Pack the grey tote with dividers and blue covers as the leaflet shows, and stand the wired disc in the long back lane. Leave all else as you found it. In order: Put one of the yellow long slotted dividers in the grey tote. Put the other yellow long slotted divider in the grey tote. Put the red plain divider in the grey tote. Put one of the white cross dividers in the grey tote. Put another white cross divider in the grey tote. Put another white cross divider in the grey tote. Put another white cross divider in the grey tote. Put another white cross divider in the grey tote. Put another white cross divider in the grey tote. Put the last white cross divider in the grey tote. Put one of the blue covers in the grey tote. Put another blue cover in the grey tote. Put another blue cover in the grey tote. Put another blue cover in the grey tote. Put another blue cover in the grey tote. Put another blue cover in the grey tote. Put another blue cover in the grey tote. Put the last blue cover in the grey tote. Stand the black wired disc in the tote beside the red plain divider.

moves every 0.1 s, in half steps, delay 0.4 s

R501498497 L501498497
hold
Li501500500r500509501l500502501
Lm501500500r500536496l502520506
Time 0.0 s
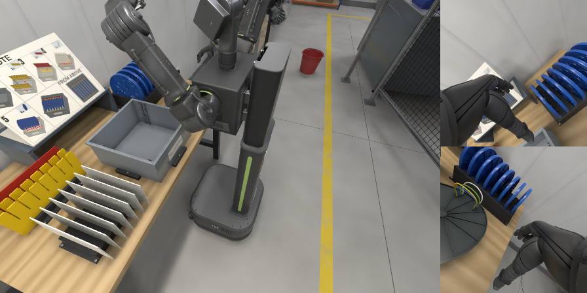C549 R484654549500600500407500537081t513490603i518589604m503590605r489590602l476588586e548554518 L399597481500600500593500463081t513510603i518411604m503410605r489410602l476412586e440554398

Li502500500m502500500r502554473l505545497
Lr502544457l506552473
Lr502520462l504533460
hold
Ll500500488
Lr500500498l501500498
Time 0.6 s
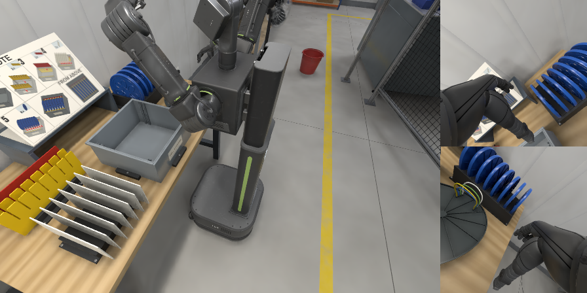C549 R484654549500600500407500537081t513490603i518589604m503590605r489590602l476588586e548554518 L399597481500600500593500463081t513510603i519411604m504410605r489447597l478434591e440554398

R501492497 L503494497r500500498l500500498
R501478497e498482501 L503480497e500482500
R501460497e498464501 L503460497r500500498e500464500
R501446497e499448503 L501444497e499448503
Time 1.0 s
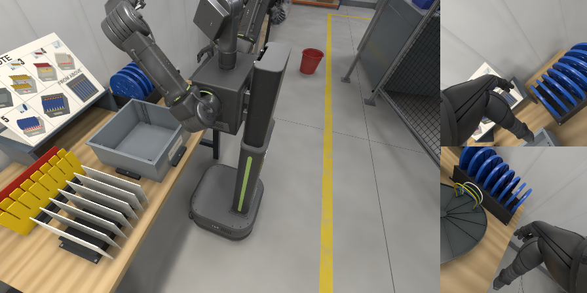C549 R484654549500600500407500537081t513490603i518589604m503590605r489590602l476588586e548554518 L399597481500600500593500463081t513511603i520411604m505410605r491467559l482468552e440554398

R501442497e500444504 L501442497e499444503
R501450497e501452506 L501452497r500500499e498450501
Re501470506 L501470497e498466501
hold
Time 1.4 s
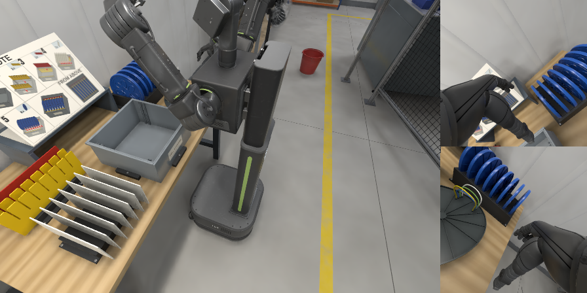C549 R484650549500600500407500537081t513490603i518589604m503590605r489590602l476588586e548551517 L399593481500600500593500463081t513511603i520411604m505410605r491467557l482468551e440552398

hold
hold
hold
hold
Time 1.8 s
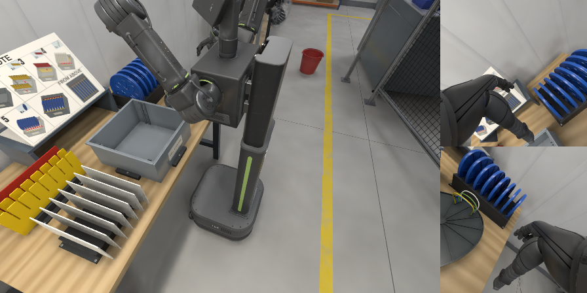C549 R484643549500600500407500537081t513490603i518589604m503590605r489590602l476588586e548543518 L399586481500600500593500463081t513511603i520411604m505410605r492467556l482468550e440544398

B499502499
B495508495
B490517490
B485527484
B481536479
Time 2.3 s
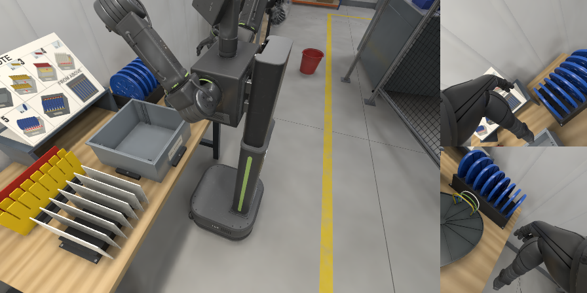C549 R484643549500600500407500537081t513490603i518589604m503590605r489590602l476588586e549543518 L399586481500600500593500463081t513511603i520411604m505410605r492467556l482468550e440544398

B477543474
B474550470
B471556466
R502498499 L501498497 B468560463
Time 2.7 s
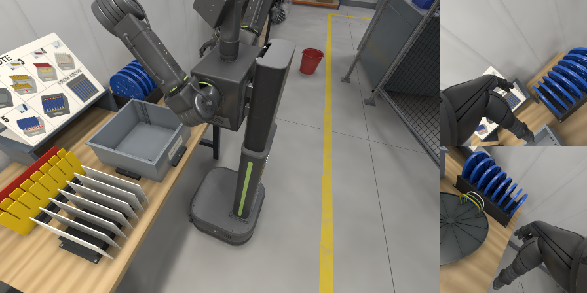C549 R489643541500600499408500540081t513490603i518589604m503590605r489590602l476588586e552543510 L403586477500600500592500460081t513511603i520411604m505410605r492467556l482468550e440543392

B467562462
B467564462
B467564462
B467562463
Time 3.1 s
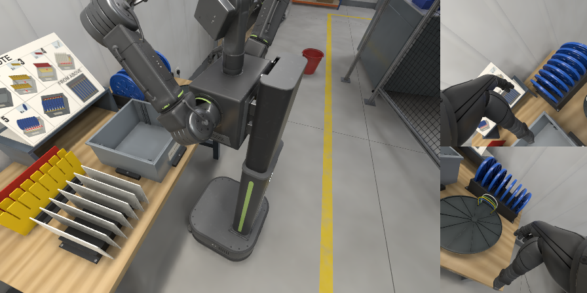C549 R502643520500600500412500548081t513490603i518589604m503590605r489590602l476588586e562543485 L410586463500600500588500452081t513511603i520411604m505410605r492467556l482468550e440543377

B469558465
B471554467
B475548471
B478541475
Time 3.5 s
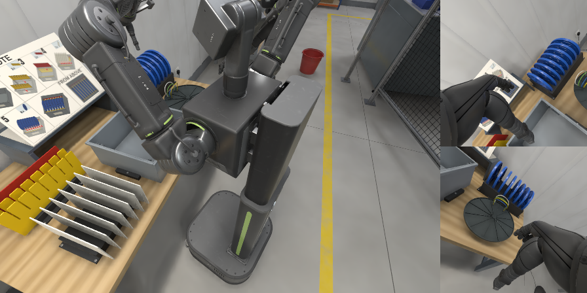C549 R516643491500600500418500557081t513490603i518589604m503590605r489590602l476588586e571543451 L418586445500600500582500443081t513511603i520411604m505410605r492467556l482468550e438544357

B482532481
B487524486
B492514491
hold
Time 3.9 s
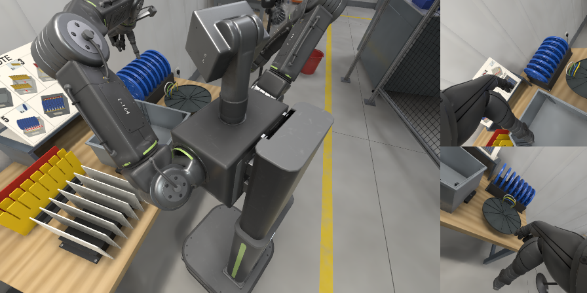C549 R525643467500600500423500564081t513490603i518589604m503590605r489590602l476588586e576543421 L423585430500600500577500436081t513511603i520411604m505410605r492467556l482468550e435544340

hold
hold
hold
hold
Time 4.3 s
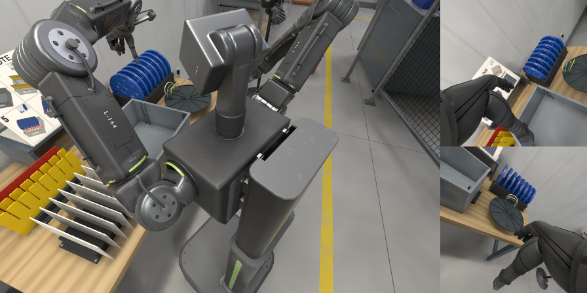C549 R527642457500600500426500567081t513490603i518589604m503590605r489590602l476588586e577543407 L424586423500600500574500433081t513511603i520411604m505410605r492467556l482468550e433544332

L486508480500498500500t500499500i500503501m500501500
L472522469500496500500t500494501i500509501m500507500
L451540450501494502500t500489501i500514501m500512500
L434554434501490502500t500485501i500512500m500512500e443510443
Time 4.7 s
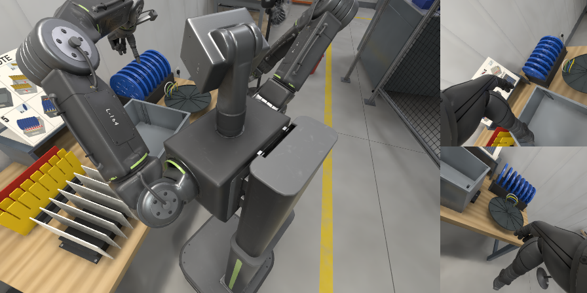C549 R528643458500600499426500567081t513490603i518589604m503590605r489590602l476588586e578543406 L425586424500600500574500433081t513511603i520411604m505410605r492467556l482468550e434544332

L420564418501490502500t500487500i500510500m500512500
L412570411501488502500t500488500i500511500m500512500
L409572408501488502500t500487500i500511500m500512500
L409574408501486502500t500487500i500511500m500512500
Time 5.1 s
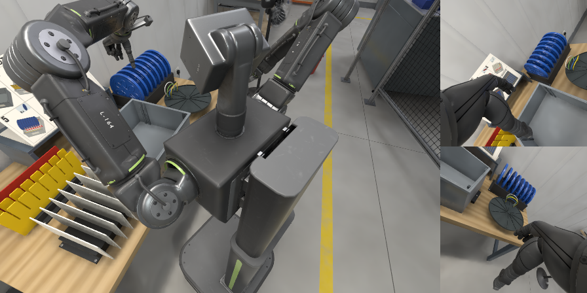C549 R528643458500600500426500567081t513490603i518589604m503590605r489590602l476588586e578543406 L420590420500600500576500435069t513502604i520423606m505419605r492467556l482468550e431543329

L410574410501488502500t500489500i500511500m500512500e432544425
L409576408501488502500t500492500i500506500m500505500e425562423
L409576408501488502500t500497500i500504500m500505500e426570422
L409576408501486502500t500501500i500502500m500501500e433578421
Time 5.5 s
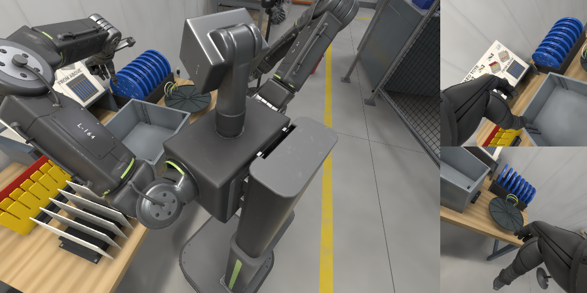C549 R528643458500600500426500567081t513490603i518589604m503590605r489590602l476588586e578543406 L406600407498600501580502439039t513487605i520436606m505434605r492467556l482468550e421546318

L409574408501486502500t500494499i500505499m500505499r500499499l500499499e443576420
L410574410501486502500t500498500i500501500m500502500r500499500e448584421
L409574408501486502500t500494499i500502499m500503499e459578422
L409574408501488502500t500501500i500498500m500499500l501500501e465584424
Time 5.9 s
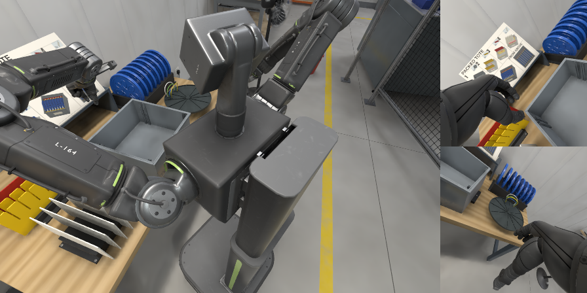C549 R528643458500600500426500567081t513490603i518589604m503590605r489590602l476588586e578543406 L392612393498600502583503445022t513478605i520444606m505443605r492467556l482468550e410554305

L409574408501488502500e474582424
L409576408501488502500e479586426
L409576408502486504500e486584432
L409574408500486504500
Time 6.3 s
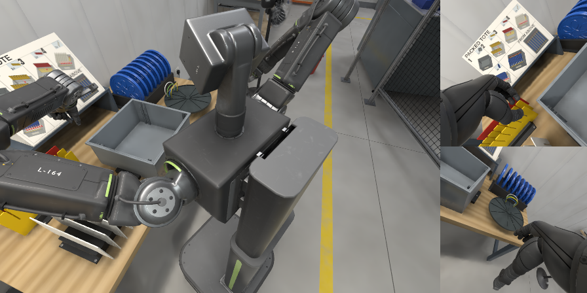C549 R528643458500600500426500567081t513490603i518589604m503590605r489590602l476588586e578543406 L377624379497600502587504451015t513474604i520447605m505446605r492466555l482467549e401566293

L410574410500486504500
L410574410501486502500e502562448
L413574412501488502500
L418574419501488502500
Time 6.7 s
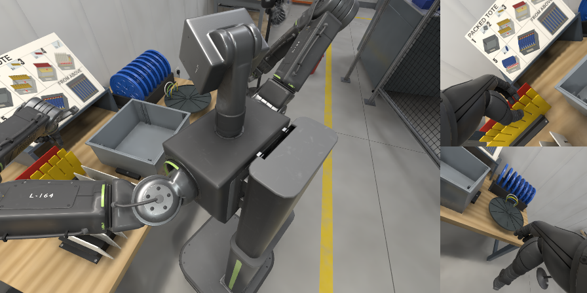C549 R528643458500600500426500567081t513490603i518589604m503590605r489590602l476588586e578543406 L363636365496600503590505457019t513476604i520445605m505445605r492466556l482467550e397579281

L440568437
L464560460
L484542481
L494522492501498502500
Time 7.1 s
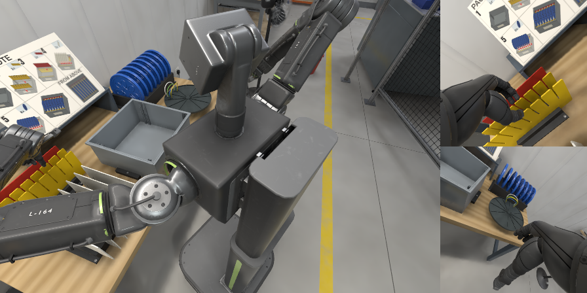C549 R528643458500600500426500567081t513490603i518589604m503590605r489590602l476588586e578543406 L348648352495600502593506464019t513476604i520445605m505445605r492466556l482467550e397589272

hold
hold
hold
hold
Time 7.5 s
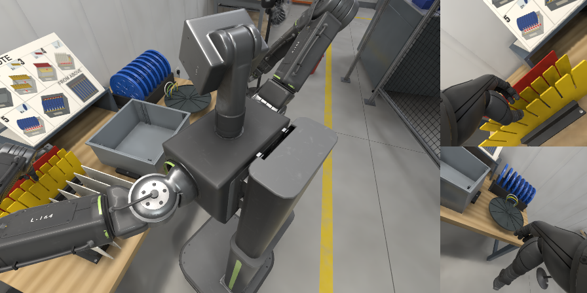C549 R527643458500600500426500567081t513490603i518589604m503590605r489590602l476588586e578543406 L342657345494600502594506466019t513476604i520445605m505445605r492466556l482467550e397594269

hold
hold
L504496498
hold
hold
L502498499
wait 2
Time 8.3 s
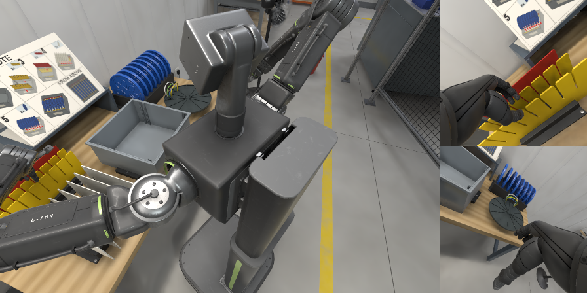C549 R528643458500600500426500567081t513490603i518589604m503590605r489590602l476588586e578543406 L342657345494600503594507467019t513476604i520445605m505445605r492466556l482467550e397595269

L502516499
L504532498
L504544498
L502544499
L502532499
hold
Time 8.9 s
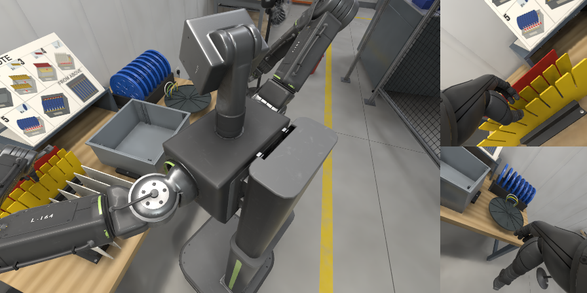C549 R528643458500600500426500567081t513490603i518589604m503590605r489590602l476588586e578543406 L342658345494600503594507467019t513476604i520445605m505445605r492466556l482467550e397595269

hold
Lt500498500i500502500m500502500
Lt500496500i500504500m500504500
Lt500496500i500504500m500504500
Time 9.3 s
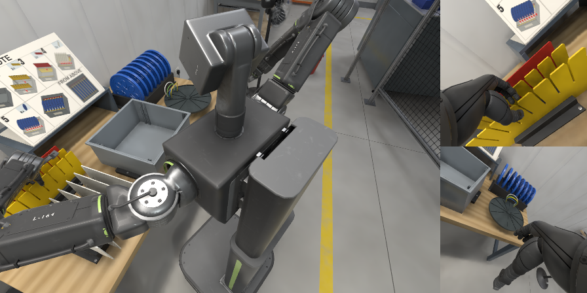C549 R527643458500600500426500567081t513490603i518589604m503590605r489590602l476588586e578543406 L342665345494600503594507467019t513476604i520445605m505445605r492466556l482467550e397597271

Lt500496500i500505500m500504500
Lt500496500i500505500m500504500
Li500505500m500504500
Lt500496500i500505500m500505500
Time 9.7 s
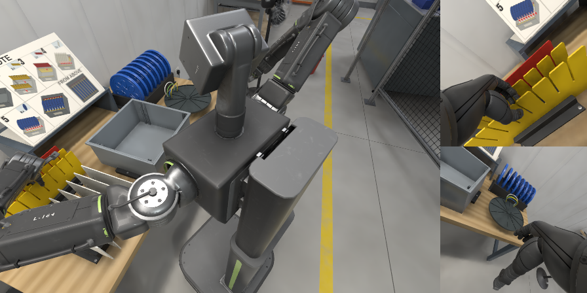C549 R528643458500600500426500567081t513490603i518589604m503590605r489590602l476588586e578543406 L342665345494600503594507467014t513474604i520448605m505447605r492466556l482467550e397597271

Lt500496500i500505500m500505500
Lt500496500i500505500m500505500
Lt500499499i500502499m500500499
Lt500493497i499503498m500502498r500500499l500500499
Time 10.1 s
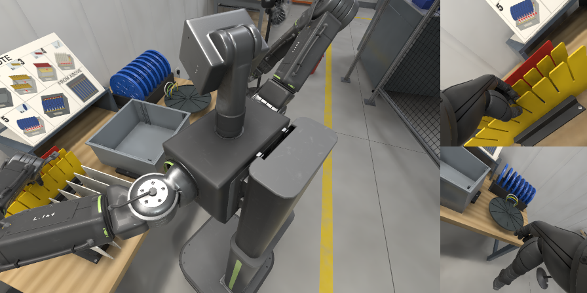C549 R528643458500600500426500567081t513490603i518589604m503590605r489590602l476588586e578543406 L342665345494600503594507467004t513470604i520453605m505452605r492466556l482467550e397597271

Lt501488495i498505497m500504497r500500497l500500498
Lt502485494i498504497
Lt502487496i499505498m499504499l501500498
Lt501488496i499506497r500500498l501500498
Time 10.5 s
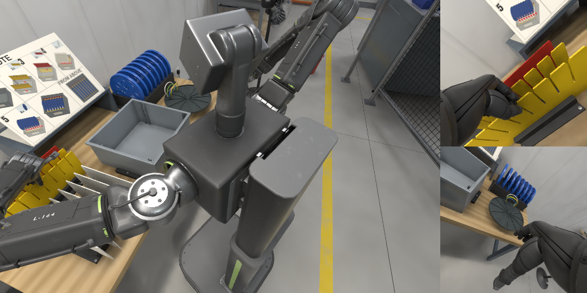C549 R528643458500600500426500567081t513490603i518589604m503590605r489590602l476588586e578543406 L342665345494600503594507467001t513469605i520456606m505455605r492466556l482467550e397597271

Lt500494498i499505498m499503499r500500498
Lm500504498r500500498l500500498
Lt500493498r500500498l500500498
Lr500500498
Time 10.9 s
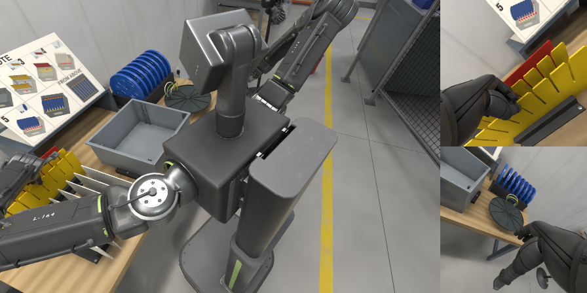C549 R528643458500600500426500567081t513490603i518589604m503590605r489590602l476588586e578543406 L342665345494600503594507467000t513465603i520456606m505456604r492466553l483467548e397597271

L501496497
L501486497i499504498m500503499r500500498l500500498
L501474497t500492497r500499498
L502454499l500499499
L502438499
L502420499r500499499
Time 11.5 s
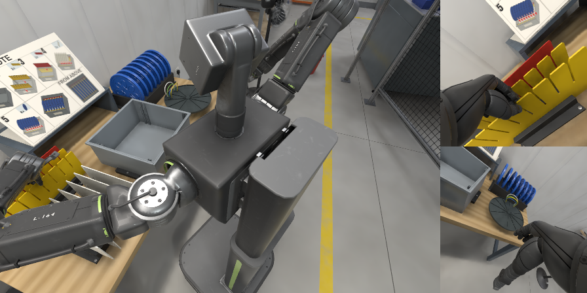C549 R528643458500600500426500567081t513490603i518589604m503590605r489590602l476588586e578543406 L342665345494600503594507467000t513467604i520456606m505456604r492466550l482467545e397597271

L502404499
L502388499t500490497i499506498m499505497l500499499
L505376502e507466492
L518368509e506460499
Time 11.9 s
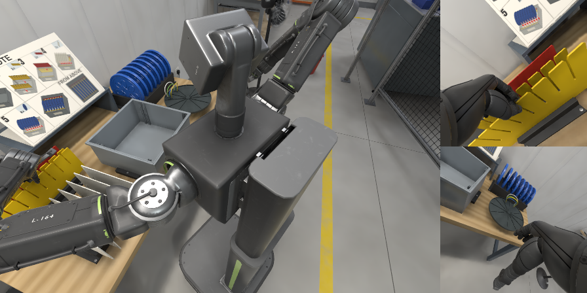C549 R527643458500600500426500567081t513490603i518589604m503590605r489590602l476588586e578543406 L342660345494600503594507467000t513467604i520456605m505456605r492465548l482466544e397596269

L537368518e506456504
L567390535i498505498r499499500e503458512
L592416552e499460522
L613450564e495464533
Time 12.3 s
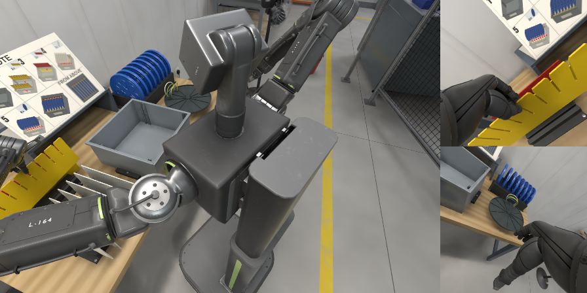C549 R527643458500600500426500567081t513490603i518589604m503590605r489590602l476588586e578543406 L342644345494600503594507467000t513467604i520456605m505456605r492464547l482465543e399592267

L626474572e495458542
L631490574e499442555
L634498575e503428565
L633500573e510416579
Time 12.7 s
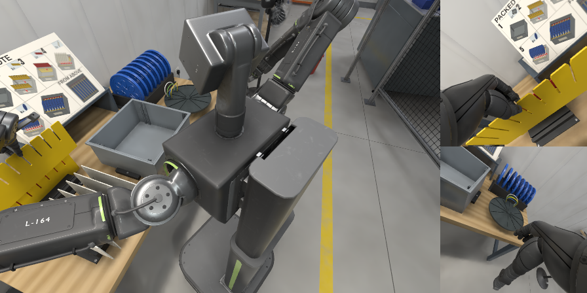C549 R528643458500600500426500567081t513490603i518589604m503590605r489590602l476588586e578543406 L350626349493600503594507467000t513467605i520456605m504456605r491464547l482465543e399586268

L633502573e518410591
L633502573e532400602
L631502574e542400610
L630500572e556402617
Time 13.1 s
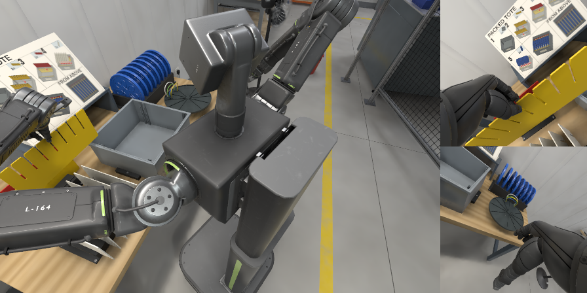C549 R528643458500600500426500567081t513490603i518589604m503590605r489590602l476588586e578543406 L369623361493600503594507467000t513467605i520456605m504456605r491464547l482465543e399578275

L630500572e560416620
L630500572e574422622
L630500572e571442621
L630500572e563466618
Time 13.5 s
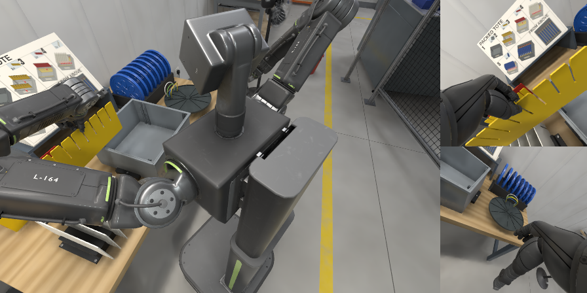C549 R528643458500600500426500567081t513490603i518589604m503590605r489590602l476588586e578543406 L390623373493600503594507467000t513467605i520456605m504456605r491464547l482465543e403563290

L630500572e559484614
L627500569e558494607
L618502564t499490496i499504498m500506497e561498599
L608500558e561500589
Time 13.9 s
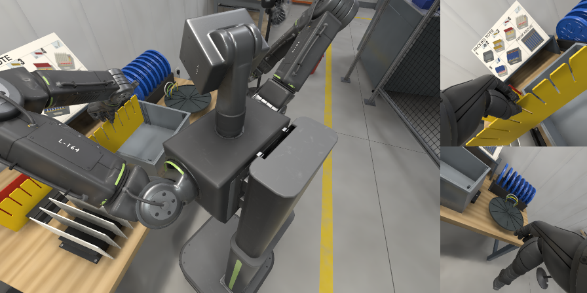C549 R528643458500600500426500567081t513490603i518589604m503590605r489590602l476588586e578543406 L410623384493600503594507467000t513467605i520456605m504456605r491464547l482465543e413550309

L597500552e558502577
L582500544
L567502535
L548510524
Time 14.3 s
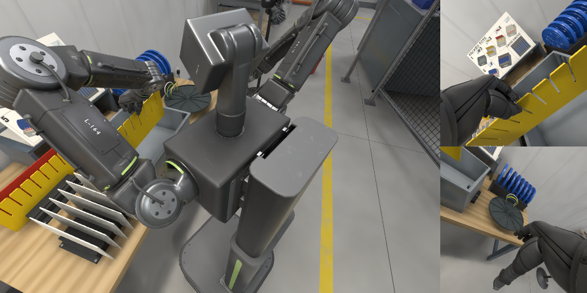C549 R528643458500600500426500567081t513490603i518589604m503590605r489590602l476588586e578543406 L430623396493600502594507467000t513467605i520456605m505456605r491464547l482465543e423548326

L531516514e511520533
L516516506e501518522
Le496514511
hold
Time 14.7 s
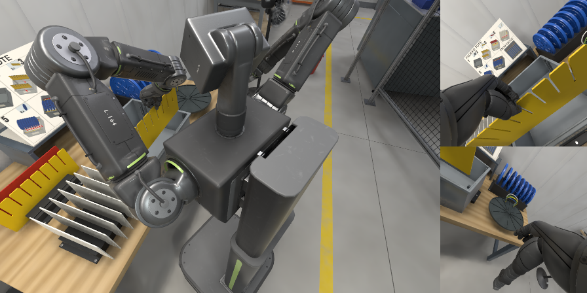C549 R528643458500600500426500567081t513490603i518589604m503590605r489590602l476588586e578543406 L444624404493600502594507467000t513467604i520456605m505456605r491464547l482465543e432548337

hold
hold
hold
hold
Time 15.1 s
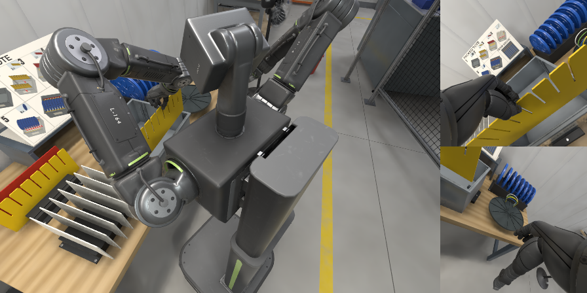C549 R528643458500600500426500567081t513490603i518589604m503590605r489590602l476588586e578543406 L448626406494600502594507467000t513467604i520456605m505456605r491464547l482465543e433550341

L500498496
L499498494
hold
hold
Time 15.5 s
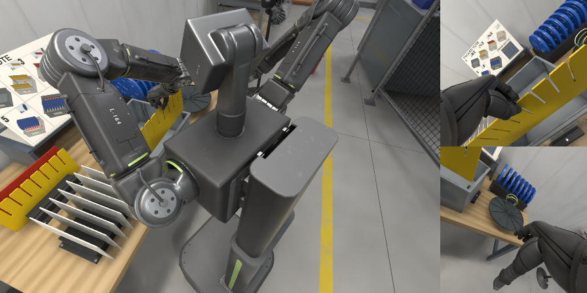C549 R528643458500600500426500567081t513490603i518589604m503590605r489590602l476588586e578543406 L448626406494600503594507467000t513467604i520456605m505456605r491464547l482465543e433551341

hold
hold
L498508501496498500500
L499516503493496499500
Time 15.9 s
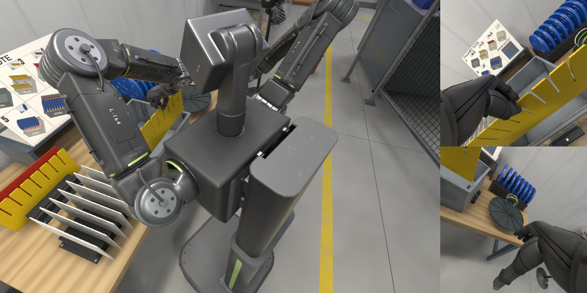C549 R528643458500600500426500567081t513490603i518589604m503590605r489590602l476588586e578543406 L448626406494600503594507467000t513467604i520456605m505456605r491464547l482465543e433551341

L499524503492496497500
L498530501495498498500
L499530498
L498528496e494520516
L500520496e494516511
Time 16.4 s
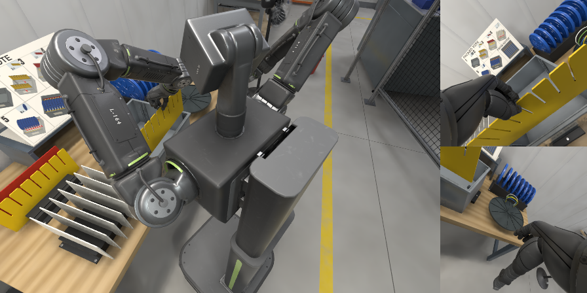C549 R528643458500600500426500567081t513490603i518589604m503590605r489590602l476588586e578543406 L448627406494600501594506467000t513467604i520456605m505456605r491464547l482465543e433551342

hold
hold
L501500497
hold
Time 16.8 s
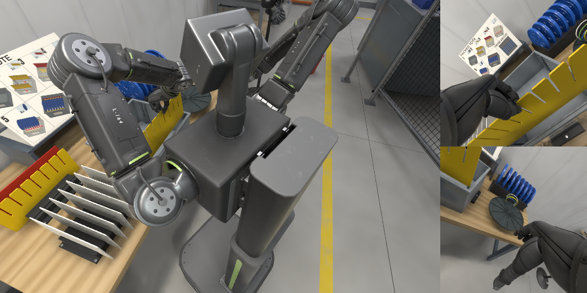C549 R528643458500600500426500567081t513490603i518589604m503590605r489590602l476588586e578543406 L447632406495600498595504468000t513467604i520456605m505456605r491464547l482465543e433554344

Lt499491497i500504499m500506496
L501502497t499489496m500507496
L501518497t499488496i499505499m500508496
L501538497i498505498e491528519
L499562498e487544530
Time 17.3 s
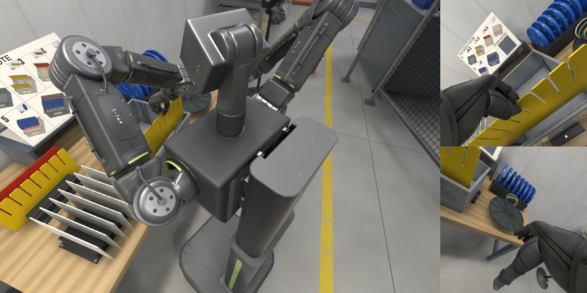C549 R528643458500600500426500567081t513490603i518589604m503590605r489590602l476588586e578543406 L447633406495600498595505468000t513467604i520456605m505456605r491464547l482465543e432555345

L499580498t500487495e483558534
L501592497m498507496e487566539
L501596497e487572539
L503596497e491572537
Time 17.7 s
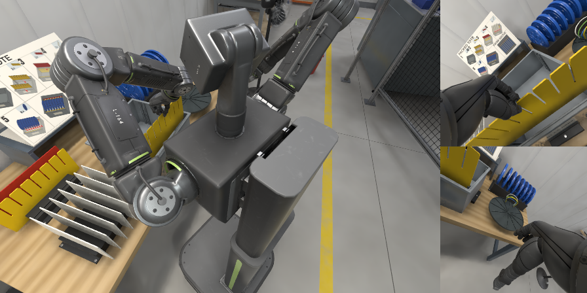C549 R528643458500600500426500567081t513490603i518589604m503590605r489590602l476588586e578543406 L448636406495600498595505468000t513467604i520456606m506456604r491464547l482465543e432557346

L503590497500500500500e491572533
L501576497
L501558497t500491497i500503499m499506497
L500538496t500497499i500501500m500502499
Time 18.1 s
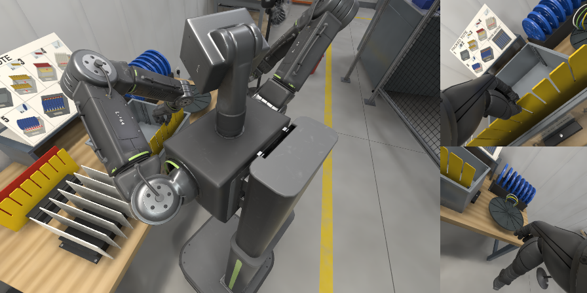C549 R528643458500600500426500567081t513490603i518589604m503590605r489590602l476588586e578543406 L447649407495600498595505468000t513467604i520456605m506456604r491464547l482465543e429566352

L500522496t500501500i500499500m500499500
Lt500501500m500499500
Lt500502500i500498500m500498500
Lt500502500i500497500m500498500
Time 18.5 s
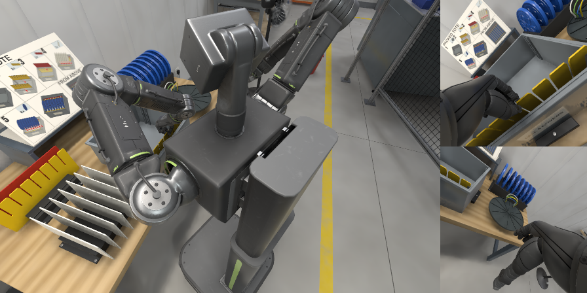C549 R528643458500600500426500567081t513490603i518589604m503590605r489590602l476588586e578543406 L448662407495600498595504468000t513467604i520456605m505456604r491464547l482465543e428576356

Lt500504500i500496500m500497500
Lt500505500
hold
L503496497t500506500
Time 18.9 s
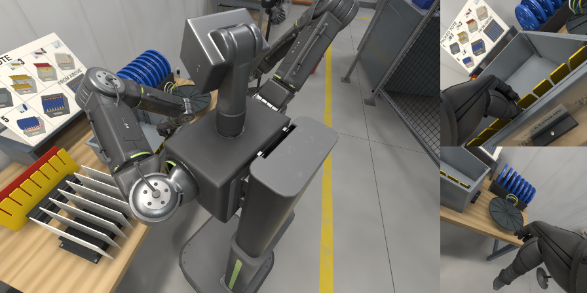C549 R528643458500600500426500567081t513490603i518589604m503590605r489590602l476588586e578543406 L448665406495600498595504468002t513469605i520455606m505454605r491464547l482465543e428578357

L503480497
L500458496t499509501i500497500m500497500r500501501l500501501
L486434489t499512501i500494500m500494500r500500503e489456472
L466422478t500507501r500501504l500502504e478440453
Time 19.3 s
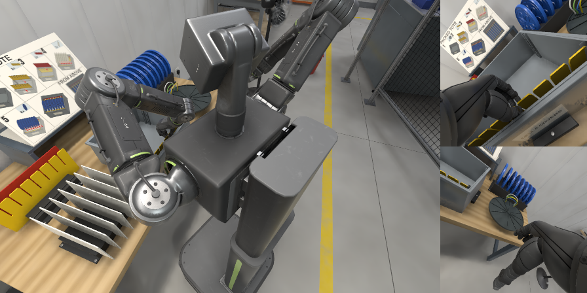C549 R528643458500600500426500567081t513490603i518589604m503590605r489590602l476588586e578543406 L447665406495600498595504468006t513469604i520451606m505452605r491464547l482465543e428578357

L432434463t501500500m500496500l500501503e471432436
L404458450t500496500r501503504l501502503e461436425
L386480438r500502503l501500504e451452417
L377492434503500501500t500498500r500501503l501500503e442470412
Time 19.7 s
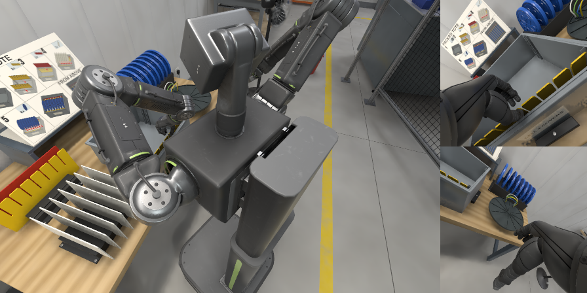C549 R528643458500600500426500567081t513490603i518589604m503590605r489590602l476588586e578543406 L447660406495600498595504468016t512477604i520448606m505449605r491464548l481466543e427575355

L374498433e435484407
L373500431l500500501e432496401
L373500431r500500501e432508395
L373500431e437514392
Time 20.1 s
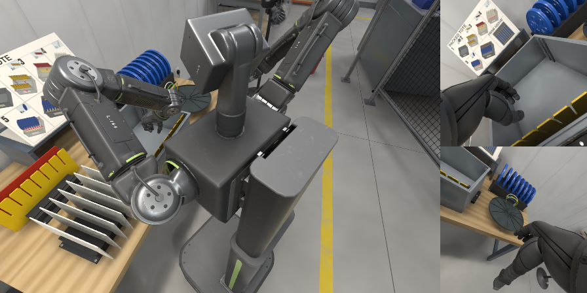C549 R528643458500600500426500567081t513490603i518589604m503590605r489590602l476588586e578543406 L435652400495600499595505468020t513477605i520445606m505445605r492467553l482468548e422565344

L374500433501500502500e442522388
L374500433e441536382
L374500433e440560376
L374500433503502501500e444580369
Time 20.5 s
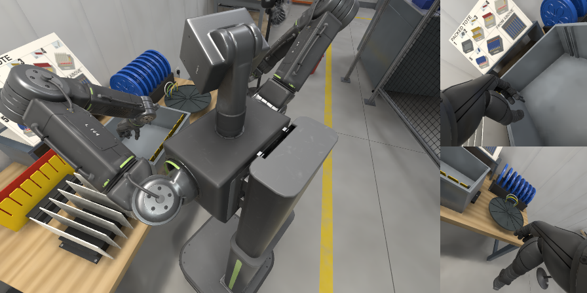C549 R528643458500600500426500567081t513490603i518589604m503590605r489590602l476588586e578543406 L415652390495600500595505468019t513477604i520445606m505445605r491466555l482467550e411563329

L371502432e456582371
L371502430e470582377
L371502430e481580392
L373500431e490578401
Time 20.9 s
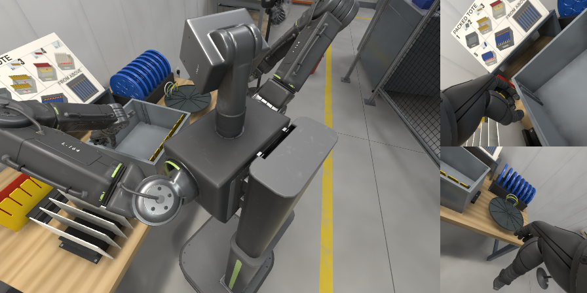C549 R528643458500600500426500567081t513490603i518589604m503590605r489590602l476588586e578543406 L395652380494600500594505467019t513477604i520445606m505445605r491467555l482467550e401568311

L373500431e497564418
L372500429502500504500e502546437
L373500431e506526451
L374500433503500503500
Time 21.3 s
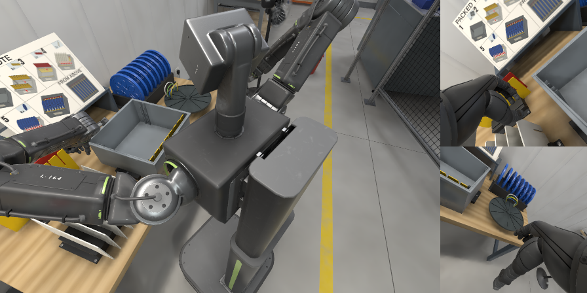C549 R528643458500600500426500567081t513490603i518589604m503590605r489590602l476588586e578543406 L375652370495600501594505467019t513477605i520445606m505445605r491467555l482467550e395581291

L378502435
L386506440
L413518454
L445528472e496526502
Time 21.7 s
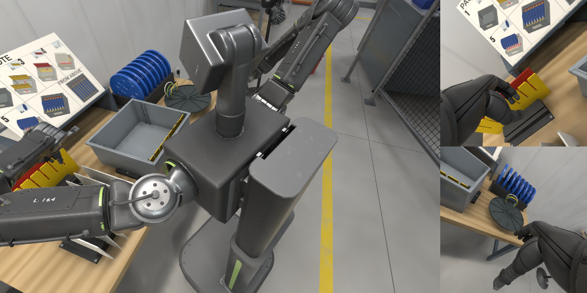C549 R528643458500600500426500567081t513490603i518589604m503590605r489590602l476588586e578543406 L355653360494600501594506467019t513477604i520445606m505445605r491467555l482467550e395589279

L474524488
L491516495
hold
hold
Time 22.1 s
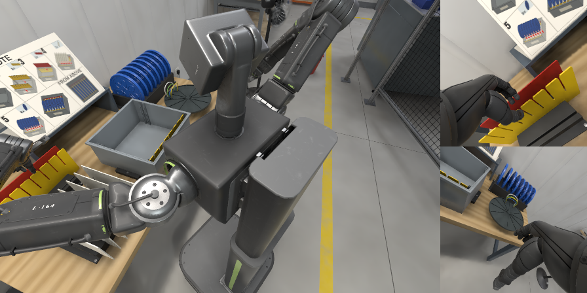C549 R528643458500600500426500567081t513490603i518589604m503590605r489590602l476588586e578543406 L336654350494600502594506467019t513477604i520445606m505445605r491467555l482467550e395592276

hold
hold
hold
hold
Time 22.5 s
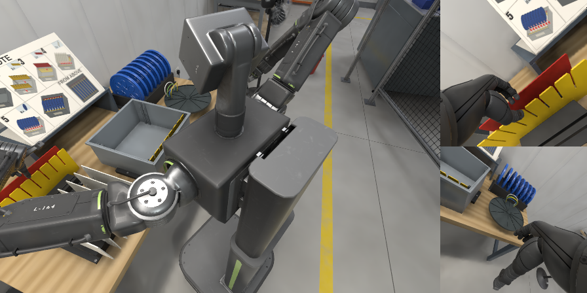C549 R528643458500600500426500567081t513490603i518589604m503590605r489590602l476588586e578543406 L333657349494600502594507467019t513477605i520445606m505445605r491467555l482467550e395595277

L503498503
hold
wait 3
L502512499
L502526499
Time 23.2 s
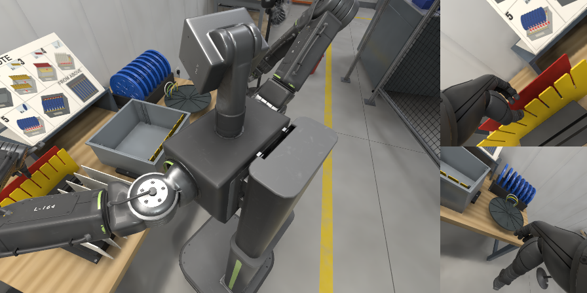C549 R528643458500600500426500567081t513490603i518589604m503590605r489590602l476588586e578543406 L333657349494600502594507467019t513477604i520445606m505445605r491467555l482467550e395595277

L501540497
L501546497
L501546497
L502542499
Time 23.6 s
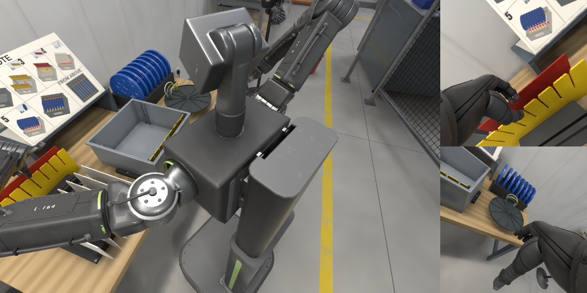C549 R528643458500600500426500567081t513490603i518589604m503590605r489590602l476588586e578543406 L333658349494600502594507467019t513477604i520445606m505445605r491467555l482467550e395595277

L502528499
L502516499
hold
Lt500497500i500504500m500502500
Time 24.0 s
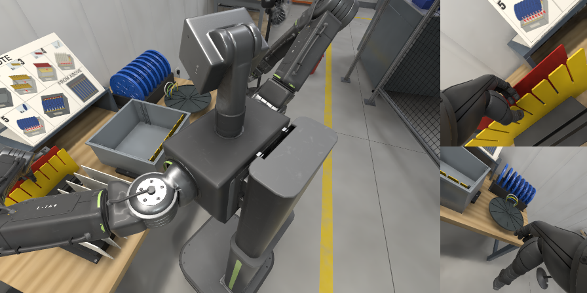C549 R528643458500600500426500567081t513490603i518589604m503590605r489590602l476588586e578543406 L333665349494600502594507467019t513477605i520445606m505445605r491467555l482467550e394597278

Lt500495500i500506500m500504500
Lt500495500i500506500m500504500
Lt500495500i500507499m500504500
Lt500495500i500507499m500504500
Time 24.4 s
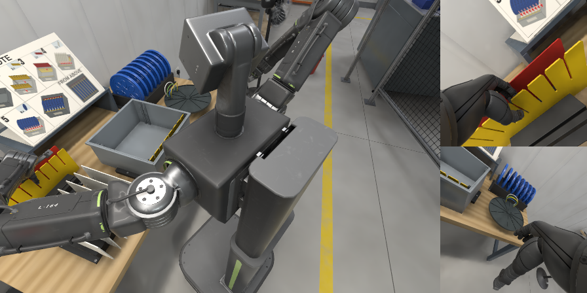C549 R528643458500600500426500567081t513490603i518589604m503590605r489590602l476588586e578543406 L333668349494600502594507467019t513476604i520445606m505445605r491467555l482467550e394599279

Lt500496500i500506500m500504500
Lt500495500i500504500m500505500
Lt500500499i499500500m500505500
Lt500500499m500505500
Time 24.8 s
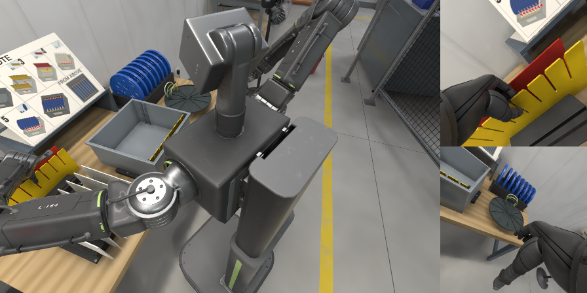C549 R528643458500600500426500567081t513490603i518589604m503590605r489590602l476588586e578543406 L333668349494600502594507467007t513471605i520453605m505450605r491467555l482467550e394599279

Lt500495499i499504499m500500499
Lt501489497i499506498m500501498r500500499l500500499
Lt501484495i499508497m499503497r500500497l501500498
Li498508497m499505498
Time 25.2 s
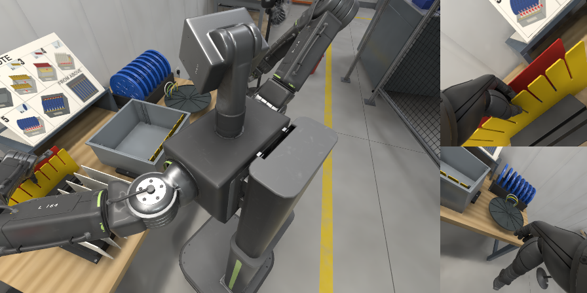C549 R528643458500600500426500567081t513490603i518589604m503590605r489590602l476588586e578543406 L333668349494600502594507467001t513469605i520455606m505455605r491467555l482467550e394599279

Li498509497l501499498
Lt502487495m500505498r500500498l501500498
Lr500500498
Lt502486495i497509496r500500498l500500498
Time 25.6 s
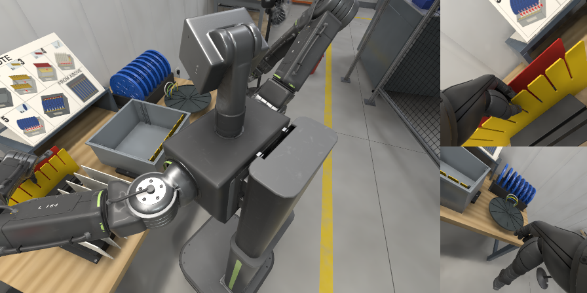C549 R528643458500600500426500567081t513490603i518589604m503590605r489590602l476588586e578543406 L333668349494600502594507467000t512467604i520456606m505455604r492467554l482467549e394599279

hold
Lr500500498l500500498
L502496499
L502480499
L502460499m500504498r500499498l500499499
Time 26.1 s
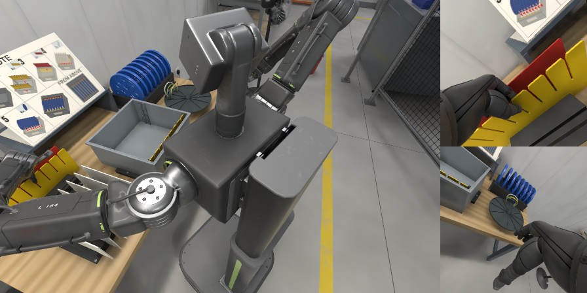C549 R528643458500600500426500567081t513490603i518589604m503590605r489590602l476588586e578543406 L333668349494600502594507467000t513467605i521457606m505456605r492467551l482467546e394599279

L502432499
L502408499e507464486
L502384499
L504366500
L510356507
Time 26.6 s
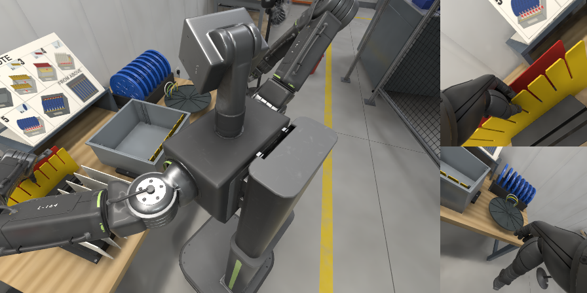C549 R527643458500600500426500567081t513490603i518589604m503590605r489590602l476588586e578543406 L333666349494600502594507467000t513467605i520456606m505456605r492467549l482467544e394598279

L519356518
L540374543e505448520
L561398569
L579434594
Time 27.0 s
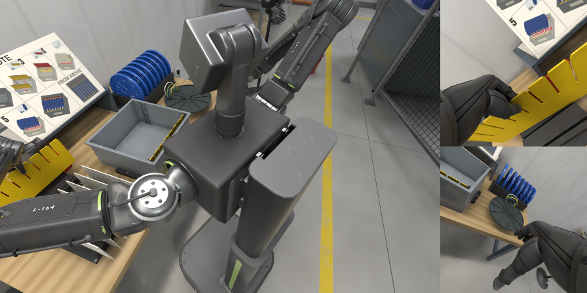C549 R528643458500600500426500567081t513490603i518589604m503590605r489590602l476588586e578543406 L333650349493600503594507467000t512467605i520457606m506455605r492466548l482466544e395593276

L589462607
L595484615
L598496616t503486495i497509496r500499499l500499499e496474588
L600498617e501472597
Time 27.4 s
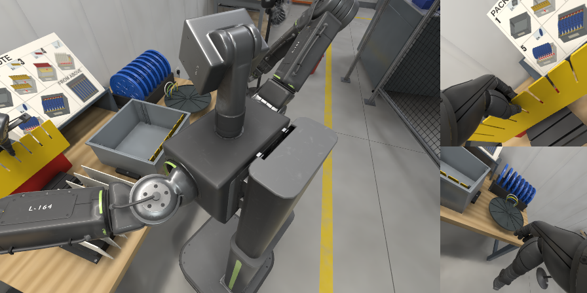C549 R527643457500600500426500567081t513490603i518589604m503590605r489590602l476588586e578543406 L337630354493600503594507467000t512467605i520457606m506455605r492466548l482466544e396585277

L599498615e508468602
L599498615e517462609
L599500615t504486495r499499500e524464614
L599500615e535460618
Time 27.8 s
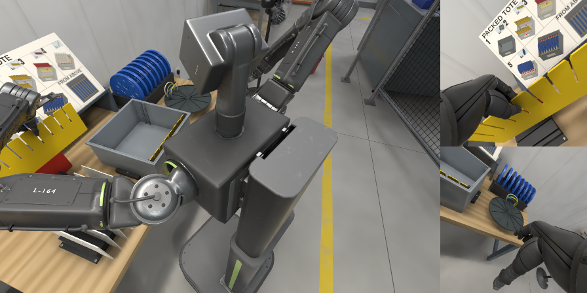C549 R528643458500600500426500567081t513490603i518589604m503590605r489590602l476588586e578543406 L351626372493600502594507467000t512467605i520457606m506455605r492466548l482466543e395581289

L599500615e543464621
L599500615e550470622
L599500613e562472624
L596498612e566482619
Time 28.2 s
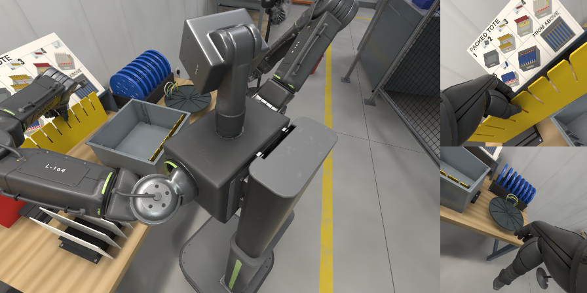C549 R528643458500600500426500567081t513490603i518589604m503590605r489590602l476588586e578543406 L367626390493600502594507467000t512467605i519457605m506455605r492465547l482465543e397575305

L591500606e565496611
L572508584e552510588
L551516558e536516563
L529516530
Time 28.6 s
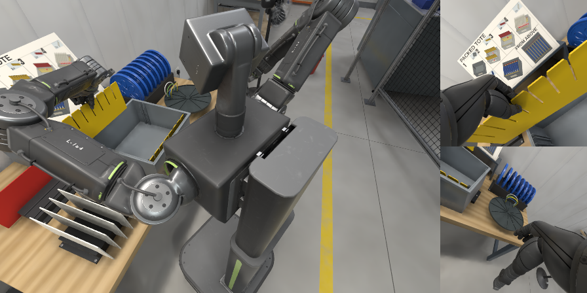C549 R528643458500600500426500567081t513490603i518589604m503590605r489590602l476588586e578543406 L382626408494600502594507467000t513467605i520457606m506455605r491464547l482465543e405570324

hold
hold
hold
hold
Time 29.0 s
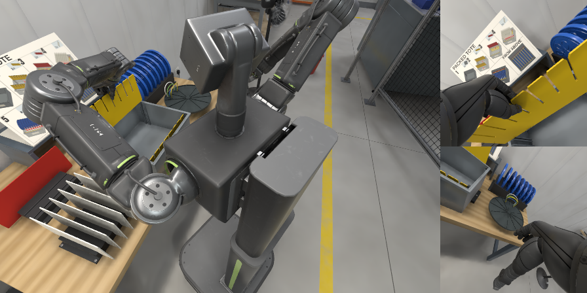C549 R528643458500600500426500567081t513490603i518589604m503590605r489590602l476588586e578543406 L394627423494600502594507467000t513467605i520457606m506455605r491464547l482465543e414570339

hold
hold
L498498496
L497498495
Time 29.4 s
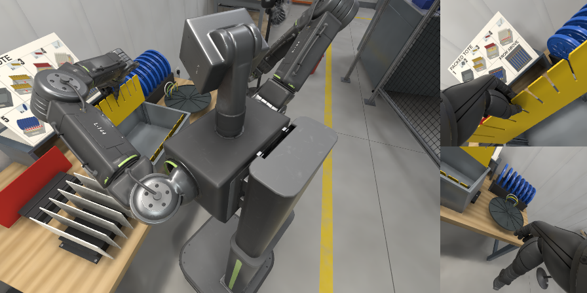C549 R528643458500600500426500567081t513490603i518589604m503590605r489590602l476588586e578543406 L396629425494600502594507467000t513467605i520457606m506455605r491464547l482465543e415571341

hold
hold
L500498496
hold
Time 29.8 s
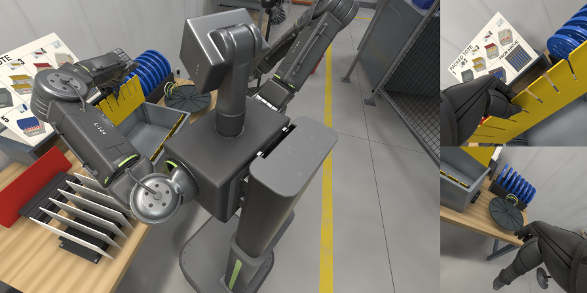C549 R528643458500600500426500567081t513490603i518589604m503590605r489590602l476588586e578543406 L396629425494600502594507467000t513467605i520457606m506455605r491464547l482465543e415571341

hold
L500504496500496500500
L499510498498492501500
L499516498498490501500
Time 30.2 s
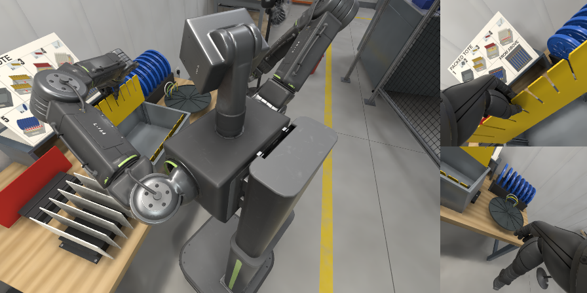C549 R528643458500600500426500567081t513490603i518589604m503590605r489590602l476588586e578543406 L396629425494600502594507467000t513467605i520457606m506455605r491464547l482465543e415571341

L499520498496488502500
L498524496
L498526496
L501526497
L501524497
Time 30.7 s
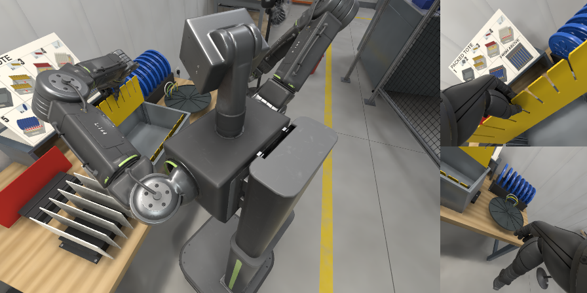C549 R528643458500600500426500567081t513490603i518589604m503590605r489590602l476588586e578543406 L396630425493600502595507469000t513467605i520457606m506455605r491464547l482465543e415571342

L501518497
hold
hold
hold
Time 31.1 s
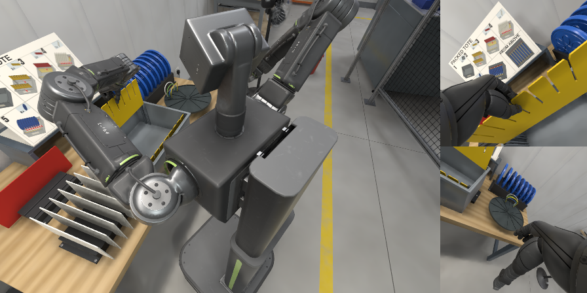C549 R528643458500600500426500567081t513490603i518589604m503590605r489590602l476588586e578543406 L395634425493600500596507473000t513467605i520457606m506455605r491464547l482465543e415574344

hold
L501516497
L501538497
L501566497e498532514
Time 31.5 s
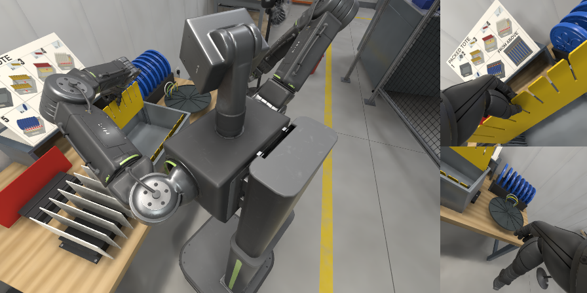C549 R528643458500600500426500567081t513490603i518589604m503590605r489590602l476588586e578543406 L396637425493600500596507473000t513467605i520457606m506455605r491464547l482465543e415575344

L499584498e499540518
L499594498e500546520
L501598497e501552522
L501598497e498562519
L501594497e492574512
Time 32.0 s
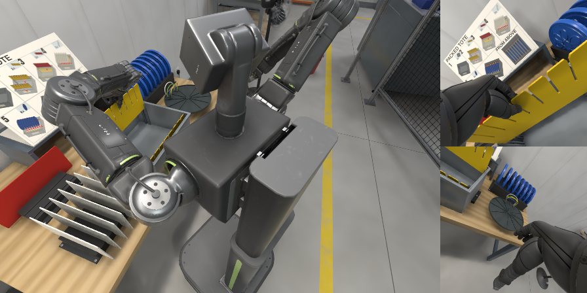C549 R528643458500600500426500567081t513490603i518589604m503590605r489590602l476588586e578543406 L396642425493600500596507473000t513467605i520457606m506455605r491464547l482465543e415577345

L501578497
L500560496t503490496i499507497m499504498
L500538496t501497499i500502499m500501499
L501520497t500501500i500499500m500499500
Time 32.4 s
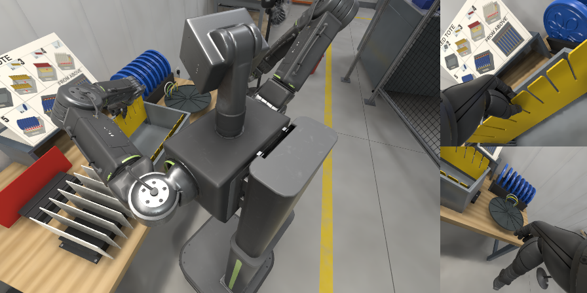C549 R528643458500600500426500567081t513490603i518589604m503590605r489590602l476588586e578543406 L396657425493600500596507473000t513467605i520457606m506455605r491464547l482465543e415585348

L501508497t500501500
Lt500502500i500498500m500498500
Lt500502500i500498500m500497500
Lt500505500i499493500m500494500r500501501l500500501
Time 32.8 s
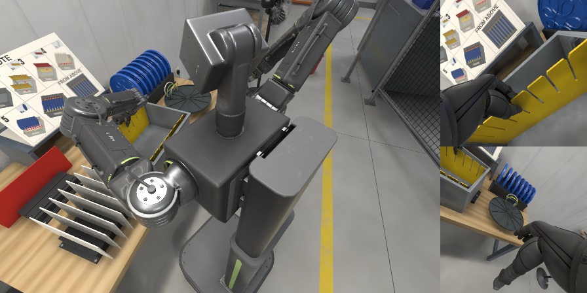C549 R528643458500600500426500567081t513490603i518589604m503590605r489590602l476588586e578543406 L395668425493600500596507473000t513467605i520456605m505455605r491464547l482465543e414594349

Li499493500r501502503
Li500495500r500501505l501502504
Ll501503504
L501494497r500500502l501501504
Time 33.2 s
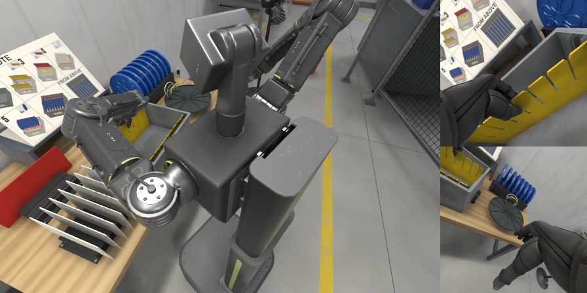C549 R528643458500600500426500567081t513490603i518589604m503590605r489590602l476588586e578543406 L396669425493600500596507473004t513470605i520454606m506453605r491464547l482465543e414594350

L501476497r500500502l500500503
L498452496
L497422493r500500502
L485408483t500503500i500497500m500497501r500500502l500500501e487444473
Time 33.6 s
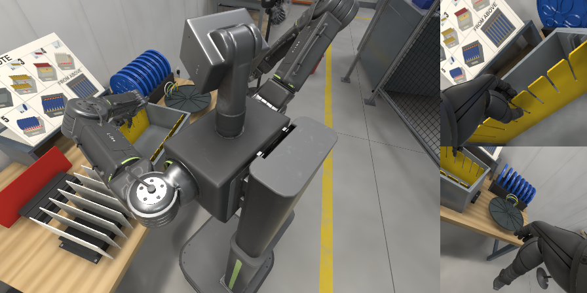C549 R528643458500600500426500567081t513490603i518589604m503590605r489590602l476588586e578543406 L396669425493600500596507473014t513474605i520448606m506448605r491466551l482467546e414594350

L463416458e472444449
L436438433500502500500t500502500m500498500e458450429
L417466411e448466412
L405484399e446478402
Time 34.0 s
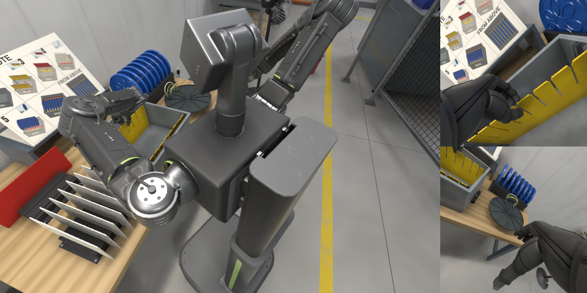C549 R528643458500600500426500567081t513490603i518589604m503590605r489590602l476588586e578543406 L395664425493600500596507473014t513474605i520448606m506448605r491466554l482467549e413591348

L400496394501502497500e449488398
L400498394
L400500394502504499500e453512389
L400498394e458522390
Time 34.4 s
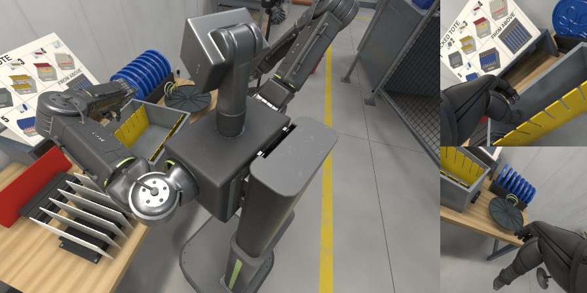C549 R528643458500600500426500567081t513490603i518589604m503590605r489590602l476588586e578543406 L388652417492600501596508472019t513477605i520445606m506445605r492466555l482467550e408583339

L400500392e466522397
L400500392500502500500e474524400
L400502392500502500500e479530402
L400500394
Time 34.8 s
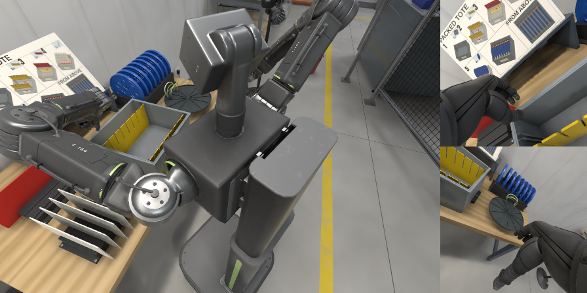C549 R528643458500600500426500567081t513490603i518589604m503590605r489590602l476588586e578543406 L372652401493600501596507471019t513477605i520445606m506445605r492466555l482467550e400582323

L400502392500502500500
L400500392500502500500
L400500392500504500500
L400500394e502514442
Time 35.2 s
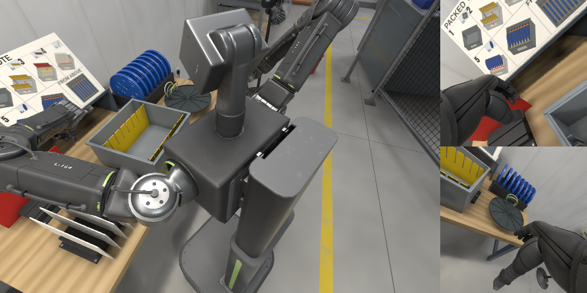C549 R528643458500600500426500567081t513490603i518589604m503590605r489590602l476588586e578543406 L356652385493600502595507470019t513477605i520445606m506445605r492466555l482467550e394585306

L403502399501502502500
L413508408501502502500
L438522432
L462530456
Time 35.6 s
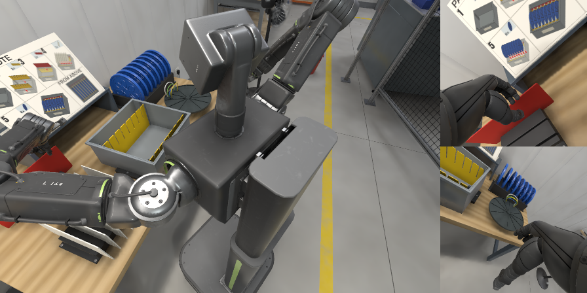C549 R528643458500600500426500567081t513490603i518589604m503590605r489590602l476588586e578543406 L340652369494600502595506468019t513477605i520445606m506445605r492466555l482467550e393590293

L482524480
L494514492
hold
hold
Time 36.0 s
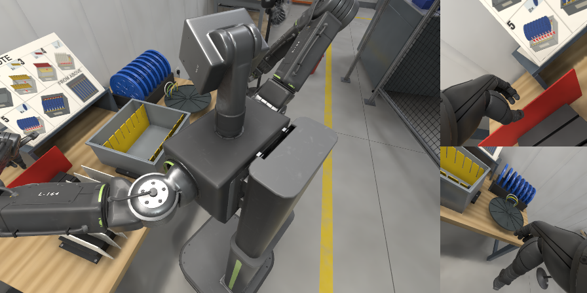C549 R528643458500600500426500567081t513490603i518589604m503590605r489590602l476588586e578543406 L326654354494600502594506467019t513477605i520445606m506445605r492466555l482467550e393592286

hold
hold
hold
L503498501
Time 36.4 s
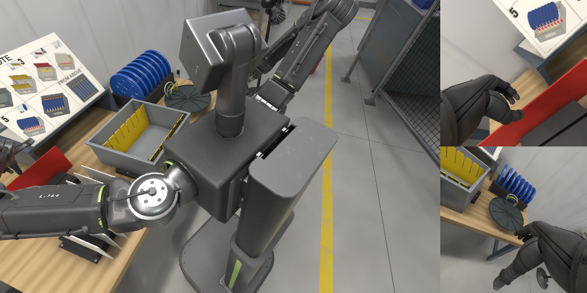C549 R528643458500600500426500567081t513490603i518589604m503590605r489590602l476588586e578543406 L323657352494600502594507467019t513477605i520445606m506445605r492466555l482467550e393594286

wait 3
L502516499
L503534501
L503548501
L503548501
L502534499
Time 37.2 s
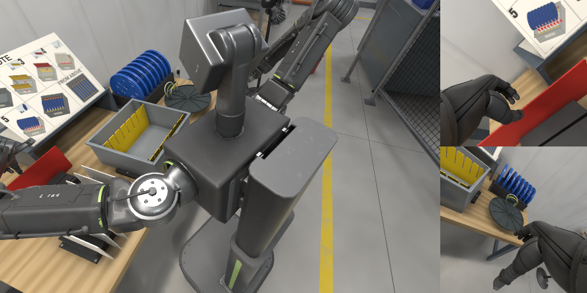C549 R528643458500600500426500567081t513490603i518589604m503590605r489590602l476588586e578543406 L324657352493600502594507467019t513477605i520445606m506445605r492466555l482467550e393594286

hold
L501506497
Lt500496500i500504500m500503500
Lt500493500i500506500m500505500
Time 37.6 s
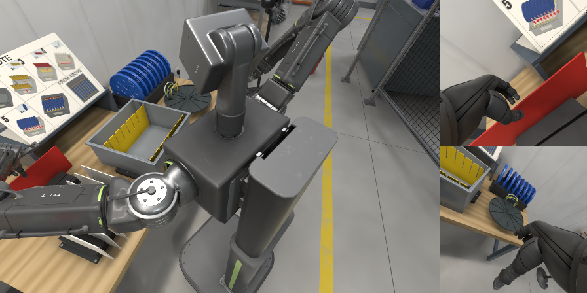C549 R528643458500600500426500567081t513490603i518589604m503590605r489590602l476588586e578543406 L324663353494600502594507467019t513477605i520445606m506445605r492466555l482467550e393597287

Li500506500
Lt500494500i500506500m500505500
Lt500494500i500506500m500505500
Lt500494500i500507500m500505500
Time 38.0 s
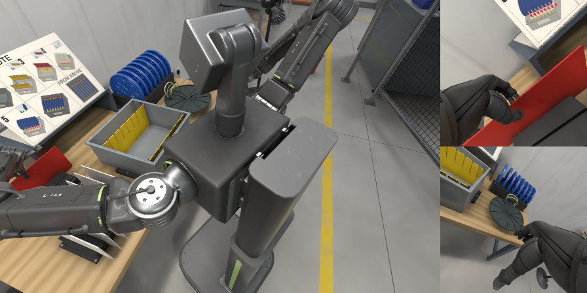C549 R528643458500600500426500567081t513490603i518589604m503590605r489590602l476588586e578543406 L324666352494600502594507467018t513476605i520445606m506446605r492466555l482467550e393598288

Lt500495499m500505500
Lm500501500
L502500499t501491497i498505498m499503498r500500499
Lt501485494i498507497m499504497r500500498l501500498
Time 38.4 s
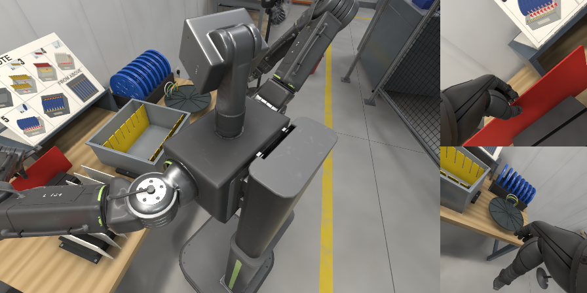C549 R528643458500600500426500567081t513490603i518589604m503590605r489590602l476588586e578543406 L324666352493600502594507467003t513468605i520453606m506452605r492466555l482467550e393598288

Lt502484494i498508497m499505497
Lr500500498
Li497509496r500500498l501500498
L502496499t502486494r500500498
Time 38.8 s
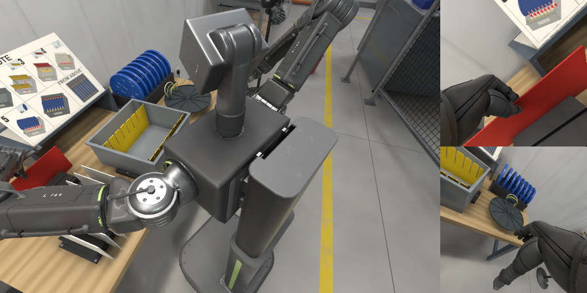C549 R528643458500600500426500567081t513490603i518589604m503590605r489590602l476588586e578543406 L324666352493600502594507467000t513467605i521455606m506454606r492466555l482467550e393598288

L502486499t501487495i498508497r500500498l500500498
L502472499r500500498l500500498e503484497
L502452499t502488496i499507497r500500498e504474494
L502436499m500504498r500500498l500500498
L502418499t501488496r500499498l500499498
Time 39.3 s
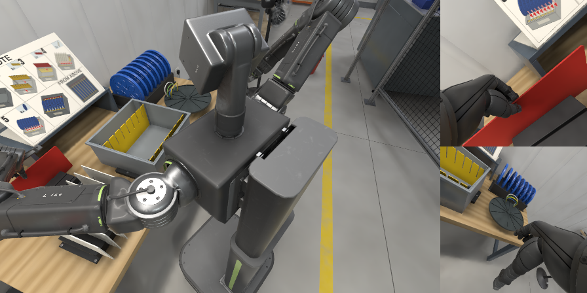C549 R528643458500600500426500567081t513490603i518589604m503590605r489590602l476588586e578543406 L324666353493600502594507467000t512466605i520455606m505455605r492466552l483467547e393598288

L502404499
L502386499r500499499
L504374500r500499499l500499499
L517366512e510450498
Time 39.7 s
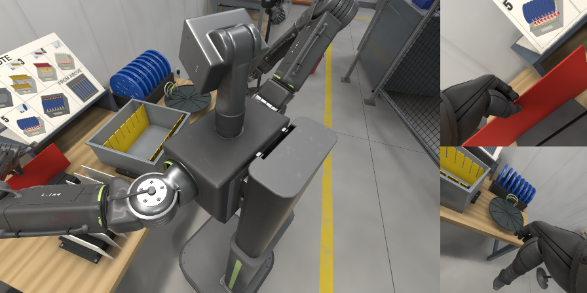C549 R527643458500600500426500567081t513490603i518589604m503590605r489590602l476588586e578543406 L323660352493600502594507467000t513466605i521455606m505455605r492466549l482467545e393595287

L531368530e510446508
L555390558e509446524
L574418580e508454536
L589452598e505464548
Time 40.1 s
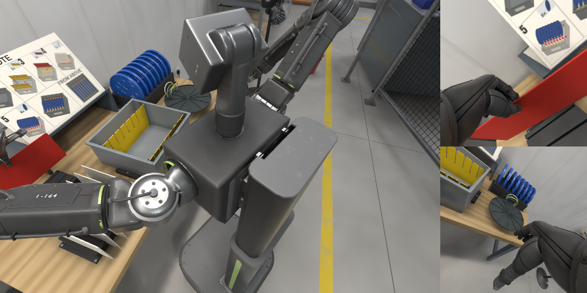C549 R527643458500600500426500567081t513490603i518589604m503590605r489590602l476588586e578543406 L323644353493600502594507467000t512466605i521456605m505454605r492465548l482466543e394590284

L598474607e504470560
L601490610e505472568
L604496611e507474576
L604500611e509478582
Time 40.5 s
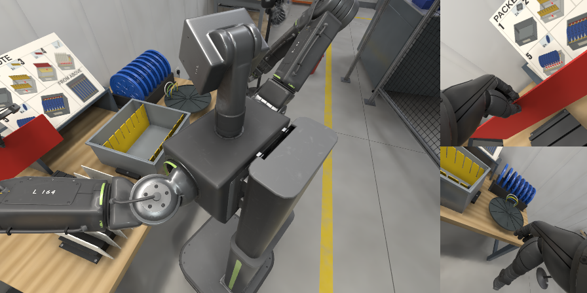C549 R528643457500600500426500567081t513490603i518589604m503590605r489590602l476588586e578543406 L330626360493600502594507467000t512466605i521456605m505454605r492465547l482465543e395581286

L604500611t503489496r499499500e512480589
L602500611e518482595
L602500611e524486599
L602500611e528490604
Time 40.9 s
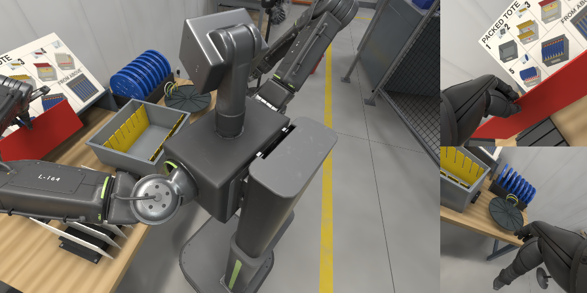C549 R528643458500600500426500567081t513490603i518589604m503590605r489590602l476588586e578543406 L345623377493600502594507467000t512466605i521456605m505454605r492465547l482465543e396577296

L601500610e533494606
L600500606e541492602
L595498601e551484602
L587498592e554486594
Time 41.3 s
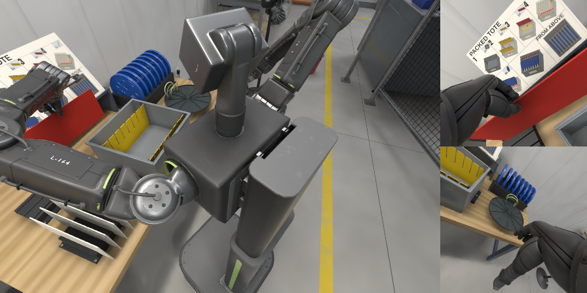C549 R528643458500600500426500567081t513490603i518589604m503590605r489590602l476588586e578543406 L361624394493600502594507467000t513466605i521456605m505454605r491464547l482465543e399574310

L577498581e552492584
L564500567e543504570
L554502554e538508558
L537510538
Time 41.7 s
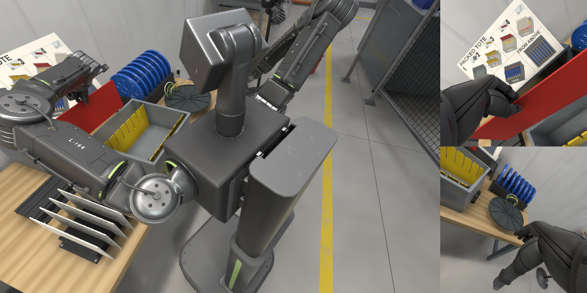C549 R528643458500600500426500567081t513490603i518589604m503590605r489590602l476588586e578543406 L376624411493600502594507467000t513466605i521456605m505454605r491464547l482465543e405572326

L524516524
L513514509
hold
L502502499
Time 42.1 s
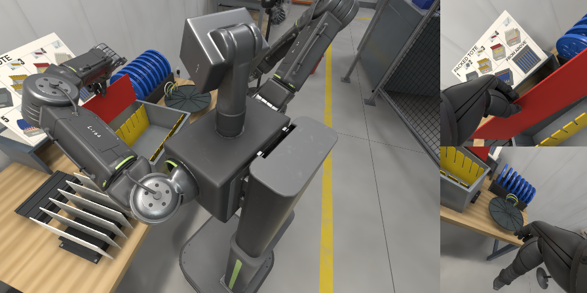C549 R528643458500600500426500567081t513490603i518589604m503590605r489590602l476588586e578543406 L388624424493600502594507467000t513466605i521456605m505454605r491464547l482465543e412571338

hold
hold
L501498497
hold
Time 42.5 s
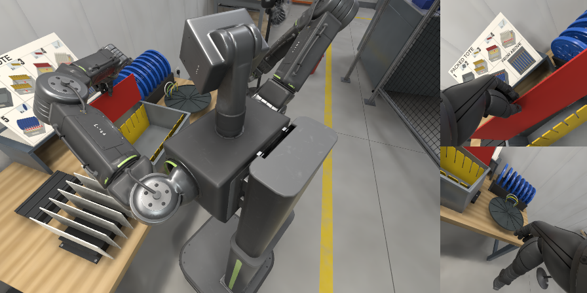C549 R528643458500600500426500567081t513490603i518589604m503590605r489590602l476588586e578543406 L391626427493600502594507467000t513466605i521456605m505454605r491464547l482465543e414573342

hold
L500498496
L499498494
hold
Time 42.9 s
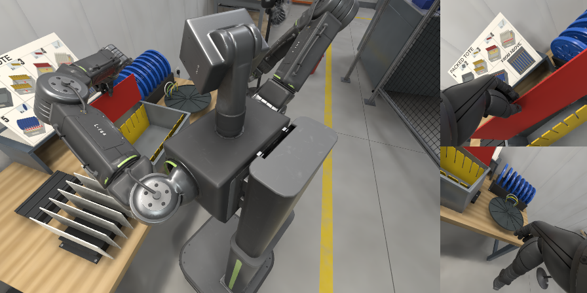C549 R528643458500600500426500567081t513490603i518589604m503590605r489590602l476588586e578543406 L391627427493600502594507467000t513466605i521456605m505454605r491464547l482465543e414573342

hold
hold
hold
L499500498498494501500
L499504498496488500500
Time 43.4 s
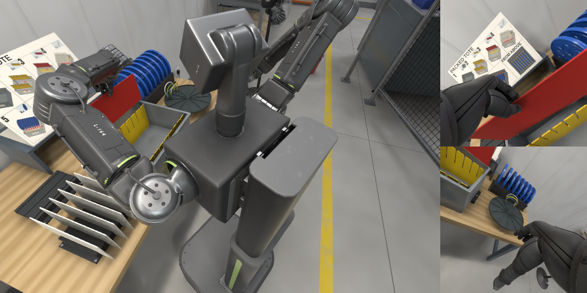C549 R528643458500600500426500567081t513490603i518589604m503590605r489590602l476588586e578543406 L391627427493600502594507467000t513466605i521456605m505454605r491464547l482465543e414573342

L499508498495482498500
L499508498495482498500
L499506498496486500500
hold
hold
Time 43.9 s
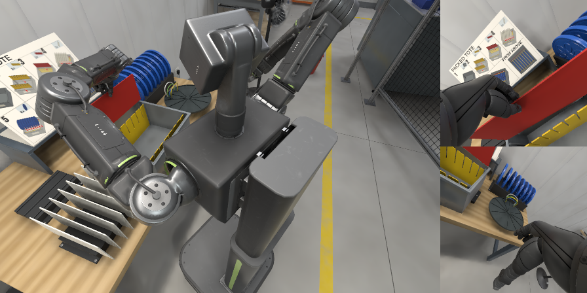C549 R528643458500600500426500567081t513490603i518589604m503590605r489590602l476588586e578543406 L390627427493600501595506470000t513466605i521456605m505454605r491464547l482465543e415573343

hold
Lt502488496m500506497
hold
L501500497
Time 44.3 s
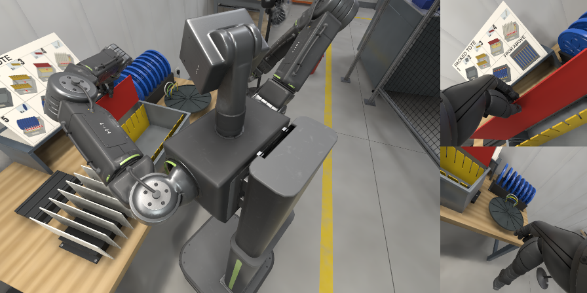C549 R528643458500600500426500567081t513490603i518589604m503590605r489590602l476588586e578543406 L390628427494600498597505477000t513466605i521456605m505454605r491464547l482465543e417575346

L501506497
L501514497
L501520497
L501522497
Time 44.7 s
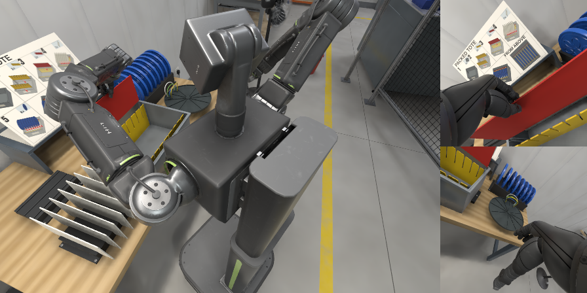C549 R528643458500600500426500567081t513490603i518589604m503590605r489590602l476588586e578543406 L390628427494600498597506477000t513466605i521456605m506454605r491464547l482465543e417575346

L501524497
L501522497
L501516497
hold
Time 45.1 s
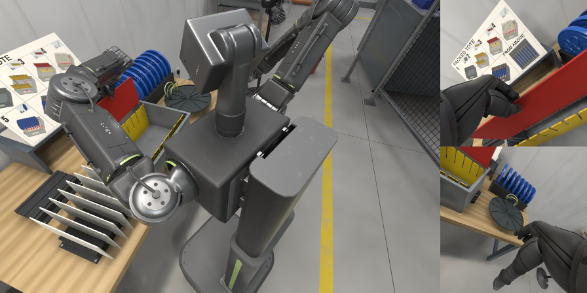C549 R528643458500600500426500567081t513490603i518589604m503590605r489590602l476588586e578543406 L390631427494600498597506477000t513466605i521456605m506454605r491464547l482465543e417576346

hold
hold
hold
L501518497t503486494i497508497
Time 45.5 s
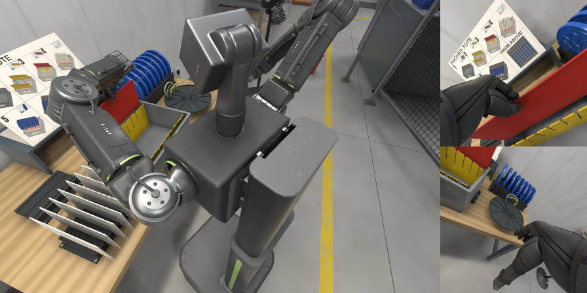C549 R528643458500600500426500567081t513490603i518589604m503590605r489590602l476588586e578543406 L390634427494600498597506477000t513466605i521456605m506454605r491464547l482465543e416578347

L500538496t503485494m499507496e499516507
L500566496e499528512
L500584496e498538514
L500594496e498548519
L500598496e498554521
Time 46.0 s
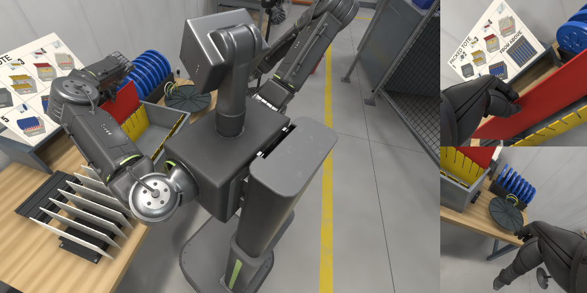C549 R528643458500600500426500567081t513490603i518589604m503590605r489590602l476588586e578543406 L390635427494600498597506477000t513466605i520456606m506454605r491464547l482465543e416578347

L501598497e502554519
L501594497
L501578497
L500560496t503489496i499506498m499505498
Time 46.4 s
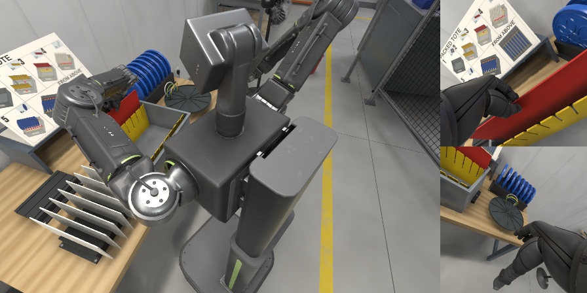C549 R528643458500600500426500567081t513490603i518589604m503590605r489590602l476588586e578543406 L390648427494600497597505477000t513466605i520456606m506454605r491464547l482465543e416583349

L500538496t501496499i500502499m500502499
L500520496t500501500i500499500m500499500
L501510497t500501500m500499500
Lt500502500i500498500m500498500
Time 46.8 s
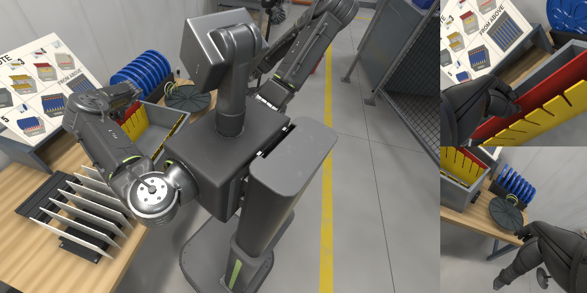C549 R528643458500600500426500567081t513490603i518589604m503590605r489590602l476588586e578543406 L390663427494600497597505477000t513466605i520456606m506454605r491464547l482465543e416591351

Lt500502500i500498500m500498500
Lt500505500i499494500m500495500r500501501l500500501
L501498497i500495500m499497500r500500503
Lt500506500i500497500m499499500r500501504l500501503
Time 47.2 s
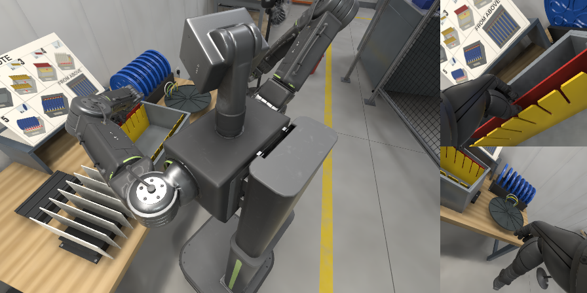C549 R528643458500600500426500567081t513490603i518589604m503590605r489590602l476588586e578543406 L390667427494600498597506477002t512468605i520454606m506453605r491464547l482465543e416594352

L503494497t500507500l501503504
L503476497t500507500r501502504l501502505
L504454494500502500500t500509500i500498499m500498500
L506428484500508500500t500511500i500496499m500495500r500501503
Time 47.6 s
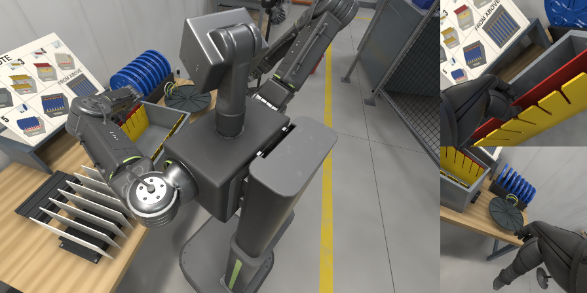C549 R528643458500600500426500567081t513490603i518589604m503590605r489590602l476588586e578543406 L390667427494600498597505477007t513469604i520449606m506449605r491464549l481465543e416594352

L505414469500518500500t500504500i500496500m500496500l500500501e475430454
L507426448500530500500t500500501l500500501e457430427
L510450431500542500500t500497500r500500501e441452406
L511476420501548497500t500497500
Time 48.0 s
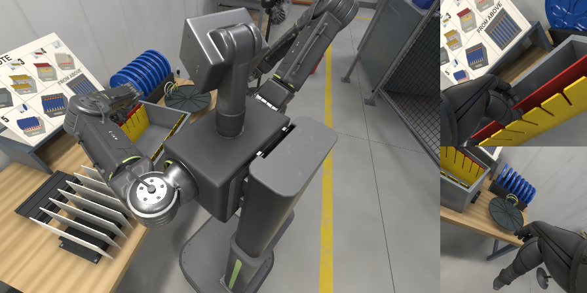C549 R528643458500600500426500567081t513490603i518589604m503590605r489590602l476588586e578543406 L391663427494600498597505476015t513476604i520448605m505448605r492466554l482468549e416593351

L514490416501552497500
L516496415501552497500
L518498415501554497500
L518500415501554497500
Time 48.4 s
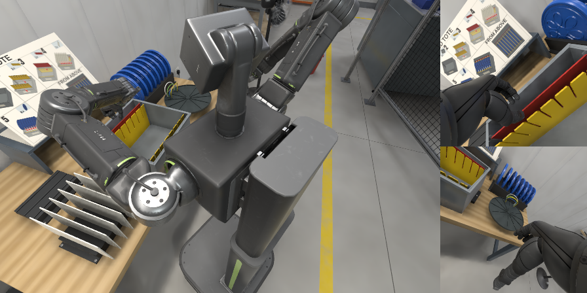C549 R528643458500600500426500567081t513490603i518589604m503590605r489590602l476588586e578543406 L392653420493600499592506461020t512478604i520445605m505445605r492466555l482468550e410583342

L515502414501554497500
L515502414501554497500
L516500415501554497500
L516500415499552498500e483516382
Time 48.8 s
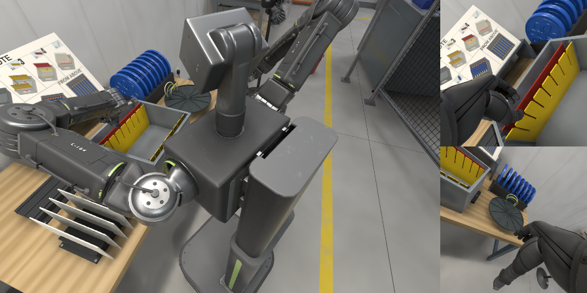C549 R528643458500600500426500567081t513490603i518589604m503590605r489590602l476588586e578543406 L394652407494600502578506437019t513476604i520445605m505445605r492466555l482468550e401580325

L516500415499552498500e488530382
L514502416501552497500e493536380
L513502415501554497500e502534389
L514502416502554499500e508534388
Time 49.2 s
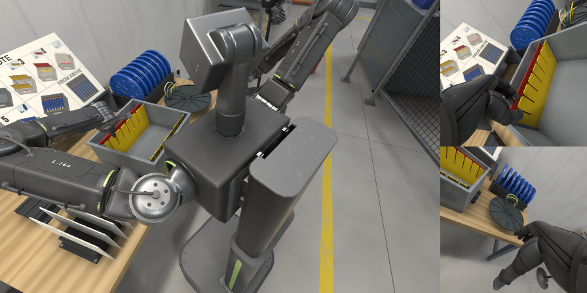C549 R528643458500600500426500567081t513490603i518589604m503590605r489590602l476588586e578543406 L396652394495600504557506418019t513476604i520445605m505445605r492466555l482468550e396580307

L514500416502554499500e513542390
L514502416502554499500e518546397
L514502416501554497500
L514502416501554497500
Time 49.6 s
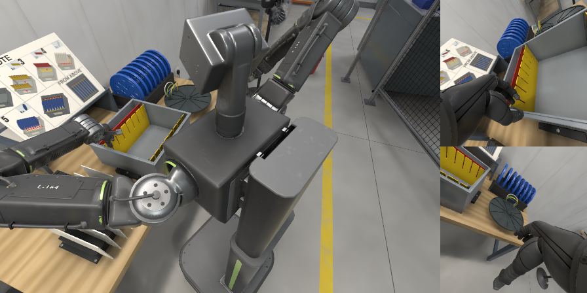C549 R528643458500600500426500567081t513490603i518589604m503590605r489590602l476588586e578543406 L398652382497600505531506405019t513476604i520445605m505445605r492466555l482468550e394585289

L515500418501554497500
L515502418501552497500
L515506423502550499500
L512520440502540499500
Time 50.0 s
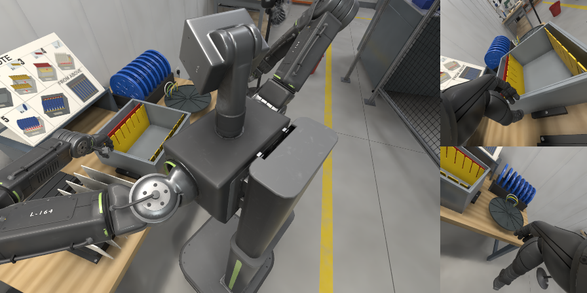C549 R528643458500600500426500567081t513490603i518589604m503590605r489590602l476588586e578543406 L400652369499600506503506400019t513476604i520445605m505445605r492466555l482468550e397591272

L508530456500528500500
L504528476499516498500
L503518488
hold
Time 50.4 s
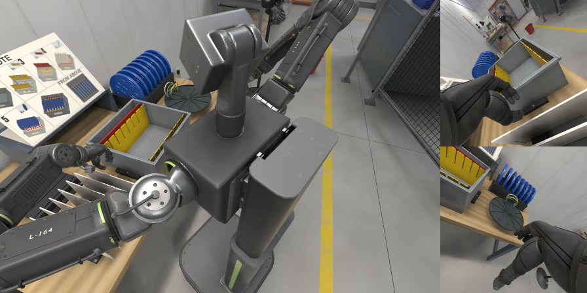C549 R528643458500600500426500567081t513490603i518589604m503590605r489590602l476588586e578543406 L403653357501600507476507403019t513476604i520445605m505445605r492466555l482468550e401596260

hold
hold
hold
hold
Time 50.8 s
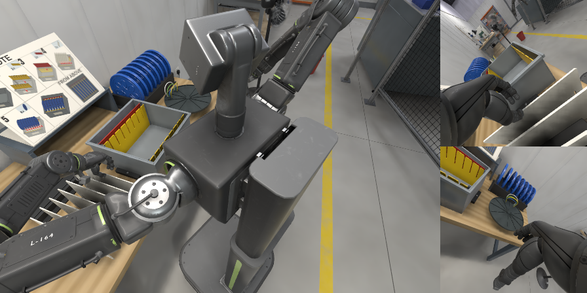C549 R528643458500600500426500567081t513490603i518589604m503590605r489590602l476588586e578543406 L403657353502600507467507406019t513476604i520445605m505445605r492466555l482468550e403598257

hold
L501500502
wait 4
L502512499
L501526497
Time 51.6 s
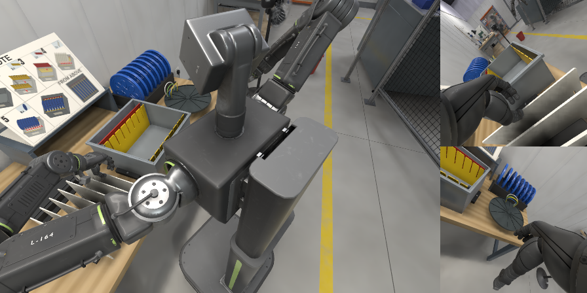C549 R528643458500600500426500567081t513490603i518589604m503590605r489590602l476588586e578543406 L403657353503600507467507406019t513476604i520445605m505445605r492466555l482468550e403598257

L501540497
L499546498
L502546499
L502542499
L502528499
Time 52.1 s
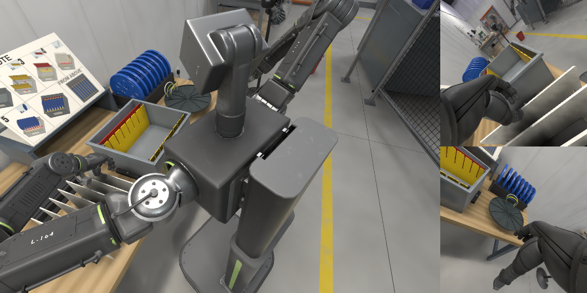C549 R528643458500600500426500567081t513490603i518589604m503590605r489590602l476588586e578543406 L403659353502600507467507406019t513476604i520445605m505445605r492466555l482468550e403599258

hold
hold
Lt500499500i500503500m500503500
Lt500496500i500505500m500505500
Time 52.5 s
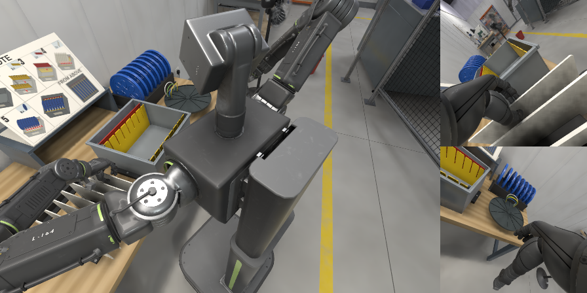C549 R528643458500600500426500567081t513490603i518589604m503590605r489590602l476588586e578543406 L403667353503600507467507406019t513476604i520445605m505445605r492466555l482468550e402600259

Li500506500
Li500506500m500505500
Lt500497500i500506500m500505500
Lt500497500i500506500m500505500
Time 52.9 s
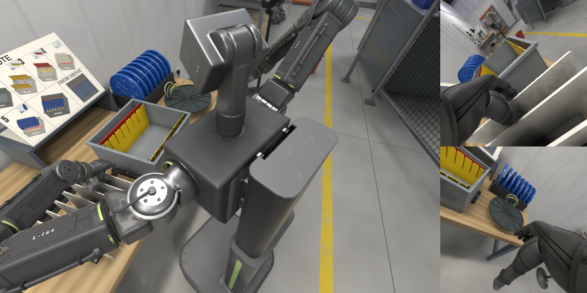C549 R528643458500600500426500567081t513490603i518589604m503590605r489590602l476588586e578543406 L403668353503600507467507406017t513476604i520446606m505446605r492466555l482468550e401601260

Lt500497501i500506500m500505500
Lt500496500m500505500
Lt500495500
Lt500496499i499503499m500501499
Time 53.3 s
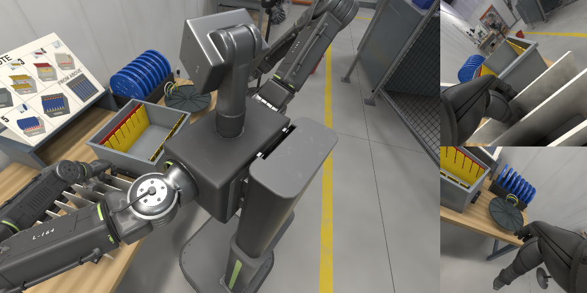C549 R528643458500600500426500567081t513490603i518589604m503590605r489590602l476588586e578543406 L403668353503600507467507406006t513472604i520453606m505453605r492466555l482468550e401601260

Lt501491497i498505498m499503498r500500498l500499499
Lt501487495i498508497m499506496l501500498
Lt501486495r500500497
Li498509497m499507497l501500498
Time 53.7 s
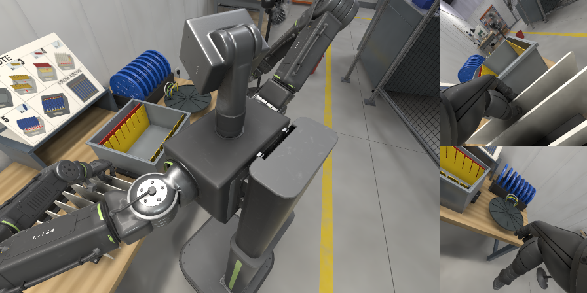C549 R528643458500600500426500567081t513490603i518589604m503590605r489590602l476588586e578543406 L403668353502600507467507406000t513469605i520457606m506456606r492466555l482468550e401601260

Lr500500498l501500498
L502496499r500500498
L502482499t502485495r500500498l500500498
L502462499
L501436497i497506497m501505497r500500498l500500498e509480487
L501414497
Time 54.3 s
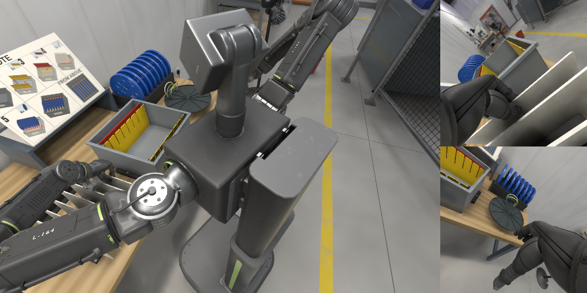C549 R528643458500600500426500567081t513490603i518589604m503590605r489590602l476588586e578543406 L403668353503600507467507406000t513469605i521459605m504458605r492466552l483467547e401601260

L504390498
L503372501r500499499l500499499
L505360506
L508358518t503484494i498503499r500499499
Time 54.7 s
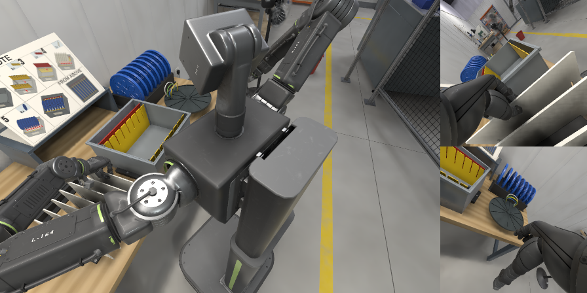C549 R527643458500600500426500567081t513490603i518589604m503590605r489590602l476588586e578543406 L403662353502600507467507406000t513470605i521459605m505458605r492467550l482467545e402600259

L517372547
L527396578e472436573
L536430607
L541460627500498500500i498507497r499499499l500499499
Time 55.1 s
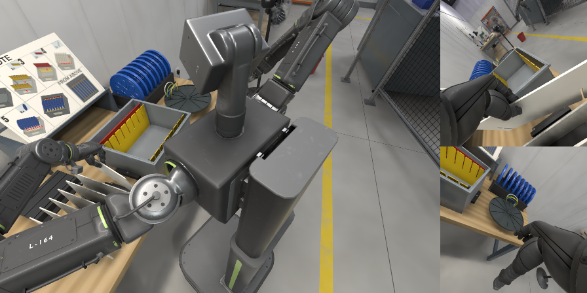C549 R528643458500600500426500567081t513490603i518589604m503590605r489590602l476588586e578543406 L403642353502600507467507406000t512470605i520461605m506457605r492466548l482466544e404596256

L545482636
L549494638e479448640
L549498640503498501500e489454644
L549500640503496501500e499460646
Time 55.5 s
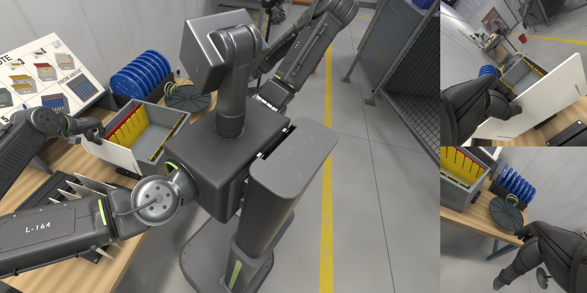C549 R528643458500600500426500567081t513490603i518589604m503590605r489590602l476588586e578543406 L407627365502600506467507406000t512469605i520458605m506457605r492466548l482466543e400588265

L548502641e508470646
L548502641e517478646
L546502642e525488645
L548502641503498501500e535494642
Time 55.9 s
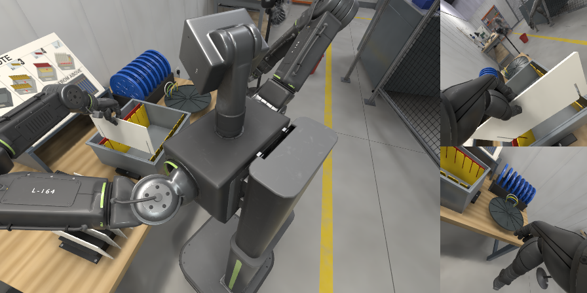C549 R528643458500600500426500567081t513490603i518589604m503590605r489590602l476588586e578543406 L414625387502600506468506406000t512468604i519458605m506457605r491465547l482465543e396579287

L546500642503496501500i499507498m498507496r500499500e543504641
L547502639e552510637
L545500636e559520632
L544502628504498500500e563524623
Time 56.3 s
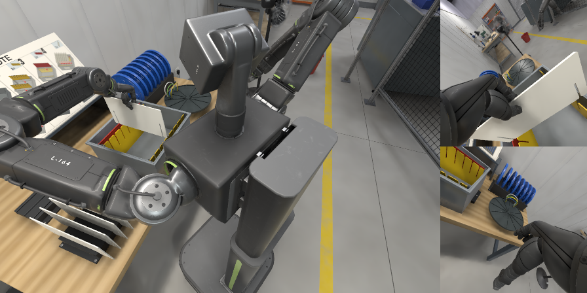C549 R528643458500600500426500567081t513490603i518589604m503590605r489590602l476588586e578543406 L421626409502600506469506405000t512468604i519458605m506457605r491465547l482465543e398574310

L534510601e553530596
L524518571
L511518539503498501500
hold
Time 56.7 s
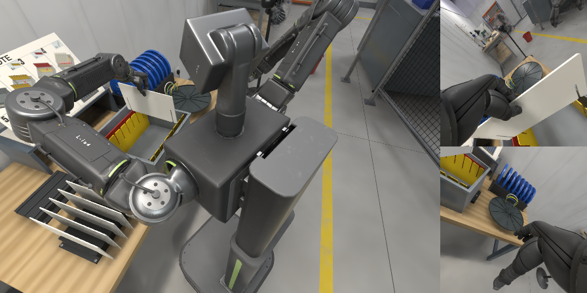C549 R528643458500600500426500567081t513490603i518589604m503590605r489590602l476588586e578543406 L428626431502600505470506405000t512469605i521459605m505457605r491464547l482465543e406575331

hold
hold
hold
hold
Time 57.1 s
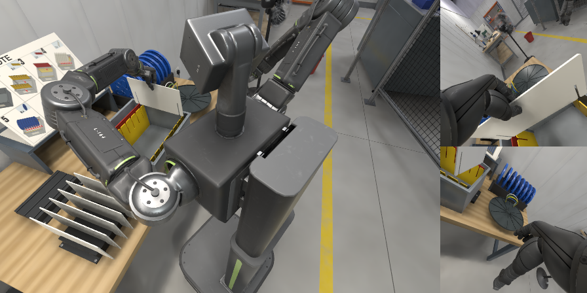C549 R528643458500600500426500567081t513490603i518589604m503590605r489590602l476588586e578543406 L432628443502600506471507405000t512469605i521459605m504457605r491464547l482465543e413579344

hold
L500498496
L499498494
hold
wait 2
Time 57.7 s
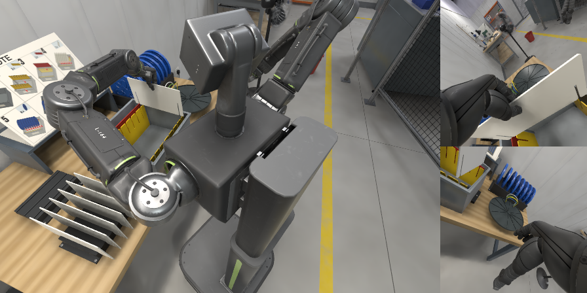C549 R528643458500600500426500567081t513490603i518589604m503590605r489590602l476588586e578543406 L432629443502600507471507404000t512469605i521459605m504457605r491464547l482465543e414580345

hold
L502506499498498501500
L501514502498496501500
L501522502496494502500
L501526502
L502526499498496501500
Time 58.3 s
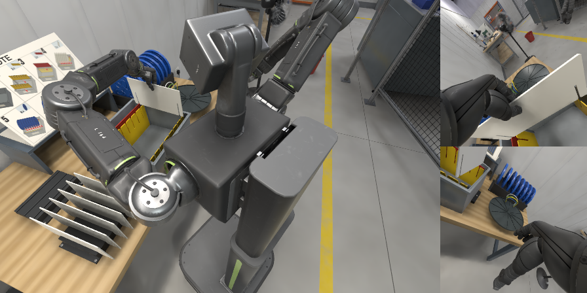C549 R528643458500600500426500567081t513490603i518589604m503590605r489590602l476588586e578543406 L432629443502600507471507404000t512469605i521459605m504457605r491464547l482465543e413580345

L501526497
L501526497
L501524497
L501518497
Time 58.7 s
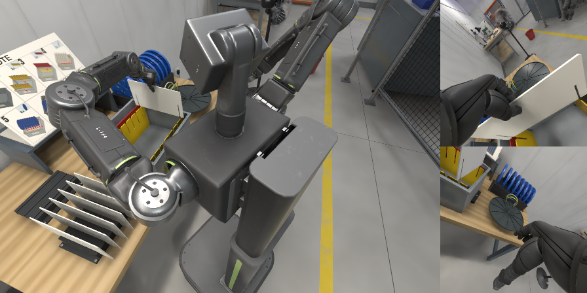C549 R528643458500600500426500567081t513490603i518589604m503590605r489590602l476588586e578543406 L432632444501600505474505404000t512469605i521459605m504457605r491464547l482465543e414580346

hold
hold
hold
hold
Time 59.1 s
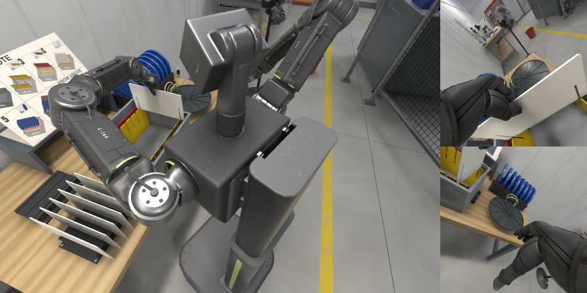C549 R528643458500600500426500567081t513490603i518589604m503590605r489590602l476588586e578543406 L432636444501600505475505403000t512469605i521459605m504457605r491464547l482465543e414582347

L498516496
L498534496
L498554496498500501500e502522508
L501560497
L501560497
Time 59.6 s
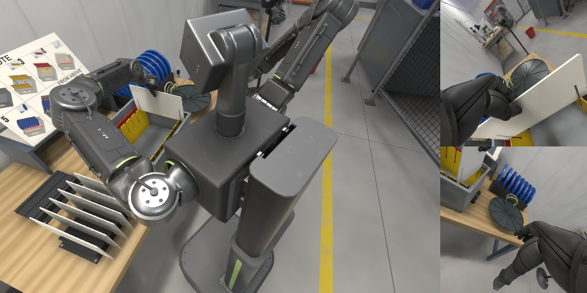C549 R528643458500600500426500567081t513490603i518589604m503590605r489590602l476588586e578543406 L432637444501600505475505403000t512469605i521459605m504457605r491464547l482465543e414583347

L501554497
L501546497
L501540497
L501526497
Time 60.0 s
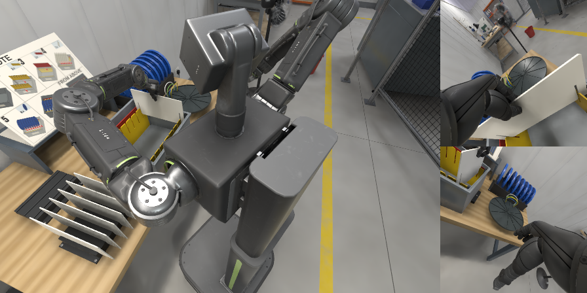C549 R528643458500600500426500567081t513490603i518589604m503590605r489590602l476588586e578543406 L432644444501600504475504403000t512469605i521459605m504457605r491464547l482465543e414586348

hold
hold
L500500496
hold
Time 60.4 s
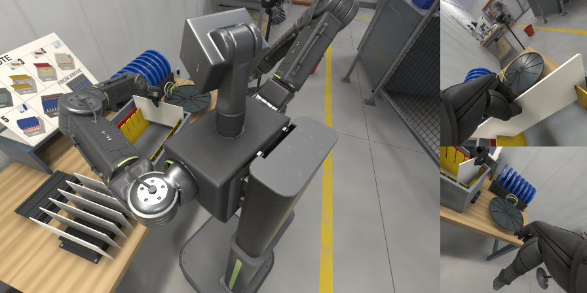C549 R528643458500600500426500567081t513490603i518589604m503590605r489590602l476588586e578543406 L432652444501600504475504403000t512469605i521459605m504457605r491464547l482465543e414590349

hold
L501514497
L501534497
L501556497
L501566497e507540515
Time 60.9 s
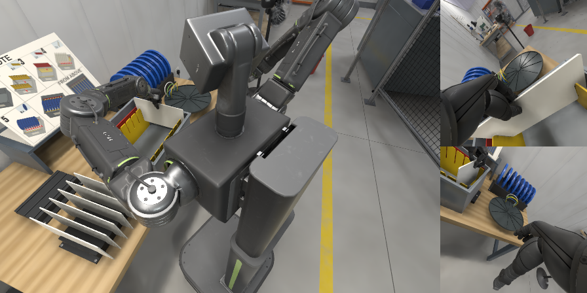C549 R528643458500600500426500567081t513490603i518589604m503590605r489590602l476588586e578543406 L432654444501600504475504403000t512469605i521459605m504457605r491464547l482465543e414591349

L501562497e507536510
L501550497t502488495i498505498m500505497e508530512
L500534496t501496499i499501500m500502499e506518508
L501520497t500501500i500499500m500499500e504514505
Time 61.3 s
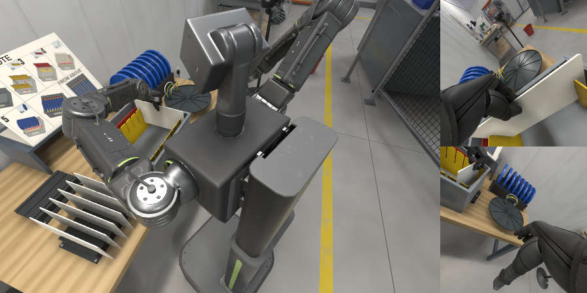C549 R528643458500600500426500567081t513490603i518589604m503590605r489590602l476588586e578543406 L432659444501600504475504403000t512469605i521459605m504457605r491464547l482465543e414594350

Li500498501m500498500
Lt500501500i500497501m500498500
Lt500501499i501496501m500496500
Lt500505499i501492500m500492500r500501501l500500501
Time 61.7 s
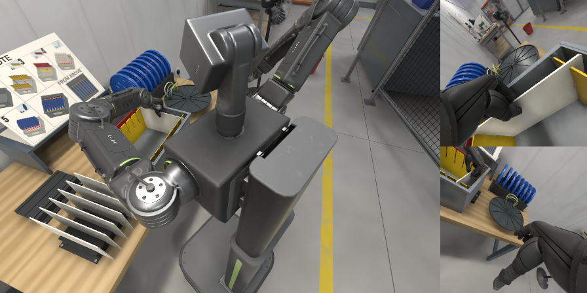C549 R528643458500600500426500567081t513490603i518589604m503590605r489590602l476588586e578543406 L432668444501600504475504403000t512470605i520459605m505457605r491464547l482465543e415599351

Lt501506500i500489500m500489501r500501504l501502502
Lt501503500i500491500m500488501r500501503l500501504
Lt501499500i499495499m501488501r500502503l500501503
L501494502t500498500m501488501r500501504
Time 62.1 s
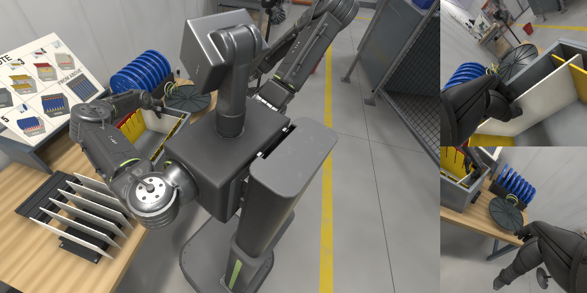C549 R528643458500600500426500567081t513490603i518589604m503590605r489590602l476588586e578543406 L432669444501600504475504403003t512472605i520457606m505456605r491464547l482465543e415599351

L503476503m501487502r500501504l501501504
L503454503r500499503
L503426497m501489502r500500502
L498408481t500502500i500498500m501490501
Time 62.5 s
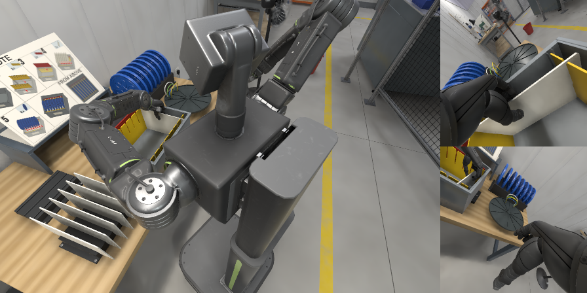C549 R528643457500600500426500567081t513490603i518589604m503590605r489590602l476588586e578543406 L432669443501600504475504403014t513476604i520447606m505452603r491466551l482467546e415599351

L485414448e468432449
L473434409500502500500m499504500e451432422
L462462381m499508500e440442400
L459480365501504497500e438454385
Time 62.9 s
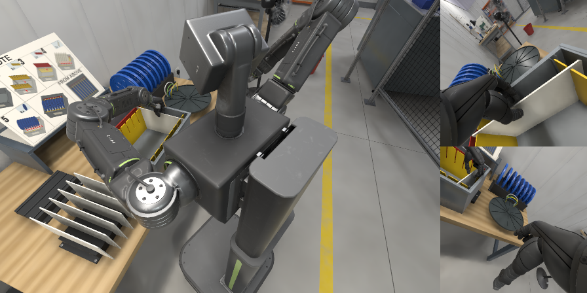C549 R528643458500600500426500567081t513490603i518589604m503590605r489590602l476588586e578543406 L432664444501600504475504403017t513474604i520447605m506442605r491466555l482468550e414596350

L457494359
L458500356499504498500
L457500355499504498500
L459500354499504498500e460498362
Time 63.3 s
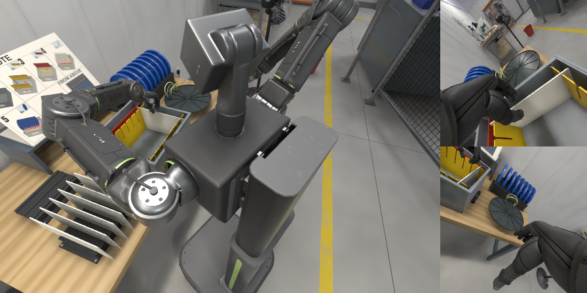C549 R528643458500600500426500567081t513490603i518589604m503590605r489590602l476588586e578543406 L429653434500600505474505403021t512476604i520445605m505441606r492466555l482468550e408585340

L459502354499504498500e469504356
L457502355499504498500e478514352
L458502356499504498500
L458502356499504498500e494550340
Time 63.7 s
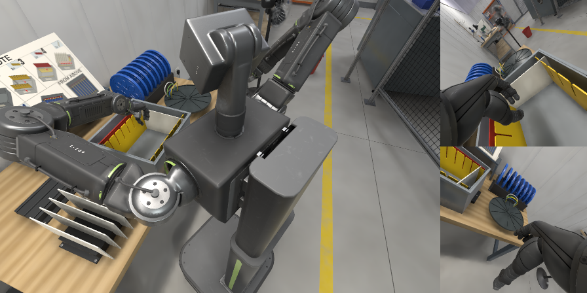C549 R528643458500600500426500567081t513490603i518589604m503590605r489590602l476588586e578543406 L422652412501600506473506404019t512476604i520445605m505444605r492466555l482468550e399581321

L460502356499504498500
L457502355
L457502355500504500500
L458502356
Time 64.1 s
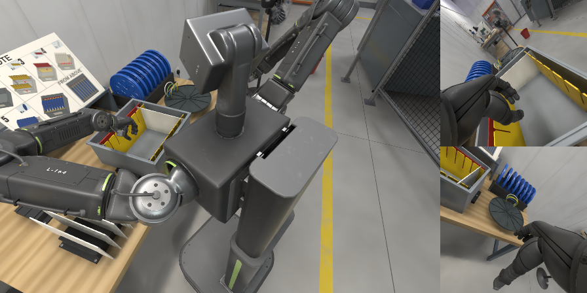C549 R528643458500600500426500567081t513490603i518589604m503590605r489590602l476588586e578543406 L415652390501600506471507405019t512476604i520445605m505445605r492466555l482468550e395582298

L460504360499504498500
L462508370499504498500
L471522399
L482532433
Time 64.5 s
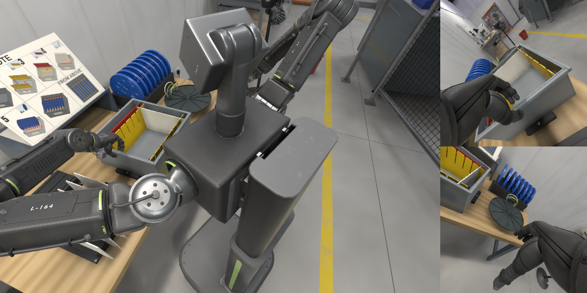C549 R528643458500600500426500567081t513490603i518589604m503590605r489590602l476588586e578543406 L408652368502600507469507405019t512476604i520445605m505445605r492466555l482468550e397591272

L492530464
hold
hold
hold
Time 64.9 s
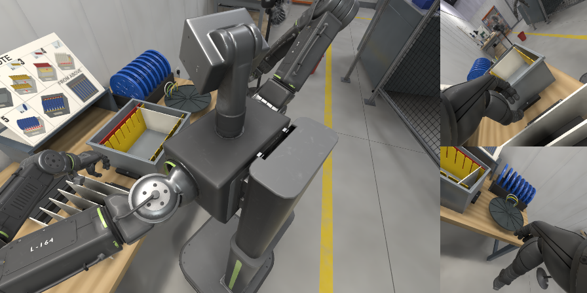C549 R528643457500600500426500567081t513490603i518589604m503590605r489590602l476588586e578543407 L401653348502600508468508406019t512476604i520445605m505445605r492466555l482468550e406599253

hold
hold
hold
hold
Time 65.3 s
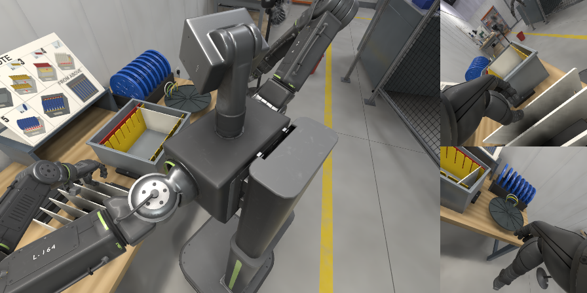C549 R527643458500600500426500567081t513490603i518589604m503590605r489590602l476588586e578543407 L400657344503600507467508406019t512476604i520445605m505445605r492466555l482468550e408601250

L503500501
hold
L503498501
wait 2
L502512499
L502526499500502500500
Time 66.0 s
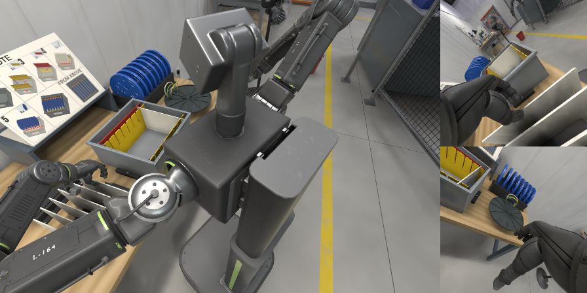C549 R528643458500600500426500567081t513490603i518589604m503590605r489590602l476588586e578543407 L400657344503600507467507406019t512476604i520445605m505445605r492466555l482468550e408601250

L502540499
L500548500
L500546500
L502542499
L503528497
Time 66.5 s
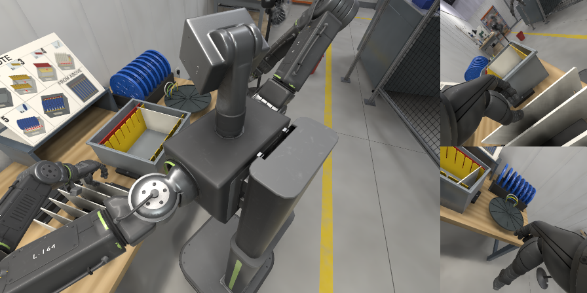C549 R528643458500600500426500567081t513490603i518589604m503590605r489590602l476588586e578543407 L400659344503600507467507406019t512476604i520445605m505445605r492466555l482468550e407601250

hold
L501504497
Lt500498500i500501500m500503500
Lt500496500i500504500m500505500
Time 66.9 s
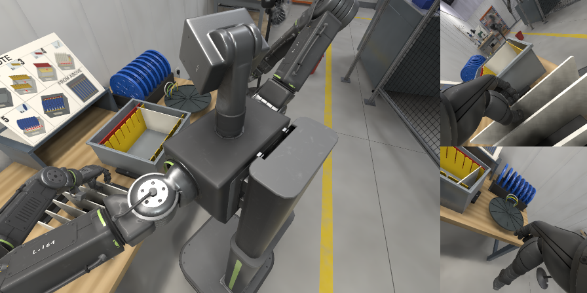C549 R528643458500600500426500567081t513490603i518589604m503590605r489590602l476588586e578543407 L400666345503600507466507406019t512476604i520445605m505445605r492466555l482468550e406601252

Lt500496500m500505500
Lt500496500i500504500m500506500
Lt500496500i500504500m500506500
Lt500496500i500504500m500506499
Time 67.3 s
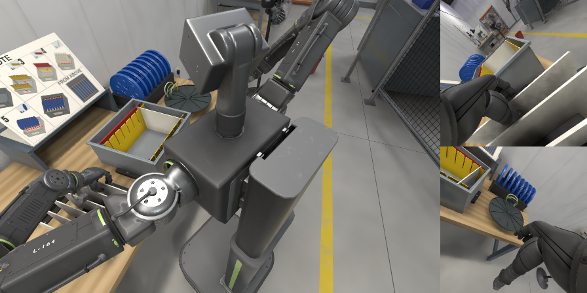C549 R528643458500600500426500567081t513490603i518589604m503590605r489590602l476588586e578543407 L400668344503600507467507406018t512476604i520446605m505445605r492466555l482468550e406602252

Lt500496500i500504500m500506499
Lt500496500i500504500m500504500
Lt500501500i500504500m500499500
Lt500501500i500504500m500499500
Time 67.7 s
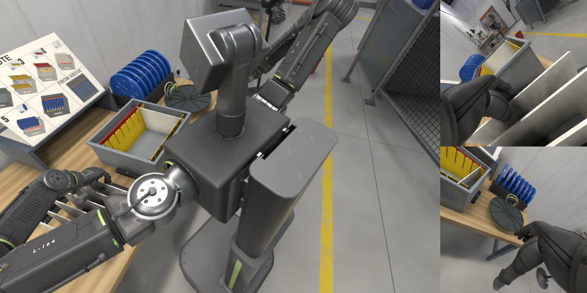C549 R528643458500600500426500567081t513490603i518589604m503590605r489590602l476588586e578543407 L400668344503600507467507406007t513471604i520450605m505452606r492466555l482468550e406602252

Lt500494498i500501499m500504498
Lt501487496i499502498m499506497r500500498l500499498
Lt502484495i499503498m499507497l501500498
Li499505498r500500497l501500498
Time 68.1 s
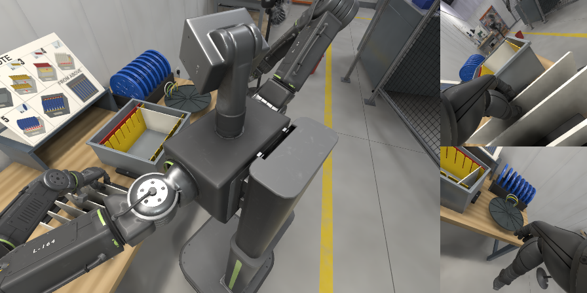C549 R528643458500600500426500567081t513490603i518589604m503590605r489590602l476588586e578543407 L400668344503600507467507406001t513469605i520455605m505456606r492466555l482468550e406602252

Lt501488495m500508496l501500498
Lr500500498
Li498505498r500500498l500500498
hold
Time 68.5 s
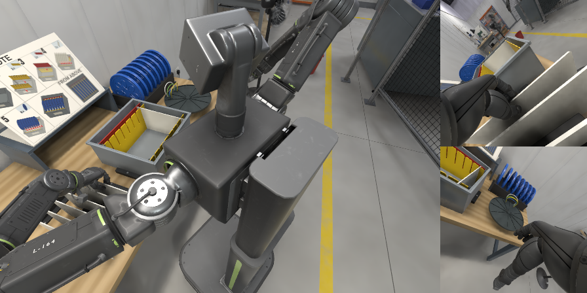C549 R528643458500600500426500567081t513490603i518589604m503590605r489590602l476588586e578543407 L400668344503600507467507406000t513467604i520455605m505456605r492466554l482467548e406602252

Lr500500498l500500498
L502496499
L502482499r500500498
L502462499
L502436499
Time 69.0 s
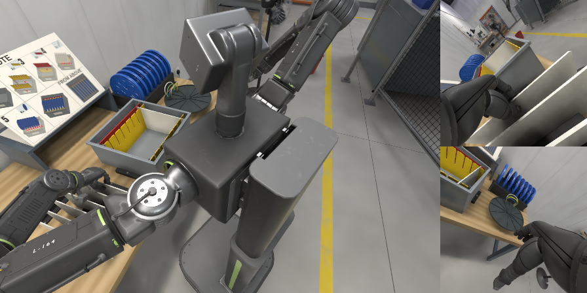C549 R528643458500600500426500567081t513490603i518589604m503590605r489590602l476588586e578543407 L400668344503600507467507406000t513467604i519456605m506456605r492467551l482467546e406602252

L502414499r500499499l500499499
L502390499
L502372499
L503360507
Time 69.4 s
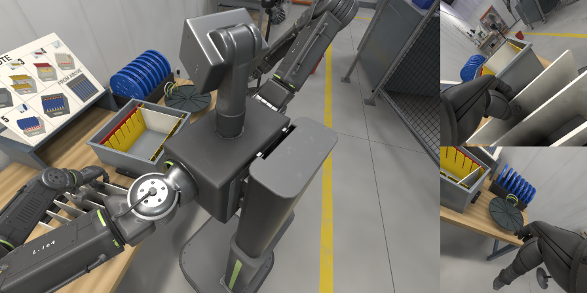C549 R527643458500600500426500567081t513490603i518589604m503590605r489590602l476588586e578543407 L400665344503600507467507406000t513467604i519456605m506456605r492467549l482467544e406602252

L509358520r500499499l500499499
L517374547
L527396578500498500500e461440569
L536430607
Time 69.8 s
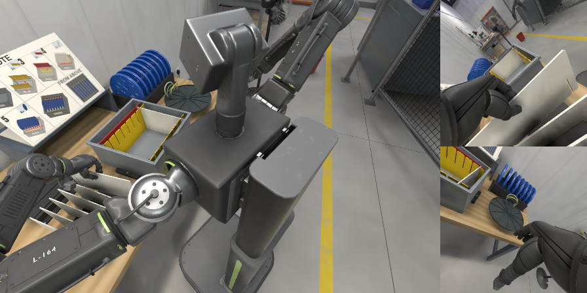C549 R528643458500600500426500567081t513490603i518589604m503590605r489590602l476588586e578543407 L400648344502600507467508406000t513467604i519456605m506457605r492466548l482466543e408600249

L540458625r499499499
L544480634500498500500
L546494637e464442631
L549500640502496499500
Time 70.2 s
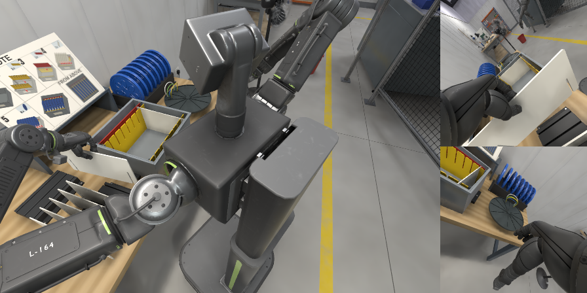C549 R528643457500600500426500567081t513490603i518589604m503590605r489590602l476588586e578543407 L403629352502600507467507406000t513467604i519456605m506457605r492465547l482465543e405595254

L548502641
L548502641
L548500641503498501500e502466647
L548502641503498501500e513470646
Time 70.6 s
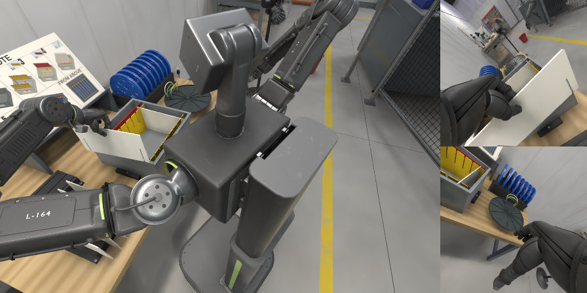C549 R528643458500600500426500567081t513490603i518589604m503590605r489590602l476588586e578543406 L409625373503600506468506406000t513467604i519456605m506457605r491464547l482465542e398585272

L548502641503496501500
L548502641
L545502640
L545500636e545506636
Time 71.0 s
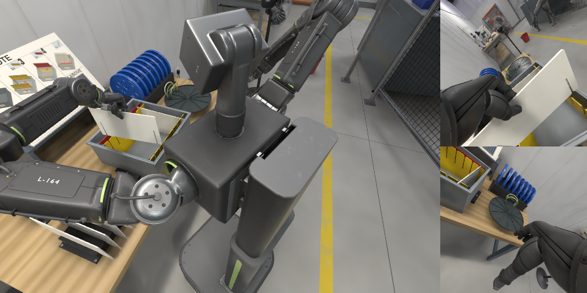C549 R528643458500600500426500567081t513490603i518589604m503590605r489590602l476588586e578543406 L416625395503600506469506405000t513467604i519456605m506457605r491464547l482465542e396578295

L542502628503498501500
L534510601
L524518571
L513518538
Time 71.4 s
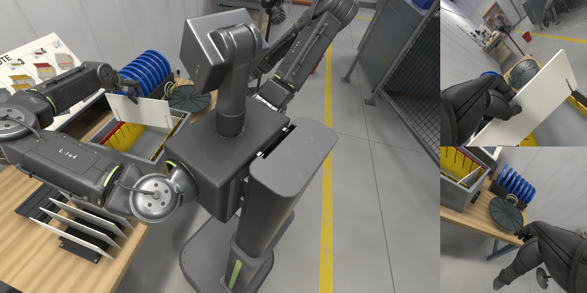C549 R528643458500600500426500567081t513490603i518589604m503590605r489590602l476588586e578543406 L423626417502600506470506405000t513467604i519456605m506457605r491464547l482465542e400575318

L505512515503498501500i500504499m498508496
hold
hold
Lt500488496i499505498m500506497
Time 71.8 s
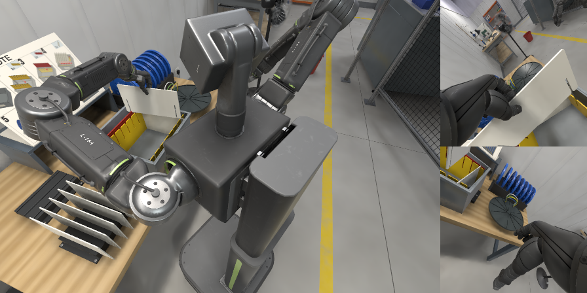C549 R528643458500600500426500567081t513490603i518589604m503590605r489590602l476588586e578543406 L429627433502600506471506404000t513467604i519456605m506457605r491464547l482465542e407577335

hold
hold
L498498496502500499500
L498498496502504499500
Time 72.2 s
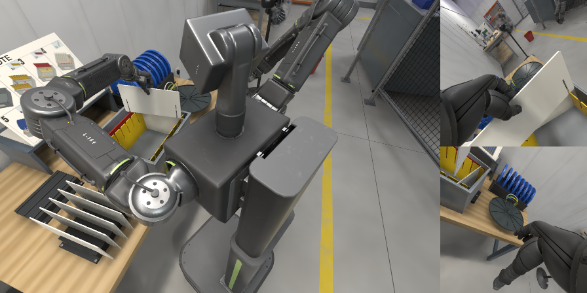C549 R528643458500600500426500567081t513490603i518589604m503590605r489590602l476588586e578543406 L429629435502600506472507404000t513467604i520455605m504458605r491464547l482465542e408578337

L498500496502510499500
L498504496502518499500
L498508496504526498500
L498508496503530497500
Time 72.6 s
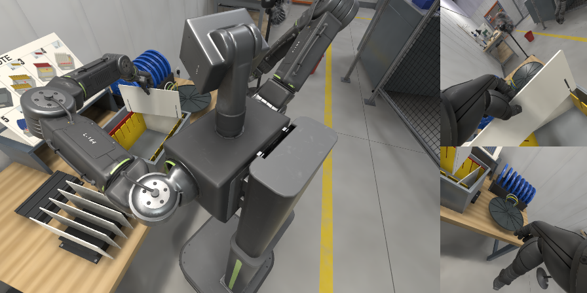C549 R528643458500600500426500567081t513490603i518589604m503590605r489590602l476588586e578543406 L429629435502600507472507404000t513467604i520455605m505457605r491464547l482465542e408578337

L500508496503528497500
L500504496503520497500
L500502496
L500500496502506499500
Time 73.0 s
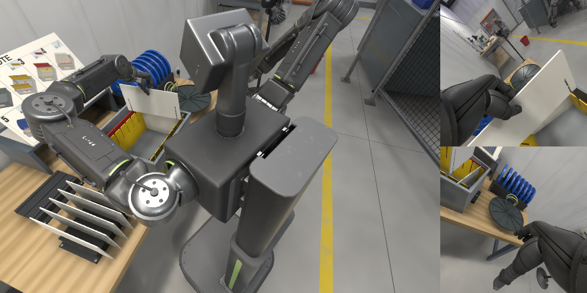C549 R528643458500600500426500567081t513490603i518589604m503590605r489590602l476588586e578543406 L429629435503600507463508408000t513467604i520455605m505457605r491464547l482465542e407582337

hold
hold
hold
hold
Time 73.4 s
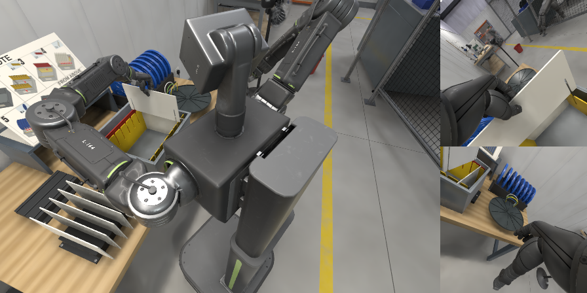C549 R528643458500600500426500567081t513490603i518589604m503590605r489590602l476588586e578543406 L429630435506599508453510412000t513467604i520455605m505457605r491464547l482465542e406587338

hold
hold
L500498496
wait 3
L503506497498496501500
L503514497499494503500
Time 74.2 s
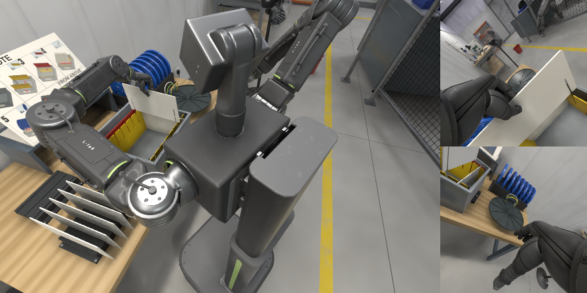C549 R528643458500600500426500567081t513490603i518589604m503590605r489590602l476588586e578543406 L429631434506599508452510413000t513467604i520455605m505457605r491464547l482465542e406588338

L503522497499494503500
L501526497e502502504
L500526496
L500526496t499488496m500507496
L500518496
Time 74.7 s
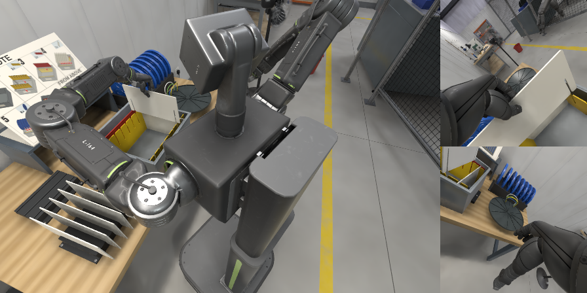C549 R528643458500600500426500567081t513490603i518589604m503590605r489590602l476588586e578543406 L429632434505600508454509412000t513467604i520455605m505457605r491464547l482465542e406587338

hold
hold
hold
hold
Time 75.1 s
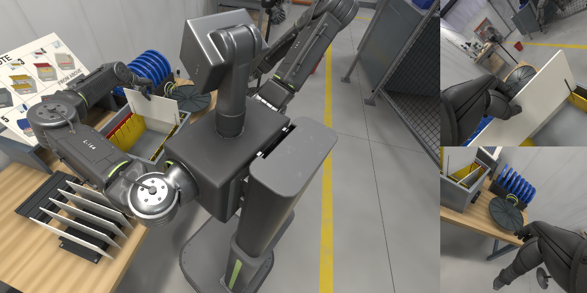C549 R528643458500600500426500567081t513490603i518589604m503590605r489590602l476588586e578543406 L429636434504600508455509411000t513468604i520455605m505457605r491464547l482465542e405588338

L499516498498500501500
L500534500498498501500
L500554500
L500562500498498501500
L501560497
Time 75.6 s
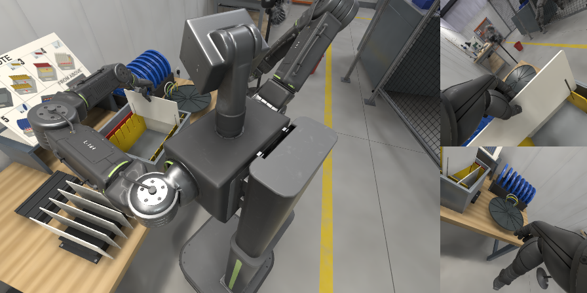C549 R528643458500600500426500567081t513490603i518589604m503590605r489590602l476588586e578543406 L429637434504600508455509411000t513468605i520455605m505457605r491464547l482465542e405589338

L501554497e502526510
L501546497e502522510
L501540497e503516507
L501526497e502514504
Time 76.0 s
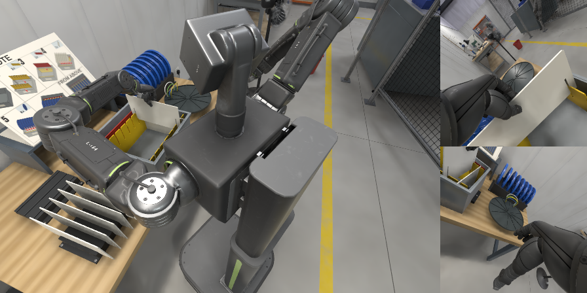C549 R528643458500600500426500567081t513490603i518589604m503590605r489590602l476588586e578543406 L429645435504600506455507411000t513468605i520455605m505457605r491464547l482465542e405592339

hold
L501504497
hold
hold
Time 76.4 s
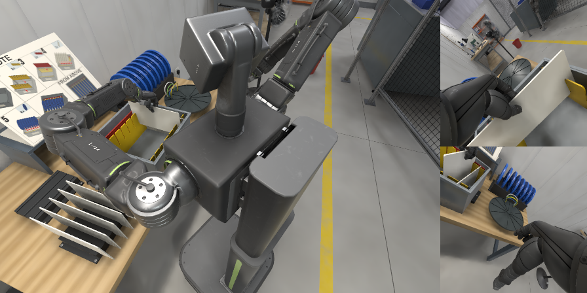C549 R528643458500600500426500567081t513490603i518589604m503590605r489590602l476588586e578543406 L429653435504600506456507411000t513468605i520455605m505457605r491464547l482465542e406596340

hold
L500516496
L500534496
L498556496
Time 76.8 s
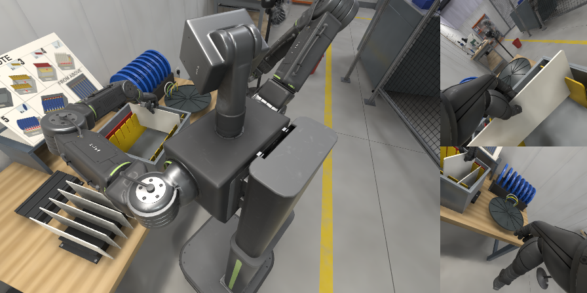C549 R528643458500600500426500567081t513490603i518589604m503590605r489590602l476588586e578543406 L429654435504600506456507411000t513468605i520455605m505457605r491464547l482465542e406597340

L498566496
L501564497
L501552497t500491496i499503498m499505497
L501534497t500497499i500501499m500502499
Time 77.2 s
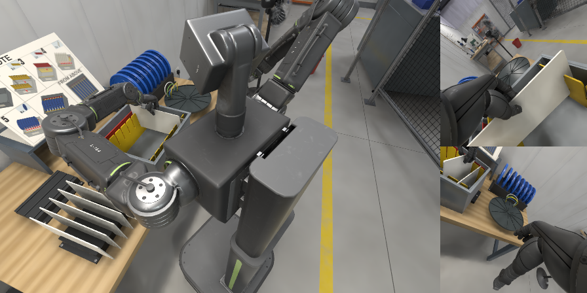C549 R528643458500600500426500567081t513490603i518589604m503590605r489590602l476588586e578543406 L429657435504600506456507411000t513468605i520455605m505457605r491464547l482465542e406598340

Lt500501500i500499500m500499500
Lt500501500i500499500m500499500
L501502497t500502500i500498500m500498500
Lt500502500i500497500m500498500
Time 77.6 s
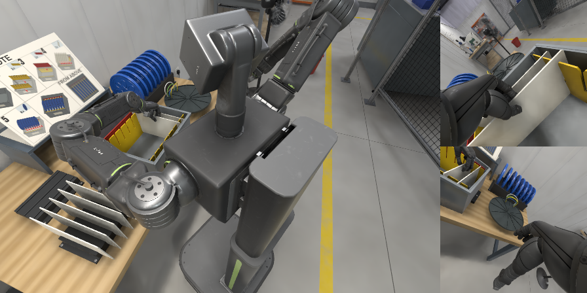C549 R528643458500600500426500567081t513490603i518589604m503590605r489590602l476588586e578543406 L429667435504600506455507411000t513468604i520455605m505457605r491464547l482465542e406604341

Lt500505500i500494501m500493500r500501501l500500501
Lm500492500r500502503l500501503
Lt500503500m500494500r500501505l500502505
Lt500501500l500501503
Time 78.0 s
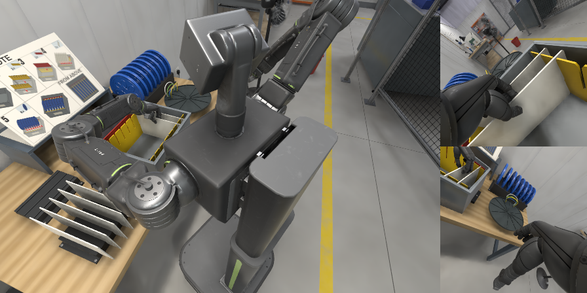C549 R528643458500600500426500567081t513490603i518589604m503590605r489590602l476588586e578543406 L429669435504600506455507411003t513470605i520453605m505455605r491464547l482465542e406606341

Lr500500502
L498488496m500499500r500500502l501500501e500488500
L500468496
L499442494l501500501
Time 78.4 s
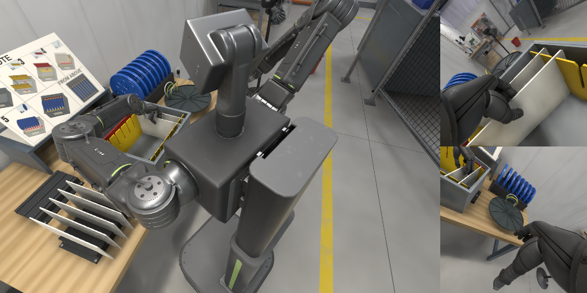C549 R528643458500600500426500567081t513490603i518589604m503590605r489590602l476588586e578543406 L429669435504600506455507411014t513474605i520448606m505448605r491466551l481467546e406606341

L497414488r500500502l500500501
L491410467500498500500t500502500i500497500m500498500l500500501
L480422432l500500501e464442433
L468448398500496500500m500498500r500500501l500500501e454448405
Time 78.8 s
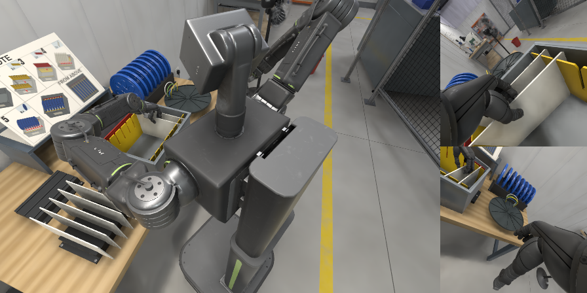C549 R528643458500600500426500567081t513490603i518589604m503590605r489590602l476588586e578543406 L429667434504600506456507411014t513475605i520448606m505447605r491466553l482467547e406605341

L461472373499496498500l500500501e451458384
L459488363499496498500
L459498358499496498500l501500501
L458502356499496498500
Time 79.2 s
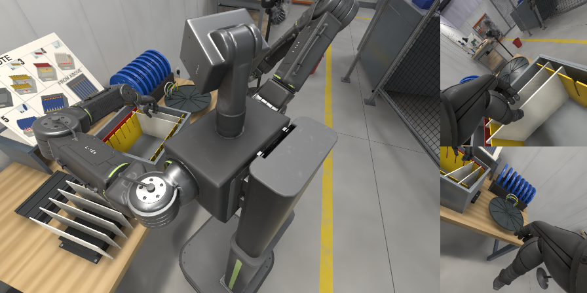C549 R528643458500600500426500567081t513490603i518589604m503590605r489590602l476588586e578543406 L427654429503600507456507410018t513476605i520446606m505446605r491466555l482467549e403596336

L458502356497496499500e478496358
L458502356497494499500
L458502356
L458502356498496501500
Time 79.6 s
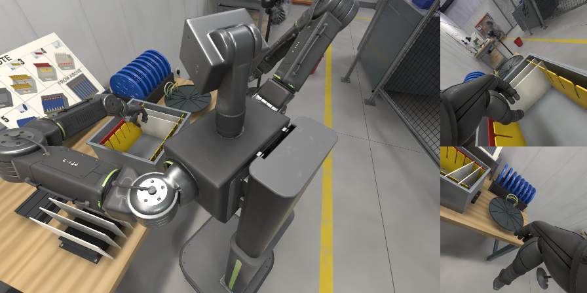C549 R528643458500600500426500567081t513490603i518589604m503590605r489590602l476588586e578543406 L420652409503600507459508409019t513476605i520445606m505445605r491466555l482467550e396591317

L458502356498496501500
L458502356498496501500e531524353
L458502356497496499500e542528357
L459502358497496499500e553532361
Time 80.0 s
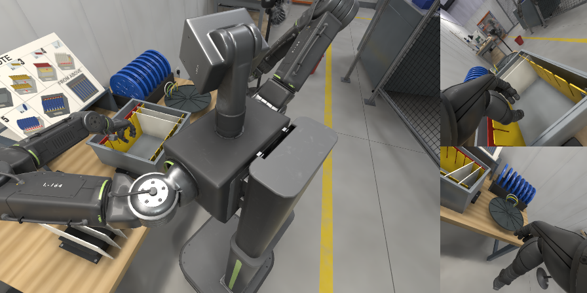C549 R528643458500600500426500567081t513490603i518589604m503590605r489590602l476588586e578543406 L413652387503600507461508408019t513476605i520445606m505445605r491466555l482467550e393591295

L459502358497496499500e563532369
L460504360497496499500
L461506364499496498500
L467514385500496500500
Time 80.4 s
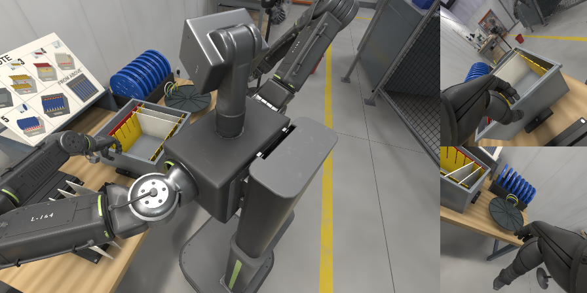C549 R528643458500600500426500567081t513490603i518589604m503590605r489590602l476588586e578543406 L406652365502600507464508407019t513476605i520445606m505445605r491466555l482467550e397595271

L477528418
L486532451498498501500
L494524477
hold
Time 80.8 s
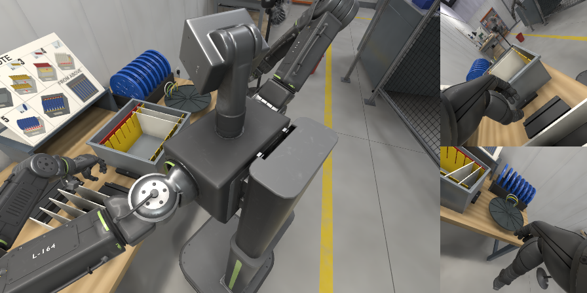C549 R528643458500600500426500567081t513490603i518589604m503590605r489590602l476588586e578543406 L400653344503600508466508406019t513476605i520445606m505445605r491466555l482467550e407600251

hold
hold
hold
hold
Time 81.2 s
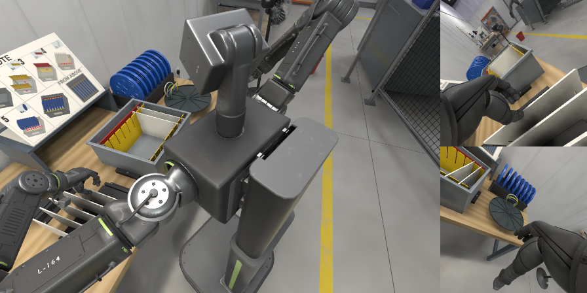C549 R528643458500600500426500567081t513490603i518589604m503590605r489590602l476588586e578543407 L397657336502600507467508406019t513476605i520445606m505445605r491466555l482467550e413603244

hold
hold
L503500501
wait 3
L502498499
hold
hold
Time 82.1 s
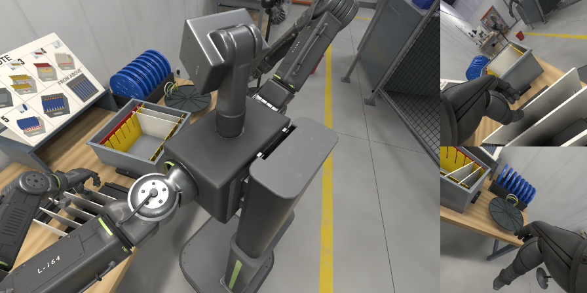C549 R528643458500600500426500567081t513490603i518589604m503590605r489590602l476588586e578543407 L397657336502600507467507406019t513476605i520445606m505445605r491466555l482467550e413603244

L502512499
L502526499
L501540497
L501546497500502500500
L502546499
L502540499
L502528499
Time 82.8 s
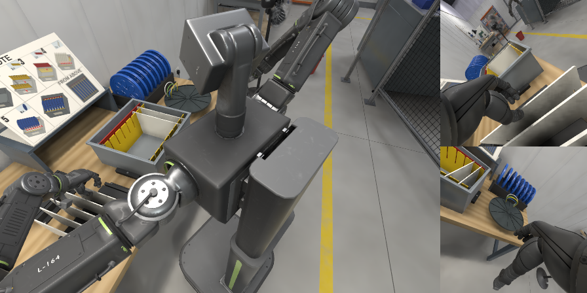C549 R528643458500600500426500567081t513490603i518589604m503590605r489590602l476588586e578543407 L397659336502600507467507406019t513476605i520445606m505445605r491466555l482467550e413603244

hold
hold
Lt500497500i500504500m500503500
Lt500494500i500506500m500505500
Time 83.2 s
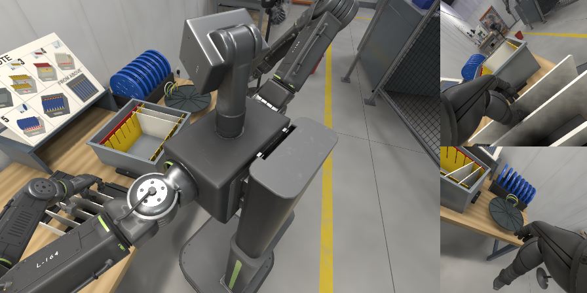C549 R527643458500600500426500567081t513490603i518589604m503590605r489590602l476588586e578543407 L397667336503600507466507406019t513476605i520445606m505445605r491466555l482467550e411604246

Li500506500m500505500
Lt500495500i500507500m500505500
Lt500495500i500507500m500505500
Lt500495500i500507499m500505500
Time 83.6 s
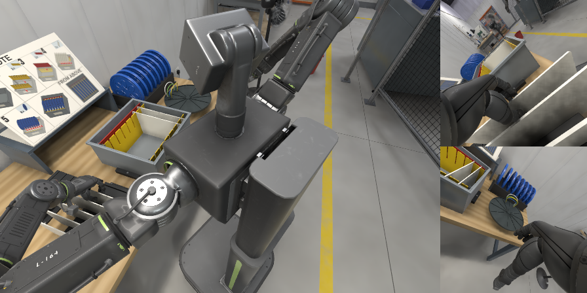C549 R528643458500600500426500567081t513490603i518589604m503590605r489590602l476588586e578543406 L397668336502600507466507406016t513475605i520447606m505446605r491466555l482467550e411604246

Lt500495500m500505500
Lt500498499m500501500
Lt501493497i498505498m500502498
Lt501488495i498507497m499503497r500500497l500500498
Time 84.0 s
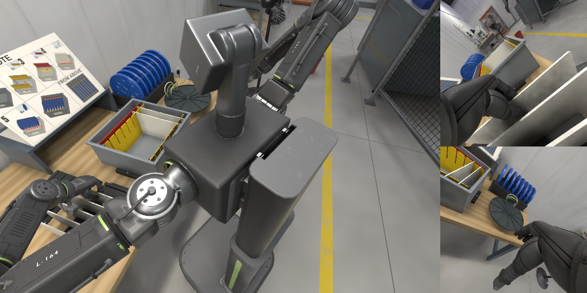C549 R528643458500600500426500567081t513490603i518589604m503590605r489590602l476588586e578543406 L397668336502600507466507406003t513469605i520455606m505453605r491466555l482467550e411604246

Lt501485494i497508497m499505497
hold
Li497509497r500500498l501500498
L502496499t502487495r500500498
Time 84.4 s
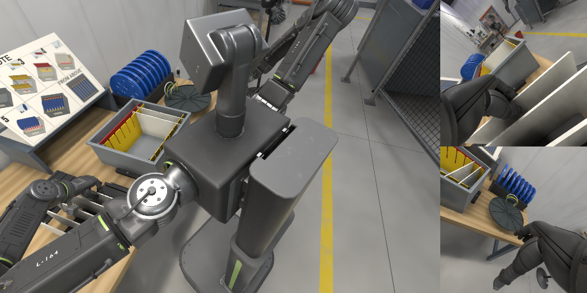C549 R528643458500600500426500567081t513490603i518589604m503590605r489590602l476588586e578543407 L397668336502600507466507406000t513468605i520456606m505455605r491466555l482467550e411604246

L502482499r500500498l501500498
L502462499
L502438499r500500498l500500498
L501416497
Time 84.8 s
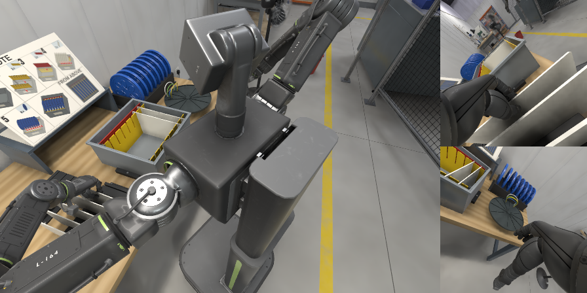C549 R528643458500600500426500567081t513490603i518589604m503590605r489590602l476588586e578543406 L397668336502600507466507406000t512467604i520456606m505455604r491466552l482467547e411604246

L499390498
L502372499m500504498r500499498l500499499
L503360507
L508360518
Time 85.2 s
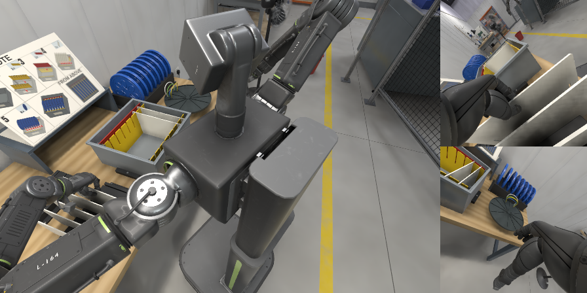C549 R528643458500600500426500567081t513490603i518589604m503590605r489590602l476588586e578543406 L397662336502600507466507406000t512467604i520456606m505456604r492466550l482467545e412604245

L517372547
L526394576500498500500t502487495r500499499l500499499
L535428605e443446581
L542458624e441440596
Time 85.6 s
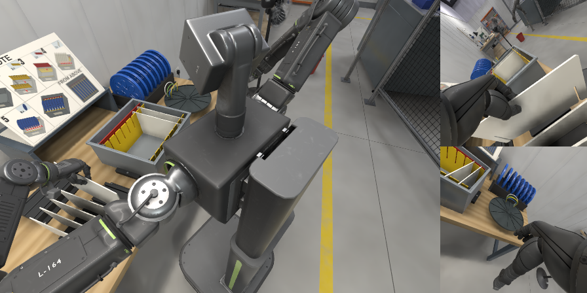C549 R528643458500600500426500567081t513490603i518589604m503590605r489590602l476588586e578543406 L397643336502600507466507406000t512467604i520457606m505455605r492465548l482466544e413602243

L544482634500498500500e443438610
L546492637502496499500e449442618
L549498638e457446626
L547500639e465452633
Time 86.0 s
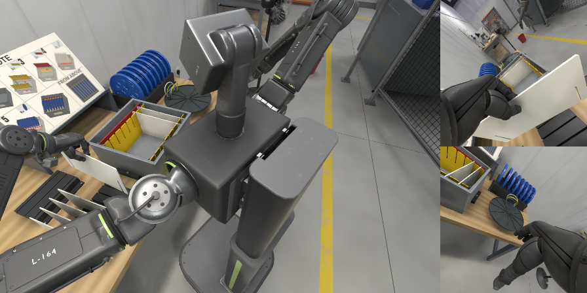C549 R527643458500600500426500567081t513490603i518589604m503590605r489590602l476588586e578543407 L401627348502600507467507406000t512467604i520457606m505455605r492464547l482465543e407597251

L549502640502498499500e473456638
L548502641e483460640
L548502641503496501500
L547502639
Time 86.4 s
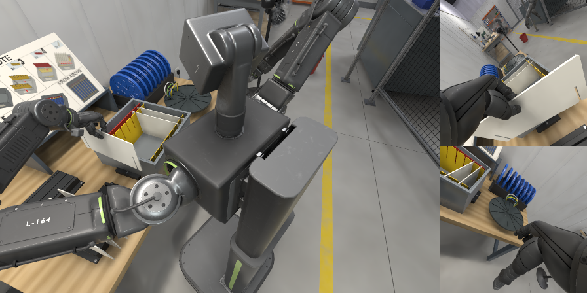C549 R528643458500600500426500567081t513490603i518589604m503590605r489590602l476588586e578543406 L408625370502600506469506405000t512467604i520457606m505455605r492464547l482465543e399587269

L547502639
L547502639503498501500e522484644
L545502636e532490640
L542502628503496501500e538494630
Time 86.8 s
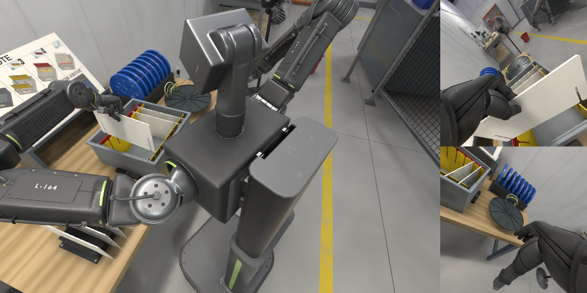C549 R528643458500600500426500567081t513490603i518589604m503590605r489590602l476588586e578543406 L415626392503600506470506405000t512467604i520457606m505455605r492464547l482465543e395580291

L534510601e532508602
L524518571e525510572
L513518538
hold
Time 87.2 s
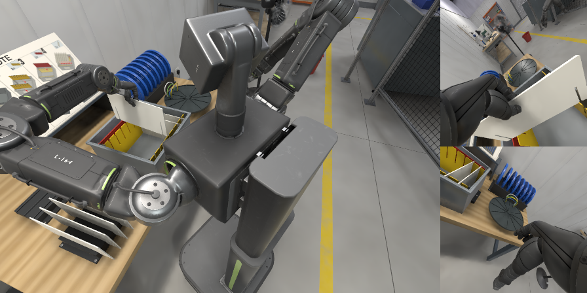C549 R528643458500600500426500567081t513490603i518589604m503590605r489590602l476588586e578543406 L422626413502600506470506405000t512467604i520457606m505455605r492464547l482465543e398577314

hold
hold
hold
hold
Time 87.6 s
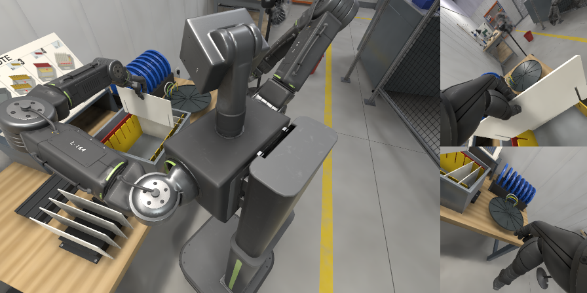C549 R528643458500600500426500567081t513490603i518589604m503590605r489590602l476588586e578543406 L426628425502600506472507404000t512467604i520457606m505455605r492464547l482465543e403578327

hold
L497498495
hold
L497498495
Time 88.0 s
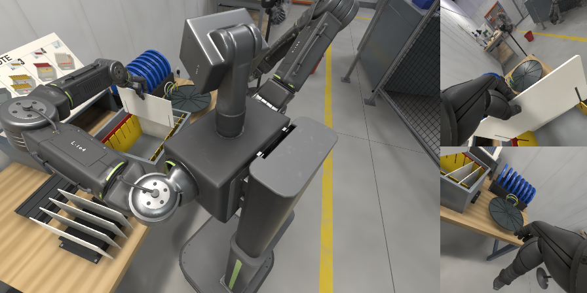C549 R528643458500600500426500567081t513490603i518589604m503590605r489590602l476588586e578543406 L426629426502600507472507404000t512467604i520457606m505455605r492464547l482465543e403578328

hold
hold
hold
L501506497501498497500
L501512497503496497500
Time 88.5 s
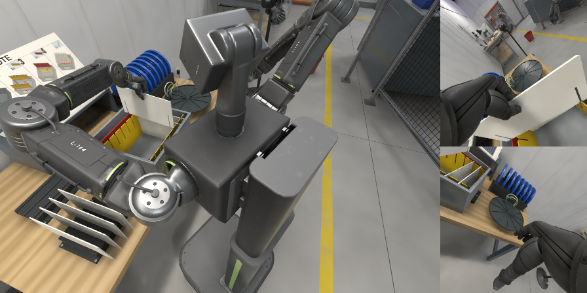C549 R528643458500600500426500567081t513490603i518589604m503590605r489590602l476588586e578543406 L426629425502600507472507404000t512467604i520457606m505455605r492464547l482465543e403579328

L501520497504494494500
L501522497506492493500
L501526497
L501528497
L500530496
L500528496
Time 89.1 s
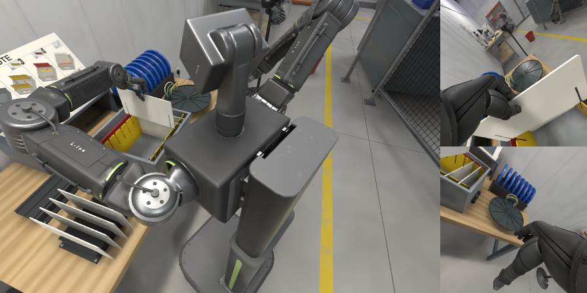C549 R528643458500600500426500567081t513490603i518589604m503590605r489590602l476588586e578543406 L426630425503600508473508404000t512467604i520457606m505455605r492464547l482465543e402579327

L500520496
hold
hold
hold
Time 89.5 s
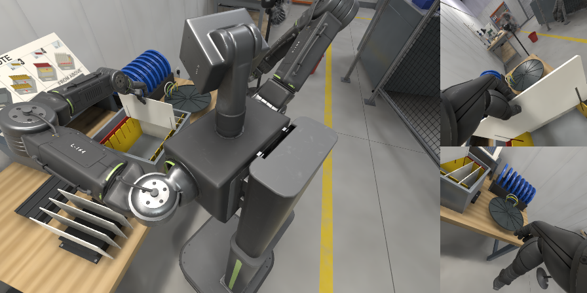C549 R528643458500600500426500567081t513490603i518589604m503590605r489590602l476588586e578543406 L426635425505599510476511403000t512467604i520457606m505455605r492464547l482465543e401582327

hold
L501516497
L501534497e502508508
L502554499500498500500e501516511
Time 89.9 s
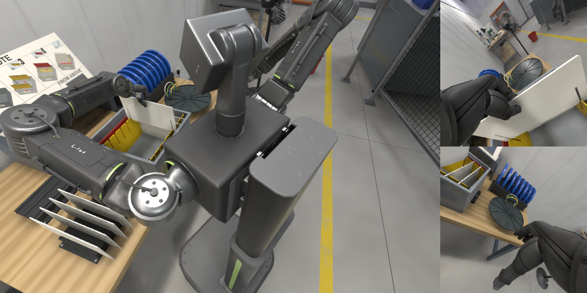C549 R528643458500600500426500567081t513490603i518589604m503590605r489590602l476588586e578543406 L426638425505599510476511403000t512467604i520457606m505455605r492464547l482465543e401583327

L502562499e501520513
L502560499
L501554497
L498546496503500501500
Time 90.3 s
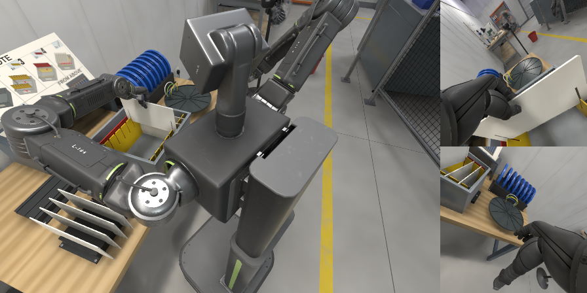C549 R528643458500600500426500567081t513490603i518589604m503590605r489590602l476588586e578543406 L426641425506599510476511403000t512467604i520457606m505455605r492464547l482465543e401583328

L498540496
L500526496
L501514497
hold
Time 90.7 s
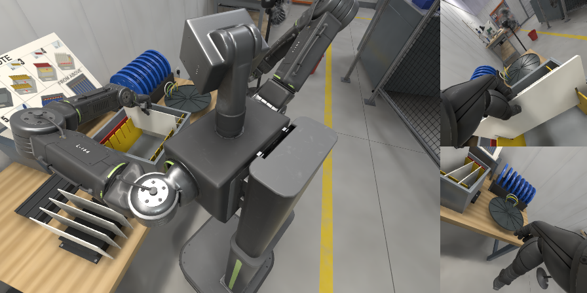C549 R528643458500600500426500567081t513490603i518589604m503590605r489590602l476588586e578543406 L426650426505599510477511403000t512467604i520457606m505455605r492464547l482465543e401587329

hold
hold
L501516497
L501534497
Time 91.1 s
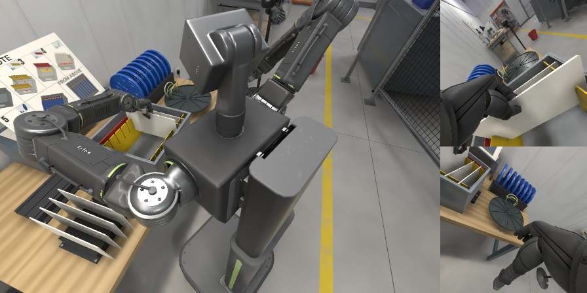C549 R528643458500600500426500567081t513490603i518589604m503590605r489590602l476588586e578543406 L426654426505599511477511403000t512467604i520457606m505455605r492464547l482465543e401589330

L500556496e502526514
L500566496e503532516
L500562496e503528512
L501552497t502490497i499506498m500503499
L501534497t501497499i500502499m500501499
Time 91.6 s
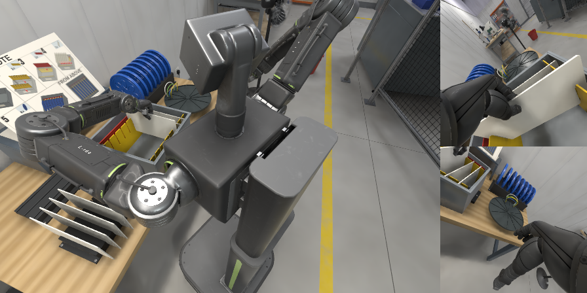C549 R528643458500600500426500567081t513490603i518589604m503590605r489590602l476588586e578543406 L426656426505599510477511403000t512467604i520457606m505455605r492464547l482465543e401590330

Lt500501500i500499500m500499500
L501508497t500501500
Lt500501499i500496500m500498500
Lt500501499m500497500
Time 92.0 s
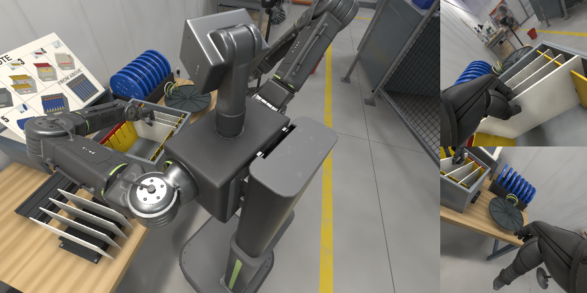C549 R528643458500600500426500567081t513490603i518589604m503590605r489590602l476588586e578543406 L426666426505599510477511403000t512467604i520457606m505455605r492464547l482465543e401595332

Lt500505499i500491500m500494500r500500501l500501501
Lt501506500i501487499r500502503l500500502
Lt501504501i500490500r500501505l500501503
L501496497t501500501i500496500r500501503l501502503
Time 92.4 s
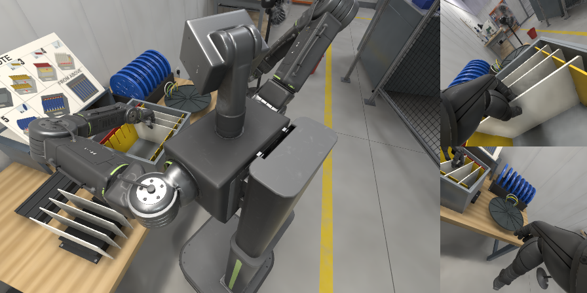C549 R528643458500600500426500567081t513490603i518589604m503590605r489590602l476588586e578543406 L426669426505599511477511403002t512470605i519457606m505454605r492464547l482465543e402596333

L501478497r500500502l501501504
L500456496r500500502l500500503
L499428489m500500501
L495410480t500502500i500499500m500497501r500500502l500500501e491454471
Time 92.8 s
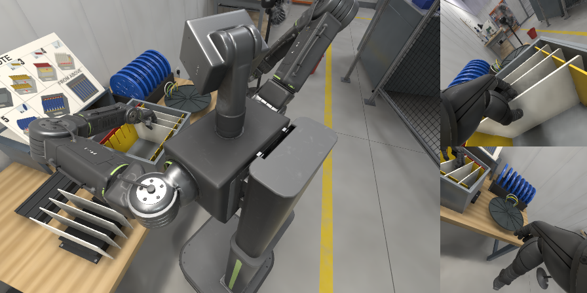C549 R528643458500600500426500567081t513490603i518589604m503590605r489590602l476588586e578543406 L426669426505599511477511403015t512475604i520447605m505448605r492466550l482465545e402596333

L485414449500502500500t500503500i500498500r500500502l500500501e481448440
L476434414
L466462384498504501500
L461482368r500500501l501501501
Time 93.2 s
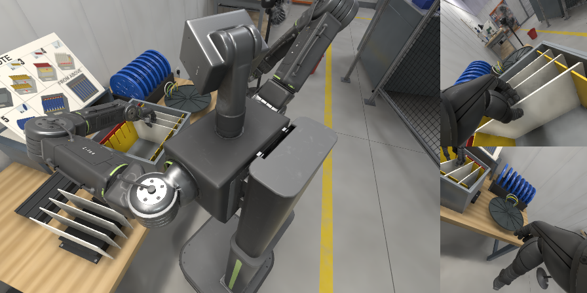C549 R528643458500600500426500567081t513490603i518589604m503590605r489590602l476588586e578543406 L426664425505599511477511403014t513474605i519447606m505448605r492466553l482466549e401594332

L458496361498504501500
L457500359498504501500e481510363
L459502358496506502500e489516357
L459502358e500520357
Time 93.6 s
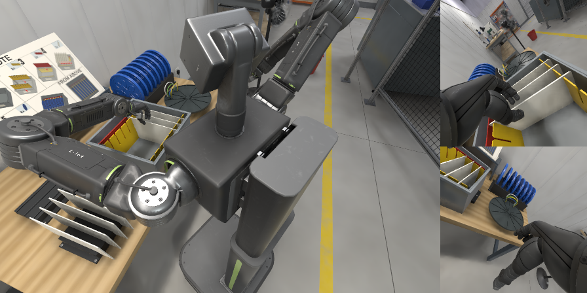C549 R528643458500600500426500567081t513490603i518589604m503590605r489590602l476588586e578543406 L423653415505599511476512404019t513477605i519445606m505445606r492466555l482467550e397586320

L459502358496506500500e509530353
L458502356e522532351
L458502356496506500500
L459502358
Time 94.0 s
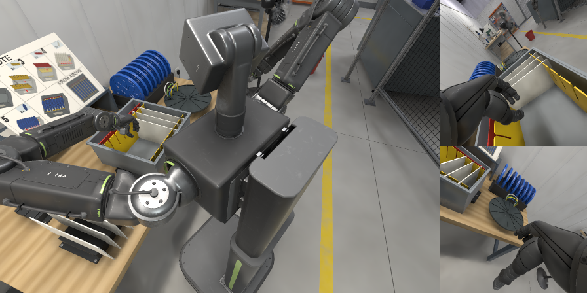C549 R528643458500600500426500567081t513490603i518589604m503590605r489590602l476588586e578543406 L416652394504599510474511404019t513477605i519445606m505445606r492466555l482467550e394587298

L459502358498506501500
L459502358
L457502359496504502500
L457504359496504502500
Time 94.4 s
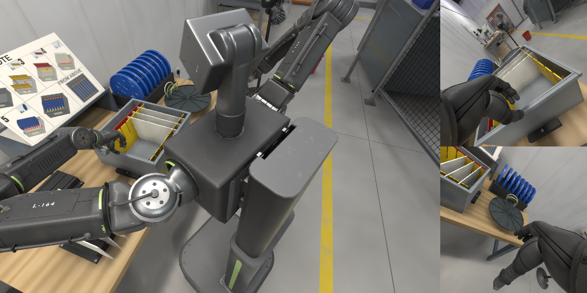C549 R528643458500600500426500567081t513490603i518589604m503590605r489590602l476588586e578543406 L409652372504600509472510404019t513477605i519445606m505445606r492466555l482467550e396592275

L459504363496504502500
L463508372496504502500
L472520401
L481532434
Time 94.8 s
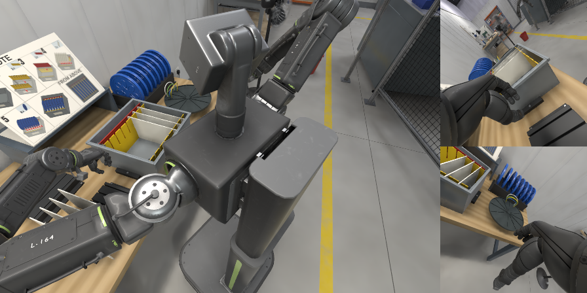C549 R528643458500600500426500567081t513490603i518589604m503590605r489590602l476588586e578543406 L402652351503600509470509405019t513477605i519445606m505445606r492466555l482467550e405599254

L490530465497502499500
hold
hold
hold
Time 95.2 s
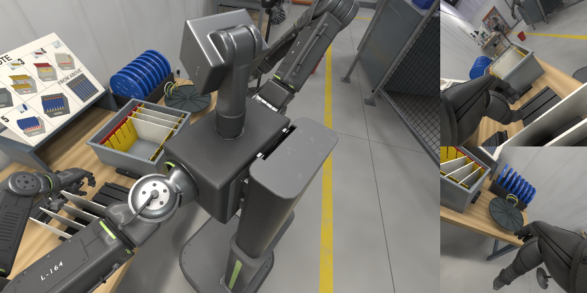C549 R528643457500600500426500567081t513490603i518589604m503590605r489590602l476588586e578543406 L395653331502600508468508406019t513477605i519445606m505445606r492466555l482467550e416605240

L502500499
hold
hold
hold
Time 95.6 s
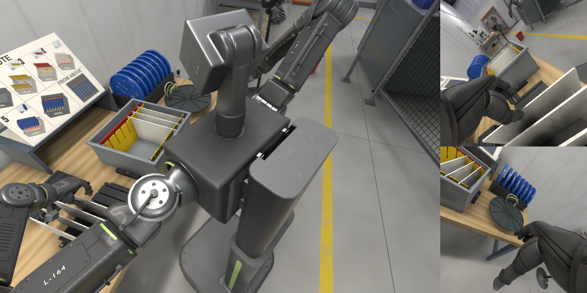C549 R527643458500600500426500567081t513490603i518589604m503590605r489590602l476588586e578543406 L394657327503600507467508406019t513477605i519445606m505445606r492466555l482467550e418606239

L503498501
hold
hold
L503500501
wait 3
L502512499
L502524499
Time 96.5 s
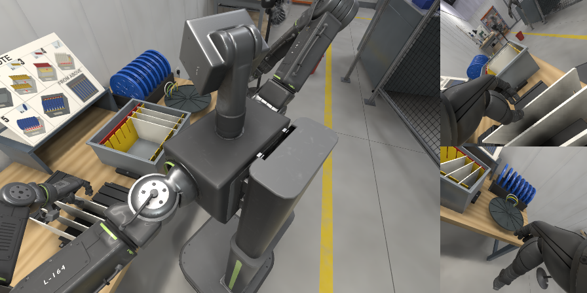C549 R528643458500600500426500567081t513490603i518589604m503590605r489590602l476588586e578543406 L394657327503600507467507406019t513477605i519445606m505445606r492466555l482467550e418606239

L500540500
L500546500
L502546499
L502540499
L502528499
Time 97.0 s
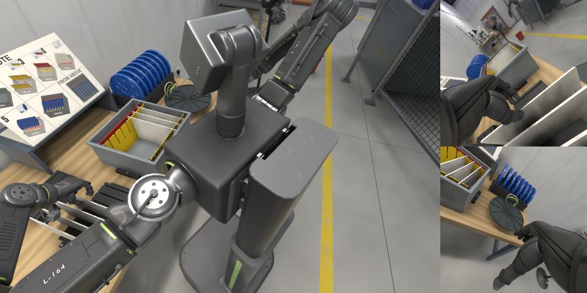C549 R528643458500600500426500567081t513490603i518589604m503590605r489590602l476588586e578543406 L394659327503600507467507406019t513477605i519445606m505445606r492466555l482467550e418606239

hold
hold
L502500499501502502500t500496500i500505500m500504500
Lt500494500i500507500m500506500
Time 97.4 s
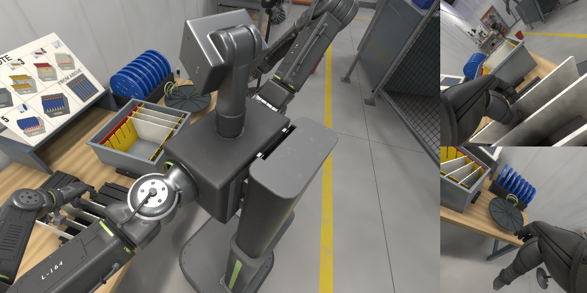C549 R527643458500600500426500567081t513490603i518589604m503590605r489590602l476588586e578543406 L394666327503600507467507406019t513477605i519445606m505445606r492466555l482467550e416605240

Lt500494500i500507500m500506500
L502498499500500500500t500494499i500507499m500506499
Lt500495499i500507499m500506499
Lt500495500m500506500
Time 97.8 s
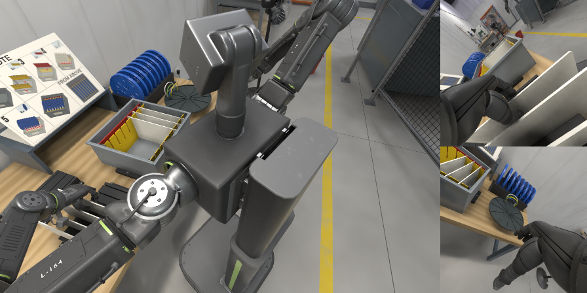C549 R528643458500600500426500567081t513490603i518589604m503590605r489590602l476588586e578543406 L394668327503600507467507406018t513476605i520446606m505445606r492466555l482467550e416605241

Lt500498500m500505500
Lt500497499m500500499l500500499
Lt501491496i499504498m500502497r500500498l500500498
Lt501486494i498506497m500504496
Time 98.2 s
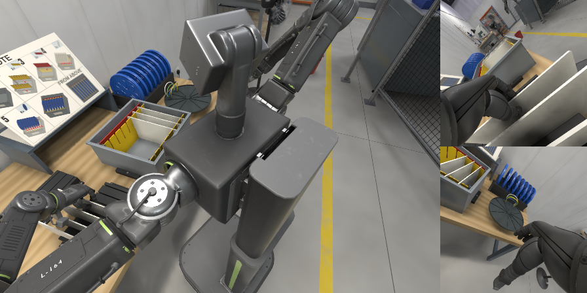C549 R528643458500600500426500567081t513490603i518589604m503590605r489590602l476588586e578543406 L394668327502600507467507406003t513469604i520455606m505453605r492466555l482467550e416605241

Lt501488495r500500497l501500498
Lt501488496i498507497m499505498l501500498
Lr500500498
Lr500500498l500500498
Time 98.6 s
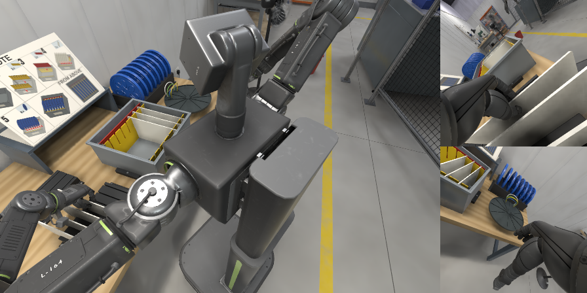C549 R528643458500600500426500567081t513490603i518589604m503590605r489590602l476588586e578543406 L394668327503600507467507406000t513468604i520456606m505455605r492466555l482467550e416605241

Lr500500498l500500498
hold
Lr500500498l500500498
L502496499
L502482499
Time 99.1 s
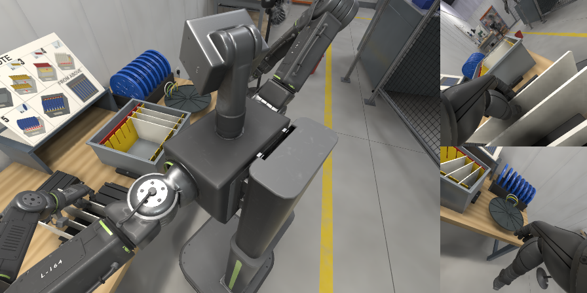C549 R527643458500600500426500567081t513490603i518589604m503590605r489590602l476588586e578543406 L394668327503600507467507406000t513467604i519456605m505456605r492466551l483467546e416605241

L502462499r500499498l500499499
L502438499
L502416499
L502392499
L502372499r499499499l500499499
L504362505
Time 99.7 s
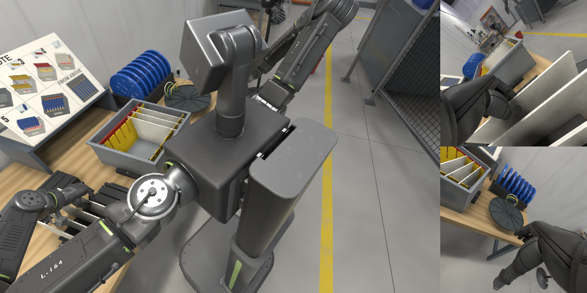C549 R527643458500600500426500567081t513490603i518589604m503590605r489590602l476588586e578543406 L394666327502600507467507406000t513467604i519456605m505456605r492466549l482467544e416605240

L508360516
L517374545
L525394574
L534426603500498500500e440454570
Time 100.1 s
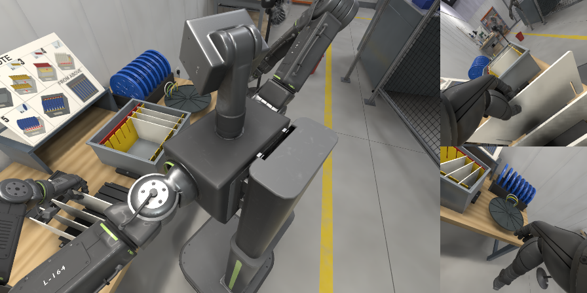C549 R528643458500600500426500567081t513490603i518589604m503590605r489590602l476588586e578543406 L394651328502600507467508406000t512467604i519456605m505456605r492465547l482466543e418605239

L541456622e436442585
L544480634e435440594
L546492637500496500500
L547498639
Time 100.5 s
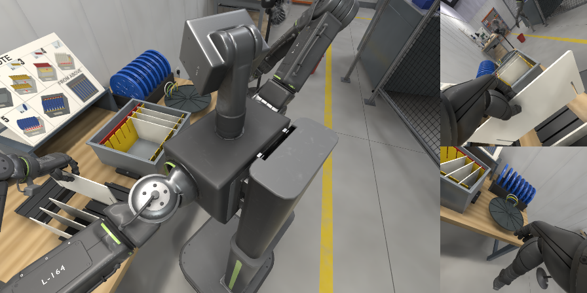C549 R528643457500600500426500567081t513490603i518589604m503590605r489590602l476588586e578543406 L396631333502600507467507406000t512467604i519456605m505456605r491465547l482465543e414602243

L549500638
L547500639e460448629
L547500639504498500500
L547502639
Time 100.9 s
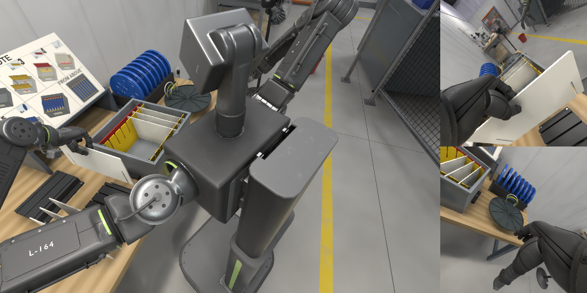C549 R527643458500600500426500567081t513490603i518589604m503590605r489590602l476588586e578543407 L402626353502600506468506406000t512467604i519456605m505456605r491465547l482465543e404593257

L547502639503496501500
L547502639
L545500640503496501500e507472644
L545502636e516478640
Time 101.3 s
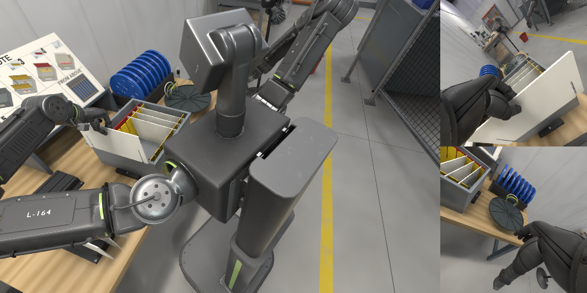C549 R528643458500600500426500567081t513490603i518589604m503590605r489590602l476588586e578543406 L409626374502600505469506405000t512467604i519456605m505456605r491465547l482465543e397585277

L542502628e523484630
L534512601503498501500e522496604
L524518571
L513518538
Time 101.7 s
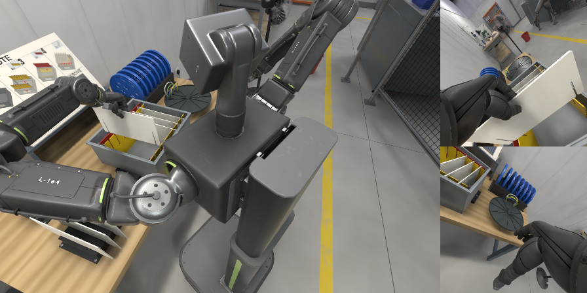C549 R528643458500600500426500567081t513490603i518589604m503590605r489590602l476588586e578543406 L416626396502600505470506405000t512467604i519456605m505456605r491465547l482465543e395579299

hold
hold
hold
hold
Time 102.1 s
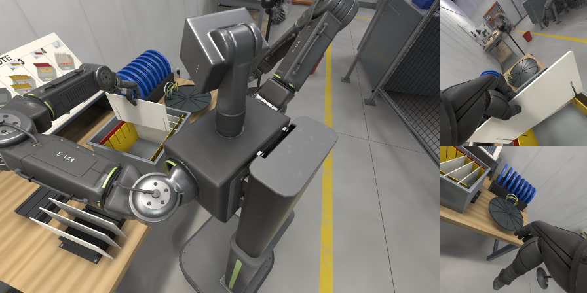C549 R528643458500600500426500567081t513490603i518589604m503590605r489590602l476588586e578543406 L422627414502600506471506404000t512467604i519456605m505456605r491465547l482465543e399578317

hold
hold
L497498495
hold
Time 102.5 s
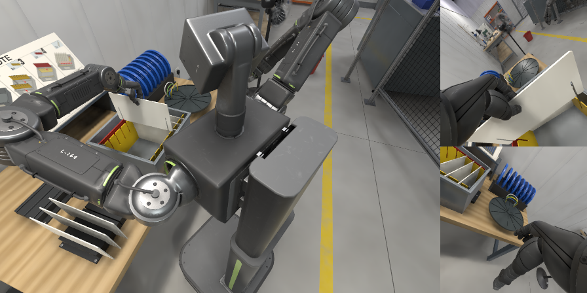C549 R528643458500600500426500567081t513490603i518589604m503590605r489590602l476588586e578543406 L423629416502600506472507404000t512467604i519456605m505456605r491465547l482465543e399578319

hold
hold
hold
L501508497502502499500
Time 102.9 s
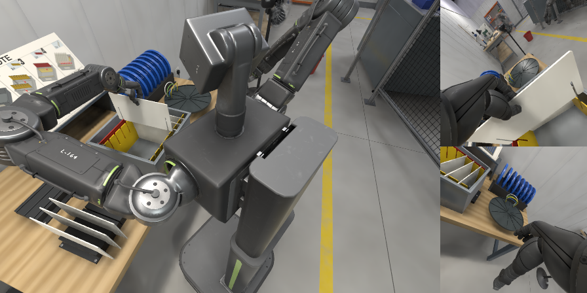C549 R528643458500600500426500567081t513490603i518589604m503590605r489590602l476588586e578543406 L422629416502600507472507404000t512467604i519456605m505456605r491465547l482465543e399578319

L500516496503506501500
L502524495
L502526495503506501500
L501528497
L501526497500504500500
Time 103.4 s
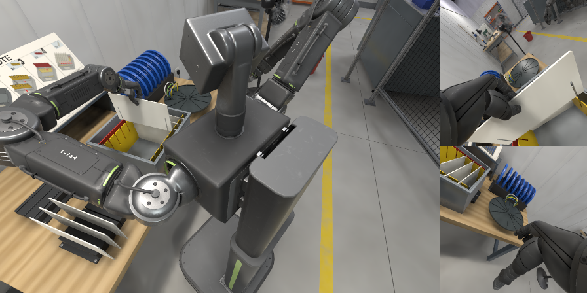C549 R528643458500600500426500567081t513490603i518589604m503590605r489590602l476588586e578543406 L422629416502600507471507404000t512467604i519456605m505456605r491465547l482465543e399578319

L501526497500502500500
L501524497
L501518497
hold
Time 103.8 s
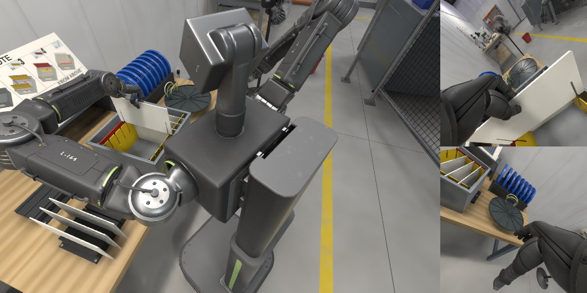C549 R528643458500600500426500567081t513490603i518589604m503590605r489590602l476588586e578543406 L422633416502600508468508405000t512467604i519456605m505456605r491465547l482465543e398581319

hold
hold
hold
L501516497
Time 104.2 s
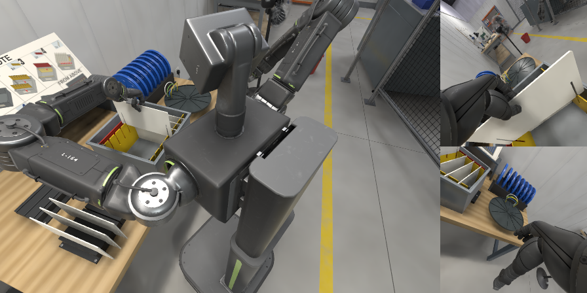C549 R528643458500600500426500567081t513490603i518589604m503590605r489590602l476588586e578543406 L422637416502600508468508406000t512467604i519456605m505456605r491465547l482465543e398583319

L499534498e500508504
L499554498
L499562498
L501560497
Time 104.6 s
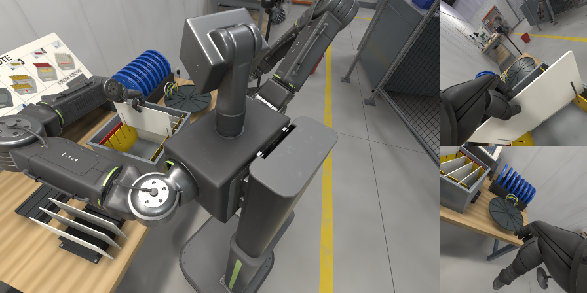C549 R528643458500600500426500567081t513490603i518589604m503590605r489590602l476588586e578543406 L423638416502600508468508406000t512467604i519456605m505456605r491465547l482465543e398584319

L501554497
L500546496
L500540496
L500528496
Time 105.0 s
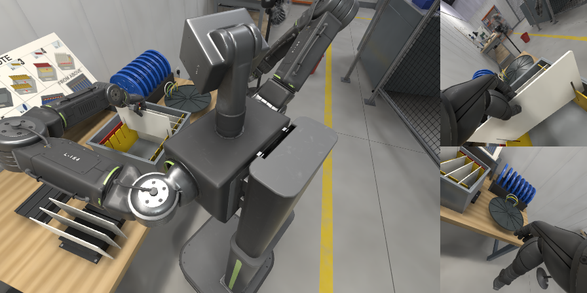C549 R528643458500600500426500567081t513490603i518589604m503590605r489590602l476588586e578543406 L422644416502600508467508406000t512467604i519456605m505456605r491465547l482465543e398586320

L501514497
hold
hold
hold
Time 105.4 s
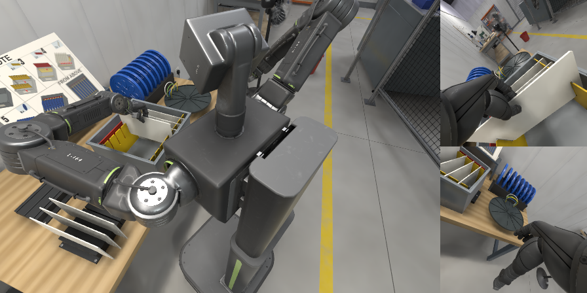C549 R528643458500600500426500567081t513490603i518589604m503590605r489590602l476588586e578543406 L422653416502600508468508406000t512467604i519456605m505456605r491465547l482465543e397590322

L501516497
L501534497
L501556497e502522514
L501566497
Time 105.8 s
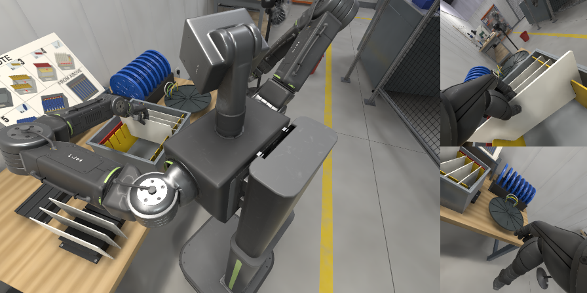C549 R528643458500600500426500567081t513490603i518589604m503590605r489590602l476588586e578543406 L422655416502600508468508406000t512467604i519456605m505456605r491465547l482465543e397591322

L501562497
L501550497t501491497i499505499m500503499r500499500
L501534497t500497499i500502500m500501500r500499500
L501520497t500501500i500499500m500499500r500501500
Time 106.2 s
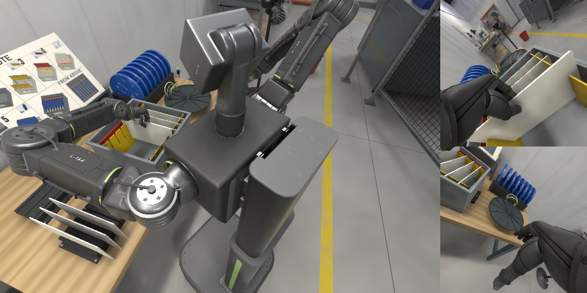C549 R528643458500600500426500567081t513490603i518589604m503590605r489590602l476588586e578543406 L423660416502600508468508406000t512467604i519456605m505456605r491465547l482465543e397593323

Lt500501500i500498500r500501500
Lt500502499i500498499m500498499
Lt500502500i500497500m500497500
Lt500505500i500494500m500494500r500500501l500500501
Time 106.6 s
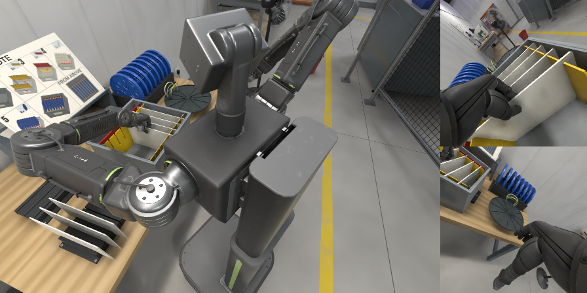C549 R528643458500600500426500567081t513490603i518589604m503590605r489590602l476588586e578543406 L423668416502600508467508406000t512468604i520456606m505455605r491464547l482465543e398597325

Li500494500r500502502l500501503
Lr500501505l500501505
Lr500501503
Lr500500502l500500502
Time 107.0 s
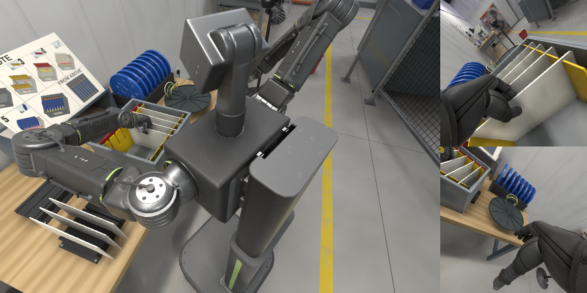C549 R528643458500600500426500567081t513490603i518589604m503590605r489590602l476588586e578543406 L423669416502600508468508406005t512470604i520453605m505452605r492465547l482465543e398597325

L501490497m501499500r500499503l500500501
L501472497m501499501l500500501
L500446496r500499503
L498418490r500500502l501500501
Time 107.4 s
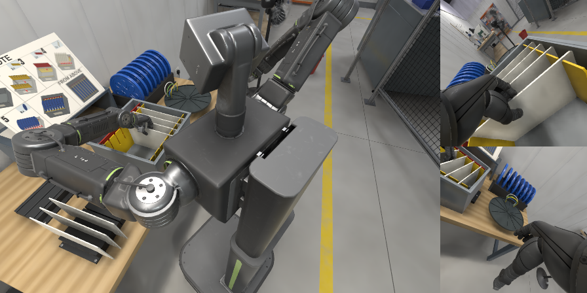C549 R528643458500600500426500567081t513490603i518589604m503590605r489590602l476588586e578543406 L423669416502600508468508406013t512474604i520448605m505448605r492466551l482466547e398597325

L493408470t500503500i500497500m500497500e492452459
L481420436l500500501e485456430
L473444403l500500501e480468399
L463470378e478488376
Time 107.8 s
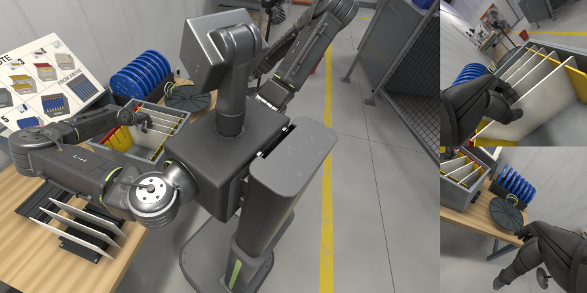C549 R528643458500600500426500567081t513490603i518589604m503590605r489590602l476588586e578543406 L423664416502600508468508406014t512474604i520448605m506447606r492465554l481466548e397596324

L459488365e483504367
L458498361e490514359
L457502359e500520357
L457502359e511524352
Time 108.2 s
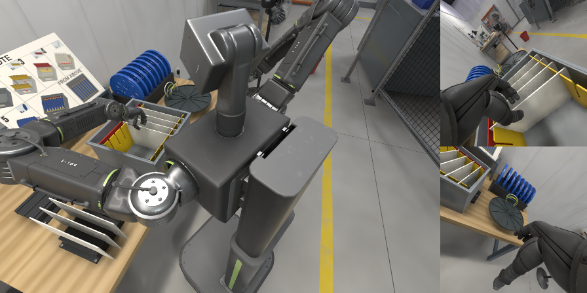C549 R528643458500600500426500567081t513490603i518589604m503590605r489590602l476588586e578543406 L420653407501600508468508406020t512477604i520445605m506445606r492466555l482467549e395589315

L459502358497502499500
L459502358
L459502358l500501500
L457502359
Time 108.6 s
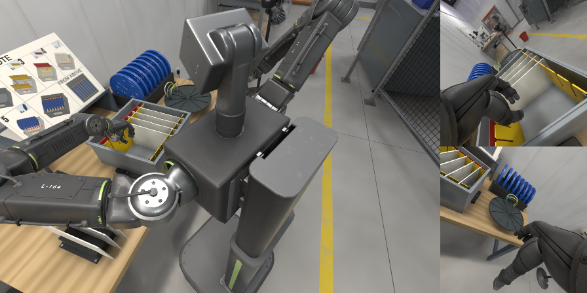C549 R528643458500600500426500567081t513490603i518589604m503590605r489590602l476588586e578543406 L413652386502600509468509406020t512477604i520445605m506444606r492466555l482467550e393590293

L457502359
L460502360497500499500
L460502360
L459504358
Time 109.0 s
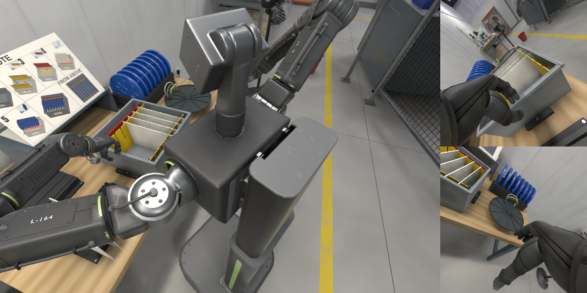C549 R528643458500600500426500567081t513490603i518589604m503590605r489590602l476588586e578543406 L406652364502600508467509406020t512477604i520445605m506444606r492466555l482467550e397595270

L458504361
L459506365e579536428
L466512384
L477526416
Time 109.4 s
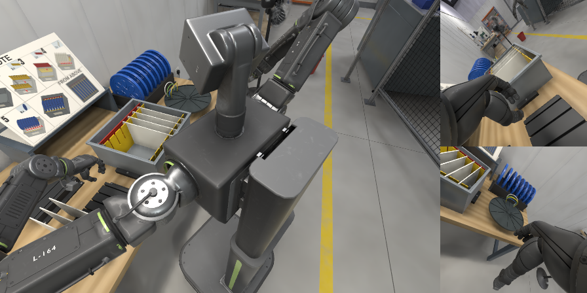C549 R528643458500600500426500567081t513490603i518589604m503590605r489590602l476588586e578543407 L399652343502600508467508406020t512477604i520445605m506444606r492466555l482467550e408601250

L487532449
L493526475
L498514490
hold
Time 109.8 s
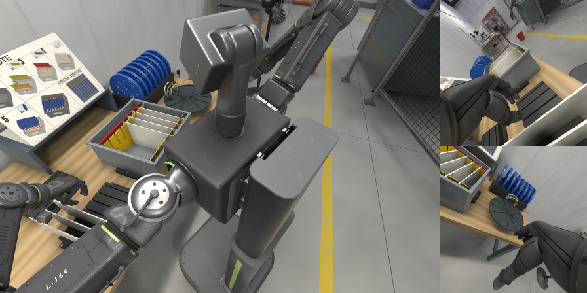C549 R528643457500600500426500567081t513490603i518589604m503590605r489590602l476588586e578543407 L393653323502600508467508406020t512477604i520445605m506444606r492466555l482467550e420606237

hold
hold
hold
hold
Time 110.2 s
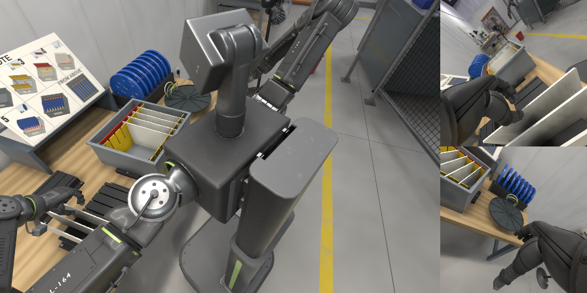C549 R528643458500600500426500567081t513490603i518589604m503590605r489590602l476588586e578543407 L391657319502600508467508406020t512477604i520445605m506444606r492466555l482467550e423608235

L503498501
hold
hold
L503500501
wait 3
L502512499
L502526499500502500500
L500540500
L500546500
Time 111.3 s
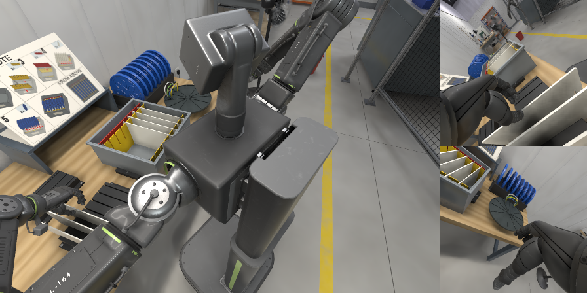C549 R528643458500600500426500567081t513490603i518589604m503590605r489590602l476588586e578543407 L391657319502600507467507406020t512477604i520445605m506444606r492466555l482467550e423607235

L499546498
L501540497
L502528499
hold
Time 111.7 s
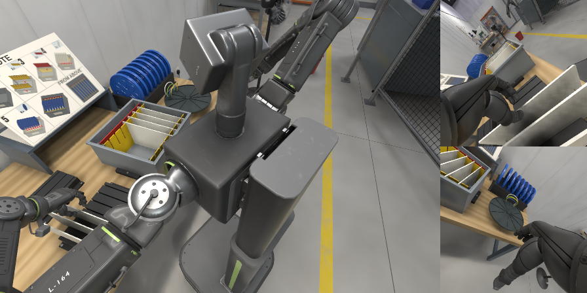C549 R528643457500600500426500567081t513490603i518589604m503590605r489590602l476588586e578543407 L391660319502600507467508406020t512477604i520445605m506444606r492466555l482467550e422607236

hold
Lt500498500i500502500m500504499
Lt500496500i500505500m500506499
Lm500505500
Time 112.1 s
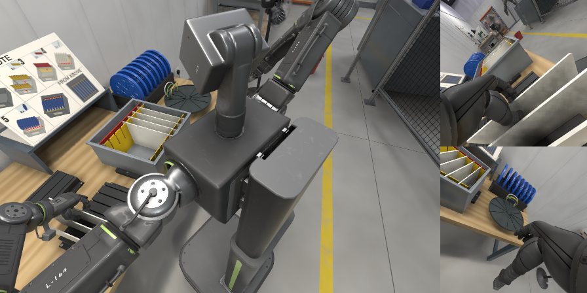C549 R527643458500600500426500567081t513490603i518589604m503590605r489590602l476588586e578543407 L391667319503600507466508406020t512477604i520445605m506444606r492466555l482467550e421607237

Lt500496500i500505500m500504500
Lt500497500i500505500m500504500
Lt500497500i500505500m500505500
Lt500497500i500505500m500505500
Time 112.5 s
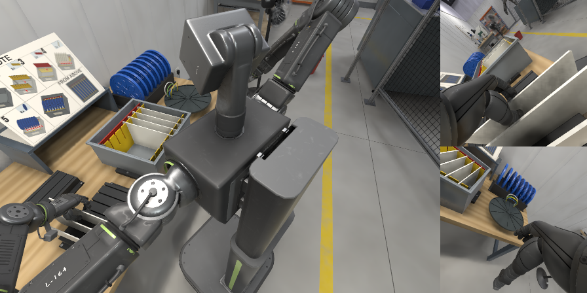C549 R528643458500600500426500567081t513490603i518589604m503590605r489590602l476588586e578543407 L391668319502600507466507406016t512475604i520447605m506448605r492466555l482467550e421607237

Lt500496500i500505500m499505500
Li500504500
Lt500499500i500501500m500501500
Lt501494498i499503498m500502498r500500499
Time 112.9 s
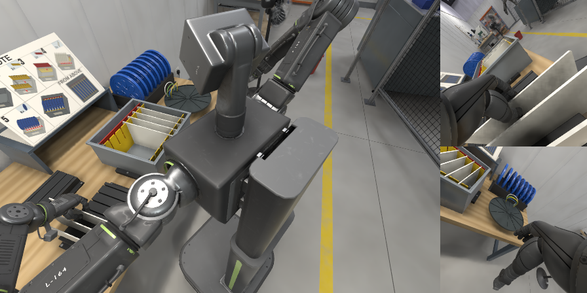C549 R528643458500600500426500567081t513490603i518589604m503590605r489590602l476588586e578543407 L391668319502600507466507406006t512471604i520453605m506453605r492466555l482467550e421607237

Lt501489496i499505497m500505497r500500497l501499498
Lt502487495i499506497m499506497
hold
Lt501488496i498506498m499506497r500500498l501500498
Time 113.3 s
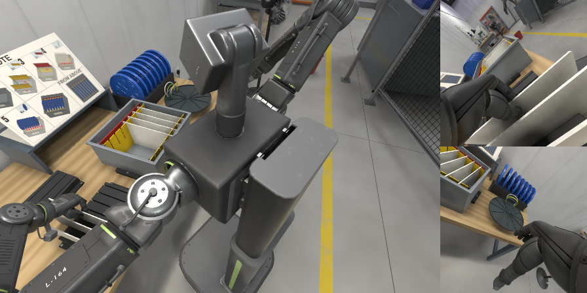C549 R528643458500600500426500567081t513490603i518589604m503590605r489590602l476588586e578543407 L391668319502600507466507406001t512470605i520456606m505456606r492466555l482467550e421607237

Lr500500498
Li498507498r500500498l500500498
hold
Lr500500498l500500498
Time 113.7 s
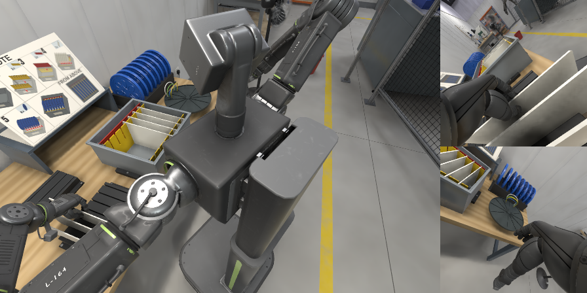C549 R527643458500600500426500567081t513490603i518589604m503590605r489590602l476588586e578543407 L391668319502600507467507406000t513468604i520457605m505457605r492466552l482467548e421607237

L502496499
L502482499
L502462499i498506497r500499498l500499499
L502438499
L502416499
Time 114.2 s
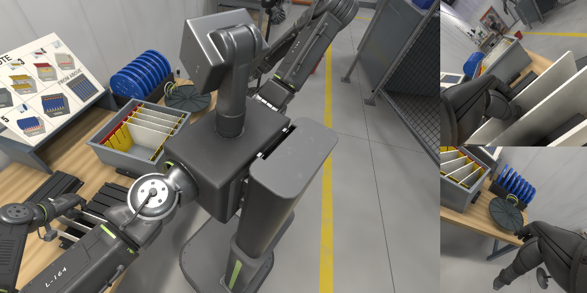C549 R528643458500600500426500567081t513490603i518589604m503590605r489590602l476588586e578543407 L391668319502600507467507406000t512468604i520457606m505457605r492466550l482467545e421607237

L502392499
L502374499e504502498
L504362505e494498505
L508360516e482492513
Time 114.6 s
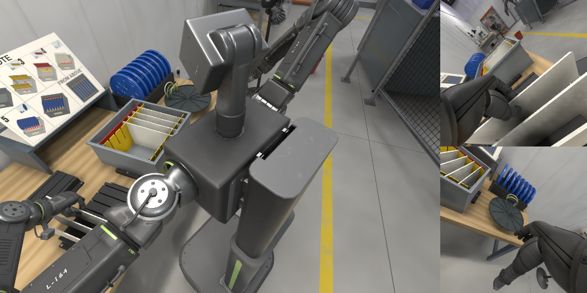C549 R527643458500600500426500567081t513490603i518589604m503590605r489590602l476588586e578543407 L391664319502600507467507406000t512468604i520457605m505457605r492465548l482466544e422607236

L516372543
L525392574499498498500
L534426603
L541456622
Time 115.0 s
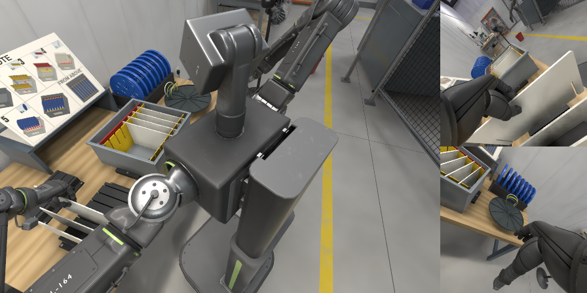C549 R528643457500600500426500567081t513490603i518589604m503590605r489590602l476588586e578543406 L391646319502600507467508406000t512468604i520457605m505457605r492465548l482466543e423607235

L546480633500498500500
L548492637e434450586
L547498639503496501500e437446597
L547500639
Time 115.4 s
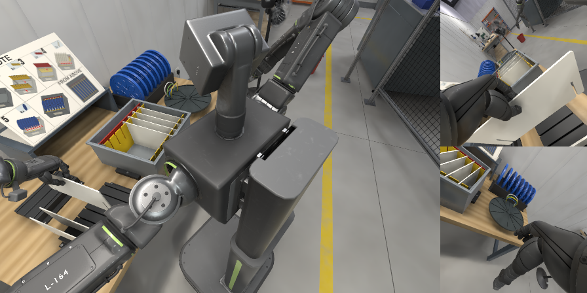C549 R528643457500600500426500567081t513490603i518589604m503590605r489590602l476588586e578543406 L394628328502600507467507406000t512468604i520457605m505457605r492465548l482466543e416603241

L547500639
L547500639
L547502639503498501500
L547502639e470458635
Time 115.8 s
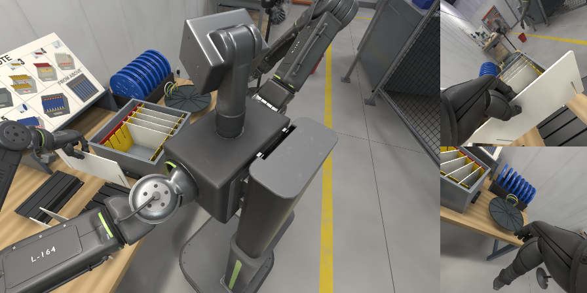C549 R527643458500600500426500567081t513490603i518589604m503590605r489590602l476588586e578543406 L401626349502600506468506405000t512468604i520457605m505457605r492465548l482466543e405595254

L547502639502496499500e481460639
L546500637e491460638
L544502634503496501500
L543502626
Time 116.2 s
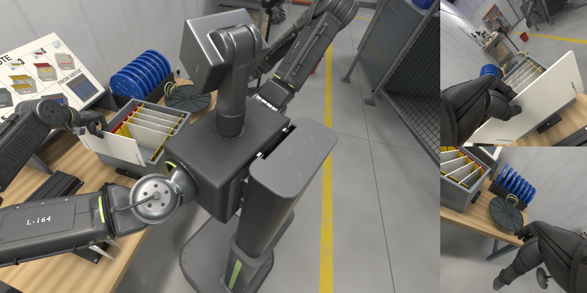C549 R528643458500600500426500567081t513490603i518589604m503590605r489590602l476588586e578543406 L407626371502600506469506405000t512468604i520457605m505457605r492465548l482466543e397587273

L534510601
L524518571
L513518538
hold
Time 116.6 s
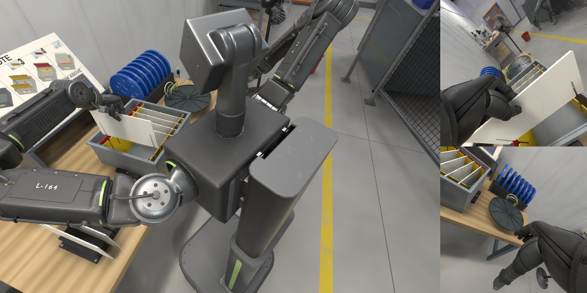C549 R528643458500600500426500567081t513490603i518589604m503590605r489590602l476588586e578543406 L415626393503600506471506405000t512468604i520457605m505457605r492465548l482466543e395581295

hold
hold
hold
hold
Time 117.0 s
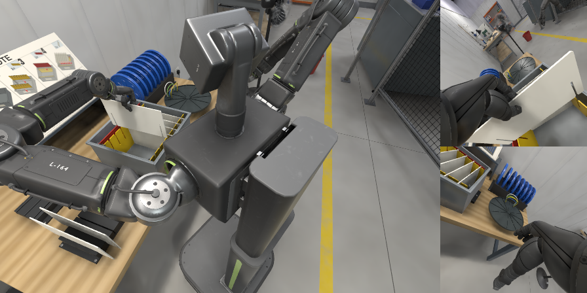C549 R528643458500600500426500567081t513490603i518589604m503590605r489590602l476588586e578543406 L419628406502600506471506404000t512468604i520457605m505457605r492465548l482466543e396580309

hold
hold
L500498496t501487495r499499499l500499499
hold
hold
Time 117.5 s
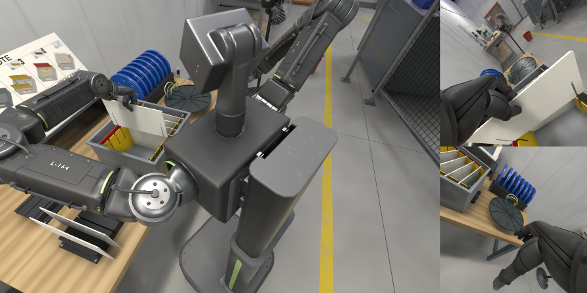C549 R528643458500600500426500567081t513490603i518589604m503590605r489590602l476588586e578543406 L419629407502600507471507404000t512468604i520457605m505457605r492465548l482466543e396580310

hold
L499508498500502500500
L499516498500504500500
L499524498500506500500
L500526500501506502500
L502526499
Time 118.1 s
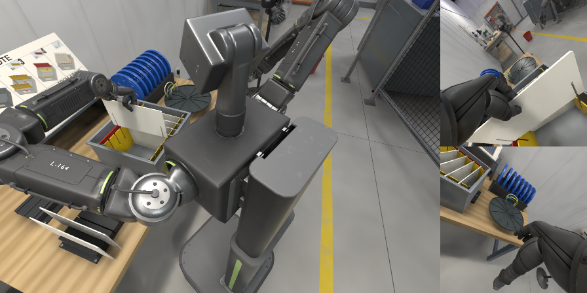C549 R528643458500600500426500567081t513490603i518589604m503590605r489590602l476588586e578543406 L419629407502600507471507404000t512468604i520457605m505457605r491464547l482465543e396580309

L501528497
L501526497e499508503
L501524497e499506503
L501518497e500504504
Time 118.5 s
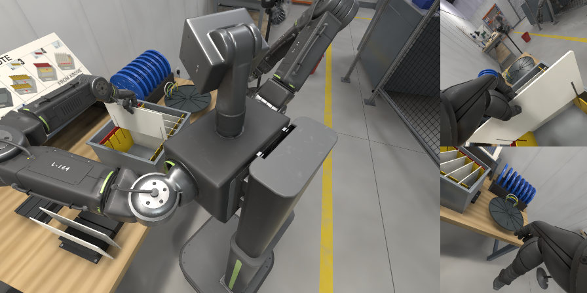C549 R528643458500600500426500567081t513490603i518589604m503590605r489590602l476588586e578543406 L419632407502600507469507405000t512468604i520457605m505457605r491464547l482465543e396583310

Le499504503
hold
hold
hold
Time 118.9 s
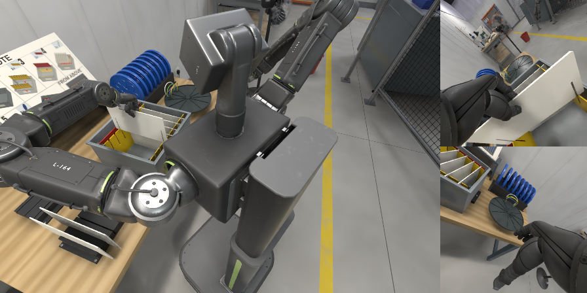C549 R528643458500600500426500567081t513490603i518589604m503590605r489590602l476588586e578543406 L419637407501600507468507405000t512468604i520457605m505457605r491464547l482465543e395584310

L501516497
L501534497502502499500
L501554497
L501562497e496526506
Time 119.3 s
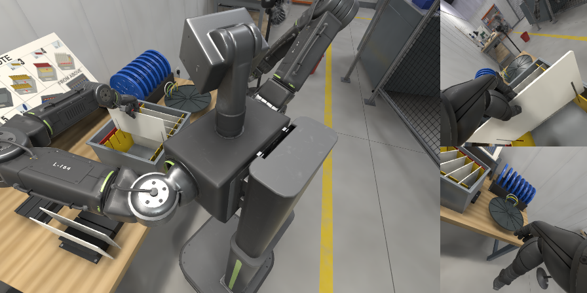C549 R528643458500600500426500567081t513490603i518589604m503590605r489590602l476588586e578543406 L419638407501600507468507405000t512468604i520457605m505457605r491464547l482465543e395584310

L501560497
L501554497
L501546497
L501540497
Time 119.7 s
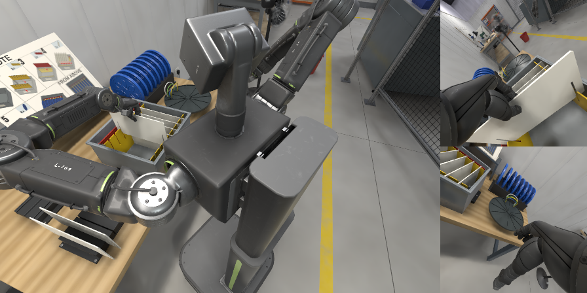C549 R528643458500600500426500567081t513490603i518589604m503590605r489590602l476588586e578543406 L419643407502600508467508406000t512468604i520457605m505457605r491464547l482465543e395587311

L501526497
L501514497
hold
hold
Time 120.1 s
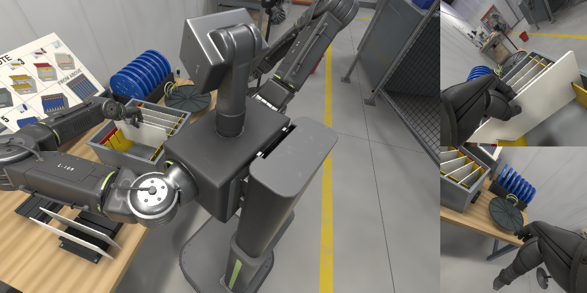C549 R528643458500600500426500567081t513490603i518589604m503590605r489590602l476588586e578543406 L419652407502600508467508406000t512468604i520457605m505457605r491464547l482465543e395590312

hold
L501516497
L501534497
L501556497
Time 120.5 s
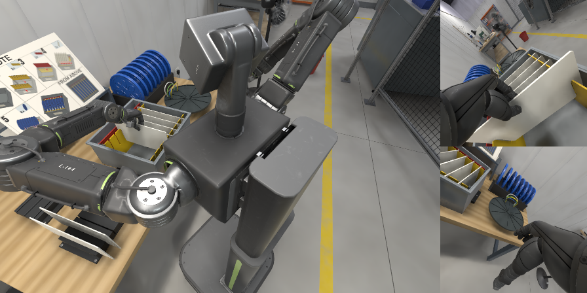C549 R528643458500600500426500567081t513490603i518589604m503590605r489590602l476588586e578543406 L419655407502600508467508406000t512468604i520457605m505457605r491464547l482465543e394592313

L501568497e501528517
L503564497
L501552497t500490496i499505498m500504498
L501534497t500497499i499502499m500502499
L501518497t500501500i500499500m500499500
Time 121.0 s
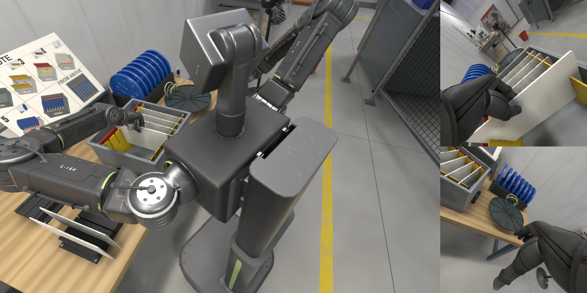C549 R528643458500600500426500567081t513490603i518589604m503590605r489590602l476588586e578543406 L419659407502600508467508406000t512468604i520457605m505457605r491464547l482465543e394594313

L501508497t500501500i500498500
Lt500501500i500498500m500498500
Lt500502500i500497500m500497500
Lt500505500i500493500m500493500r500501501l500501501
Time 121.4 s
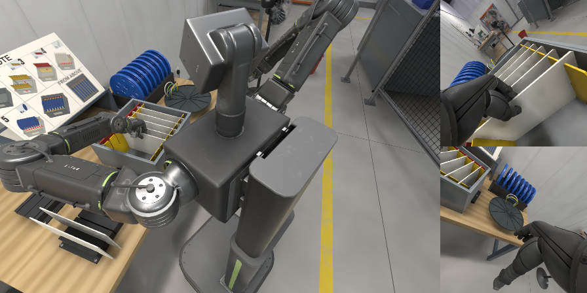C549 R528643458500600500426500567081t513490603i518589604m503590605r489590602l476588586e578543406 L419668407502600508467508406000t512468604i520457605m505457605r491464547l482465543e394598315

Li500493500r501502503
Lt501502500m500495500r500501505l501502504
L501496497r500501504l500501503
L501480497l501501505
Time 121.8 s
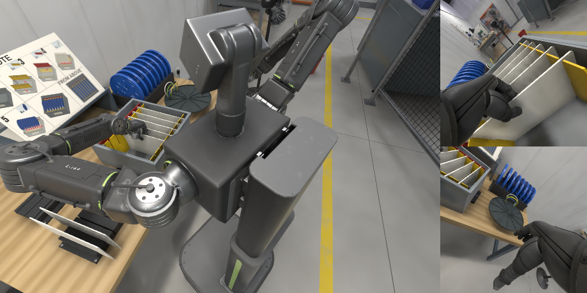C549 R528643458500600500426500567081t513490603i518589604m503590605r489590602l476588586e578543406 L419669407502600508467508406004t512470604i520455605m505454605r491464547l482465543e395599315

L501458497m501498500r500500502
L499430494r500500502l501500503
L496410482t500503500i500497500m500497500
L486414451r500500502l500500501e493458437
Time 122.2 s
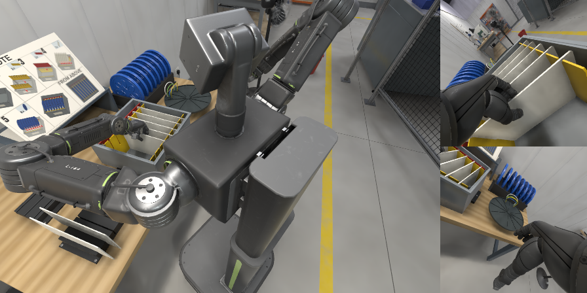C549 R528643458500600500426500567081t513490603i518589604m503590605r489590602l476588586e578543406 L419669407502600508467508406013t512474604i520448605m505449605r491466551l482467546e395599315

L477432418e491470409
L466460388e492486383
L460480371r500500501e497504369
L459494363e504516357
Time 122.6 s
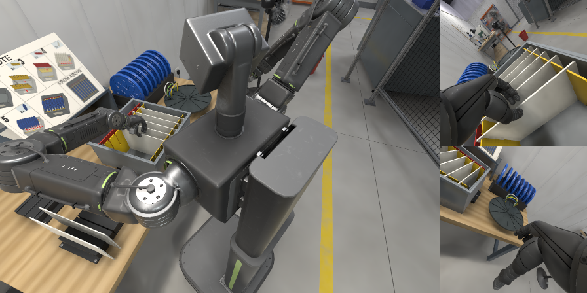C549 R528643458500600500426500567081t513490603i518589604m503590605r489590602l476588586e578543406 L419661407502600508467508406015t513474604i520447605m506446605r492466554l482467549e394595313

L458500361e514524355
L459502358497500499500e526524356
L459502358
L459502358
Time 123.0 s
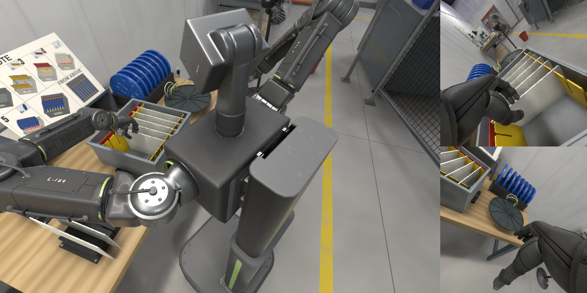C549 R528643458500600500426500567081t513490603i518589604m503590605r489590602l476588586e578543406 L415652393501600508467508406020t513477604i520445605m505444605r492466555l482467550e393591297

L460502360
L458504361
L458502361
L457502359
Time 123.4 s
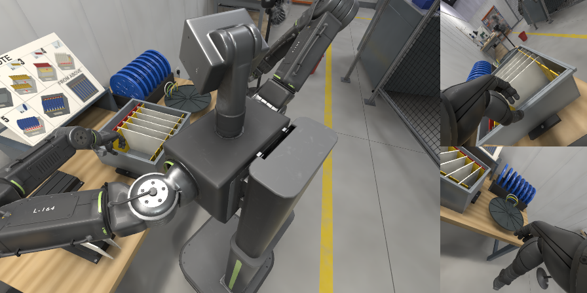C549 R528643458500600500426500567081t513490603i518589604m503590605r489590602l476588586e578543406 L408652371501600508468508406020t513477604i520445605m505444605r492466555l482467550e396595274

L459502358
L459502358497502499500
L460502360
L459504365e572530442
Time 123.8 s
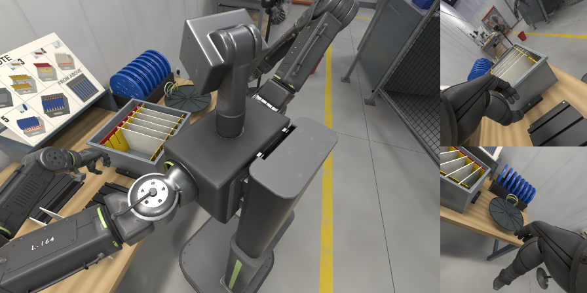C549 R528643458500600500426500567081t513490603i518589604m503590605r489590602l476588586e578543406 L401652350501600508468508406020t513477604i520445605m505444605r492466555l482467550e405600254

L461508373e562524454
L473522403e547518467
L483532435e526510484
L491530467497500499500e512506492
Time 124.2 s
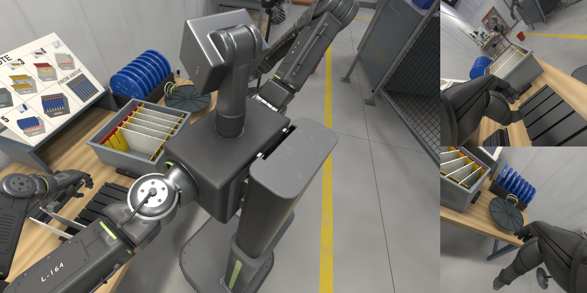C549 R528643457500600500426500567081t513490603i518589604m503590605r489590602l476588586e578543406 L394652328502600508467508406020t513477604i520445605m505444605r492466555l482467550e418604239

hold
hold
hold
hold
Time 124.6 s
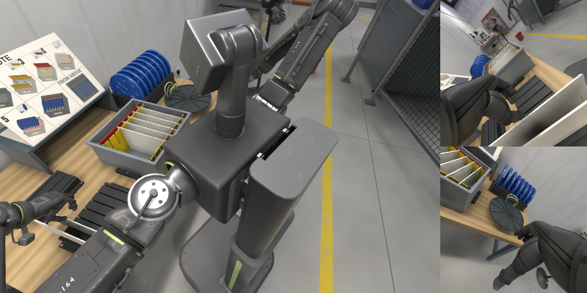C549 R528643457500600500426500567081t513490603i518589604m503590605r489590602l476588586e578543407 L389655312502600508467508406020t513477604i520445605m505444605r492466555l482467550e426608233

hold
hold
L503498501
L503498503
hold
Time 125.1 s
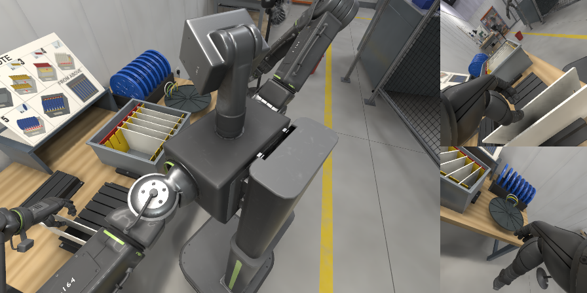C549 R528643457500600500426500567081t513490603i518589604m503590605r489590602l476588586e578543406 L388657310502600507467507406020t513477604i520445605m505444605r492466555l482467550e427608232

hold
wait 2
L500512500
L500526500
L500540500
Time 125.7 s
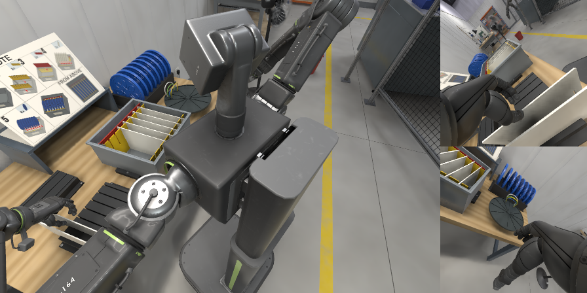C549 R528643457500600500426500567081t513490603i518589604m503590605r489590602l476588586e578543406 L388657310502600507467507406020t513477604i520445605m505444605r492466555l482467550e427608233

L502546499
L502546499
L502542499
L502528499
hold
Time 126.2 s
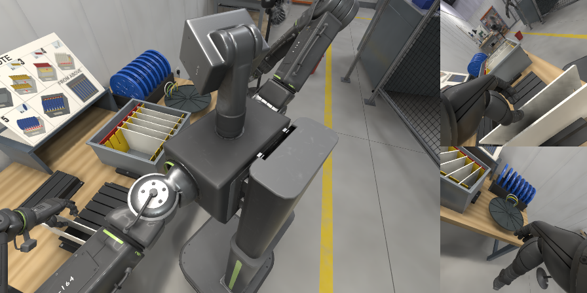C549 R528643457500600500426500567081t513490603i518589604m503590605r489590602l476588586e578543406 L388660311502600507467507406020t513477604i520445605m505444605r492466555l482467550e426608233

hold
Lt500498500i500502500m500503500
Lt500496500i500504500m500505500
Lt500496500i500504500
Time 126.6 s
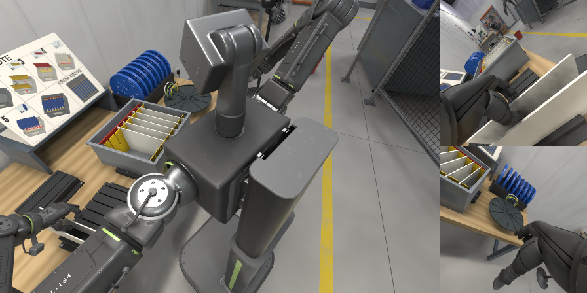C549 R528643457500600500426500567081t513490603i518589604m503590605r489590602l476588586e578543406 L388667311503600507467507406020t513477604i520445605m505444605r492466555l482467550e425608234

Lt500496500i500505500m500505500
Lt500496500i500505500m500505500
Lt500496500i500505500m500505500
Lt500496500i500505500m500505500
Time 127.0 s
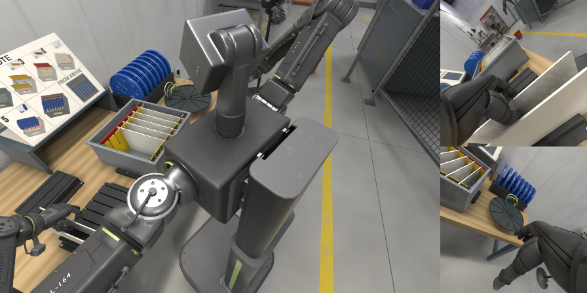C549 R528643457500600500426500567081t513490603i518589604m503590605r489590602l476588586e578543406 L388668310502600507467507406016t513475604i520446605m505447605r492466555l482467550e425608234

Lt500496500i500505500m500505500
Lt500496500i500505500m500504500
Lt500498499i499501499m500501499
Lt501492497i499503498m500503498r500500499l500500499
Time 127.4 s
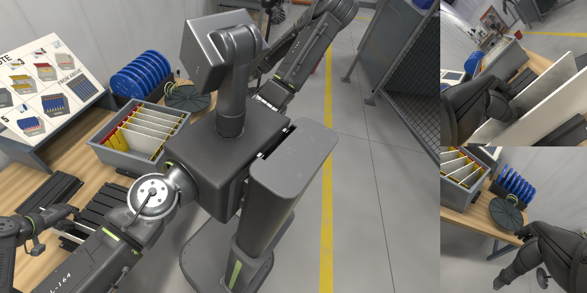C549 R528643457500600500426500567081t513490603i518589604m503590605r489590602l476588586e578543406 L388668310502600507467507406005t513470604i520452605m505453605r492466555l482467550e425608234

Lt501487495i498504497m500505496r500500497l500500498
Li499505498l501500498
Lt501487496i499506498m499506497l501500498
Lr500500498l501499498
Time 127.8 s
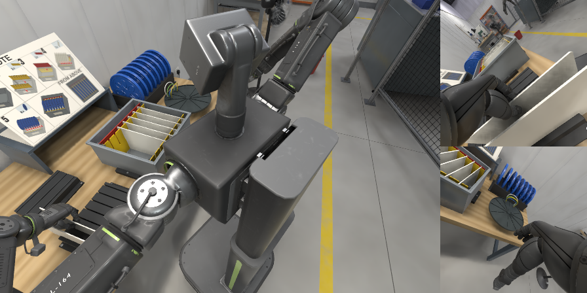C549 R528643457500600500426500567081t513490603i518589604m503590605r489590602l476588586e578543406 L388668310502600507467507406000t513469605i520456606m505456606r492466555l482467550e425608234

Lm499507497r500500498
Lt501488495r500500498l500500498
hold
Lr500500498l500500498
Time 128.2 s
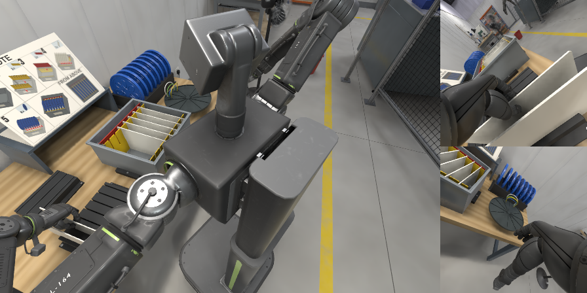C549 R528643457500600500426500567081t513490603i518589604m503590605r489590602l476588586e578543406 L388668310502600507467507406000t513467604i520456605m506456605r492466553l483467547e425608234

L502496499
L502482499
L502462499r500499498l500499499
L502438499
L502418499
L502394499
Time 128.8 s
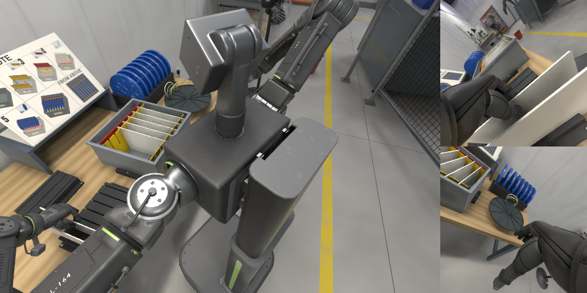C549 R528643457500600500426500567081t513490603i518589604m503590605r489590602l476588586e578543406 L388668310502600507467507406000t513467604i520456605m506456605r492466549l482466545e425608234

L502376499
L503362507
L508362516
L516372543
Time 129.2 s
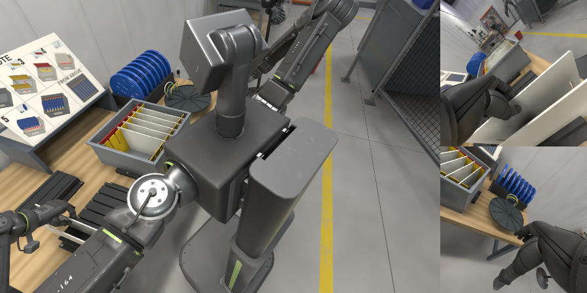C549 R527643457500600500426500567081t513490603i518589604m503590605r489590602l476588586e578543406 L388660310502600507467507406000t513467604i520456605m506456605r492466548l482465544e426607233

L524392571
L534424601
L540454620502498499500
L545478631
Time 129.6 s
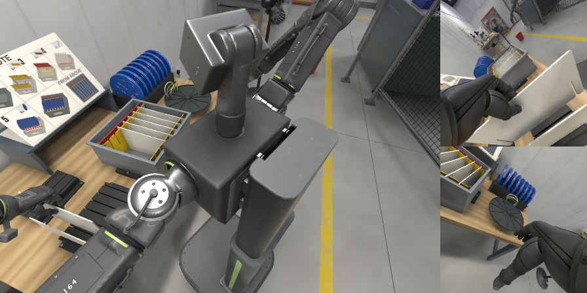C549 R528643457500600500426500567081t513490603i518589604m503590605r489590602l476588586e578543406 L388640311502600507467507406000t513467604i520456605m506456605r492466548l482465544e426606233

L545492636502496499500
L546498637
L547500639
L547502639e435462603
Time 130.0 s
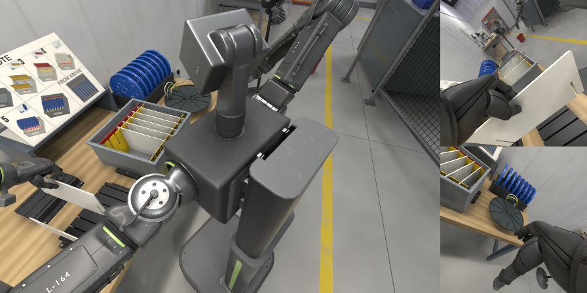C549 R528643457500600500426500567081t513490603i518589604m503590605r489590602l476588586e578543406 L392626324502600506467507406000t513467604i520456605m506456605r492465548l482465544e418602239

L549500638503498501500
L547500639503496501500
L546500637
L546502637t502488495r500499499l500499499
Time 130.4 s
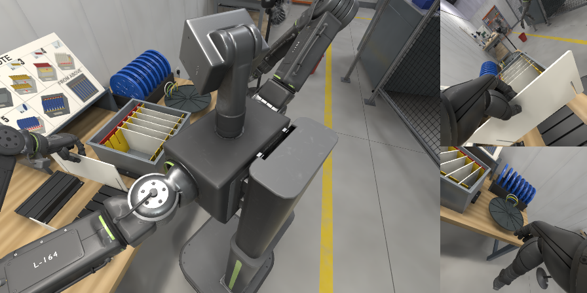C549 R527643458500600500426500567081t513490603i518589604m503590605r489590602l476588586e578543406 L399626346502600506469506405000t513467604i520456605m506456605r492466548l482465544e407598252

L546502637503498501500
L544502634503498501500e481470635
L543502626503496501500
L535510599
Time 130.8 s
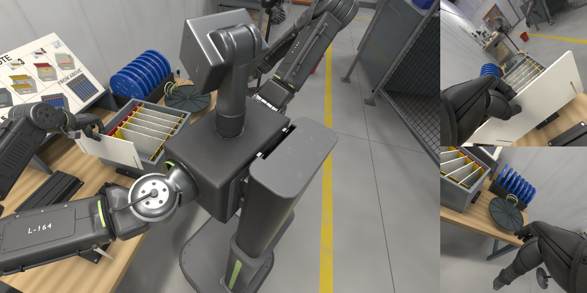C549 R528643458500600500426500567081t513490603i518589604m503590605r489590602l476588586e578543406 L406626367502600506470506405000t513467604i520456605m506456605r492466548l482465544e398592270

L526518570
L513518538
hold
hold
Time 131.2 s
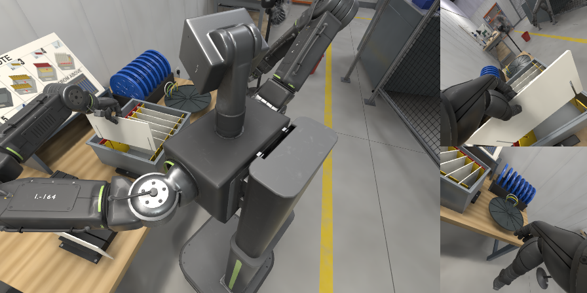C549 R528643458500600500426500567081t513490603i518589604m503590605r489590602l476588586e578543406 L413626389502600506471506405000t513467604i520456605m506456605r492465547l482464543e394587291

hold
hold
hold
hold
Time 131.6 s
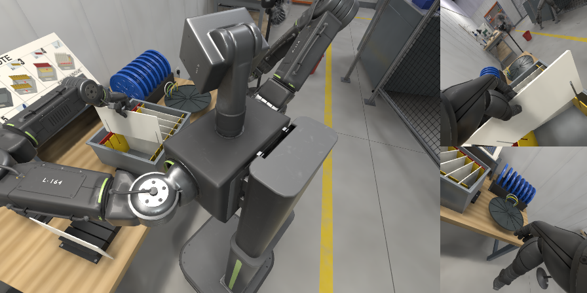C549 R528643458500600500426500567081t513490603i518589604m503590605r489590602l476588586e578543406 L416628398502600506472507404000t513467604i520456605m506456605r492465547l482464543e394587300

hold
L500498496
hold
hold
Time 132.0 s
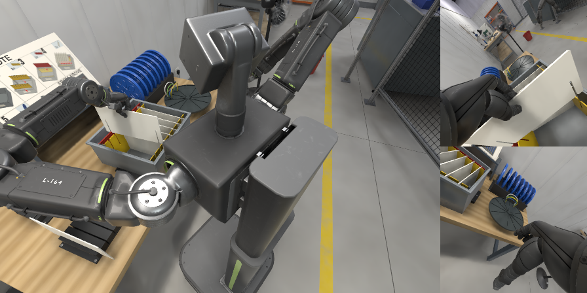C549 R528643458500600500426500567081t513490603i518589604m503590605r489590602l476588586e578543406 L416629398502600507472507404000t513467604i520456605m506456605r492465547l482464543e394587300

hold
L499506498502504499500
L499512498504508498500
L499520498504512498500
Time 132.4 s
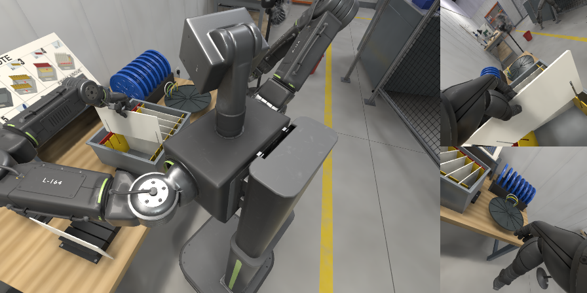C549 R528643458500600500426500567081t513490603i518589604m503590605r489590602l476588586e578543406 L416629398502600507472507404000t513467604i520456605m506456605r492465547l482464543e394587300

L501524497504512498500
L501526497503510501500
L502530499
L502528499
L502528499
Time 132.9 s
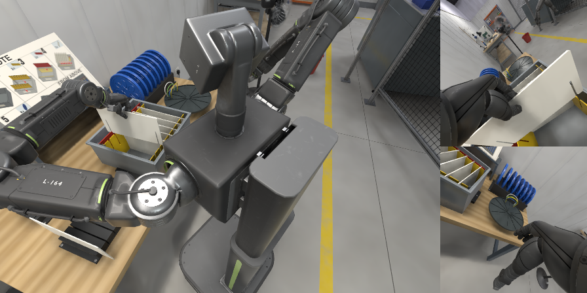C549 R528643458500600500426500567081t513490603i518589604m503590605r489590602l476588586e578543406 L416630398503600508469508405000t513467604i520456605m506456605r492465547l482464543e393588299

L501520497
hold
hold
hold
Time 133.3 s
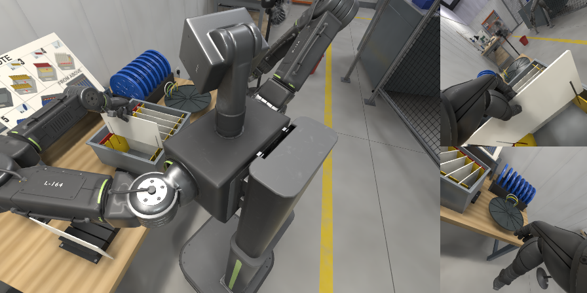C549 R528643458500600500426500567081t513490603i518589604m503590605r489590602l476588586e578543406 L416635398503600509465509407000t513467604i520456605m506456605r492465547l482464543e393591300

hold
L501516497502500499500e500504500
L501536497e499512503
L501554497e498518501
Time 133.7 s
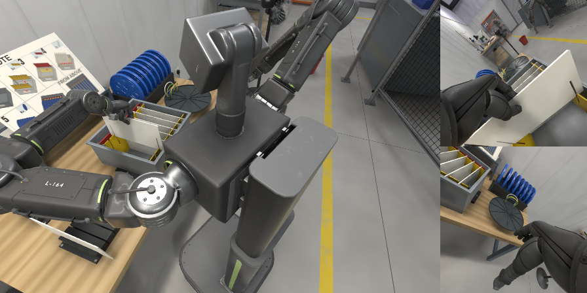C549 R528643458500600500426500567081t513490603i518589604m503590605r489590602l476588586e578543406 L416637398503600509465509407000t513467604i520456605m506456605r492465547l482464543e393593300

L502562499
L504560498
L502554499
L501548497502500499500
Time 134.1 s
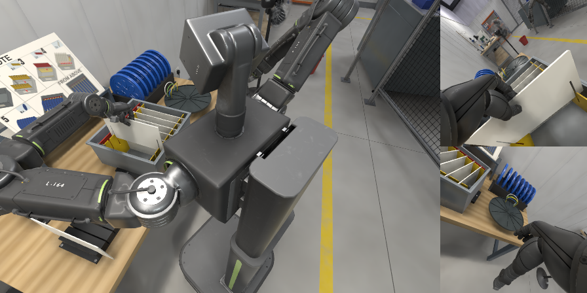C549 R528643458500600500426500567081t513490603i518589604m503590605r489590602l476588586e578543406 L416641398503600509465510407000t513467604i520456605m506456605r492465547l482464543e393593300

L501540497
L501528497
L501514497
hold
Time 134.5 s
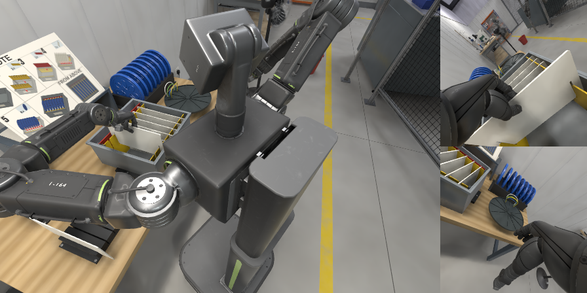C549 R528643458500600500426500567081t513490603i518589604m503590605r489590602l476588586e578543406 L416650398503599510465510407000t513467604i520456605m506456605r492465547l482464543e392597300

hold
hold
L501516497
L501534497
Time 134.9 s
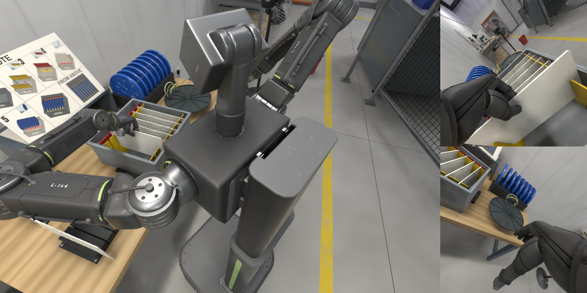C549 R528643458500600500426500567081t513490603i518589604m503590605r489590602l476588586e578543406 L416654398504599510465511407000t513467604i520456605m506456605r492465547l482464543e392600301

L501556497
L501566497e501530513
L501564497e501524513
L501552497t501491497i499504498m499506497r500499500
L501534497t500497499i500501499m500502499r500499500
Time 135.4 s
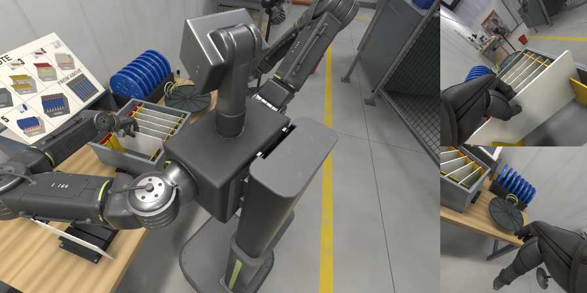C549 R528643458500600500426500567081t513490603i518589604m503590605r489590602l476588586e578543406 L416657398503599510465511407000t513467604i520456605m506456605r492465547l482464543e392601301

L501518497t500501500i500499500m500499500r500501500
L501508497t500501500i500499500m500498500r500501500
Lt500502500i500498500m500498500
Lt500502500i500497500m500498500
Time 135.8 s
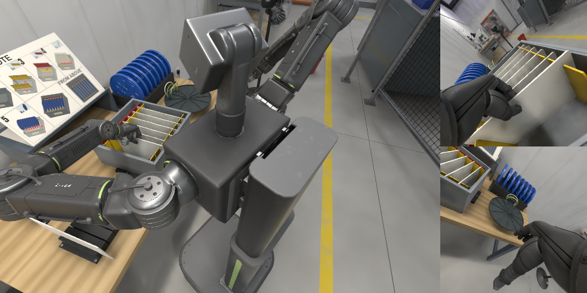C549 R528643458500600500426500567081t513490603i518589604m503590605r489590602l476588586e578543406 L416666398504599510465511407000t513467604i520456605m506456605r492464547l482464543e392605302

Lt500505500i500493500m500493500r500500501l500501501
Lr500501503l501503502
Lt500502500r500501506l501503504
L501496497t500501500i499498500l500501504
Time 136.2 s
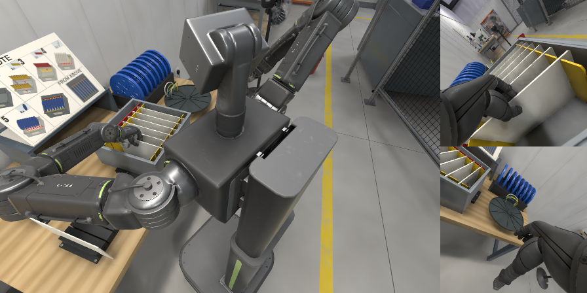C549 R528643458500600500426500567081t513490603i518589604m503590605r489590602l476588586e578543406 L416669398504599510465511407003t513469604i521454605m506454605r492465547l482464543e392606303

L501480497l500500503
L501458497r500500502
L499430494l500500501
L497410484t500503500i500498500m499497500r500500502l500500501
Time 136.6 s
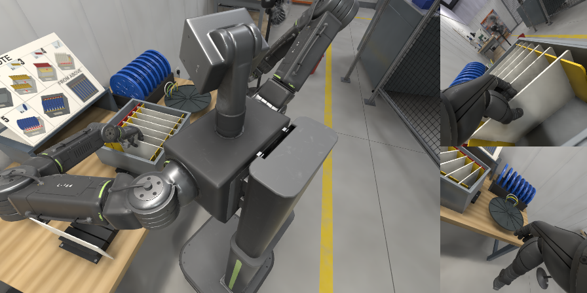C549 R528643458500600500426500567081t513490603i518589604m503590605r489590602l476588586e578543406 L416669398504599510465511407013t513474604i521448605m506448605r492466550l482467545e392606303

L487414453l500500501
L476434419l500500501
L467460390498500501500l500500501e508488384
L461480373l500500501e517494375
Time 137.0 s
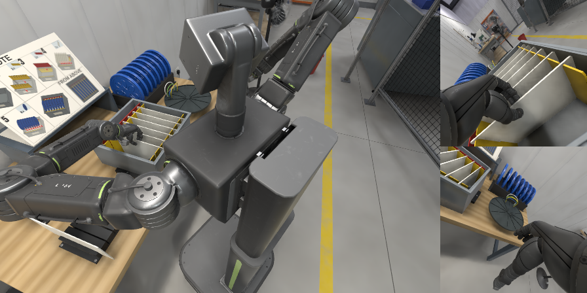C549 R528643458500600500426500567081t513490603i518589604m503590605r489590602l476588586e578543406 L416664398504599510465511407014t513474604i520447605m506447605r492466554l482467548e392604302

L459494365
L460500360497500499500
L460502360
L460502360
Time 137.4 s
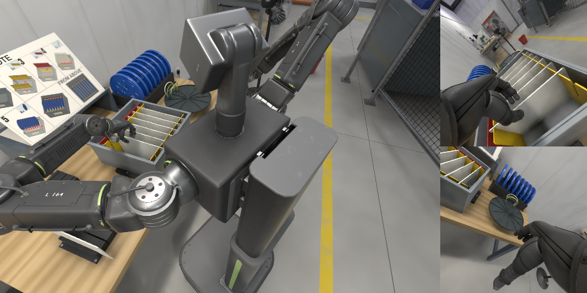C549 R528643458500600500426500567081t513490603i518589604m503590605r489590602l476588586e578543406 L413653388503599510465511407019t513476604i520445605m505444605r492466555l482467549e392600290

L458502361497498499500
L458502361496498500500
L458502361
L458502361
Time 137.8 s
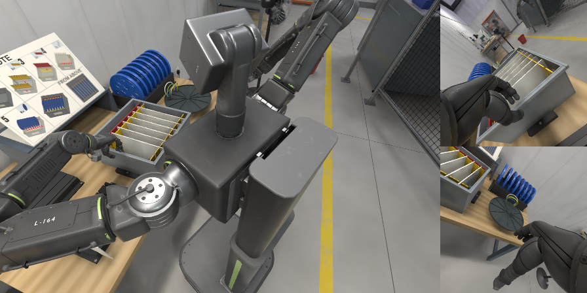C549 R528643458500600500426500567081t513490603i518589604m503590605r489590602l476588586e578543406 L406652368503599510465510407019t513477604i520445605m505444605r492466555l482467550e397601269

L460502360
L460502360
L459502363497500499500e575508434
L459502363496498500500e571510445
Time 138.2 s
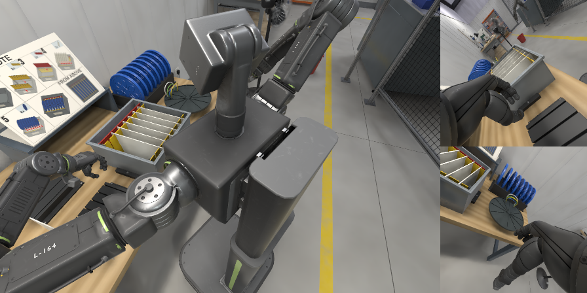C549 R528643458500600500426500567081t513490603i518589604m503590605r489590602l476588586e578543406 L399652346503600509466510406019t513477604i520445605m505444605r492466555l482467550e407602250

L460504366e564512453
L463508376
L473522404
L482532438
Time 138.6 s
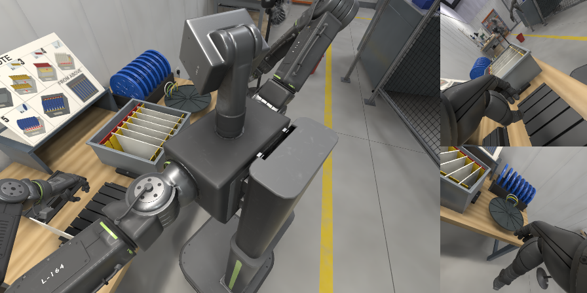C549 R528643458500600500426500567081t513490603i518589604m503590605r489590602l476588586e578543406 L393652325503600509466509406019t513477604i520445605m505444605r492466555l482467550e419603238

L491528467
hold
L499506494
hold
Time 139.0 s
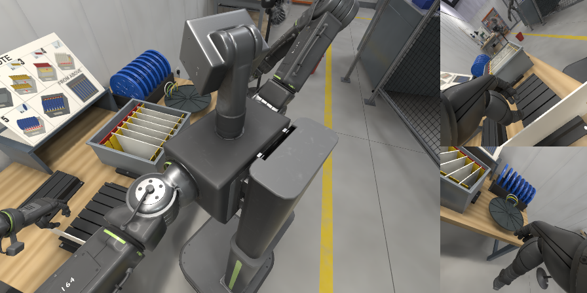C549 R528643457500600500426500567081t513490603i518589604m503590605r489590602l476588586e578543406 L387654306503600508467508406019t513477604i520445605m505444605r492466555l482467550e428605231

hold
L502500499
hold
hold
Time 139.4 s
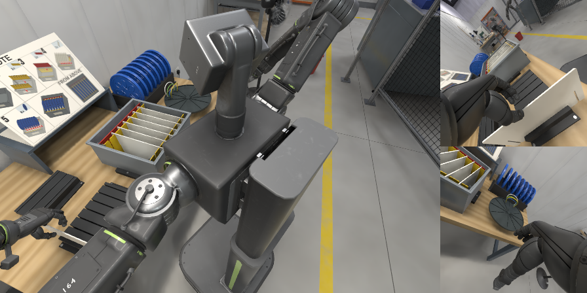C549 R527643457500600500426500567081t513490603i518589604m503590605r489590602l476588586e578543406 L385657302503600507467508406019t513477604i520445605m505444605r492466555l482467550e429605231

L503500501
hold
hold
L503498501
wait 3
L500512500
L500526500
L500540500
L500546500
L500546500
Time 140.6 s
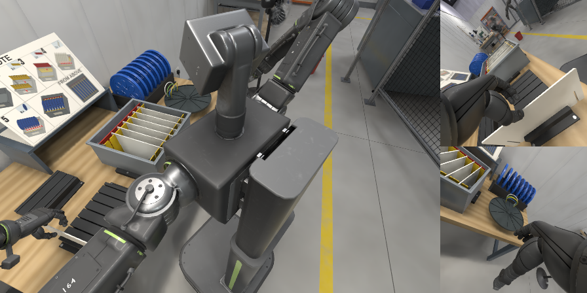C549 R528643457500600500426500567081t513490603i518589604m503590605r489590602l476588586e578543406 L385657302503600507467507406019t513477604i520445605m505444605r492466555l482467550e429605231

L502540499
L502528499
hold
hold
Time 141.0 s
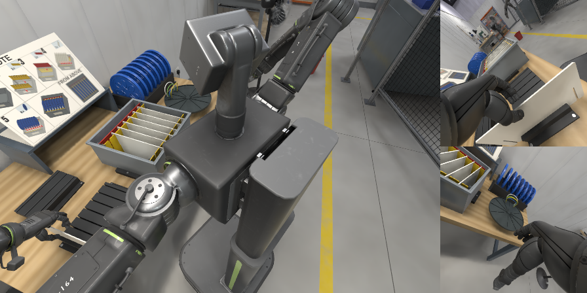C549 R528643457500600500426500567081t513490603i518589604m503590605r489590602l476588586e578543406 L385662302503600507467507406019t513477604i520445605m505444605r492466555l482467550e428605231

Lt500498500i500502500m500503500
Lt500496500i500504500m500505500
Li500504500m500505500
Lt500497500i500504500m500505500
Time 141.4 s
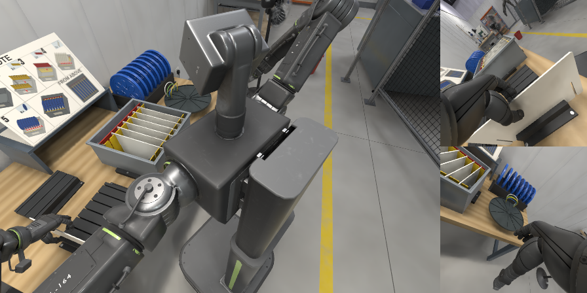C549 R528643457500600500426500567081t513490603i518589604m503590605r489590602l476588586e578543406 L385668302503600507467507406019t513477604i520445605m505444605r492466555l482467550e427605232

Lt500497500i500504500m500505500
Lt500497500i500504500m500505500
Lt499497500i500505500m500505500
Lt499497500i500505500m500505500
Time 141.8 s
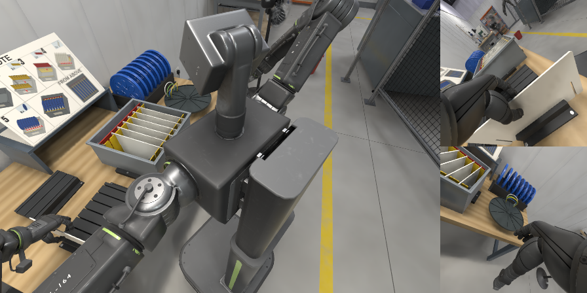C549 R528643457500600500426500567081t513490603i518589604m503590605r489590602l476588586e578543406 L385668302503600507467507406013t513474604i520448605m505449605r492466555l482467550e427605232

Lt500496500i500505500
Lt500499500m500501499
Lt501495498i499502499m500503498
Lt501490497i499503498m500505497r500500498l501500498
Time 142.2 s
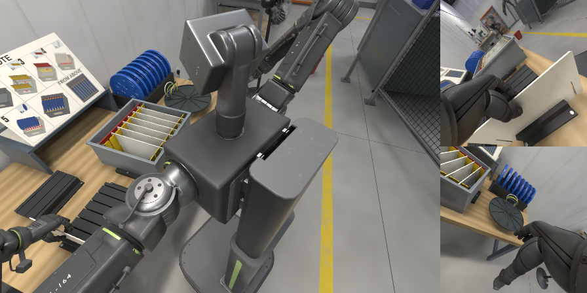C549 R528643457500600500426500567081t513490603i518589604m503590605r489590602l476588586e578543406 L385668302503600507467507406004t513470604i520453605m505454606r492466555l482467550e427605232

Lt501487495i499505497m500506496
Lr500500497
Lt501488496i498506498m499507497l501500498
Li498506498r500500498
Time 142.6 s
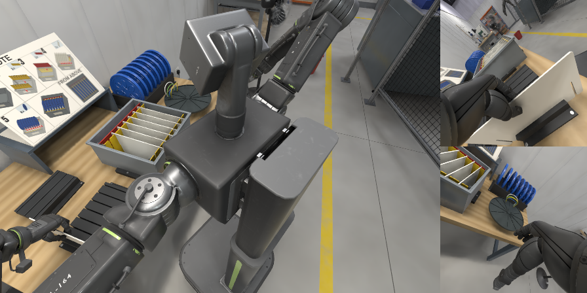C549 R528643457500600500426500567081t513490603i518589604m503590605r489590602l476588586e578543406 L385668302503600507467507406001t513470604i520457606m505456605r492466555l482467550e427605232

Lr499500498l500500498
Lr499500498l500500498
hold
L502496499r500499498l500499498
L502482499
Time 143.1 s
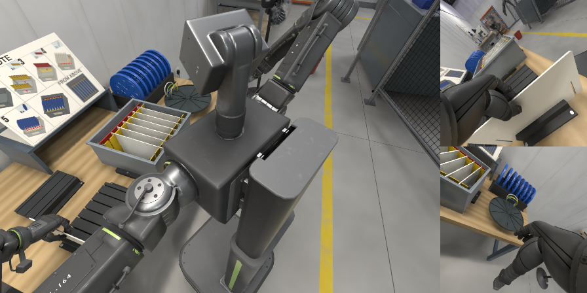C549 R528643457500600500426500567081t513490603i518589604m503590605r489590602l476588586e578543406 L385668302503600507467507406000t513468604i520457605m505457605r492466552l483467546e427605232

L502464499
L502440499r500499498l500499499
L500418500
L502394499
L503376501
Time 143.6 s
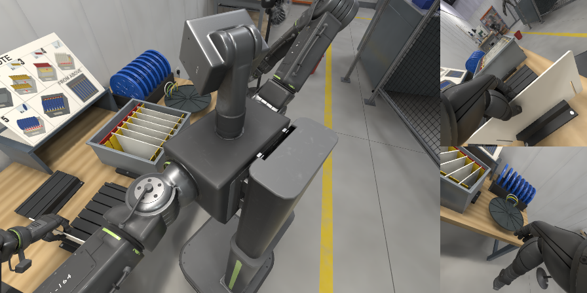C549 R527643457500600500426500567081t513490603i518589604m503590605r489590602l476588586e578543406 L385667302503600507467507406000t513468604i520457605m505457605r492465549l482466544e427605232

L504364505
Re501500502 L508362516e491480504
L515372542e478472515
L524392571
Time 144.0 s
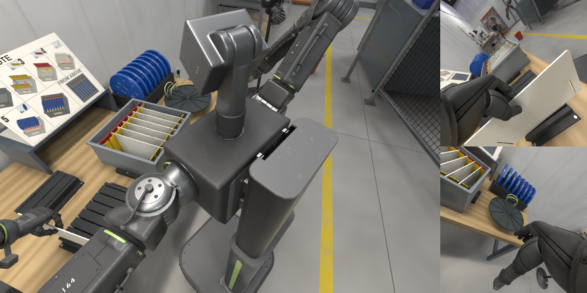C549 R528643457500600500426500567081t513490603i518589604m503590605r489590602l476588586e578543406 L385654302502600507467507406000t513468604i520457605m505457605r492465547l482465543e429604231

L533424599
L540454620500498500500
L543478632
L545490636
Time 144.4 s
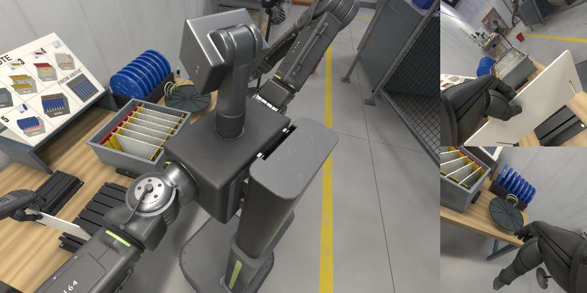C549 R528642457500600500426500567081t513490603i518589604m503590605r489590602l476588586e578543407 L386633305502600507467507406000t513468604i520457605m505457605r492465547l482465543e429602231

L546496637502498499500
L546500637e425508581
L547500639503496501500e424508593
L549500638
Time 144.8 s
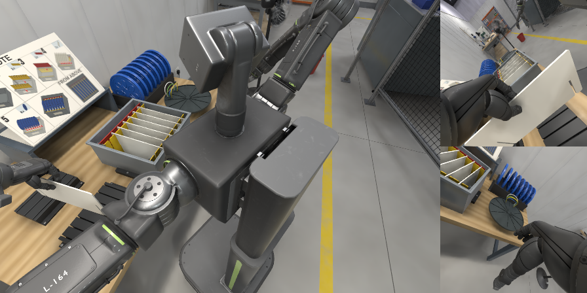C549 R527643458500600500426500567081t513490603i518589604m503590605r489590602l476588586e578543407 L392626323502600506468506406000t513468604i520457605m505457605r492465547l482465543e420599237

L548500637503496501500
L546500637
L546500637
L546500637502498499500
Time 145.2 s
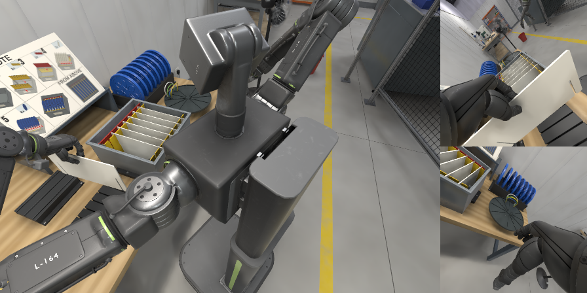C549 R527643458500600500426500567081t513490603i518589604m503590605r489590602l476588586e578543407 L398626345502600506469506405000t513468604i520457605m505457605r492465547l482465543e408600250

L545500636
L543502626503496501500e474490624
L534510601
L525518568
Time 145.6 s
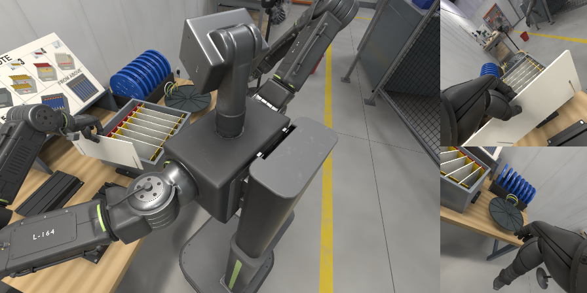C549 R528643458500600500426500567081t513490603i518589604m503590605r489590602l476588586e578543406 L405626366502600506470506405000t513468604i520457605m505457605r492465547l482465543e398600268

L513518538
hold
hold
hold
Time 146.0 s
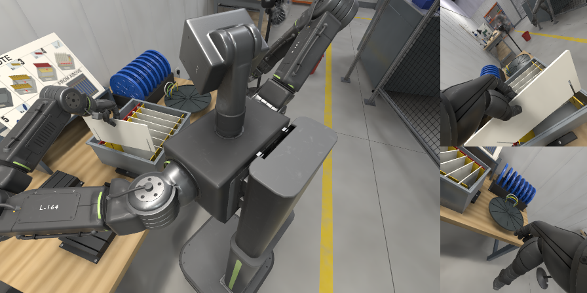C549 R528643458500600500426500567081t513490603i518589604m503590605r489590602l476588586e578543406 L412627385502600506471506404000t513468604i520457605m505457605r492465547l482465543e393599287

hold
Lt501487495i499505498r500499500
hold
hold
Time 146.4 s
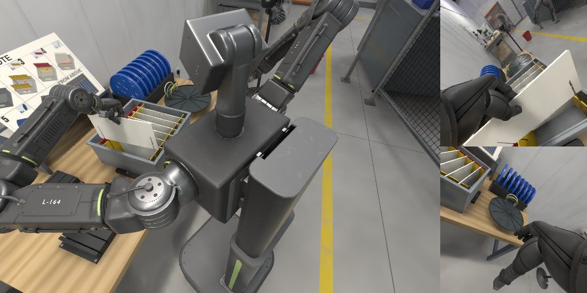C549 R528643458500600500426500567081t513490603i518589604m503590605r489590602l476588586e578543406 L413629389502600507472507404000t513468604i520457605m505457605r492465547l482465543e392600292

L500498496
hold
hold
hold
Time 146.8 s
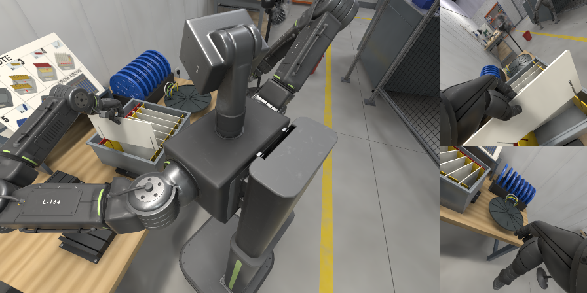C549 R528643458500600500426500567081t513490603i518589604m503590605r489590602l476588586e578543406 L413629389502600507472507404000t513468604i520457605m505457605r492464547l482465543e392600292

hold
L501504497500504500500
L502510499503510501500
L502518499503514501500
L502522499503516501500
L502526499503512501500
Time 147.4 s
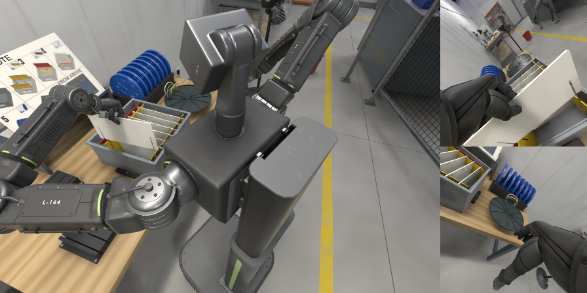C549 R528643458500600500426500567081t513490603i518589604m503590605r489590602l476588586e578543406 L413629389502600507472507404000t513468604i520457605m505457605r492464547l482465543e392600292

L502528499
L502530499
L501528497500502500500
L501520497
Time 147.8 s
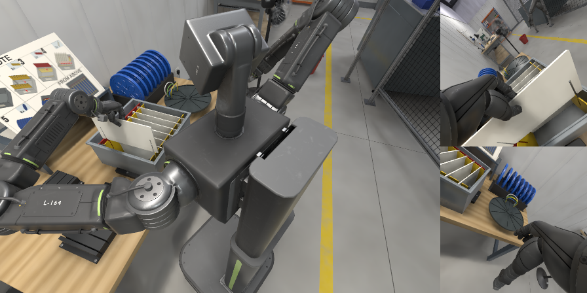C549 R528643458500600500426500567081t513490603i518589604m503590605r489590602l476588586e578543406 L413632389502600508465508407000t513468604i520457605m505457605r492464547l482465543e392602292

hold
hold
hold
hold
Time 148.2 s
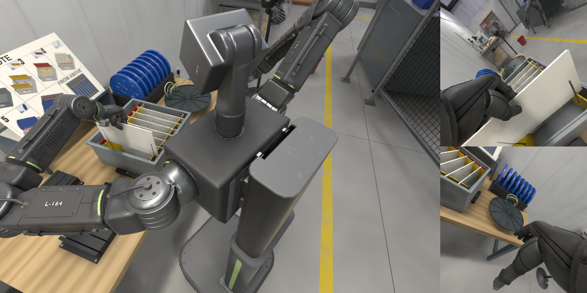C549 R528643458500600500426500567081t513490603i518589604m503590605r489590602l476588586e578543406 L413636389502600508463508408000t513468604i520457605m505457605r492464547l482465543e392604292

L501516497
L502536499
L502554499
L502562499
L501560497
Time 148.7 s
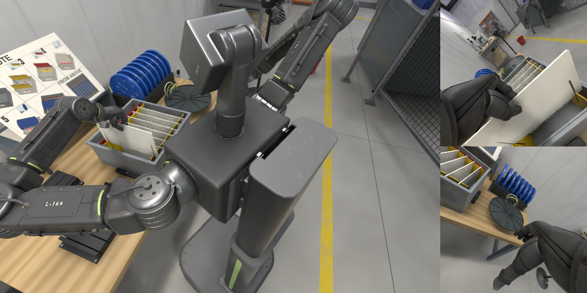C549 R528643458500600500426500567081t513490603i518589604m503590605r489590602l476588586e578543406 L413637389502600508463508408000t513468604i520457605m505457605r492464547l482465543e392605291

L501554497
L501548497e502516499
L501540497e501508497
L502528499e501506502
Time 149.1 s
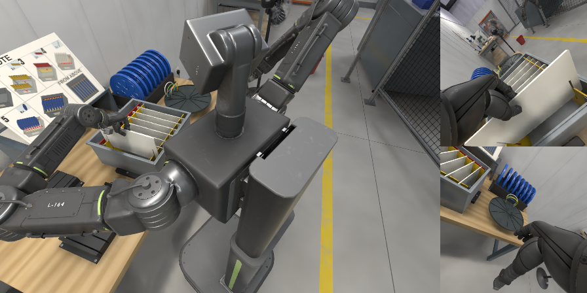C549 R528643458500600500426500567081t513490603i518589604m503590605r489590602l476588586e578543406 L413645389502600508463508408000t513468604i520457605m505457605r492464547l482465543e392608291

hold
hold
L501500497
hold
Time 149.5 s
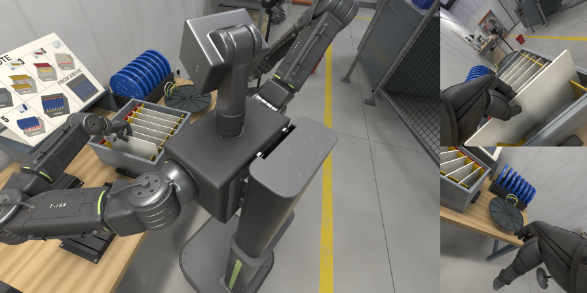C549 R528643458500600500426500567081t513490603i518589604m503590605r489590602l476588586e578543406 L413653389502600508463508408000t513468604i520457605m505457605r492464547l482465543e393611291

hold
L501516497
L501534497
L501556497503498501500
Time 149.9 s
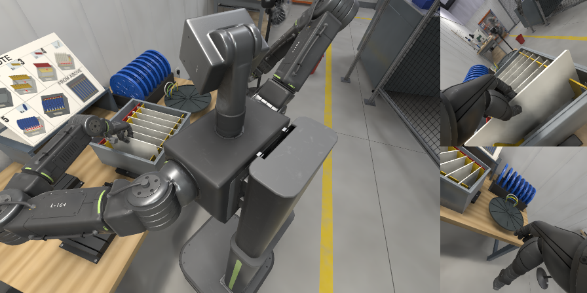C549 R528643458500600500426500567081t513490603i518589604m503590605r489590602l476588586e578543406 L413654389502600508463508408000t513468604i520457605m505457605r492464547l482465543e393611291

L501566497
L501564497
L503552497500500500500t500490497i499503499m500505498
L501534497t500497499i500501499m500502499
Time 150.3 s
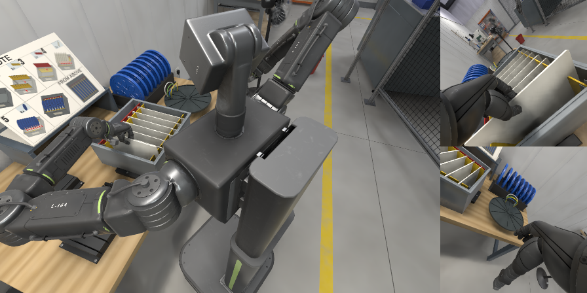C549 R528643458500600500426500567081t513490603i518589604m503590605r489590602l476588586e578543406 L413657389502600508463508408000t513468604i520457605m505457605r492464547l482465543e393612291

L502520499t500501500i500499500m500499500
Lt500501500i500499500
Lt500502500i500498500m500498500
Lt500502500i500497500m500498500
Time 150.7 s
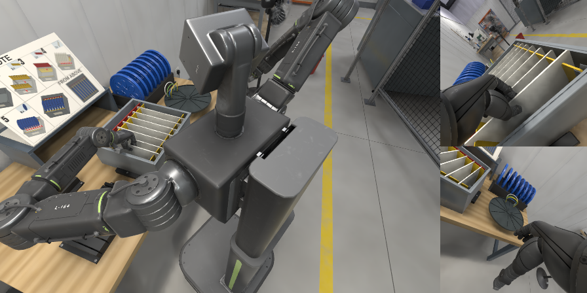C549 R528643458500600500426500567081t513490603i518589604m503590605r489590602l476588586e578543406 L413667389502600509463509407000t513468604i520456605m505457606r492464547l482465543e394617291

Lt500506500i500493500m500493500r500501501l500500501
Lt500504500m500493499r500501504l501502502
Lt500502500r500501503l500502504
Lm500497500r500502503l500501503
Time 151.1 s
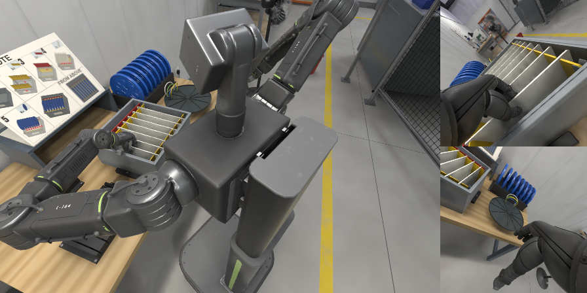C549 R528643458500600500426500567081t513490603i518589604m503590605r489590602l476588586e578543406 L413669389502600509463509407003t513470604i520454605m505455606r492464547l482465543e394618291

Rr500499500 Lr500501504l500500502
Ri501500500m501500500r500483501l501493503 Ll500500501
Ri502500500r501456489l503469505 Lr500499503l500500501
Rm502500500r502447464l506449488 Lm500498500r500500502l500500501
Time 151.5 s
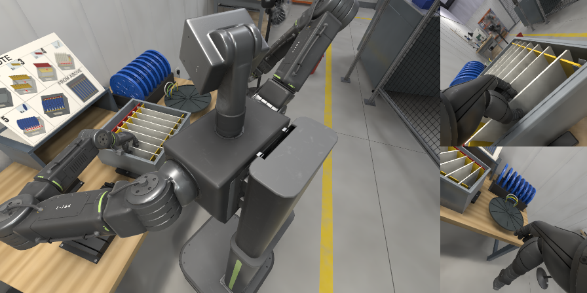C549 R528643458500600500426500567081t513490603i518589604m503590605r489590602l476588586e578543406 L413669389502600509463509407013t513474604i520448605m505449605r492465550l482467546e394618291

Rr502464455l505454464 Ll500500501
Rr501487466l505477461 Ll501500501
Rl501497476 Ll501500502
Rr500500496l500501494 Lm500498501
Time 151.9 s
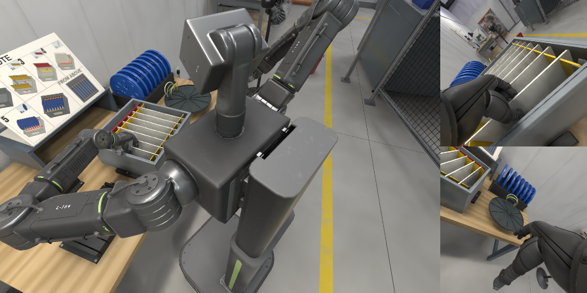C549 R528643458500600500426500567081t513490603i519589604m504590605r490558598l478567591e578543406 L413669389502600509463509407014t513474604i520448605m505448605r492466554l482467547e394618291

R502498499t500502501i500495501m500497500l500500497 L501496497
R502486499t500508501i500489501m500492500l500500498 L501486497
R499474498t500511501i500486501m500488500r500500499 L502472499
R498462496t500512501i500488500m500488500e507490472 L501454497
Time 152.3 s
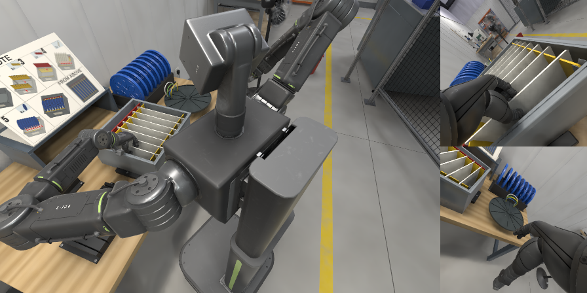C549 R528643458500600500426500567081t513489603i520589604m505590605r491533557l482533552e578543406 L413669389502600509463509407014t513474604i520448605m505448605r492466555l482467549e394618291

R500456496t500512500i500489500m500488500e522500468 L500432496m500501500
R504458498t500512500i500489500m500488500e534506469 L498414486
R507468501t500511500i500489500m500488500e527506477 L495406465
Rt500511500m500488500e513504490 L489408439
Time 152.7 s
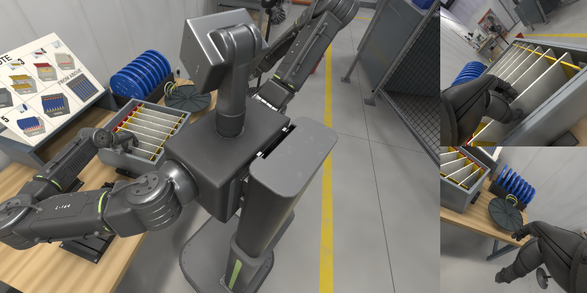C549 R528641458500600500426500567067t513498605i520576606m505580605r492533556l482533550e577542405 L413667389502600509463509407015t513474604i520448605m505446606r492466555l482467550e394617291

Rt500510500i500494500m500495500 L483424411
Rt500503500m500495500 L478442391
Rt500504500 L476454377
Rt500504499i500496499m500496499 L475460370
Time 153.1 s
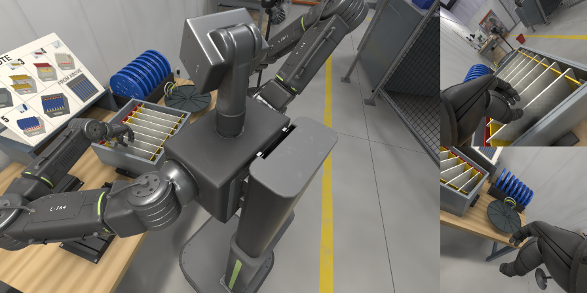C549 R528635458500600500426500567039t513512605i520563606m505565605r492533556l482533550e581542400 L412654386501600509463509407014t513474604i520448605m505447606r492466555l482467550e393612289

Rt500501500i500499500m500499500 L476462368
Rt500501500 L476462368
L477464370
Ri500501500 L475464370
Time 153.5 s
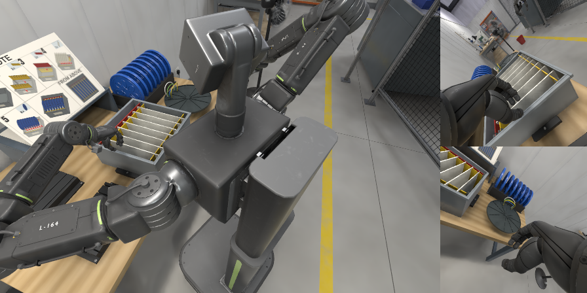C549 R528635458500600500426500567027t513519605i520558606m505559605r492533556l482533550e581542400 L409644370501600509463509407014t513474604i520448605m505447606r492466555l482467550e396607274

L477464374
L479466384
L483472406
L488480431
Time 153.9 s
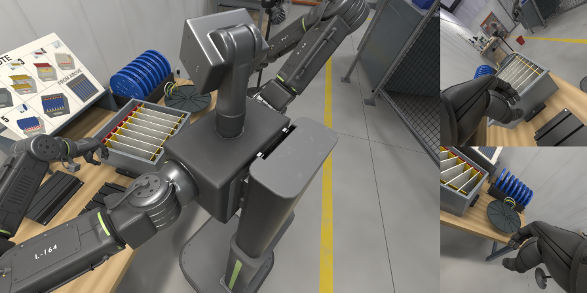C549 R528635458500600500426500567025t513521605i520558606m505558605r492533556l482533550e581542400 L405639350501600510463509407014t513474604i520448605m505447606r492466555l482467550e404604255

L492488459
hold
L498498492
hold
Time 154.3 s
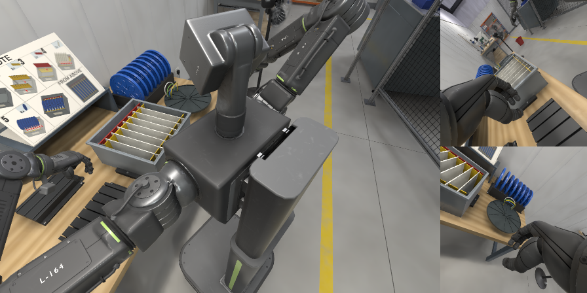C549 R528634457500600500426500567025t513521605i520558605m505558605r492533556l482533550e581542400 L402634333501600509463509407014t513474604i520448605m505447606r492466555l482467550e416600241

hold
hold
hold
hold
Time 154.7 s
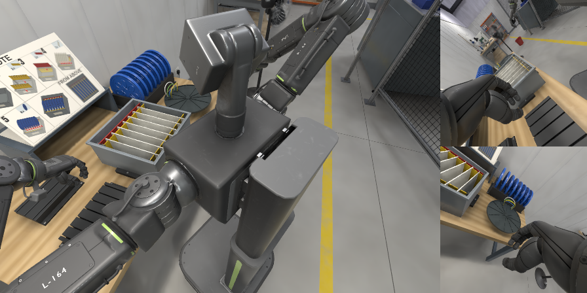C549 R528635458500600500426500567025t513521605i520558605m505558605r492533556l482533550e581542400 L401633329502600509463509407014t513474604i520448605m505447606r492466555l482467550e419599238

hold
R504498498 L503498501
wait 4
R500498500 L502500499
R498496505504500505500
R496490515509498509500
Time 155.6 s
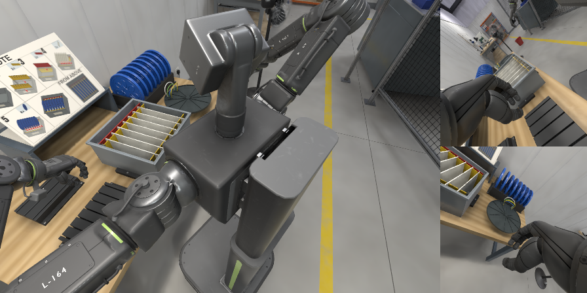C549 R528634457500600500426500567025t513521605i520558605m505558605r492533556l482533550e581542400 L401633329502600509463509407014t513474604i520448605m505447606r492466555l482467550e419599238

R493482528516498517500
R491474542523496522500e541534503
R491466557530498528500e549546506
R493460571538500529500
R498458582542504529500
R505458592548510527500e567586517
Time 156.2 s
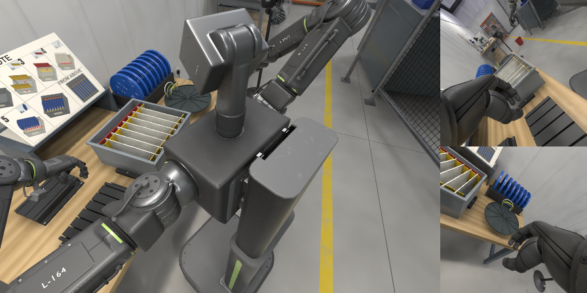C549 R527633459496600503426495567025t513521605i520558605m505558605r492533556l482533550e584544400 L401633329502600509463509407014t513474604i520448605m505447606r492466555l482467550e419599238

R513462600550514523500e566598523
R521470603547520516500e560608530
R525484603540524506500e549616539
R523502597531526496500e537620547
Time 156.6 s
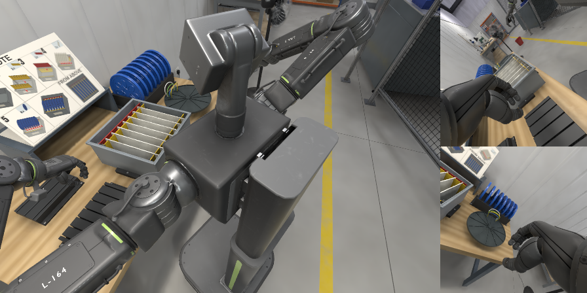C549 R525627470482596521428472563025t513521605i520558605m505558605r492533556l482533550e592552401 L401633329502600509463509407014t513474604i520448605m505447606r492466555l482467550e419599238

R513522586522524485500e522622556
R494540573509516476500e504622566
R461556558496502471500e482620581
R411570541483486468500e454616601
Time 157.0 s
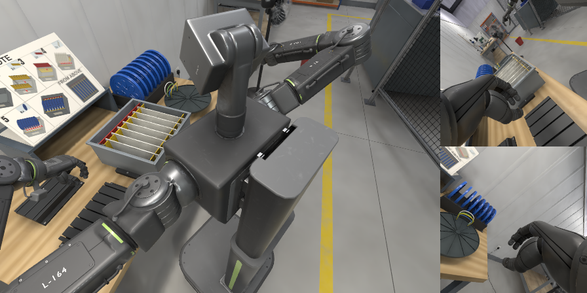C549 R527622487475585546437450559025t513521605i520558605m505558605r492533556l482533550e602567405 L401633329502600509463509407014t513474604i520448605m505447606r492466555l482467550e419599238

R355572521473464466500e418604622
R310560493471446465500e386584630
R282534466475428465500e365560626
R279502441482418466500e355530611 Le501506502
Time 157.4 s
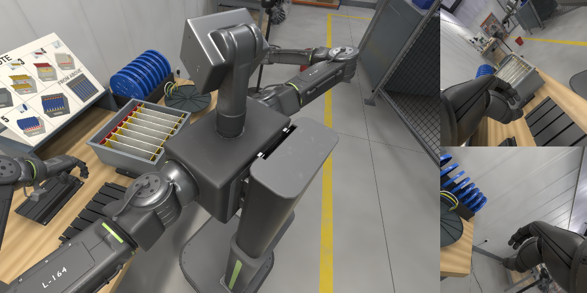C549 R528626500488583555438450561025t513521605i520558605m505558605r492533556l482533550e604586414 L401633329502600509463509407014t513474604i520448605m505447606r492466555l482467550e419599238

R290476423490412469500e352500590 Le498510501
R314454412498412472500e358476570 Le498512501
R340440411504416476500e374462552
R369438417507426481500e389456536
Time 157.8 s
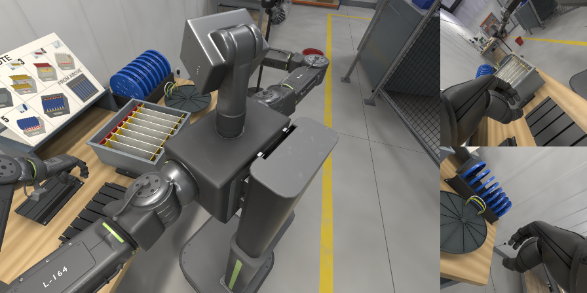C549 R503637502493592539418472550025t513521605i520558605m505558605r492533556l482533550e589601434 L401633330502600509463509407014t513474604i520448605m505447606r492466555l482467550e419599238

R398442428507436486500e409460522 Le501498502
R427452441507450490500e427462514
R452464458506466493500 Le500496500
R475478474
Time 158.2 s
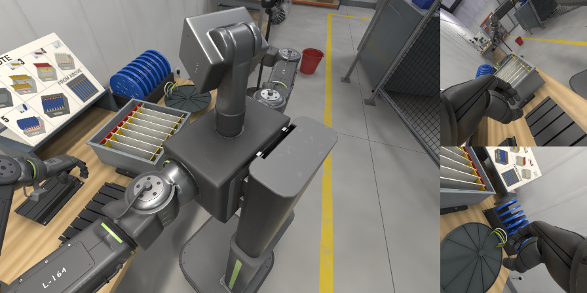C549 R472633490492594532401489508025t513521605i520558605m505558605r492533556l482533550e567600446 L401633329502600509463509407014t513474604i520448605m505447606r492466555l482467550e419600238

R490490487502492499500
hold
hold
hold
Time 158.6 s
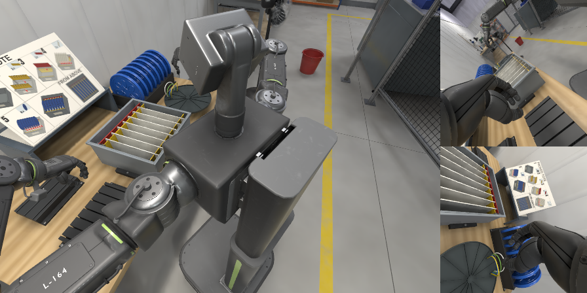C549 R458625480489594532403496478025t513521605i520558605m505558605r492533556l482533550e555594449 L401633329502600509463509407014t513474604i520448605m505447606r492466555l482467550e419600238

hold
R502498499 B500498502
B500492507
B500484515
B500475523
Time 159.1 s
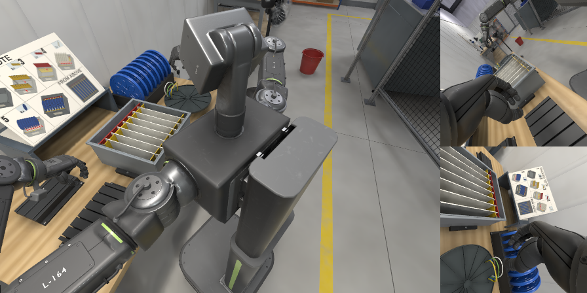C549 R456624478488594532403497474025t513521605i520558605m505558605r492533556l482533550e553592450 L401633329502600509463509407014t513474604i520448605m505447606r492466555l482467550e419600238

B500468530
B500461536
B501454543
B502448549
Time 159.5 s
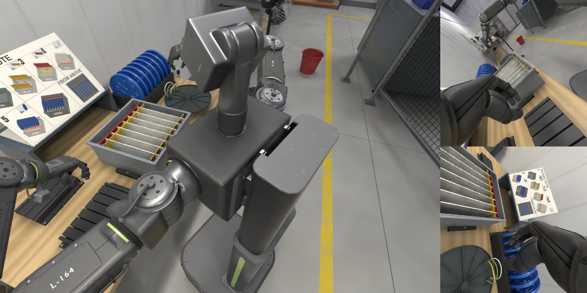C549 R454624479487594532404497471025t513521605i520558605m505558605r492533556l482533550e553592453 L403633329502600509466509406014t513474604i520448605m505447606r492466555l482467550e423600238

B502442554
B502437558
B502433562
B503430566
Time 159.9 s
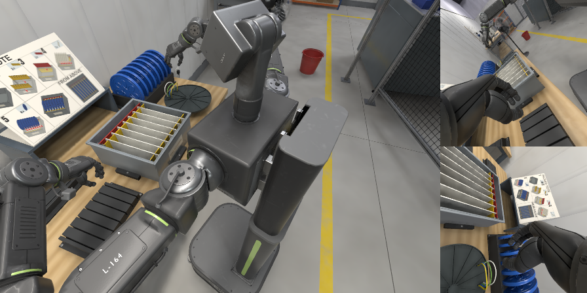C549 R449624484484594531408497461025t513521605i520558605m505558605r492533556l482533550e550592467 L414633329501600509476509403014t513474604i520448605m505447606r492466555l482467550e442600241

B504427569
B504425570
B503424571
B503424571
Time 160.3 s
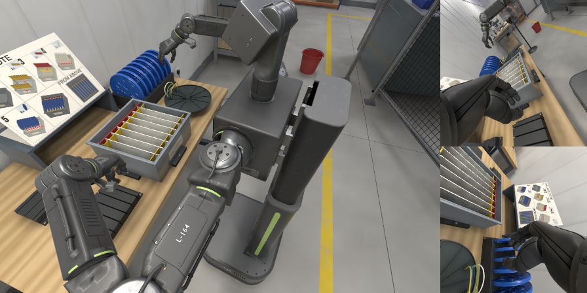C549 R439624491479594527416497446025t513521605i520558605m505558605r492533556l482533550e541592490 L431633332499600509493509401014t513474604i520448605m505447606r492466555l482467550e472600249

B504425571
B504426569
B503429566
B502432563
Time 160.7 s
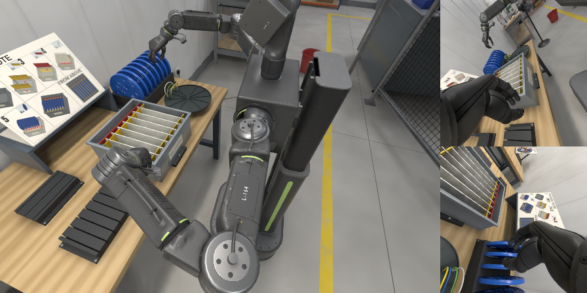C549 R426624497474594522428497430025t513521605i520558605m505558605r492533556l482533550e526592516 L450633340497600509513509401014t513474604i520448605m505447606r492466555l482467550e506600266

B502436560
B502441556
B502447550
B502453544
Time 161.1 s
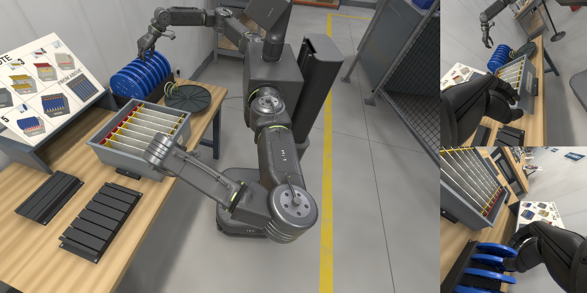C549 R412624500470594517443497418025t513521605i520558605m505558605r492533556l482533550e507592538 L466633350496600508532509406014t513474604i520448605m505447606r492466555l482467550e536600289

B501459538
B500466531
B500474524
B500482517
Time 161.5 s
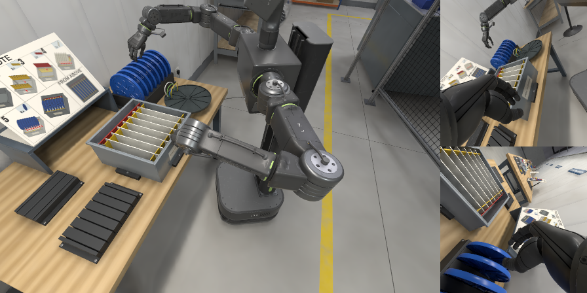C549 R401624500468594512457497410025t513521605i520558605m505558605r492533556l482533550e488592553 L478633361494600507546509412014t513474604i520448605m505447606r492466555l482467550e557600312

B500490510
hold
hold
hold
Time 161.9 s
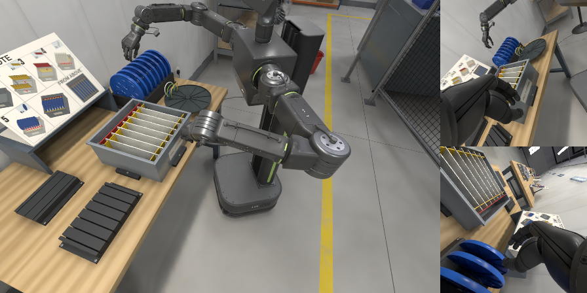C549 R395624499467594509464496407025t513521605i520558605m505558605r492533556l482533550e476592560 L483633367494600506553509416014t513474604i520448605m505447606r492466555l482467550e567600327

hold
hold
R489508501
R473518499
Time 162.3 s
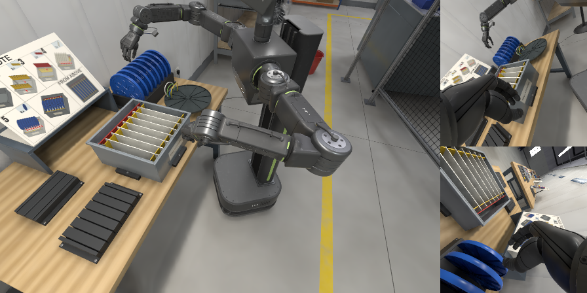C549 R394624498467594509465497406025t513521605i520558605m505558605r492533556l482533550e474592561 L484633367494600507554509417014t513474604i520448605m505447606r492466555l482467550e569600330

R450534497500498500500
R431546494500496500500
R418556494
R418558494500496500500
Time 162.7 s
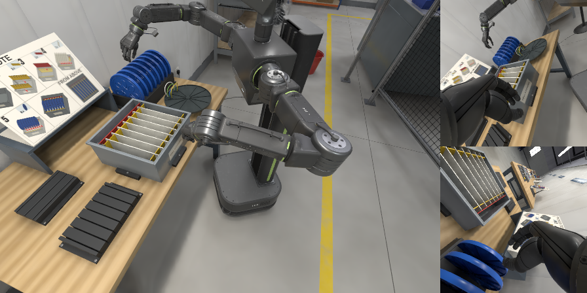C549 R394624499467594509465497406025t513521605i520558605m505558605r492533556l482533550e473592561 L484633367494600507554509417014t513474604i520448605m505447606r492466555l482467550e569600330

R435554497
R459546497
R480532500
hold
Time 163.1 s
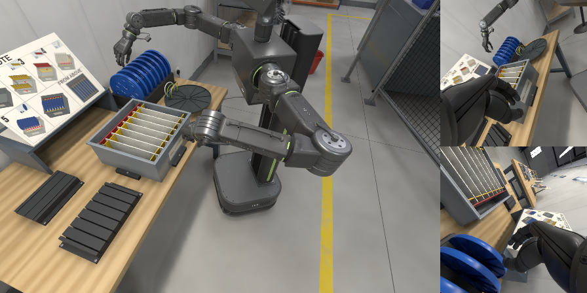C549 R383631498467594508467497406025t513521605i520558605m505558605r492533556l482533550e468595555 L484633367494600506554509417014t513474604i520448605m505447606r492466555l482467550e569600329

hold
hold
hold
R499510503
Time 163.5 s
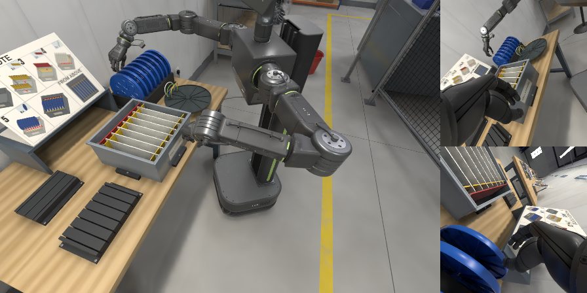C549 R376638497467594508468497405025t513521605i520558605m505558605r492533556l482533550e462599548 L484633367494600507554509417014t513474604i520448605m505447606r492466555l482467550e569600330

R498524505
R499536507
R500544504e497516499
R502544504e499514498
R501538502e498510496
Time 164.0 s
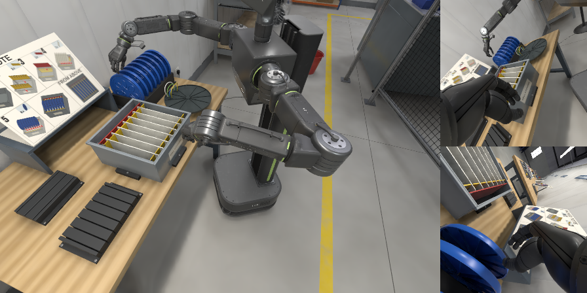C549 R375639497467594508468497405025t513521605i520558605m505558605r492533556l482533550e462599548 L484633367494600507554509417014t513474604i520448605m505447606r492466555l482467550e569600330

R503526501
R503514501
hold
Rt500503500i500497500m500497500
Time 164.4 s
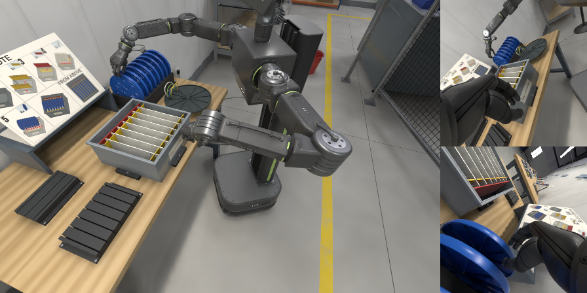C549 R375645498467594508468497405025t513521605i520558605m505558605r492533556l482533550e462602548 L484633367494600507554509417014t513474604i520448605m505447606r492466555l482467550e569600330

Rt500505500i500495500m500495500
Rt500505500i500494500m500495500
Rt500505500i500494500m500495500
Rt500505500i500494500m500495500
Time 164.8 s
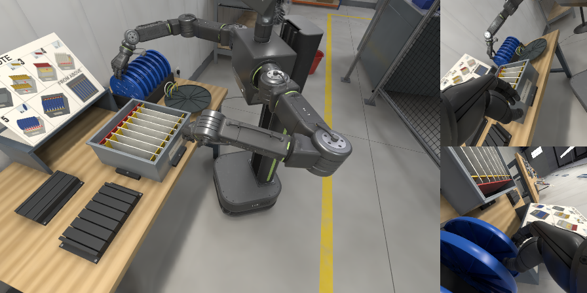C549 R375649498467594508468497405025t513521605i520558605m505558605r492533556l482533550e462602548 L484633367494600507554509417014t513474604i520448605m505447606r492466555l482467550e569600330

Rt500505500i500494500m500495500
Rt500505500i500499500m500494500
Rt500505500m500500499
Rt500505498i499495498m500497498
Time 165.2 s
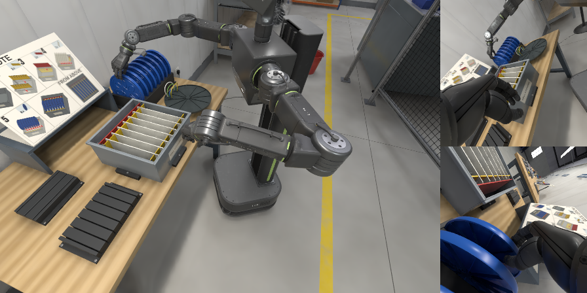C549 R375649498467594508468497405014t513526605i520552606m505553605r492533556l482533550e462602548 L484633367494600507554509417014t513474604i520448605m505447606r492466555l482467550e569600330

Rt501510496i499491497m499494497r500501498l500500498
Rt502513494i498489496m499491496r500500497
Rt502510496i499492497m499493497l501500498
R503498503t503512496i498492497r500500498l501501498
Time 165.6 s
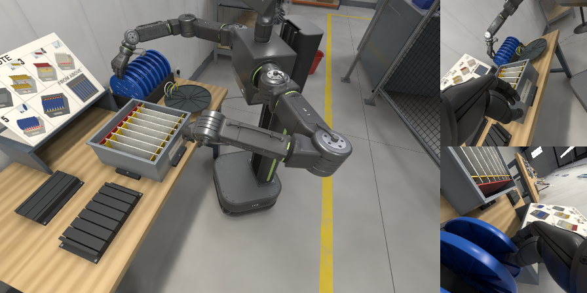C549 R375649498467594508468497405007t513530605i520550606m506550606r492533556l482533550e462602548 L484633367494600507554509417014t513474604i520448605m505447606r492466555l482467550e569600330

R505496511t504513495i498491497m500493497r500500498
R508492518t505515495r500500498l500500498
R508490516r500500498l500500498
R506490508t505513495i498489496m499491496r500500498
R500492491t505511496i498487495m499489495r500500498l500501498
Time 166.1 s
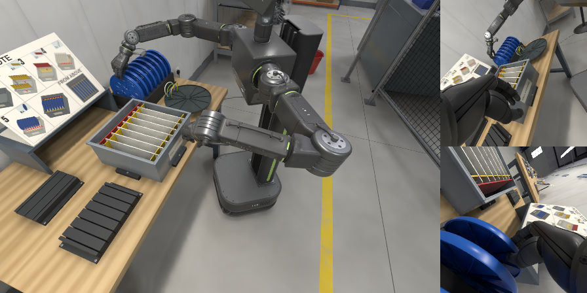C549 R375649498467594508468497405004t511531604i520548605m505548605r492533553l482533547e462602548 L484633367494600507554509417014t513474604i520448605m505447606r492466555l482467550e569600330

R495492476
R495492476
R497492484t506514494i498490496m500493496r500501499l500501499
R501492493i499493497m500495497
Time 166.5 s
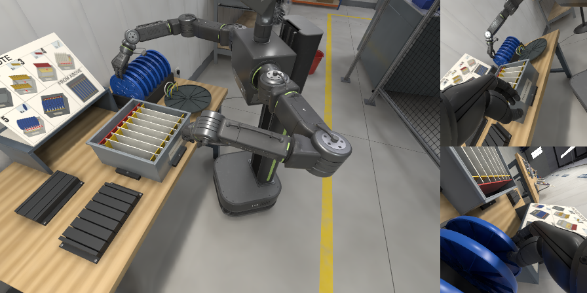C549 R375649499467594508468497405004t511534603i520550606m505550606r492533550l482533545e463602549 L484633367494600507554509417014t513474604i520448605m505447606r492466555l482467550e569600330

R503494501
R505492511
R508492516i498492497m499494497r500501499
R507492515t505511496i498493497m499495497
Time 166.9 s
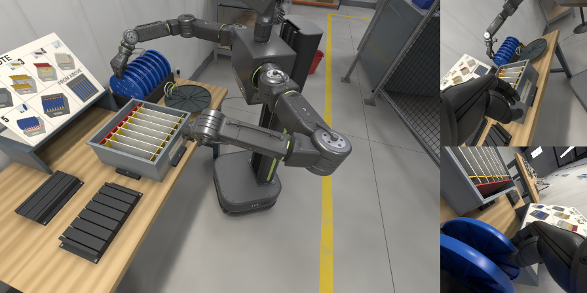C549 R374648497467594508468497405001t511532604i520546605m505546604r492534549l482534544e461602546 L484633368494600506554509416014t513474604i520448605m505447606r492466555l482467550e569600330

Rt505508497i498494498m499496498
Rr499501499
R503496501t505510497i498493498
Rt504512496
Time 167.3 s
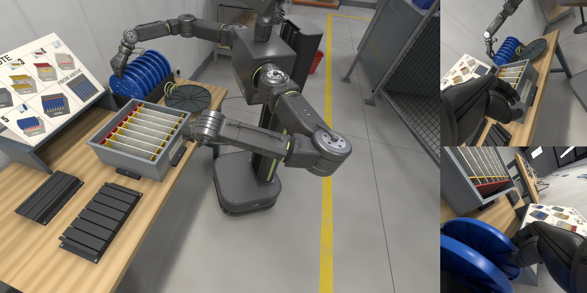C549 R374647497467594508468497405001t512533603i521547605m505547604r492535548l482535543e462602547 L484633367494600507554509417014t513474604i520448605m505447606r492466555l482467550e569600330

Rt504513495i498492497m500495498
Rt504514494i498491496m500494497
hold
R503488501t504513495
R503472501
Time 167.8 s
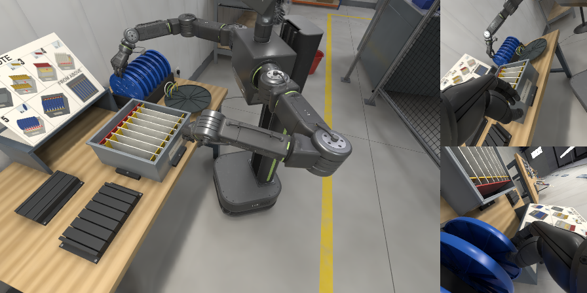C549 R375647498467594508468497405001t513533603i519547605m505547604r491536547l482535543e462602548 L484633367494600507554509417014t513474604i520448605m505447606r492466555l482467550e569600330

R503452501
R503438501
R503430501
R503426501
R503418501e498462492
R504406498
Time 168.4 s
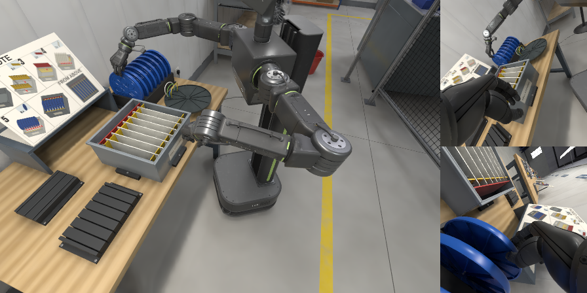C549 R375644498467594508468497405001t513533603i519547605m505547604r491536547l482535543e462601548 L484633367494600507554509417014t513474604i520448605m505447606r492466555l482467550e569600330

R508392488
R513380470t503513495m500496498
R521386442500498500500
R530402413e492452464
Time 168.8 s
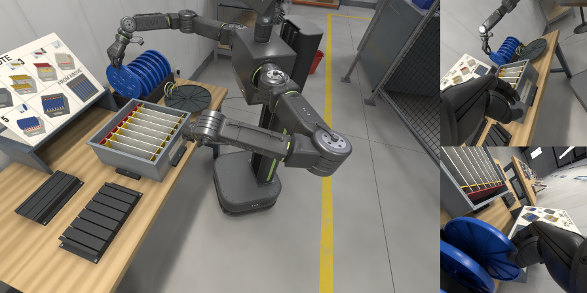C549 R375633498467594508468496405001t513533603i519547605m505547604r491536547l482535543e462597547 L484633367494600507554509417014t513474604i520448605m505447606r492466555l482467550e569600330

R538430392498496501500e489458461
R542458377e491468462
R545480369498496501500e486476456
R548494365498496501500t501513495m499497499e484482452
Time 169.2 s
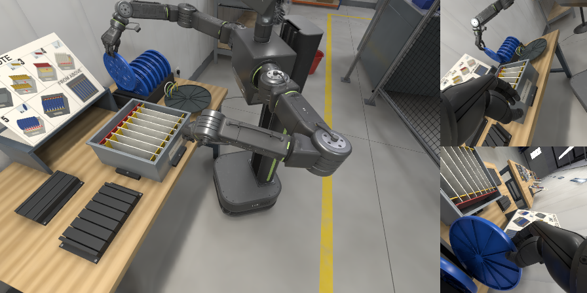C549 R376616494467594508468497405001t514533603i519547605m505546604r491536547l482535543e461589545 L484633367494600507554509416014t513474604i520448605m505447606r492466555l482467550e569600330

R548498365e484484446
R550500365496496502500e483484440
R548500365496496502500e482486431
R548500365e483486426
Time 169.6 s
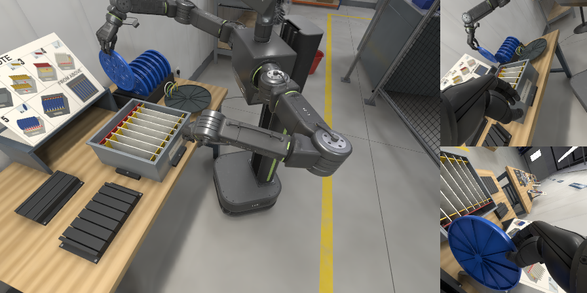C549 R382608476467594507470496405001t514533603i519547605m505546604r491536547l482535543e460583539 L484633367494600507554509417014t513474604i520448605m505447606r492466555l482467550e569600330

R548500365496496502500e485484419
R548500365498496501500e488486413
R548500365498494501500e491486405
R548500365e496490401
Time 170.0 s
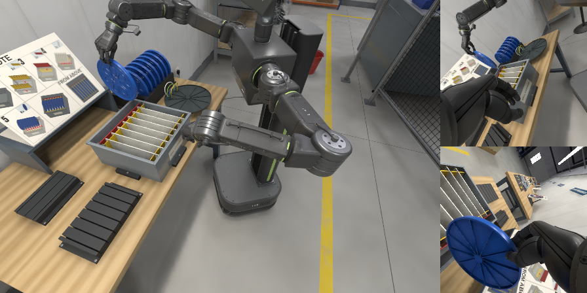C549 R389608455466594506471495404001t513533603i519547605m505546604r491536547l482535543e457581530 L484633367494600507554509416014t513474604i520448605m505447606r492466555l482467550e569600330

R548502365496496500500e499492397
R548500365496496500500e503498393
R548500365496496502500t501512495i499490496m500496498e510498388
R548500365496496502500e516504382
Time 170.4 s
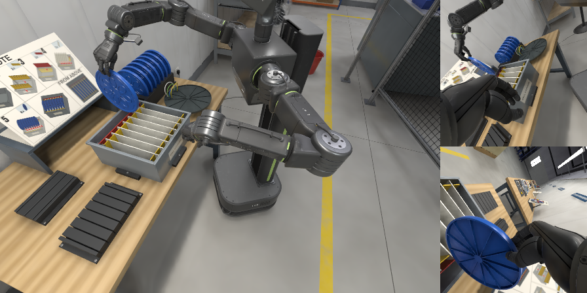C549 R395608433466594504473494404001t513533603i519547605m504546604r491536547l482535543e455578516 L484633367494600507554509417014t513474604i520448605m505447606r492466555l482467550e569600330

R547500368e525504378
R547500373496496502500e528518379
R540504391e528528394
R532512417e525526416
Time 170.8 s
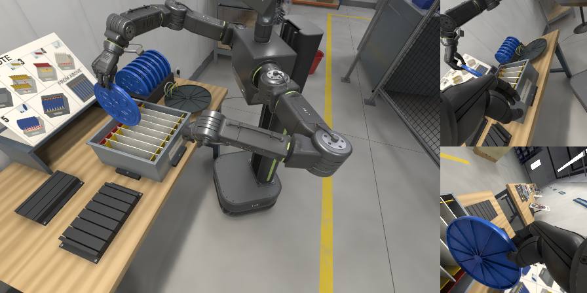C549 R402609412466594502475493403001t513533603i520547605m505546604r491536547l482535543e455577500 L484633367494600507554509417014t513474604i520448605m505447606r492466555l482467550e569600330

R520514449e517524446
Re511512471
hold
hold
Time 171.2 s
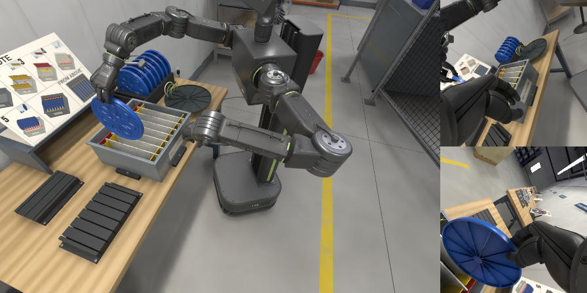C549 R409609391465594501477492403001t513533603i521547605m505546604r491536547l482535543e459578481 L484633367494600507554509417014t513474604i520448605m505447606r492466555l482467550e569600330

R503498503
hold
hold
hold
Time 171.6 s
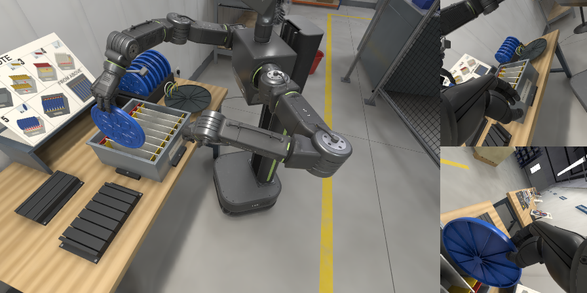C549 R411611384465594500478492403001t513533603i521547605m505546604r491536547l482535543e460581475 L484633367494600507554509416014t513474604i520448605m505447606r492466555l482467550e569600329

hold
hold
R503496505
hold
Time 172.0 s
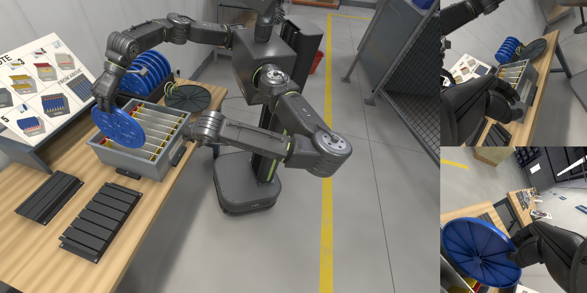C549 R411611384465594500478492403001t513533603i521546605m505546604r491536547l482535543e460581475 L484633367494600507554509417014t513474604i520448605m505447606r492466555l482467550e569600330

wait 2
R501506497
R500514491t501512496i497490496
R499524489
R501530493
R502532499
R503532503
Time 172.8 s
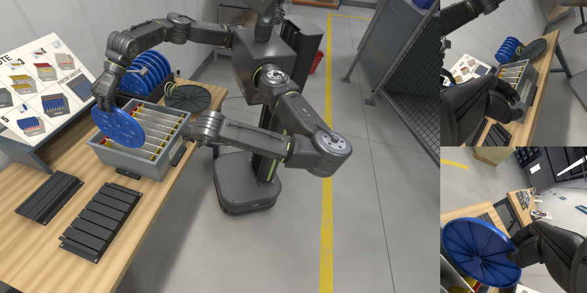C549 R411611384465594500478492403001t513533603i521546605m505546604r491536547l482535543e460581475 L484633367494600507554509417014t513474604i520448605m505447606r492466555l482467550e569600330

R502522504
hold
hold
hold
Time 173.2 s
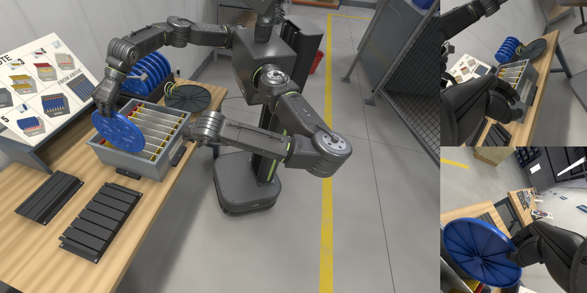C549 R411616382465594500478492403001t513533604i520546605m505546604r491536547l482535543e460583473 L484633367494600507554509417014t513474604i520448605m505447606r492466555l482467550e569600330

hold
R504514505
R503534507498500501500
R504564509t501513495i497489495e485540516
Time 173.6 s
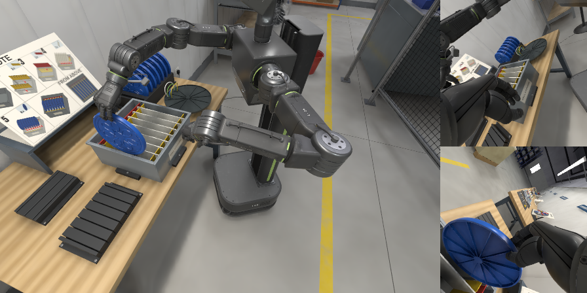C549 R411619382465594500478492403001t513533604i520546605m505546604r491536547l482535543e460585474 L484633367494600507554509417014t513474604i520448605m505447606r492466555l482467550e569600330

R505584511e482560517
R508600512498500501500e482572517
R508604512498502501500e486572517
R508598512e490570516
R507586510498502501500e495564513
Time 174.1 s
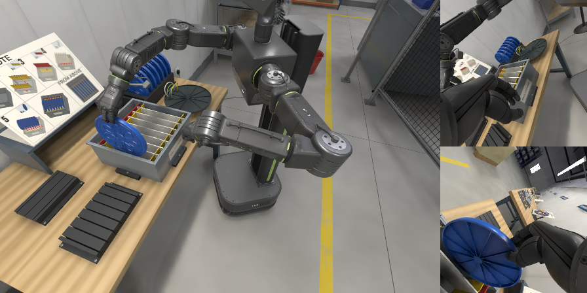C549 R411623383465594500478491403001t513533604i520546605m505546604r491536547l482535543e459587475 L484633367494600507554509417014t513474604i520448605m505447606r492466555l482467550e569600330

R506570508
R504554505498500501500t501510497i499492497m500497499
R502532504t500503499i500497499m500499500
R502514504t500499500i500501500m500501500
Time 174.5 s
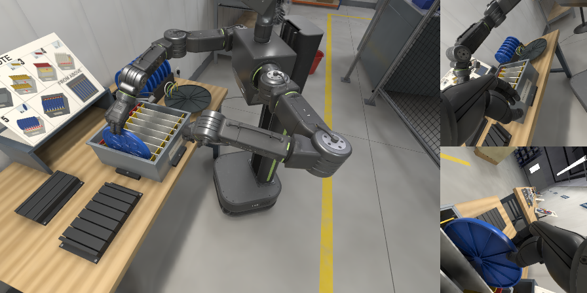C549 R411639384464593499477490403001t512533604i519546605m505546604r491536547l482535543e456598478 L484633367494600507554509417014t513474604i520448605m505447606r492466555l482467550e569600330

Rt500499500i500501500
Rt500498500i499502500m500502500
Rt500498500i499502500m500503500
Rt500494500i500506500m500506500r500499501l500500501
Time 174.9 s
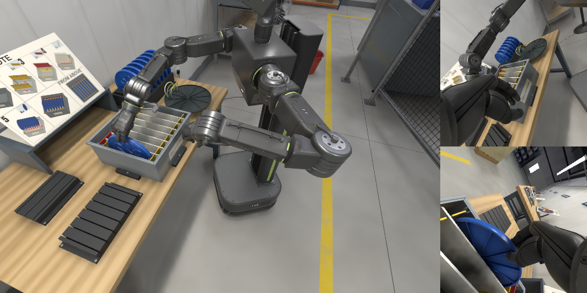C549 R412649385464593498477489403002t512533604i519547605m505547605r491536547l482535543e456605479 L484633367494600507554509417014t513474604i520448605m505447606r492466555l482467550e569600330

Rt501493500i501507500m500507500r501498503l500500502
Rt501494500r500499505l500498504
Rt501496500l500499502
Rr500500502l501498504
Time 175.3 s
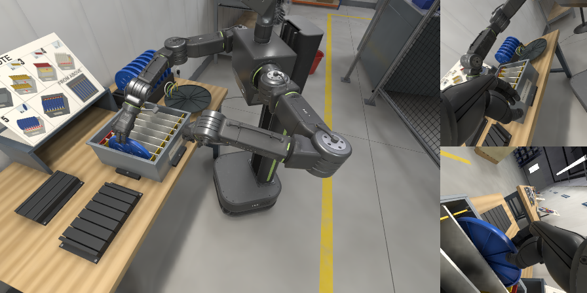C549 R412650385464593498477489403007t512530604i518549605m505550605r491536547l482535543e456605479 L484633367494600507554509417014t513474604i520448605m505447606r492466555l482467550e569600330

Rr500500502l501499503
hold
Rr500500502
Rr500500502l500500501
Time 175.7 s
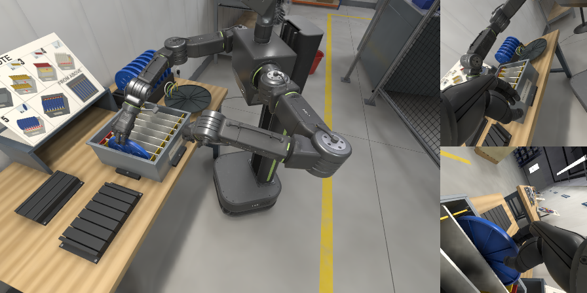C549 R412650385464593498477489403020t513523604i519556605m505556605r491534552l481534546e456605479 L484633367494600507554509417014t513474604i520448605m505447606r492466555l482467550e569600330

hold
hold
R502478504r500500501
R501454506t500498500i501502500m501502500
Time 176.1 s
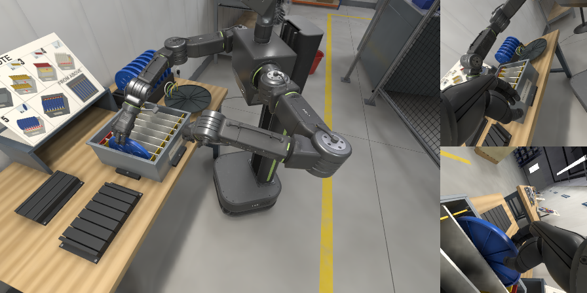C549 R412650385464593498477489403021t513523604i519556605m505556605r491534554l482533549e456605479 L484633367494600507554509417014t513474604i520448605m505447606r492466555l482467550e569600330

R497426521
R491414546i500502500
R481430584502502499500m500501500
R471458615
R464482638e476488619
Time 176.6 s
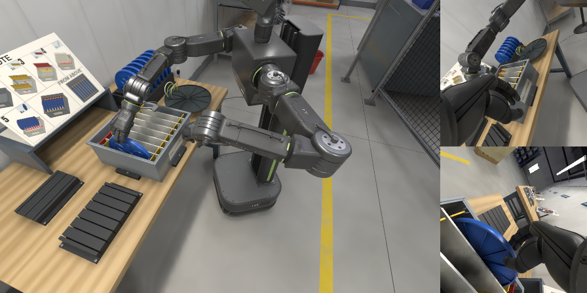C549 R412646385464593498477489403022t513522604i520557605m505557605r492534555l482533550e455604479 L484633367494600507554509417014t513474604i520448605m505447606r492466555l482467550e569600330

R462494647502504499500
R461498650504504498500
R462500652
R462500652504504498500
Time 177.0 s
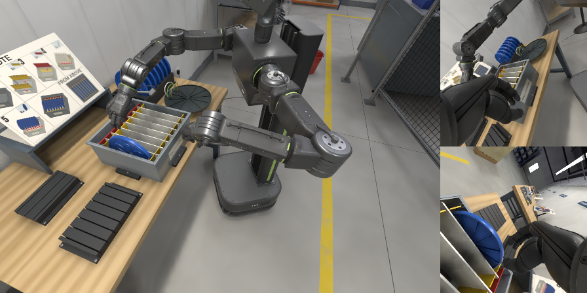C549 R409636397464593499476490403025t513521604i520558605m506558605r492534555l482533550e452599489 L484633367494600507554509417014t513474604i520448605m505447606r492466555l482467550e569600330

R462500652e513502615
R462500652503504497500
R462500652
R461500650503504497500
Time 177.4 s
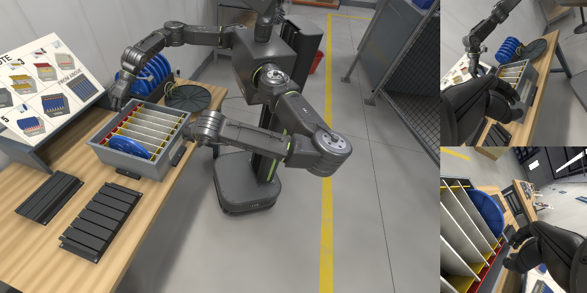C549 R402636420464593501474491404025t513521604i520558605m505558605r492534555l482533550e450598509 L484633367494600507554509417014t513474604i520448605m505447606r492466555l482467550e569600330

R461500650504504498500
R461500650
R461500650504504500500e534504574
R461500650e535504570
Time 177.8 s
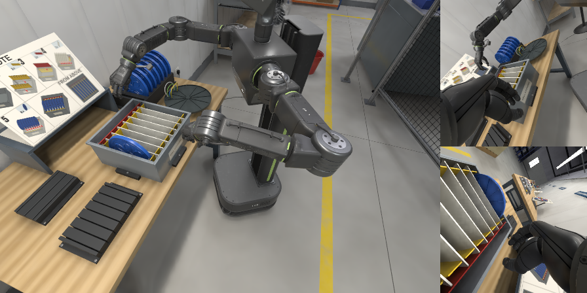C549 R396636443465594502473492404025t513521604i520558605m505558605r492534555l482533550e453599527 L484633367494600507554509417014t513474604i520448605m505447606r492466555l482467550e569600330

R461500650504504498500e533502562
R461500650e531508554
R463498649504504498500e527506545
R463498645e527506538
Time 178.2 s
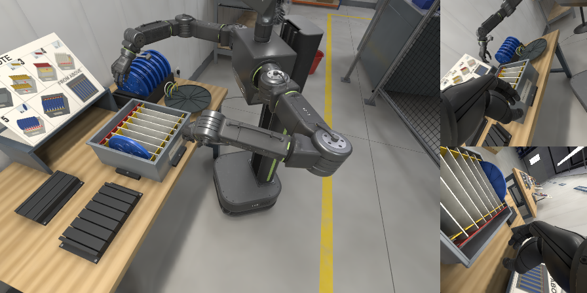C549 R390636466465594504471494405025t513521604i520558605m505558605r492534555l482533550e459601541 L484633367494600507554509417014t513474604i520448605m505447606r492466555l482467550e569600330

R466500637e520504528
R472510610502502499500
R481516579
R490516544503502501500
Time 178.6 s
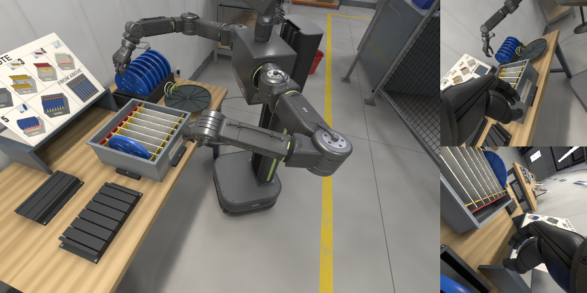C549 R384636490466594506469495405025t513521604i520558605m505558605r492534555l482533550e464602551 L484633367494600507554509417014t513474604i520448605m505447606r492466555l482467550e569600330

R497510521503502501500
hold
hold
hold
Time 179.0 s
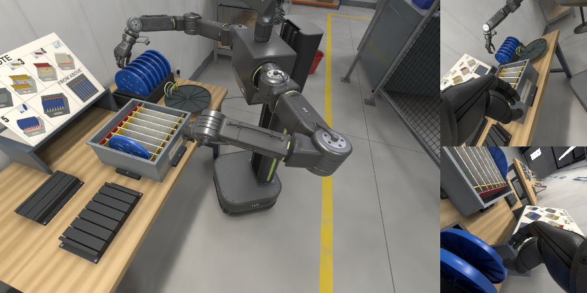C549 R380638506467594507469496405025t513521604i520558605m505558605r492534555l482533550e467603555 L484633367494600507554509417014t513474604i520448605m505447606r492466555l482467550e569600330

hold
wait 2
R501498497
hold
hold
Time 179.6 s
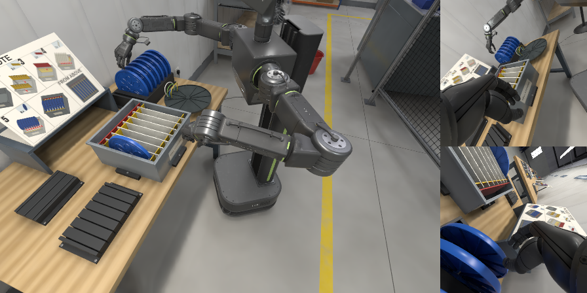C549 R379639508467594508468497405025t513521604i520558605m505558605r492534555l482533550e467603555 L484633367494600507554509417014t513474604i520448605m505447606r492466555l482467550e569600330

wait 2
R501510502
R500524504
R500538504
R500544504
R501544502
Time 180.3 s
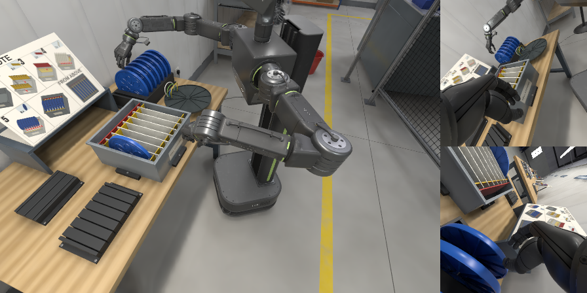C549 R379639508467594508468497405025t513521604i520558605m505558605r492534555l482533550e467603555 L484633367494600507554509417014t513474604i520448605m505447606r492466555l482467550e569600330

R503538501
R503526501
hold
hold
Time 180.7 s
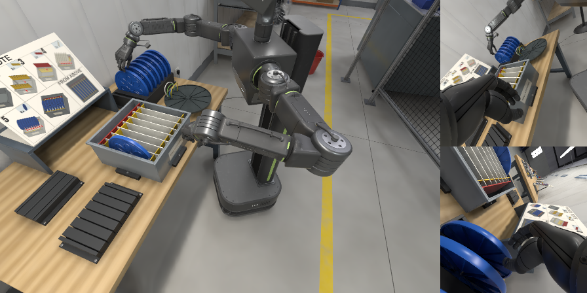C549 R379643508467594508468497405025t513521604i520558605m505558605r492534555l482533550e467605555 L484633367494600507554509417014t513474604i520448605m505447606r492466555l482467550e569600330

Rt500501501i500497500m500498500
Rt500503501i500495500m500495500
Rt500504500i500495500
Rt500505500i500495500m500495500
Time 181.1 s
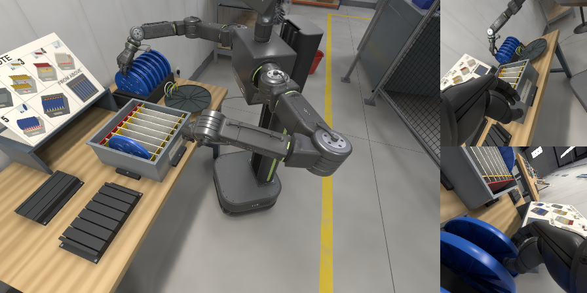C549 R379649508467594508468497405025t513521604i520558605m505558605r492534555l482533550e467607555 L484633367494600507554509417014t513474604i520448605m505447606r492466555l482467550e569600330

Rt500505500i500495500m500495500
Rt500504500i500495500m500495500
Rt500505500i500495500m500495500
Rt500505500i500499500m500495500
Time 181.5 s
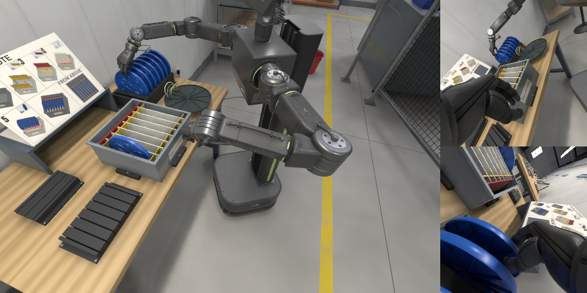C549 R379649508467594508468497405019t513523605i520554605m505554605r492534555l482533550e467607555 L484633367494600507554509417014t513474604i520448605m505447606r492466555l482467550e569600330

Rt500501500m500497500
Rt500506498i499496499m500497499
Rt501513495i499493497m499495496r500500497l501500498
Rt502517493i499491496m499492495
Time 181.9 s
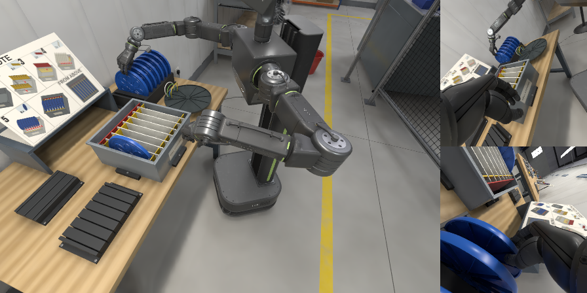C549 R379649508467594508468497405008t513528605i520549606m506549605r492534555l482533550e467607555 L484633367494600507554509417014t513474604i520448605m505447606r492466555l482467550e569600330

Ri499492497
R506494508t504513495m500493497r500500498l501500498
R509492515t505513496i498492498m499493497r500500498
R509490514i498491497m499492497r500500498l500500498
R506490508t506513496i498489496m499491496r500500498l500500498
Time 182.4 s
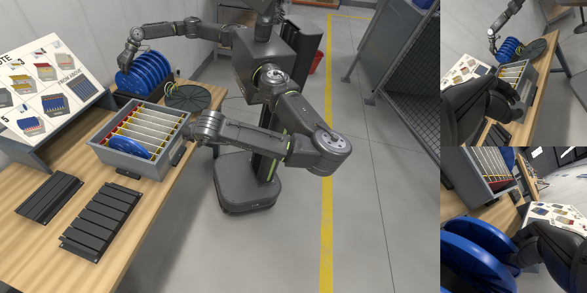C549 R378649508467594508468497405003t510531604i520547605m505547605r492534553l482533548e467607555 L484633367494600507554509417014t513474604i520448605m505447606r492466555l482467550e569600330

R499490487m500491496r500500498
R492492473
R495492474r500501498l500501498
R497496484t505511495
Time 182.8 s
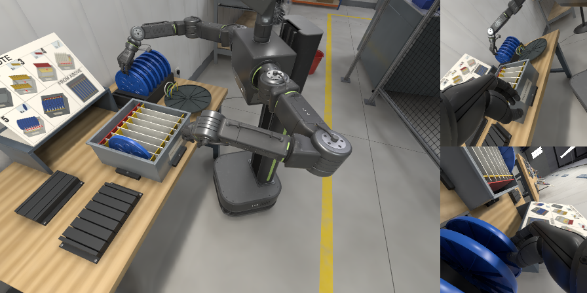C549 R379649509467594508468497405002t511533603i520548606m505548605r492534551l483533546e468607555 L484633367494600507554509417014t513474604i520448605m505447606r492466555l482467550e569600330

R500496496t505513495
R503494503r500501499l500501499
R505492511i497492497
R508490516
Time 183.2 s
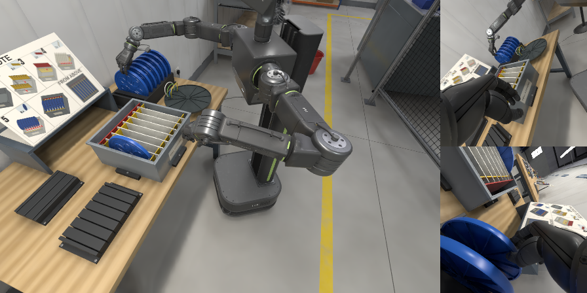C549 R378648506467594508468497405001t512533604i521546605m506546605r492534549l482533544e466607554 L484633367494600506554509416014t513474604i520448605m505447606r492466555l482467550e569600330

R507492515
hold
hold
hold
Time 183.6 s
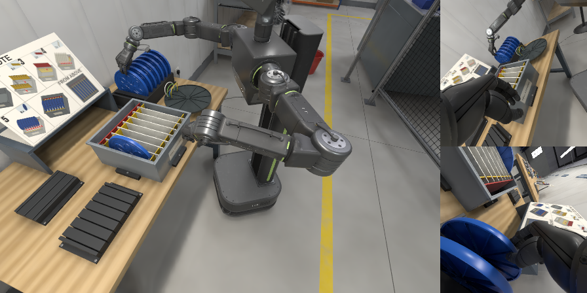C549 R378647507467594508468497405001t512532604i520546605m506546605r492535548l482534543e466607554 L484633367494600507554509416014t513474604i520448605m505447606r492466555l482467550e569600330

R503480501
R503462501
R503442501t506514494r499501499l500501500
R503434501e497470497
R503428501
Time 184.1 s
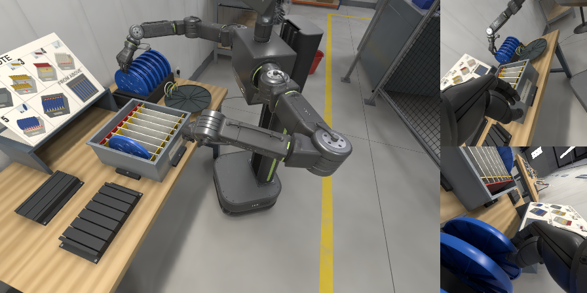C549 R378647508467594508468497405001t512532604i519546605m506546605r492535548l482535543e467607555 L484633367494600507554509417014t513474604i520448605m505447606r492466555l482467550e569600330

R503424501
R504412498
R506398493
R511384475
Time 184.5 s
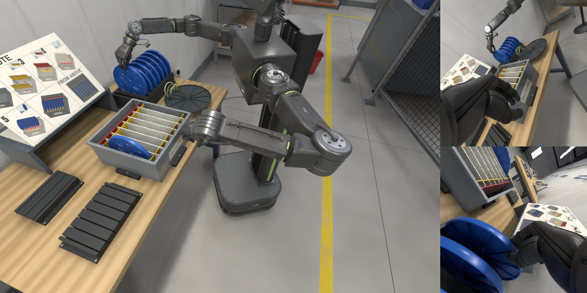C549 R378640508466594508468497405001t513532604i519546605m506546605r491536547l482535543e467604555 L484633367494600507554509417014t513474604i520448605m505447606r492466555l482467550e569600330

R517380455500500500500t502513496i498490496
R526394427500498500500e483450468
R533416401e488458468
R540448382498496501500e485466467
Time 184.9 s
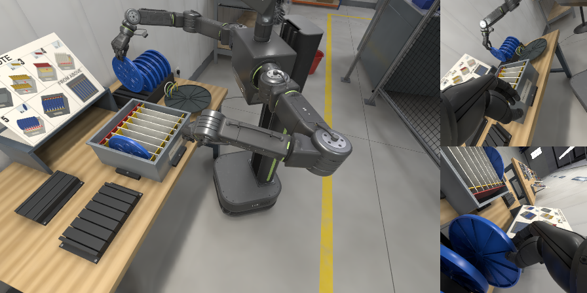C549 R379627508466594508468497405000t515532603i519547606m506544604r491536547l481535543e466599554 L484633367494600507554509417014t513474604i520448605m505447606r492466555l482467550e569600330

R546470371t501513495m499495498
R546488366496496500500
R547496364497496499500
R547500364
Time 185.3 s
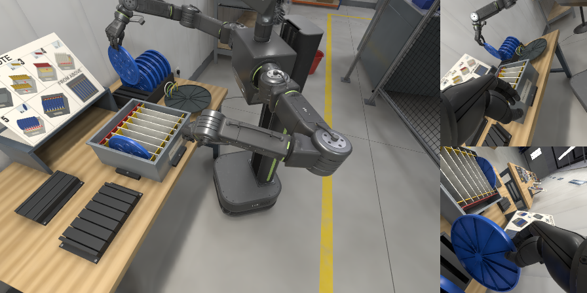C549 R381611499467594508468497405000t515532604i519547606m506544604r491536547l481535543e464592550 L484633367494600507554509416014t513474604i520448605m505447606r492466555l482467550e569600330

R549500363498496501500
R547500364496496502500e476486438
R547500364496494502500t500513495e474486428
R547500364e477480422
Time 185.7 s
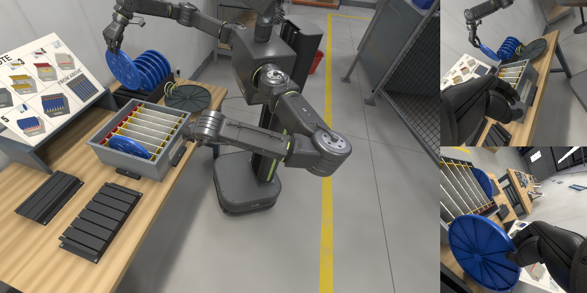C549 R388608478466594506470496405000t514533604i519547606m505545605r491536547l481535543e461589544 L484633367494600507554509416014t513474604i520448605m505447606r492466555l482467550e569600330

R547502364498496501500
R547500364496496502500
R547500364
R548500365496496502500
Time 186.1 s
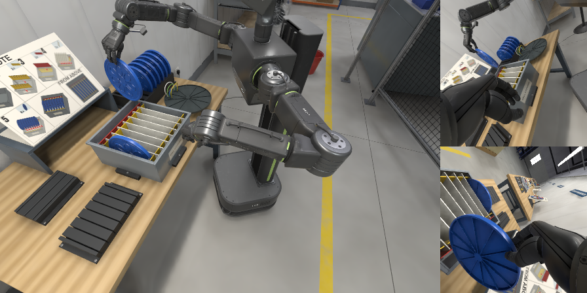C549 R395608456466594505472495404000t514533604i519547606m505545605r491536547l481535543e457587534 L484633367494600507554509417014t513474604i520448605m505447606r492466555l482467550e569600330

R548500365496496502500e493486393
R548500365e500486390
R546500366496496502500e505488387
R545500369e512496387
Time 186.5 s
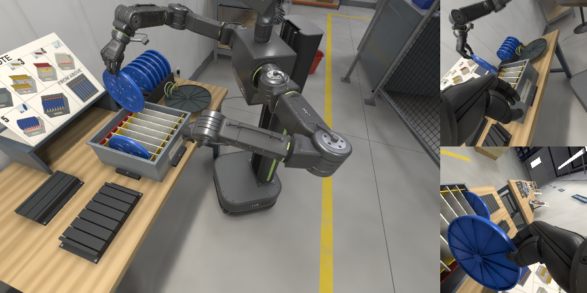C549 R401608434466594503474494404000t514533604i519547606m505545605r491536547l481535543e454584521 L484633367494600507554509417014t513474604i520448605m505447606r492466555l482467550e569600330

R542502377498496501500t500512496m500495497e517500389
R536508402498496501500e516504407
R525514431e514506436
R516512464
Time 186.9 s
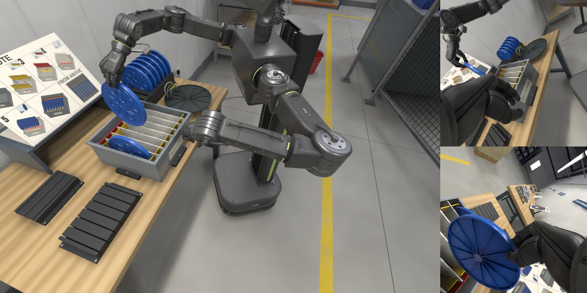C549 R408609413465594502476493403000t514533604i519547606m505545605r491536547l481535543e453582504 L484633367494600507554509417014t513474604i520448605m505447606r492466555l482467550e569600330

hold
hold
R503498501498500501500
Rt499512495
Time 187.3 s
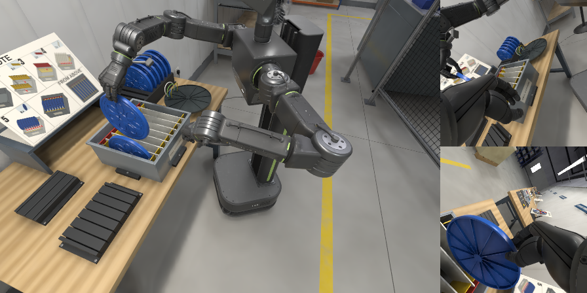C549 R414610395465594501478492403001t513532604i519546606m506545605r491536547l481535543e455582488 L484633367494600507554509417014t513474604i520448605m505447606r492466555l482467550e569600330

hold
R502498504498498501500
R499504503498494501500
R498510501498490501500
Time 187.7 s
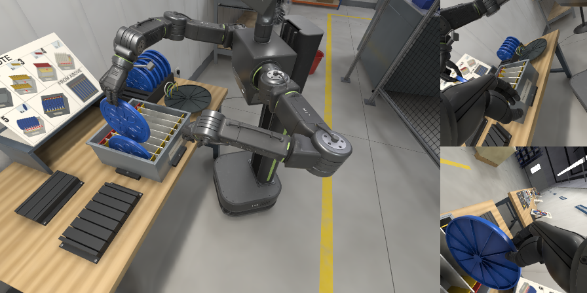C549 R414611393465594500478492403001t513532604i519546606m506545605r491536547l481535543e456582487 L484633367494600507554509416014t513474604i520448605m505447606r492466555l482467550e569600330

R498520501500488500500
R500530500
R501534502500494500500
R501534502
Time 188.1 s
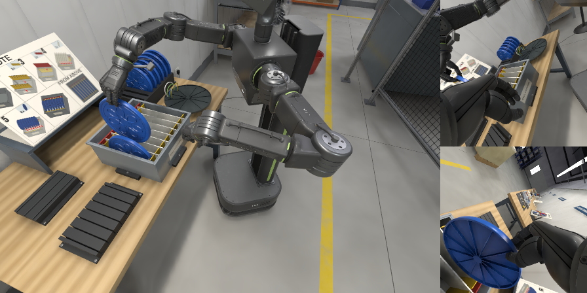C549 R414612393465594499479491403001t513532604i519546605m506545605r491536547l481535543e455583487 L484633367494600507554509417014t513474604i520448605m505447606r492466555l482467550e569600330

R503524503
hold
hold
hold
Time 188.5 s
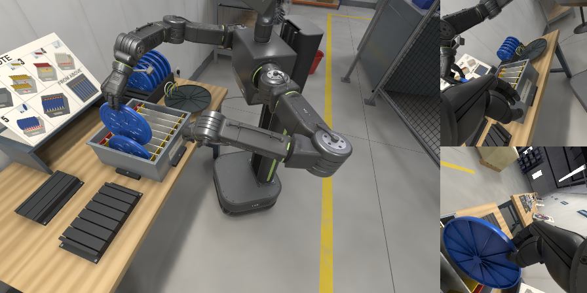C549 R414616392465594497484491402001t513532604i519546605m506545605r491536547l481535543e455586487 L484633367494600507554509417014t513474604i520448605m505447606r492466555l482467550e569600330

hold
hold
hold
R502496504
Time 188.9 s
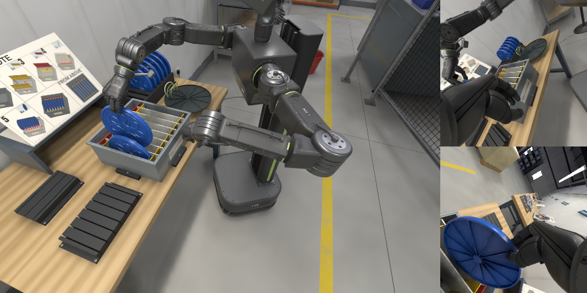C549 R414619392465594497484491402001t513532604i519546605m506545605r491536547l481535543e454588488 L484633367494600507554509417014t513474604i520448605m505447606r492466555l482467550e569600330

R503496505
hold
hold
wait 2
R502514504
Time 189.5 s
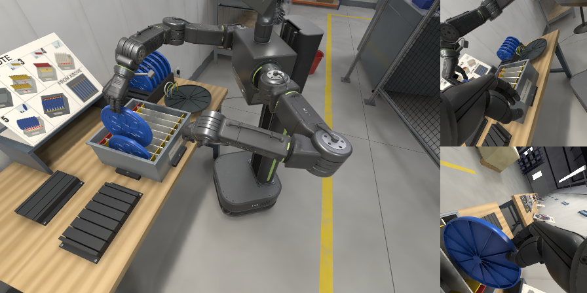C549 R414619393465594497484491402001t513532604i519546605m506545605r491536547l481535543e454588488 L484633367494600507554509417014t513474604i520448605m505447606r492466555l482467550e569600330

R503534505500502500500
R503564505500504500500
R503584507e493538510
R503600507498504501500e493544508
R503604507498506501500e495544509
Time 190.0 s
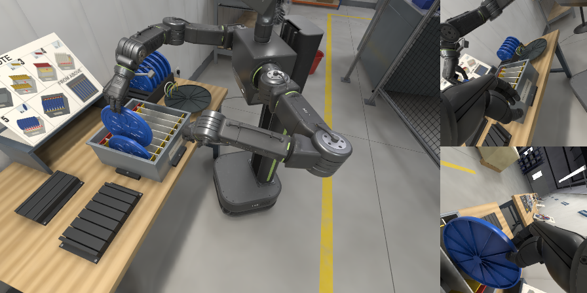C549 R414620393465594497484491402001t513532604i519546605m506545605r491536547l481535543e454588488 L484633367494600507554509417014t513474604i520448605m505447606r492466555l482467550e569600330

R505600506
R505588506498504501500
R507570506
R504552505t500509497i499493497m499495497
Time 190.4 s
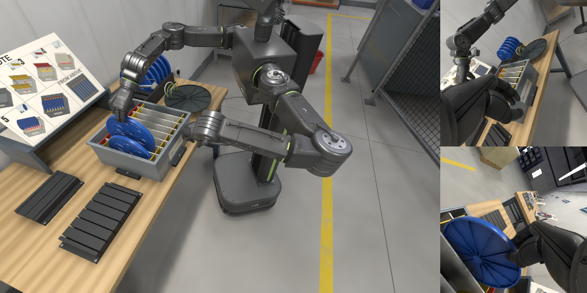C549 R414633393465593497482491402001t513532604i519546605m506545605r491536547l481535543e453593489 L484633367494600507554509417014t513474604i520448605m505447606r492466555l482467550e569600330

R503532503t500503499i500498499m500498499
Rt500499500i500501500m500501500
Rt500499500i500501500m500501500
Rt500498500i499502500m500502500
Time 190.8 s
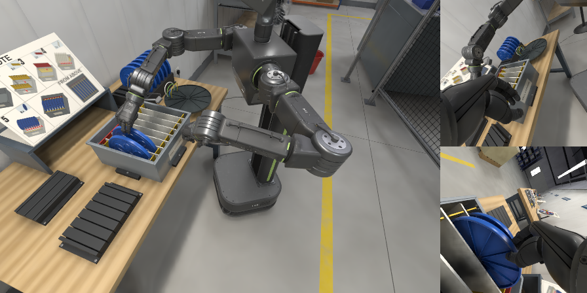C549 R414647394464593498480490403001t513532604i519546605m506545605r491536547l481535543e452600490 L484633367494600507554509417014t513474604i520448605m505447606r492466555l482467550e569600330

R502498504t500498500i500502500m500503500
Rt500494500i500507500m500508500r500499501l500499501
Rt500493500i501508500m500509500l501498504
Rr500498505l500499503
Rr500499503l501499504
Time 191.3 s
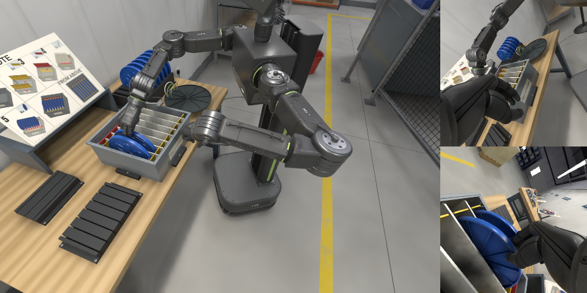C549 R414650394464593497480490403005t513530604i519548606m506547605r491536547l481535543e452602490 L484633367494600507554509417014t513474604i520448605m505447606r492466555l482467550e569600330

Rr500499506l500499503
Rm499500500l501499503
hold
Rr500500502
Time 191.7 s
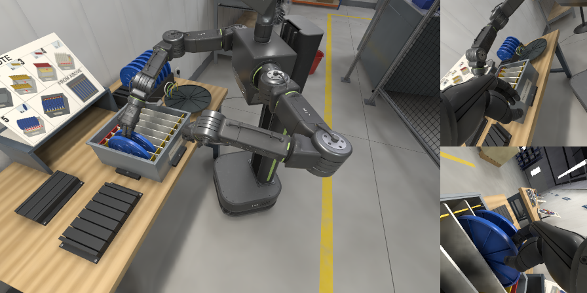C549 R414650394464593497480490403019t513524604i519555605m506556605r491535549l482534545e452602490 L484633367494600507554509417014t513474604i520448605m505447606r492466555l482467550e569600330

Rl500500501
hold
hold
hold
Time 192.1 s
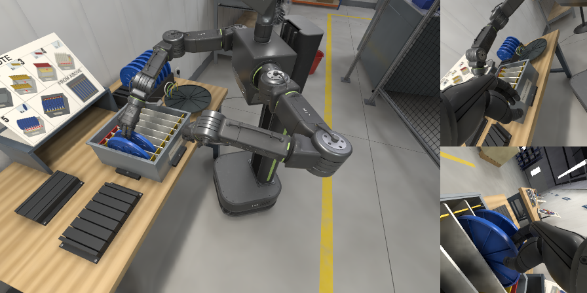C549 R414650394464593498480490403021t513523604i520556605m505557605r491534554l482533549e452602490 L484633367494600507554509417014t513474604i520448605m505447606r492466555l482467550e569600330

R503480503
R502458504t500498500i500502500m500502500
R499430516
R494414534500502500500e496454530
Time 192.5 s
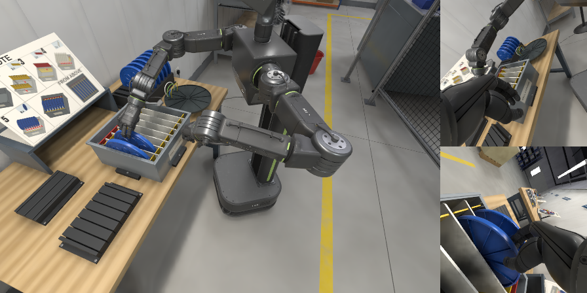C549 R414650394464593498480490403021t513523604i520556605m505557605r491534556l482533550e452602490 L484633367494600507554509417014t513474604i520448605m505447606r492466555l482467550e569600330

R484428569502502499500e493458561
R474454602502504499500e491470586
R468480627e492488607
R466492637502504499500e497494614
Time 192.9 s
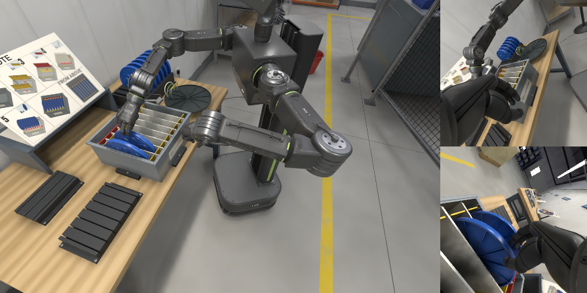C549 R414645394464593498480490403024t512521604i520558605m505558605r491534556l482533550e452600491 L484633367494600507554509417014t513474604i520448605m505447606r492466555l482467550e569600330

R466498641503504497500
R466500641504504498500
R466500641504504498500
R466500641504504498500
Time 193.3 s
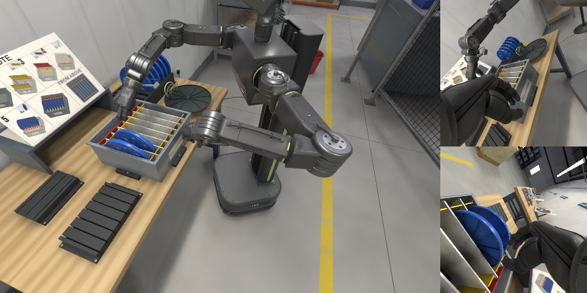C549 R411636407464593499479490403025t512521604i520558606m505559605r491534556l482533550e451595503 L484633367494600507554509417014t513474604i520448605m505447606r492466555l482467550e569600330

R464500642e528504604
R464502642504504498500
R464500642502504499500
R466500641504506498500
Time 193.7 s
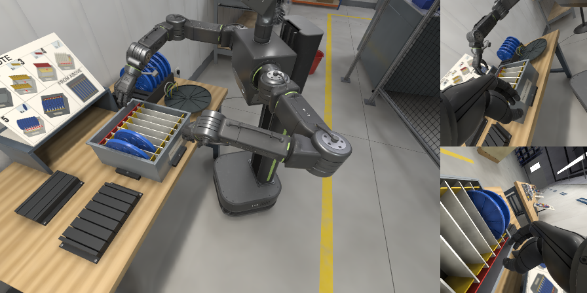C549 R406636428464593500477491403025t512521604i520558606m505559605r491534556l482533550e452595521 L484633367494600507554509417014t513474604i520448605m505447606r492466555l482467550e569600330

R466500641
R466500641504504498500
R466500641502504499500e539510566
R465498639502504499500e538508558
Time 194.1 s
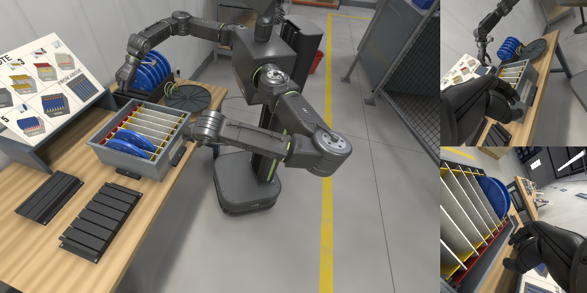C549 R400636450465594502475493403025t512521604i520558606m505559605r491534556l482533550e457596537 L484633367494600507554509417014t513474604i520448605m505447606r492466555l482467550e569600330

R467500639502504499500e537502551
R465500639504504498500
R465500639504504500500
R465498639503504501500
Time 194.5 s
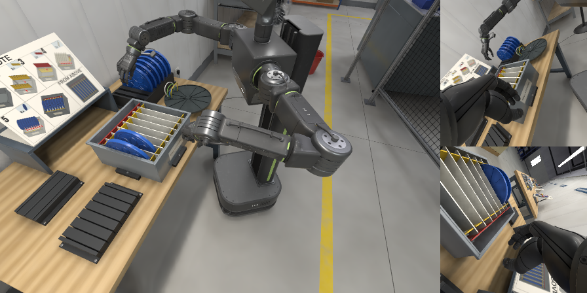C549 R394636472466594504473494404025t512521604i520558606m505559605r491534556l482533550e463598549 L484633367494600507554509417014t513474604i520448605m505447606r492466555l482467550e569600330

R467498634503504501500
R470500626502504499500
R477508599502504499500
R485518568
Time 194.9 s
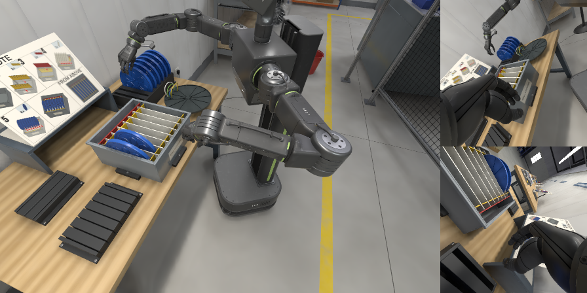C549 R389636494466594506471495405025t512521604i520558606m505559605r491534556l482533550e469599557 L484633367494600507554509417014t513474604i520448605m505447606r492466555l482467550e569600330

R492516539
R498510519
hold
hold
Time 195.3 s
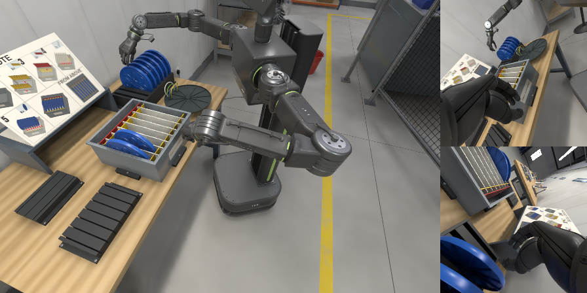C549 R384637513467594507469496405025t512521604i520558606m505559605r491534556l482533550e472601560 L484633367494600507554509417014t513474604i520448605m505447606r492466555l482467550e569600330

hold
hold
hold
R502498499
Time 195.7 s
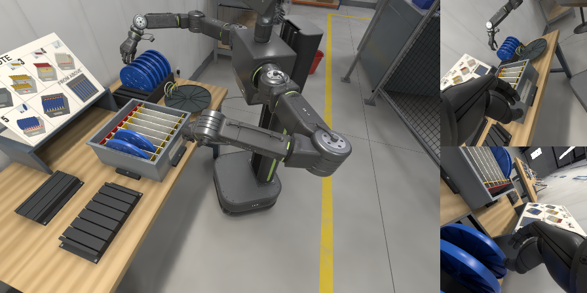C549 R383639518467594508468496405025t512521604i520558606m505559605r491534556l482533550e472602561 L484633367494600507554509417014t513474604i520448605m505447606r492466555l482467550e569600329

R501498497
hold
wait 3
R501512502
R500524504
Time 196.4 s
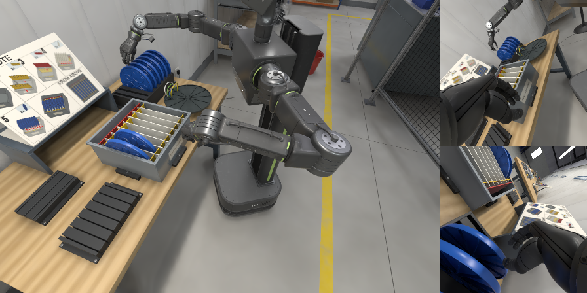C549 R383639518467594508468496405025t512521604i520558606m505559605r491534556l482533550e472602561 L484633367494600507554509417014t513474604i520448605m505447606r492466555l482467550e569600330

R500538504
R500544504e499512498
R501544502e499510498
R503538501
R503526501
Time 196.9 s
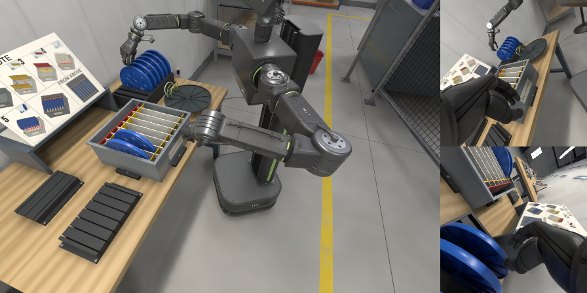C549 R382641518467594508468496405025t512521604i520558606m505559605r491534556l482533550e472602561 L484633367494600507554509417014t513474604i520448605m505447606r492466555l482467550e569600329

hold
hold
Rt500502500i500497500m500498500
R503500501t500504500i500494500m500495500
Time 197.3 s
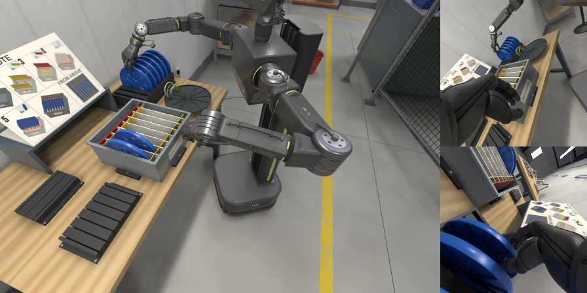C549 R382648519467594508468497405025t512521604i520558606m505559605r491534556l482533550e472604560 L484633367494600507554509417014t513474604i520448605m505447606r492466555l482467550e569600330

hold
Rt500504500i500494499m500495500
Ri500494499m500495500
Rt500503500i500495500m500495500
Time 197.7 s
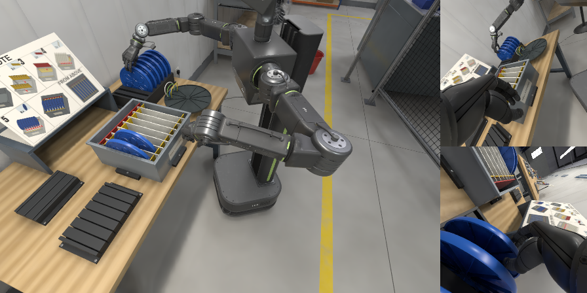C549 R382649519467594508468496405023t512521604i520557606m505558605r491534556l482533550e472605561 L484633367494600507554509417014t513474604i520448605m505447606r492466555l482467550e569600330

Rt500503500i500496500m500495500
Rt500503500i500496500m500495500
Rt500503500i500501500m500495500
Rt500502499i500498499m500499499
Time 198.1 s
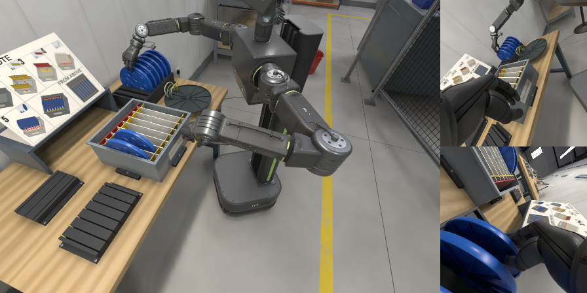C549 R382649519467594508468496405012t513526604i520549605m505551605r491534556l482533550e472605561 L484633367494600507554509417014t513474604i520448605m505447606r492466555l482467550e569600330

Rt501508497i499495498m500497497r500500498l501500499
Rt502514495i498492497m500494496l501500498
Rt502515495i498492497m500493496r500500497
R506496508t502509497i499495498m500495498l501500498
R509492514r500500498l501500498
R509490514i499495499r500500498
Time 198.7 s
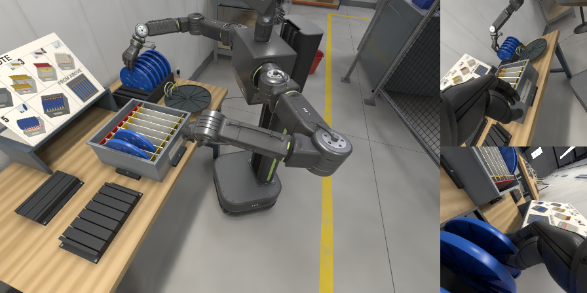C549 R382649519467594508468496405006t512529604i520547605m505548605r491534555l482533549e472605561 L484633367494600507554509417014t513474604i520448605m505447606r492466555l482467550e569600330

R504490505i499493498m499494498r500500498l500500498
R499492487t504508498i498491497m499492496r500500498l500500498
R492492473t504509498i498489496m499491496r500500498
Rt504511497r500501498l500501498
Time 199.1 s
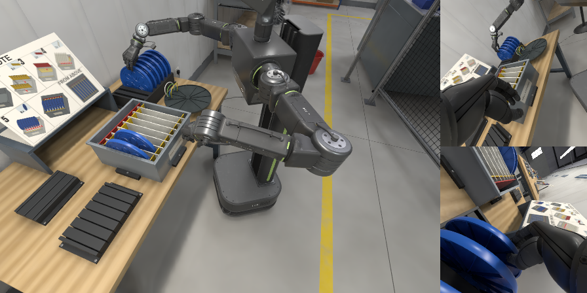C549 R383649519467594508468496405003t511531603i520548605m506547605r491534552l483533547e473605561 L484633367494600507554509417014t513474604i520448605m505447606r492466555l482467550e569600330

Rt504511497i499493498r500501498
R500494496t504509497i499495498m499496498
R503494503t504511496i498494497m499495497r500501498l500501499
R507492510t505512496i498493497m499494497
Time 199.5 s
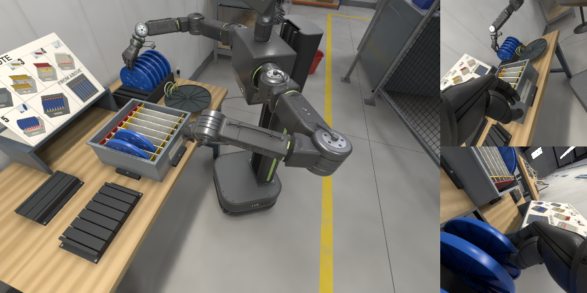C549 R382648518467594508468496405002t512531604i520545605m506545604r492533550l482533545e472605561 L484633367494600506554509416014t513474604i520448605m505447606r492466555l482467550e569600330

R509492515t505513495i498492497m499493497r500501499
Rr500501499
R506494508
hold
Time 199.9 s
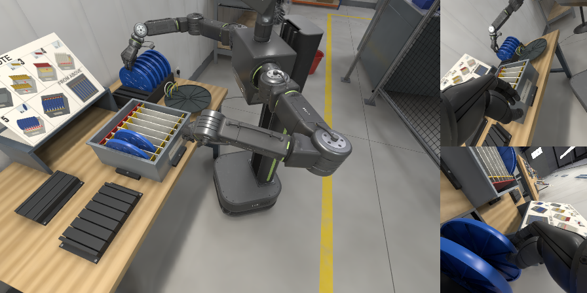C549 R382648517467594508468497405001t512531603i520545605m505546604r492535548l482534543e471604560 L484633367494600507554509416014t513474604i520448605m505447606r492466555l482467550e569600330

hold
hold
hold
R503480501
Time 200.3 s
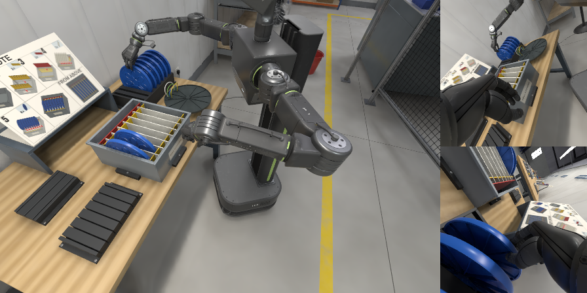C549 R382647518467594507468496405001t512531603i520545605m505545605r492536547l482535543e472604561 L484633367494600507554509417014t513474604i520448605m505447606r492466555l482467550e569600330

R503462501
R503442501
R503432501
R503428501
R502422499e494466492
R501410497
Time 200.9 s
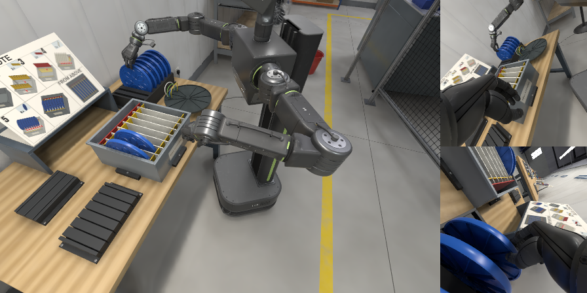C549 R382645519467594507468496405001t512531603i520545605m505545605r492536547l482535543e472604561 L484633367494600507554509417014t513474604i520448605m505447606r492466555l482467550e569600330

R506396493
R511382475
R517380455i497490496m500496498
R526396424500498500500i497489495m500495497
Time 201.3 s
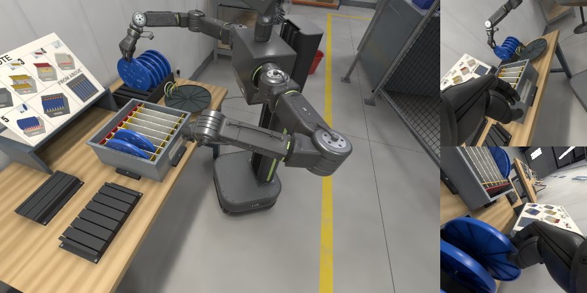C549 R382635519467594507468496405001t513531603i520545605m505545605r492536547l482535543e472600560 L484633367494600507554509417014t513474604i520448605m505447606r492466555l482467550e569600330

R533418399
R540448378498496501500e481472473
R543472370e481478473
R545488364498496501500e479482470
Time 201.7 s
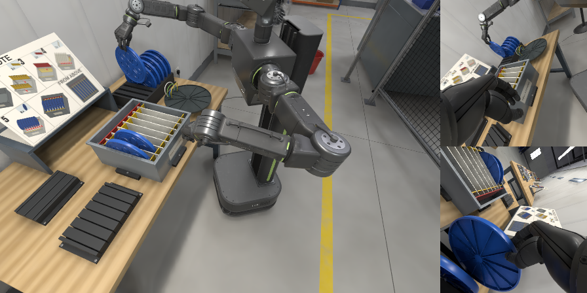C549 R383618516467594507468496405001t514532603i520546605m505544604r492536547l482535543e471594558 L484633367494600506554509416014t513474604i520448605m505447606r492466555l482467550e569601329

R547498364498496501500t501513496i498490496m499495498e477486464
R546500362498496501500e474488457
R546500362496496500500e469484448
R546500362496496500500e470484444
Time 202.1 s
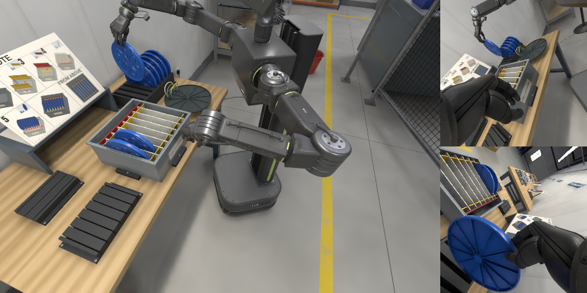C549 R388608499466594507469496405001t514532603i519546605m505544604r492536547l482535543e468589554 L484633367494600507554509417014t513474604i520448605m505447606r492466555l482467550e569600330

R546500362496496500500e468482435
R548500361498496501500e469480428
R548502361498496501500e468482422
R547502364498496501500e470482417
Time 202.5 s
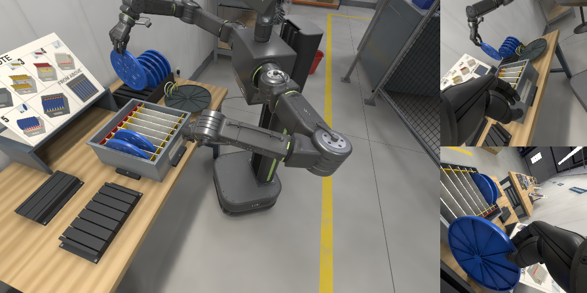C549 R395608477466594506471496404001t513532604i519546605m504544605r492536547l482535543e464587548 L484633367494600507554509417014t513474604i520448605m505447606r492466555l482467550e569600330

R547500364496496502500e474480411
R547500364496496502500e478480404
R547500364496496502500
R547500364496496502500
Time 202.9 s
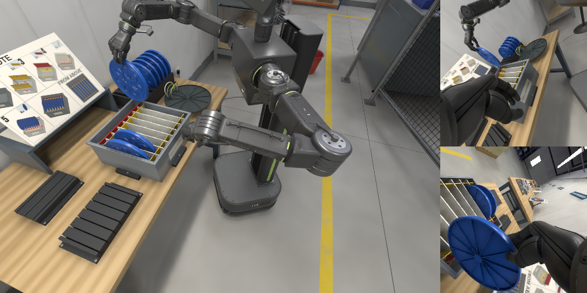C549 R401608455466594504473495404001t513532604i519546605m504544605r492536547l482535543e459583538 L484633367494600507554509417014t513474604i520448605m505447606r492466555l482467550e569600330

R545500364496496502500
R544500367496496502500e494494388
R542502377498496501500t500513495e502490391
R534508403498496501500
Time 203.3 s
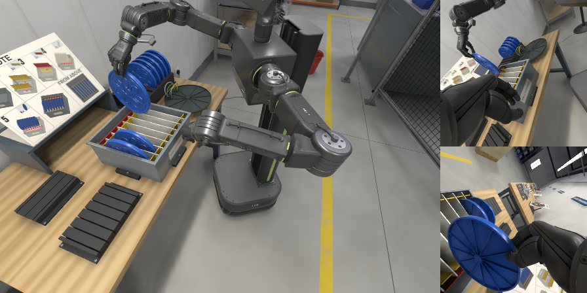C549 R408609433465594503475493403001t513532604i519546605m504544605r492536547l482535543e455580523 L484633367494600507554509417014t513474604i520448605m505447606r492466555l482467550e569600330

R525514431
R515512462
hold
hold
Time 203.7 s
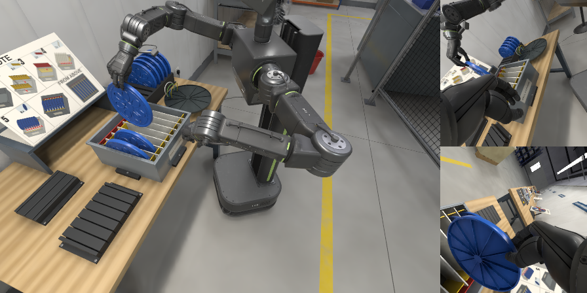C549 R415609412465594501477492403001t513532604i519546605m504544605r492536547l482535543e454579506 L484633367494600507554509417014t513474604i520448605m505447606r492466555l482467550e569600330

R503498501498500501500
hold
hold
R502502499498494501500
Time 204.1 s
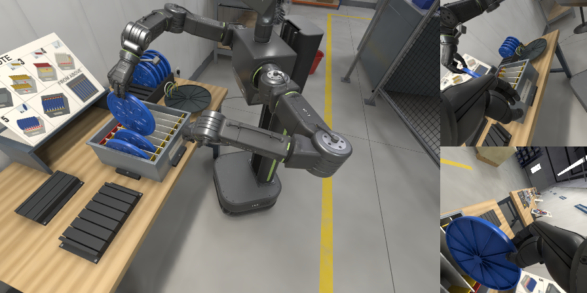C549 R418611403465594500478492403001t512532604i519546605m504544605r492536547l482535543e454579498 L484633367494600507554509417014t513474604i520448605m505447606r492466555l482467550e569600330

R501508497498490501500
R501520497500488500500
R501530497
R502536499500494500500
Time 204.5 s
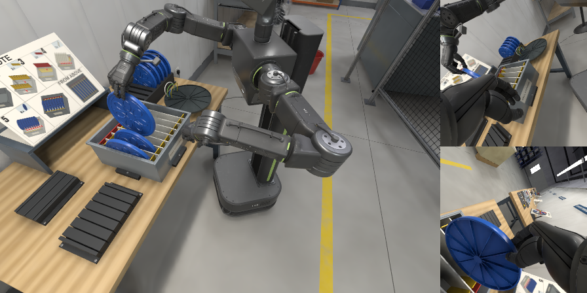C549 R418611402465594500478492403001t512532604i519546605m504544605r492536547l482535543e454579498 L484633367494600507554509417014t513474604i520448605m505447606r492466555l482467550e569600330

R503534501
R503524503
hold
hold
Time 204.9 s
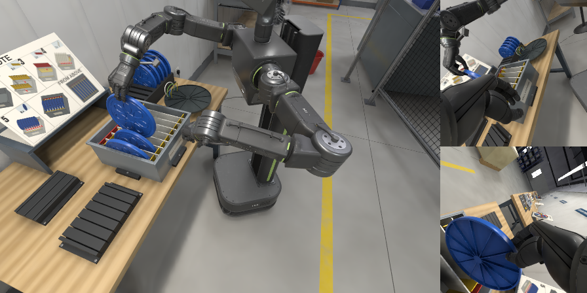C549 R417614401465594498483491402001t512532604i519546605m504544605r492536547l482535543e454581498 L484633367494600507554509417014t513474604i520448605m505447606r492466555l482467550e569600330

hold
hold
hold
hold
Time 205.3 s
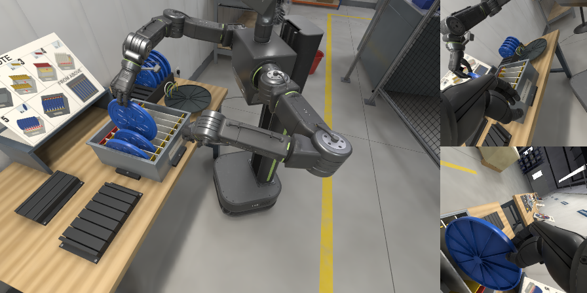C549 R418619401465594497484491402001t512532604i519546605m504544605r492536547l482535543e453584498 L484633367494600507554509417014t513474604i520448605m505447606r492466555l482467550e569600330

R502496504
hold
R503496505
hold
R502498504
hold
Rt500512495
hold
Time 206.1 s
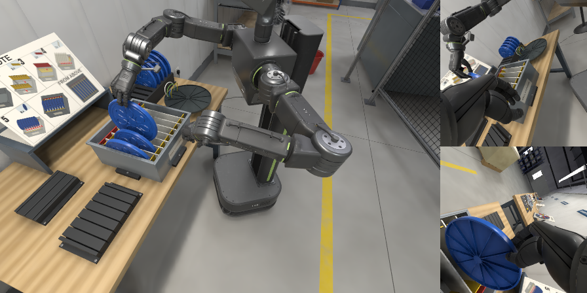C549 R418619401465594497484491402001t512532604i519546605m504544605r492536547l482535543e453584498 L484633367494600507554509417014t513474604i520448605m505447606r492466555l482467550e569600330

R502506504
R503522505
R503548505
R503574507e494530505
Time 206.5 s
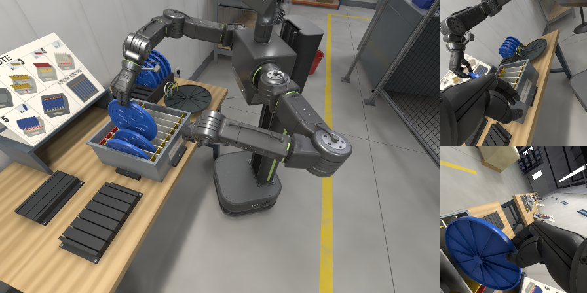C549 R417619401465594497484491402001t512532604i519546605m504544605r492536547l482535543e453584498 L484633367494600507554509417014t513474604i520448605m505447606r492466555l482467550e569600330

R503594507e493540508
R504604509498502501500e493544508
R504602509
R503594507
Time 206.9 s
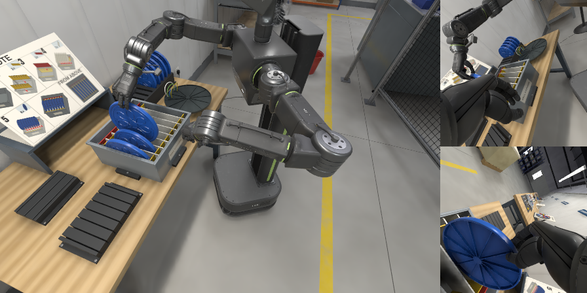C549 R418623402465594497484491402001t512532603i519545605m504544605r492536547l482535543e453585499 L484633367494600507554509417014t513474604i520448605m505447606r492466555l482467550e569600330

R505578506
R504562505
R503542503t500506498i500495498m500497499
R503522503t500501500i500499500m500499500
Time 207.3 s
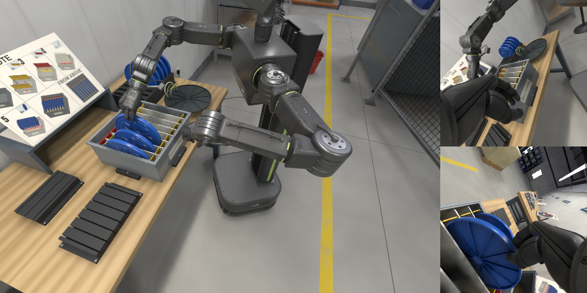C549 R418639403465593497483491402001t512532603i519545605m504544605r492536547l482535543e451592500 L484633367494600507554509417014t513474604i520448605m505447606r492466555l482467550e569600330

Rt500499500i500501500m500501500
Rt500499500i500502500m500502500
R501498502t500498500i500502500m500503500
Rt500498500i500503500m500503500
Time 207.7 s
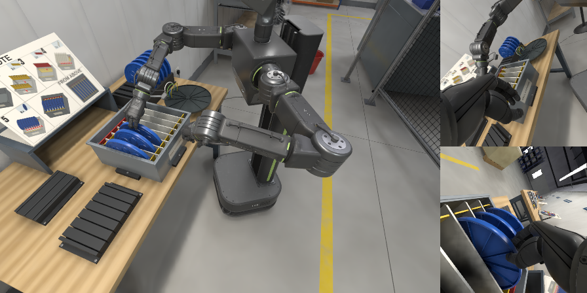C549 R418649403465593497483491402001t512531604i519545605m504545605r492536547l482535543e451598500 L484633367494600507554509417014t513474604i520448605m505447606r492466555l482467550e569600330

Rt500492500i500509500m500510500r500500502l500500502
Rr500499503l500499503
Rt501496501m501507500r500498506l500499505
Rr500500504
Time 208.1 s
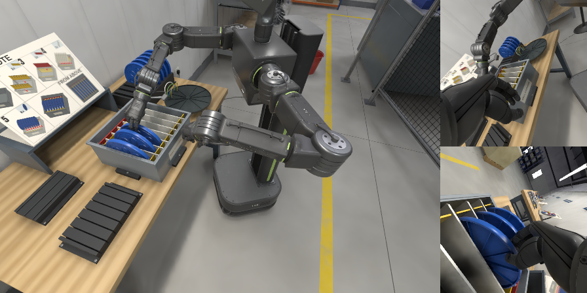C549 R418650403465593497483490402006t512529604i519548606m504547606r492536547l482535543e451599500 L484633367494600507554509417014t513474604i520448605m505447606r492466555l482467550e569600330

Rr500500502
Rt501500500r500500502l500500501
Rl500500501
Rt500499500
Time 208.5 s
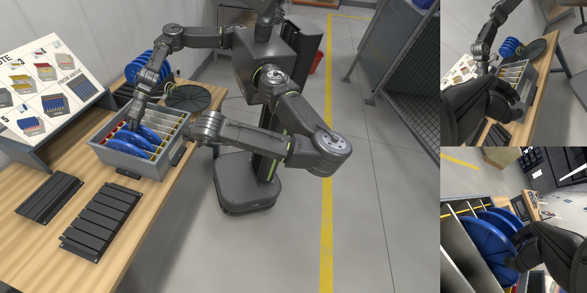C549 R418650403465593497483490402021t512522604i519556605m505556605r492534551l482534547e451599500 L484633367494600507554509417014t513474604i520448605m505447606r492466555l482467550e569600330

Rr500499502l501499502
hold
Rr500500501
hold
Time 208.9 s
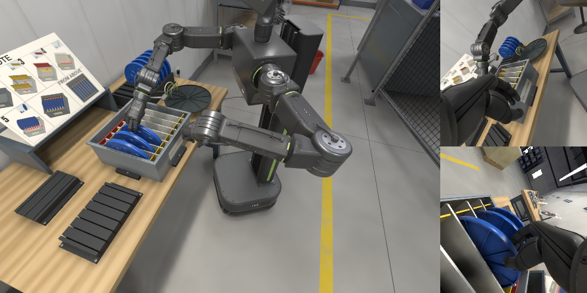C549 R418650403465593497483490402021t513522605i519556605m505557605r492534554l481534549e451599500 L484633367494600507554509417014t513474604i520448605m505447606r492466555l482467550e569600330

R502488504
R502470504
R501444511t500499500i500502500m500501500
R497420526e502454523
R489420553502502499500m500501500
R479442589502504499500
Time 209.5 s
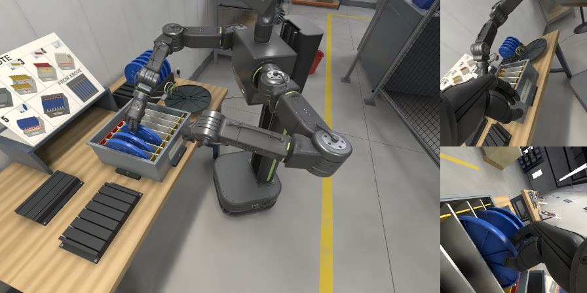C549 R418650403465593497483491402022t513522605i519556605m505557605r492534555l482533550e451599500 L484633367494600507554509417014t513474604i520448605m505447606r492466555l482467550e569600330

R472470616502504499500
R467488634502504499500e509494610
R466496641502504499500e515498614
R467500643502506499500
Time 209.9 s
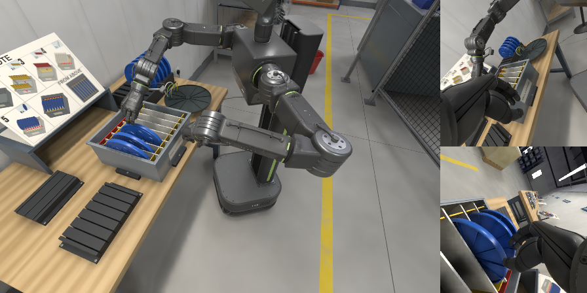C549 R417640406464593497483491402024t513521605i520558605m505558605r492534555l482533550e451593503 L484633367494600507554509417014t513474604i520448605m505447606r492466555l482467550e569600330

R467500643502506499500
R467500643504506498500
R464500642
R464500642504506498500e541510593
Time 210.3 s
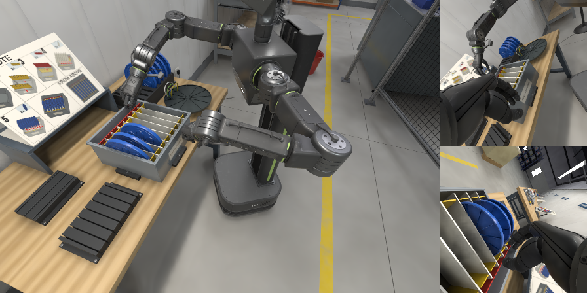C549 R412636424464593499481491402024t513521605i520558605m505558606r492534555l482533550e452591519 L484633367494600507554509417014t513474604i520448605m505447606r492466555l482467550e569600330

R464502642e546508589
R467500643502506499500
R467500643502506499500
R466498641502506499500
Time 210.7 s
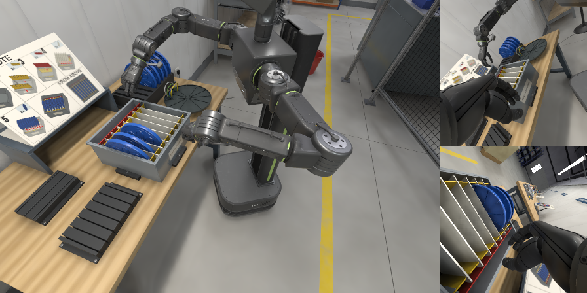C549 R407636446465594501478492403024t513521605i520558605m505558606r492534555l482533550e457592537 L484633367494600507554509417014t513474604i520448605m505447606r492466555l482467550e569600330

R466500641504506498500
R466500641
R465498639504504498500e538510544
R466500641502506499500e536504539
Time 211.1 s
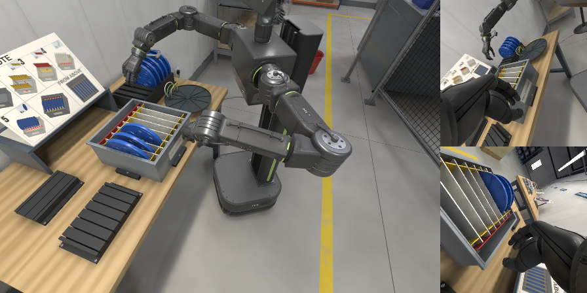C549 R402636468465594502475493403024t513521605i520558605m505558606r492534555l482533550e464594550 L484633367494600507554509417014t513474604i520448605m505447606r492466555l482467550e569600330

R466498641502506499500
R466500641503506501500
R466498637503506501500
R469500633
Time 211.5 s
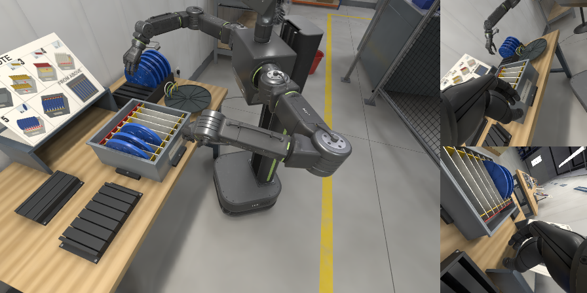C549 R396636490466594504473495404024t513521605i520558605m505558606r492534555l482533550e471597559 L484633367494600507554509417014t513474604i520448605m505447606r492466555l482467550e569600330

R473504614502504499500
R480514586502504499500
R488516554
R496514528
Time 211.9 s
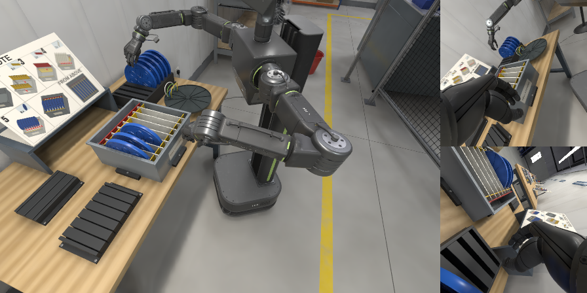C549 R390636512466594506470495405024t513521605i520558605m505558606r492534555l482533550e476598564 L484633367494600507554509417014t513474604i520448605m505447606r492466555l482467550e569600330

hold
hold
hold
hold
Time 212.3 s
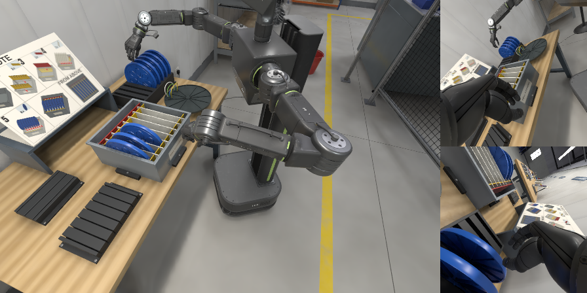C549 R387638527467594507468496405024t513521605i520558605m505558606r492534555l482533550e478600566 L484633367494600507554509417014t513474604i520448605m505447606r492466555l482467550e569600330

hold
hold
R503498497
hold
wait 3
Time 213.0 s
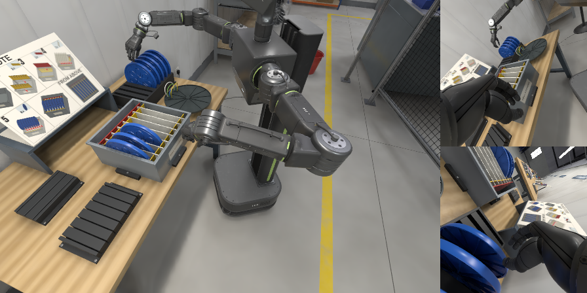C549 R386639529467594508468496405024t513521605i520558605m505558606r492534555l482533550e478600566 L484633367494600507554509417014t513474604i520448605m505447606r492466555l482467550e569600330

R501512502
R500524504
R500538504
R500544504
R501542502
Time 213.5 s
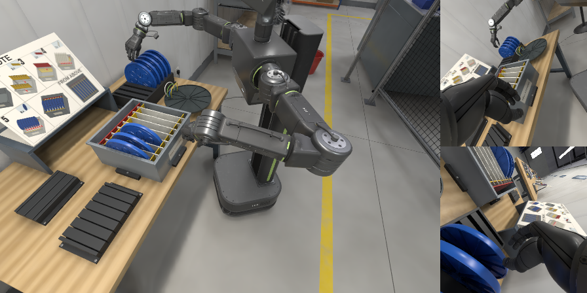C549 R386639528467594508468496405024t513521605i520558605m505558606r492534555l482533550e478600566 L484633367494600507554509417014t513474604i520448605m505447606r492466555l482467550e569600330

R503538501
R503526501
hold
hold
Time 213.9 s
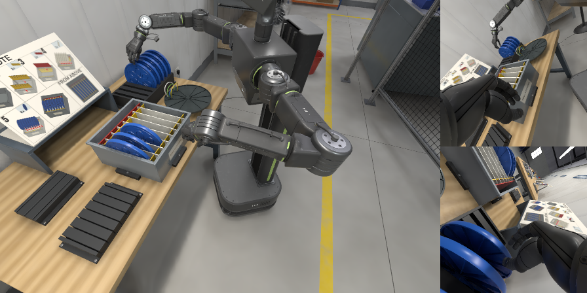C549 R386644529467594508468496405024t513521605i520558605m505558606r492534555l482533550e477602566 L484633367494600507554509417014t513474604i520448605m505447606r492466555l482467550e569600330

Rt500504500i500497500m500497500
Rt500506500i500495500m500494500
R502498499t500506500i500494500
Rt500506500i500494500m500494500
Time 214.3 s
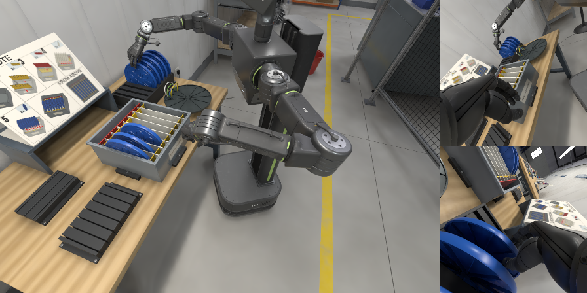C549 R386649529467594508468496405024t513521605i520558605m505558606r492534555l482533550e477603565 L484633367494600507554509417014t513474604i520448605m505447606r492466555l482467550e569600330

Rt500505500i500494500m500494500
Rt500505500i500494500m500494500
Rt500506500i500494500m500499500
Rt500505498i500497499m500497498
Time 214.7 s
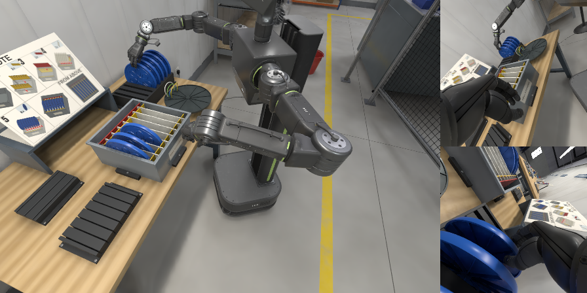C549 R386649529467594508468496405015t513526605i520554606m505553606r492534555l482533550e478604565 L484633367494600507554509417014t513474604i520448605m505447606r492466555l482467550e569600330

Rt501512496i499495498m499494497r500500498l500500498
Rt502517493i498492496m499491496
R503498503t502512495i499494497m499494497r500500497l501500498
R506496508m500494497l501500498
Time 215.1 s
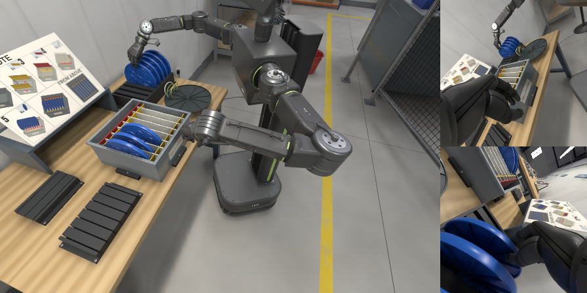C549 R386649529467594508468496405007t512529606i520549606m506549606r492534555l482533550e477603565 L484633367494600507554509417014t513474604i520448605m505447606r492466555l482467550e569600330

R508492516t505512496i499494498m500493497r500500498
R509490514t506513495i498492497r500500498l500500498e504492505
R505490506t506514495i498491497m499491496r500500498l500500498e501490502
R499492489t505512495i498489495m499489494r500500498
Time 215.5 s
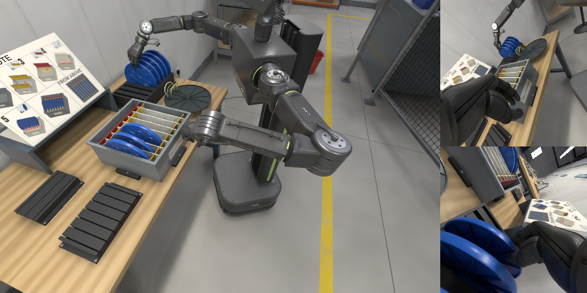C549 R386649529467594508468496405004t510532604i520548605m505548605r492534553l482533548e477604565 L484633367494600507554509417014t513474604i520448605m505447606r492466555l482467550e569600330

R495492474m499488494r500500498l500500498
R495492474t506512496i498489496r500500498
R498492481t507514494i498492497m499492496l500501499
R501492493t506512496i499495499m499495498r499501499l500501499
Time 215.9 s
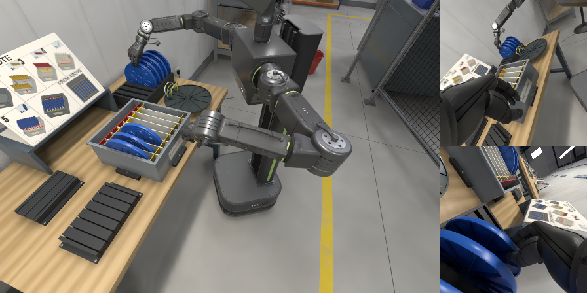C549 R386648530467594507468496405004t511534603i520550606m506550606r492534551l483533546e478603566 L484633367494600507554509417014t513474604i520448605m505447606r492466555l482467550e569599330

R503494501t506514495i498494498m499494497
R504492509t506515495l500501499
R507492515r500501499
R507492515
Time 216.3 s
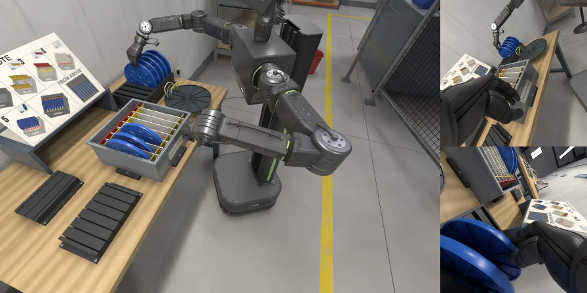C549 R385648527467594508468496405001t511532604i520546604m505546605r492534549l482533544e477602565 L484633368494600506554509416014t513474604i520448605m505447606r492466555l482467550e569600330

hold
R504496505
hold
hold
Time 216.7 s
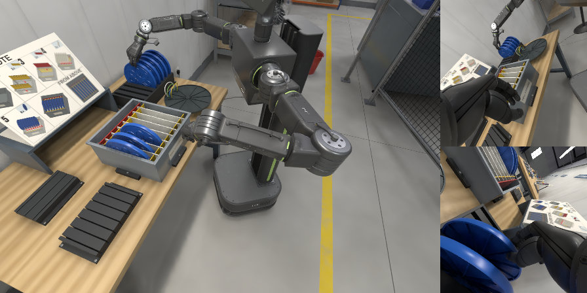C549 R385647528467594507468496405001t512533604i519547605m505547605r491535548l482534543e477602565 L484633367494600507554509416014t513474604i520448605m505447606r492466555l482467550e569600330

R503478501
R503460501
R503440501
R502432499
R502426499
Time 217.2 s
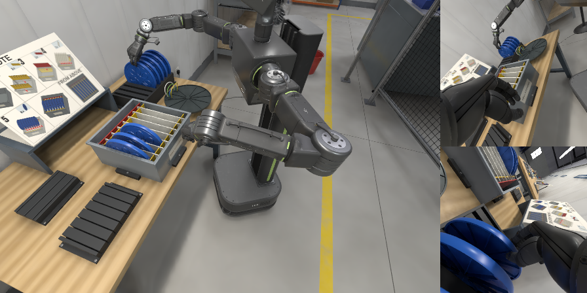C549 R386647529467594507468496405002t512533604i519547605m505547605r492535547l482534543e477602565 L484633367494600507554509417014t513474604i520448605m505447606r492466555l482467550e569600330

R504422498
R503410497
R505396491e493462490
R510384473
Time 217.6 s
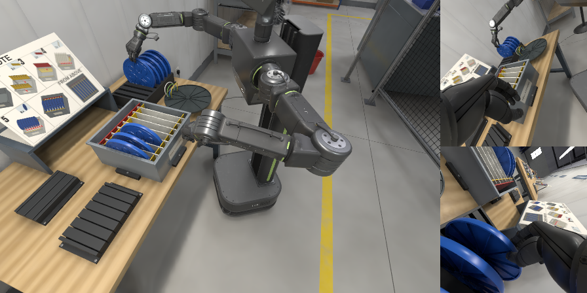C549 R386640529467594507468496405002t512533604i519547605m505547605r492535547l482534543e478600566 L484633367494600507554509417014t513474604i520448605m505447606r492466555l482467550e569600330

R518380452i499489496m500494497r500501500l500501500
R527396421500498500500
R534420398
R540450378498496501500e487476482
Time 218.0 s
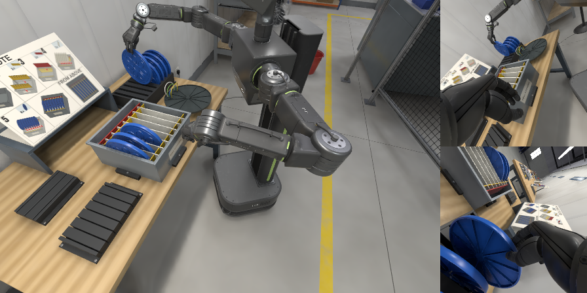C549 R386627529467594507468496405001t514534604i519549605m505546605r492535547l482534543e477597565 L484633367494600507554509417014t513474604i520448605m505447606r492466555l482467550e569600330

R543472368e486478480
R544488363498496501500e482482475
R545496360498496501500t502513495e478484471
R545500360498496501500e472484464
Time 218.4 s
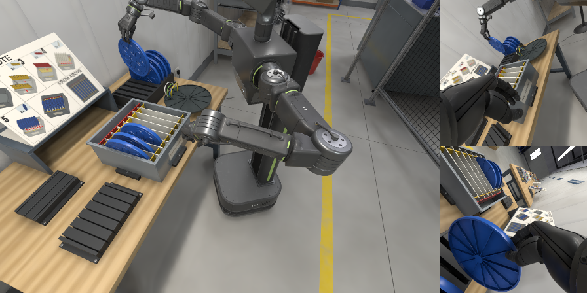C549 R389611519467594508468496405001t514534604i520548605m505546605r492536547l482535543e475590562 L484633367494600506554509416014t513474604i520448605m505447606r492466555l482467550e569599330

R545500360496496502500e470480459
R546500362496494500500
R546502362
R546502362
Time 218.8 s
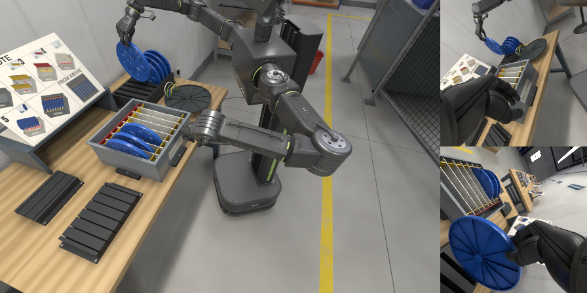C549 R395608498466594507470496405001t514534604i520548605m505546605r492536547l482535543e473587559 L484633367494600507554509416014t513474604i520448605m505447606r492466555l482467550e569600330

R545502360498496501500e460478428
R545500360496496502500e461476421
R546500362496494502500e466472417
R546500362
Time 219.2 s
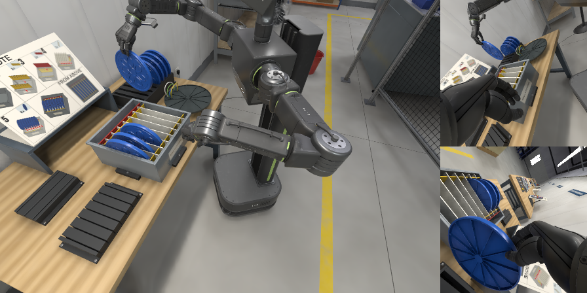C549 R402608476466594505472495404001t514534604i520548605m505546605r492536547l482535543e467584552 L484633367494600507554509416014t513474604i520448605m505447606r492466555l482467550e569600330

R546500362496496502500
R546500362496496502500t501513495m500495498
R545500364e477482394
R544500367498496501500e484484393
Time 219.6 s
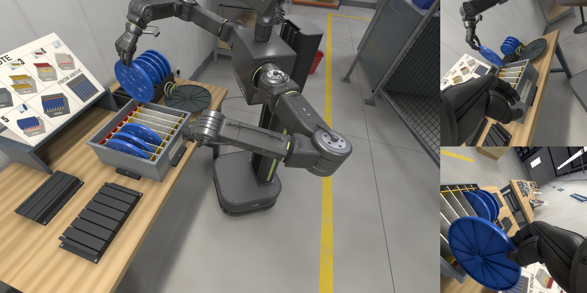C549 R408608454466594503474494404001t514534604i520548605m505546605r492536547l482535543e461580540 L484633367494600507554509417014t513474604i520448605m505447606r492466555l482467550e569600330

R541502375498496501500e490484392
R535508400e495490412
R526514428
R515512462
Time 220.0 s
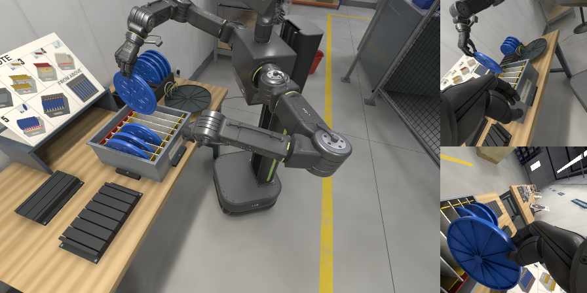C549 R415609432465594502476493403001t513534604i520548605m505547605r492536547l482535543e457577524 L484633367494600507554509417014t513474604i520448605m505447606r492466555l482467550e569600330

hold
hold
R503498501498498501500i497489495m499494497
hold
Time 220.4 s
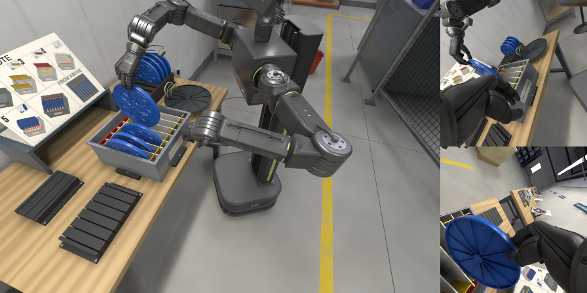C549 R420610414465594501477493403001t513534604i520548605m506547605r492536547l482535543e455575510 L484633367494600507554509417014t513474604i520448605m505447606r492466555l482467550e569600330

hold
hold
hold
hold
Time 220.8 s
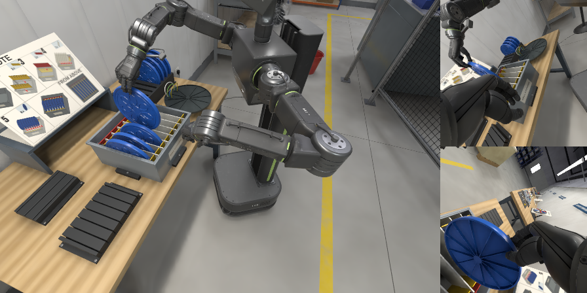C549 R421611412465594500478492403001t513534604i520548605m505547605r492536547l482535543e455575508 L484633367494600507554509416014t513474604i520448605m505447606r492466555l482467550e569600330

R503498505
hold
R503498505
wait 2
R501502502500496500500
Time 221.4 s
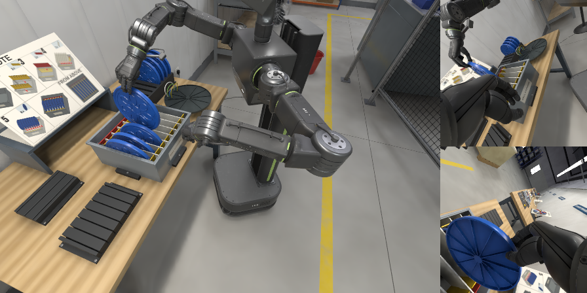C549 R421611412465594500478492403001t513534604i519548605m505546605r492536547l482535543e455575508 L484633367494600507554509417014t513474604i520448605m505447606r492466555l482467550e569600330

R501508497498490501500
R501518497498488501500
R501528497500490500500
R502534499500492500500
R503534501500496500500t501513495
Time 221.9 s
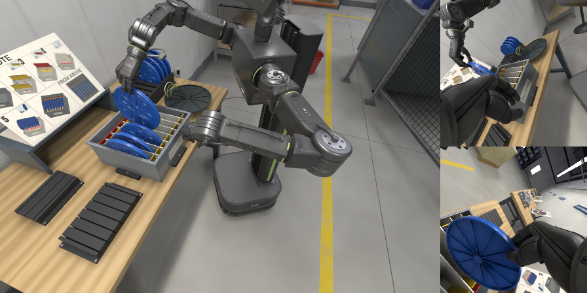C549 R421612412465594499479492403001t513534604i519548605m505546605r492536547l482535543e455575508 L484633367494600507554509417014t513474604i520448605m505447606r492466555l482467550e569600330

R503524501
hold
hold
R503500503
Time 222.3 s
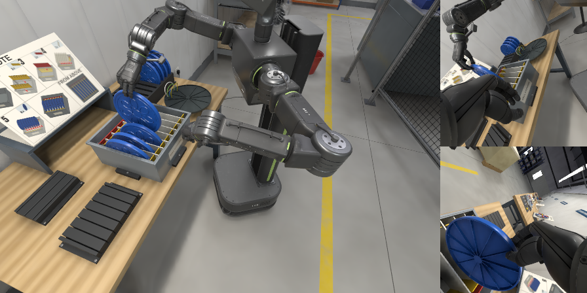C549 R421616411465594497485491402001t513534604i519548605m505546605r492536547l482535543e454578508 L484633367494600507554509417014t513474604i520448605m505447606r492466555l482467550e569600330

hold
hold
R502514504
R503534505
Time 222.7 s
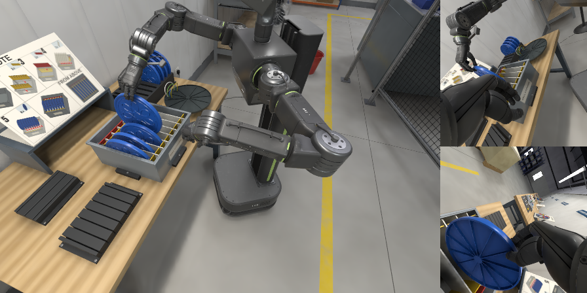C549 R421619411465594497485491402001t513534604i519547605m505546605r492536547l482535543e453580508 L484633367494600507554509417014t513474604i520448605m505447606r492466555l482467550e569600330

R503562507498502501500
R506584508e492536506
R506600508496502502500e491544509
R507606510e491546504
R506600508
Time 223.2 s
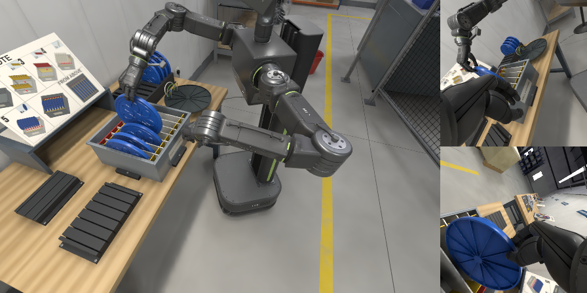C549 R421621411465594497485491402001t513534604i519547605m505546605r492536547l482535543e453581509 L484633367494600507554509417014t513474604i520448605m505447606r492466555l482467550e569600330

R506588508497500499500
R505570506
R504552505t500509497i499492497m500496498
R503532503t500503499i500497499m500498499
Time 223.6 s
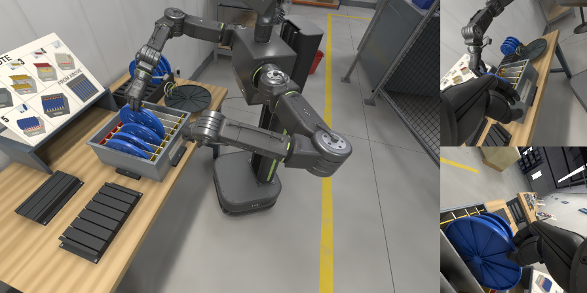C549 R421635412464593496484490402001t513534604i519547605m505546605r492536547l482535543e452587510 L484633367494600507554509417014t513474604i520448605m505447606r492466555l482467550e569600330

Rt500499500i500501500m500501500
Rt500499500i500502500m500501500
Rt500499500i499502500m500502500
Rt500498500i500502500m500503500
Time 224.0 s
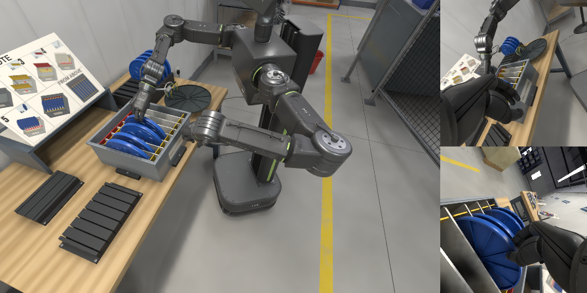C549 R422648412465593495484489402001t512533604i519547605m505546605r492536547l482535543e451594510 L484633367494600507554509417014t513474604i520448605m505447606r492466555l482467550e569600330

Rt500494500i500505500m500507500r500499501l500499501
Rt500492500i500506500m500508500r500499504l500500502
Ri500505500r500499503l500499503
Rt500496500r500499506l501497503
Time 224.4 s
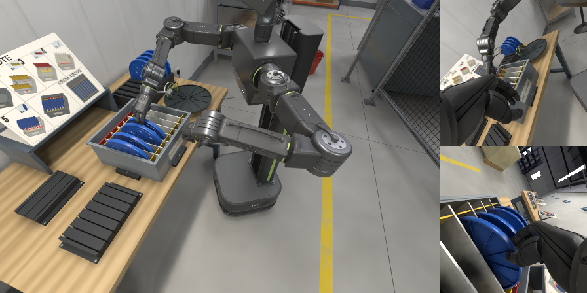C549 R422650412465593495484489402005t512531604i520550605m505548605r492536547l482535543e451596510 L484633367494600507554509417014t513474604i520448605m505447606r492466555l482467550e569600330

Rr500499504l501498504
Rt501499500r500499504l500500502
Rr500500502l500500502
Rt500499500
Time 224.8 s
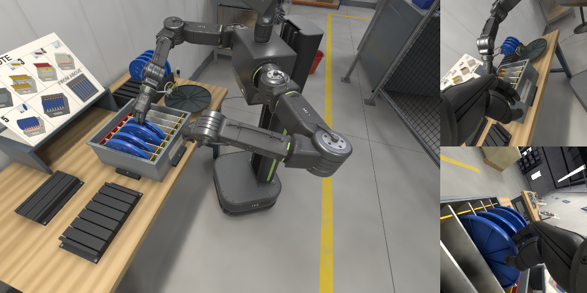C549 R422650412465593495484489402019t512524604i519555605m505556605r492535550l481535545e451596510 L484633367494600507554509417014t513474604i520448605m505447606r492466555l482467550e569600330

Rl500500501
Rl500500501
hold
hold
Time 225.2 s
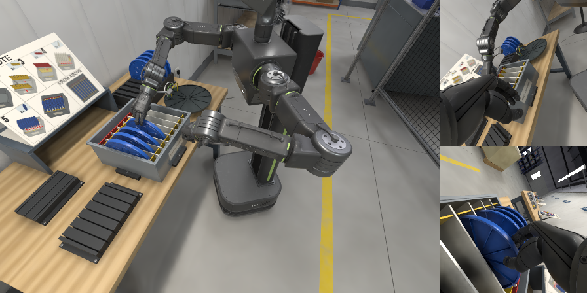C549 R422650412465593495484489402021t513523604i519556605m505557605r492534555l482533548e451596510 L484633367494600507554509417014t513474604i520448605m505447606r492466555l482467550e569600330

R502480504
R501458506t500498500i500502500m500501500
R498430519
R492416539500502500500
R483430574e512456560
R475456604502504499500
R471480628502504499500
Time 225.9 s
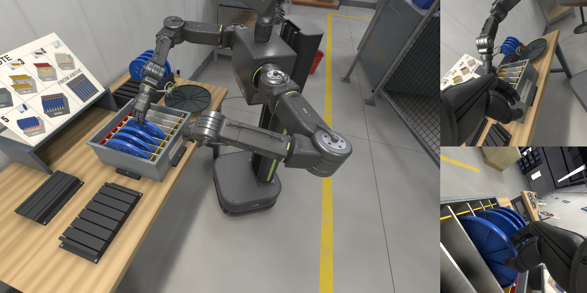C549 R422648412465593495484489402022t512522604i519557605m505557605r492534555l482533550e451594510 L484633367494600507554509417014t513474604i520448605m505447606r492466555l482467550e569600330

R467492639504506498500
R466498641504506498500
R464500642504506498500e540504605
R467500643504506498500
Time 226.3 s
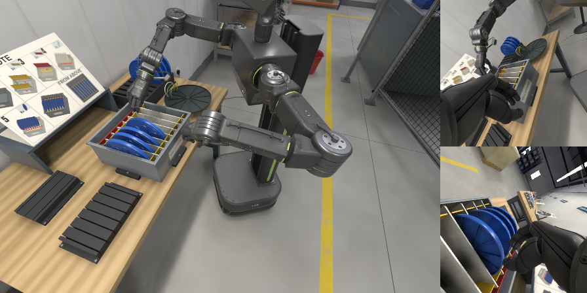C549 R419637421464593496483489402025t512520604i519558605m505558605r492534555l482533550e453588519 L484633367494600507554509417014t513474604i520448605m505447606r492466555l482467550e569600330

R465500644
R467500643504506498500
R465502644
R467500643504506500500
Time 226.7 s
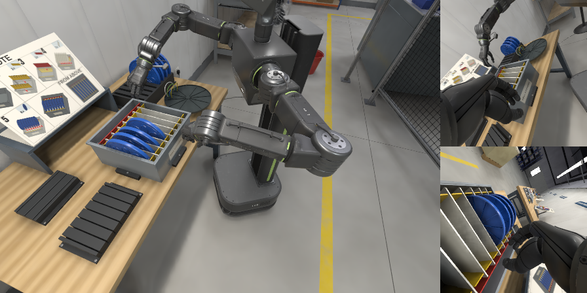C549 R414636442465594498480490402025t512520604i519558605m505558605r492534555l482533550e457589536 L484633367494600507554509417014t513474604i520448605m505447606r492466555l482467550e569600330

R466500641e554514570
R466500641504506500500
R466500641502506499500
R464500642504506498500
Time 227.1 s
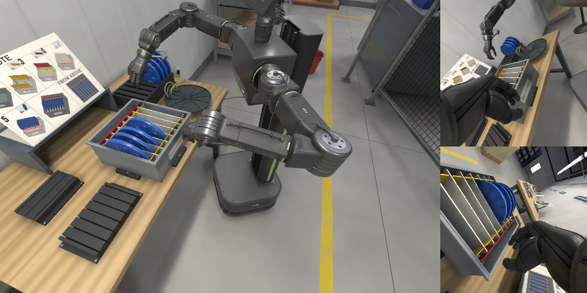C549 R409636464465594500477492403025t512520604i519558605m505558605r492534555l482533550e465591551 L484633367494600507554509417014t513474604i520448605m505447606r492466555l482467550e569600330

R466500641504506498500
R466498641504506498500
R466498641
R466498641502506499500e524506520
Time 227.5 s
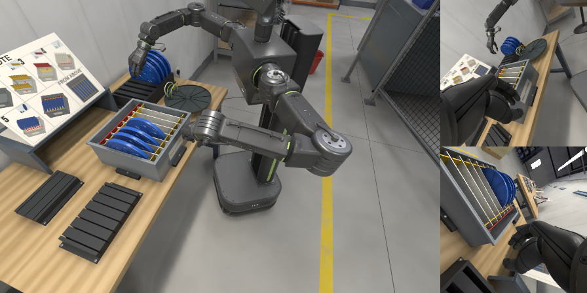C549 R403636486465594503475493403025t512520604i519558605m505558605r492534555l482533550e474594562 L484633367494600507554509417014t513474604i520448605m505447606r492466555l482467550e569600330

R467498639503506501500
R468498636504506500500
R470500626504506500500
R476508601
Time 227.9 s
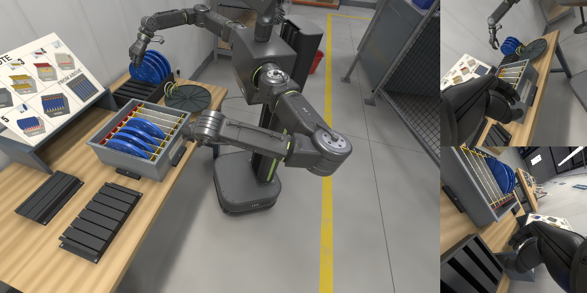C549 R398636508466594505472495404025t512520604i519558605m505558605r492534555l482533550e480597567 L484633367494600507554509417014t513474604i520448605m505447606r492466555l482467550e569600330

R484518571
R492516539
R498510519
hold
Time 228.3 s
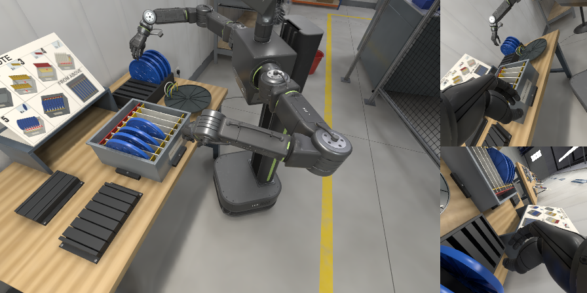C549 R392636530467594507469496405025t512520604i519558605m505558605r492534555l482533550e483597569 L484633367494600507554509417014t513474604i520448605m505447606r492466555l482467550e569600330

hold
hold
hold
R502498499
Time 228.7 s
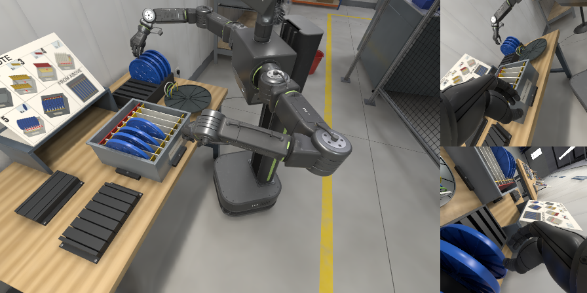C549 R390639539467594507468496405025t512520604i519558605m505558605r492534555l482533550e483599569 L484633367494600507554509417014t513474604i520448605m505447606r492466555l482467550e569600329

hold
R502498495
hold
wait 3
R501510502
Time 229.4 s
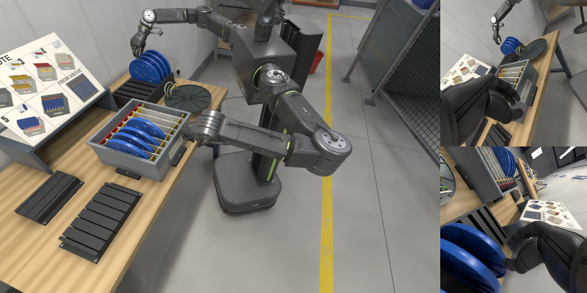C549 R390639539467594508468497405025t512520604i519558605m505558605r492534555l482533550e483599569 L484633367494600507554509417014t513474604i520448605m505447606r492466555l482467550e569600330

R500524504
R500536504
R500544504
R501544502
R503538501
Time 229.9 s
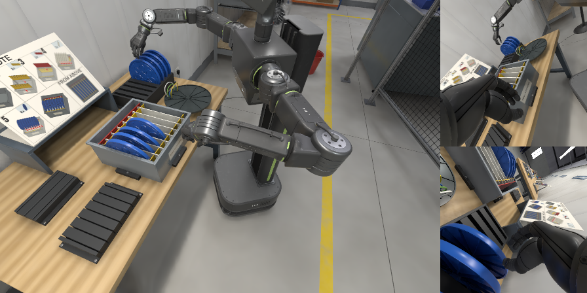C549 R390639539467594508468497405025t512520604i519558605m505558605r492534555l482533550e482599569 L484633367494600507554509416014t513474604i520448605m505447606r492466555l482467550e569600330

R502526499
hold
hold
Rt500503500i500498500m500497500
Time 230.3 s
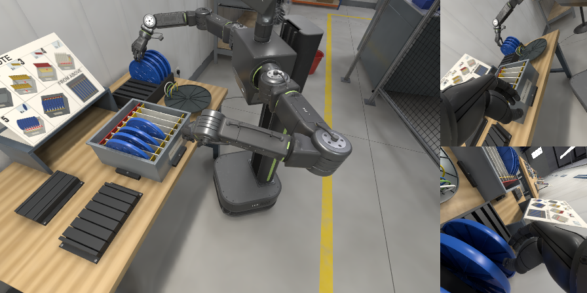C549 R390646539467594508468497405025t512520604i519558605m505558605r492534555l482533550e482601569 L484633367494600507554509417014t513474604i520448605m505447606r492466555l482467550e569600330

Rt500505500i500496500m500495500
Rm500495500
Rt500504500i500496500m500495500
Rt500503500i500496500m500495500
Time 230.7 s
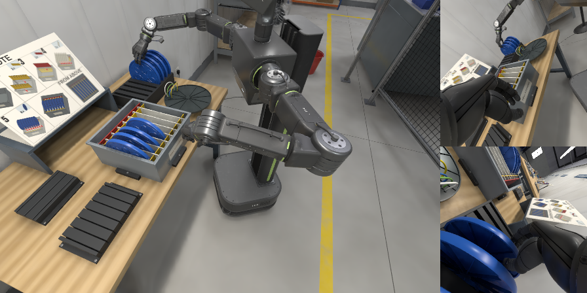C549 R390649539467594508468497405025t512520604i519558605m505558605r492534555l482533550e482602569 L484633367494600507554509417014t513474604i520448605m505447606r492466555l482467550e569600329

Rt500503500i500496500m500495500
Rt500504500i500495500m500494500
R503498501t500504500i500495500m500499499
Rt500504500i500495500m500500499
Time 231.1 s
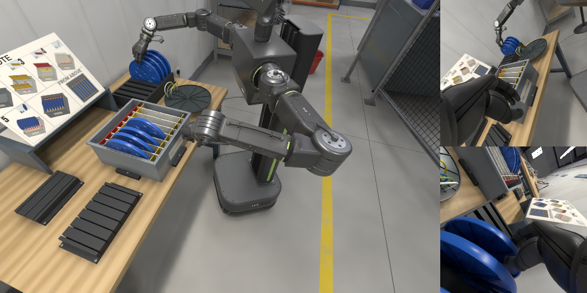C549 R390649539467594508468497405014t512526604i519553605m505552605r492534555l482533550e482602569 L484633367494600507554509417014t513474604i520448605m505447606r492466555l482467550e569600329

Rt500501500i500499500m500497499
Rt501506498i500497498m500493498r500500499
Rt502512496i499494497m499491497r500500497l501500498
Rt502516494i498492497m499490496
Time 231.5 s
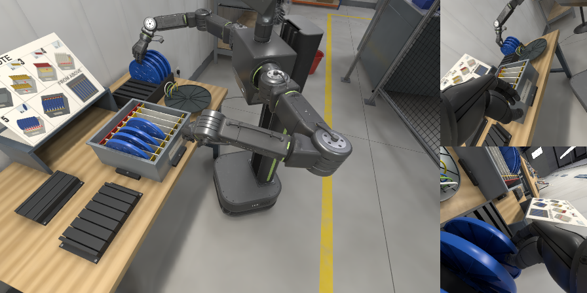C549 R390649539467594508468497405008t512529605i520549606m505549606r492534555l482533550e482602569 L484633367494600507554509417014t513474604i520448605m505447606r492466555l482467550e569600329

R506496508
R509494515i499492497r500500498l501500498
R509492514t505514495m499491496r500500498
R506490508i499491497m499489495r500500498l500500498
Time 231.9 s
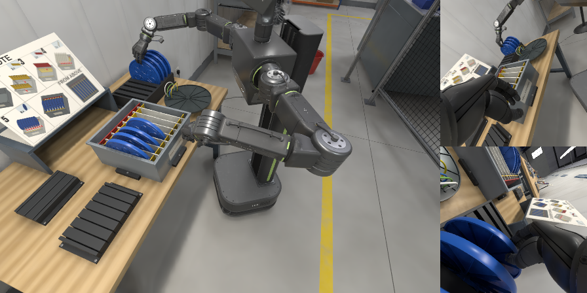C549 R389649539467594508468497405005t512530604i520548605m505548606r492534554l482533549e482602569 L484633367494600507554509417014t513474604i520448605m505447606r492466555l482467550e569600330

R500490491t505511496i498490496m499488494r500500498l500500498e493490494 Le497502499
R495492476
R495492476t506511496r500500498l500501498
Rt506514495i498492497m500491495
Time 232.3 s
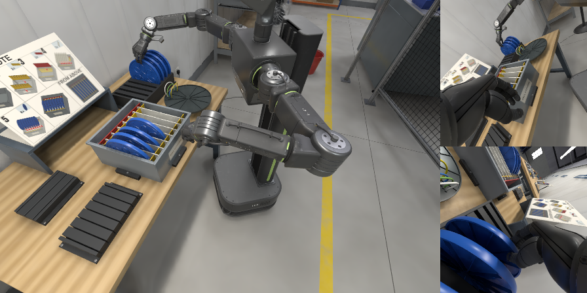C549 R390649540467594508469497405003t510533603i521549605m505548607r492534551l483533547e482602569 L484633367494600507554509417014t513474604i520448605m505447606r492466555l482467550e569600330

R501492493
R503494503i498495498r499501499l500501499
R505494511
R508492516
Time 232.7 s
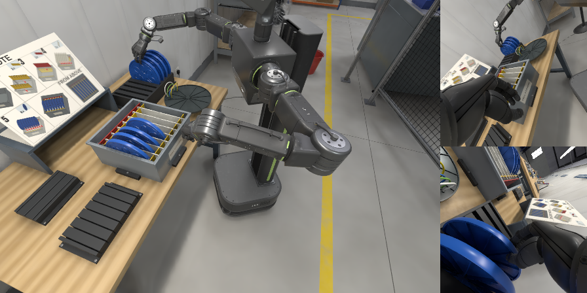C549 R389648538467594508468497405002t511531604i520545604m504545605r492534549l482533544e482601569 L484633368494600506554509416014t513474604i520448605m505447606r492466555l482467550e569600330

hold
Rt506514495i499494498r500501499l500501499
R503496503
hold
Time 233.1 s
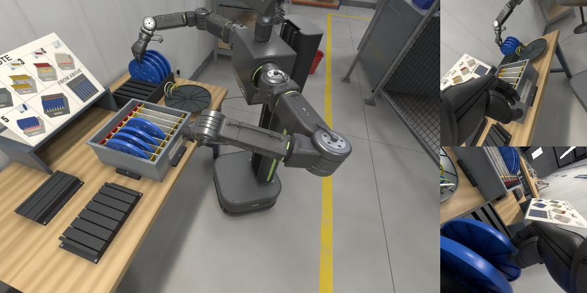C549 R389647538467594508468497405002t511531604i519546604m504545605r491534548l482534543e481600569 L484633367494600507554509416014t513474604i520448605m505447606r492466555l482467550e569600330

hold
R503478501
R503460501
R502440499
R502430499
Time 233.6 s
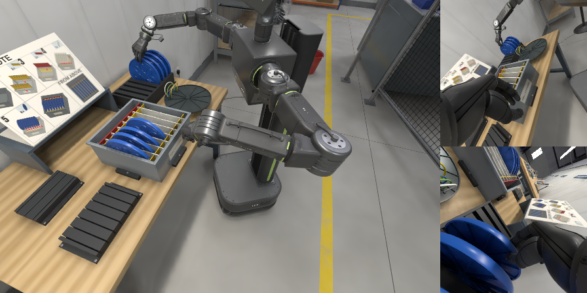C549 R390647539467594508468497405002t511531604i519546605m504545605r491535547l482535542e482600569 L484633367494600507554509417014t513474604i520448605m505447606r492466555l482467550e569600329

R502426499500502500500
R502420499m500493497r500501500
R503408497
R507394490
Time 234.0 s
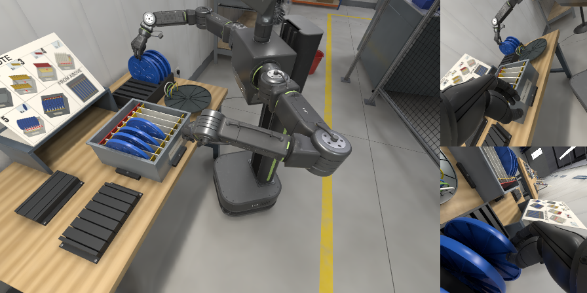C549 R390641539467594508468497405002t512531604i519546605m504545605r491535547l482535542e482599569 L484633367494600507554509416014t513474604i520448605m505447606r492466555l482467550e569600329

R512382473e488460488
R518382452500500500500t502514494i498490496e491456486
R525398420500498500500
R533422395500496500500
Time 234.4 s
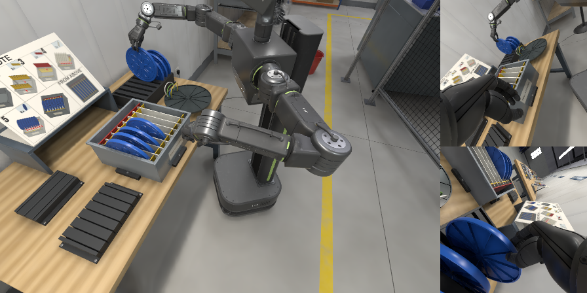C549 R390629539467594508468496405001t513532604i519547605m504545605r492536547l482535542e482597569 L484633367494600506554509417014t513474604i520448605m505447606r492466555l482467550e569600329

R540450376498496501500
R544474365498496501500
R546488362e487486486
R545496360496496502500e483482482
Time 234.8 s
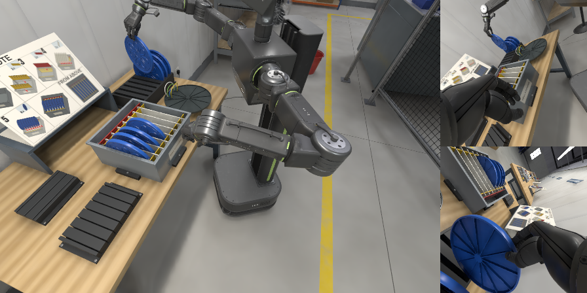C549 R392612531467594508468496405001t514532603i519547605m504544605r492536547l482535542e481591567 L484633367494600506554509416014t513474604i520448605m505447606r492466555l482467550e569600329

R545500360t501513495
R545502358496494500500
R545502358
R545500360e463474453
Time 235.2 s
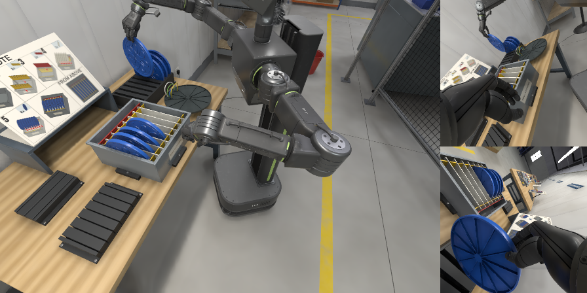C549 R398607510466594507470496405001t514532603i519547605m504544605r492536547l482535542e479588565 L484633367494600507554509416014t513474604i520448605m505447606r492466555l482467550e569600329

R545500360496496502500e459472444
R545500360496496502500e458468438
R545502360496494502500e457468430
R545502360t500513495i499490496e458466423
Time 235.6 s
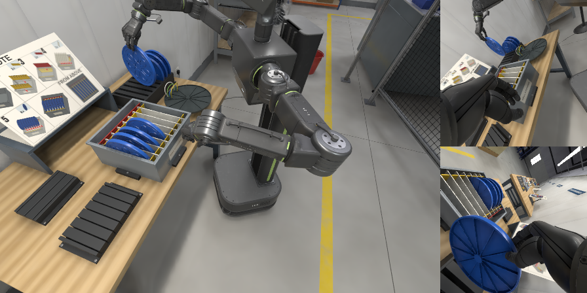C549 R404608488466594505472495404001t513532603i519547605m504544605r492536547l482535542e475585561 L484633367494600507554509417014t513474604i520448605m505447606r492466555l482467550e569600330

R545502360
R545500360497496499500
R545500360496496500500
R546500362e467472394
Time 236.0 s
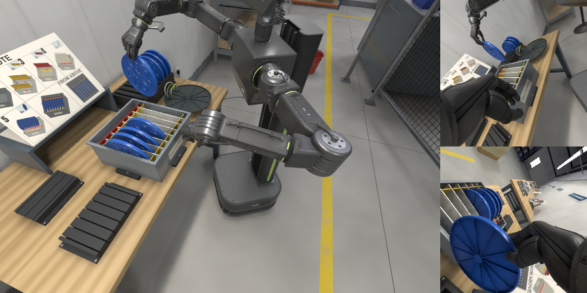C549 R411608466465594503474494404001t513532603i519547605m504544605r492536547l482535542e469580552 L484633367494600506554509417014t513474604i520448605m505447606r492466555l482467550e569600329

R545500364496496502500e473474394
R541502373e480474395
R534508398498496501500
R525514429
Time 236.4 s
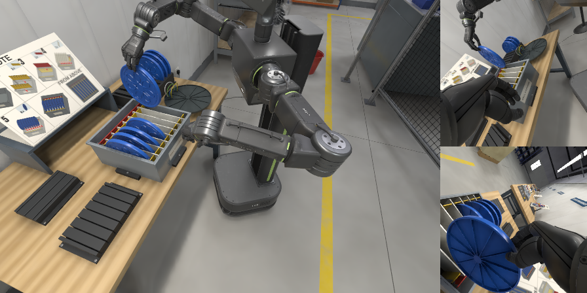C549 R417609444466594502475493403001t513532603i519546605m504544605r492536547l482535542e462575538 L484633367494600507554509416014t513474604i520448605m505447606r492466555l482467550e569600330

R515512462498498501500
hold
hold
hold
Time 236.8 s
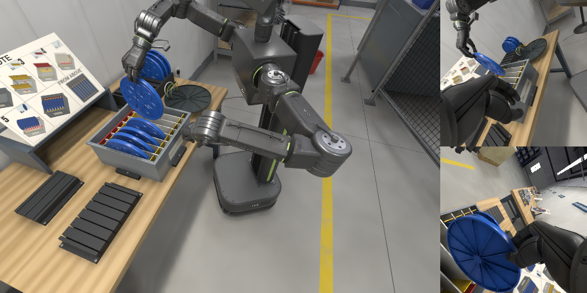C549 R423610424465594501477492403001t513532603i519546605m504544605r492536547l482535542e458571521 L484633367494600507554509417014t513474604i520448605m505447606r492466555l482467550e569600330

hold
Rt499513495m500495498
hold
R500498504
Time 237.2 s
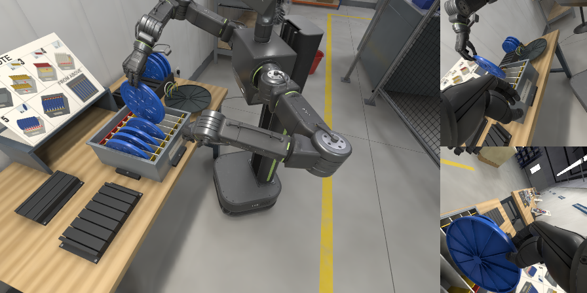C549 R424611421465594500478492403001t513532603i519546605m504544605r492536547l482535542e457571517 L484633367494600507554509416014t513474604i520448605m505447606r492466555l482467550e569600329

R501498506
hold
hold
hold
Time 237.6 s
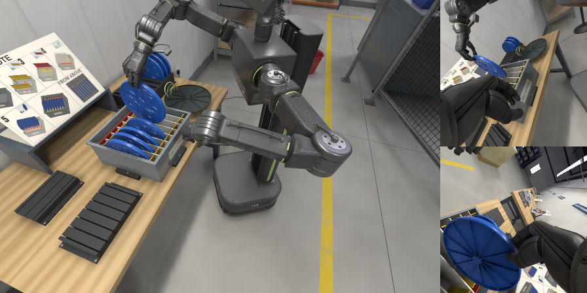C549 R424611421465594500478492403001t512532603i519546605m505545606r492536547l482535542e457571517 L484633367494600507554509417014t513474604i520448605m505447606r492466555l482467550e569600330

hold
R501504493498496501500
R500512485498492501500
R499522483
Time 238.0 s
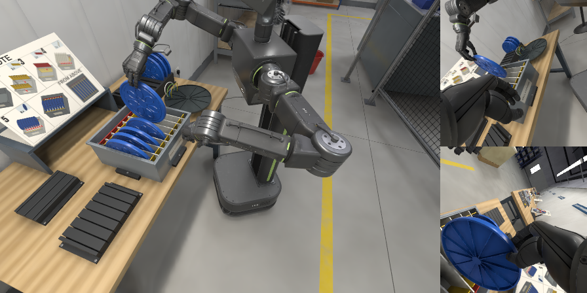C549 R424611421465594500478492403001t512532603i519546605m505545606r492536547l482535542e457571518 L484633367494600507554509417014t513474604i520448605m505447606r492466555l482467550e569600329

R499530487500494500500
R500534496
R502534499
R503524501
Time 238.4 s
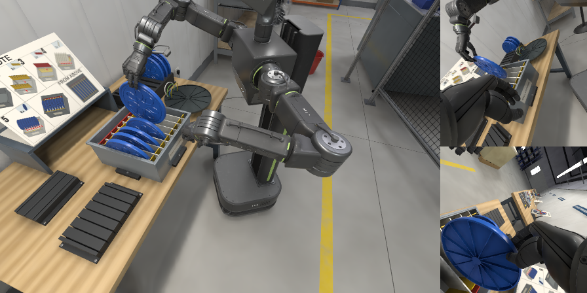C549 R424612420465594499480491402001t512532603i519546605m505545606r492536547l482535542e457572517 L484633367494600507554509417014t513474604i520448605m505447606r492466555l482467550e569600329

hold
hold
hold
hold
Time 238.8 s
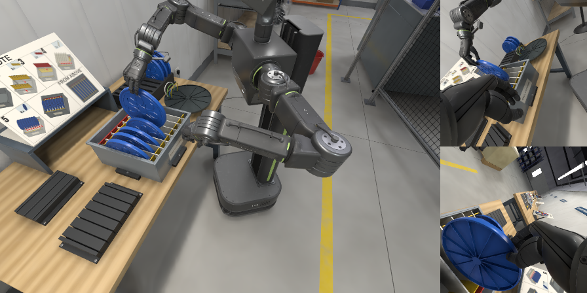C549 R423618418465594498482491402001t512532603i519546605m505545606r492536547l482535542e456575515 L484633367494600507554509417014t513474604i520448605m505447606r492466555l482467550e569600330

R503514505
R504534509498500501500t501513495m500494497
R505564511496500502500e493524510
R504584514
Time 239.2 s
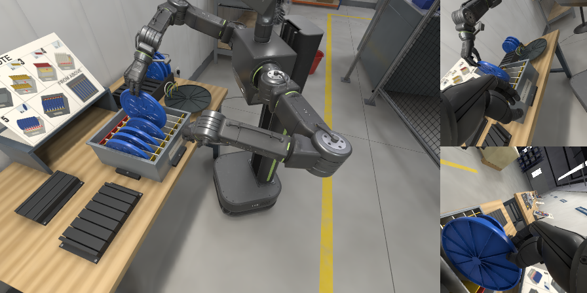C549 R423619418465594498482491402001t512532603i519546605m505545606r492536547l482535542e455576515 L484633367494600507554509417014t513474604i520448605m505447606r492466555l482467550e569600330

R507598515496500502500
R508604516496500500500
R509598515494500501500
R507588515
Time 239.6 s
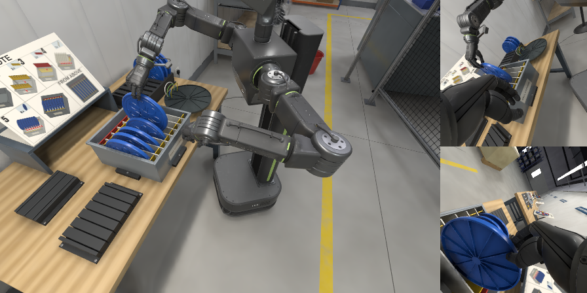C549 R424625419464593497482490402001t512532603i519546605m505545606r492536547l482535542e455578516 L484633367494600507554509417014t513474604i520448605m505447606r492466555l482467550e569600330

R505570511
R503554507t501510497i499493497m500495498e495532498
R503532503t500503499i500497499m500498499
Rt500499500i500501500m500501500
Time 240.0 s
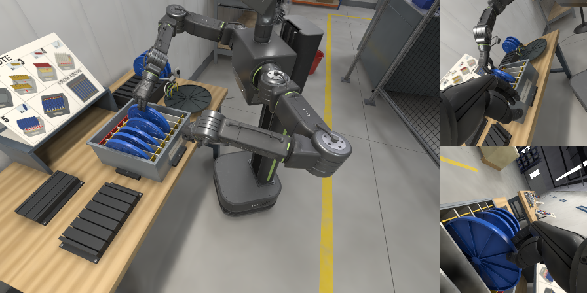C549 R424641421464593495482488402001t512532603i519546605m505545606r492536547l482535542e453586518 L484633367494600507554509417014t513474604i520448605m505447606r492466555l482467550e569600330

R503504501t500499500i500502500
Rt500499500i500502500m500502500
Rt500498500i500502500m500503500
Rt500494500i500505500m500507500r500499501l500499501
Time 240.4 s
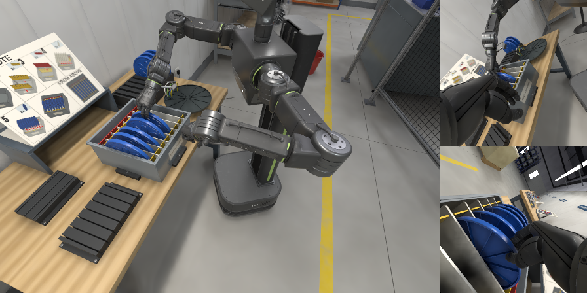C549 R425650421464593494482487403002t512531604i520546605m505545606r492536547l482535542e452592519 L484633367494600507554509417014t513474604i520448605m505447606r492466555l482467550e569600330

Rt500493500i500508500m500510499r500500503l501498502
Rt501495500r500499503l500499503
Rt501497501m500504500r500498504l500499505
Rr500499505l500499504
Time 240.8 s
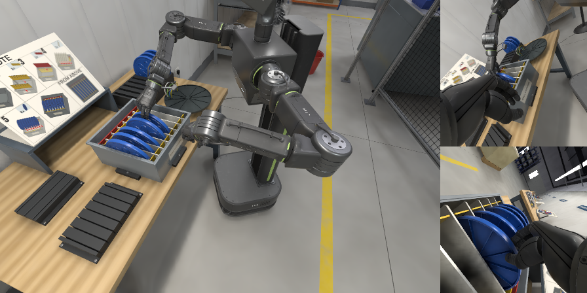C549 R425650421464593494482487403007t512529604i520549605m505548606r492536547l482535542e452592519 L484633367494600507554509417014t513474604i520448605m505447606r492466555l482467550e569600330

Rr500499504l500500503
Rr500500503
Rl500500501
Rr500500501
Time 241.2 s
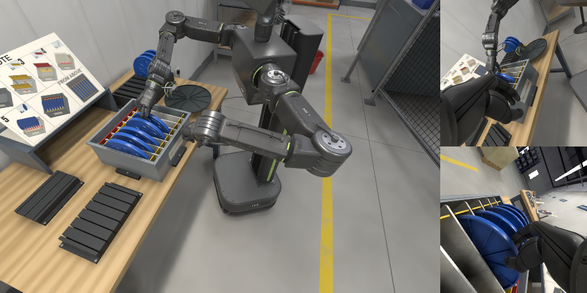C549 R425650421464593494482487403021t512523604i520556605m505557605r492534551l482534547e452592519 L484633367494600507554509417014t513474604i520448605m505447606r492466555l482467550e569600330

hold
Rl501500501
R502496504
R502480504
R501458506t500498500i500502501m500502500
R498430519
R493414538500502500500i500501500
R485430573
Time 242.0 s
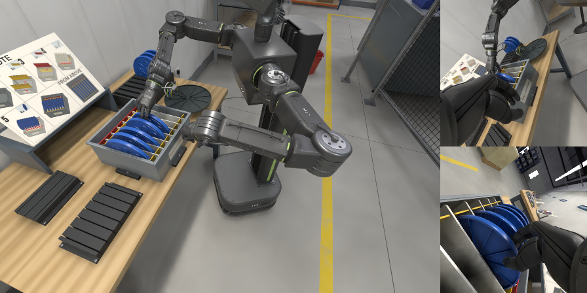C549 R425650421464593494482487403022t513522605i520556605m505557606r492534555l482533550e452592519 L484633367494600507554509417014t513474604i520448605m505447606r492466555l482467550e569600330

R476456606502504499500e530474588
R469482629504504498500e537486604
R465492639504504498500e543496608
R467498643504504498500e549502605
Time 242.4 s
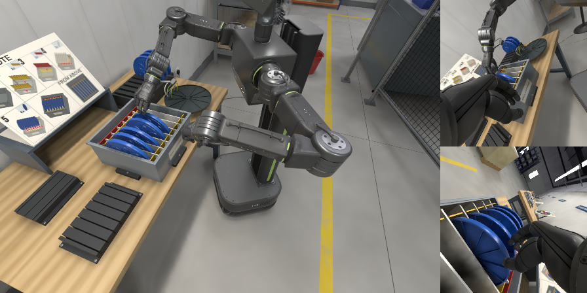C549 R424642423464593494482487403025t512521605i520558606m505558606r492534555l482533550e453587521 L484633367494600507554509417014t513474604i520448605m505447606r492466555l482467550e569600330

R467500643504506498500
R467500643
R465500644504506500500
R466500646
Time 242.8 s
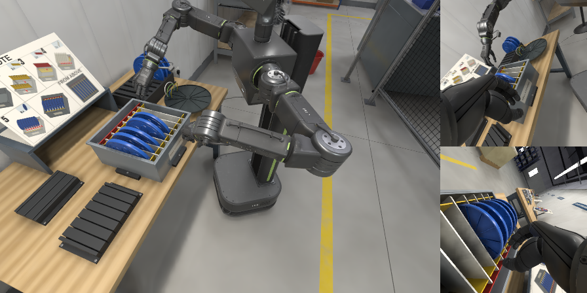C549 R420636441464593496480488403025t512520605i520558605m505558606r492534555l482533550e458584536 L484633367494600507554509417014t513474604i520448605m505447606r492466555l482467550e569600330

R466500646504504498500
R467500643504504498500e560524567
R467500643505506497500e558520559
R467500643e554518550
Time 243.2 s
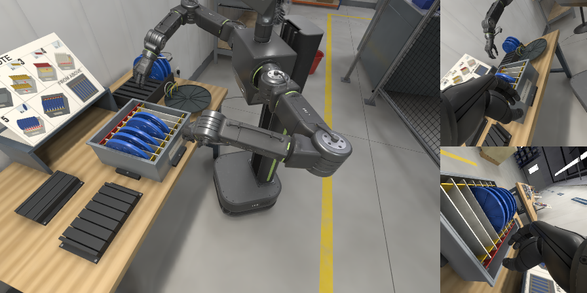C549 R414636463464593498477489403025t512520605i520558605m505558606r492534555l482533550e467586552 L484633367494600507554509417014t513474604i520448605m505447606r492466555l482467550e569600330

R467500643504506498500
R467498643504504498500
R466498641504504498500
R466500641504504500500
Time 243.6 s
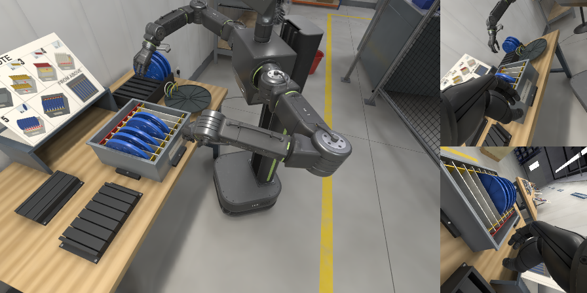C549 R409636485465594500475491404025t512520605i520558605m505558606r492534555l482533550e477591564 L484633367494600507554509417014t513474604i520448605m505447606r492466555l482467550e569600329

R468500640504506500500
R469500642504506500500
R469500642
R469498638504504498500e500502500
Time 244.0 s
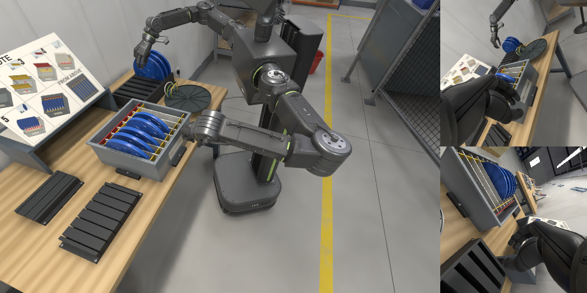C549 R404636507466594503473493404025t512520605i520558605m505558606r492534555l482533550e484594570 L484633367494600507554509417014t513474604i520448605m505447606r492466555l482467550e569600329

R469500629504504498500e493496494
R476508601504504500500
R484516571
R492516539
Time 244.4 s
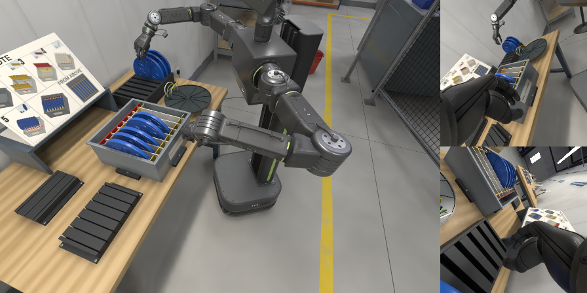C549 R398636530466594505470495405025t512520605i520558605m505558606r492534555l482533550e488597573 L484633367494600507554509417014t513474604i520448605m505447606r492466555l482467550e569600329

hold
hold
hold
hold
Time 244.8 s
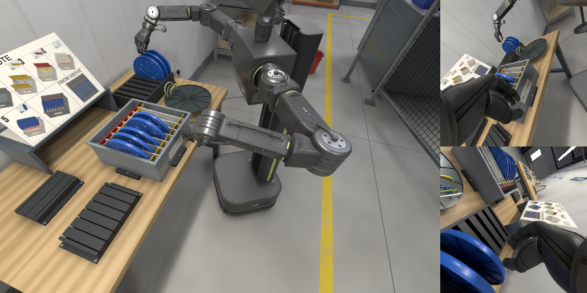C549 R394637547467594507469496405025t512520605i520558605m505558606r492534555l482533550e487597572 L484633367494600507554509417014t513474604i520448605m505447606r492466555l482467550e569600329

hold
hold
R503498497
hold
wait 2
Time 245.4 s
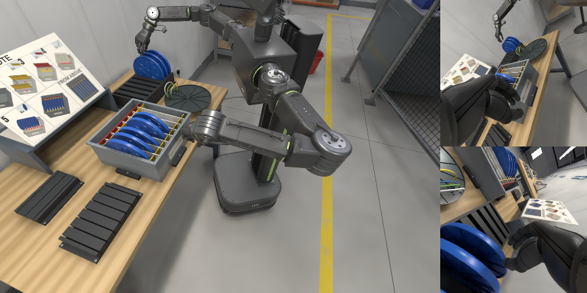C549 R393639549466594508468497405025t512520605i520558605m505558606r492534555l482533550e487597572 L484633367494600507554509417014t513474604i520448605m505447606r492466555l482467550e569600329

hold
R501510502
R502524504
R502538504
R501544502
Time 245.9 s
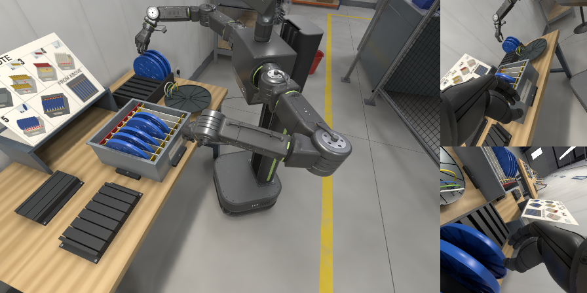C549 R394639549466594508468497405025t512520605i520558605m505558606r492534555l482533550e487597572 L484633367494600507554509416014t513474604i520448605m505447606r492466555l482467550e569600329

R501544502
R501538502
R503526501
hold
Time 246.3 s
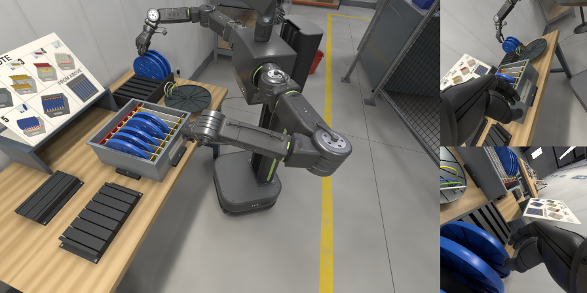C549 R393643549467594508468497405025t512520605i520558605m505558606r492534555l482533550e487598572 L484633367494600507554509417014t513474604i520448605m505447606r492466555l482467550e569600329

hold
Rt500505500i500497500m500497500
Rt500507500i500495500m500494500
Ri500495500
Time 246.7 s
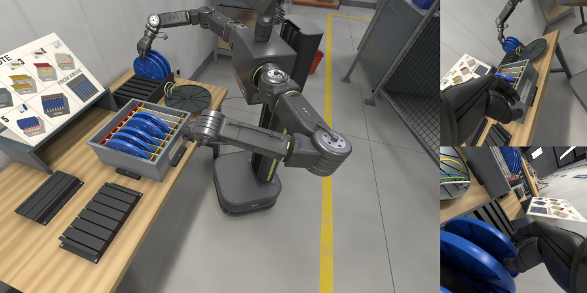C549 R393649550467594508468497405025t512520605i520558605m505558606r492534555l482533550e486599572 L484633367494600507554509416014t513474604i520448605m505447606r492466555l482467550e569600329

R502498499t500506500i500495500m500494500
Rt500506500i500495500m500494500
Rt500506500i500495500m500494500
Rt500506500i500494500m500494500
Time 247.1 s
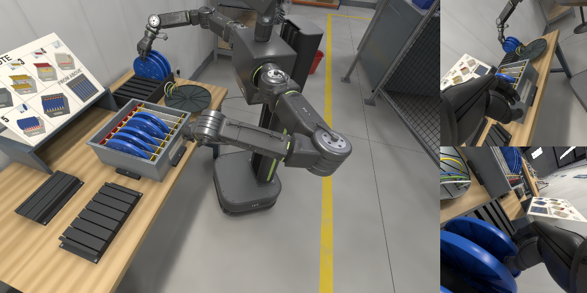C549 R393649550466594508468497405017t513525605i520554605m505555606r492534555l482533550e486600572 L484633367494600507554509417014t513474604i520448605m505447606r492466555l482467550e569600329

Rt501505498i500498499m500497498
Rt502511496i499496498m499495497r500500499l500500499
Rt503517493i498494497m499493496r500500497l500500498
R503498501t503519493i498492497m499491496
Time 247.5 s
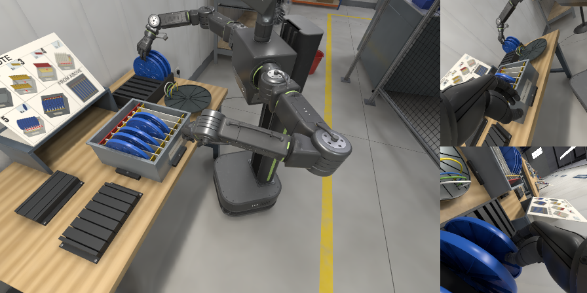C549 R393649550466594508468497405007t512530606i520550606m506549606r492534555l482533550e486600572 L484633367494600507554509417014t513474604i520448605m505447606r492466555l482467550e569600329

R506496508t503515494i498493497m500492496l501500498
R509492514t504512496i499494498m500493497r500500498l501500498
R509490514t505513495i499493497m500492496r500500498
R505490506t506514495i499491497m499491496r500500498l500500498
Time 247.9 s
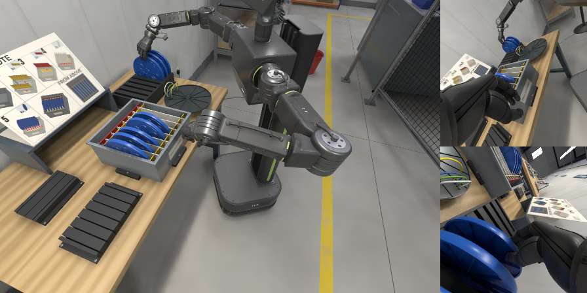C549 R393649550466594508468497405004t511532604i520549605m505549606r492534554l482533548e486600572 L484633367494600507554509416014t513474604i520448605m505447606r492466555l482467550e569600329

R499490489m499489494r500500498l500500498
R496490473i498489496r500500498
R496492473r500500498l500500498
hold
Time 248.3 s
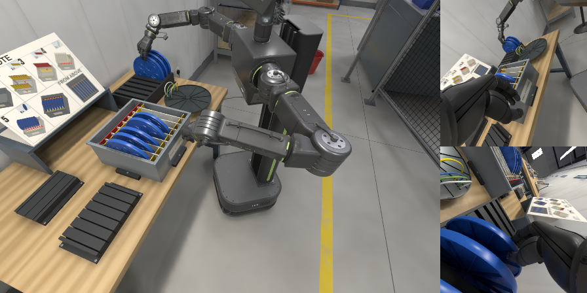C549 R393649550467594508469497405003t511534604i520550605m506550606r492534551l483533546e487600572 L484633367494600507554509417014t513474604i520448605m505447606r492466555l482467550e569600330

R501494493t506513495i498494498m498493497r500501499l500501499
R501494502t506515494
R504492509r500501499
R507490515l500501499
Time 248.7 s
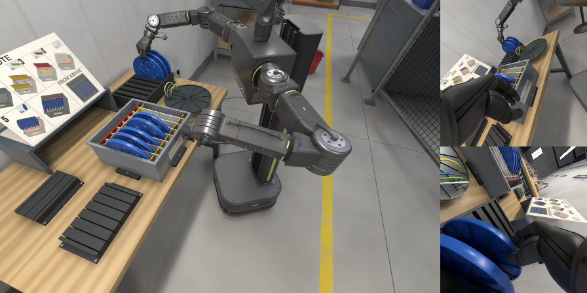C549 R393648548467594508468496405001t511533604i521547605m506547605r492534549l482533544e486599572 L484633368494600506554509416014t513474604i520448605m505447606r492466555l482467550e569600330

Ri498493497r499501499
hold
R503496503
R503496501
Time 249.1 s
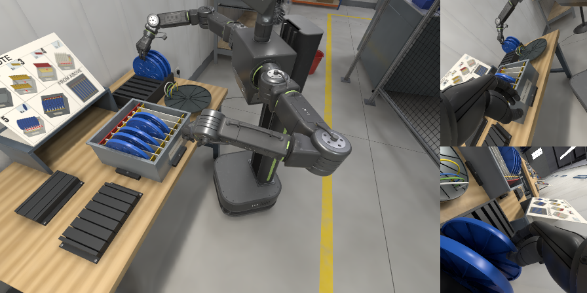C549 R393648548467594508469497405001t512534604i520547605m505547605r492535548l482534543e486599572 L484633367494600506554509416014t513474604i520448605m505447606r492466555l482467550e569600330

hold
hold
hold
R503478501
R503460501
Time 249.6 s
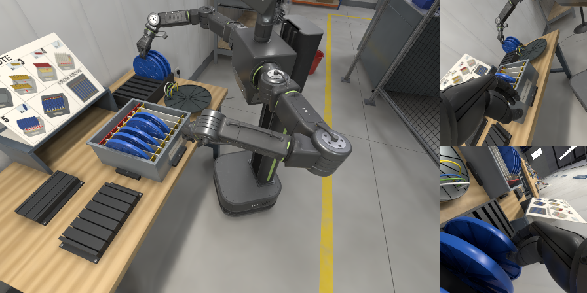C549 R393647550466594508469496405001t512534604i519548605m505547605r491535547l482535543e486599572 L484633367494600507554509417014t513474604i520448605m505447606r492466555l482467550e569600329

R504440498
R504432498
R504426498e498474496
R502422499
R503408497
R505394491
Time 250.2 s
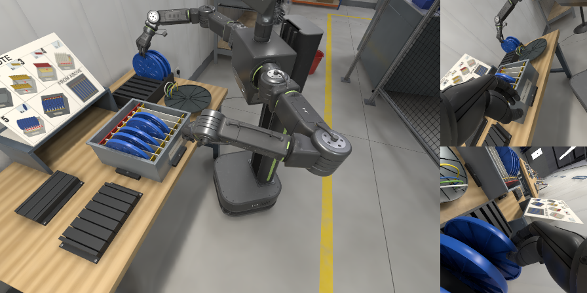C549 R393643550466594508469496405001t512534604i519548605m505547605r491535547l482535543e487599572 L484633367494600506554509416014t513474604i520448605m505447606r492466555l482467550e569600330

R512382473
R517380450t502514495i499491497r500501500
R526396418500498500500
R534420392
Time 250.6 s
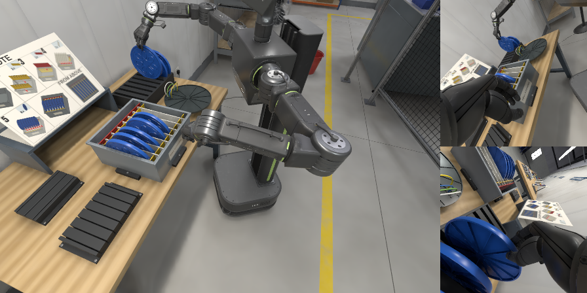C549 R393631549466594508469496405001t512534604i519548605m505547605r491535547l482535543e486595572 L484633367494600506554509416014t513474604i520448605m505447606r492466555l482467550e569600329

R539452374497496499500e503478497
R544476365t501513494i498490496
R544490361496496500500
R545498358
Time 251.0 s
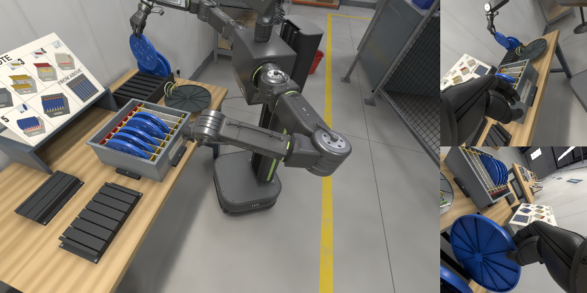C549 R395613543466594508468497405001t514534604i520549605m505546605r491536547l482535543e486590571 L484633367494600506554509416014t513474604i520448605m505447606r492466555l482467550e569600329

R545500358496496502500
R546502356
R546502357496494502500e468474469
R546502356t500513495m500495498e465468463
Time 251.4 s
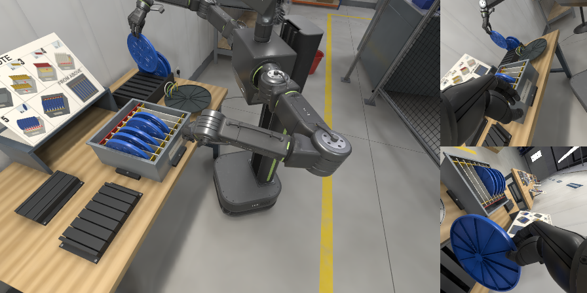C549 R401607523466594507470496405001t514534604i519548605m505546605r491536547l482535543e486587570 L484633367494600507554509416014t513474604i520448605m505447606r492466555l482467550e569600329

R545502358496494500500e458464453
R545502358e455464446
R545502358497496499500e454460440
R545502358497496499500e452460430
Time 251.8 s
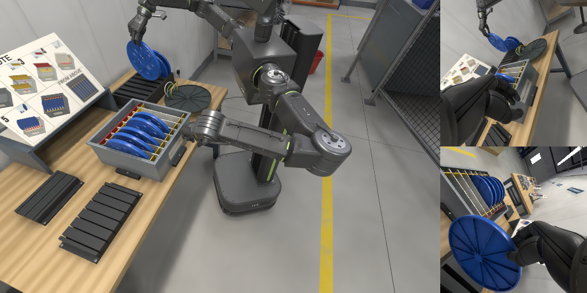C549 R407608501465594506471495404001t513534604i519548605m505546604r491536547l482535543e482585567 L484633367494600506554509416014t513474604i520448605m505447606r492466555l482467550e569600329

R545502358496496500500e451460423
R545502358496496502500e452460414
R545502358496494502500e455460406
R545502358e457462398
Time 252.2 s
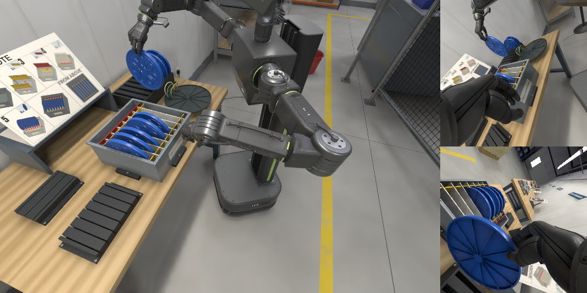C549 R413608479465594504473494404001t513534604i519548605m505546605r491536547l482535543e476579559 L484633367494600506554509417014t513474604i520448605m505447606r492466555l482467550e569600329

R544502361e462466394
R541502369496496502500e467470396
R534508396e476480414
R526514427e482490438
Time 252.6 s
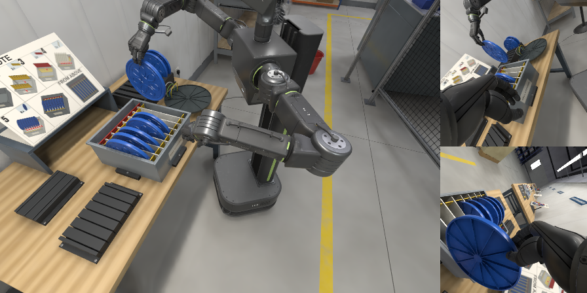C549 R420609456465594502475493403001t513534604i519548605m505546605r491536547l482535543e468572547 L484633367494600506554509417014t513474604i520448605m505447606r492466555l482467550e569600330

R515514460e490498463
Re494502483
Rt500513495
hold
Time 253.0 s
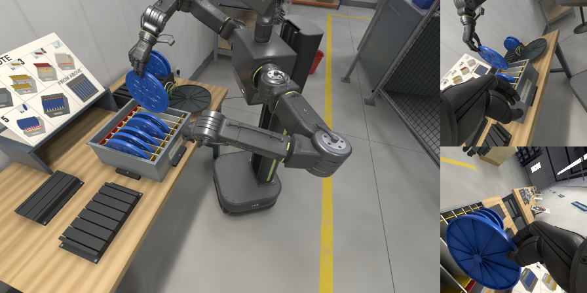C549 R426609435465594501477492403001t513534604i519548605m505546605r491536547l482535543e463567531 L484633367494600507554509416014t513474604i520448605m505447606r492466555l482467550e569600330

R503498501
hold
R503498501500498500500
R501502497500494500500
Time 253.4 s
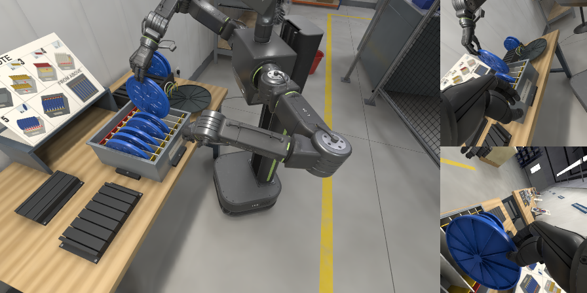C549 R427611430465594500477492403001t512534604i519548605m505546605r491536547l482535543e462567526 L484633367494600507554509416014t513474604i520448605m505447606r492466555l482467550e569600330

R500508496498488501500
R499520494497488499500
R498530496499488498500
R499536498
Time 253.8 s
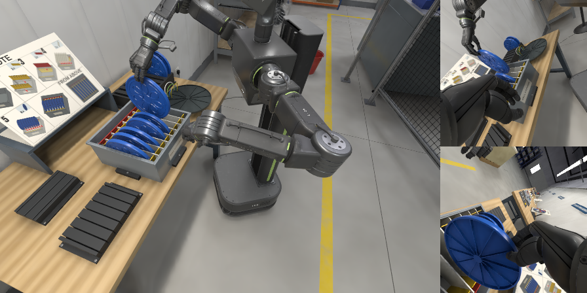C549 R427611430465594500478492403001t512534604i519548605m505546605r491536547l482535543e462567526 L484633367494600507554509417014t513474604i520448605m505447606r492466555l482467550e569600330

R500536500500496500500
R503526501
Rt499512495
hold
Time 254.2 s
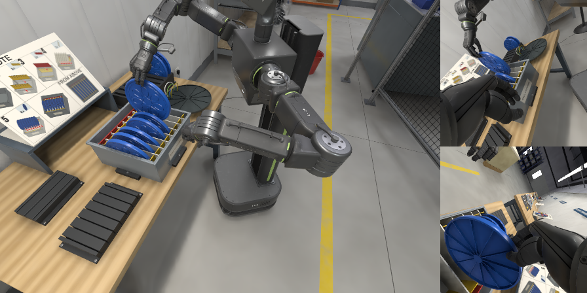C549 R427615429465594497484491402001t512534604i519548605m505546605r491536547l482535543e460569526 L484633367494600507554509417014t513474604i520448605m505447606r492466555l482467550e569600330

hold
hold
hold
hold
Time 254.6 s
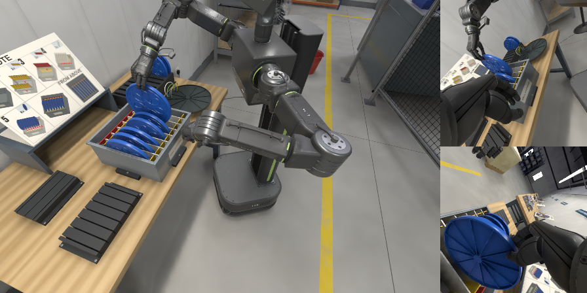C549 R427619428465594497485491401001t512534604i519548605m505546605r491536547l482535543e459572526 L484633367494600507554509417014t513474604i520448605m505447606r492466555l482467550e569600330

R502498504
R501498506
hold
hold
hold
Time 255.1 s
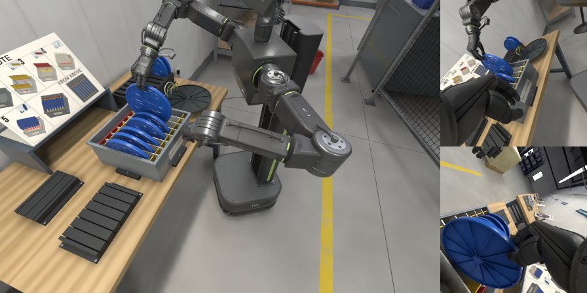C549 R427619428465594497485491401001t511534604i519547605m505546605r491536547l482535543e459572526 L484633367494600507554509417014t513474604i520448605m505447606r492466555l482467550e569600330

hold
R504514505498502501500e499500498
R505534506e497506497
R506564508496504502500
R505584511496506502500
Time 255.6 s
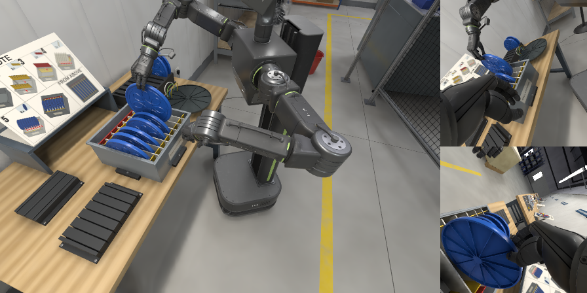C549 R427619429465594497485491401001t511534604i519547605m505546605r491536547l482535543e459572526 L484633367494600507554509417014t513474604i520448605m505447606r492466555l482467550e569600330

R505600511496508502500
R505604511496508502500
R507600510496506500500t501512496m500494497
R506588508496506500500e485560505
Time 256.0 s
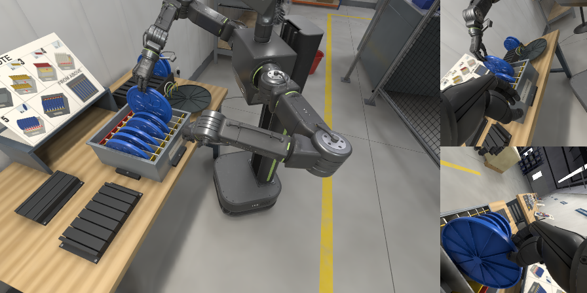C549 R427623429465594497484490402001t511534604i519547605m505546605r491536547l482535543e459573526 L484633367494600507554509417014t513474604i520448605m505447606r492466555l482467550e569600330

R506570508e488550499
R504552505498502501500t501510497i500494498m500496498e492534497
R503532503t500503499i500498499m500499499
Rt500499500i500501500m500501500
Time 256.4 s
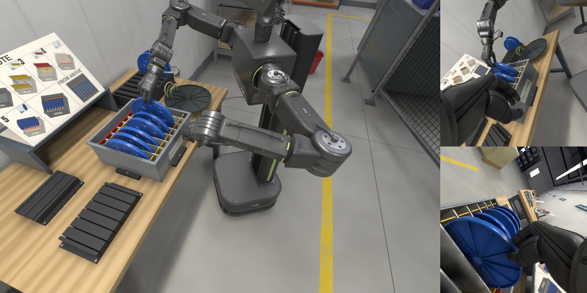C549 R427639430464593496480489403001t511534604i519547605m505546605r491536547l482535543e456582527 L484633367494600507554509417014t513474604i520448605m505447606r492466555l482467550e569600330

Rt500499500i499501500m500501500
Rt500498500i499502500m500502500
Rt500498500i500502500m500502500
Rt500494500i500506500m500506500r500499501l500499501
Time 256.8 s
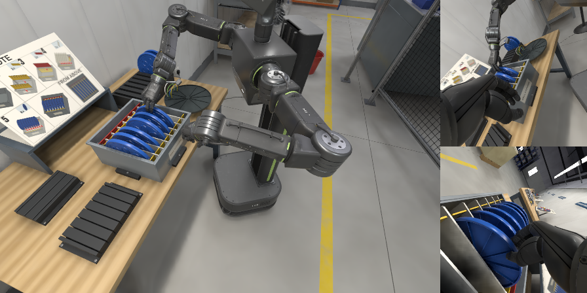C549 R428649431464593496479487403002t512533604i520547605m505547605r491536547l482535543e454588527 L484633367494600507554509417014t513474604i520448605m505447606r492466555l482467550e569600330

Rt501492500i501507500m500507500r500499504
Rt501493500i501505500r500499503l500498504
Rr500499505
Rr500499504
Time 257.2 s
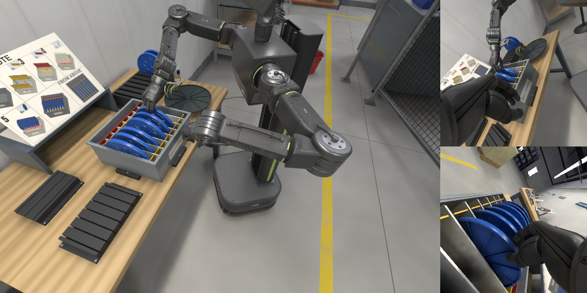C549 R428650431464593496479487403006t511531604i519550605m505549605r491536547l482535543e454589527 L484633367494600507554509417014t513474604i520448605m505447606r492466555l482467550e569600329

Rm500501500r500499504l501500504
Rr500500502
Rr500500502
Rr500500501
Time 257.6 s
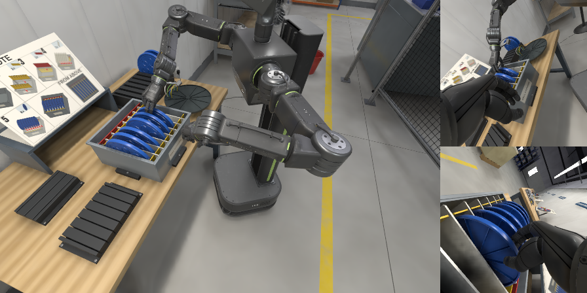C549 R428650431464593496479487403020t512523604i520556605m505556605r491535551l481533546e454589527 L484633367494600507554509417014t513474604i520448605m505447606r492466555l482467550e569600330

hold
hold
R502480504
R501458506t500498500i500502500m500501500
R498428519
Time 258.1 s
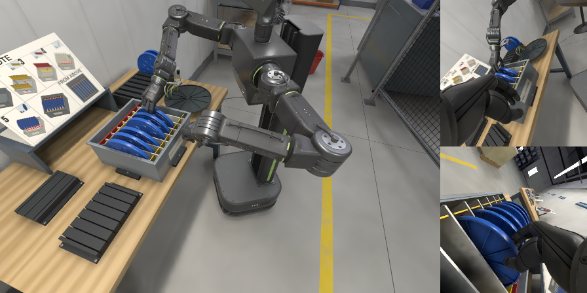C549 R428650431464593496479487403021t512523604i520556605m505557605r492534556l482533550e454589527 L484633367494600507554509417014t513474604i520448605m505447606r492466555l482467550e569600330

R493414538m500501500
R483430574502502499500
R477456608e544474590
R470482631504504498500e551488600
R468492640e558500606
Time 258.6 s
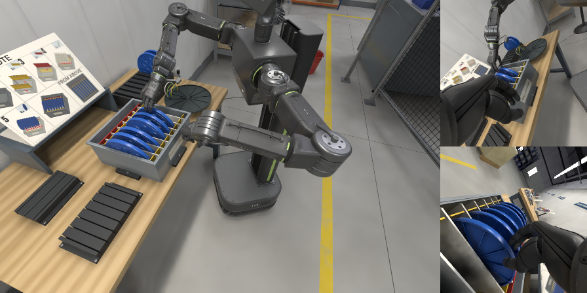C549 R428645431464593496479487403024t512521604i520557605m505557605r492534556l482533550e455585528 L484633367494600507554509417014t513474604i520448605m505447606r492466555l482467550e569600330

R467498643504504498500e561512604
R467500643504504498500e563520599
R468502645504504498500e568526594
R468500645504504498500
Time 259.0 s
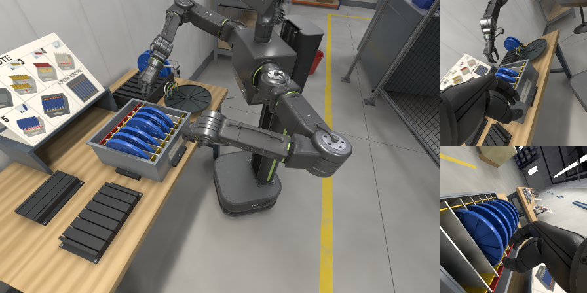C549 R424636445464593497478488403025t512521604i520558605m505558605r492534556l482533550e461580540 L484633367494600507554509417014t513474604i520448605m505447606r492466555l482467550e569600330

R468500645504504498500
R466500646504504498500
R466502646504504500500
R466502646504504500500
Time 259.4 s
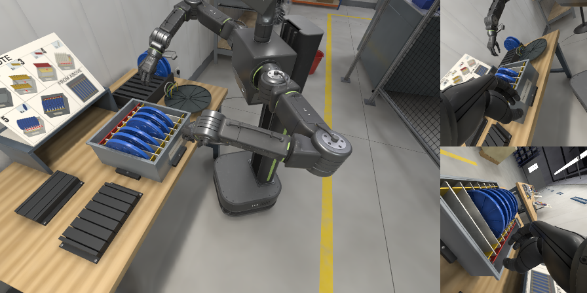C549 R419636467464593499476489404025t512521604i520558605m505558605r492534556l482533550e471582556 L484633367494600507554509417014t513474604i520448605m505447606r492466555l482467550e569600330

R468502645504504500500
R468500645504504498500e546522532
R468500645504504498500
R468500645504504498500
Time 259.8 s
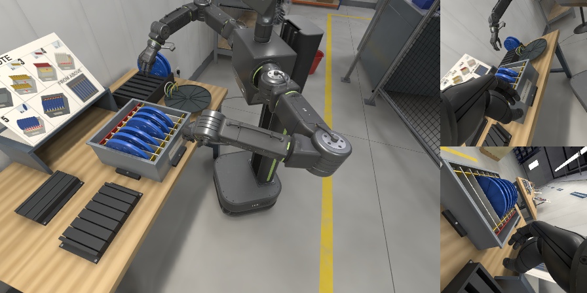C549 R414636489465594500474491404025t512521604i520558605m505558605r492534556l482533550e482589568 L484633367494600507554509417014t513474604i520448605m505447606r492466555l482467550e569600329

R468500645504504498500
R468500645504504498500
R467498643506504499500
R469500642
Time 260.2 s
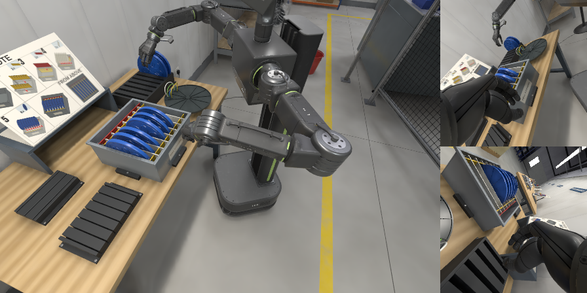C549 R409636512465594503472492404025t512521604i520558605m505558605r492534556l482533550e490594574 L484633367494600507554509417014t513474604i520448605m505447606r492466555l482467550e569600329

R469498638506504499500
R470500631
R477508603504504500500
R483518574
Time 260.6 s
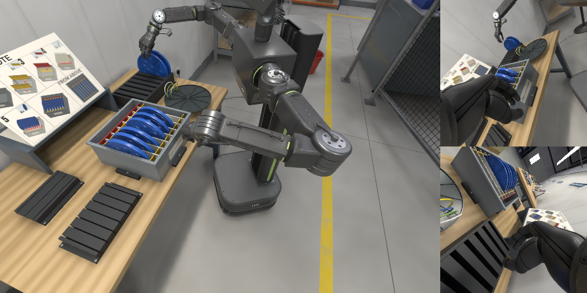C549 R403636534466594504471494405025t512521604i520558605m505558605r492534556l482533550e494596576 L484633367494600507554509417014t513474604i520448605m505447606r492466555l482467550e569600329

R492518541
hold
hold
hold
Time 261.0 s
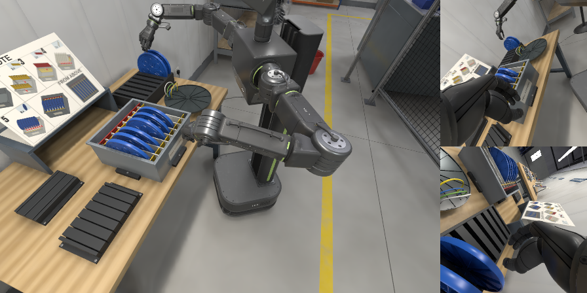C549 R398636555466594506469496405025t512521604i520558605m505558605r492534556l482533550e492596575 L484633367494600507554509417014t513474604i520448605m505447606r492466555l482467550e569600329

hold
hold
hold
R501498497
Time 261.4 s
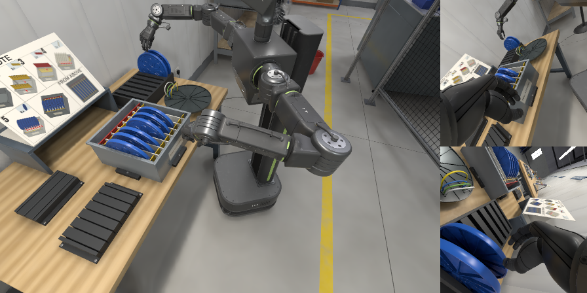C549 R397639560466594508468497405025t512521604i520558605m505558605r492534556l482533550e490597574 L484633367494600507554509417014t513474604i520448605m505447606r492466555l482467550e569600329

hold
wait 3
R503510501e495496498
R501524502e497496497
R502536504
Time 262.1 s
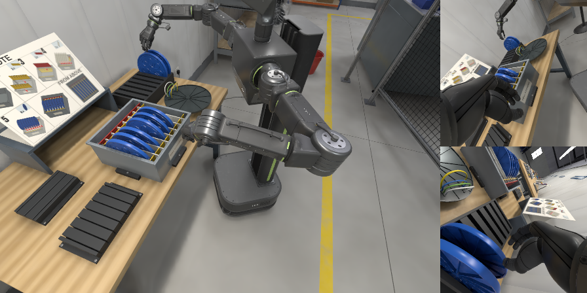C549 R397639560466594508468497405025t512521604i520558605m505558605r492534556l482533550e490597574 L484633367494600507554509417014t513474604i520448605m505447606r492466555l482467550e569600329

R501544502
R501544502
R503538501
R503524501
hold
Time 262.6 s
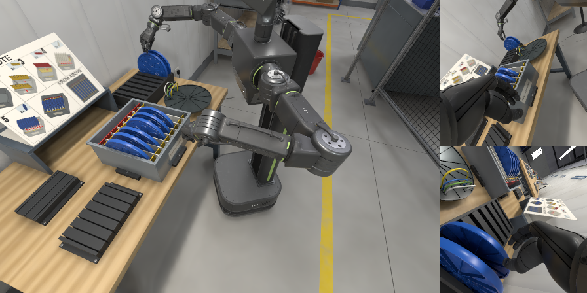C549 R397642560466594508468497405025t512521604i520558605m505558605r492534556l482533550e490596574 L484633367494600507554509417014t513474604i520448605m505447606r492466555l482467550e569600329

R502504499
Rt500503500i500498500m500497500
Rt500505500i500496500m500495500
Rm500495500
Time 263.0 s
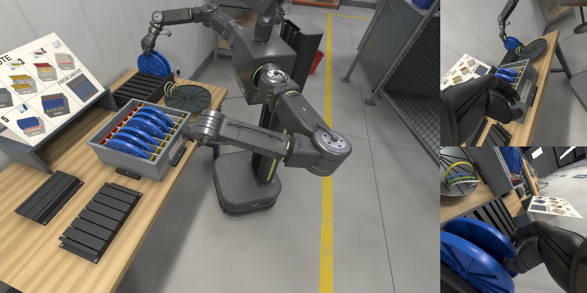C549 R397648560466594508468497405025t512521604i520558605m505558605r492534556l482533550e489598574 L484633367494600506554509416014t513474604i520448605m505447606r492466555l482467550e569600329

Rt500504500i500496500m500495500
Rt500504500i500496500m500495500
Rt500504500i500496500m500495500
Rt500504500i500496500m500495500
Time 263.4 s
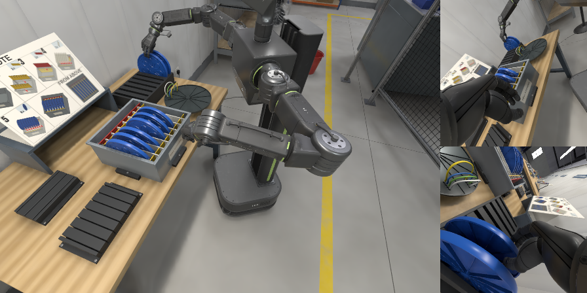C549 R397649560466594508468497405020t512523604i520556605m505556605r492534556l482533550e489598574 L484633367494600507554509417014t513474604i520448605m505447606r492466555l482467550e569600329

Rt500504500i500496500m500500499
Rt500502500i500496500m500500499
Ri499500500m500497499
Rt501507498i499497499m499493499r500500499
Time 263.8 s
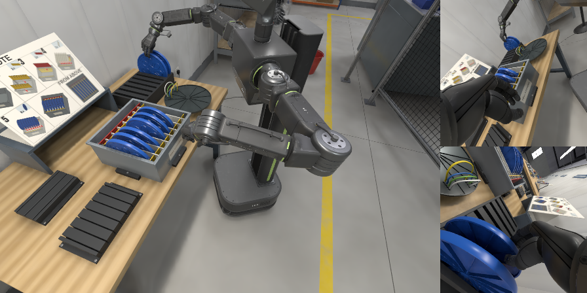C549 R397649560466594508468497405010t512528604i520551605m505550606r492534556l482533550e489598574 L484633367494600507554509417014t513474604i520448605m505447606r492466555l482467550e569600329

Rt502513495i498494497m499491497r500500497l500500498
R503498501t502516494i499492497m499490496
R506496508l501500498
R509494515t504515494m500490495r500500498l501500498
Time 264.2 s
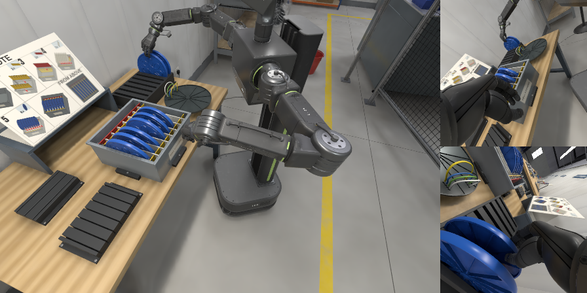C549 R397649560466594508468497405007t512529605i520550606m506549606r492534556l482533550e489598574 L484633367494600507554509417014t513474604i520448605m505447606r492466555l482467550e569600329

R509492514t505514495i498493498r500500498
R505490506i498492497r500500498l500500498
R499492489t505511496i498490496m498488494r500500498l500500498
R495492476
R497492475r500500498l500500498
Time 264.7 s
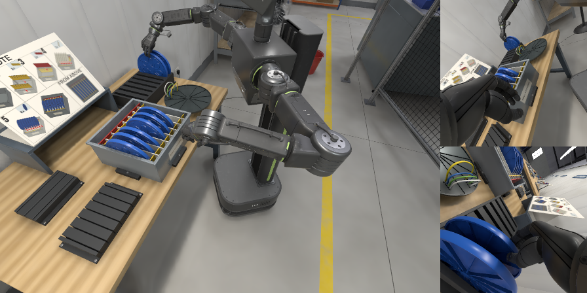C549 R397649560466594508469497405003t510533603i520548605m506548606r492534553l483533547e489598574 L484633367494600507554509417014t513474604i520448605m505447606r492466555l482467550e569600329

R498492481t506514495i499493497m499491495r500501498l500501498
R501492493t506512496i499496499m499493497
R503494501t506514495i499495499r500501499
R504494509i499495498m499492496r500501499l500501499
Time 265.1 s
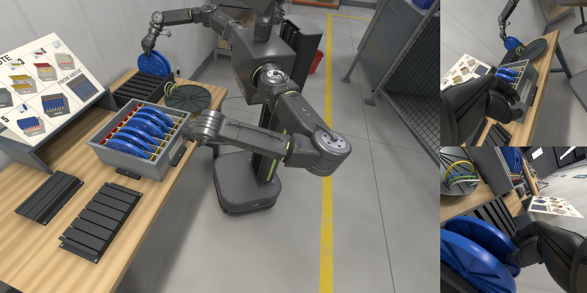C549 R397648560467594508468497405002t511532604i520548605m506547606r492533550l482533545e489598574 L484633368494600506554509416014t513474604i520448605m505447606r492466555l482467550e569600330

R507492515
hold
R506494508
R505494502r499501499
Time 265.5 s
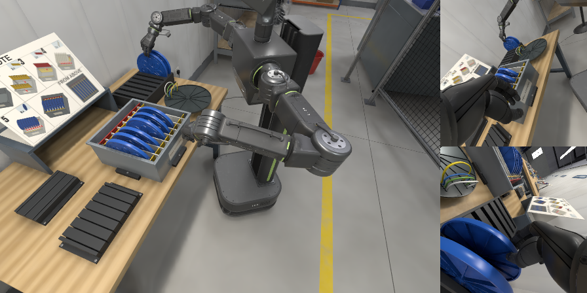C549 R396648558466594508468497405002t512532604i520547605m506546605r492534548l482534543e489598573 L484633367494600507554509416014t513474604i520448605m505447606r492466555l482467550e569600329

hold
hold
hold
R503480501500502500500
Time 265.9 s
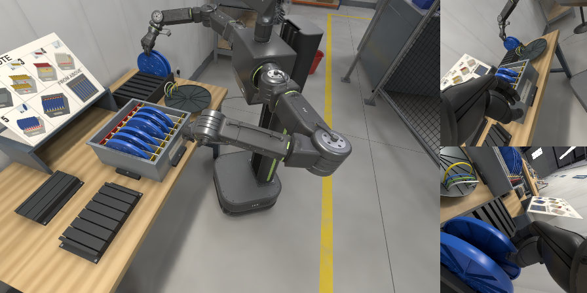C549 R397647560466594508469497405002t512532604i520547604m506546605r492535547l482535542e489598574 L484633367494600506554509416014t513474604i520448605m505447606r492466555l482467550e569600329

R503460501
R503440501
R502430499
R502426499
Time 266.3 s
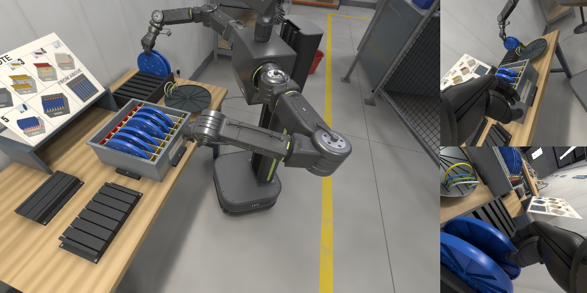C549 R397647560466594508469497405002t512532604i520547604m506546605r491536547l482535542e490598574 L484633367494600506554509417014t513474604i520448605m505447606r492466555l482467550e569600329

R502420499
R503408497
R506392489e492466493
R511380471e497462493
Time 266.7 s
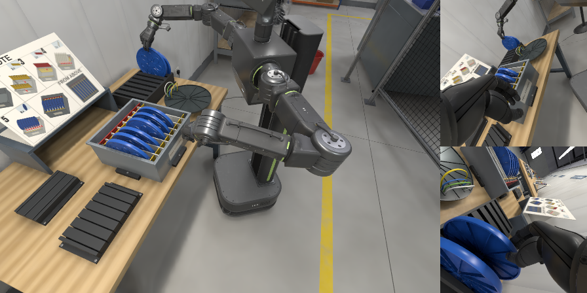C549 R397639560466594508468496405002t512532604i520547604m506546605r491536547l482535542e490596574 L484633367494600506554509416014t513474604i520448605m505447606r492466555l482467550e569600329

R517380446500498500500t502514495i498492497e501462493
R528398417
R533422390
R538452372497496499500
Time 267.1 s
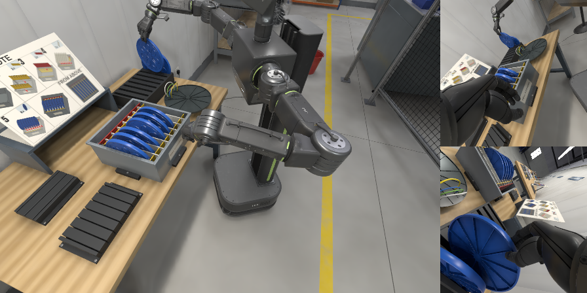C549 R397624559466594508468496405001t514533604i520548605m506545605r491536547l482535542e490593574 L484633367494600506554509416014t513474604i520448605m505447606r492466555l482467550e569600329

R543476364
R543492359t501513495
R544498356496496502500e498488496
R546500356496494502500
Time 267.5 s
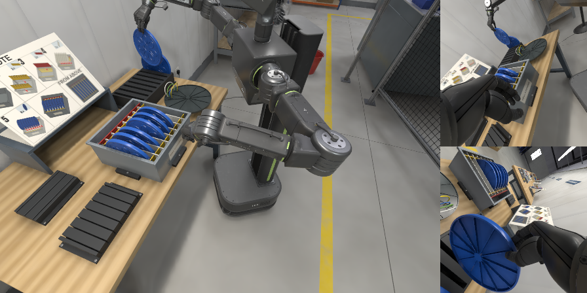C549 R401609547466594508468497405001t514533604i520548605m506545605r491536547l482535542e490589573 L484633367494600506554509416014t513474604i520448605m505447606r492466555l482467550e569600329

R546502356
R546504356497494499500
R544502356496496500500
R544502356496496500500e464462466
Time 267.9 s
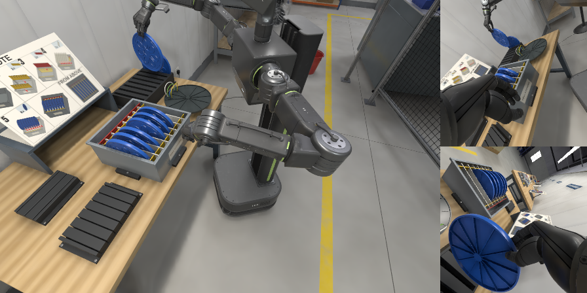C549 R406607525466594507470496405001t514533604i520548605m506545605r491536547l482535542e491588573 L484633367494600506554509416014t513474604i520448605m505447606r492466555l482467550e569600329

R546502356496496500500t500513495m498493497e461456459
R546504356496494500500e457450449
R546502356e453450440
R544504356e450446430
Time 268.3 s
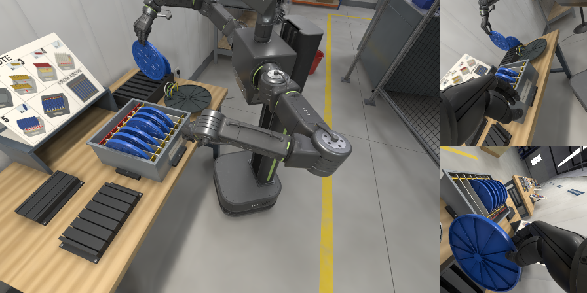C549 R413608502466594505472495404001t514533604i520548605m506545605r491536547l482535542e488584571 L484633367494600506554509416014t513474604i520448605m505447606r492466555l482467550e569600329

R544502356496496502500e449448422
R544502356496494502500e451446413
R546502356e452448405
R543502359496494500500e455450397
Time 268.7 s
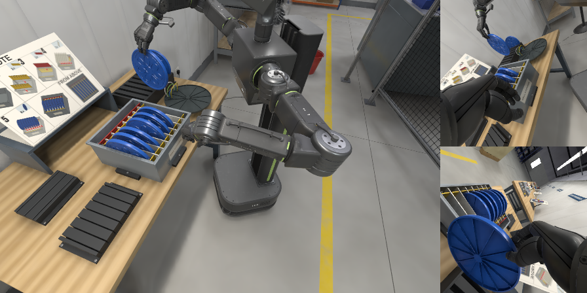C549 R419608480465594503474494404001t513533604i520548605m504545605r491536547l482535542e481577563 L484633367494600506554509417014t513474604i520448605m505447606r492466555l482467550e569600329

R542504366e461454397
R535510394e469468413
R525516425e477482436
R516514458t500513495m501494497e485494463
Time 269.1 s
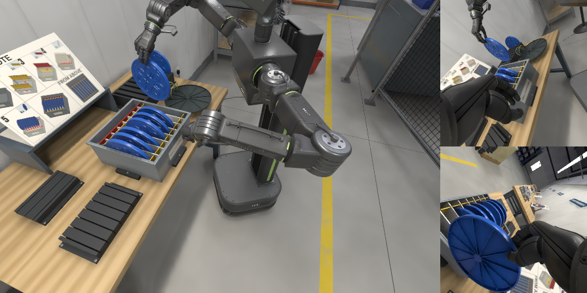C549 R425609458465594502476493403001t513533604i520548605m504545605r491536547l482535542e474568551 L484633367494600506554509416014t513474604i520448605m505447606r492466555l482467550e569600329

Re492498482
hold
R503500501498498501500
hold
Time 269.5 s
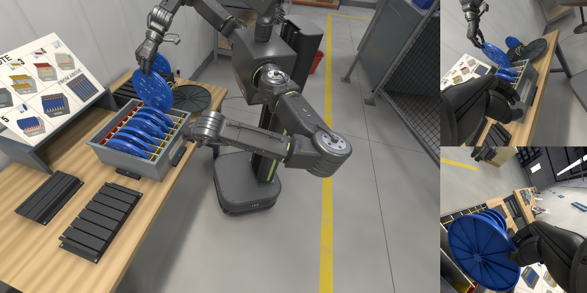C549 R430610441465594501477492403001t513533604i520548605m504545605r491536547l482535542e468562536 L484633367494600507554509417014t513474604i520448605m505447606r492466555l482467550e569600329

hold
R498504496500494500500
R495510494500488500500
R494520492500486500500
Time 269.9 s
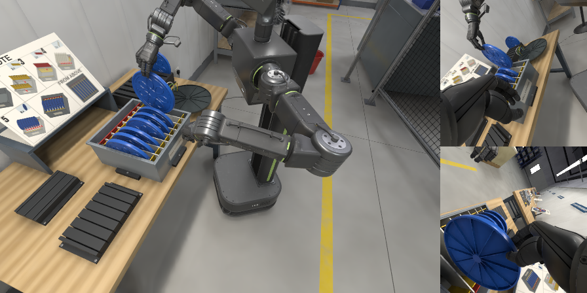C549 R431611439465594500478491403001t513533604i520548605m506546605r491536547l482535542e467562534 L484633367494600507554509417014t513474604i520448605m505447606r492466555l482467550e569600330

R495530494500488500500
R498536496
R500536500498496501500
R503526501
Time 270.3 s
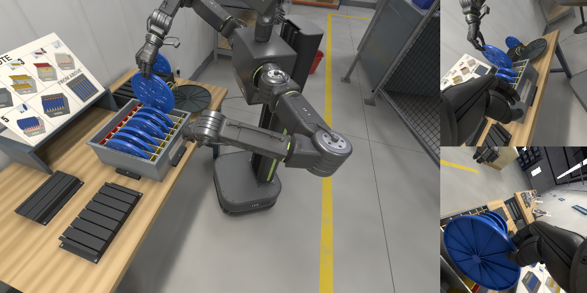C549 R430612438465594499481492402001t513533604i520548605m506546605r491536547l482535542e467563534 L484633367494600507554509417014t513474604i520448605m505447606r492466555l482467550e569600329

hold
Rt499512495m499493496
hold
hold
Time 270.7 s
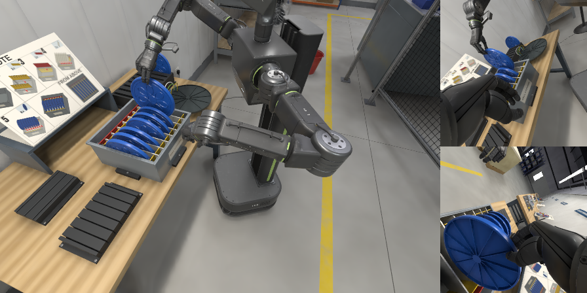C549 R429618437465594497486491401001t513533604i520548605m506546605r491536547l482535542e464566533 L484633367494600507554509417014t513474604i520448605m505447606r492466555l482467550e569600330

hold
hold
R502498504
R501498506
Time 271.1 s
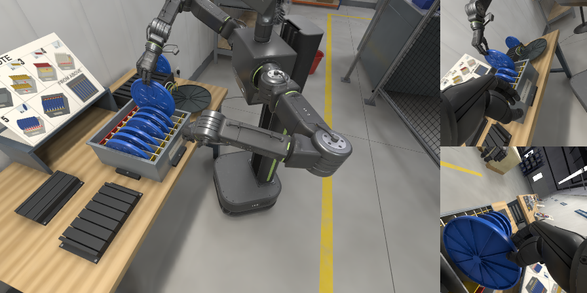C549 R429619437465594496486491401001t512533604i520547605m506546605r491536547l482535542e464567534 L484633367494600507554509417014t513474604i520448605m505447606r492466555l482467550e569600330

Re504494498
hold
hold
hold
hold
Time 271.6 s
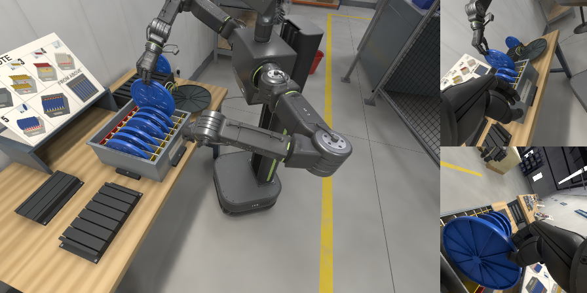C549 R429619437465594496486491401001t512533604i520547605m506546605r491536547l482535542e464567534 L484633367494600507554509417014t513474604i520448605m505447606r492466555l482467550e569600329

R503514503
R504534505500502500500
R506562508498502501500
R507584510498504501500
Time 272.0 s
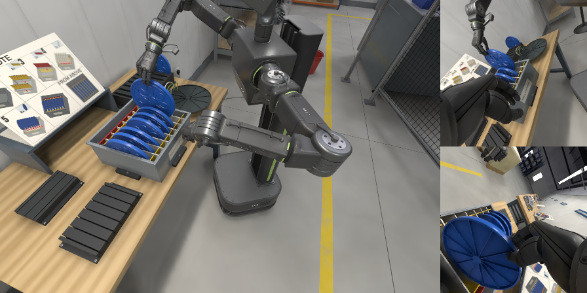C549 R429619438465594496486491401001t512533604i520547605m506546605r491536547l482535542e465566534 L484633367494600507554509417014t513474604i520448605m505447606r492466555l482467550e569600330

R510598511496504502500
R510604511496506500500
R510598511
R509588509496504500500e479562503
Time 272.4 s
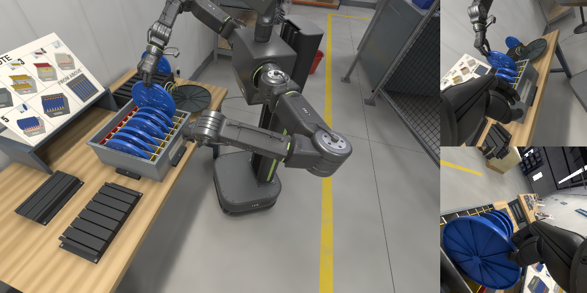C549 R429623438465594497485491402001t512533604i520547605m506546605r491536547l482535542e464567534 L484633367494600507554509417014t513474604i520448605m505447606r492466555l482467550e569600330

R505570506
R504552505t500510496i499495498m499495497
R503532503t500503499i500498499m500498499
Rt500499500i500501500m500501500
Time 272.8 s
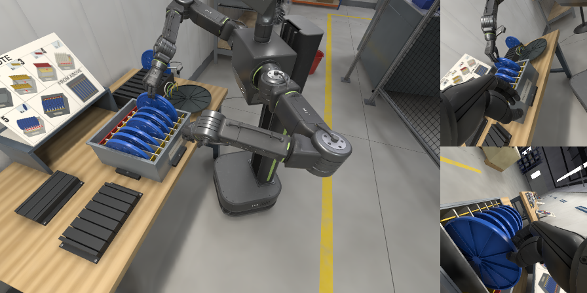C549 R430639439464593496483489402001t512533604i520547605m506546605r491536547l482535542e460577534 L484633367494600507554509417014t513474604i520448605m505447606r492466555l482467550e569600330

Rt500499500i500501500m500501500
Rt500498500i500502500m500502500
Rt500498500i500502500m500502500
Rt500494500i500506500m500507499r500499501l500500501
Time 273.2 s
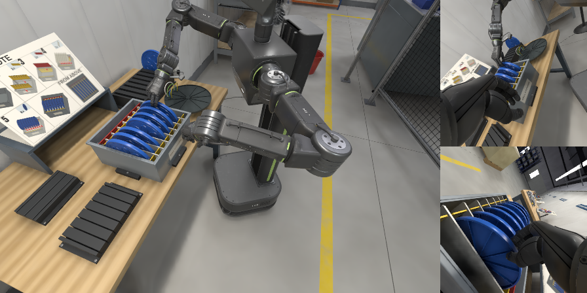C549 R431649440464593495482488402001t512533604i520547605m506546605r491536547l482535542e458584534 L484633367494600507554509417014t513474604i520448605m505447606r492466555l482467550e569600330

Rt500493500i500507500m500510499l500499503
Rt501493501m499507500r500500504l500498505
Rr500499503l500499503
Ri500501501r500499506
Rt500499500l501499502
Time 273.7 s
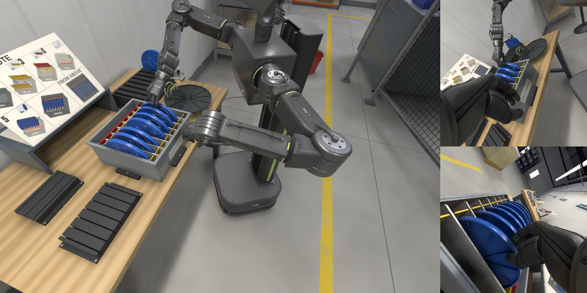C549 R431650440464593495482488402009t512529604i520551605m506550605r491536547l482535542e458584534 L484633367494600507554509417014t513474604i520448605m505447606r492466555l482467550e569600330

Rl501499503
Rr500500502
hold
Rl500500501
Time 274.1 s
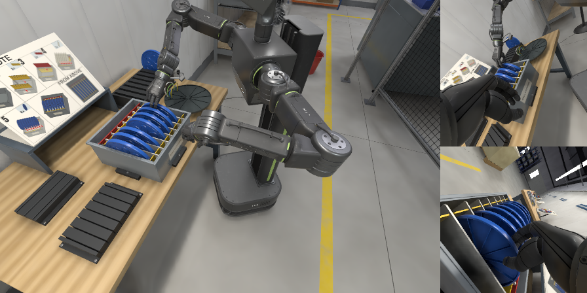C549 R431650440464593495482488402022t513522605i520557605m505557605r491534551l481533546e458584534 L484633367494600507554509417014t513474604i520448605m505447606r492466555l482467550e569600329

hold
hold
R501496502
R501478502
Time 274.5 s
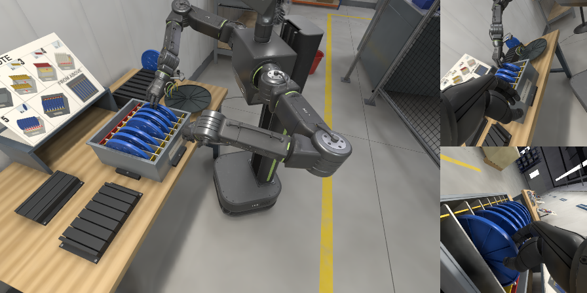C549 R431650440464593495482488402022t512522605i520557606m505557605r491534555l482532549e458584534 L484633367494600507554509417014t513474604i520448605m505447606r492466555l482467550e569600329

R500458504t500499500i500501500m500501500
R498432521
R493418543t500499500
R485432577502502499500e549450563
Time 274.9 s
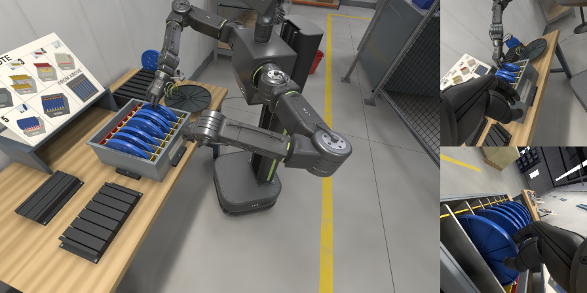C549 R431650440464593495482488402022t512522605i520557606m505557605r491534555l482532550e458584534 L484633367494600507554509417014t513474604i520448605m505447606r492466555l482467550e569600329

R478456609502504499500
R470482631e560512602
R468494640502504499500e564538609
R468500645504504500500e568558609
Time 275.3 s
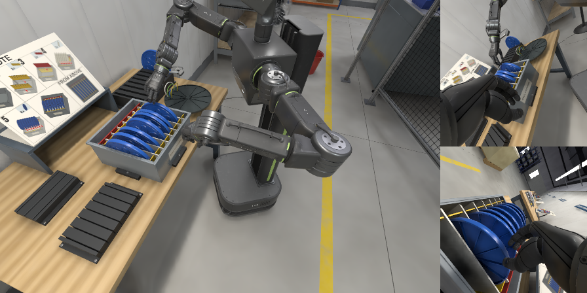C549 R430641442464593495482488402024t512521605i520558606m505558605r491534555l482532550e461578537 L484633367494600507554509417014t513474604i520448605m505447606r492466555l482467550e569600330

R469500647504506500500e569564598
R469500647504506498500e574560589
R469500647504506498500e575552577
R469502647505504497500
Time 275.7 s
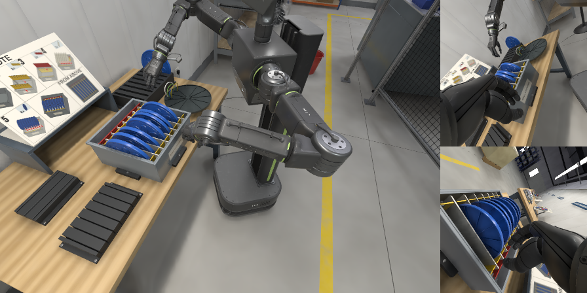C549 R426636460464593496480488403025t512521605i520558606m505558605r491534555l482532550e470577552 L484633367494600507554509417014t513474604i520448605m505447606r492466555l482467550e569600329

R469502647505504497500
R469500647504504498500
R469500647504506498500
R469500647
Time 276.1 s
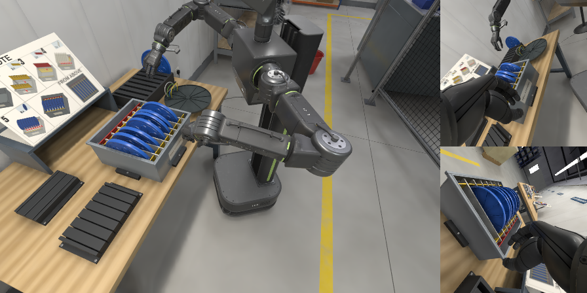C549 R421636482464593498477490403025t512521605i520558606m505558605r491534555l482532550e481587567 L484633367494600507554509417014t513474604i520448605m505447606r492466555l482467550e569600329

R467502648504506500500
R467502648
R467500648506506499500
R469500647
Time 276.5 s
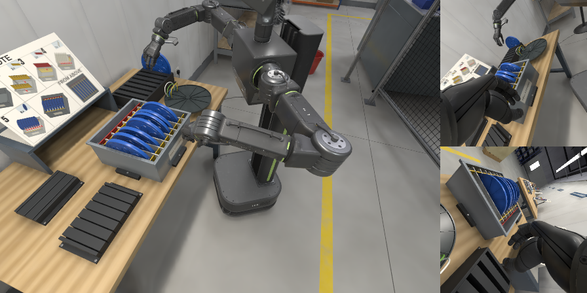C549 R416636505465594501475491404025t512521605i520558606m505558605r491534555l482532550e492594575 L484633367494600507554509417014t513474604i520448605m505447606r492466555l482467550e569600329

R469500647505506497500
R469500647
R470500644504506498500
R471500641504506500500e477486489
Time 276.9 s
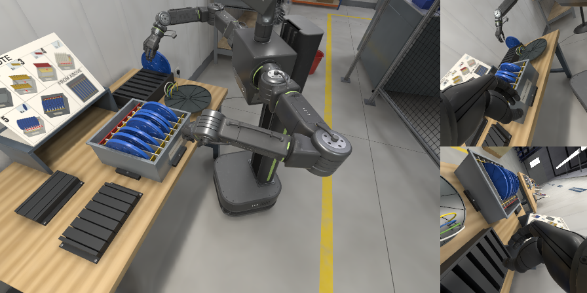C549 R411636527465594503473493404025t512521605i520558606m505558605r491534555l482532550e498598578 L484633367494600507554509417014t513474604i520448605m505447606r492466555l482467550e569600329

R471502632e468480484
R477508608504504500500
R484516576
R493516543
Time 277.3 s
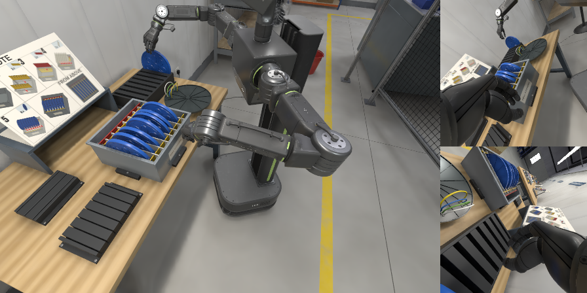C549 R405636550466594505471494405025t512521605i520558606m505558605r491534555l482532550e498598578 L484633367494600507554509417014t513474604i520448605m505447606r492466555l482467550e569600329

hold
R502504508
hold
hold
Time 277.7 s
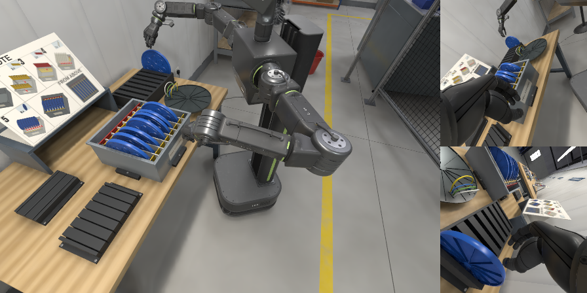C549 R401637568467594506469495405025t512521605i520558606m505558605r491534555l482532550e493596576 L484633367494600506554509417014t513474604i520448605m505447606r492466555l482467550e569600329

hold
hold
hold
R503498497
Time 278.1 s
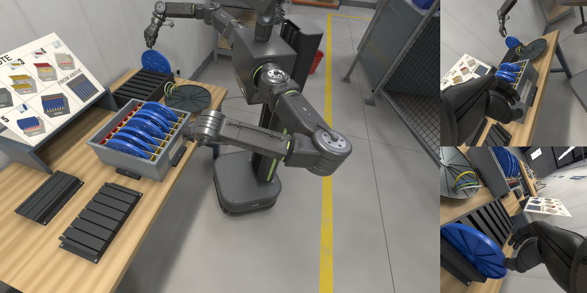C549 R401639570467594507468496405025t512521605i520558606m505558605r491534555l482532550e492596575 L484633367494600506554509417014t513474604i520448605m505447606r492466555l482467550e569600329

hold
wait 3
R501510502
R501524502
R501538502
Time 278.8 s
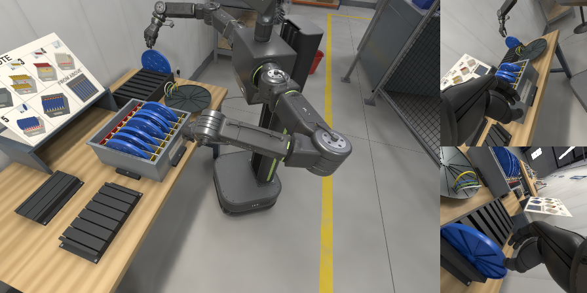C549 R401639570467594508468496405025t512521605i520558606m505558605r491534555l482532550e492596575 L484633367494600507554509416014t513474604i520448605m505447606r492466555l482467550e569600329

R501544502
R503542501
R503538501
hold
R502514499
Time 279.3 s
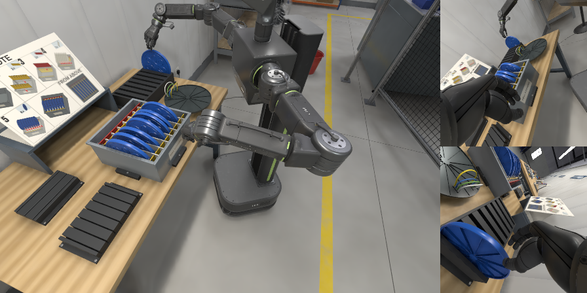C549 R401642570467594508468496405025t512521605i520558606m505558605r491534555l482532550e492597575 L484633367494600507554509417014t513474604i520448605m505447606r492466555l482467550e569600329

R502504499
Rt500504500i500496500m500497500
Rt500506500i500494500m500495500
Ri500493500m500495500
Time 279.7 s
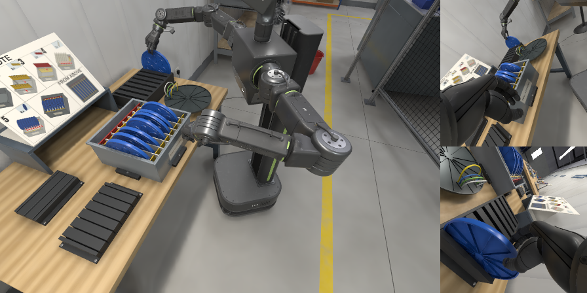C549 R401648570467594508468496405025t512521605i520558606m505558605r491534555l482532550e492598575 L484633367494600506554509416014t513474604i520448605m505447606r492466555l482467550e569600329

Rt500505500i500493500m500495500
Rt500505500i500493500m500495500
Rt500505500i500493500m500495500
Rt500502500i500496500m500495500
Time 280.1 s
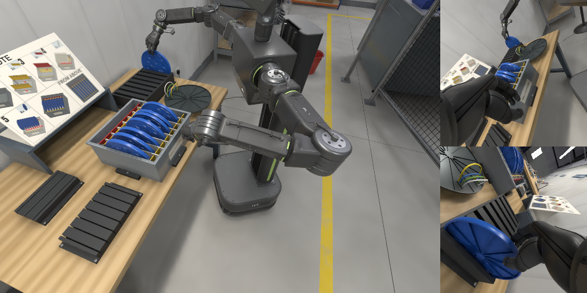C549 R401649570467594508468496405019t512524605i520555606m505556605r491534555l482532550e492598575 L484633367494600506554509417014t513474604i520448605m505447606r492466555l482467550e569600329

Rt500500499i499498499m500495500
Rm500494499
Rt501509498i499492498m500498499
Rt502516496i498490497m499496497r500500498l501501498
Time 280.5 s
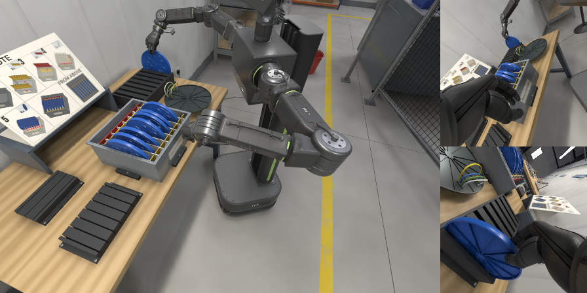C549 R401649570467594508468496405008t512528605i521548607m505549605r491534555l482532550e492598575 L484633367494600507554509417014t513474604i520448605m505447606r492466555l482467550e569600329

Rt502521493i497488496m499493496
R503498503t503520493m499493496r500500497
R506496508t505518493i497488495l501500498
R509492515t506512496i499490496m500495497r500500498
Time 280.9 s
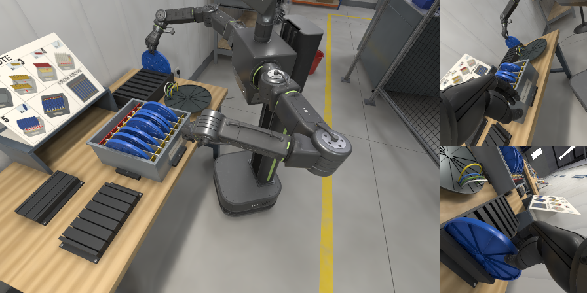C549 R401649570467594508468496405007t512527605i520547606m506547606r491534555l482532550e492598575 L484633367494600507554509417014t513474604i520448605m505447606r492466555l482467550e569600329

R506490513m500496498r500500498l500500498
R504490505i498489496m500494497r500500498l500500498
R499492487t505512496i496487495m500492496r500500498
R496492473t504514495i495486495r500500498l500500498
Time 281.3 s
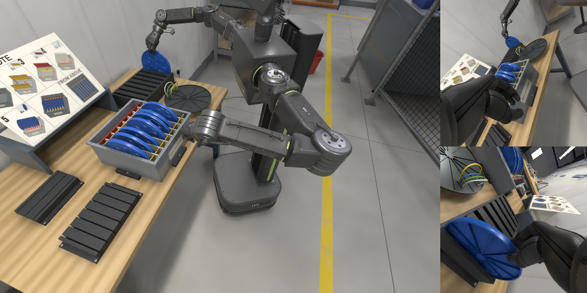C549 R401649571467594507468496405002t509531604i519546606m505546605r491534553l482533548e492598575 L484633367494600507554509417014t513474604i520448605m505447606r492466555l482467550e569600329

R495492474m499492496r500501498
R496494482t505516494r500501498l500501499
R499494494m499494497l500501499
R503494503
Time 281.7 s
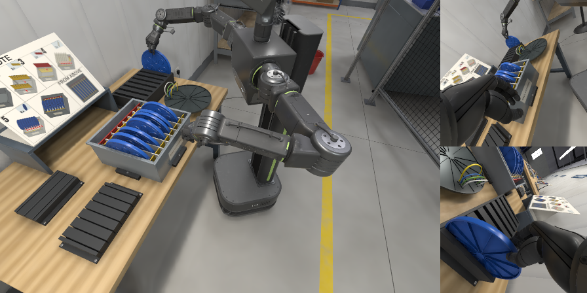C549 R401648571467594507468496405002t511532604i522547607m505547605r492534550l482533545e492598575 L484633367494600507554509417014t513474604i520448605m505447606r492466555l482467550e569600330

R507492510
R507492515t506516494r500501499l500501499
R506492513
hold
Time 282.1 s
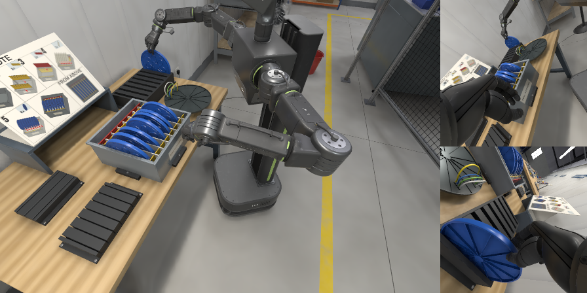C549 R400648568467594508468496405001t511532604i521545606m505545604r492534548l482534544e491598575 L484633367494600507554509416014t513474604i520448605m505447606r492466555l482467550e569600329

R503496503
hold
hold
R503478501
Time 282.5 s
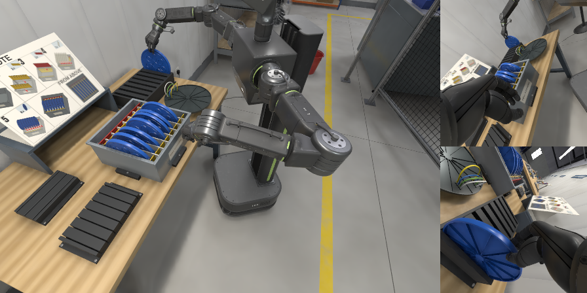C549 R401647570467594507468496405001t511532604i521545606m505545604r492535547l481535543e492598575 L484633367494600506554509416014t513474604i520448605m505447606r492466555l482467550e569600330

R502460499
R502440499
R504430498t507516494i496487494r500501500
R504424498
R504420498
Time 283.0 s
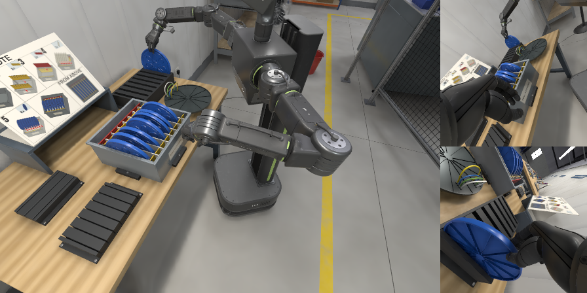C549 R401646570467594507468496405001t511532604i521545606m505545604r492535547l481535542e492598575 L484633367494600506554509416014t513474604i520448605m505447606r492466555l482467550e569600329

R503406497
R504392489
R510380469
R518380443500498500500
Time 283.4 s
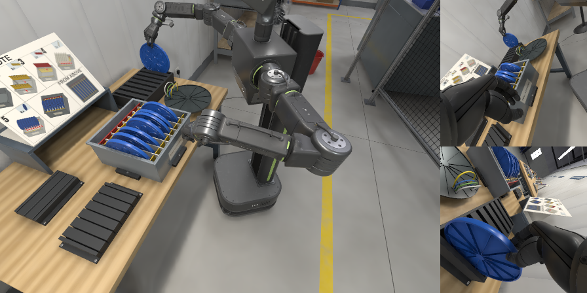C549 R401637570467594507468496405001t512532604i521545606m505545604r492536547l481535542e492596575 L484633367494600506554509416014t513474604i520448605m505447606r492466555l482467550e569600329

R526398413m499496498
R535424389
R540454371498496501500
R542478362e522500510
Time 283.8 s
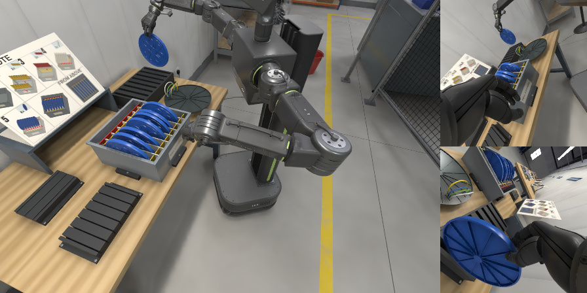C549 R401622569467594507468496405001t513531604i521545606m505545604r492536547l481535542e492593574 L484633368494600506554509416014t513474604i520448605m505447606r492466555l482467550e569600329

R544492356
R543498355496496500500
R545502354
R545502354496494500500
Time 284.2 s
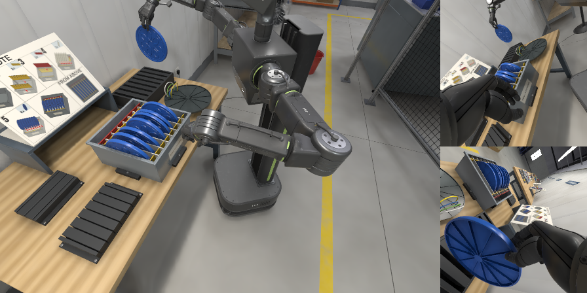C549 R405608554466594508469497405001t513531604i521545606m504545604r492536547l481535542e494591575 L484633367494600506554509416014t513474604i520448605m505447606r492466555l482467550e569600329

R545502354t503516494
R545502354496494500500
R543504355e470468479
R543504355496494500500e462460469
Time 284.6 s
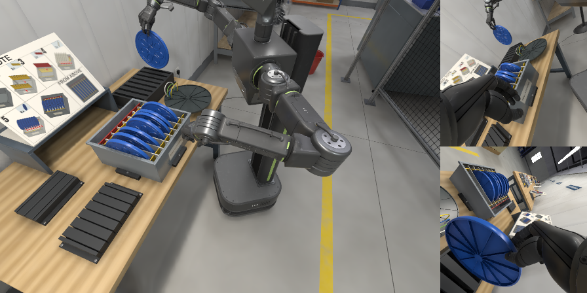C549 R411607532466594506471496405001t513531604i521545606m504545604r492536547l481535542e495591576 L484633367494600506554509416014t513474604i520448605m505447606r492466555l482467550e569600329

R543504355e456454463
R545502354e450450455
R545502354496496500500e446448446
R545502354496496500500e445444437
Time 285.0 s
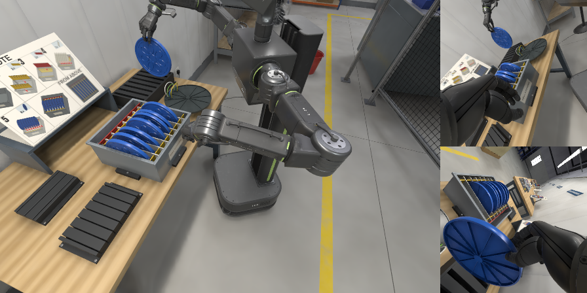C549 R417608509465594505473495404001t513531604i521545606m504545604r492536547l481535542e492588574 L484633367494600506554509416014t513474604i520448605m505447606r492466555l482467550e569600329

R545504354496494500500e442444428
R544504356e444440416
R543504359496494500500i495487495m501497499e445442409
R540504367e450446406
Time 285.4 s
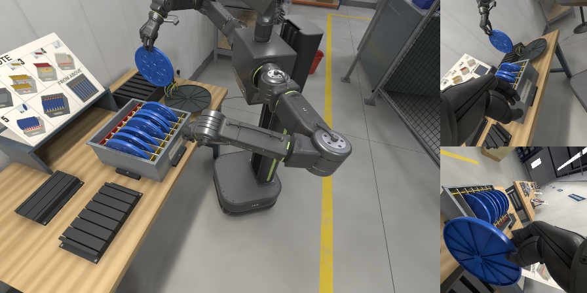C549 R423608487465594504474494404001t513531604i521545606m504545604r492536547l481535542e485581567 L484633367494600506554509416014t513474604i520448605m505447606r492466555l482467550e569600329

R534510392e460458419
R526516422
R517514455498498501500
Rt501516494i501487495
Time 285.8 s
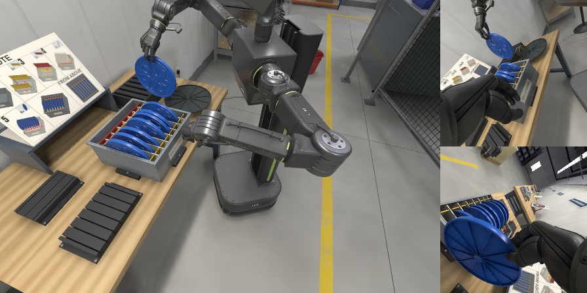C549 R429609464465594502476493403001t513532604i520545606m505545604r492536547l481535542e476571555 L484633367494600506554509416014t513474604i520448605m505447606r492466555l482467550e569600329

hold
hold
hold
hold
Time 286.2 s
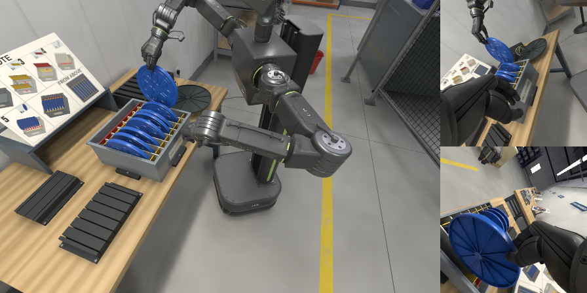C549 R434611449465594501477492403001t514531604i516545606m506544604r492536547l481535542e471566544 L484633367494600507554509417014t513474604i520448605m505447606r492466555l482467550e569600329

hold
R502500504
hold
hold
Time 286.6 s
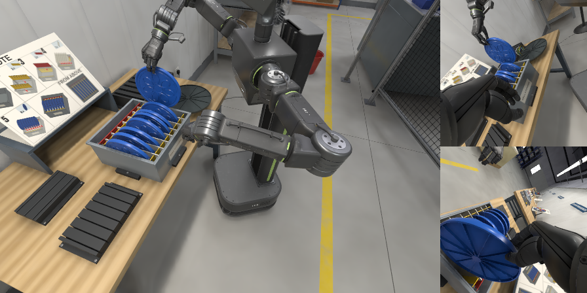C549 R434611448465594500478492403001t513531604i521544606m506545605r492536547l481535542e470565544 L484633367494600507554509417014t513474604i520448605m505447606r492466555l482467550e569600329

R502498504
hold
hold
R500500500498504501500t501516494i497489496m499495498
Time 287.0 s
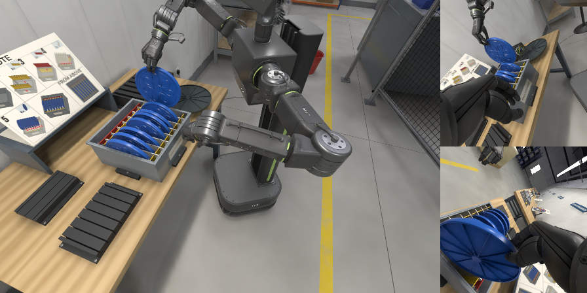C549 R434611448465594500478492403001t513531604i521544606m506546605r492536547l481535542e470566544 L484633367494600507554509417014t513474604i520448605m505447606r492466555l482467550e569600329

R497502497498510501500
R495508494500516500500
R492512493500520500500
R494520492500518500500
R497528495
R500532500
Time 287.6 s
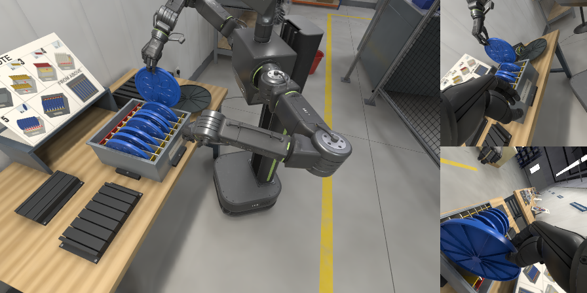C549 R433612448465594500476491403001t512531604i521544606m506546605r492536547l481535542e470566544 L484633367494600507554509417014t513474604i520448605m505447606r492466555l482467550e569600330

R501532502
R502522504500502500500
hold
Rt504516494m499495497
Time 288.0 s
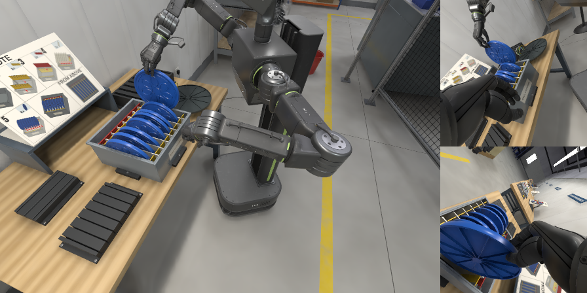C549 R432615447465594504467491406001t511531604i522544606m505546605r492536547l481535542e469565541 L484633367494600507554509417014t513474604i520448605m505447606r492466555l482467550e569600330

hold
R503498501
hold
R503500501
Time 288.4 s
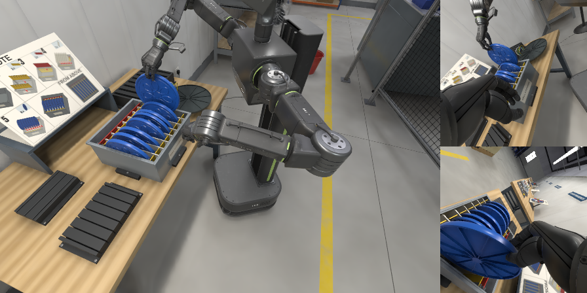C549 R432619447465594504466491406001t511531604i522544606m505546605r492536547l481535542e468566540 L484633367494600507554509417014t513474604i520448605m505447606r492466555l482467550e569600330

R503514503
R504534505498502501500e492512497
R505562506498504501500e485524496
R506586508498506501500e478536495
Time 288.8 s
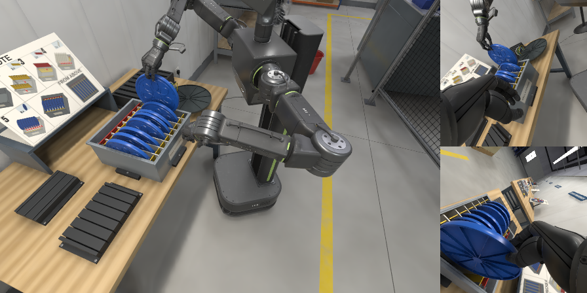C549 R432619447465594504466491406001t512531604i522544606m505545605r492536547l481535542e467566540 L484633367494600507554509417014t513474604i520448605m505447606r492466555l482467550e569600329

R506602508500506500500e472550491
R506606508500508500500e470558492
R508600507e472560491
R508586507498506501500e476558496
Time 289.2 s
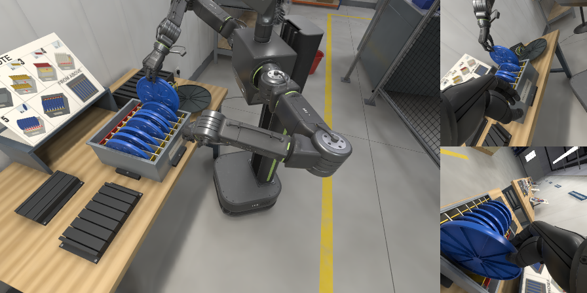C549 R432623447465594504465491407001t512531604i522544606m505545605r492536547l481535542e467568540 L484633367494600507554509417014t513474604i520448605m505447606r492466555l482467550e569600329

R505568506t504517494i495489495e481550498
R504552505t503513496i497492497m500497499e487536495
R503534503t501504499i500497499m500499500
Rt500499500i502500500m500501500
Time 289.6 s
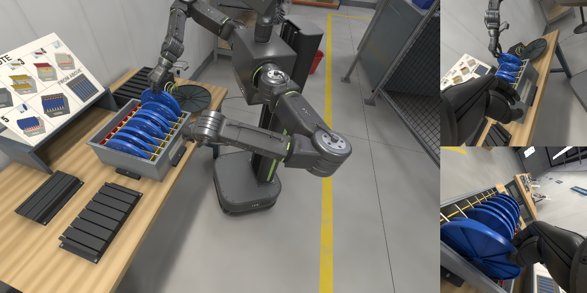C549 R433640448465594505462491408001t512531604i522544606m505545605r492536547l481535542e462576539 L484633367494600507554509417014t513474604i520448605m505447606r492466555l482467550e569600330

Rt500499500i501501500
Rt501498499i500502500m500502499
Rt501498500i500503500m500502500
Rt501494500i500508500m500506500r500499501l500500501
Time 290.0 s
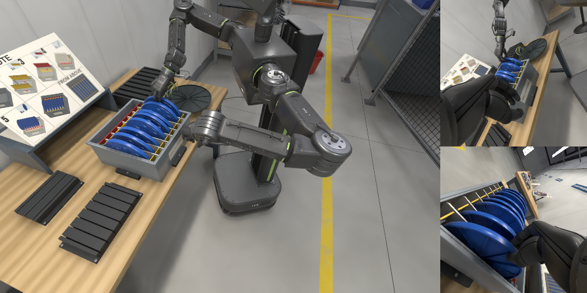C549 R433649449465594505460490409002t511531605i521544606m505546605r492536547l481535542e460583538 L484633367494600507554509417014t513474604i520448605m505447606r492466555l482467550e569600330

Rt501491500i500510499m500510500r500500503l501498502
Rt501494500i499510499m500507500r500498505l500499503
Rt500498500i498506499r500499503l501498505
Ri499502500r500498503
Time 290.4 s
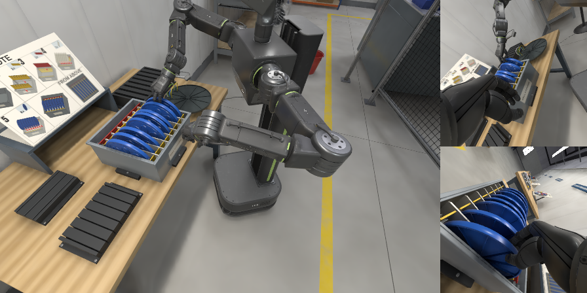C549 R433650448465594505460490409006t512528604i522546606m505548605r492536547l481535542e459583538 L484633367494600507554509417014t513474604i520448605m505447606r492466555l482467550e569600330

Rr500499503l500500503
Rl500500502
hold
Rr500500501
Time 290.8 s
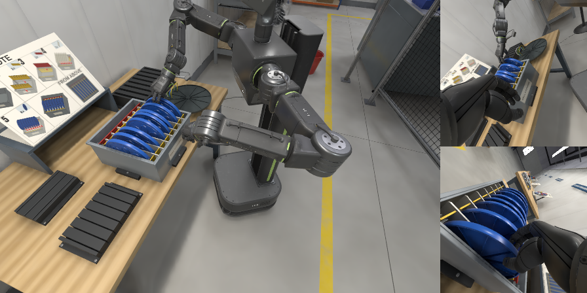C549 R433650448465594505460490409023t513521604i521557605m505556605r492535551l482534546e459583538 L484633367494600507554509417014t513474604i520448605m505447606r492466555l482467550e569600329

Rr500500501l500500501
hold
hold
R501478502
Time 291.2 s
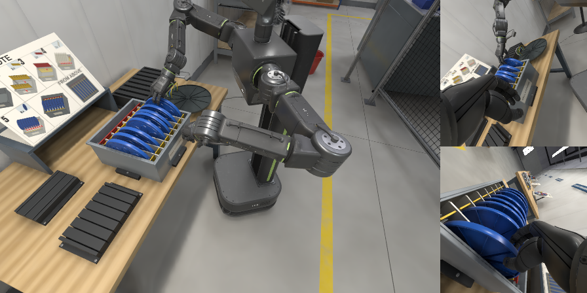C549 R433650448465594505460490409022t512522604i520557605m505556605r492533554l482533549e459583538 L484633367494600507554509417014t513474604i520448605m505447606r492466555l482467550e569600329

R502454504499502498500t500497500i500503500m500503500
R500426513497506495500t500496500i500504500m500504500
R500414524496514486500
R498428538494522478500
R496454548491530471500
R495480555489536467500e527490540
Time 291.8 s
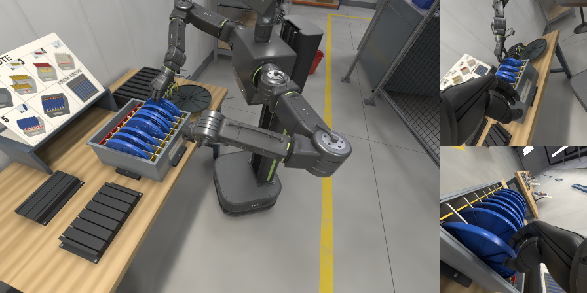C549 R433646449465594505460490409025t512521604i520558605m505558605r492533555l482533550e460582538 L484633367494600507554509417014t513474604i520448605m505447606r492466555l482467550e569600329

R493494561490538465500
R493500561490538465500
R494504562490538465500
R495504562490538465500
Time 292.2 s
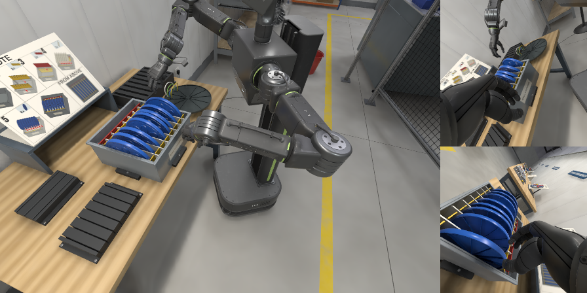C549 R433636454477597505448492415030t512518604i520561605m505560605r492533555l482533550e465576543 L484633367494600507554509417014t513474604i520448605m505447606r492466555l482467550e569600330

R495506562490538465500
R494506562490538465500
R494506562489538466500
R494506562490538465500
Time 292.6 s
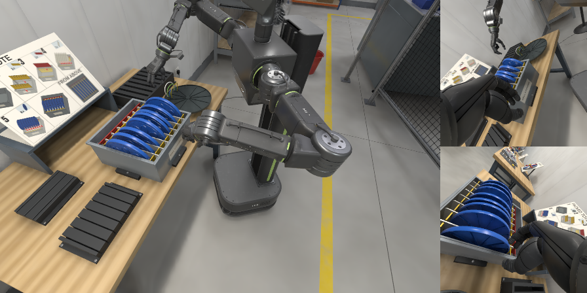C549 R432636463497600502431499427030t512518604i520561605m505560605r492533555l482533550e469576550 L484633367494600507554509417014t513474604i520448605m505447606r492466555l482467550e569600329

R495506562490538465500
R495508562490538465500
R495508562489538466500e528514531
R498510563489538466500e528518531
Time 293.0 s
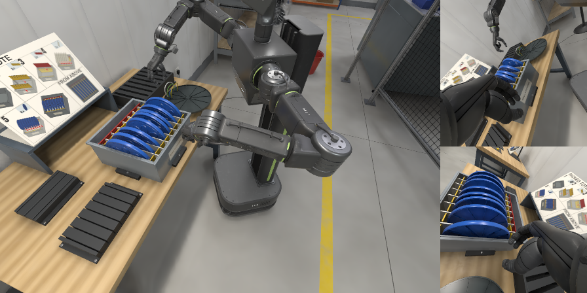C549 R432638473515599495419510443030t512518604i520561605m505560605r492533555l482533550e473580556 L484633367494600507554509417014t513474604i520448605m505447606r492466555l482467550e569600329

R498510563489538467500
R501510564489538467500
R499512564489538466500
R501514564489538466500
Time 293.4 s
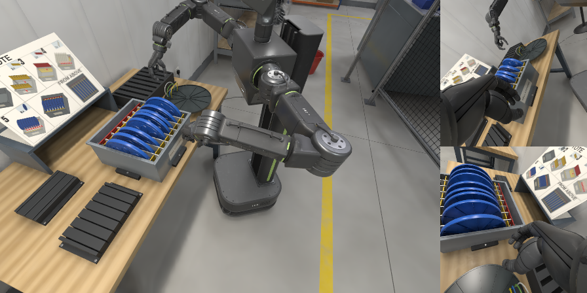C549 R432639482532594484412523460030t512518604i520561605m505560605r492533555l482533550e477583562 L484633367494600507554509417014t513474604i520448605m505447606r492466555l482467550e569600329

R501516564489538466500
R503516565489538466500
R505518564489538467500
R508518565489538467500
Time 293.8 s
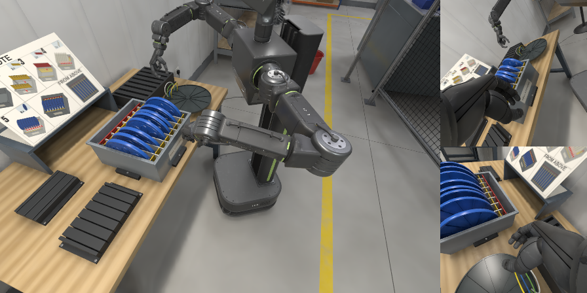C549 R432640491544585471410538476030t512518604i520561605m505560605r492533555l482533550e482587567 L484633367494600507554509417014t513474604i520448605m505447606r492466555l482467550e569600329

R508520565488538468500
R508522565488540468500
R510524564488540468500
R511524563488540468500
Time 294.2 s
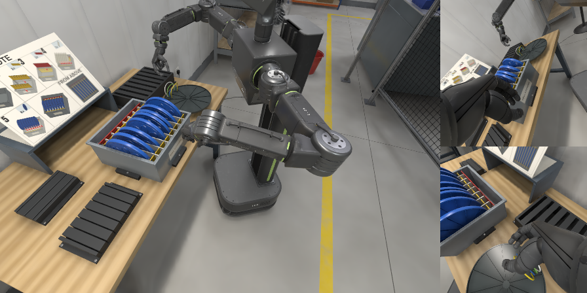C549 R432643500551574455415553492030t512518604i520561605m505560605r492533555l482533550e487591571 L484633367494600507554509417014t513474604i520448605m505447606r492466555l482467550e569600329

R514526564488540468500
R514526564486540469500
R517528565486540469500
R517530565486540469500
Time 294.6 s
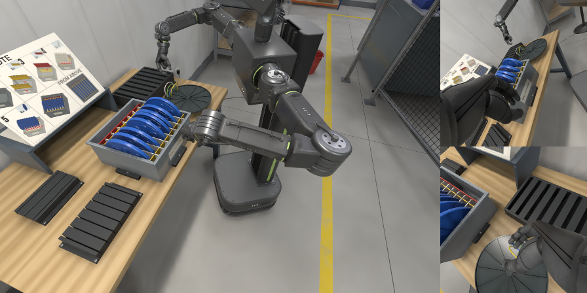C549 R433646510551561440425566505030t512518604i520561605m505560605r492533555l482533550e492596575 L484633367494600507554509417014t513474604i520448605m505447606r492466555l482467550e569600329

R519532564487540471500
R520534563487540471500
R522534562487540471500
R522534562487542471500
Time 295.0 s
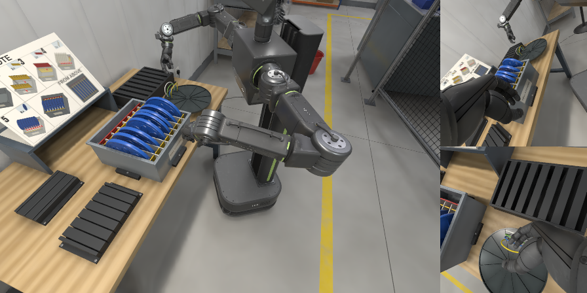C549 R435650519545548425440579514030t512518604i520561605m505560605r492533555l482533550e499600578 L484633367494600507554509417014t513474604i520448605m505447606r492466555l482467550e569600329

R522536562487542471500
R524536562487542471500
R525538563485542472500e535506510
R527536563486542474500
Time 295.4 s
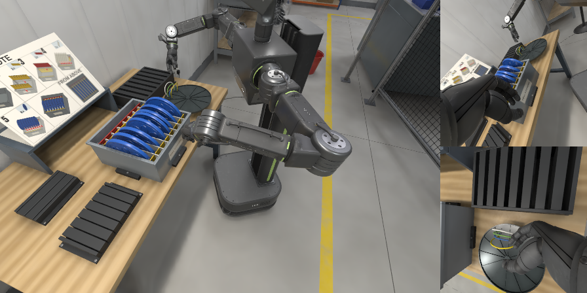C549 R438655529534535413457588519030t512518604i520561605m505560605r492533555l482533550e505604581 L484633367494600507554509417014t513474604i520448605m505447606r492466555l482467550e569600329

R527536563486542474500
R526534561487540473500
R524532557487538473500
R519528546489532476500
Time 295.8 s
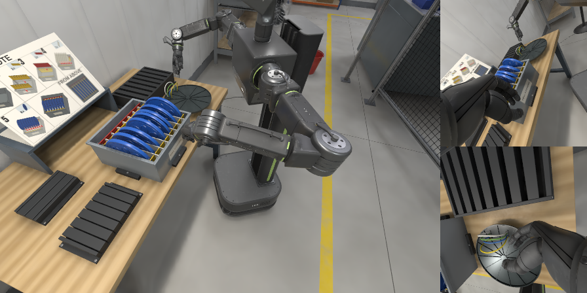C549 R441660538517523404476595519030t512518604i520561605m505560605r492533555l482533550e511606582 L484633367494600507554509417014t513474604i520448605m505447606r492466555l482467550e569600329

R517522536492524482500
hold
R506506513498508496500
hold
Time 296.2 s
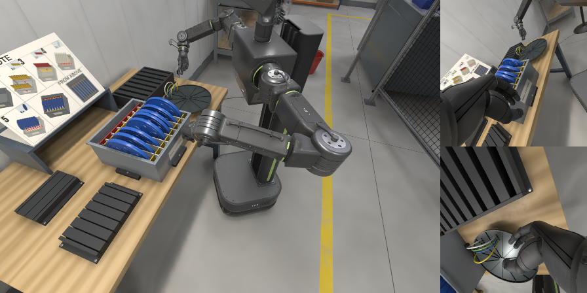C549 R444665548499515401494599515030t512518604i520561605m505560605r492533555l482533550e516607583 L484633367494600507554509417014t513474604i520448605m505447606r492466555l482467550e569600329

R503500501
R502498499500500500500
hold
R502502499
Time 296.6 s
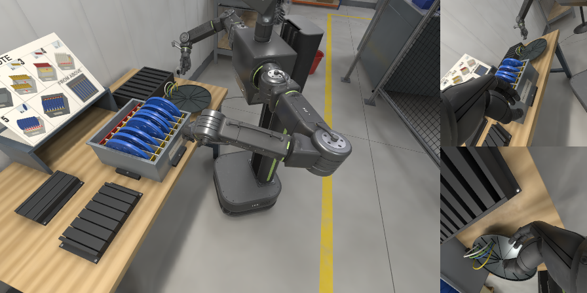C549 R445667551491512401501599512030t512518604i520561605m505560605r492533555l482533550e518607583 L484633367494600507554509416014t513474604i520448605m505447606r492466555l482467550e569600329

R501518497
R502540495
R501564493
R500580491
R500588487
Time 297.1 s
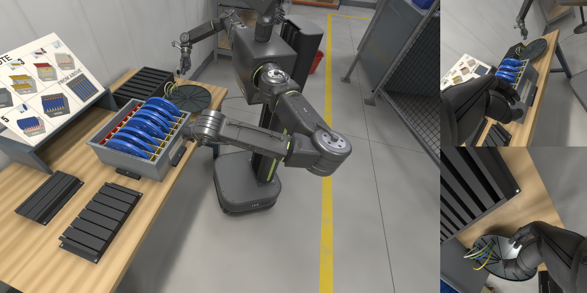C549 R445668551491512401501599512030t512518604i520561605m505560605r492533555l482533550e518607583 L484633367494600507554509416014t513474604i520448605m505447606r492466555l482467550e569600329

R501586482
R500566471
R500542462
R500520456
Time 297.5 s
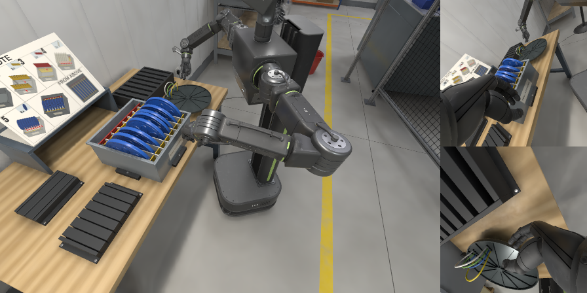C549 R445677550491511401501599511030t512518604i520561605m505560605r492533555l482533550e513607582 L484633367494600506554509417014t513474604i520448605m505447606r492466555l482467550e569600329

R500506456
R498500457e501504497
R498498461e502504499
R498498472e502502499
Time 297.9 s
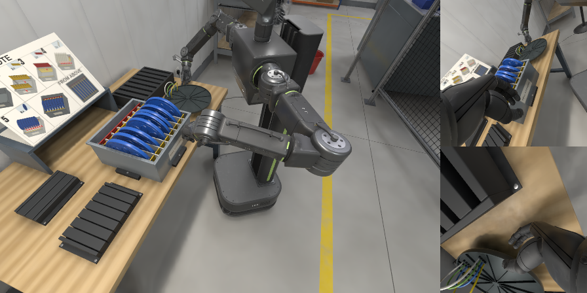C549 R444687546491512401501599511030t512518604i520561605m505560605r492533555l482533550e504607580 L484633367494600506554509416014t513474604i520448605m505447606r492466555l482467550e569600329

Re499500498
hold
Rt501504500i500497500m500498500
Rt501506500i500495500m500496500
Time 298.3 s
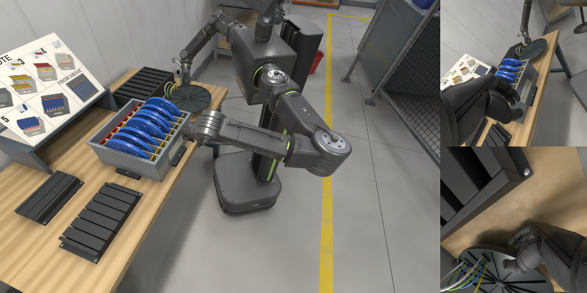C549 R444688539491512401501599512030t512518604i520561605m505560605r492533555l482533550e503607580 L484633367494600506554509416014t513474604i520448605m505447606r492466555l482467550e569600329

hold
Rt500505500i500495500m500496500
Rt500504500i500495500m500496500
Rt500504500i500495500m500496500
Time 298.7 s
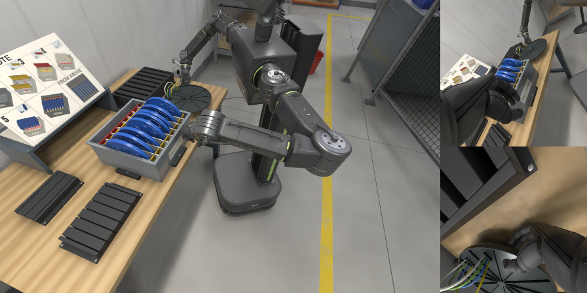C549 R444688538491512401501599512027t512520604i520559605m505559605r492533555l482533550e503607580 L484633367494600507554509416014t513474604i520448605m505447606r492466555l482467550e569600329

Rt500504500i500495500m500496500
Rt500504500i500498500m500496500
Rt500501500i499500500m500496500
Rt500504499i499496499m500499500
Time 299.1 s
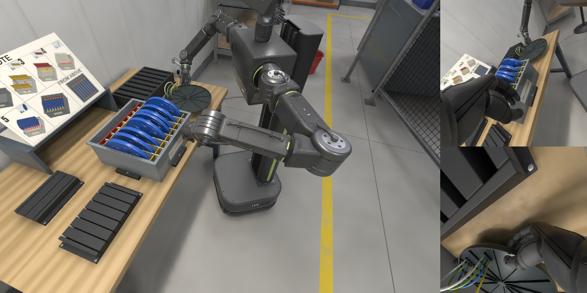C549 R444688538491512401501599512015t513526605i520553605m505554605r492533555l482533550e503607580 L484633367494600507554509417014t513474604i520448605m505447606r492466555l482467550e569600329

Rt501510497i499493498m500497498r500501498l501500498
Rt501516494i498490497m500494497r500500497
Rt501516494m500493497
Rt501516494i498490497m500492497r500500498l500500498
Rr500500498
Rr500500498l500500498
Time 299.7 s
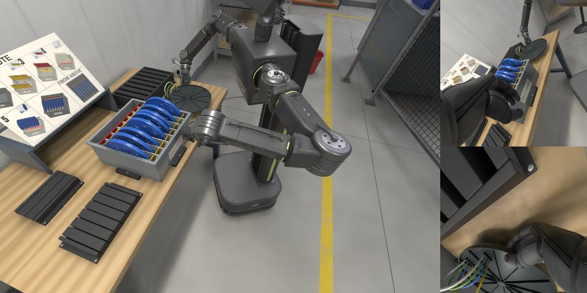C549 R444688538491512401501599512010t513529605i520551606m505552605r492534554l482533549e503607580 L484633367494600507554509416014t513474604i520448605m505447606r492466555l482467550e569600329

Rr500500498l501501498
hold
R502498499t502516494r500500498l500500498
R500496500
R493486499505498502500
R483472497509494505500r499501499l500501499
R474458497515492509500
R469450495518490509500
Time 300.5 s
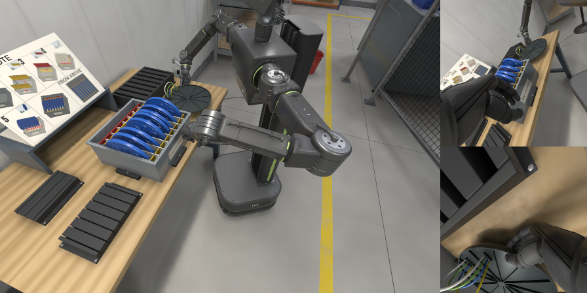C549 R444688538491512401501599512009t513529604i520551606m505551605r492534550l483534545e503607580 L484633367494600507554509417014t513474604i520448605m505447606r492466555l482467550e569600329

R466444494520488510500
R463438491521488512500r500501499l500501499
R457428489525486515500
R455416483528484518500
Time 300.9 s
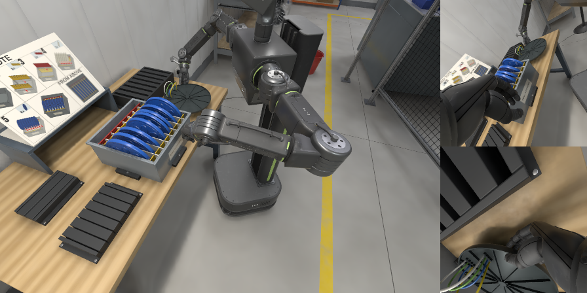C549 R442685537493516402499599516009t513529604i520551606m506551605r491534548l482534544e504607580 L484633367494600506554509416014t513474604i520448605m505447606r492466555l482467550e569600329

R450406477532480521500
R450402473533480524500
R455400466534478526500
R461400459535478528500
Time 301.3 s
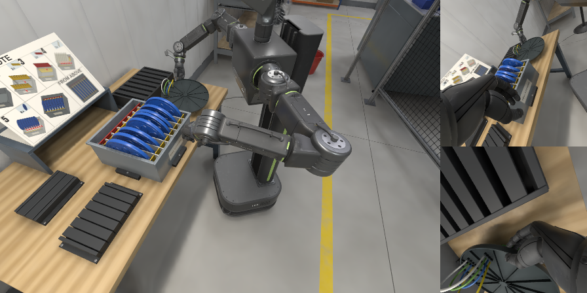C549 R436677536498527404492596527009t513529604i520551606m505551605r491535547l482535543e505605581 L484633367494600506554509416014t513474604i520448605m505447606r492466555l482467550e569600329

R467400453533478529500
R475402450534476531500
R483408448532476531500t503515495m499492496r500501500
R490412445532476531500
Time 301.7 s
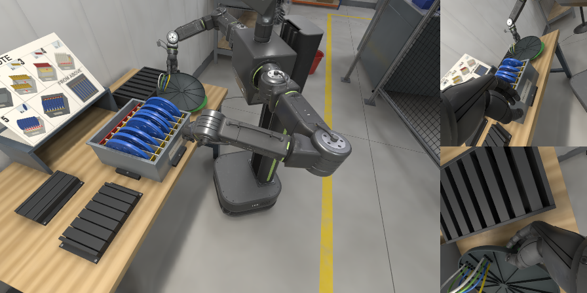C549 R428663533504544410477588542009t512530604i520550606m506552605r491535547l482535543e504604580 L484633367494600506554509416014t513474604i520448605m505447606r492466555l482467550e569600329

R499418445530478532500
R505420445529478535500
R512424444528476536500
R514426445528476536500
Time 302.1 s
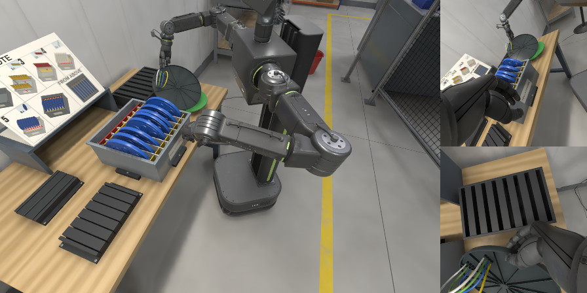C549 R424648526506561421458574553009t512530604i520550606m505552605r491535547l482535543e501601579 L484633367494600506554509416014t513474604i520448605m505447606r492466555l482467550e569600329

R504422452524476533500
R489414457521476530500
R472406462517478527500e464462479
R460404466514478525500
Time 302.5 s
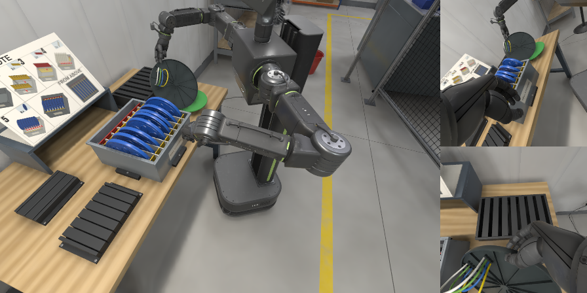C549 R423636517503574433440555558008t512529604i520550606m505551605r492536547l482535543e498599578 L484633367494600507554509416014t513474604i520448605m505447606r492466555l482467550e569600329

R455400464512480525500t505516494i499493497
R453400456512480525500
R454402438512480525500t502515494i499495498e448440454
R451410419512482525500t500507497m500498500e447424443
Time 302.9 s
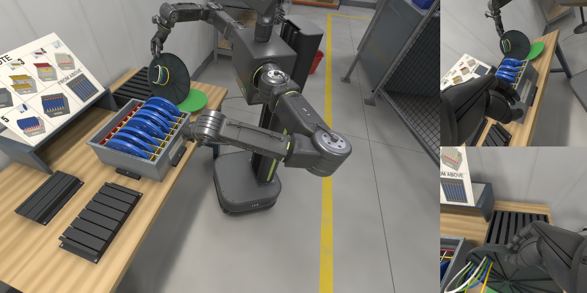C549 R422624510498582443425536555008t512529605i520549605m505551605r492536547l482535543e494596576 L484633367494600506554509417014t513474604i520448605m505447606r492466555l482467550e569600329

R453418403513486527500t499493503i500502501m501504503r500498508l501498508e449412433
R454424391511488528500t499496503i501499501m501501503e447416423
R454432382510490526500m501499502e444426413
R454442376509492524500t500502501i500496501m500496501e439438402
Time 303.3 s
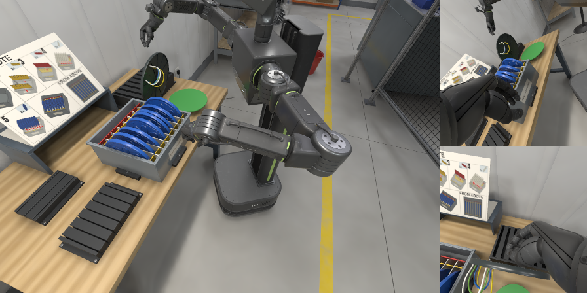C549 R414609504493585448415522548000t514539601i520545604m505545602r492536547l482535543e486588570 L484633367494600506554509416014t513474604i520448605m505447606r492466555l482467550e569600329

R451458371507494521500t500501500i500498500m500499500r500500501e440448393
R457474383506496517500t501507497i499496498m499497498r500500499l500500499e448460403
R473488422t501515494i498492496m499493496r500500497l500500498
Rt502517494i498493497m499492497
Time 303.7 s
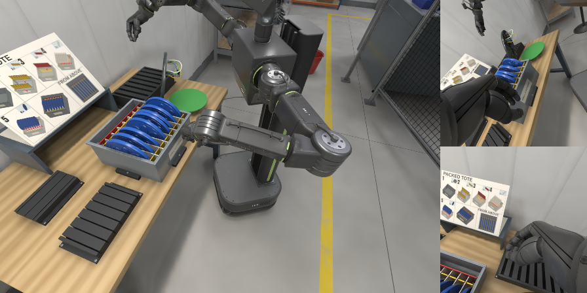C549 R406597488485587453409507542000t512534604i520545605m506546605r492534555l482533550e478575559 L484633367494600506554509416014t513474604i520448605m505447606r492466555l482467550e569600329

R496500491t501507498i499499499m500497499l501500498
Rt502504499i500501500m500498500r500500498l501500498
Rt502503499r500500498l500500498
Rt501504499m500499500r500501499
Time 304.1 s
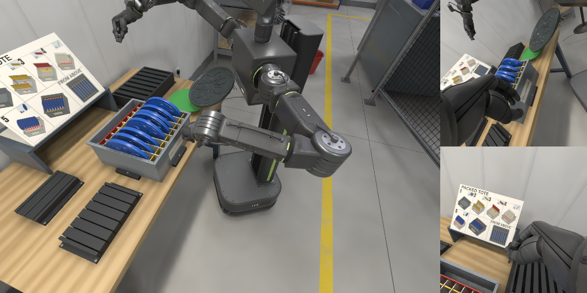C549 R399591470478587456408497539000t512536604i520540605m505543604r492534554l482533549e470568544 L484633367494600507554509416014t513474604i520448605m505447606r492466555l482467550e569600329

Rt501504499i501501500
Rr500500501
Rt501504499l500500501
Rr500500501
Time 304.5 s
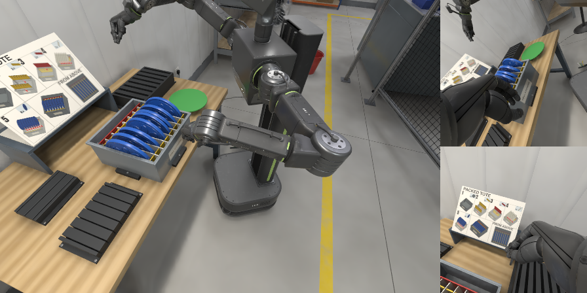C549 R398591468477587456408496539000t512536604i519540605m505543605r492534551l483533547e469567543 L484633367494600507554509417014t513474604i520448605m505447606r492466555l482467550e569600329

Rm500498499r500500501
Rt500503499r500500501l500500501
Rr500500501
Rr500500501
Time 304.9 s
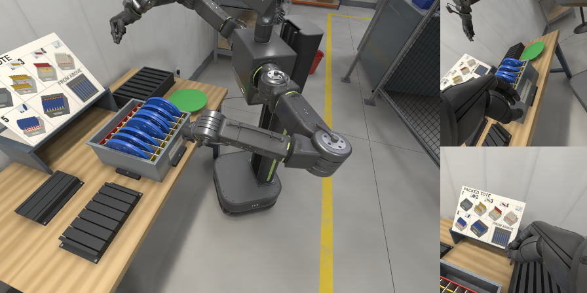C549 R398591468477587456408496539000t512536605i520540605m505543606r492534552l482533547e469567543 L484633367494600507554509417014t513474604i520448605m505447606r492466555l482467550e569600329

hold
Rt501504499
hold
hold
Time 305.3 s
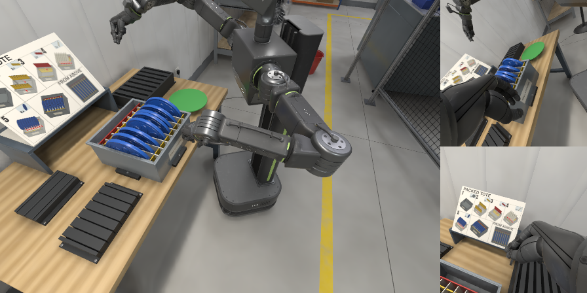C549 R398591468477587456408496539000t511535605i520540605m505543605r492534553l482533548e469567543 L484633367494600507554509417014t513474604i520448605m505447606r492466555l482467550e569600330

hold
Rt501503499
hold
Rl501500501
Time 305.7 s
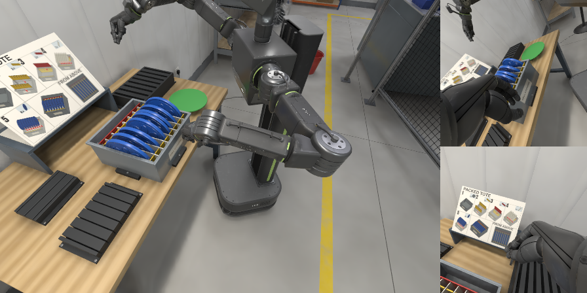C549 R398591468477587456408496539000t512536605i520540605m505543605r492534553l482533548e469567543 L484633367494600507554509417014t513474604i520448605m505447606r492466555l482467550e569600330

hold
hold
Rt500504499
hold
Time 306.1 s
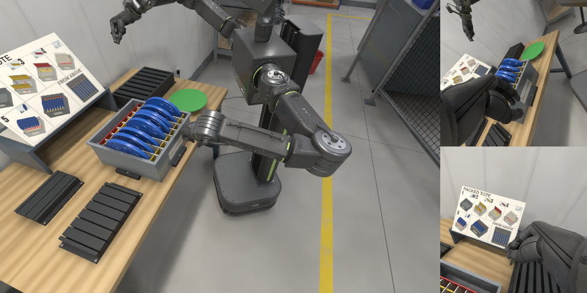C549 R398591468477587456408496539000t512535605i520540605m505543605r492534553l482533548e469567543 L484633367494600507554509417014t513474604i520448605m505447606r492466555l482467550e569600330

Rl500500499
Rt501503499
hold
Rl500500501
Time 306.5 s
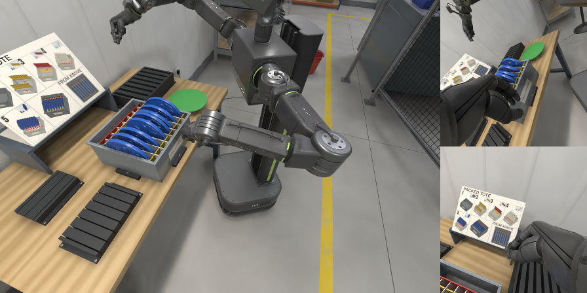C549 R398591468477587456408496539000t512535605i520540605m505543605r492534553l482533549e469567543 L484633367494600507554509417014t513474604i520448605m505447606r492466555l482467550e569600330

Rl500500501
Rt500504499
hold
Rl500500499
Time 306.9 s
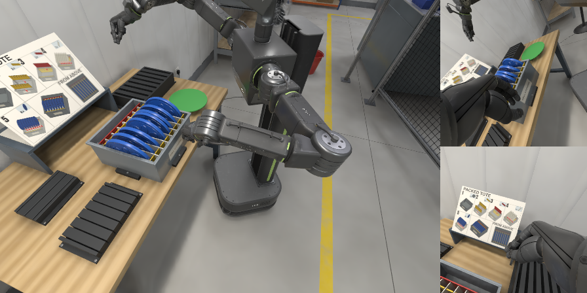C549 R398591468477587456408496539000t512536605i520540605m505543605r492534553l482533548e469567543 L484633367494600507554509417014t513474604i520448605m505447606r492466555l482467550e569600330

hold
Rt501503499
Rl500500501
hold
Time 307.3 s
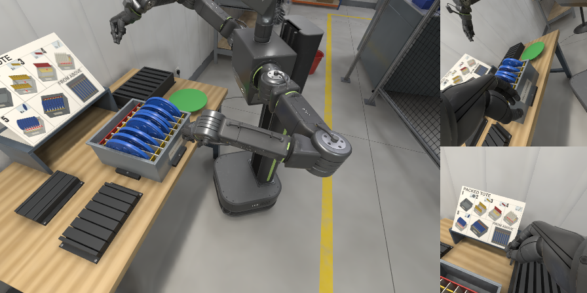C549 R398591468477587456408496539000t512536605i520540605m505543605r492534553l482533549e469567543 L484633367494600507554509417014t513474604i520448605m505447606r492466555l482467550e569600330

hold
Rt500504499l501500500
hold
hold
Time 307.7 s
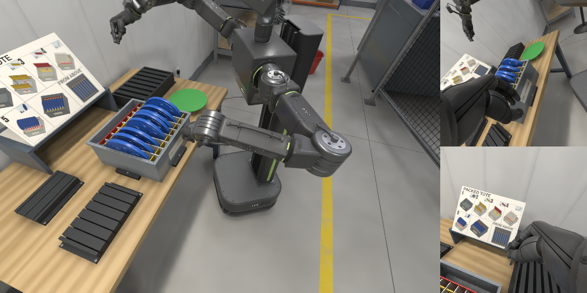C549 R398591468477587456408496539000t512536605i520541605m505543605r492534553l482533548e469567543 L484633367494600507554509417014t513474604i520448605m505447606r492466555l482467550e569600330

Rt501503499
hold
Ri499500500r500500501
hold
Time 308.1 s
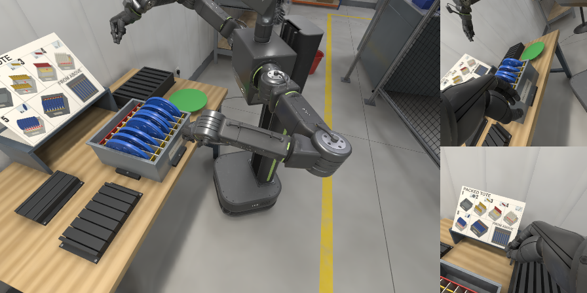C549 R398591468477587456408496539000t512536605i520541605m505543605r492534554l483533549e469567543 L484633367494600507554509417014t513474604i520448605m505447606r492466555l482467550e569600330

Rt500504499
hold
Rr500500499
Rt501503499
hold
Rr500500501
hold
Rt501504499i500499499r499500500
hold
Rr500500499
Rt501504499
Rt501503499
Rr500500501
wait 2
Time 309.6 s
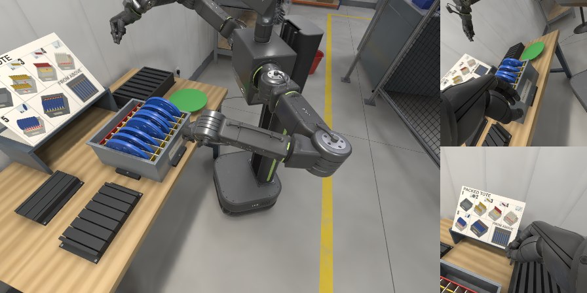C549 R398591468477587456408496539000t512535605i520540605m505543605r492534554l482533549e469567543 L484633367494600507554509417014t513474604i520448605m505447606r492466555l482467550e569600330

Rt501504499
Rr500500499
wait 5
Ri501501500
hold
Rt500503498
Rt500503499
hold
Rt500505499i500501500m500498499
Rt501504498l500500499
Rt500504498
Rt501504499
Rt501506499i500501500m500497499r500500499
R507500506502498499500t501505499m500498499
R516510515506494499500t500498499i502507501m500504500r500500501
R531522530511488499500t500487500i501515502m500514501l500500501
R551538549519478498500t500483500i502520502m500517500r500500502
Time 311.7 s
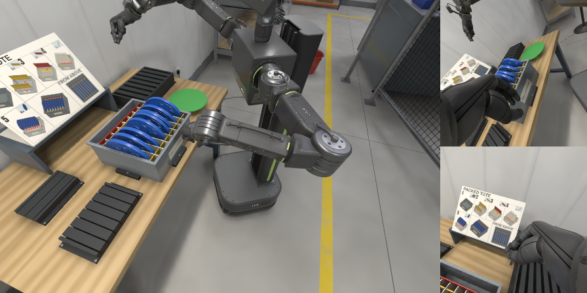C549 R398591468477587456408496539000t511535604i520540605m505543605r492534553l482533548e469567543 L484633367494600507554509417014t513474604i520448605m505447606r492466555l482467550e569600330

R570550565524470495500t500485500i500516500r500500502l500500501
R582560577530466493500i499511499l500500501
R588564581532462492500t501496500i499504499e553540581
R591568583534462493500t501499500i499501499m500501500e558544579
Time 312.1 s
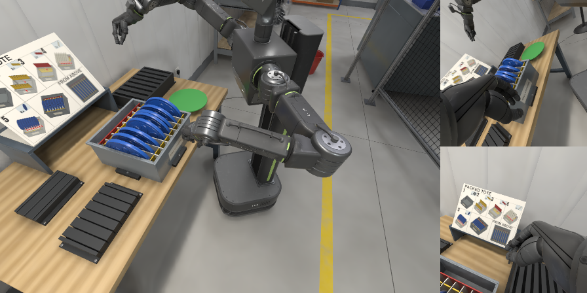C549 R401593471479588458407494536007t511529604i521548607m505551606r492534554l482533548e470568545 L484633367494600507554509417014t513474604i520448605m505447606r492466555l482467550e569600330

R591568583534460493500e562550577
R593570583534460493500e564556572
R591568582534462493500
R590568580534462493500
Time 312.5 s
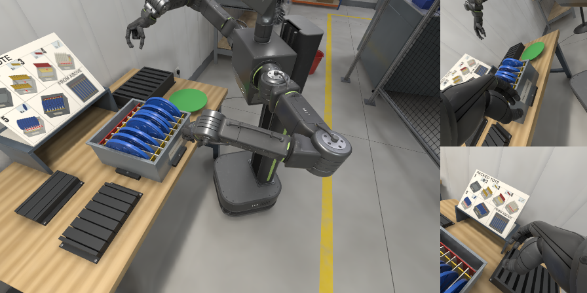C549 R413603482488594469402493518030t512518604i520561606m505560605r492534556l482533550e476574557 L484633367494600507554509417014t513474604i520448605m505447606r492466555l482467550e569600330

R583562574532466492500
R570552560527470492500
R552538546519478493500
R532524527512486497500
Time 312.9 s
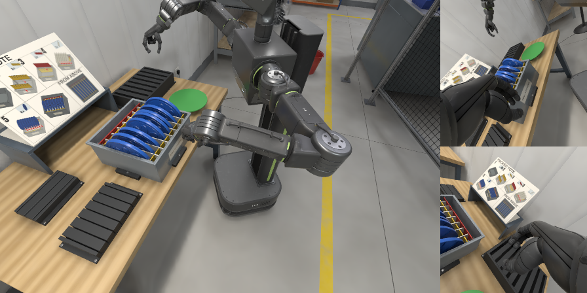C549 R427614495495599485400494496030t512518604i520561605m505561605r492534556l482533550e486582569 L484633367494600507554509417014t513474604i520448605m505447606r492466555l482467550e569600329

hold
R509504505504498498500
hold
R503498501
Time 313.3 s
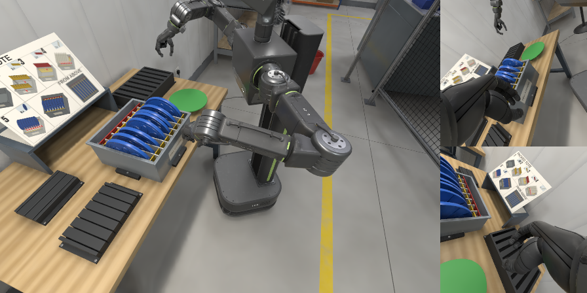C549 R438621505499600498402499480030t512518604i520561605m505561605r492534556l482533550e496591576 L484633367494600507554509417014t513474604i520448605m505447606r492466555l482467550e569600329

hold
B501502500
B505510501
B511523502
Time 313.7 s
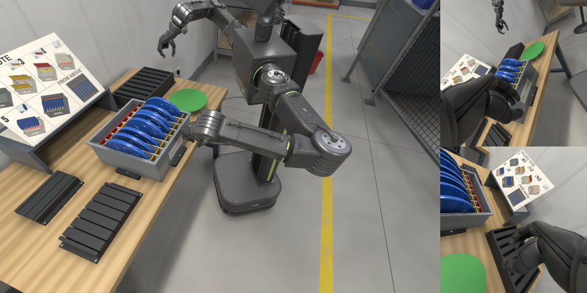C549 R439623506500600500402500479030t512518604i520561605m505561605r492534556l482533550e497593577 L484633367494600507554509416014t513474604i520448605m505447606r492466555l482467550e569600329

B518536503
B524546504
B526552505
B526553505
B524548504
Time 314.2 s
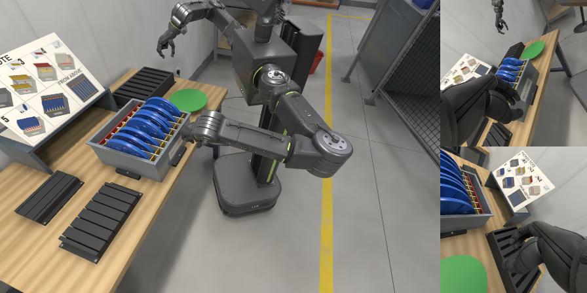C549 R438623503500600499402500478030t512518604i520561605m505561605r492534556l482533550e496593572 L483632364494600506554508417014t513474604i520448605m505447606r492466555l482467550e568600325

B519538503
B512524502
B505510501
B501502497
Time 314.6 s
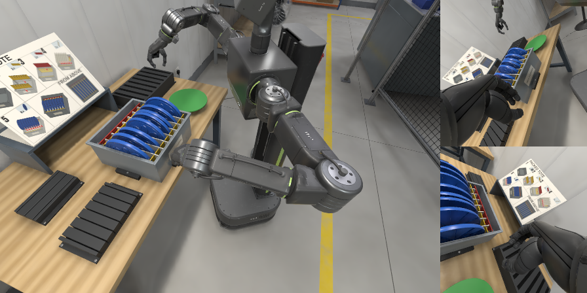C549 R431622477500600500403500477030t512518604i520561605m505561605r492534556l482533550e489593550 L479633339494600507556509417014t513474604i520448605m505447606r492466555l482467550e564600303

B499499492
B498500485
B498500479
B497501473
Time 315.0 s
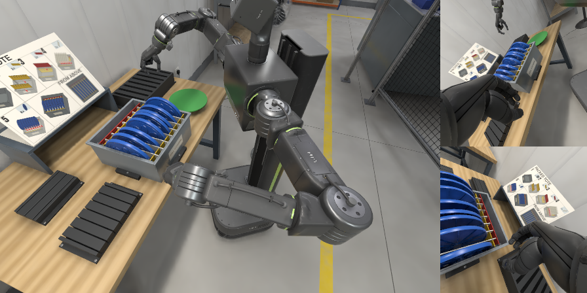C549 R428622464500600501403500477030t512518604i520561605m505561605r492534556l482533550e486593538 L476633326494600507556509418014t513474604i520448605m505447606r492466555l482467550e562600291

B497501468
B496501462
B496500456
B495500451
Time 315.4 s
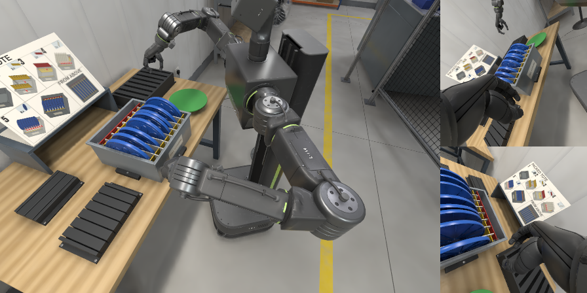C549 R431622470500600500402500480030t512518604i520561605m505561605r492534556l482533550e490593540 L474633330494600507553509416014t513474604i520448605m505447606r492466555l482467550e558600291

B494501446
B494502441
B494502436
B493501432
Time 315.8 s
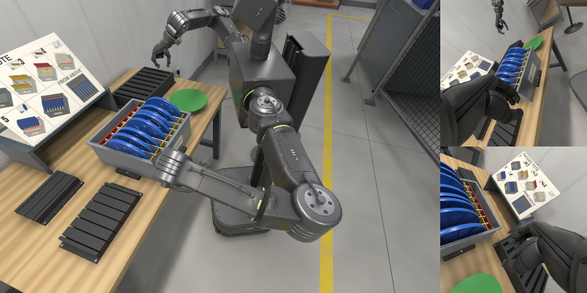C549 R438622482500600500400500491030t512518604i520561605m505561605r492534556l482533550e505593545 L466633338495600507544509411014t513474604i520448605m505447606r492466555l482467550e546600291

B493501428
B493501425
B492502421
B491502418
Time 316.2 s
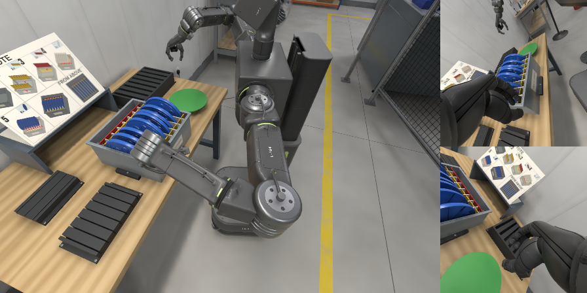C549 R452622499500600500400500507030t512518604i520561605m505561605r492534556l482533550e528593550 L456633353496600508528509405014t513474604i520448605m505447606r492466555l482467550e527600292

B491502416
B492502414
B492502412
B491502411
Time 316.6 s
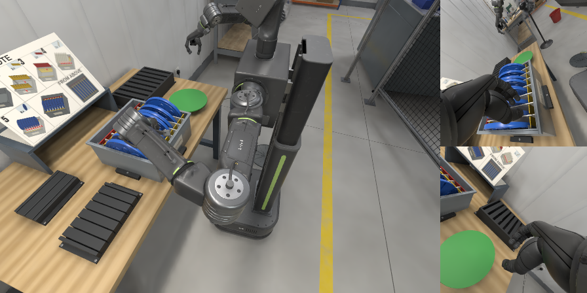C549 R474623517500600500404500528030t512518604i520561605m505561605r492534556l482533550e559593551 L446633374498600509507509401014t513474604i520448605m505447606r492466555l482467550e503600300

B491502410
B491502409
B491502409
B491502409
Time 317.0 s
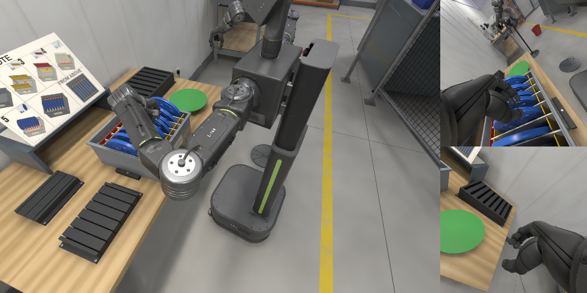C549 R503622532500600500414500551030t512518604i520561605m505561605r492534556l482533550e594593544 L442633399500600509483509402014t513474604i520448605m505447606r492466555l482467550e478600314

B491502410
B491502411
B491502413
B492502415
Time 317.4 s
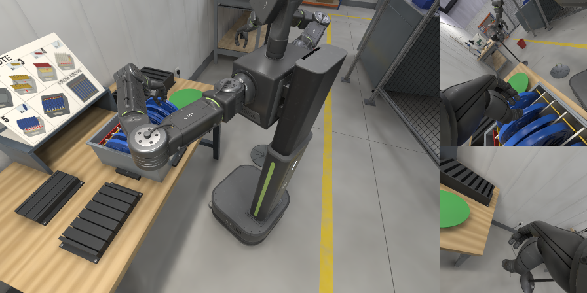C549 R537622539500600500430500571030t512518604i520561605m505561605r492534556l482533550e628593528 L444633427502600509458509410014t513474604i520448605m505447606r492466555l482467550e457600335

B492502417
B492502420
B492502423
B493501426
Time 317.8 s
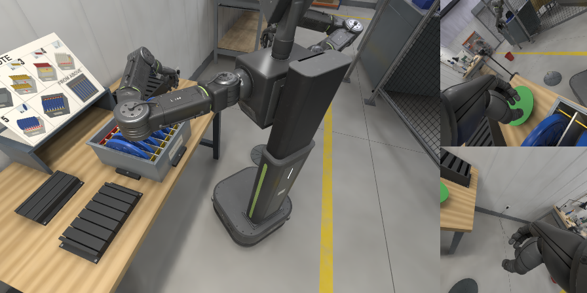C549 R571622538500600500450500587030t512518604i520561605m505561605r492534556l482533550e656593503 L452633453504600508437509423014t513474604i520448605m505447606r492466555l482467550e442600360

B493501430
B493501434
B494502439
B494501443
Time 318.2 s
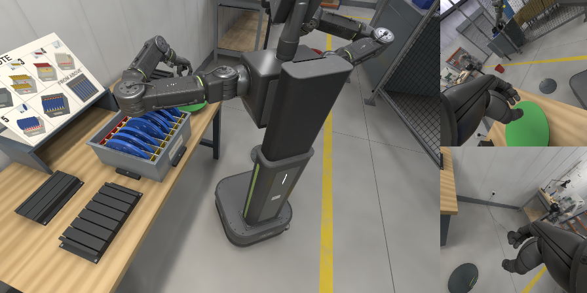C549 R600622529500600500471500596030t512518604i520561605m505561605r492534556l482533550e676593476 L465633474506600506421509440014t513474604i520448605m505447606r492466555l482467550e434600386

B495501448
B495501453
B496501459
B496501464
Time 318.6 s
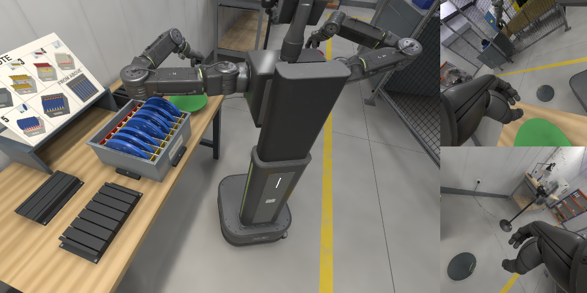C549 R623622516500600500490500600030t512518604i520561605m505561605r492534556l482533550e687593450 L480633488507600505411509456014t513474604i520448605m505447606r492466555l482467550e432600408

B497500470
B498500476
B498500482
B499501488
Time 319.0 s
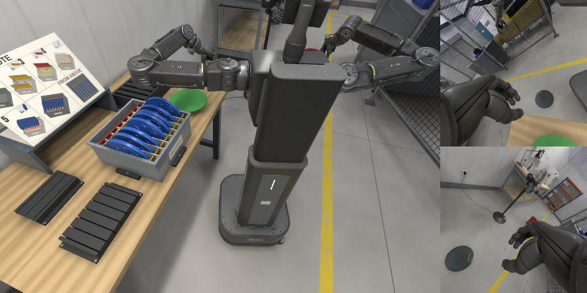C549 R637622505500600500504500600030t512518604i520561605m505561605r492534556l482533550e691593431 L492633497508600504405509469014t513474604i520448605m505447606r492466555l482467550e433600424

B499500494
hold
hold
hold
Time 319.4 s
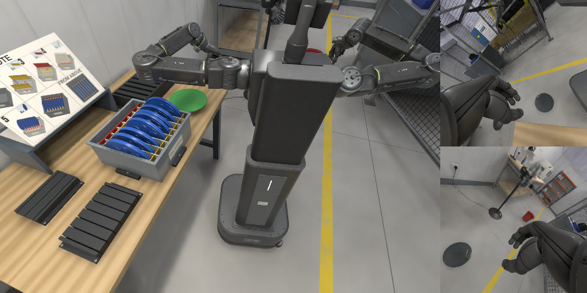C549 R645622498500600500511500599030t512518604i520561605m505561605r492534556l482533550e693593420 L499633501508600504403509476014t513474604i520448605m505447606r492466555l482467550e435600433

hold
hold
B500497502
B499489507
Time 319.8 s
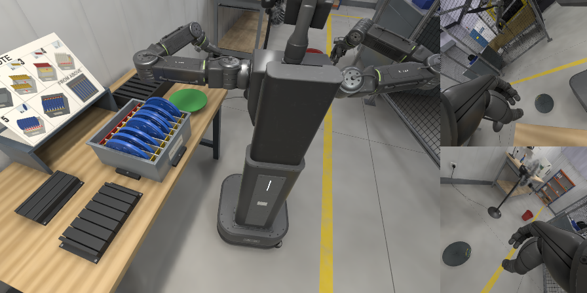C549 R645622497500600500512500599030t512518604i520561605m505561605r492534556l482533550e693593418 L499633501508600504403509477014t513474604i520448605m505447606r492466555l482467550e435600434

B498478514
B497467520
B497458526
B497449531
B497442536
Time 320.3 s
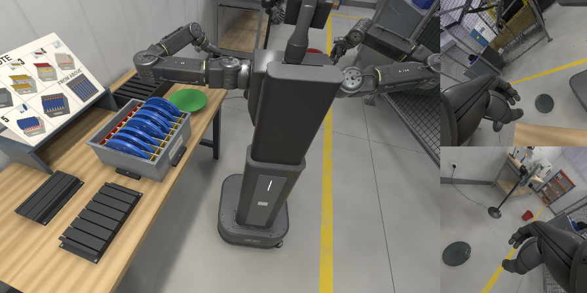C549 R645622498501600500512500599030t512518604i520561605m505561605r492534556l482533550e694593419 L500633500509600504403509476014t513474604i520448605m505447606r492466555l482467550e437600432

B497436540
B497432543
B496429544
B496428544
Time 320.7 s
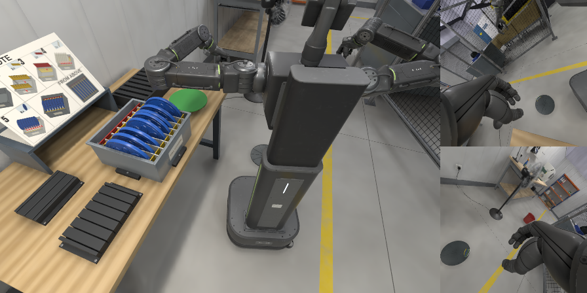C549 R655622500500600500505500600030t512518604i520561605m505561605r492534556l482533550e709593425 L510633493508600504405509469014t513474604i520448605m505447606r492466555l482467550e451600421

B496429544
B497431543
B497436540
B497441536
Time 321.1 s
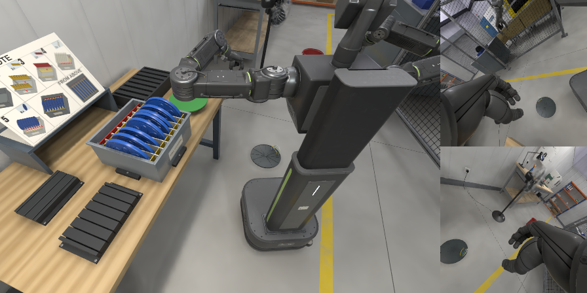C549 R670622506500600500493500600030t512518604i520561605m505561605r492534556l482533550e732593439 L526633482507600505410509458014t513474604i520448605m505447606r492466555l482467550e477600403

B497449532
B497457527
B498467521
B498477514
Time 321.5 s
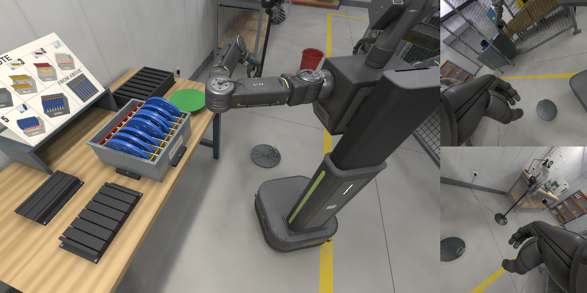C549 R685622515500600500481500598030t512518604i520561605m505561605r492534556l482533550e754593455 L545633473507600506415509447014t513474604i520448605m505447606r492466555l482467550e505600388

B499488508
B501494504
B504491506
B507483512
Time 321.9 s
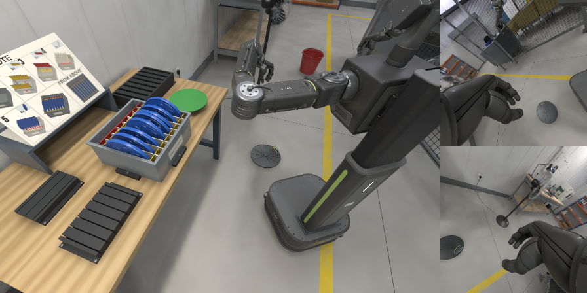C549 R694623521500600500473500596030t512518604i520561605m505561605r492534556l482533550e768593467 L558633468506600507420509441014t513474604i520448605m505447606r492466555l482467550e525600381

B511472519
B514463524
B518455529
B521449534
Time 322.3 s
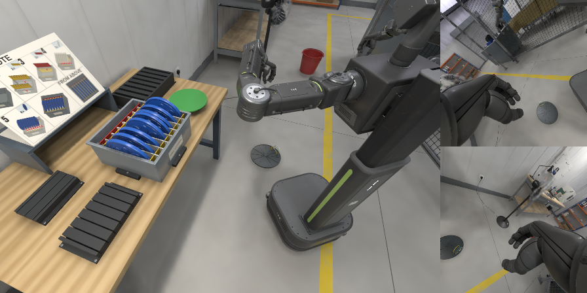C549 R695622523500600500471500596030t512518604i520561605m505561605r492534556l482533550e771593471 L560633467506600507421509439014t513474604i520448605m505447606r492466555l482467550e529600380

B524443539
B526439542
B527436544
B528433545
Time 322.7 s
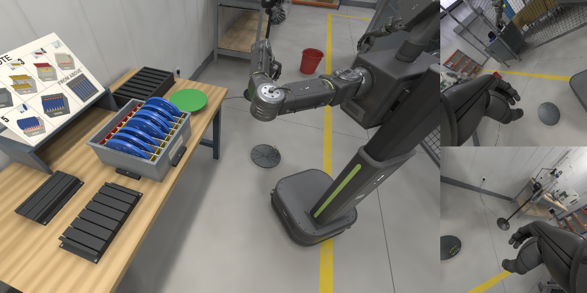C549 R699622535500600500465500594030t512518604i520561605m505561605r492534556l482533550e778593487 L568633470506600507425509434014t513474604i520448605m505447606r492466555l482467550e543600381

B528433546
B528434545
B527436543
B526440541
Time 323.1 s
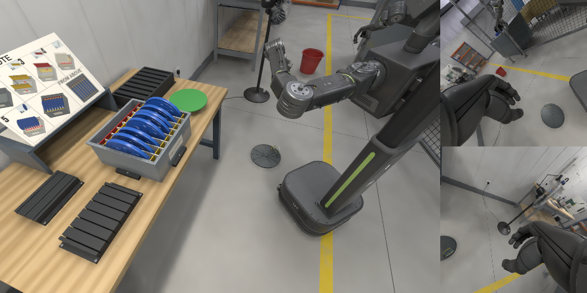C549 R703622556500600500454500589030t512518604i520561605m505561605r492534556l482533550e787593519 L581633477505600508433509426014t513474604i520448605m505447606r492466555l482467550e566600385

B523445537
B520451533
B517458528
B514467523
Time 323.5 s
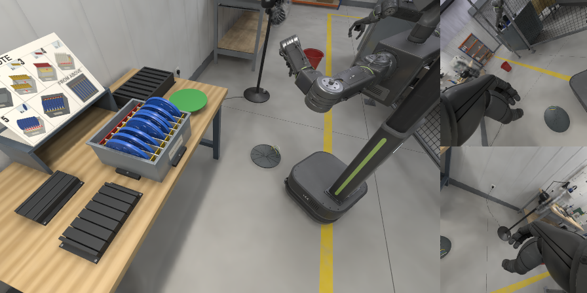C549 R706622581500600500443500582030t512518604i520561605m505561605r492534556l482533550e793593554 L594633486504600508443509418014t513474604i520448605m505447606r492466555l482467550e592600393

B510475517
B506484511
hold
hold
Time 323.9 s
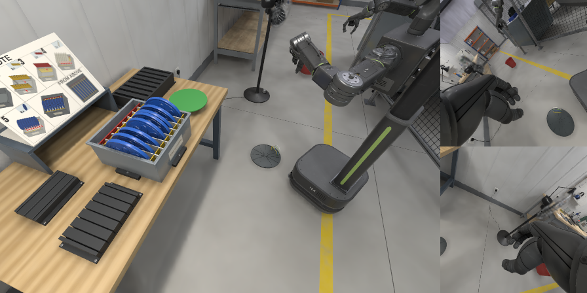C549 R705623599500600500435500576030t512518604i520561605m505561605r492534556l482533550e795593581 L604633494503600508452509413014t513474604i520448605m505447606r492466555l482467550e610600401

hold
hold
hold
hold
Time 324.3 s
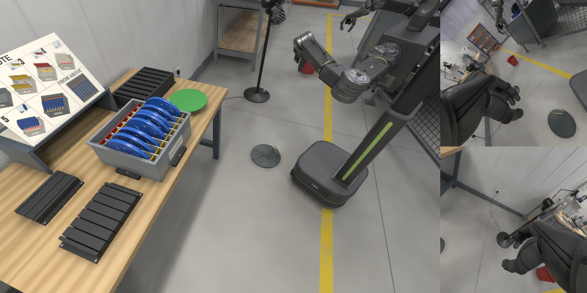C549 R705623606500600500433500574030t512518604i520561605m505561605r492534556l482533550e795593590 L607633498502600508455509411014t513474604i520448605m505447606r492466555l482467550e616600404

hold
hold
hold
R502500499 L502500499
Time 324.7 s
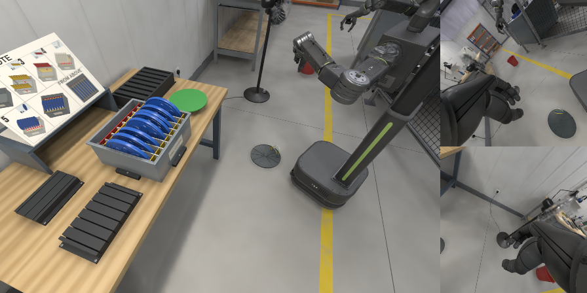C549 R704622605500600500433500574030t512518604i520561605m505561605r492534556l482533550e795593590 L606633497503600509455509411014t513474604i520448605m505447606r492466555l482467550e616600404

R502506499e500506500 L502506499e498506501
R502514499e500514500 L502514499e498514501
R502522499e498524501 L502522499e498524501
R502530499e498532501 L502530499e498534501
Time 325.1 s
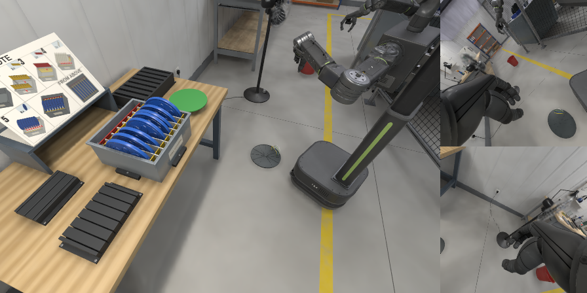C549 R704622605500600500433500574030t512518604i520561605m505561605r492534556l482533550e795593590 L606633497503600509455509411014t513474604i520448605m505447606r492466555l482467550e616600404

R502540499e498540501 L502538499e498542501
R502548499e500546500 L502548499e500546500
R501556497e500550500 L501556497e500548500
R501560497e500552500 L501560497e500548500
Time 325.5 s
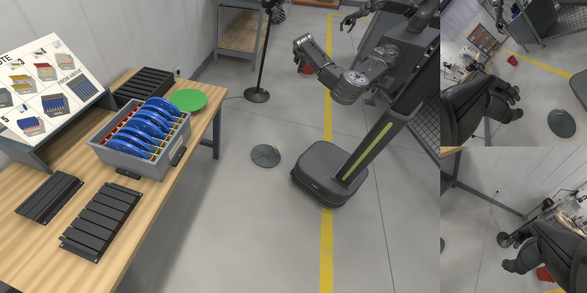C549 R704624605500600500433500574030t512518604i520561605m505561605r492534556l482533550e795594590 L606635497503600509455509411014t513474604i520448605m505447606r492466555l482467550e616602404

R502556499e500552500 L501556497e500550500
R502552499e500552500 L502552499e500550500
R502548499e500550500 L502548499e498550501
R502550499e500550500 L502550499e498550501
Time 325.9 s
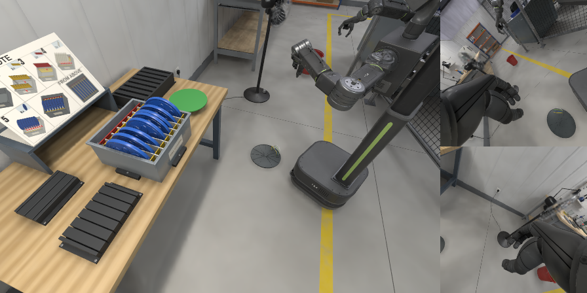C549 R704631605500600500433500574030t512518604i520561605m505561605r492534556l482533550e795601590 L606642497503600509455509411014t513474604i520448605m505447606r492466555l482467550e616608404

R502548499e500550500 L502548499e498550501
R502550499e500552500 L502550499e500552500
R502550499e500552500 L502550499e498554501
R502554499e500554500 L502554499e500554500
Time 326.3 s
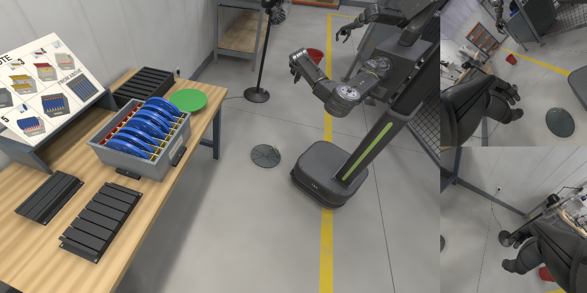C549 R704640605500600500433500574030t512518604i520561605m505561605r492534556l482533550e795609590 L606651497503600509455509411014t513474604i520448605m505447606r492466555l482467550e616616404

R502554499e500554500 L502554499e500554500
R501554497e498554501 L502552499e500554500
R501556497e500556500 L502554499e500556500
R501558497e498558501 L501558497e500558500
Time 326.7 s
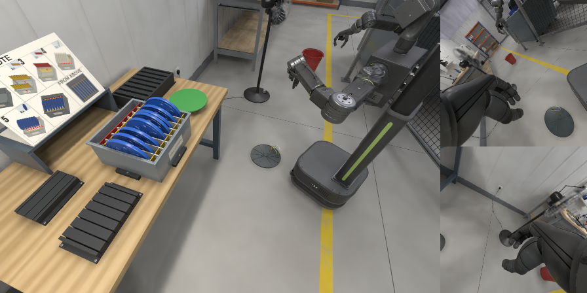C549 R704648605500600500433500574030t512518604i520561605m505561605r492534556l482533550e795617590 L606659497503600509455509411014t513474604i520448605m505447606r492466555l482467550e616624404

R502558499e500558500 L501558497e500560500
R502556499e500558500 L500556500e500558500
R502554499e500556500 L500554500e498558501
R502558499e500558500 L502558499e498558501
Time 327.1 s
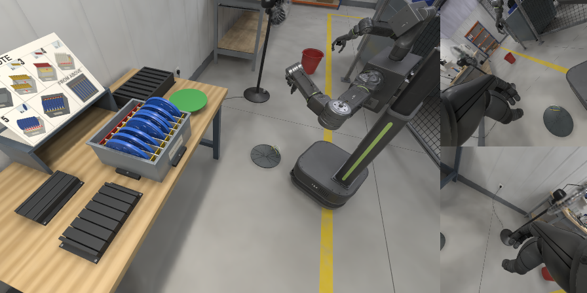C549 R704657605500600500433500574030t512518604i520561605m505561605r492534556l482533550e795626590 L607667497503600509455509411014t513474604i520448605m505447606r492466555l482467550e616633404

R502558499e500558500 L502558499e500558500
R502556499e498558501 L502558499e500558500
R502554499e498556501 L502556499e500556500
R502550499e498554501 L502550499e500554500
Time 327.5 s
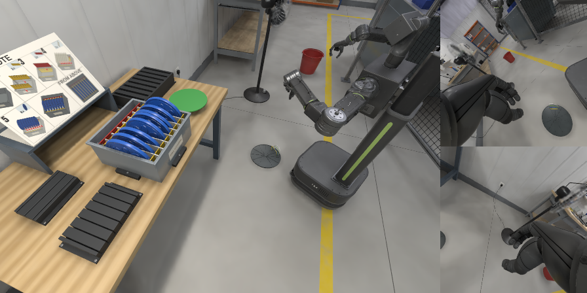C549 R704666605500600500433500574030t512518604i520561605m505561605r492534556l482533550e795635590 L606676497503600509455509411014t513474604i520448605m505447606r492466555l482467550e616642404

R502550499e498552501 L502550499e500554500
R502550499e500552500 L502550499e500552500
R500550500e500550500 L502548499e500552500
R500554500e500552500 L502552499e500552500
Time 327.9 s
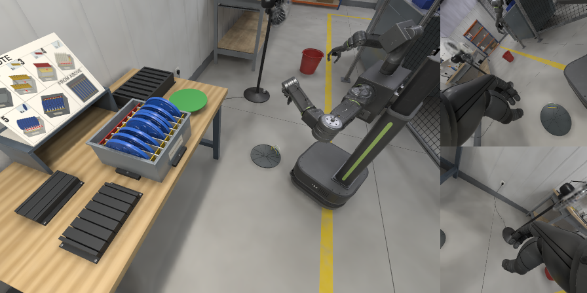C549 R704675605500600500433500574030t512518604i520561605m505561605r492534556l482533550e795644590 L606685497503600509455509411014t513474604i520448605m505447606r492466555l482467550e616651404

R500554500e498554501 L501552497e500554500
R501556497e500556500 L499558498e500556500
R501558497e500558500 L499558498e500558500
R501558497e500560500 L500558500e498560501
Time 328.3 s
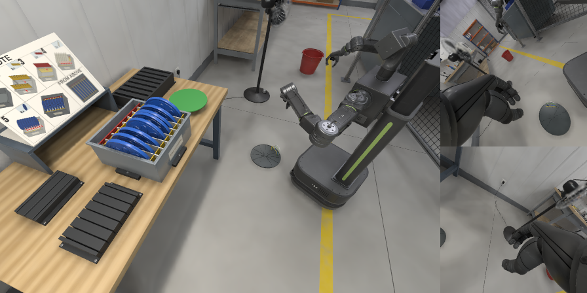C549 R704683605500600500433500574030t512518604i520561605m505561605r492534556l482533550e795652590 L607693497503600509455509411014t513474604i520448605m505447606r492466555l482467550e616659404

R502560499e500562500 L502560499e498562501
R502558499e500562500 L502560499e498562501
R502560499e500562500 L502560499e500562500
R502560499e500562500 L502562499e500562500
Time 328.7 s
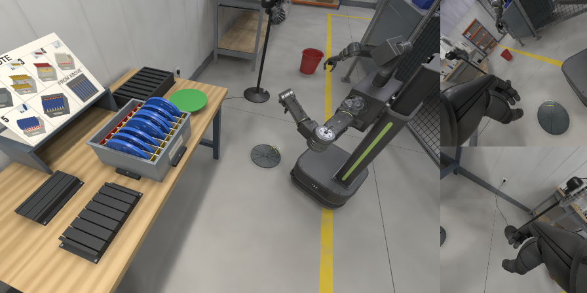C549 R704692605500600500433500574030t512518604i520561605m505561605r492534556l482533550e795661590 L606702497503600509455509411014t513474604i520448605m505447606r492466555l482467550e616667404

R502562499e500562500 L502562499e500562500
R500560500e500560500 L502560499e500562500
R500560500e498560501 L500558500e498562501
R500558500e498560501 L500558500e498562501
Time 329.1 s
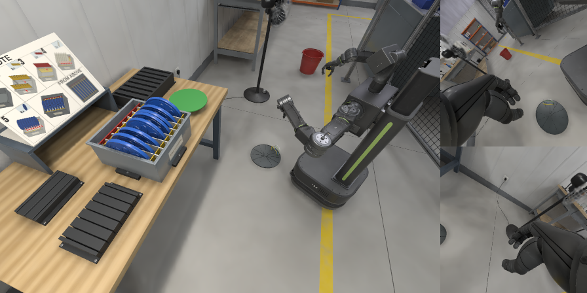C549 R704701605500600500433500574030t512518604i520561605m505561605r492534556l482533550e795670590 L606711497503600509455509411014t513474604i520448605m505447606r492466555l482467550e616677404

R502556499e498560501 L500556500e498562501
R502550499e498558501 L502550499e498560501
R502542499e498552501 L502542499e498556501
R502534499e498540501 L502534499e500544500
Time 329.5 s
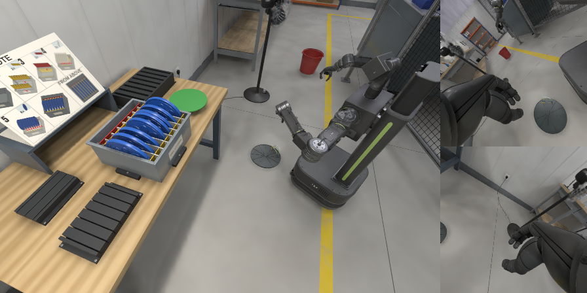C549 R704711605500600500433500574030t512518604i520561605m505561605r492534556l482533550e795680590 L607721497503600509455509411014t513474604i520448605m505447606r492466555l482467550e616687404

R502526499e500528500 L502526499e500530500
Re500518500 Le501518502
hold
hold
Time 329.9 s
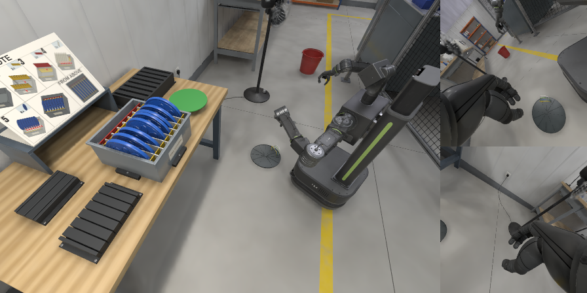C549 R704719605500600500433500574030t512518604i520561605m505561605r492534556l482533550e795689590 L607729497503600509455509411014t513474604i520448605m505447606r492466555l482467550e616696404

hold
hold
R499502498 L499502498
R499506498 L499506498
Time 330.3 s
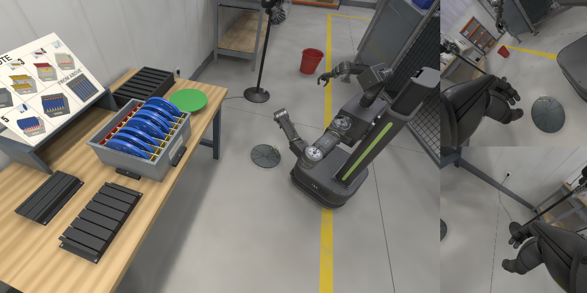C549 R705722605500600500433500574030t512518604i520561605m505561605r492534556l482533550e795693590 L607733497503600509455509411014t513474604i520448605m505447606r492466555l482467550e616700404

R499516498e500512500 L499514498e500514500
R502526499e500526500 L502526499e500526500
R502540499e500540500 L502540499e500540500
R502552499e502548499 L502552499e500546500
R502558499e502552499 L500558500e500548500
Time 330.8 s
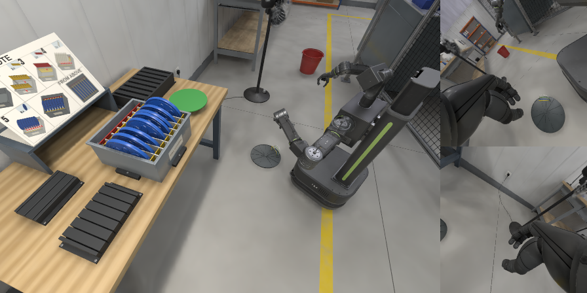C549 R704723605500600500433500574030t512518604i520561605m505561605r492534556l482533550e795693590 L606733497503600509455509411014t513474604i520448605m505447606r492466555l482467550e616700404

R502556499e500552500 L500556500e500548500
R500552500e500550500 L502552499e500548500
R500550500e500550500 L502552499e500550500
R500554500e500554500 L502554499e500552500
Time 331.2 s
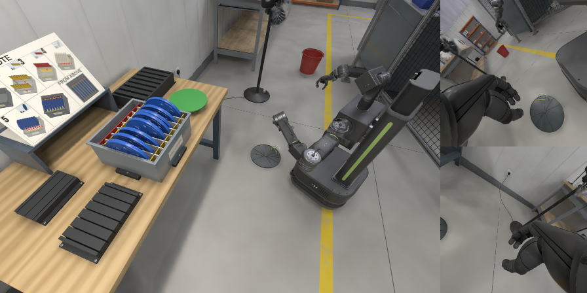C549 R704729605500600500433500574030t512518604i520561605m505561605r492534556l482533550e795698590 L606739497503600509455509411014t513474604i520448605m505447606r492466555l482467550e616705404

R502556499e500556500 L500556500e500556500
R502556499e500556500 L500554500e500556500
R502552499e500554500 L500552500e500556500
R502550499e500554500 L502550499e500554500
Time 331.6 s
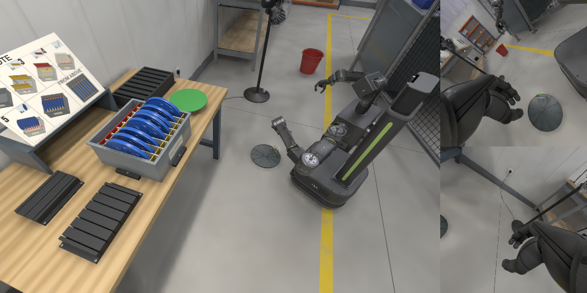C549 R704738605500600500433500574030t512518604i520561605m505561605r492534556l482533550e795706590 L607748497503600509455509411014t513474604i520448605m505447606r492466555l482467550e616713404

R502550499e498554501 L502550499e500554500
R500550500e498552501 L502550499e500554500
R500554500e500554500 L500554500e500554500
R500556500e500556500 L500556500e500556500
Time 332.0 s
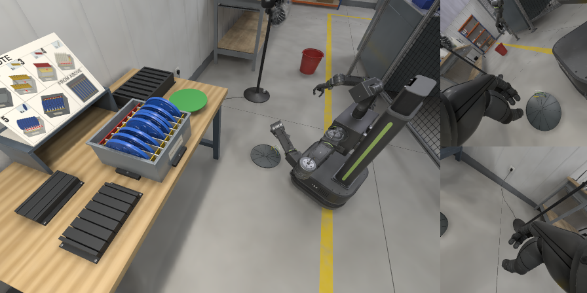C549 R704746605500600500433500574030t512518604i520561605m505561605r492534556l482533550e795715590 L606757497503600509455509411014t513474604i520448605m505447606r492466555l482467550e616721404

R502558499e500558500 L500558500e500558500
R502554499e500556500 L502554499e500558500
R502554499e500554500 L502552499e500556500
R500552500e500552500 L502552499e500552500
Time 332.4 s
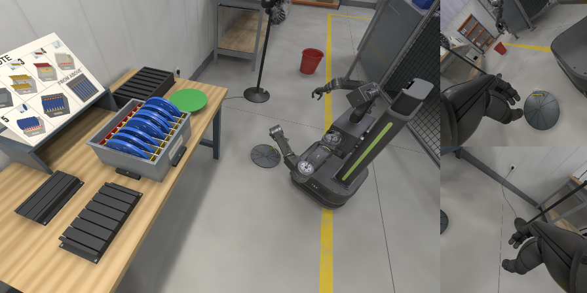C549 R704755605500600500433500574030t512518604i520561605m505561605r492534556l482533550e795723590 L606765497503600509455509411014t513474604i520448605m505447606r492466555l482467550e616730404

R500554500e500554500 L500554500e500552500
R500554500e498556501 L500556500e500554500
R502556499e500558500 L499556498e500558500
R502554499e500556500 L500554500e500558500
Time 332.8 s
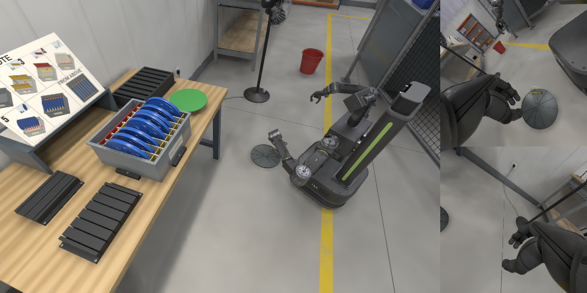C549 R705763605500600500433500574030t512518604i520561605m505561605r492534556l482533550e795732590 L607774497503600509455509411014t513474604i520448605m505447606r492466555l482467550e616739404

R502548499e498552501 L502548499e500556500
R499538498e498546501 L502538499e498550501
R500526500e498534501 L502524499e498538501
hold
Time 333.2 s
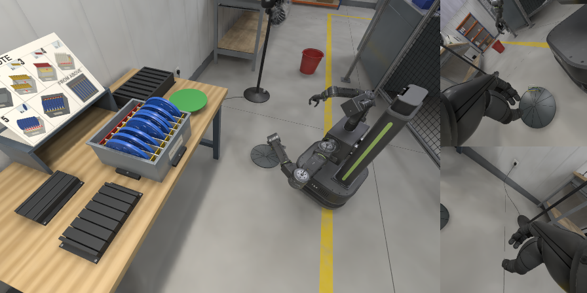C549 R704772605500600500433500574030t512518604i520561605m505561605r492534556l482533550e795740590 L606783497503600509455509411014t513474604i520448605m505447606r492466555l482467550e616747404

L500504500
hold
hold
R492508497495504503500t500497500i500503500m500503500 L498514514500494500500t500501500i500498500m500499500
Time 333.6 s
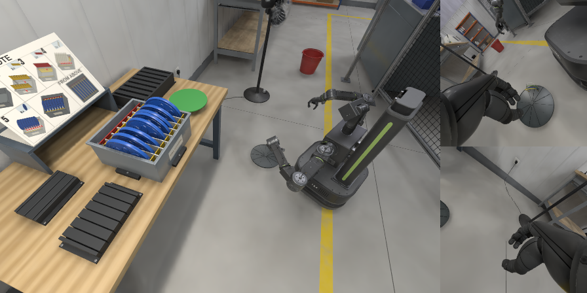C549 R704778605500600500433500574030t512518604i520561605m505561605r492534556l482533550e795748590 L607788497503600509455509411014t513474604i520448605m505447606r492466555l482467550e616755404

R480518494488508503500 L495526533500488500500
R464534493477516506500 L492548559497478499500
R451546490468522508500 L490564579497470499500t500501500
R442554489462526509500 L487578596497462499500
R438558489460528510500 L487584605498460501500
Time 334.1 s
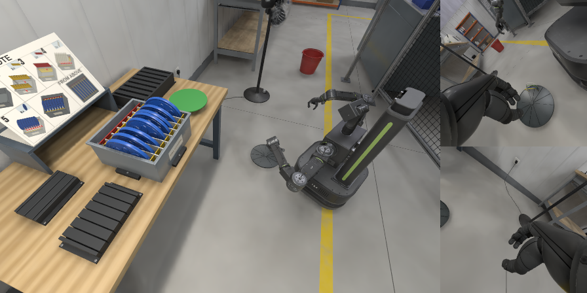C549 R704779605500600500433500574031t512518604i520561605m505561605r492534556l482533550e795749590 L606789497503600509455509411014t513474604i520448605m505447606r492466555l482467550e616756405

R435560488459528510500 L487586610498458501500
R434562486459530512500 L488588611498458501500
R434562486459530512500 L488588611498456501500
R434564486459530512500 L488590613498456501500
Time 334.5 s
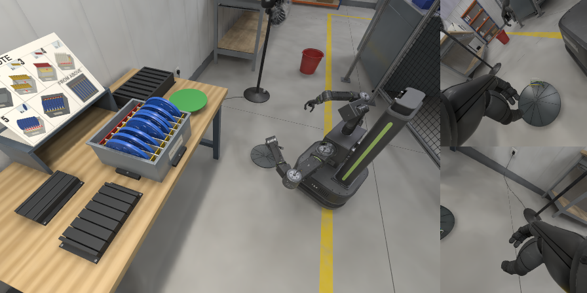C549 R697785603496599485441509580036t512515604i520564605m505564605r492534556l482533550e789746594 L605798508502600507468507406017t512475604i520446605m505446606r492466555l482467550e610757412

R434564486458530513500e442504522 L487588614499456503500
R434564486458530513500 L487590614499456503500
R434562486458530513500 L486588612499456503500
R434562486459530512500 L486588612500456500500
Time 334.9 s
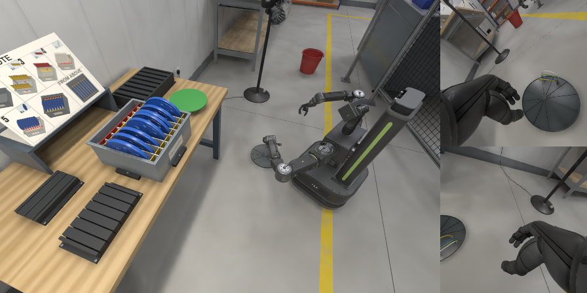C549 R687794601487593465452525584036t512515604i520564605m505564605r492534556l482533550e780745598 L602812525502600505490505401017t512476604i520446605m505446606r492466555l482467550e601762426

R434562486459530512500 L486590612498456501500
R436564486459530512500 L487590614498456501500e514562630
R436564486458530513500 L487590614499456503500e524560632
R435564484459530512500 L486590612499456503500
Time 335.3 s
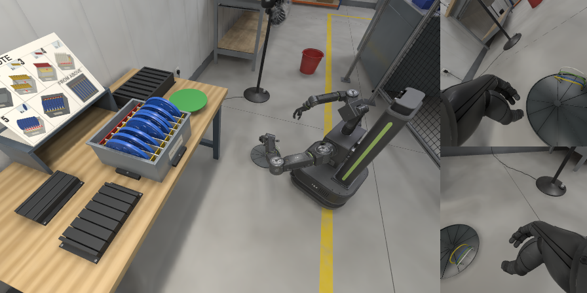C549 R676804598475581448464542583036t512515604i520564605m505564605r492534556l482533550e771746602 L600826542501600503513503401017t512476604i520446605m505446606r492466555l482467550e597770444

R435564484459530512500 L485594606499458503500
R435564484459530510500 L485600597499462503500
R435564484457530511500 L490610578499470503500
R433564485457530511500 L495614555499478503500
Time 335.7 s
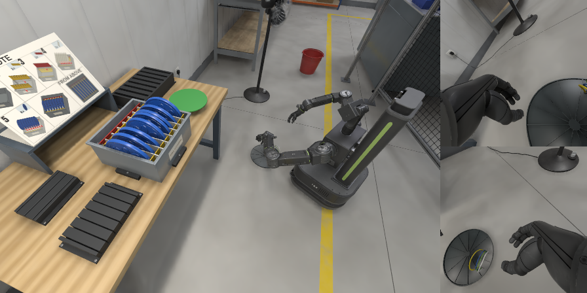C549 R665813596461566436474558577036t512515604i520564605m505564605r492534556l482533550e762750604 L598840560501600501536501407017t512476604i520446605m505446606r492466555l482467550e598779464

R435566484459532512500 L497602532501486502500
R434570482459532512500e446568492 L499580516
R437584483459530512500 L500550504
R440602484461528511500
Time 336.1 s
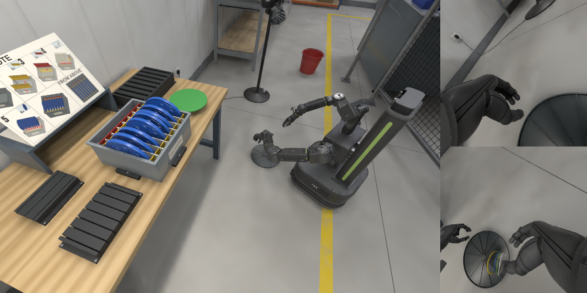C549 R655823593447549430481573565036t512515604i520564605m505564605r492534556l482533550e753758606 L596855575501600500554499416017t512476604i520446605m505446606r492466555l482467550e606789484

R453620489471522509500
R468628493481516507500 L500502500
R485614496490510502500
R495592498
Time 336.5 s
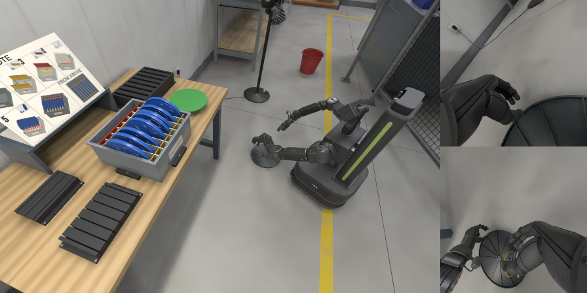C549 R644833590434529431486586549036t512515604i520564605m505564605r492534556l482533550e745769605 L595869580501600500559499419017t512476604i520446605m505446606r492466555l482467550e613796491

R500556500
hold
R500510500
hold
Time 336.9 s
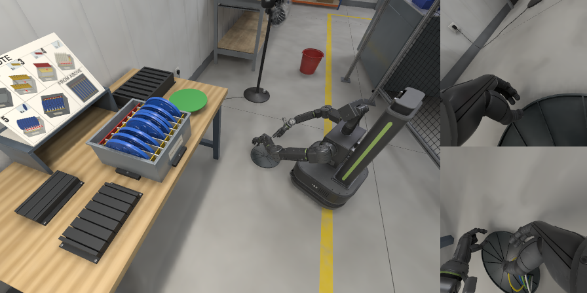C549 R637851589427517434486591538036t512515604i520564605m505564605r492534556l482533550e738787599 L595871580500600500559500419017t512476604i520446605m505446606r492466555l482467550e614796491

hold
hold
hold
hold
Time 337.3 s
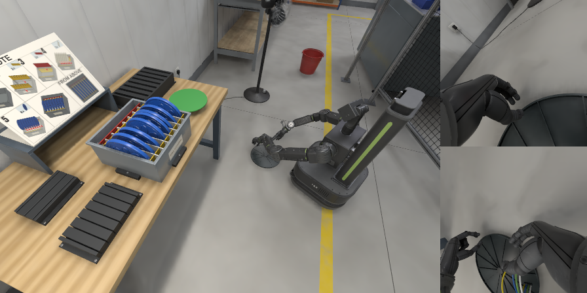C549 R637858589426516435487592538036t512515604i520564605m505564605r492534556l482533550e737793596 L595871580500600500559500419017t512476604i520446605m505446606r492466555l482467550e614796491

L498498501
R497496499
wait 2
R500498500
hold
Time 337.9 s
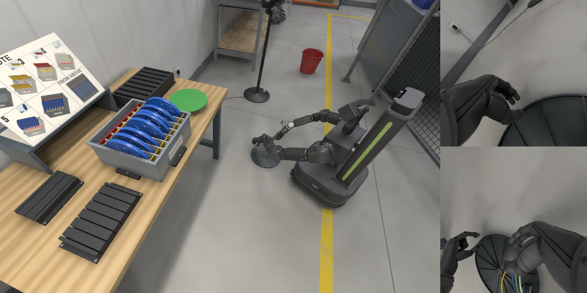C549 R637859589426517435487592538036t512515604i520564605m505564605r492534556l482533550e737793596 L595871580500600500559500419017t512476604i520446605m505446606r492466555l482467550e614796491

hold
L501506497494500496500t500499500i500501500m500501500
L501514497490500493500
L502520499488500492500
L502524499490500492500
L500524500
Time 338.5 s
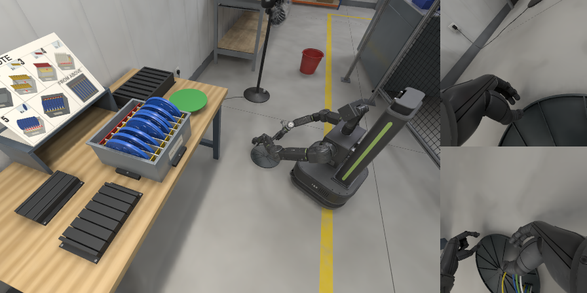C549 R637859589426517435487592538036t512515604i520564605m505564605r492534556l482533550e737792596 L595871580500600500559500419017t512476604i520446605m505446606r492466555l482467550e614796492

L499522498
L499514498
hold
hold
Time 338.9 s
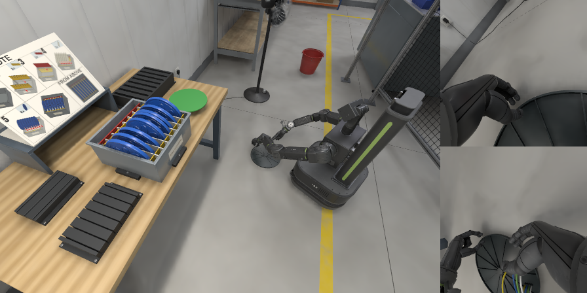C549 R637859589426517435487592538036t512515604i520564605m505564605r492534556l482533550e737792596 L595874579504600494559493419015t513475604i520447605m505447606r492466555l482467550e616796495

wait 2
L502502499t500497500i500503500m500504500
Lt500495500i500505500m500506500
Li500505500m500506499
Lt501494500i500505500m500506500
L499502498t501493500i500505500m500506500
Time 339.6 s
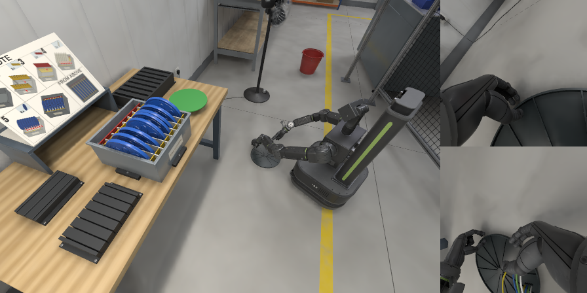C549 R637858589426517435487592538036t512515604i520564605m505564605r492534556l482533550e737793596 L595876579505600493559491419016t512475604i520447605m505447606r492466555l482467550e618797497

Lt501492499i500506500m500501500
Lt501490499
Lt501493498i499502499m500504498
Lt501490497i498504498m499507498r500500499l500500499
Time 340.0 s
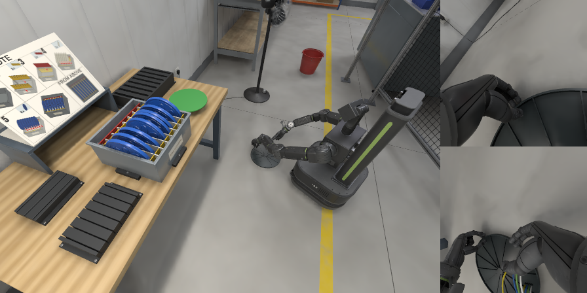C549 R637858589426517435487592538036t512515604i520564605m505564605r492534556l482533550e737793596 L595876579505600493559491419009t512474605i520452605m505453605r492466555l482467550e618797497

Lt501486495i498506497m499509497r500500497l500500498
Li498506497m499508496
Lt502486495l501500498
Lr500500498l501500498
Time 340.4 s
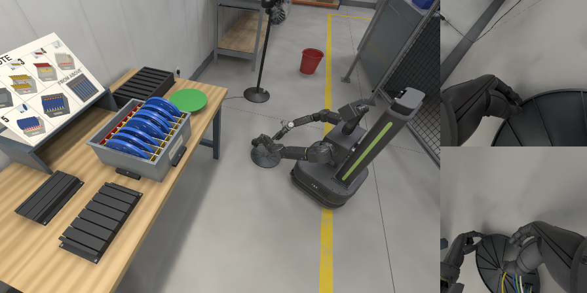C549 R637858589426517435487592538036t512515604i520564605m505564605r492534556l482533550e737793596 L595876579505600493559491419002t512470606i521455606m505454606r492466555l482467550e618797497

Lr500500498
hold
Lr500500498l500500498
hold
L501502497
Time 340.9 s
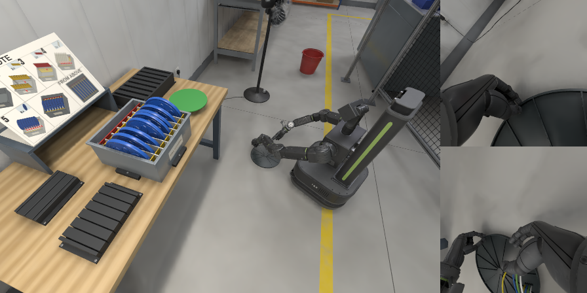C549 R637858589426517435487592538036t512515604i520564605m505564605r492534556l482533550e737793596 L595876579505600493559491419000t512468605i520456605m505456606r492466552l483467547e618797497

L501496497501500502500t501487495i499505498r499499498l500499498
L501490497503500503500
L500484496504500505500e485492487
L501478497506500504500e482490484
L503474497507500506500r500499499l500499499e480488481
L503472497510500507500
L505468496510500507500
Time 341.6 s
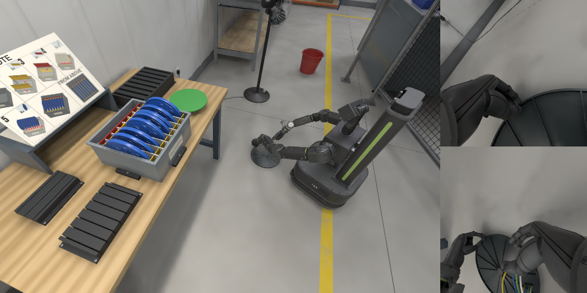C549 R637859589426517435487592538036t512515604i520564605m505564605r492534556l482533550e737793596 L595875579505600493559492419000t512468605i520455605m505455606r492466548l482466544e617797496

L504470494510500507500
L503478497
hold
hold
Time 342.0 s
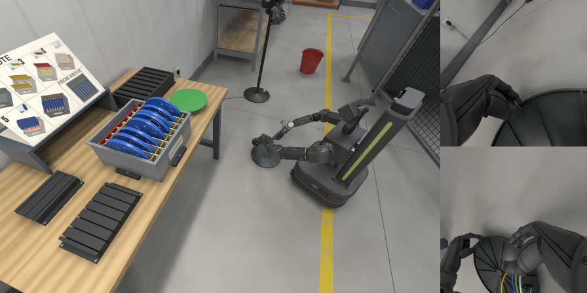C549 R637859589426517435487592538036t512515604i520564605m505564605r492534556l482533550e737792597 L595872579502600497559497419000t512468605i520455605m505455606r491465547l482465543e614796493

hold
hold
L503486497503500503500
L505474496509500505500
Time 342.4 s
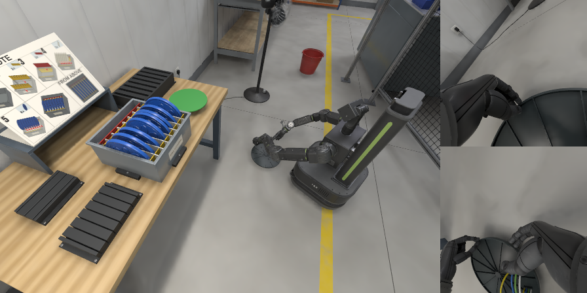C549 R637859589426517435487592538036t512515604i520564605m505564605r492534556l482533550e737792596 L596869578499600501559502419000t512468605i520455605m505455606r492465547l482465542e612795490

L506462493512498508500
L507458492515500509500m500509495r500499500
L508456490514500511500
L508454488514500511500
L509454487516500510500
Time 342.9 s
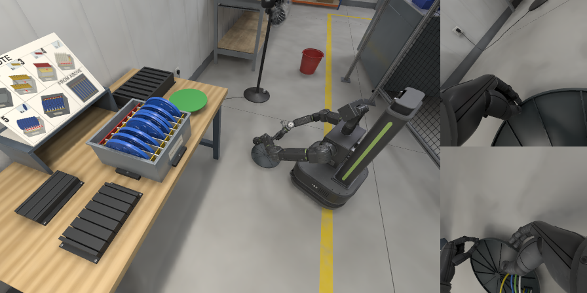C549 R637859589426517435487592538036t512515604i520564605m505564605r492534556l482533550e737792596 L596867578498600503559503419000t512468605i520455605m505455606r492465547l482465542e611795488

L509456485516500510500i499504499
L511458486516500510500e488498468
L511460486514500511500e489496472
L509464487513500509500
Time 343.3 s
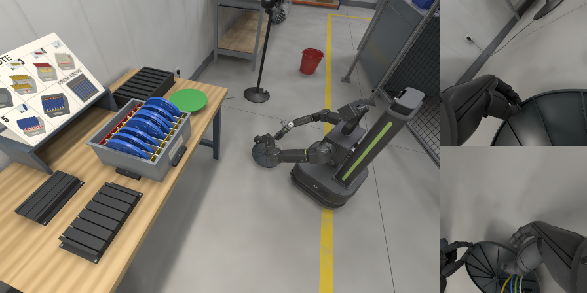C549 R637859589426517435487592538036t512515604i520564605m505564605r492534556l482533550e737793596 L597861577492599510558513420000t512468605i520456605m507456606r492464547l482465542e608795483

L510468489510500508500
L507476490509500505500
hold
hold
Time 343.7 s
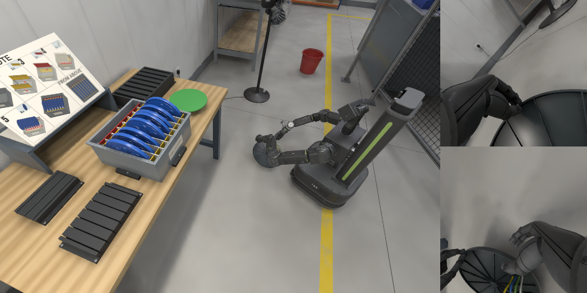C549 R637859589426517435487592538036t512515604i520564605m505564605r492534556l482533550e737793596 L598854575487597518558523421000t512469605i520456605m507456605r492464547l482465542e606794477

L500496500501500502500
L500498500
hold
hold
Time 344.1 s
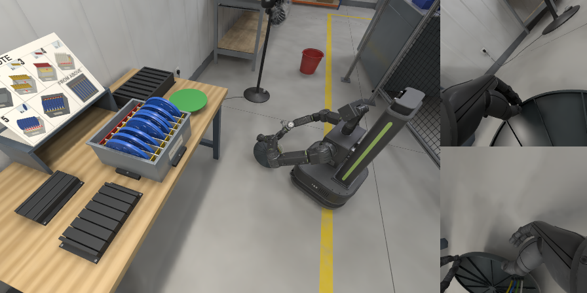C549 R637859589426517435487592538036t512515604i520564605m505564605r492534556l482533550e737793596 L599850574483596523557529423000t512469605i520456605m507456605r492464547l482465542e605794474

R497504484499500503500
R493510470497500503500 Li500503499m497509495
R489514457497498503500
R486514456
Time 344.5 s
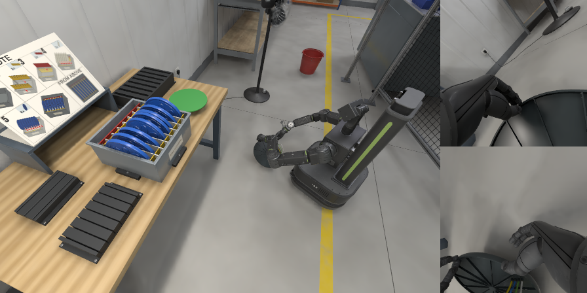C549 R637859589426517435487592538036t512515604i520564605m505564605r492534556l482533550e737792596 L599850574483596524556529423000t512469605i520456605m507456605r492464547l482465542e606794474

R484510457499498503500
R483508457 Lm500508496
R484506461e476496496
R485506463e477494497
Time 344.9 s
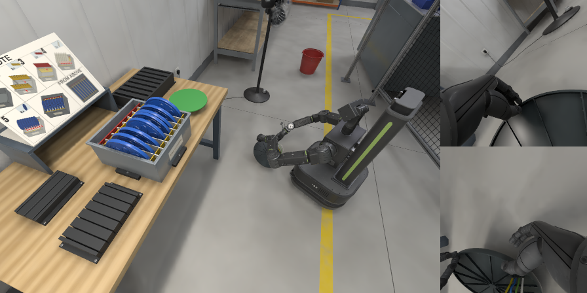C549 R635860584426515435486592537036t512515604i520564605m505564605r492534556l482533550e736794596 L599850574483596524556529423000t512469605i520456605m505456605r492464547l482465542e606794474

R488502475
hold
Lt501492497i498504498m500505498
Rt500503500i500501500m500497500
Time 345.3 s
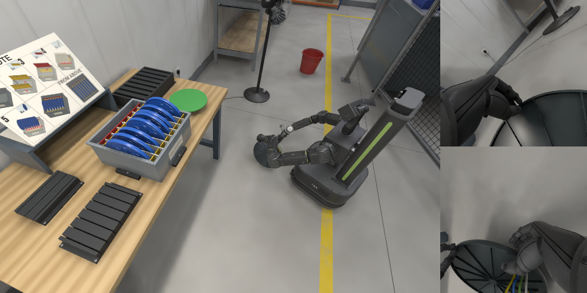C549 R633862578426514434484592537036t512515604i520564605m505564605r492534556l482533550e733795594 L599850574483596524556529423000t512468605i521456605m505456606r492464547l482465542e606794474

Rt500506500m500495500 Lt501492497
Ri500501500m500495500
Rt500504500m500499500
Rt500504500m500500499
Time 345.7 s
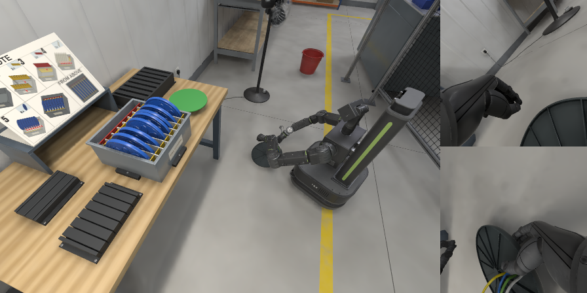C549 R632862576426514434485592537037t512515604i520565605m505564605r492534556l482533550e731794594 L599850574483596524556529423000t513463603i520457605m505459605r492464547l482465542e605794474

Lt500499500i500501500m499501499r500499499
Rt500503500 Lr500500501l500500501
Rt500503500m500499500 Lr500501502l500501502
Rt500503500i500500499 Lr500501503l500501503
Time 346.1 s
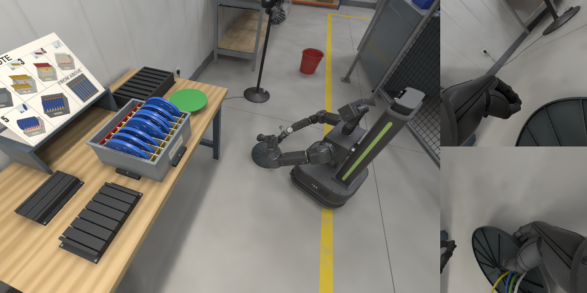C549 R632862576426514434485592537031t512521604i520567606m505562606r492534556l482533550e731794594 L599850574483596524556529423000t513463603i519457605m506459605r492464547l482465542e605794474

Rt500503500i500500499 Lr500501502
Rt500503500i500499500m500499500
Rt500503500i500500501 Lr500500501
Rt500503500
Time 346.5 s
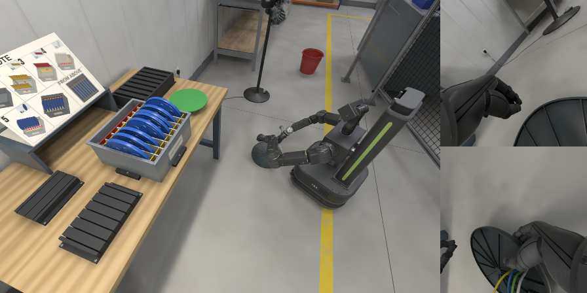C549 R632862576426514434485592537028t512525604i520568606m505563605r492534556l482533550e731794594 L599850574483596524556529423000t513465604i519457605m505458605r492465548l482466544e605794474

Rt500503500
Rt500503500i500501499
Rt500503500
Rt500503500i500501500
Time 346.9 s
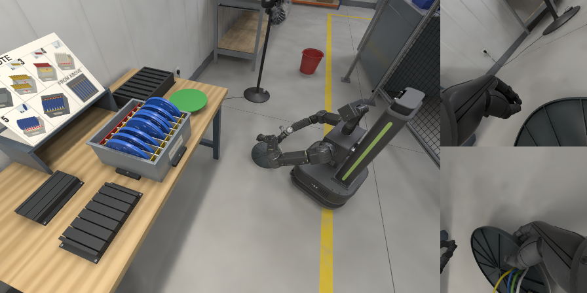C549 R632862576426514434485592537025t513529604i520569606m505564606r492534556l482533550e731794594 L599850574483596524556529423000t513465604i520457605m505458605r492465550l482466545e605794474

Rt500503500
Rt500503500
Rt500503500
Rt500501500m500498499
Rt500504498i500497500m500496499r500500499
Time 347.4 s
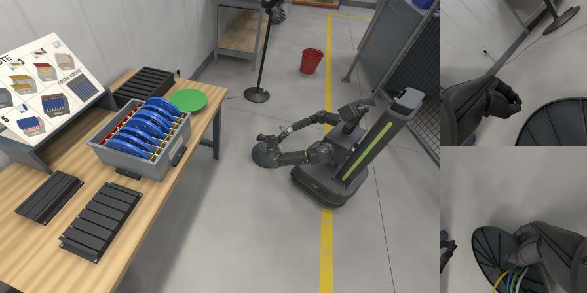C549 R632862576426514434485592537022t513533604i520571605m505564606r492534556l482533550e731794594 L599850574483596524556529423000t513465604i520457605m505458605r492465551l482466545e605794474

Rt501509496i500494500m500492498r500500497l500500498
Rt502514493i499491499m500490497l501500498
hold
Rt501508497i500494499m500492498r500500498l501501498
Rt499500501i500499500m500496499r500500498
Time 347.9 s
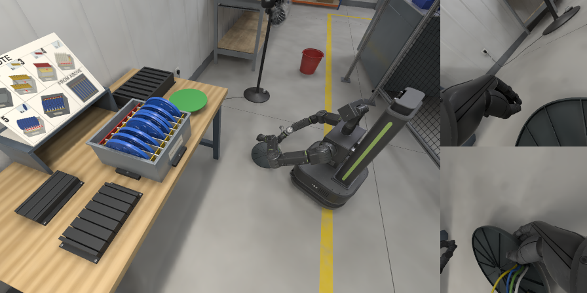C549 R632862576426514434485592537019t513536604i520570606m505564606r492534555l482533550e731794594 L599850574483596524556529423000t513465604i520457605m505458605r492465551l482466545e605794474

Rr500500498l500500498
Rt500502500i500498500m500495499r500500498l500500498
Rt500504499r500500498
Rt500505498i500497500m500494499r500500498l500500498
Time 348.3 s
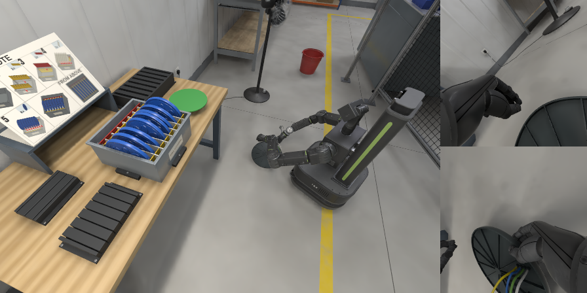C549 R632862576426514434485592537002t514546600i519563605m505558604r492534553l483533547e731794594 L599850574483596524556529423000t513465604i520457605m505458605r492465551l482466545e605794474

Rt500506497i500497499r500501498l500501498
Rt500506497i500496499m499493498
Rt500507497
R500498500499500498500t500504499i500498500m500496499 L497492495t500499499i500500499l501500501
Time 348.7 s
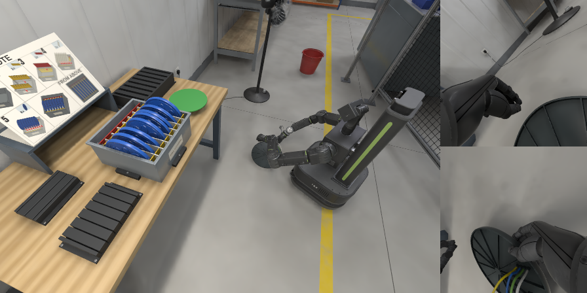C549 R632862576426514434485592537003t514545601i519563605m505558605r492534550l482534545e731794594 L599850574483596524556529423000t513465604i520457605m505458605r492465551l482466545e605794474

R500498500498502496500t500501500i500500501m501500500r500499500l500499500 L494476483t500503500i500497500m500497500r500500502l500500501
R497498499498502490500t500499500i500501500m501501500 L488456470t500508500i501492500m500491500l500500502
R497498499495502485500t500498500i500501500m500501500 L485436454t500509501i501491501m500489501l500500502
R496498500493502481500t500498500i500501500m500501500 L485424439497498499500r500500502
R496498502492502477500t500498500i500501500 L489416419494498496500i500496500l500500501e469442424
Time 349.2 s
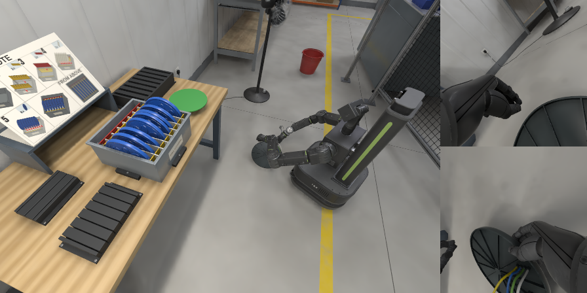C549 R632862576426514434485592537002t514546601i520563605m505558605r492535548l482535543e731794594 L599850574483596524556529423000t513465604i520457605m505458605r492465551l482466546e605794473

R496498502493504475500 L495414403492496493500l500500501e471436414
R495498503493504475500 L502414389489496490500t500501500r500501501e477434403
R495500503493504475500m500498499 L506416380486494489500e483432397
R495500503494502477500m500497499 L508416375485494487500
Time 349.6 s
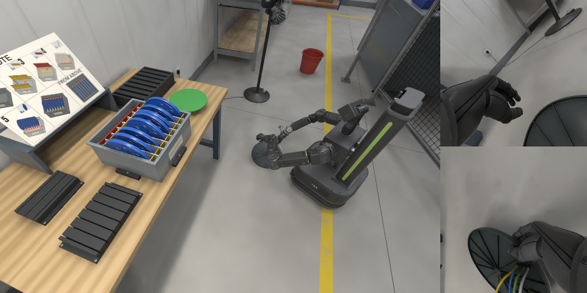C549 R631862576427517434491593535006t514544601i520565605m506561605r492534548l482534543e728791595 L597842568483596524557529423012t512473604i520448605m505448605r492465553l482466548e602790467

R495498503493502479500 L510416374485494487500r500501501l500501501
R496498502494502483500m500496499 L512418373485494487500l501501501
R498498501496502486500 L512416373483494488500r500500501
Ri500498500 L511416371483494488500
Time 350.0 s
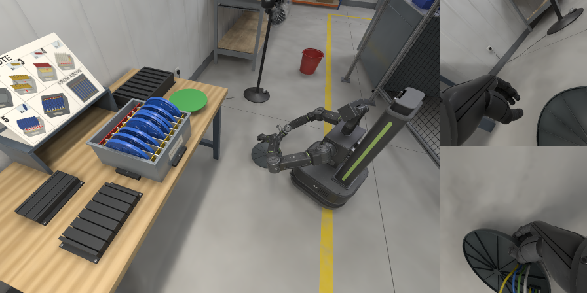C549 R631863576428524435504595530009t514543601i520566605m506562606r492534548l482534543e724787595 L597829552486597519559523423015t513474604i520447605m505447606r492466554l482466549e598780452

Rt499494503i500495500m500499500r499500507l501499507 L510416374483494488500
L510420379486494489500
Ri500495500m499500500 L509428390486494489500
Rt500499500i500499500m499497499 L509440410490496492500
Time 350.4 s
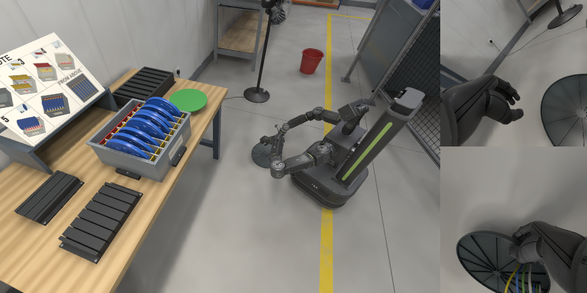C549 R630863576430529435514595527008t514543601i520566605m506562605r492534548l482534543e720786594 L598816532492599511563514424016t513474604i520446605m505447606r492467555l482467550e599770435

Rt501506497i500496499m500494498r500500499l500501499 L506456436492498493500
Rt502513494i499493499m500491498r500500497l500500498 L505474463
Rt502513493i499493498m500492497
Rt501509496i499494499m500493498r500500498l501500498
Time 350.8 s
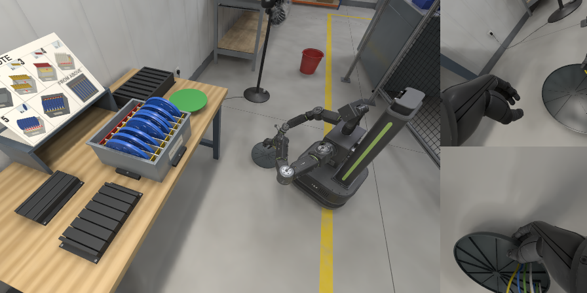C549 R630863576430530435516595526012t513537604i520562605m506562606r491534555l482533550e719785594 L600804513497600504566505425016t512474604i520446605m505447606r492466556l482467550e606761418

Rm500493498r500500498l501500498
Rr500500498
Rr500500498l500500498
Ri500494499r500500498l500500498
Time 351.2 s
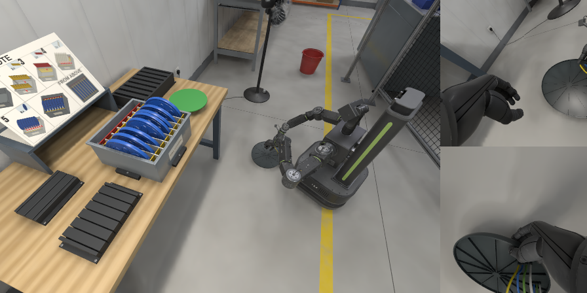C549 R630863576430530435516595527001t514544601i519558605m505558605r491534553l482533548e719785594 L600799504500600501567500426016t512474604i520446605m505447606r492466556l482467550e610757411

Rr500501498
Rt501508496r500501498l500501498
hold
Rr500501498
Rm499493497l500501499
hold
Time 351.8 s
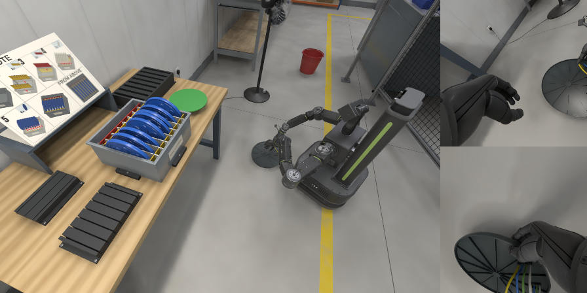C549 R630863576430530435516595527001t514544601i520558605m506557605r492534549l482533545e719785594 L600799504500600500567500426016t512474604i520446605m505447606r492466556l482467550e610757411

hold
R499488498504498498500
R497476499507498497500
R497460497515498495500
R497450497521498493500
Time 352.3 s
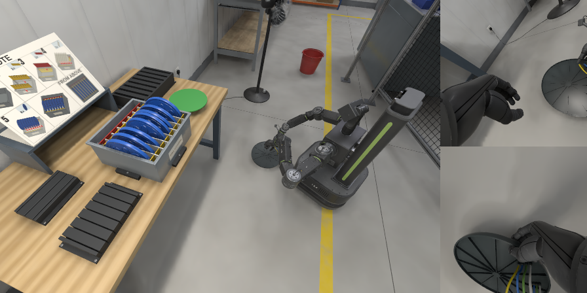C549 R630863576430530435516595527000t514544601i520558605m505557604r492535547l482535543e719785594 L600799504500600500567500426016t513474604i520446605m505447606r492466556l482467550e610757411

R497442497524496491500
R497438497525496488500
R497438497527496487500
R496438495527494487500e468414493
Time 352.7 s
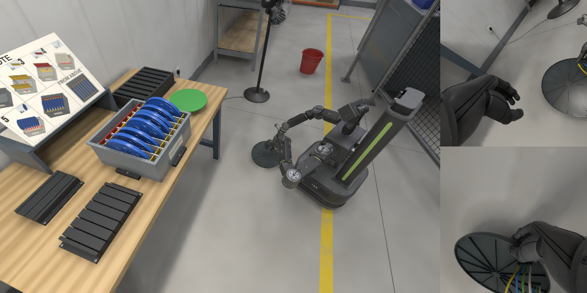C549 R630861576431533435518594530001t514544601i520558605m505557604r492535547l482535543e718782595 L600799504500600500567500426016t512474604i520446605m505447606r492466556l482467550e610757411

R496440495529494487500e472432491
R496440495529494487500e481442491
R494442496530494488500e482454491
R494442496530494488500e484458490
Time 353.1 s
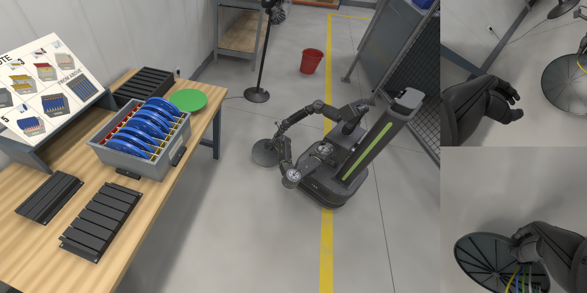C549 R629852576435545440522588542001t514544601i520558605m505557604r492535547l482535543e714768596 L600799504500600500567500426016t512474604i520446605m505447606r492466556l482467550e610757411

R491446495530492488500e483464488
R491446495531490490500e479458483
R491450495531488490500e479466483
R491452495529488491500e483476486
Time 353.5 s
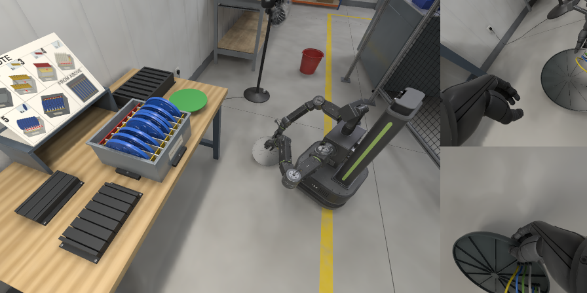C549 R629844575440559446526578556000t514544601i520558605m505557604r492535547l482535543e710757595 L600799504500600500567500426016t512474604i520446605m505447606r492466556l482467550e610757411

R491454495529488491500e486486489
R491454495529488491500e486488489
R490456493530488493500e486492489
R490460493530486493500t500508496i499494498m500494498r500501500e487500491
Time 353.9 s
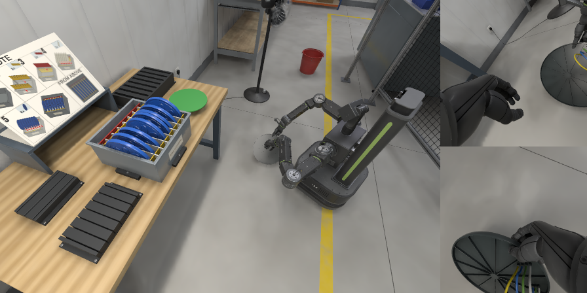C549 R628836575446571454528566570000t514544601i520558605m505557604r492535547l482535543e707751593 L600799504500600500567500426016t513474604i520446605m505447606r492466556l482467550e610757411

R490462493529486496500e488506492
R489464496529486496500e487502491
R491466495529486496500e483494486
R491468495529486496500
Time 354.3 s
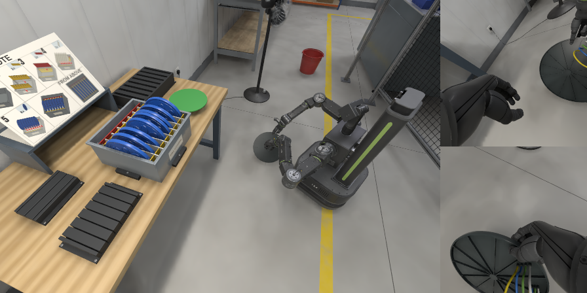C549 R626830574453580462526553581000t514544601i520558605m505557604r492535547l482535543e705748591 L600799504500600500567500426016t513474604i520446605m505447606r492466556l482467550e610757411

R490468493529486496500
R490470493530486497500
R490474493530484497500
R491478495530484499500
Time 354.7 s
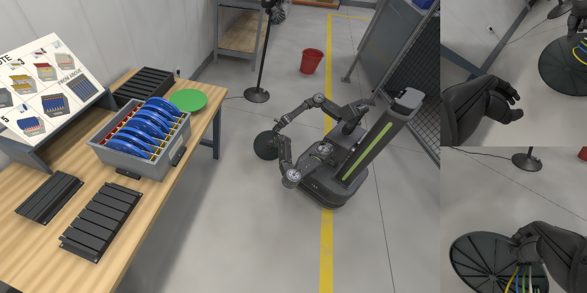C549 R625824574458586472520539590000t513544601i519558605m505557604r492536547l482535543e703748590 L600799504500600500567500426016t512474604i520446605m505447606r492466556l482467550e610757411

R491480495529484500500
R489480496529484500500
R491482495529484500500
R489482496529482500500
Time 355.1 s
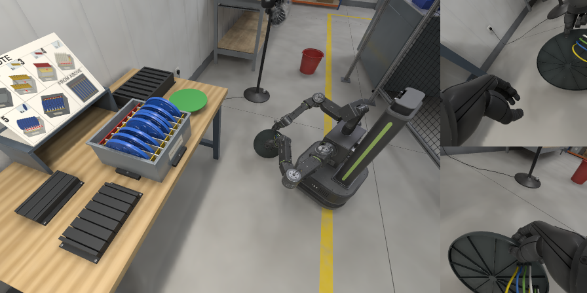C549 R623820573462591483514524596000t513544601i519558605m505557604r492536547l482535543e700745587 L600799504500600500567500426016t513474604i520446605m505447606r492466556l482467550e610757411

R491486495528482503500
R489488496528480503500
R491490495526480503500
R490490498526480503500e487488482
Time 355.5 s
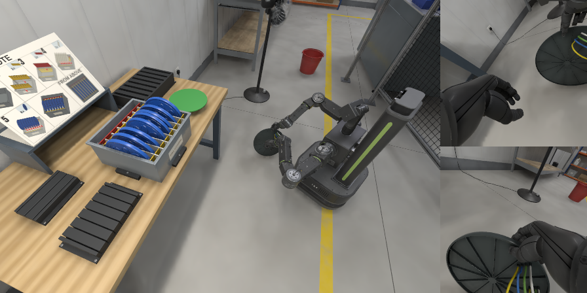C549 R622818573463593493505509599000t513544601i519558605m505557604r492536547l482535543e697742583 L600799504500600500567500426016t512474604i520446605m505447606r492466556l482467550e610757411

R492490497524480504500e487488482
R492490497522482505500
R494482496518486505500
R497472497515490504500
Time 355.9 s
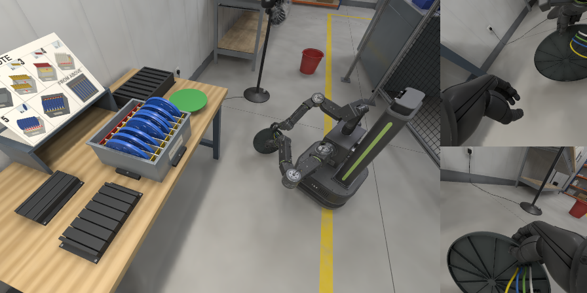C549 R620816573463593503495494600000t514544601i519558605m505556604r492536547l482535543e695740580 L600799504500600500567500426016t512474604i520446605m505447606r492466556l482467550e610757411

R499462494511494504500
R501456493
R502454495505498502500
R503456497e506472493
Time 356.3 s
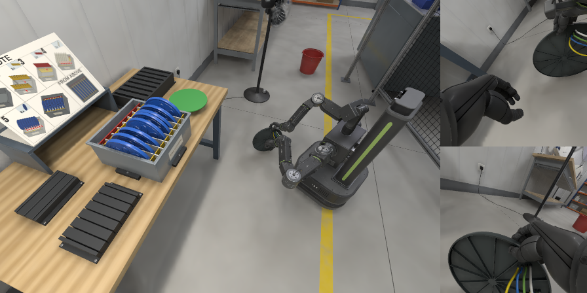C549 R619815573460591511485482597000t513544601i519558605m505556604r492536547l482535543e693738578 L600799504500600500567500426016t512474604i520446605m505447606r492466556l482467550e610757411

R503468497503500501500
hold
hold
hold
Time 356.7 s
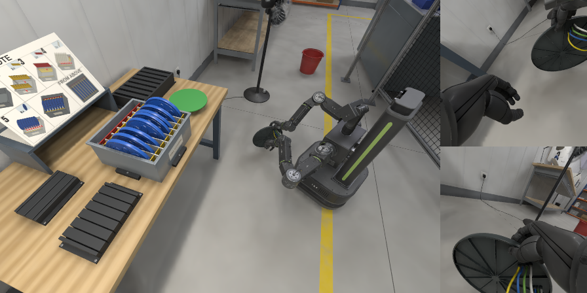C549 R618809572458590514483477596001t513544602i519557604m505556604r492536547l482535543e694735578 L600799504500600500567500426016t512474604i520446605m505447606r492466556l482467550e610757411

hold
hold
hold
hold
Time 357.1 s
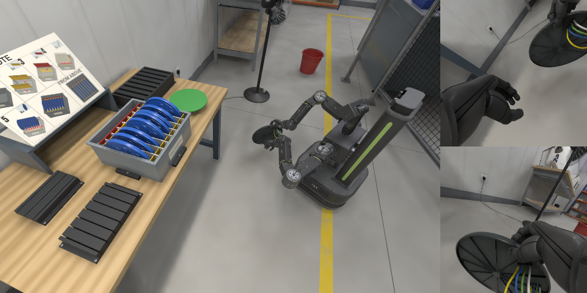C549 R618805571458590515483476596001t513543602i519557604m505556604r492536547l482535543e695732577 L600799504500600500567500426016t512474604i520446605m505447606r492466556l482467550e610757411

hold
R501492502t500510495i500496499 L500494500
R500486500e500490500 L500488500e499490503
R500476500e500480500 L500478500e499482503
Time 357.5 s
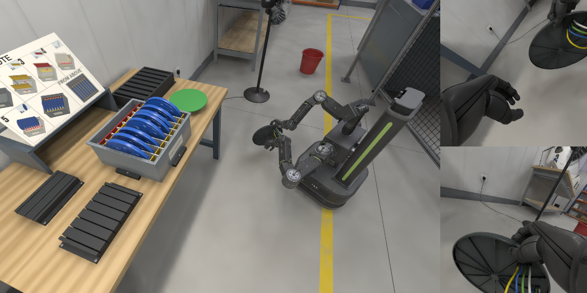C549 R618805571458590515483476596001t513543602i519557604m505556604r492536547l482535543e695732577 L600799504500600500567500426016t512474604i520446605m505447606r492466556l482467550e610757411

R502468499e499470498 L502468499e499470503
R502460499e499462498 L502460499e499462503
R502452499e500454500 L502452499e499454503
R502442499e500448500 L502444499e499448503
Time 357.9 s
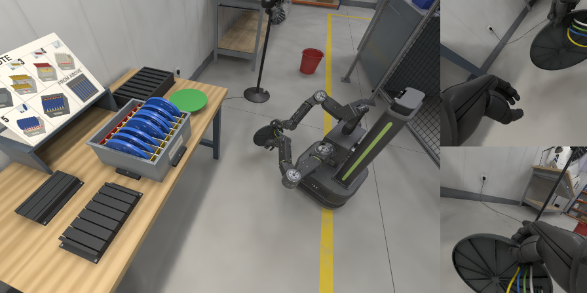C549 R618805572458590515483476596001t513544601i519557604m505556604r492536547l482535543e695732577 L600798504500600500567500426016t512474604i520446605m505447606r492466556l482467550e610757411

R503434501e503442501 L502438499e497446503
R503432501e503440501 L502434499e497446503
R501434502e503442501 L501436502e497446503
R500438500e500444500 L501440502e497446503
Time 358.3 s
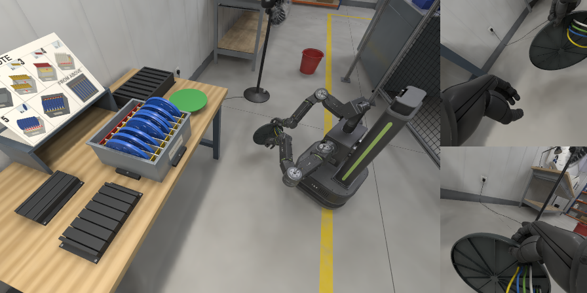C549 R618799571458590515483476596001t513544601i519557604m505556604r492536547l482535543e695726577 L600793504500600500567500426016t513474604i520446605m505447606r492466556l482467550e610752411

R502442499e499446498 L500444500e499444503
R502442499e497446499 L502444499e498444501
R502442499e499444498 L502442499e498444501
R502440499e500444500 L502440499e499444503
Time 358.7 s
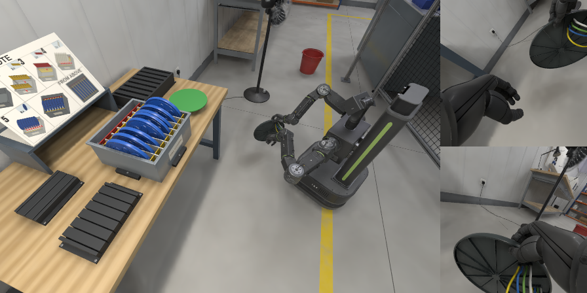C549 R618790572458590515483476596001t513544601i519557604m505556604r492536547l482535543e695717577 L600783504500600500567500426016t512474604i520446605m505447606r492466556l482467550e610743411

R502442499e500444500 L502442499e499444503
R502440499e500444500 L502442499e499444503
R503440501e500444500 L502444499e499444503
R503442501e500444500 L502444499e499444503
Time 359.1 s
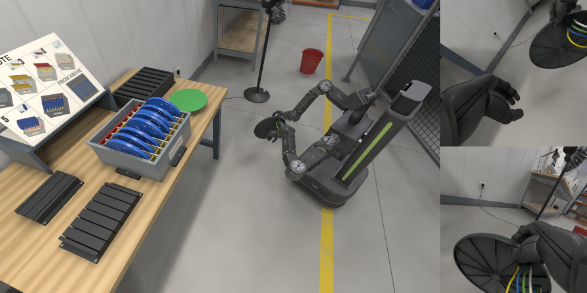C549 R618781572458590515483476596001t513544601i519557604m505556604r492536547l482535543e695709577 L600774504500600500567500426016t513474604i520446605m505447606r492466556l482467550e610734411

R502442499e499444498 L500444500e499444503
R502440499e500444500 L500440500e499444503
R502438499e500444500 L500440500e497444503
R502438499e500444500 L503440501e499444503
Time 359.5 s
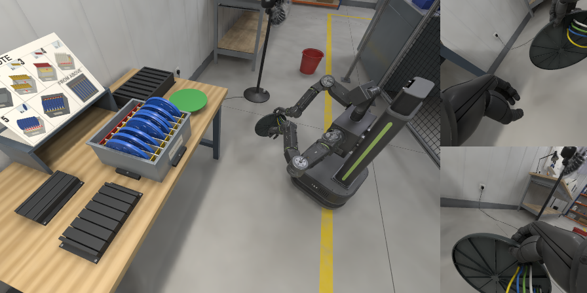C549 R618772571458590515483476596001t513544601i519557604m505556604r492536547l482535543e695700577 L600765504500600500567500426016t513474604i520446605m505447606r492466556l482467550e610726411

R502440499e499444498 L503442501e499444503
R502442499e497444499 L502442499e499444503
R503442501e497444499 L502444499e499444503
R503442501t501511495e498444501 L502442499e498444501
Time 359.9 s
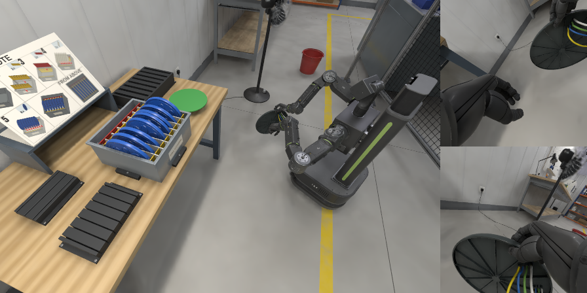C549 R618763572458590515483476596001t513544601i519557604m505556604r492536547l482535543e695691577 L600757504500600500567500426016t512474604i520446605m505447606r492466556l482467550e610717411

R503442501e498444501 L502444499e499444503
R502438499e500444500 L502440499e499444503
R502438499e500444500 L502440499e499444503
R502438499e499444498 L502442499e499444503
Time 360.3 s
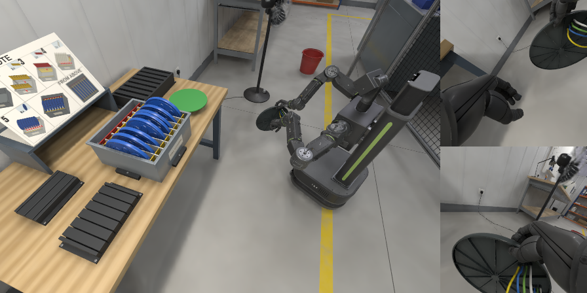C549 R618755571458590515483476596001t513544601i519557604m505556604r492536547l482535543e695682577 L600748504500600500567500426016t513474604i520446605m505447606r492466556l482467550e610708411

R502442499e497446499 L502444499e499444503
R502440499e499444498 L502442499e499444503
R502442499e497446499 L502442499e497444503
R503440501e500444500 L503440501e497444503
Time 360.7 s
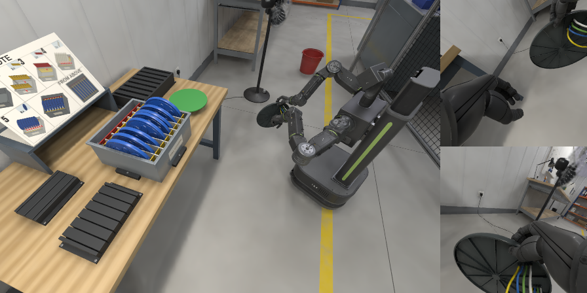C549 R618746572458590515483476596001t513544602i519558604m505557604r492536547l482535543e695673577 L600739504500600500567500426016t512474604i520446605m505447606r492466556l482467550e610699411

R503440501e500444500 L503440501e497444503
R503440501e500444500 L503442501e497444503
R502440499e499444498 L502442499e499444503
R502442499e497444499 L502444499e498444501
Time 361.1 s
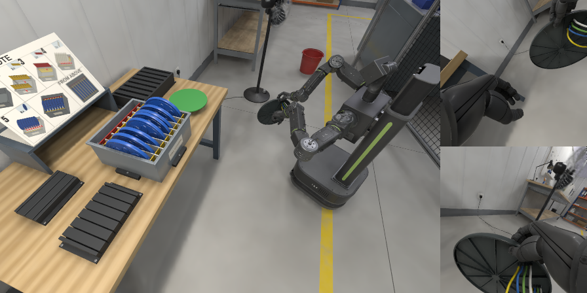C549 R618737571458590515483476596001t513544602i519558604m505557604r492536547l482535543e695665577 L600730504500600500567500426016t512474604i520446605m505447606r492466556l482467550e610691411

R502440499e497444499 L502442499e498444501
R502440499e499444498 L502442499e499444503
R502442499e500446500 L502444499e499444503
R502440499e500444500 L502442499e499444503
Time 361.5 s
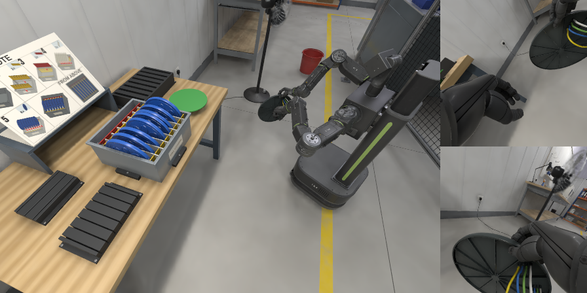C549 R618728572458590515483476596001t513544602i519558604m505557604r492536547l482535543e695656577 L600721504500600500567500426016t513474604i520446605m505447606r492466556l482467550e610682411

R503440501e500444500 L502442499e499444503
R503440501t502511494i500495499m500494498e500444500 L502442499e499444503
R503444501e497446499 L502446499e499444503
R502452499e495450498 L502452499e499444503
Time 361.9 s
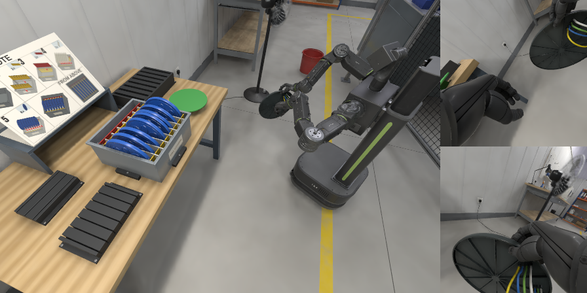C549 R618719572458590515483476596001t513544602i519558604m505557604r492536547l482535543e695647577 L600713504500600500567500426016t512474604i520446605m505447606r492466556l482467550e610673411

R502460499e495458498 L503462501e499452503
R504468498e495470498 L503470501e499464503
R504478498e497480499 L504480498e499478503
L502488499
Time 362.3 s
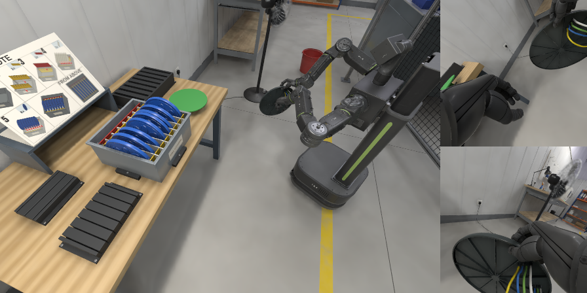C549 R618711572458590515483476596000t513544602i520558605m505557605r492536547l482535543e695638577 L600704504500600500567500426016t512474604i520446605m505447606r492466556l482467550e610664411

hold
hold
R503494501
hold
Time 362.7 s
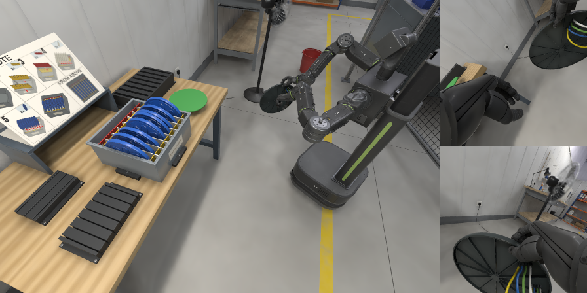C549 R618706572458590515483476596000t513544601i520558605m505557605r492536547l482535543e695633577 L600699504500600500567500426016t513474604i520446605m505447606r492466556l482467550e610658411

hold
hold
R502494499 L502496499
R502488499e499494498 L502490499e497494503
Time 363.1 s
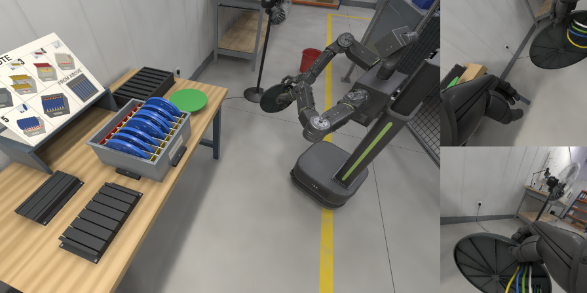C549 R618706571458590515483476596000t513544601i520558605m505557605r492536547l482535543e695632577 L600699504500600500567500426016t512474604i520446605m505447606r492466556l482467550e610657411

R502478499e499484498 L502480499e497484503
R502466499e499470498 L504468500e497470503
R503454501e500458500 L504454500e497458503
R504440500e500448500 L504442500e497450503
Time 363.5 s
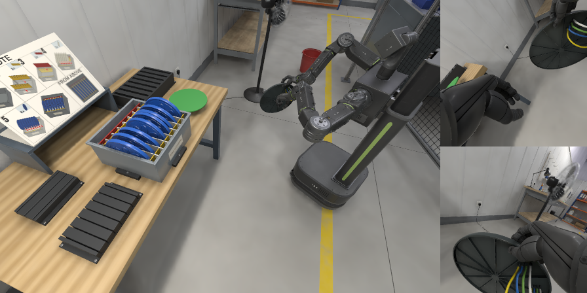C549 R618705572458590515483476596000t513544601i520558605m505557605r492536547l482535543e695632577 L600699504500600500567500426016t512474604i520446605m505447606r492466556l482467550e610657411

R504432500e503440501 L502434499e497446503
R504430498e503440501 L502432499e497444503
R502434499e500442500 L502436499e499444503
R502438499e500444500 L502438499e499444503
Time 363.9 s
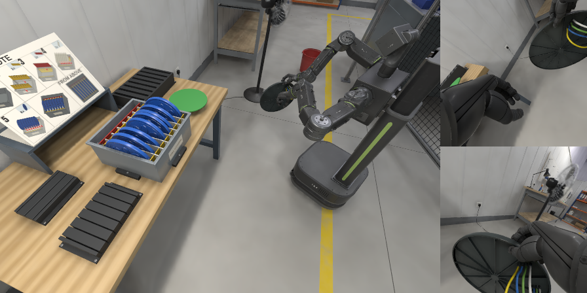C549 R618702572458590515483476596000t514544601i520558605m505557605r492536547l482535543e695628577 L600695504500600500567500426016t513474604i520446605m505447606r492466556l482467550e610654411

R503442501e497446499 L502444499e499444503
R503442501e499444498 L502442499e499444503
R504442500e497444499 L503444501e497444503
R504440498e499444498 L504442500e497444503
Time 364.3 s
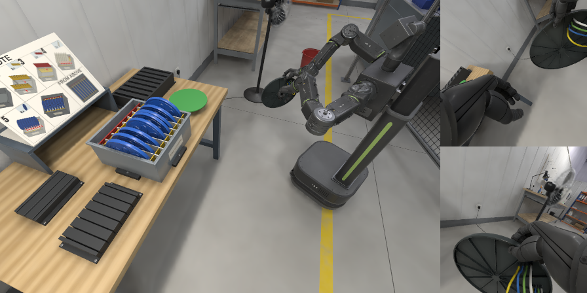C549 R618691572458590515483476596000t514544601i520558605m505557605r492536547l482535543e695619577 L600685504500600500567500426016t512474604i520446605m505447606r492466556l482467550e610645411

R504440498e499444498 L504442500e497444503
R502438499e500444500 L504440498e499444503
R502440499e500446500 L502442499e499444503
R502440499e500444500 L502442499e499444503
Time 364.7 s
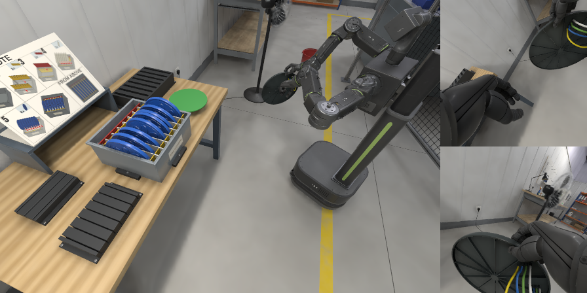C549 R618683572458590515483476596000t514544601i520558605m505557605r492536547l482535543e695610577 L600676504500600500567500426016t512474604i520446605m505447606r492466556l482467550e610636411

R504444500e497446499 L502444499e499444503
R504442500e497444499 L503444501e499444503
R504440500e500444500 L502440499e497444503
R504440498e500444500 L504442500e497444503
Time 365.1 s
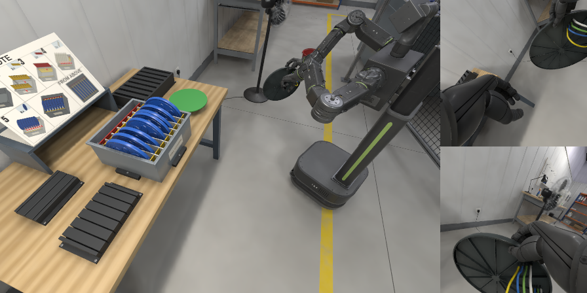C549 R618674572458590515483476596000t514544601i520558605m505557605r492536547l482535543e695601577 L600667504500600500567500426016t513474604i520446605m505447606r492466556l482467550e610627411

R502440499e499444498 L504442498e499444503
R502440499e499444498 L504442498e499444503
R503442501e497446499 L502444499e499444503
R504444500e498446501 L502444499e497444503
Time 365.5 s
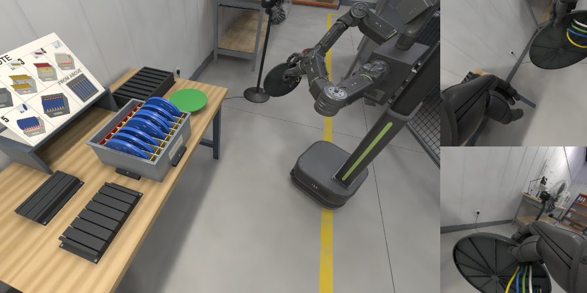C549 R618665572458590515483476596000t514544601i520558605m505557605r492536547l482535543e695593577 L600659504500600500567500426016t513474604i520446605m505447606r492466556l482467550e610619411

R504448500e496450500 L503450501e497444503
R504458498e495456498 L504460500e499452503
R504470498 L504472500e499466503
hold
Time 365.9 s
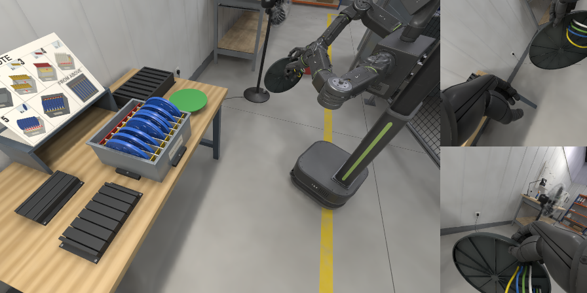C549 R618656572458590515483476596000t514544601i520558605m505557605r492536547l482535543e695584577 L600650504500600500567500426016t512474604i520446605m505447606r492466556l482467550e610610411

L502492499
hold
hold
hold
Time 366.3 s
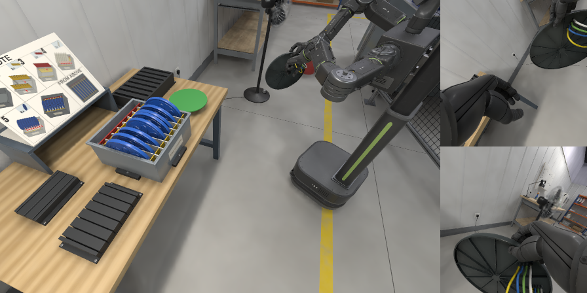C549 R618650572458590515483476596000t514544601i520558605m505557605r492536547l482535543e695577577 L600643504500600500567500426016t512474604i520446605m505447606r492466556l482467550e610602411

R511488506 L504478494
R522482510 L505460487
R536472516 L504436480
R548466522500502500500 L504424476
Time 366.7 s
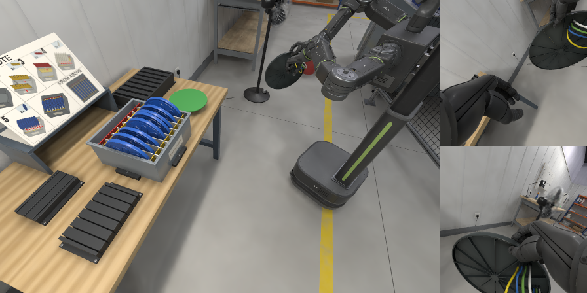C549 R618649572458590515483476596000t514544601i520558605m505557605r492536547l482535543e695576577 L600643504500600500567500426016t512474604i520446605m505447606r492466556l482467550e610601411

R556458527 L503414474
R563452531502504499500e556460527 L503414474
R568450533e563456526 L504420476
R571448533e567452522 L503432479
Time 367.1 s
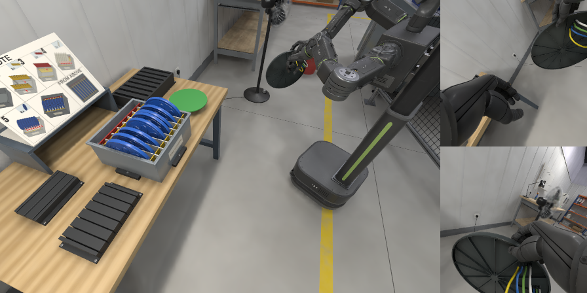C549 R620648573458590515483476596000t514544601i520558605m505557605r492536547l482535543e697574578 L600638503500600500567500426016t513474604i520446605m505447606r492466556l482467550e611600410

R571448535500502500500e569440510 L504454485
R573448534500504500500e571438505
R573448534e575444505
R572448533500504500500e579456510
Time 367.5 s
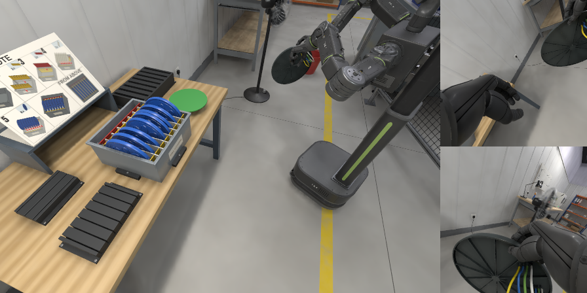C549 R629641577458590516484476596000t514544601i520558605m505557605r492536547l482535543e705569583 L600625499500600501567500426016t512474604i520446605m505447606r492466556l482467550e613599407

R571448535e585464513
R571448535500504500500e587470513
R571448535e591476511
R573448534e595480509
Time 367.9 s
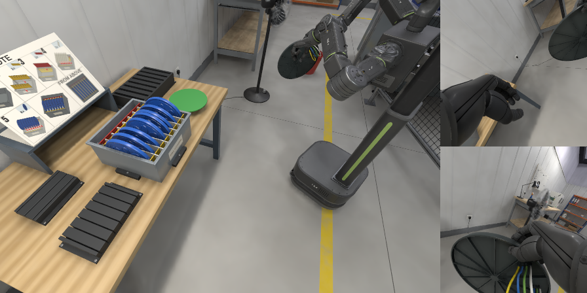C549 R640634583458589516485476596000t514544601i520558605m505557605r492536547l482535543e717560585 L600620497500600500567500426016t512474604i520446605m505447606r492466556l482467550e614598407

R573448534502504499500e596484508
R573448534e597488506
R571450535e598494503
R571450535500504500500e601500500
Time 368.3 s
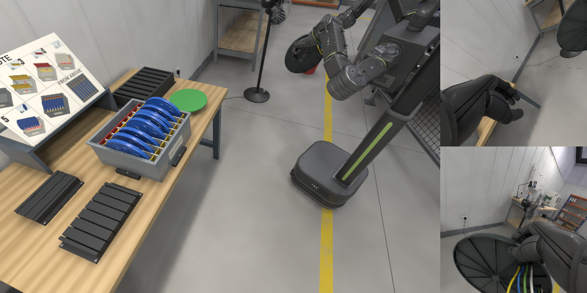C549 R651626588458589517487476596000t514544601i520558605m505557605r492536547l482535543e731555587 L600620497500600500567500426016t512474604i520446605m505447606r492466556l482467550e614598407

R571448533e603512503
R571448533e603522503
R571448533500502500500
R571450535502502499500
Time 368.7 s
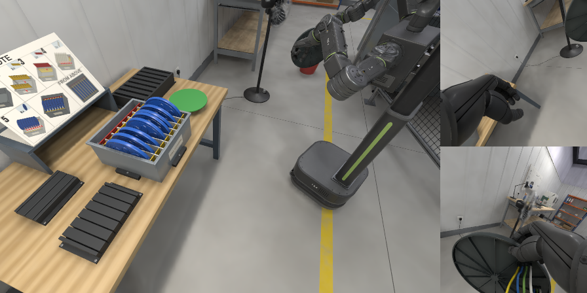C549 R662618594459589518488475596000t514544601i520558605m505557605r492536547l482535543e746552588 L600620497500600500567500426016t512474604i520446605m505447606r492466556l482467550e614598407

R571450535502504499500
R571448533
R571448533500504500500e585554498
R571448533e579568503
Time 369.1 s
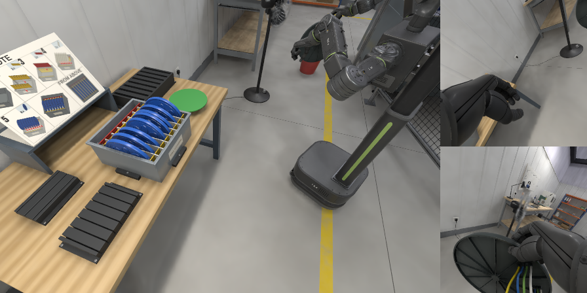C549 R672611599459589518490476596000t514544601i520558605m505557605r492536547l482535543e763555588 L600620497500600500567500426016t513474604i520446605m505447606r492466556l482467550e614598407

R571450533500504500500
R570450532
R564454530
R556460525502502499500e545536488
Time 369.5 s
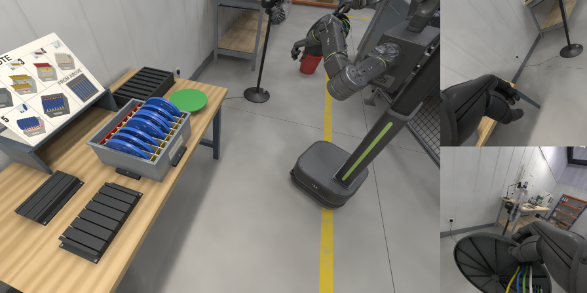C549 R683603605459589519491476597000t514544601i520558605m505557605r492536547l482535543e778561588 L600620497500600500567500426016t512474604i520446605m505447606r492466556l482467550e614598407

R545466521e535522486
R535474515e525512486
R521482508e515504491
R512490503500502500500
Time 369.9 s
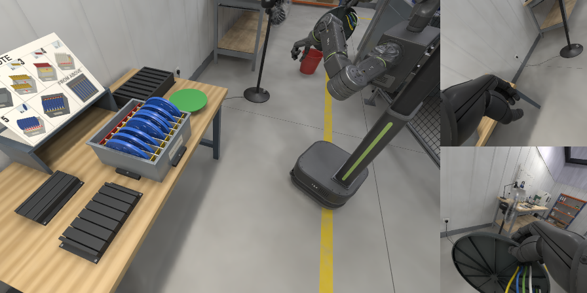C549 R694595610459589519493476597000t514544601i520558605m505557605r492536547l482535543e789572587 L600620497500600500567500426016t512474604i520446605m505447606r492466556l482467550e614598407

hold
hold
hold
hold
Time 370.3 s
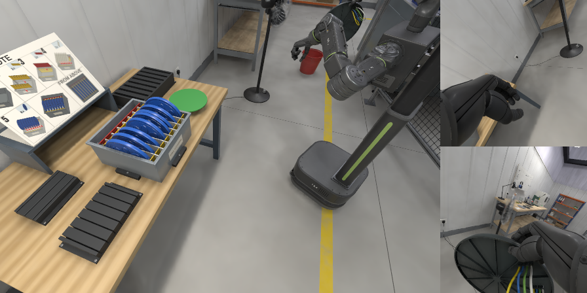C549 R700591613460589520493476597000t514544601i520558605m505557605r492536547l482535543e794575586 L601620497500600500567500426016t512474604i520446605m505447606r492466556l482467550e614598407

hold
R503496497
R505496496 L503498497
hold
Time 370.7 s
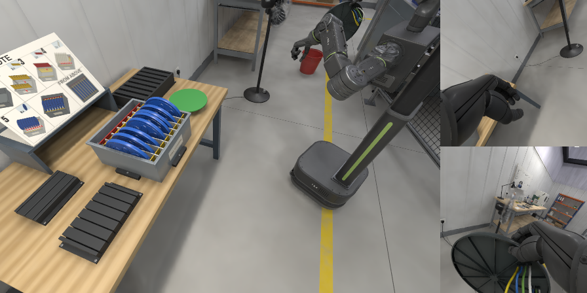C549 R700591614460590520494476597000t514544601i520558605m505557605r492536547l482535543e794575585 L600620497500600500567500426016t512474604i520446605m505447606r492466556l482467550e614598407

hold
hold
hold
hold
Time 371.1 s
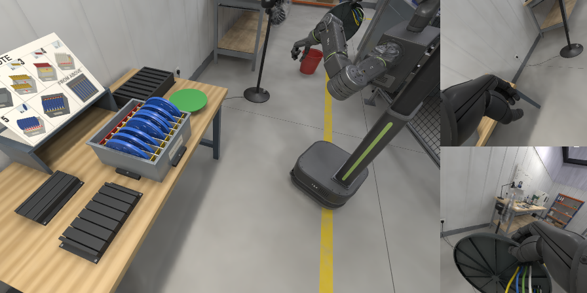C549 R701591614460590520494476597000t514544601i520558605m505557605r492536547l482535543e794575585 L601620497500600500567500426016t512474604i520446605m505447606r492466556l482467550e614598407

hold
hold
hold
hold
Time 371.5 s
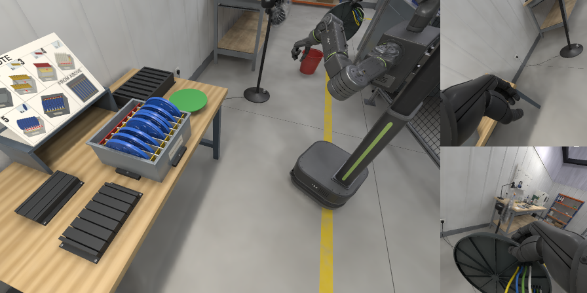C549 R701591613460590520494476597000t514544601i520558605m505557605r492536547l482535543e794575585 L601620497500600500567500426016t512474604i520446605m505447606r492466556l482467550e614598407

hold
B502501502
B506504506
B512509511
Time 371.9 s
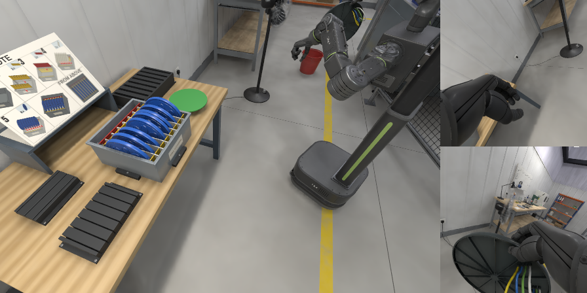C549 R701591613460590520494476597000t514544601i520558605m505557605r492536547l482535543e794575585 L601620497500600500567500426016t513474604i520446605m505447606r492466556l482467550e614598407

B518513516
B523517521
B528521527
B533525531
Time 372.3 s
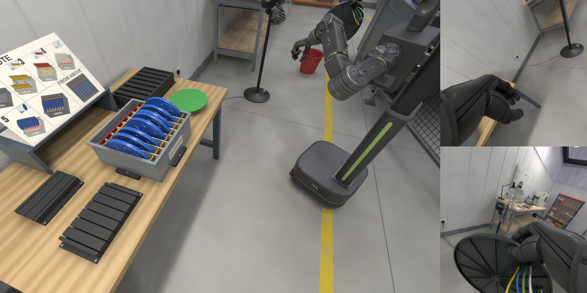C549 R699591613460589519493476597000t514544601i520558605m505557605r492536547l482535543e792575586 L600619496500600500568500426016t513474604i520446605m505447606r492466556l482467550e613598407

B538528536
B542532539
B546535543
B549538547
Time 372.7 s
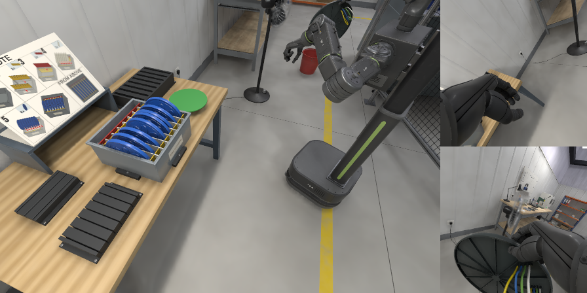C549 R681591614459590517487476596000t514544601i520558605m505557605r492536547l482535543e775575592 L588619492500600500572500430016t512474604i520446605m505447606r492466556l482467550e607598402

B552540550
R500496496 B554543552
B557544554
B559546556
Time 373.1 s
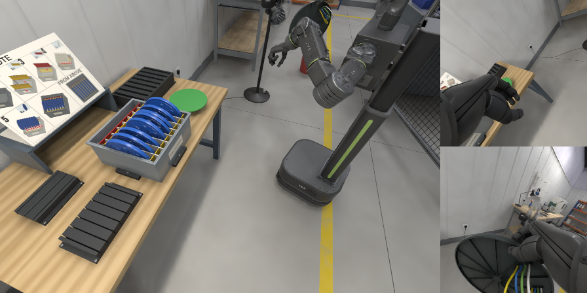C549 R645591612457590512477476594000t514544601i520558605m505557605r492536547l482535543e742575600 L567619480500600500579500439016t513474604i520446605m505447606r492466556l482467550e595598394

B560547558
B560548558
B560548559
B561548558
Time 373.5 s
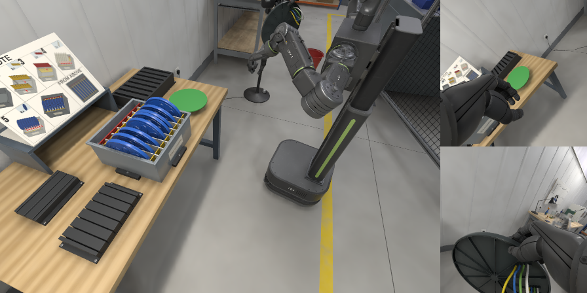C549 R599591603456590506463476590000t514544601i520558605m505557605r492536547l482535543e696575606 L541620461500600500587500451016t513474604i520446605m505447606r492466556l482467550e582598380

B560547558
B559546556
B557544554
B555542552
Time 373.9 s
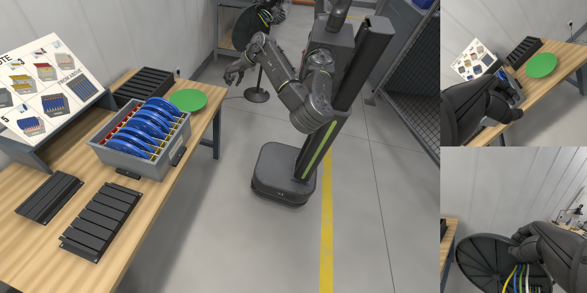C549 R549591585456590499449476583000t514544601i520558605m505557605r492536547l482535543e645575604 L515620436500600500594500466016t513474604i520446605m505447606r492466556l482467550e569598362

B552540550
B549538547
B545536544
B542532540
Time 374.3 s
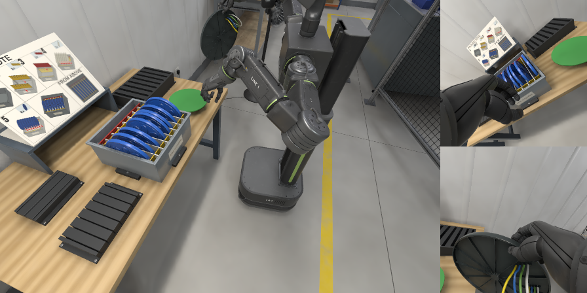C549 R503591560456590491436476573000t514544601i520558605m505557605r492536547l482535543e595575594 L494620407500600500598500482016t513474604i520446605m505447606r492466556l482467550e560598343

B538528536
B533525531
B528521526
B523517522
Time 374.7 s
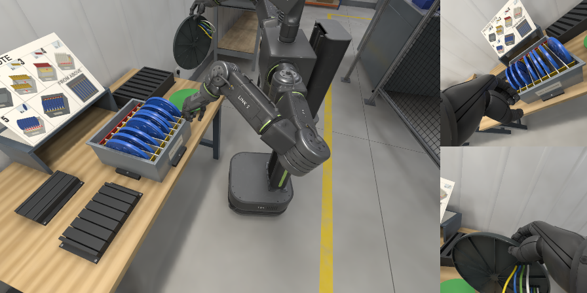C549 R469591533458590486427476564000t514544601i520558605m505557605r492536547l482535543e555575580 L481620380500600500600500495016t512474604i520446605m505447606r492466556l482467550e555598326

B518513517
B513509512
B507505506
hold
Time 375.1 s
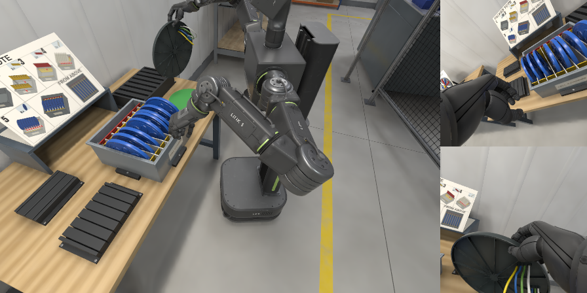C549 R448591512460590482421476557000t514544601i520558605m505557605r492536547l482535543e529575567 L474620361500600501600500505016t513474604i520446605m505447606r492466556l482467550e552598314

hold
hold
hold
hold
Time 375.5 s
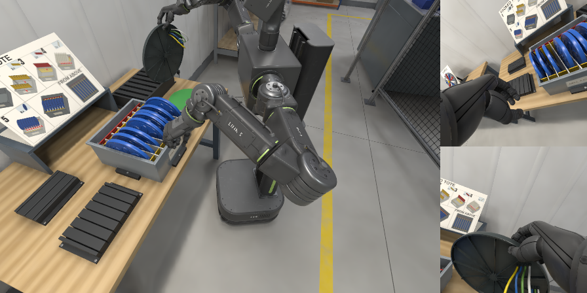C549 R440591503460590480419476554000t514544601i520558605m505557605r492536547l482535543e519575561 L472620353500600501600500508016t512474604i520446605m505447606r492466556l482467550e552598309

hold
hold
hold
hold
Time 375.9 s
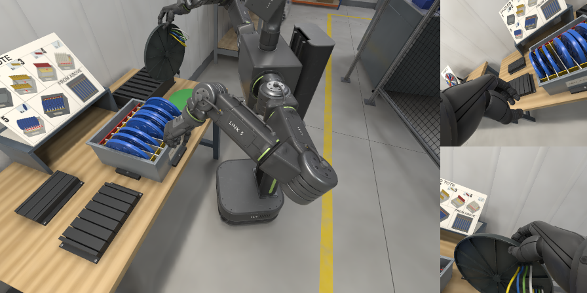C549 R440591504460590480419476554000t514544601i520558605m505557605r492536547l482535543e519575561 L472619354500600500600500508016t513474604i520446605m505447606r492466556l482467550e551598309

hold
hold
hold
hold
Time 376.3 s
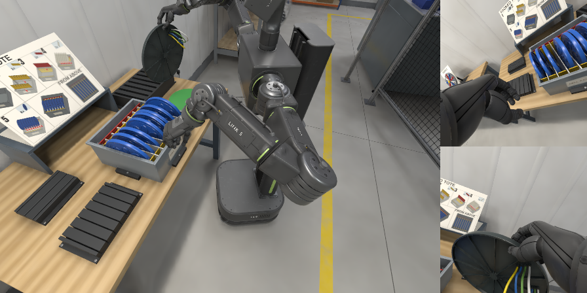C549 R440591504460590480419476554000t514544601i520558605m505557605r492536547l482535543e519575561 L472620353500600500600500508016t512474604i520446605m505447606r492466556l482467550e551598309

hold
hold
hold
hold
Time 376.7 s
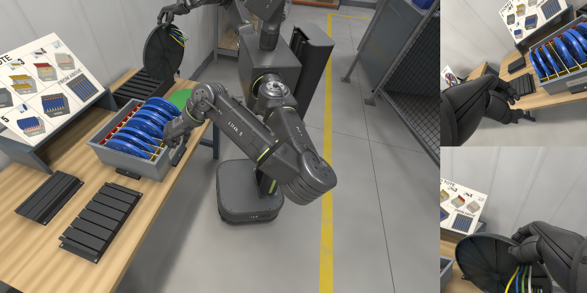C549 R440591504460590480419476554000t514544601i520558605m505557605r492536547l482535543e519575561 L472620353500600500600500508016t512474604i520446605m505447606r492466556l482467550e551598309

hold
hold
hold
hold
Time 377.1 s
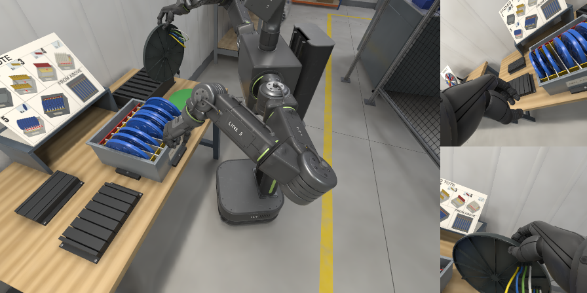C549 R440591504460590480419476554000t514544601i520558605m505557605r492536547l482535543e519575561 L472620353500600500600500508016t512474604i520446605m505447606r492466556l482467550e551598309

hold
hold
hold
hold
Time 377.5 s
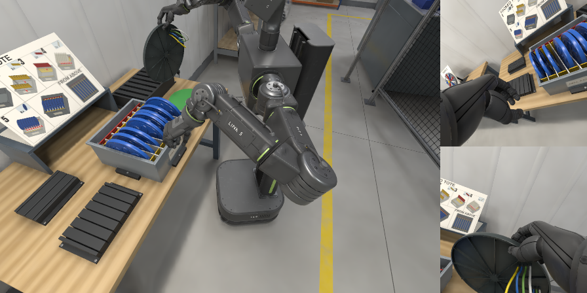C549 R440591504460590480419476554000t514544601i520558605m505557605r492536547l482535543e519575561 L472620353500600500600500508016t512474604i520446605m505447606r492466556l482467550e551598309

R494498492
R484498481500498500500e479484488
R471498465500496500500e463474477
R458496453e449470471
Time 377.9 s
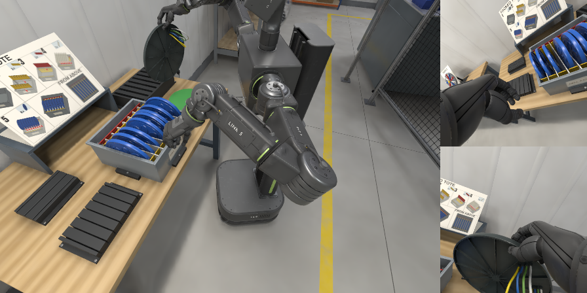C549 R440591504460590480419476554000t514544601i520558605m505557605r492536547l482535543e519575561 L472620354500600500600500508016t513474604i520446605m505447606r492466556l482467550e551598309

R448496440501494502500e443456458
R439496431501492502500e438448447
R433496423499492503500e437444439
R432498419498492501500e436446433
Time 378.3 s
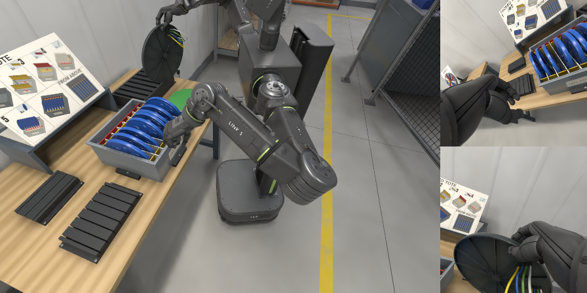C549 R438591501461590480419476553000t514544601i520558605m505557605r492536547l482535543e517573559 L472620354500600500600500508016t513474604i520446605m505447606r492466556l482467550e551598309

R433498417498492501500e436452428
R435498416499490503500e437460426
R439498416499490503500e439466425
R443498414499492503500
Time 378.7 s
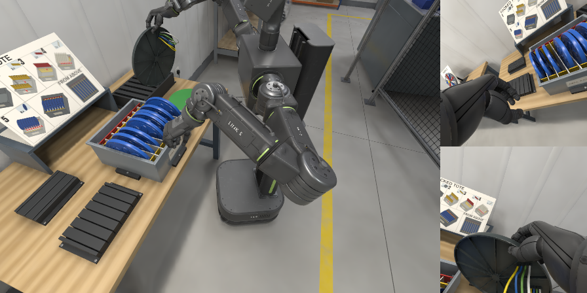C549 R429591492461590479417476550000t514544601i520558605m505557605r492536547l482535543e508565552 L472620354500600500600500508016t513474604i520446605m505447606r492466556l482467550e551598309

R447498414499492503500
R451500413499492503500
R453502412499492503500
R456502410499492503500e450490420
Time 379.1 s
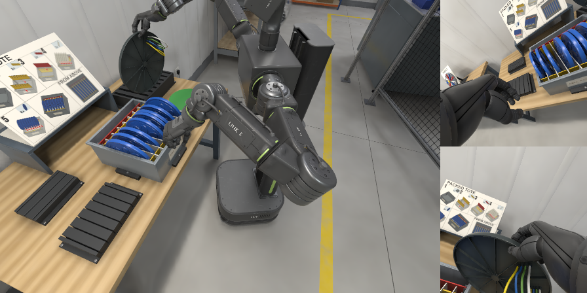C549 R418591478463590477415476546000t514544601i520558605m505557605r492536547l482535543e497558541 L472620353500600500600500508016t512474604i520446605m505447606r492466556l482467550e551598309

R459502411499492503500t501512494m500493497e454494420
R463500411501492502500e458496418
R466502412499492503500e460502419
R468500411499492503500e462504418
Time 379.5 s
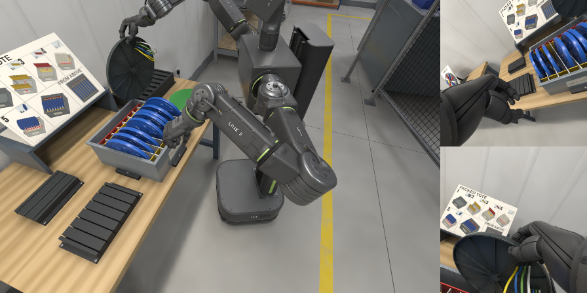C549 R409592464463590476413476543000t514544601i520558605m505557605r492536547l482535543e488555529 L472620353500600500600500508016t513474604i520446605m505447606r492466556l482467550e551598309

R469502413498492501500e465508419
R469502413498492501500e467512418
R472502420499492503500e471514423
R474502428499494503500e476516429
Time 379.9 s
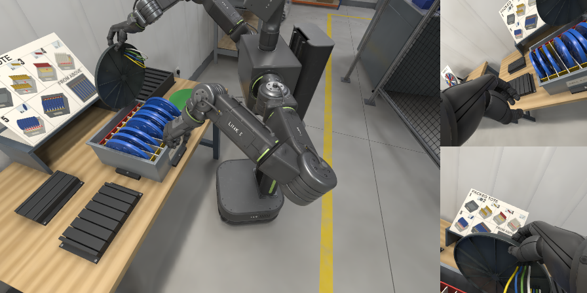C549 R402593450465590474411476539000t514544602i520558605m505556604r492536547l482535543e481555516 L472620353500600500600500508016t512474604i520446605m505447606r492466556l482467550e552598309

R480498443499494503500
R485498458
R492496477
hold
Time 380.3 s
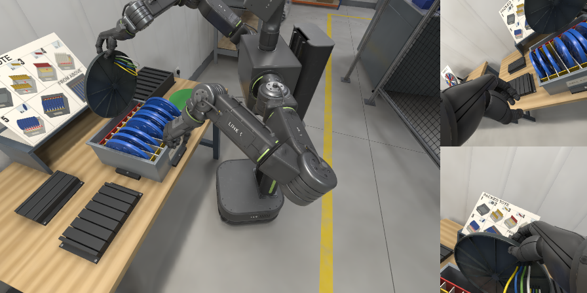C549 R397594436466590472409477535000t513544602i520558605m505556604r492536547l482535543e476556504 L472620353500600500600500508016t513474604i520446605m505447606r492466556l482467550e552598309

hold
hold
hold
hold
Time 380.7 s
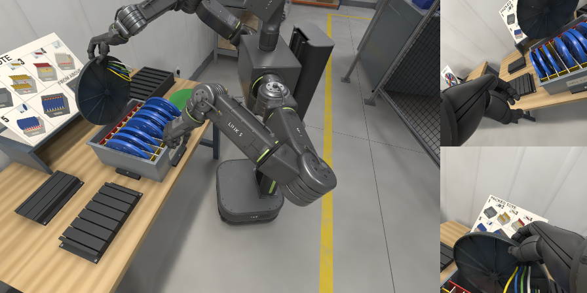C549 R394594428466590471409476533000t514544602i520558605m505556604r492536547l482535543e473558496 L472620353500600500600500508016t512474604i520446605m505447606r492466556l482467550e551598309

hold
hold
R503496505
hold
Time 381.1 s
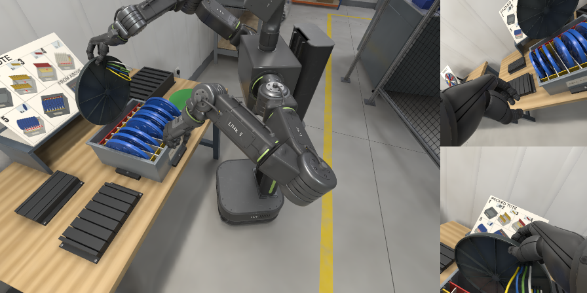C549 R393594427466590471409476533000t514544602i520558605m505556604r492536547l482535543e473558496 L472620353500600500600500508016t512474604i520446605m505447606r492466556l482467550e551598309

hold
hold
hold
R504508500
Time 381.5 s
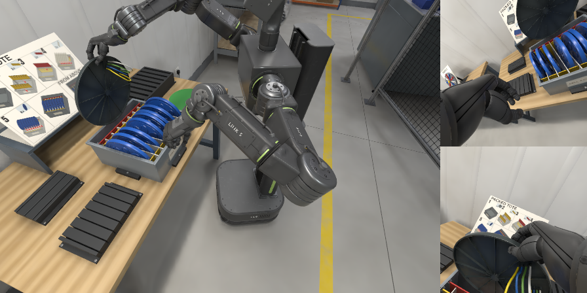C549 R393594427466590471409476533000t514544602i520558605m505556604r492536547l482535543e473558496 L472620353500600501600500508016t513474604i520446605m505447606r492466556l482467550e551598309

R506520499500502500500
R506534499
R505540502
R503544503t502513493m500494498
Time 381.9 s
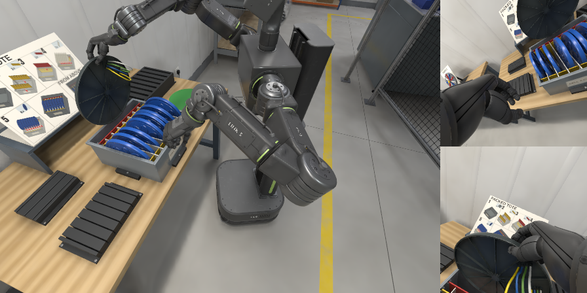C549 R393594428466590471409476533000t514544602i520558605m505556604r492536547l482535543e473558496 L472620353500600501600500508016t512474604i520446605m505447606r492466556l482467550e551598309

R503542503e491512495
R503530503
hold
hold
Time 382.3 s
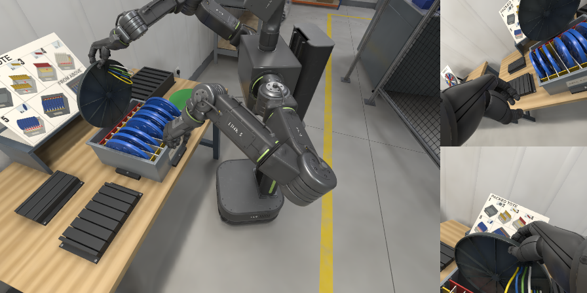C549 R394599427466590471409476534000t514544602i520558605m505556604r492536547l482535543e472560496 L472620353500600501600500508016t512474604i520446605m505447606r492466556l482467550e551598309

hold
hold
R498512505
R493530508499500498500
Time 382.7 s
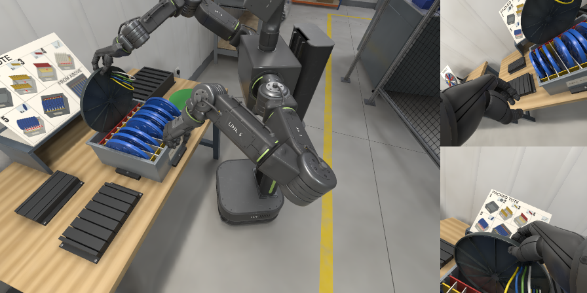C549 R394605427466590471409476534000t514544602i520558605m506557605r492536547l482535543e472561496 L472620353500600501600500508016t512474604i520446605m505447606r492466556l482467550e551598309

R485556511498500496500
R478574515497500495500
R474588514497498495500e474546497
R474594516497498495500e473550495
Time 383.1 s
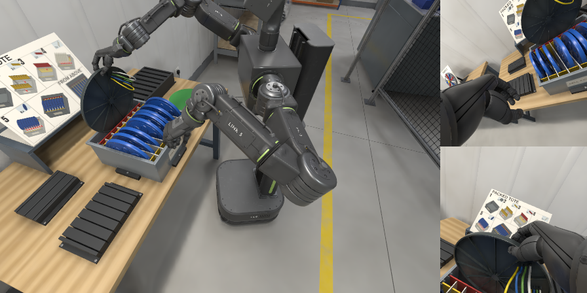C549 R394605427466590471409476534000t514544602i520558605m506557605r492536547l482535543e471561496 L472620353500600500600500508016t512474604i520446605m505447606r492466556l482467550e551598309

R477588513497498495500e477548493
R482576513e480546496
R489560510
R496546506t501510495i499496499m499495498
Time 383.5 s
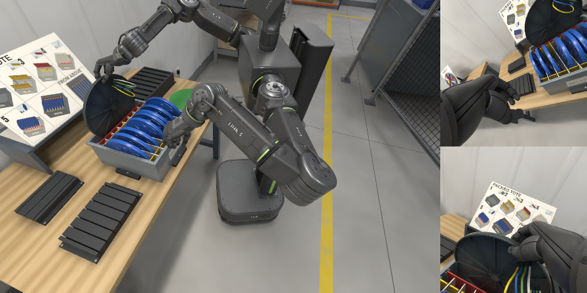C549 R390616429469590471408479534000t514545602i520558605m506557605r492536547l482535543e468567496 L472620353500600500600500508016t513474604i520446605m505447606r492466556l482467550e551598309

R500528504500500500500t500503499i500499500m500498500
R503514503t500499500i500501500m500501500
Rt500499500i500501500
Rt500499500i500502500m500502500
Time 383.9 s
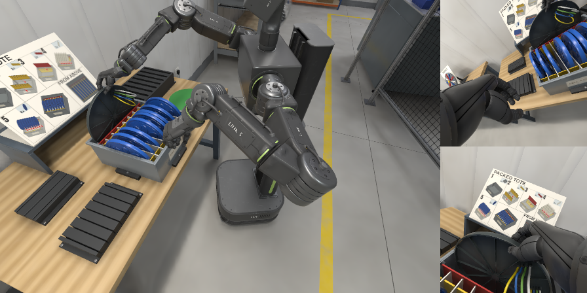C549 R387629430471591470407482533000t514545602i520558605m506557605r492536547l482535543e465574495 L472620353500600500600500508016t512474604i520446605m505447606r492466556l482467550e552598309

Rt500499500i500502500m500503500
Rt500492500i500506500m500506500r500499501l500500501
Rt500477501i500512500m500511500r500499504l501498502
Rt500477502i500510500m500508500r500499503l500499504
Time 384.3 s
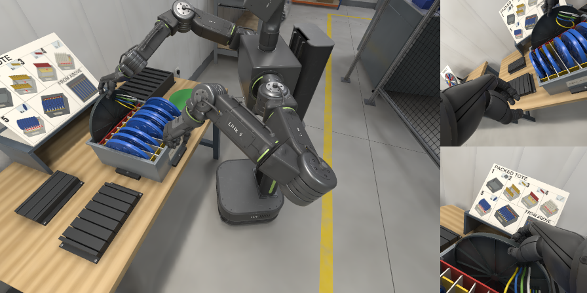C549 R387633430472591470407482533004t513542602i520560605m506558605r492536547l482535543e464576495 L472620353500600500600500508016t512474604i520446605m505447606r492466556l482467550e552598309

Rt499482501i500504500m500503500r500499506l500499503
Rt499491501i500499500m500498500r500499504
Ri500496500m500496500r500499504l500500501
Ri500496500m500496500l500500501
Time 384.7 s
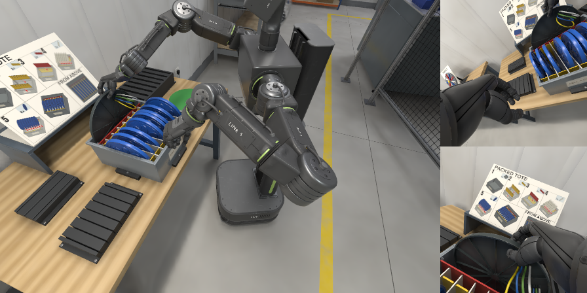C549 R387633430471591470407482533019t513534603i520566605m506564605r492535548l482534544e464576495 L472620353500600500600500508016t512474604i520446605m505447606r492466556l482467550e552598309

Ri500496500
Ri500496500l500500501
Ri500496500l501500501
Rl501500502
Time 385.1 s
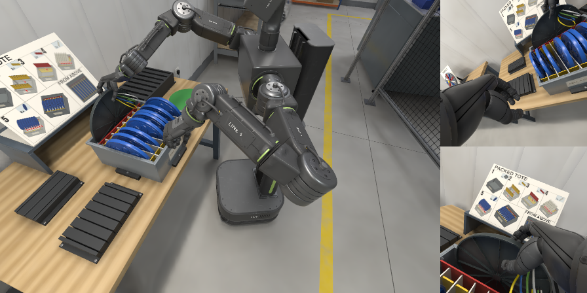C549 R387633430471591470407482533040t512516604i520570605m506566605r492534554l482533547e464576495 L472620353500600501600500508016t512474604i520446605m505447606r492466556l482467550e552598309

hold
hold
Rl500500501
hold
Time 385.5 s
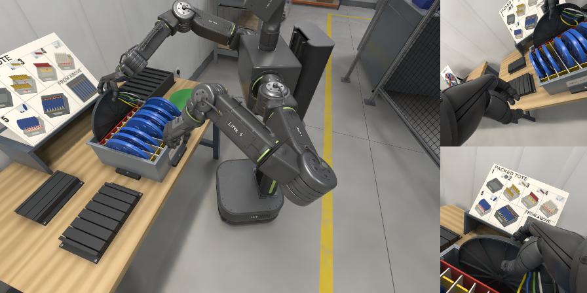C549 R387633430471591470407482533036t512515605i520565605m506564605r492533555l482533548e464576495 L472620353500600500600500508016t512474604i520446605m505447606r492466556l482467550e552598309

hold
hold
R501484502
R499468503
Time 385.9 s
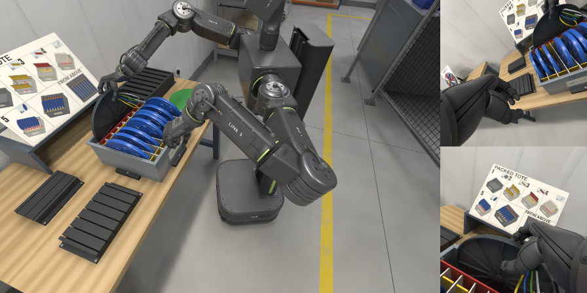C549 R387633430471591470407482533036t512515605i520563605m506564605r492533555l482533550e464576495 L472620353500600500600500508016t513474604i520446605m505447606r492466556l482467550e552598309

R499452503
R501444506t500497500i500503500m500503500
R507436515t500493500i500507500m500507500
R516428526
R528422542
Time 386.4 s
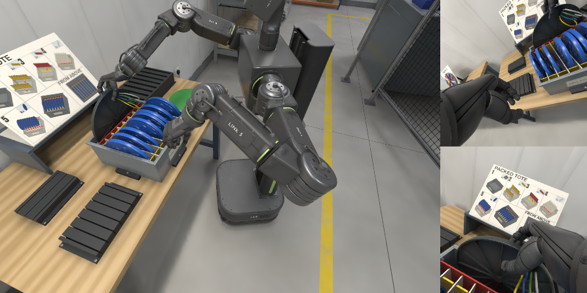C549 R387631430471591470407482533036t512515605i520563605m506564605r492533555l482533550e464575495 L472620353500600500600500508016t512474604i520446605m505447606r492466556l482467550e552598309

R542422558
R558432577e541454584
R569444592e550458598
R576460602e557468608
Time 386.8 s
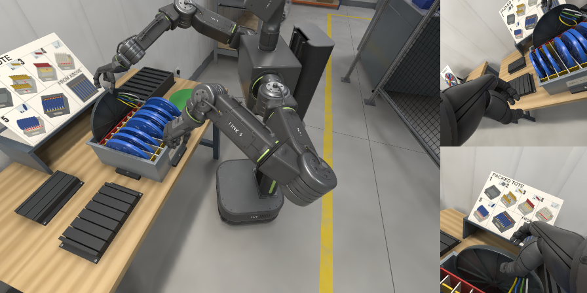C549 R387622432471591470407482533046t512510605i520569605m506569605r492533555l482533550e466572498 L472620353500600501600500508016t513474604i520446605m505447606r492466556l482467550e552598309

R579470609e562480615
R579478609e564490614
R576480603e565498607
R564486587e558504588
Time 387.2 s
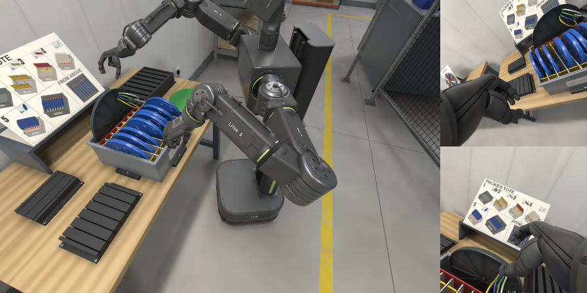C549 R394611442471591469408481533049t512509605i520570605m506570605r492533555l482533550e472564510 L472620353500600501600500508016t512474604i520446605m505447606r492466556l482467550e552598309

R551490567
R532494540
hold
hold
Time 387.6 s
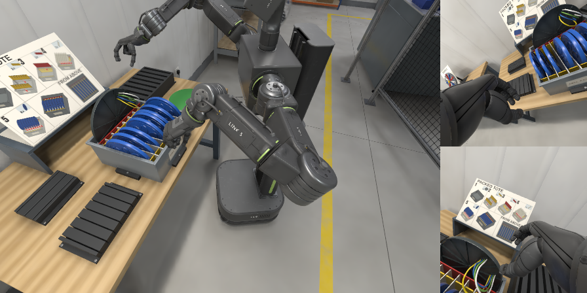C549 R406607458471590469408481533049t512509605i520570605m506570605r492533555l482533550e482562527 L472620353500600501600500508016t512474604i520446605m505447606r492466556l482467550e552598309

hold
hold
hold
hold
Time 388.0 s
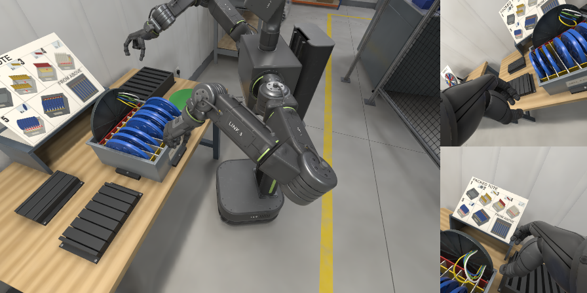C549 R412605466471591469407482533049t512509605i520570605m506570605r492533555l482533550e488563536 L472620353500600500600500508016t512474604i520446605m505447606r492466556l482467550e551598309

hold
hold
hold
hold
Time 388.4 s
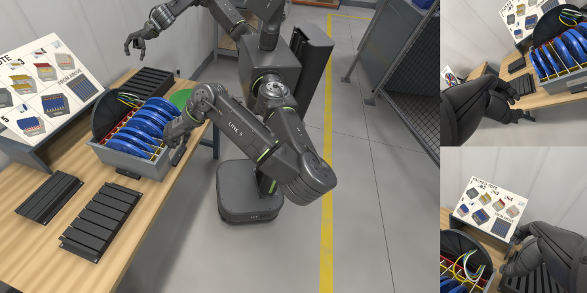C549 R413605466471591470407482533049t512509605i520570605m506570605r492533555l482533550e488563536 L472620353500600500600500508016t513474604i520446605m505447606r492466556l482467550e551598309

hold
hold
hold
hold
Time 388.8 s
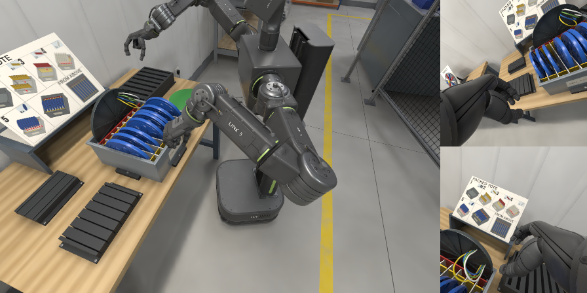C549 R413605466471591470407482533049t512509605i520570605m506570605r492533555l482533550e488563536 L472620353500600500600500508016t513474604i520446605m505447606r492466556l482467550e551598309

done
